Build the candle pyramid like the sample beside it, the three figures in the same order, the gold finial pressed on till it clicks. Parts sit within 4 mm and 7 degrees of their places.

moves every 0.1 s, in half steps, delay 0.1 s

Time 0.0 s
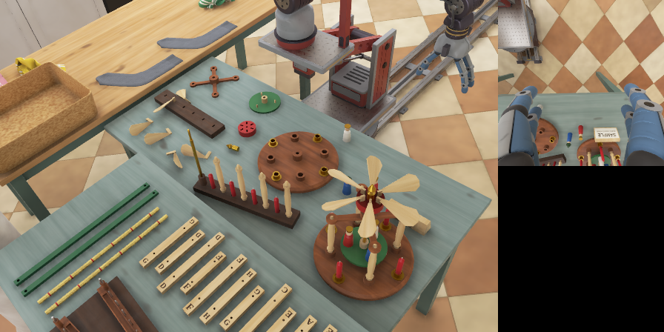C548 R626725534500600500572501430126t518426647i518574647m482574647r482426647e568635603

hold
B500500502
B500500508
B500500517
B500500527
B500500536
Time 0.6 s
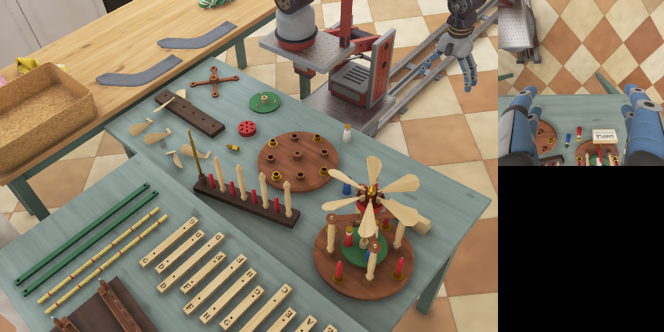C548 R630725535500600500573500432126t518426647i518574647m482574647r482426647e570635603

B500500544
B500500552
B500500559
B500500566
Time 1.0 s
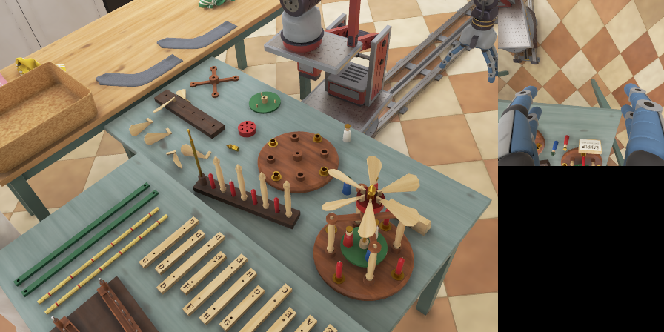C548 R650725544500600500581500441126t518426647i518574647m482574647r482426647e583635604

B500500572
B500500577
B500500581
B500500584
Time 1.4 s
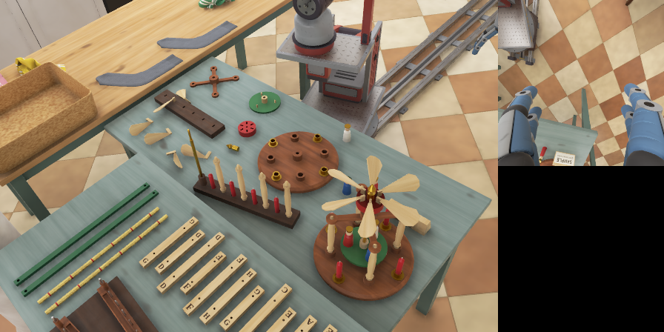C548 R682725563500600500591501458126t518426647i518574647m482574647r482426647e604635609

B500500587
B500500589
B500500589
B500500589
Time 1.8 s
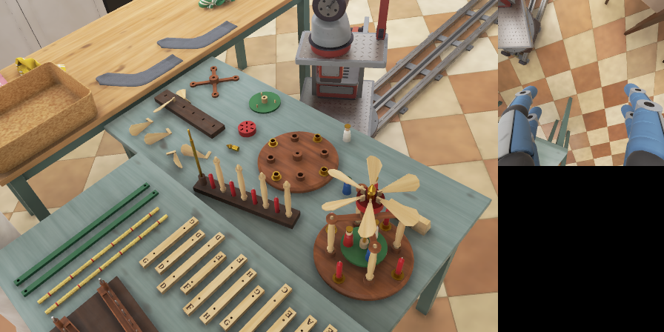C548 R714725595499600500598501481126t518426647i518574647m482574647r482426647e627635621

B500500587
B500500585
B500500581
B500500577
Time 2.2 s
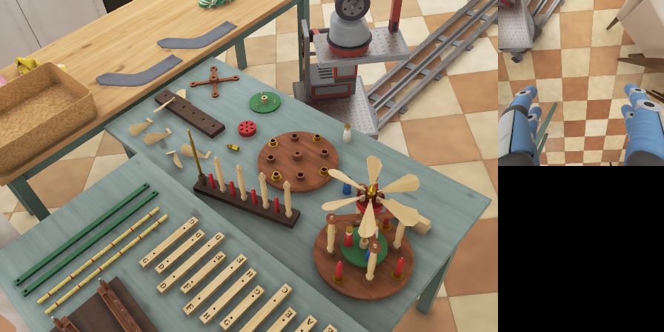C548 R738725634499600500600501506126t518426647i518574647m482574647r482426647e648635638

B500500572
B500500566
B500500560
B500500553
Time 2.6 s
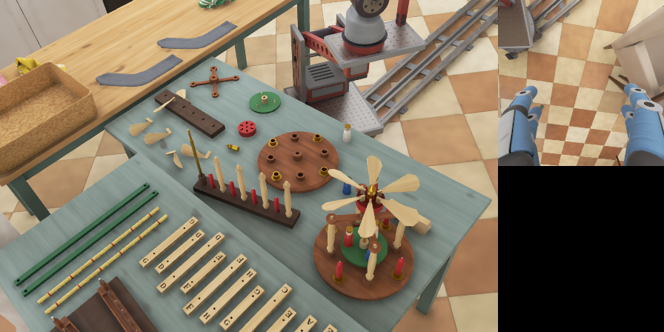C548 R751725671499600500597501526126t518426647i518574647m482574647r482426647e661635656

B500500545
B500500536
B500500527
B500500518
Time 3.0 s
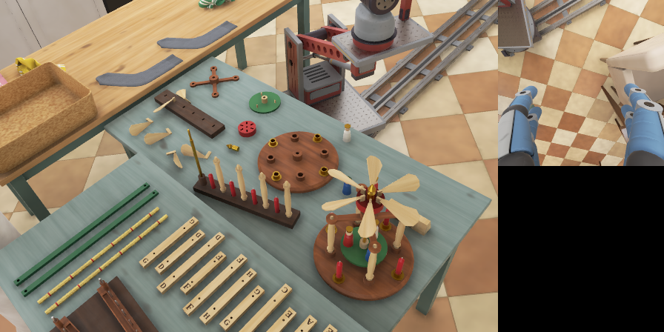C548 R754725695499600500592501539126t518426647i518574647m482574647r482426647e668635669

B500500509
hold
hold
hold
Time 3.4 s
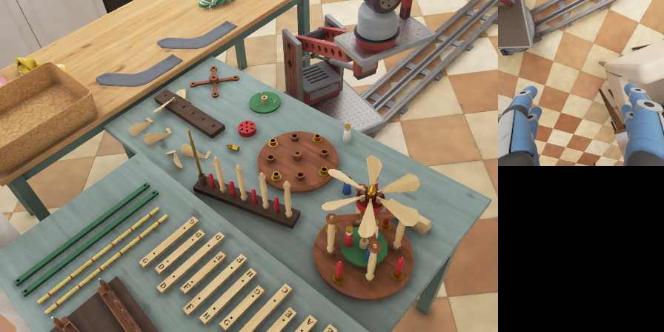C548 R755725701500600500591501542126t518426647i518574647m482574647r482426647e669635672

hold
R506500477500504500500t500502500i500498500m500498500r500502500
R512500452500508500500t500506500i500494500m500494500r500506500
R519500417500514500500t500509500i500491500m500491500r500509500
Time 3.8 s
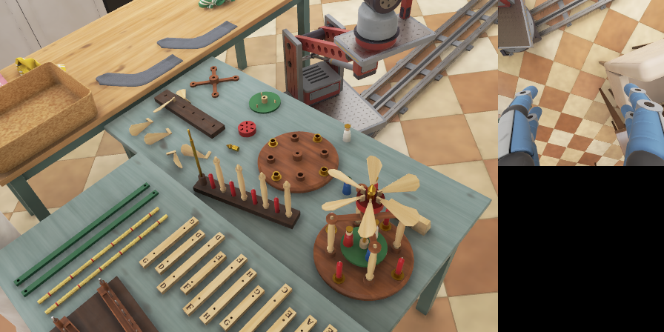C548 R756725698500600500592501540126t518427647i518572647m482572647r482428647e669635671

R523500396500518500500t500510500i500490500m500490500r500510500
R526500376500522500500t500510500i500490500m500490500r500510500
R525500369500524500500t500507500i500489500m500489500r500511500
R519500363500524500500t500506500i500489500m500489500r500511500
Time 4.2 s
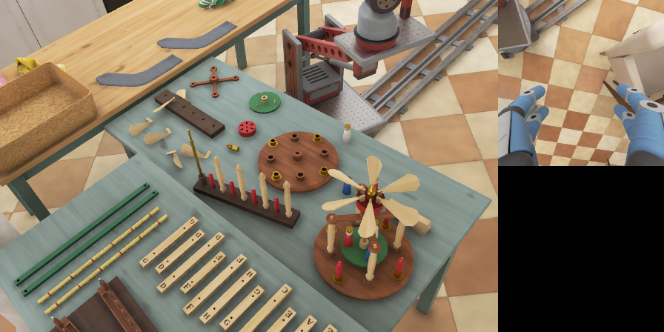C548 R760725677499600500596500528104t518440647i518560647m482560647r482440647e671634662

R514500363500524500500t500505500i500489500m500489500r500511500
R505498363499524499500t500506500i500489500m500489500r500511500
R494498363497524500500t500507500i500489500m500489500r500511500
R470494370499524501500t500508500i500489500m500489500r500511500
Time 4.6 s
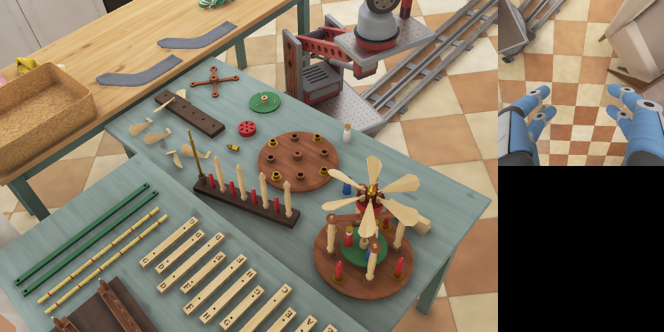C548 R763725649500600500599500511084t518447647i518547647m482547647r482453647e672634650

R446490379500522500500t500508500i500489500m500489500r500511500
R419482398500520500500t500509500i500488500m500488500r500512500
R399480414500518500500t500509500i500488500m500488500r500512500
R386480430499516501500t500508500i500489500m500489500r500507500
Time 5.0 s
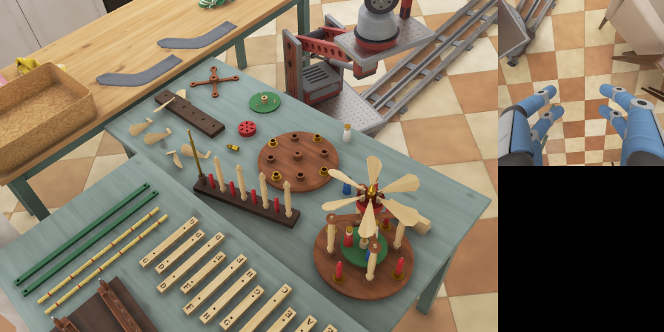C548 R750723626500600501600500496061t518457647i518534647m482534647r482466647e665627639

R379482437499514501500t500509500i500495500m500495500r500505500
R376488443499514501500t500510500i500496500m500496500r500504500
R375492444500516500500t500511500
R373500448499516501500t500507498i500487496m500487496r500513496
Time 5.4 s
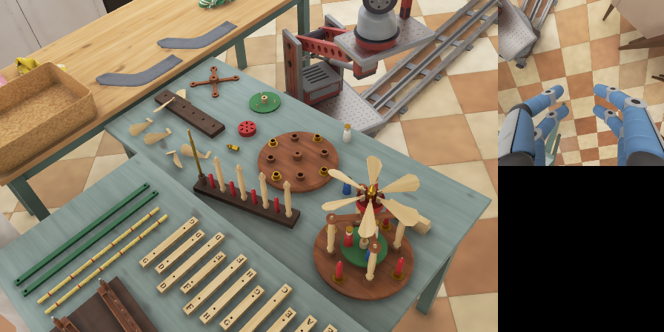C548 R726720613500600500599500486042t518468647i518526647m482526647r482473647e646615635

R372506452499518501500t500502500i500499500m500499500r500501500
R370510457499518501500t500501500i500500499m500500499r500501500
R370514457500518500500i500506501m500506501r500495501
R372516458500518503500t500502500
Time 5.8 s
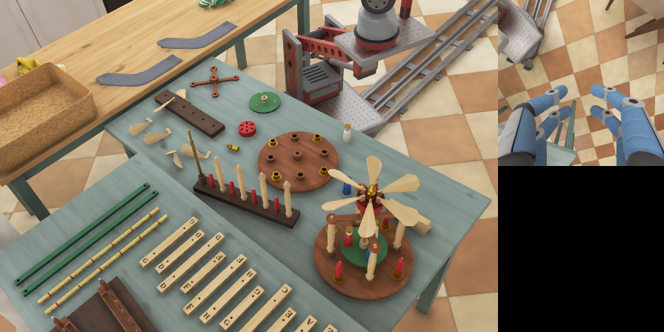C548 R700721604500600500596500473034t518473647i518523646m482523646r482477646e628608635

R372516458500518503500t500501500r500498500
R370516459499518501500
R369516458499518501500
R372516458499518501500
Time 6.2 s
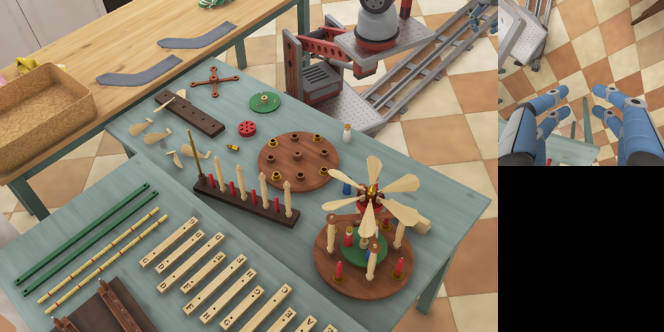C548 R673724595500600500592500461035t518474647i518525646m482525646r482475646e613604638

R370516457499518501500
R369516458499518501500
R369516458500518503500
R370516459500516503500
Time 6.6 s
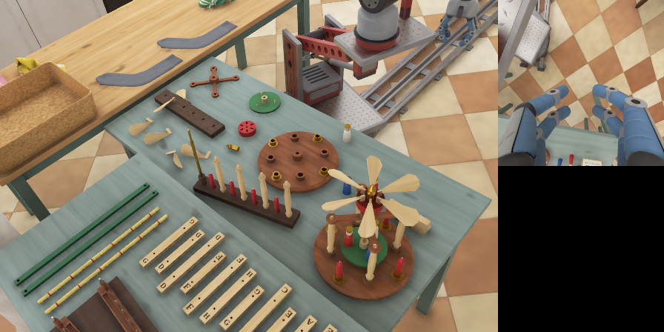C548 R647728587501600500587500450035t518474647i518525646m482525646r482475646e602603642

R369514461499516501500
R367512462499516501500
R367510462500514503500
R366510466500512503500
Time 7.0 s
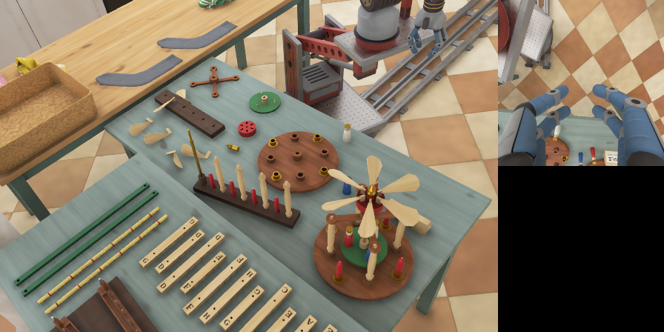C548 R621730580501600501580499441035t518474647i518525646m482525646r482475646e598603645

R364508468500512503500
R363506472499512504500
R363508475499510504500
R363514486500508503500
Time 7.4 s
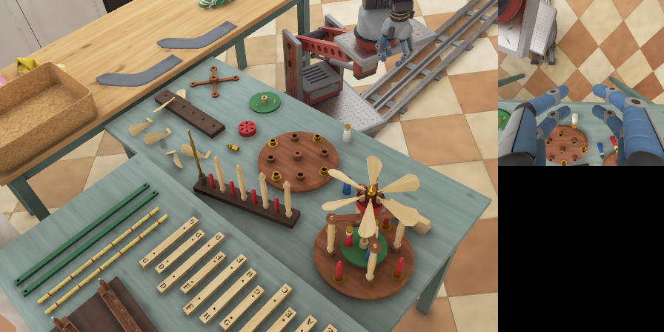C548 R593732574501600500575500434035t518474647i518525646m482525646r482475646e598603642

R363522495500506503500
R364530505500504503500
R367536513500504503500
R371544523
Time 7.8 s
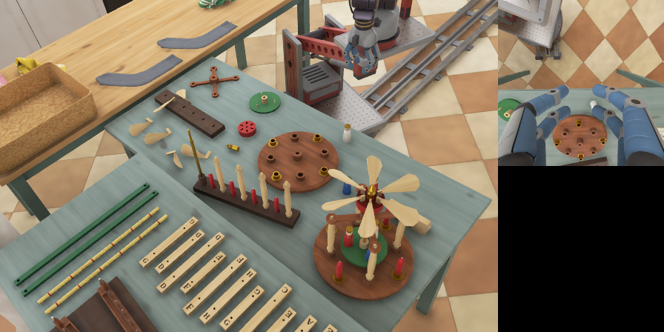C548 R566737574501600500572499431035t518474647i518525646m482525646r482475646e593604634

R374548532
R377554537
R378556542
R378556542
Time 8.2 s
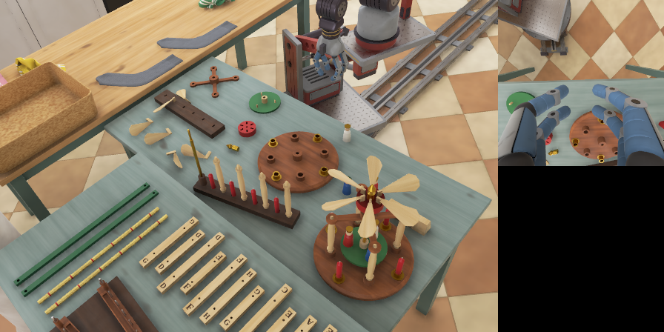C548 R542747581501600500572499430035t518474647i518525646m482525646r482475646e580607625

R378556542
R378556542
R377556543
R377556543
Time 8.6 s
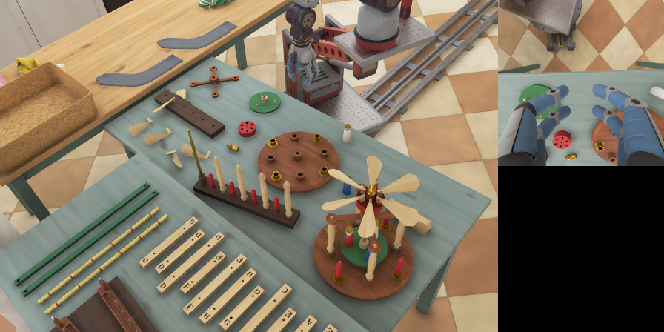C548 R518758590501600500572499430035t518474647i518525646m482525646r482475646e561614619

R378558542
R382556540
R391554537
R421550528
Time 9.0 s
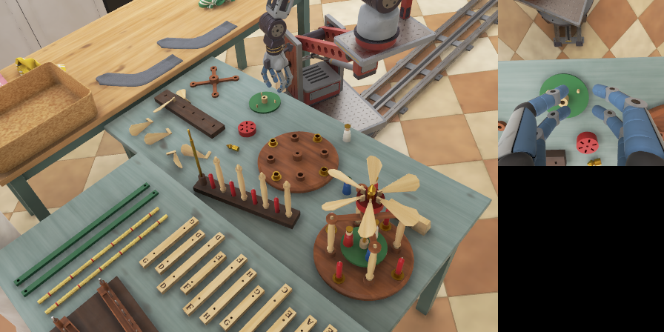C548 R494769599501600500572499430035t518474647i518525646m482525646r482475646e541624619

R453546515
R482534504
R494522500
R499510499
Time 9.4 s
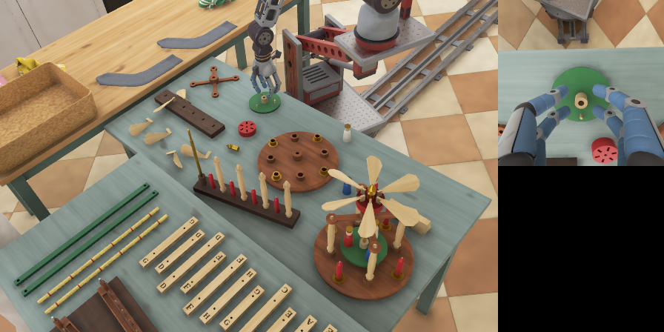C548 R486777602501600500572500430035t518474647i518525646m482525646r482475646e530632620

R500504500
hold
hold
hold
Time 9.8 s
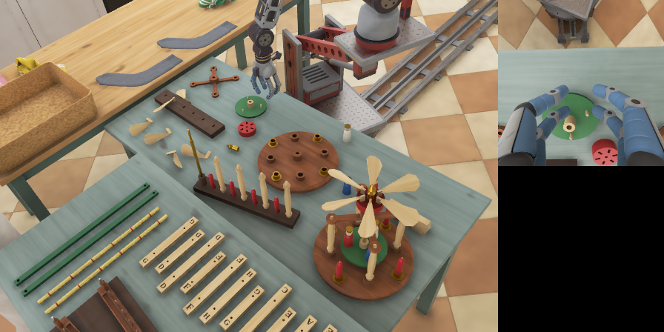C548 R486778602500600500572500430035t518474647i518525646m482525646r482475646e529633619

hold
R494498497500510500500
R486496494500520500500
R476494493500532500500
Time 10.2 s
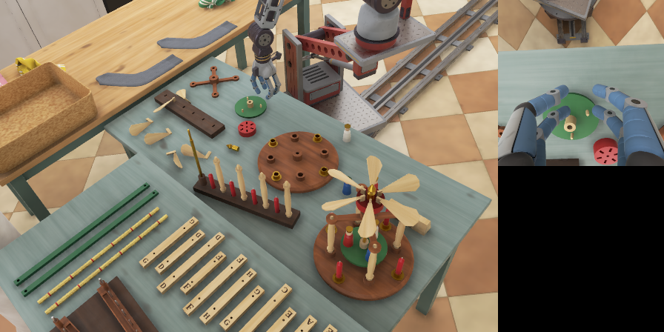C548 R485778602500600500569500427035t518474647i518525646m482525646r482475646e529633619

R469494491500542500500
R463492488500550500500
R461490486500554500500
R459490487500558500500
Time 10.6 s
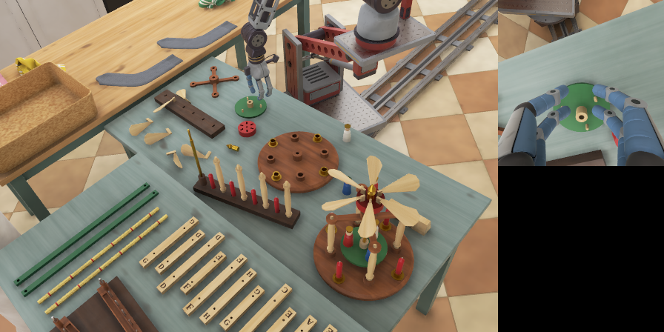C548 R479776599500600500544500410035t518474647i518525646m482525646r482475646e528634619

R459492487500558500500
R458492486499558501500
R458490486499556501500
R462490487500554500500
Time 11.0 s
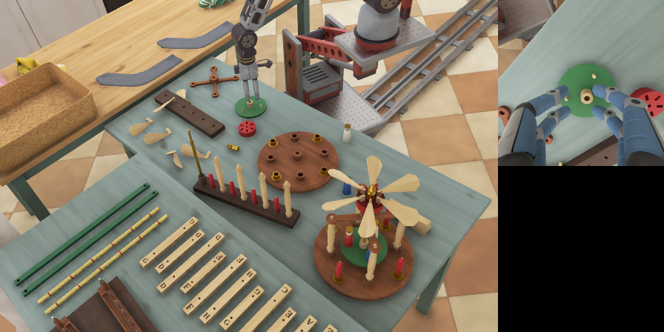C548 R470775597500600500505500400035t518474647i518525646m482525646r482475646e525637618

R466496488500548500500
R477510491500532500500
R487522496500518500500
R496524499
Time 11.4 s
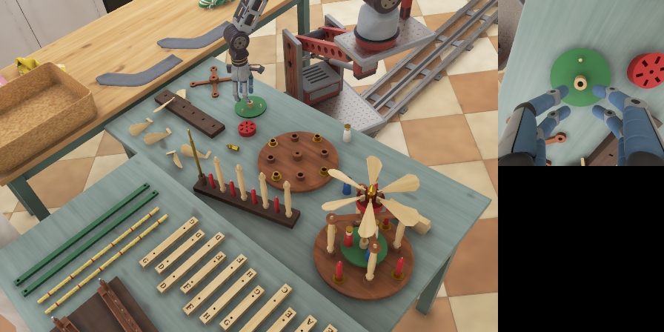C548 R464775595500600500477500403035t518474647i518525646m482525646r482475646e523640617

R497518500
hold
hold
hold
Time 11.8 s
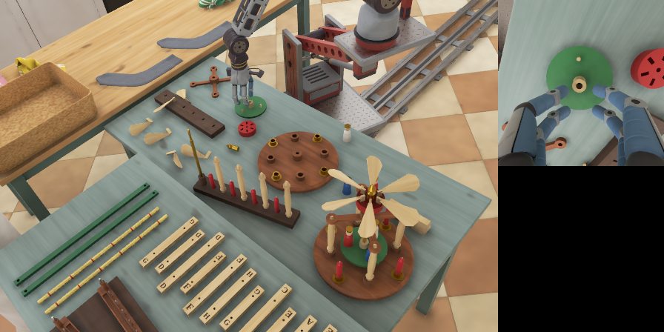C548 R464778595501600500475500403035t518474647i518525646m482525646r482475646e521643617

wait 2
R503514503
R504526504497500500500
R504530504
R501522501
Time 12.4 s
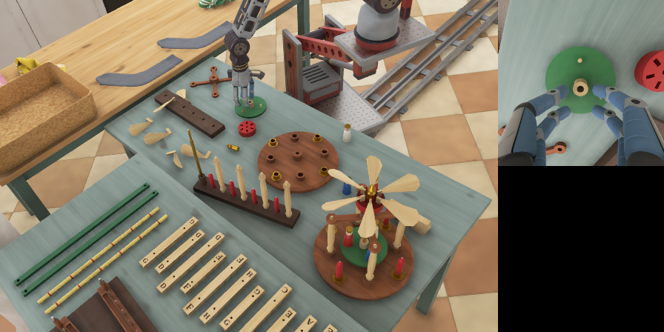C548 R465781595501600499475499403035t518474647i518525646m482525646r482475646e520644617

R500516500
R500512500
hold
hold
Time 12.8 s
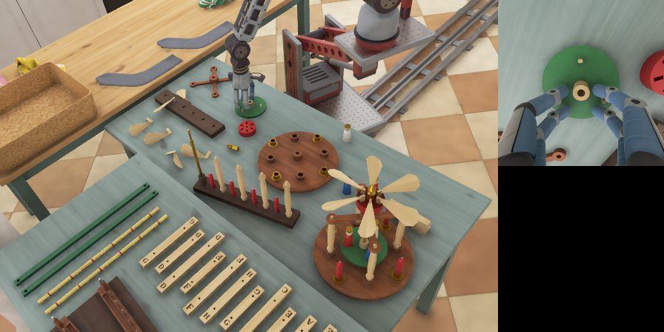C548 R465784595501600499475499403035t518474647i518525646m482525646r482475646e518646616

hold
R499502499t500502500i500499500m500499500r500501500
Rt500505500i500496500m500496500r500505500
R500502500t500509500i500492500m500492500r500508500
Rt500505500i500490500m500490500r500510500
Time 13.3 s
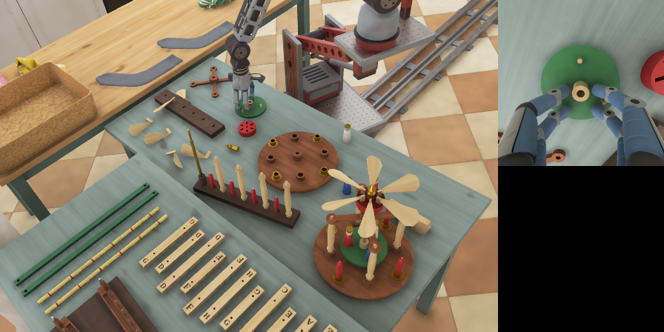C548 R465785595501600499475499403030t518478647i518523646m482523646r482477646e518646616

Rt500505500i500496500m500496500r500505500
Rt500501500m500496500r500504500
Rt500505498i500496498m500497498r500504498
R501490496t500510496i500486495m500488495r500512495
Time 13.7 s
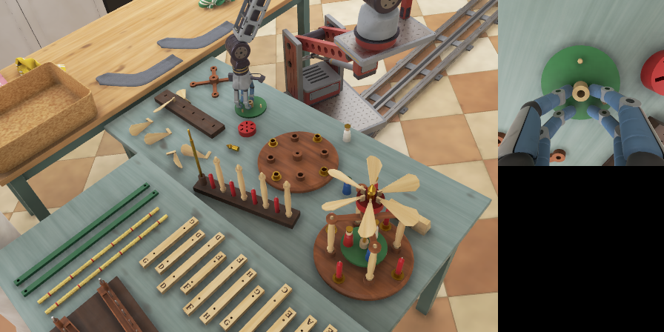C548 R465785595501600499475499403021t518482647i518519647m482517646r482484646e518646616

R506474489t500516493i500478491m500481491r500519491
R519458470i500477490m500483492r500517492
R534448447t500516493i500477490m500488495
R547444423
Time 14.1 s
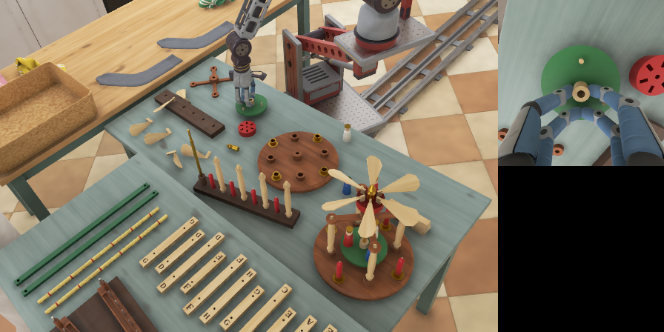C548 R467779591500600499475499403017t518484646i518517646m482506641r482495642e521643615

R553442408500498500500
R557454399
R560472390499498499500
R562488386500498497500
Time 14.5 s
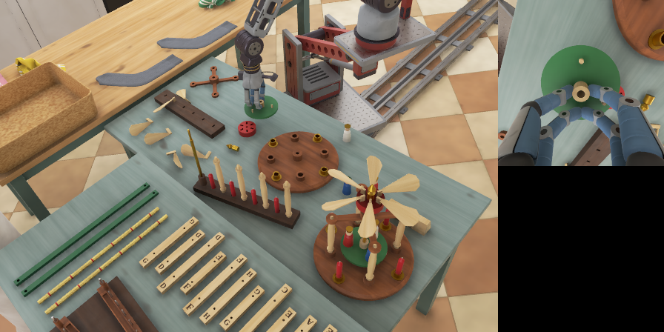C548 R478769572500600499476499403017t518484646i518517646m482506642r482495642e531636608

R563494387
R564498389499498499500
R567498392
R566496390
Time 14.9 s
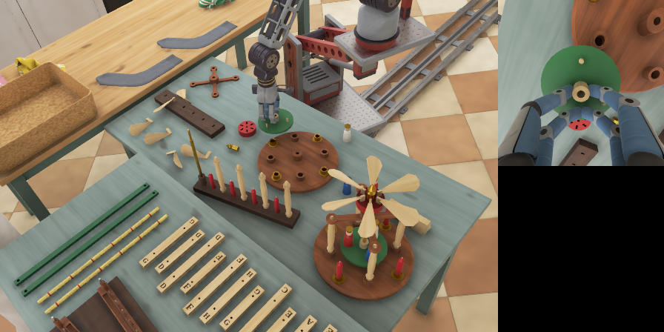C548 R491768550501600499477500403017t518484646i518517646m482506642r482495642e539637596

R564494389500498500500
R557492387
R546490390
R533498411
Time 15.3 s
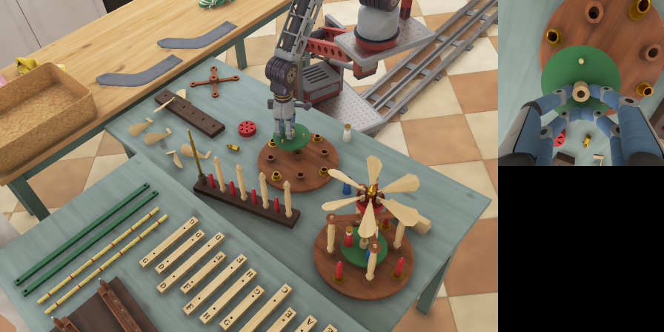C548 R503766527501600500478500402017t518484646i518517646m482506642r482495642e546640584

R519516442
R509524475
R501522490
R500512500
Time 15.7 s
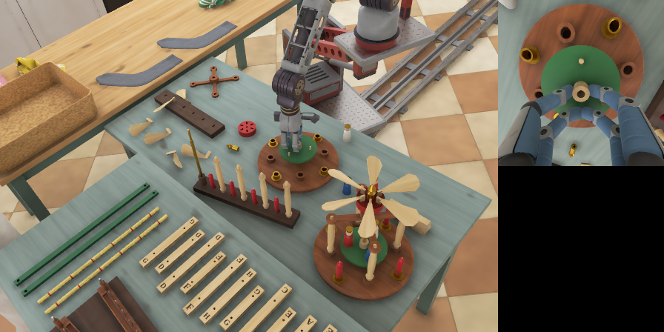C548 R507769517501600500478500402017t518484646i518517646m482506642r482495642e549646577

hold
hold
hold
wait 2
R499506499499496501500
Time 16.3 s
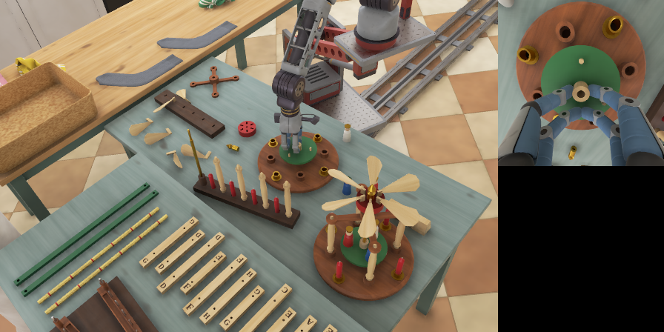C548 R507770517501600499478500402017t518484646i518517646m482506642r482495642e548647577

R497512497499492501500
R497512497
R497508497501496501500
hold
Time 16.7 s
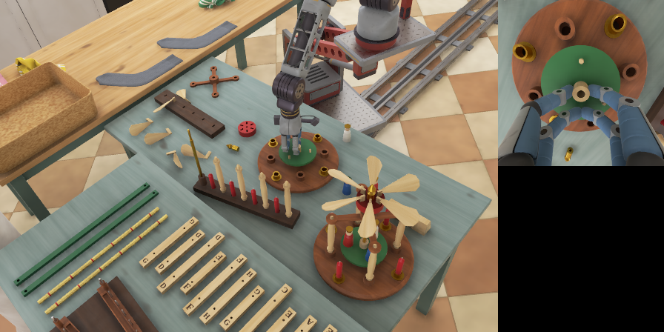C548 R506772516500600499482499402017t518484646i518517646m482506642r482495642e548648576

R500502500500498500500
hold
hold
hold
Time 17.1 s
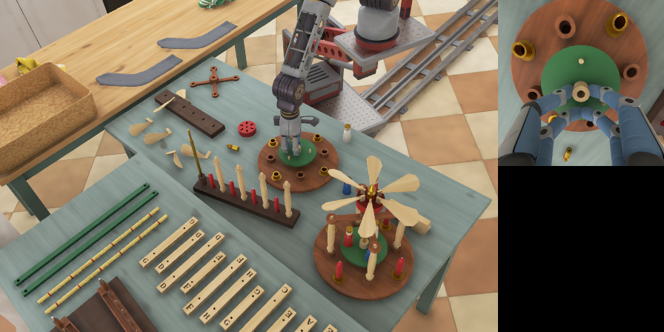C548 R506773516500600499483499401017t518484646i518517646m482506642r482495642e548648576

R500502500t500508497i500488496m500495498r500505498
Rt500499500i500499500m500499500r500501500
R500502500i500501500m500501500r500499500
hold
Rt500500499i500501500m500501500r500499500
Rt500499500m500501500
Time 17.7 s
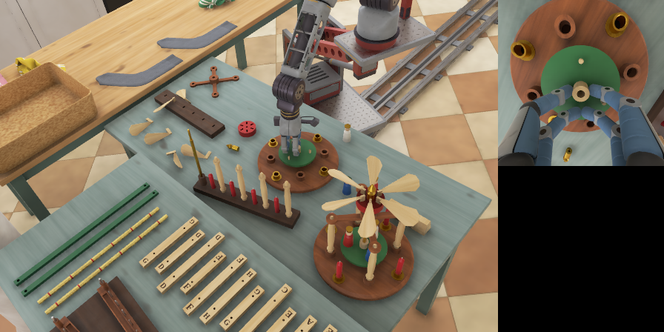C548 R506773516500600499483499401022t518481646i518519646m482508642r482493642e548648576

Rt500495500i500505500m500505500r500495500
Rt500494500i500507500m500511502r500489502
Rt500495500i500506500m500513503r500487503
Rt500499500i500502500m500511503r500489503
Rm500507502r500493502
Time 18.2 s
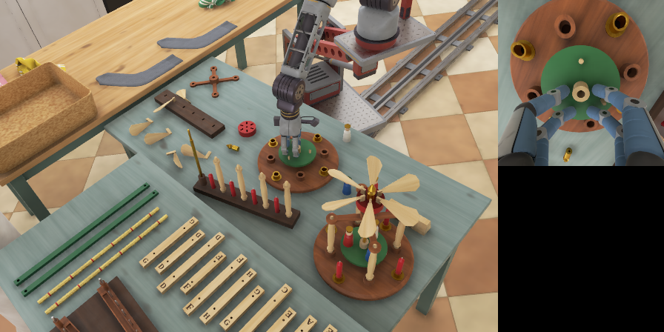C548 R506773516500600499483499401033t518476646i518525646m482518645r482482645e548648576

R500490500r500496501
R500470500m500502501r500497501
R499444504499498501500
R496420513497494503500t500499500
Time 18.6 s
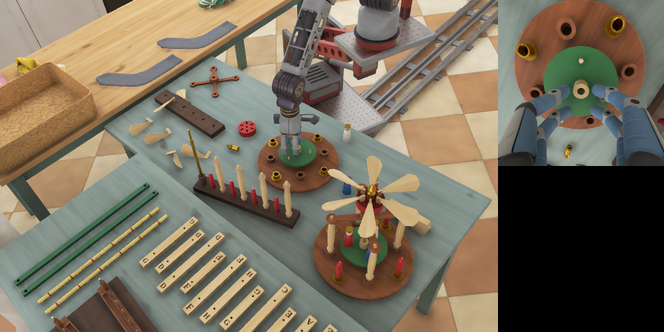C548 R506769516500600499483499401032t518477646i518525646m482523646r482477646e548647577

R474410517494484506500m500501500
R446412514491472511500
R415436502489462517500
R394462489487458518500
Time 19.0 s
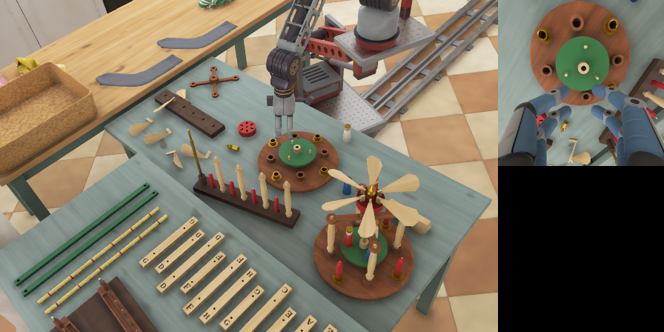C548 R499752519495600494497494400033t518476646i518525646m482524646r482476646e550638584

R380486481487456521500
R377492478487454524500
R377496475489454525500
R377504472491454528500
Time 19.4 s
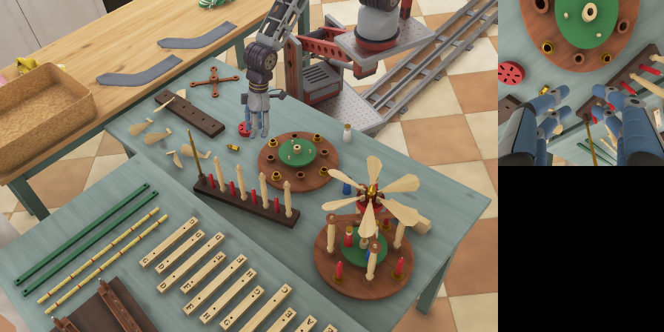C548 R475748515484597481529487405033t518476646i518525646m482524646r482476646e543641587

R379510471494454531500
R380514467494456534500
R386518464496458532500
R398520460497462531500
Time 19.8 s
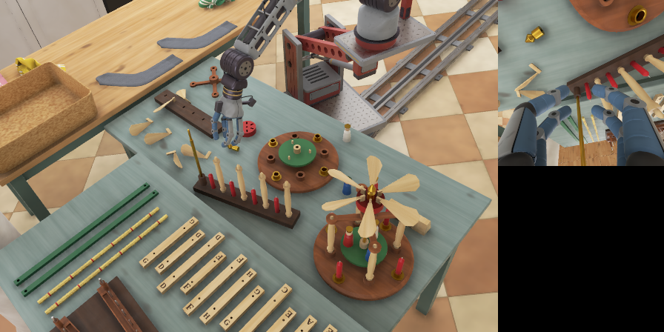C548 R450750508472592471559492420033t518476646i518525646m482524646r482476646e532652586

R422520461498472524500
R455526466
R480526477
R492520486499500501500
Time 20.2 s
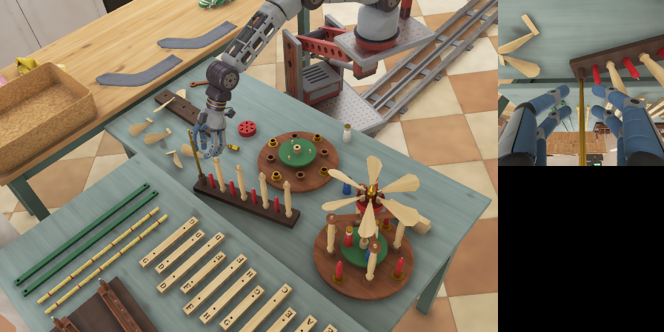C548 R436755501466587465572500431033t518476646i518524646m482524646r482476646e525667582

R496510493
hold
hold
hold
hold
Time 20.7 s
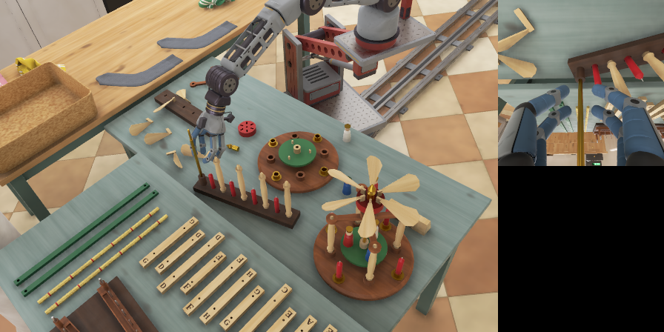C548 R435757500466587465572500431033t518476646i518524646m482524646r482476646e524670581

hold
R494514497t500502500i500497500m500497500r500503500
R489526491499502499500t500501500
R487532490t500506498i500490497m500490497r500511497
R489524491t500501500i500499500m500499500r500501500
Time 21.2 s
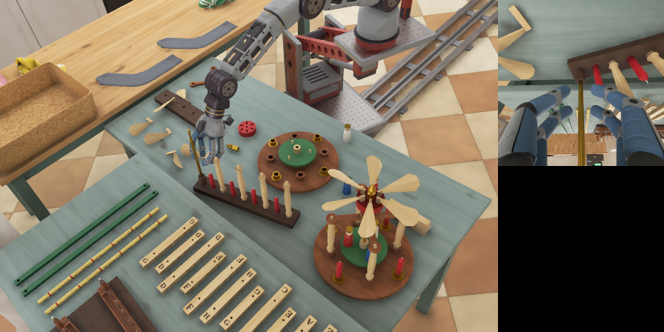C548 R434760499466587465572499430029t518477646i518522646m482522646r482479646e523673581

R492518494t500503500i500496499m500496499r500505499
R494512494t500507498i500490497m500490497r500510497
Rt500500501i500502501m500502501r500497501
hold
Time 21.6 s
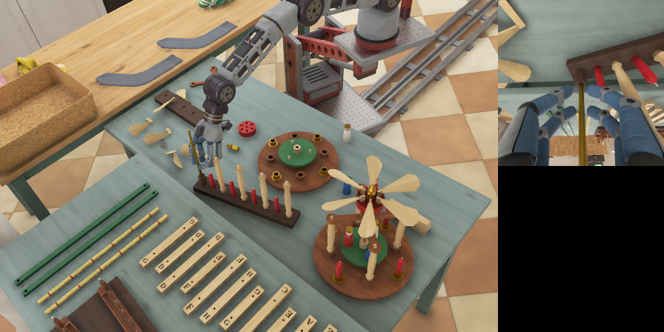C548 R433763498466587464571499430016t518483645i518514644m482514644r482487644e521679579

R500500500
hold
hold
Rt500503500i500497500m500497500r500504500
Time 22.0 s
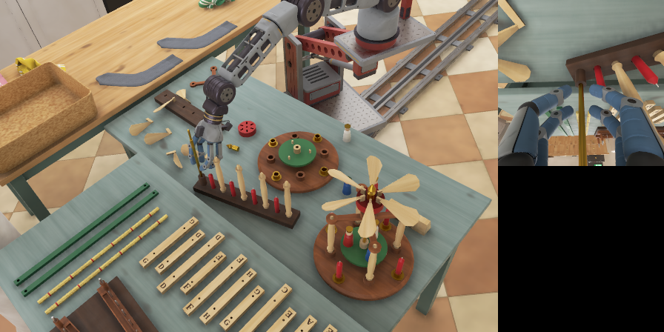C548 R433764497466587464571499430025t518479647i518521646m482520646r482480647e521679579

Rt500505500i500496500m500496500r500505500
Rt500505500i500496500m500496500
R499502499t500505500i500496500m500496500r500505500
Rt500505500i500496500m500496500r500505500
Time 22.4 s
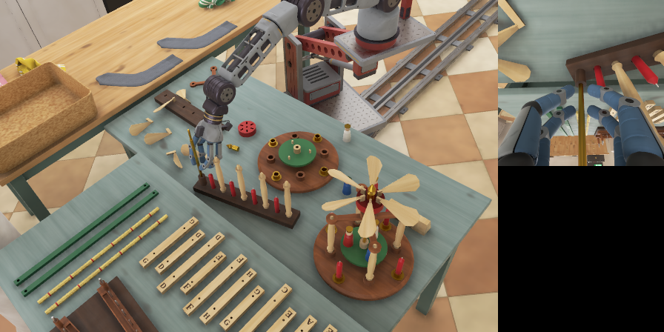C548 R433764497466587464571499430017t518484647i518517646m482517646r482484647e521679579

Rt500505500i500496500m500496500r500505500
Rt500505500i500496500m500496500r500505500
Rt500505500i500496500m500496500r500505500
Rt500505500i500496500m500495500r500505500
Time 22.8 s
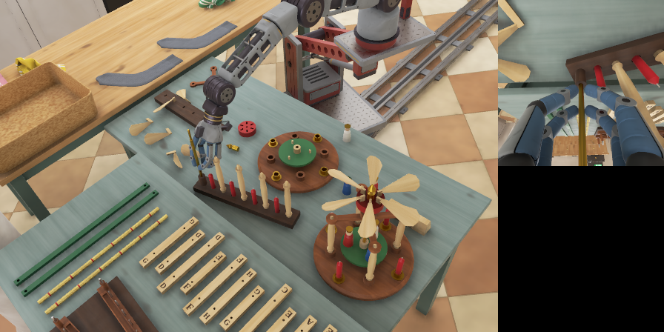C548 R432764497466587464571499430007t518490647i518513646m482513646r482489647e521680579

Rt500505500i500496500m500501500r500500499
Ri500496500m500501500r500500499
R501490501i500495500m500500499
R501472501i500495500
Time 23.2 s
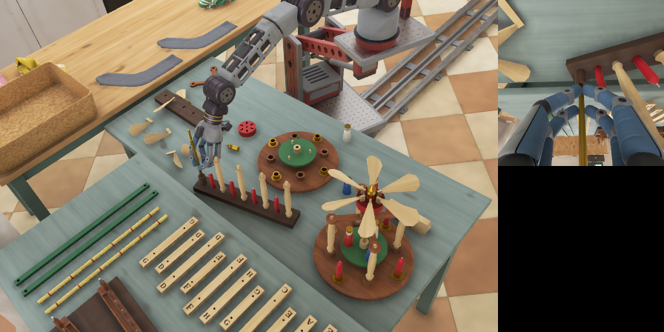C548 R432764497466587464571499430000t518495647i518509647m482513647r482489647e521680579

R500452500t500503498i500496498m500495498r500504498
R500446500t500504498i500496497m500494498r500506498
R501442501i500496497
R501440501
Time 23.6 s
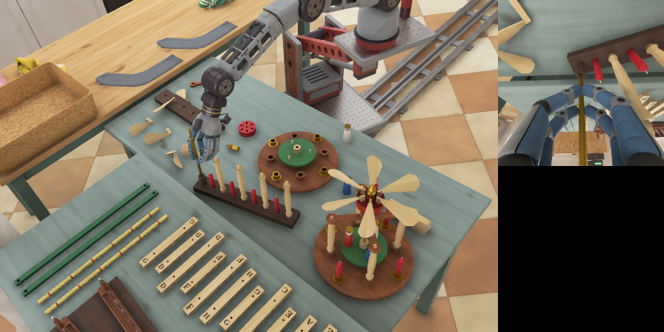C548 R432755497466587464571499430000t518495646i518508646m482512646r482490646e522676580

R517442503500508500500
R542442506500520500500
R575444510501534499500
R597444513501542499500t500504499
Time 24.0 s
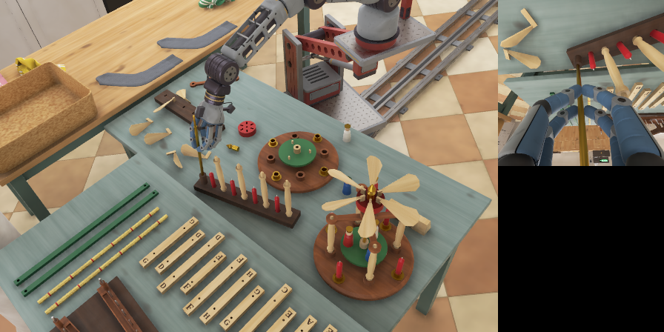C548 R438743499463587468565499424000t518495646i518508646m482510646r482489647e526666581

R616456518500546500500
R624476521500546500500
R630492521501544499500t500503498
R630498521501540499500i500496498
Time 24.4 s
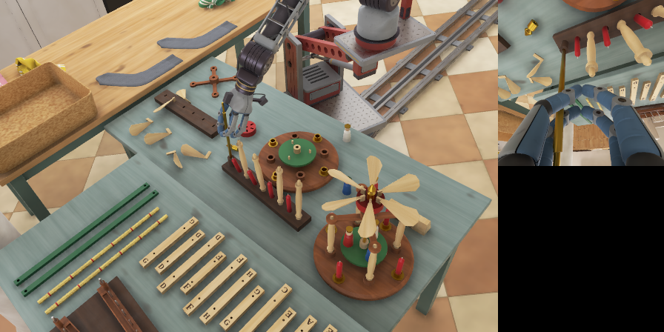C548 R460736503455587480538499408000t518496647i518509646m482507645r482492646e542646582

R631498522501538499500t500502498
R631496525501536499500
R631494525501536499500
R631496525503536497500
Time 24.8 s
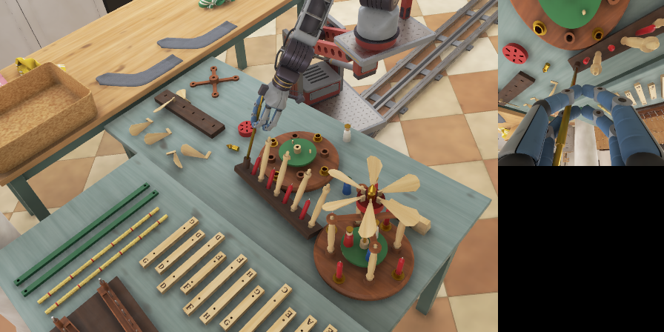C548 R488734509451587493511498401000t518495646i518508646m482507645r482492646e561632584

R631510522504540496500
R620526519504544496500
R595540511503540497500
R559548503503526494500
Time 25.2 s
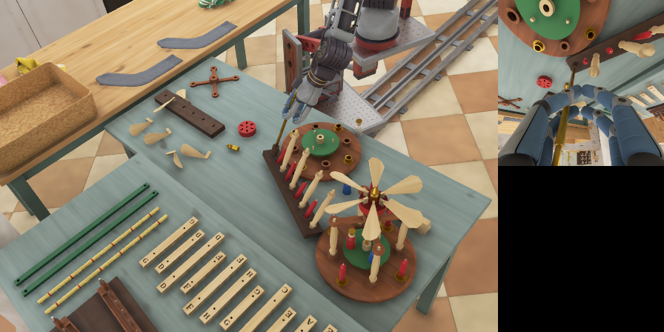C548 R509735514450586505487498401000t518495646i518508646m482507645r482490646e570628584

R528544500503514494500
R513542496
R507538493
hold
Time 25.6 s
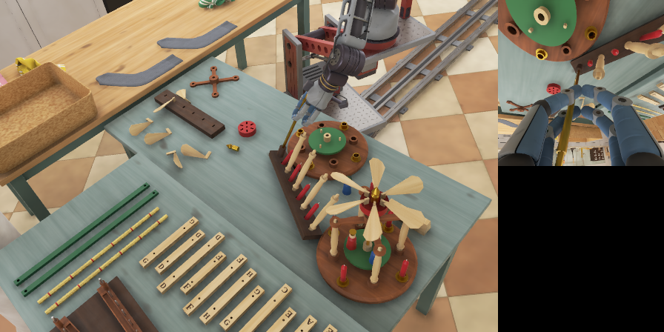C548 R514739515448585509479497402000t518495646i518508646m482507645r482492646e573629581

R504532490
hold
hold
hold
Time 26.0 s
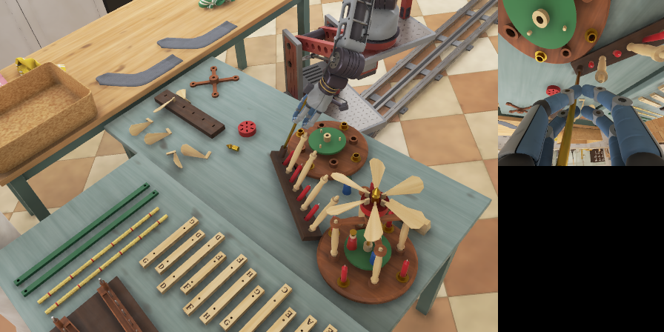C548 R514741515449586509479498402000t518495646i518508646m482507645r482491646e573630580

Rt500502499i500497499
hold
hold
hold
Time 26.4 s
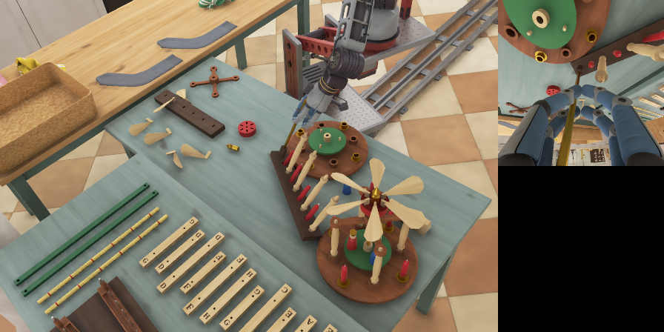C548 R514741515449586509479498402000t518495646i518508646m482507645r482491646e573630580

hold
hold
hold
hold
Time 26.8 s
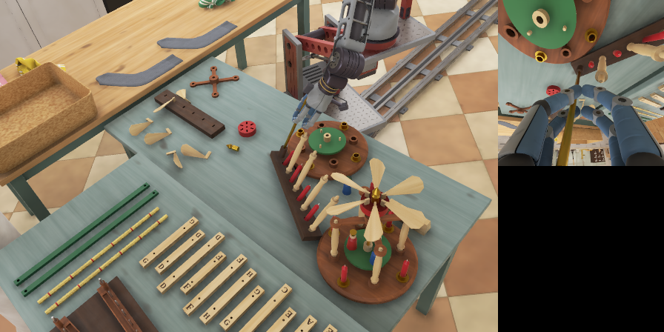C548 R514741515449586509479498402000t518495646i518508646m482507645r482491646e573630580

hold
hold
hold
hold
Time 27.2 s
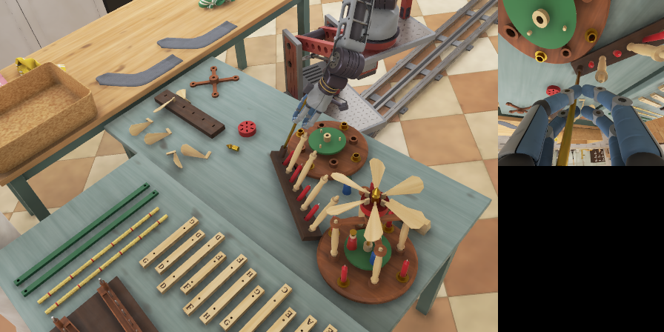C548 R514741515449586509479498402000t518495646i518508646m482507645r482491646e573630580

hold
hold
hold
hold
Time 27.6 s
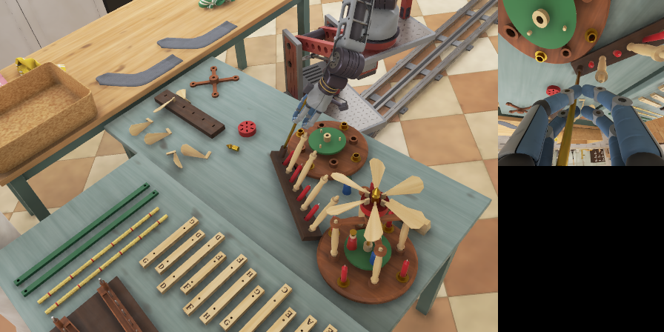C548 R514741515449586509479498402000t518495646i518508646m482507645r482491646e573630580

hold
hold
hold
hold
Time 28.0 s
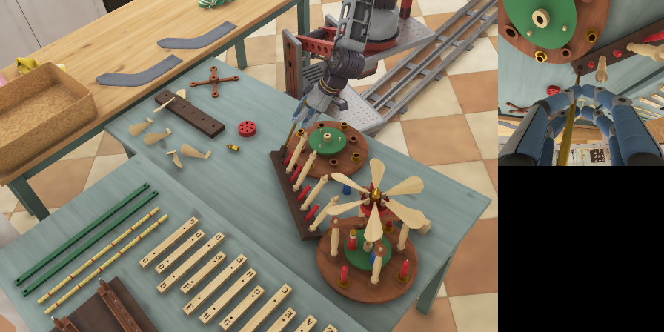C548 R514741515449586509479498402000t518495646i518508646m482507645r482491646e573630580

Ri500496499
hold
hold
Rt500503499
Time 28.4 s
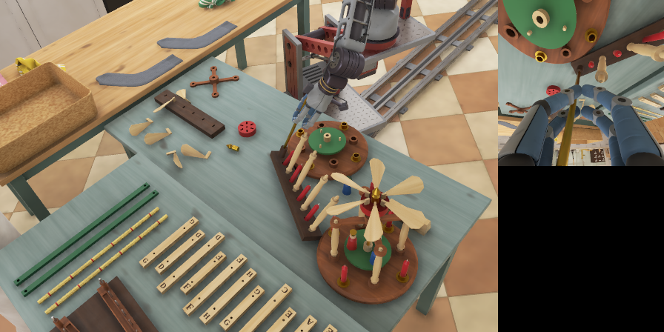C548 R514741515449586509479498402000t518495646i518508646m482507645r482491646e573630580

hold
hold
hold
R503512494501500493500
R501510496
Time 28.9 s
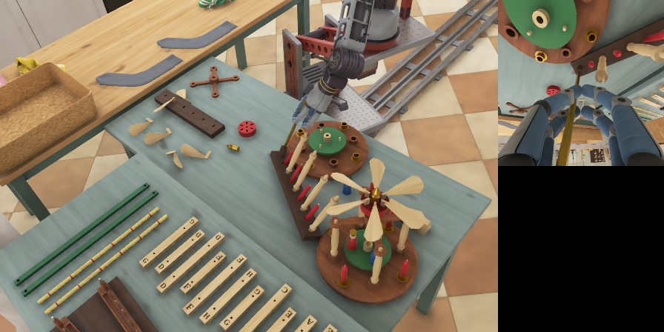C548 R514741515449586509479498402000t518495646i518508646m482507645r482491646e573630580

R503506497501500496500
R503504497
R501500499500502497500i500497498
R497496497
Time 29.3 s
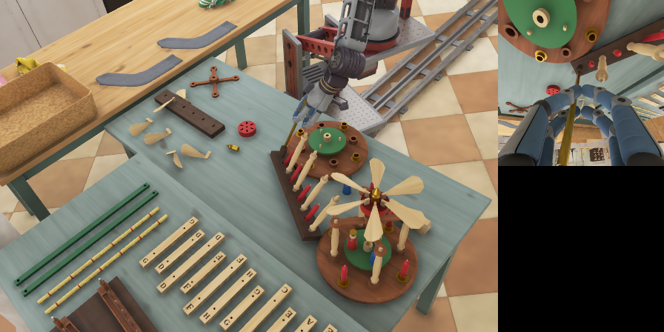C548 R514741515449585509479497402000t518495646i518508646m482507645r482491646e573630581

R492494494501500493500t500502499
R486492491504500487500
R482492493504500484500
R480492491503500486500
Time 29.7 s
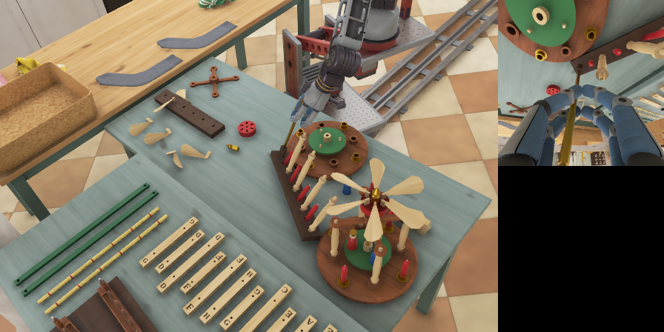C548 R512739515453588510478499402000t518495646i518508646m482507645r482492646e571630581

R479492493503500486500
R480494491504500487500
R479496493504500487500
R479498493503500489500
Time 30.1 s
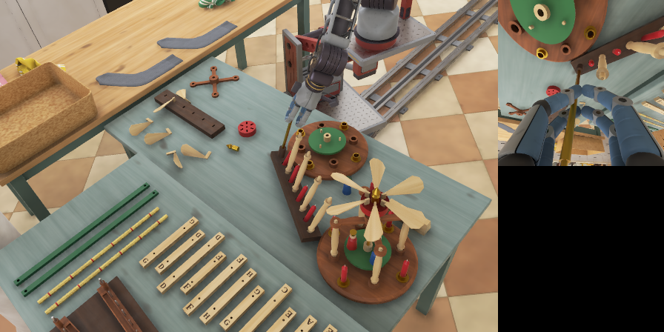C548 R508738514460591511478503402000t518495646i518508646m482507645r482492646e568632581

R477498494503500489500
R477498494503500489500
R479498493504500487500
R479498493503500489500
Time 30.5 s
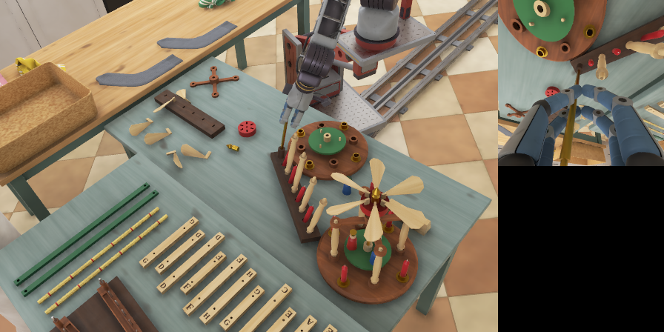C548 R504738513467593513479506403000t518495646i518508646m482507645r482492646e564635580

R477502494503500489500
R479500496503500489500
R479502496503500489500
R480500494503500489500
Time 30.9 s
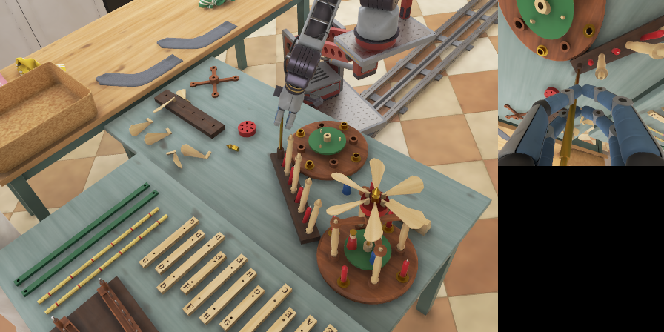C548 R500738512475596515479509403000t518495646i518508646m482507645r482492646e559638578

R483500494503500492500
R489500497503500494500i500496499
R494500497
R499500499t500503499
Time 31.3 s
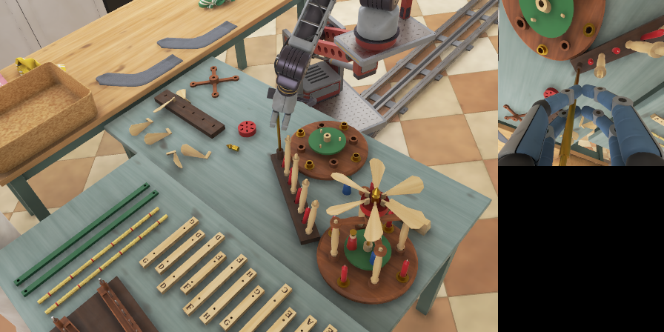C548 R497738511480597516480512403000t518495646i518508646m482507645r482492646e555642577

hold
hold
hold
R497490500t500500499i500498499m500501500r500501499
R496478501t500493500i500504500m500506501r500495500
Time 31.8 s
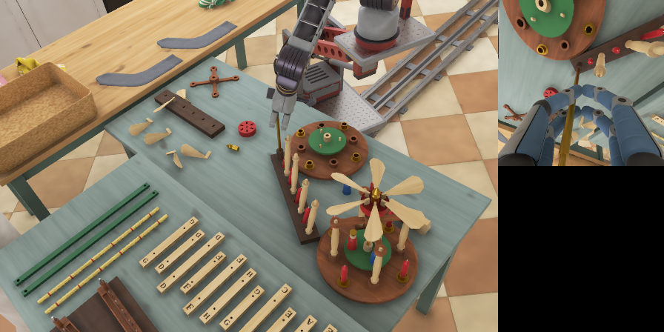C548 R497738511480597516480512403000t518496646i518508646m482507645r482492646e555642576

R497470506500500500500t500485501i500511501m500512502r500489501
R500472508497498503500t500484501i500513501m500513502r500487502
R501480516496496507500t500489500m500509501r500490501
R504490518494494511500
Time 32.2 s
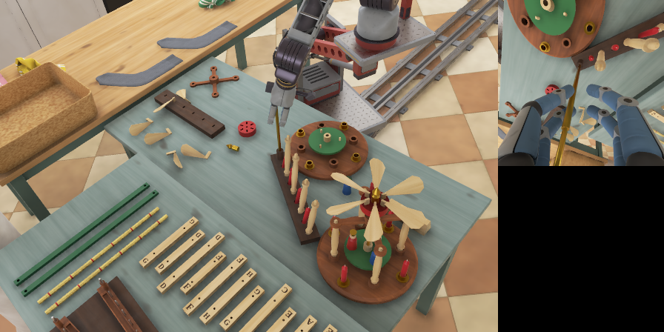C548 R496732512478597514481510402022t518481647i518518647m482518647r482482647e556640578

R507500513497488514500
R508506506500482514500t500501500
R507512501501480516500t500501500
R506510503500480517500i500499500
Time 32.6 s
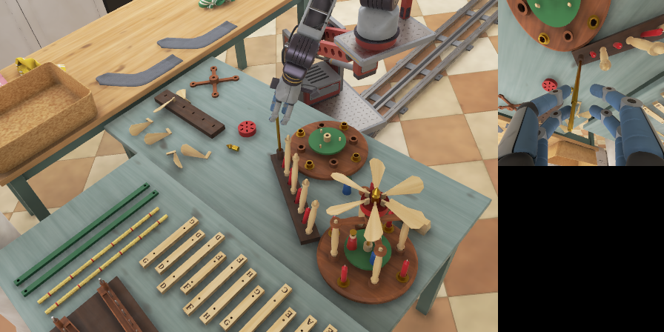C548 R497733514468594510489507401027t518479646i518522647m482521647r482479647e560634582

R507512501501478518500
R507512501503478517500
R506512503501478513500
R504512504500476508500
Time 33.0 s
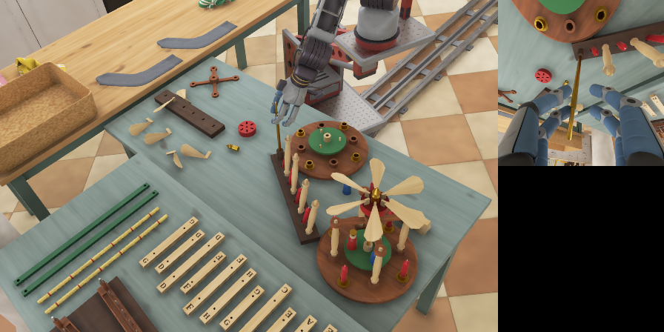C548 R498735514456590506503508400026t518479646i518521647m482521647r482479647e564631583

R503514506500474506500
R503514506500474503500
R501514504500474500500
R501514504500474500500
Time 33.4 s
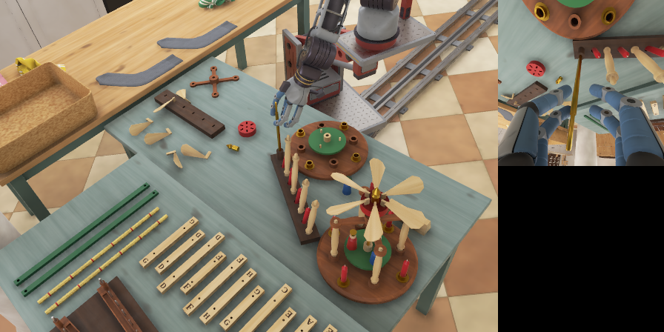C548 R498737515453588497521508402026t518479646i518521647m482521647r482479647e565629586

R500514506500474500500
R501514507500474500500
R501514507500474500500
R501516507499474499500
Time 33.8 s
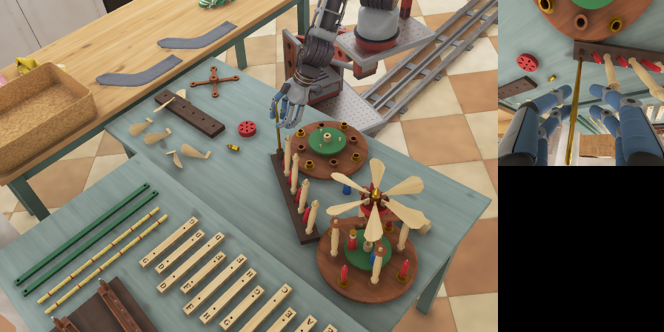C548 R499740516454588489538508408026t518479646i518521647m482521647r482479647e565627588

R501526507499474499500
R503540509501476499500
R503546509501480499500
R501544510499484499500
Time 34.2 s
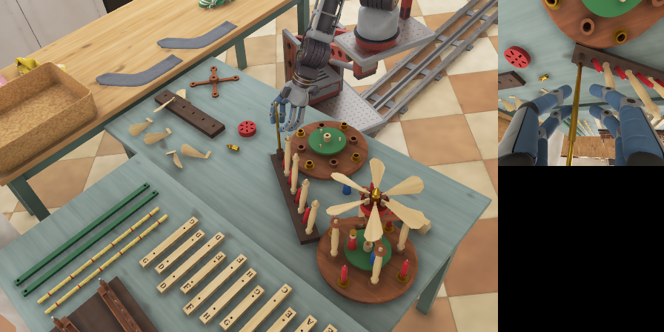C548 R499746517458589481554508416026t518479646i518521647m482521647r482479647e563627590

R500532506499488499500
R501520504500492500500
hold
hold
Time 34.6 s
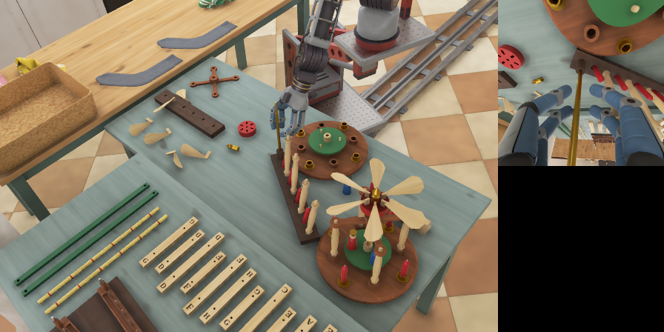C548 R499752518460589477560507420026t518479646i518521647m482521647r482479647e561629589

hold
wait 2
R497512503496506501500
R497524506490510501500
R499536507486512503500
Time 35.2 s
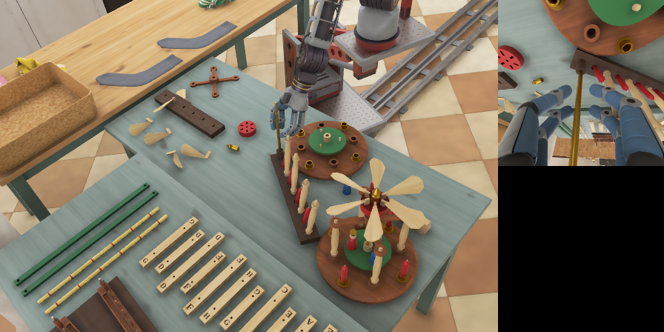C548 R499754519459588477558506419026t518479646i518521647m482521647r482479647e560629588

R500536506484514504500
R503538503489516503500
R501534499494516503500
R501526499499512501500
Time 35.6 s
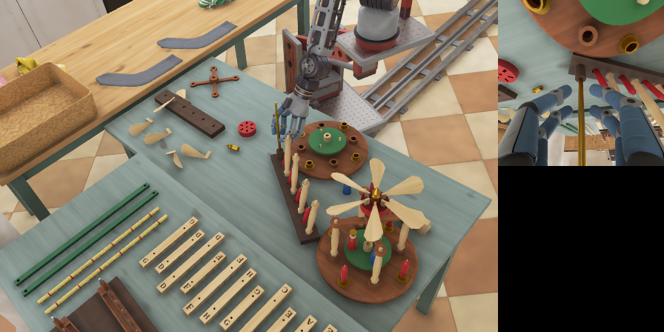C548 R499761519454585474550500413026t518479646i518521647m482521647r482479647e559632586

R501516499499508501500
hold
hold
hold
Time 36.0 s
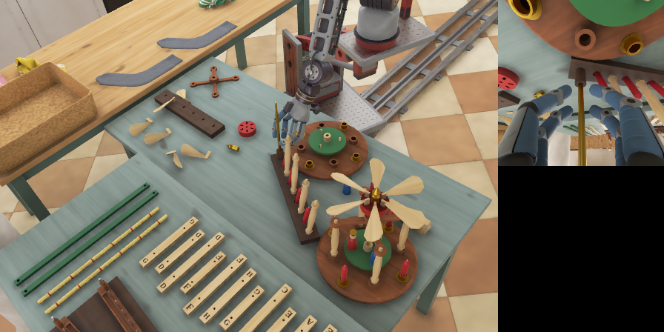C548 R499764519452584475545499411026t518479646i518521647m482521647r482479647e559634583

hold
Rt500501500i500497500m500498500r500502500
R499502499t500504500i500494500m500495500r500506500
Rt500504500m500495500
Rt500504500i500494500m500495500r500506500
Rt500504500i500494500m500495500r500506500
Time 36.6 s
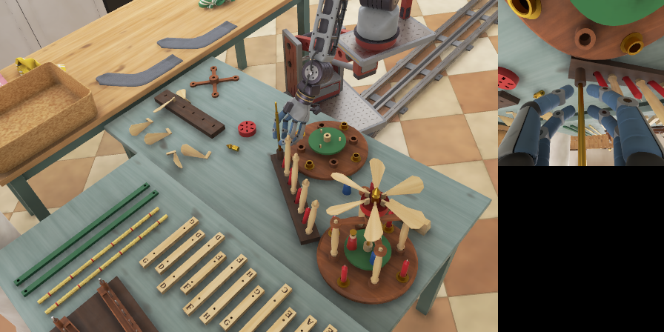C548 R499764519452584475545499411017t518483646i518516647m482517647r482483647e558634583

Rt500504500i500494500m500495500r500506500
Rt500504501i500494500m500495500r500506500
Rt500504501i500494500m500495500r500506500
Rt500505500i500494500m500494500r500501500
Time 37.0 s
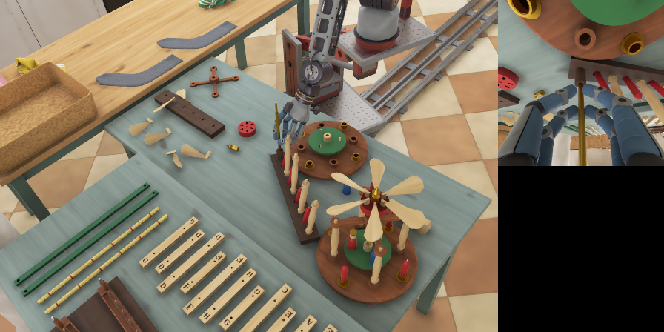C548 R499764519452584475545499411006t518487647i518509647m482512647r482489647e558634583

Rt500506499i500496499m500499499r500501499
Rt500506499m500500499
R500498500t500504498i500493496m500492496r500510496
R500486500t500506497i500488495m500487495r500514495
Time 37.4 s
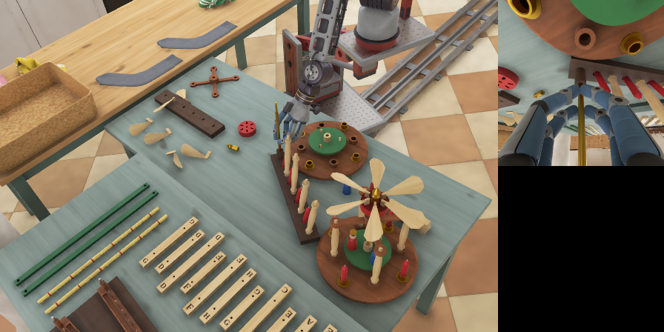C548 R499764519452584475545499411000t518493647i518506647m482512647r482489647e558634583

R500470500t500502498i500493497m500492497r500509497
R500456500t500502499m500493498
R500452500i500495498
R500450500
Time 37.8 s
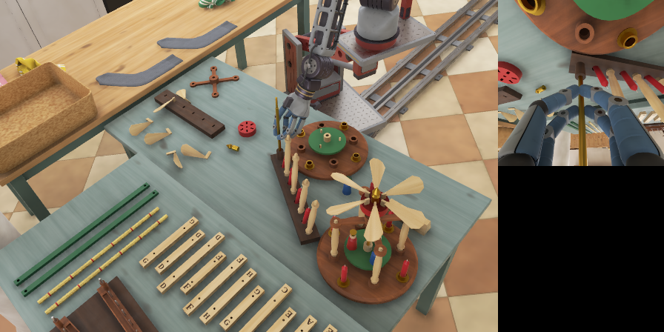C548 R499758519452584475545499411000t518492646i518504646m482511647r482490647e560632585

R501452501
R500456500
R500464500i500496498
R500474500
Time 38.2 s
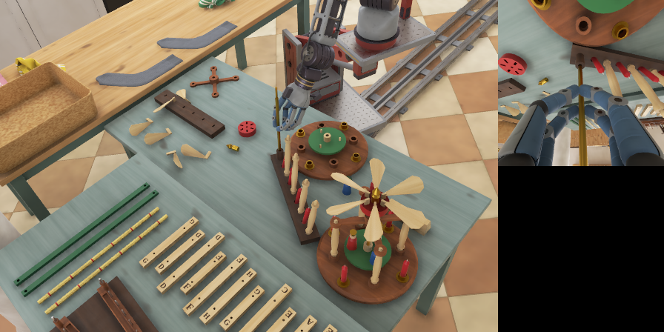C548 R499748519452584475545499411000t518492646i518504646m482511647r482490647e563627590

R500484500m500492497
hold
hold
R500498500t500502498
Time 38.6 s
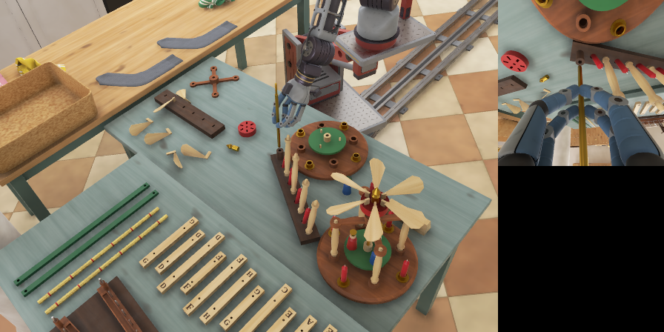C548 R499746519453584475545499411000t518492646i518504646m482511647r482490647e564625592

hold
Rt500502499
hold
hold
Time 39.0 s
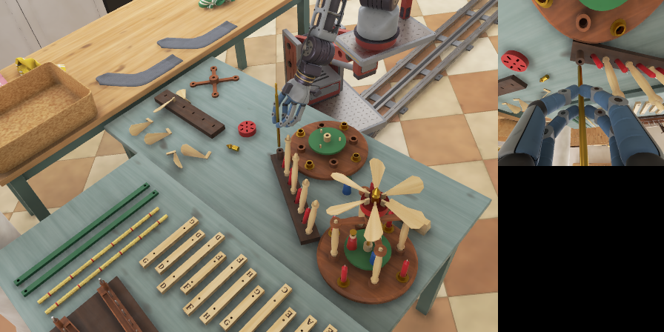C548 R499745519452584475545499411000t518491646i518504646m482511647r482490647e564625592

R497512500500500497500
R496524499500500494500
R496528499500500494500
R497524500
R499526501
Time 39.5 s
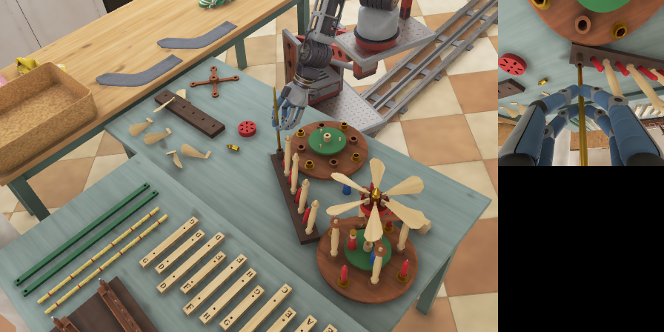C548 R499749519455586475545498411000t518491646i518504646m482511647r482490647e562627590

R501532501
R501538501
R500544500
R500540500
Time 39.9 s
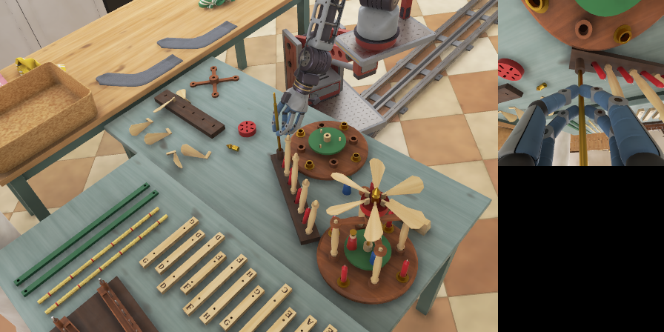C548 R499755519455586475545498411000t518491646i518504646m482511647r482490647e560630587

R500536500
R500524500
R500516500
R500506500
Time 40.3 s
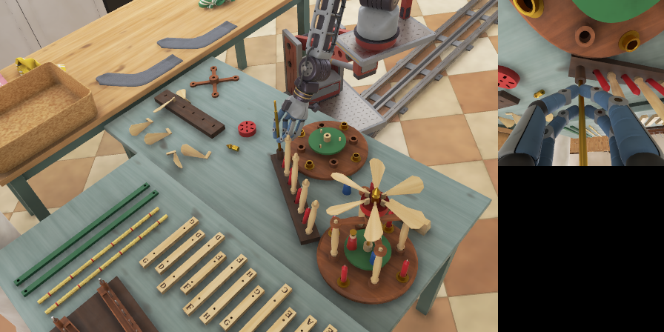C548 R499762519455586475545498411000t518491646i518504646m482511647r482490647e558634584

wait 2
R500500500t500502499i500497498r500507497
Rt500499499i500501499m500496498r500503498
Rt500493500i500509500m500503499r500496499
Rt500490501i500514501m500507500r500492500
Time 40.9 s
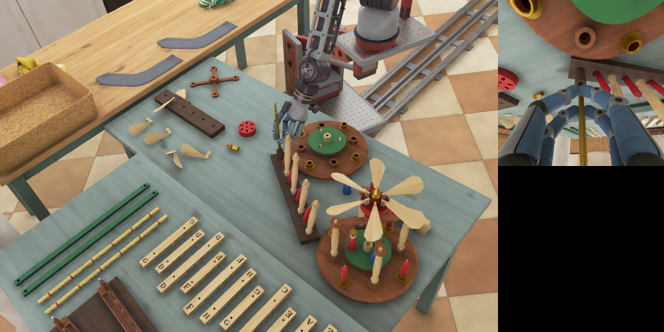C548 R499763519455586475545498411000t518491646i518505646m482511647r482490647e558634583

Rt500491501i500513501m500508500r500492500
hold
Rm500503500
Rt500501500i500501500r500499500
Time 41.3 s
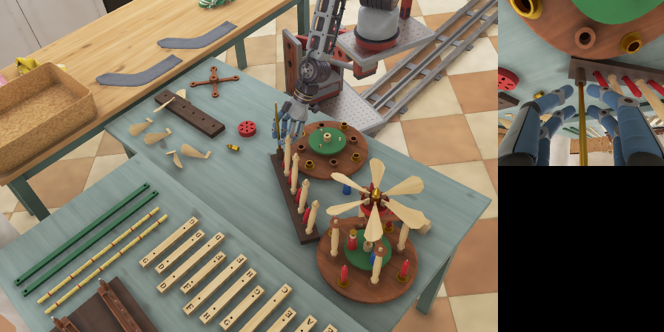C548 R499763519455586475545498411021t518481647i518518647m482518647r482482647e558634583

Rt500501500
hold
hold
R503500500
R504500501
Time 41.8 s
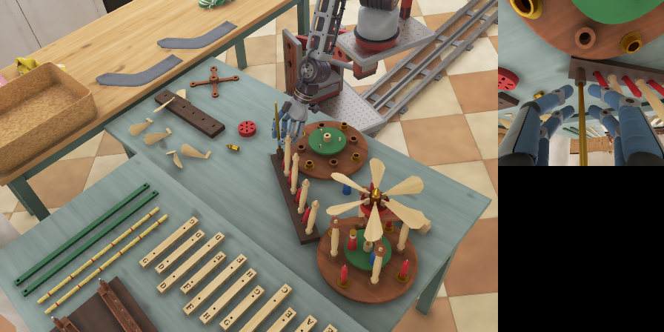C548 R499763519455586475545498411021t518482647i518519647m482519647r482481647e558634583

R504500501
hold
R503500500
hold
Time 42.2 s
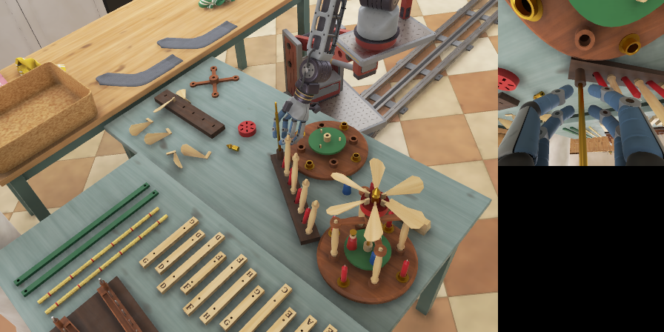C548 R499763519455586475545498411021t518482647i518519647m482519647r482481647e558634584

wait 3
Rt500504500i500497500m500496500r500504500
Rt500505500i500495500m500494500r500505500
R501500499t500505500r500505500
Rt500505500i500495500m500494500r500505500
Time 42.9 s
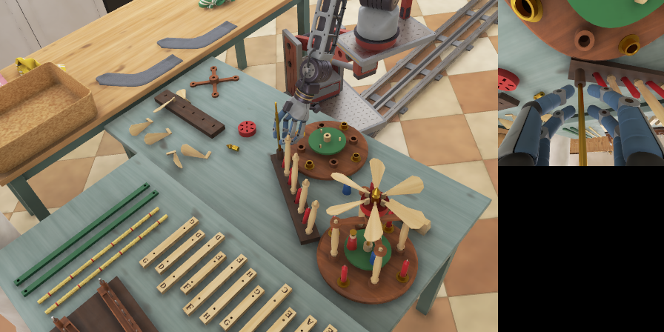C548 R499763519455586475545498411016t518485647i518517647m482516647r482484647e558634584

Rt500505500i500495500m500494500r500505500
Rt500505500i500495500m500494500r500505500
Rt500505500i500495500m500499500r500501500
Rt500505500i500495500
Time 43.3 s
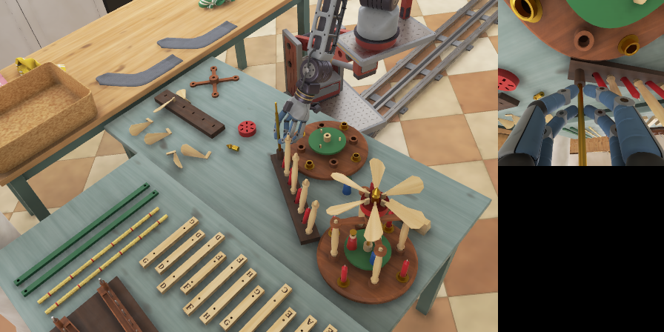C548 R500763519455586475545498411005t518491647i518511647m482511647r482488647e558634583

Rt500504500i500495500
Rt500502499i500497499m500493498r500506498
Rt500505497i500491495m500487495r500513495
Rt500502498i500496497m500492497r500508497
hold
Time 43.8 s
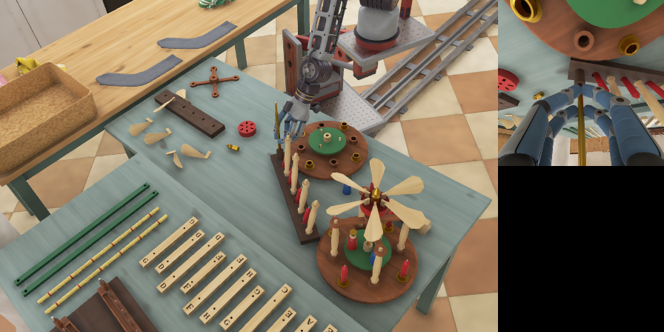C548 R500763519455586475545498411000t518494646i518507646m482510647r482488647e558634583

hold
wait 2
R500484500
R500466500
R500452500
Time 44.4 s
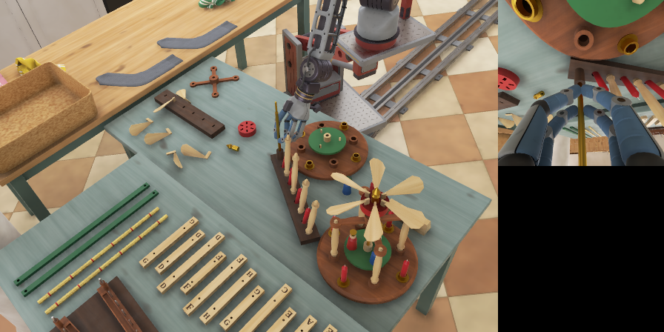C548 R500761519455586475545498411000t518494646i518507646m482510647r482488647e559633584

R500452500
R499448501
R499448501
R500454500
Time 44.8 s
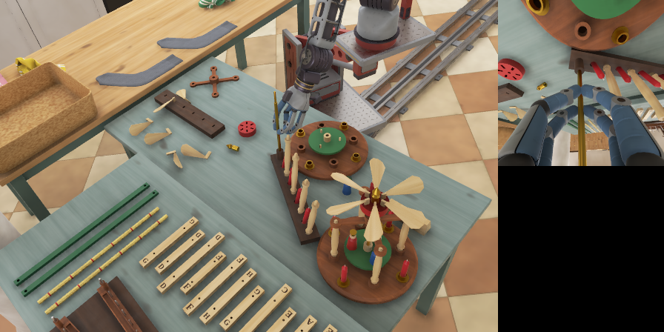C548 R500751519455586475545498411000t518494646i518507646m482510647r482488647e561628589

R500464500
R500478500
R500486500
R500494500
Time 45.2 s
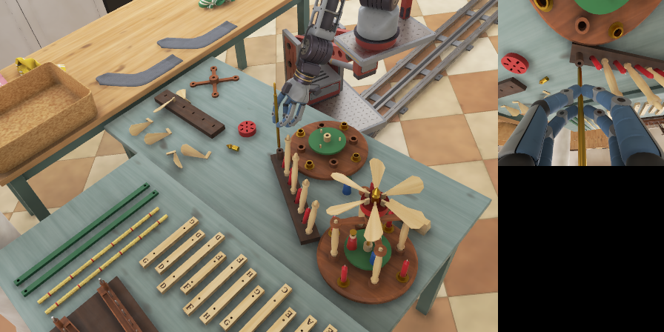C548 R500745519455586475545498411000t518494646i518507646m482510647r482488647e564625592

hold
hold
hold
hold
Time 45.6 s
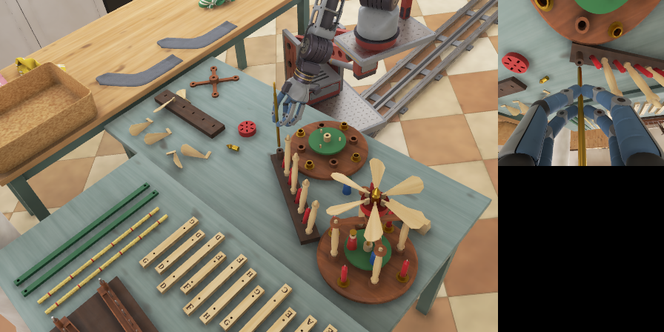C548 R500744519455586475545498411000t518494646i518507646m482510647r482488647e564624593

R520496503499510499500
R544492505499520499500
R575486508500532500500
R595484511501544499500
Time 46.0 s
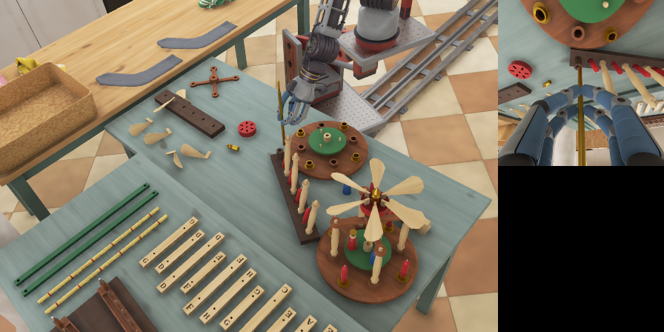C548 R505743520454586479537497407000t518494646i518507646m482510647r482488647e566623593

R613480515501552499500
R619480515501556499500
R619478515501556499500
R607484512500550497500
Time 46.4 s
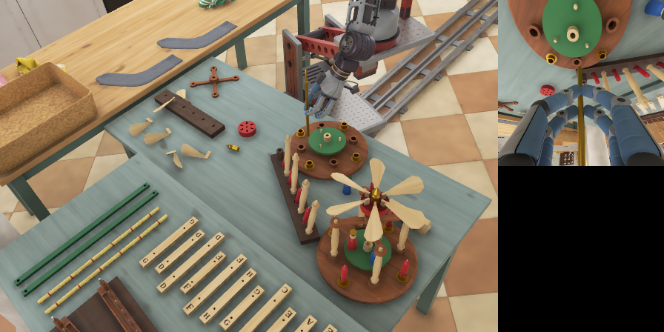C548 R527739524449586497502498400000t518494646i518507646m482510647r482488647e579620592

R576502509500536497500
R541520505501520499500
R516526502501508499500
R506518500
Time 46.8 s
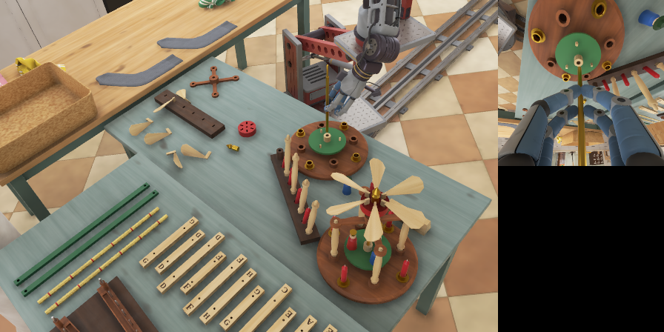C548 R541741525451587508480498402000t518494646i518507646m482510647r482488647e586621589

hold
hold
hold
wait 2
R497510500501500501500
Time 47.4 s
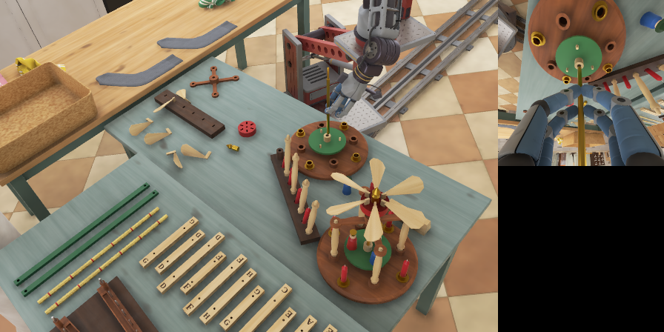C548 R541742525451587508480498402000t518494646i518507646m482510647r482488647e586622588

R497518500503500503500
R500520500
R500514500
R500508500
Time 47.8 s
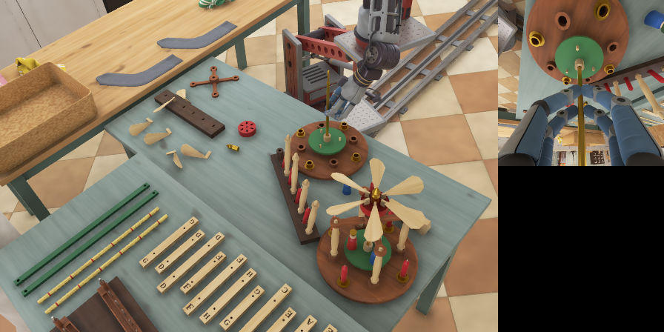C548 R541745526450586509480499402000t518494646i518507646m482510647r482488647e585623586

hold
hold
hold
R501514501
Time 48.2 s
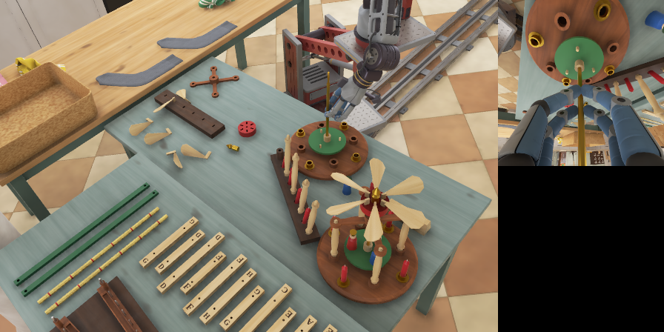C548 R541746526450586509480499402000t518494646i518507646m482510647r482488647e585624585

R501528501
R501534501
R501526501
R500520500
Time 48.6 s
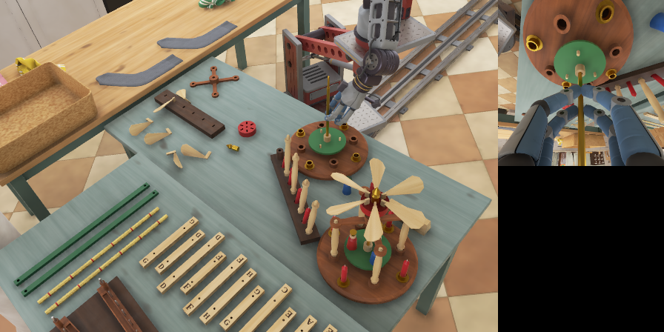C548 R541751526450586509480499402000t518494646i518507646m482510647r482488647e585626583

R500514500
hold
hold
R500500500
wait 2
R500512500
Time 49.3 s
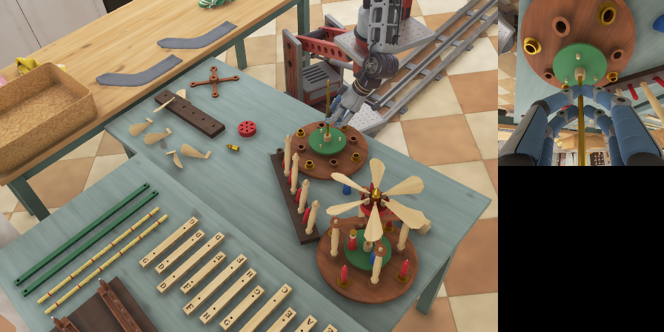C548 R541753526450586509480499402000t518494646i518507646m482510647r482488647e585627581

R500524500
R500526500
R500516500
R500508500
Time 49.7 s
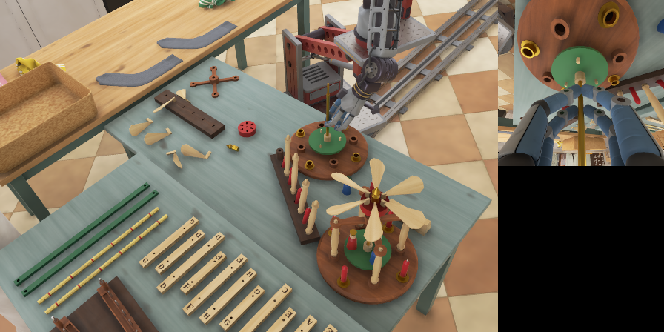C548 R541757526450586509480499402000t518494646i518507646m482510647r482488647e584629579

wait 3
R500500500t500501500i500498499m500494498r500506498
R500502500t500495500i500504500m500500499r500500499
Rt500489500i500510500m500507499r500494499
Rt500487500i500512500m500509499r500493499
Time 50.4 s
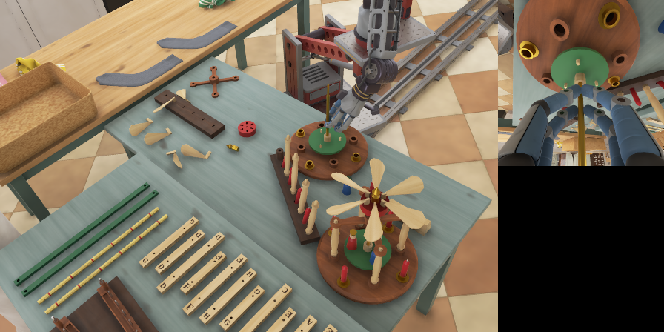C548 R541758526450586509480499402000t518493646i518508646m482511647r482488647e584630578

Ri500509501m500509500r500493500
Ri500505501m500505500
Rr500498500
hold
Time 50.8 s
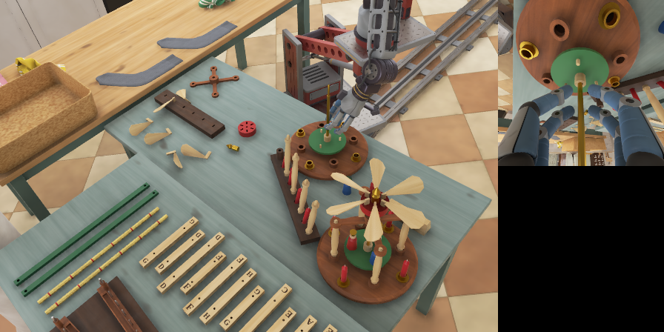C548 R541758526450586509480499402023t518480646i518519647m482520647r482481647e584630578

hold
R513480499t500496500i500504500m500504500r500496500
R528462500500500497500t500493500i500508500m500507500r500493500
R556460520499498484500t500490500i500511500m500510500r500490500
R580476542499494470500t500489500i500512500m500511500r500488500
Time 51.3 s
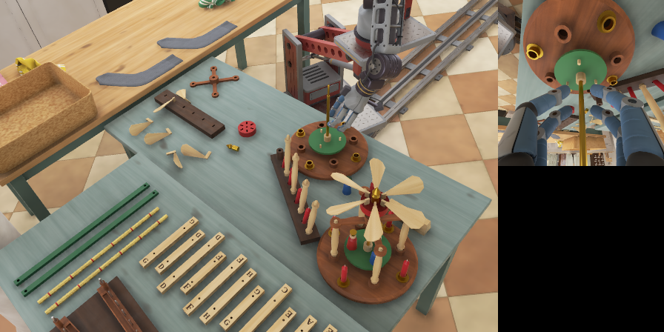C548 R545753526451587509480499402032t518476646i518523647m482524646r482476646e586628580

R603484556497490458500t500489500i500512500m500512500r500488500
R616488555496488450500t500489500i500512500m500512500r500488500
R624486543495488446500t500490500i500511500m500511500r500489500
R630486529496488448500
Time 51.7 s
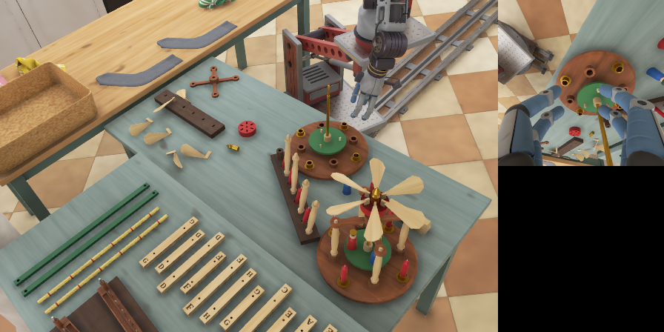C548 R566750536477597504487502401059t518462646i518537647m482537647r482463647e589618593

R634488517496490453500
R634488511497490458500
R631488511497490458500
R622490512498490455500
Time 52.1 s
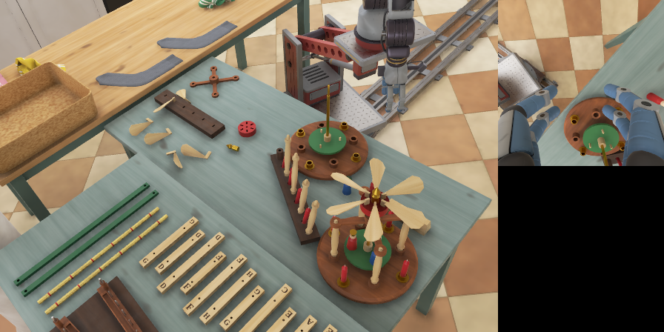C548 R594748540508600501495502400070t518457646i518543647m482542647r482457647e594614601

R597492513497492460500
R566494510496494467500
R540496509497496477500
R520500506500498486500
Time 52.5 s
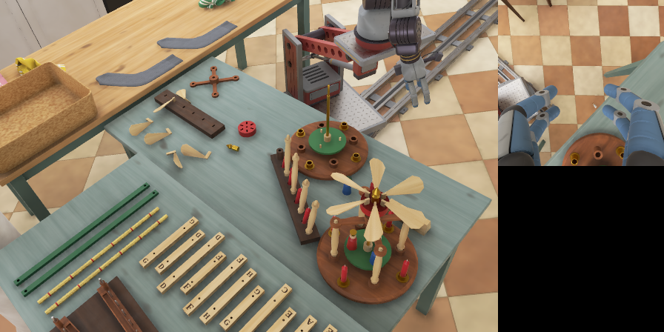C548 R612746542531595500500500400070t518457646i518543647m482542647r482457647e596613602

R507500501
R503500500
hold
hold
hold
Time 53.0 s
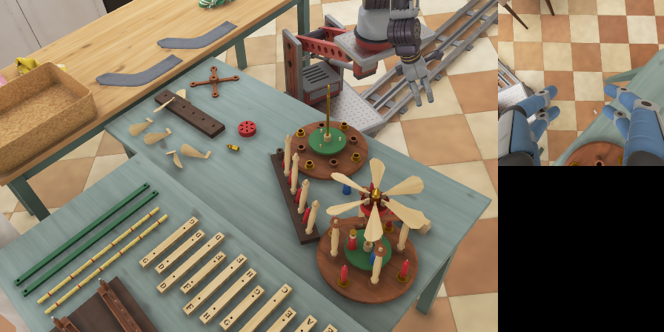C548 R614746543535594501501500400070t518457646i518543647m482542647r482457647e595613602

B498504500
B494515500
B488531500
B483544500
B481551500
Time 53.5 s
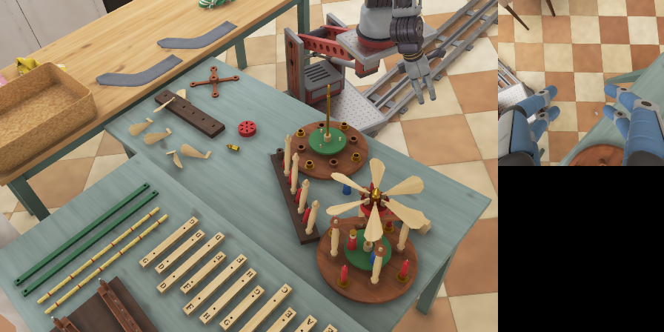C548 R618746547535594501501501400070t518457646i518543647m482542647r482457647e599613606

B481549500
B484540501
B490525500
hold
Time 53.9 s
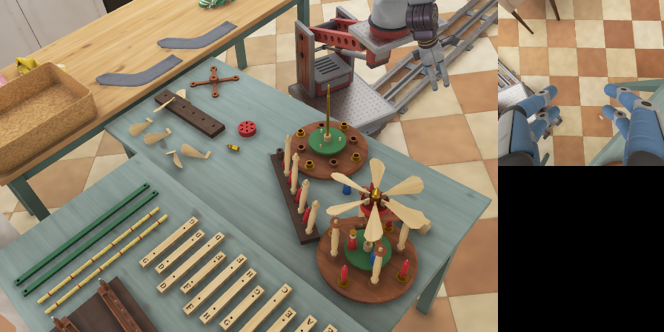C548 R633746562535594501501500400070t518457646i518543647m482542647r482457647e614613621

hold
hold
hold
hold
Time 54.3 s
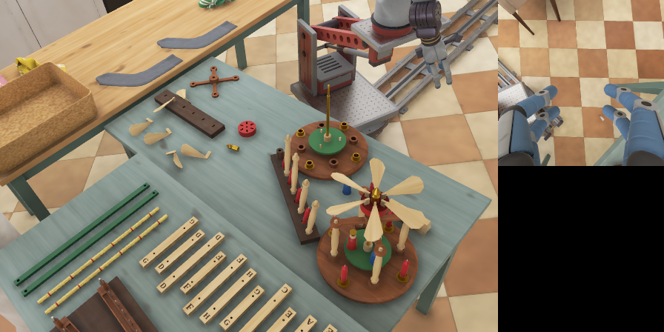C548 R634746563535594501501500400070t518457646i518543647m482542647r482457647e615613622

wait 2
R500506500
R501512499e501512499
R501520499e503520497
R501526499e504526499
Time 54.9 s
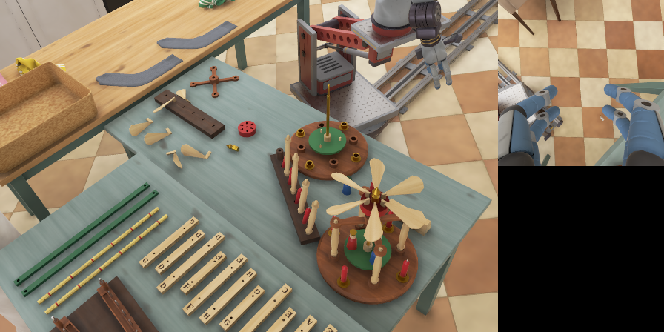C548 R634747563535594501501500400070t518457646i518543647m482542647r482457647e615614622

R500532500e503530497
R500542500e503538494
R500548500e503542492
R499552499e503544489
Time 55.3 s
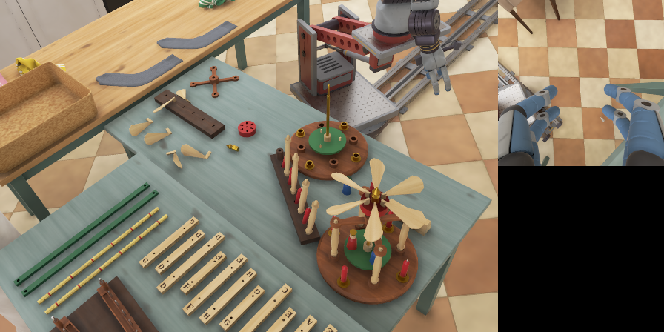C548 R635754563535594501501500400070t518457646i518543647m482542647r482457647e616620621

R499556499e502546487
R500552500e503544492
R501546501e503542497
R500544500e503542497
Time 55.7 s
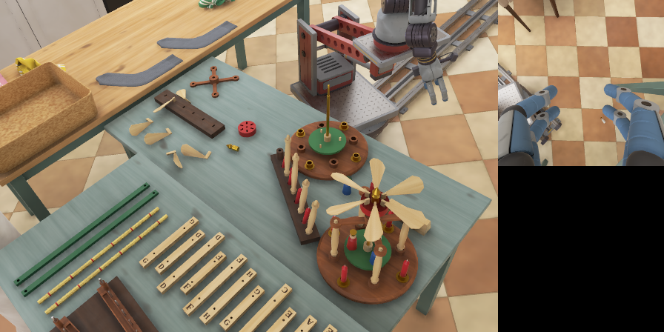C548 R634765563535594501501500400070t518457646i518543647m482542647r482457647e617629619

R499546501e501542496
R499544501e503542497
R500542500e501542499
R500542500e503542500
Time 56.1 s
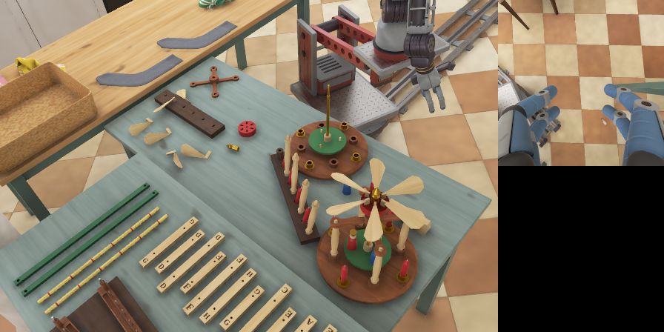C548 R634774563535594501501500400070t518457646i518543647m482542647r482457647e617638618

R500544503e501542499
R500544503e501542499
R500544500e501542499
R499542499e501542501
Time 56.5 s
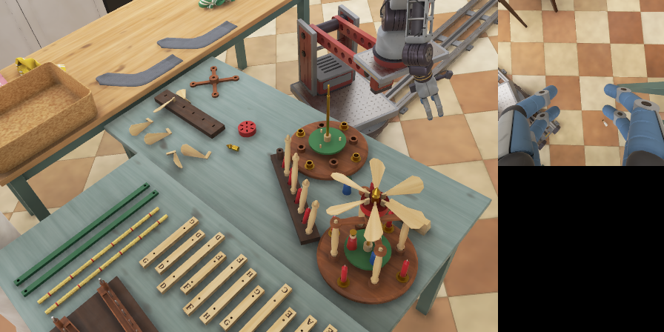C548 R634782563535594501501501400070t518457646i518543647m482542647r482457647e617646618

R500544500e500544500
R500544500e500544500
R500544500e500544500
R499542501e500544503
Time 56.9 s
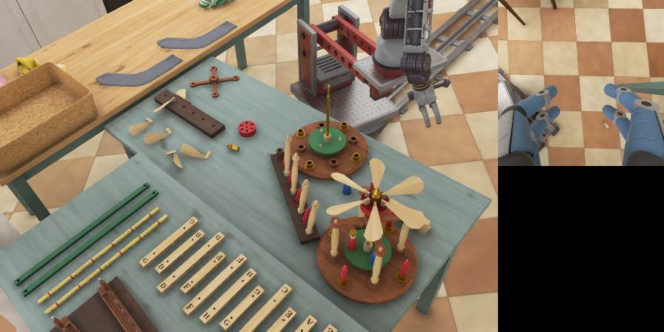C548 R634791563535594501501501400070t518457646i518543647m482542647r482457647e618655618

R499546501e499544501
R500544500e499546501
R500546500e500546500
R500544500e500544503
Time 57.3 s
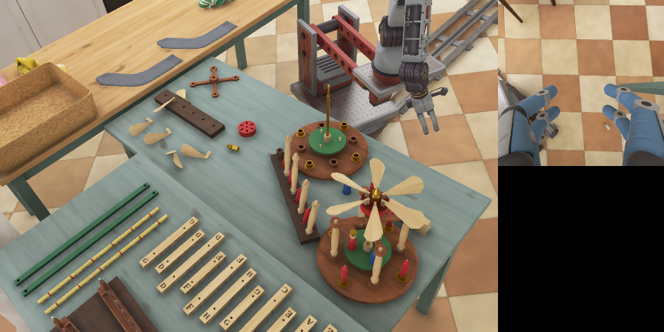C548 R634800563535594501501501400070t518457646i518543647m482542647r482457647e617664618

R499544501e499544504
R499544501e499546504
R499546501e499546504
R501546501e500548503
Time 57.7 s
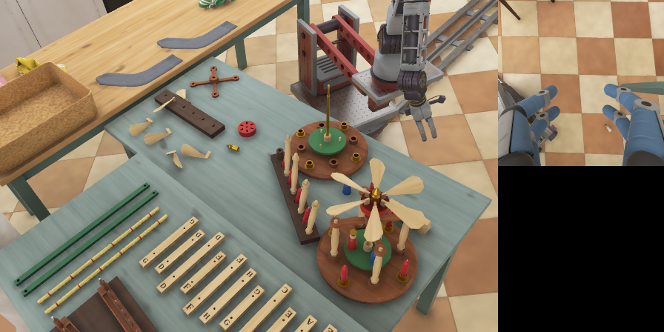C548 R634809564535594501501500400070t518457646i518543647m482542647r482457647e617674618

R501544501e499546504
R500544500e499546504
R500546500e497548503
R500546500e497548503
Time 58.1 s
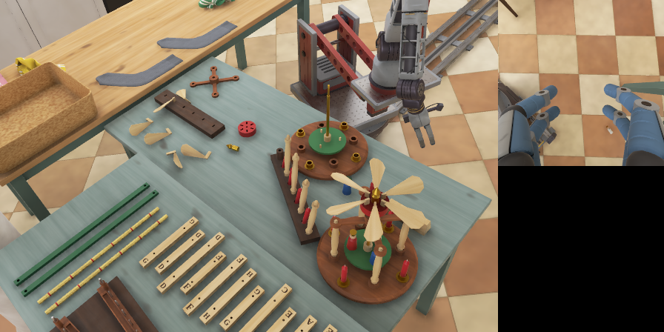C548 R634818564535594501501500400070t518457646i518543647m482542647r482457647e617683619

R500542500e497546506
R500542500e497546506
R500542500e497546506
R500544500e497546506
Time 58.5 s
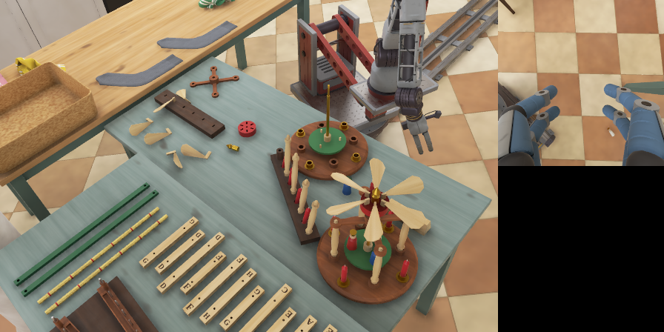C548 R634827564535594501501500400070t518457646i518543647m482542647r482457647e616693620

R500542500e497546506
R500540500e497546508
R500534500e497544514
R501526499e497536514
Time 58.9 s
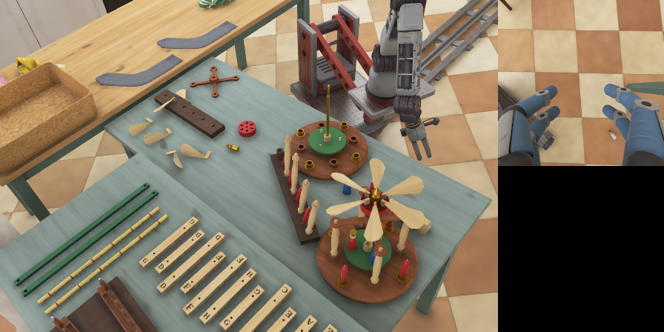C548 R634836564535594501501501400070t518457646i518543647m482542647r482457647e616702621

R501518499e499524507
R500510497e499512501
hold
R500502500
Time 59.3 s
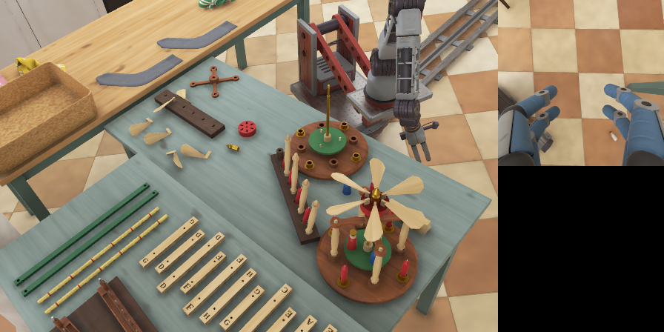C548 R634840563535594501501500400070t518457646i518543647m482542647r482457647e615707623

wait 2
R500502500
R500504497500502500500
R500510489500508503500
R499518479500514503500
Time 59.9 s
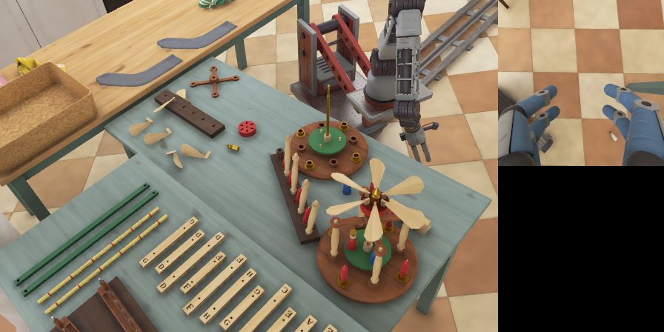C548 R634840563535594500500500400070t518457646i518543647m482542647r482457647e615708622

R499528470500520503500
R497538460501526504500
R498546452500532506500
R496554445499538507500
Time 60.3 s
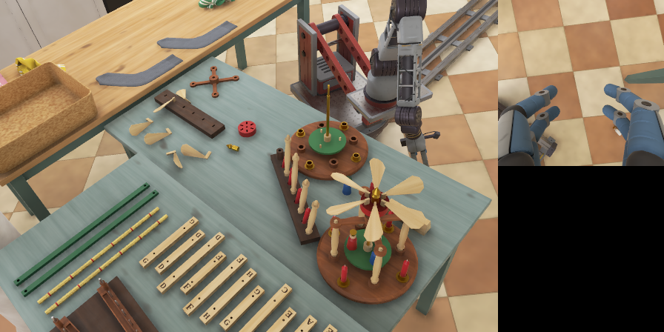C548 R634847556532595496485501401070t518457646i518543647m482542647r482457647e616711617

R495562441497544508500
R493570433497548508500
R492578432497554508500
R491586431496558507500
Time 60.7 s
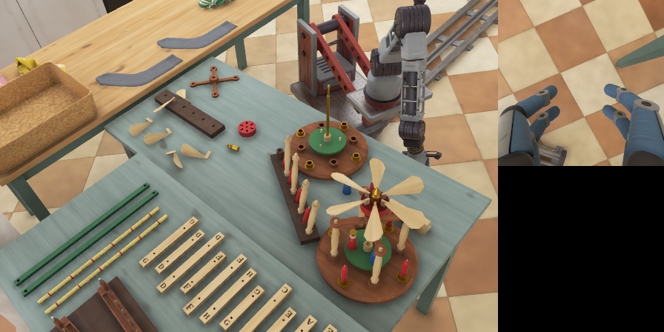C548 R633860543524596486455498411070t518457646i518543647m482543647r482457647e617718605

R488592433493562507500
R486596435491564508500
R485598439489566508500
R483602443486566508500
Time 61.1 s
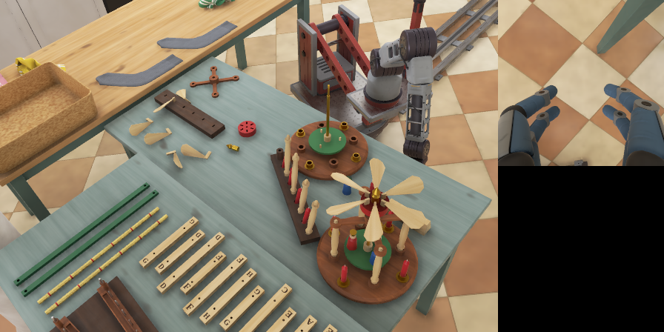C548 R630878530510596475422492438070t518457646i518543647m482543647r482457647e621731590

R481604452484568507500
R478602457480568506500
R476598464477566505500
R476596473476564504500
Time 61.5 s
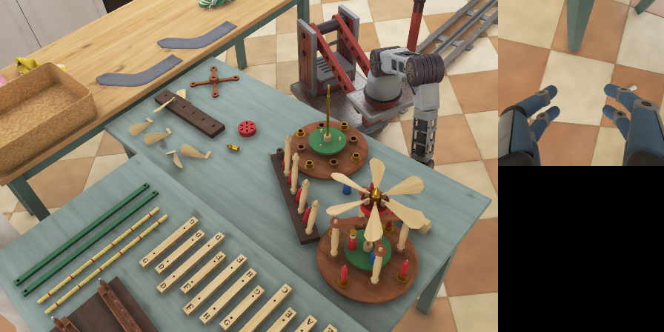C548 R625899520491593464403484481070t518457646i518543647m482543647r482457647e626750577

R475594483475560505500
R473590493472556505500
R473584501470552504500
R475576505469548503500
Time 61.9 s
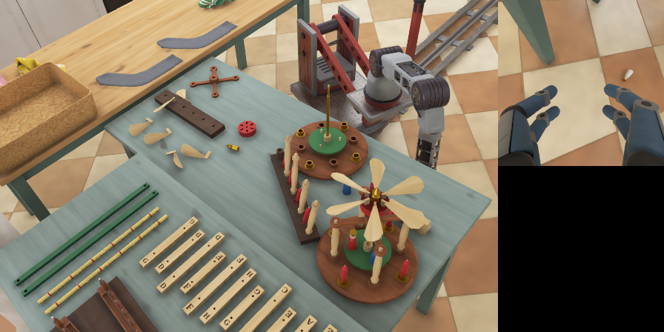C548 R619918517472585455405481525070t518457646i518543647m482543647r482457647e632770569

R476568510469544503500
R477560514472540503500
R480552517472534503500
R481544518475528503500
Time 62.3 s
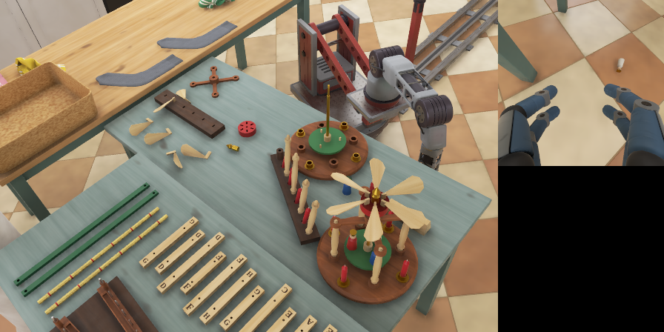C548 R614931519456575450417488555070t518457646i518543647m482543647r482457647e638788565

R484538518477524503500
R487530515482520501500
R489524514484514501500
R491516511487510501500
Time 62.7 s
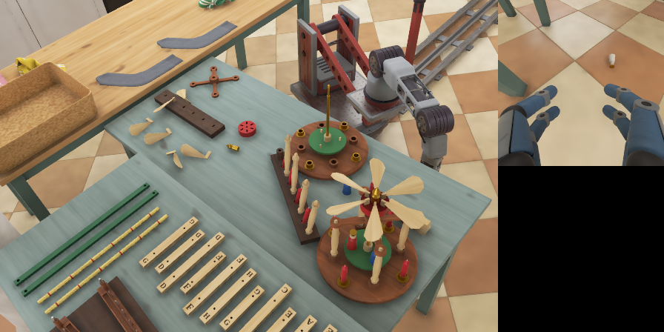C548 R610938522447566447427497569070t518457646i518543647m482543647r482457647e641800565

R496512507493506501500
hold
hold
R500500500500500500500
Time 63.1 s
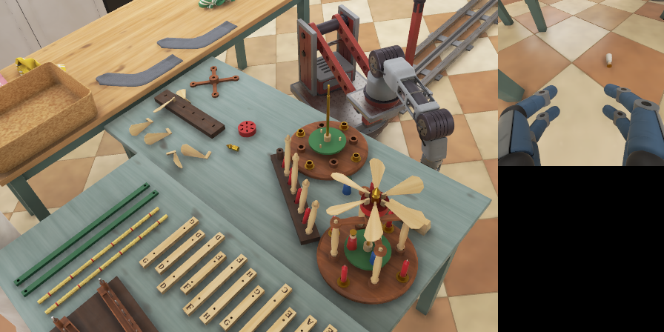C548 R609939523445564446430499571070t518457646i518543647m482543647r482457647e642805565

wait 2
R477506497499502501500t500502500i500498500m500498500r500502500
R453512493499504501500t500506500i500495500m500494500r500506500
R424520488497506503500t500509500i500491500m500491500r500509500
R407522482497506503500t500511500i500489500m500489500r500511500
R394526481496508504500t500502500i500497500m500497500r500503500
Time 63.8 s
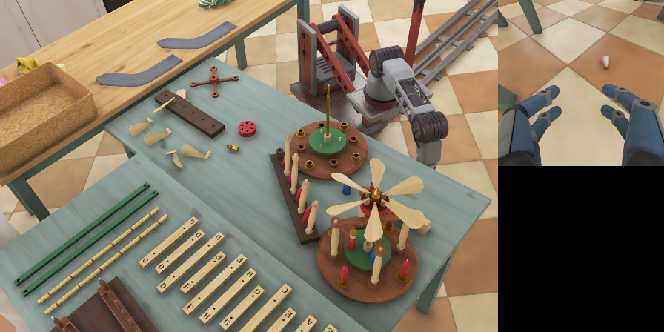C548 R601942522443562447432499573061t518462646i518539647m482538647r482461647e636808564

R393528479496508504500t500506499i500490498m500490498r500510498
R391528481496508504500t500502500i500498500m500498500r500502500
R390528482496508504500t500501500m500499500r500501500
R391528481496508504500t500506499i500492499m500493499r500507499
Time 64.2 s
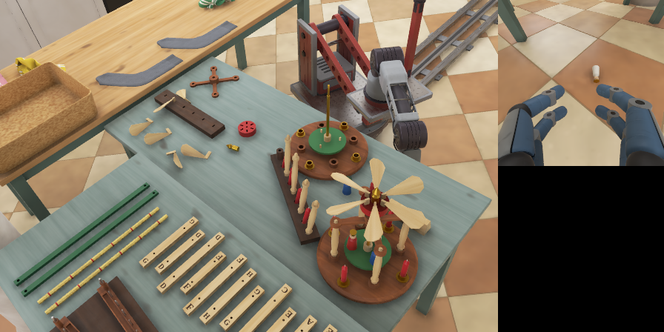C548 R579947518438559449436500577045t518469646i518530646m482529646r482470646e618815563

R394532478496508504500t500501500i500499500m500499500r500501500
R404546474t500503500i500496499m500496500r500504500
R417558470499504501500t500499501i500502501m500503501r500498501
R441558471m500502501
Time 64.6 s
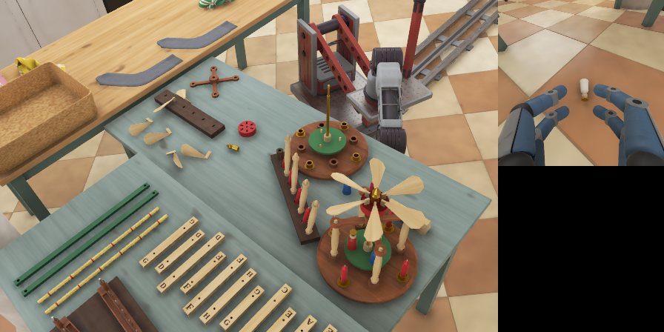C548 R558954514434557451440500580040t518472646i518527646m482527646r482473646e603826565

R462546476
R480530486i500501500
R490518493
R497508497
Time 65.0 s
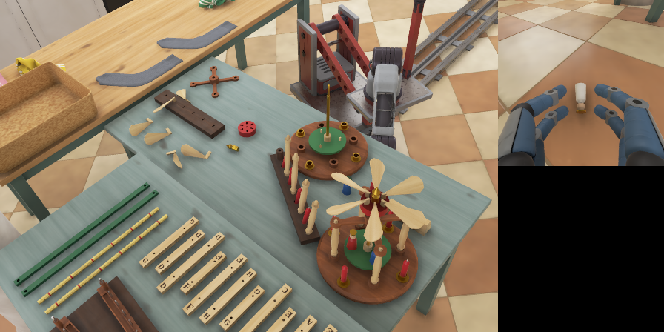C548 R549964509433556451441500581041t518471647i518529647m482529647r482472646e597839570

hold
hold
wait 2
R492512491i500499500m500499500
R485524484t500504499i500494499m500493499r500506499
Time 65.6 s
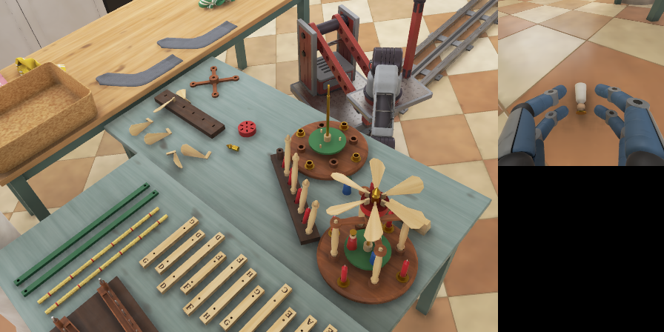C548 R548965508433556451441500581042t518471647i518529647m482529647r482471646e597840570

R478532480500498503500t500501500i500499500m500498500r500501500
R475532477t500503499i500496499m500496499r500504499
R475528480t500507498i500490497m500490497r500510497
R477522483t500501500i500499500m500499500r500501500
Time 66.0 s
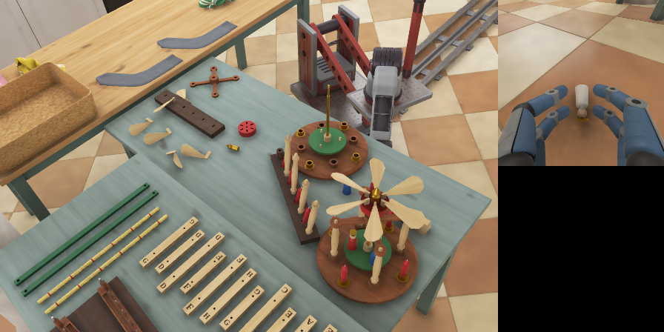C548 R544970505433556451440499580037t518473646i518526646m482525646r482474646e596849575

R485514487t500499501i500502501m500503501r500498501
R490510493
hold
hold
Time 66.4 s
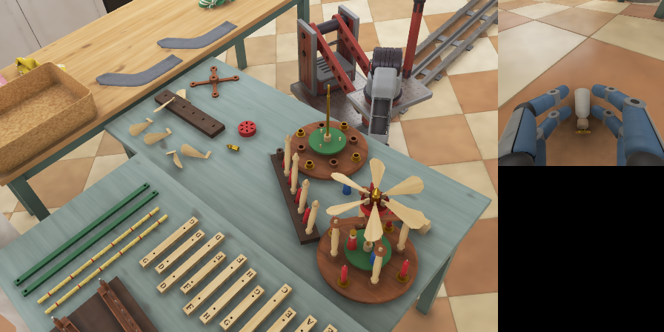C548 R541973502433555450440499580034t518475646i518525646m482525646r482475646e595856579

hold
Rt500502500i500499500m500498500r500501500
R497500500t500505500i500495500m500495500r500505500
Rt500508500i500492500m500491500r500508500
Rt500507500
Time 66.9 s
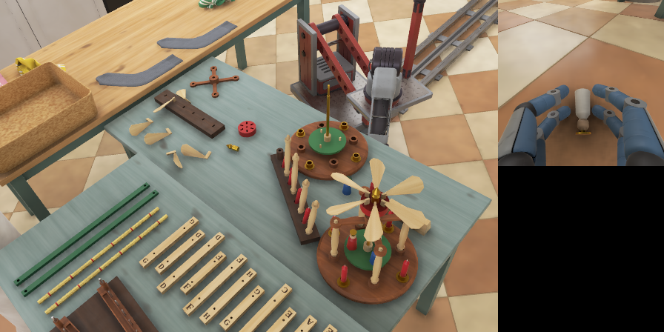C548 R541974502433556450440499580032t518476647i518524646m482524647r482476646e595857579

Rt500506498i500491497m500491497r500508497
Rt500501500i500499500m500499500r500501500
Rt500503500i500498500r500499500
Rt500503499i500496499m500493498r500506498
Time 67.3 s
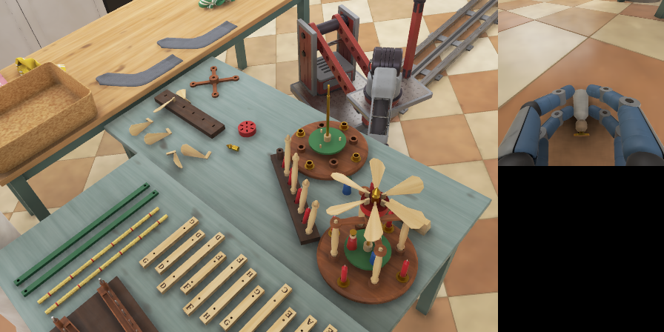C548 R540974502433556450440499580016t518484645i518516645m482518646r482481646e594857579

Rt500511495i500483493m500480492r500519493
R503494500t500518491i500473486m500470485r500530486
R508478506t500516492i500476487m500469484r500531485
R514462509t500510496i500486493m500472486r500528487
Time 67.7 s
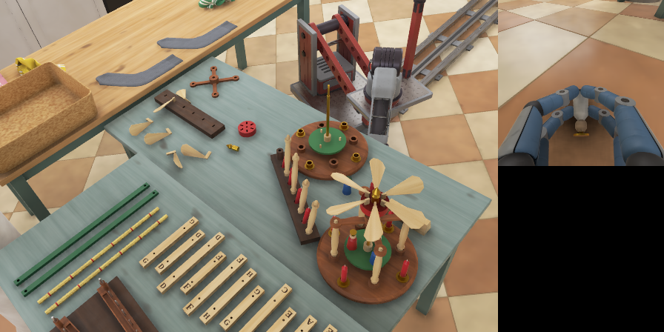C548 R540973502433556450440499580000t518492642i518504641m482516646r482483646e594856579

R520454514t500502499i500496499m500481492r500519493
R530450521t500495502i500506503m500491497r500509498
R544438533t500491503i500512504m500497499r500502500
R559430540r500503499
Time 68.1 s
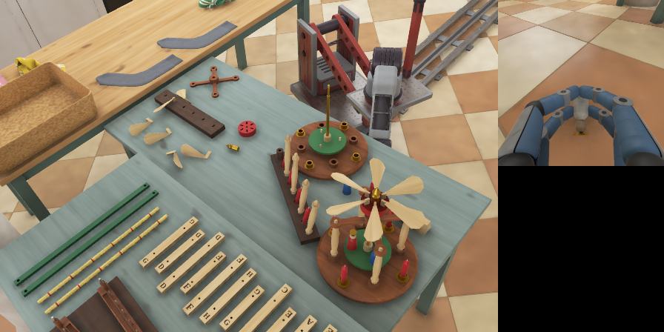C548 R544965505433555450440499580000t518491643i518505642m482516646r482482646e595843572

R573430543501500499500t500500499i500500499m500489496r500511496
R587440540503498497500t500512495i500484493m500477490r500523490
R597454533503496497500t500518491i500475487m500469484r500531484
R606468528503494497500t500514493
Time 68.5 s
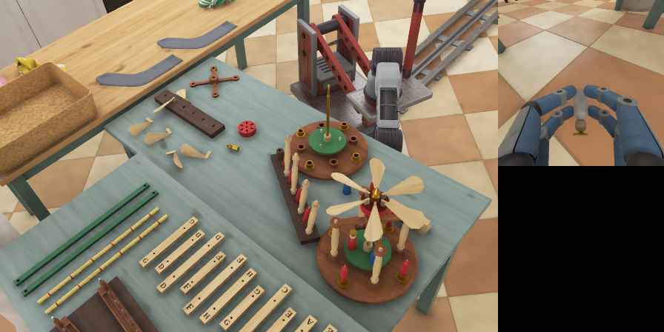C548 R559951513434556450439500579004t518489643i518509642m482516646r482482646e603823565

R610474523503492497500t500509496i500487493m500472486r500528486
R612476522504492496500t500502499i500497499m500481492r500519492
R613478521504492496500t500495502i500507503m500491497r500509497
R612478522504492496500t500490503i500513505m500498499r500503499
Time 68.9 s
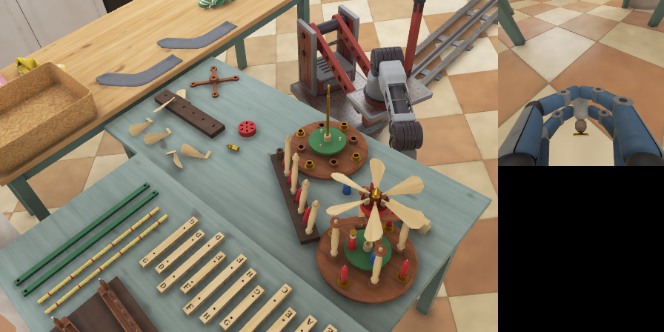C548 R580945518439559448435500576000t518492642i518504641m482516646r482483646e619814562

R610478521504492496500m500497499
R599480518504494496500t500501500i500499500m500488496r500512496
R578486513503496497500t500513494i500482491m500476489r500524489
R552490510503496497500t500519491i500474486m500469484r500531484
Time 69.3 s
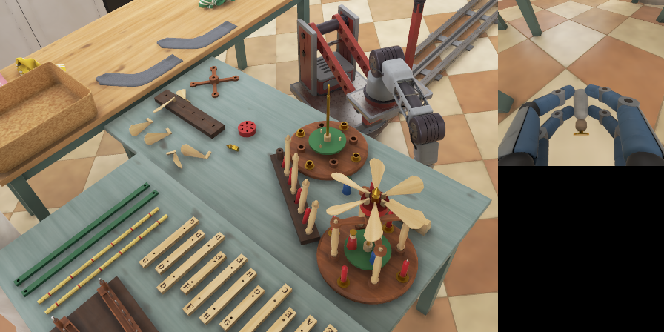C548 R602941522443562446431499572014t518484645i518514645m482517646r482482646e637807564

Rt500514493i500480489r500530485
R507498501t500505498i500492496m500476489r500523490
Rt500498501i500502501m500486495r500514495
R500500500t500491503i500512505m500496499r500504499
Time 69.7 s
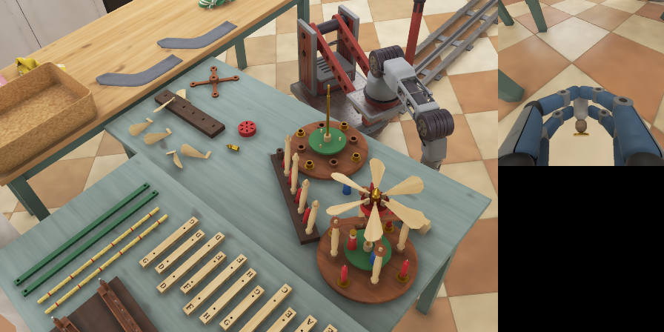C548 R609940523445563446430499571000t518492642i518503640m482516646r482483645e642805565

Rt500491504i500513505m500497500r500503500
Rt500495502i500507503m500494498r500506498
Rt500508497i500490495m500482492r500518493
R499500499t500518492i500476488m500471485r500529486
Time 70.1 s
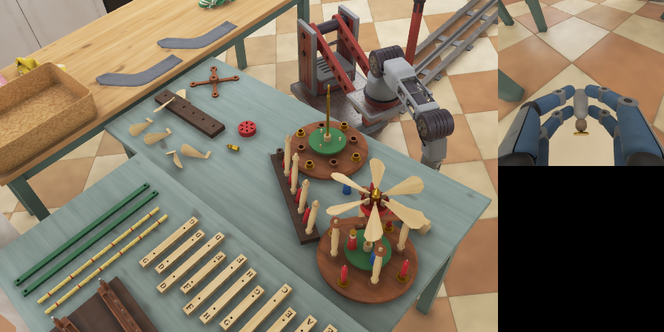C548 R609940523445563446430499571014t518484645i518514645m482517646r482482646e642805565

Rt500517492i500476487m500470484r500530485
Rt500509495i500487493m500472486r500528486
Rt500502499i500497499m500481492r500519492
Rt500495502i500507503m500491497r500509497
Rt500490503i500513505m500498499r500502499
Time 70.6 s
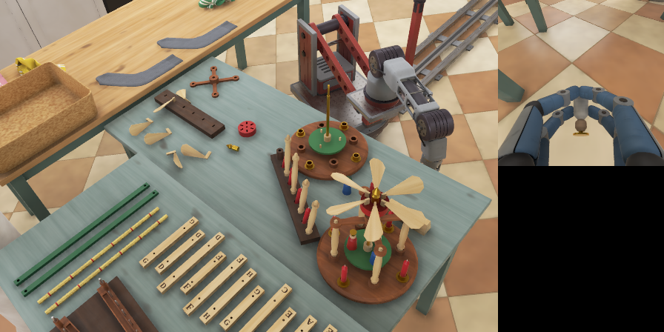C548 R609940523445563446430499571000t518492642i518504641m482516646r482483646e642805565

Rm500497499
Rt500502499i500498499m500487495r500513495
Rt500514494i500481491m500475489r500525489
Rt500519492i500474487m500470485r500531485
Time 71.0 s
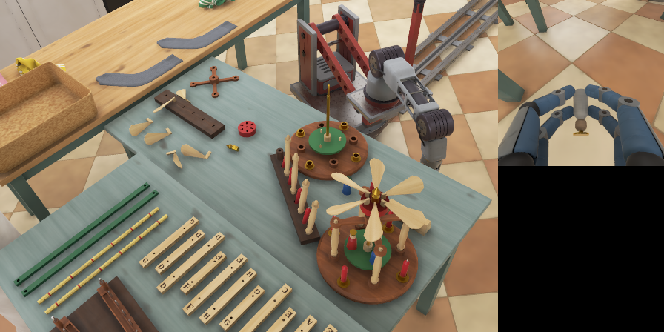C548 R609940523445563446430499571009t518486644i518512644m482516646r482482646e642805565

Rt500513494i500481490
Rt500505498i500493497m500478490r500522490
Rt500498501i500503501m500487495r500513495
Rt500490504i500512505m500497500r500502500
Ri500512505
Rt500496501i500506502m500493498r500507498
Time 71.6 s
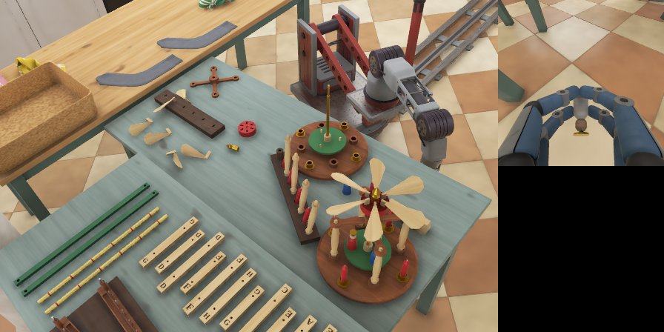C548 R609940523445563446430499571001t518490643i518506642m482516646r482482646e642805565

Rt500509496i500488494m500480491r500519492
Rt500519491i500475486m500470484r500530485
Ri500477488m500470484r500530485
Rt500508496i500488494m500473487r500527487
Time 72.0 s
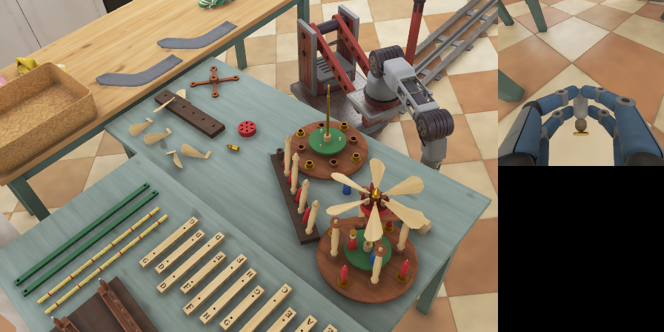C548 R609940523445563446430499571000t518492642i518504640m482516646r482483646e642805565

Rt500501500i500498500m500483493r500518493
Rt500494503i500508504m500492498r500508498
Rt500490503i500513505m500498499r500502499
Rt500492502r500503499
Rt500503499i500498499m500487495r500513495
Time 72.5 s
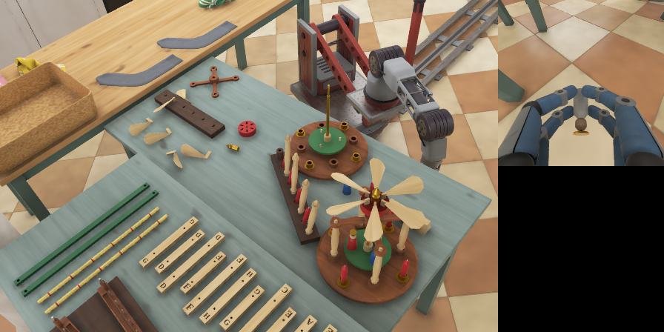C548 R609940523445563446430499571010t518485645i518511644m482517646r482482646e642805565

Rt500515494i500481491m500475489r500525489
Rt500519491i500474486m500470484r500531484
Rt500513494i500481490m500471485r500530485
Rt500507497i500489495m500474488r500526488
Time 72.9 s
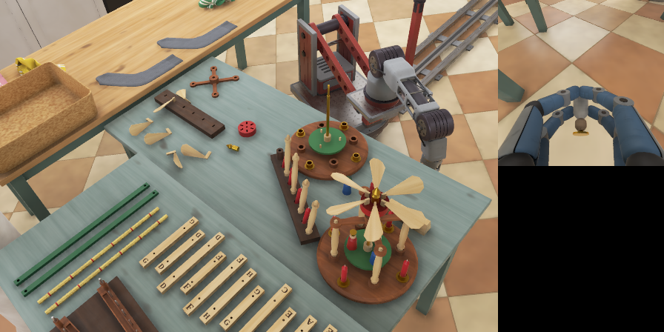C548 R609940523445563446430499571000t518493642i518503640m482515645r482483645e642805565

R506500497501498499500t500499500i500499500m500484494r500517494
R514498492503496494500t500493502i500509503m500494498r500507498
R526494486506492492500t500490503i500513504m500498499r500502499
R537492483510488487500t500492503i500511504r500503499
R548488481513484485500t500504499i500496499m500486495r500514495
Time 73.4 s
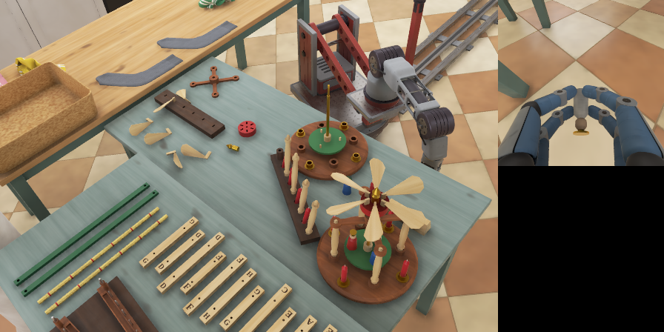C548 R613939521449567446427500568011t518485644i518512643m482517646r482482646e642803565

R558484479516480482500t500515493i500480490m500474488r500526488
R568478481519476479500t500519491i500474487m500470485r500530485
R576472484520472478500t500513494i500482490
R584462488524470476500t500504499i500494498m500479491r500521491
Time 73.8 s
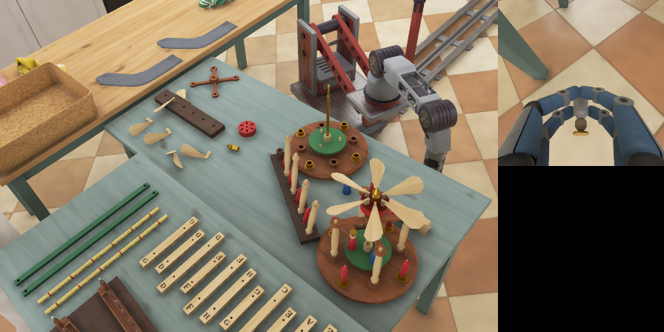C548 R625936518467579448418503557000t518493641i518503640m482515645r482483645e643795565

R588454495527466476500t500497502i500504502m500488496r500512496
R591442501528462478500t500490503i500513505m500498499r500502499
R589432511530458479500t500491503m500498499
R585420520533456482500t500497501i500504502m500492498r500508498
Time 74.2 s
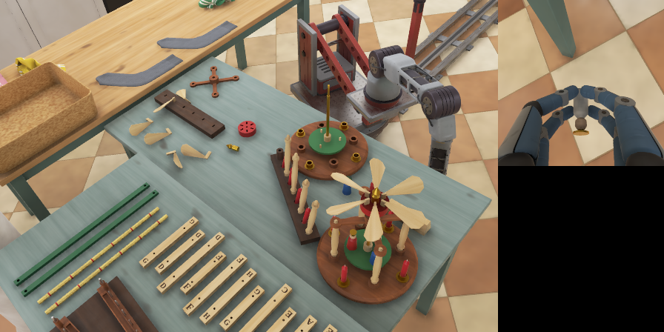C548 R644927517491590458407508537007t518487644i518510643m482517646r482482646e643780568

R576410532533454485500t500510496i500486494m500480492r500520492
R566402541534452489500t500519491i500474486m500470484r500531485
R551396551535452493500i500478488m500470484
R534390560537452497500t500508496i500489494m500474487r500526487
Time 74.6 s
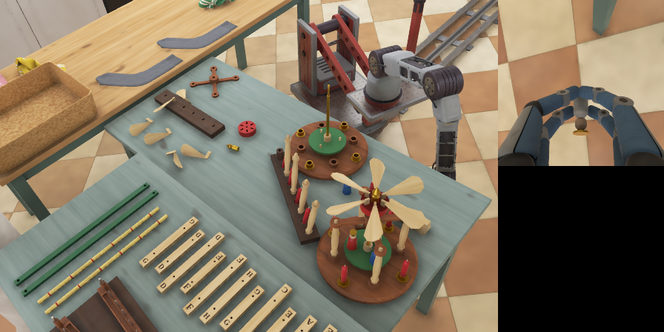C548 R659909525510598480401512508000t518492642i518503640m482515645r482483646e643763574

R516386565535452502500t500501500i500499500m500484493r500517493
R501384569535454504500t500493503i500509504m500494498r500507498
R485384571535458510500t500490503i500513505m500498499r500502499
R473384569534460514500t500492503i500511504m500497499
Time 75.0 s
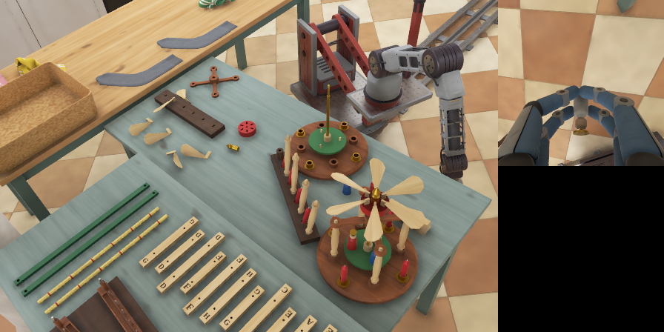C548 R662886539510599507403511479002t518489643i518507642m482516646r482483646e642745583

R463386565531462517500t500504499i500496498m500486495r500514495
R456388560528468517500t500515493i500480490m500474488r500526488
R452392556527472519500t500519491i500474486m500470484r500530485
R452400551525476520500t500513494i500482490m500471485
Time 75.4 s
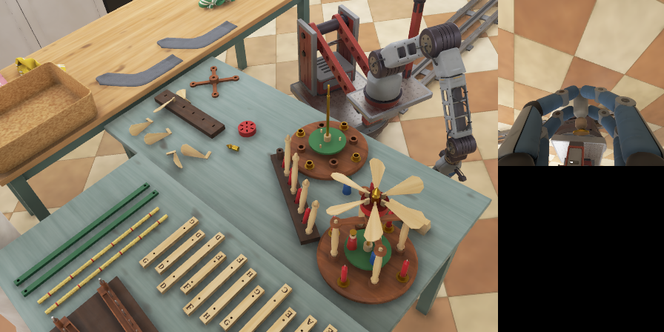C548 R654863553495596527410507458000t518492642i518504640m482516645r482483645e640732593

R453408543522478520500t500504499i500494498m500479491r500521491
R456418538518482519500t500497501i500504502m500489496r500512496
R462428532515486516500t500490504i500513506m500498500r500502500
R469442525514490514500t500491503i500512505
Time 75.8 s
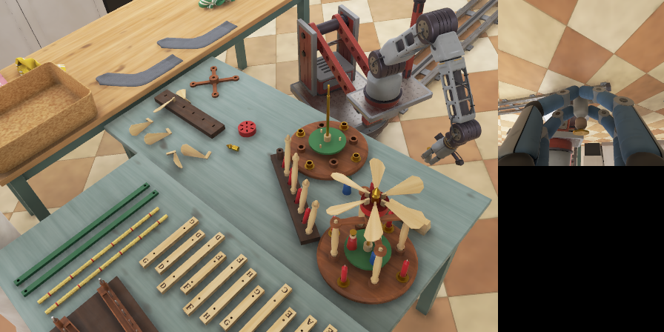C548 R644845561478590538416503446000t518491643i518505641m482516646r482483646e638723602

R476454518510492513500t500497501i500504501m500492497r500508497
R483470511506494509500t500510495i500486493m500480491r500520491
R491484506t500519491i500474486m500469484r500531484
Ri500478488r500530485
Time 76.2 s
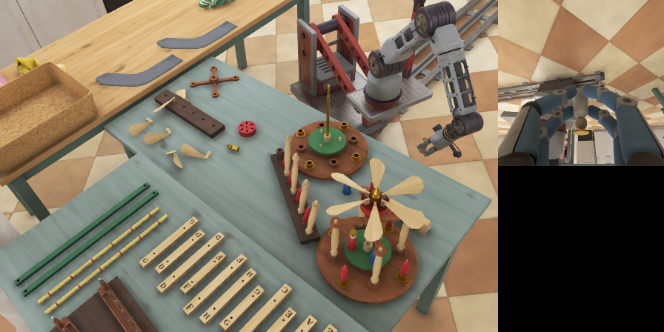C548 R639836565470586542419500441000t518490642i518506642m482516646r482483645e637719607

R500500500501500501500t500509496i500488494m500473486r500527487
Rt500502499i500497499m500482492r500518492
Rt500495502i500507503m500492497r500508497
Rt500490504i500513505m500498500r500502500
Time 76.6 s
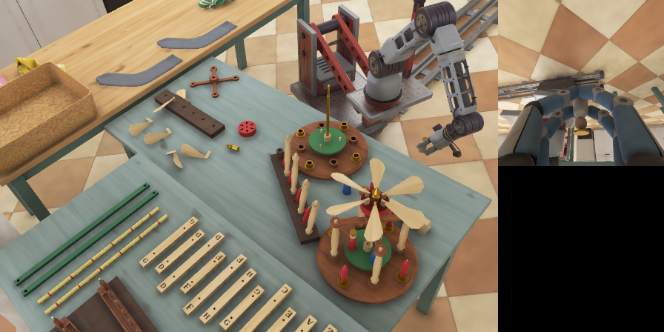C548 R639836565470585542419500441000t518492642i518504641m482515645r482483645e637719607

R500498500
R500494500t500501500i500499500m500489496r500512496
R501488499t500513494i500482491m500477489r500524489e500486497
R501480499t500519491i500474486m500470484r500530484e503476494
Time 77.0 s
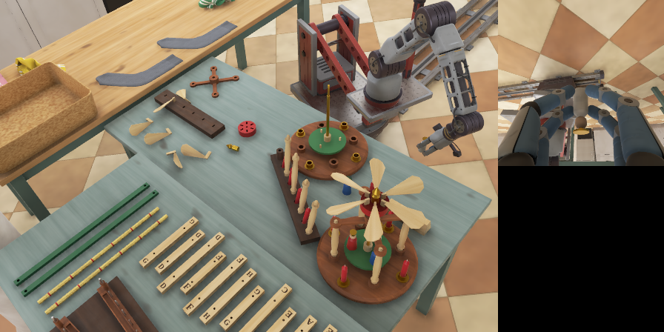C548 R639835565470585542419500441010t518486645i518512644m482516646r482483646e637719607

R501474499i500480489r500529485e503466492
R500468500t500505498i500492497m500477490r500522490e503462494
R499460499t500501500i500500501m500496499r500503500e503454494
R500452500t500494503i500509505m500506504r500494504e501448496
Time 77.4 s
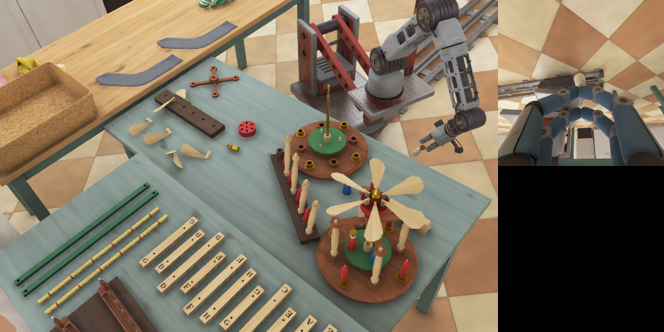C548 R640829565470585542419500441000t518492642i518504640m482505641r482494641e638713606

R500446500t500491504i500513506m500510505r500491505e501446499
R500446500t500493503i500507504m500505503r500495503e500446500
R500450500t500504498i500492497m500492497r500507497e501448499
R500454500t500513494i500479490m500480490r500519491e501450496
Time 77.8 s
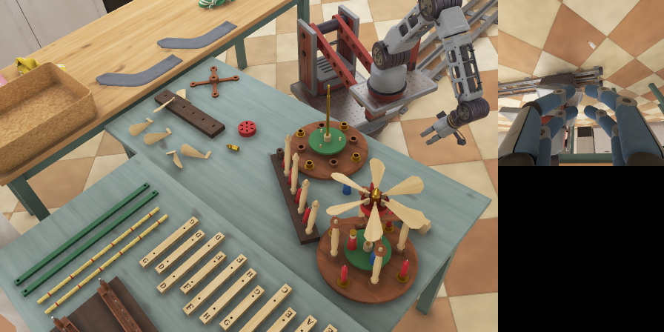C548 R639818565470585542419500441013t518484646i518513646m482512646r482487646e638702605

R500456500t500514494i500480490m500481490r500519491e501452496
R500458500t500493503i500511504m500510503r500492503e501454496
R500458500t500493504m500511504r500491504e501454496
R499456501e500452497
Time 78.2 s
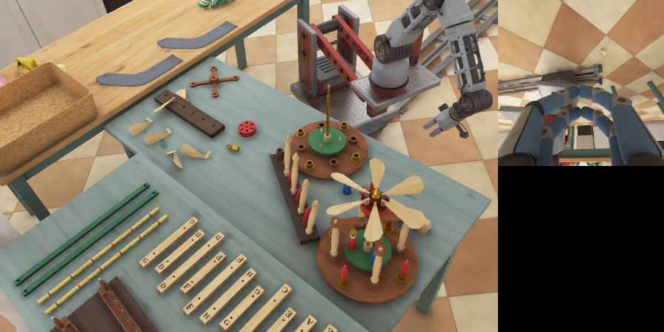C548 R640810565470585542419500441001t518489644i518506643m482508644r482492644e638692605

R499456501m500505502e500452497
R500456500i500502501e501452499
R500456500t500501500e500454497
R500458500e500454497
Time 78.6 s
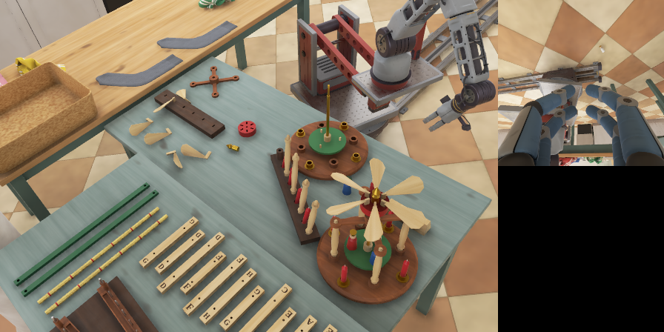C548 R639800565470585542419500441015t518484647i518515646m482515647r482485647e638683604

R500460500i500499500m500499500r500501500e501454496
R501456501e501452499
R500450503e499452501
R499452501e499454501
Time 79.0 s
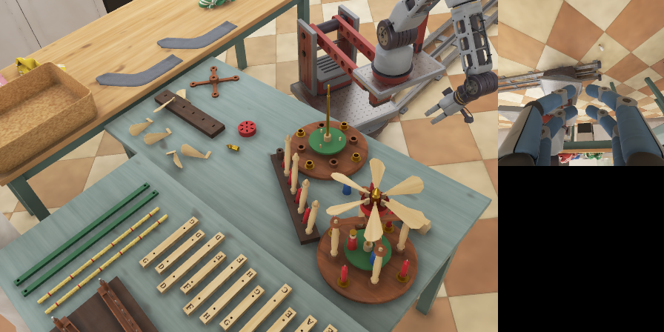C548 R639791565470585542419500441013t518485647i518515647m482514647r482486647e639673604

R499456501e500456500
R500460500e500456497
R500456500e500454500
R500456500e500456500
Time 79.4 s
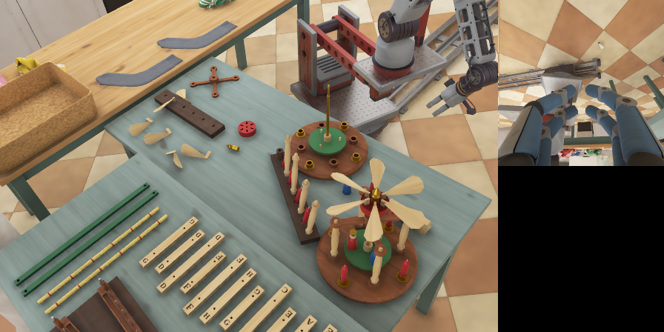C548 R639783565470585542419500441013t518485647i518514647m482514646r482486647e639664604

R499456501e499456501
R500456503e499456501
R500454500e497456503
R500456500e499458501
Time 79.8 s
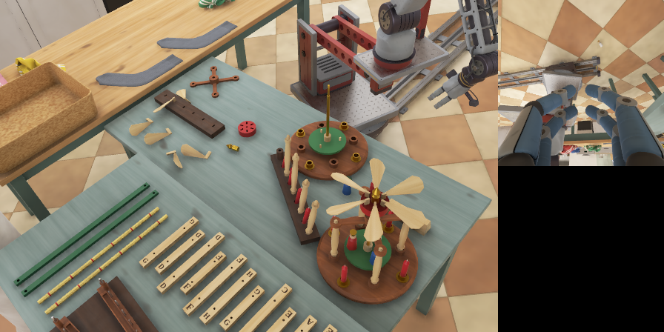C548 R639773565470585542419500441013t518485647i518514647m482514646r482486647e638655604

R500456500e499458501
R500452500e499456504
R500454500e499458504
R500456500e499460504
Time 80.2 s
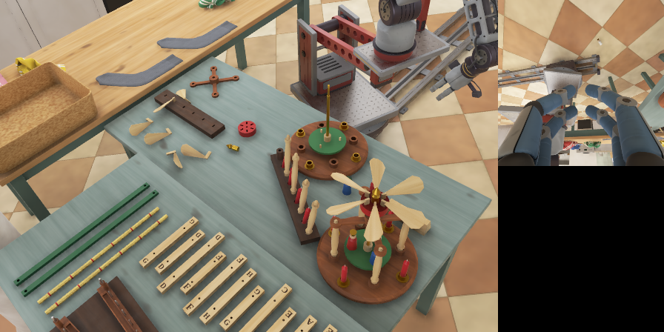C548 R639764565470585542419500441013t518485647i518514647m482514646r482486647e638646605

R500460500e497462503
R500458500e499462504
R499458501e499462504
R499456501e499462504
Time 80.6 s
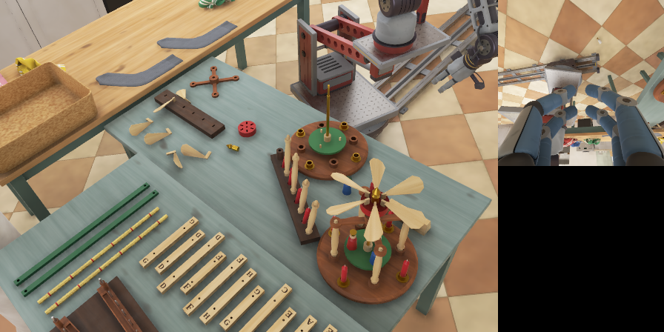C548 R639756565470585542419500441013t518485647i518514647m482514646r482486647e638639605

R500458500e499462504
R501458499e499462504
R500460500e499464501
R500466500e499466499
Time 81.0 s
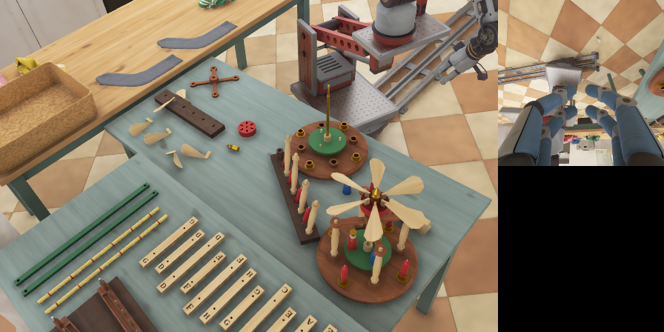C548 R639747565470585542419500441013t518485647i518514647m482514646r482486647e637631606

R501472499e499472499
R501480499e500482500
R501490499
hold
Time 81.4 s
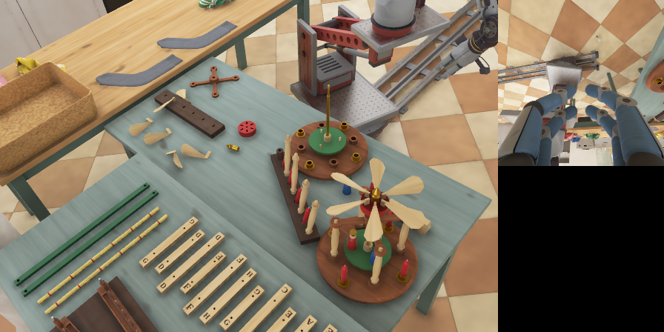C548 R639742565470585542419500441013t518485647i518514647m482514646r482486647e637625606

hold
hold
hold
R503498497494500494500t500499500i500501500m500501500r500499500
R506498494487498490500t500496500i500504500m500505500r500495500
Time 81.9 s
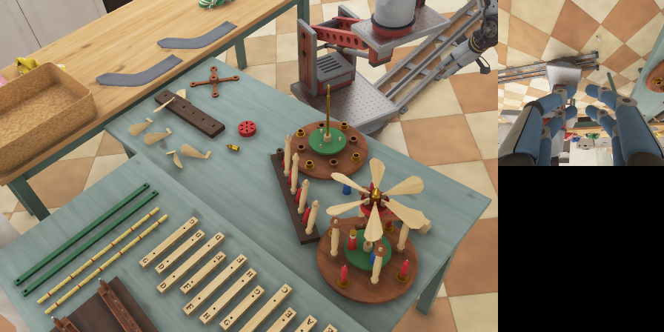C548 R639742565470585542419500441013t518485647i518514647m482514646r482486647e637625606

R509498492479498484500t500492500i500508500m500508500r500492500
R513500490475498480500t500490500i500510500m500511500r500489500
R514498489472496477500t500489500i500512500m500511500r500488500
R516500487470496476500t500489500i500512500m500512500r500488500
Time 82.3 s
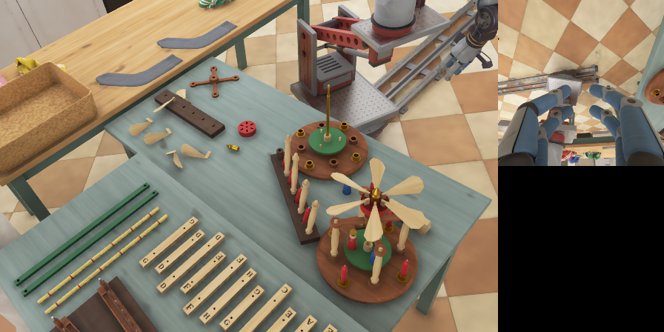C548 R642742563480594529420501440030t518477647i518522647m482523647r482478647e635621612

R516502487470496476500t500489500i500512500m500512500r500488500
R513502487469498474500t500489500i500512500m500512500r500488500
R514502489468498476500t500489500i500512500m500512500r500488500
R514500489468496476500
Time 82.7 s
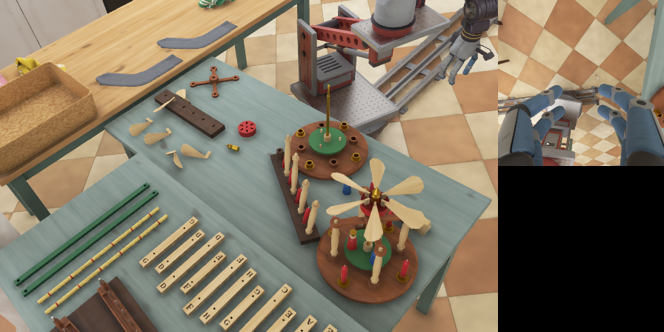C548 R645743559496600508422502438057t518463647i518536647m482536647r482464647e631616620

R517502486470496476500
R514502486470496476500
R516504487470496476500
R514502489472496477500
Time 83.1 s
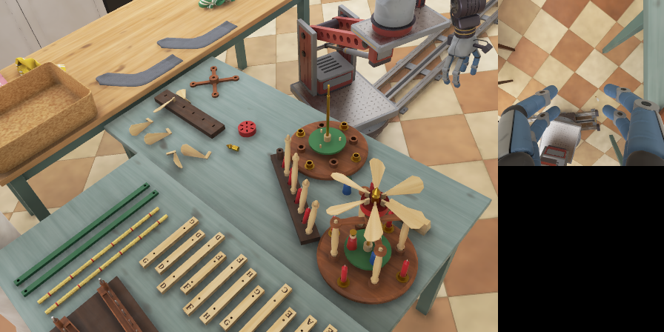C548 R649743556513598487423501436069t518457647i518543647m482543647r482457647e627612627

R510502490476498481500
R507502493482500487500
R504500496489500491500
hold
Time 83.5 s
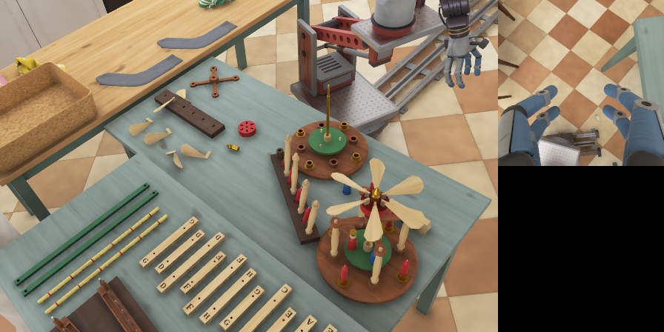C548 R651744554524593472424500435069t518457647i518543647m482543647r482457647e625611629

R499498499497500497500
R500500500
R500500500
hold
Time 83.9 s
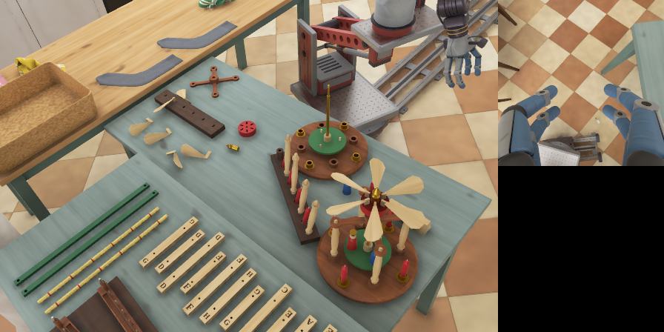C548 R652743554526592471424500435069t518457647i518543647m482543647r482457647e625611630

hold
B499504500
B494515500
B488530500
B485540500
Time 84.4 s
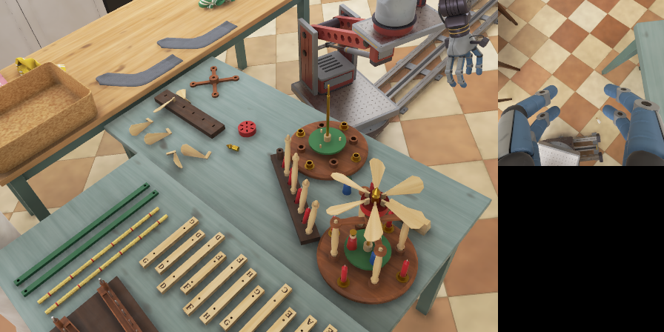C548 R654744556526592471424501435069t518457647i518543647m482543647r482457647e626611631

B486538500
B490525500
hold
hold
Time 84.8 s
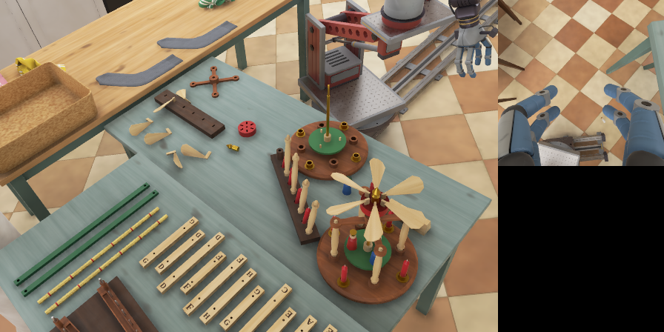C548 R664743567525592471424500435070t518457647i518543647m482543647r482457647e637611642

hold
hold
hold
hold
hold
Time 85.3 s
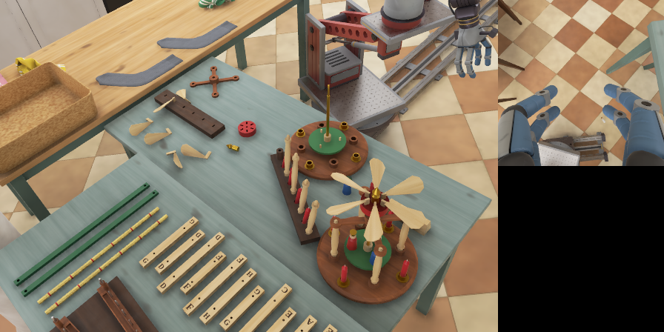C548 R664743566526592471424500435070t518457647i518543647m482543647r482457647e637611642

R500504500
R501512499e501510499
R501520499e503520497
R501530499e501528499
R499536499e503534497
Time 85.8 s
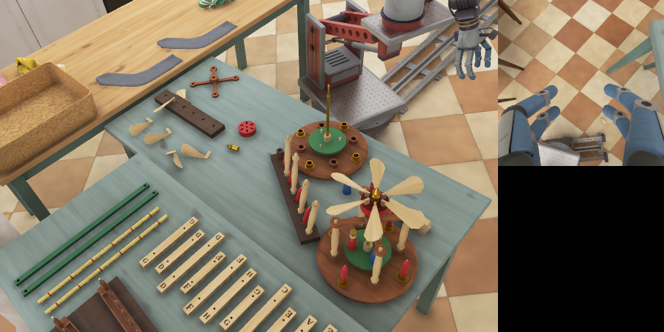C548 R664746566526592471424500435070t518457647i518543647m482543647r482457647e637613641

R500546497e503542494
R500552500e504544490
R501558501e506544486
R499552501e504542490
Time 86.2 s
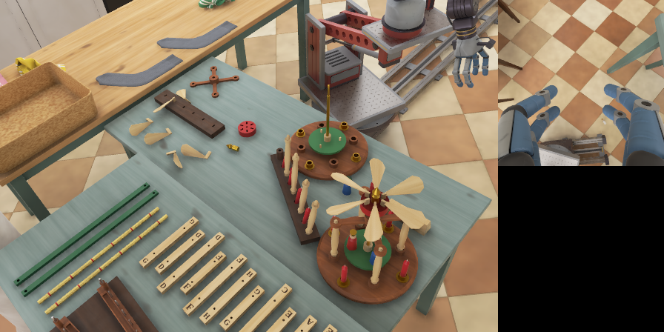C548 R664754565526592471424500435070t518457647i518543647m482543647r482457647e638621640

R500544500e501542496
R500542500e501540499
R500546500e503542497
R499546501e503542497
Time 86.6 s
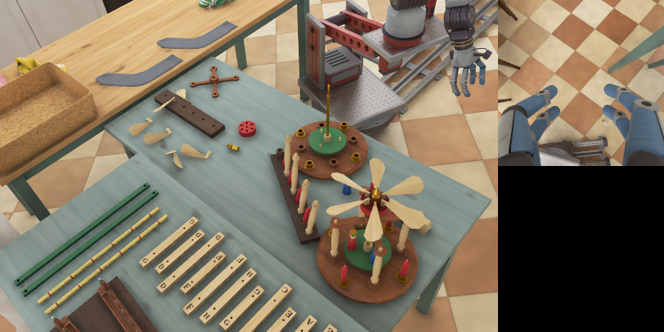C548 R664764565526592471424500435070t518457647i518543647m482543647r482457647e639629638

R499542501e501542499
R500540500e500540500
R500544500e501542499
R500544500e501544499
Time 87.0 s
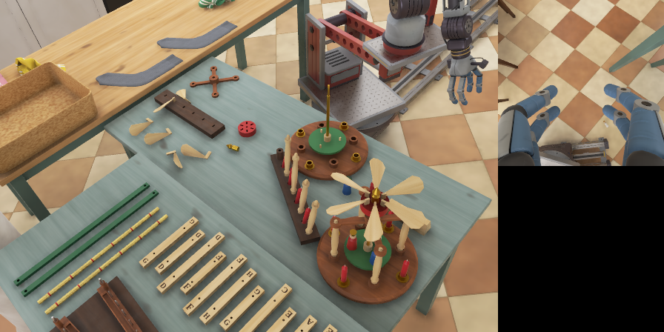C548 R664773566526592471424500435070t518457647i518543647m482543647r482457647e639638638

R499546501e501544499
R499544501e500542500
R499544501e500542500
R500544500e500542500
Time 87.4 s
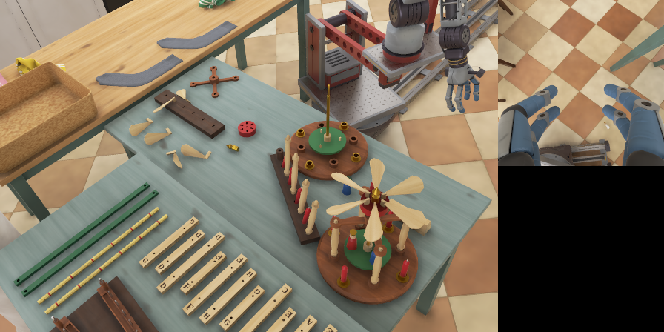C548 R664783566526592471424500435070t518457647i518543647m482543647r482457647e639646637

R500544500e501544501
R501544501e500544503
R500544503e500544503
R499546501e500544500
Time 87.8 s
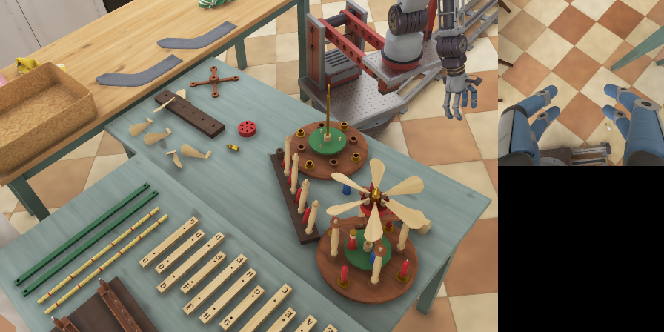C548 R664791566526592471424500435070t518457647i518543647m482543647r482457647e639655637

R499544501e500544500
R500542500e499544501
R500542500e500544503
R500544500e500546503
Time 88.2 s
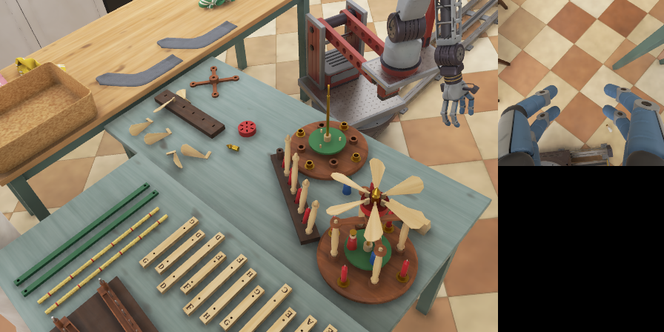C548 R664800566526592471424500435070t518457647i518543647m482543647r482457647e639664638

R500544500e499546504
R500546500e499548504
R500544500e497548506
R500538500e497546511
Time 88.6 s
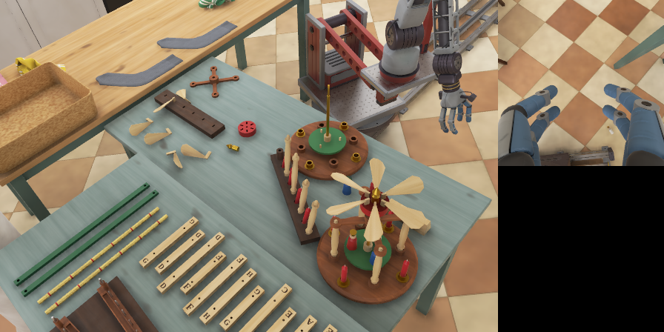C548 R664809566526592471424500435070t518457647i518543647m482543647r482457647e639674638

R500528500e497538514
R500518500e497526508
R501510499e499512501
hold
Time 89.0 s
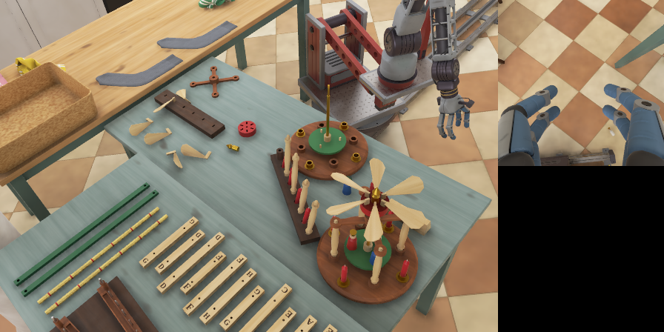C548 R663815566526592471424500435070t518457647i518543647m482543647r482457647e638681640

hold
hold
R497504500
R486518503503498500500t500504500i500496500m500496500r500504500
R470536504504496499500t500507500i500493500m500493500r500507500
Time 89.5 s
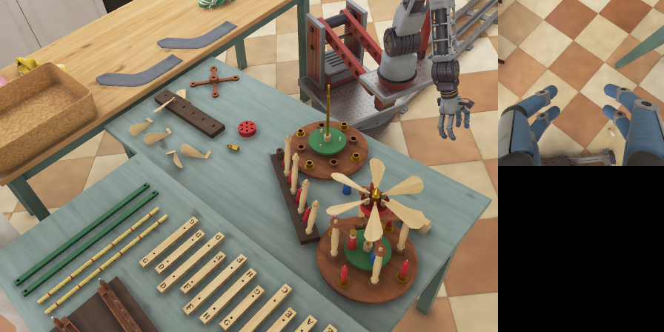C548 R664816566526592471424500435070t518457647i518543647m482543647r482457647e638682640

R452560505506492500500t500510500i500490500m500489500r500511500
R439578507508488500500t500511500i500488500m500488500r500512500
R431588507510488501500t500504499i500494499m500495499r500505499
R428590507510488499500t500512497i500483496m500484496r500516496
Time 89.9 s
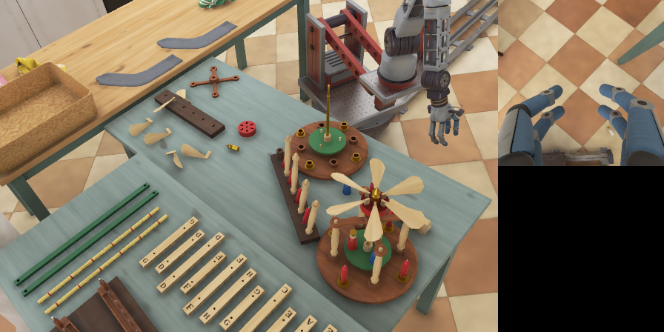C548 R655827567527593476428503431051t518467647i518534647m482533647r482467647e635686630

R429590508510488499500t500502500i500499500m500499500r500501500
R428590509508486500500t500502500i500497500m500497500r500504500
R428590509510486501500t500497502i500504502m500504502r500496502
R428590507510488501500t500499501
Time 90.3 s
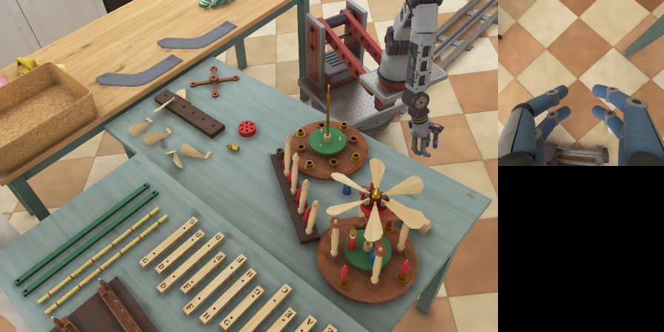C548 R641845569530594485434509425037t518473646i518526646m482526646r482474646e626697612

R429592508510488501500
R429590508508488500500
R428590507510488499500
R428590507511488500500
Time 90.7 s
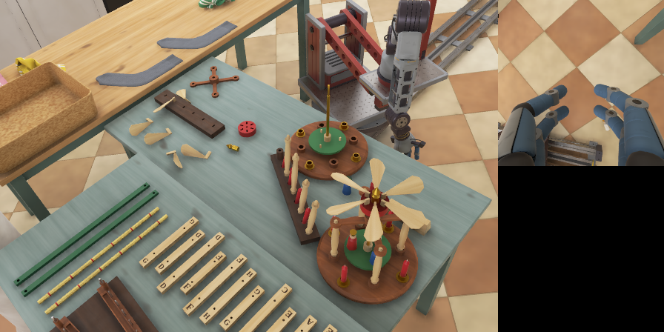C548 R626863571531595494441514421040t518472647i518528647m482528647r482472647e613712598

R429590508510488501500
R428588509508488503500
R429588511507488501500
R428588512506488503500
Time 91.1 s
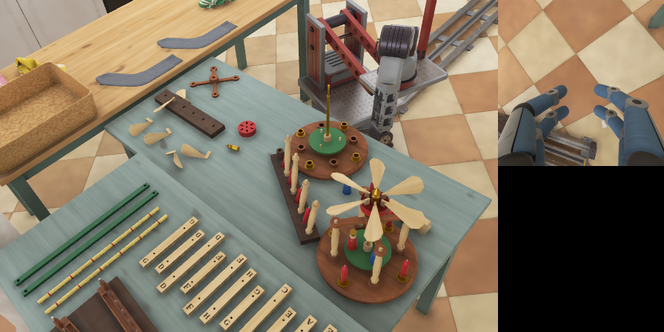C548 R612881573531595503448520417040t518472647i518528647m482528647r482472647e599729589

R429590514506488506500
R428588515504488507500
R428588518504488507500
R428586521503488509500
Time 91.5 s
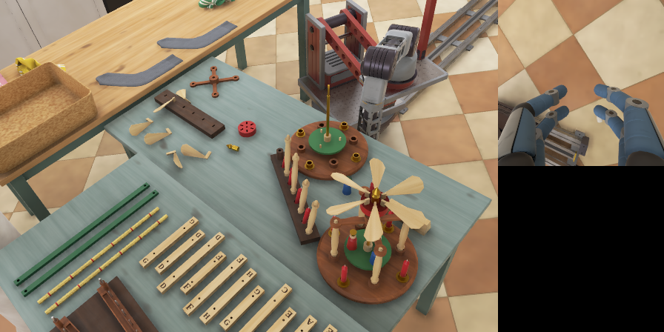C548 R597899576529595510455523414040t518472647i518528647m482528647r482472647e587746585

R428586521501486510500
R429584522499486510500
R428584524499488510500
R429586525498488513500
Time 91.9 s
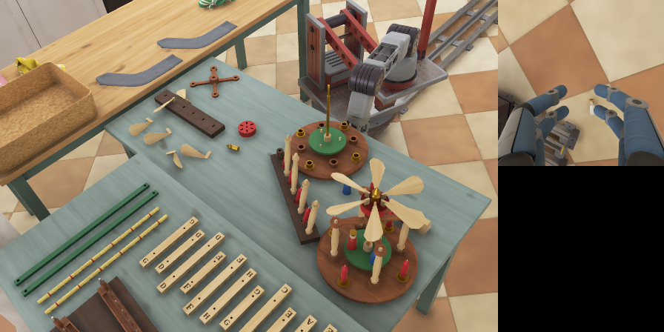C548 R582917580522597513462521410040t518472647i518528647m482528647r482472647e577763586

R429586525498488513500
R429586525498488513500
R429586525497488511500
R433588524499488510500
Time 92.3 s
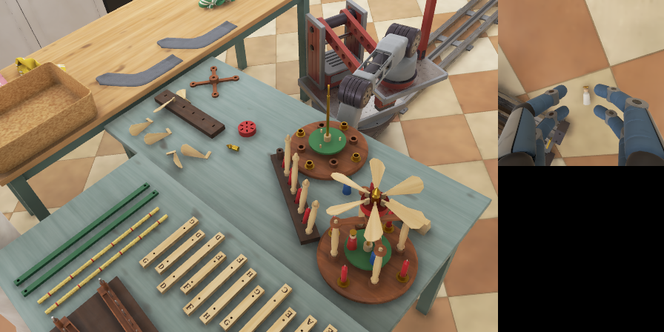C548 R568934585514598514468518407040t518472647i518528647m482528647r482472647e569779589

R449594522499490510500
R466598520
R486586517499498504500
R496564510
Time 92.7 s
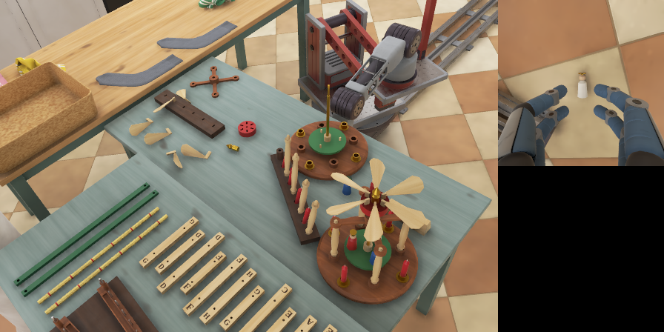C548 R557953590508599514474516405040t518472647i518528647m482528647r482472647e564798595

R501538504
R500522503
hold
R501504501
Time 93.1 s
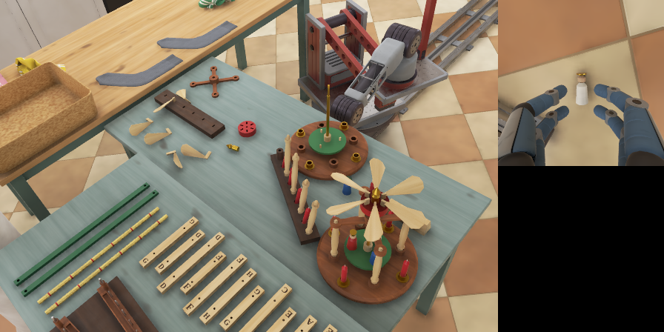C548 R556963591507599514474515405040t518472647i518528647m482528647r482472647e564807597

hold
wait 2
R503516500499498501500t500501500i500499500m500499500r500501500
R506534503496498504500t500506498i500492498m500492498r500508498
R508546506496500504500t500502500i500499500m500499500r500501500
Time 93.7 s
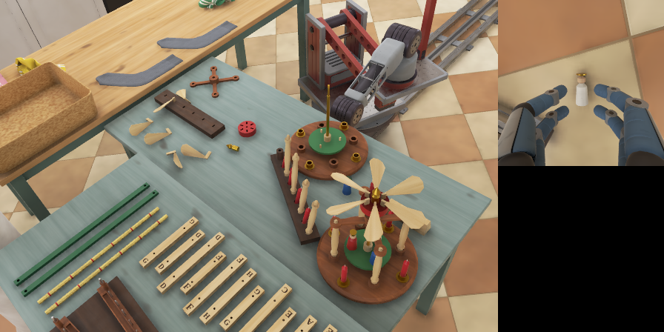C548 R557964591506599513474514405040t518472647i518528647m482528647r482472647e565809597

R506546503496500504500t500504499i500495499m500495499r500505499
R503544503t500499501i500502501m500502501r500498501
R503538503
R500526503499500501500
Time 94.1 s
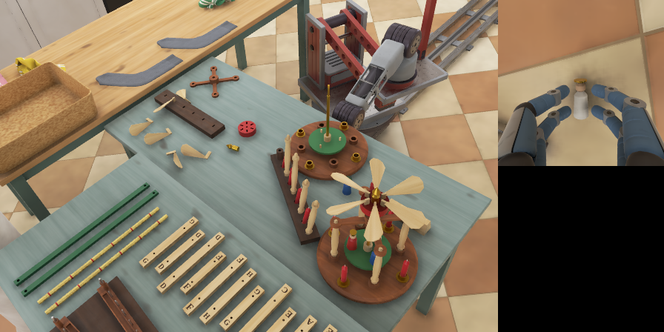C548 R558973592504599511474511404032t518476646i518523646m482524646r482476646e567818598

R500514500
R500506500
hold
hold
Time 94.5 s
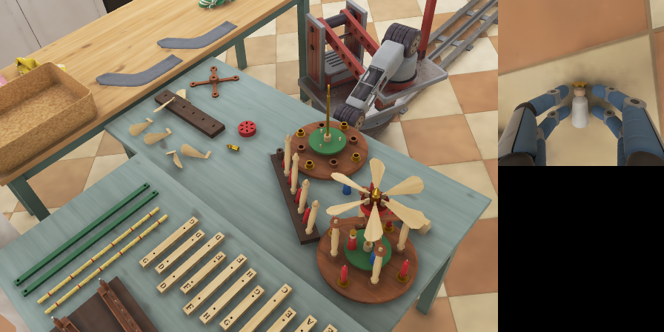C548 R558977592503599510474510404034t518475647i518524646m482525646r482475647e568821600

Rt500504500i500497501m500498501r500503500
Rt500505500i500496501m500496501r500505500
Rt500505500i500496500
Rt500505500i500494500m500495500r500505500
Rt500505500i500494500m500494500r500505500
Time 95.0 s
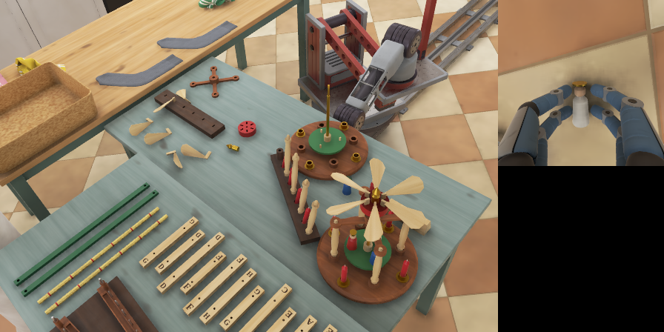C548 R558977592503600510474510404026t518480647i518522647m482523647r482479647e568821599

Rt500505500i500495500r500505500
Rt500505500i500494500m500494500r500505500
R503504506t500505500i500494500m500498499r500501500
Rt500505500i500497500
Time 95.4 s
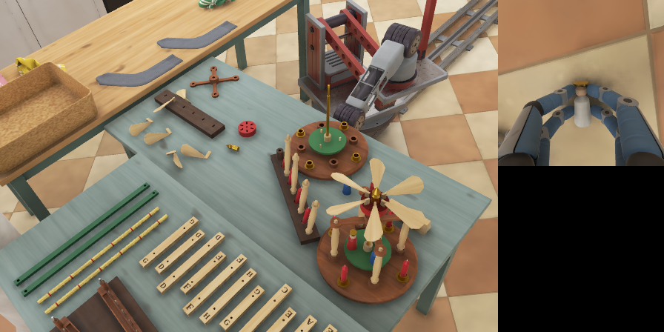C548 R558976592503600509474510404015t518486647i518516647m482522648r482483647e568821599

Rt500503499i500495498m500492498r500506498
Rt500508496i500487494m500484495r500514495
Rt500512493i500479490m500478492r500521491
Rt500513493i500479490m500477491r500521491
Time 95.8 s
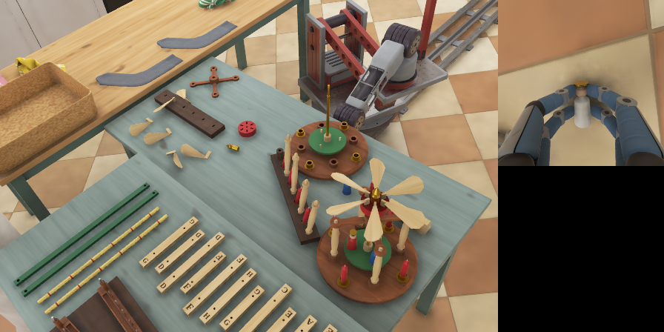C548 R558977592503599510474510404012t518487647i518515647m482521647r482484647e568821599

Rt500513494m500478492
Ri500480491
Rt500512495
hold
R501498501
R503482503
R501464501
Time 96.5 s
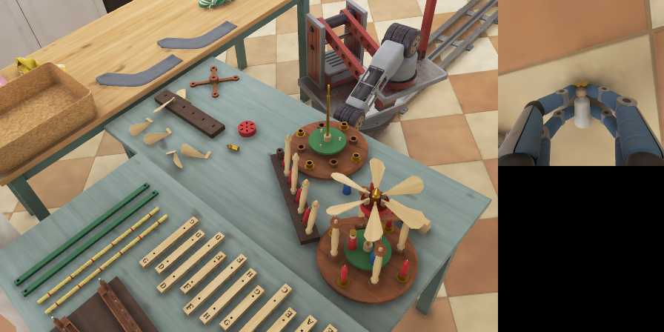C548 R558977593503599510474510404011t518488646i518514646m482520646r482484646e568821599

R500452500
R499452499
R500464500
R500478500
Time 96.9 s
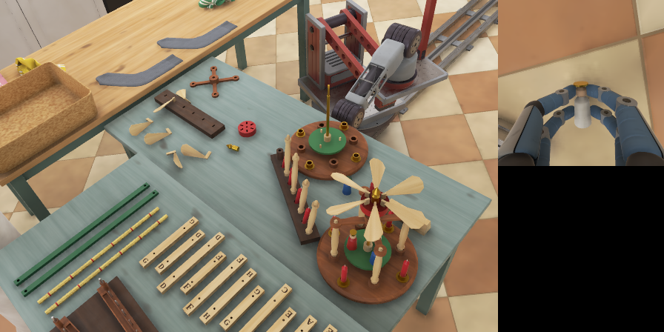C548 R558969593503599510474510404011t518488646i518514646m482520646r482484646e566812597

hold
hold
hold
hold
hold
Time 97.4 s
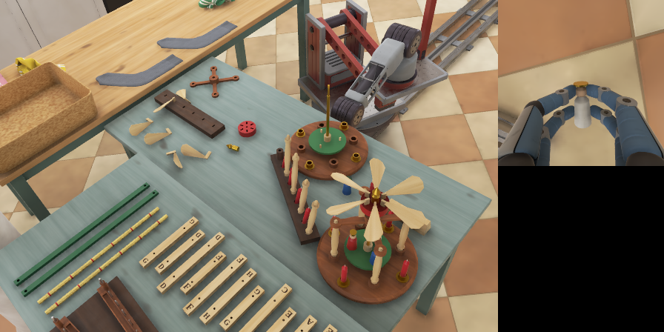C548 R558966593503599510474511404011t518488646i518514646m482520646r482484646e565809597

R504478499501500499500
R510454496503500497500
R516424490506500494500
R526410489507500493500
R538400482507500493500
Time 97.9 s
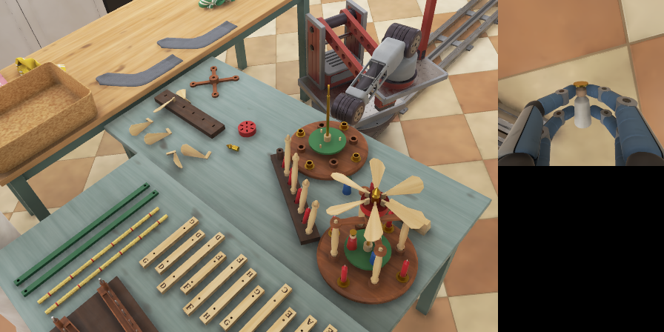C548 R560958592505599512474513404011t518488646i518514646m482520646r482484646e565801594

R551402481506500494500
R558406476506500494500
R561408476504500496500
R564410476504500496500
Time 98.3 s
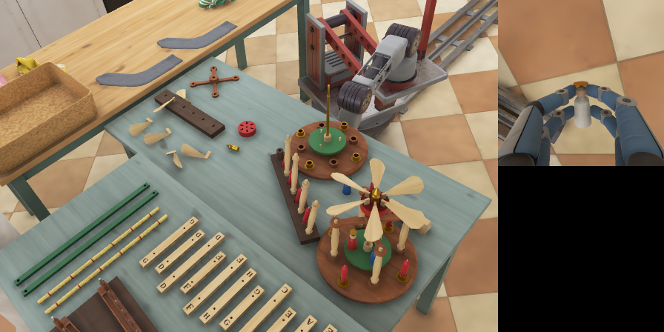C548 R569938588509598516475518405011t518488646i518514646m482520646r482484646e571782588

R567410476504500496500
R565412475504500496500
R564410476504500496500
R565410478
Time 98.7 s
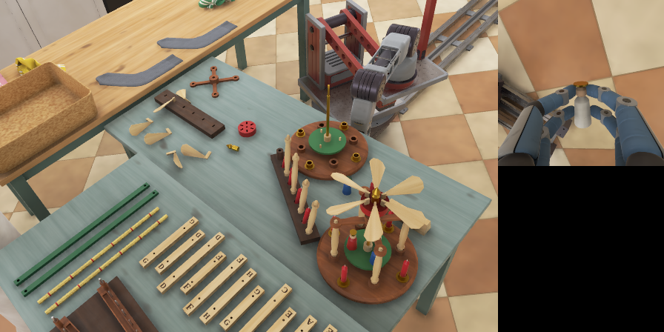C548 R582920583511598518475521405011t518488646i518514646m482520646r482484646e582764583

R567410482
R567410485500498497500
R567410488499498499500
R568410489497498500500
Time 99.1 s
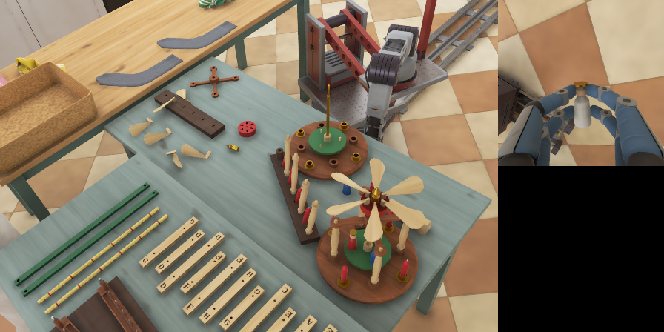C548 R596901579512597519476522405011t518488646i518514646m482520646r482484646e594746582

R571410492497498500500
R569410496496498501500
R569410499494496503500
R569410502494496503500
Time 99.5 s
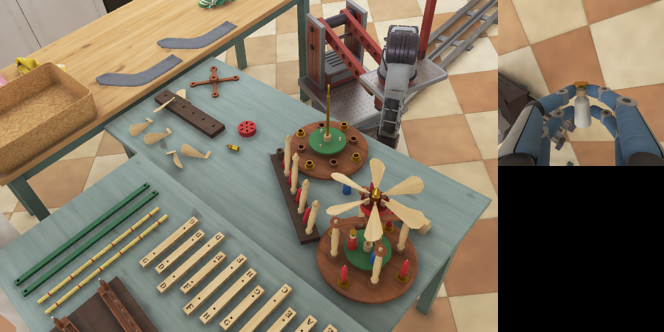C548 R609883578511598517477519405011t518488646i518514646m482520646r482484646e608729586

R569410502493496504500
R569410502491496503500
R569410502491496503500
R571410503491496503500m500480493r500521491
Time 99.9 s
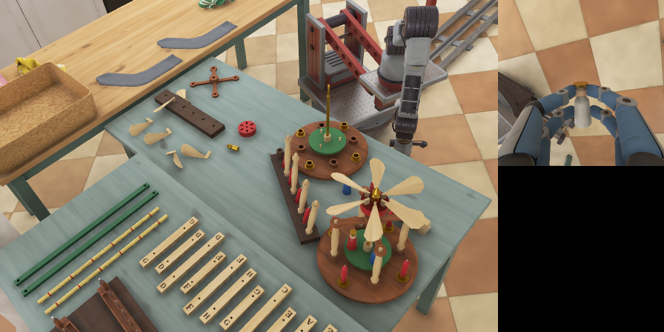C548 R623865578507599512480513403011t518488646i518514646m482520646r482484646e622711596

R571412503493496504500
R571412503493496504500
R569412502493496504500
R568412503491496503500
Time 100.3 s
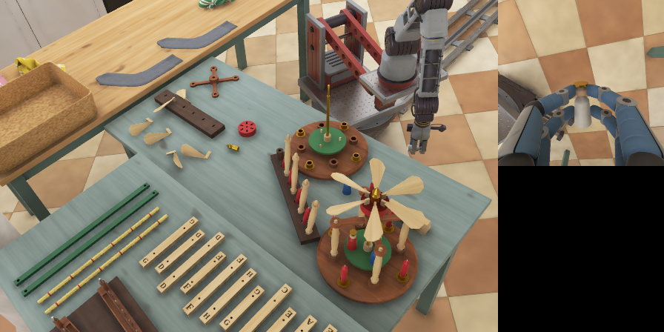C548 R637847578504600506482507402011t518488646i518514646m482520647r482484646e634697612

R564416502493498501500
R552432502496498501500
R538452502497498503500
R520476500
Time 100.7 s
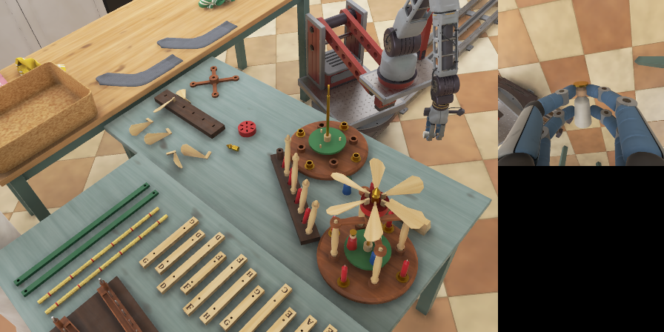C548 R650830579502600501484501401011t518488646i518514646m482520647r482484646e640687628

hold
hold
hold
R500498500
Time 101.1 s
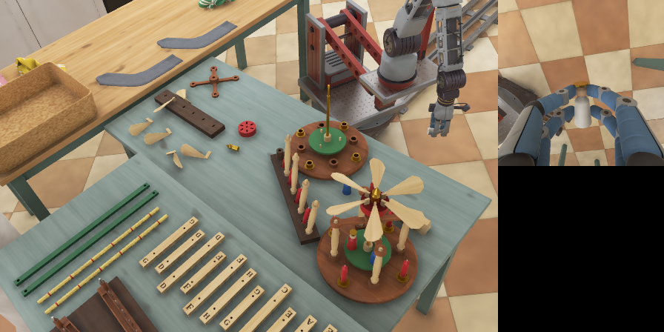C548 R653827579501600501484501401011t518488646i518514646m482520647r482484646e641686631

R500492500e500490500
R501484499e501482499
R501474499e501472496
R500466500e501462496
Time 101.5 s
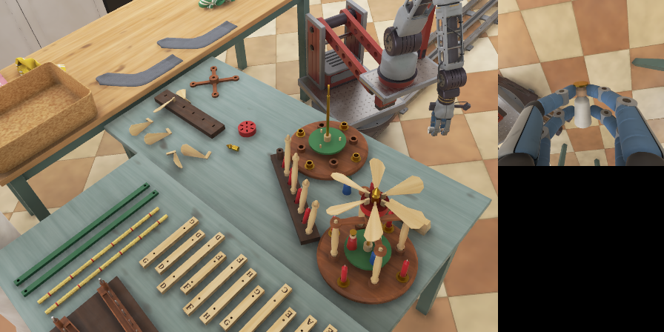C548 R653825578501600501485501401011t518488646i518514646m482520647r482484646e641684631

R500458500e500454497
R500452500e501452501
R500446500e499450507
R499448501e499450507
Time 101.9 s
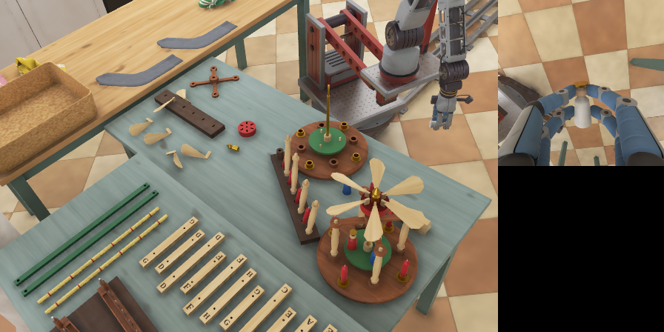C548 R653816578501600501485501401011t518488646i518514646m482520647r482484646e642676631

R499454501e499454501
R500458500e501456499
R500460500e500456497
R500458500e501456499
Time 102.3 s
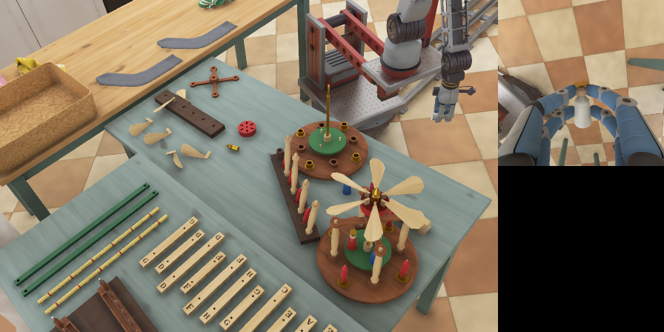C548 R653806578501600501485501401011t518488646i518514646m482520647r482484646e642666631

R499458501e500456497
R500456500e500454500
R500458500e500456500
R500458500e500458500
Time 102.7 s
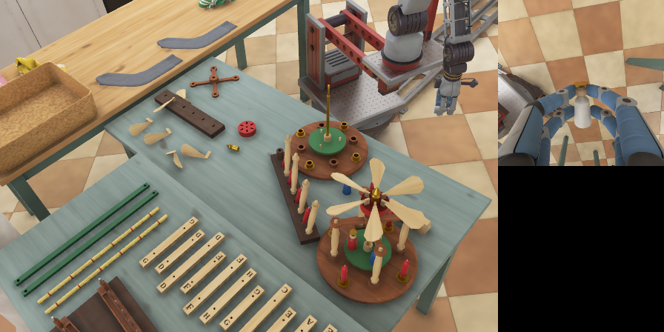C548 R653797578501600501485501401011t518488646i518514646m482520647r482484646e642657631

R499460501e500458500
R499456501e499456504
R500456500e499456504
R500456500e500458503
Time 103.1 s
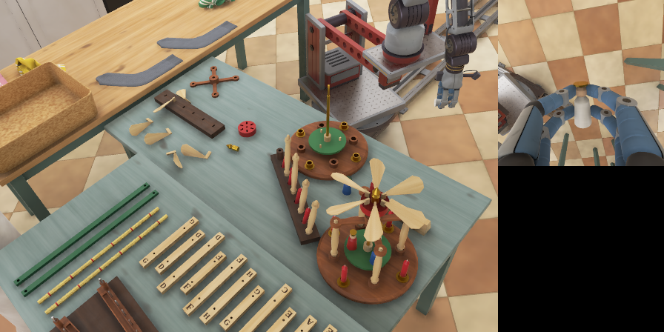C548 R652789579501600501485501401011t518488646i518514646m482520647r482484646e642649631

R501460501e500458500
R500456503e499456501
R500454500e497456503
R500456500e497458503
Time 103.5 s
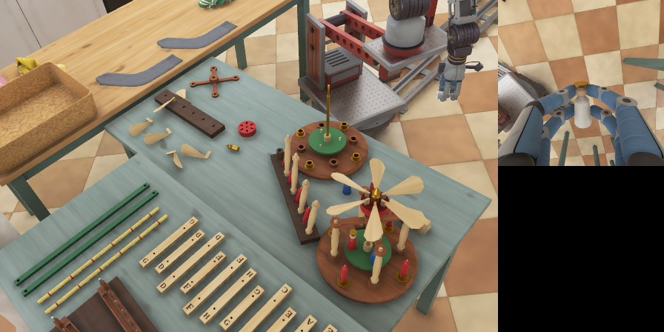C548 R652780579501600501485501401011t518488646i518514646m482520647r482484646e641640632

R500460500e497460503
R500458500e499460504
R500458500e499460504
R500458500e497460503
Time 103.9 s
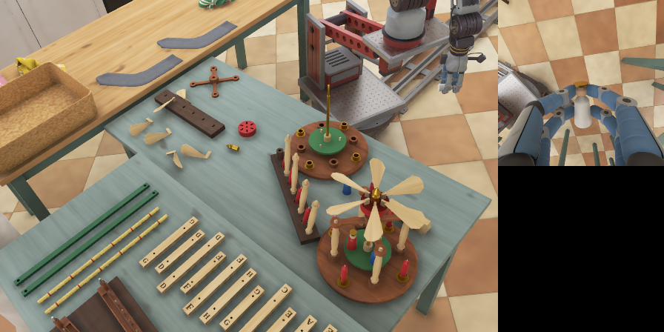C548 R652771579501600501484501401011t518488646i518514646m482520647r482484646e641632632

R500458500e497460506
R500460500e497462503
R500458500e497462506
R500458500e497462506
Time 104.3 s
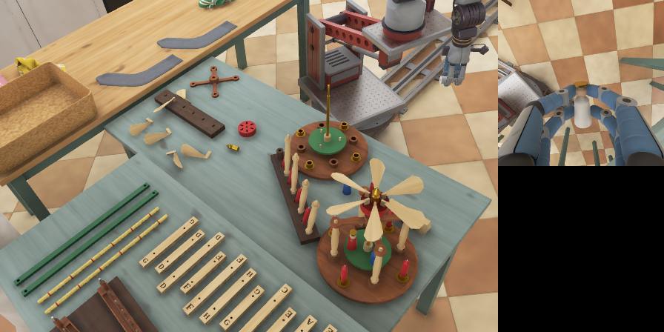C548 R652763579501600501484501401011t518488646i518514646m482520647r482484646e641624633

R500460500e497462503
R500468500e499464496
R501476499e500472494
R501486496e500484497
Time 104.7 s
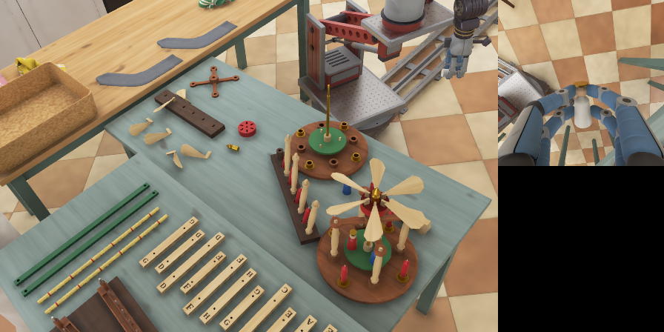C548 R652755579501600501485501401011t518488646i518514646m482520647r482484646e640617634

Re499494501
hold
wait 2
B501499500
B503493500
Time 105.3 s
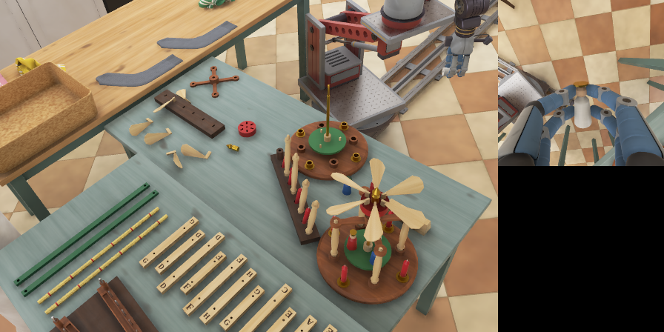C548 R653754578501600501485501401011t518488646i518514646m482520647r482484646e640615633

B506483500
B511471500
B515461500
B519451500
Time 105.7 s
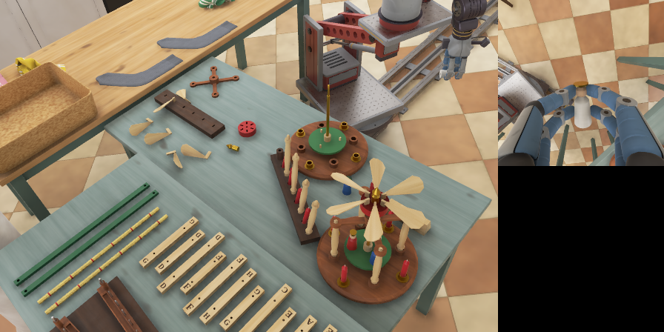C548 R648754574501600500485501401011t518488646i518514646m482520647r482484646e636615628

B522444500
B524438500
B525435500
B525434499
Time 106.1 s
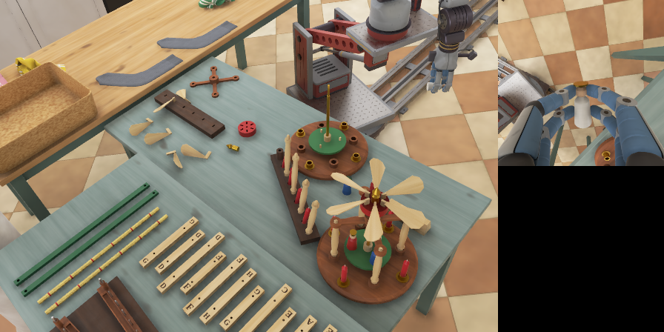C548 R632754557501600501485501401011t518488646i518514646m482520647r482484646e620615612

B525436499
B523440500
B521445500
B518453500
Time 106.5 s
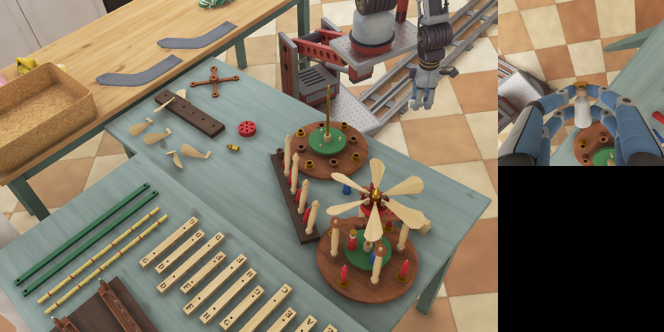C548 R612754537501600501484501401011t518488646i518514646m482520647r482484646e600615592

B515462500
B511473500
B506485500
hold
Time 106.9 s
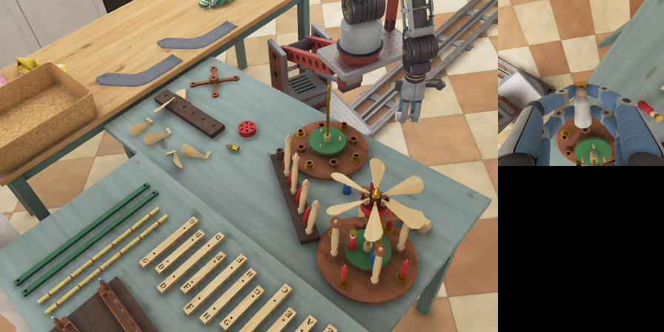C548 R600754525501600501484501401011t518488646i518514646m482520647r482484646e588615579

hold
hold
hold
hold
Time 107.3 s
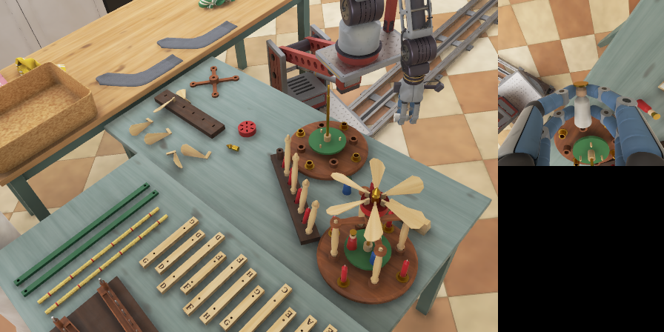C548 R599754524501600501484501401011t518488646i518514646m482520647r482484646e587615578

R494500500506492503500
R489500500513482504500
R482500498520468506500
R479500498527458507500
R475502500531452509500
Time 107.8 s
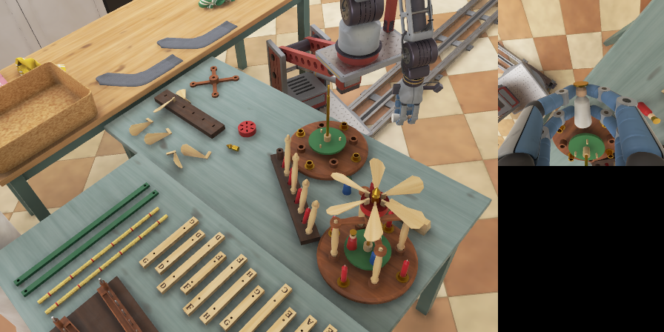C548 R597754524498600508496508400011t518488646i518514646m482520647r482484646e587616576

R473502501532450510500
R472502500534448512500
R472502500534448512500
R473502501534448512500
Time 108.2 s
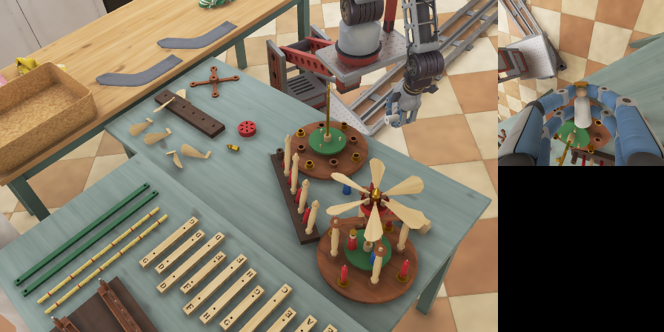C548 R591754525485595527528530409011t518488646i518514646m482520647r482484646e589621567

R473502501534446512500
R473504501534446512500
R472502503534448512500
R472502503535450513500
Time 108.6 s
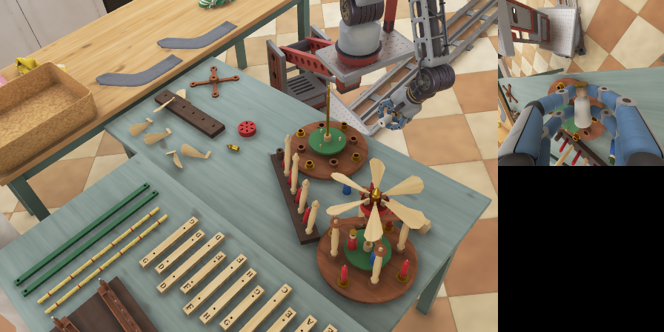C548 R585754525466585540555552435011t518488646i518514646m482520647r482484646e592628559

R472504500537450512500
R470506501540450512500r500522490
R470504501540452512500
R470506501540454512500
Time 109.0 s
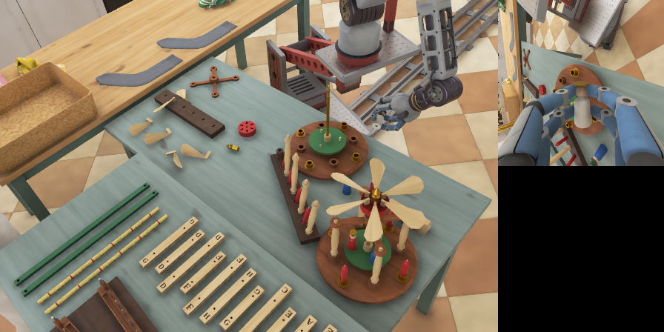C548 R578755526445571544567569473011t518488646i518514646m482520647r482484646e597634553

R467504501541454513500
R466506503542454514500
R466506503544456513500
R467508501544456513500
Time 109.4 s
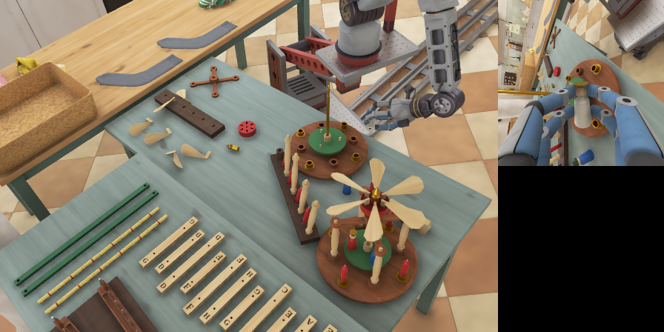C548 R571755526426553541563576516011t518488646i518514646m482520647r482484646e602641548

R467506501545458514500
R465508501547460516500
R462508501547460516500
R463508503547460516500
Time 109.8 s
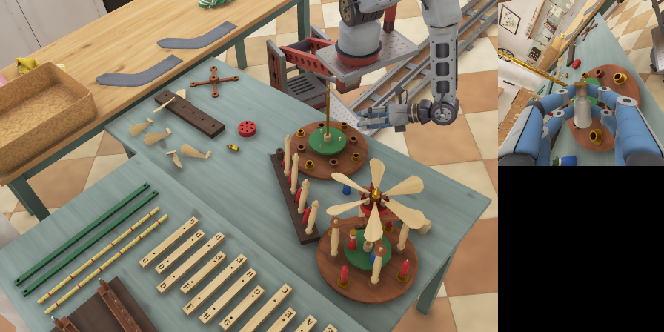C548 R564756526411533531545570556011t518488646i518514646m482520647r482484646e607648544

R463506503547460516500
R463508503547462516500
R463506503548462517500
R465508501548460517500
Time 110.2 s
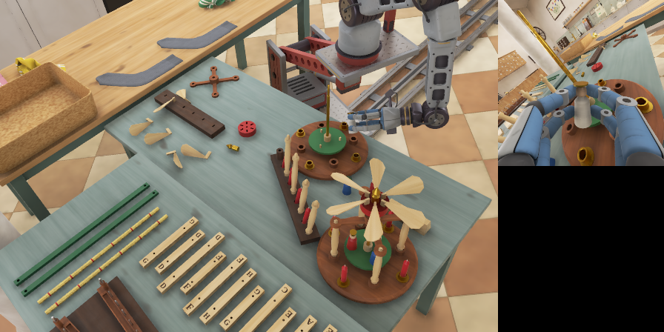C548 R556757526402516513519550585011t518488646i518514646m482520647r482484646e609655540

R466506503548460517500
R476504504544464519500
R487506504541468522500
R497518503531476517500
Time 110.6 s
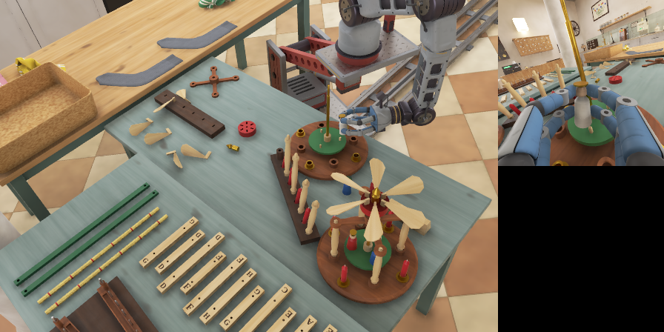C548 R549758525401503489490520598011t518488646i518514646m482520647r482484646e610661537

R499526501518486510500
R500526500507494504500
R499518501
R500510500
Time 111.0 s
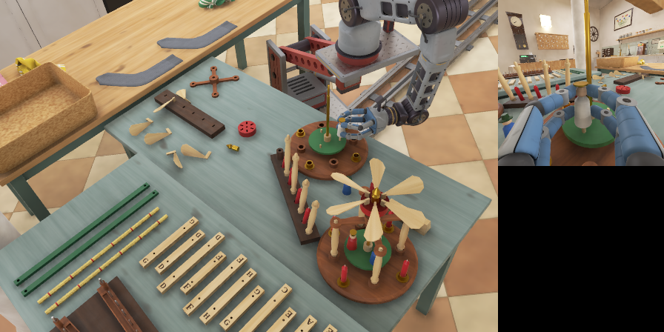C548 R549762525403497477477503597011t518488646i518514646m482520647r482484646e612669534

hold
hold
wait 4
R501500501
R503500503
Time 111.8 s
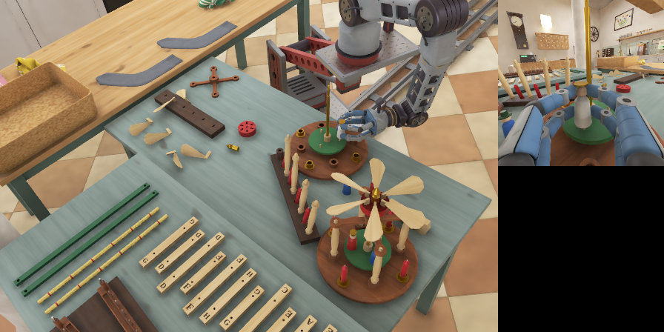C548 R549763525403497477477503597011t518488646i518514646m482520647r482484646e613670534

hold
hold
hold
R496506499
R492512497501500501500
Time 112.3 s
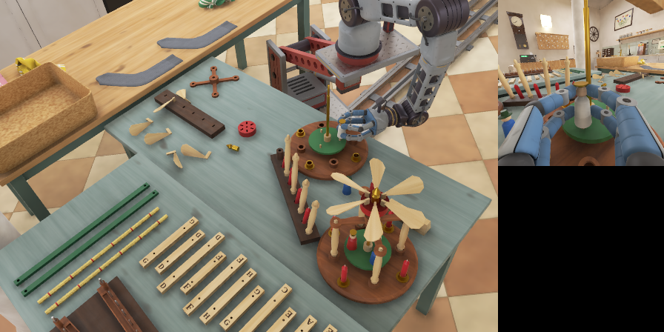C548 R549763526403497477477503597011t518488646i518514646m482520647r482484646e613670534

R494518497
R499518499
R500516500
R500512500
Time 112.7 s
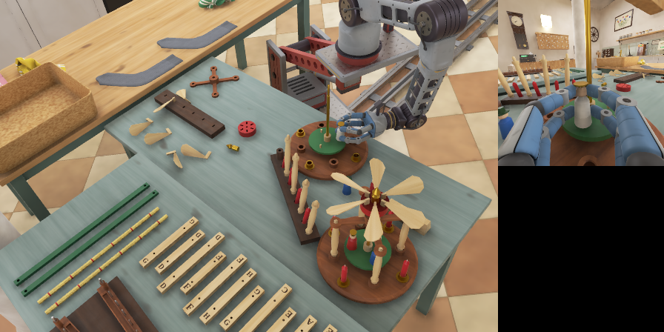C548 R548766525403496477477502597011t518488646i518514646m482520647r482484646e613673532

R500508500
hold
hold
hold
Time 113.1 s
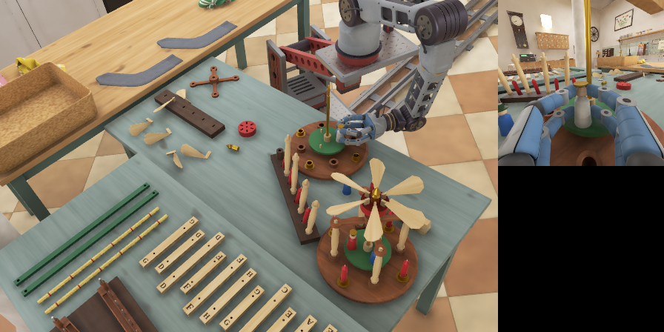C548 R548768525403497477477502597011t518488646i518514646m482520647r482484646e613675532

Rt500506498i500489496m500490497r500511496
R500502500t501500500i500499500m500499500r500501500
Rt500499500i500501500m500501500r500499500
hold
Rt500499500i500501500m500501500r500500499
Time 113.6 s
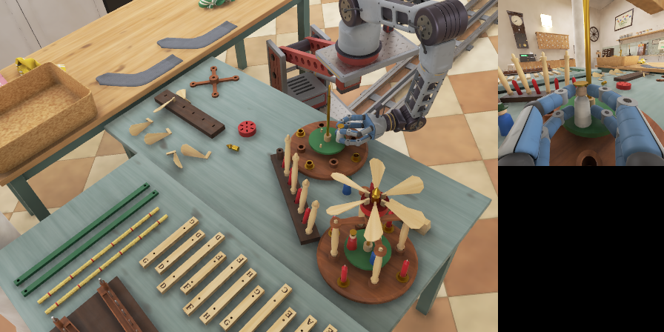C548 R548768525403497477477502597014t519486646i518516647m482522647r482482647e613675531

Rr500499500
Rt500495500i500505500m500505500r500495500
Rt500490500i500510500m500508500r500491500
Rt500489500i500510500m500508500r500491500
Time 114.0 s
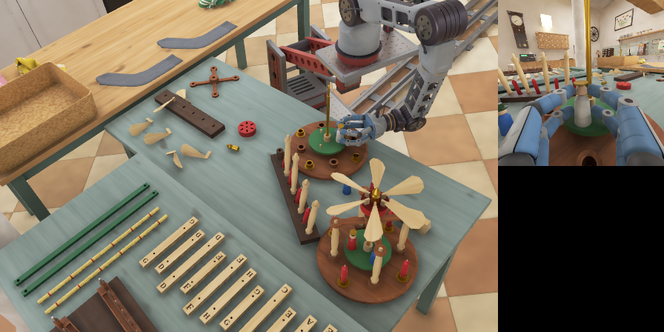C548 R548768525403497477477502597020t519483646i518518647m482524647r482480647e613675531

Rm500505500r500495500
Rm500501500r500498500
Rm500498500
hold
R511500503m500497500
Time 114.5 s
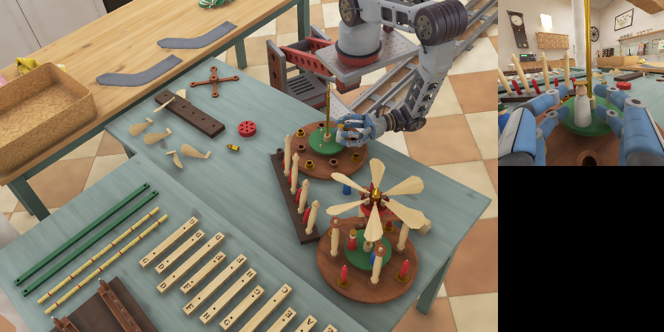C548 R548768525403497477477502597038t519473647i518527647m482529647r482473647e613675531

R532498507
R542482509490508499500
R534454506473520496500
R517430500459532493500
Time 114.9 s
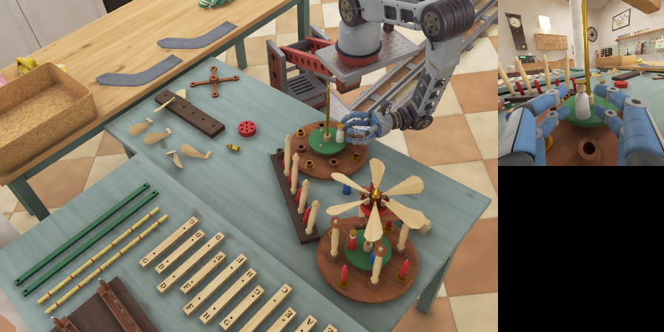C548 R554766527402496481480507598038t519473646i518527647m482527647r482473647e618674534

R507418499453538490500
R500414497451540490500
R497412497449540491500
R496414496449540491500
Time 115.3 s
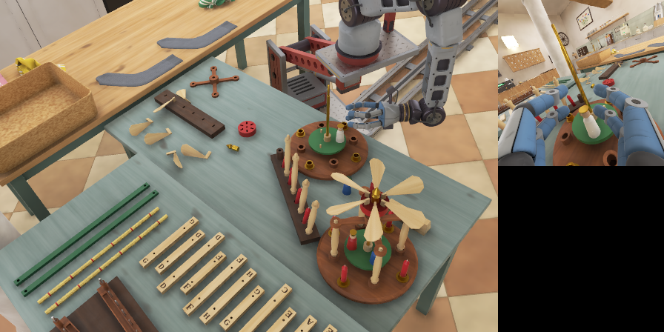C548 R556749527400501507507539592038t519473646i518527647m482527647r482473647e612658540

R496416496448540493500
R493420496449540494500
R489424494451542495500
R485430490452542497500
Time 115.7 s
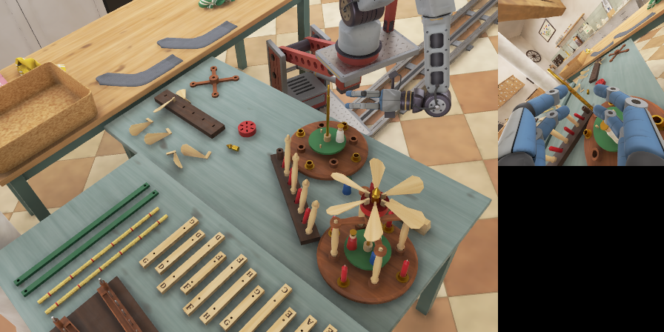C548 R555733527406514532532567567038t519473646i518527647m482527647r482473647e602641548

R479438487452544500500
R475446486453544504500
R470452484453544507500
R468460481455544508500
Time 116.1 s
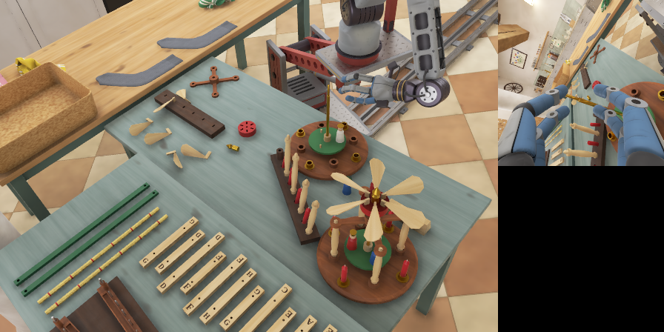C548 R551721525419528552547584528038t519473646i518527647m482527647r482473647e591632554

R462466481455546508500
R456474478456546510500
R454480476457546511500
R452486474460548514500
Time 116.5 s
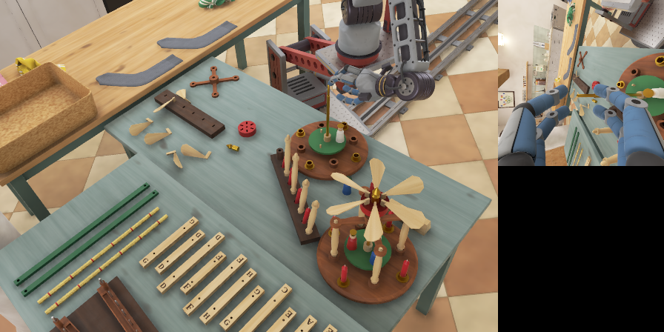C548 R543715521436542564544589485038t519473646i518527647m482527647r482473647e581630555

R449488474460548514500
R448490476460548514500
R448490476460548514500
R448492476460550514500
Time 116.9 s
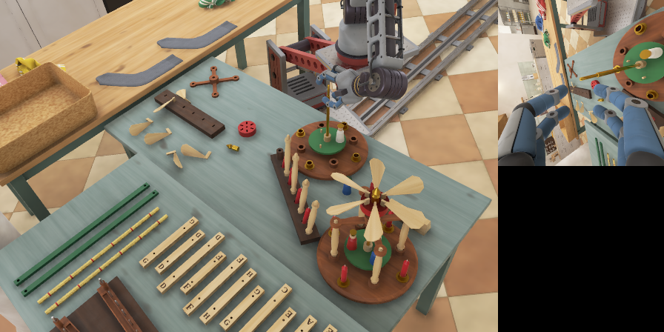C548 R534713516454556569524583449038t519473646i518527647m482527647r482473647e571630555

R448490476460550514500
R448490476460548514500
R446492477460548514500
R442498484460550514500
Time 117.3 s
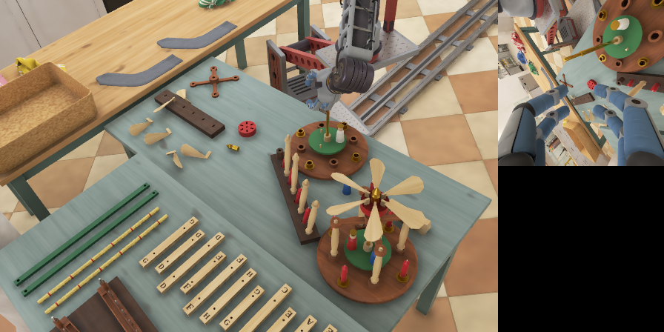C548 R524712511472571564494566425038t519473646i518527647m482527647r482473647e562631556

R434508495463552514500
R428520507466552514500
R425534518469554514500
R435544522472556514500
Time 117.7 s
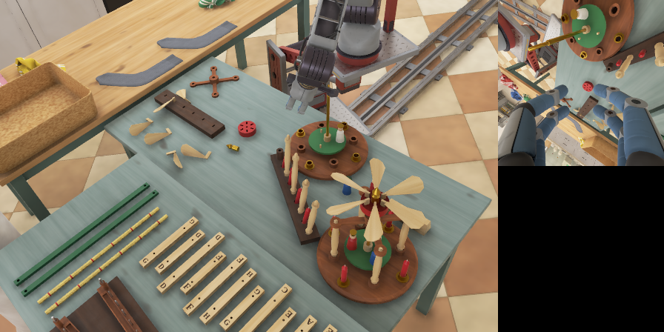C548 R511715510486584553460544420038t519473646i518527647m482527647r482473647e553629560

R449554522473558513500
R466564520476558513500
R477570520476558513500
R486572517476558510500
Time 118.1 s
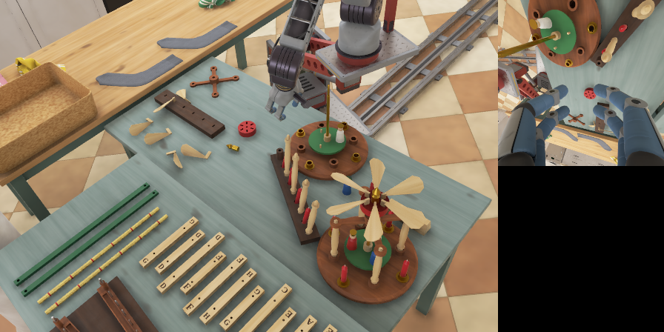C548 R502726514497591541426525437038t519473646i518527647m482527647r482473647e545629564

R490572518476560510500
R490574518476560510500
R490574518476560510500
R490572518474558511500
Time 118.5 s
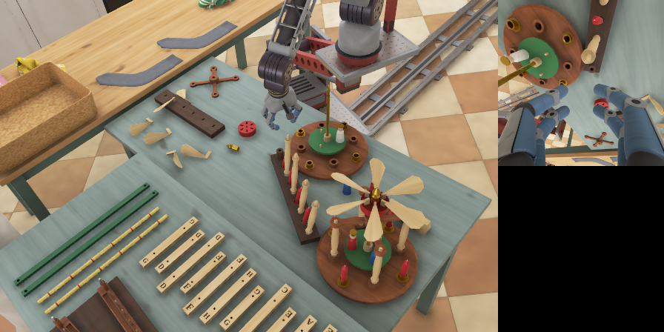C548 R499742518504597525405511470038t519473646i518527647m482527647r482473647e540628568

R490572518476558513500
R491570517477558511500
R491570517477558508500
R491566514480548508500
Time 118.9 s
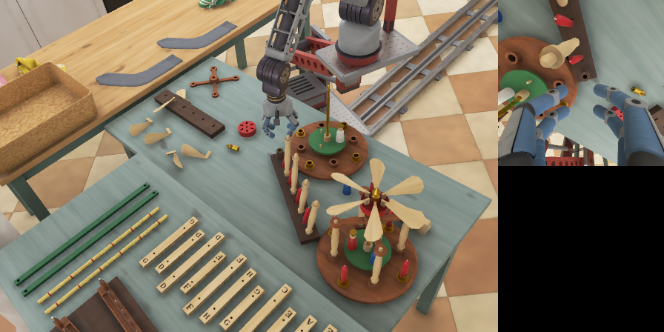C548 R498756520503600507400502510038t519473646i518527647m482527647r482473647e537628571

R496558510487530507500
R499546504493516504500
R499530501
R500516500
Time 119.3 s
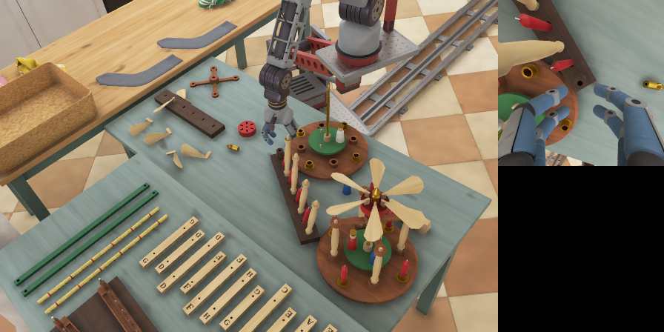C548 R497767522500600499405500530038t519473646i518527647m482527647r482473647e534630570

hold
R500502500
hold
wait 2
R501518499
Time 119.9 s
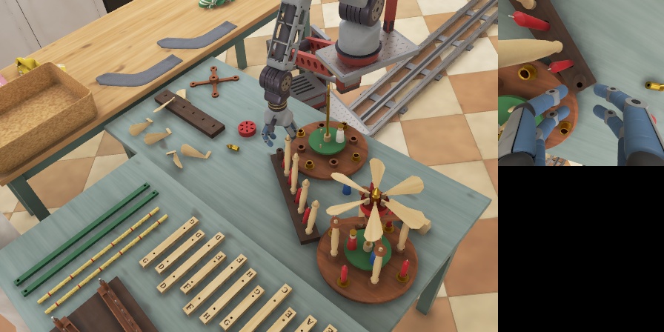C548 R497769522500600499405500530038t519473646i518527647m482527647r482473647e533631569

R503538497
R501550499
R500544500
R500532500
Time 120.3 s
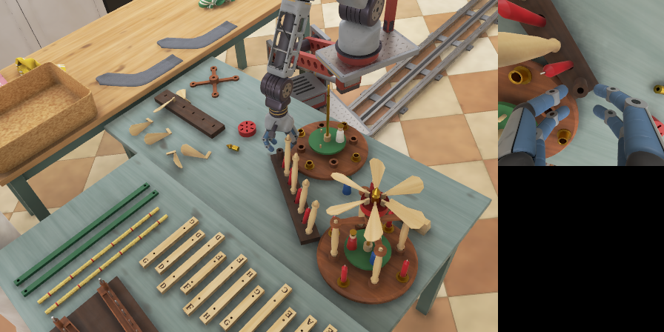C548 R497776522500600499404500530038t519473646i518527647m482527647r482473647e531634566

R501520499
hold
R500502500
hold
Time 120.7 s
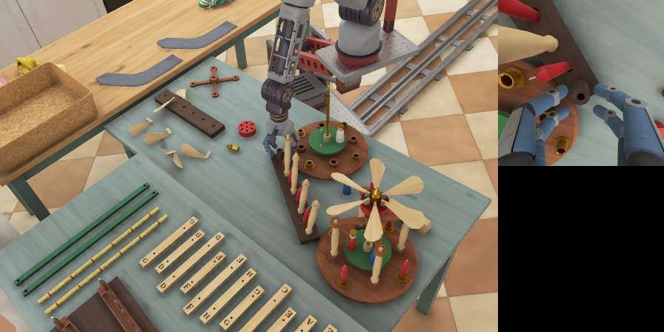C548 R497779522500600499404500530038t519473646i518527647m482527647r482473647e529637564

hold
R500502500t500503500i500496500m500496500r500504500
Rt500507500i500492500m500492500r500507500
Rt500510500i500489500m500489500r500510500
Rt500502500i500496499m500496499r500503499
Rt500510497i500485495m500484495r500515495
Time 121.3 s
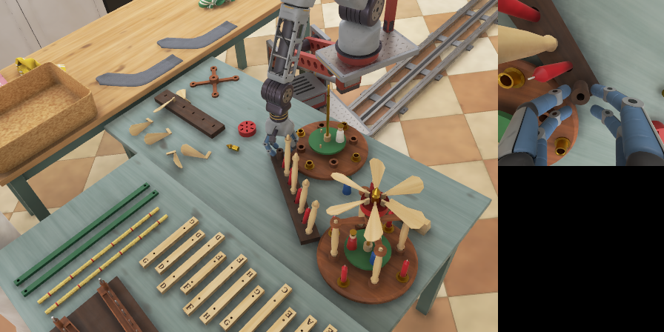C548 R497780522500600499404500530026t519479647i518521647m482521647r482479647e529637564

Rt500518492i500474487m500474487r500526488
Rt500521491i500470486m500471486r500529487
R500500500i500471486m500481490r500519490
Rt500521491i500470486m500483492r500517492
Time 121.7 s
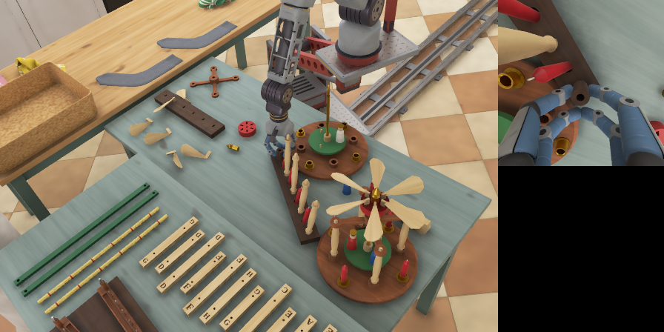C548 R497780522500600499404500530018t519483646i518517645m482505641r482494641e529637563

R494498500501498499500t500514495i500479492m500491497r500508497
R483498497501492499500t500510496i500485494m500496499r500504499
R472498497500488500500i500485494
R468498496501488501500m500497498r500504498
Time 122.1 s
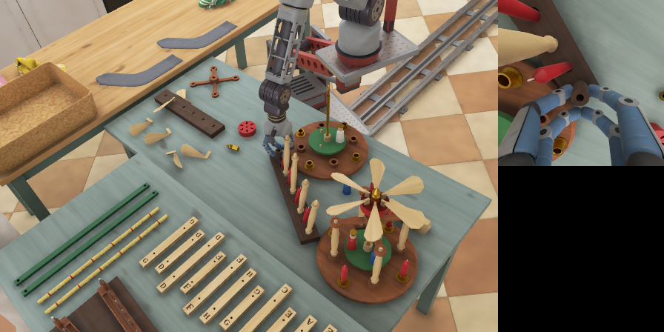C548 R495780521500600499404500526018t519482646i518516646m482505643r482494642e528638563

R465498496501488501500t499511496i500486495r500503499
R466500494500486500500
R463498494499486501500t500513496i500485494m500494498r500505498
R466500494500486500500t500511496i500486494m500496498r500504498
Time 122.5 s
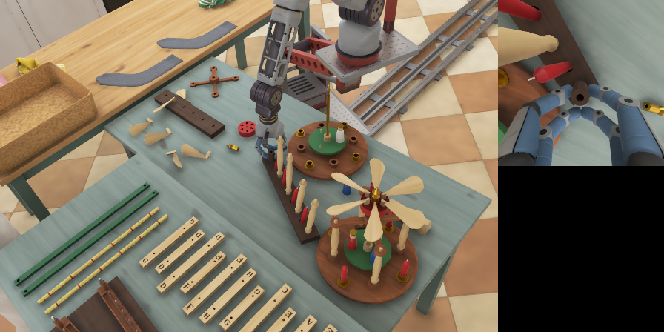C548 R488780520500600500402500517018t518482646i518516646m482506642r482493643e525640564

R465500496500486500500i500486495m500496499
R465498493500486500500i500487495m500497499r500503499
R463498494500488500500t500513495i500485494m500495498r500505498
R463500491500488500500t500511496i500487495m500497498r500503499
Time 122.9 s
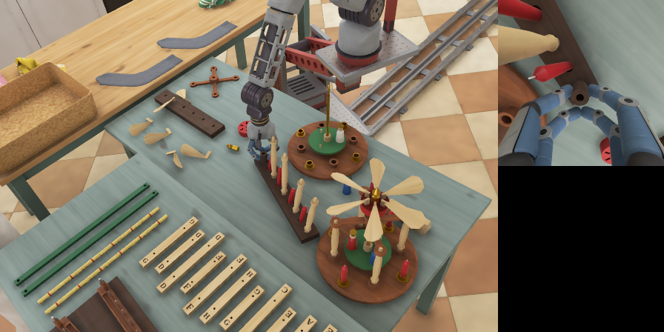C548 R481779519500600500400500508018t519482646i518516646m482506643r482493643e522643564

R465500493499486501500t500510496i500488495m500498499r500502499
R463498491499486501500
R462498493500486500500i500487495m500497499r500503499
R463500491500488500500i500488495m500498499r500502499
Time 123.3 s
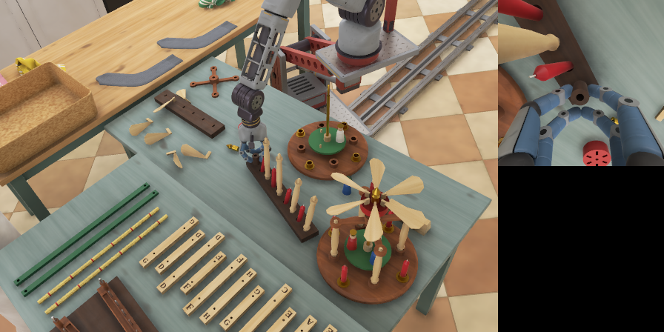C548 R474779517500600499400500498019t519482646i518516646m482506643r482493643e518646564

R463500491500488500500t499512496i500485494m500495498r500505498
R462498490500486500500t499510496i500488495m500497499r500502499
R462498490500486500500
R463498488499488501500i500488496m500498499
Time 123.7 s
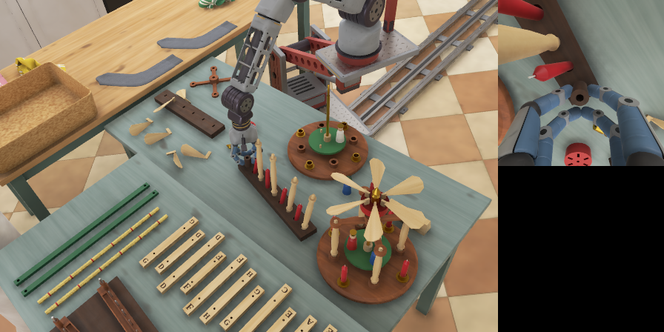C548 R466779515501600500401501489019t519482646i518516646m482506643r482493643e514650563

R470500490499490501500
R479500493500492500500t500511496i500486495m500496498r500504498
R487498496
R493498499500498500500t500512496i500485494m500495498r500505498
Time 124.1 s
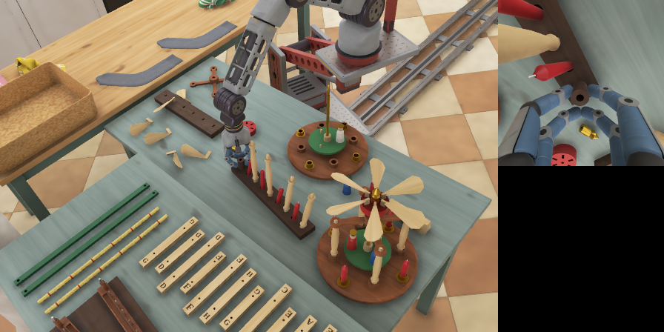C548 R461780514501600500402500483018t519482646i518516646m482506643r482493643e512653563

hold
Rt500510496i500487495m500498499r500502499
Ri500488495
Ri500487495m500497499
Rt500509497i500488496m500499500r500501500
hold
Rm500498499
R499500499t499508497m500498499
R487500496500494500500
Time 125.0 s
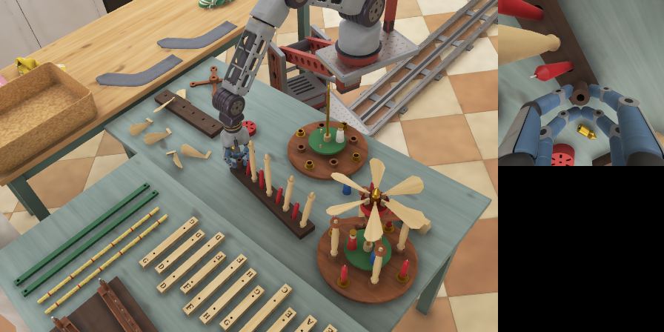C548 R460780514500600500402500482019t519483646i518517646m482507643r482493643e511654563

R473500490500490500500
R465500487500488500500t500509497r500502499
R462500487499488501500t500512496i500486495m500496498r500505498
R462500487499488501500t500514494i500484493m500493496r500508496
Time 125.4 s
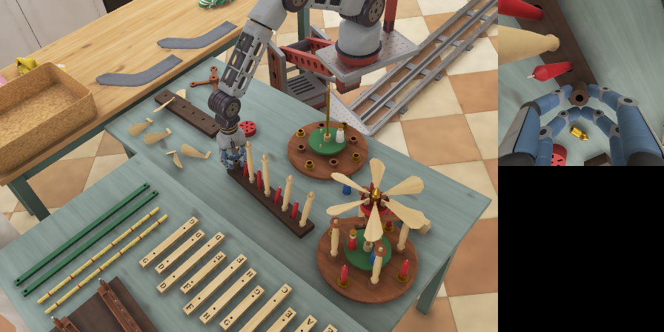C548 R456780512501600500403501477018t518481647i518516646m482506643r482492643e510657562

R461498486500488500500t500512495i500487495m500495498r500505498
R462500484500488500500t500509497i500491497m500499500r500499500
R463500486500488500500i500490496r500500501
R465498484500488500500r500501500
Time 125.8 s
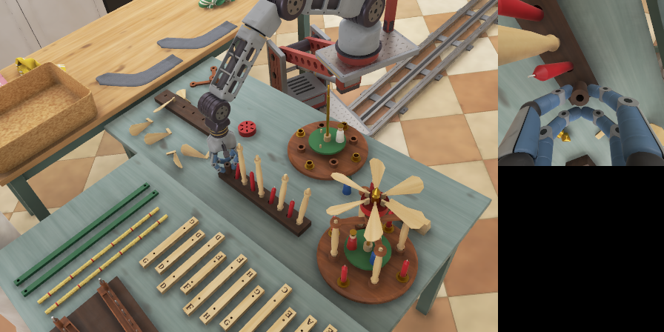C548 R449780509501600500405500469018t519482646i518516646m482506643r482493643e506662561

R463498483501488501500
R463500483500488503500t500511496i500488495m500496498r500504498
R463500483499488501500t500509496i500490496m500499499r500501499
R463500483500490500500t500508497
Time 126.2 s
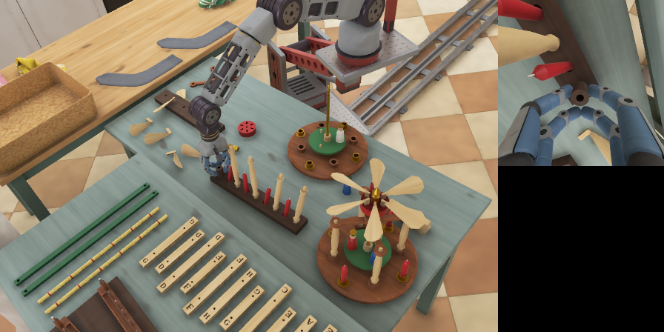C548 R441780506500600500408500461019t519482647i518516646m482506643r482493643e503669560

R463498483500490500500i500491497
R465498481500490500500t500509497i500489497
R465500481500490500500i500488496m500498499r500502499
R466500480499490501500
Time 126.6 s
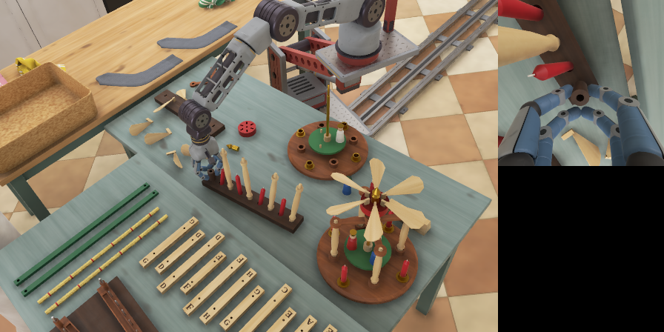C548 R434780502500600500411500454019t519482646i518517646m482507643r482492643e500679559

R468498481499490501500
R475498486i500489496
R485500490500496500500
hold
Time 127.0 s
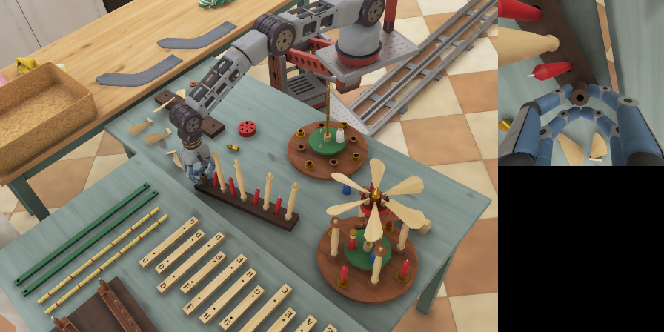C548 R428780499500600500414500449018t519482647i518516646m482507643r482493643e497690557

Ri500490496m500499500r500501500
hold
hold
R500498500t500504498i500495498
Rt500499500i500499500m500500499r500500499
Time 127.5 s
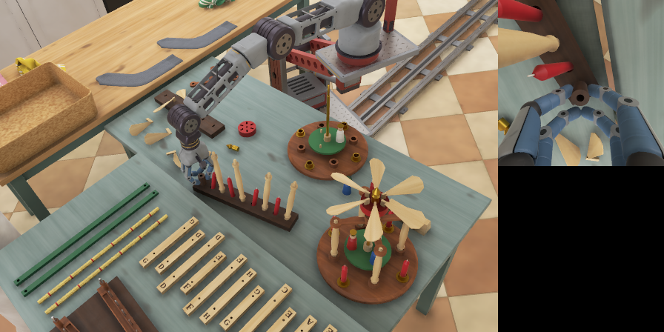C548 R427780498500600500415500448019t519482647i518517647m482507643r482492643e497692557

Ri500501500
R500498500t500499500m500501500r500499500
Rt500499500m500502501r500498501
Rt500499500i500501500
Rt500495500i500505500m500506501r500494501
Rt500492500i500508500m500514502r500487502
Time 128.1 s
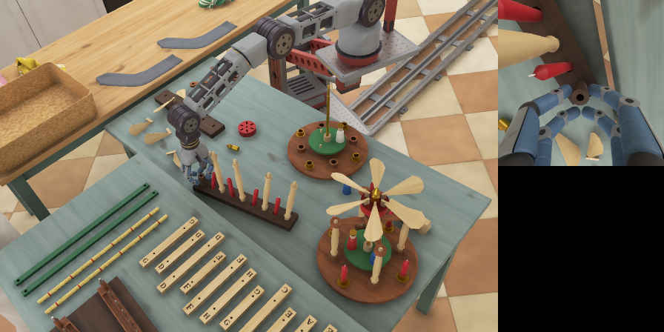C548 R427779498500600500415500448023t519480647i518519647m482509643r482491643e497692557

Rt500494500m500515503r500486503
Rt500498500m500512502r500488502
Rm500507502
Rm500504501r500496501
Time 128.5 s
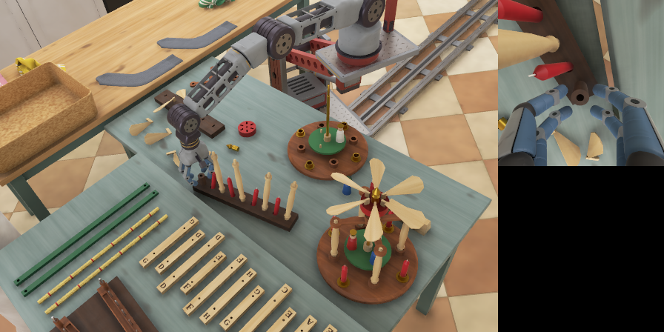C548 R427779498500600500415500448037t519473647i518526647m482523646r482477646e497692557

hold
R500488500t500497500i500503500m500504500r500496501
R500468500m500504500r500496500
R501446501500504500500
R504430504500514500500
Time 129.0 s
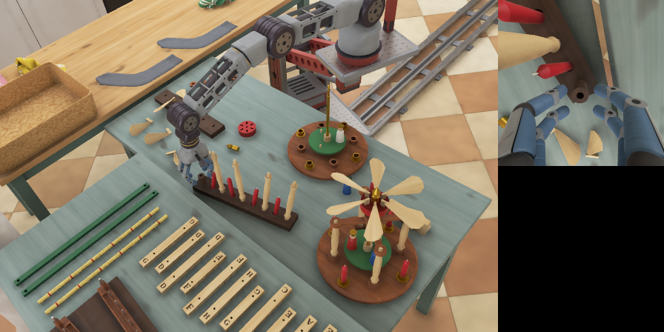C548 R427777498500600500415500448041t519472647i518528647m482528647r482472647e497690558

R515436518500526500500
R531462540499536499500
R545488560499542499500
R556498574499550501500
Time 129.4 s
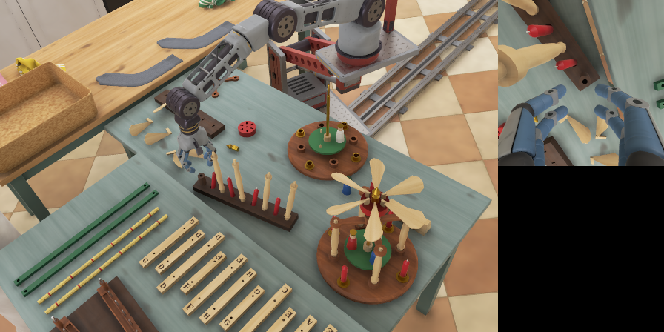C548 R430765502500600499408500462042t519471647i518529647m482529647r482470647e500675560

R564498582499556501500
R570498588500560500500
R573500585499560499500
R576500574499560499500
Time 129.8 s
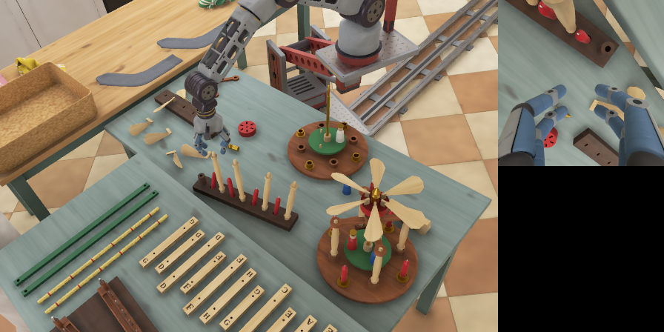C548 R442765517498600498400498499043t519471647i518529647m482529647r482470647e507653569

R579498563500560500500
R583500550501560499500
R589500536501560499500
R593502520499562499500
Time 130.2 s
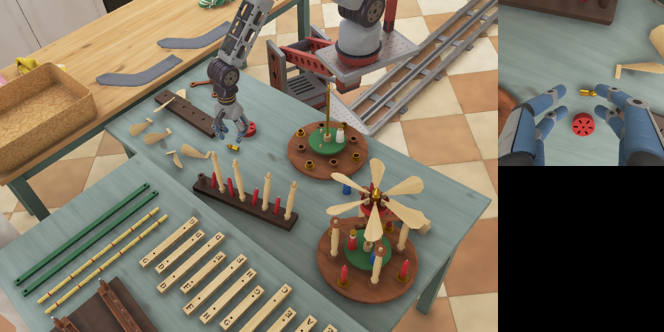C548 R458764531497600498408498540043t519471647i518529647m482529647r482470647e515638576

R598500508499562499500
R603502494499560499500
R608502481500560500500
R612502471500562500500
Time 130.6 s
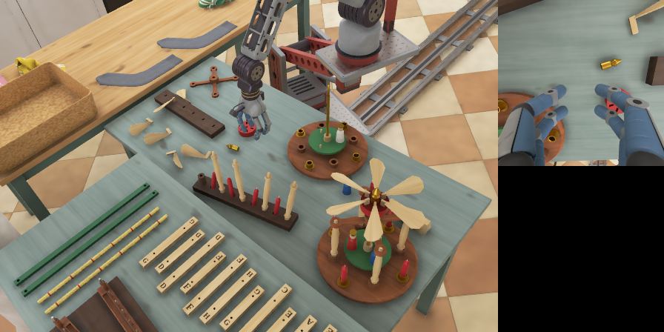C548 R477765533497600498433499574043t519471647i518529647m482529647r482470647e525630577

R613502467500562500500
R611504467499558499500
R603504468497554500500
R574512478499540499500
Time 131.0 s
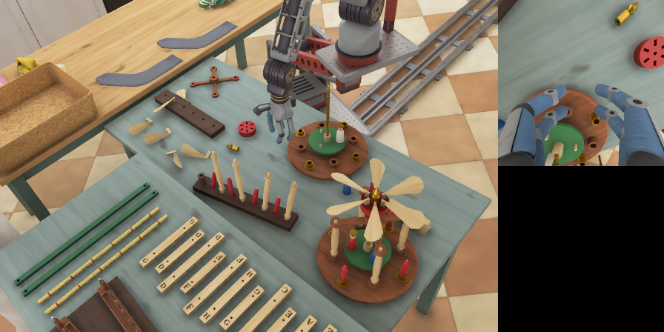C548 R500765527496600500469499595043t519471647i518529647m482529647r482470647e537626572

R538526488500522500500
R510528496
R501520499
R497508500499500499500
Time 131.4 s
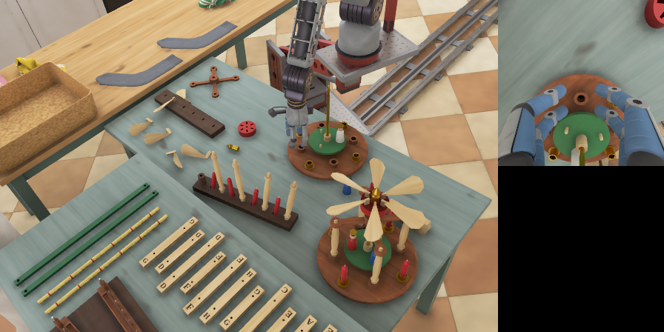C548 R510769524495600500487499599043t519471647i518529647m482529647r482470647e541627568

R499504499
hold
R500500500
hold
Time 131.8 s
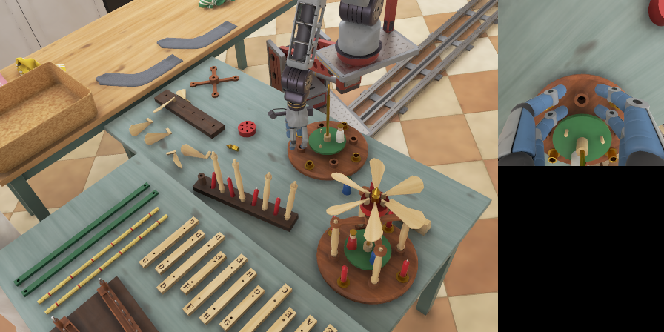C548 R510770524496600500487500599043t519471647i518529647m482529647r482470647e540628568

hold
R500518500
R499536501501502501500
R499546501
R499540499
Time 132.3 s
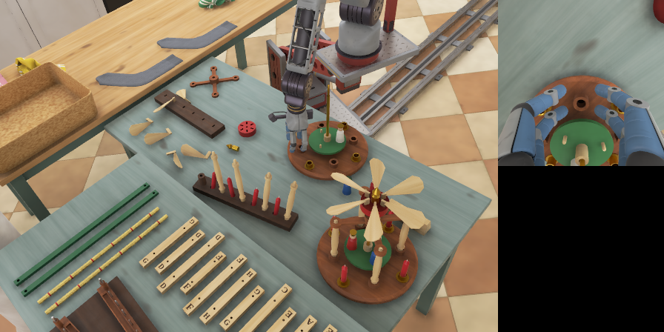C548 R510775524496600500488499599043t519471647i518529647m482529647r482470647e539630566

R500530500
R500520500
hold
hold
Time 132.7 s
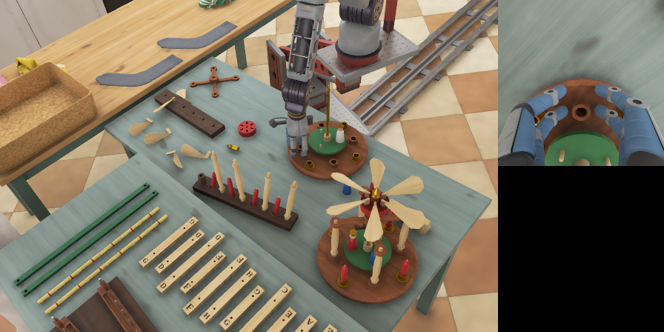C548 R510781524495600500488499599043t519471647i518529647m482529647r482470647e537634562

hold
hold
R500502500t500502500i500498500m500498500r500502500
Rt500506500i500494500m500494500r500506500
Rt500509500i500491500m500491500r500509500
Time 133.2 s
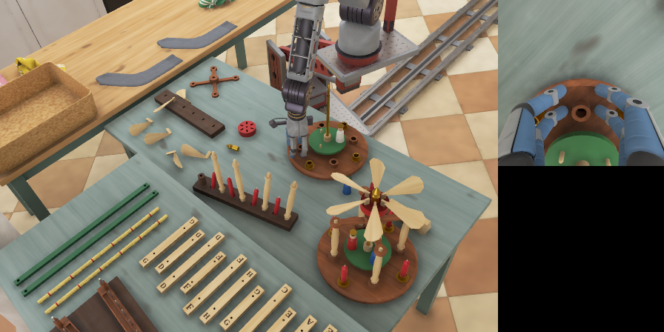C548 R510781524495600500488499599041t519472647i518528647m482529647r482471647e537634562

Rt500511500i500489500m500489500r500511500
Rt500506500i500494500m500495500r500505500
Rt500504500i500495500m500495500
Rt500504498i500493497m500491497r500509497
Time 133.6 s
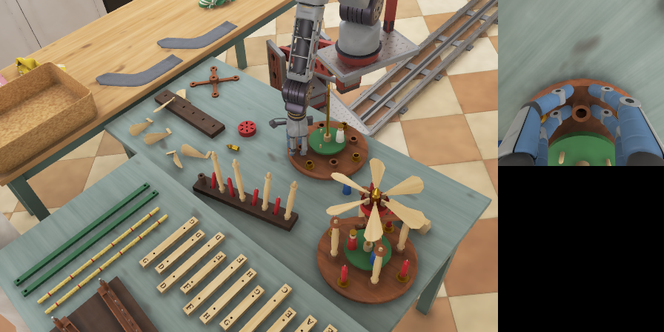C548 R510781524495600500488499599021t519482647i518519647m482521647r482478647e537634562

Rt499510496i500485494m500483494r500517494
Rt499511494i500483492m500480491r500521491
R493500499t500507497i500489495m500482493r500518493
R482500493t500493503i500510504m500497500r500504500
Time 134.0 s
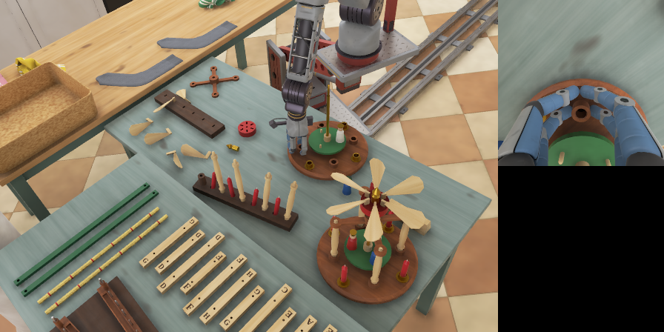C548 R510781524495600500488499599000t518492643i518505641m482519647r482480646e537634562

R470498490500502500500m500496500r500505500
R466500488i500511505
R466500488500504500500m500494499r500507499
R468502490m500494499
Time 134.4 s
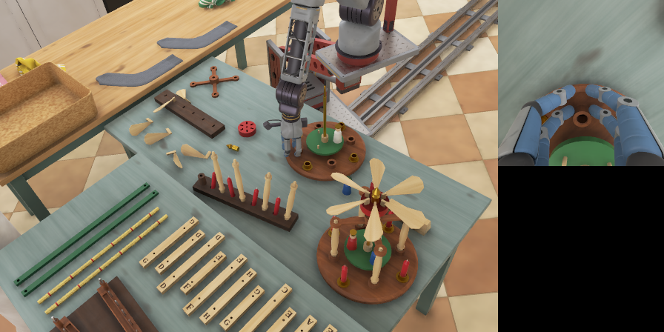C548 R504781522496600500489499599016t518484646i518515646m482519647r482483647e534636562

R466500488500504500500m500496499r500501500
R468500490m500500499r500499500
R469500488500502500500m500502500r500498500
R469500488500502500500
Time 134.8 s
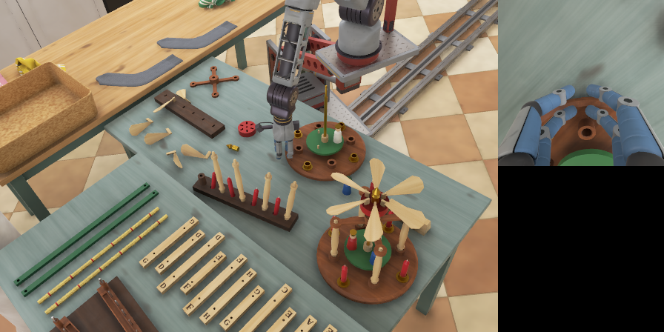C548 R498781520496600501492499600017t518484646i518516647m482515646r482485646e531638561

R468500490
R468498490500502500500
R469500488500504500500
R469500488
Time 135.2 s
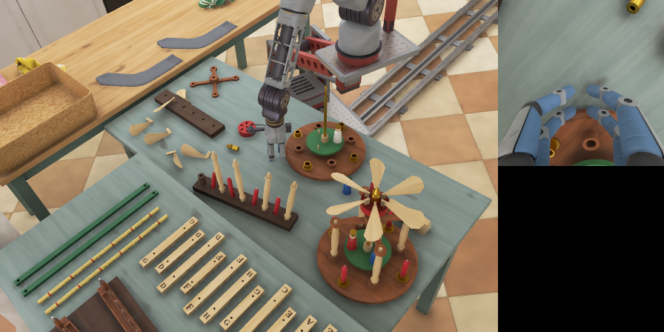C548 R491781518496600501493499600017t518484646i518516647m482516646r482484646e528640561

R468500490
R468500490499502501500
R473500490
R480500494500502500500
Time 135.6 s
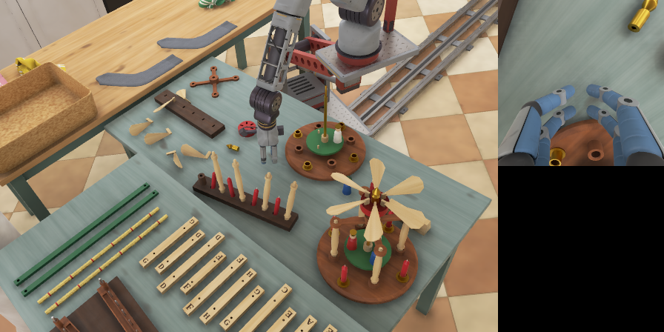C548 R485781515496600501495499600017t518484646i518516647m482516646r482484646e525643561

R487500496
hold
hold
hold
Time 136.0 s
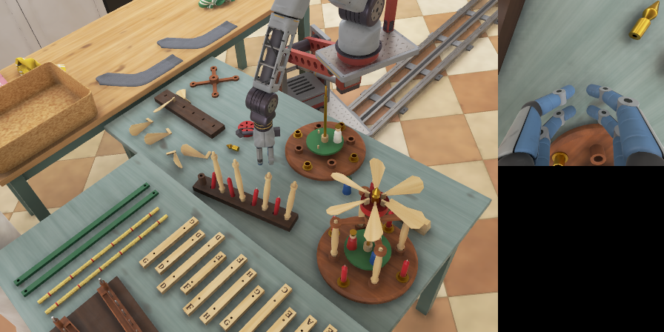C548 R483781515496600501495499600017t518484646i518516647m482516646r482484646e523644560

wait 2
R500488500t500496500i500504500m500504500r500496500
R500476500t500492500i500508500m500508500r500492500
R503468500t500490500i500511500m500510500r500489500
R506468500t500489500i500512500m500512500r500488500
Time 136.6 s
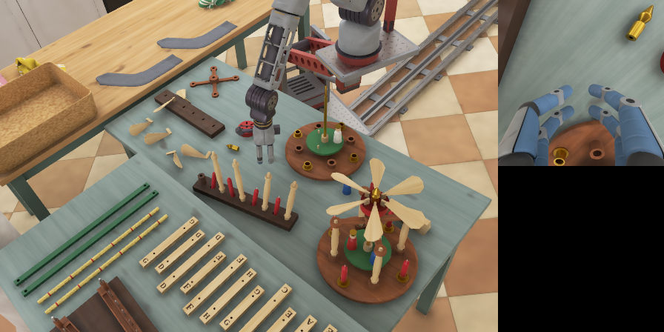C548 R483778515496600501495499600026t518479646i518521647m482521646r482479646e524643561

R517468500500496500500t500489500i500512500m500512500r500488500
R528470500500494500500t500489500i500512500m500512500r500488500
R537476500501492499500t500488500i500512500m500512500r500488500
R538478499501490499500t500488500i500512500m500512500r500488500
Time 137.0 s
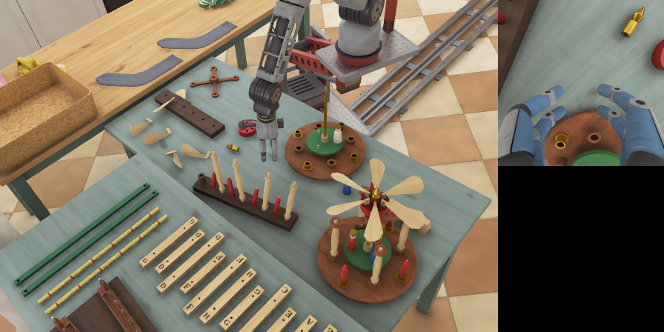C548 R487772515496600500493499600054t518465646i518535647m482534647r482465647e528638564

R545488500500490497500t500488500i500512500m500512500r500488500
R551494500500488497500t500489500i500512500m500512500r500488500
R554498500500488497500t500489500i500512500m500512500r500488500
R552498499501488499500t500489500i500512500m500512500r500488500
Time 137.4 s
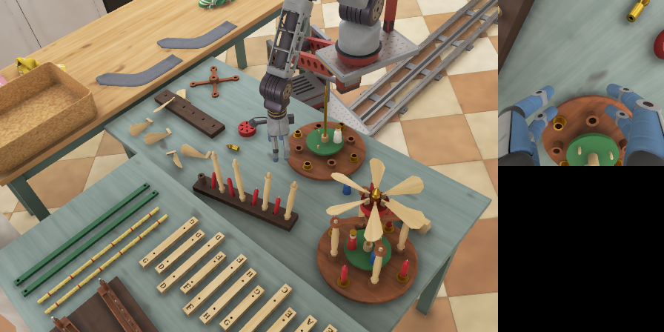C548 R496769515497600501485499599082t518451646i518549647m482548647r482451647e533634564

R552498499501488499500m500509500
R551500500500488497500
R547498502500488497500
R540500500500490497500
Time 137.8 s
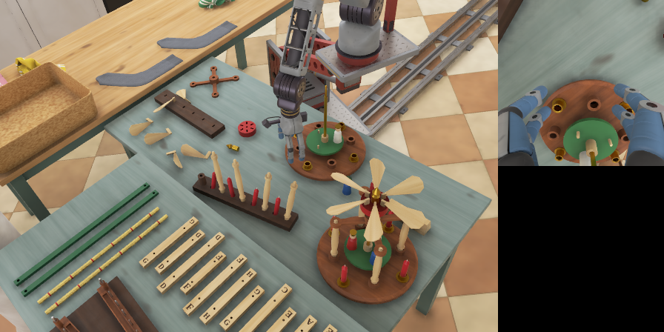C548 R507769515498600501477499597101t518442647i518558647m482559647r482442647e538632564

R535502499500492500500
R531504500500494500500
R523504500
R513504499500498497500
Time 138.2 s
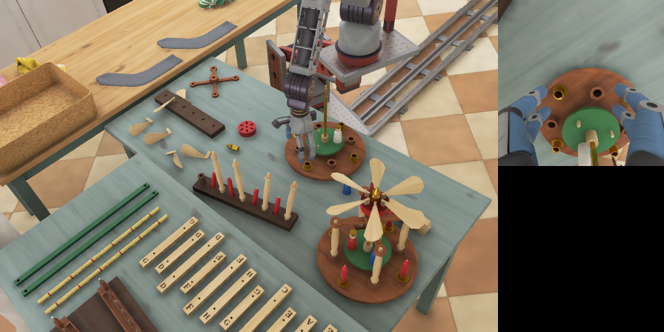C548 R514769515498600501471499596101t518441647i518558647m482559647r482442647e542630564

R504506499
R503508500500498500500
hold
hold
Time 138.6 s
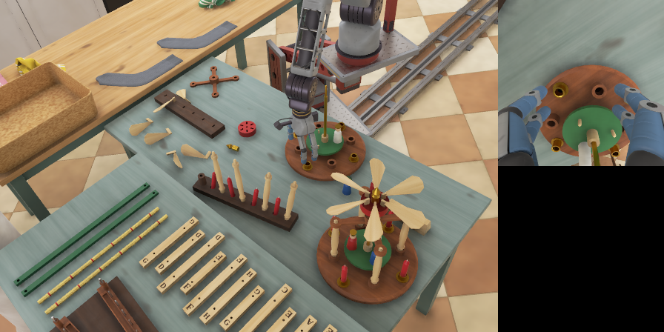C548 R515770515499600501470499596101t518441647i518558647m482559647r482442647e542631563

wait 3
R500518500
R499536499
R499546499
R500540500499502499500
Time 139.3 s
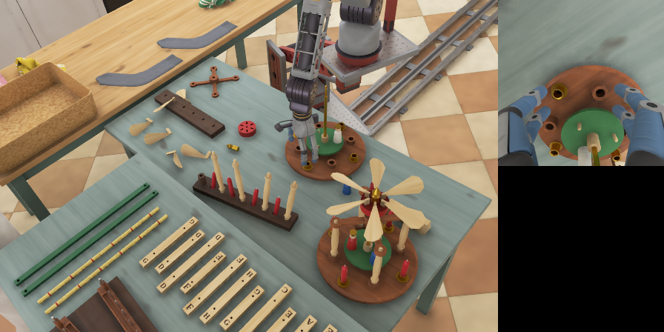C548 R515774514499600501470499595101t518441647i518558647m482559647r482442647e541633561

R500530500
R499520501500500500500
hold
hold
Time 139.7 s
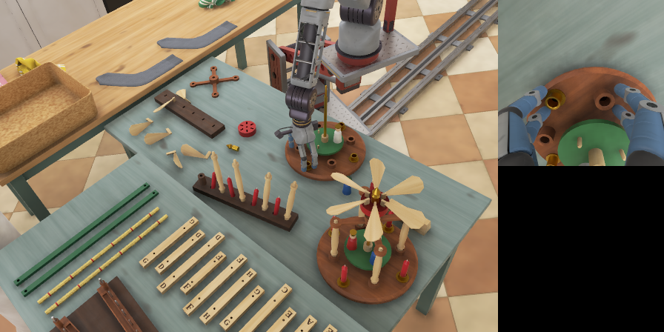C548 R515780515500600501471499596101t518441647i518558647m482559647r482442647e539637558

hold
hold
R500502500t500505500i500499500m500499500r500501500
Rt500509500i500496500m500496500r500505500
Rt500512500i500493500m500492500r500508500
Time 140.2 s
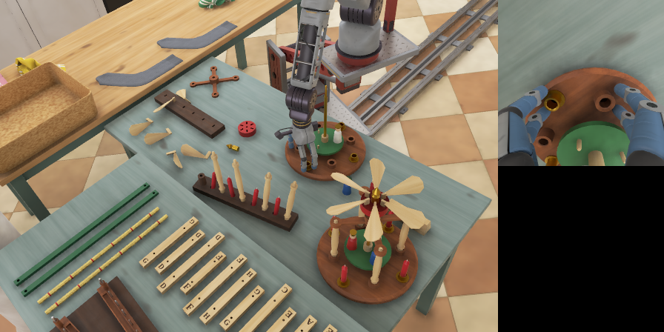C548 R515781515499600501471499596099t518444647i518558647m482559647r482442647e539637557

Rt500510500i500490500m500489500r500511500
Ri500489500m500489500r500511500
Rt500492500i500496500m500496500r500500499
Rt500491500i500496500m500501500r500499500
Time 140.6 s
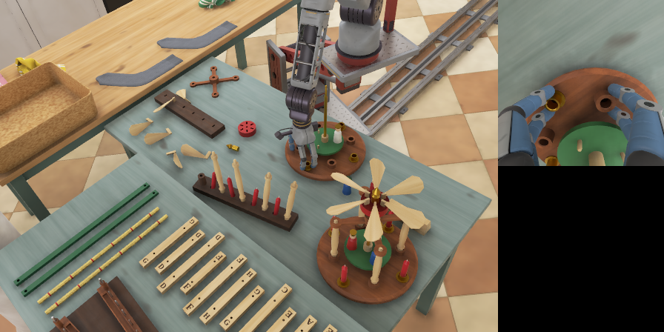C548 R515781514499600501471499596079t518453647i518548647m482549647r482449647e539637557

R500500500t500500501i500492499m500491499r500510500
Rt500520499i500472496m500471496r500530497
Rt500535495i500455488m500453488r500549489
R492500497t500533493i500451485m500452485r500553486
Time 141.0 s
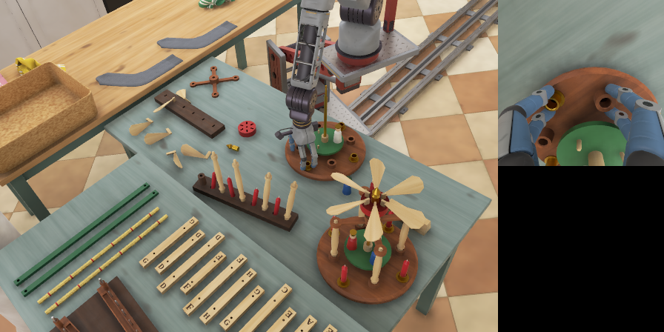C548 R515781515499600501470499596075t519453647i518544646m482544646r482450646e539637557

R482500493500502500500t499529495i500455487m500455487r500551487
R475500491500504500500t498524496i500462490m500462490r500545490
R475498486t499484503i500509501m500504501r500506500
R477498491501504501500t500478504i500536509m500533508r500471506
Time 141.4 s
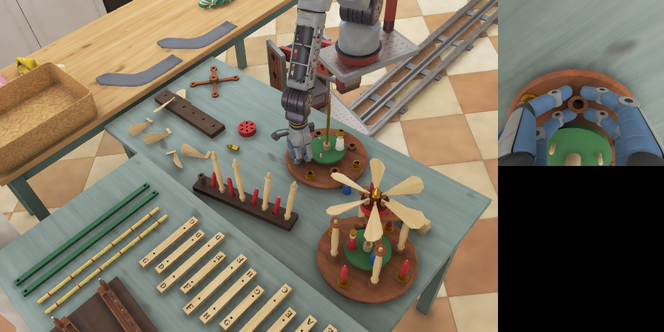C548 R511781513500600500471500596011t518480643i518506638m482508638r482488640e537638557

R475500491501504501500t500480503i500539507m500538507r500462506
R480502494i500519501m500518501r500480501
R484500496500502500500i500506500m500506500r500494500
hold
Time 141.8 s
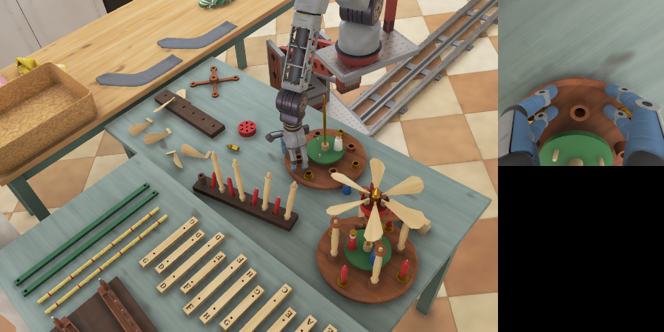C548 R507781512499600501473499596072t518457647i518545647m482545647r482453647e535640557

R497500500r500503500
hold
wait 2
R500478500
R501456499
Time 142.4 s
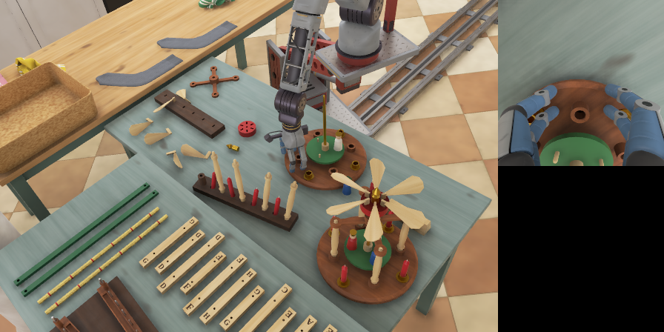C548 R506781512499600501474499596072t518456647i518544647m482544647r482455647e535640557

R506438494500494500500
R511440486499484499500
R524454470496468499500
R537474455494452500500
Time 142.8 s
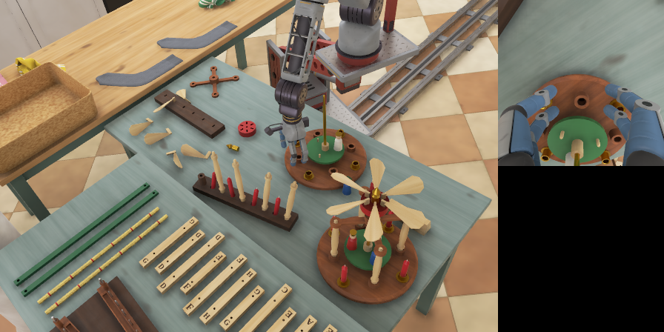C548 R507771510500600500469500595072t518456647i518544647m482544647r482456647e538634561

R546486444494442500500
R547486442493438499500
R547488442493438499500
R547486442493438499500
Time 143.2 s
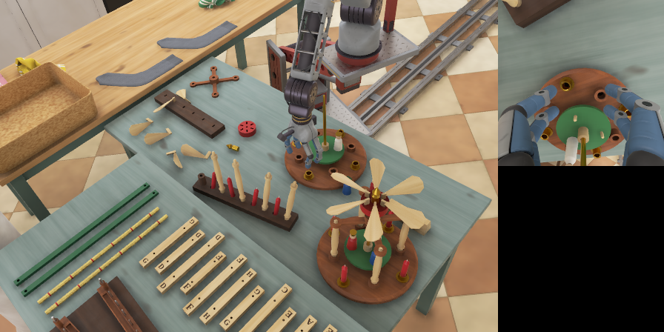C548 R516766500501600496436503577072t518456647i518544647m482544647r482456647e544633559

R541484445493438499500
R534478452493438499500
R529476469493438499500
R528476486493436499500
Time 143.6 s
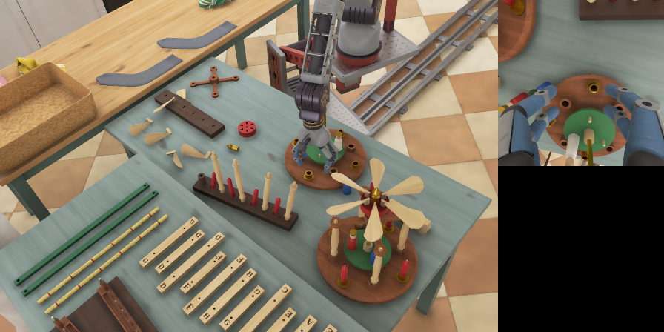C548 R524763489504600493410507543072t518456647i518544647m482544647r482456647e548634556

R542488503493436499500
R561502513493438499500
R573510520494438500500
R575510519494438500500
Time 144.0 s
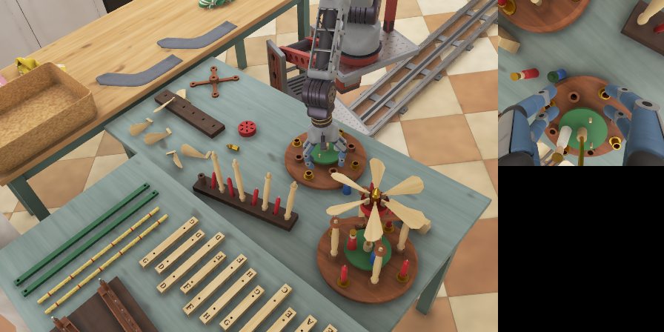C548 R533760489509599491400509500072t518456647i518544647m482544647r482456647e551631558

R573512523494438497500
R571512523494438497500
R568512529493436499500
R565512532493436499500
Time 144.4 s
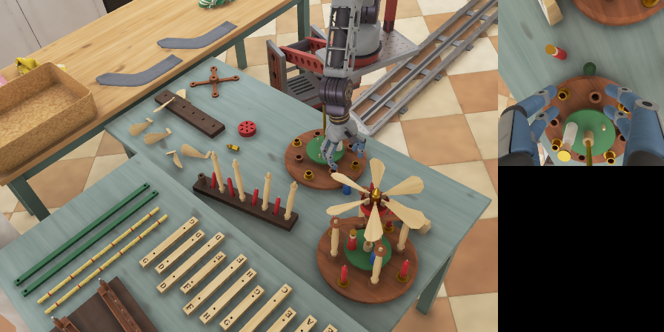C548 R548763493514599491410509457072t518456647i518544647m482544647r482456647e557629559

R561514539493438499500
R558516541494438497500
R555514544493438499500
R551516548494438500500
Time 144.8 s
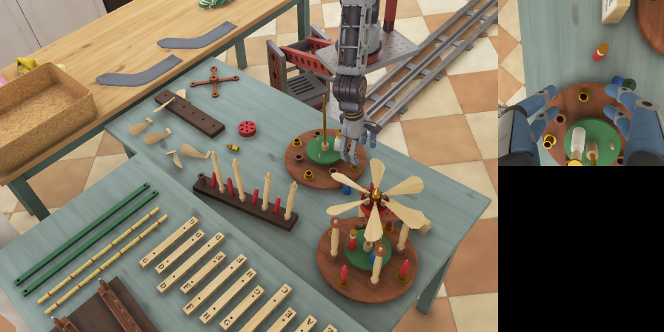C548 R562766501518598494441506419072t518456647i518544647m482544647r482456647e563627560

R548516554494436500500
R546518555496436499500
R545516554494440497500
R542520548494446497500
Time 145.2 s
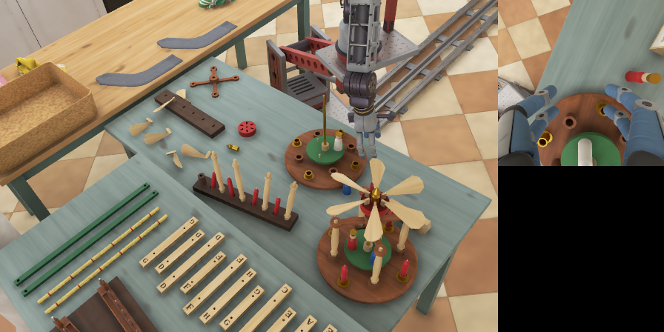C548 R571769511520598498476503403072t518456647i518544647m482544647r482456647e566626561

R528530534496462499500
R515540518497478500500
R504534507500492500500
R500522503
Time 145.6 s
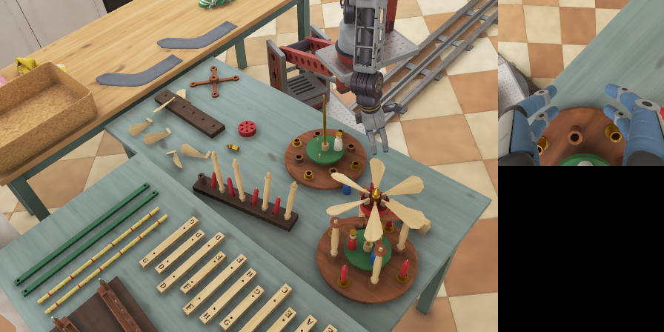C548 R577774518521598500504499400072t518456647i518544647m482544647r482456647e569627559

hold
hold
hold
hold
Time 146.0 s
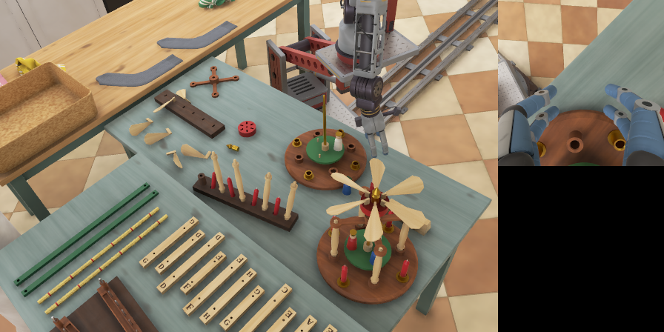C548 R577777519521598501505500400072t518456647i518544647m482544647r482456647e568629557

hold
R496516499
R492532500
R490540499
R492534500
R492524500
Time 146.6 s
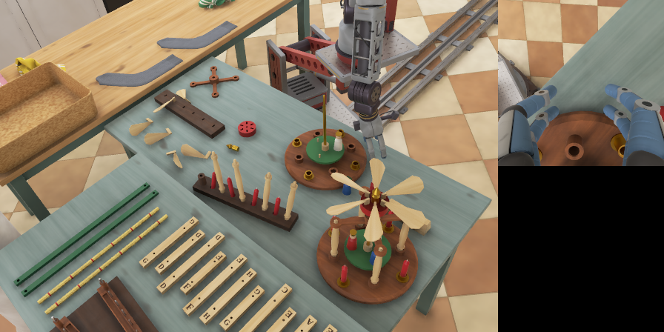C548 R576782519522598501505500400072t518456647i518544647m482544647r482456647e567633553

R489514500
R484506498
R483502497
R479500496500502500500
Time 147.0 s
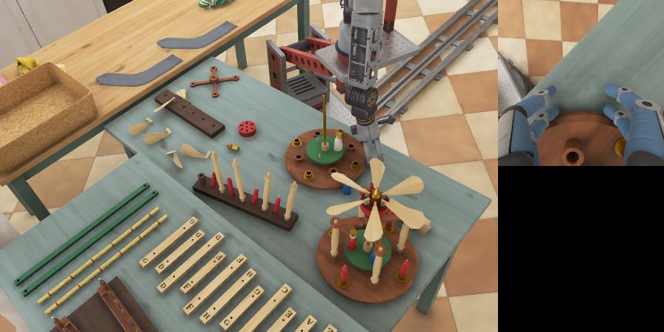C548 R573786519522598501505500400072t518456647i518544647m482544647r482456647e565635550

R473500493500504500500
R469500491500506500500r500501500
R469500491500506500500
R469500491500506500500
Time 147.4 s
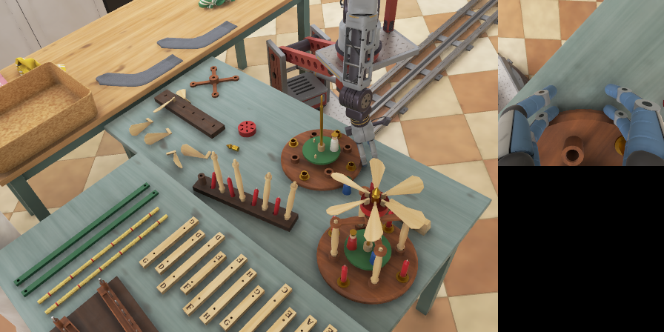C548 R569786517522598500503500400072t518456647i518544647m482545647r482455647e562636550

R470500493500506500500m500499500
R469500491500506500500m500499499
R469500491r500502500
R470500490500504500500m500499499
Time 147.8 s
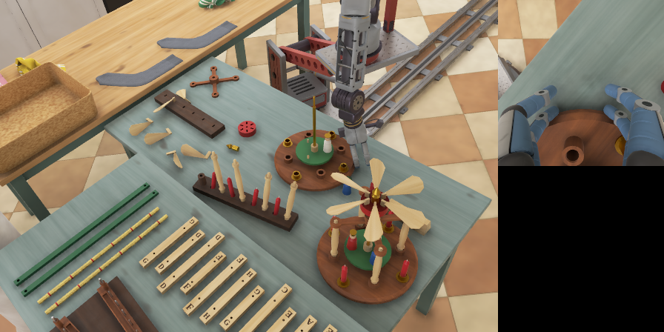C548 R562786516522598500498500400072t518456647i518544647m482544647r482455647e557637550

R472498491499506501500
R476498493m500499500
R482498496
R490500499500502500500
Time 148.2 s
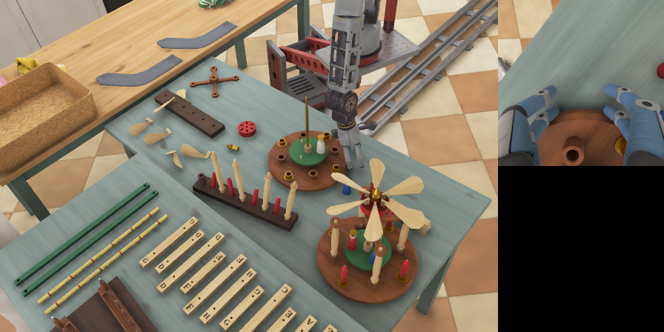C548 R558786514522598499496500400072t518456647i518544647m482544646r482456647e555637551

R496500499
hold
Rr500502500
Rm500499501
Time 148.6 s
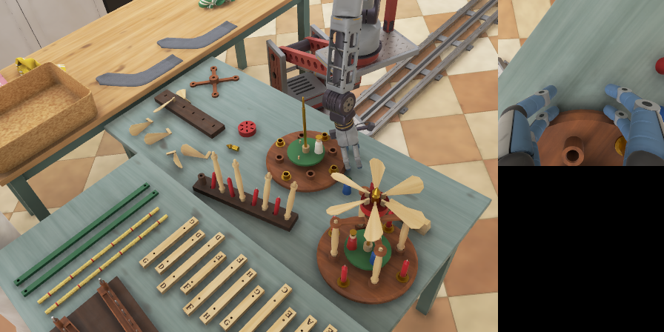C548 R557786514522598499495500400072t518456647i518544647m482544646r482456647e554637551

hold
hold
R490500499
R483500497500502500500m500499500
R477500494500504500500
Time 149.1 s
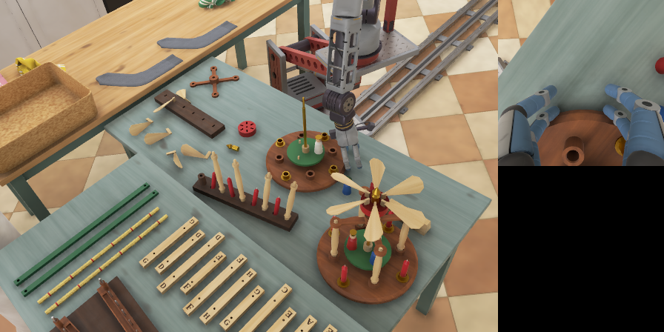C548 R556786514522598499495500400072t518456647i518544647m482544647r482456647e554637551

R476500493
R475500494500504500500
R476500496
R482500496
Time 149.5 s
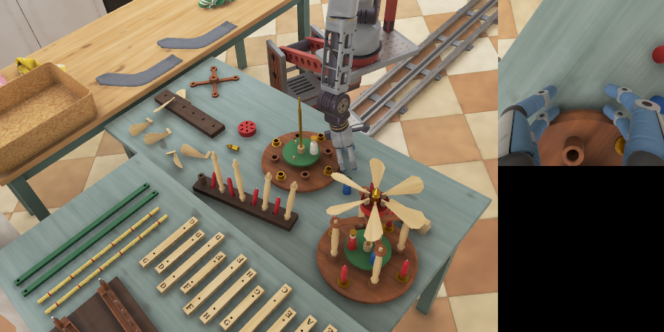C548 R552786513522598498493500400072t518456647i518544647m482544647r482456647e551638551

R487500496501502501500
hold
R496500499m500500499r500501499
hold
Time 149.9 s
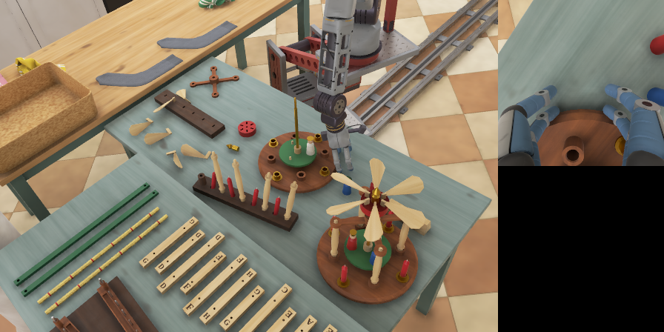C548 R550786512522598498491500400072t518456647i518544647m482544647r482456647e550638551

hold
Rr500501500
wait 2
R508480500
R517462500
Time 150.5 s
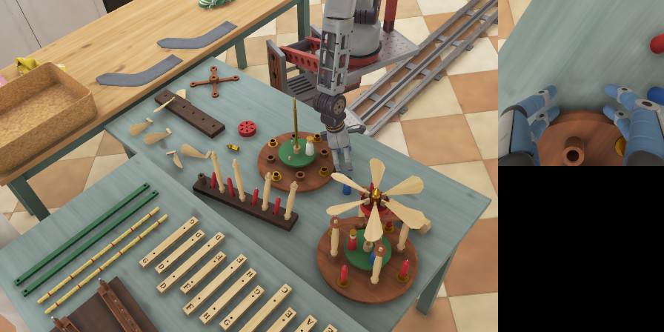C548 R549786512522598498491500400072t518456647i518544647m482544646r482456646e550638551

R518450502r500500501
R514454503
R508468503
hold
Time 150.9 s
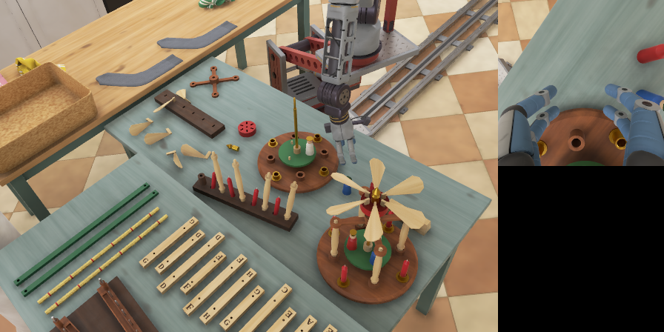C548 R553776512521598498491500400072t518456647i518544647m482544646r482456647e553632556

Rm500500501
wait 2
R499486484499496501500t500503500i500497500m500496500r500503500
R496472467499490504500t500507500i500493500m500493500r500506500
R492456446499484510500t500510500i500490500m500490500r500509500
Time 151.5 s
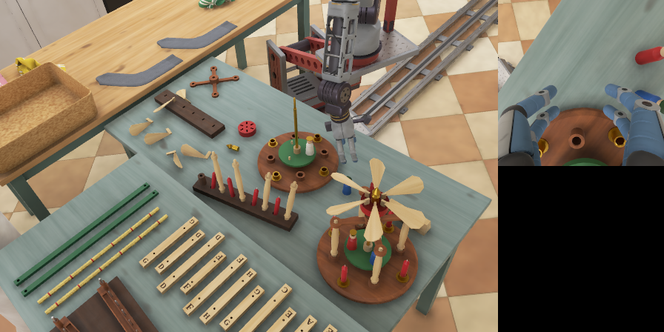C548 R553775511521598498492500400071t518457647i518544647m482543647r482457647e554631557

R486450429498478513500t500511500i500489500m500488500r500511500
R474454411498472518500t500511500i500488500m500489500r500512500
R461470398498468518500t500509498i500488497m500488497r500512497
R464488395498468518500t500501500i500499500m500499500r500501500
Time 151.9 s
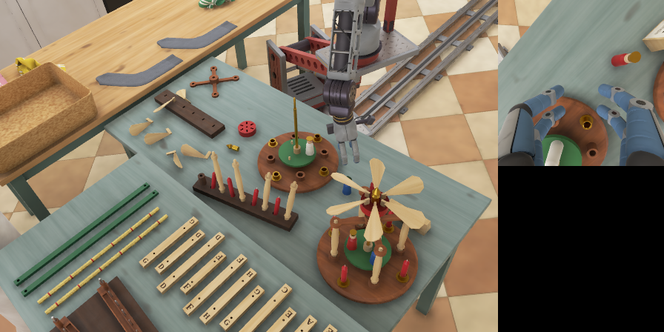C548 R549766498513599500507499400048t518469647i518532647m482531647r482468647e558631557

R472498404497472517500t500501500i500499500m500499500r500501500
R485514436498482513500t500506499i500492499m500492499r500508499
R495526469499490507500t500517495i500476493m500477493r500524492
R500526492t500501500i500498500m500498500r500502500
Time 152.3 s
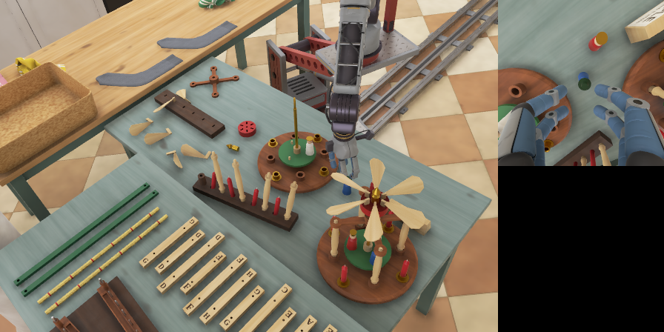C548 R543765480502600500526500403038t518473646i518527646m482526646r482473646e558639548

R500516497t500494502i500507502m500508502r500493502
R500508500t500490503m500514504
hold
hold
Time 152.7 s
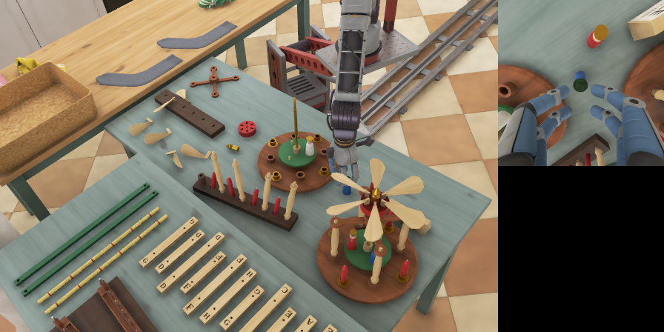C548 R543769478501600500527500404034t518474647i518524646m482524646r482476646e558641546

hold
hold
R500510500500494500500
R501522499500490500500
R501540499500488500500
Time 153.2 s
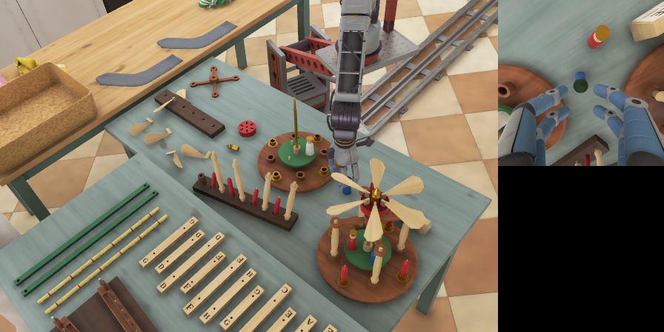C548 R543770478501600500530500404038t518473647i518527647m482527647r482474647e558642546

R501548499500492500500
R500548500
R500536500
R500526500
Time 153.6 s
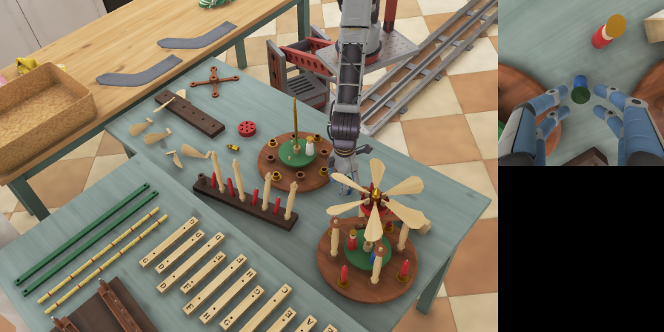C548 R543779478501600500534500406038t518473647i518527647m482527647r482474647e558647542

R500516500
hold
hold
hold
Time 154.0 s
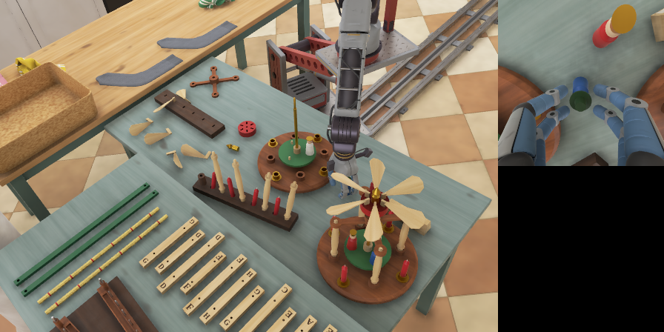C548 R543782478501600500534500406038t518473647i518527647m482527647r482474647e557649540

R500502500t500504500i500497500m500496500r500504500
Rt500507500i500493500m500493500r500507500
Rt500510500i500490500m500490500r500510500
Rt500502499i500498499m500498499r500502499
Rt500506498i500491497m500491497r500509497
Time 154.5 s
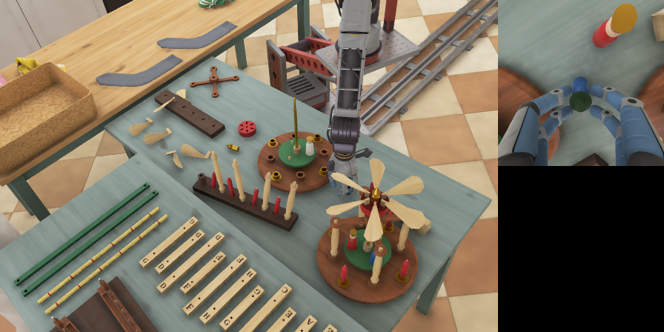C548 R543782478501600500534500406023t518481647i518520647m482520647r482481647e557649540

Rt500501500i500499500m500498500r500502500
Rt500499501i500502501m500497501r500503501
R497492503m500498502r500501502
R491478508t500503499i500495499m500496499r500504499
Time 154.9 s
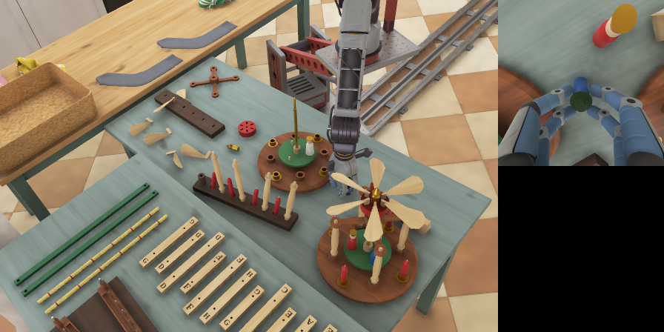C548 R543782478501600500534500406023t518481647i518520646m482517646r482484646e557649540

R472464514t500511496i500485495m500488495r500512495
R442460515t500516494i500478491m500482491r500519491
R412460514t500501500i500499500m500499500r500501500
R394462509t500503499i500495498m500497500r500503500
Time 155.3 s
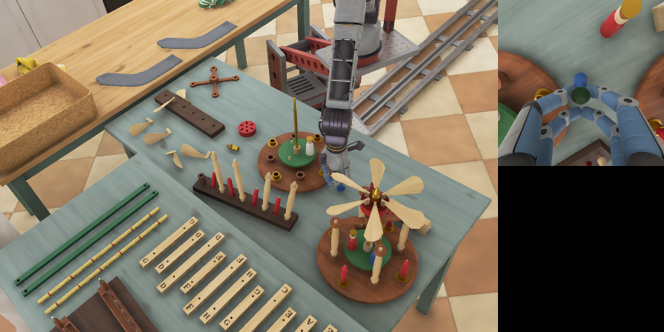C548 R535775481501600500534500406010t518487645i518513644m482506642r482494642e555645544

R391458515t500508497i500488495m500491497r500509497
R398454528t500510496i500485494m500487494r500513494
R412450550t500511496i500485494m500487494
R427454574t500509497i500486495m500489496r500510496
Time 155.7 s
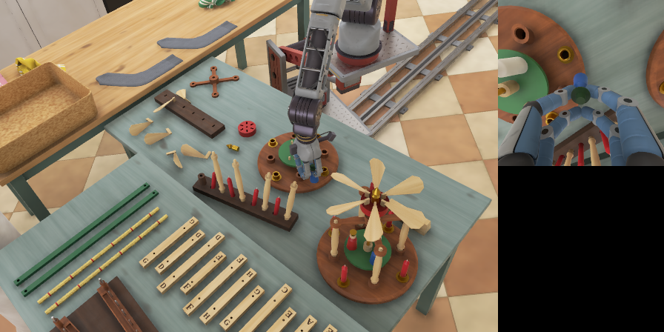C548 R514766485501600500534500406010t518487645i518513645m482506643r482495643e544642550

R437460590t500508498i500488496m500491497r500508497
R443468590t500506498i500490497m500493498r500506498
R454484570t500504499i500493498m500496499r500504499
R471508542t500502499i500495498m500499499r500501499
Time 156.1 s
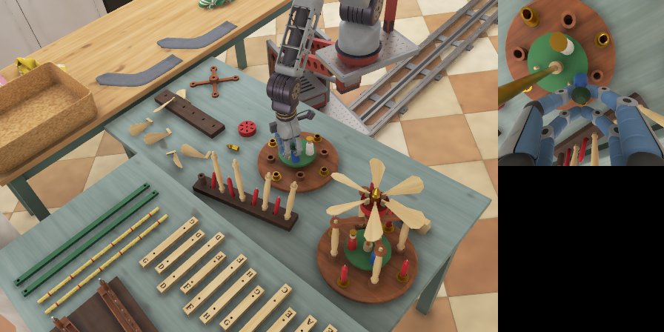C548 R502759502501600500534499406010t518487646i518513645m482506644r482494644e539634561

R487522515t500501499i500497499m500501500r500499500
R496520504t500500499i500499500m500502501
R500512500m500502501r500498501
Rt500500501i500501500m500502501r500498501
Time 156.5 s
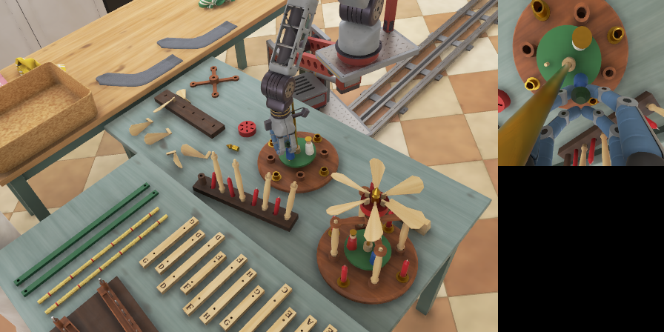C548 R499762506501600500534500406012t518486645i518514645m482508645r482492644e536633563

Rt500502500i500497499m500499499r500501500
Rt500503499i500495498m500496498r500504498
Rt500502499i500495499m500497499r500503499
Rt500501500i500497500m500499500r500501500
Rr500501500
Rt500502499i500496499m500499499r500502499
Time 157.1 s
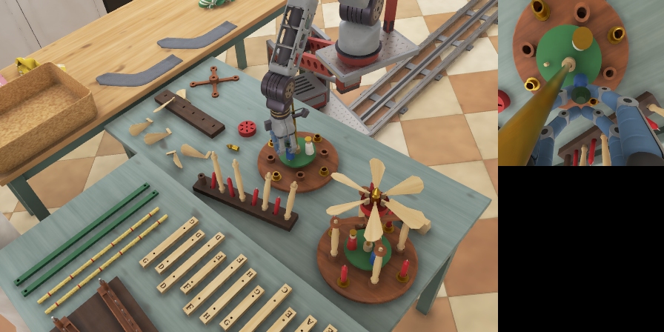C548 R499762506501600500534500406012t518486645i518514645m482507645r482493645e536634563

Rt500502499i500497499r500501499
R500504500t500501500i500499500m500501500r500499500
R500500500i500498500
R500494500t500503499i500495498m500497499r500503499
R500494500t500504499
R500494500i500495498
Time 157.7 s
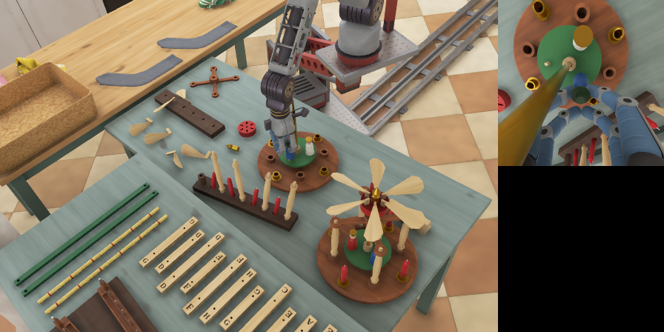C548 R499761506501600500534500406012t518486646i518514645m482507644r482493644e536633563

Rt500503499i500497499m500499500r500501500
Rt500502499m500500501
R501498499t500501500i500499500m500501501r500499501
Rm500502501r500498501
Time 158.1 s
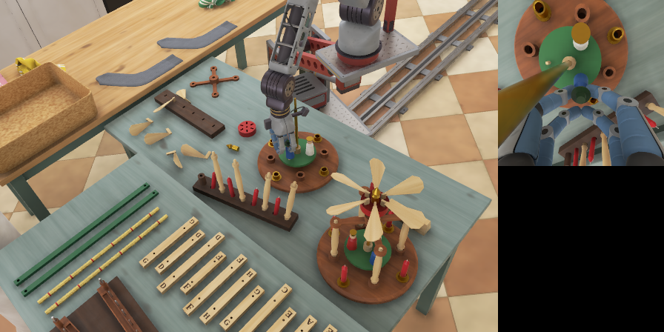C548 R499761506501600500534500406012t518486646i518514645m482507645r482493645e536633564

Rt500500501i500500501
Rm500502500
Rr500498500
hold
Ri500500499m500501501r500498501
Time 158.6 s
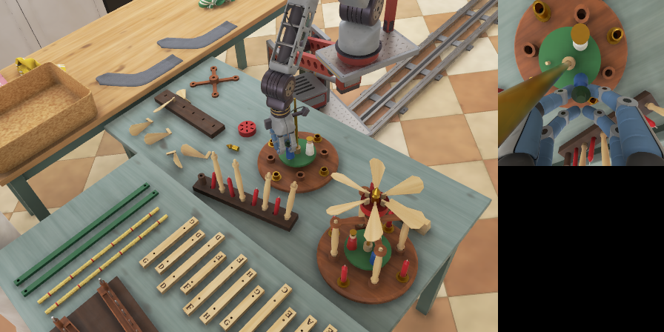C548 R499760506501600500534500406014t518486647i518515647m482509645r482491646e537633564

Rt500500499m500501501
R499496501500502500500
R499494501501506501500
R499494501500506503500i500499500r500501500
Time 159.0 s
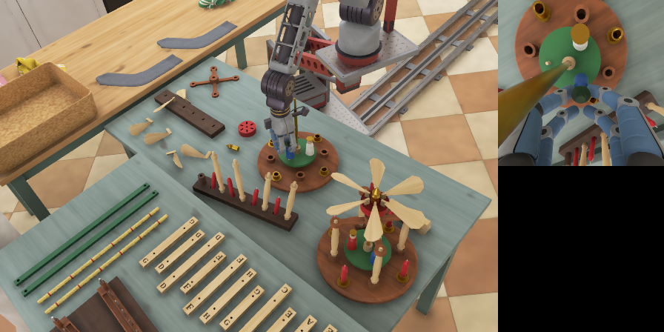C548 R499760506501600500533500406014t518485646i518515646m482511646r482489646e537633564

R497498500499506501500
R497498500499506501500t500501500m500499499
R499500501500506500500
R500500500501504501500m500499500
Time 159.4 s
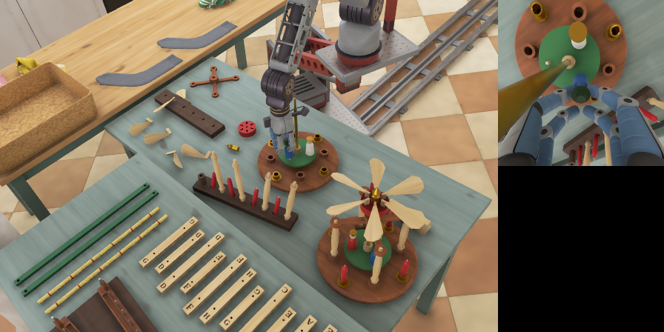C548 R498759506499600500529500404014t518485646i518515646m482510646r482490646e537632564

R499500501
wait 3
Rm500501500
hold
hold
R500506500499500501500
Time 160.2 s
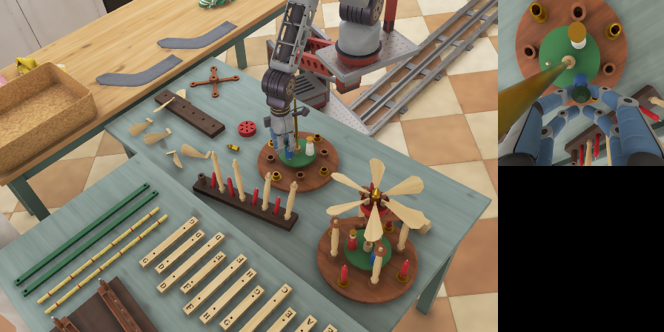C548 R498759506499600500527501404014t518486646i518515646m482510646r482490646e537632564

R501510499
R501516499
R501516499
R500516500
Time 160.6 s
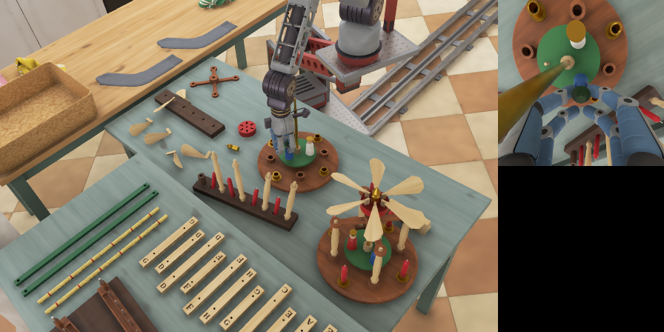C548 R498761506498600500527500404014t518486646i518515646m482511646r482490646e537633564

R501512501
hold
R500502500
hold
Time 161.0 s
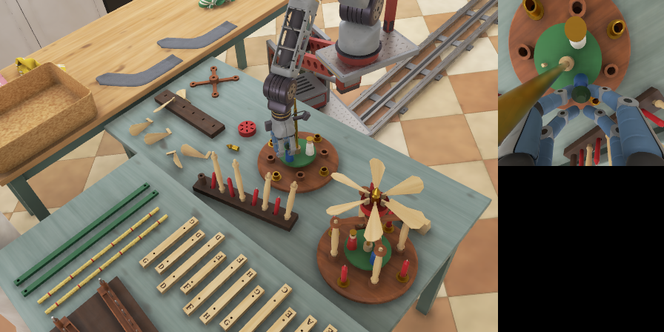C548 R499764506499600500527500404014t518486646i518515646m482511646r482490646e536634563

hold
hold
R500502500
Ri500499500
Rt500499500i500501500m500501500r500499500
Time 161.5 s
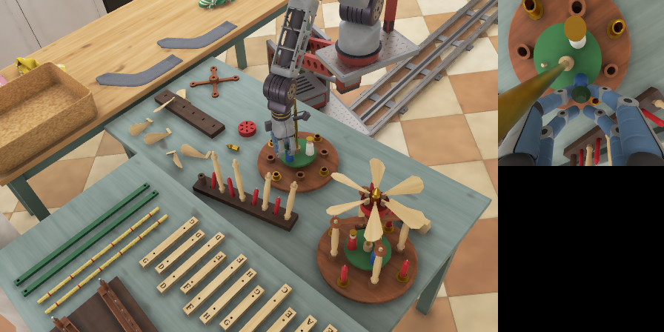C548 R499764506498600500527500404014t518486646i518515646m482511646r482490646e536634563

hold
Rt500498500i500502500m500502500r500498500
Rt500498500i500502500m500502500r500498500
Rt500495500i500506500m500507500r500493500
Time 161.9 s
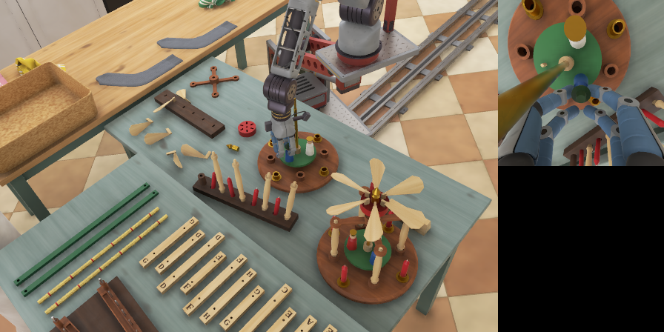C548 R499764506498600500527500404016t518484646i518516646m482512646r482489646e536634562

Rt500491500i500509500m500511500r500488500
Rt500491500i500509500m500512500r500488500
Rt500495500i500506500r500491500
Ri500502500
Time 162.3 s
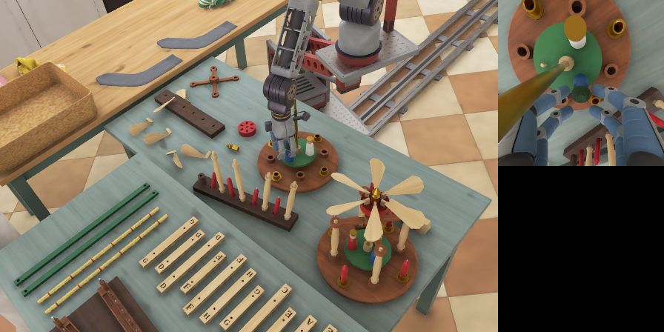C548 R499764506498600500527500404034t518475646i518525646m482522646r482478646e536634562

hold
hold
R500478500
R503454497
R513438485
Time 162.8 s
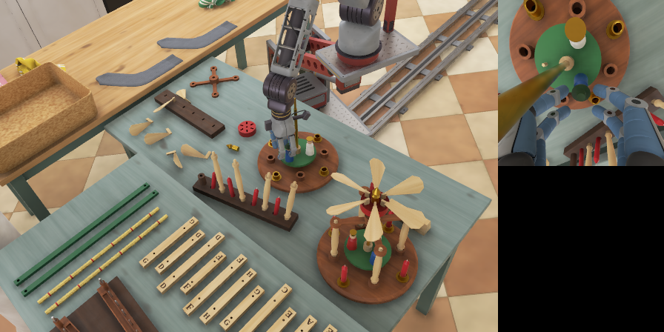C548 R499761506498600500527500404035t518475646i518526646m482525646r482475646e536633563

R526446466
R549476435
R570508409500500497500
R590532400
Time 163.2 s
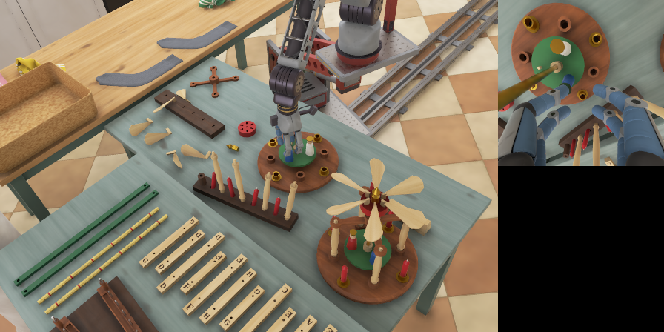C548 R505753497498600500527500404035t518475646i518526646m482525646r482475646e541630564

R598536409
R612532429
R623526446
R633516464499500499500
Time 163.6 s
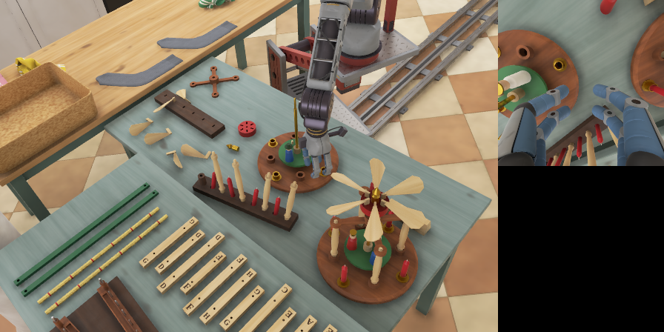C548 R526760480499600500527500404035t518475646i518526646m482525646r482475646e550638551

R635512477500500497500
R634506491
R626510500500500497500
R593518504
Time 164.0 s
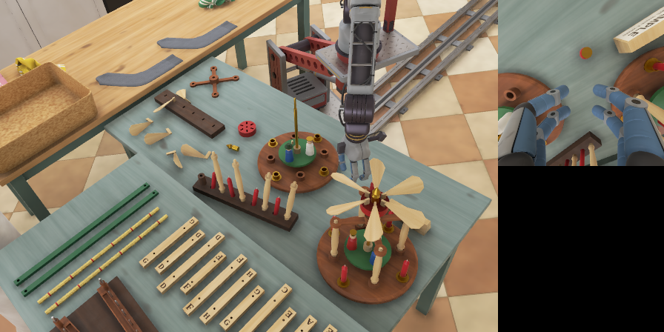C548 R554762476500600500527500404035t518475646i518526646m482525646r482475646e563638548

R555528502
R524528502
R508520500
R500508500
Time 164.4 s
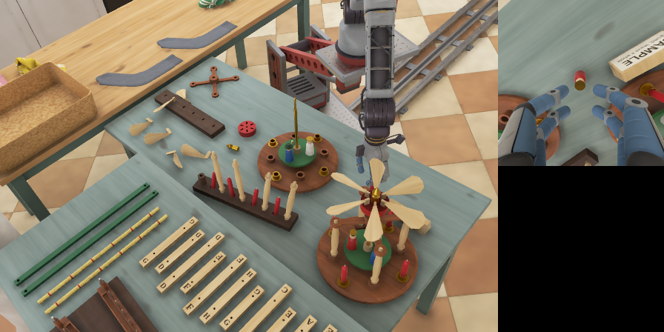C548 R564767476501600500527500404035t518475646i518526646m482525646r482475646e570639546

hold
hold
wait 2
R499520501500498500500
R499538501500494500500
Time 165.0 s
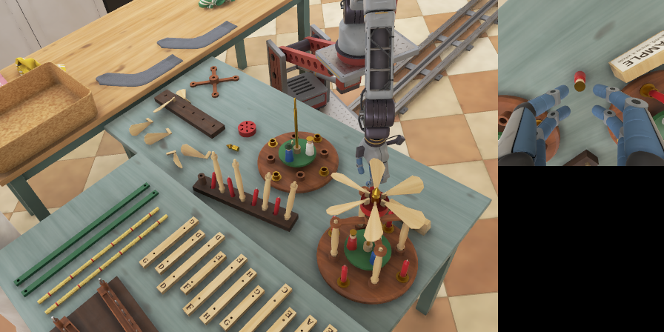C548 R564768476501600500527500404035t518475646i518526646m482525646r482475646e570640545

R499546501
R500538500
R500530500
R500518500
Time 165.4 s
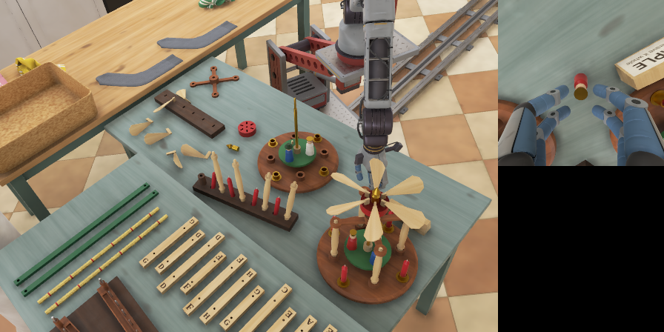C548 R564776477501600500530500404035t518475646i518526646m482525646r482475646e569644542

R500506500
hold
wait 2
R500502500t500503500i500497500m500497500r500503500
Rt500506500i500494500m500494500r500507500
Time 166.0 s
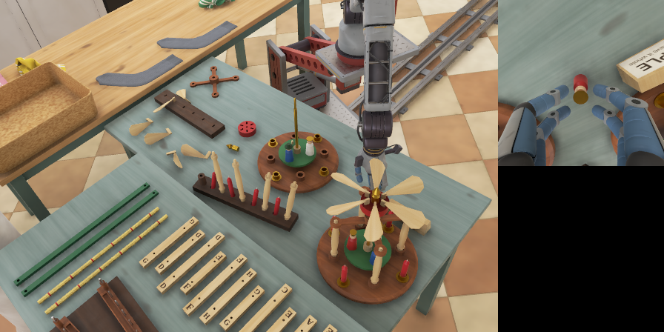C548 R564778476501600500530500404035t518475646i518526646m482525646r482475646e569645541

Rt500509500i500491500m500490500r500510500
Rt500511500i500489500m500489500r500511500
Rt500509500i500489500m500490500r500507500
Rt500503499i500495498m500495498r500505498
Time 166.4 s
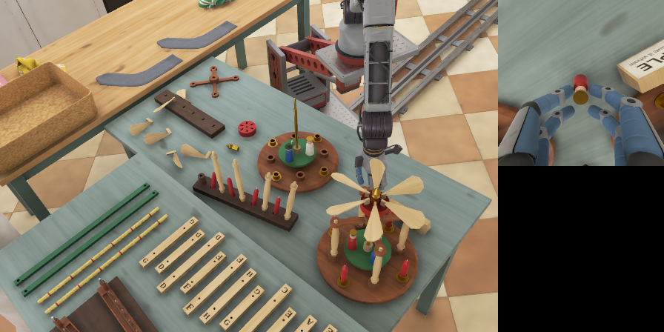C548 R564778476501600500530500404019t518484646i518518646m482517646r482483647e569646541

Rt500505498i500492497m500492497r500509497
Rt500506497i500491496m500493496r500509496
Rt500509497i500489497m500492497r500510497
Rt500509497i500488496m500493498r500507497
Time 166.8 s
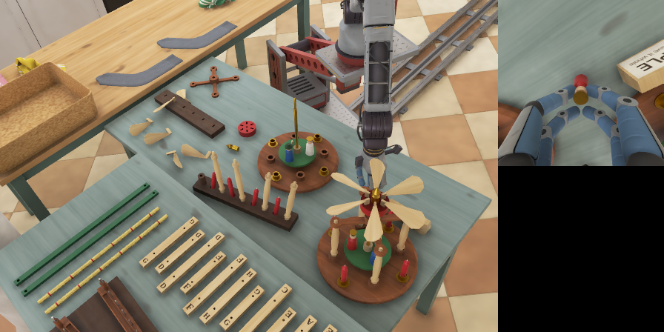C548 R564778476501600500530500404011t518487646i518514646m482508644r482492644e569646541

Rt500509496i500487495m500493497r500507497
R499490501t500510496i500485494m500492497r500508497
R496470507
R487442518500504500500
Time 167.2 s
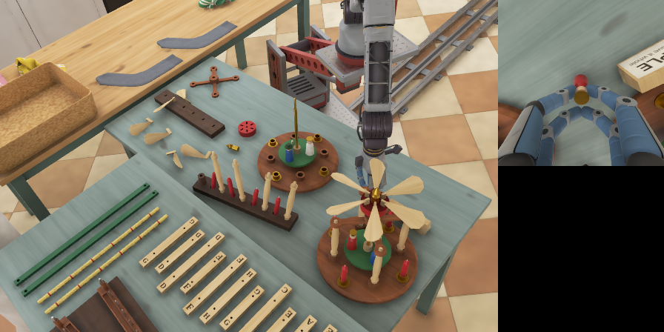C548 R564778477501600500530500404010t518488646i518514646m482506643r482494644e569645541

R477416537501510499500
R467398549501514499500
R464388558500514500500
R463386559500514500500
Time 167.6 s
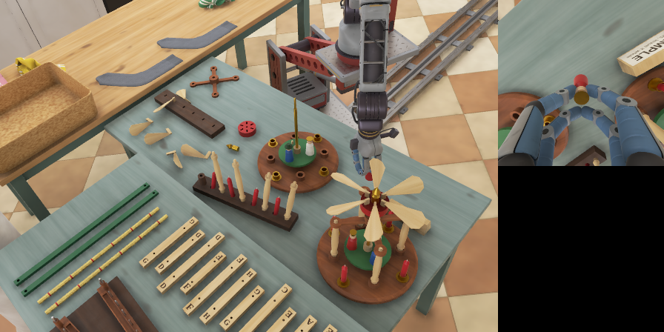C548 R560762483501600500524500403010t518488646i518514646m482506644r482495644e567634551

R461384561500514500500
R460386562503516500500
R457388565503516500500
R447396569503518500500
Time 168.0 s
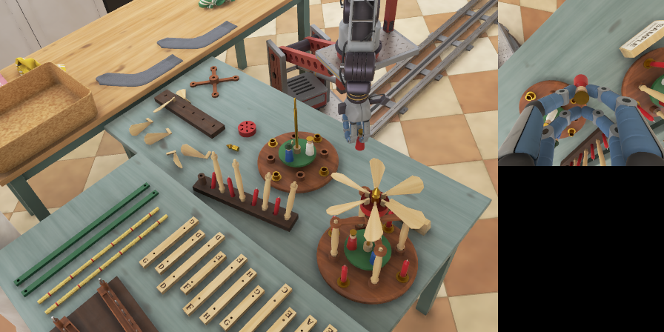C548 R552739495501600500514499401010t518488646i518514646m482506644r482495644e566619570

R437404573500520500500
R426418579500522500500
R416434583500522500500
R406454584503524500500
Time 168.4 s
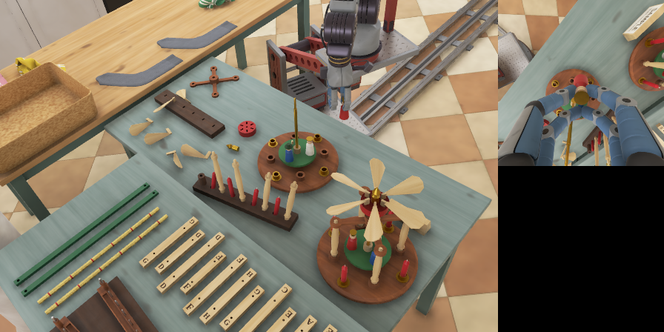C548 R540719510502600499501499400010t518488646i518514646m482506644r482495644e565610589

R400468584503526500500
R398482584501526501500
R393490585501526501500
R392502581501524501500
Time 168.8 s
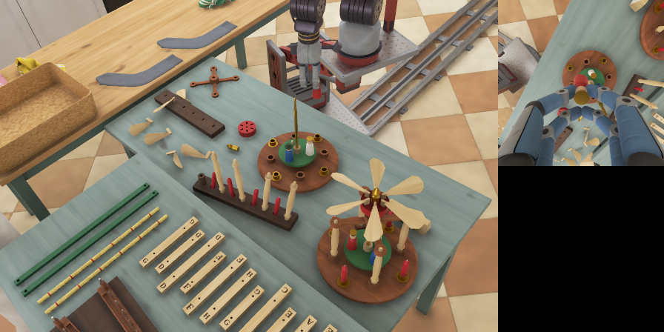C548 R520712527502600499483500401010t518488646i518514646m482506644r482495644e562607601

R391516577501524501500
R395540564501522501500
R399568546501518501500
R418594519501514501500
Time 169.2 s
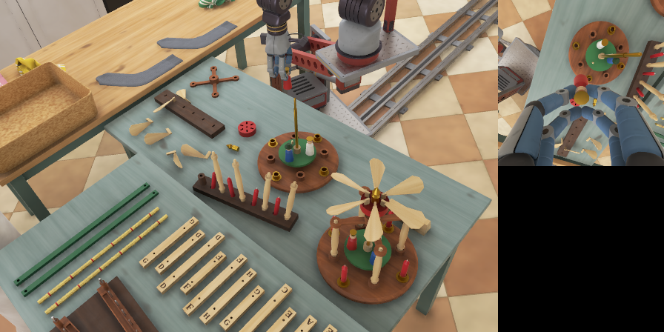C548 R499715542502600499467500406010t518488646i518514646m482506644r482495644e556608603

R442614495501510501500
R483616469501508501500
R529606446499506501500
R566588433499506501500
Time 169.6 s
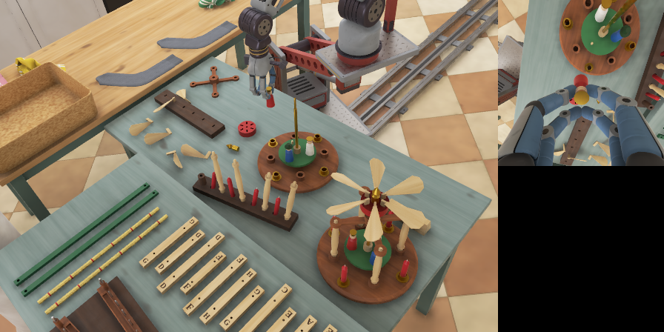C548 R486736543502600500459501409010t518488646i518514646m482506644r482495644e541615593

R578576428
R568566441
R543556464500502500500
R520542483
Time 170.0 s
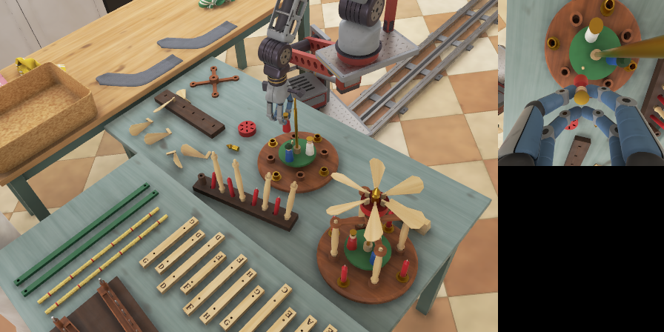C548 R500752530501600500457501410010t518488646i518514646m482506644r482495644e540620580

R506528494
R501514499
R500506500497500500500
R500500500
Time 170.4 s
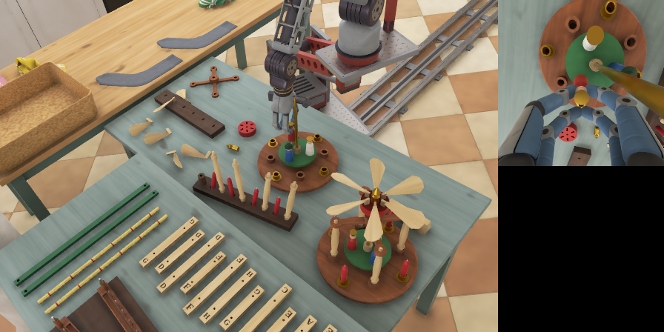C548 R502758528501600500456501410010t518488646i518514646m482506644r482495644e539623576

hold
hold
hold
R501508501
R501516501499500501500
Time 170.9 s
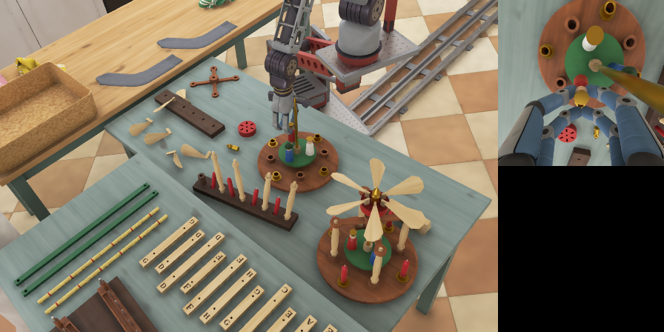C548 R502759528501600499456500410010t518488646i518514646m482506644r482495644e539623576

R501522501
R500518500
R500516500
R500512500
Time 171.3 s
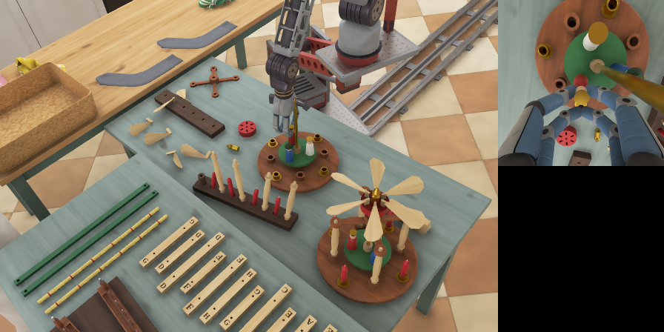C548 R503762528501600499456499410010t518488646i518514646m482506644r482495644e538624575

hold
R500502500
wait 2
Rt500505498i500492497m500496498r500504498
R500502500t500501500i500499500m500499500r500501500
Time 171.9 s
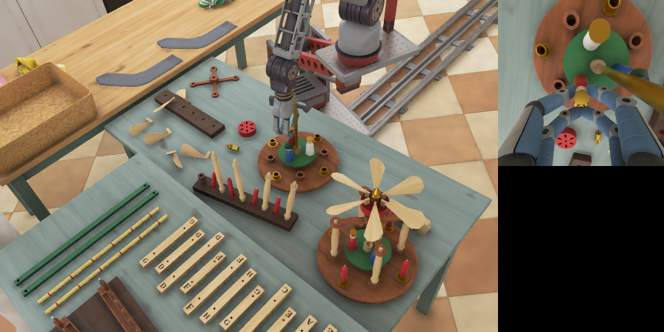C548 R503764528501600498456499410010t518488646i518514646m482506644r482495644e537625574

Rt500499500i500501500m500501500r500499500
hold
Rt500499500i500501500m500501500r500499500
Rt500499500i500501500m500501500r500499500
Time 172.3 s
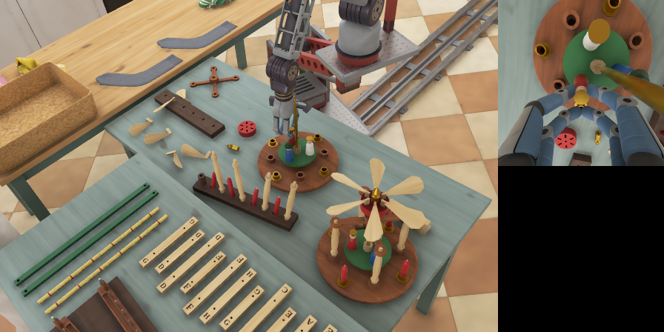C548 R503764528501600498456499410013t518487646i518515646m482508644r482493644e537625574

Rt500495500i500505500m500505500r500495500
Rt500489500i500510500m500512501r500487501
Rt500489500i500511500m500514502r500485502
Rt500494500i500506500m500512502r500488502
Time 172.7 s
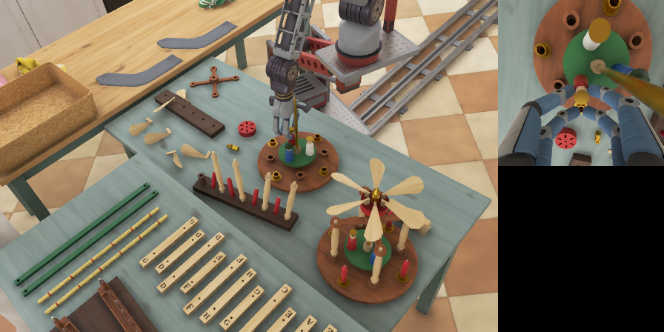C548 R503764528501600498456499410022t518482646i518519647m482512644r482489644e537625574

Ri500501500r500493501
hold
hold
R500480500m500502500r500498500
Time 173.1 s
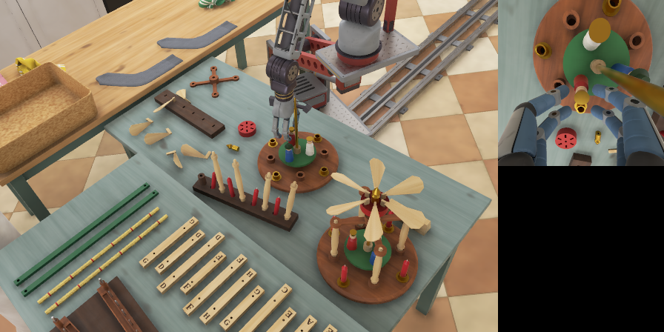C548 R503764528501600498456499410033t518475646i518525647m482523646r482477646e537625574

R500458500t500499500
R497430503i500501500
R491416503501498501500
R480400497500496503500
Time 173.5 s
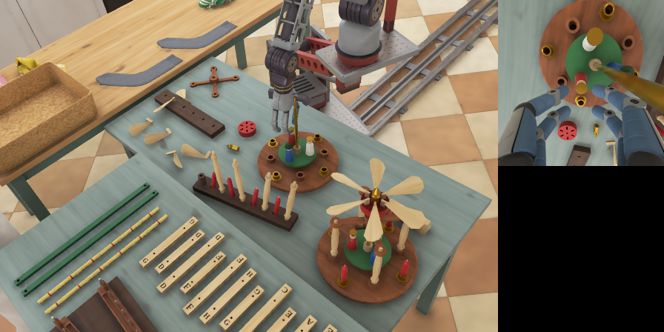C548 R502754528501600498456499410034t518475646i518525647m482525646r482475646e540622578

R470400481501494504500
R461428446501492504500
R457468408503488506500
R456498384501486507500
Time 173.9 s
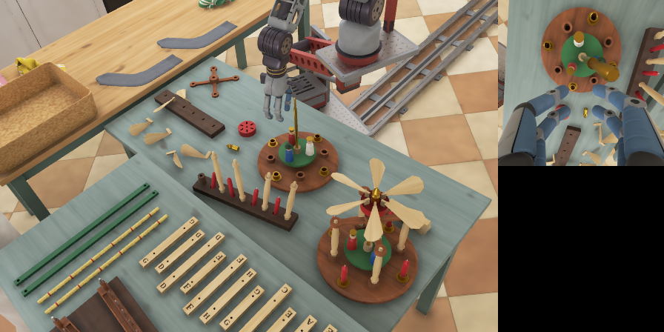C548 R496737521498600499460498408035t518475646i518525647m482525646r482475646e544617584

R461502378501484510500
R471500377501480516500
R483496374501474521500
R495492373501470527500
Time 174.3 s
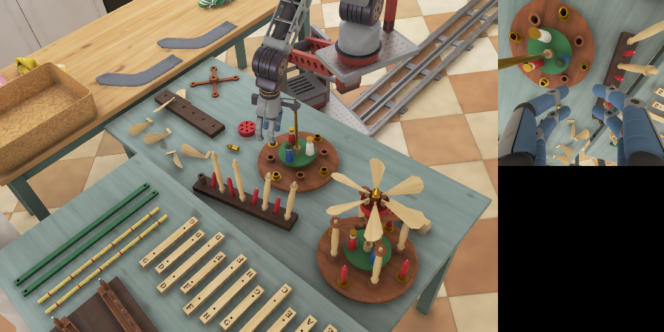C548 R489737497490599500473497404035t518475646i518525647m482525646r482475646e540628569

R504490376504466530500
R507494384503466531500
R504506398503470528500
R496522434500480520500
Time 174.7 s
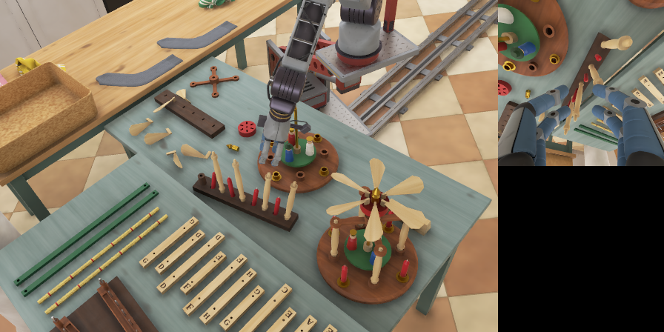C548 R488736472470596498496496400035t518475646i518525647m482525646r482475646e543638555

R490532467
R487526493
R493518499
R496506501
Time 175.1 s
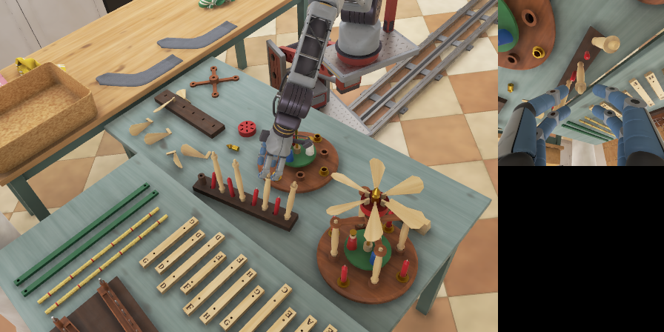C548 R487741466465594496502497400035t518475646i518525647m482525646r482475646e543644548

hold
R500502500
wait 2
R492516500
R484534498
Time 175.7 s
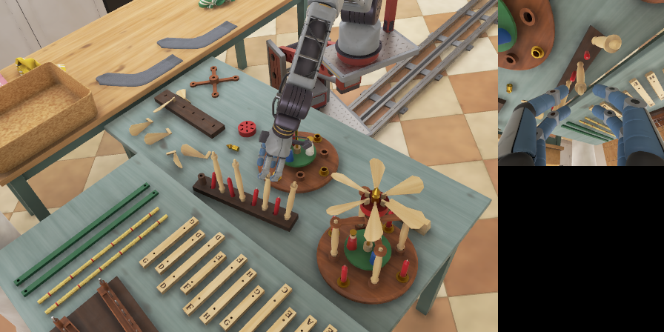C548 R486742466465594496502496400035t518475646i518525647m482525646r482475646e543645548

R480544497
R484538498
R489526500
R493518499
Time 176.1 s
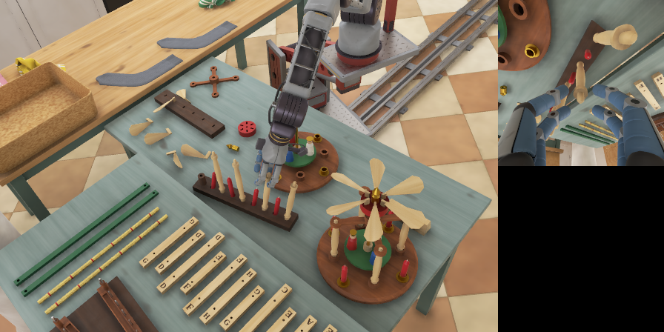C548 R483749465465594496502496400035t518475646i518525647m482525646r482475646e541649546

hold
hold
hold
hold
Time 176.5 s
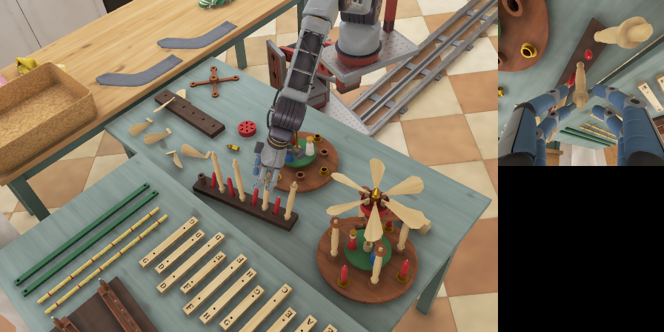C548 R482751465465594496502496400035t518475646i518525647m482525646r482475646e540650545

R500502500t500501500i500498500m500499500r500501500
Rt500504500i500495500m500496500r500504500
hold
Rt500504500i500495500m500496500r500504500
Rt500504500i500495500m500496500r500504500
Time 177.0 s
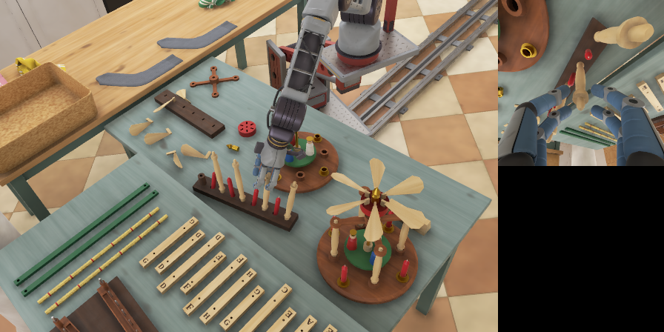C548 R482751465465594496502496400029t518478646i518522647m482523646r482478646e540650545

Rt500504500i500495500m500496500r500504500
Rt500504500i500495500m500496500r500504500
Rt500504500i500495500m500496500r500504500
Rt500504500i500498500m500496500r500504500
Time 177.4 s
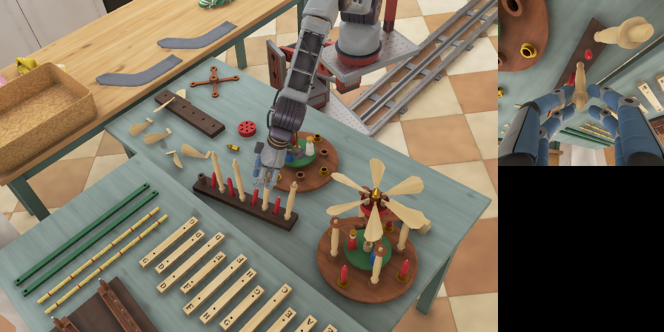C548 R482751465465594496502496400019t518482646i518517647m482518646r482482646e540650545

Rt500499500i500500499m500496500r500504500
Ri500500499m500496500r500504500
Rm500496500r500504500
Rt500501500m500498500r500501500
Rt500506498i500493498m500495498r500505498
Rt500511496i500486495m500489495r500512495
Rt500513494i500481492m500484492r500516492
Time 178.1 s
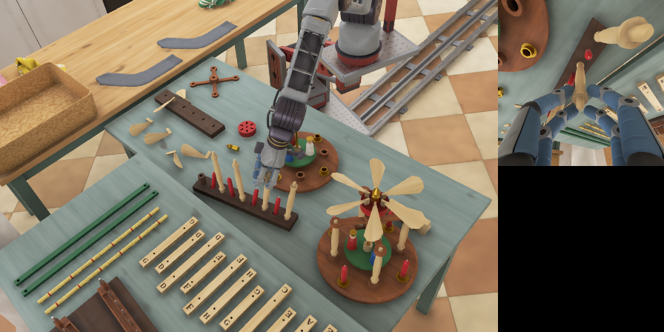C548 R482751465465594496502496400018t518483647i518517646m482512646r482488646e540650545

Rt500512495m500488494
Rr500510495
R500498500t500512496i500482493
R503486500
R504472501
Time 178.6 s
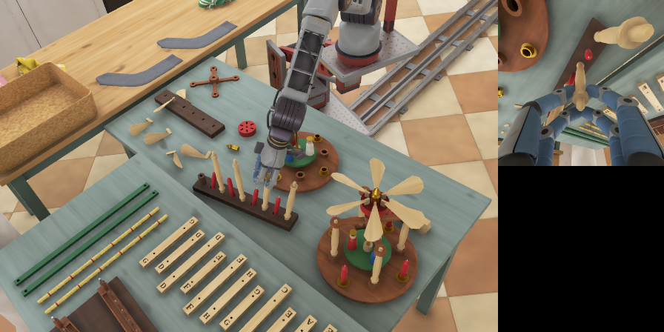C548 R482751465465594496502496400015t518484646i518515646m482506643r482495643e540650545

R507464501
R506468503
R504478501
R501486501
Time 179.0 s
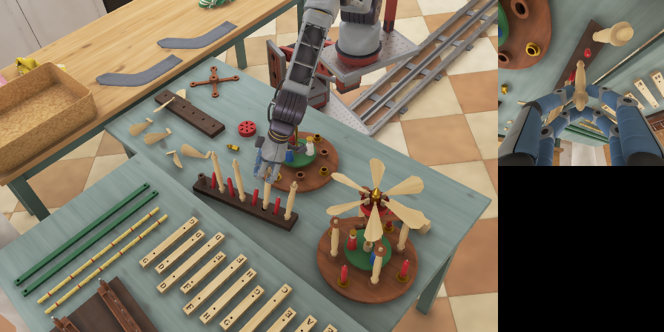C548 R483745465465594496502496400015t518484646i518515646m482506643r482495643e541647547

R501492499
hold
hold
hold
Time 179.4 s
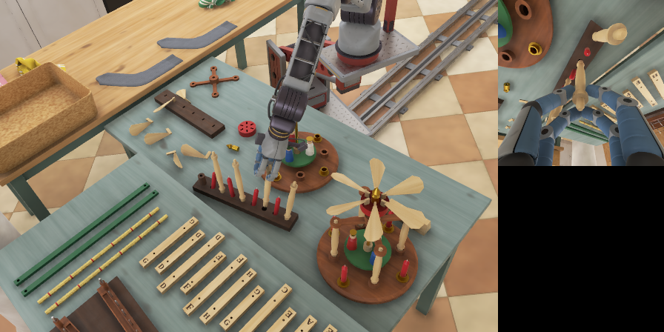C548 R483743465465594496502496400015t518484646i518515646m482506643r482495643e541646547

hold
R506484506501498499500
R513468516
R531454534503496494500
R551456554504494490500
R567470574506494486500
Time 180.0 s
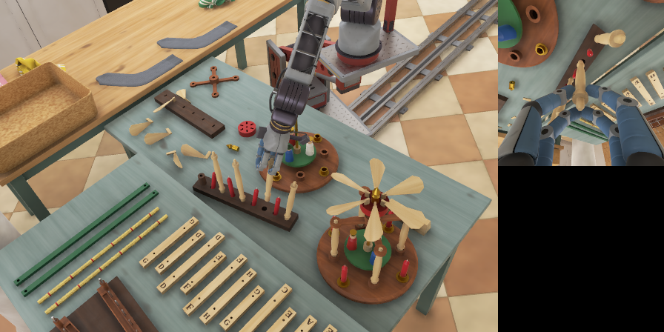C548 R486738469466594496504497400015t518484646i518515646m482506643r482495643e543642551

R573488585506494486500
R571504587506494486500
R563508578504494487500
R543520553504496490500
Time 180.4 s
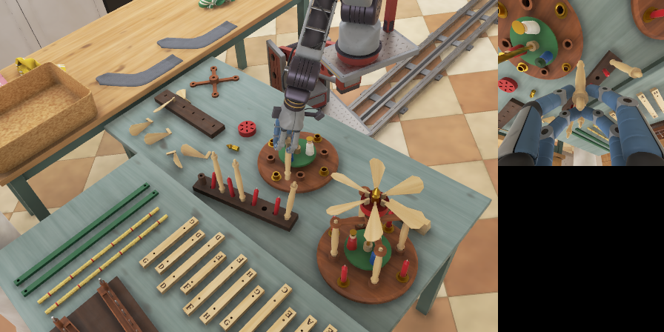C548 R500734485475597498508500400015t518484646i518515646m482506643r482495643e549628562

R521528527503498494500
R506526509
R500516503
R500506500
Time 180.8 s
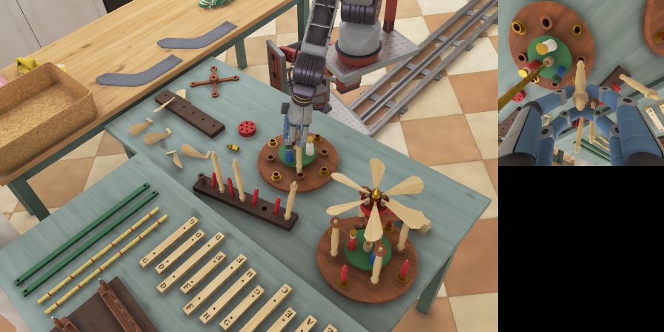C548 R506739492479598499510501401015t518484646i518515646m482506643r482495643e551626566

hold
R500500500
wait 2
R501510499500500497500
R501520499
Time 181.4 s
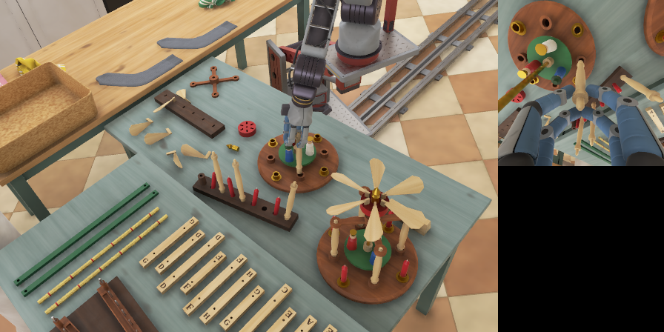C548 R506740492479598499510501401015t518484646i518515646m482506643r482495643e551626565

R501526499500500497500
R501524499
R500522500
R500516500
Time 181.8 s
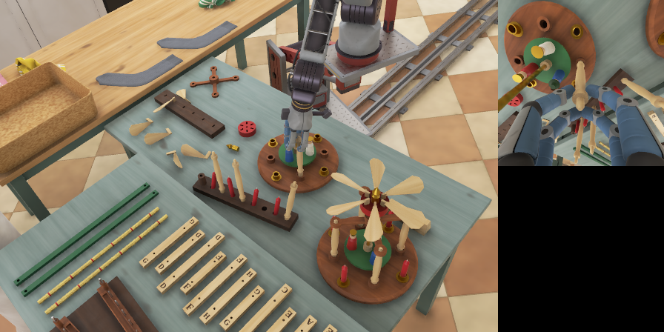C548 R507744492481598499510501401015t518484646i518515646m482506643r482495643e550628563

R500510500
R500504500
hold
hold
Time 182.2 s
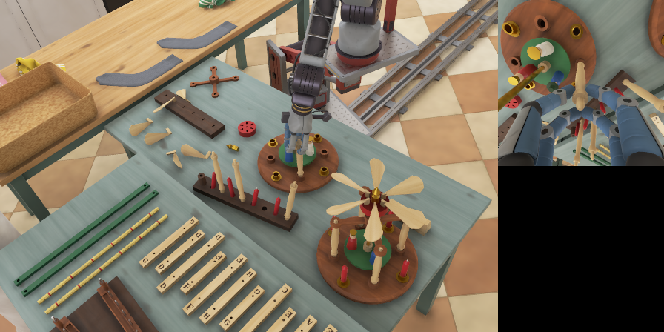C548 R507747492481598499510501401015t518484646i518515646m482506643r482495643e549629562

Rt500506498i500491497m500495498r500505498
R500502500t500501500i500499500m500499500r500501500
Rt500499500i500501500m500501500r500499500
hold
Rt500499500i500501500m500501500r500499500
Rt500499500m500501500
Rt500495500i500505500m500505500r500495500
Rt500492500i500507500m500512502r500488502
Rt500494500i500506500m500513502r500486502
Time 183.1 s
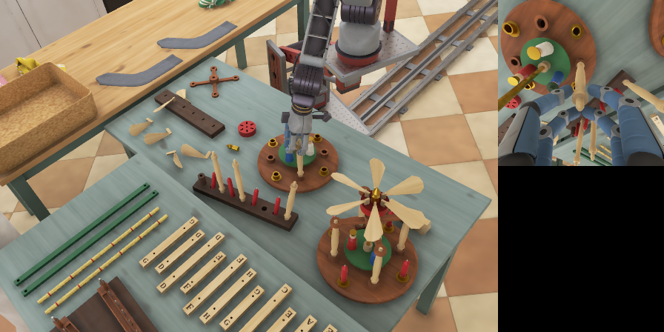C548 R507747492481598499510501401023t518480647i518519647m482510644r482491644e549629562

Rt500498500i500503500m500511502r500489502
Rt500501500r500493501
hold
R500496500t500499500i500502500m500503501r500496501
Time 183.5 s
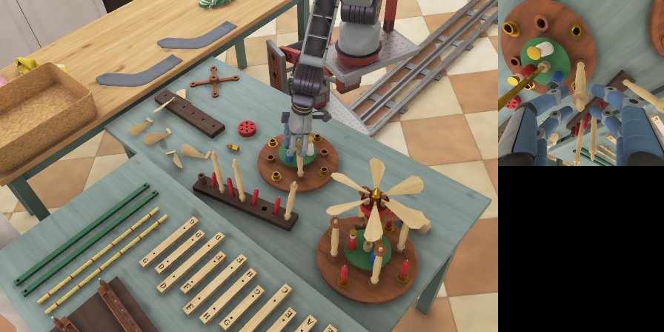C548 R507747492481598499510501401031t518476647i518523647m482522646r482478646e549629562

R503480500
R508458500
R517434497499500501500
R518420487497502506500m500501500
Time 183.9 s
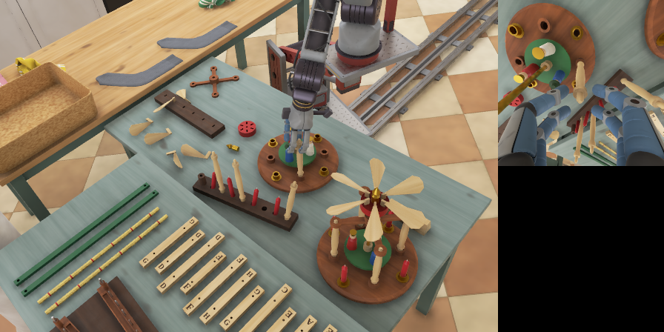C548 R508741492481598499510501401034t518475647i518525647m482524647r482475647e550627564

R503432449497504511500
R487456409497506517500
R495496387494510523500
R512520384491512525500
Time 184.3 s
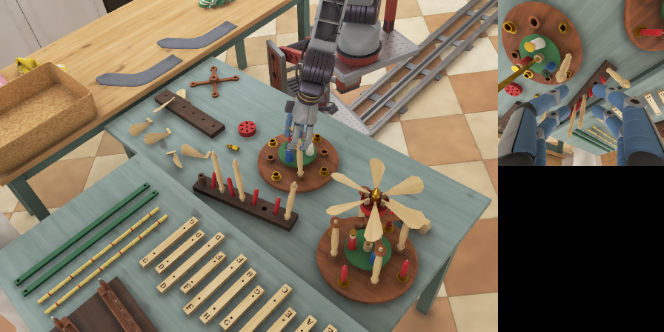C548 R507730480473596498507500400035t518475647i518525647m482525647r482475647e554626563

R506538387493508518500
R485542399
R475540432
R480538463
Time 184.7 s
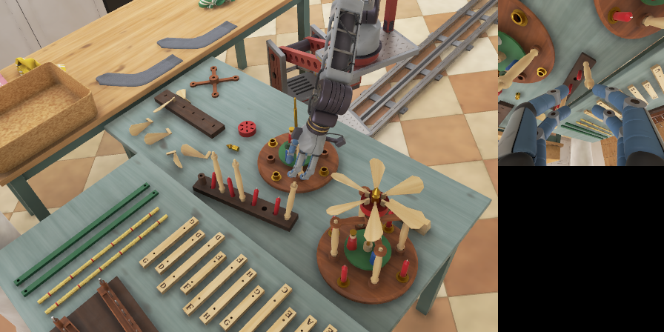C548 R507737458463593496502497400035t518475647i518525647m482525647r482475647e555641547

R487526487
R492518497
R496506501
hold
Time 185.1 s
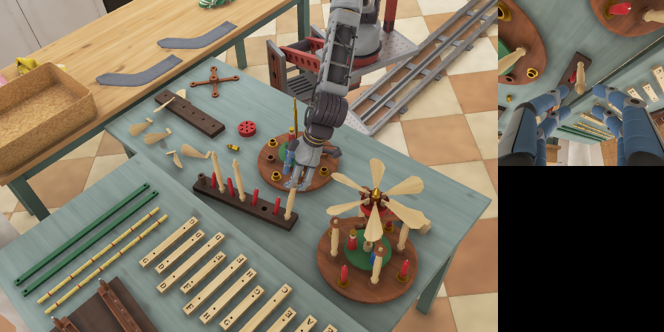C548 R505742456463593496503496400035t518475647i518525647m482525647r482475647e553647543

R500502500
hold
R500500500
hold
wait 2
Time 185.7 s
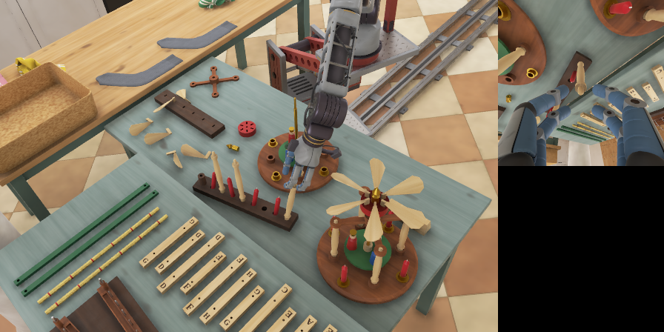C548 R504742456463593495503496400035t518475647i518525647m482525647r482475647e553647543

R492516500499500501500
R484532498
R480542497
R483536497
R489526497
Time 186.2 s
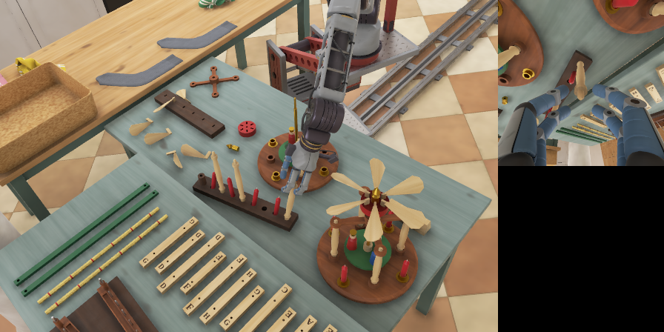C548 R502747455462592495503496400035t518475647i518525647m482525647r482475647e551650541

R494516500
R497508500
hold
hold
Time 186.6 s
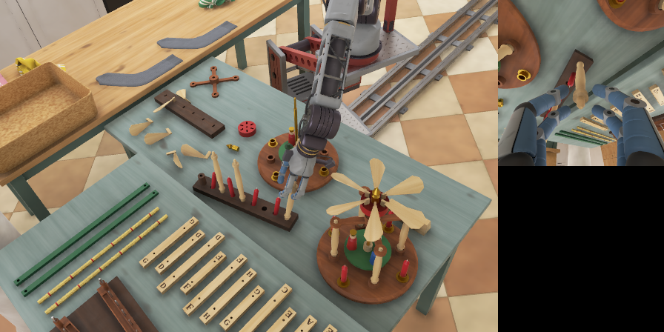C548 R500751455462592495503496400035t518475647i518525647m482525647r482475647e550652540

hold
Rt500504500i500496500m500496500r500504500
R500502500t500505500i500495500m500495500r500505500
Rt500505500i500495500m500495500r500506500
Rt500505500i500495500m500495500r500506500
Rt500505500i500495500m500495500r500506500
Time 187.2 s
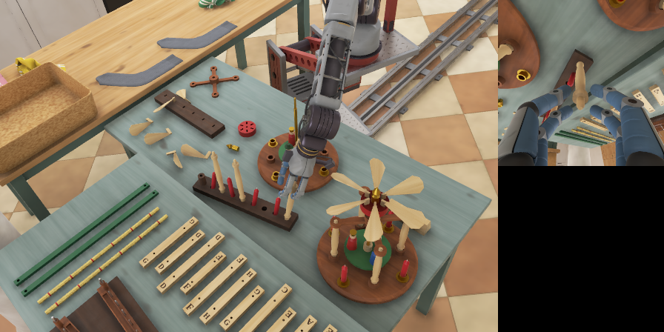C548 R500751455462592495503496400026t518479647i518521647m482521647r482479647e550652540

Rt500505500i500495500m500495500r500506500
Rt500505500i500495500m500495500r500506500
Rt500501500i500499500m500495500r500506500
Rm500495500
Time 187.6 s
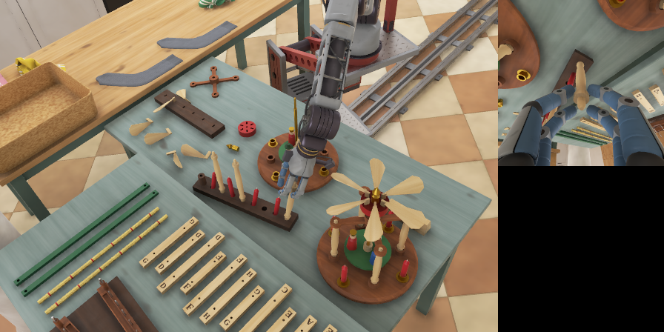C548 R500751455462592495503496400018t518484647i518518647m482516647r482486647e550652540

Rt500505498i500493498m500496498r500504498
Rt500510496i500486495m500490495r500510495
Rt500514494i500480492m500485492r500515492
Rt500514494i500480491r500513493
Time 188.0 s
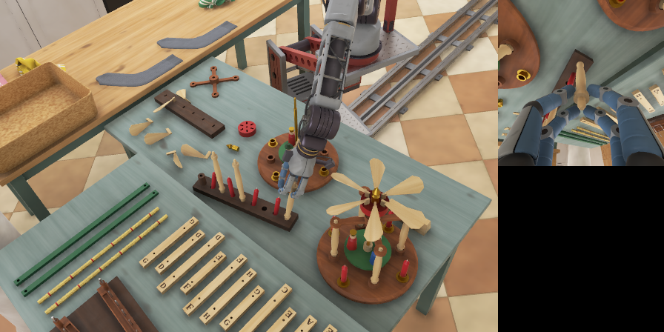C548 R500751455462592495503496400016t518485647i518517647m482509645r482492645e550652540

hold
hold
R503484500i500481492
R507470501
R507462501
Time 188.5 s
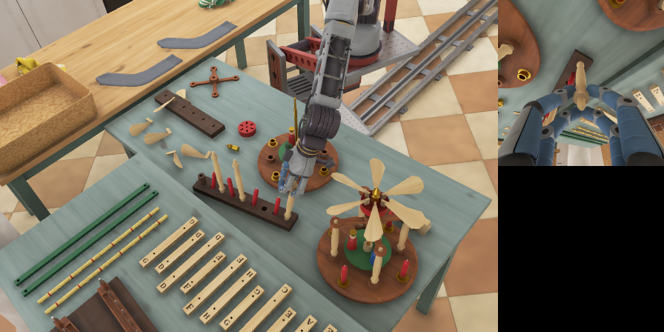C548 R500749455462592495503496400015t518485646i518516647m482507643r482495643e550652540

R506470503
R504478501
R504486501
hold
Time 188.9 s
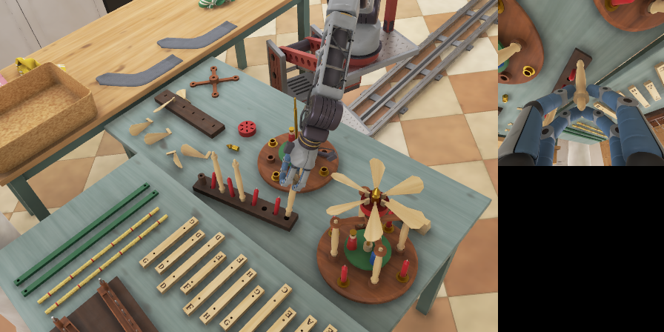C548 R502744455462592495503496400015t518485646i518516647m482507643r482495643e551649542

R500498500
hold
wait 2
R508480506
R521460516500500497500
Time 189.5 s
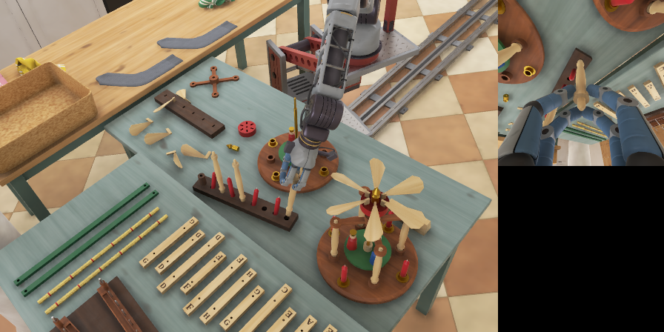C548 R502743456462592495503496400015t518485646i518516647m482507643r482495643e551648542

R545436534500500494500
R563432553503498492500
R577440576503496492500
R579462594504496487500
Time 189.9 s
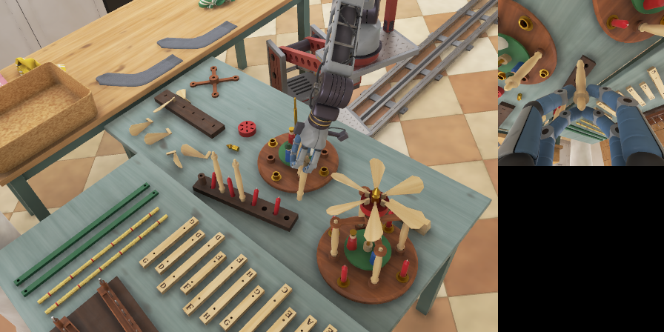C548 R512731463466594495504496400015t518485646i518516647m482507643r482495643e555638549

R554492612506494483500
R526514623507494479500
R517526632506496483500
R527522633503498489500
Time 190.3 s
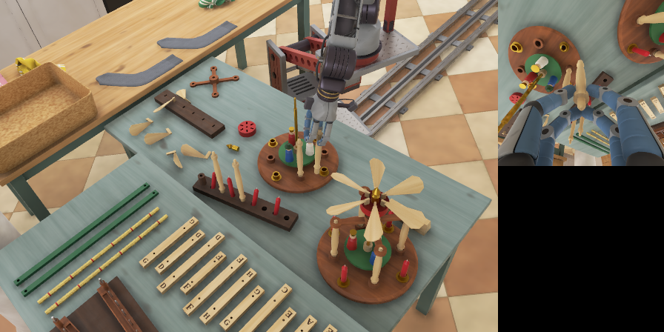C548 R521730486477597497507499400015t518485646i518516647m482507643r482495643e560623565

R533520630
R530520622
R523526589
R514532551
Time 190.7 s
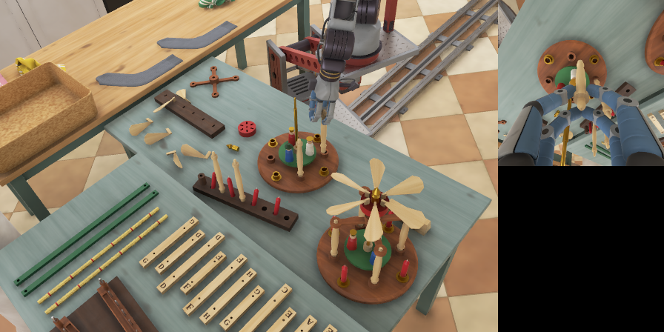C548 R528734512480598497508499400015t518485646i518516647m482507643r482495643e563614582

R506530520
R501520507
R500510500
hold
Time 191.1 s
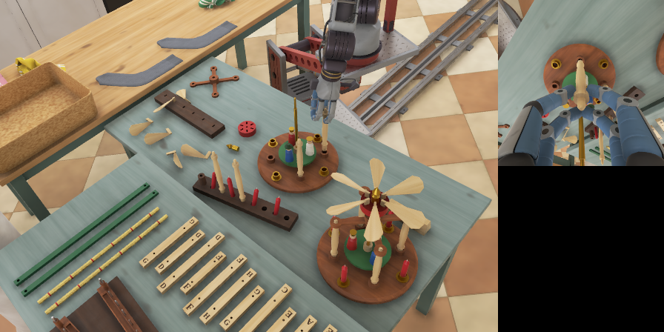C548 R529739516480598498508499400015t518485646i518516647m482507643r482495643e563613584

hold
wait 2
R499508501
R499518501
R499526501
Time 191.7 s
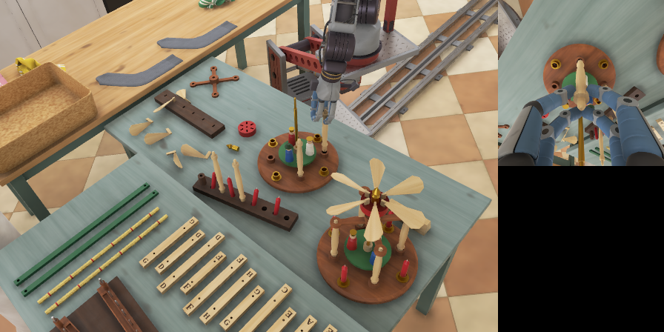C548 R529740516480598498508499400015t518485646i518516647m482507643r482495643e563613583

R499524501
R499522501
R500516500
R500510500
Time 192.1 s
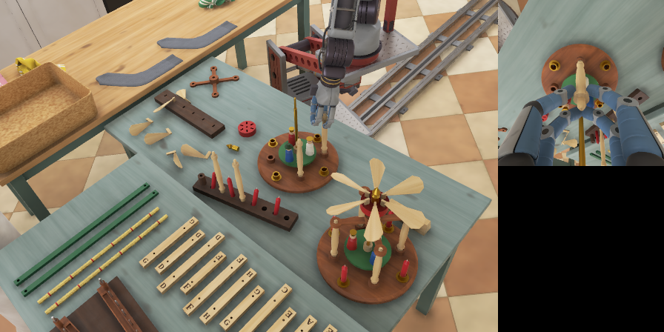C548 R529745516480598498508499400015t518485646i518516647m482507643r482495643e562615580

hold
R500500500
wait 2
Rt500507498i500490497m500495498r500505498
R500502500t500499500i500499500m500499500r500501500
Ri500501500m500501500r500499500
hold
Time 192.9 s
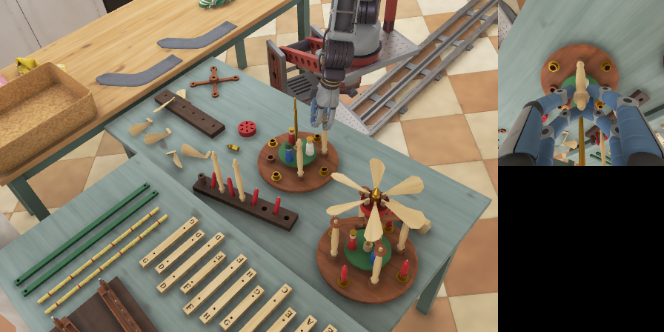C548 R529746516480598498508499400016t518484647i518516647m482507644r482495644e562615579

Rt500500499i500501500m500501500r500499500
Rt500499500i500501500m500501500r500499500
Rt500495500i500505500m500505500r500495500
Rt500492500i500508499m500511501r500487501
Rt500494500i500506499m500512502r500486502
Ri500502500m500510502r500488502
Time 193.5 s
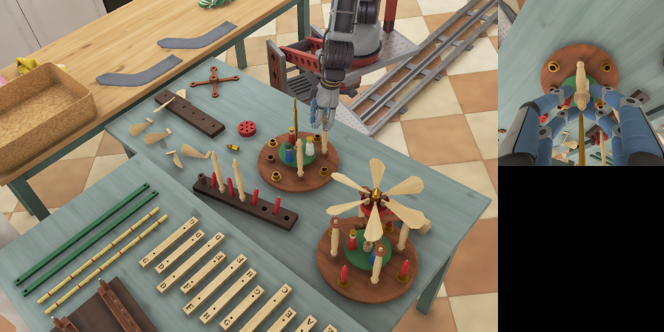C548 R529746516480598498508499400026t518479647i518521647m482512644r482489644e561615579

Rm500506502
Rm500504501
Rr500498501
hold
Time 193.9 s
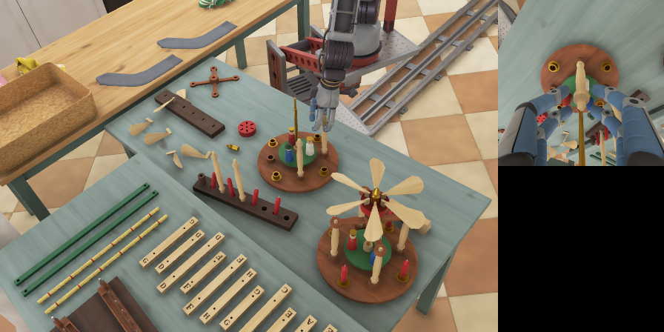C548 R529746516480598498508499400032t518476647i518524647m482522646r482478646e561615579

R503488500t500499500i500501500m500502500r500498501
R507468501r500498500
R506440500500498500500
R500416497499496499500
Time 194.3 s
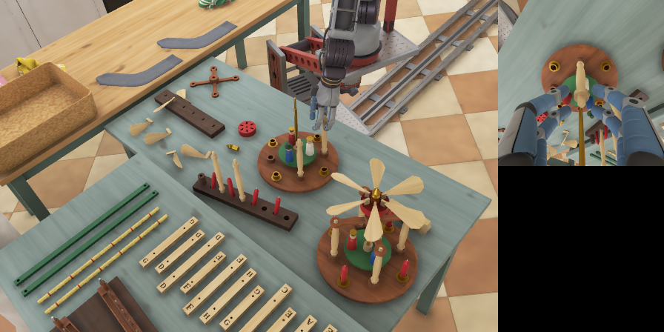C548 R529744516480598498508499400033t518475647i518524647m482524646r482476647e562614581

R487396493500494497500
R473380490499490496500
R452382488499488496500
R429392491499488496500
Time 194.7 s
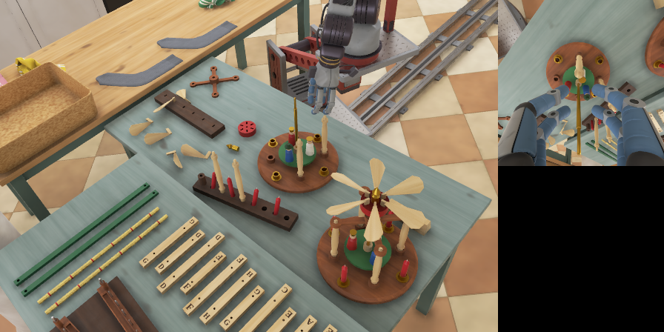C548 R527724515482598496512498401034t518475647i518525647m482525646r482475647e565609592

R405424489499488499500
R384460488497488500500
R374496472493480501500
R377516452487470501500
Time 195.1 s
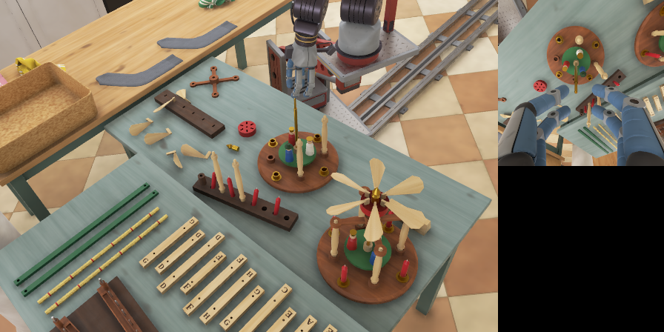C548 R510707513484598493521496402034t518475647i518525647m482525646r482475647e560609595

R386530438486464503500
R387542440486466503500
R386554450489476503500
R383562464493486504500
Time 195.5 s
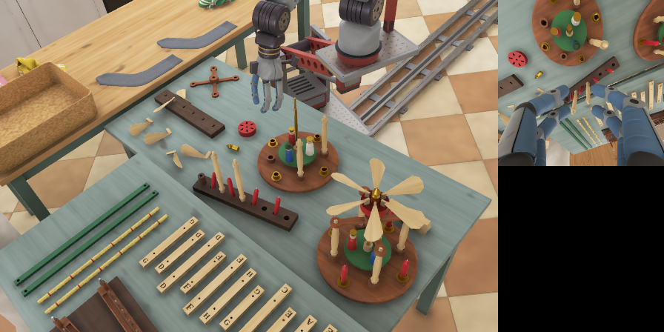C548 R483714501487597480543487411034t518475647i518525647m482525646r482475647e542619582

R384568471497492503500
R384568477497494503500
R387568477497496503500
R390566479497496503500
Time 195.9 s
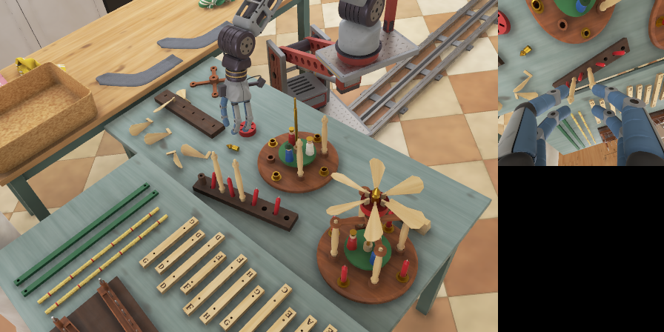C548 R462725495488597477548486414034t518475647i518525647m482525646r482475647e530629574

R410560480497498503500
R441552485497498503500
R472540488
R490526493
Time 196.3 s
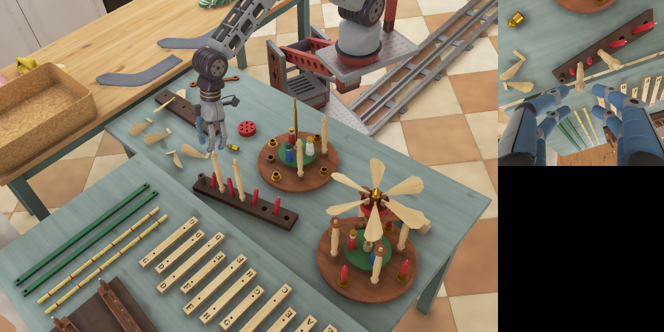C548 R444738492487596476550485415034t518475647i518525647m482525646r482475647e517643568

R497512494
R500504497
hold
hold
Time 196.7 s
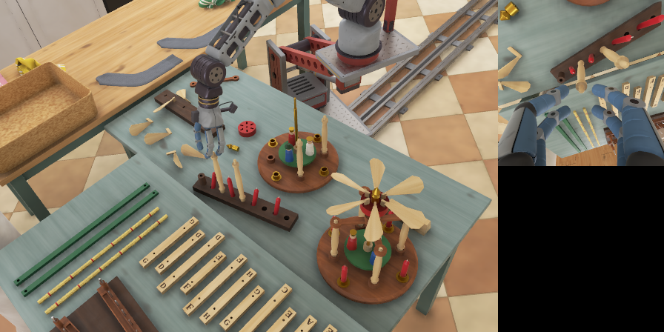C548 R443741490486596475551485415034t518475647i518525647m482525646r482475647e515646567

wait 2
R499518496
R496536490500500497500
R494548486
R494540489
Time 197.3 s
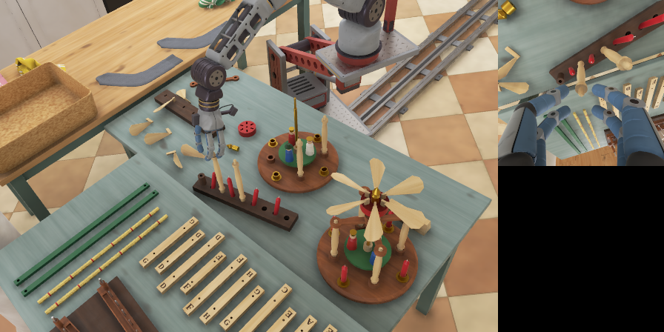C548 R442745490487596475551485415034t518475647i518525647m482525646r482475647e514648565

R497530491
R497516494
R497508497
R500502500
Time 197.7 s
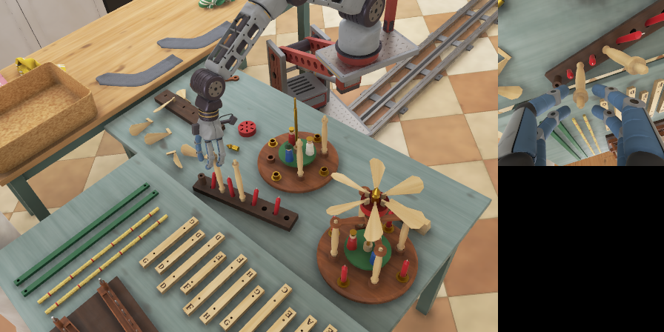C548 R442751488488596475550485415034t518475647i518525647m482525646r482475647e512652563

hold
hold
hold
Rt500503500i500496500m500497500r500503500
R499502499t500505500i500494500m500495500r500505500
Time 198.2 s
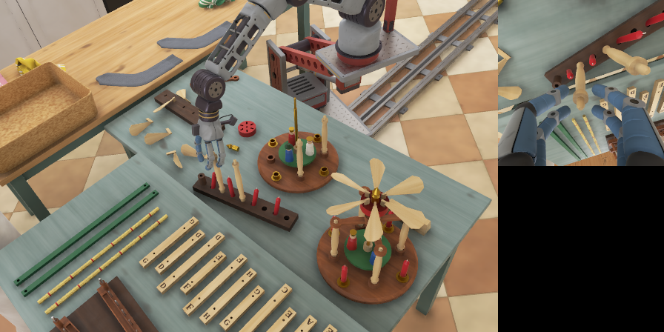C548 R442751488487596475550485415034t518475647i518525647m482525646r482475647e512652563

Rt500505500
Rt500505500i500494500m500495500r500505500
Rt500505500i500494500m500495500r500505500
Rt500505500i500494500r500505500
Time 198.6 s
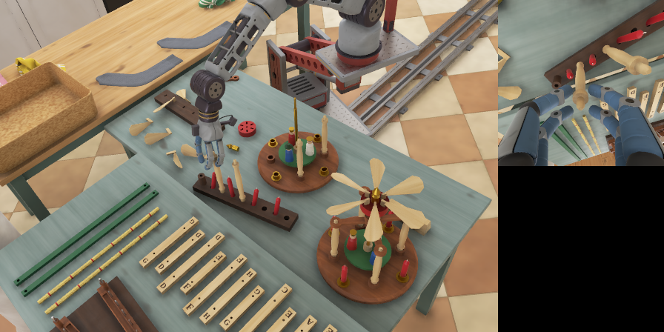C548 R441752488487596475550485415021t518481647i518518647m482519646r482480647e512653563

Rt500502500i500497500m500495500r500505500
Rt500499500i500499499m500495500r500505500
Rr500505500
Rm500495500r500505500
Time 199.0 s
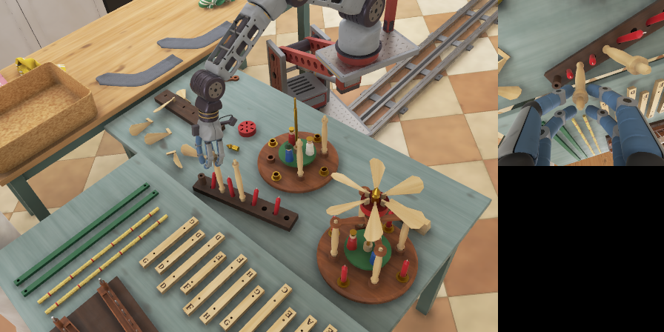C548 R441752488487596475550485415019t518482647i518516647m482514646r482486647e512653563

Rt500507498i500491498m500495498r500506498
Rt500512496i500484495m500489495r500511495
Rt500515494i500479491m500485492r500515492
Rm500488494r500511494
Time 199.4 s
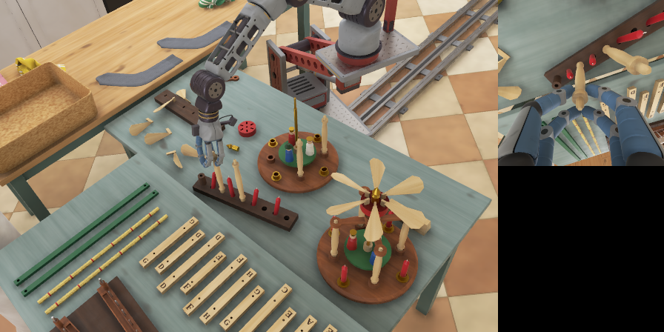C548 R441752488487596475550485415016t518483647i518515647m482507644r482494644e512653563

Rt500515494i500480491r500510495
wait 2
R500484503
R500470506
R499464507
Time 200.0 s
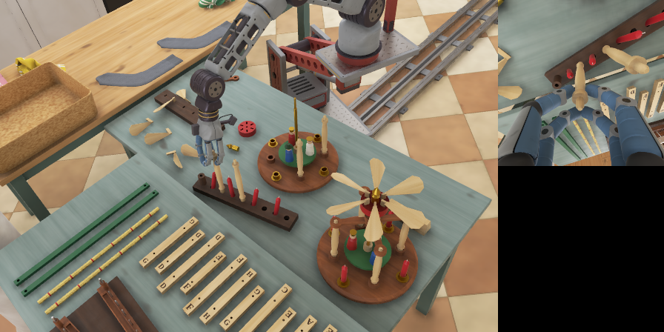C548 R441750488487596475550485415015t518484647i518514647m482506643r482494643e512652563

R499470504
R499478504
R499484501
hold
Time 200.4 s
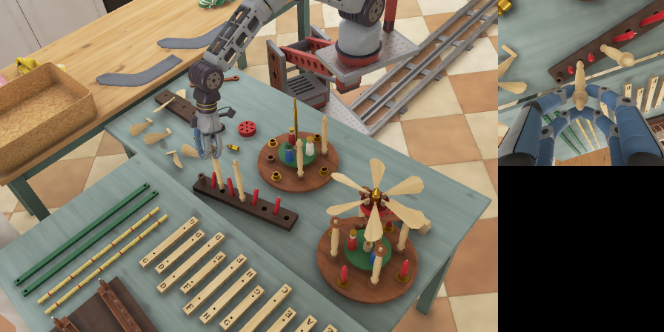C548 R441744489487596475550485415015t518484647i518514647m482506643r482494644e513649565

R500498500
hold
hold
hold
R511490506501500501500
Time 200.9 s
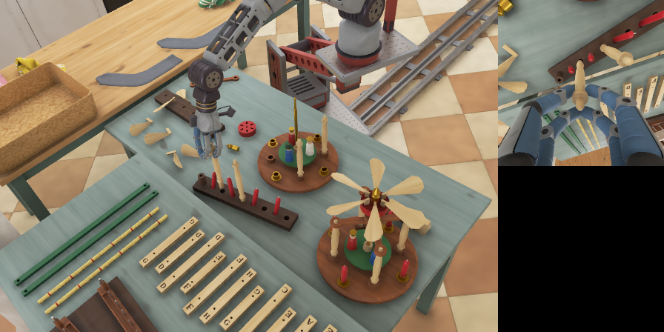C548 R441744489487596475550485415015t518484647i518514647m482506643r482494644e513649565

R527482513504500501500
R552478527504498501500
R573484537507498501500
R593482549510496501500
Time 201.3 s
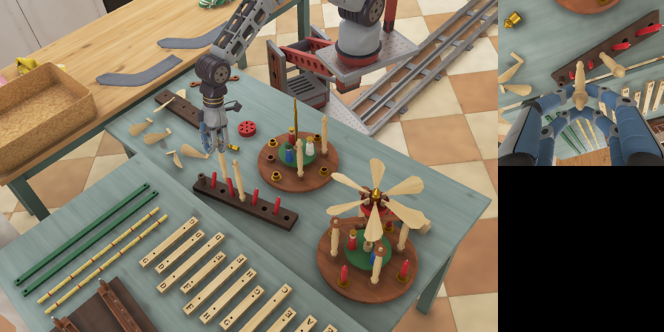C548 R448741493487596477551487415015t518484647i518514647m482506643r482494644e517644567

R601484552511496503500
R606484556511496503500
R604486555511498503500
R599486552511498500500
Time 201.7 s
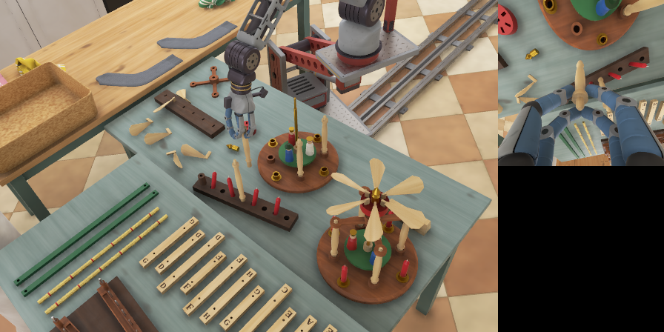C548 R468738503485598484553494416015t518484647i518514647m482506643r482494643e530629574

R586490544510498501500
R558506530507498501500
R528522514
R507526504
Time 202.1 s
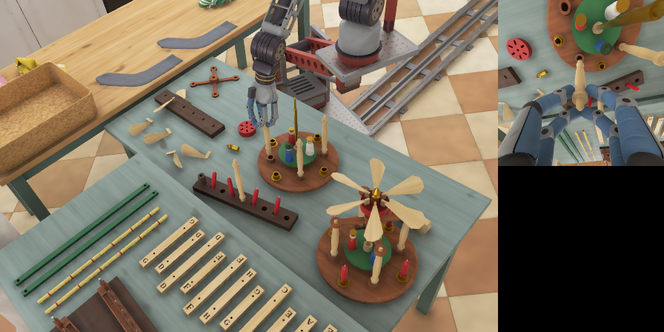C548 R483737511483598489555500416015t518484647i518514647m482506643r482494644e541620580

R501516501501500499500
hold
R500502500
hold
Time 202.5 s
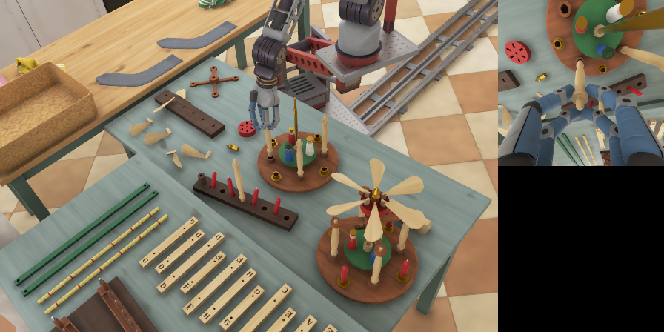C548 R484740512484598490555500416015t518484647i518514647m482506643r482494644e540621578

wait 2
R500508500
R497518500
R499526501t500514495i500479491
R499524501
R500520500
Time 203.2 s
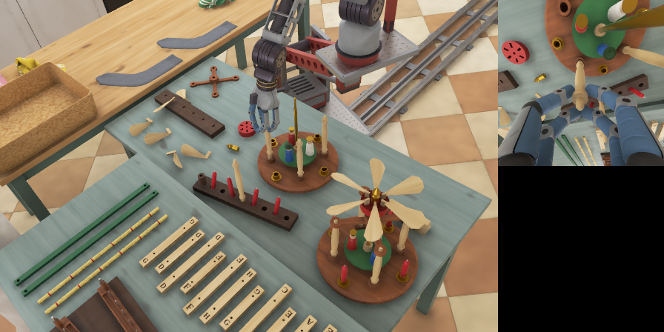C548 R484743512484598490555500416015t518484647i518514647m482506643r482494644e539622577

R500516500
hold
hold
hold
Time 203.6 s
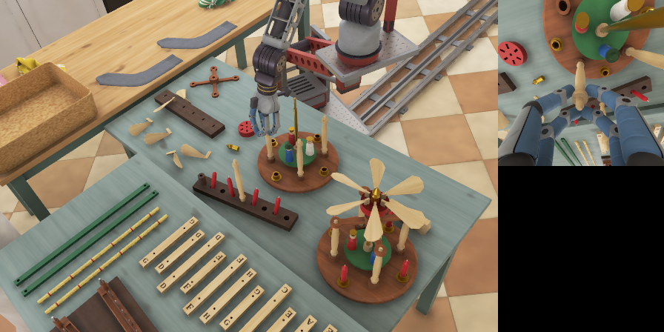C548 R484746512484598490555500416015t518484647i518514647m482506643r482494644e538624576

R500502500t500510496i500484494m500492497r500508497
Rt500504499i500494498m500497499r500503499
Rt500499500i500501500m500501500r500499500
hold
Rt500499500m500501500
Rt500499500i500501500m500501500r500499500
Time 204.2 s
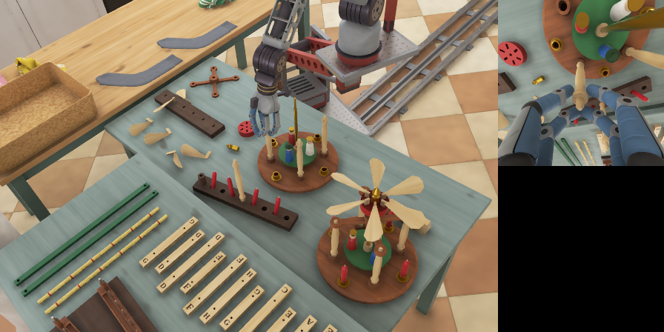C548 R484746512484598490555500416019t518482647i518516647m482508644r482493644e538624576

Rt500497500i500503500m500503500r500497500
Rt500493499i500507499m500510501r500490501
Rm500513502r500487502
Rt500497500i500505500m500512502r500488502
Rr500492501
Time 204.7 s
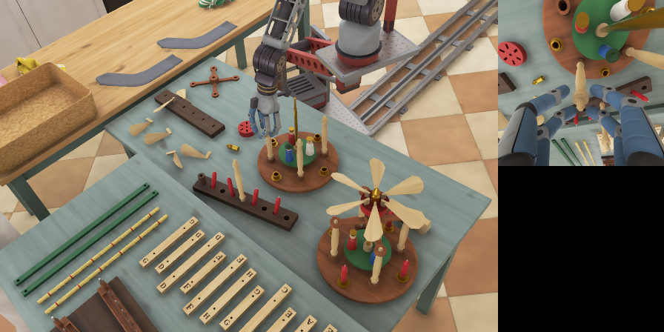C548 R484747512484598490555500416031t518475646i518522646m482517645r482483645e538624576

R501490499t500499500i500502500m500506501r500494501
R504472501t500499500i500502500
R507448504499500499500
R507428504
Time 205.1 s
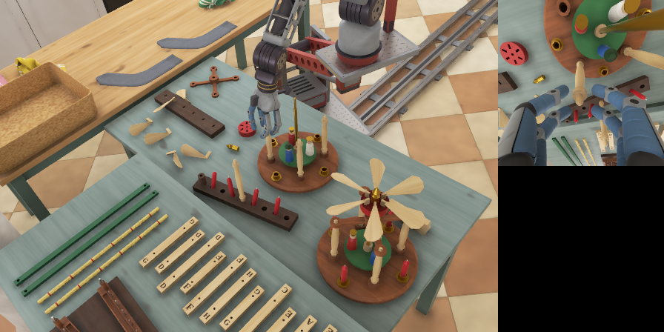C548 R484743512484598489555500416034t518475647i518524647m482524646r482476646e539623577

R490428484496500499500r500499500
R462448453492502497500
R434480430489504497500
R419504420489504497500
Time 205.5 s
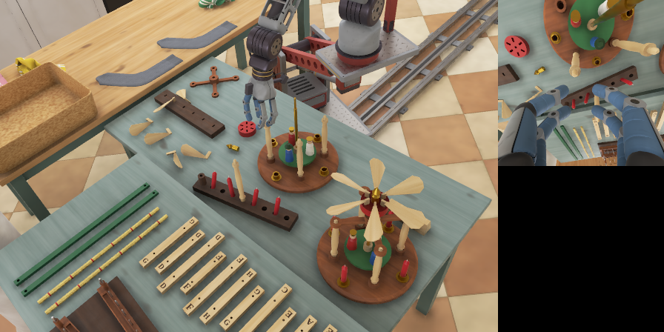C548 R480731506485598485554496416035t518475647i518525647m482525646r482475646e541620580

R411522422489502497500
R407534426490502499500
R423532433490502499500
R458524435490502499500
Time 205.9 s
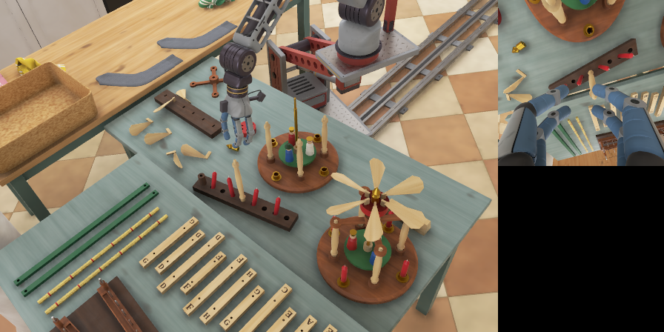C548 R462735491487597479552489415035t518475647i518525647m482525646r482475646e529632570

R488518445490502499500
R505522462493502501500
R506524480496502501500
R504518493
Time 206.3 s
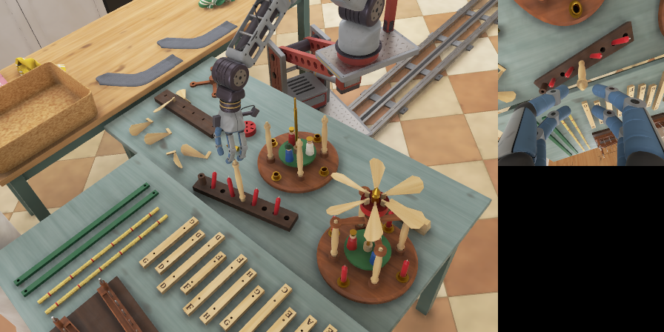C548 R460740481487596475551484415035t518475647i518525647m482525646r482475646e524641564

R500512497
hold
hold
hold
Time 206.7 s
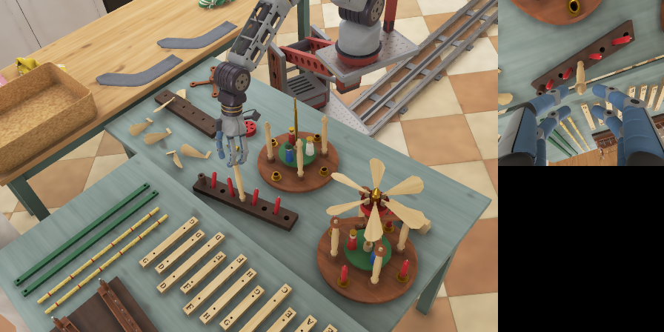C548 R460742480487596474550484415035t518475647i518525647m482525646r482475646e524642563

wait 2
R496516496
R493534490
R493544487501500499500
R494538489
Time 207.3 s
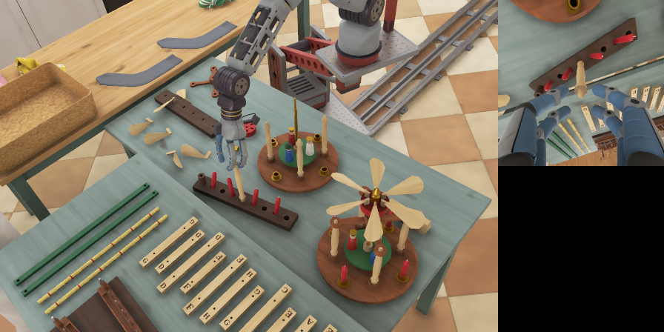C548 R459746479487596474550484415035t518475647i518525647m482525646r482475646e523644561

R496528493
R497516494
R499506499
hold
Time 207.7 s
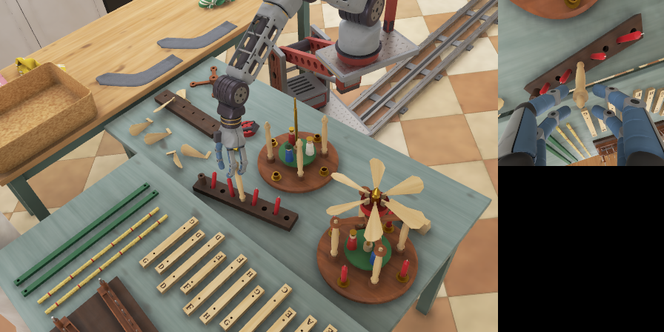C548 R458751478488596475550484415035t518475647i518525647m482525646r482475646e521648559

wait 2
Rt500502500i500498500m500499500r500501500
R499502499t500505500i500495500m500496500r500505500
Rt500505500
Rt500505500i500495500m500496500r500505500
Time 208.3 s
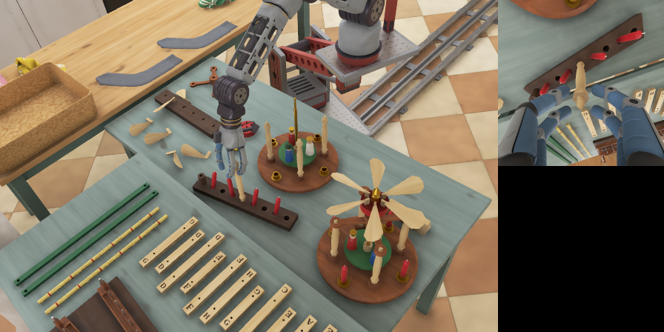C548 R458751478488596475550484415029t518478647i518522647m482523646r482477646e521648559

Rt500505500i500495500m500496500r500505500
Rt500505500i500495500m500496500r500505500
Rt500505500i500495500m500496500r500505500
Rt500503500i500495500m500496500r500505500
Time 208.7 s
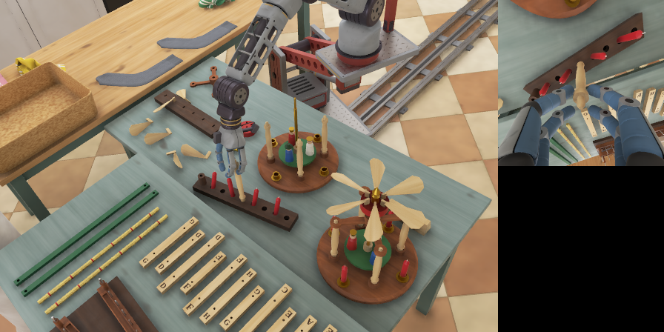C548 R458751478488596475550484415019t518483647i518518647m482518646r482483647e521649559

Rt500500499i500500499m500496500r500505500
Rt500500499i500500499m500496500r500505500
Rm500496500
Ri500499500m500498500r500501500
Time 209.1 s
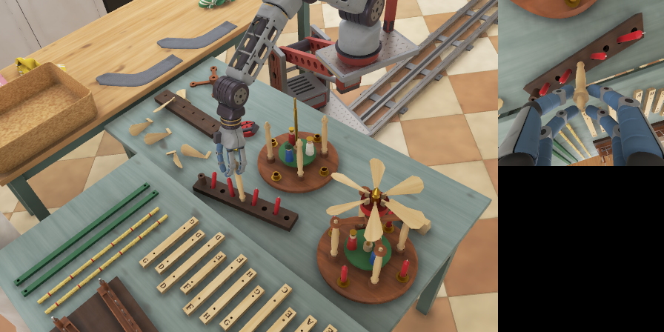C548 R458751478488596475550484415019t518483647i518518647m482514646r482489647e521649559

Rt500505498i500492497m500494497r500506497
Rt500510496i500485494m500489494r500512494
Rt500513495i500481492m500485492r500516492
Rm500488495
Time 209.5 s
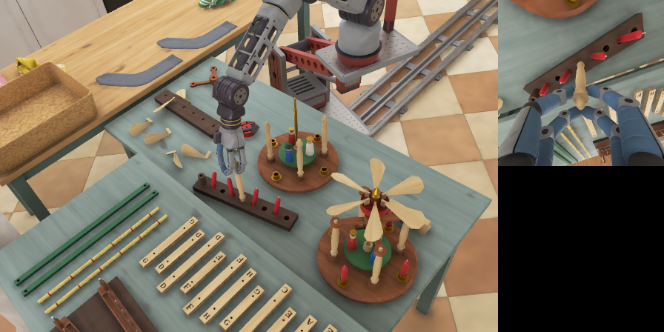C548 R458752478488596475550484415016t518484646i518516646m482508643r482495644e521649559

Rm500490496
Rr500510495
R500496500
R500484503
R500472506
R499466507
R499468504
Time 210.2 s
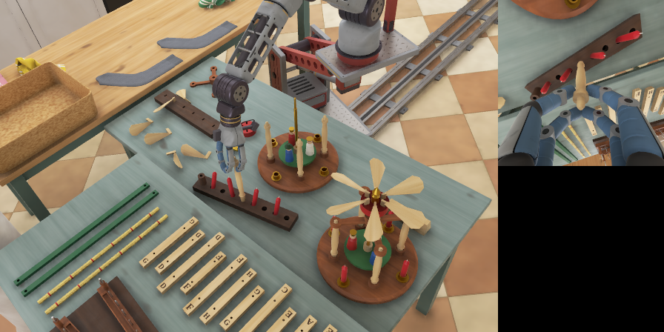C548 R458749478488596475550484415015t518485646i518516646m482507643r482496643e521647560

R500476503
R500486503
hold
hold
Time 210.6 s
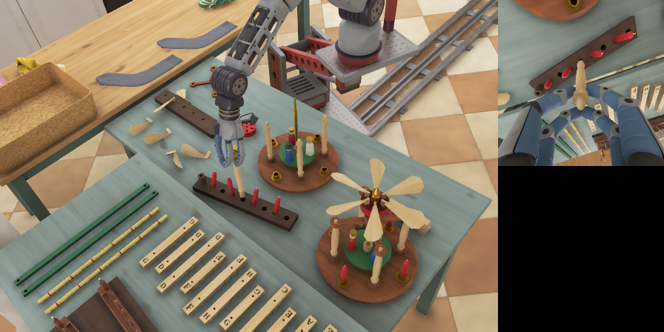C548 R458744479488596475550484415015t518485646i518516646m482507643r482496643e522645561

hold
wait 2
R503484511500502500500
R507468530
R512452561500506500500
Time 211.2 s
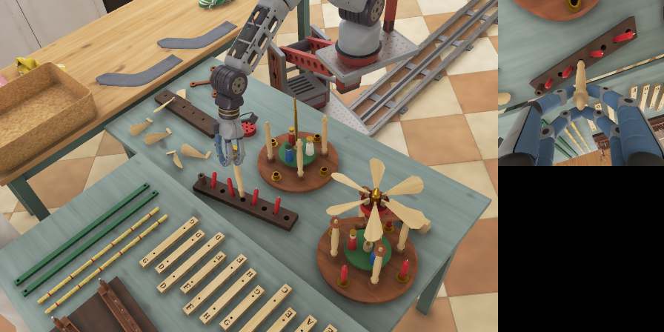C548 R458743480488596475550484415015t518485646i518516646m482507643r482496643e522644562

R518454586503508500500
R526458609506514500500
R536474619507520499500
R549496621510526499500
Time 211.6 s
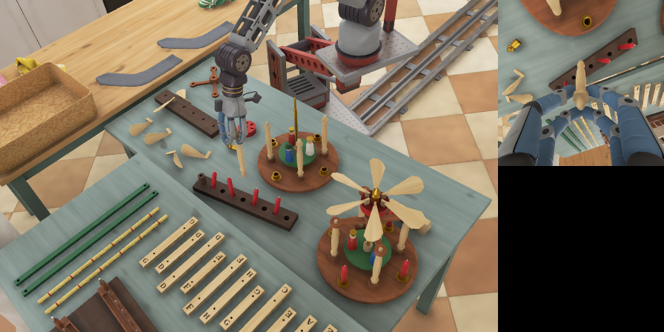C548 R461734496486596477545485412015t518485646i518516646m482507643r482496643e528631573

R557514618511530497500
R571518607513532499500
R586510598513532499500
R603500581511528500500
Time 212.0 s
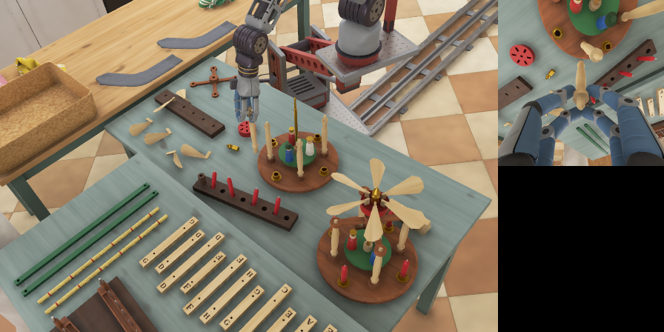C548 R473735520483598486527491404015t518485646i518516646m482507643r482496643e538619585

R610492569510524499500
R614492553509522497500
R606498542509522497500
R575518525507516499500
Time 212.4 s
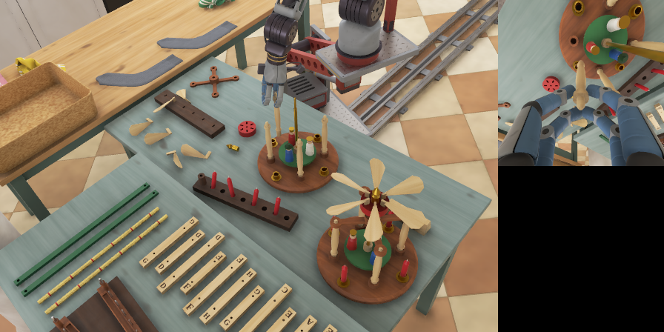C548 R494734534481598495509497400015t518485646i518516646m482507643r482496643e551611594

R542532509504510499500
R516532502
R504520499
R500510500
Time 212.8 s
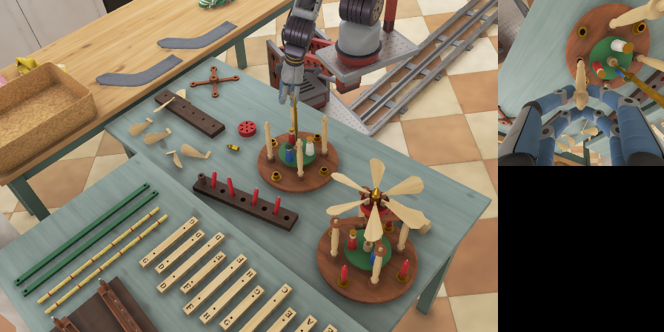C548 R505738538481598500501500400015t518485646i518516646m482507643r482496643e555610594

hold
R500500500
hold
hold
hold
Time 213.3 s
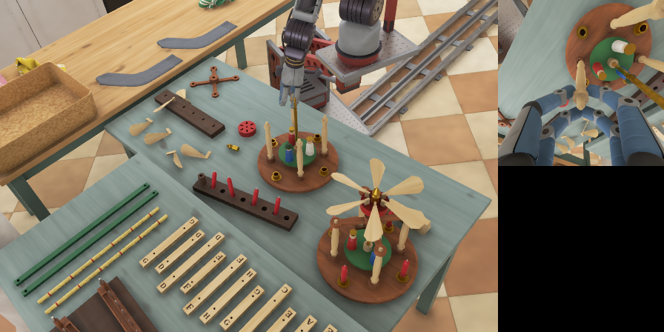C548 R505740538482598500501500400015t518485646i518516646m482507643r482496643e554611593

R499508501501500501500
R499518504
R499524504
R499524501
R499520499
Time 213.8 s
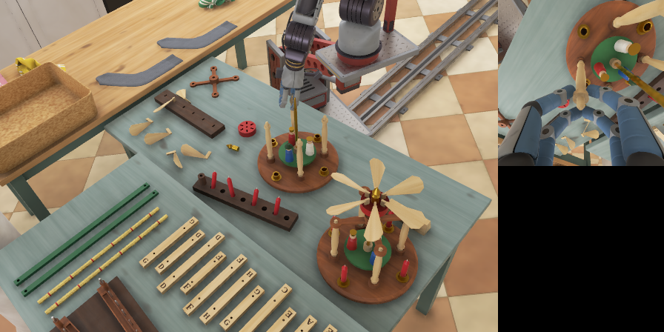C548 R505743538481598501501501400015t518485646i518516646m482507643r482496643e553612591

R500516500
R500508500
hold
hold
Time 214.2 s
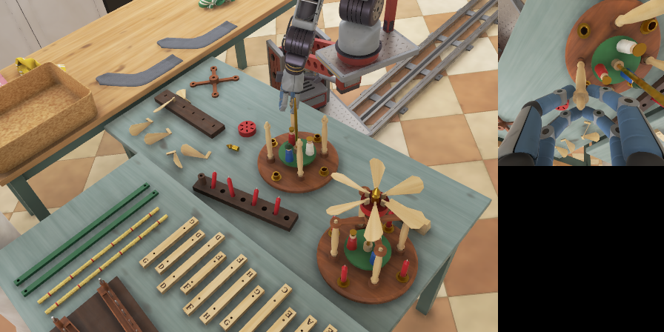C548 R504746538481598501501501400015t518485646i518516646m482507643r482496643e552613589

hold
R500502500t500506498i500491497m500495498r500505498
Rt500501500i500499500m500499500r500501500
Rt500499500i500501500m500501500r500499500
hold
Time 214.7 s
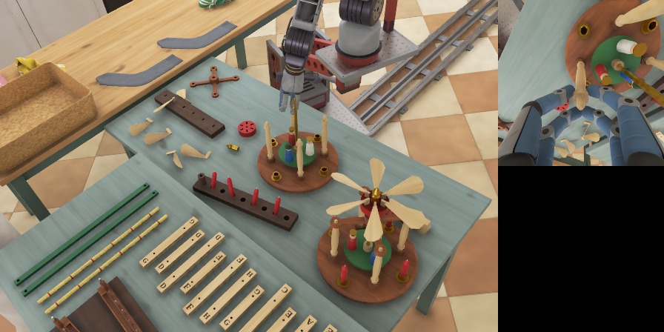C548 R504746538481598501501501400018t518484646i518517646m482508644r482494644e552613589

Rt500499499i500501499m500501499r500499499
Rt500499500i500501500m500501500
Rt500495500i500505500m500505500r500495500
Rt500493500i500507500m500511502r500487502
Rt500494500m500512502r500485502
Rt500498500i500503500m500510502r500488502
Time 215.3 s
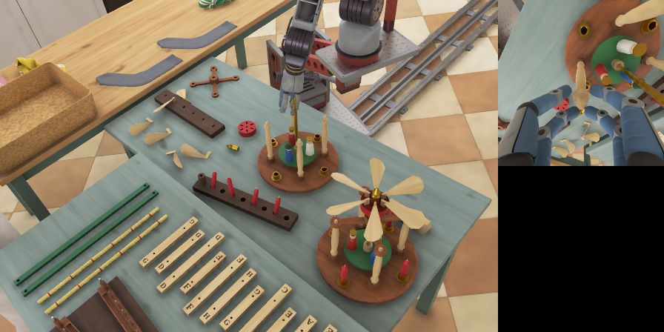C548 R504746538481598501501501400029t518478646i518522646m482515644r482487644e552613589

Ri500500501
Rm500503501r500497501
R500496500m500502501r500498501
R506478500
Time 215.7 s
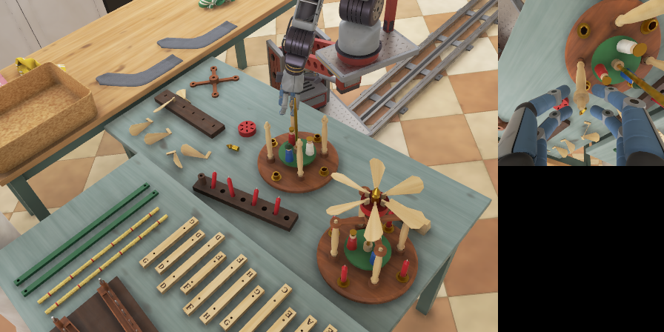C548 R504746538481598501501501400031t518477646i518524647m482522646r482478646e552613589

R506456500
R496432501500498500500
R476428498500496500500
R442468478499492501500
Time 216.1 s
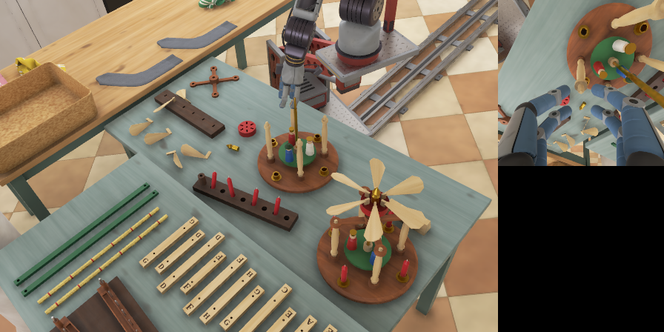C548 R504736538481598500502501400031t518477646i518524647m482523647r482477647e555610594

R413514454500488503500
R399510443500488503500
R403472438497488503500
R417456427497488503500
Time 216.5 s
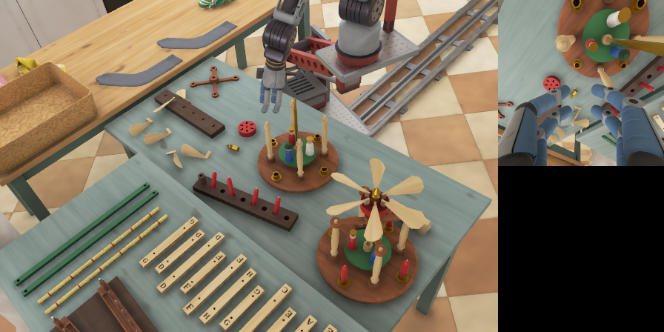C548 R487734530480598499509500400031t518477646i518524647m482523647r482477647e548614589

R434472410497488503500
R460512396499488504500
R481550390499490504500
R495576387497490503500
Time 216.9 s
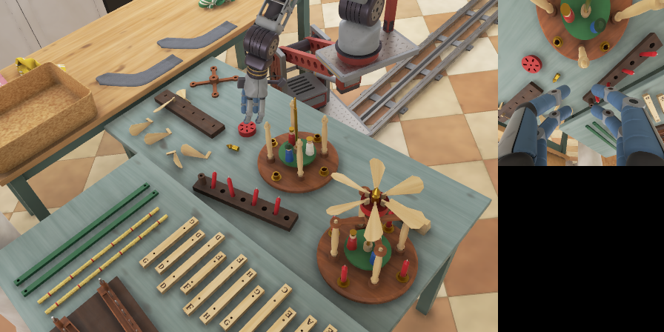C548 R476732511479598496517499401031t518477646i518524647m482523647r482477647e540620580

R497578388497490503500
R497578388497490503500
R497578388497490503500
R495574392497492503500
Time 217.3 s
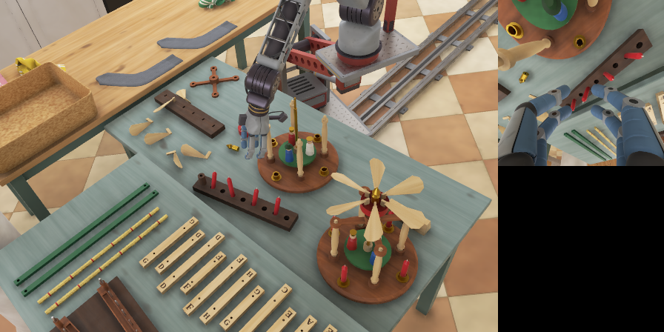C548 R475748488478597493524499403031t518477646i518524647m482523647r482477647e534635562

R496572400497492503500
R495562429
R493550459497496500500
R493532484
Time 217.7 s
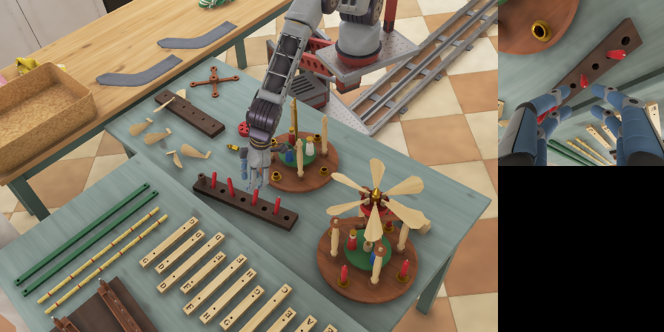C548 R474762471477597492528498404031t518477646i518524647m482523647r482477647e531653548

R494522494
R497508500
hold
hold
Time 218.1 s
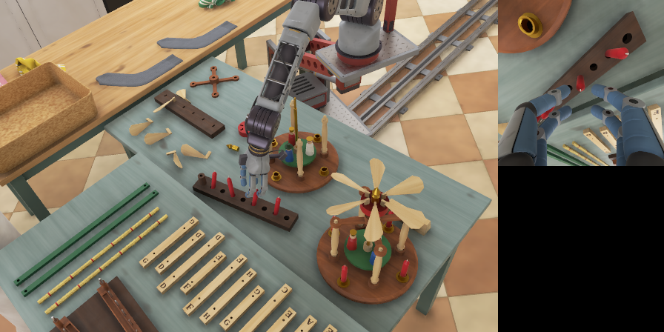C548 R473765470477597491529498404031t518477646i518524647m482523647r482477647e529657546

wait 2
R496518499t500499500i500499500m500499500
R490536496501500499500t500503499i500494498m500494498r500506498
R487544496t500501500i500498500m500499500r500501500
R490536496i500497499m500497499r500503499
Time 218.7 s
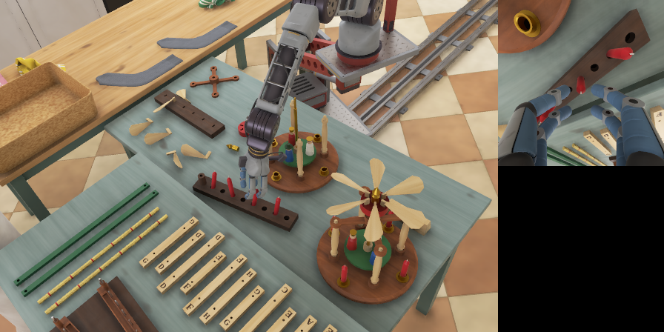C548 R472769469478597491529498404030t518477646i518522646m482522646r482478646e528659545

R494526497t500505499i500492498m500492498r500508498
R496518499t500499500i500501500m500501500r500499500
Rt500503499i500495499m500495499r500505499
Rt500498501i500505502m500505502r500495502
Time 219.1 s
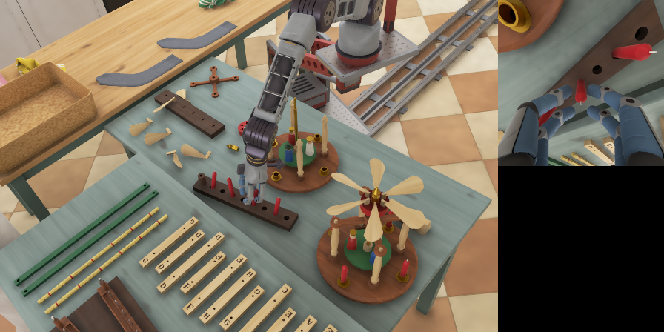C548 R470774469478597491529498404020t518480645i518517645m482516645r482483645e527664543

R501500499
hold
hold
Rt500503500i500496500m500496500r500504500
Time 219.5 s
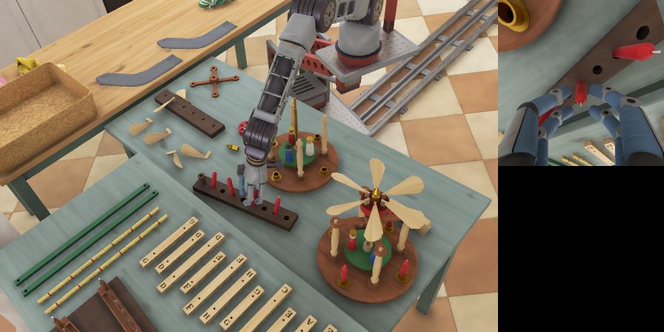C548 R470775469478597491529498404026t518479646i518521647m482521647r482479647e527664543

Rt500504500i500494500m500495500r500505500
R500502500t500504500m500495500r500505500
Rt500504500i500494500m500495500r500505500
Rt500504500i500494500m500495500r500505500
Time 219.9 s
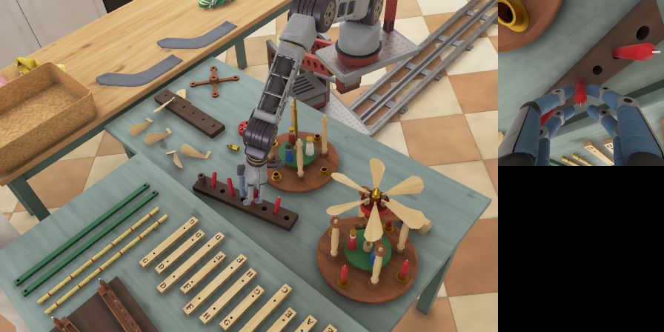C548 R470775469478597491529498404018t518482646i518516647m482516647r482483647e527664543

Rt500504500m500495500r500505500
Rt500504501i500499500m500496500r500504500
Rt500503499i500493497m500495498r500505498
Rt500507496i500487494m500490495r500510495
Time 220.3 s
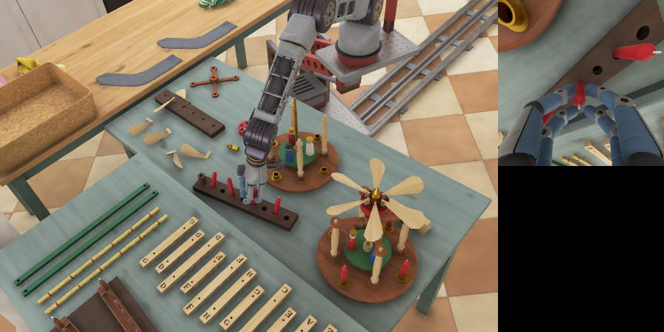C548 R470775469478597491529498404012t518486647i518514648m482511647r482489647e527664543

Rt500510495i500481491m500486493r500514493
Ri500483492
R501492501t500512495i500482492m500489495r500511495
R504478501
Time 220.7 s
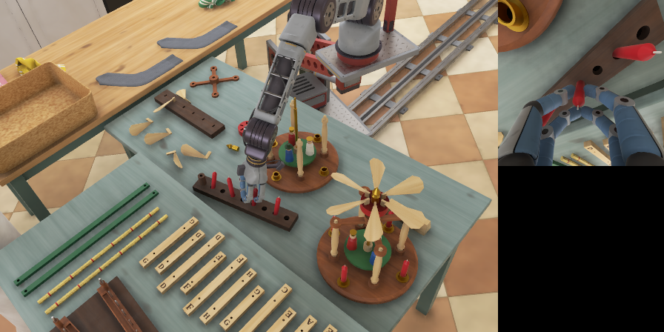C548 R470775469478597491529498404010t518486646i518511646m482506644r482494644e527664543

R506466503m500489495
R508468503t500513495r500511495
R507474504
R506482503
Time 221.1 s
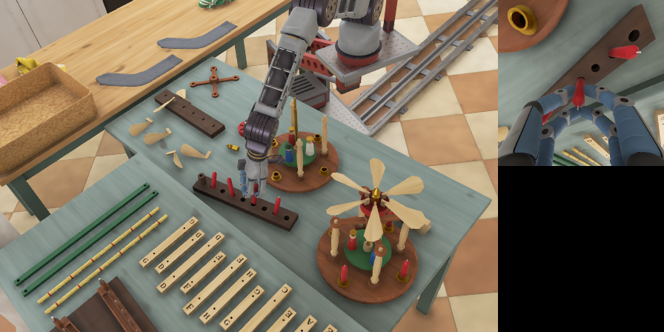C548 R472769469478597491529498404009t518486646i518511646m482506644r482494644e528660545

R501490501
hold
hold
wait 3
R506482509503496497500
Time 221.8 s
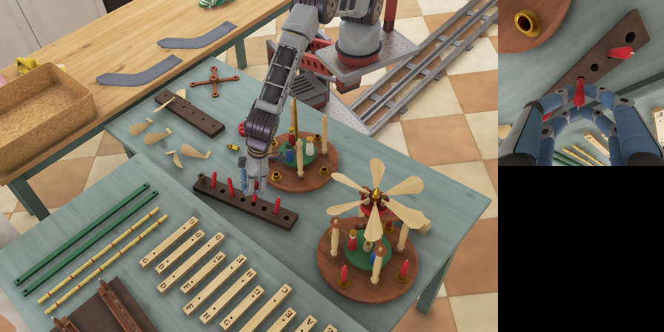C548 R472767470478597491529498404009t518486646i518511646m482506644r482494644e529659545

R514464520504490493500
R531456545509482489500
R548466571514476483500
R559478588517470480500
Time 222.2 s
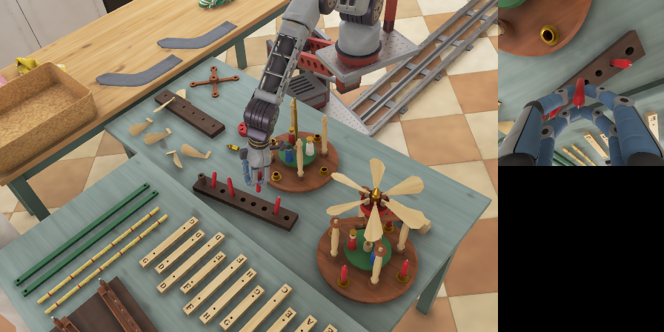C548 R477761476484598494537500407009t518486646i518511646m482506644r482494644e529653549

R559494588517470480500
R545514565513478485500
R527526538507488490500
R510528516
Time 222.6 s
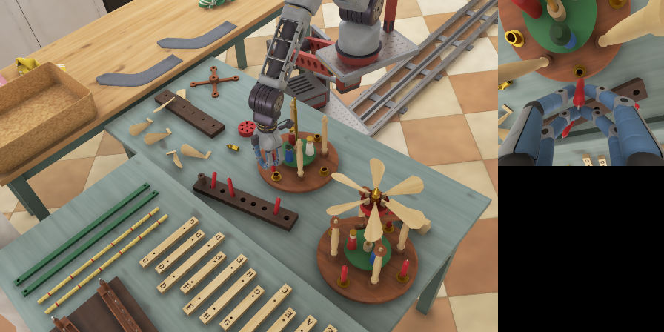C548 R487761491496600501553503415009t518486646i518511646m482506644r482494644e532643555

R503520506
hold
hold
hold
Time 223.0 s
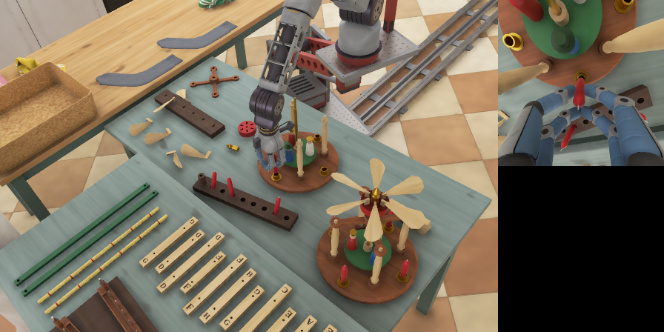C548 R488764492497600502554503416009t518486646i518511646m482506644r482494644e531644555

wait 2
R500508500
R501516499
R501520499
R500518500
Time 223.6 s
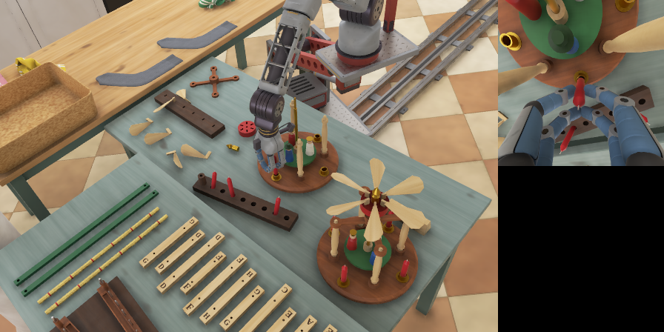C548 R488766492497600502554503416009t518486646i518511646m482506644r482494644e531645554

R499518501
R500520500
R500516500
R500512500
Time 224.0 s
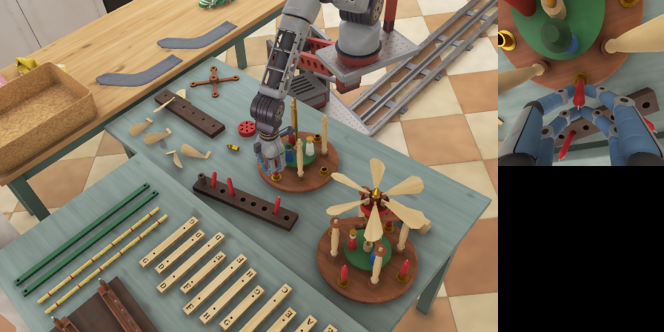C548 R488770492497600502554503416009t518486646i518511646m482506644r482494644e530647553

hold
hold
hold
R500502500t500510496i500487495m500491496r500508496
Rt500503499i500495499m500497499r500503499
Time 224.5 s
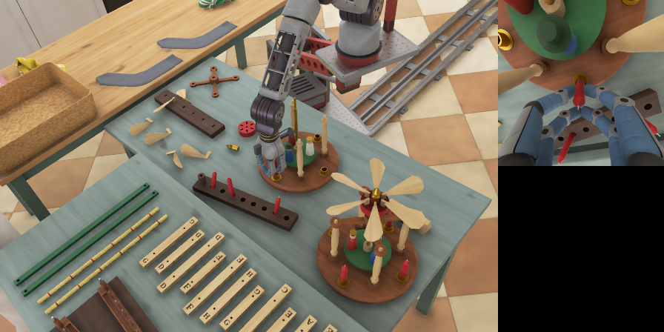C548 R488771492497600502554503416009t518486646i518511646m482506644r482494644e530648553

Rt500499500i500501500m500501500r500499500
hold
Rt500499500m500501500r500499500
Ri500501500m500501500
Rt500497500i500503500m500503500r500497500
Rt500494500i500507500m500508501r500492501
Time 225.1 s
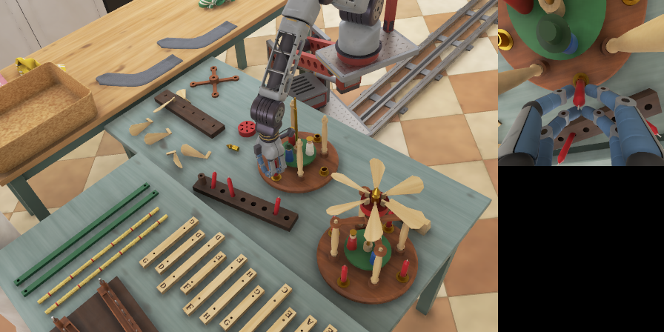C548 R488771492497600502554503416014t518484647i518514647m482508644r482492644e530648553

Rm500510502r500490502
Rt500498500m500509502r500491502
Rm500506501
R500498500t500501500i500502500m500504501r500495501
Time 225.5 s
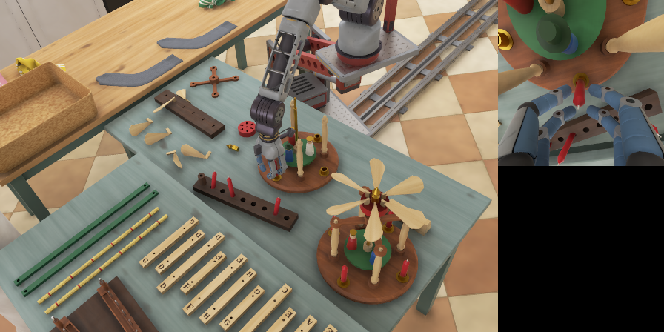C548 R488771492497600502554503416025t518479647i518520647m482517646r482483646e530648553

R503482500t500499500m500503500
R503462500
R503434500499502501500m500502500
R501420493497506506500
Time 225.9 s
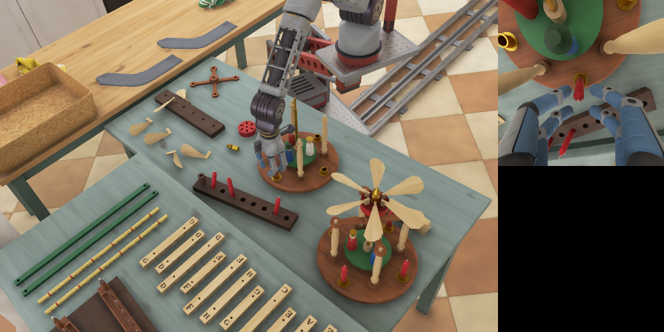C548 R488766492497600502554503416027t518479647i518521647m482520646r482479647e531646554

R499430459493516510500
R498458415489524514500
R504484384487524513500
R512498378486522511500
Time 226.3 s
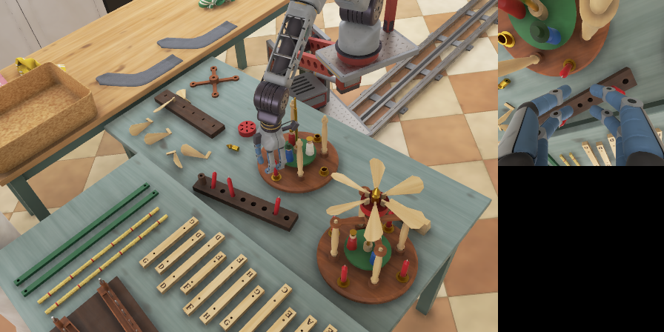C548 R488754481489599497543502410027t518478647i518521647m482521646r482479647e535642555

R516520394486520511500
R516540420484518510500
R506550452489514506500
R499548479
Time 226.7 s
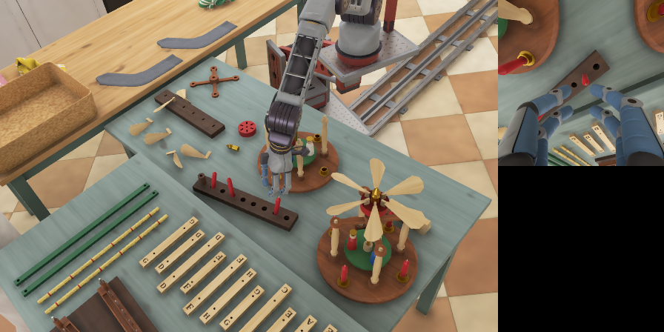C548 R491759461482598490530496405027t518478647i518521647m482521646r482479647e538652545

R494534494497502503500
R496520499
hold
R499504501
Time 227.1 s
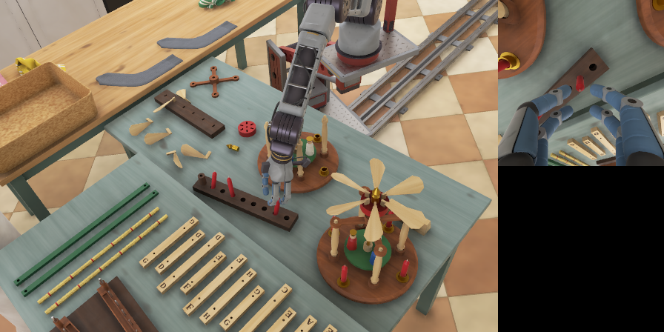C548 R490765460480597488529495404027t518478647i518521647m482521646r482479647e537657542

hold
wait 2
R494518497501500499500
R490536496501500496500
R487546496
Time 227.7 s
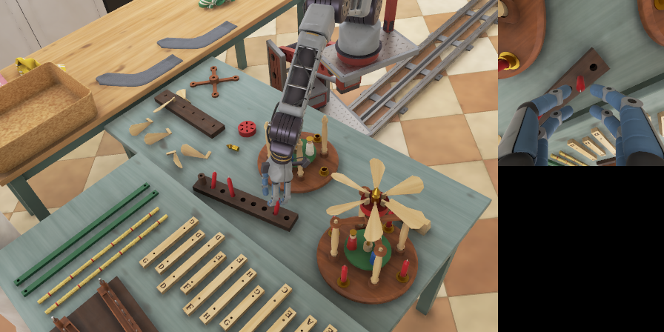C548 R489766460480597488529495404027t518478647i518521647m482521646r482479647e537658541

R490536496
R494526497
R497516497
R499506499
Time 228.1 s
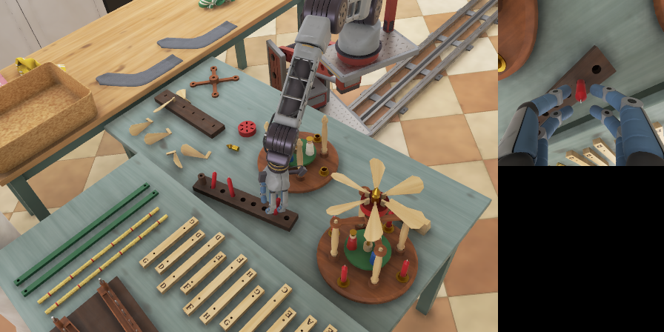C548 R487774459482598489529495404027t518478647i518521647m482521646r482479647e535664539

hold
hold
R500502500t500502500i500498500m500499500r500502500
Rt500505500i500495500m500495500r500505500
R500502500i500495500
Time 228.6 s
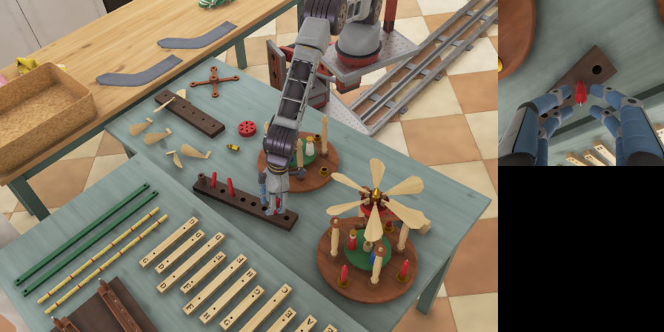C548 R487775459482598489529494404027t518479647i518521647m482521646r482479647e534665539

Rt500505500i500495500m500495500r500505500
Rt500505500i500494500m500495500r500505500
Rt500505500i500495500m500495500r500505500
Rt500505500i500495500m500495500r500505500
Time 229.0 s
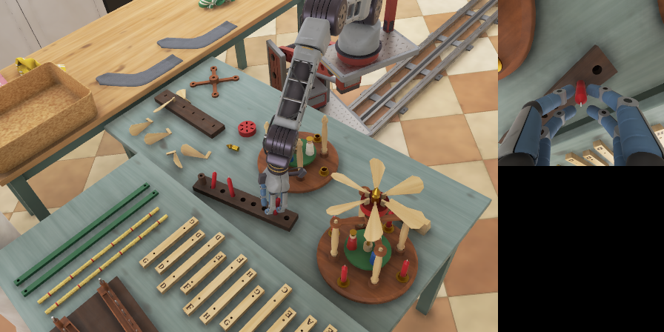C548 R487775459482598489529494404015t518485647i518515647m482516646r482485647e534665539

Rt500501500i500497499m500499500r500502500
Rt500505497i500490496m500494497r500507497
Rt500510495i500483492m500488494r500513493
Rt500513494i500481491m500484493r500516492
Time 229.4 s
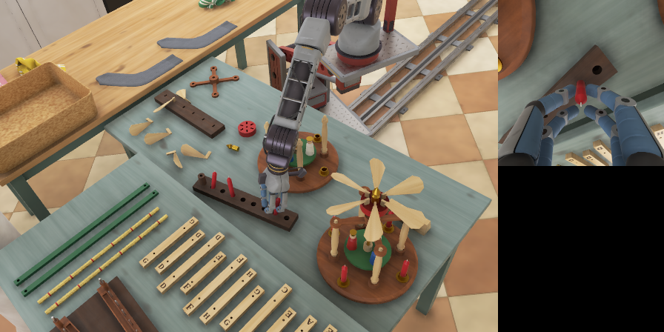C548 R487775459482598489529494404012t518486647i518514647m482512646r482489646e534665539

R501492501m500488495
R504478501t500513494
R507468504
R507466504t500513495
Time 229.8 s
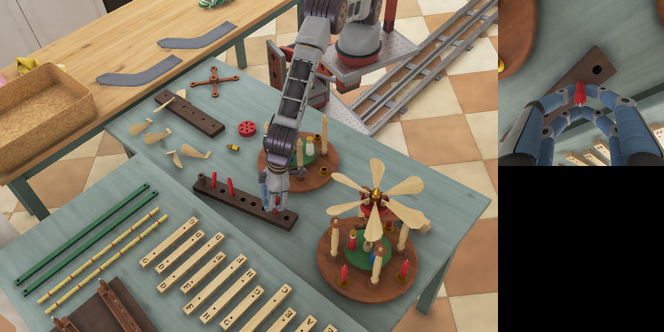C548 R487773459482598489529494404010t518487646i518513646m482506644r482495643e535664539

R506474503
R504482501
R501492501
hold
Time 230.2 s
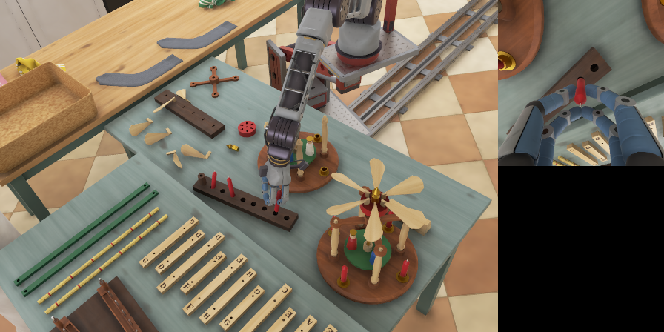C548 R489768460482598489529494404009t518487646i518513646m482506644r482495643e536659541

hold
hold
R500500500
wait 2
R497482511500502500500
R491462525500504500500
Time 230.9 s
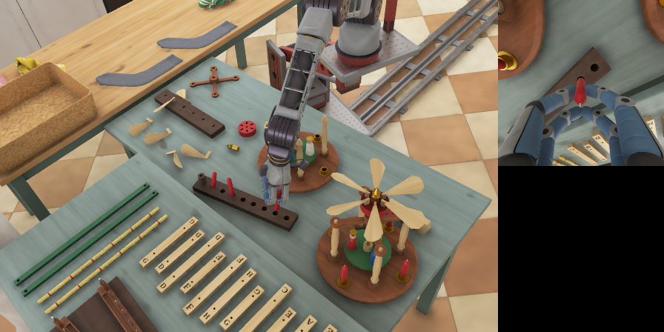C548 R489767460482598489529495404009t518487646i518513646m482506644r482495643e536659541

R480440551500510497500
R471434573503514494500
R460430593501518493500
R453434600501520493500
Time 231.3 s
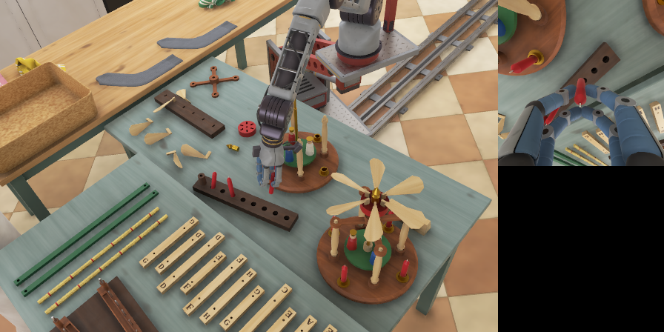C548 R484756471483598491521495402009t518487646i518513646m482506644r482495643e535650548

R440440604503524492500
R436448606503526492500
R438454611504528490500
R455456617503530489500
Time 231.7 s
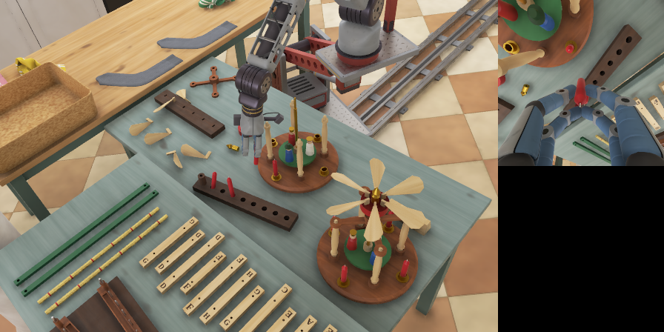C548 R473744492487599494504494400009t518487646i518513646m482506644r482495643e531638562

R482464621503532489500
R513470625503534489500
R543480621504534490500
R561494614504534490500
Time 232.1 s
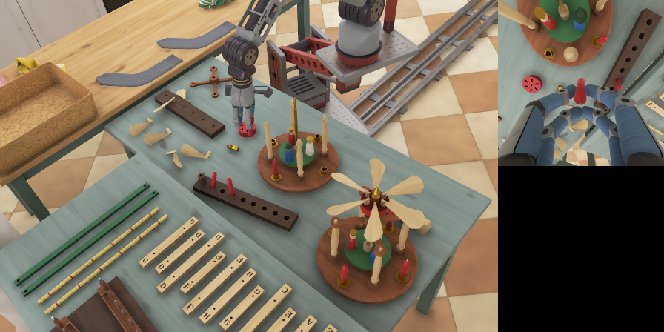C548 R471737517494600497481496402009t518487646i518513646m482506644r482495643e530628576

R566532595504532490500
R556568574503530492500
R539600543503526492500
R524610519503518494500
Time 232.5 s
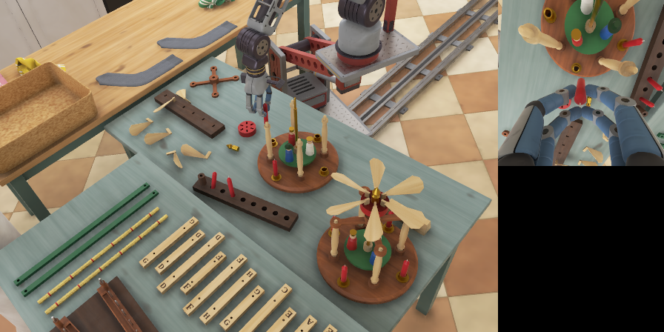C548 R483745535500600500460500408009t518487646i518513646m482506644r482495643e535620585

R510596504501510496500
R504568501
R501538501500502500500
R501524499
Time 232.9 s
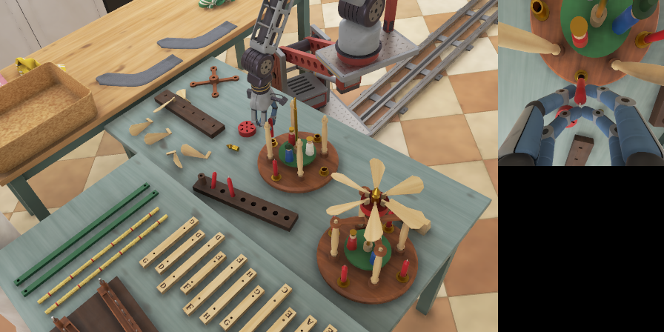C548 R485762537502600501454502411009t518487646i518513646m482506644r482495643e529627579

hold
hold
hold
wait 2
R500510500
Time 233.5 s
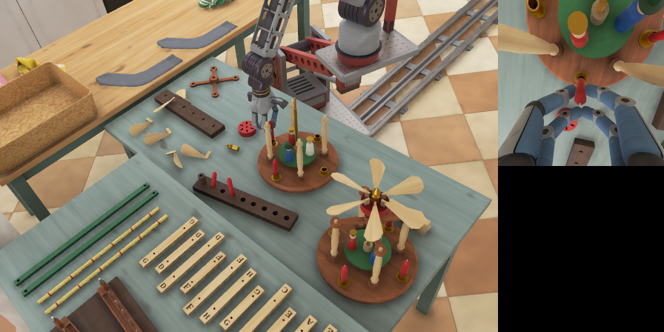C548 R485764536502600501454502411009t518487646i518513646m482506644r482495643e528628578

R500520500
R500526500
R501524501
R500520500
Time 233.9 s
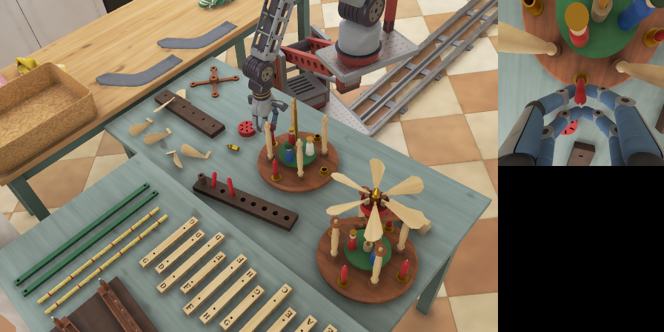C548 R485768536502600501454502411009t518487646i518513646m482506644r482495643e526630576

R500516500
R500510500
hold
hold
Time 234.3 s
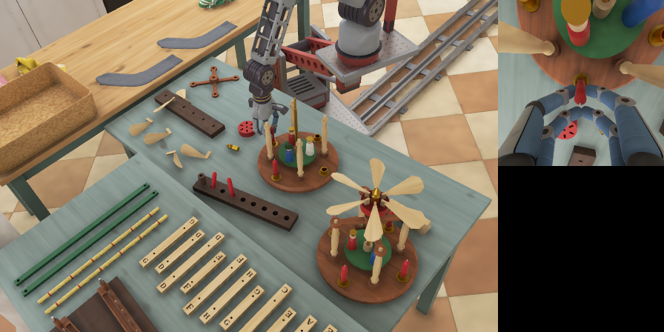C548 R486771537502600501454502411009t518487646i518513646m482506644r482495643e525632575

hold
R500500500t500507497i500491497m500495498r500505498
R500502500t500501500i500499500m500499500r500501500
Rt500499500i500501500m500501500r500499500
Rt500499500
Rt500499499i500500499m500501499r500499499
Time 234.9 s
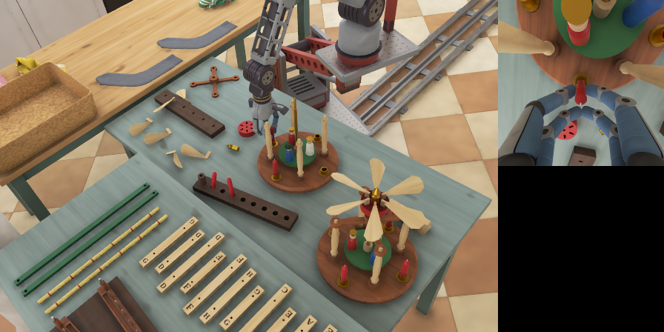C548 R486771537502600501454502411013t518486647i518515647m482508644r482493644e525632575

Rt500499500i500501500m500501500
Rt500495500i500505500m500505500r500495500
Rt500493500i500506500m500509502r500491502
Rt500495500i500505500m500509502r500490503
Rt500498500i500502500m500508502r500492502
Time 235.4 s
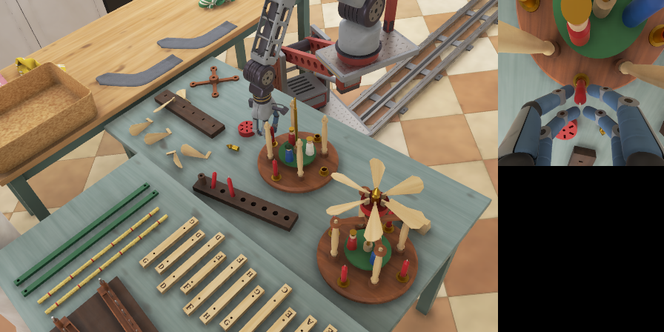C548 R486771537502600501454502411021t518481647i518518647m482512644r482489644e525632575

Rr500495501
Rt500501500r500497501
hold
R500488500t500499500i500501500m500502500r500497500
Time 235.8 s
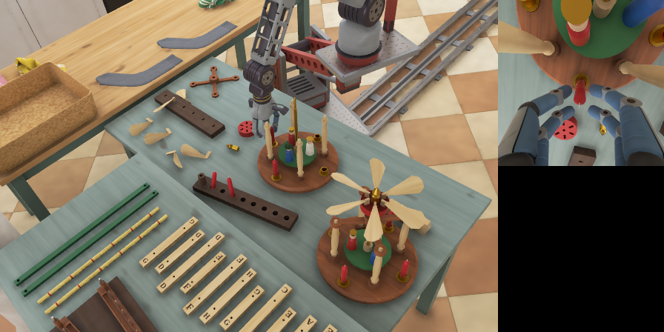C548 R486771537502600501454502411025t518480647i518520647m482519646r482481646e525632575

R499466499r500498500
R494438503r500498500
R486416511499502501500i500501500
R466412503496502504500
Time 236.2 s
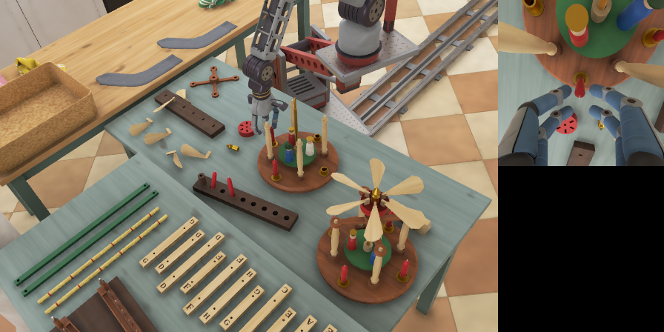C548 R485765536502600501454502411026t518479647i518521647m482521646r482479646e527628578

R442424476493504507500
R423452441491504508500
R414478413491504511500
R414498396491504511500
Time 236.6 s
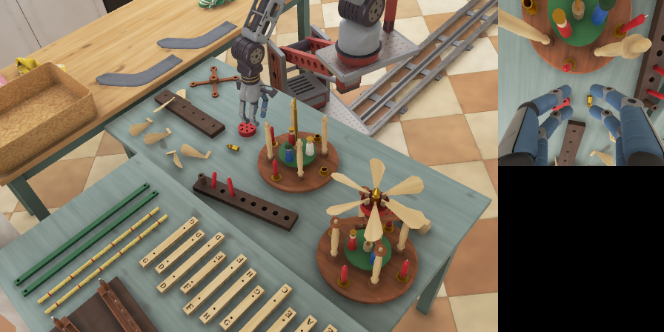C548 R475750532498600496452496412027t518479647i518521647m482521646r482479647e529625582

R417504391490504510500
R434508388490506510500
R467516381489506511500
R490530381489504511500
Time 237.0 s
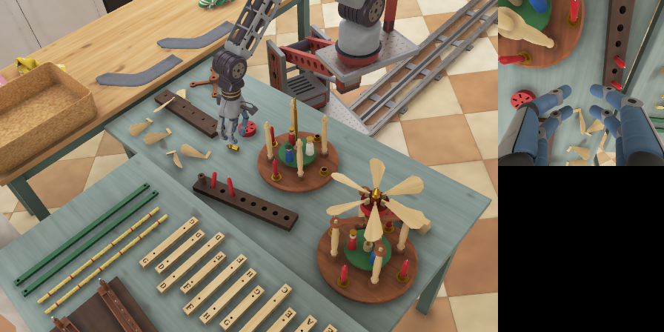C548 R458750511491599491450488415027t518479647i518522647m482521646r482479647e521636572

R487552392491502508500
R478564421494502506500
R478562452
R483544477
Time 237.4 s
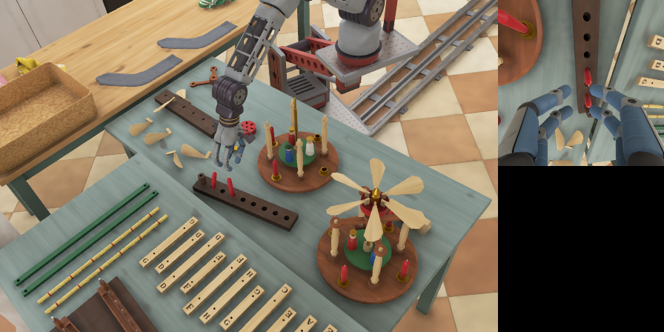C548 R455759489485598486449481416027t518479647i518522647m482521646r482479647e518650560

R490530490
R496514499
R499506501
hold
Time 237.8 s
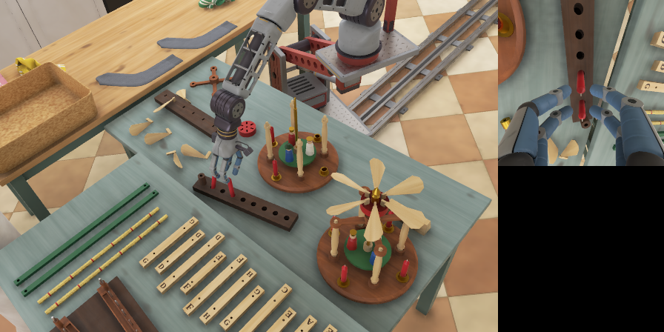C548 R452766486485598485449479417027t518479647i518522647m482521646r482479647e516656557

hold
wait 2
R496518496
R493536493500498500500
R492548491
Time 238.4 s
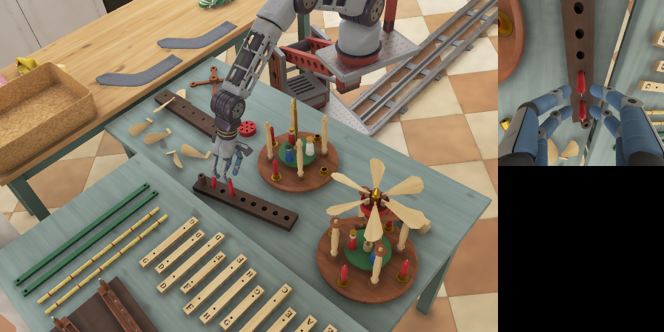C548 R452767486485598485449479417027t518479647i518522647m482521646r482479647e516656556

R493540493
R494530494
R497518497
hold
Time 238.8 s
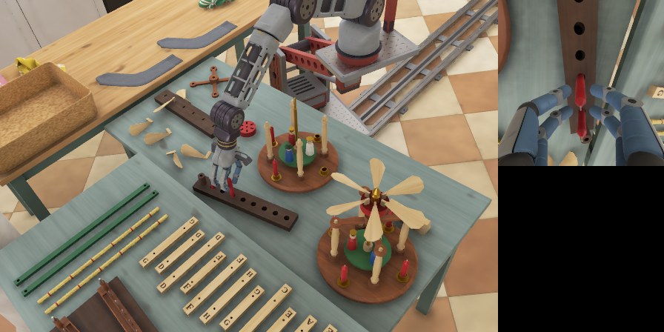C548 R451775485485598485449479416027t518479647i518522647m482521646r482479647e513663554

hold
hold
R500502500t500502500i500498500m500499500r500502500
Rt500505500i500495500m500496500r500505500
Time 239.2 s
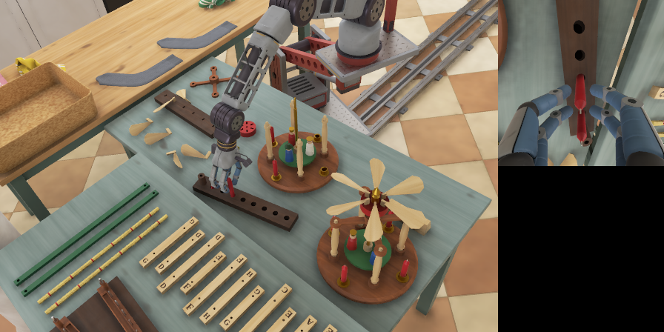C548 R451776485485598485449479416027t518479647i518522647m482521646r482479647e513663554

Rt500505500i500495500
Rt500505500i500495500m500496500r500505500
Rt500505500i500495500m500496500r500505500
Rt500505500i500495500m500496500r500505500
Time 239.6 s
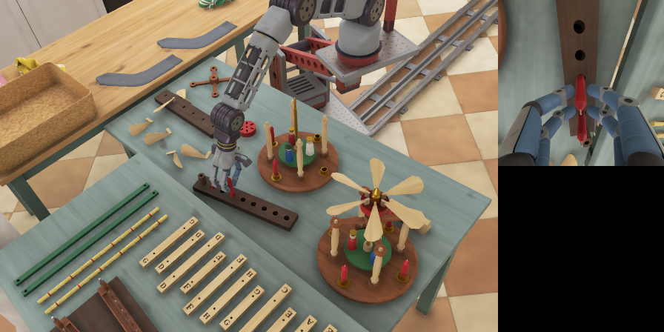C548 R451776485485598485449479416016t518484647i518516647m482517646r482484647e513663554

Rt500505500i500495500m500496500r500505500
Rt500500499i500499500m500496501r500504500
Rt500499499m500496500
Rt500506498i500491497m500495498r500506498
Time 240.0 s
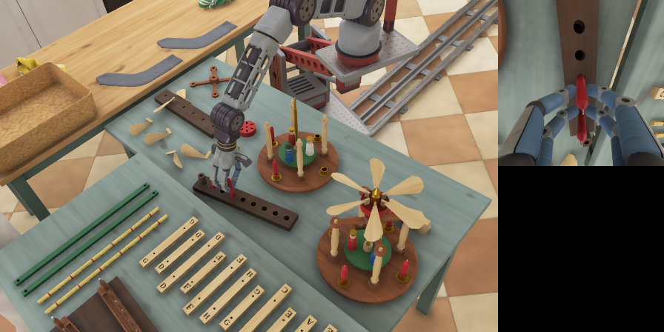C548 R451776485485598485449479416013t518486647i518515648m482513647r482489647e513663554

Rt500512496i500484493m500489494r500512494
R499492501t500515494i500480491m500485492r500516492
R499478507m500488494
R499468510t500514494i500480491
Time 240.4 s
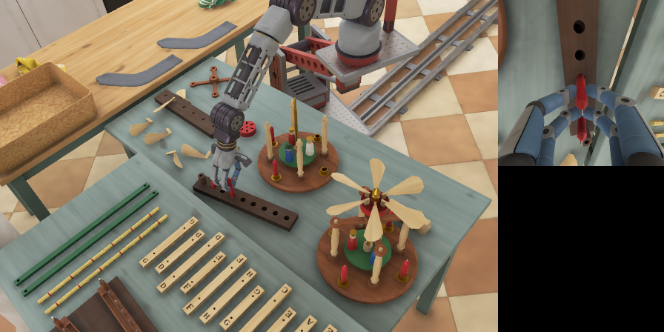C548 R450775485485598485449479416009t518488646i518513647m482507644r482495644e513663554

R499468510
R499474507
R497482506
R500490503
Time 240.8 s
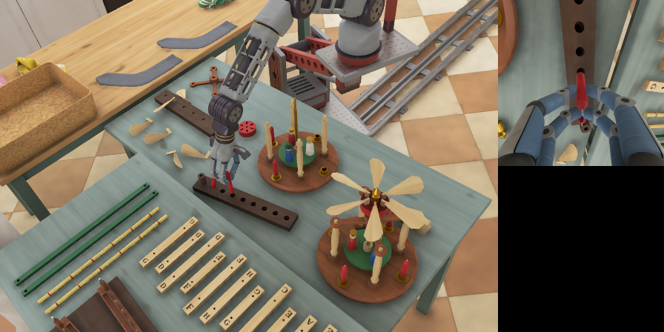C548 R450769487485598485449479416009t518488646i518513647m482507644r482495644e514659556

hold
hold
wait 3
R510484499
R525466497503502500500
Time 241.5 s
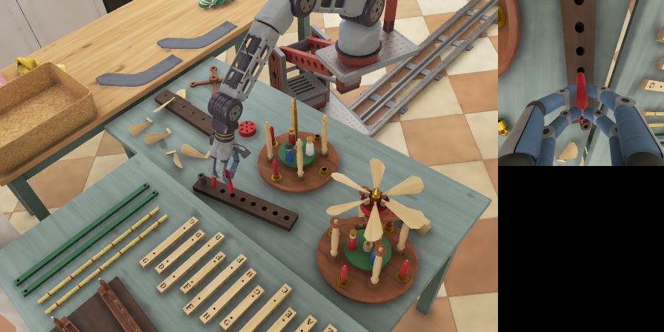C548 R450768487485598485449479416009t518488646i518513647m482507644r482495644e514658556

R552444496503504500500
R576438495503506500500
R593426492503508500500
R602422492504510499500
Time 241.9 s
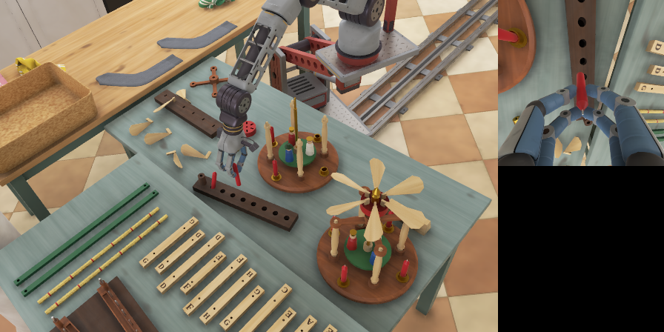C548 R459759486484598487447480417009t518488646i518513647m482507644r482495644e521649558

R605418492504510499500
R603422488504512499500
R596438461509522497500
R590454437514534497500
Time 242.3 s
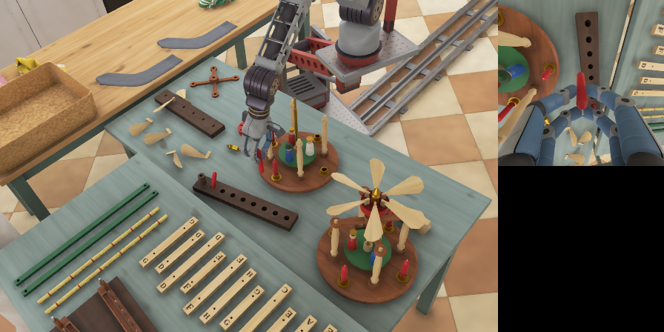C548 R480743484483598490442482421009t518488646i518513647m482507644r482495644e535636561

R597478441516540499500
R609490468513538499500
R619498504510530499500
R623502528509522497500
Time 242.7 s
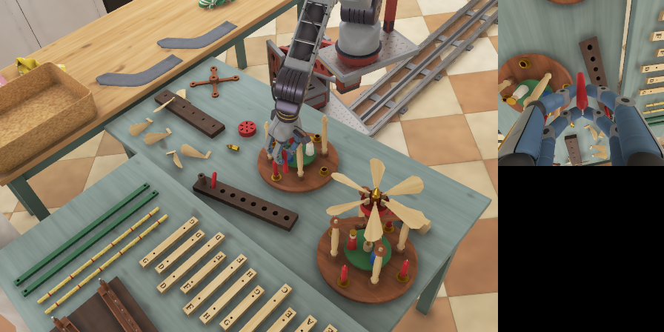C548 R500737475483599503424489436009t518488646i518513647m482507644r482495644e545638553

R621506546507518499500
R613518552509520497500
R584546563510526499500
R550574571511530497500
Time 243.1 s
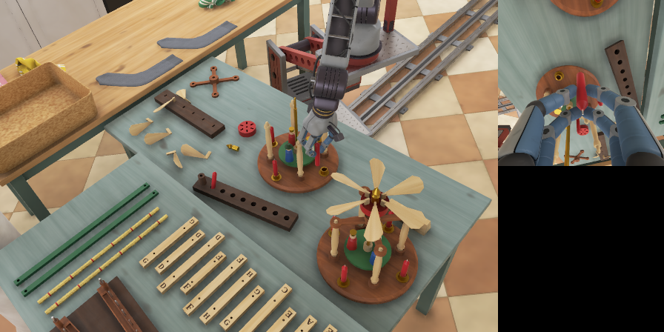C548 R524738483485598511415493448009t518488646i518513647m482507644r482495644e557631556

R518592575511530497500
R497592568510528499500
R491576545507518499500
R496556521504508499500
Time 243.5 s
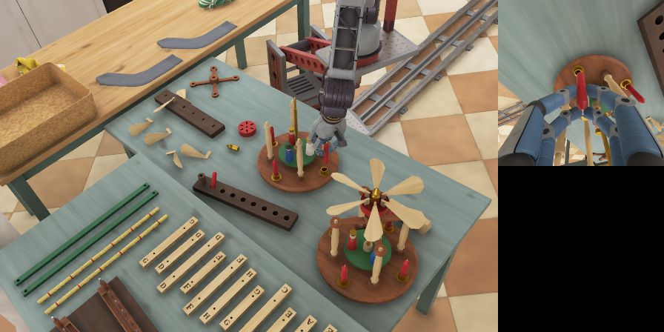C548 R530755497489597521406497466009t518488646i518513647m482507644r482495644e557633555

R499534507
R499520501500502500500
hold
R500504500
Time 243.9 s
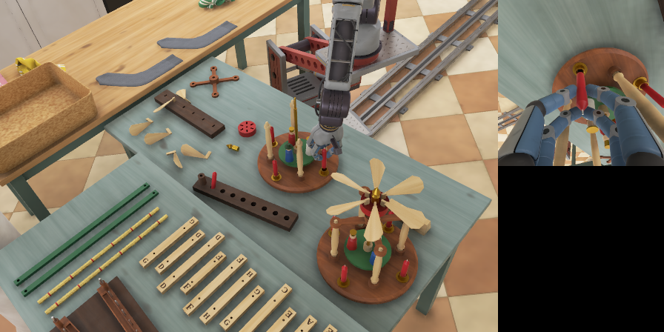C548 R530763500491597523405498470009t518488646i518513647m482507644r482495644e555636551

R500500500
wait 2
R500508500501500501500
R503518500
R503524500
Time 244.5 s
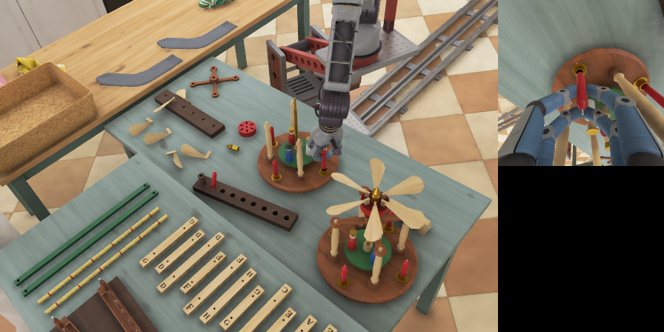C548 R530764500490597523405498470009t518488646i518513647m482507644r482495644e555637551

R500524500
R500522500
R500516500
R500508500
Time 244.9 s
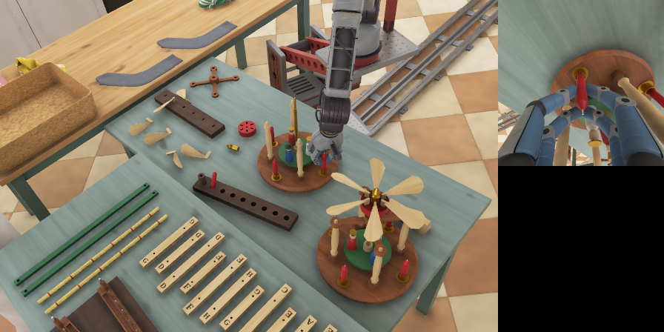C548 R530769500490597524405498470009t518488646i518513647m482507644r482495644e555639549

hold
hold
hold
Rt500507498i500489496m500495498r500506498
R500502500t501500500i500499500m500499500r500501500
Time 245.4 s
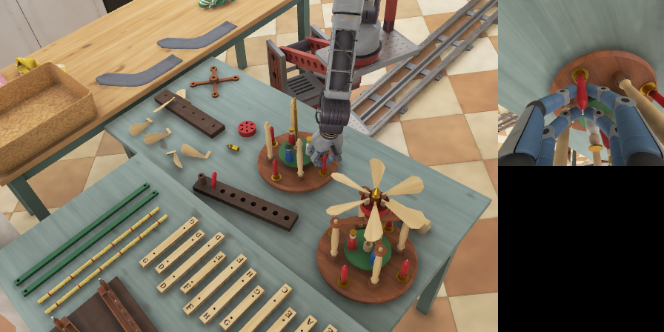C548 R530770500490597524405497470009t518488646i518513647m482507644r482495644e554640548

Rt500499500i500501500m500501500r500499500
hold
Rt500499499i500501499m500501499r500499499
Rm500501500
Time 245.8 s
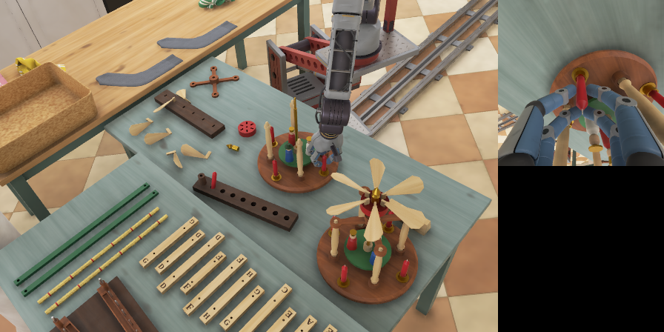C548 R530770500490597524405497470013t519486647i518515647m482508644r482494644e554640548

Rt500495499i500505499m500505500r500495500
Rt500494500i500506500m500508502r500490502
Ri500504500m500509502r500489502
Rm500507502r500491502
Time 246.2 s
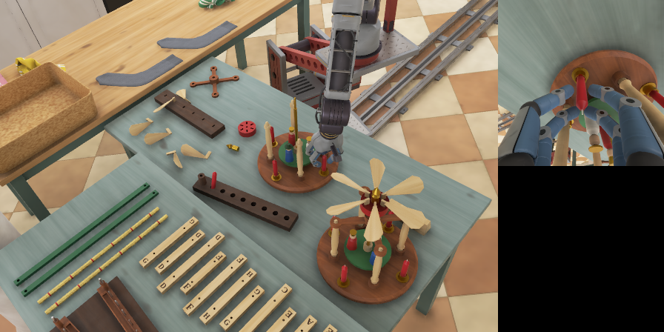C548 R530770500490597524405497470022t519481646i518520646m482514645r482488645e554640548

hold
Rm500503501r500497501
hold
hold
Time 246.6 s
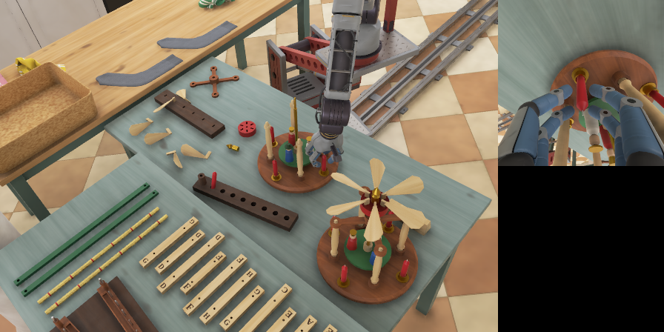C548 R530770500490597524405497470024t519480646i518520646m482519646r482481646e554640548

Rr500499500
hold
R501488499t500498500i500501500m500502500r500498500
R504466493
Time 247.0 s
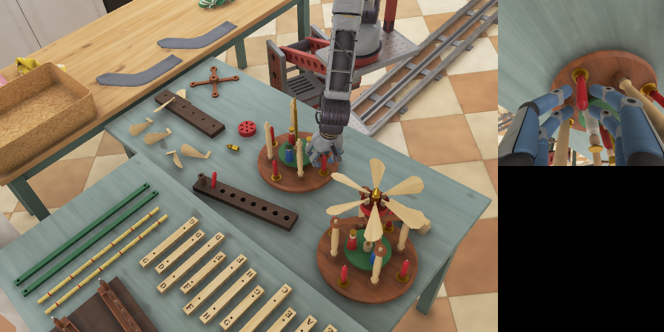C548 R530770500490597524405497470024t519480646i518520646m482520647r482480646e554640548

R506438483
R506412477500502500500
R504392473500506500500
R500376469499508501500
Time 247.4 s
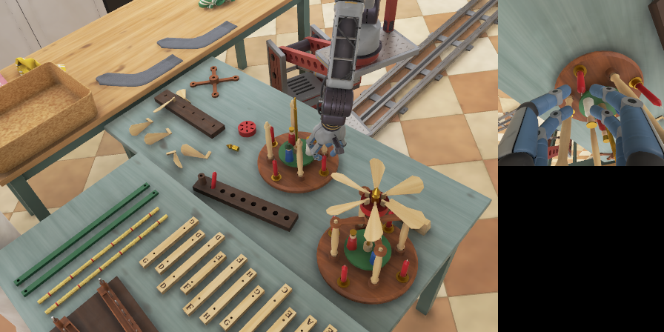C548 R531756497490597524404497471027t519478646i518521647m482522647r482479647e556636552

R476382464497518503500
R438398463494530503500
R400434464491542503500
R376470468491546503500
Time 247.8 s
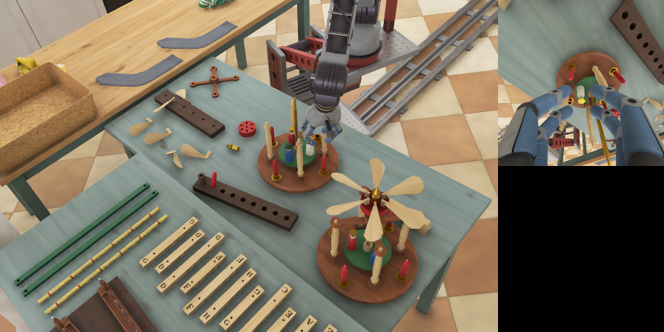C548 R523734490492597522401495486027t519478646i518521647m482522647r482479647e556631557

R363500475491550503500
R359514485490552504500
R361524493489552506500
R366536503489550506500
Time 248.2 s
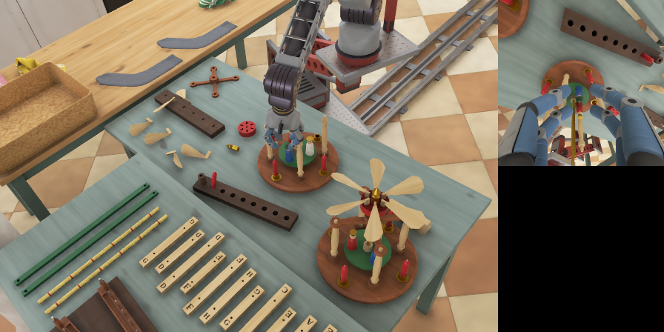C548 R496733485497598517403493522027t519478646i518521647m482522647r482479647e541639554

R368548512490548504500
R370554519490548504500
R373558522490548507500
R374556523490548507500
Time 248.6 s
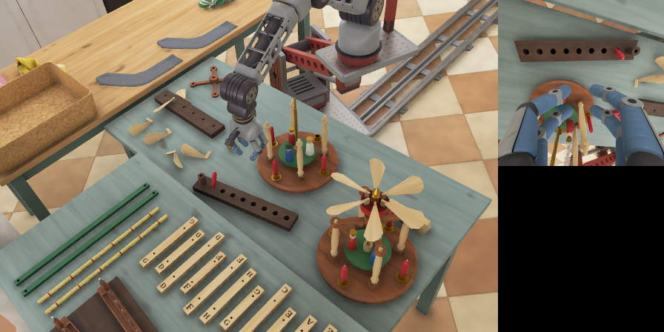C548 R470743488500599511416493554027t519478646i518521647m482522647r482479647e526650553

R382562520489548506500
R397570520489550506500
R426572516490544504500
R460566511494530503500
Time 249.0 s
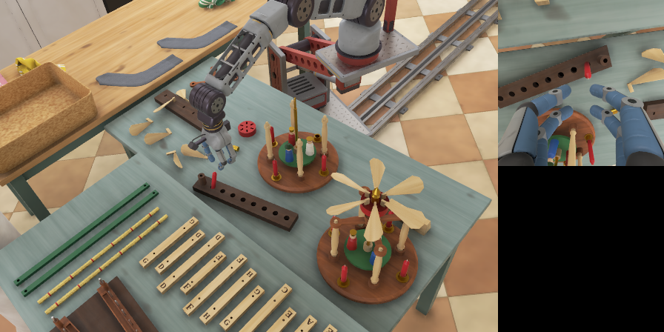C548 R447756492499600505440495580027t519478646i518521647m482522647r482479647e512664555

R487552504497514503500
R500532500499506501500
R500516500
R500506500
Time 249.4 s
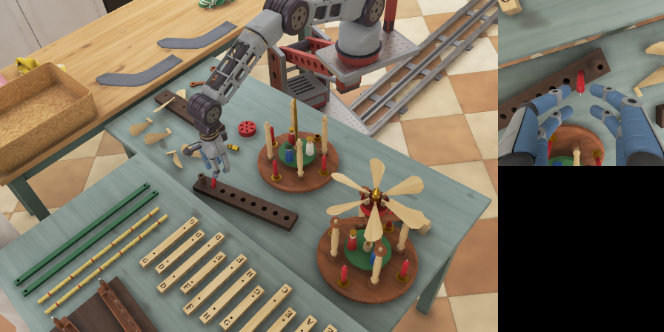C548 R444765493498600503448497585027t519478646i518521647m482522647r482479647e508670555

hold
hold
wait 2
R500518500503500497500
R501536499504502496500
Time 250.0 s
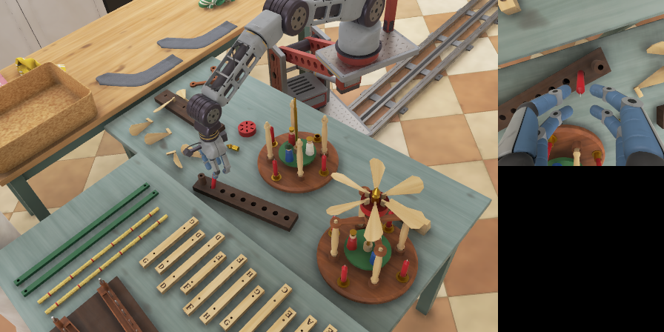C548 R444766493498600503448497585027t519478646i518521647m482522647r482479647e508670554

R501548499
R501538501501502499500
R500530503
R499518501
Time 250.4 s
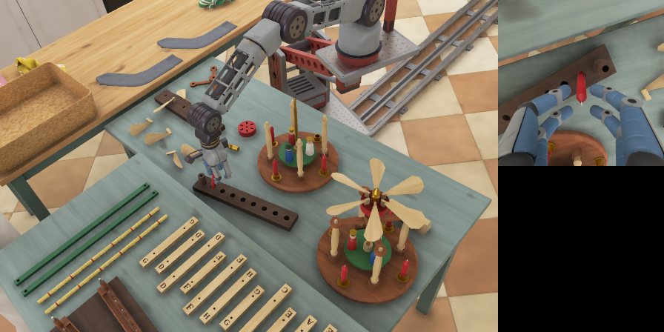C548 R445773493500600505449496586027t519478646i518521647m482522647r482479647e506677553

hold
R500502500
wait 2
Rt500503500i500497500m500497500r500503500
R500502500t500505500i500495500m500495500r500505500
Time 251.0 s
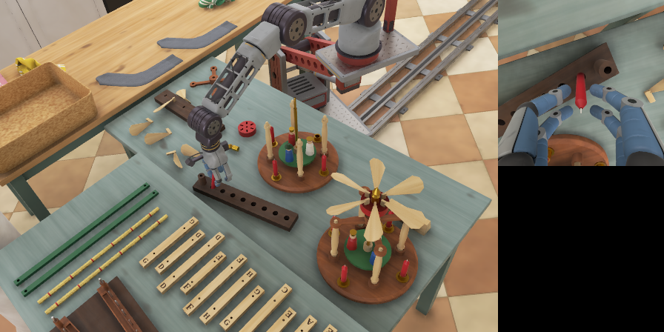C548 R444776493500600505449496586027t519478646i518521647m482522647r482479647e506678553

hold
Rt500504500i500495500m500495500r500505500
Rt500504500i500495500m500495500r500505500
Rt500504500i500495500m500495500r500505500
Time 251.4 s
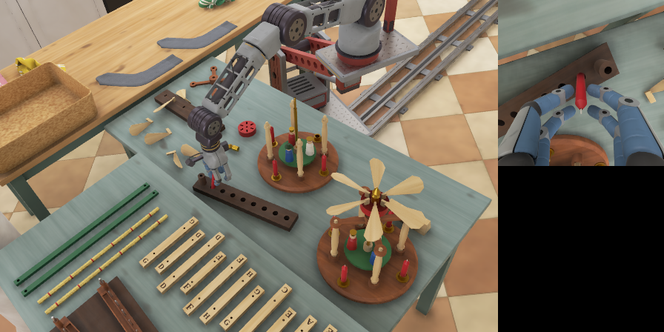C548 R444776493500600505449496586018t519483646i518517647m482517647r482484647e506678553

Rt500504500i500495500m500495500r500505500
Rt500501499i500497499m500498499r500502499
Rt500506497i500490495m500492496r500508496
Rt500510495i500484492m500486493r500514493
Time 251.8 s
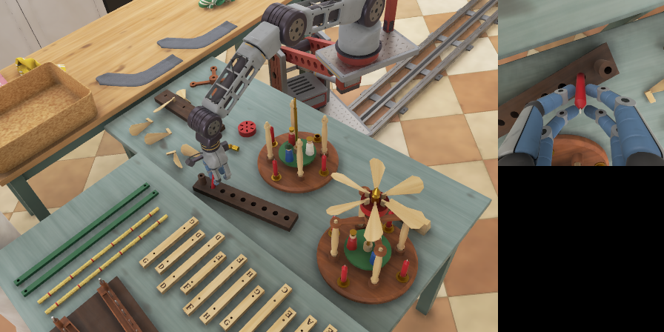C548 R444776493500600505449496586012t519486647i518514647m482512647r482489647e506678553

Rt500513495i500483492m500485493r500515493
R503492500
R506478503
R508468503
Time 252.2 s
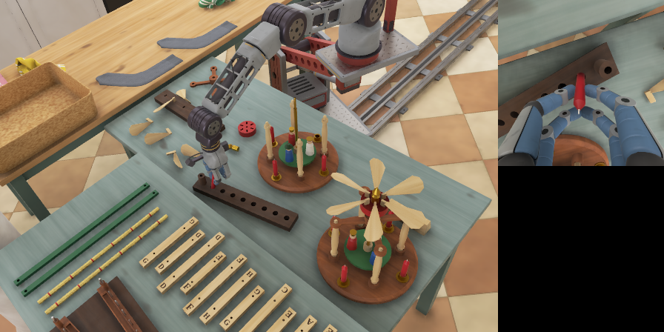C548 R445776493501600505449496586009t519487646i518512646m482506643r482495643e506678553

R507466501
R507474501
R503482503
R501490501
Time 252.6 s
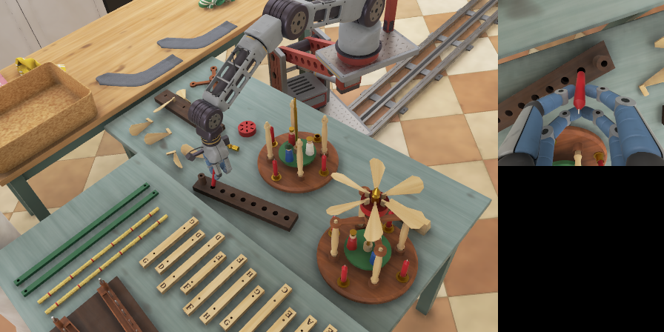C548 R446770493500600505449496586009t519487646i518512646m482506643r482495643e507673554

hold
hold
hold
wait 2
R507482504
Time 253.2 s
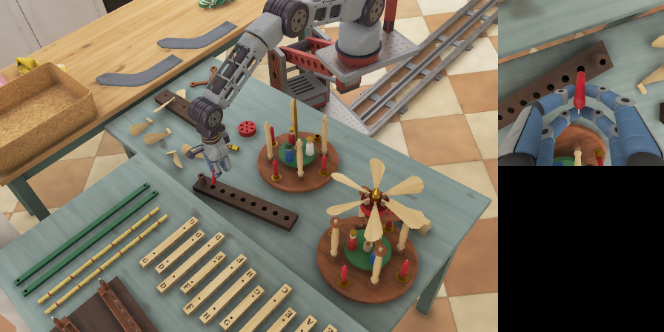C548 R446768494500600505449496586009t519487646i518512646m482506643r482495643e508672554

R520462511500500497500
R538436521
R555424530501500496500
R569408539501498493500
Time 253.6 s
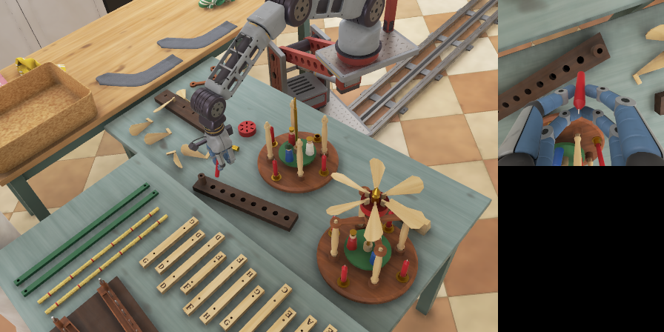C548 R451760496502600505449497586009t519487646i518512646m482506643r482495643e510664556

R573404543503498492500
R575402544501500493500
R576402543501500493500
R579404546503500492500
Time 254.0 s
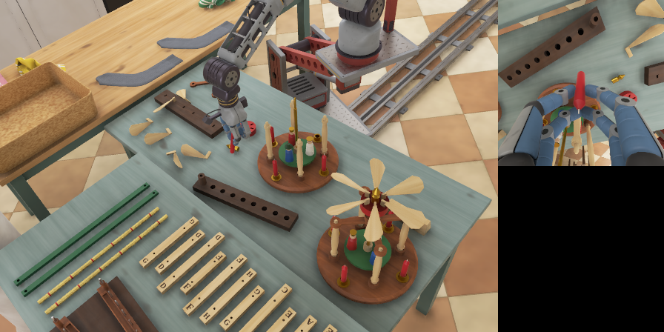C548 R466740505506600506449498586009t519487646i518512646m482506643r482495643e520643564

R580408550503498492500
R584424560503498492500
R589440570503498492500
R593462580503500492500
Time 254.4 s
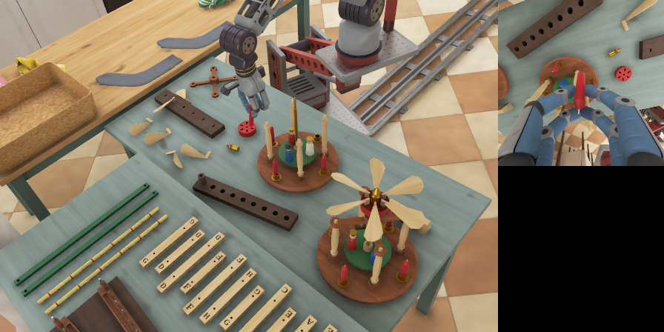C548 R483723516511599507447500585009t519487646i518512646m482506643r482495643e533627576

R594478584503500492500
R597492584503500492500
R603498576503498492500
R613502557503498492500
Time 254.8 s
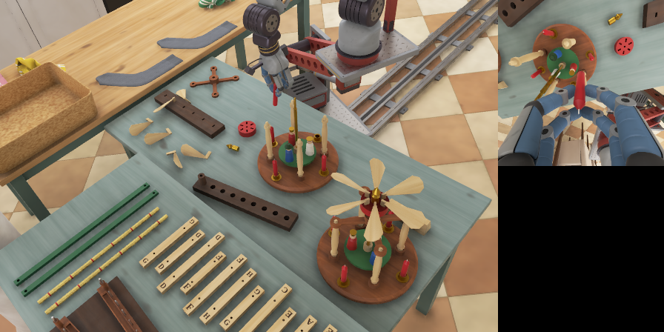C548 R502719532516598508447501585009t519487646i518512646m482506643r482495643e546614589

R614516533503498492500
R595554513503500492500
R568592503503500492500
R545618498503500492500
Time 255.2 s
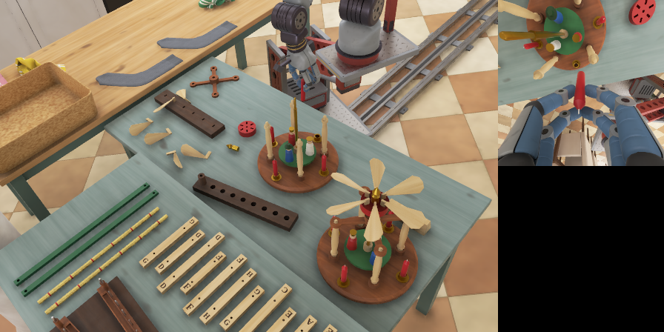C548 R523726539521597510447503585009t519487646i518512646m482506643r482495643e556609596

R534624497
R528624497500500494500
R525612497
R517588497500500497500
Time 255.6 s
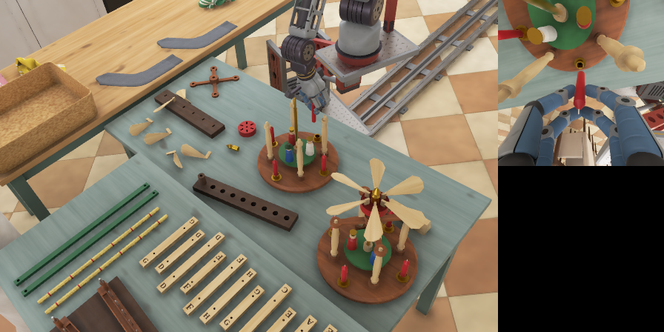C548 R531751538525596511447504584009t519487646i518512646m482506643r482495643e549616584

R508562500
R503536500
R500520500
R500508500
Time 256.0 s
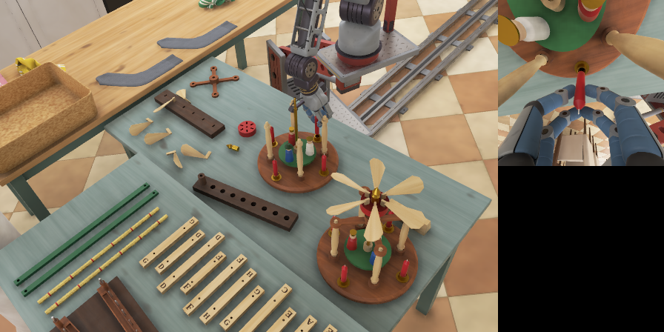C548 R532762538526596512447504584009t519487646i518512646m482506643r482495643e544622575

hold
hold
Rt500513495i500485494
hold
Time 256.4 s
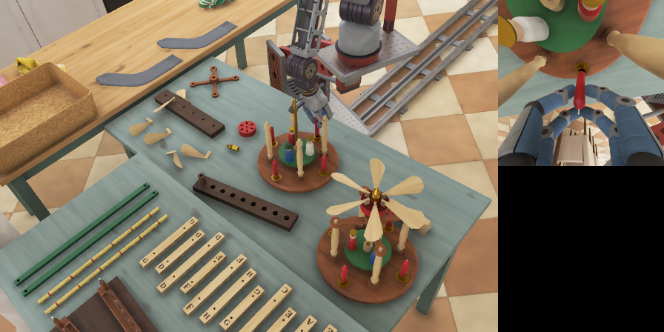C548 R532763538526596511447504584009t519487646i518512646m482506643r482495643e544622574

hold
R500508500
R499518501
R499524501
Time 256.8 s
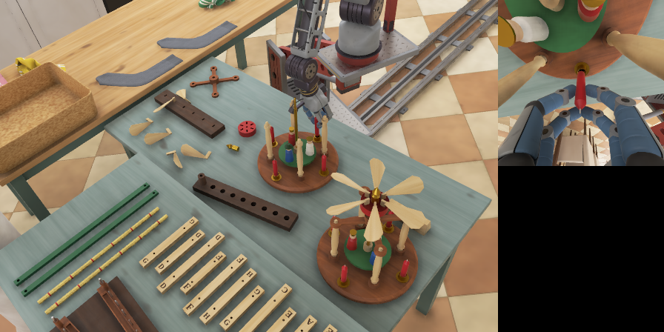C548 R532764538526596511447504584009t519488646i518513646m482506643r482495643e544623574

R500524500
R501520499
R500516500
hold
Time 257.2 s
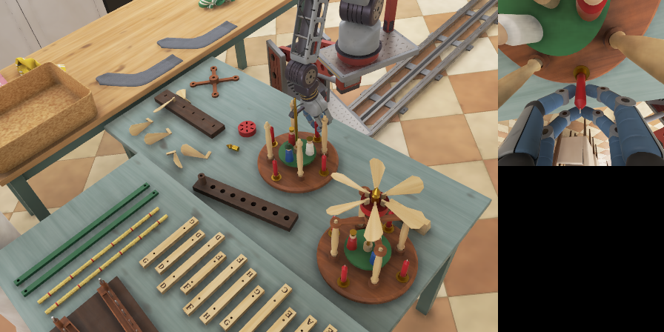C548 R532768538526596512447504584009t519488646i518513646m482506643r482495643e542625571

hold
hold
R500502500t500509496i500487495m500492497r500508497
Rt500503499i500495499m500497499r500503499
Rt500499500i500501500m500501500r500499500
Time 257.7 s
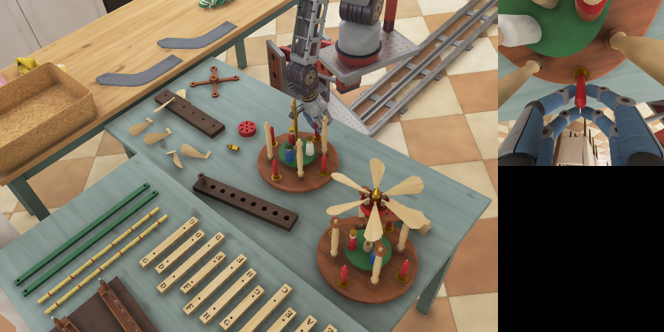C548 R532769539526596511447504584009t519488646i518513646m482506643r482495643e541626570

hold
Rt500499500
Ri500501500m500501500r500499500
Rt500497500i500503500m500503500r500497500
Rt500494500i500506500m500508501r500492501
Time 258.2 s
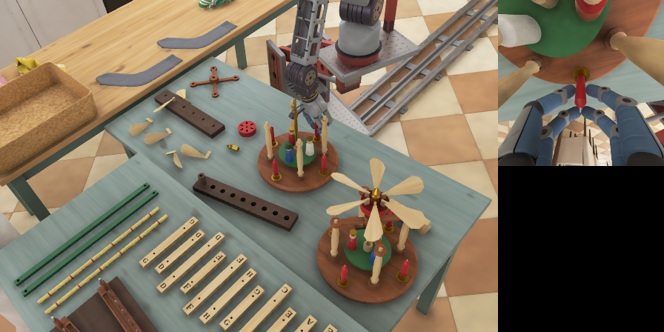C548 R532769539526596511447504584014t519485647i518515647m482508644r482493644e541626570

Rt500495500i500505500m500509502r500490502
Ri500503500m500508502r500491502
Rm500506502r500494502
hold
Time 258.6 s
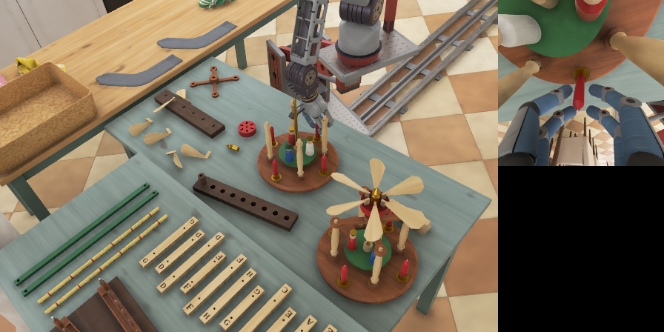C548 R532769539526596511447504584024t519480647i518520647m482517646r482483646e541626570

Rr500498501
hold
Rm500501500r500499500
hold
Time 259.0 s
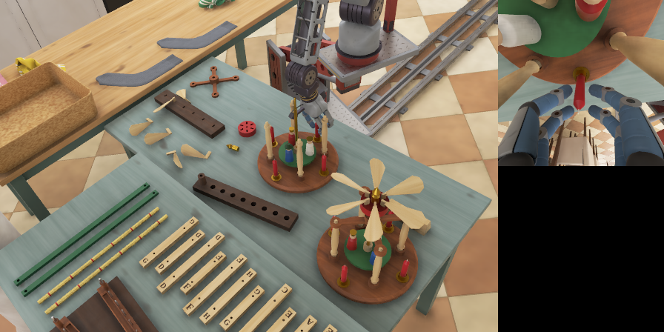C548 R532769539526596511447504584024t519480647i518520647m482519646r482481647e541626570

hold
hold
hold
hold
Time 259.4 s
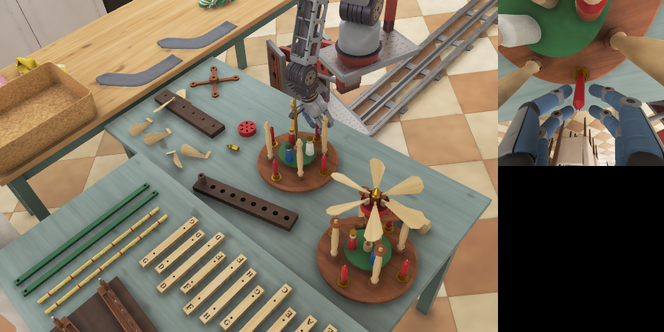C548 R532769539526596511447504584024t519480647i518520647m482520646r482480647e541626570

hold
hold
hold
hold
R494478497t500499500i500501500m500501500r500498500
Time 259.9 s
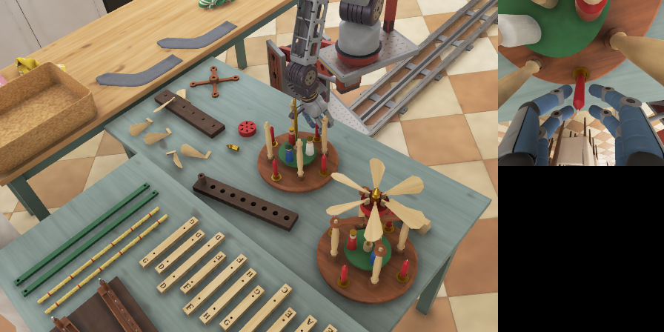C548 R532769539526596511447504584024t519480647i518520647m482520646r482480647e541626570

R490454499t500495500i500505500m500505500r500495500
R489426511500498500500t500492500i500508500m500508500r500492500
R488420531500494500500
R474436571497484503500
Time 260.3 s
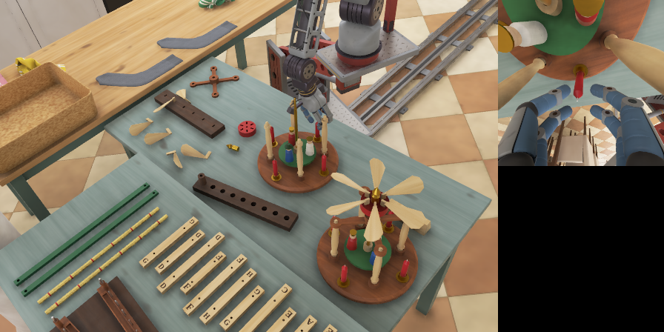C548 R531761539526596511446504584032t519476647i518523647m482523647r482476647e544622575

R457464604496476504500
R447480625493470504500
R444484628494470506500
R441484628494470506500
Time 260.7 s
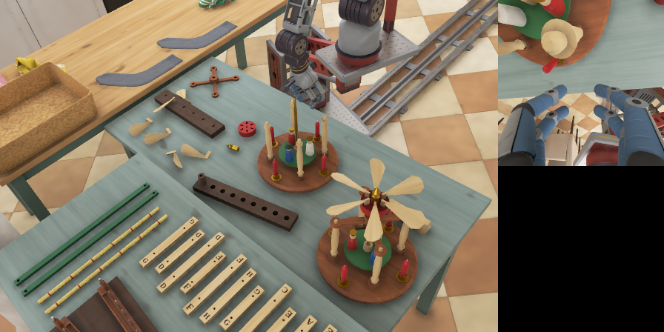C548 R523752557522597511435506576040t519472647i518528647m482528647r482472647e546614591

R438486625494470506500
R433490623496470504500
R424494620497470506500
R413498611496472507500
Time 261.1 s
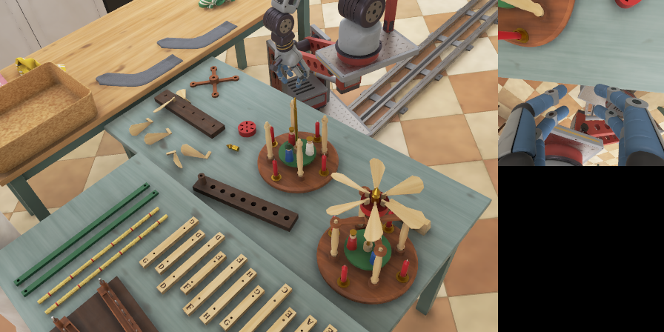C548 R511749582517598510421507560040t519472647i518528647m482528647r482472647e546610606

R404502605494472506500
R396508597496474504500
R392512590497476506500
R385516580497478506500
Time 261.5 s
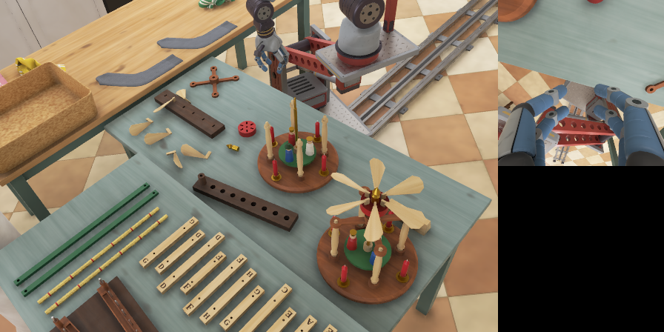C548 R492749604512599508411507544040t519472647i518528647m482528647r482472647e539611614

R379520574497478506500
R375524570499480504500
R376524568497480506500
R375524567496480504500
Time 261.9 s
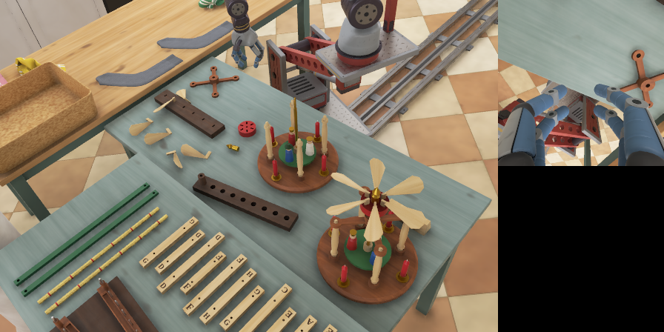C548 R469752619508599507405506530040t519472647i518528647m482528647r482472647e524617620

R376524566496480504500
R376526566496482504500
R382530563497480506500
R405556552493468507500
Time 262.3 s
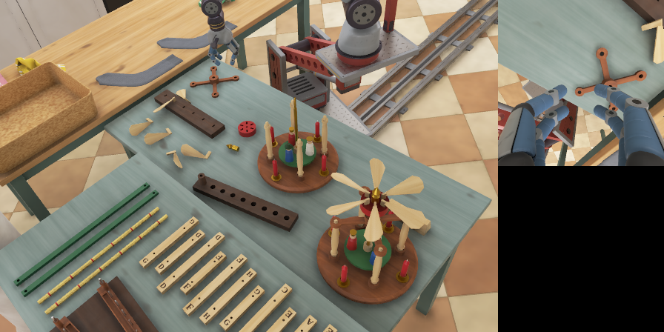C548 R444757632506600505402505517040t519472647i518528647m482528647r482472647e508628627

R436582535491458508500
R466588520493466507500
R486570506497478506500
R497544500
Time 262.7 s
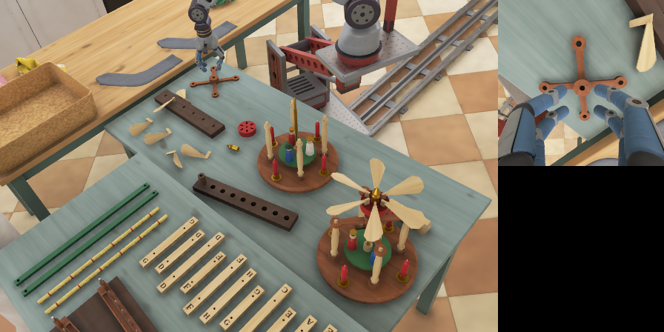C548 R430771640501600500400501494040t519472647i518528647m482528647r482472647e496641633

R500524500
R500510500
hold
hold
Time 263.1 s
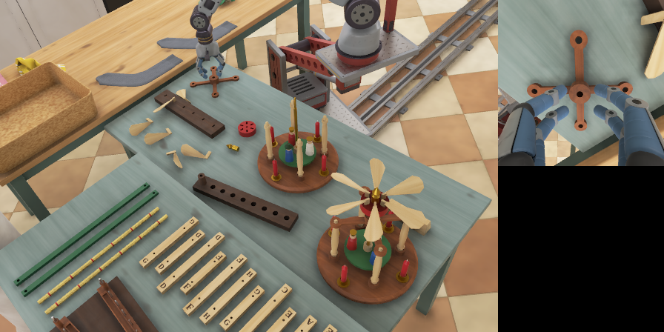C548 R429777640500600500401500490040t519472647i518528647m482528647r482472647e493644634

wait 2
R503516500499500499500
R504530499497502500500
R503536500
R501530499
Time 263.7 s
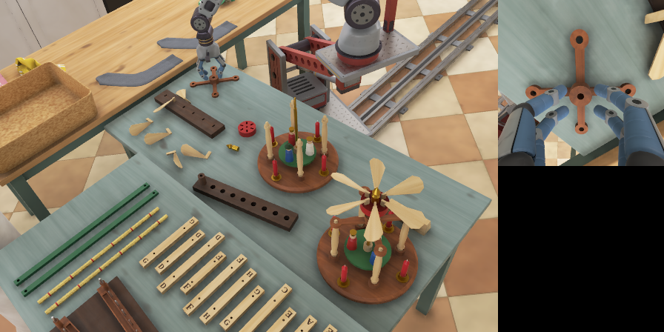C548 R430780640500600499400500490040t519472647i518528647m482528647r482472647e492646634

R500522500
R500514500
hold
hold
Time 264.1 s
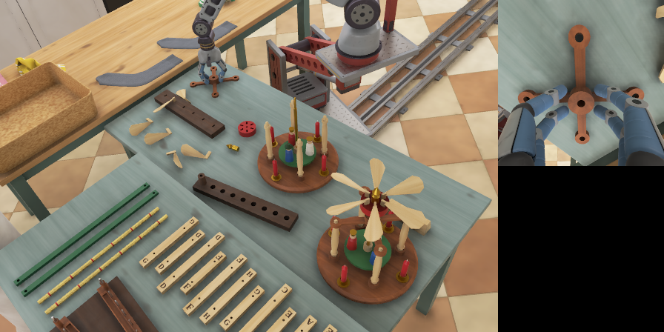C548 R430785640500600499400500491040t519472647i518528647m482528647r482472647e490649635

hold
Rt500502500i500498500m500498500r500502500
R500502500t500505500i500494500m500495500r500505500
Rt500509500i500491500m500491500r500509500
Rt500510500i500494500m500490500r500510500
Rt500505500i500494500m500495500r500505500
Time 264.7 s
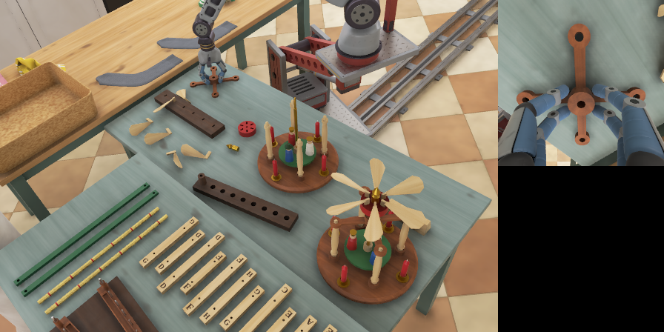C548 R430786640500600499400500491031t519477647i518523647m482524647r482476647e490649635

Rt500504500i500495500m500495500r500505500
Rt500508497i500487496m500488496r500511496
R501490496t500516493i500477490m500477490r500523490
R507474490r500522490
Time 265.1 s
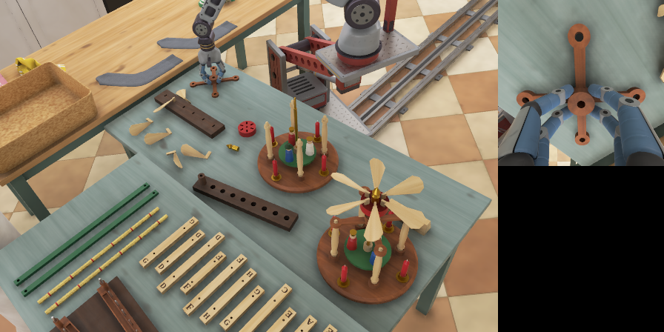C548 R430785640500600499400500491019t519483646i518518647m482518647r482482647e490649635

R517454472t499510496i500485493m500484493r500518493
R533440448m500485494r500517493
R544430425i500485494
R552422416500502497500t499510496i500483493m500483493r500519492
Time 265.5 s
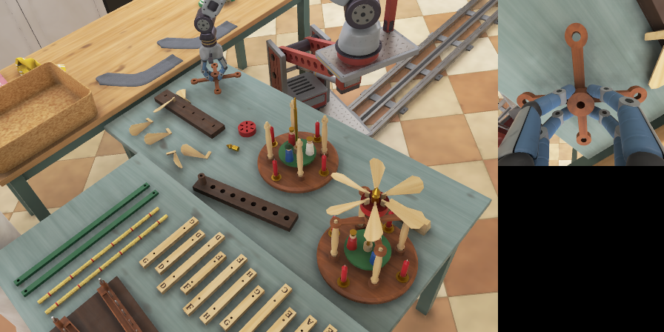C548 R434776633499600499400499491016t519484646i518517646m482517646r482482646e495642631

R553420411t499513494i500480491m500480491r500522490
R553418411t499514494i500478490m500477490r500525489
R554420410t499515493i500476489m500476489r500526488
R556418411t499515493m500475488r500526487
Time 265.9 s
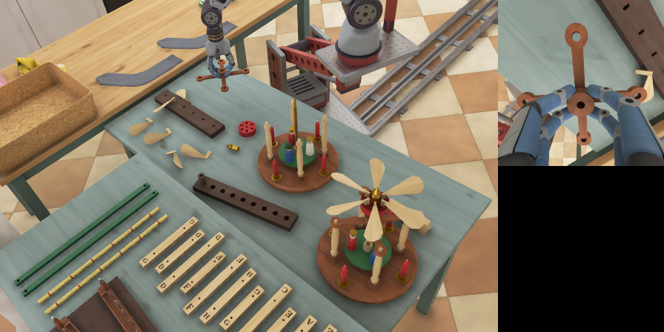C548 R445760615500600499400500492016t519485645i518516645m482517646r482483646e507629621

R554420410499502499500
R553418411r500526488
R553420411
R554418413t499515493i500475488r500526487
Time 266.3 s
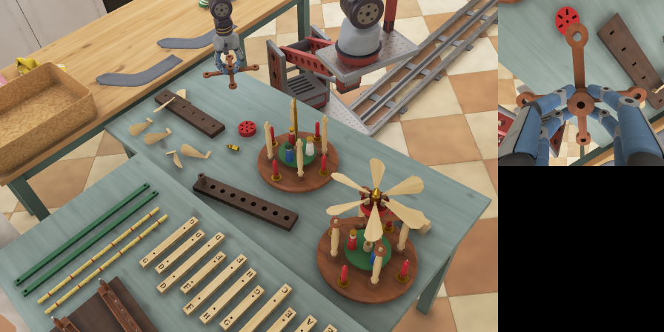C548 R456743597500600499400500492015t519485645i518516645m482516645r482483646e523618614

R553420411499502499500
R553418411
R554420410
R556418411m500474488r500527487
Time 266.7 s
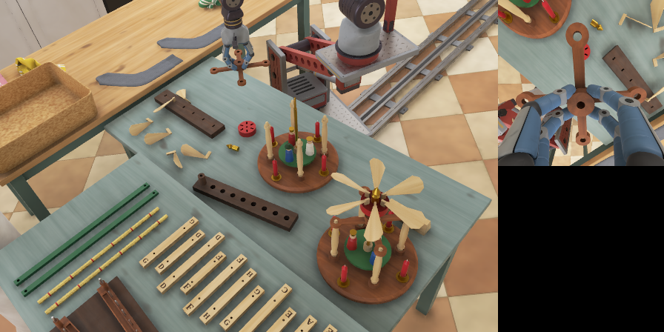C548 R467727579500600499400500493015t520485645i518516645m482516645r482483646e538612610

R553420411500502500500
R553418411
R556426408
R560434404
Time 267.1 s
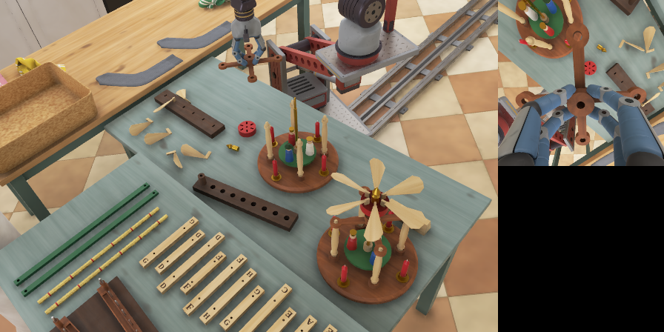C548 R478710561500600499400500494015t520485645i518516645m482516645r482483646e549608609

R563456399499502499500
R570476394
R574494393
R577502393
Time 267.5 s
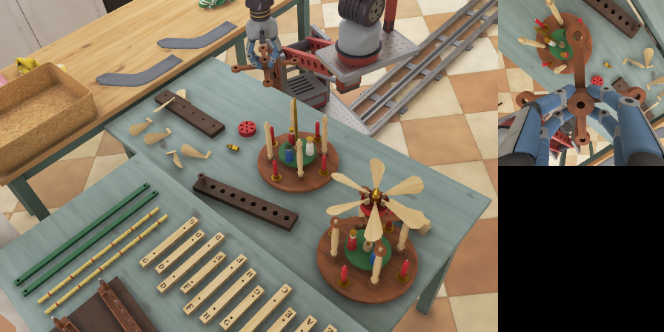C548 R491702540500600499400500495015t520485645i518516645m482516645r482483646e555608605

R576500397
R576496403
R561498423
R540512449499502499500i501475488m501475488r501527487
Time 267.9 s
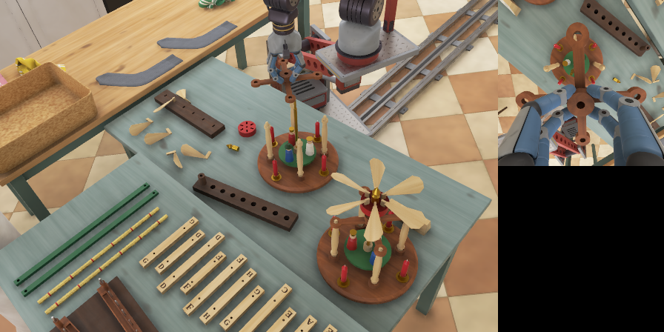C548 R507702520500600499400500495015t520485645i518516645m482516645r482483646e557609597

R517520475
R506520492
R501514499
hold
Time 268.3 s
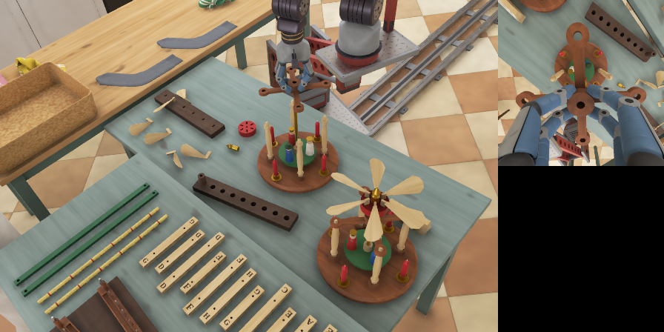C548 R510705515500600499400500496015t520485645i518516645m482516645r482483646e557610592

Rt498515493i501475488m501475487r501527486
Ri501475488m501475487r501527486
Ri501475488m501475488r501527487
Ri501475488m501475488r501527487
Ri501474487m501474487r501527486
Ri502474487m501474487r501527486
Ri502474488m502474487r502527487
R500502500i502474488m502474487r502527486
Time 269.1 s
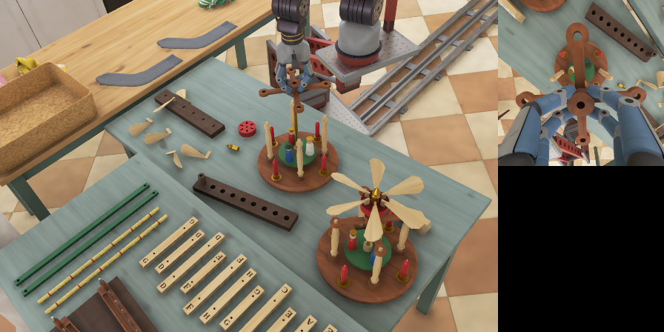C548 R510706515500600499400500496015t519485645i518516645m482516645r482483645e557611592

R499518499i502474488m502474487r502527486
R497536497501502501500i502475488m502474487r502527486
R499546499i502475488m502474487r502527486
R500546500501502501500i502475488m502474487r502527486
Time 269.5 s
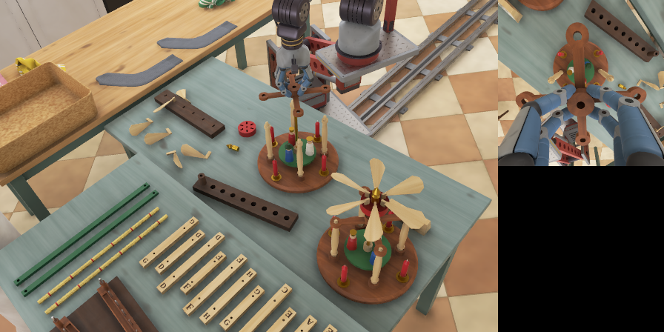C548 R510710515500600499400500497015t519485645i518516645m482516645r482483645e556611591

R500544500i502475488m502474487r502527486
R499542499i502475488m502474487r502527486
R500540500i502475488m502474487r502527486
R500536500i502475488m502474487r502527486
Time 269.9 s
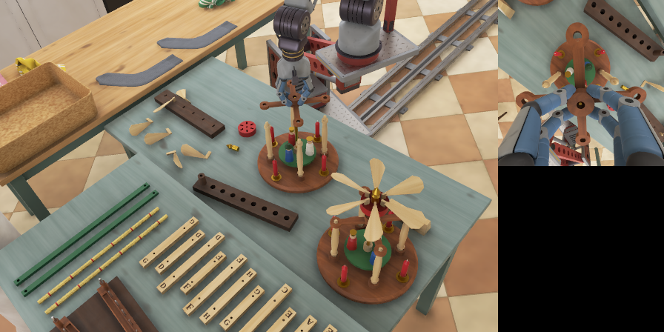C548 R510719515499600500400499497015t519485645i518516645m482516645r482483645e554613588

R500526500i502475488m502474487r502527486
R500516500i502475488m502474487r502527486
R500508500i502475488m502474487r502527486
Ri502475488m502474487r502528486
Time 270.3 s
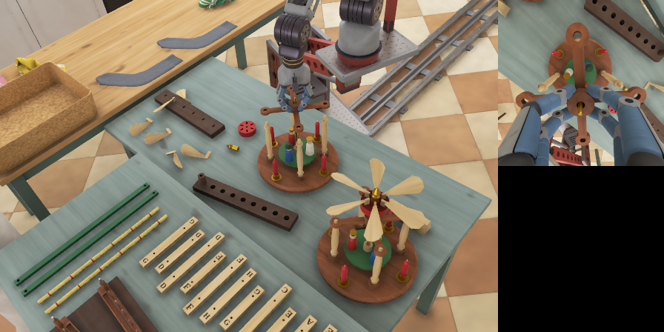C548 R510724515499600500400499497015t519485645i518516645m482516645r482483645e553614586

R500500500i502475488m502474487r502528486
Ri502475488m502474487r502528486
Ri502475488m502474487r502527486
R500508500i502475488m502474487r502527486
R500522500i502475488m502474487r502527486
R500536500i502475488m502474487r502528486
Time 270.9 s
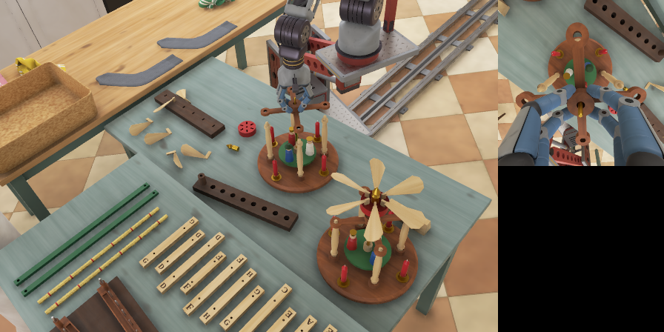C548 R510725515499600500400499497015t519485645i518516645m482516645r482483645e553614585

R499542501i502475488m502474487r502528486
R499538501i502475488m502474487r502528486
R500530500i502475488m502474487r502528486
R500520500i502475488m502474487r502528486
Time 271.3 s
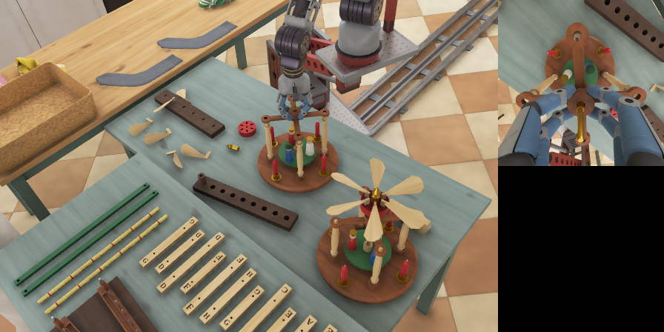C548 R510733515499600500400499497015t519485645i518516645m482516645r482483645e551616582

R500514500i502475488m502474487r502528486
R500510500i502475488m502474487r502528486
Ri502475488m502474487r502528486
Ri503475488m502474487r502528486
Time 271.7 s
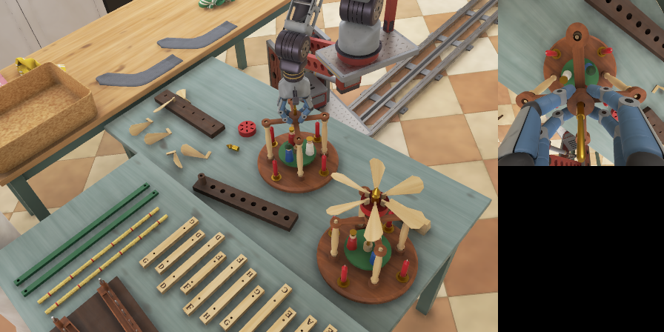C548 R510736515499600500400499497015t519485645i518516645m482516645r482483645e550617581

Ri503475488m503474487r502528486
Ri503475488m503474487r503528486
Ri503475488m503474487r503528486
R500506500i503475488m503474487r503528486
R500510500i503475488m503474487r503528486
R500510500i503475488m503474487r503528486
R500506500t498515494i503475488m503474487r503528486
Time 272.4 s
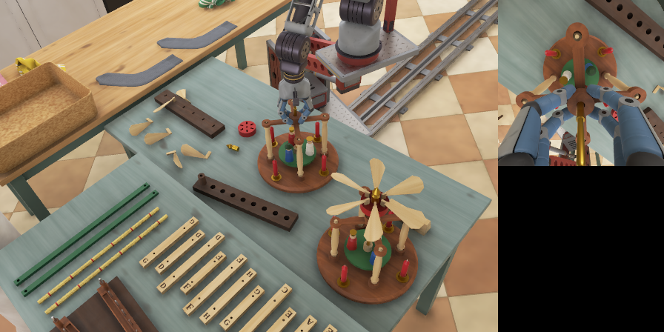C548 R510737515499600500400499497015t519485645i518516645m482516645r482483645e549617580

Ri503475488m503474487r503528486
Ri503475488m503474487r503528486
Ri503475488m503474487r503527486
R500500500i503476489m503475488r503527487
Rt498514494i503477489m503476488r503526487
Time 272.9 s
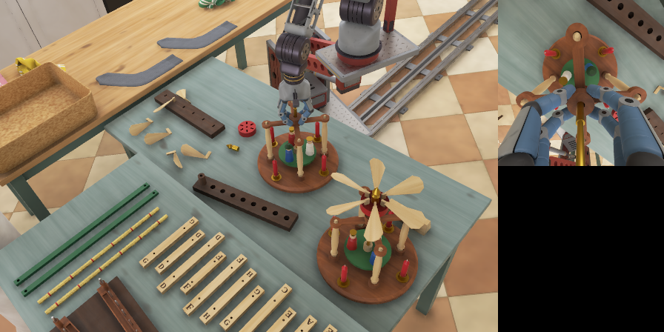C548 R510738515499600500400499497015t519485645i518516645m482516645r482483645e549618580

Rt499507497i502488496m502487495r502514495
R500502500t501500500i500499500m500499500r500501500
Rt500499500i500501500m500501500r500499500
hold
Rt499499500
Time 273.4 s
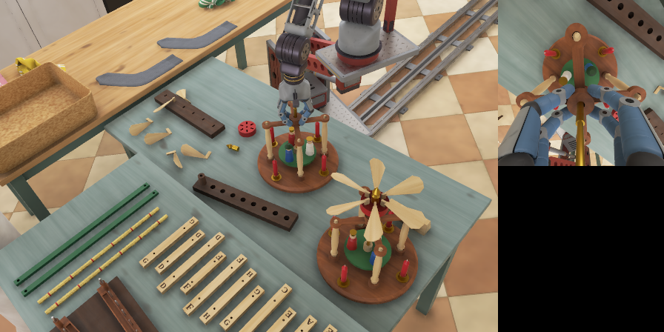C548 R510738515499600500400499497019t520484646i518518646m482518646r482481646e549618580

Ri500500499m500500499r500500499
Rt499495500i500504500m500504500r500496500
Rt499491500i500508500m500508500r500492500
Rt499490501i500509501m500510501r500491501
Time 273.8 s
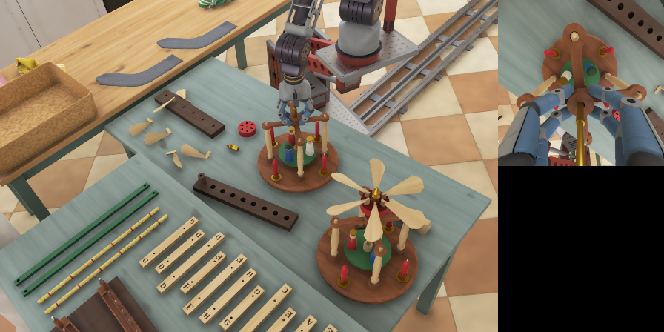C548 R510738515499600500400499497022t519482646i518519646m482519645r482480646e549618580

Rt499494501i500505501m500506501r500495501
Rt500498501m500502501r500499501
Rt500501500r500501500
hold
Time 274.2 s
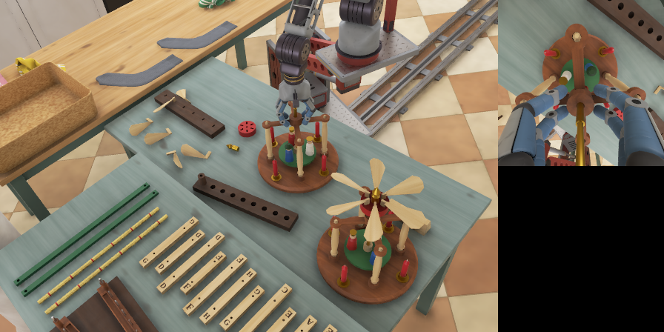C548 R510738515499600500400499497039t518472647i518527647m482527647r482472647e549618580

R500496500t500499500i500502500m500501500r500499500
R500478500t500495500i500505500m500505500r500495500
R500454500t500491500i500509500m500509500r500491500
R500430500t500489500i500511500m500511500r500489500
R501414501t500488500i500512500m500512500r500488500
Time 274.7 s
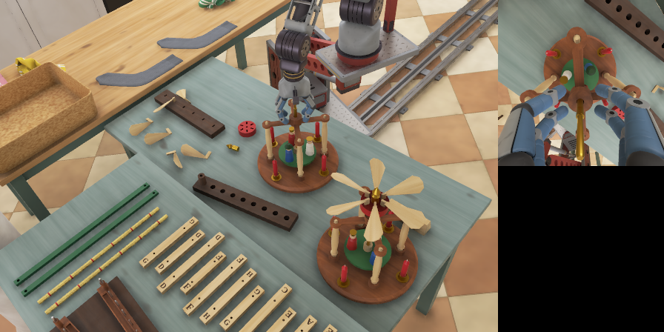C548 R510734515499600500400499497046t518469647i518531647m482531647r482469647e550616582

R500406503t500490500i500510500m500511500r500489500
R497410511m500507500
R481436544500506500500r500496500
R464468580500514500500
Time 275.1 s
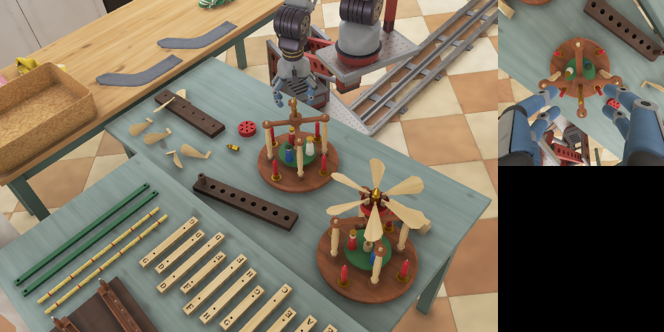C548 R510716516499600499400499497070t518456647i518543647m482543647r482457647e555612589

R444512597501520499500i500501500
R434550593501520499500
R432582576500520500500
R436598560500522500500
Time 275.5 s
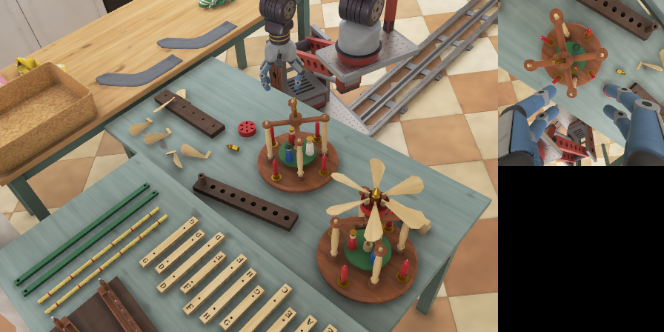C548 R500717533500600500400500509073t518456647i518544647m482544647r482456647e554609598

R436608549501522501500
R435610548501522501500
R436610546500520503500
R436610546499520501500
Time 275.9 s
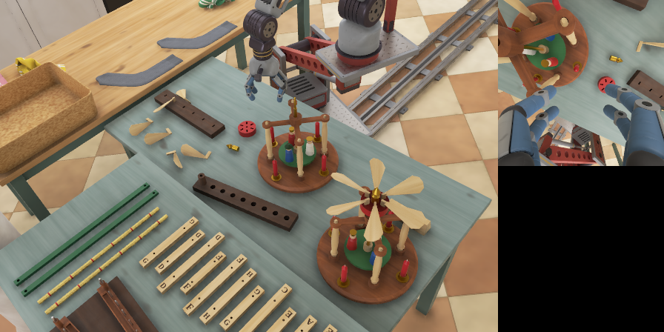C548 R487737544500600500403500524073t518456647i518544647m482544647r482456647e541614594

R436610546499522501500
R436608546500522500500
R437606545500520500500
R443598542499518501500
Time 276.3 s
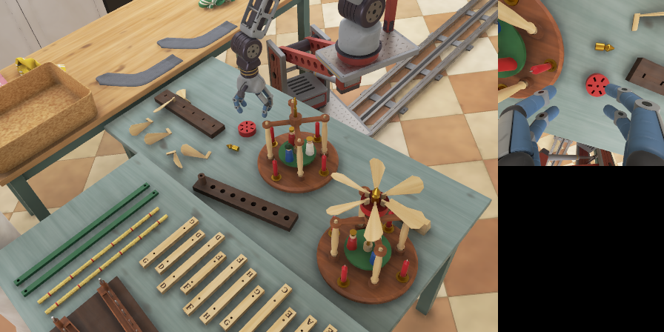C548 R474760553500600499407500538073t518456647i518544647m482544647r482456647e524624589

R462582529500514503500
R479560515
R493538504
R497520503500500500500
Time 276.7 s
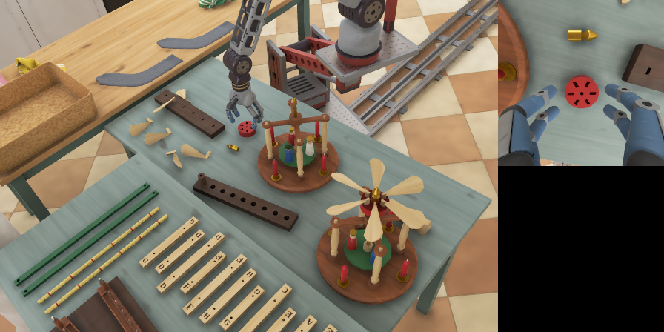C548 R466777560499600499412500547073t518456647i518544647m482544647r482456647e511635587

R501508499
R500502500
hold
hold
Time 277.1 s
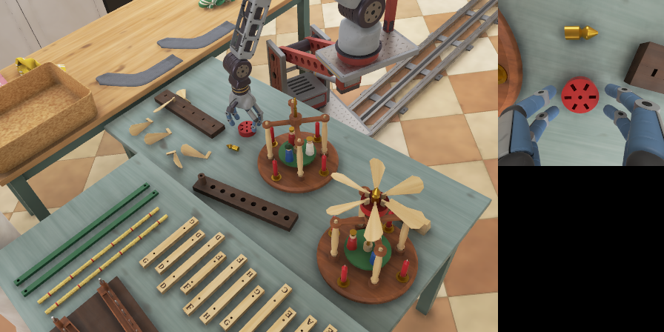C548 R465780560500600499412500547073t518456647i518544647m482544647r482456647e510637586

hold
R501514501
R504528501
R504534501
R503528503
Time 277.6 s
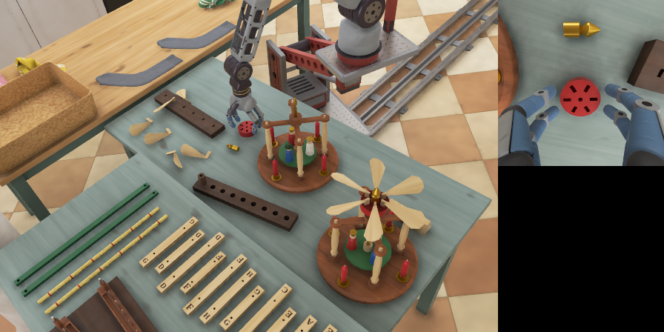C548 R466783560499600499412500547073t518456647i518544647m482544647r482456647e509638586

R500520500
R500514500
hold
hold
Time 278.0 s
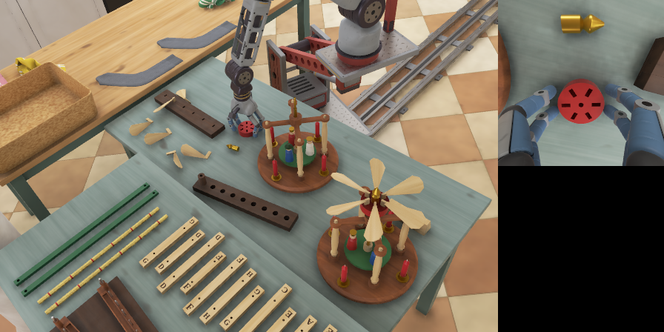C548 R466787560500600499412500547073t518456647i518544647m482544647r482456647e506641584

hold
R500500500t500502500i500499500m500499500r500502500
R500502500t500505500i500495500m500495500r500505500
Rt500509500i500492500m500492500r500508500
Rt500510500i500489500m500489500r500510500
Rt500504499i500494499m500493499r500507499
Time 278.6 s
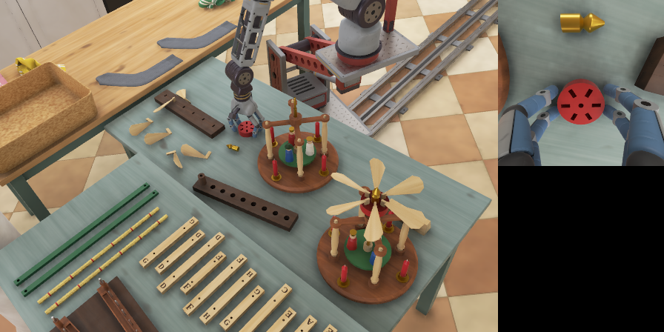C548 R466787560500600499412500547065t518460647i518540647m482541647r482459647e506641584

Rt500510498i500485497m500485497r500516497
Rt500516496i500477494m500477494r500523494
R501490499t500517496i500477494m500477494r500524494
R506470494500502500500
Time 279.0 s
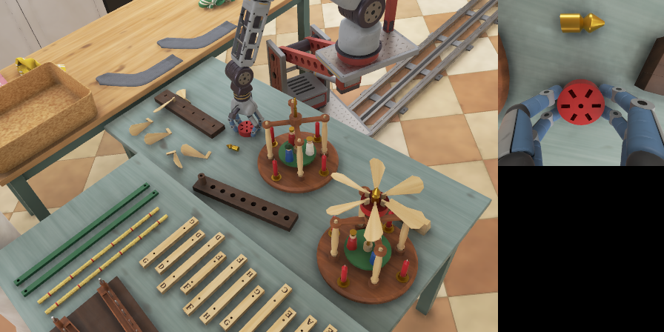C548 R466787560499600499412500547053t519466646i518534646m482534646r482465646e506641584

R516446485500504500500i500478495r500523495
R528426472500506500500
R540408458500508500500
R546396452501510499500
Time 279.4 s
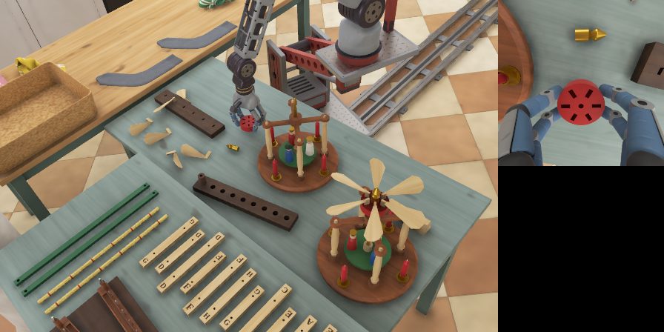C548 R470775556499600499413500549053t519466646i518534646m482535646r482465646e513635585

R548392449501510499500
R548392449500510500500
R551392449500510500500
R550390448499512499500
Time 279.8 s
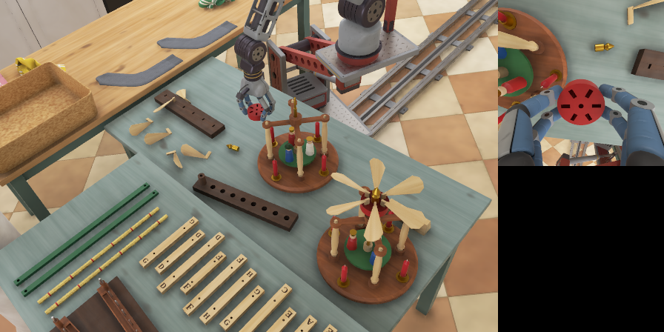C548 R479754546499600500417499555053t519466646i518534646m482535646r482465646e528623587

R550390448499512499500
R548392449500510497500
R548392449501510499500
R548392449500510500500
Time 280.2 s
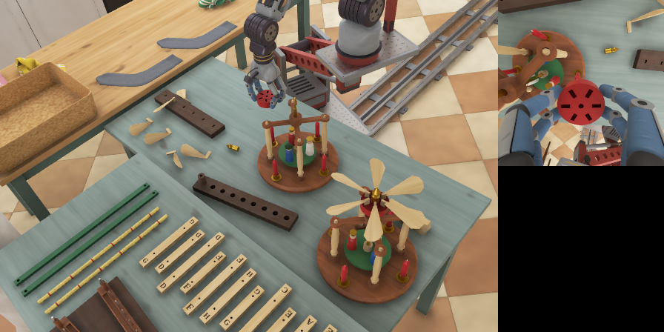C548 R490732536499600500421500562053t519466646i518534646m482535646r482465646e543615591

R551394447500510500500
R554402444499510499500
R561416440
R570432440
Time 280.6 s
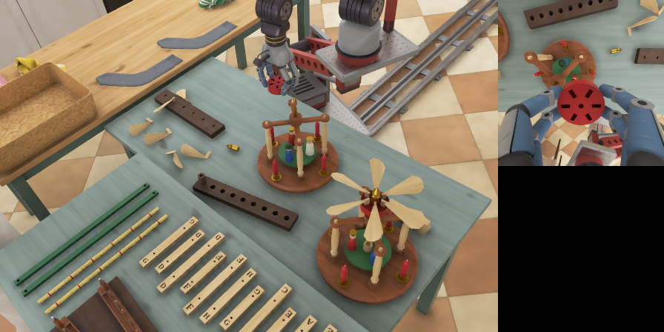C548 R500711525499600499426500567053t519466646i518534646m482535646r482465646e553611595

R561456448501502499500
R536482465
R513502482
R503510494
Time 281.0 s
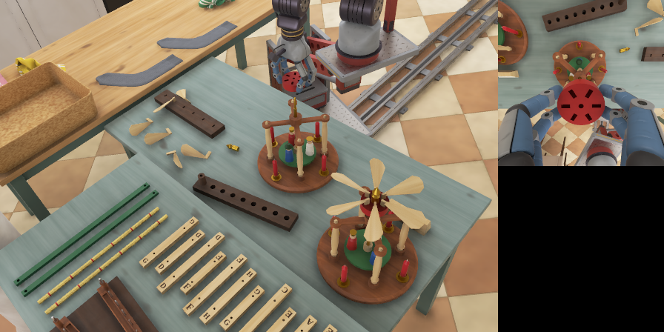C548 R510703516499600500427499568053t519466646i518534646m482535646r482465646e557610593

R500510500
hold
R500502500
hold
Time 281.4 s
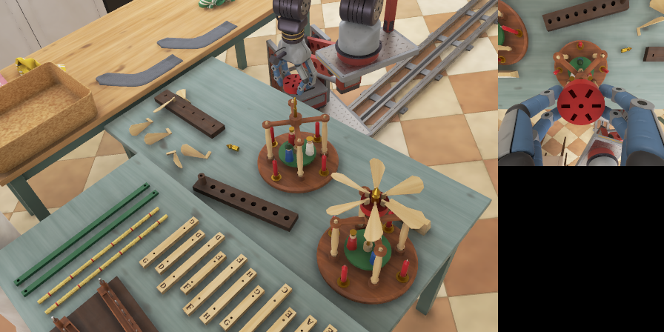C548 R510705515499600500427500568053t519466646i518534646m482535646r482465646e557610592

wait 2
R499514499500498500500
R499528499
R497536497
R499534499499498501500
R499532499
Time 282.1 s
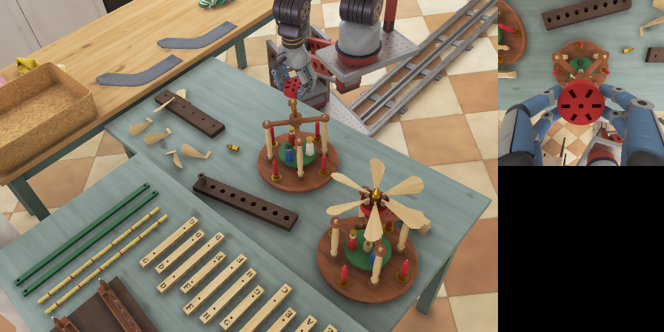C548 R510709515499600500426500567053t519466646i518534646m482535646r482465646e556611591

R500526500
R499518499
R500512500
R500508500
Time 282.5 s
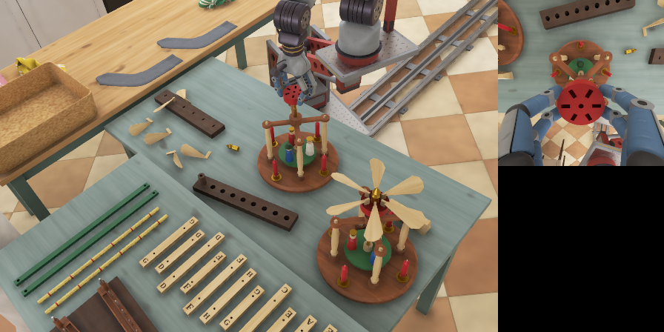C548 R510715515499600499425500567053t519466646i518534646m482535646r482465646e555612589

hold
hold
hold
R500510500
R500520500
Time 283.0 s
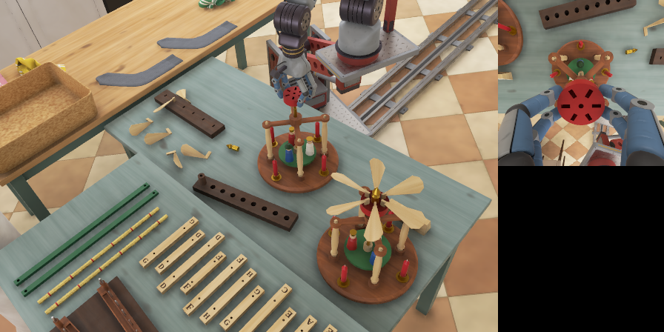C548 R510716515499600499425500567053t519466646i518534646m482535646r482465646e555612589

R500528500
R500526500
R500526500
R500524500
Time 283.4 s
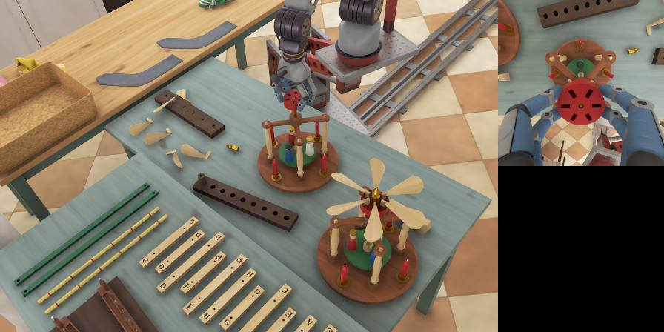C548 R510720515499600499425500567053t519466646i518534646m482535646r482465646e554613587

R500520500
R500514500
hold
hold
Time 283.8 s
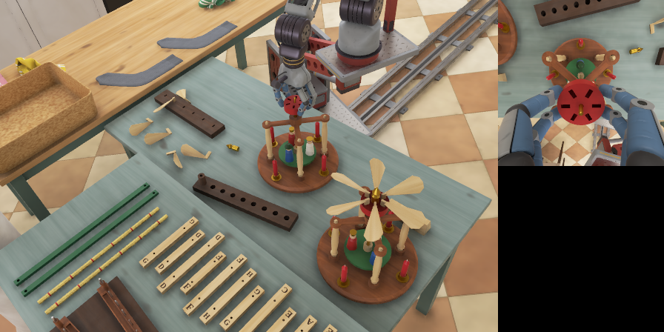C548 R510724515499600499425500567053t519466646i518534646m482535646r482465646e553614586

hold
R500500500t500512498i500483497m500483497r500517497
R500502500t500504499i500494499m500494499r500506499
Rt500499500i500501500m500501500r500499500
hold
Rt500499500m500501500
Ri500501500r500499500
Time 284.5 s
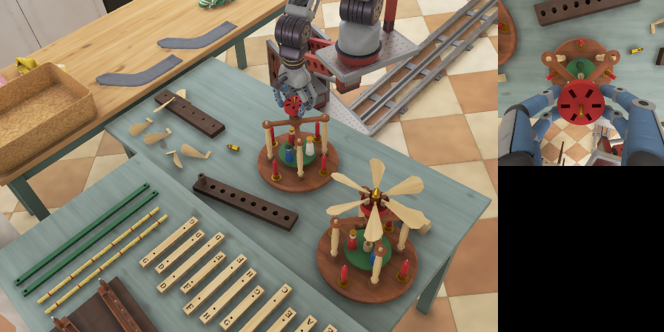C548 R510725515499600499425500567057t519464646i518536646m482536646r482464646e553614585

Rt500497500i500503500m500503500r500497500
Rt500493500i500507500m500507500r500493500
hold
Rm500504500r500496500
hold
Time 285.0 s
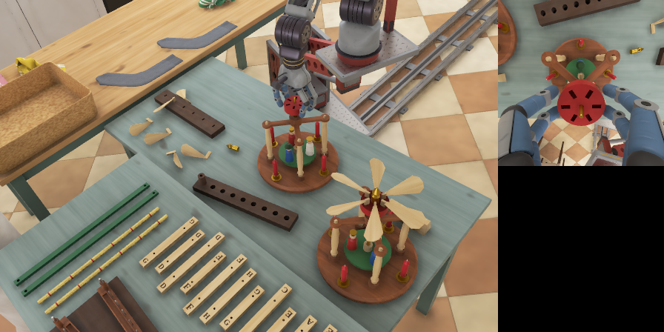C548 R510725515499600499425500567067t519458646i518541646m482542646r482458646e553614585

R500492500
R500478500t500500501
R500462500
R499450501
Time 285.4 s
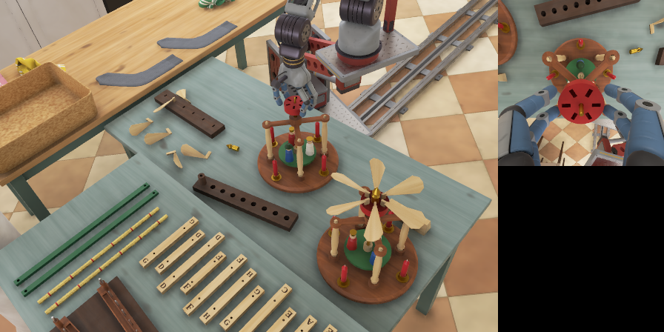C548 R510723515499600499425500567071t519457646i518543646m482543646r482457646e553614586

R499450501
R500458500
R501472499
R500486500
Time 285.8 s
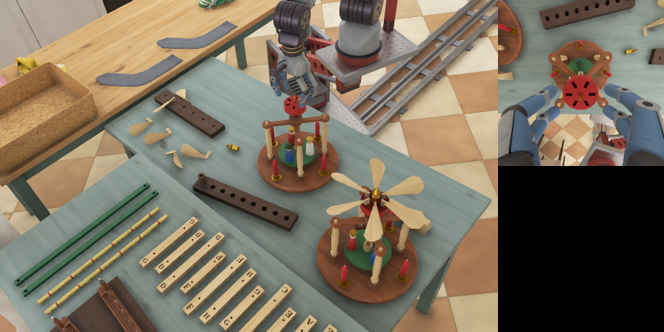C548 R510714515499600499425500567070t519457647i518543646m482543646r482457646e555612590

hold
hold
hold
R493498510494490497500t500503500i500496501m500496501r500504501
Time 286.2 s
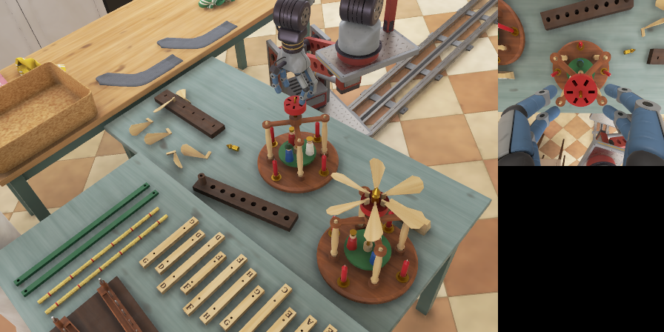C548 R510712515499600499425500567070t519457647i518543646m482543646r482457646e555612590

R480496522487480496500t500507500i500493501m500493501r500507501
R453496538479468496500t500510499i500489500m500490500r500511500
R430504543472458497500t500511500i500488500m500488500r500512500
R419514546468450496500t500511500i500488500m500488500r500512500
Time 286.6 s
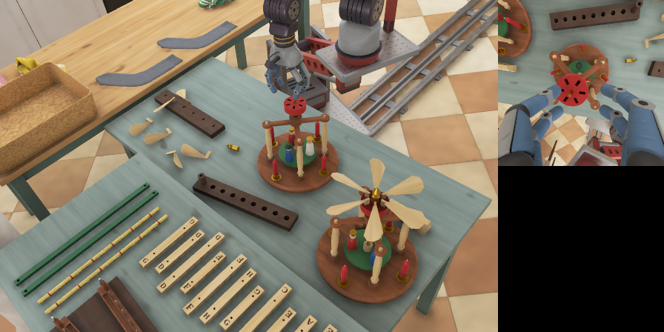C548 R504712520502599489416508553055t519465647i518536647m482535647r482465647e555610595

R425532543466446494500t500511500i500488500m500488500r500512500
R425558538465444496500t500503499i500496499m500496499r500504499
R423582533465444496500t500508498i500488497m500488497r500512497
R419596529465444496500t500502500i500498500m500498500r500502500
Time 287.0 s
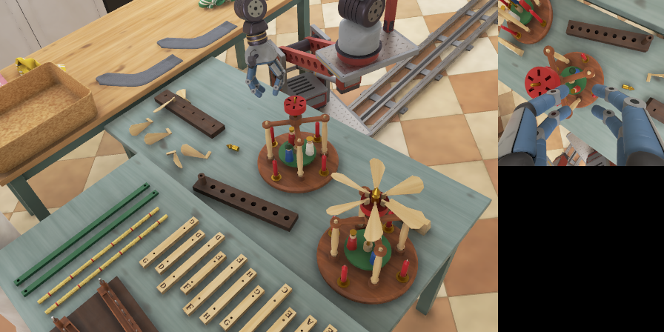C548 R489720527514594468403520516034t519475646i518524646m482524646r482476646e545611599

R419600526465442496500t500502500i500497500m500496500r500504500
R421600525465442496500t500507498i500490497m500489497r500511497
R421602525465444496500t500499501i500501501m500501501r500499501
R421600525465444496500t500504499i500494498m500494498r500506498
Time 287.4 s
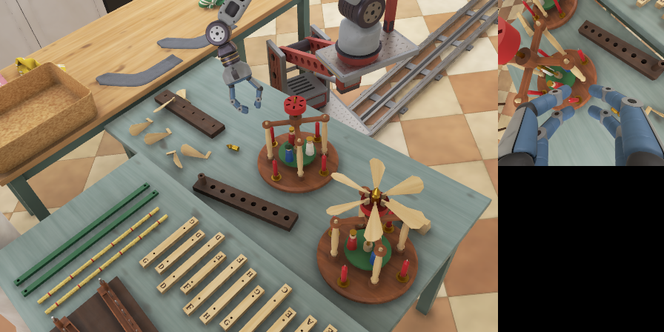C548 R473739532534583456407523472020t519481645i518517644m482516645r482485645e521625595

R421602525465444496500t500497502i500506502m500507502r500493502
R421602525465444496500
R419602523465446496500i500505502
R422596521466448497500
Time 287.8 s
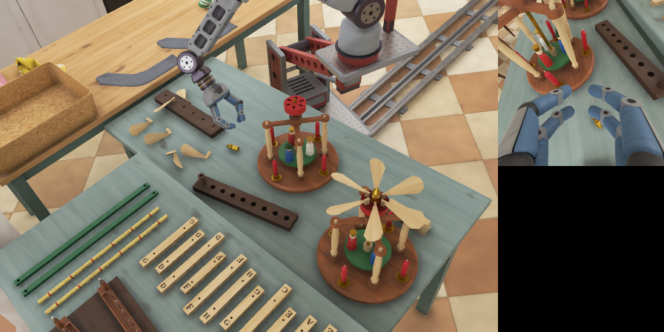C548 R457759537555570454426515434025t519479647i518520646m482520646r482480646e494651593

R429592519469452497500
R455576511476464496500
R484558501484476498500
R503534492492488500500
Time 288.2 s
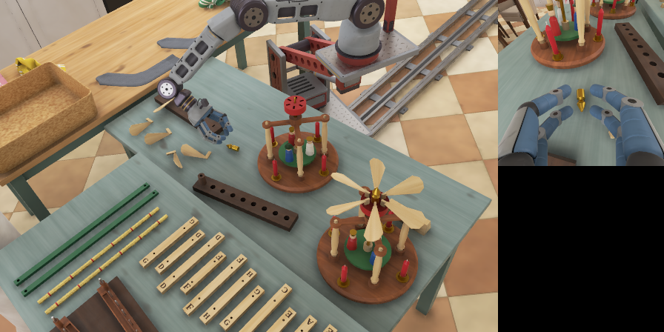C548 R446776541570559460449502414027t519478647i518521647m482521646r482479646e479685592

R507518493
R506508497
hold
R501500499
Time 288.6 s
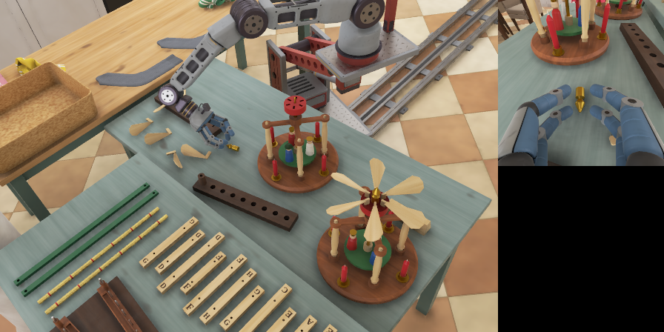C548 R448780540571558461452500412027t519478647i518521647m482521646r482479646e478691591

hold
hold
hold
R511508494500502500500
R524514490500502497500
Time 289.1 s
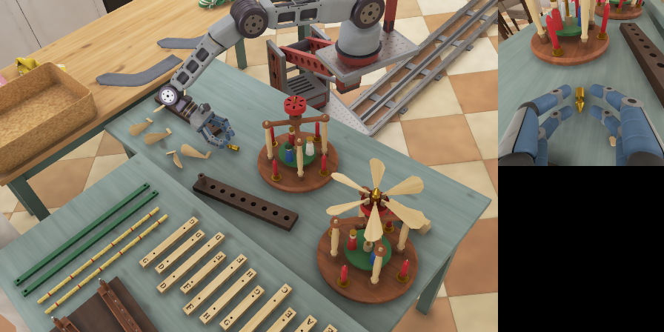C548 R448780540571558461452500412027t519478647i518521647m482521646r482479646e478691591

R527518487500502497500
R521516490
R514512492
R509506494
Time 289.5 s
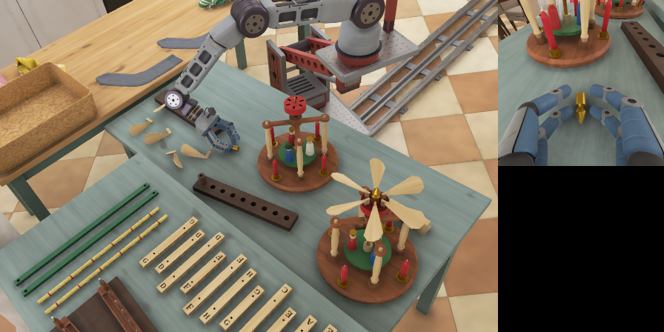C548 R453783538571557460451500413027t519478647i518521647m482521646r482479646e479690589

R506504497
hold
R500500500
hold
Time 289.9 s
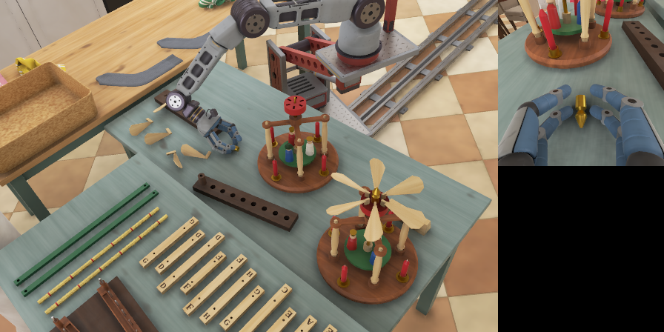C548 R454784537571557460451500413027t519478647i518521647m482521646r482479646e479689588

hold
Rt500504500i500496500m500497500r500503500
R501502499t500506500i500495500m500496500r500504500
Ri500495500m500496500r500504500
Rt500506500i500495500m500496500r500504500
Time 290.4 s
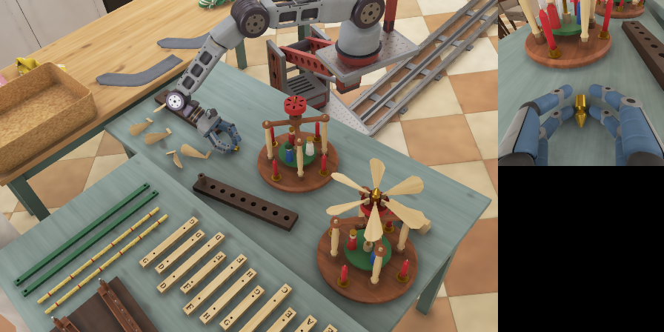C548 R454784537571558460451500413022t519482647i518519647m482520646r482481646e479689588

Rt500506500i500495500m500496500r500504500
Rt500505500i500495500m500496500r500504500
Ri500495500m500496500r500504500
Rm500495500r500505500
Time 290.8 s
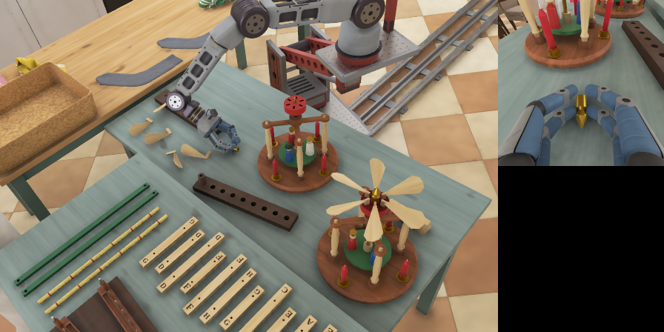C548 R454784537571558460451500413009t519489647i518513647m482515646r482485646e479689588

Rt500501499i500498499m500499499r500501499
Rt500505498i500494497m500494497r500506497
Rt500509496i500489495m500488495r500512495
R503490500501500501500t500511495i500485493m500483493r500517493
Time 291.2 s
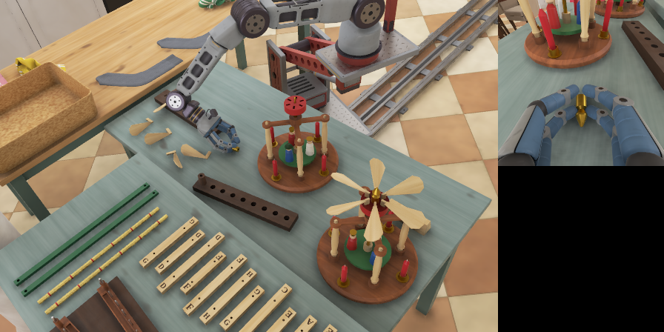C548 R454784537571558460451500413003t519491646i518509646m482514646r482486646e479689588

R507470499501500504500t500511495i500484492m500480491r500520491
R517442494507500513500t500504498i500493497m500489496r500511496
R533420490513500524500t500498500i500502500m500497499r500503499
R547398485518500533500
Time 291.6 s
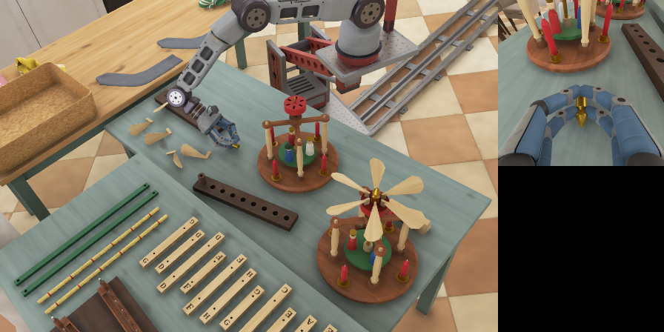C548 R455779536569561461451500413000t519494645i518506644m482513646r482488646e481681588

R557386483521498538500i500502500
R560382483524498541500t500502499i500497499m500493497r500507497
R561380482524498541500t500508497i500489496m500485494r500515494
R560382481524498541500t500513494i500482491m500478489r500522489
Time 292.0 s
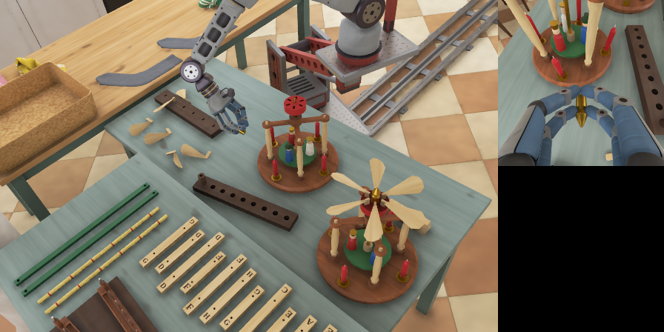C548 R465758534551581471451499413000t519492645i518508644m482513646r482487646e499648586

R560382481524498541500t500509496i500487494m500482492r500518492
R558382482524500541500t500501499i500498499m500493497r500507497
R561382482524500541500t500498501i500503501m500497499r500503499
R561384482524498541500t500498501r500503499
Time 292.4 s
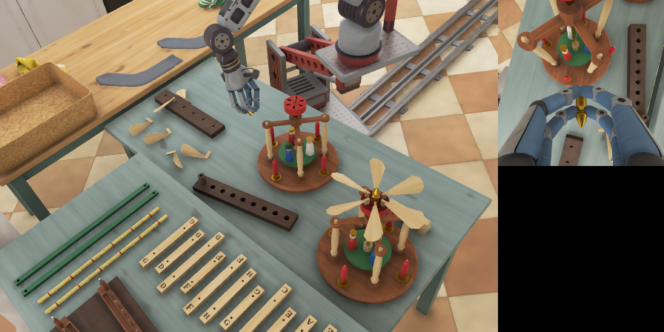C548 R476734530525596486452500412000t519494644i518505644m482513646r482488646e526624587

R562384481524498541500
R565402478524500544500t500505498i500493497m500489496r500511496
R575432471525500548500t500511494i500484492m500481491r500519491
R584464468528500551500t500512494i500483491m500478490r500522490
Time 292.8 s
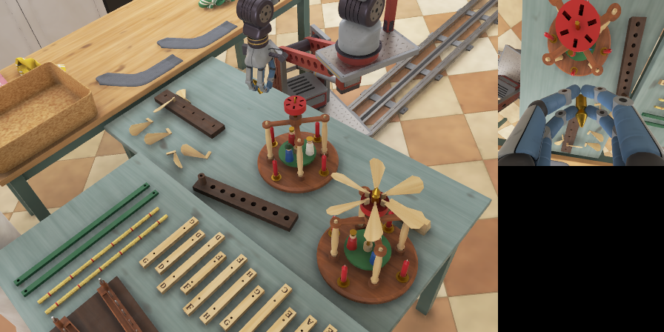C548 R488712527495600502453499412000t519493645i518507645m482513646r482487646e548613592

R587486465529500553500t500505498i500493497m500487495r500512495
R587496457527500547500t500498501i500503501m500497499r500503499
R588496444521500538500t500497500
R574502447515500527500t500498500i500503501m500497499r500503499
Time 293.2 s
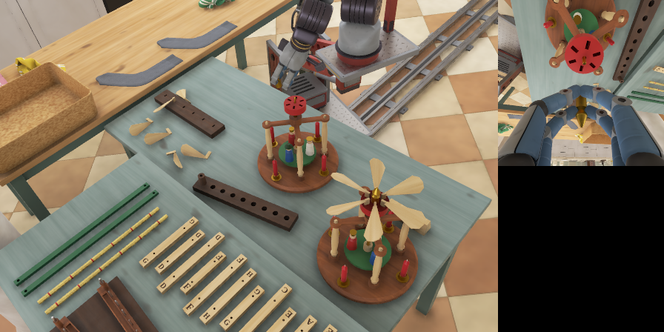C548 R504707520461590520453500412000t519494645i518506644m482513646r482488646e561611588

R547516462508500514500t500502499i500498499m500493498r500507498
R521524482504500504500t500508497i500489495m500485494r500515494
R506520494t500513494i500482491m500478490r500522490
R501514499
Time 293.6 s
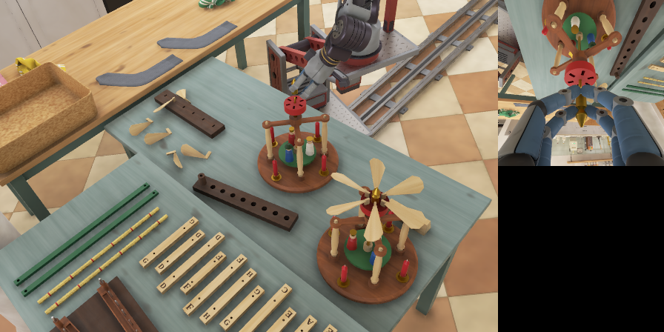C548 R515708512450582526454500411000t519494644i518507644m482513646r482487646e566615579

Rt500504498i500493497m500488495r500512495
Rt500497501i500503501m500497499r500502499
Ri500504501
Ri500503501m500497499r500503499
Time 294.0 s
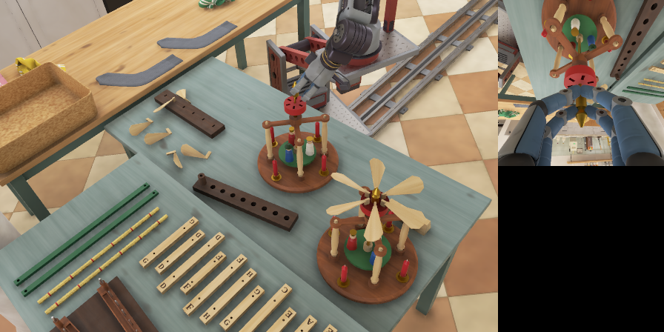C548 R515710512450582527454500411000t519494644i518506644m482513646r482488646e566615578

Rt500502499i500498499m500493497r500507497
Rt500508496i500488494m500485493r500516493
Rt500512494i500482491m500479490r500522490
Rm500479490
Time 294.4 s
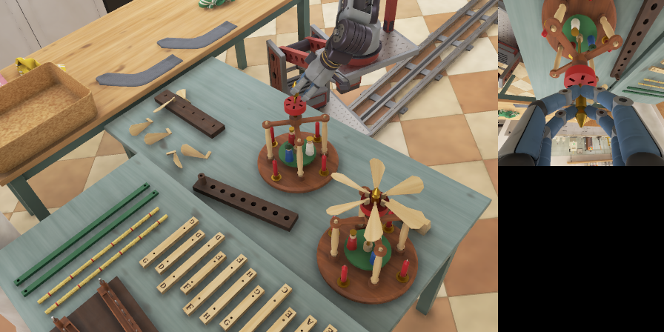C548 R515710512450583527454500411000t519494644i518506643m482512646r482487646e566615578

R500502500t500504498i500494497m500488495r500512495
R497510503t500497501i500504502m500497499r500502499
R494518506500500497500
R494520506m500497499r500503499
R499514501t500502500i500498499m500493498r500507498
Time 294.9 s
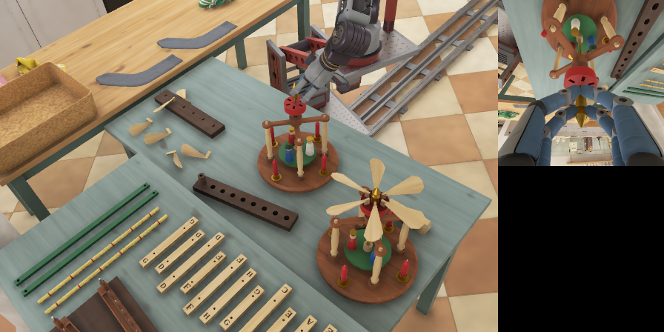C548 R514712513451583526454501411000t519492645i518508644m482513646r482487646e565615578

R501508499t500508497i500488495m500485494r500516494
Rt500513494i500482491m500479490r500522490
Rm500479490
Rt500504498i500494497m500488495r500512495
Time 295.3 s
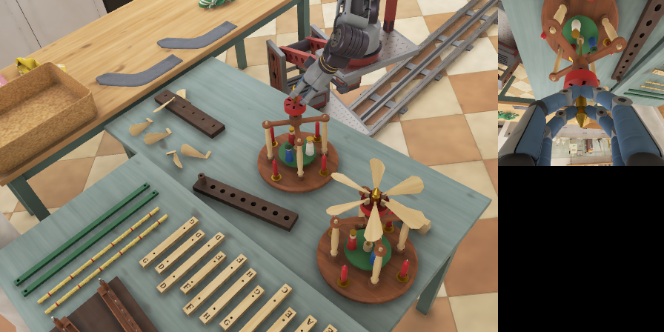C548 R514714513451583526454501411000t519494644i518505644m482512646r482488646e565616577

Rt500497501i500504501m500497499r500502499
R500502500
R500508500i500503501r500503499
R500510500t500502499i500497499m500493497r500507497
R500510500t500508496i500488495m500485493r500516493
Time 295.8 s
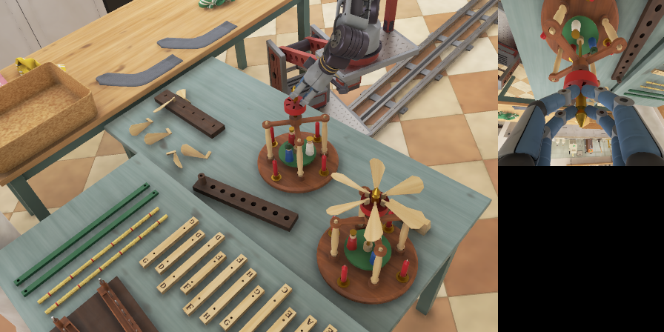C548 R514715513451583526454501411001t519492645i518509645m482513646r482487646e565616577

Rt500513494i500482491m500479490r500522490
Rt500511495
Rt500504498i500494497m500488495r500512495
Rt500497501i500503501m500497499r500502499
Rt500496501i500504501
Rm500497499r500503499
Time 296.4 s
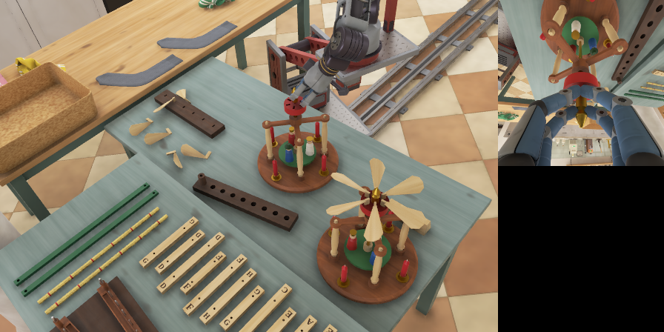C548 R514716513451583526454501411000t519494644i518506644m482513646r482487646e565616576

R499502501t500496501i500505502m500499500r500501500
Rt500492501i500509502m500504500r500497500
R500502500t500489502i500511502m500507501r500494501
Rt500491501i500509501m500507501r500494501
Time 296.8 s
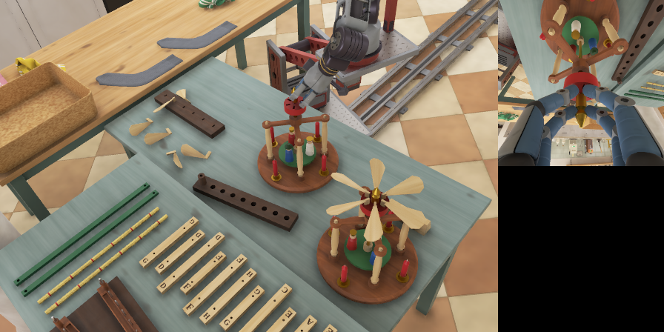C548 R514716513451583526454501411008t519488646i518512646m482514646r482486646e564616576

hold
Rm500502500r500498500
hold
Rt500501500i500499500
Ri500499500
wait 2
R509486497
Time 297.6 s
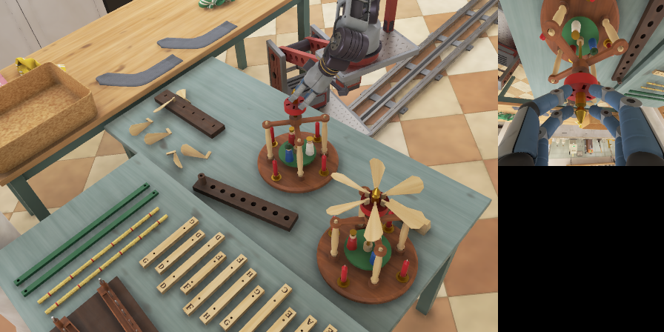C548 R514716513451583526454501411024t519480646i518520647m482520646r482480647e564616576

R516474493
R518466490
R516472490
R511482494
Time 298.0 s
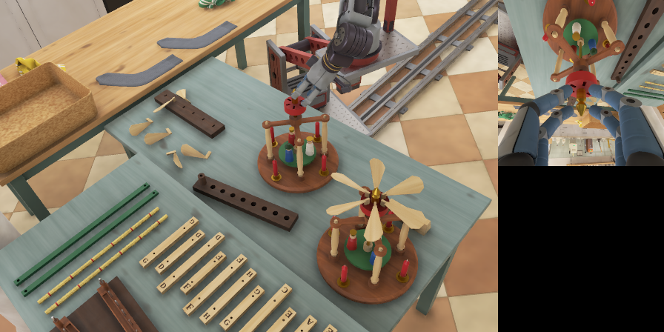C548 R516712512451583526454501411024t519480646i518520647m482520646r482480647e566615577

hold
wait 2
Rt500497501i500503501m500503501r500497501
Rt500484504i500516504m500515504r500484504
Rt500465504i500535504m500535504r500465504
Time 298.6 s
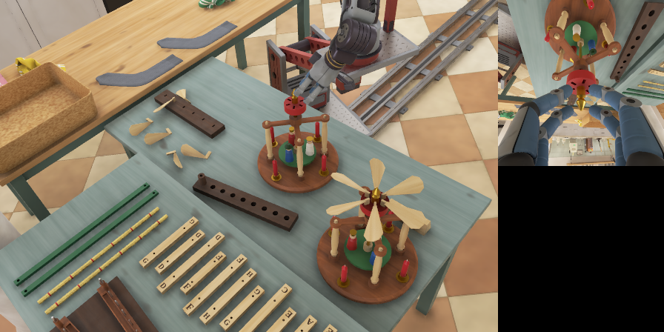C548 R518710511451583526454501411024t519480647i518520647m482520647r482480647e566615578

Rt500456501i500546500m500546500r500454500
Rt500462496i500540496m500540496r500460496
hold
Rt500489497m500511497
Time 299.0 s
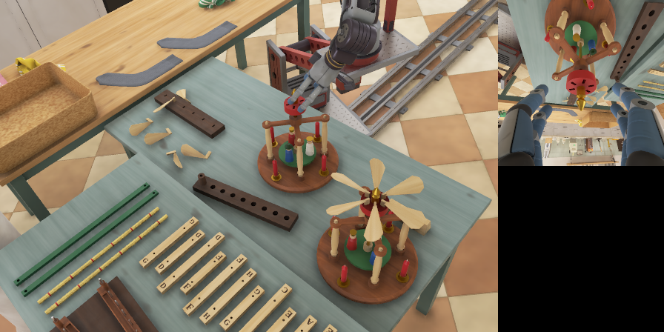C548 R518710511451583526454501411111t519436650i518563650m482563650r482437650e566615578

hold
hold
hold
R496496501499494493500t500501500
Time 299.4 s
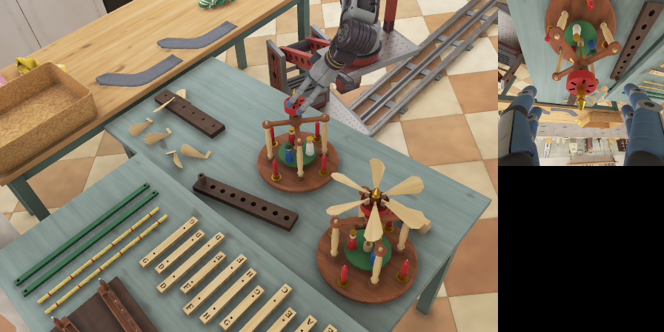C548 R518710511451583526454501411126t519425647i518573647m482574647r482427647e566615578

R490490504496486484500
R484484510493478473500
R482482513490472465500
R476478515489466457500
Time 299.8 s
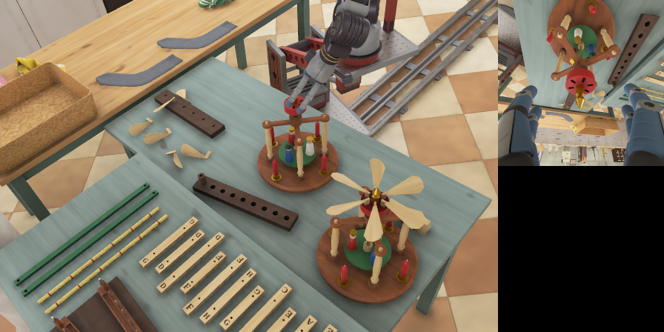C548 R517708512458588521461503408126t519426647i518573647m482574647r482427647e565613582

R474476514489462455500
R473476513489462455500
R474486511488464456500
R479526510490472465500
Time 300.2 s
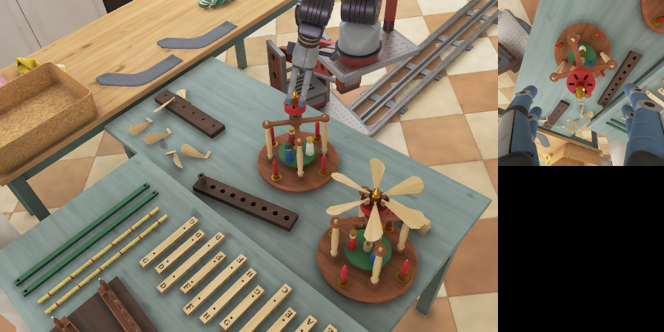C548 R512704514483598506486504401126t519426647i518573647m482574647r482427647e561610591

R486568506495480477500
R494578503499490490500
R499558501
R501536501
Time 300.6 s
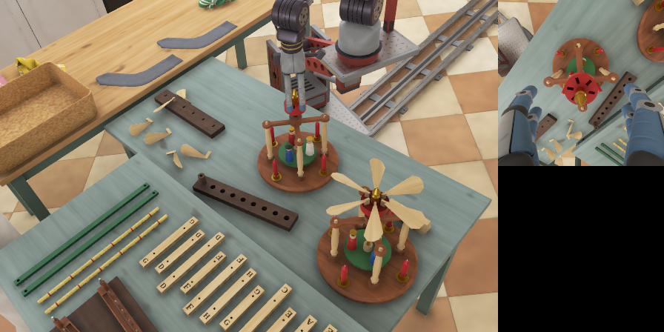C548 R510714515501600500502500400126t519426647i518573647m482574647r482426647e555612589

R500522500
R500510500
hold
hold
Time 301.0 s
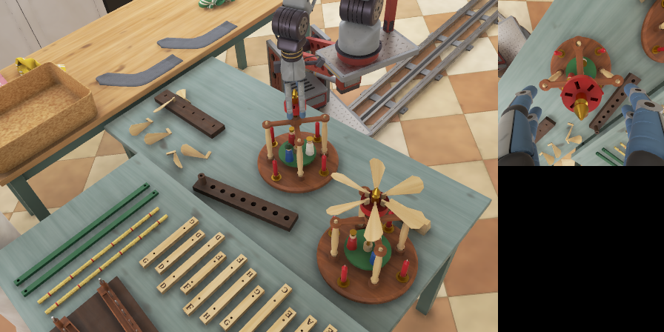C548 R510719515501600500502500400126t519426647i518573647m482574647r482426647e553613587

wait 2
R500518500
R501538499
R503556500
R503556500
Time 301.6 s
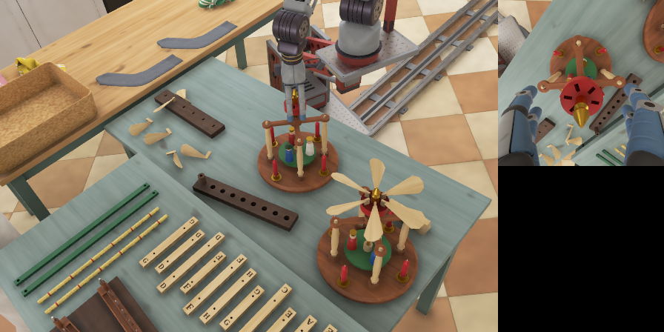C548 R510723515501600500502500400126t519426647i518573647m482574647r482426647e553614586

R503548500499500499500
R500532500
R500522503
R500518503
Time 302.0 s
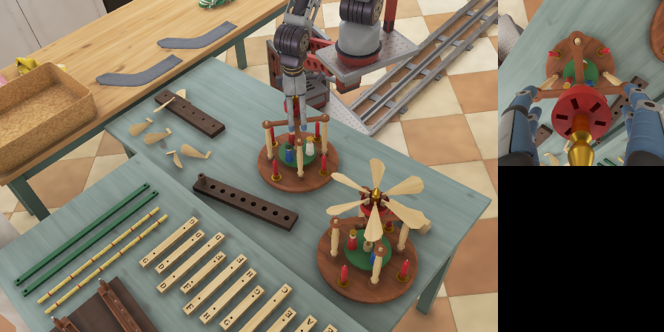C548 R510732515501600500502500400126t519426647i518573647m482574647r482426647e551616583

R501518501
R500524500
R501526501
R501530501
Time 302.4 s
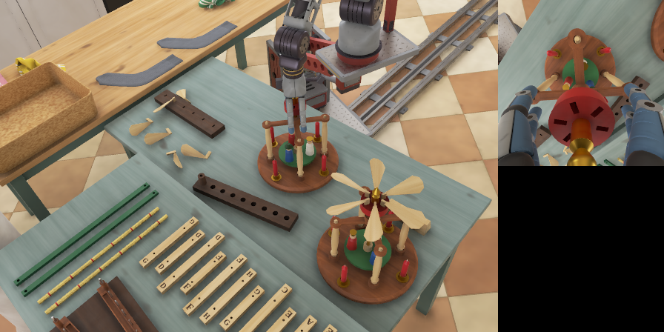C548 R510734515501600499502499400126t519426647i518573647m482574647r482426647e550616582

hold
hold
R501530504
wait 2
R503520503
R503508503
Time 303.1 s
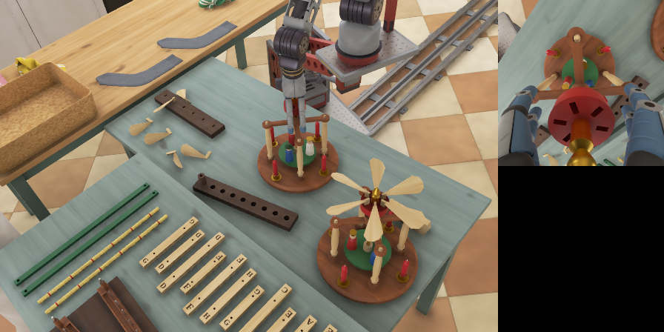C548 R510734515501600499502499400126t519426647i518573647m482574647r482426647e550616582

R503496503
R501480501
R500458500
R500440500
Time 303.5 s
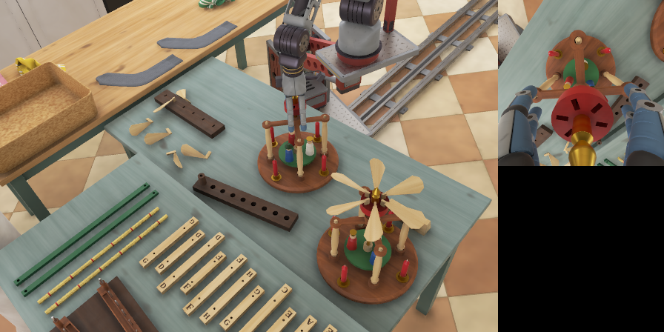C548 R510731516501600500502500400126t519426647i518573647m482574647r482426647e551616583

R500440500
R500452500
R500470500
R500482500
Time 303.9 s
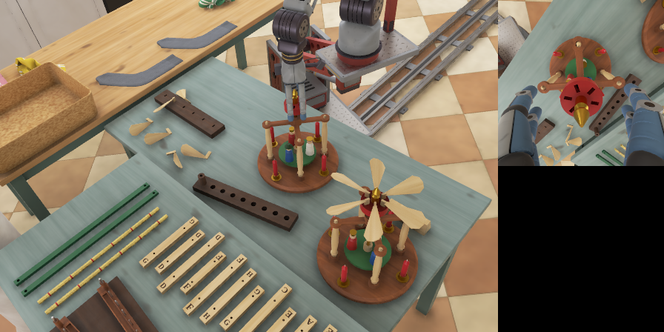C548 R510720516501600499502499400126t519426647i518573647m482574647r482426647e553613587

hold
hold
hold
hold
hold
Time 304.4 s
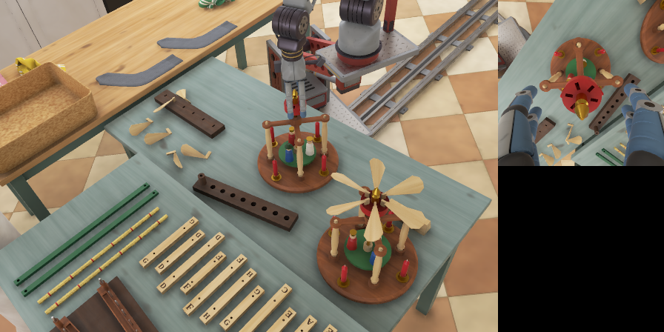C548 R510719516501600500502500400126t519426647i518573647m482574647r482426647e554613588

R500484500
R500466500
R500446500
R501438499503500500500
R500442497
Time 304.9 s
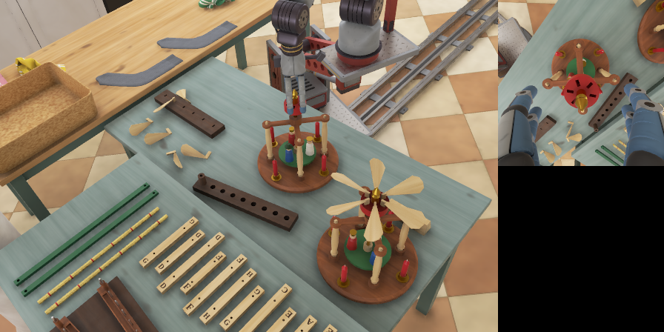C548 R510713516501600500502500400126t519426647i518573647m482574647r482426647e555612590

R499458499
R500478500
R500492500
hold
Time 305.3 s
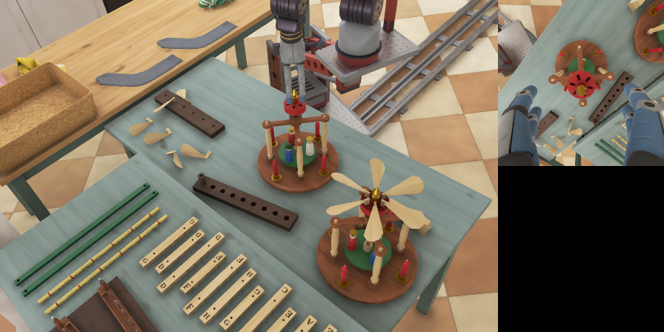C548 R510704515501600501502501400126t519426647i518573647m482574647r482426647e556611592

hold
R500500500 B500501498
B500501491
B500500480
B500499468
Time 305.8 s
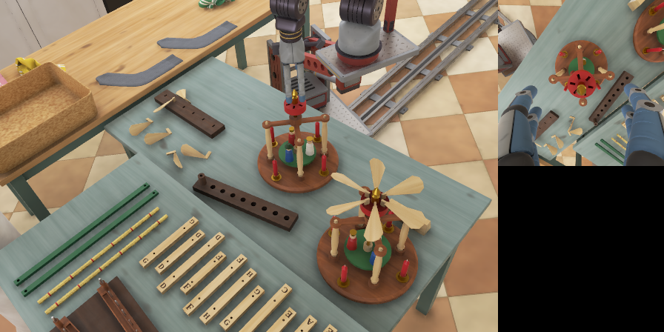C548 R509704516501600501501501400126t519426647i518573647m482574647r482426647e556611592

B500500458
B500500448
B500500439
B500500431
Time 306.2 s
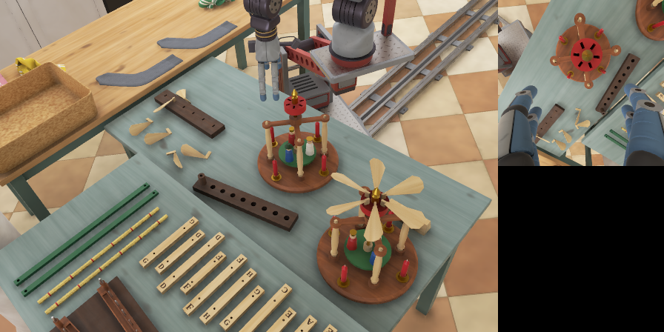C548 R490704521501600501490501401126t519426647i518573647m482574647r482426647e545611592

B500500426
B500500421
B500500417
B500500414
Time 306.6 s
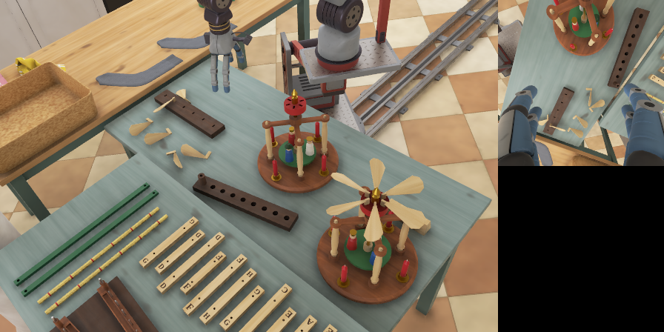C548 R457704536502600500470501405126t519426647i518573647m482574647r482426647e525611594

B500500414
B500500415
B500500418
B500500421
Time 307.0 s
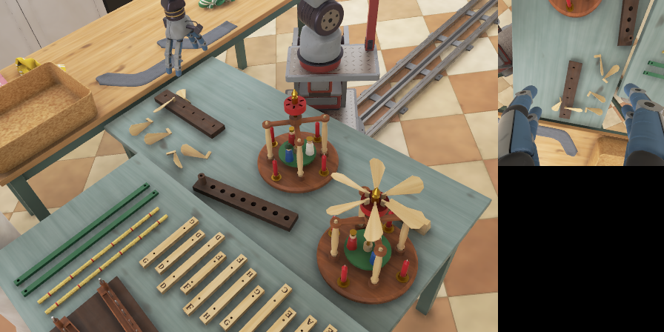C548 R422704562502600500448501415126t519426647i518573647m482574647r482426647e502611602

B500500427
B500500433
B500500442
B500500450
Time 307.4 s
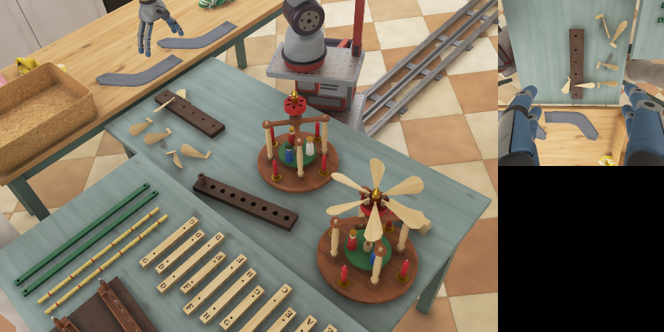C548 R398704591502600499431501427126t519426647i518573647m482574647r482426647e485611614

B500500460
B500500470
B500500482
hold
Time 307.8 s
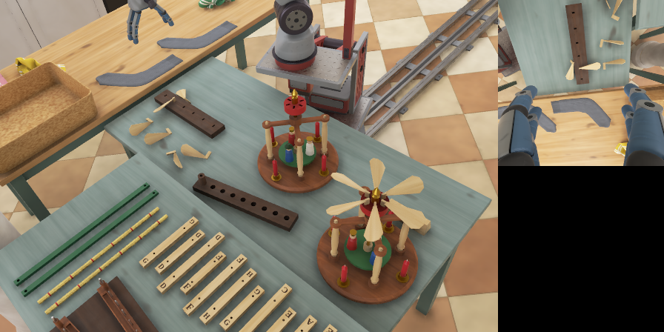C548 R388704610501600499423501436126t519426647i518573647m482574647r482426647e476611622

hold
hold
hold
hold
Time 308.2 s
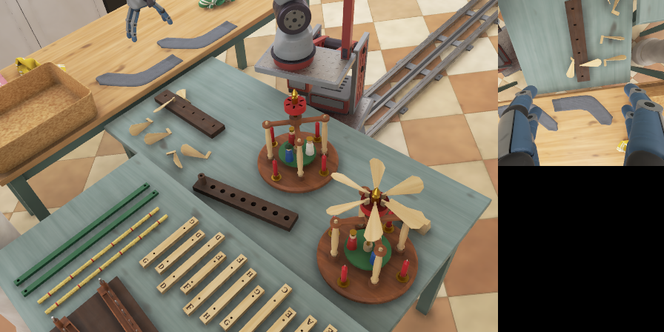C548 R387704611501600499422501437126t519426647i518573647m482574647r482426647e475611622

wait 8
R500502497
R502510484t500504500i500496500m500496500r500504500
R503522469501502499500t500507500i500493500m500492500r500507500
R506536449501504496500t500510500i500490500m500490500r500510500
R508548436503506494500t500511500i500490500m500490500r500510500
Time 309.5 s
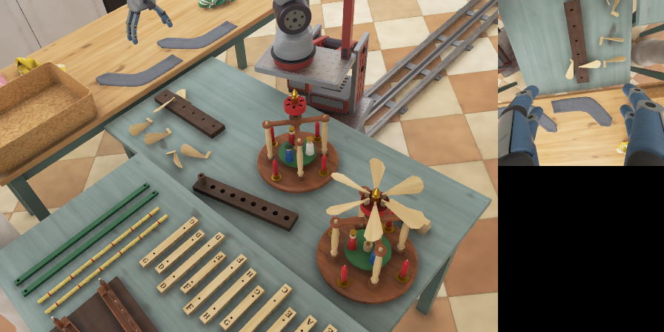C548 R387706609502600500422501437124t519430647i518570647m482570647r482430647e475611621

R509558424503506494500t500509500i500489500m500490500r500511500
R511562417503508494500t500507500i500489500m500489500r500511500
R511564411503508494500t500505500i500489500m500489500r500511500
R512564410504508493500t500505500i500489500m500489500r500511500
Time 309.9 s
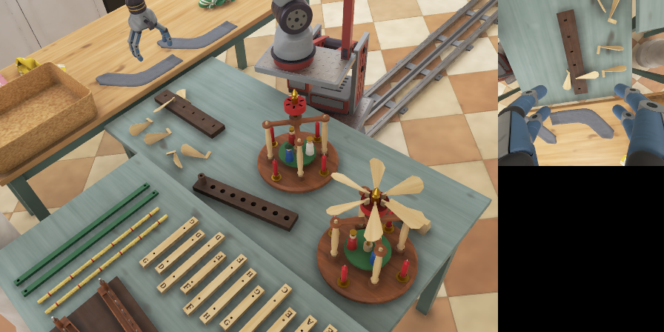C548 R389716594506600502419506441099t519442647i518557647m482558647r482443647e469614615

R511566408504506493500t500506500i500489500m500489500r500511500
R511566408503506494500t500507500i500489500m500489500r500511500
R511566408503508494500t500508500i500489500m500489500r500511500
R512566410501508493500t500509500i500488500m500488500r500512500
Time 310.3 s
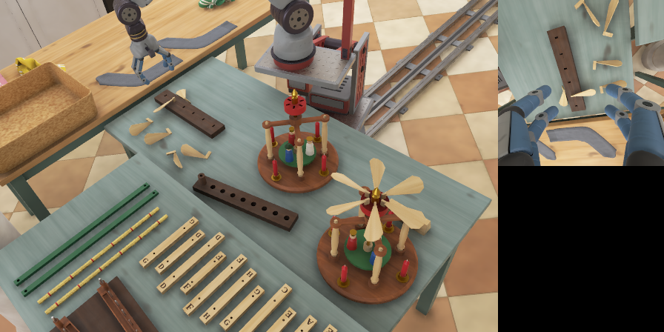C548 R391730576510599505417511445079t519449647i518544647m482545647r482456647e461620604

R511568408501508493500t500509500i500488500m500488500r500512500
R511564408503508494500t500509500i500488500m500488500r500512500
R511566408503508494500t500509500i500488500m500488500r500512500
R512566410503506494500t500510500i500488500m500488500r500512500
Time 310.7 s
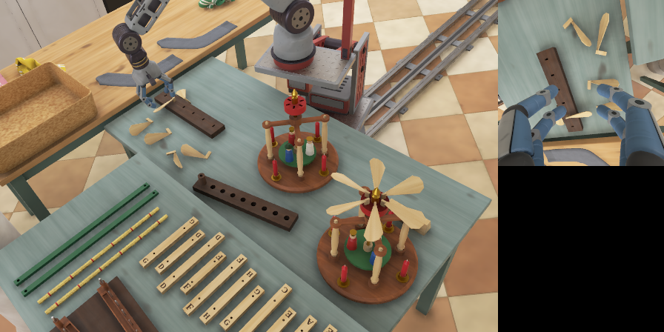C548 R394743557515599507415517451055t519460647i518531647m482531647r482469647e454630592

R512566410503506494500t500510500i500494500m500489500r500506500
R511566408503508494500t500511500i500494500m500494500r500506500
R511566411501508493500t500511500i500496500m500496500r500504500
R511564414501508493500t500511500
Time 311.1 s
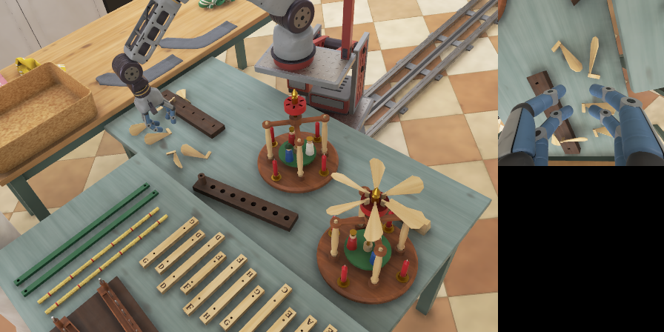C548 R396756539520598509413522455033t519472647i518520647m482519647r482479647e448642579

R510558425503506494500t500504499i500492498m500493498r500508498
R510554439503504497500t500502500i500499500m500499500r500501500
R510544462500502497500t500502499i500499499m500499499r500501499
R507536482499502499500t500503500i500503500m500503500r500497500
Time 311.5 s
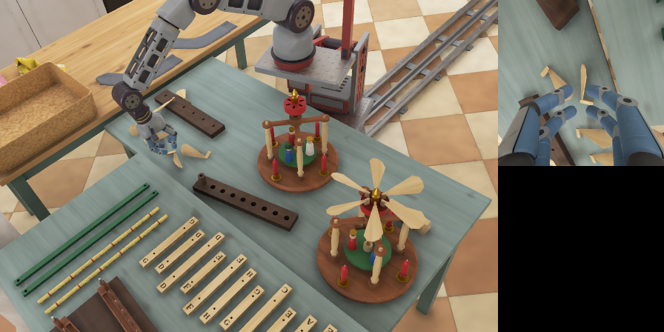C548 R399769524524596510412526460018t519480647i518514646m482514646r482486646e444656568

R506526494i500502500m500502500
R504516499
hold
hold
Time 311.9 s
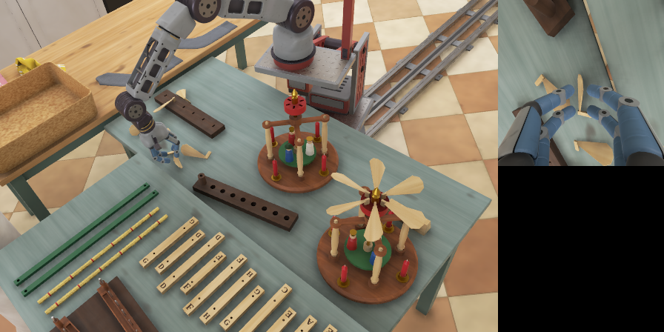C548 R400774521525596510412527460018t519483647i518517646m482517646r482483646e443659566

R500500500
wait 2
R504518501
R510536504503500500500
R511544506
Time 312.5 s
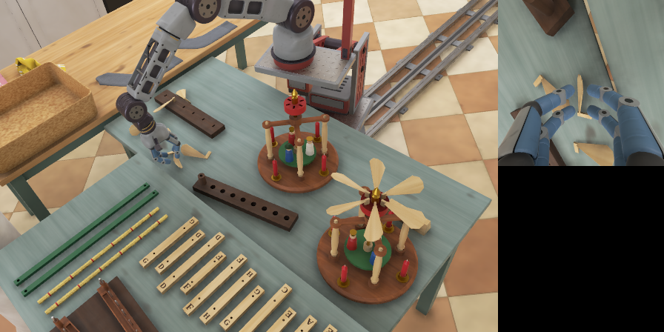C548 R400777521525596509412527460018t519483647i518517646m482517646r482483646e443660566

R510538504
R506526503
R504518501
R501508501
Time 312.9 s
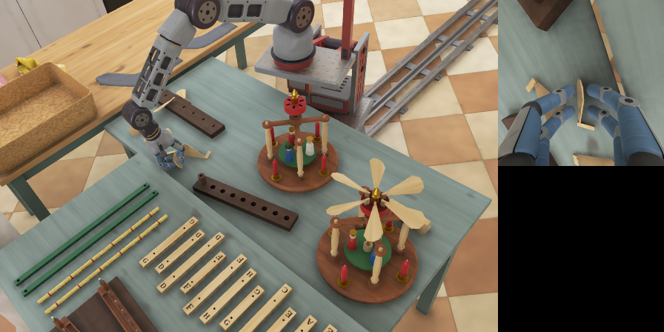C548 R402783522525596511412527461018t519483647i518517646m482517646r482483646e442663564

hold
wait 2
Rt500503500i500497500m500497500r500503500
Rt500505500i500496500m500496500r500504500
R500502500i500496500
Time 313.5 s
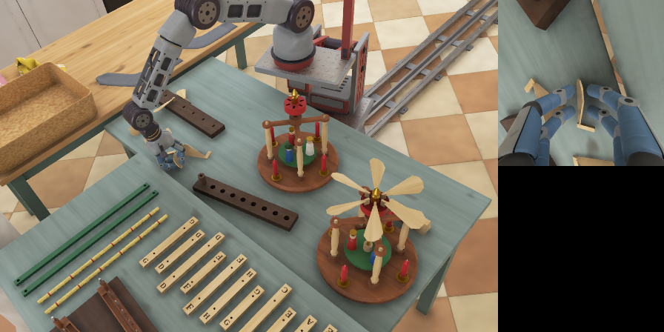C548 R402784522525596511412527461015t519485647i518516646m482516646r482484646e442664564

Rt500505500i500496500m500496500r500504500
Rt500505500i500496500m500496500r500504500
Rt500505500i500496500m500496500r500504500
Rt500505500i500495500m500496500r500504500
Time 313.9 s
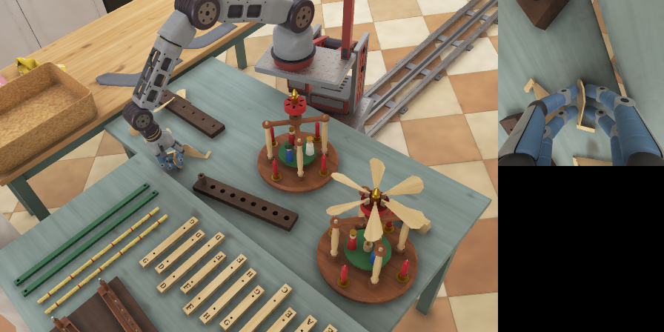C548 R402785522525596511412527461004t519491647i518511646m482511646r482488646e442664564

Rt500504500i500495500m500496500r500504500
Rt499500500i500501500m500496500r500504500
Rt500499499i500500499m500499500r500505500
Rt500505498i500494497m500496498r500504498
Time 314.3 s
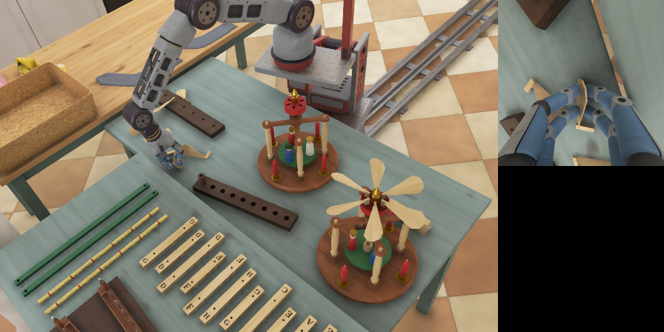C548 R402784522525596511412527461002t518493647i518510647m482508647r482491647e442664564

Rt500508497i500489496m500492496r500508496
hold
hold
R500500500m500492497
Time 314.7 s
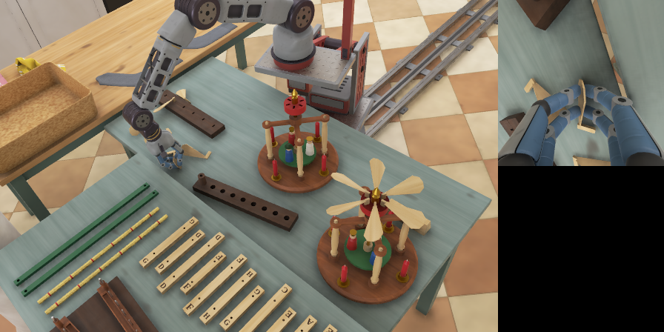C548 R402784522525596511412527461000t518494647i518509646m482508646r482493646e442664564

hold
hold
R504480499
R510458496
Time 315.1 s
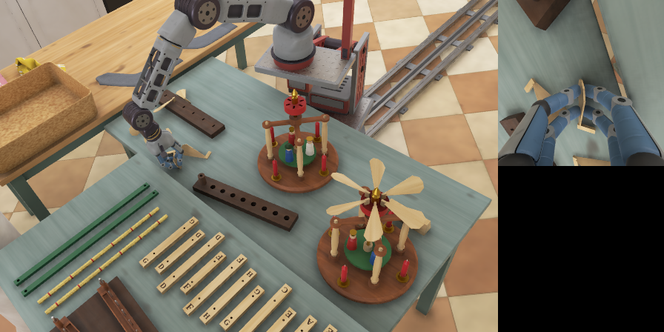C548 R402784522525596511412527461000t518494647i518508646m482507646r482493646e442664564

R523428489
R540418483
R571428478
R596458475
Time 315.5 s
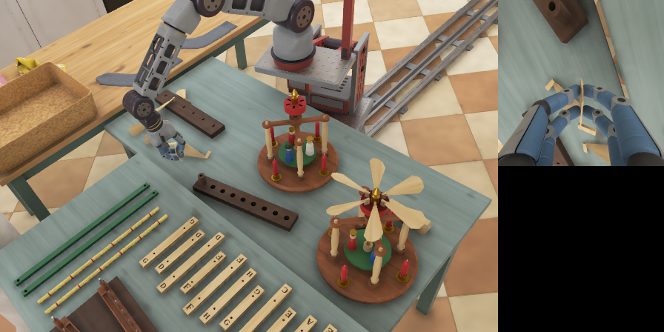C548 R408770520525596510412527461000t518494647i518508646m482507646r482493646e447655565

R613494481
R620520488
R625534487
R622534481
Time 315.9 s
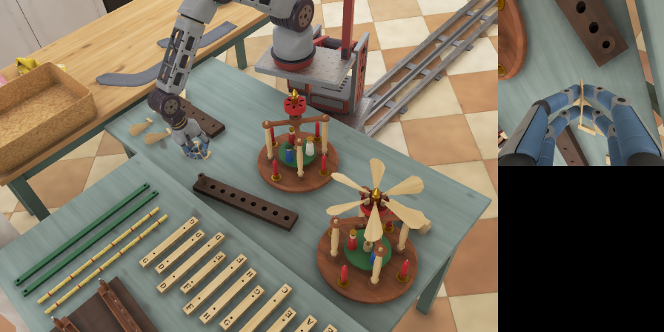C548 R431770516525596511412527461000t518494647i518508646m482507646r482492646e459645563

R611530473
R595528468
R569528474
R543532483
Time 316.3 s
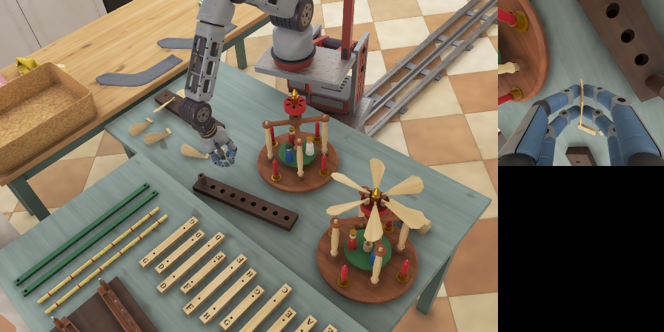C548 R453776511524596511412527461000t518494647i518508646m482507646r482492646e469643557

R518534493t500507496m500494497r500506497
R506534497
R500526500
R500518500
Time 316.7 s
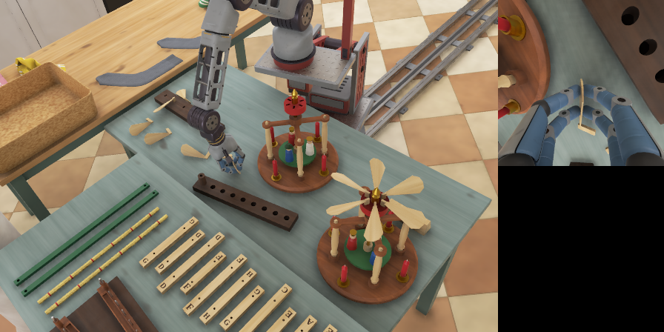C548 R456783509525596511412527461000t518494646i518508646m482507646r482492646e471647553

R500508500
hold
hold
R500502500t500506498i500493497m500496498r500505498
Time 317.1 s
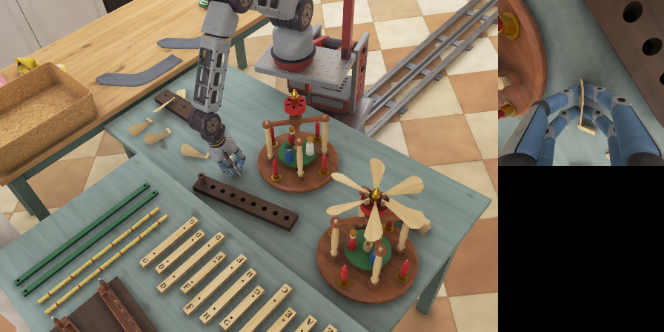C548 R456784509525596511412527461000t518494646i518508646m482507646r482492646e470648552

Rt500502499i500498499m500499499r500502499
Rt500499500i500501500m500501500r500499500
R500502500
Rt500499500i500501500r500499500
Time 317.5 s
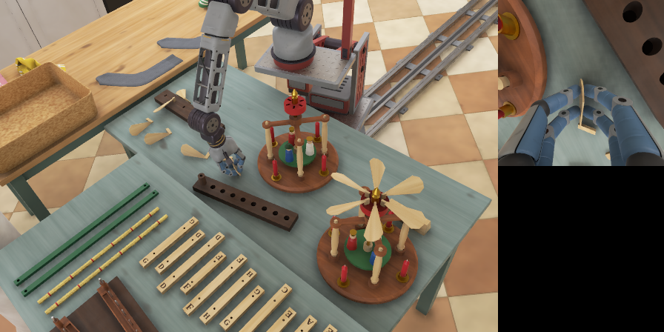C548 R456784509525596511412527461001t518493646i518509647m482508646r482491646e470648552

Rt500499500i500501500m500501500r500499500
Rt500497500i500503500m500503500r500497500
Rt500493500i500506500m500507500r500494500
Rt500493500i500505500
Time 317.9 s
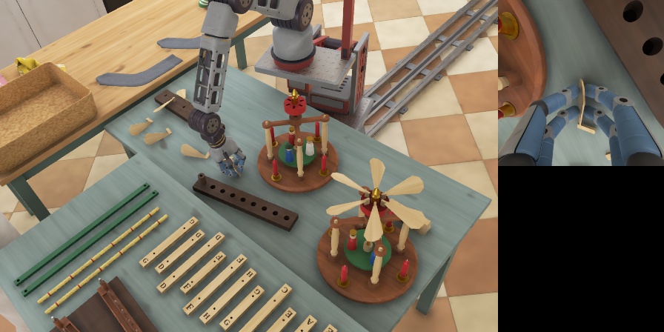C548 R456784509525596511412527461005t518491646i518511647m482510646r482490646e470648552

hold
Rm500502501
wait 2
R497484500
R494466497
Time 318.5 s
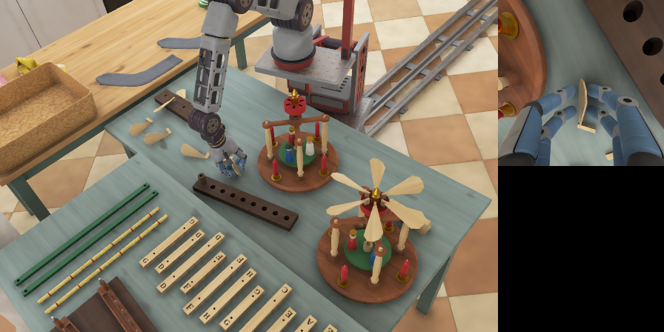C548 R456784509525596511412527461015t518485646i518516647m482516647r482485646e470648552

R494446497
R494440497
R496444499
R499458499
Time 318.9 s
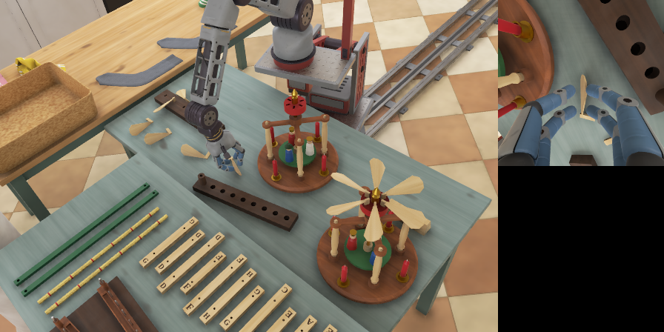C548 R455775509525596511412527461015t518485646i518516647m482516647r482485646e472643556

R499476499
hold
R500500500
hold
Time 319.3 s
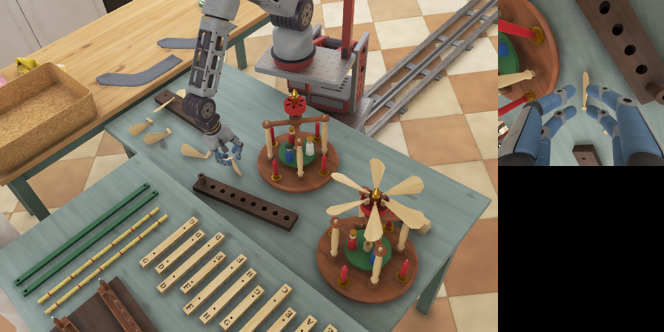C548 R455769509525596511412527461015t518485646i518516647m482516647r482485646e473640558

hold
Rt500497501i500503501m500503501r500497501
Rt500483505i500517504m500517504r500483505
Rt500462505i500538505m500537505r500462505
Rt500451500i500550500m500550500r500450500
Rt500459496i500544496m500544496r500456496
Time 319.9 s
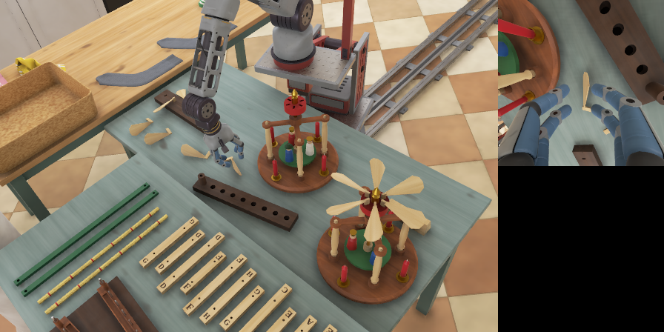C548 R455770509525596511412527461046t518468651i518530651m482530651r482470651e473640558

Rt500476494m500527494
Rt500489497
hold
Ri500501499r500499499
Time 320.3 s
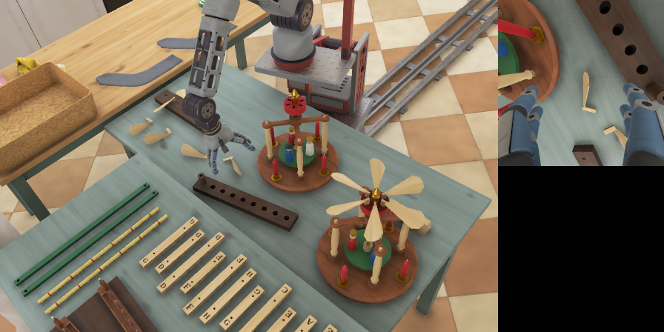C548 R455770509525596511412527461126t518427647i518573647m482573647r482427647e473640558

hold
R500502500500502503500t500509500i500497500m500496500r500503500
R501504499499502507500t500513500i500493500m500493500r500506500
R504506496499502510500i500490500m500490500r500510500
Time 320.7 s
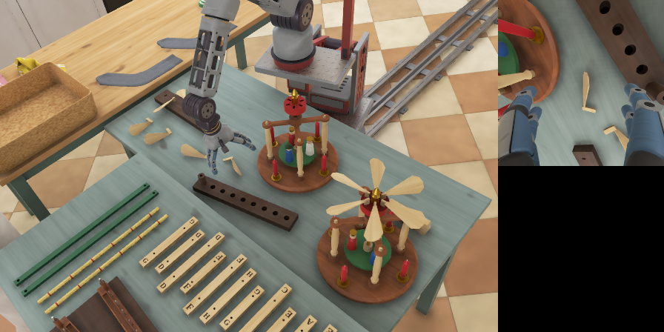C548 R455770509524596511412527461126t518427647i518573647m482573647r482427647e473640558

R504506496498502513500t500509500i500489500m500490500r500511500
R504508496498502516500t500506500i500490500m500489500r500510500
R506510494497502520500t500505500i500489500m500489500r500510500
R509514494497504525500t500504500i500489500m500489500r500510500
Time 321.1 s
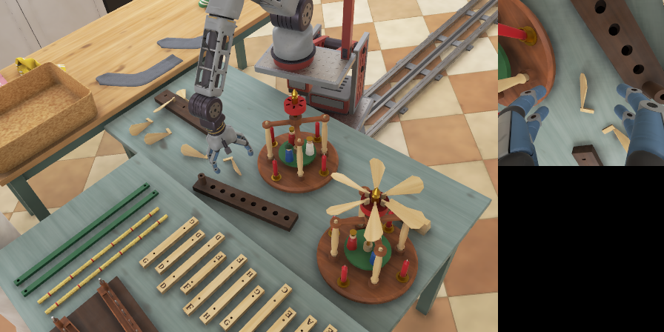C548 R455771508516598509409518462104t518441647i518561647m482561647r482439647e476639558

R509516494497504525500t500505500i500489500m500489500r500510500
R509516494497504525500t500506500i500489499m500489498r500510500
R507516493497504525500t500507500i500489495m500488494r500511496
R510516493497504528500t500508500i500489490m500488489r500511492
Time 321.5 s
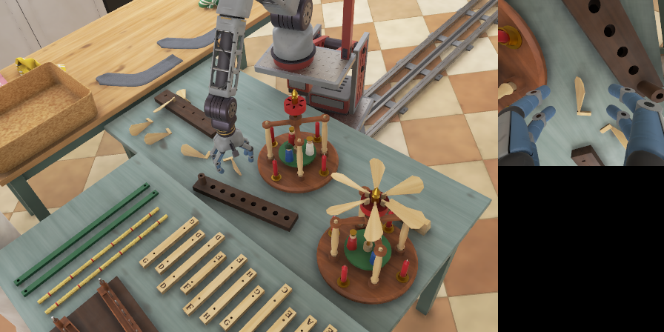C548 R456774507500600507407502464085t518447647i518548647m482547646r482451647e482637556

R510516493497504528500t500508498i500489486m500489486r500511488
R507516493497502523500t500508494i500495492m500496493r500510487
R501518496497502514500t500508491i500497493m500497494r500504493
R499522499500502508500t500509488i500498496r500503495
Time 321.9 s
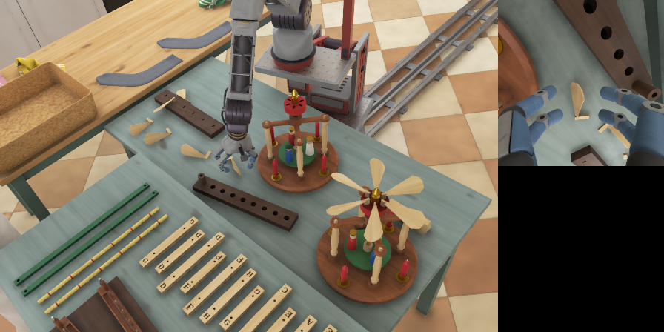C548 R458777505482598505407484467061t518457645i518534634m482533633r482466636e488638553

R497522500500502506500t500505494
R497518500500500506500t500503495m500499499
R497512500t500502497
R499508499t500503496
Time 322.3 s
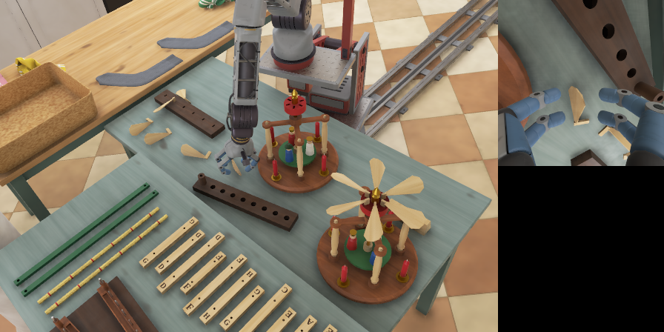C548 R457781505477597505408480468051t518465635i518532630m482532631r482469631e488640551

R499506499t500502501i500496499m500496499r500504499
R499504501t500500501i500500501m500500499r500499500
Rt500501499m500501500r500499500
hold
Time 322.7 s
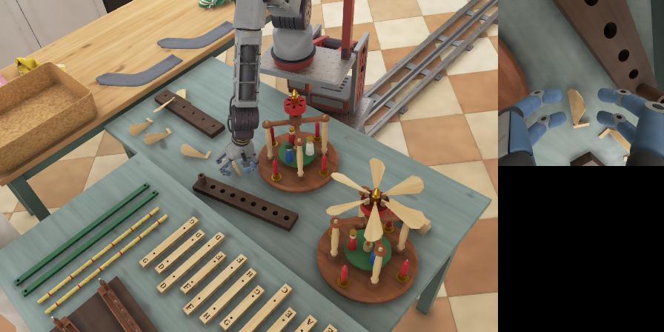C548 R457783505476597505408479467046t518467633i518530630m482530630r482471630e488641550

Ri500501500
Rt500500499
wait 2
R484506498
R469510497
R459510493
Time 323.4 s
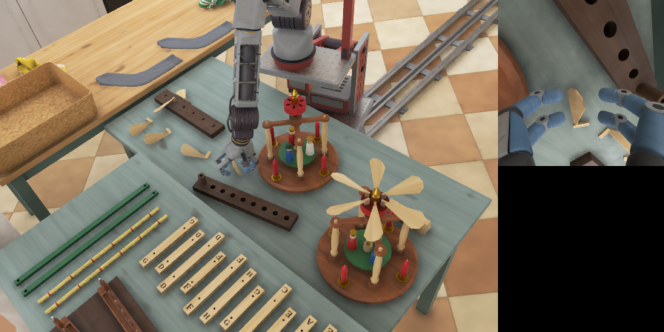C548 R456783505476597505408479467047t518468631i518531631m482532631r482469631e488642550

R459504490497500500500
R465500487
R476494493
R508490500
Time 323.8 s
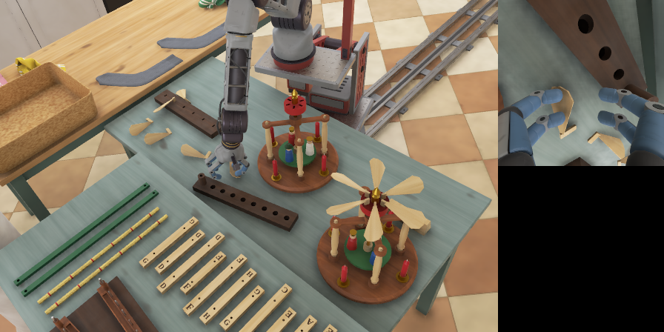C548 R448784503476597504408479468047t518468631i518531631m482532631r482469631e483644549

R535486510
R548492512
R540500512
R527502507
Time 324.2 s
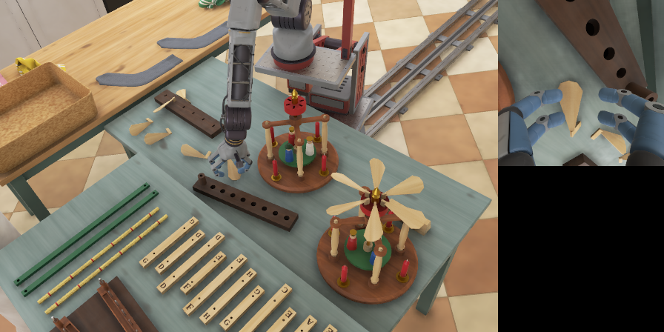C548 R452782504476597504408479468047t518468631i518532631m482532631r482469631e486642550

R516500504
hold
R503502500
hold
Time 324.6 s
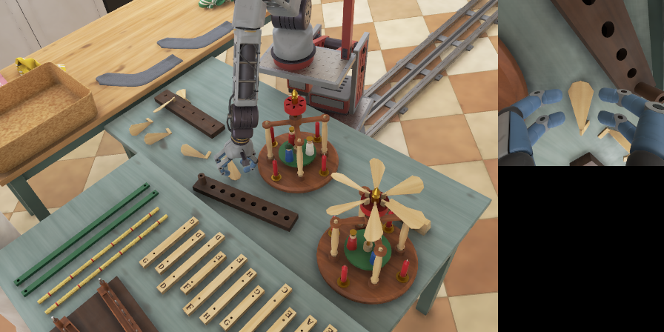C548 R456782505476597504408478468047t518468631i518532631m482532631r482469631e488641550

hold
hold
hold
hold
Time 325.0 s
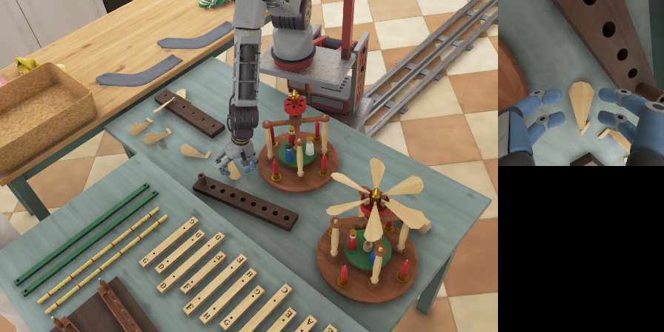C548 R456783505476597504408479468047t518468631i518532631m482532631r482469631e488641550

R496514501503502500500
R491528503503504500500
R490536504
R491530503
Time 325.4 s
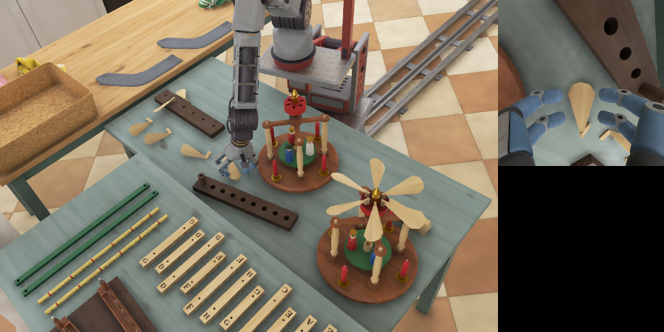C548 R456785506476597505407479469047t518468631i518532631m482532631r482469631e487643549

R496522501
R497512500
hold
R497506500
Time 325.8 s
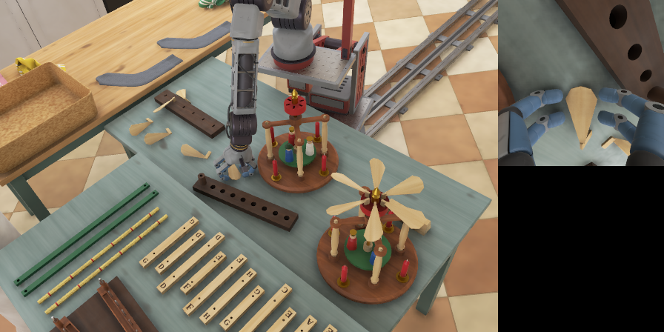C548 R455790506476597505407479469047t518469630i518532631m482532631r482469631e486646547

hold
Rt500500502
hold
Rt500505502i500496500m500497500r500503500
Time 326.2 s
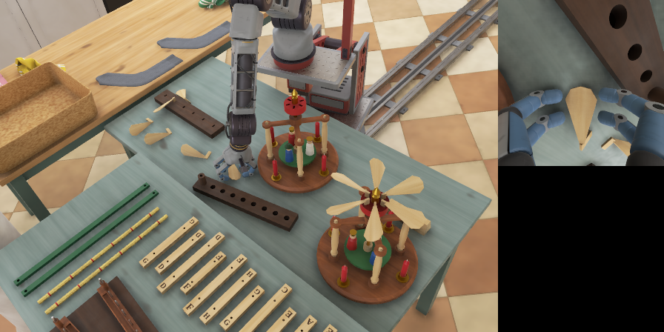C548 R455790506477597505407480469047t518469629i518532631m482532631r482469631e485646547

Rt500506501i500495500m500495500r500505500
Ri500495500
Rt500503501i500495500m500495500r500505500
Rt500503501i500495500m500495500r500505500
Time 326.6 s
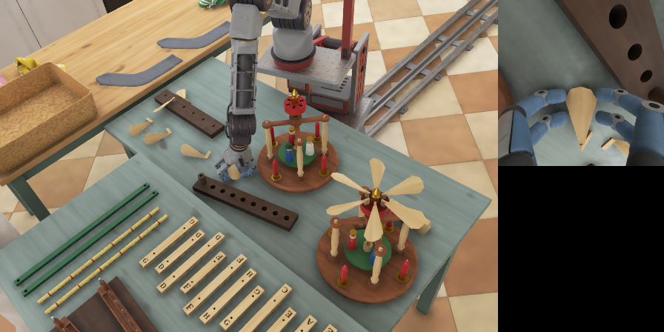C548 R455790506477597505407480469038t518474630i518527631m482528631r482473631e485646547

Ri500495500m500495500r500505500
Ri500495500m500495500r500505500
Rt500502500i500500499m500495500r500505500
Rt500503501m500499500r500499500
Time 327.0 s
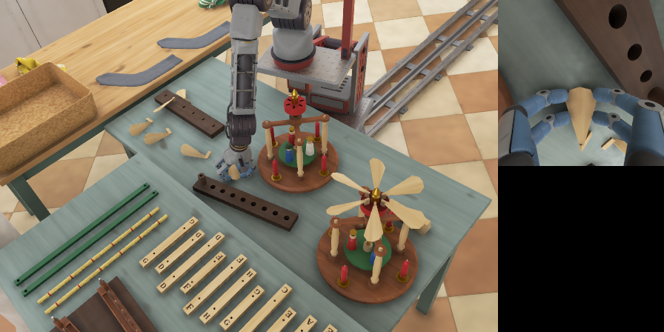C548 R454790506477597505407479469032t518476630i518524631m482523631r482477631e485646547

Rt500503501m500501500
Rt500503501r500499500
Rt500503501
hold
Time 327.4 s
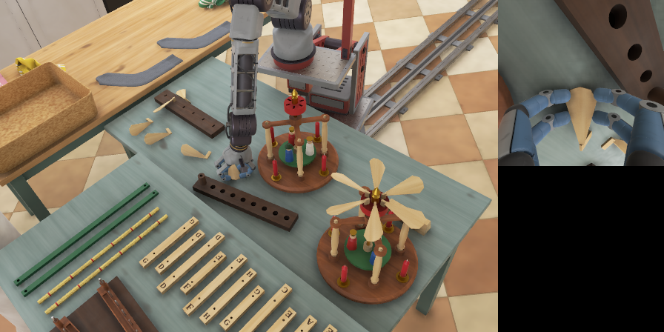C548 R454790506477597505407479469029t518480629i518525630m482524631r482476631e485646547

Rt500502501
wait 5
Rt500501502
hold
hold
Rt500500501
hold
Rt500500501
hold
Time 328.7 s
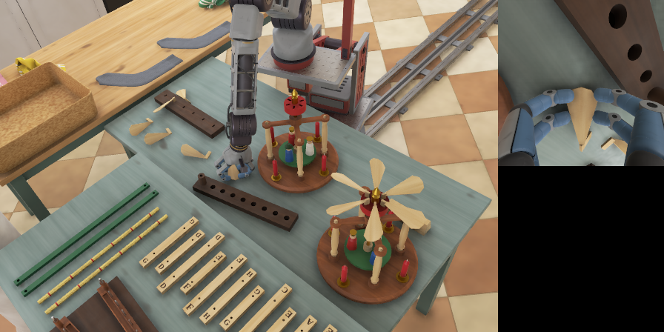C548 R454790506476597505407479469025t518484629i518525630m482524631r482476631e485646547

hold
hold
Rt500496501i500498500m500497499r500503499
Rt500498500i500494498m500494497r500506497
Rt500499500
R501502501r500505498
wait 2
R503482506
R506458511501496499500
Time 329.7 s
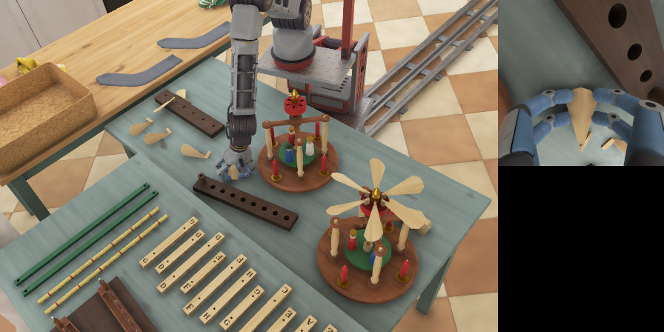C548 R454790506476597505407479469025t518483629i518523630m482522630r482478630e485646547

R513428524504490496500m500496499
R518410535509486494500
R524394547510482493500
R525386551510480493500
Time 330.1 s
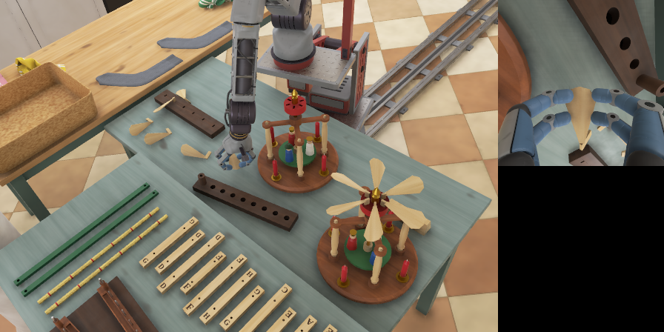C548 R457778510478597506409482463023t518483629i518522629m482521629r482477630e488636554

R525382551510480490500
R527382550513478490500
R528380545514474489500
R529378541516470487500
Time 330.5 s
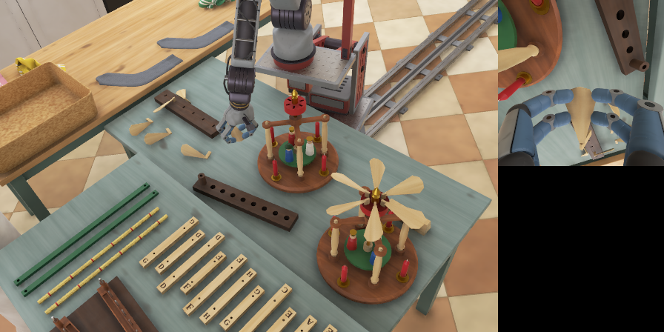C548 R462754520483598510414490450023t518483629i518522629m482521630r482477630e494621572

R531378534518466485500
R537380529520462483500
R549384524521460482500
R565390523523458483500
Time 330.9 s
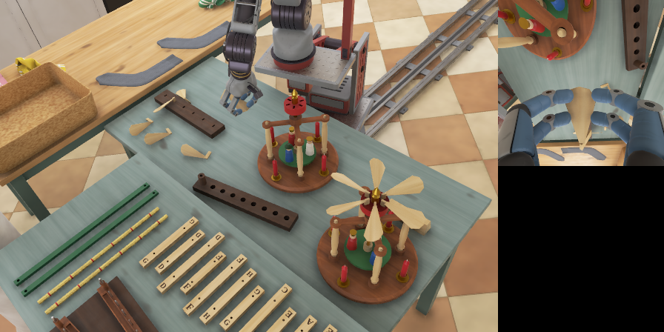C548 R470727529490598519431506428023t518483629i518522629m482521630r482477630e502610592

R585406520523456483500
R600424519521458482500
R614440516521460482500
R620452514521460482500
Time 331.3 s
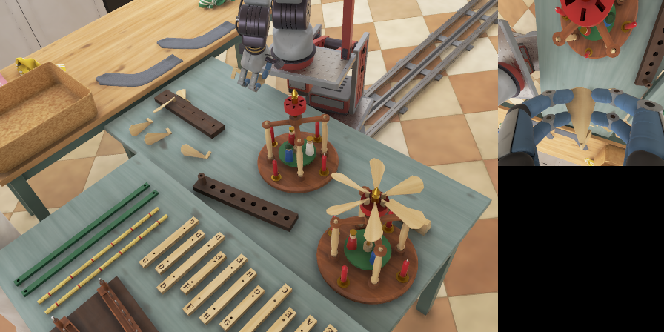C548 R485710533493596529453522415023t518483629i518522629m482521630r482477630e508608598

R626458511521460482500
R624466504521460482500
R622486484524456482500
R615508460526452480500
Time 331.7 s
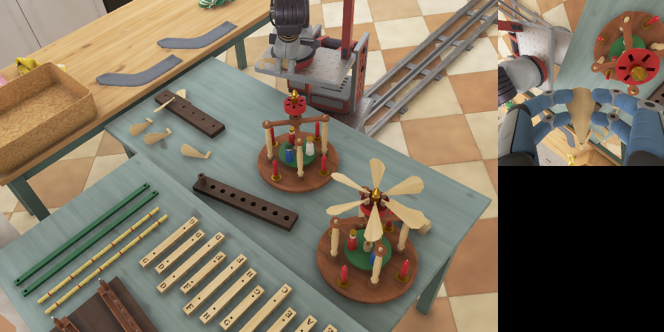C548 R509701536495591540482539410023t518483629i518522629m482521630r482477630e514607598

R602532439526452478500
R585544433523456480500
R556550448517470486500
R530544473509484492500
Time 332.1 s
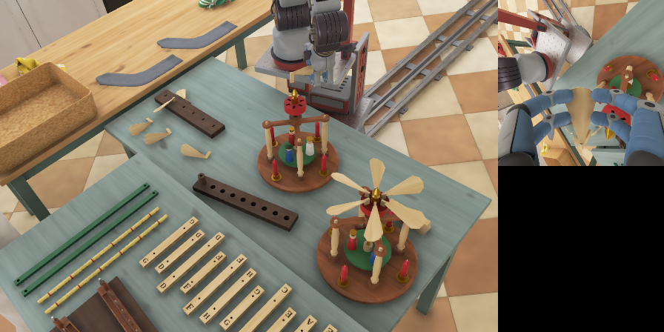C548 R529705526491584553517554417023t518483629i518522629m482521630r482477630e522615579

R509532492501494496500
R503520497t500499501i500499500m500498500r500504499
R500510500
hold
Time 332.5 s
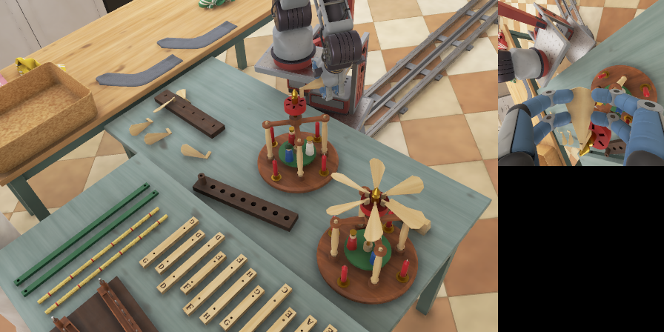C548 R533712522490582556525556421023t518483629i518522629m482521630r482477630e525619572

hold
Rt500499500
hold
hold
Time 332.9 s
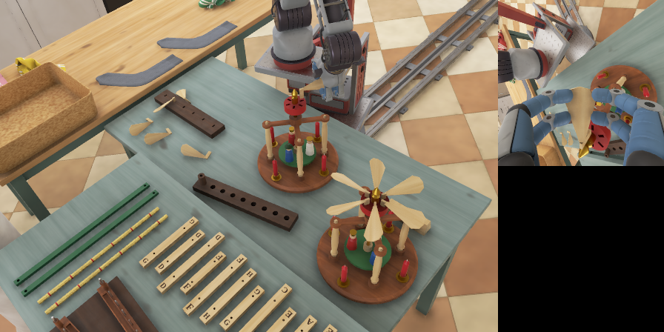C548 R533713522490583555525556421024t518482629i518522630m482522630r482477631e525619572

R499510501497500503500
R500522503496500504500
R500524503r500504498
R500518500
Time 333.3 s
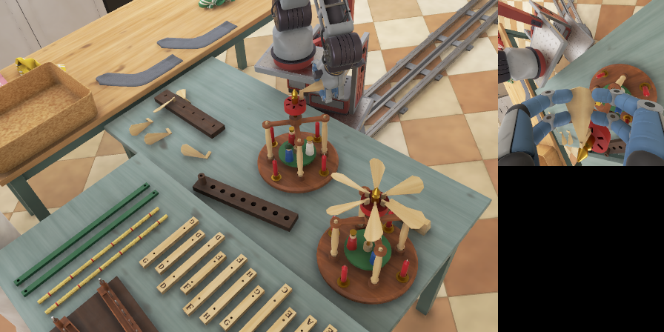C548 R533715523489583554524555420025t518482629i518522630m482521630r482477631e525619572

hold
hold
hold
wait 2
R500506503499496501500
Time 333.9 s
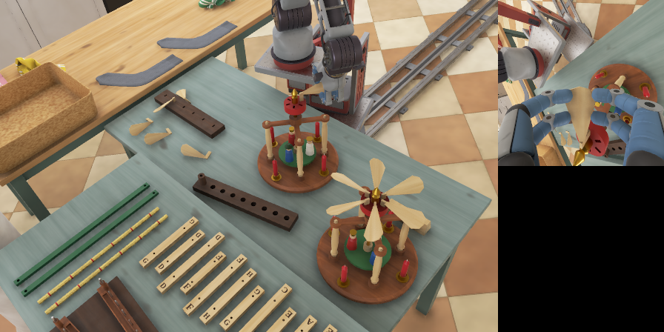C548 R533717523488583554524555420025t518482629i518522630m482521630r482477631e525620571

R499510504497494500500
R500512506496494501500
R499512504496494501500
R501510504
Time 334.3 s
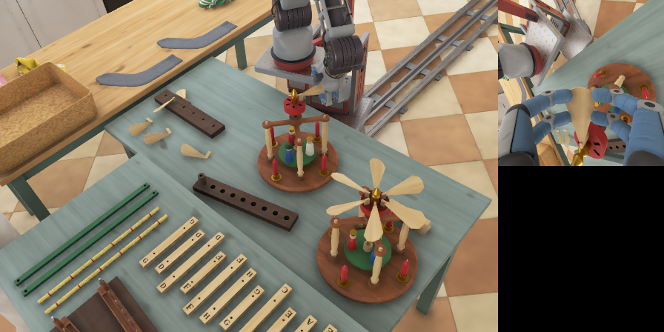C548 R533719523486584552526553420025t518482629i518522630m482521630r482477631e525619572

R500508503499496499500
hold
hold
R500500500
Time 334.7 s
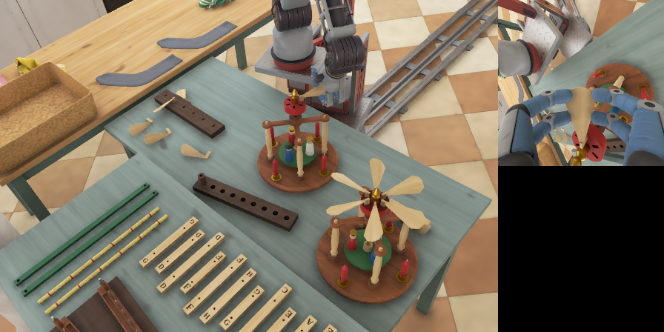C548 R533720524485585550529552420025t518482629i518522630m482521630r482477631e526619573

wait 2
Rt500499501i500500499m500499500r500503499
R500502500t500493502i500504501m500504501r500497500
Rt500487503i500509502m500510502r500492501
Rt500486503i500510503m500511502r500490502
Ri500508502
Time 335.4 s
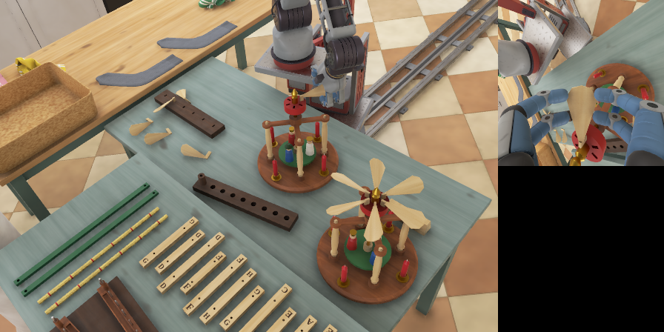C548 R533720524485585550529552420038t518473632i518527631m482527631r482473631e526619573

Rm500505501r500495501
hold
hold
hold
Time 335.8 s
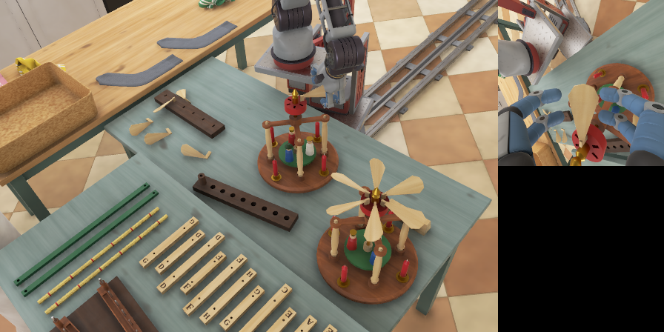C548 R533720524485585550529552420051t518466633i518533633m482533633r482467633e526619573

hold
R501478493t500501499i500499499m500499499r500501499
R499456487t500502498i500498499m500498499r500502499
R473434490t500505498i500494499m500494499r500506499
R441428497t500501500i500499500m500499500r500501500
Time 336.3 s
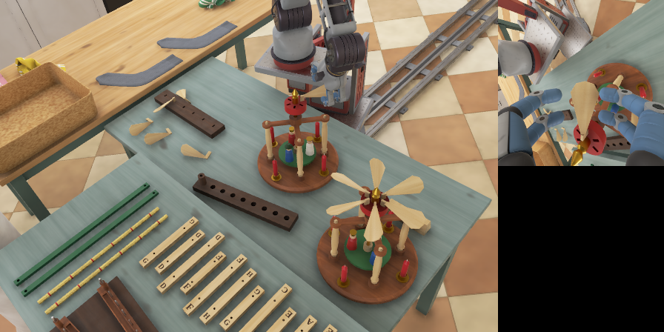C548 R533716523485585550529552420049t518468632i518532632m482533632r482467632e526618573

R407430511499498499500t500501500i500497499m500497499r500503499
R387442519499496499500t500498500i500502499m500502499r500498499
R372458530497492497500
R368478534496490496500
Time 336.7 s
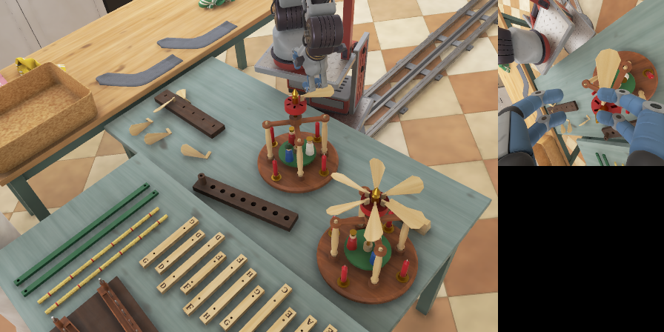C548 R517703524486586549530551420044t518469631i518530631m482530631r482470631e518614581

R365498534494488494500
R365512529496490496500
R365528520497492497500
R366538517497492497500
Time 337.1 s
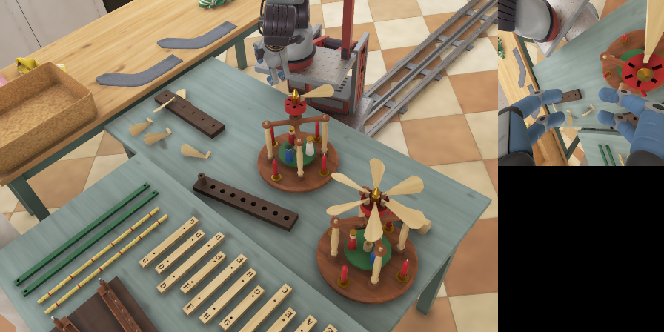C548 R490701530486588546538547420047t518468631i518532631m482532631r482468631e510610589

R368548517496492499500
R373554522496492499500
R377562526497490497500
R380568532496490496500
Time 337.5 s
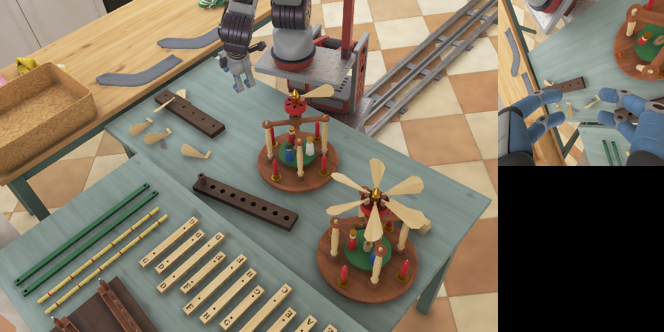C548 R464709534486589543543544421048t518468631i518532631m482532631r482468631e501612588

R382572535496488496500
R385574535493488496500
R385574535493488496500
R385574537496490496500
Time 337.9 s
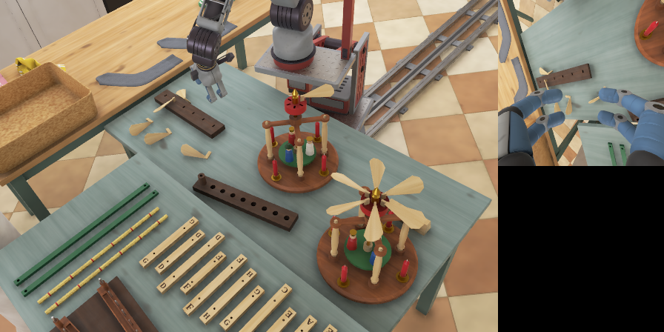C548 R440723541487591539550540423048t518468631i518532631m482532631r482468631e489615585

R385576535496490496500
R385574535496488496500
R385572537493488496500
R385574537494488494500
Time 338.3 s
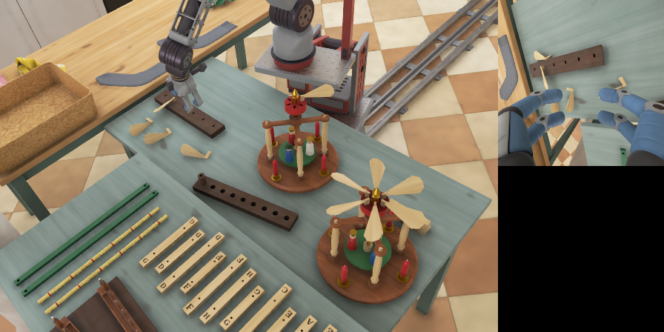C548 R417738548488593535557535426048t518468631i518532631m482532631r482468631e474622582

R384574536494490494500
R384574533496490496500
R384572536494490497500
R387572536494488497500
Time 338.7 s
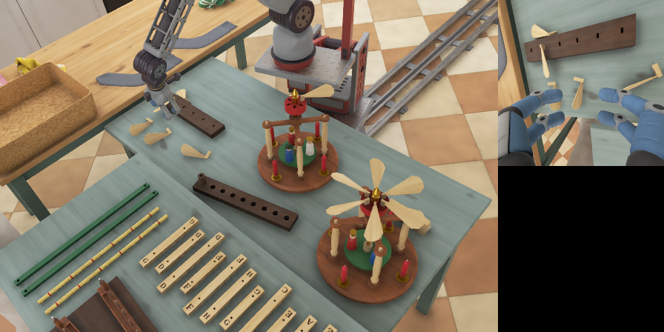C548 R393753556490595531564530429048t518468631i518532631m482532631r482468631e457633581

R384574536494488497500
R385574535496490496500
R388572535494490494500
R397568532496490496500
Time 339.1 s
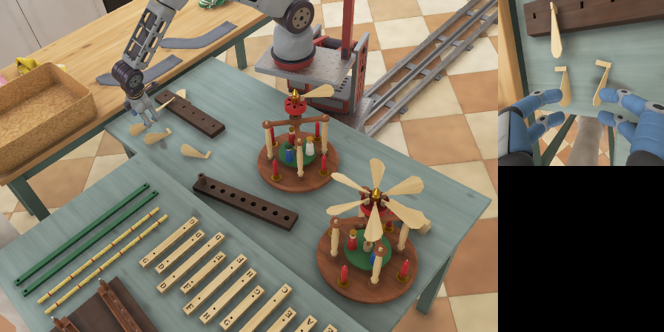C548 R370767563492596527570525433048t518468631i518532631m482532631r482468631e440648583

R425560526496492499500
R456552518
R482534510
R493522504500500500500
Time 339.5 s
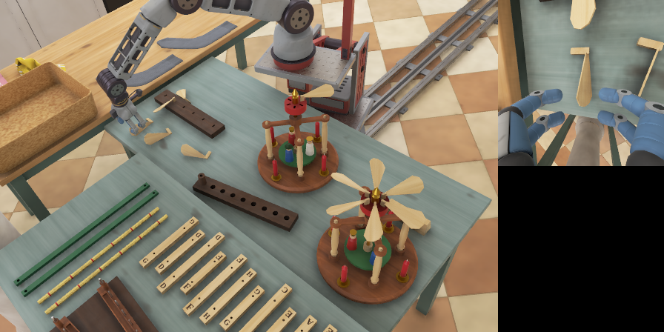C548 R355779568493597524574521436048t518468631i518532631m482532631r482468631e428662586

R499508501
hold
hold
hold
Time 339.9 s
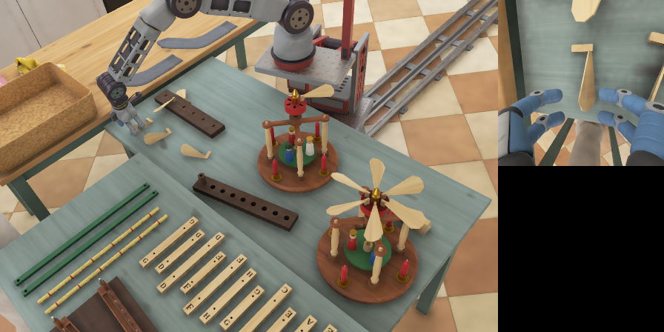C548 R354782569493597524574521436048t518468631i518532631m482532631r482468631e427665586

hold
R493508513
R486516525
R476516532
R472506528
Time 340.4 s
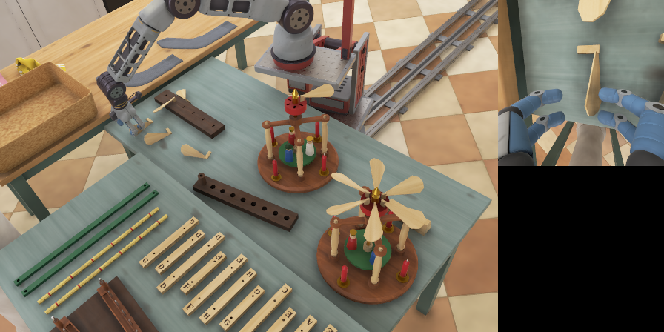C548 R351784573493597524574521436048t518468631i518532631m482532631r482468631e425667588

R473498524
R482492515
R504490493
R527488473
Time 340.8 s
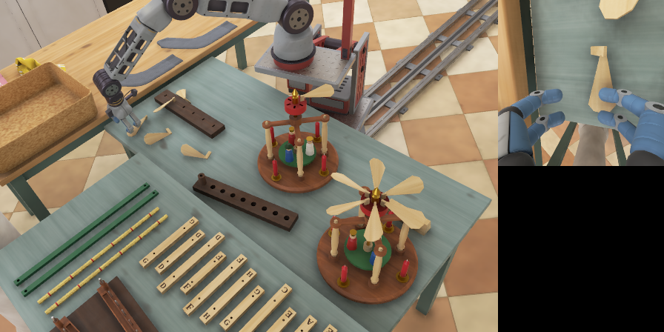C548 R347784576493597524574521436048t518468631i518532631m482532631r482468631e424668590

R536492465
R528498472
R517504480
R511502486
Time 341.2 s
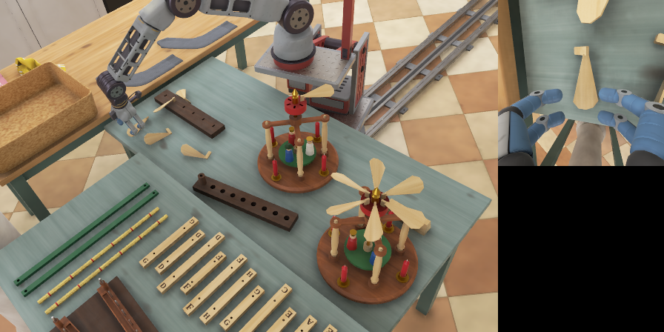C548 R353783570493597524574521436048t518468631i518532631m482532631r482468631e427665587

hold
hold
hold
hold
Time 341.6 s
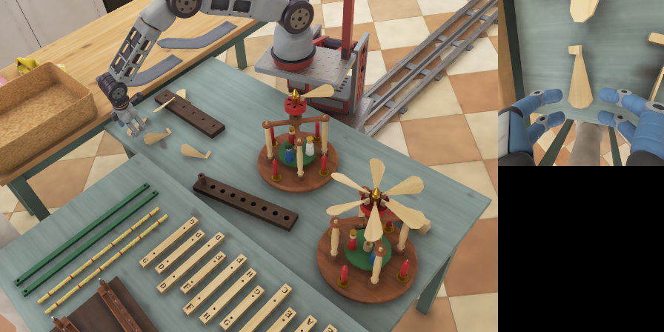C548 R354783569493597524574521436048t518468631i518532631m482532631r482468631e427665586

hold
hold
R499514504500500497500
R497530508500502497500
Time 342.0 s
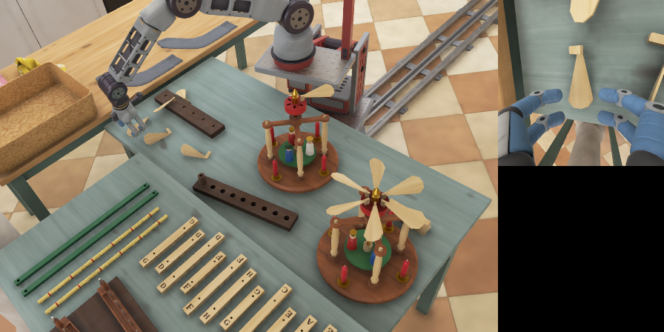C548 R354783569493597524574521436048t518468631i518532631m482532631r482468631e427665586

R496536510
R499530507
R499520504
R500514503
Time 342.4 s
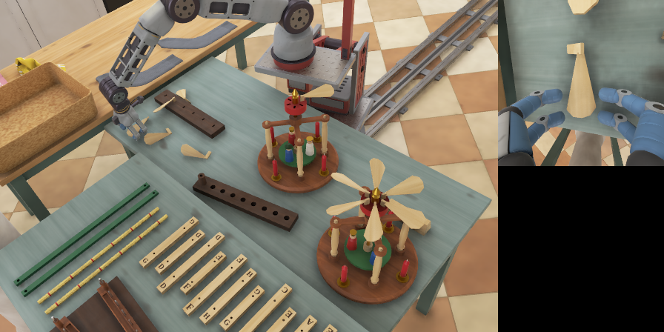C548 R354789571494597524574520435048t518468631i518532631m482532631r482468631e425669586

hold
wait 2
Rt500503500i500496500m500497501r500503500
Rt500504500i500495500m500496501r500504500
Ri500495500
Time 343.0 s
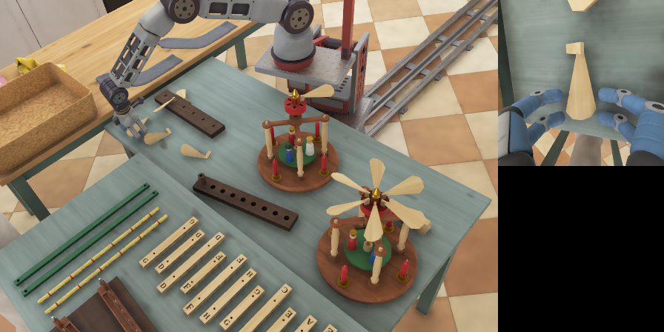C548 R354790571494597524574520435045t518469631i518530631m482530630r482469631e425669586

Rt500505500i500495500m500496501r500505500
Rt500505500i500495500m500496501r500505500
Ri500495500m500496501r500505500
Ri500495500m500496501r500505500
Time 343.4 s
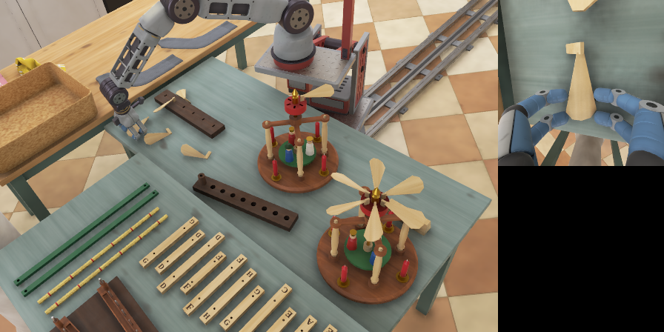C548 R354790571494597524574520435033t518475631i518524631m482526630r482475631e425670586

Rt500502500i500495500m500496501r500502500
Rt500498499i500499499m500500501r500501499
Rt500500499i500496498m500497499r500505498
Rt500501498i500495497m500495498r500507497
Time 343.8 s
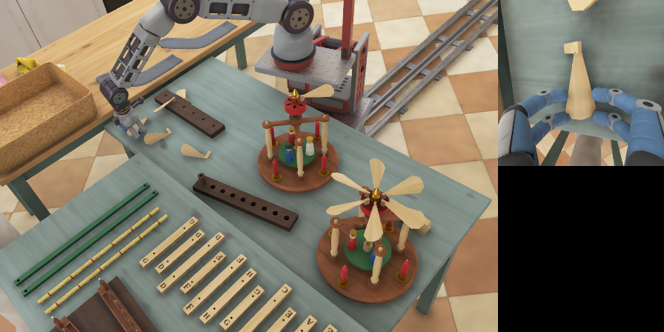C548 R354790571494597524574520435031t518475631i518522631m482524630r482476631e425670586

hold
hold
Ri500495498m500496499r500505498
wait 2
R504482501501498499500
R508456503501496499500
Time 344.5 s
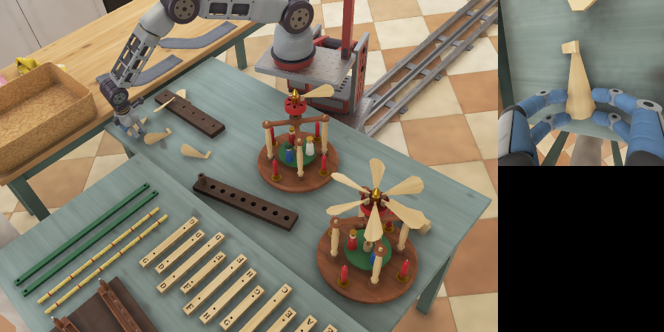C548 R354790571494597524574520435030t518476630i518522630m482524630r482477630e425670586

R521422504500492494500
R532400507500488492500
R544382510499484490500
R547376510497482489500
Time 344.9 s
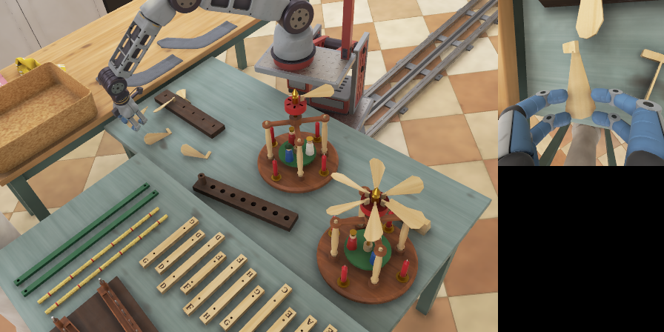C548 R357777572496597524578518439030t518476630i518521630m482523630r482477630e429659588

R547372510499480487500
R547372510499480487500
R554374506497480486500
R561378502497478486500
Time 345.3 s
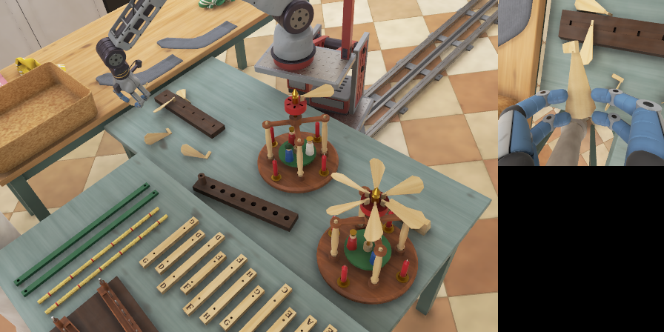C548 R367751574500598522586511450030t518476630i518521630m482523630r482477630e441641594

R571386492499476484500
R581394485499474482500r500504499
R589408474497474480500
R599420467497472480500
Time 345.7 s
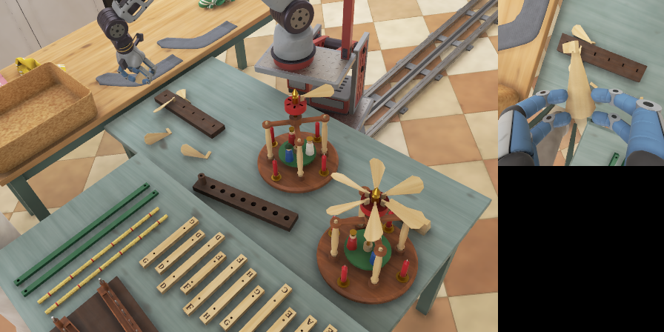C548 R381728573507598521594501465030t518476630i518521630m482523630r482477630e454627598

R608434456497470480500
R615448449497470480500
R616466441497470480500
R618476437497470480500
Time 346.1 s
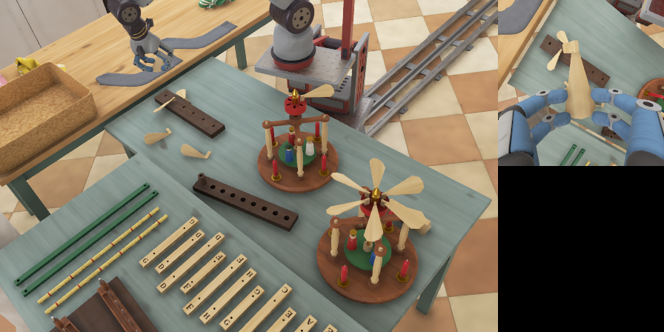C548 R402713565515597521598488485030t518476630i518521630m482523630r482477630e468618598

R618484434497472480500
R619486433496472482500
R618490434496472482500
R619488433496472482500
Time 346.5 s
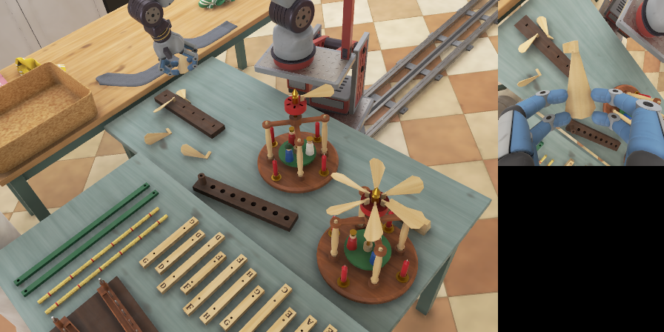C548 R426709552522595523597476506030t518476630i518521630m482523630r482477630e479614596

R618490434497472480500
R618488434497470480500
R616488433496470482500
R619486433496472482500
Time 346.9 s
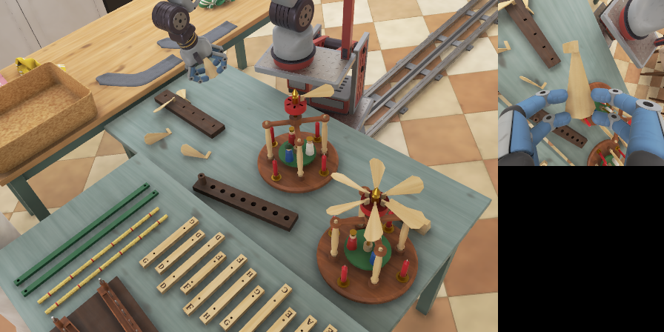C548 R451707539529592527590464526030t518476630i518521630m482523630r482477630e487613592

R619486436496474482500
R619484439496474482500
R621478443496478484500
R623472449499482487500
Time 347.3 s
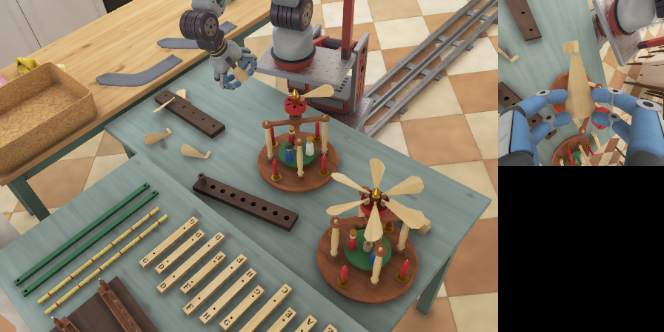C548 R475703526534589530578455543030t518476630i518521630m482523630r482477630e494614586

R623466457499486490500
R623462463499490493500
R625454470499494493500
R625458470500496494500
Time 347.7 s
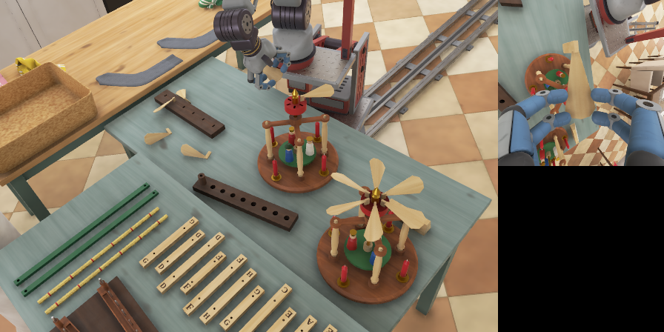C548 R500697517536587534570451552030t518476630i518521630m482523630r482477630e502613583

R615484460499492493500
R602520447499488490500
R570562437499482487500t500501500
R540586438497480486500
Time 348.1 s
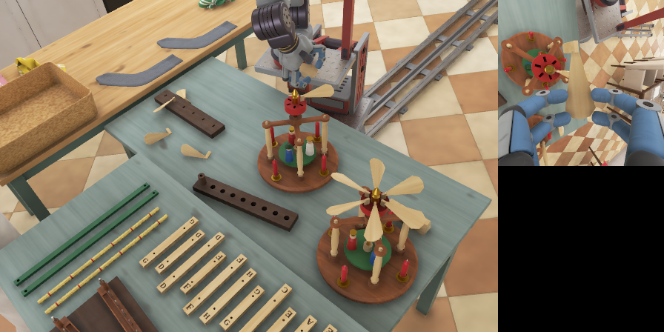C548 R524693509538586535564448556030t518476630i518521630m482523630r482477630e509615578

R514586455497486489500
R506564477497494494500
R500538492499498499500
R500522497
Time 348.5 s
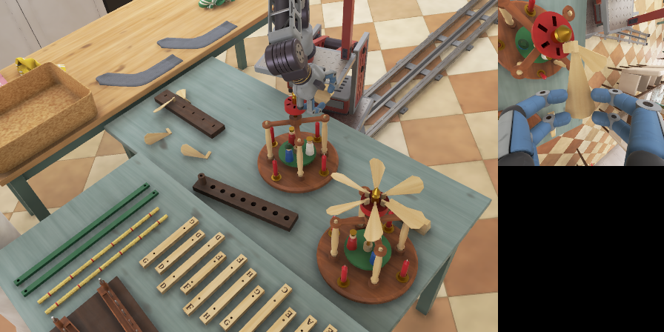C548 R529709500540583538555445563030t518475630i518521630m482523630r482477630e510623565

R500510500
R500504500
hold
hold
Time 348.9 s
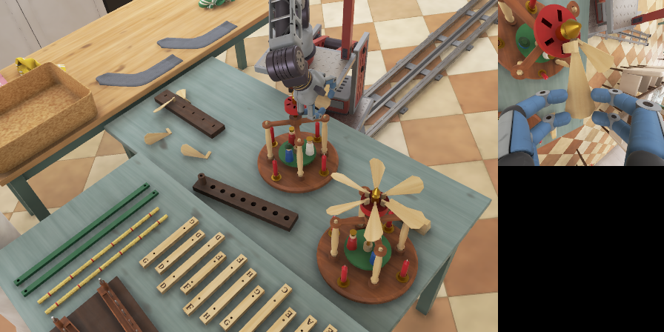C548 R529712500540583539554445563030t518475630i518521630m482523630r482477630e510624564

hold
R501508499500504503500
R504516499500506508500
R506520500500506508500
R504518499500504506500
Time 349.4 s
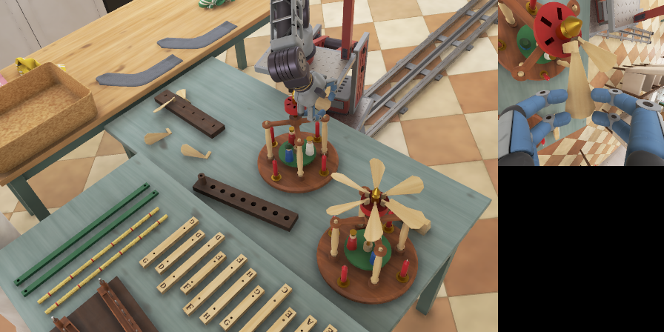C548 R530714500538585537558447562030t518475630i518521630m482523630r482477630e511624564

R500516500
R500514500
hold
hold
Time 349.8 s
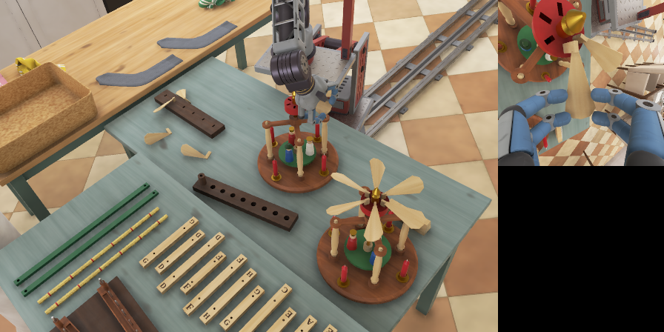C548 R530717500537585537559448561030t518475630i518521630m482523630r482477630e511625563

hold
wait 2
R501508501499498501500
R503516503500496503500
R503518503500496503500
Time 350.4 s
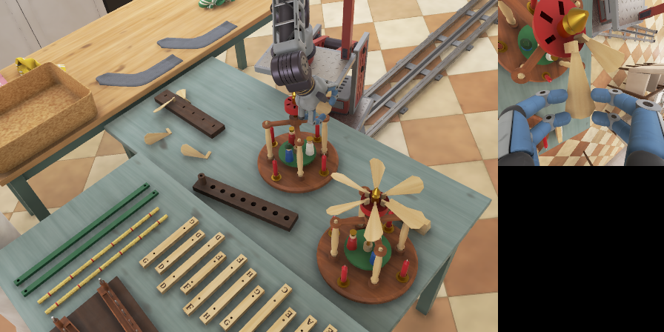C548 R530718500536586537559448562030t518475630i518521630m482523630r482477630e511625563

R503514500499496501500
hold
hold
hold
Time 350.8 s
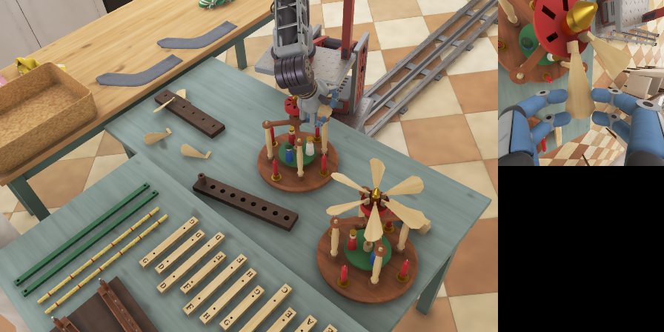C548 R530720500535586537558449563030t518475630i518521630m482523630r482477630e512625562

R500500500i500496498r500504499
R500502500t500501500i500499500m500499500r500501500
Rt500499500i500501500m500501500r500499500
hold
Rt500498500i500501500m500502500r500498500
Ri500502500r500498500
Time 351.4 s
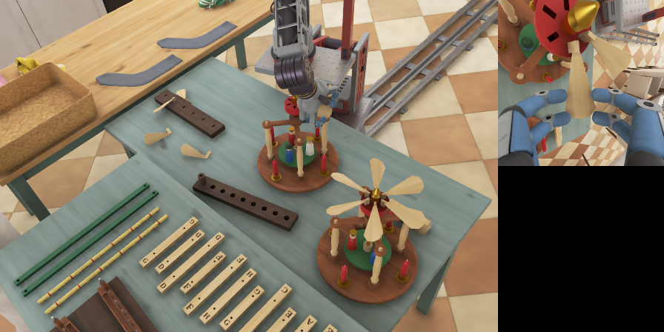C548 R530721500535586537558449563031t518475630i518522630m482523630r482476631e512625562

Rt500497500i500504500m500504500r500496500
Rt500494500i500509500m500507500r500493500
Rt500493503i500510502m500508503r500492502
Rt500495502
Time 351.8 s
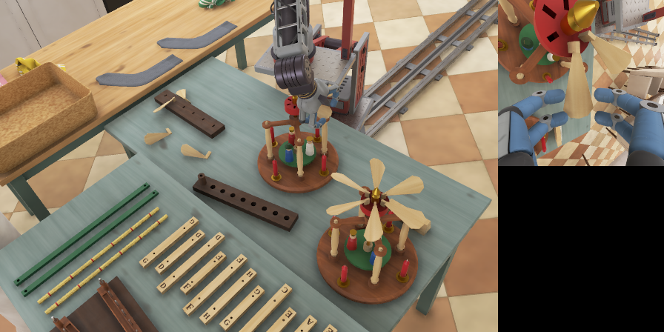C548 R530720500535586537558449563041t518470630i518527631m482528630r482472631e512625562

Rt500498502
hold
Rm500501500
R496488499
R492466494
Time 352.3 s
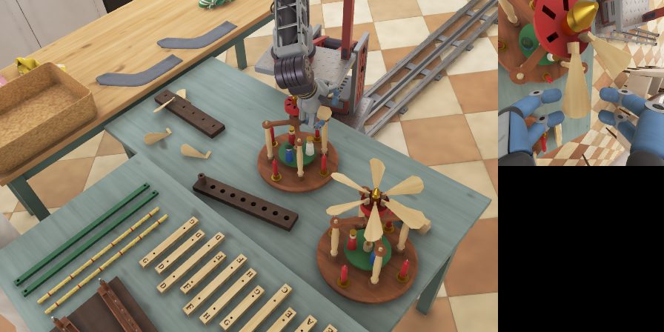C548 R530720500535586537558449563050t518467633i518533632m482533633r482467633e512625562

R470464490500510506500
R435484491503526514500
R401514494505540523500
R380534498507550527500
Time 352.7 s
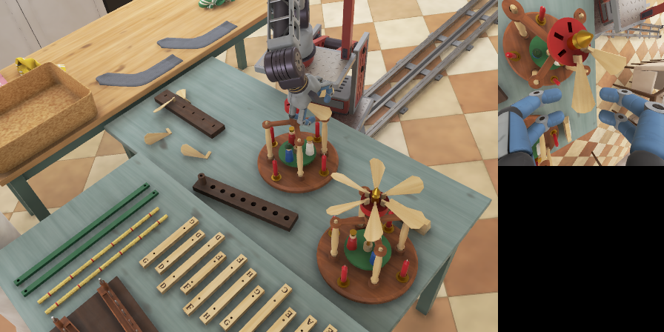C548 R521716498533588534568452556050t518467633i518533632m482533633r482467633e510624564

R376546502507556530500
R373548508508558531500
R377546512508558531500
R377544517508558531500
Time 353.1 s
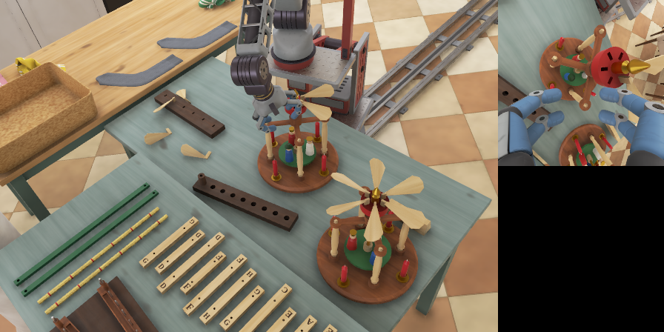C548 R496725499527592528592467522050t518467633i518533632m482533633r482467633e501625564

R380542526507556530500
R377544534507552527500
R377544543505546523500
R378546550506540520500
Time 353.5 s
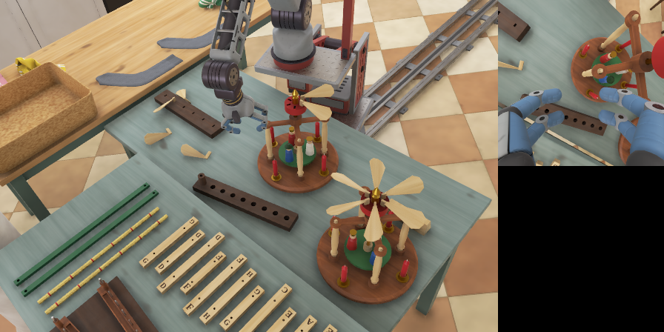C548 R471734504519595524598485484050t518467633i518533632m482533633r482467633e491626565

R381544556504534518500
R381544559504532516500
R381544559504530516500
R381546559504530516500
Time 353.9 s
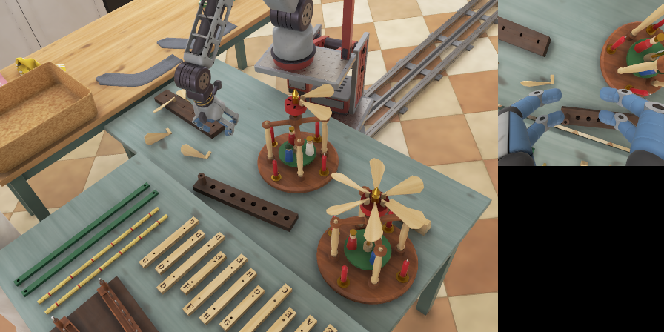C548 R447743515514596523591497460050t518467633i518533632m482533633r482467633e480628568

R382546557504530516500
R381546559504530516500
R384548559504530516500
R385548560503528514500
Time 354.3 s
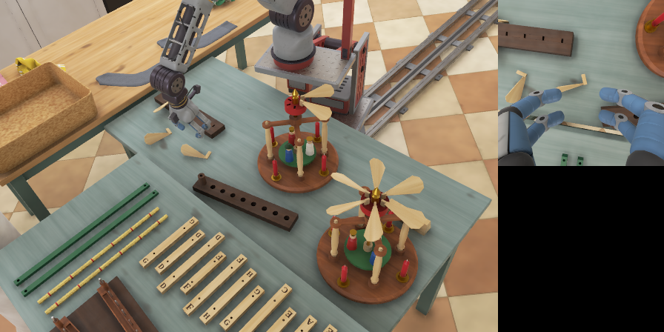C548 R422752527509597523581507441050t518467633i518533632m482533633r482467633e468633570

R385552560503526514500
R386554561504524513500
R388556563504524513500
R388558563503522511500
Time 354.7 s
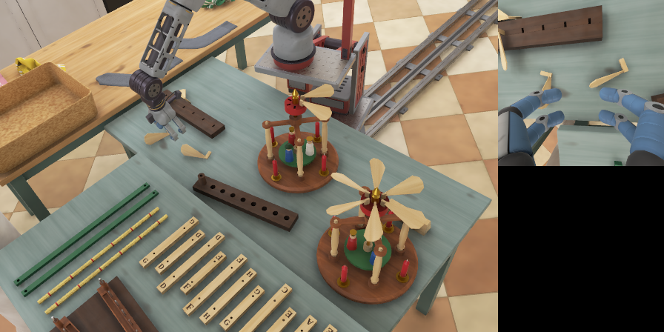C548 R399763540505597524568515428050t518467633i518533632m482533633r482467633e454641573

R391558560501522510500
R393558560501520510500
R413554552501518510500
R443550539501512507500
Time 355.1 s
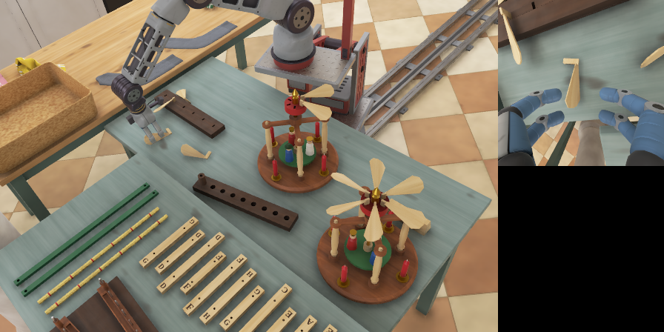C548 R377774552502597525555520419050t518467633i518533632m482533633r482467633e440653576

R473540521
R490528510
R499514504
R501506501
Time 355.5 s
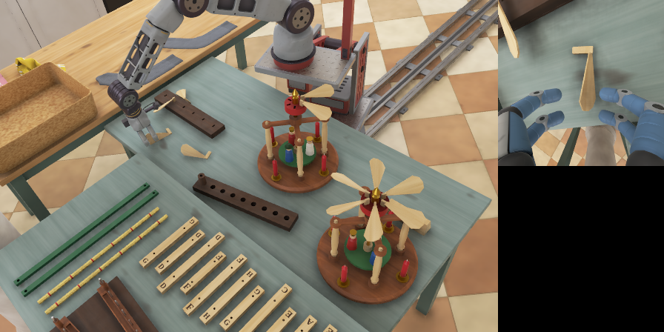C548 R372782556501597525551521417050t518467633i518533632m482533633r482467633e434660578

hold
hold
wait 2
R493508516
R484516530499500499500
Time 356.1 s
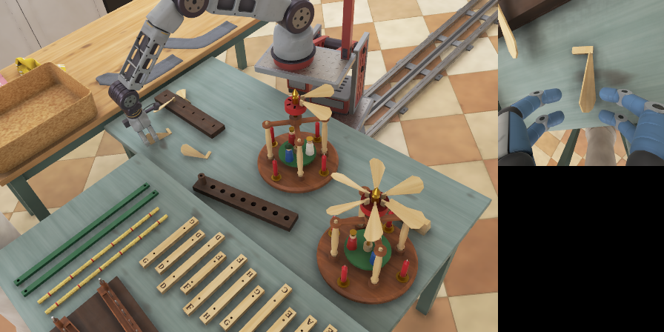C548 R372782556501597525551521417050t518467633i518533632m482533633r482467633e434661578

R477516542
R476506538
R489492517
R506484489
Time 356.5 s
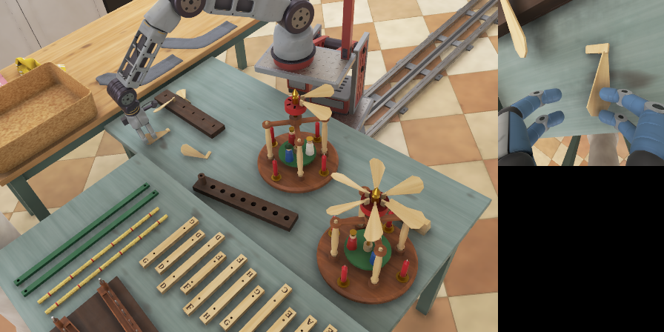C548 R368785563502597525551520417050t518467633i518533632m482533633r482467633e431662582

R519486465
R522496456
R517502463
R511502477
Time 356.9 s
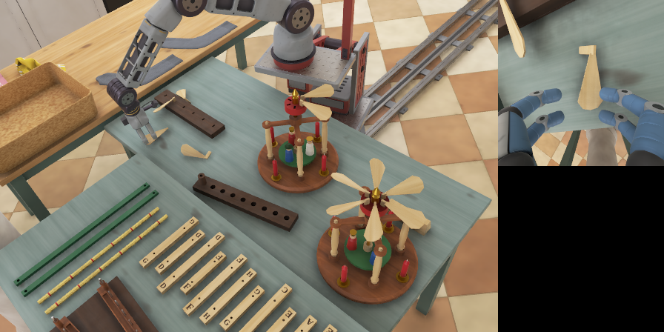C548 R370782558502597525551520417050t518467633i518533632m482533633r482467633e433661579

hold
hold
R500500500
hold
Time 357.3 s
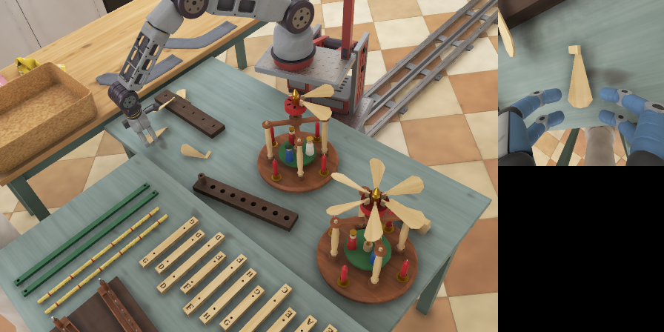C548 R372783556502597525551520417050t518467633i518533632m482533633r482467633e433661578

hold
hold
hold
R500516506500500497500t500501499i500499499m500499499r500501499
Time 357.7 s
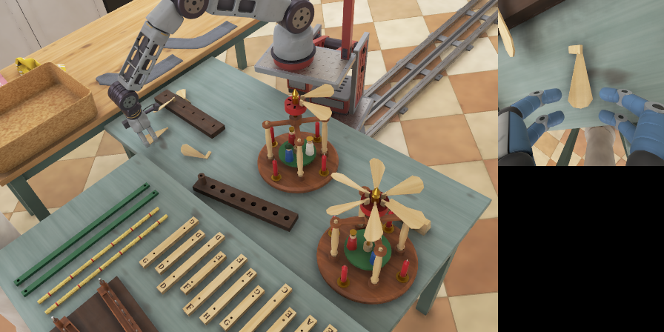C548 R372783556502597525551520417050t518467633i518533632m482533633r482467633e433661578

R499530510500502497500t500502499i500498499m500498499r500502499
R500536511t500504499i500494499m500494499r500506499
R500528508t500500499i500500499m500499500r500500499
R500520506t500501500i500497499m500497499r500503499
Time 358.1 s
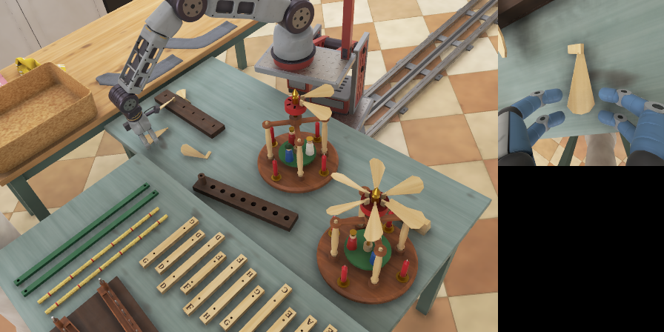C548 R372787557503597525551520416046t518469632i518531632m482532632r482469632e432664578

R500512503t500499500i500502499m500502499r500498499
R500508503t500500499
Rm500503500
Rm500503501
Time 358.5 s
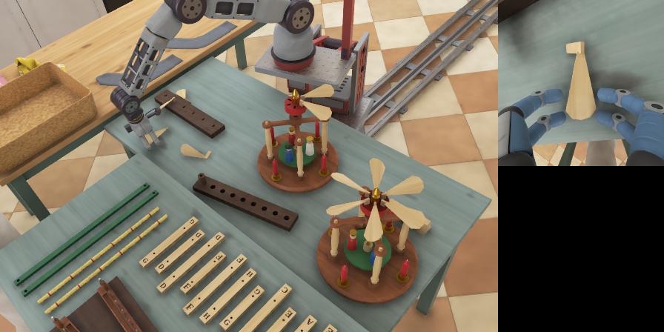C548 R372790558503597524551519416046t518469631i518530631m482530630r482469631e431666578

hold
Rm500503502
Rt500505500i500497500m500498501r500504500
Rt500506500i500495500m500496501r500505500
Rt500506500r500505500
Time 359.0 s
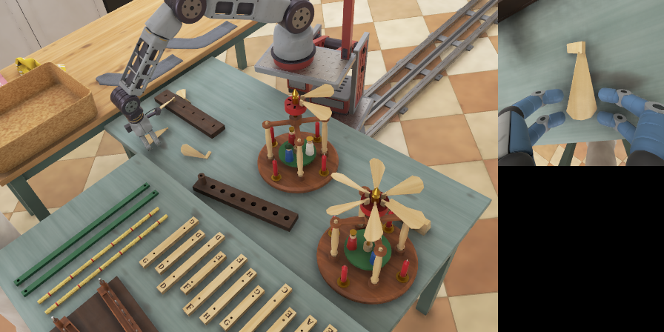C548 R372790558503597524551519416043t518471630i518530630m482530629r482470631e431665578

Ri500495500m500496501r500505500
Rt500502500i500495500m500496501r500505500
Ri500495500m500496501r500505500
Rt500502500i500495500m500496501r500505500
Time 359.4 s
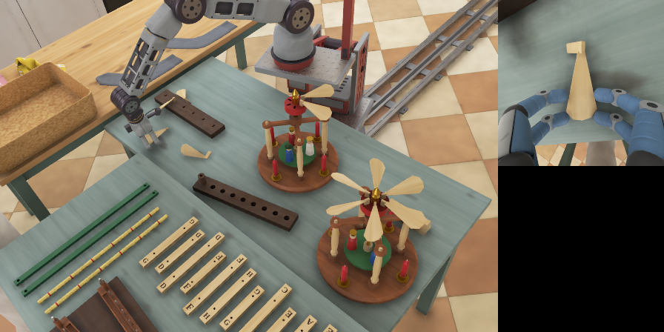C548 R372790558503597524551519416033t518476630i518524630m482525629r482476631e431666578

Rt500502500i500495500m500499501r500502500
Rt500498500i500499500
Rt500500499i500496498m500497499r500505498
Rt500502498i500494497m500495498r500506497
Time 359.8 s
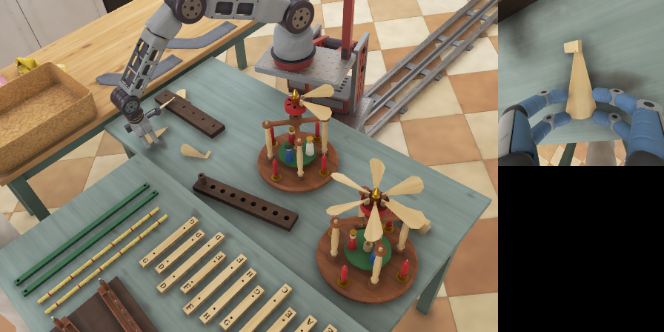C548 R372790558503597524551519416031t518476631i518523631m482524630r482477631e431666578

hold
Rt500502499i500495498m500496499
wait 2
R509484497499500499500
R518462493497498497500
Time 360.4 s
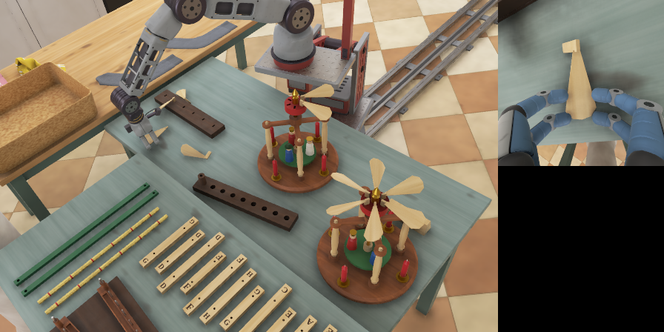C548 R372790558503597524551519416030t518476630i518522630m482523629r482478630e431666578

R540438480496494496500t500501500r500504499
R561428468494492494500i500497498m500498499r500502499
R578418460493490493500i500496498r500501500
R585414458492488491500
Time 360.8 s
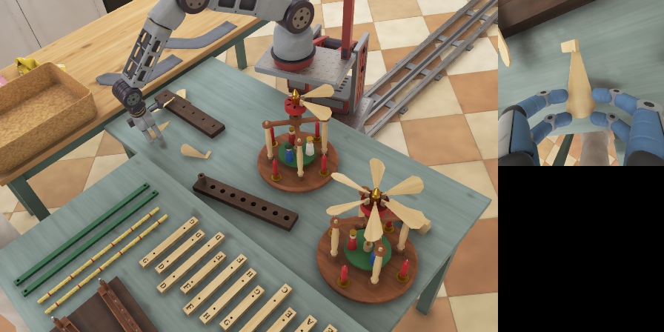C548 R379780554505598522554516417031t518476630i518522631m482520629r482479630e437656578

R587410457490488490500i500495498r500502500
R587410457490488490500m500499500r500503499
R587410457490490490500t500502499i500494497
R587410457490490490500
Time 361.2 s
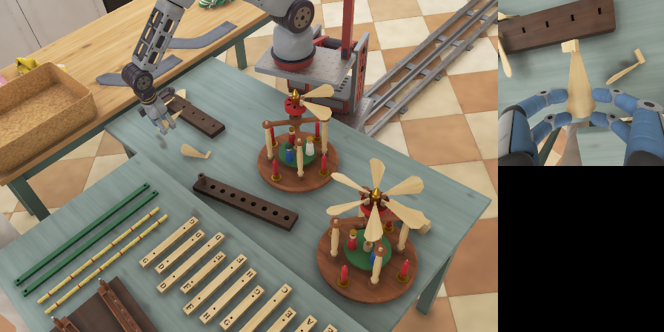C548 R396762545508598516561507421031t518476630i518522631m482521629r482479630e450640579

R587410457490488490500
R587412457490488490500
R587412457490488490500
R587410457490488490500
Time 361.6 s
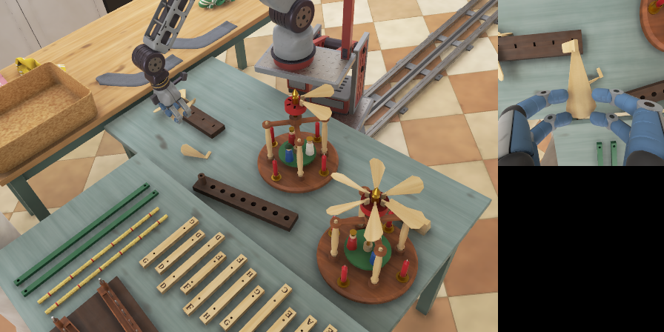C548 R414744537513599510568498426030t518476630i518522630m482520629r482479630e464627582

R587410457490488490500
R585410458490490490500
R585412458490490490500
R587410457490488490500
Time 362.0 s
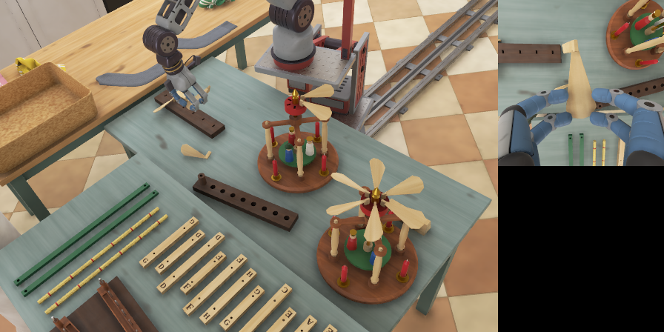C548 R432726528518598505573489432030t518476630i518522630m482520629r482479630e477619586

R587412457490488490500
R587414457490488490500
R592424454487484487500
R599440447483478483500
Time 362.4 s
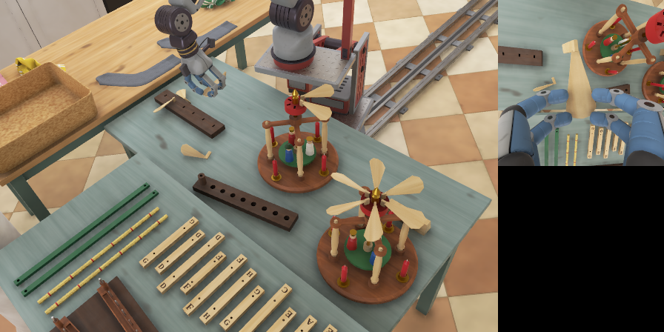C548 R449708519524597500577481440030t518476630i518522630m482520629r482479630e487613590

R606466443478472477500
R611490441473468476500
R615498446475470477500
R619496450479476481500
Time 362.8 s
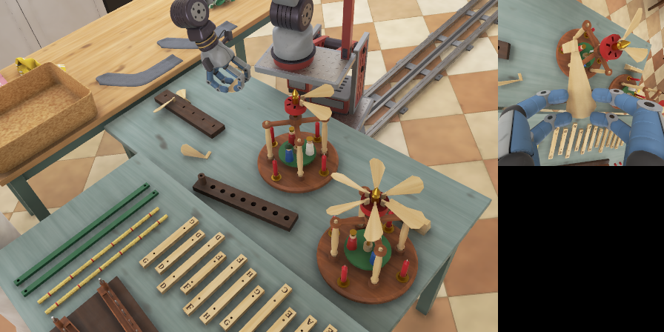C548 R471699507538592492583463459030t518476630i518522630m482520629r482479630e493612591

R621490454483482486500
R618496457487486487500
R599526455487486487500
R575560457487484487500
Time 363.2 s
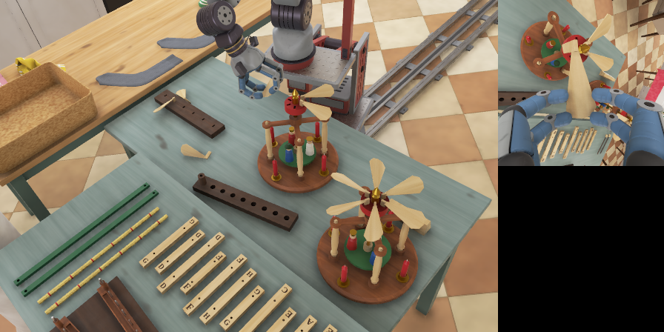C548 R495698498548587487583450476030t518476630i518522630m482520629r482479630e499612589

R543570469489488491500
R518558485
R504536496
R501522499499500499500
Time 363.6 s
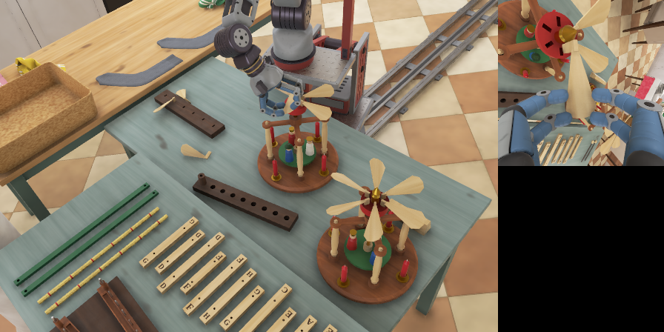C548 R506709492555583486581444486030t518476630i518522630m482520629r482479630e499615581

R500510500
hold
hold
hold
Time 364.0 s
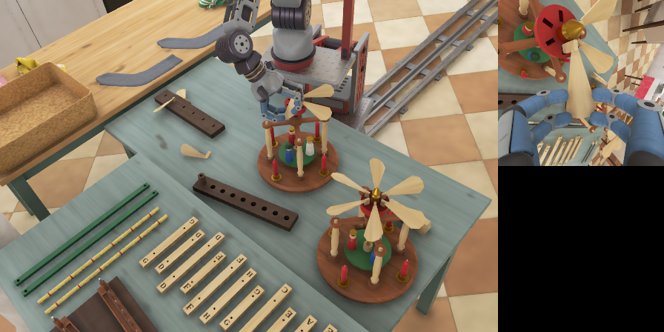C548 R507712491555582485581443486030t518476630i518522630m482520629r482479630e499616580

hold
R499504499504502501500
R500510497507504501500
R500512494508506503500
R500512494508506503500
R500512494508506503500
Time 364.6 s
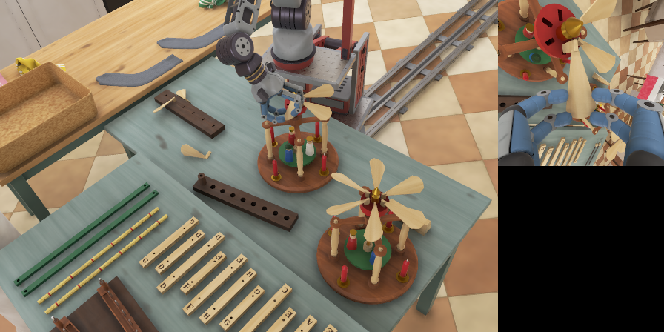C548 R506714491554583487581445482030t518476630i518522630m482520629r482479630e499616578

R500514497
R500512500503502500500
R500512500
hold
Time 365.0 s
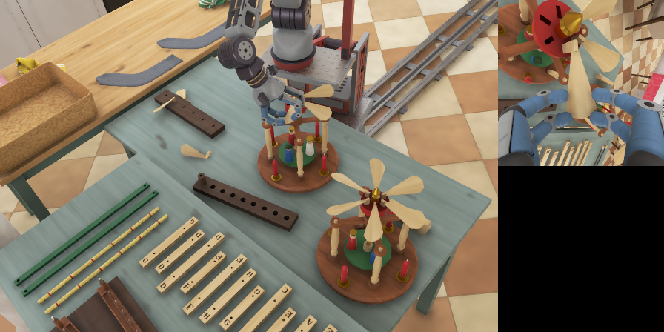C548 R507716490553584489581446478030t518476630i518522630m482520629r482479630e499617576

hold
hold
hold
hold
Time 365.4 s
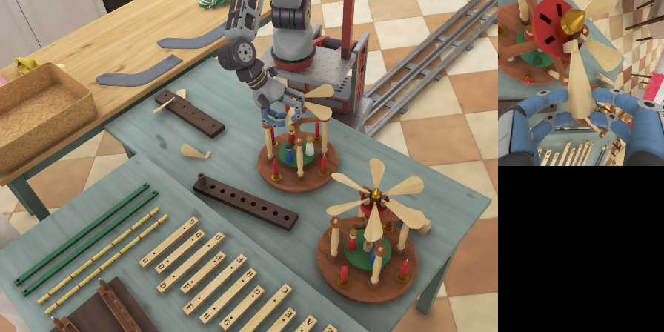C548 R507717490553584489581446478030t518476630i518522630m482520629r482479630e498618576

R500508500500498503500
R503516500500496503500
R504518499501494501500
R503512500
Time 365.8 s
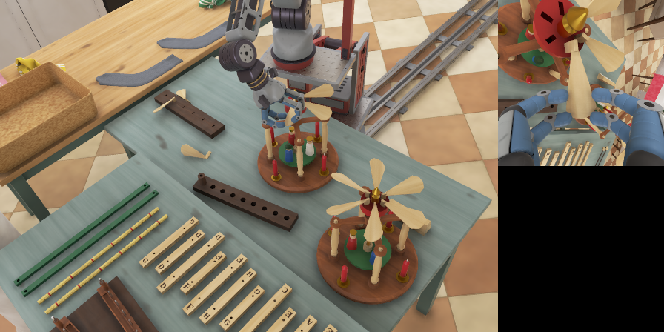C548 R507719490552585490582447479030t518476630i518522630m482520629r482479630e498618575

hold
R500502500499500501500
hold
hold
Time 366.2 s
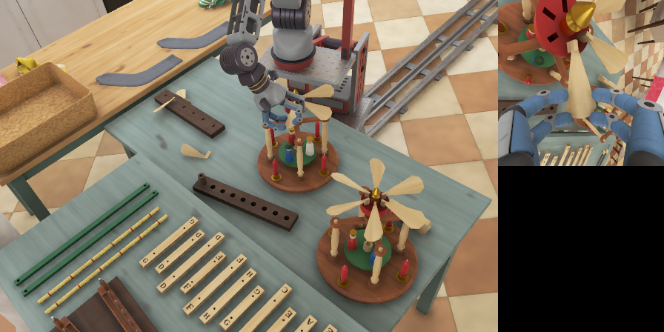C548 R507720490552585491583448480030t518476630i518522630m482520629r482479630e498619574

hold
Rt500501500i500497499r500501500
R501502501t500501500i500499500r500501500
Rt500499500i500501500m500501500r500499500
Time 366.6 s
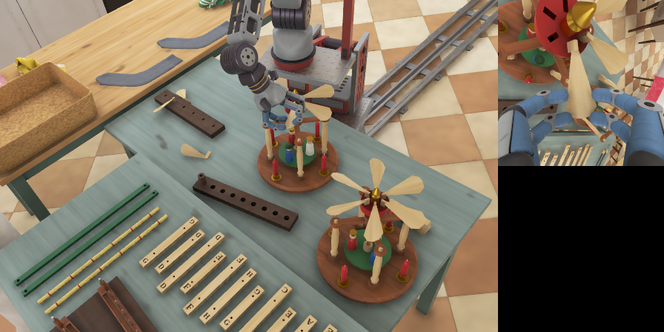C548 R507720490551585491583448480030t518476630i518522630m482520629r482479630e499619574

hold
Rt500498500i500502500m500502500r500498500
Rt500498500i500502500m500502500r500498500
Rt500495500i500505500m500506500r500494500
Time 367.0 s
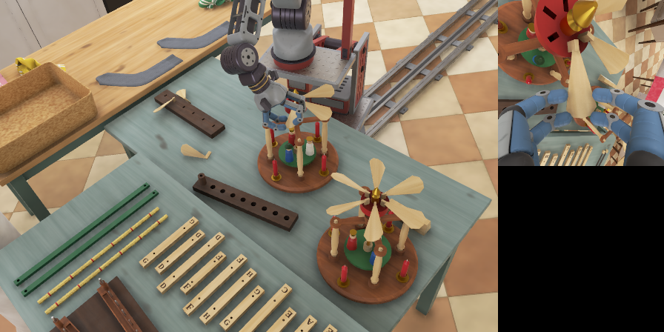C548 R507720490551585491583448480032t518475630i518523631m482521629r482478630e499619574

Rt500492501i500508500m500510501r500491500
Rt500493502i500508502m500510503r500490502
Rt500496502i500506502m500508503
hold
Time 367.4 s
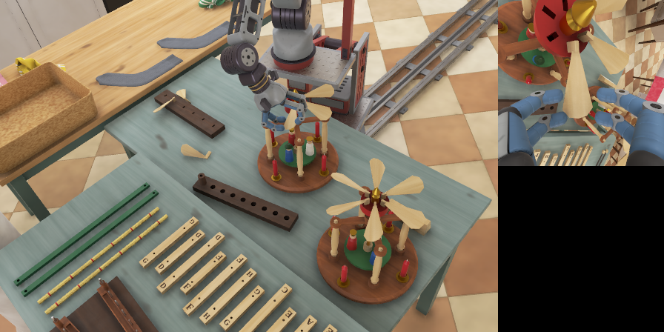C548 R507720490551585491583448480046t518468631i518530631m482529630r482470631e499619574

hold
Rt500500501m500501501
R497490500t500501500i500499500m500499500r500501500
R490470501t500504499i500495499m500495499r500505499
R473462513500502500500t500501499i500501500m500499500r500501500
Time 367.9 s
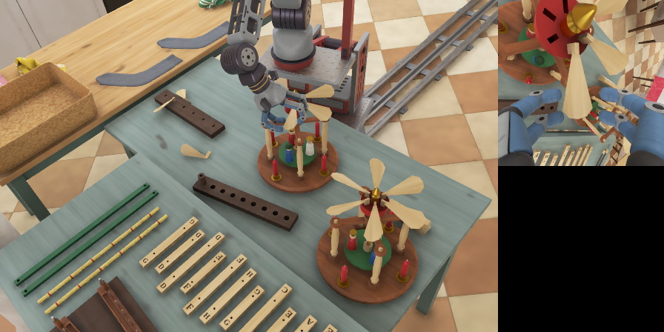C548 R507720490551585491583448480050t518467633i518533633m482533632r482467632e499618574

R446478534501504501500t500502499i500497499m500497499r500503499
R425506557501508501500t500502499i500496499m500496499r500504499
R409528573500510503500
R403540581501512504500t500499499i500501498m500502499r500498499
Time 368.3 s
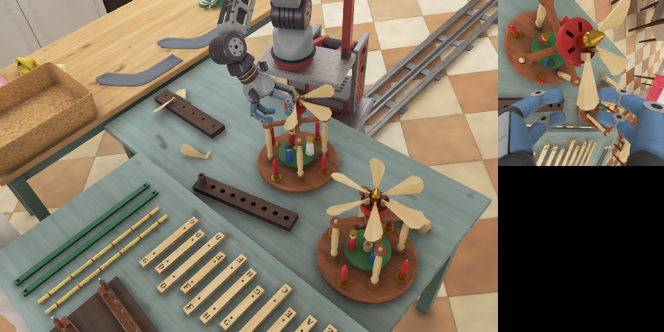C548 R497716496551586490583448478044t518470631i518530632m482530631r482470631e496616580

R400548581501514504500t500498500i500503499
R400548581501514504500
R400548581501512504500
R400546581501512504500
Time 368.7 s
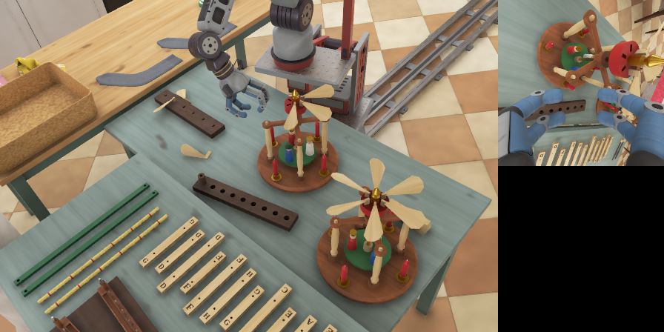C548 R478725512548587485581450470045t518469630i518530630m482531630r482469630e489615587

R400548581501512504500
R399546583501512504500
R402548583503512503500
R400546581503512503500
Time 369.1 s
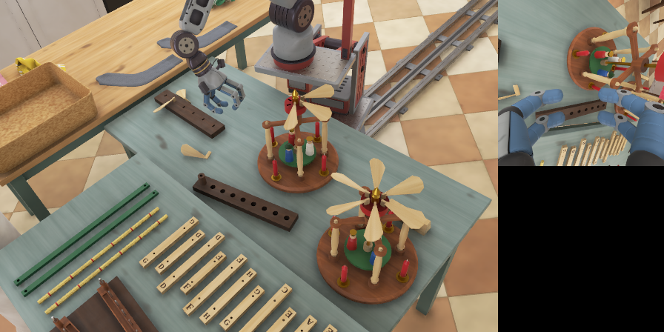C548 R457734529545587481579452463046t518469631i518531630m482532630r482468630e479616591

R400546581503512503500
R400546581503512503500
R400546581503512503500
R400548581503510503500
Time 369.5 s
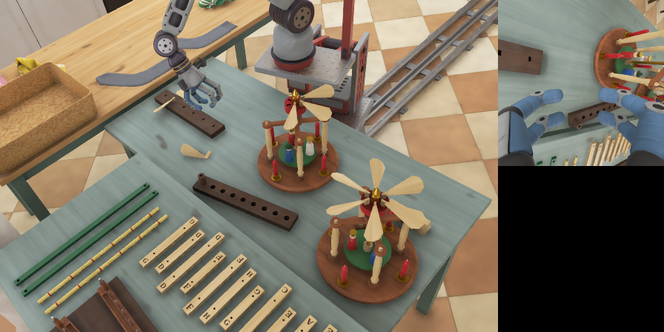C548 R437743545542588479576453456046t518469631i518531630m482532630r482468630e466620595

R400548581503510503500
R400548581503512503500
R400546581503512503500
R402546583501512501500
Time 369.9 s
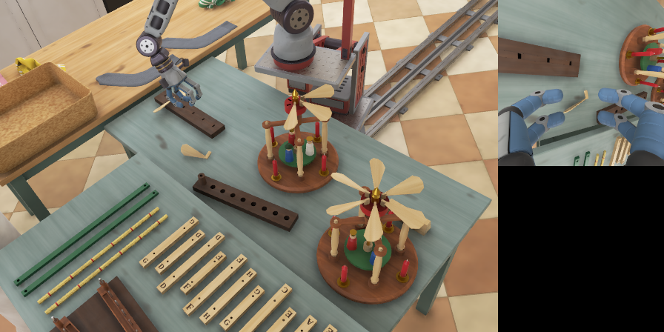C548 R417753562539589477573454449046t518469631i518531630m482532630r482468630e452628601

R400546581501512501500
R400546581501512501500
R400546581501510501500
R402546580501510501500
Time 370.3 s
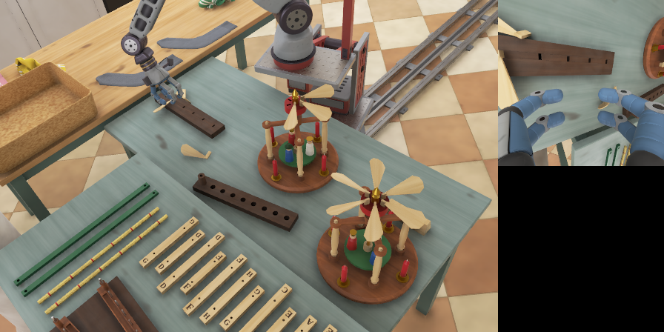C548 R397762578537589474569455443046t518469631i518531630m482532630r482468630e438638609

R406546579501512501500
R423544564500510500500
R452544539500506500500
R480538514
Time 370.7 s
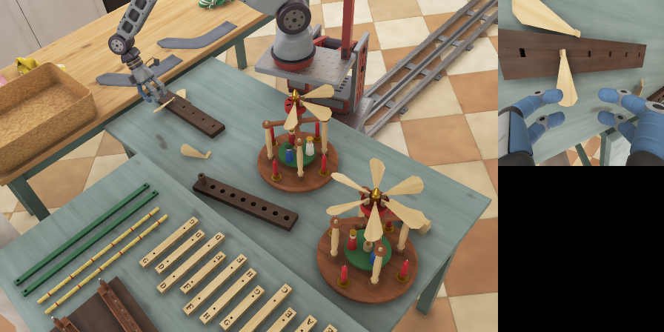C548 R378772594535589471564455438046t518469631i518531630m482532630r482468630e426651618

R496526501501502501500
R501514499
hold
hold
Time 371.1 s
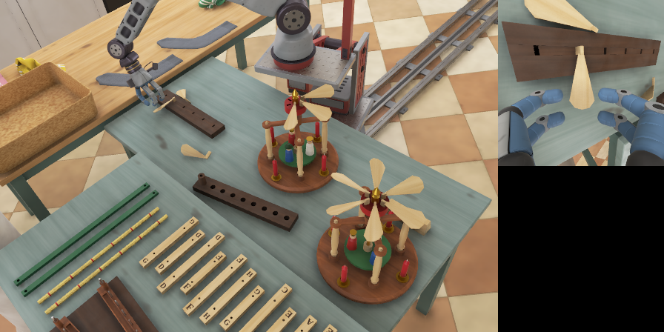C548 R376777596535589471563455437046t518469631i518531630m482532630r482468630e423656619

hold
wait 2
R506512494499500499500
R511526489496500496500
R513532487
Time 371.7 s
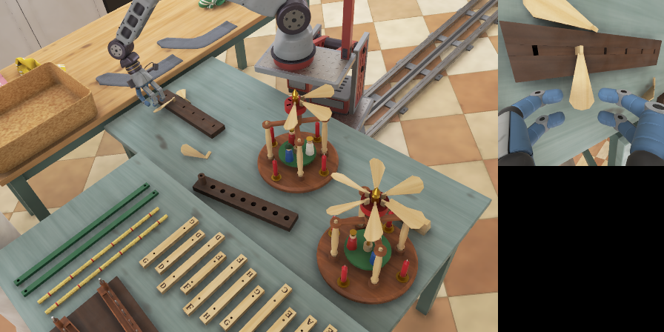C548 R376778595535589471563455437046t518469631i518531630m482532630r482468630e423656619

R510526490
R507516493
R504512496
hold
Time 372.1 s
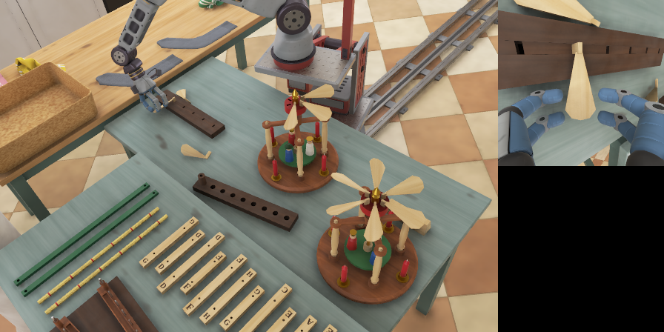C548 R378783593536588470562453438046t518469631i518531630m482532630r482468630e421660618

hold
R500500500
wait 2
Rt500502500i500497500m500497500r500503500
Rt500503500i500495500m500495500r500505500
Rt500504500
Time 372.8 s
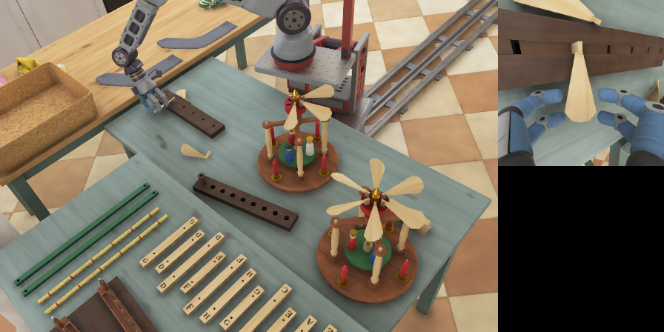C548 R379784593536588470563453438044t518470631i518530630m482531630r482469630e421660618

Rt500506500i500495500m500495500r500505500
Ri500495500m500495500r500505500
Ri500495500m500495500r500505500
Rt500502500i500495500m500495500r500505500
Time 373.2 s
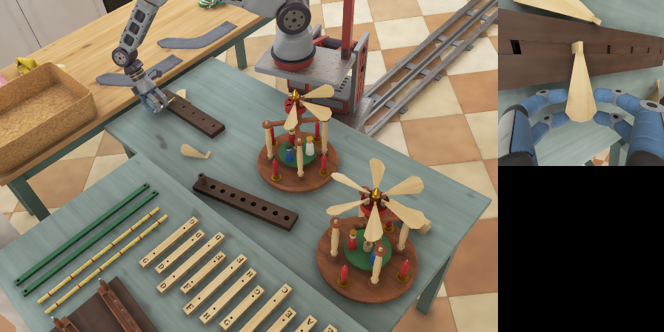C548 R379784593536588470563453438033t518476631i518524630m482525630r482475631e421660618

Rt500498500i500499500m500499500r500501500
Rt500500499i500496498m500496498r500504498
Rt500501498i500495497m500495497r500506497
Ri500495498
hold
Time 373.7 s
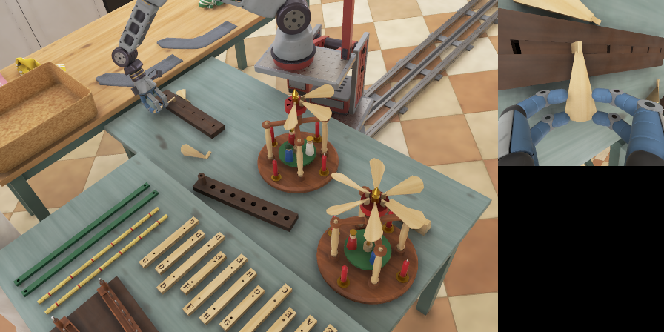C548 R378784593536588470562453438031t518476630i518522630m482523630r482476630e421660618

Rm500496499r500505498
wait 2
R500480500
R501460499
R514444489500504500500t500503500i500495499m500494499r500507498
R531442475500506500500t500502500i500496499m500496499r500506499
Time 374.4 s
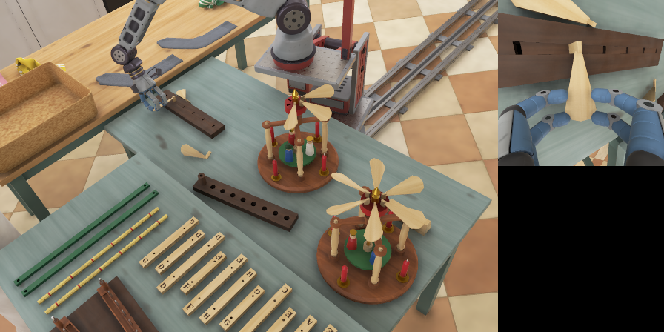C548 R379780593536588470563453438029t518476629i518521630m482522630r482476630e422657618

R555436457500510500500i500497499r500505499
R575428443500512500500m500497499r500504499
R587422434500514500500
R588422433499514501500
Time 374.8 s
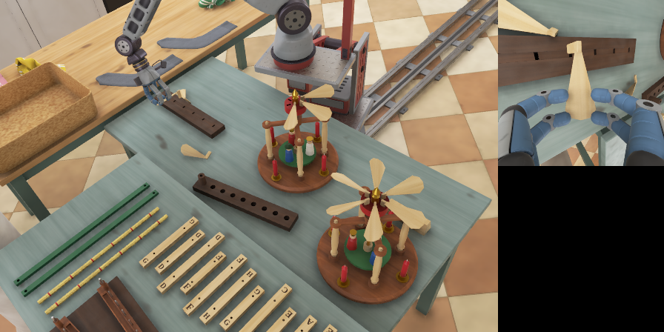C548 R388768585534588468559453434029t518476630i518521630m482522630r482477630e432643615

R588422433497514500500i500496499
R591420433499514499500i500497499
R590420431500516500500
R590420431500516500500r500504499
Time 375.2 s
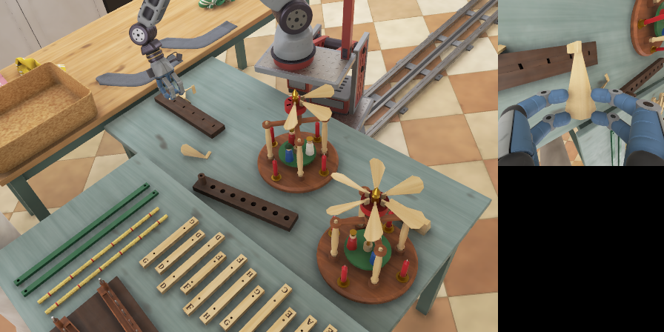C548 R406752571530588464552453428029t518476630i518521630m482522630r482477630e450627610

R588422433499516501500i500496499
R588422433497514500500t500502499m500496498r500505499
R588422433497514500500t500503499i500495498m500495498
R588420433499514499500t500502499m500496498
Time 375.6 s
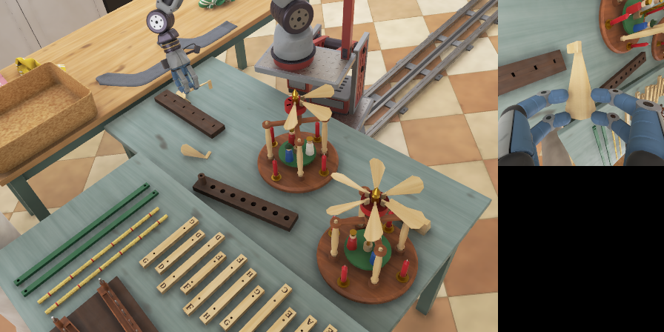C548 R424736557524589461544454423029t518476630i518521630m482522630r482477630e472614609

R591422433500514500500i500496499r500504499
R592428431499514501500
R600444427497512500500t500503498i500495498m500495498r500505498
R604462423499510499500
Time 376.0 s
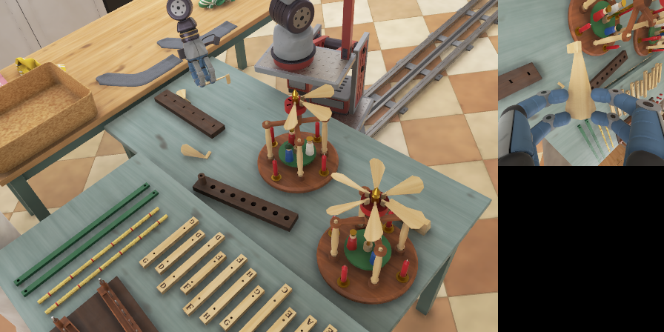C548 R442720543519589459537454419029t518476630i518521630m482522630r482477630e492607612

R608478422499508499500
R609486423499506499500
R612488423499506499500
R608486422
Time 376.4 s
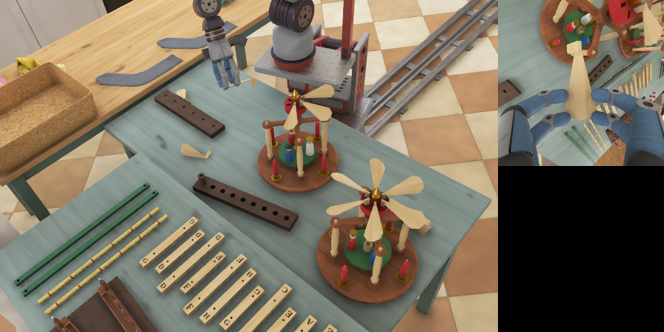C548 R464714528517589457531454417029t518476630i518521630m482522630r482477630e504605614

R598476417497502500500
R580472416497502500500
R556488434
R530508456500502500500
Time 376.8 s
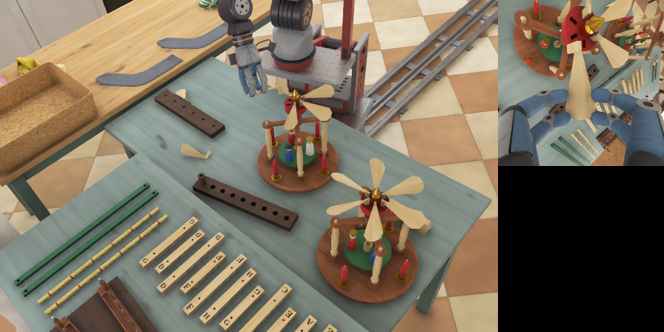C548 R484710511515589456529454416029t518476630i518521630m482522630r482477630e508604612

R511518480
R503516492t500502499i500497499m500497499r500503500
R500508500
hold
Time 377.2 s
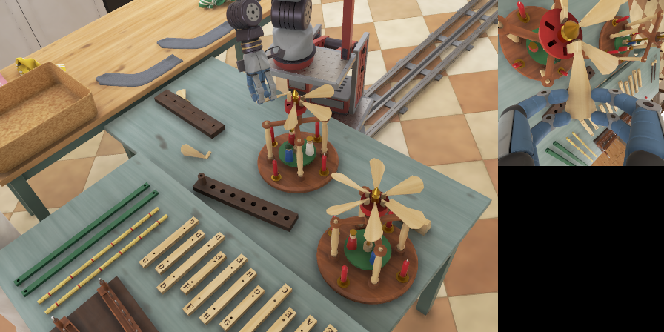C548 R488712506515589456529454416029t518476630i518521630m482522630r482477630e507605608

hold
hold
hold
R499510501
R497520503501502501500
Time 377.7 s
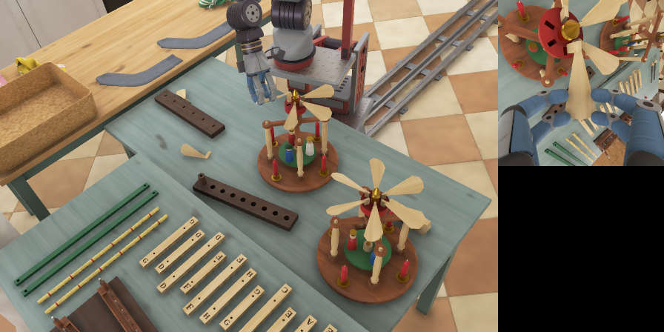C548 R488713506515589456529454416029t518476630i518521630m482522630r482477631e507605608

R496524501
R499516501
R500508500
R500502500
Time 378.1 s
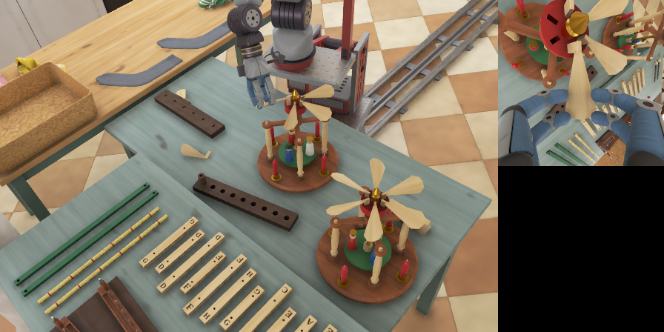C548 R487717506514589456528454416029t518476630i518521630m482522630r482477631e506606606

hold
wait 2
R501508499500498503500
R501516499500496503500
R501518496501494501500
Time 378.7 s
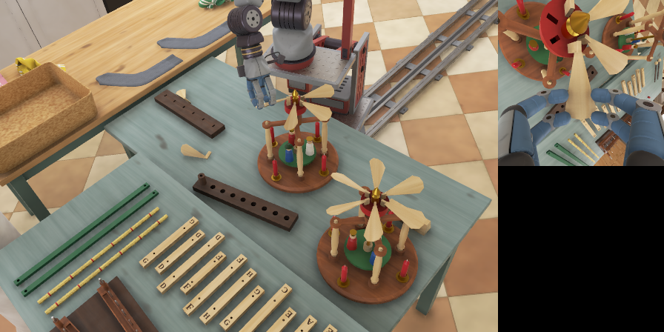C548 R487717506513589456529454416029t518476630i518521630m482522630r482477631e506606605

R500512497501496501500
hold
hold
hold
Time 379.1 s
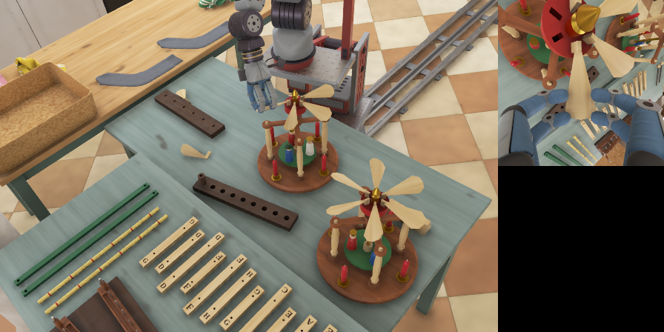C548 R487720505513589457532455416029t518476630i518521630m482522630r482477631e506606603

R500502500t500501499i500498500m500498499
Ri500499500m500499500r500501500
R500502500t500499500i500501500m500501500r500499500
hold
Rt500498500i500501500m500501500r500498500
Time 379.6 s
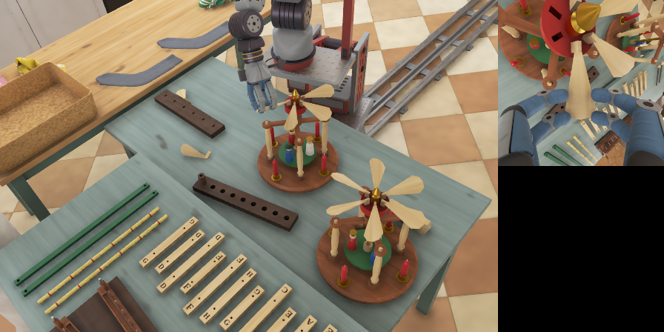C548 R487720505513589457532455416029t518476630i518521630m482522631r482477631e505606603

Ri500502500m500502500
Rt500496500i500504500m500504500r500496500
Rt500494500i500508500m500507500r500493500
Rt500492502i500510502m500509501r500491502
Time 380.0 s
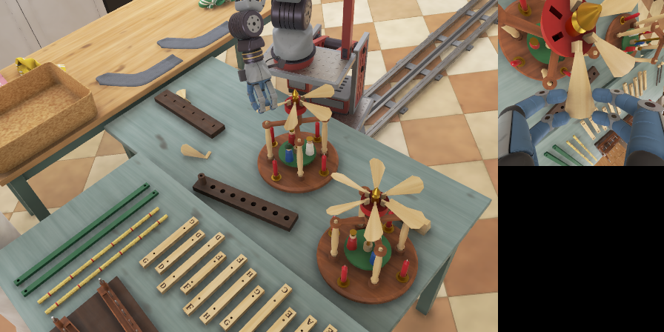C548 R487720505513589457532455416034t518474630i518523630m482524631r482475631e505606603

hold
Rt500497502m500505502r500496502
Ri500502501r500499500
hold
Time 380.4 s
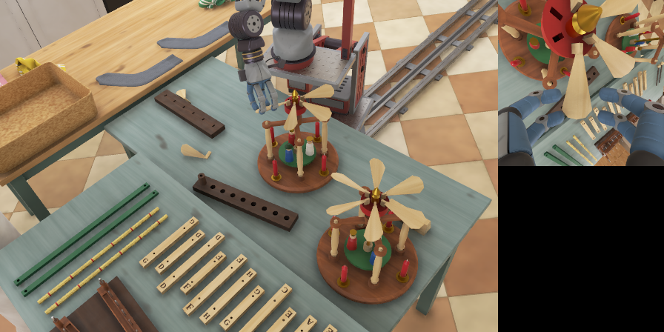C548 R487720505513589457532455416051t518466632i518533632m482533632r482466633e505606603

R500498500
R499484504
R497468508
R497460511
R497462511
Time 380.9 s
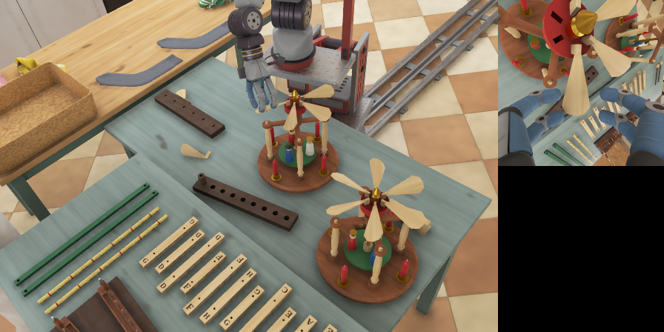C548 R487717506513589457532455416051t518466633i518533633m482533633r482466632e506606605

R497474508
hold
hold
hold
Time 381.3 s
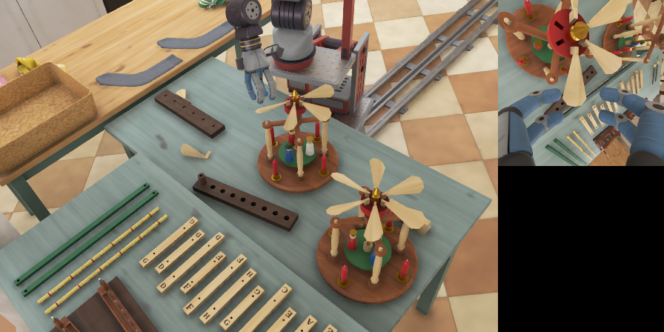C548 R487712508513589457532455416051t518466633i518533633m482533633r482466632e508605609

Rt500499501i500501501m500501501r500499501
Rt500492508i500509508m500509508r500491508
Rt500480513i500524514m500524514r500476514
Rt500471513i500530513m500530513r500470513
Rt500472507i500526507m500526507r500474507
Rt500480501i500519501m500519500r500481501
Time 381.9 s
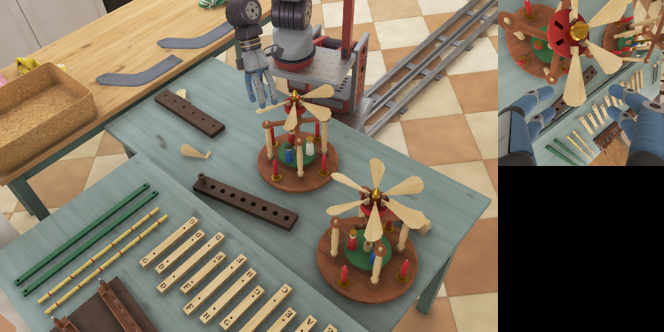C548 R487712508513589457532455416092t519448645i518555646m482555646r482445645e508605609

Rt500488499m500510499
hold
hold
hold
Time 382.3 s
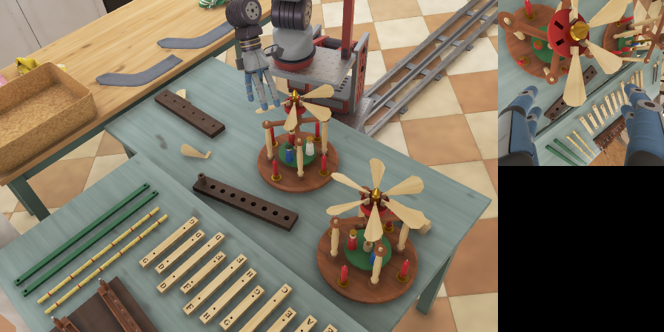C548 R487712508513589457532455416126t519426647i518574647m482574646r482426646e508605609

R489508517501498499500t500508500i500497500m500496500r500504500
R473518538503496497500t500512500i500493500m500493500r500508500
R451532565506494497500t500512500i500490500m500490500r500510500
R439542583507494496500t500509500i500489500m500490500r500510500
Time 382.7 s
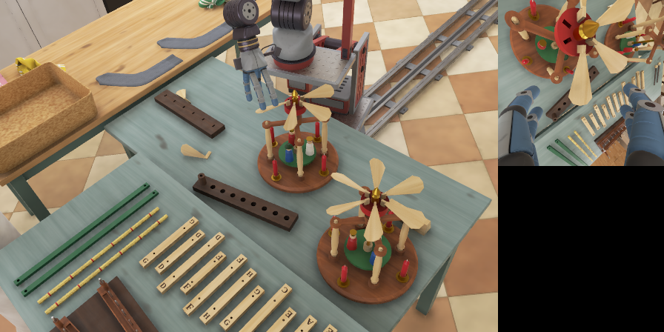C548 R484713511515590458532456416122t519433647i518571647m482570647r482430647e507605610

R427548597507492496500t500506500i500489500m500489500r500510500
R423550601509492494500t500505500i500489500m500489500r500511500
R421552603510490496500t500504500i500489500m500488500r500512500
R420552604511490494500t500505500i500489500m500488500r500512500
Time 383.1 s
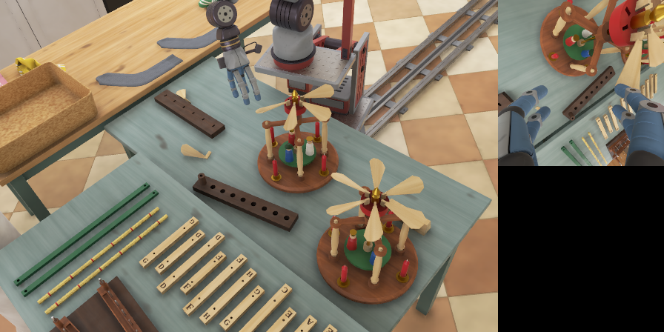C548 R471722530520591463535458416099t519443647i518557647m482557647r482443647e503605611

R419552603511488494500t500506500i500489500m500488500r500512500
R414552601511488494500t500507500i500489500m500489500r500512500
R413552600511488494500t500508500i500489500m500488500r500512500
R413552600511488494500t500508500i500488500m500488500r500512500
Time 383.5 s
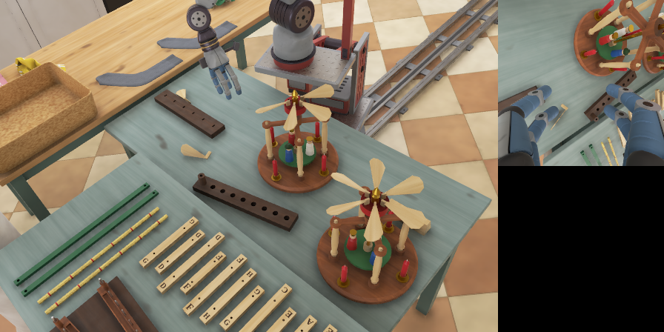C548 R455733550527592471540462417079t519449647i518544647m482543647r482457647e491607609

R416554600513488493500t500509500i500488500m500488500r500512500
R416554600513488493500t500509500i500488500m500488500r500512500
R416554603513486496500t500509500i500488500m500488500r500512500
R416552603513486496500t500510500i500488500m500488500r500512500
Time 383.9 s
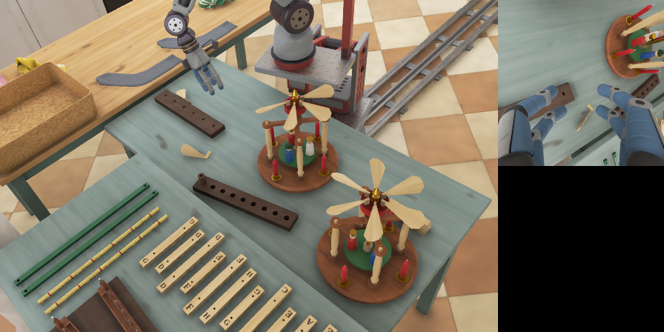C548 R438743571534592479545465418055t519460647i518531647m482530647r482470647e473613609

R417552601511488494500t500511500i500488500m500488500r500512500
R416554600511490494500t500511500i500494500m500494500r500505500
R413554600511488494500t500511500i500494500m500495500r500505500
R409554598513488496500t500511500
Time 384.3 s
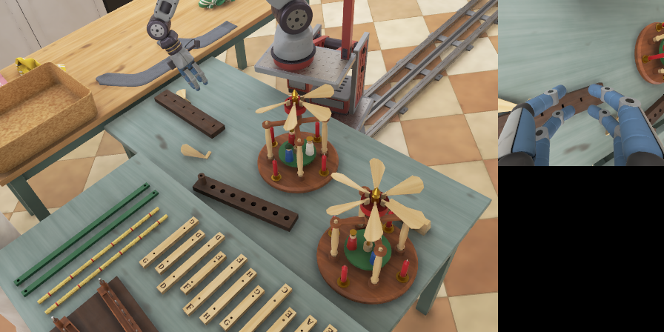C548 R422754592539591488550468419030t519473647i518518647m482517647r482483647e455622613

R409552596510490496500t500502499i500497499m500497499r500503499
R407550594510490496500t500504498i500492497m500492497r500508497
R407550591509492497500t500502500i500499500m500499500r500501500
R415550584509492497500t500504501m500501501r500499501
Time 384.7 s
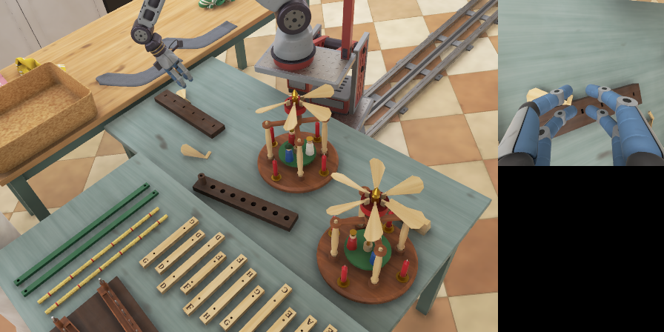C548 R404764612544590497554471421018t519480646i518514646m482513646r482487646e439635620

R442546563507494499500t500503501
R470544538t500501499i500499499m500499499r500501499
R494532517t500502500i500501500m500501500r500499500
R503520506501498501500
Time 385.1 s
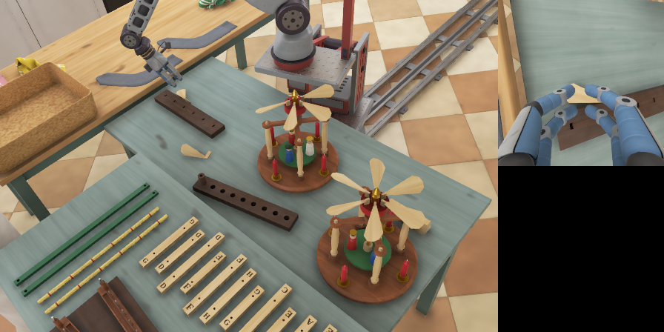C548 R392773625546589502557472423013t519484647i518514647m482513647r482487647e428648625

R504508499
hold
hold
hold
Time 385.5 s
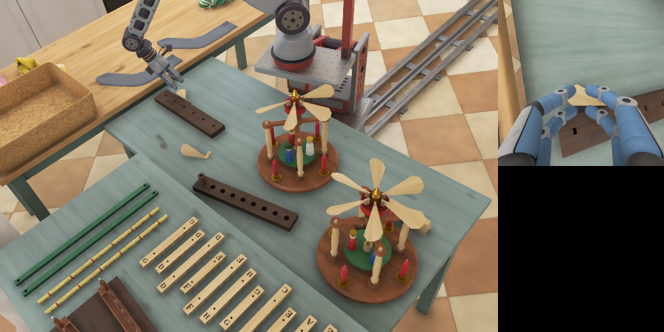C548 R392776626545589503558473423013t519486647i518514647m482514647r482486646e427649625

R500500500
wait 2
R508516500
R517532500500502497500
R520538500
R516530502
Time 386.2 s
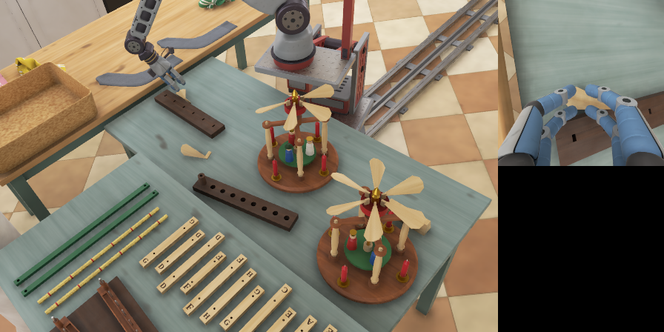C548 R395780626546589502557473422013t519486647i518514647m482514647r482486646e426650625

R517518500
R521510496
R528502492
R535502488
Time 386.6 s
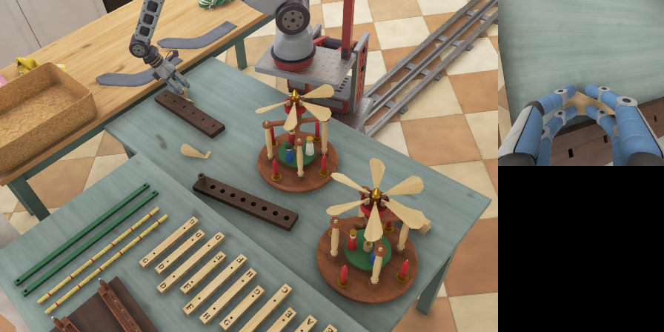C548 R398783625546589502557473422013t519486647i518514647m482514646r482486646e425651625

R541502488
R543502486m500501500r500499501
R543502486
R543502486r500498501
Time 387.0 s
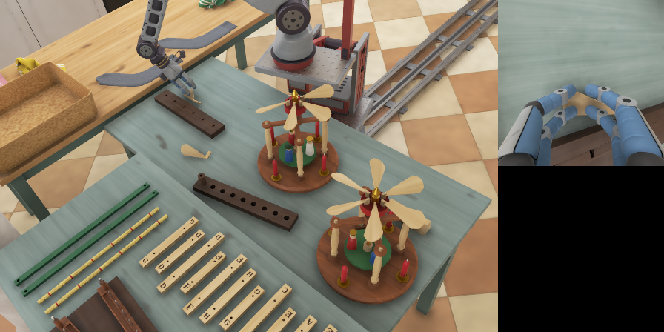C548 R406783623546589502557473422013t519486647i518514647m482514646r482486646e428648624

R543502486
R540502486
R534496489
R524488493
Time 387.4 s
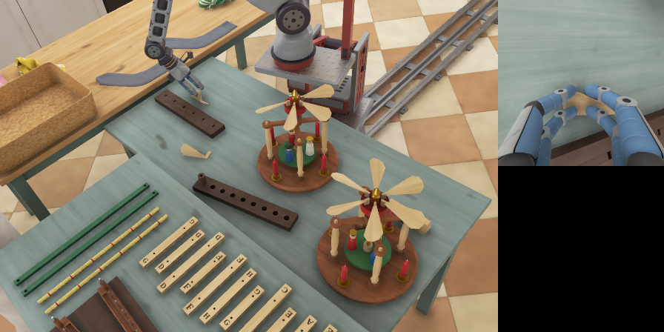C548 R414783620546589503557473422013t519486647i518514647m482514646r482486646e431644622

R507468496
R494452497r500501500
R489442497r500501500
R490448499
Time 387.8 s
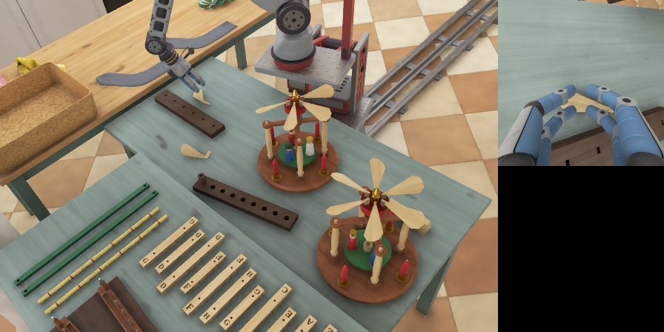C548 R415776619546589502557473422013t519486647i518514647m482515646r482485647e434640621

R493462499
R496480499
R497492500
hold
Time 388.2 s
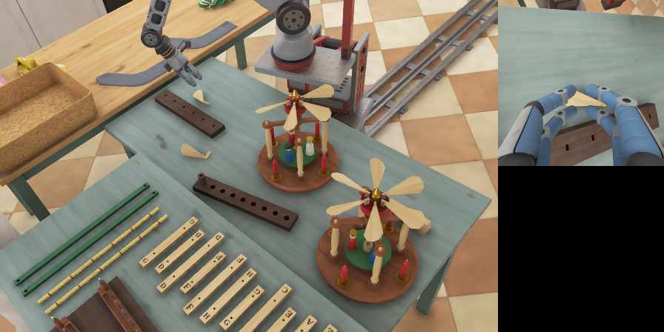C548 R414769619546589502557473422013t519486647i518514647m482515646r482486647e438635621

hold
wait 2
R496502499496504507500
R493504499493510516500
R489504500489516525500
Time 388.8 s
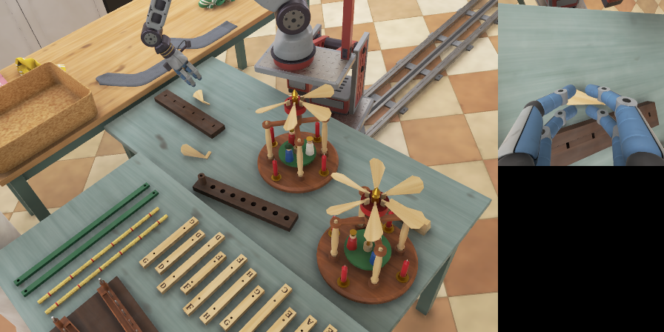C548 R413769619544590500556473422013t519486647i518514647m482515646r482486647e439635622

R484506498486520531500
R483510497483522537500
R484512498484522535500
R490520499489516525500
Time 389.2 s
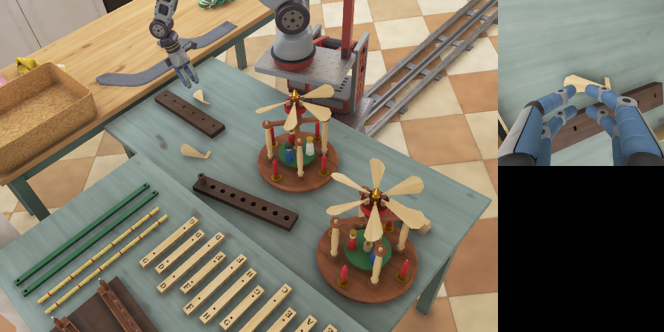C548 R409771618522597486551477417013t519486647i518514647m482515646r482486647e444630626

R496528496494508514500
R500528494
R501516496
R501506499
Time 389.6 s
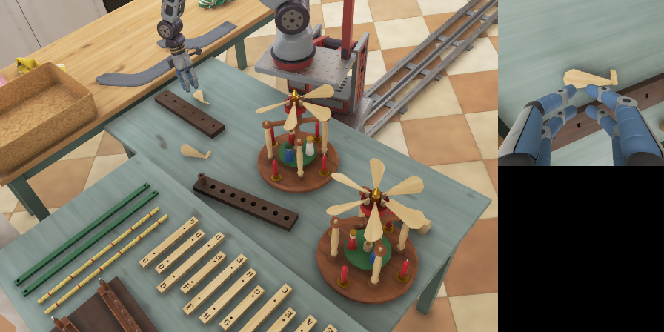C548 R408776617512598482548478415013t519486647i518514647m482515646r482486647e444630628

hold
hold
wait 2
R501518496
R503534492
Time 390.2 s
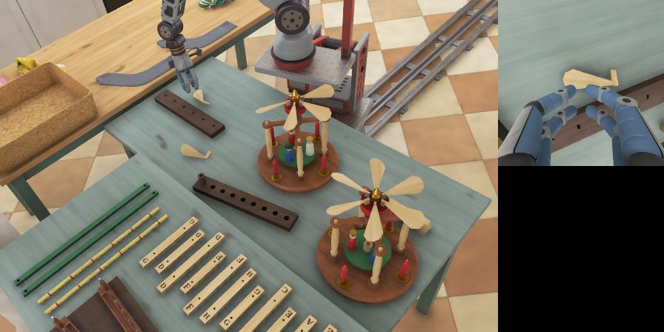C548 R408777617512598482548478415013t519486647i518514647m482515646r482486647e443630628

R503540492
R504530493
R507520496
R514512497
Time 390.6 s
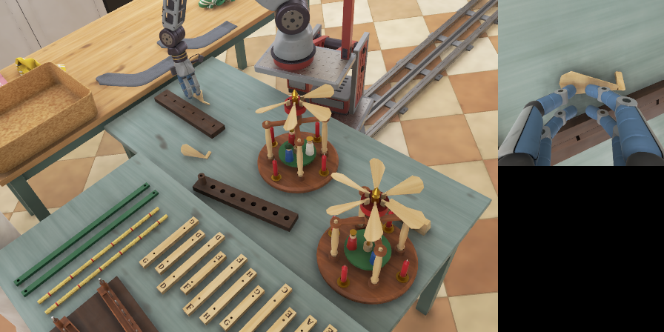C548 R409784615513597482548478415013t519486647i518514647m482515646r482486647e439635627

R523506497
R530504496
R537504495
R538502496i500503502
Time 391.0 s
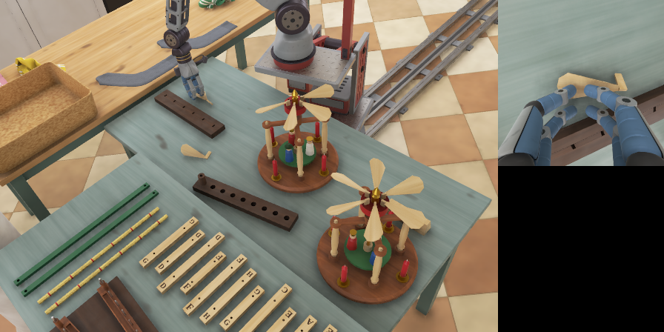C548 R414784615513597482548478415011t518486647i518512645m482515646r482486647e439634627

R528494497t500499500
R513482499i500504502
R503460503i500502501
R501444504i500500499
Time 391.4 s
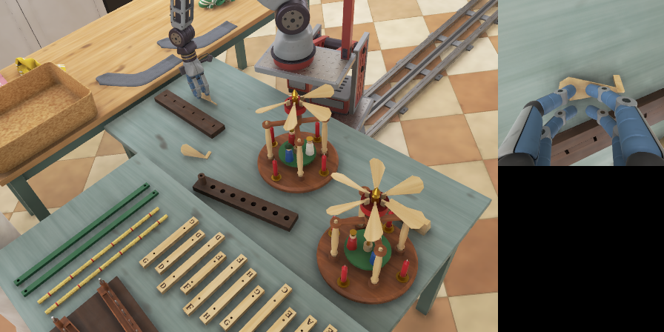C548 R418782614512598482548478415014t518485647i518515647m482515646r482486647e442632626

R503444506
R501454504
R501468504
R500480503
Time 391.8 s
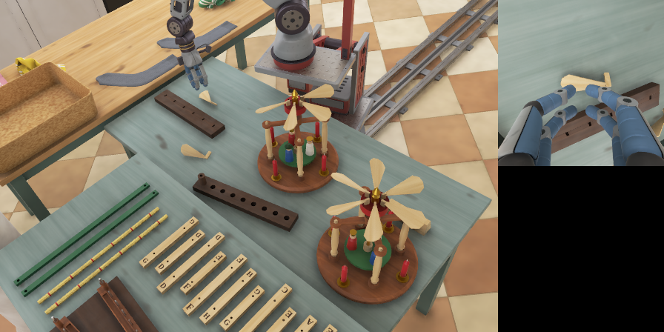C548 R419772615512598482548478415014t518485647i518515646m482515646r482486647e450625627

hold
hold
hold
hold
hold
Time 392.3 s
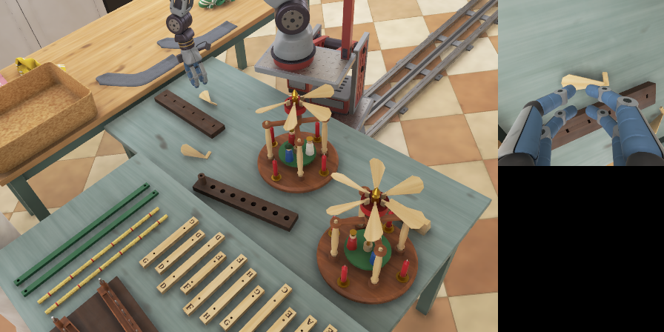C548 R419770616512597482548478415014t518485647i518515646m482515646r482486647e452623627

hold
Rt500499501i500501501m500501501r500499501
Rt500489504i500511504m500511504r500488504
Rt500469506i500527505m500529505r500473505
Rt500451501i500546502m500549501r500459503
Rt500458498i500547498m500540499r500453497
Rt500472495i500532496m500528496
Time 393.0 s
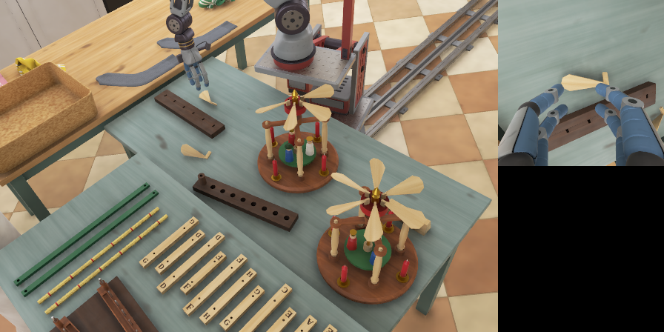C548 R419770616512597482548478415065t519457653i518538652m482540652r482463652e452623627

Rt500486496i500519495m500518495r500478494
Rm500512497
Rt500498499
Rt500499499
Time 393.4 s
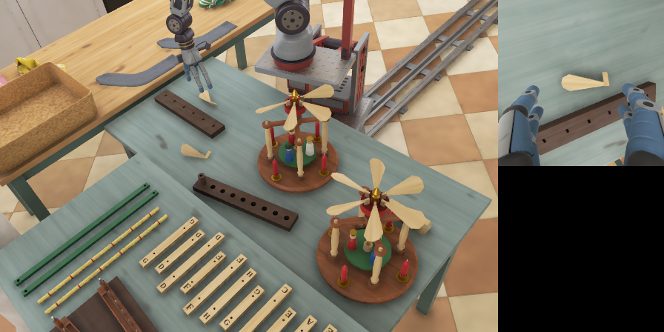C548 R419770616512597482548478415126t519428647i518572647m482571647r482428647e452623627

Rt500498499
R500500500501504499500t500504499i500497500m500497500r500503500
R500502500503512497500t500509500i500494500m500494500r500507500
R500504500506524494500t500512500i500491500m500491500r500510500
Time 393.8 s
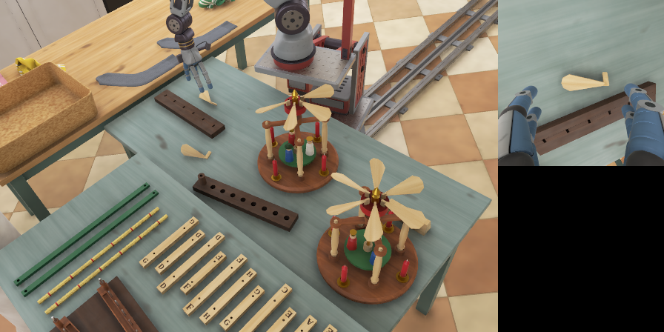C548 R419770616512598482547478415126t519427646i518573647m482574647r482426646e452623627

R500506500510538493500t500511500i500490500m500490500r500511500
R499508501513548493500i500489500m500489500r500511500
R499510501514554492500t500505500i500489500m500489500r500511500
R499510501516558490500t500504500i500489500m500489500r500511500
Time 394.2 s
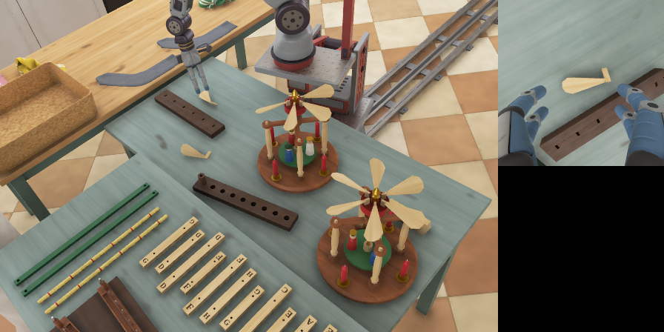C548 R418771616513598485520483404102t519442647i518560647m482560647r482441646e451624626

R499510499517560489500t500504500i500489500m500489500r500511500
R499510501516560490500t500506500i500488499m500489500r500511499
R499510501516560490500t500507500i500488494m500489495r500512494
R499510501516560490500t500508500i500488490m500489491r500512489
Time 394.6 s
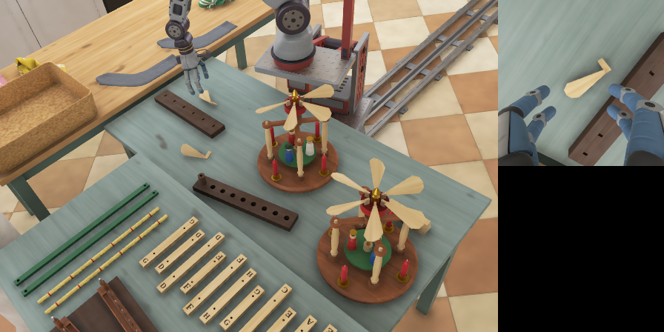C548 R418773616515598490484493402086t519446647i518548647m482549647r482452646e449625624

R497512500516560487500t500508498i500489486m500489487r500511486
R499512501514562489500t500509495i500496493m500493490r500504493
R499510501516562490500t500509491i500497493m500496493r500504494
R499508501516560490500t500509489i500498497m500497496
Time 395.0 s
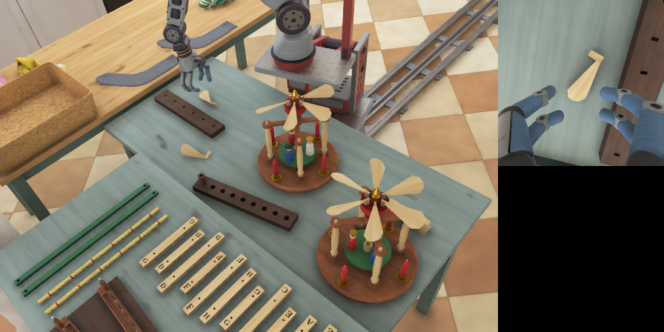C548 R418776617519598494445506417061t518457645i518533634m482534635r482467633e446628623

R499510501516556490500t500504493
R499514501514550492500t500503495i500499499
R503522500510536493500t500502496
R506528500506522494500t500504497
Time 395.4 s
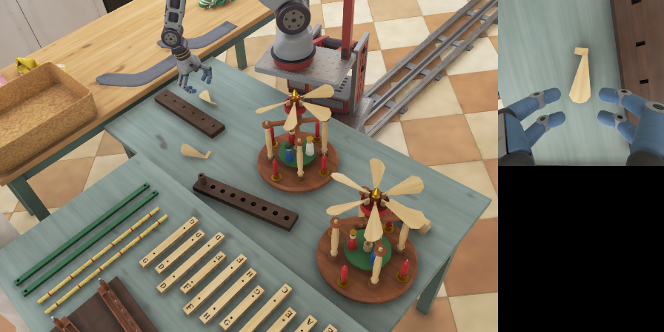C548 R418778617523597496418518445051t518465635i518532631m482532631r482469631e443631622

R506526500t500502502i500495499m500496499r500504499
R503516500t500500501i500500499m500500499r500499500
R503508500t500500499i500501500r500499500
Rm500502500
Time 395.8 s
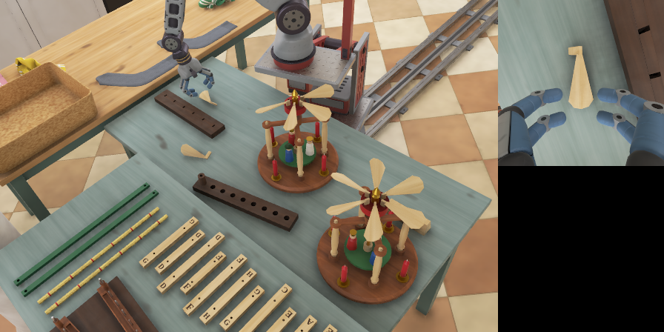C548 R419782617526597497414521454046t518468634i518529630m482530630r482470630e440634622

hold
Rt500501499
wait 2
R503514500501500501500
R506528500
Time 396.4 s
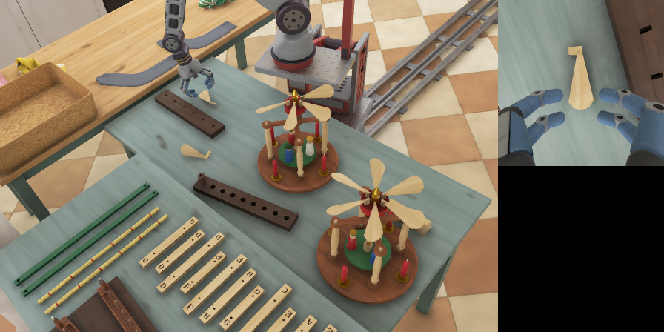C548 R419783617525597497414521454047t518469631i518532631m482531630r482469630e440634622

R508534500
R507530499
R506520500
R503514500500498500500
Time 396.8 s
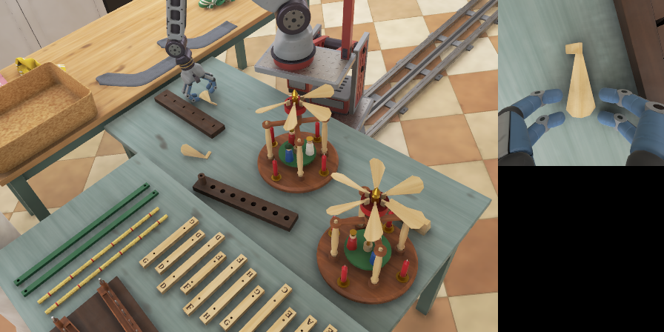C548 R421789617525597497414521454047t518469631i518532631m482531630r482469630e436638621

R503506500
hold
Rm500501502
Rm500501503
Rm500502503
Rt500502500i500497500m500498502r500503500
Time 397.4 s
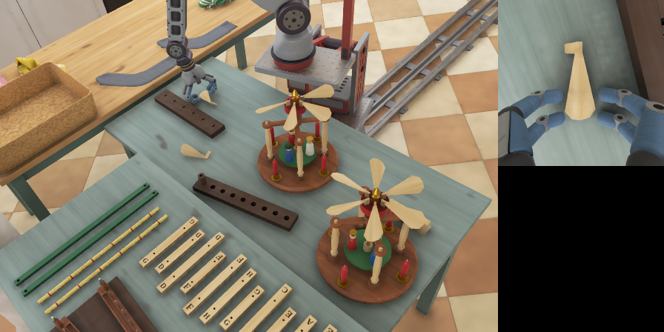C548 R421790617524597497414520454047t518469631i518532631m482530629r482469630e435639621

Rt500504500i500495500m500496501r500505500
hold
Rt500505500i500495500m500496501r500505500
Rt500504500i500495500m500496501r500505500
Ri500495500m500496501r500505500
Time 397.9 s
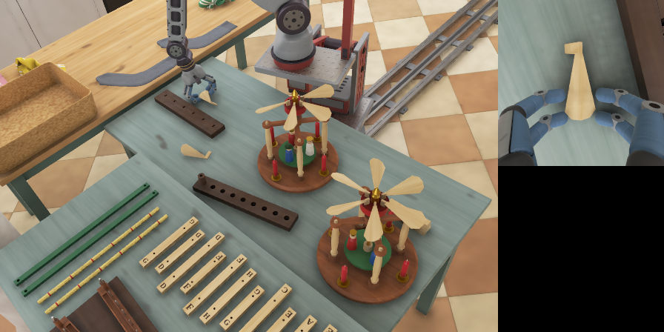C548 R421790617524597497414520453038t518473631i518527631m482527629r482473630e435639621

Rt500502500i500495500m500496501r500505500
Rt500502500i500495500m500496501r500505500
Rt500498500i500499500m500500501r500501500
Rt500500498i500497498m500497499r500504498
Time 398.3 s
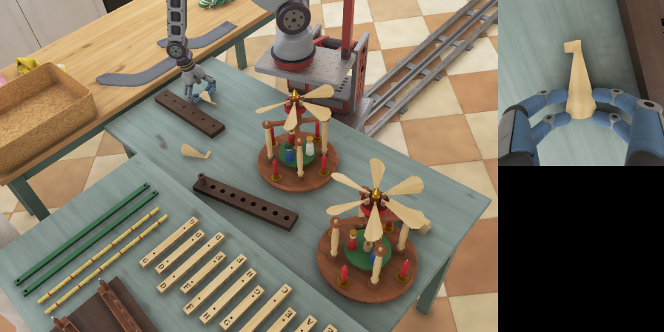C548 R421790617524597497414520453030t518476631i518522631m482524630r482477631e435639621

Rt500502498i500495497m500496498r500505497
Rm500496499
Ri500496499
hold
hold
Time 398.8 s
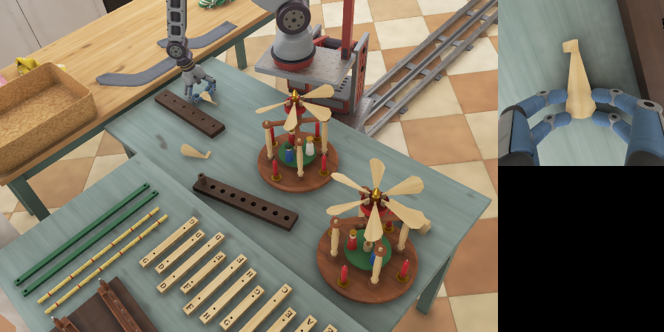C548 R421790617525597497414521453030t518476630i518521630m482523629r482478630e435639621

R503484492500500500500
R506466480499498504500
R512450452496496510500m500496499
R516442425494494514500
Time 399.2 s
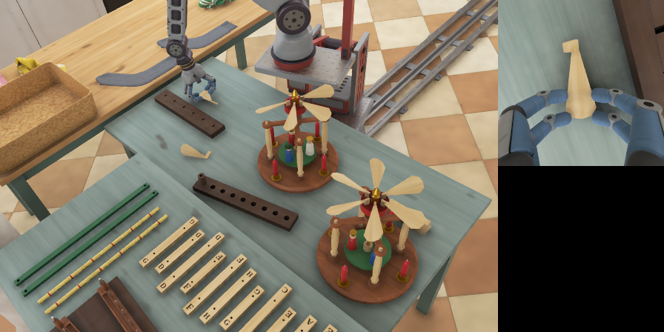C548 R421787615524597497414520453030t518476630i518521630m482523630r482478630e438636620

R522434403493492518500
R523430396491492520500t500501500i500498499m500498499r500503499
R523430393490492518500
R523430393490492518500i500497499m500497499
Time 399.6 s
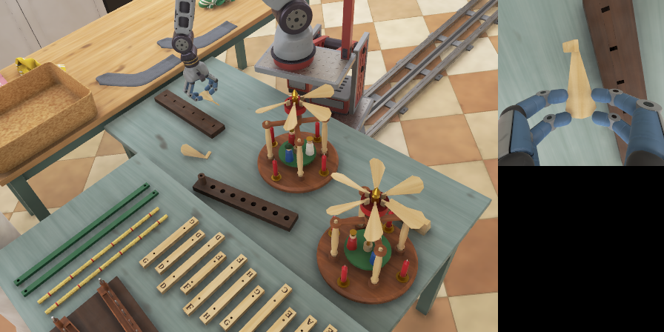C548 R425774598512599494415507448030t518476630i518521630m482523630r482478630e453624611

R522430391490492518500r500504499
R525430391490492518500i500496498m500496498
R528430394491494517500t500502499
R533430397491494517500
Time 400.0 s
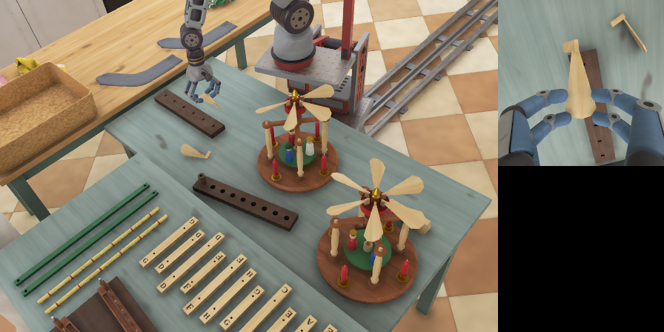C548 R429760575499599488418493443030t518476630i518521630m482523630r482478630e471615604

R547428406491492517500m500496499
R563426416491492517500
R580424430491492517500
R591426444491492517500t500501500i500497499m500497499
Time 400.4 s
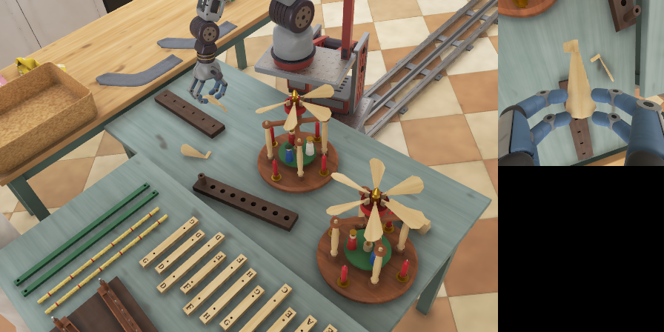C548 R440743554486597482423478440030t518476630i518521630m482523629r482478631e494607607

R601428454491492517500i500496499m500496499
R604432460490492515500
R604432460490492515500t500502499
R605432458491492517500r500505498
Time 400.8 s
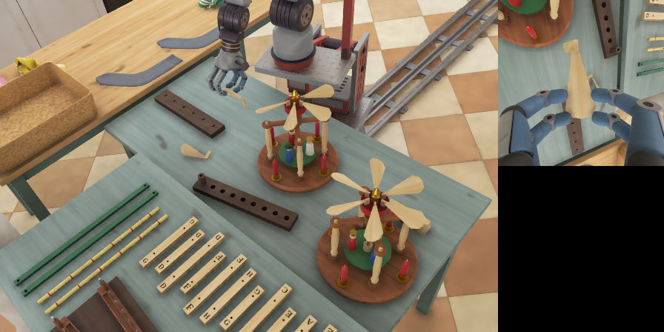C548 R457731546477594477429467437030t518476630i518521630m482523630r482478631e508604617

R605434456490492518500
R602436455490492518500
R596438455490494518500i500496498
R589446457491494517500t500501500
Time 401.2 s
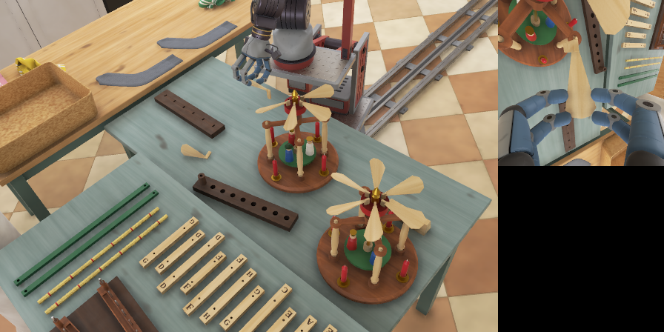C548 R478717537466589469439454436029t518476630i518521630m482523630r482478631e515603630

R565472469494494511500
R538502482497496506500
R514516492i500497498r500504498
R506516497t500500501i500498499m500498499r500503499
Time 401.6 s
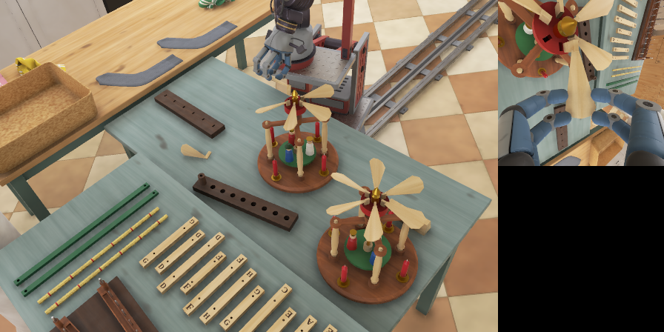C548 R491710530459584464446446436029t518476630i518521630m482523630r482478631e514603631

hold
hold
Rt500501500
Rt500501499
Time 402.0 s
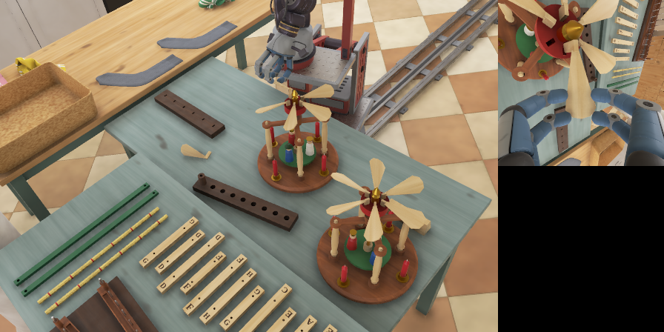C548 R492712530459584464446446436030t518475631i518521630m482523629r482478631e514603629

hold
hold
R497504500501502499500
R497508500504506496500
R494510500506508494500
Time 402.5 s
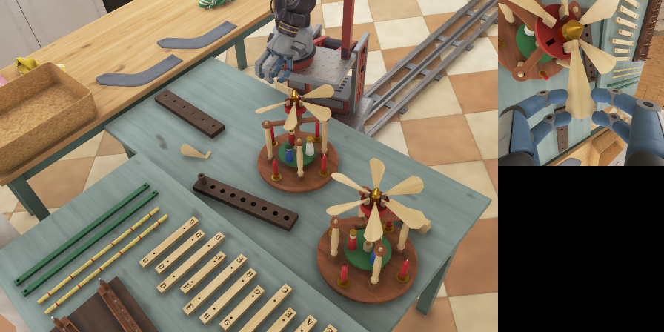C548 R492712530459584464445446436030t518476630i518521630m482523629r482478631e514603629

R496510501506508494500
R496510501504506496500
R497512500
R499512501501502499500
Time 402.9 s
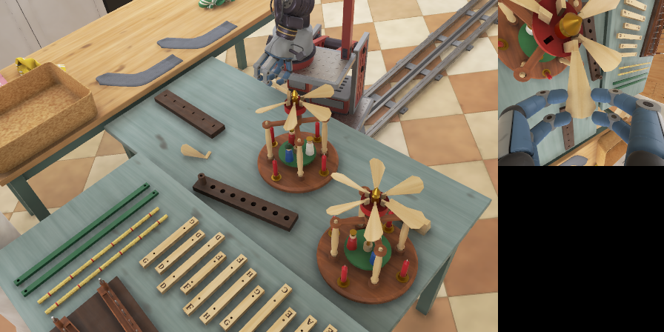C548 R491715530461587469440450437030t518476630i518521630m482523629r482478631e514603625

R499510501
hold
R500502500
hold
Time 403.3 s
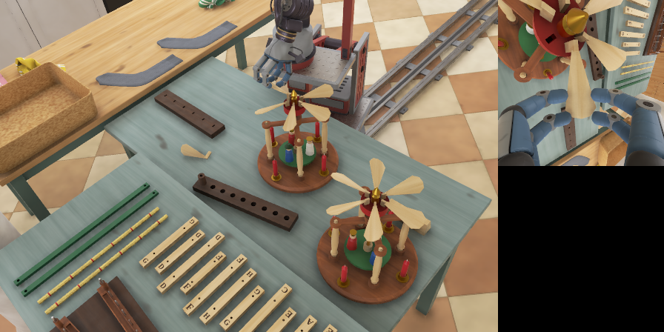C548 R491717530461587470439451437030t518476630i518521630m482523630r482478631e514603624

hold
hold
R499504499500496497500
R497510497500494497500
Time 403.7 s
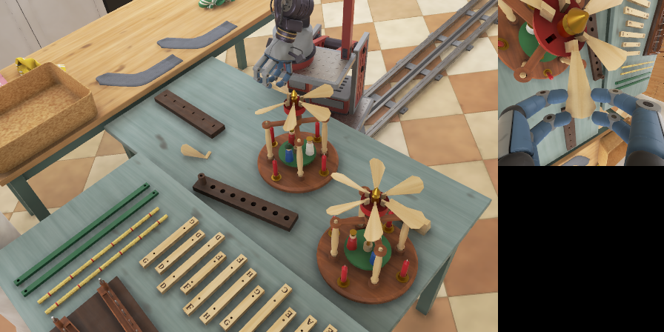C548 R491717530461587470439451437030t518476630i518521630m482523630r482478631e514603624

R496512499499494496500r500503498
R497512497499494496500
R496508499
R497508497500498497500t500500501
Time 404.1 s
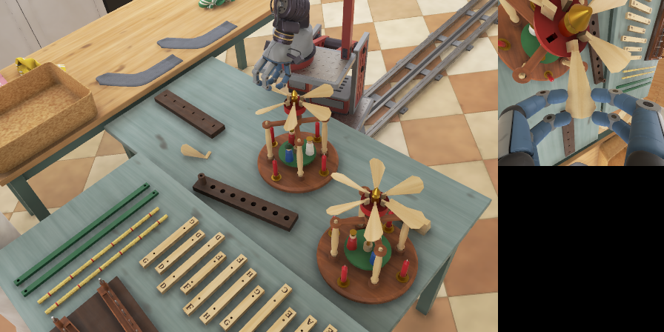C548 R490719530465588468441453435030t518476630i518521630m482523629r482478630e514603623

Rr500503499
hold
hold
hold
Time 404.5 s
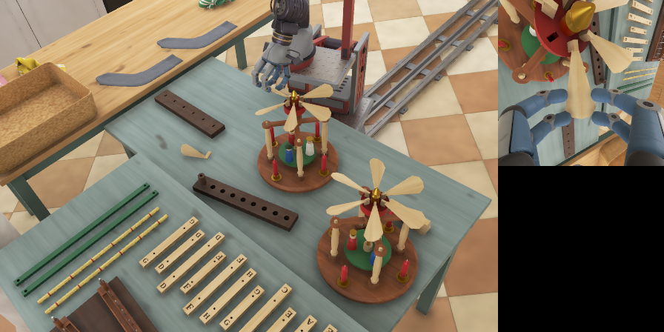C548 R490720530466588468440453435030t518475631i518521630m482523629r482478630e514603623

Ri500499499m500499499r500502499
R500502500i500499500m500499500r500501500
Rt500499500i500501500m500501500r500499500
hold
Rt500498500i500502500m500502500r500498500
Rt500498500m500502500
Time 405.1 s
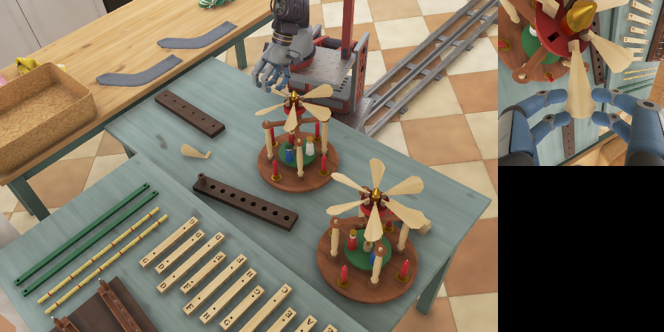C548 R490720530466588468440453435032t518475631i518522631m482523629r482477631e514603622

Rt500495500i500505500m500505500r500495500
Rt500493501i500509500m500508502r500491500
Rt500494502i500510502m500508503r500491502
Ri500507502
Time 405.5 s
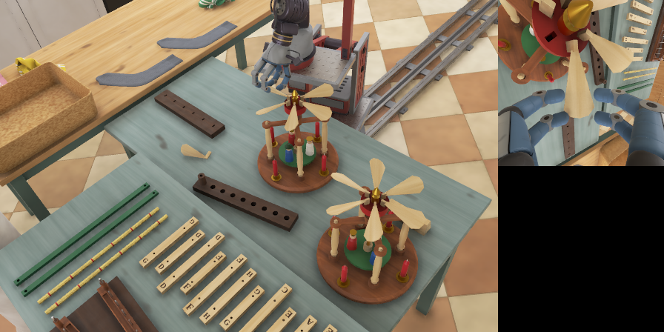C548 R490720530466588468440453435040t518470631i518526631m482528630r482473631e514603622

hold
hold
R506478506
R507454510501498499500
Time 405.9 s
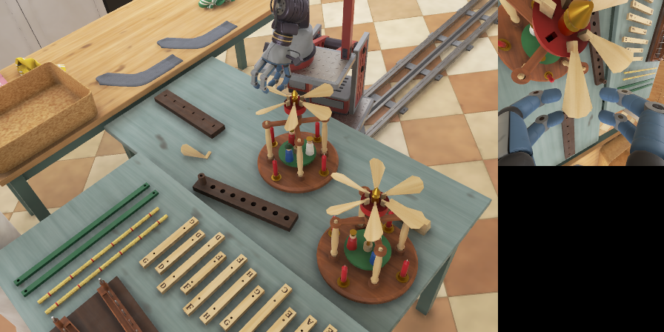C548 R490720530466588468440453435051t518466633i518533632m482533632r482467633e514603622

R493426516506496494500
R466418514511492489500
R429446508517488483500
R398492496520484480500
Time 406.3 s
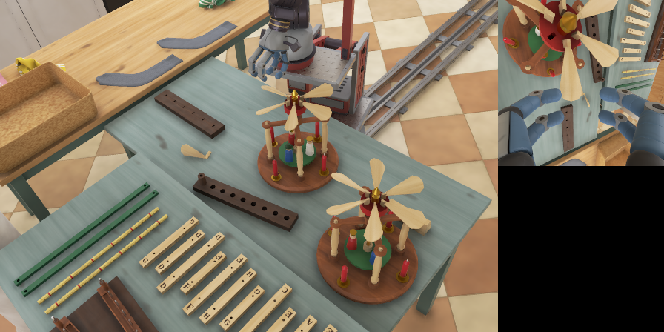C548 R488707532470591470441458431051t518466633i518533633m482533632r482467633e515603633

R380532498518486485500
R377550509511492492500
R381564516507494496500
R384574519506494494500
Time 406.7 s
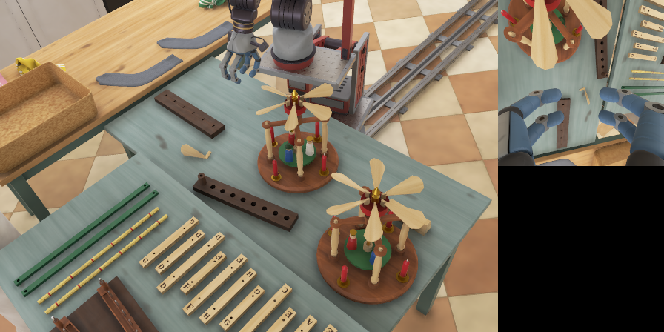C548 R466710533483596479443473423051t518466633i518533633m482533632r482467633e512603621

R391582515509494492500
R398592511513492490500
R407602505516488487500
R412608502518486485500
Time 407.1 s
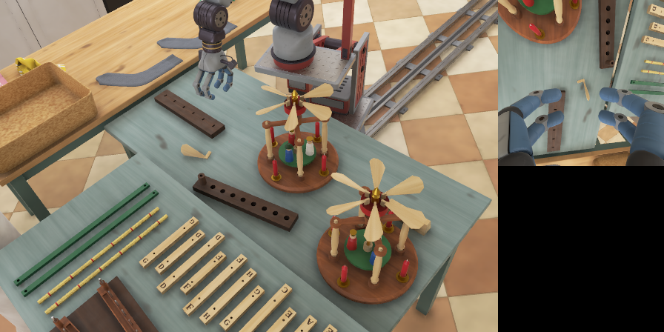C548 R444726536490598484445481419051t518466633i518533633m482533632r482467633e497607605

R418612499519486482500
R421614497519486482500
R422614498520486480500
R422614498521486482500
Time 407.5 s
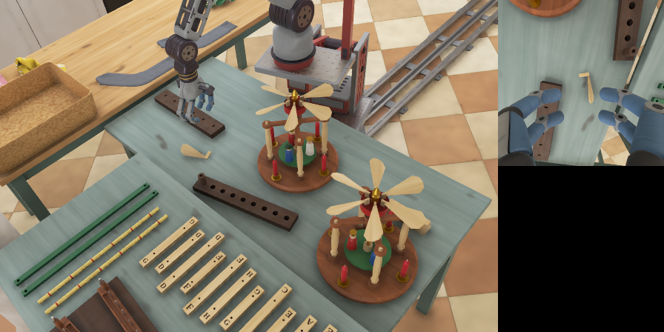C548 R428749537504600496452499412051t518466633i518533633m482533632r482467633e474620587

R424612497519486482500
R428608498517486483500
R448590501513490487500
R475568503509494494500
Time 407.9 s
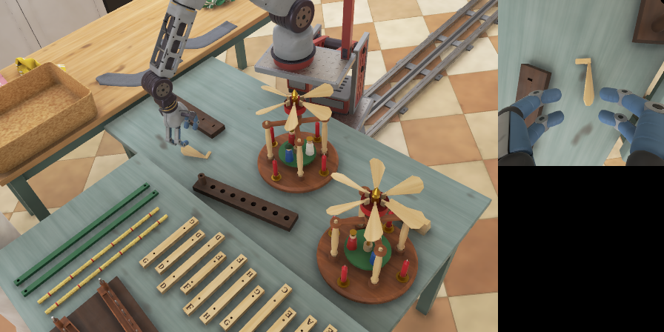C548 R413772537518598511462517409051t518466633i518533633m482533632r482467633e452642573

R494542503
R500526503500498500500
R501510501
R500504500500500500500
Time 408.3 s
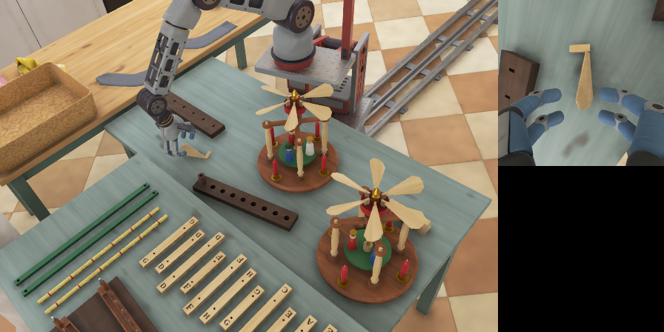C548 R410782537520597515465522409051t518466633i518533633m482533632r482467633e446652569

hold
hold
hold
R511506511
R521512524
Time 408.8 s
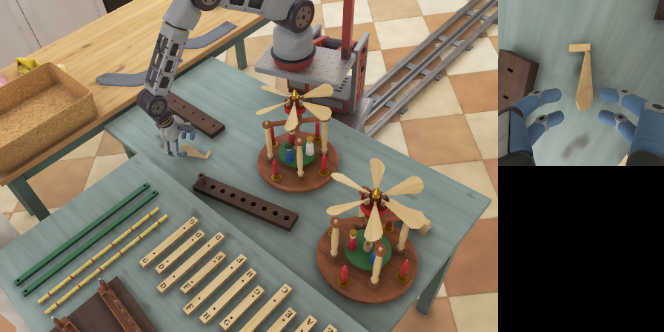C548 R410783537520597515465522409051t518466633i518533633m482533632r482467633e446652569

R522510537
R517506540
R514498537
R510494527
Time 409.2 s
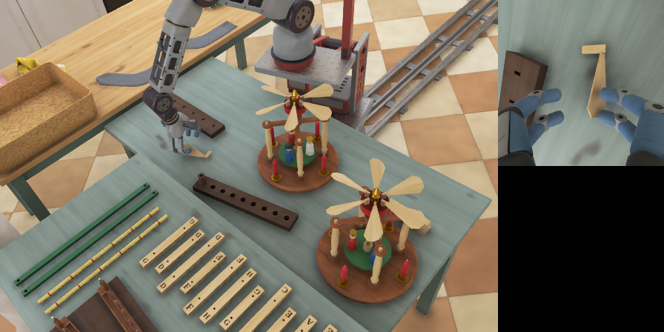C548 R413784544520597515465522409051t518466633i518533633m482533632r482467633e447649572

R497488497
R485488467
R481492455
R482498462
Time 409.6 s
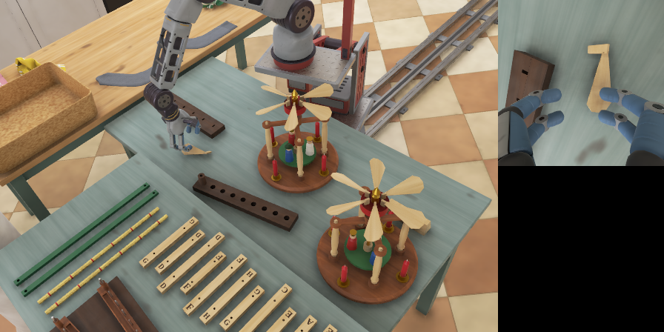C548 R413782544520597515465521409051t518466633i518533633m482533632r482467633e447648572

R487502476
R493502484
R496502493499500501500
hold
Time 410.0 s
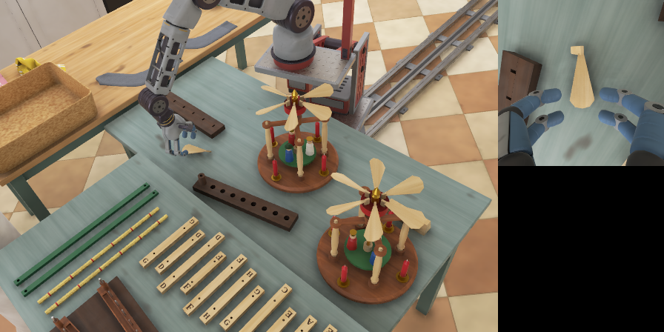C548 R411782538520597515465522409051t518466633i518533633m482533632r482467633e447651570

R500500500
hold
hold
hold
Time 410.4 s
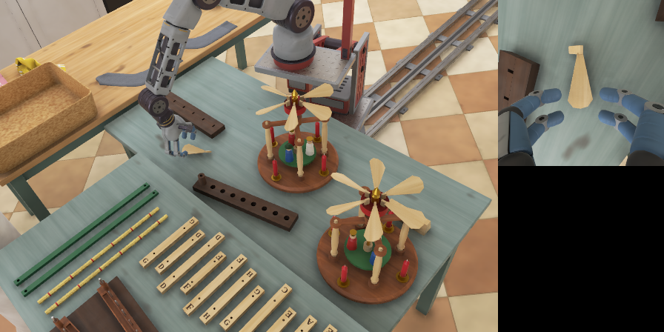C548 R410782538520597515465521409051t518466633i518533633m482533632r482467633e447651570

R504516504500502500500t500502499i500499500m500499500r500501500
R507530507t500504498i500495499m500495499r500505499
R508536509500502497500t500502498i500499498m500499498r500501498
R507530504t500501500i500499500m500499500r500502500
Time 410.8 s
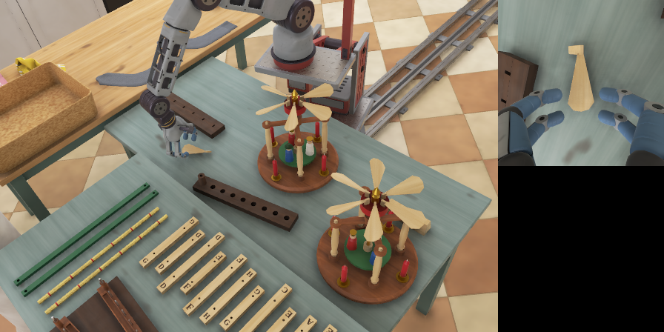C548 R411785539520597515464521409048t518468632i518532632m482532632r482467633e446652569

R506522503500500500500t500502500i500497499m500497499r500504499
R504514501t500499500i500501499m500501499r500500499
R503508503i500501499r500499499
hold
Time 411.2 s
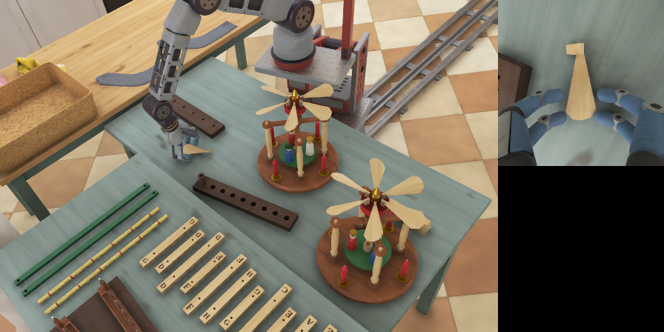C548 R412790539520597514464521409043t518470631i518529631m482529630r482471631e445655568

Rm500503502
hold
Rm500504503
Rt500503500i500496500m500499502r500504500
Rt500504500i500495500m500497502r500505500
Ri500495500m500496502r500505500
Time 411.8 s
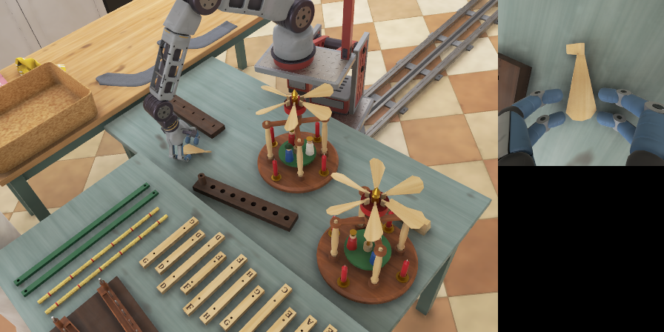C548 R412790539520597514464520409045t518470631i518530631m482530629r482470631e445655568

Rt500505500i500495500r500505500
Rt500504500i500495500m500496501r500505500
Rt500504500i500495500m500496501r500505500
Ri500495500m500496501r500505500
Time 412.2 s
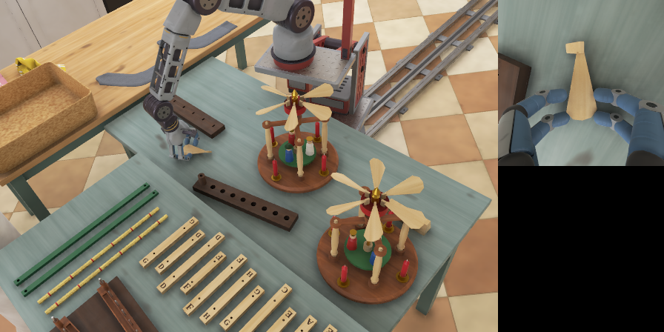C548 R412790539520597514464521409033t518475631i518524631m482525630r482476631e445655568

Rt500503500i500495500m500501501r500500499
Rt500499499i500499499m500500501r500502499
Rt500500499i500496498m500496499r500505498
Rt500501498i500495497m500495498r500507497
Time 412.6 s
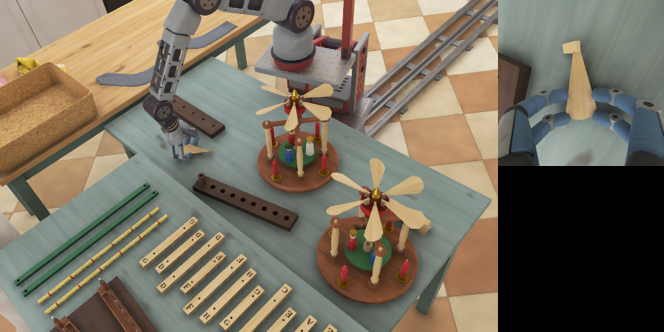C548 R412790539520597514464521409031t518476631i518522631m482525630r482477631e445655568

Rm500495499r500506498
Rt500502499
hold
hold
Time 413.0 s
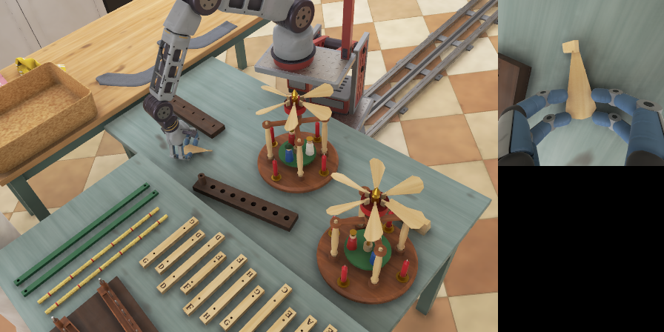C548 R412790539520597514464521409030t518476630i518521630m482523629r482478630e445655568

R507484501500502500500i500496499
R516462504500506503500
R534432506499512507500
R552416507497518511500
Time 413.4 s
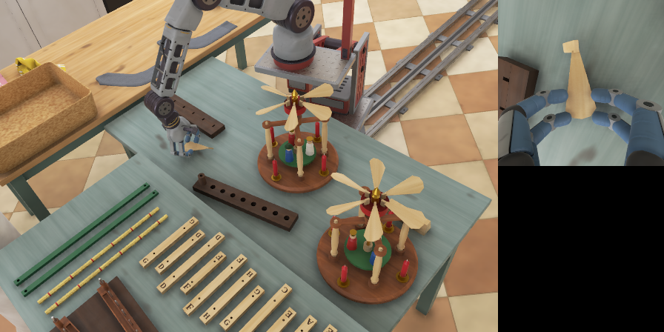C548 R414785540519597514462520410030t518476630i518521630m482523630r482478630e447652569

R568400509497522514500
R573394512497524514500
R576390512496524516500
R576390512496524516500
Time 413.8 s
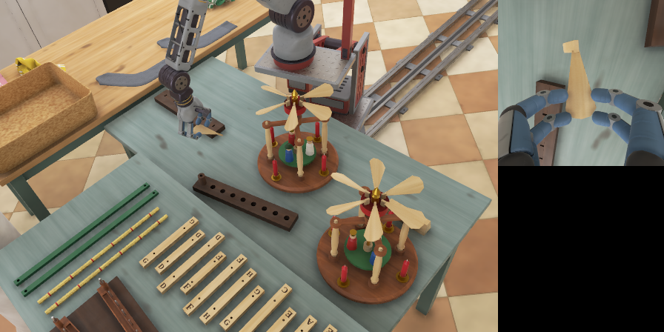C548 R427765542511599509447513416030t518476630i518521630m482523630r482478630e462632577

R576392512496524516500
R575392510496524516500
R575392510496524516500
R576392512497526514500
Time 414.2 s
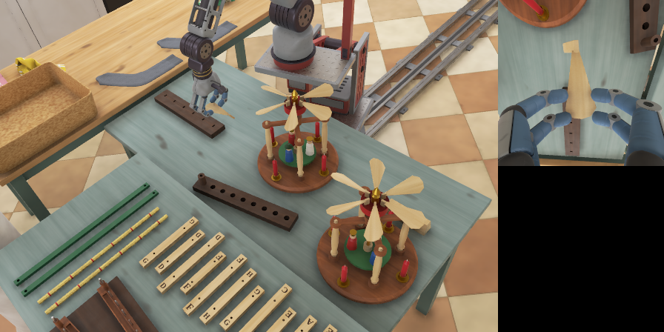C548 R442743544500600504432503426030t518476630i518521630m482523630r482478630e483615590

R575392513497526514500
R575392510496526516500
R578394508497526517500
R582398503496528518500
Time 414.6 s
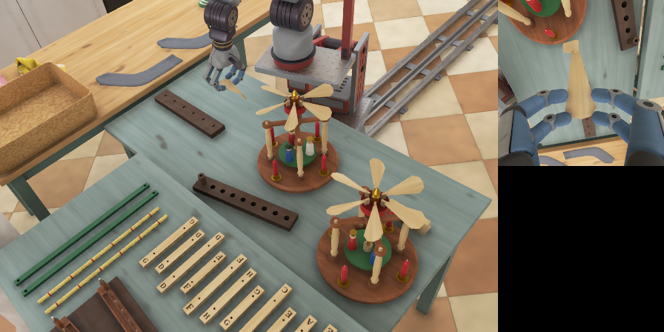C548 R457721546489599502420492440030t518476630i518521630m482523630r482478630e503605609

R589412491494536523500
R598432477493544527500
R608458470493548530500
R616480475491550531500m500496498
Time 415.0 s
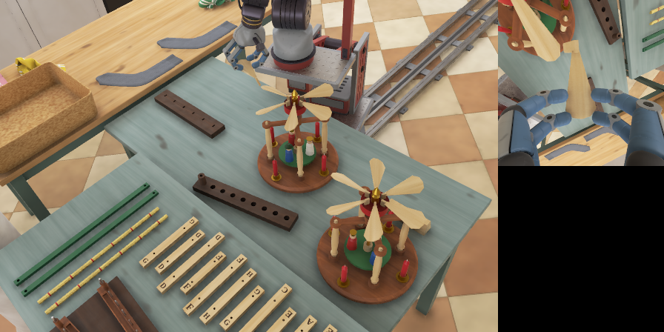C548 R475704543472596503411475462030t518476630i518521630m482523630r482478630e514603624

R626500485491552531500
R630512492491550531500i500496499
R627520490491546528500
R615526485493540524500
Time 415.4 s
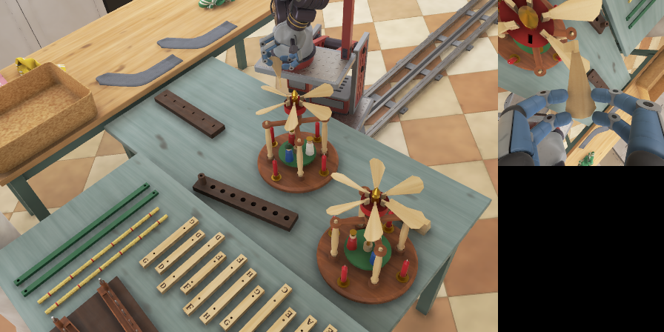C548 R500704541453588510412453495029t518476630i518521630m482523629r482478630e515604619

R579534486496528516500
R542538492499516507500
R516530496
R506520497
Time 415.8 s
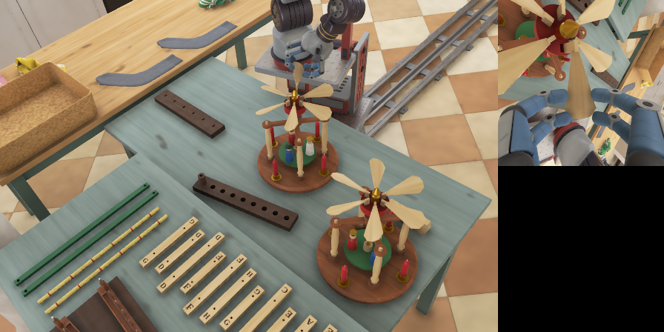C548 R514710539446583516418444511029t518476630i518521630m482523629r482478630e522606605

R500510500
R499504501500500500500
R499500501t500501500
hold
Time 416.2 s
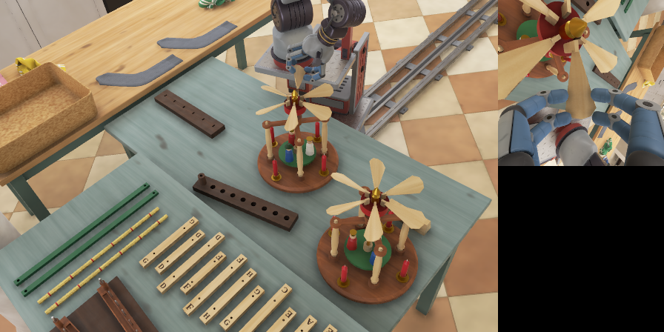C548 R514712539446583517418444511029t518476630i518521630m482523629r482478630e523606603

hold
R500504500497504497500
R500506500494506494500
R497508500493508493500
R496508501494506494500
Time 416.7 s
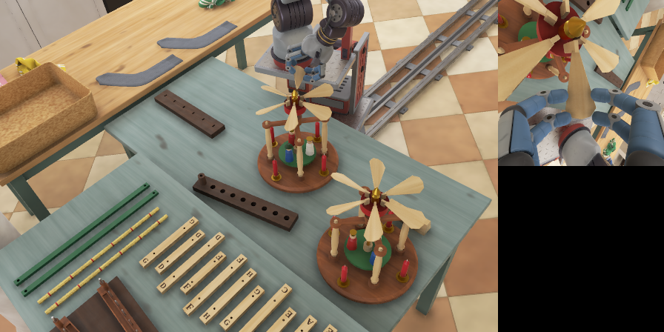C548 R514713539449584516417447515029t518476630i518521630m482523629r482478630e522606603

R497512503496506496500
R500512503496504496500
R500512500
R500510500
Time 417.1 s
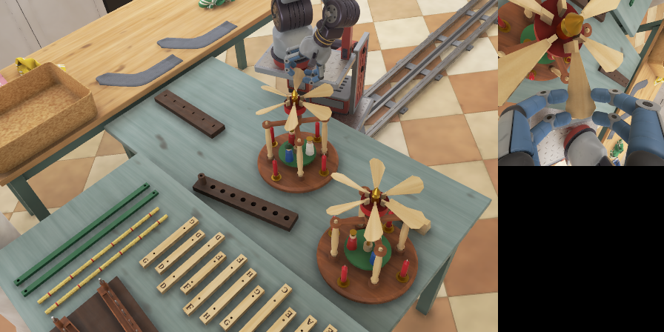C548 R514715539452587515416450520029t518476630i518521630m482523629r482478630e522606604

hold
R500502500
hold
hold
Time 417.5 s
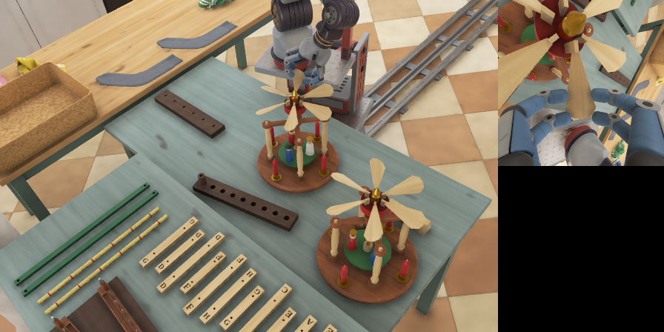C548 R514716539452587515416450520029t518476630i518521630m482523629r482478630e522606603

hold
Ri500496498
R500502500
R499512501500498500500
R499520501
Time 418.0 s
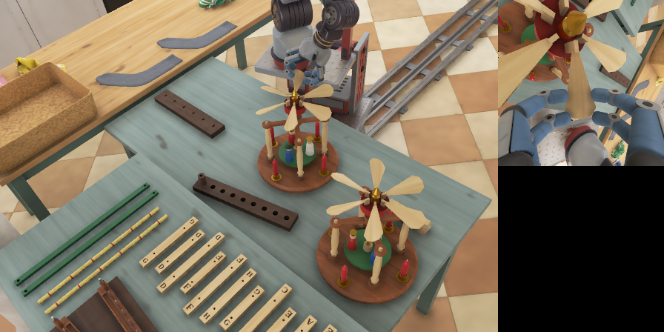C548 R514716539452587515416450520029t518476630i518521630m482523629r482478630e522606603

R501518501499502501500
R506512503499506501500
R508506503497510500500
R507502501497510500500
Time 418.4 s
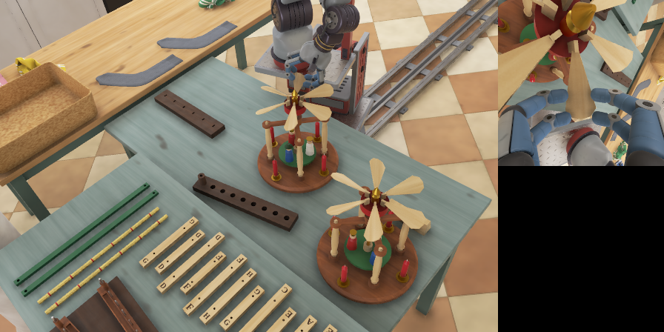C548 R514720539452586515416450522029t518476630i518521630m482523629r482478630e522607601

R508500500497510500500
R507502501499510501500
hold
R500502500500502500500
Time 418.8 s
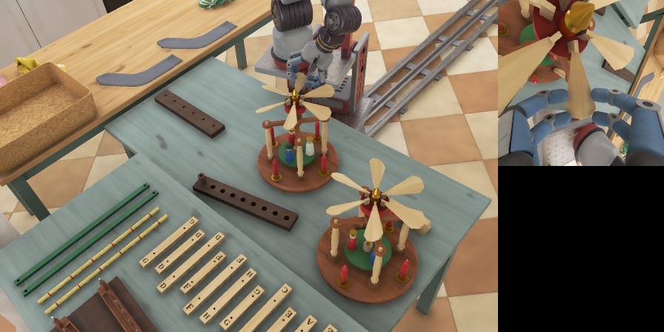C548 R516720540453586517418450528029t518476630i518521630m482523629r482478631e523607600

R497500500500496500500
R496500501500492500500
R496498501500492500500r500506497
R494500500500492500500
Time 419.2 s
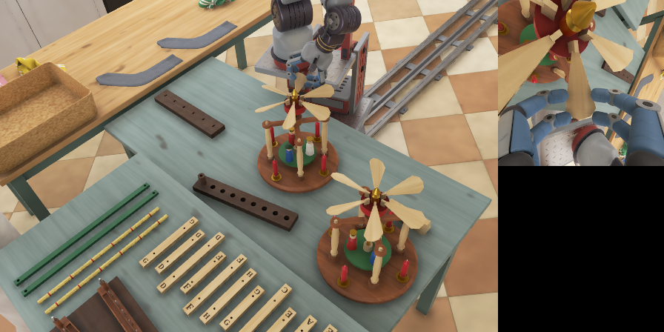C548 R515720540452586516418450526029t518476630i518521630m482523629r482478631e523607601

R493500501500492500500
R494500503500492500500
hold
hold
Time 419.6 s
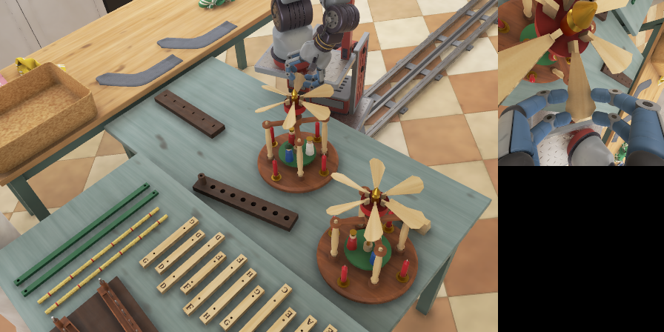C548 R514720540451586513416450521029t518476630i518521630m482523629r482478630e522606602

hold
hold
hold
Ri500497499m500497499r500504498
R500502500t500501500i500499500m500499500r500501500
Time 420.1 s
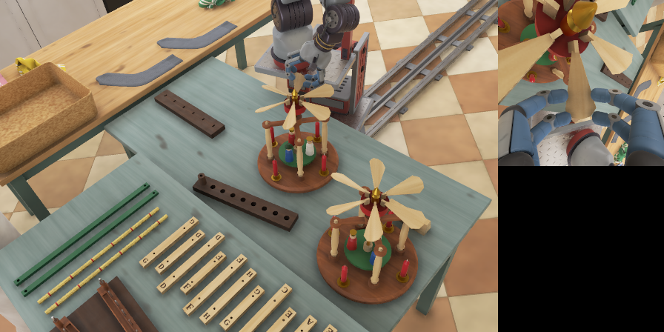C548 R514720540451586513416450521029t518476630i518521630m482523629r482478630e522606602

Rt500499500i500501500m500501500r500499500
hold
Rt500498500i500501500m500502500r500499500
Rt500498500i500501500r500498500
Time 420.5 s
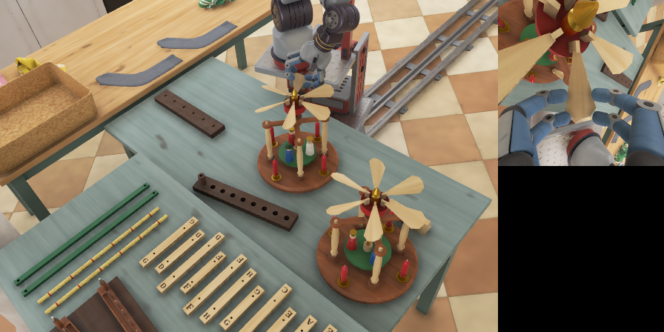C548 R514720540451586513416450521031t518475630i518522631m482524629r482477631e522606602

Rt500496500i500504500m500504500r500496500
Rt500493501i500509500m500507502r500492500
Rt500493502i500510502m500509504r500491502
Ri500508502m500506503
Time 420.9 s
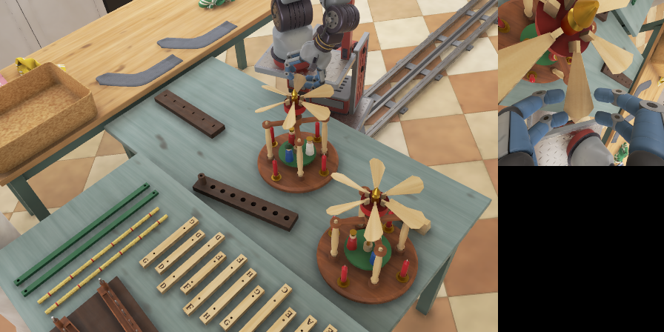C548 R514720540451586513416450521042t518470631i518527631m482529630r482472631e522606602

Rm500503501
Rt500500501
hold
R501492499
R507476499
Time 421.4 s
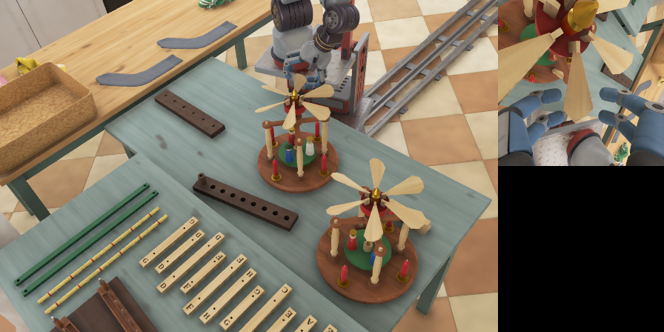C548 R514720540451586513416450521050t518467633i518533633m482533632r482467633e522606602

R513456502
R517438509
R515430518
R515426530
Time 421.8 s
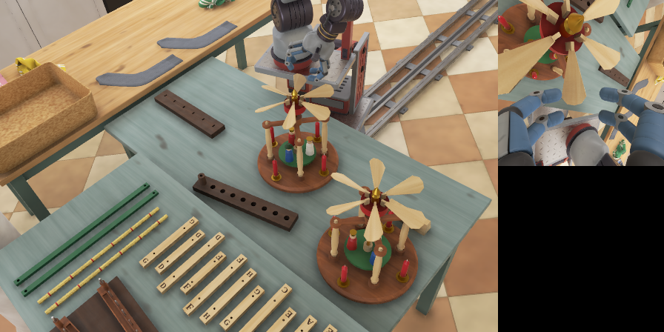C548 R517711541451586513416450521050t518467633i518533633m482533632r482467633e521605607

R511436534
R508452528
R506472517
R501486507
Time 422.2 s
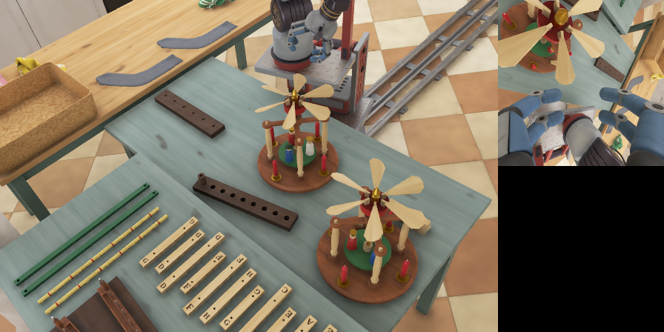C548 R519699547451586513416450521050t518467633i518533633m482533632r482467633e518604618

hold
hold
hold
hold
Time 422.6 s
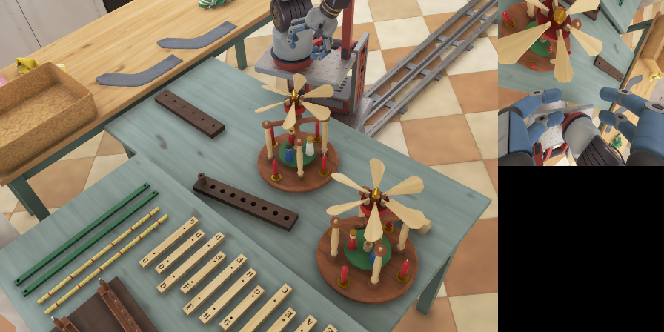C548 R519698547451586513416450521050t518467633i518533633m482533632r482467633e518604619

hold
hold
hold
hold
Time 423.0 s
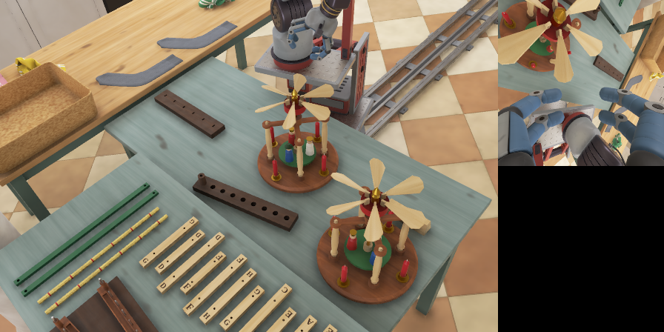C548 R519698547451586513416450521050t518467633i518533633m482533632r482467633e518604619

hold
hold
hold
hold
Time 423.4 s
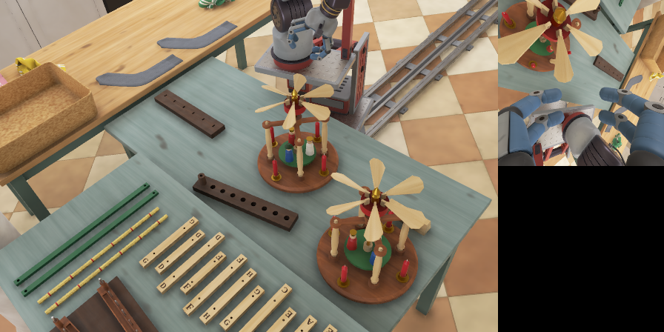C548 R519698547451586513416450521050t518467633i518533633m482533632r482467633e518604619

done
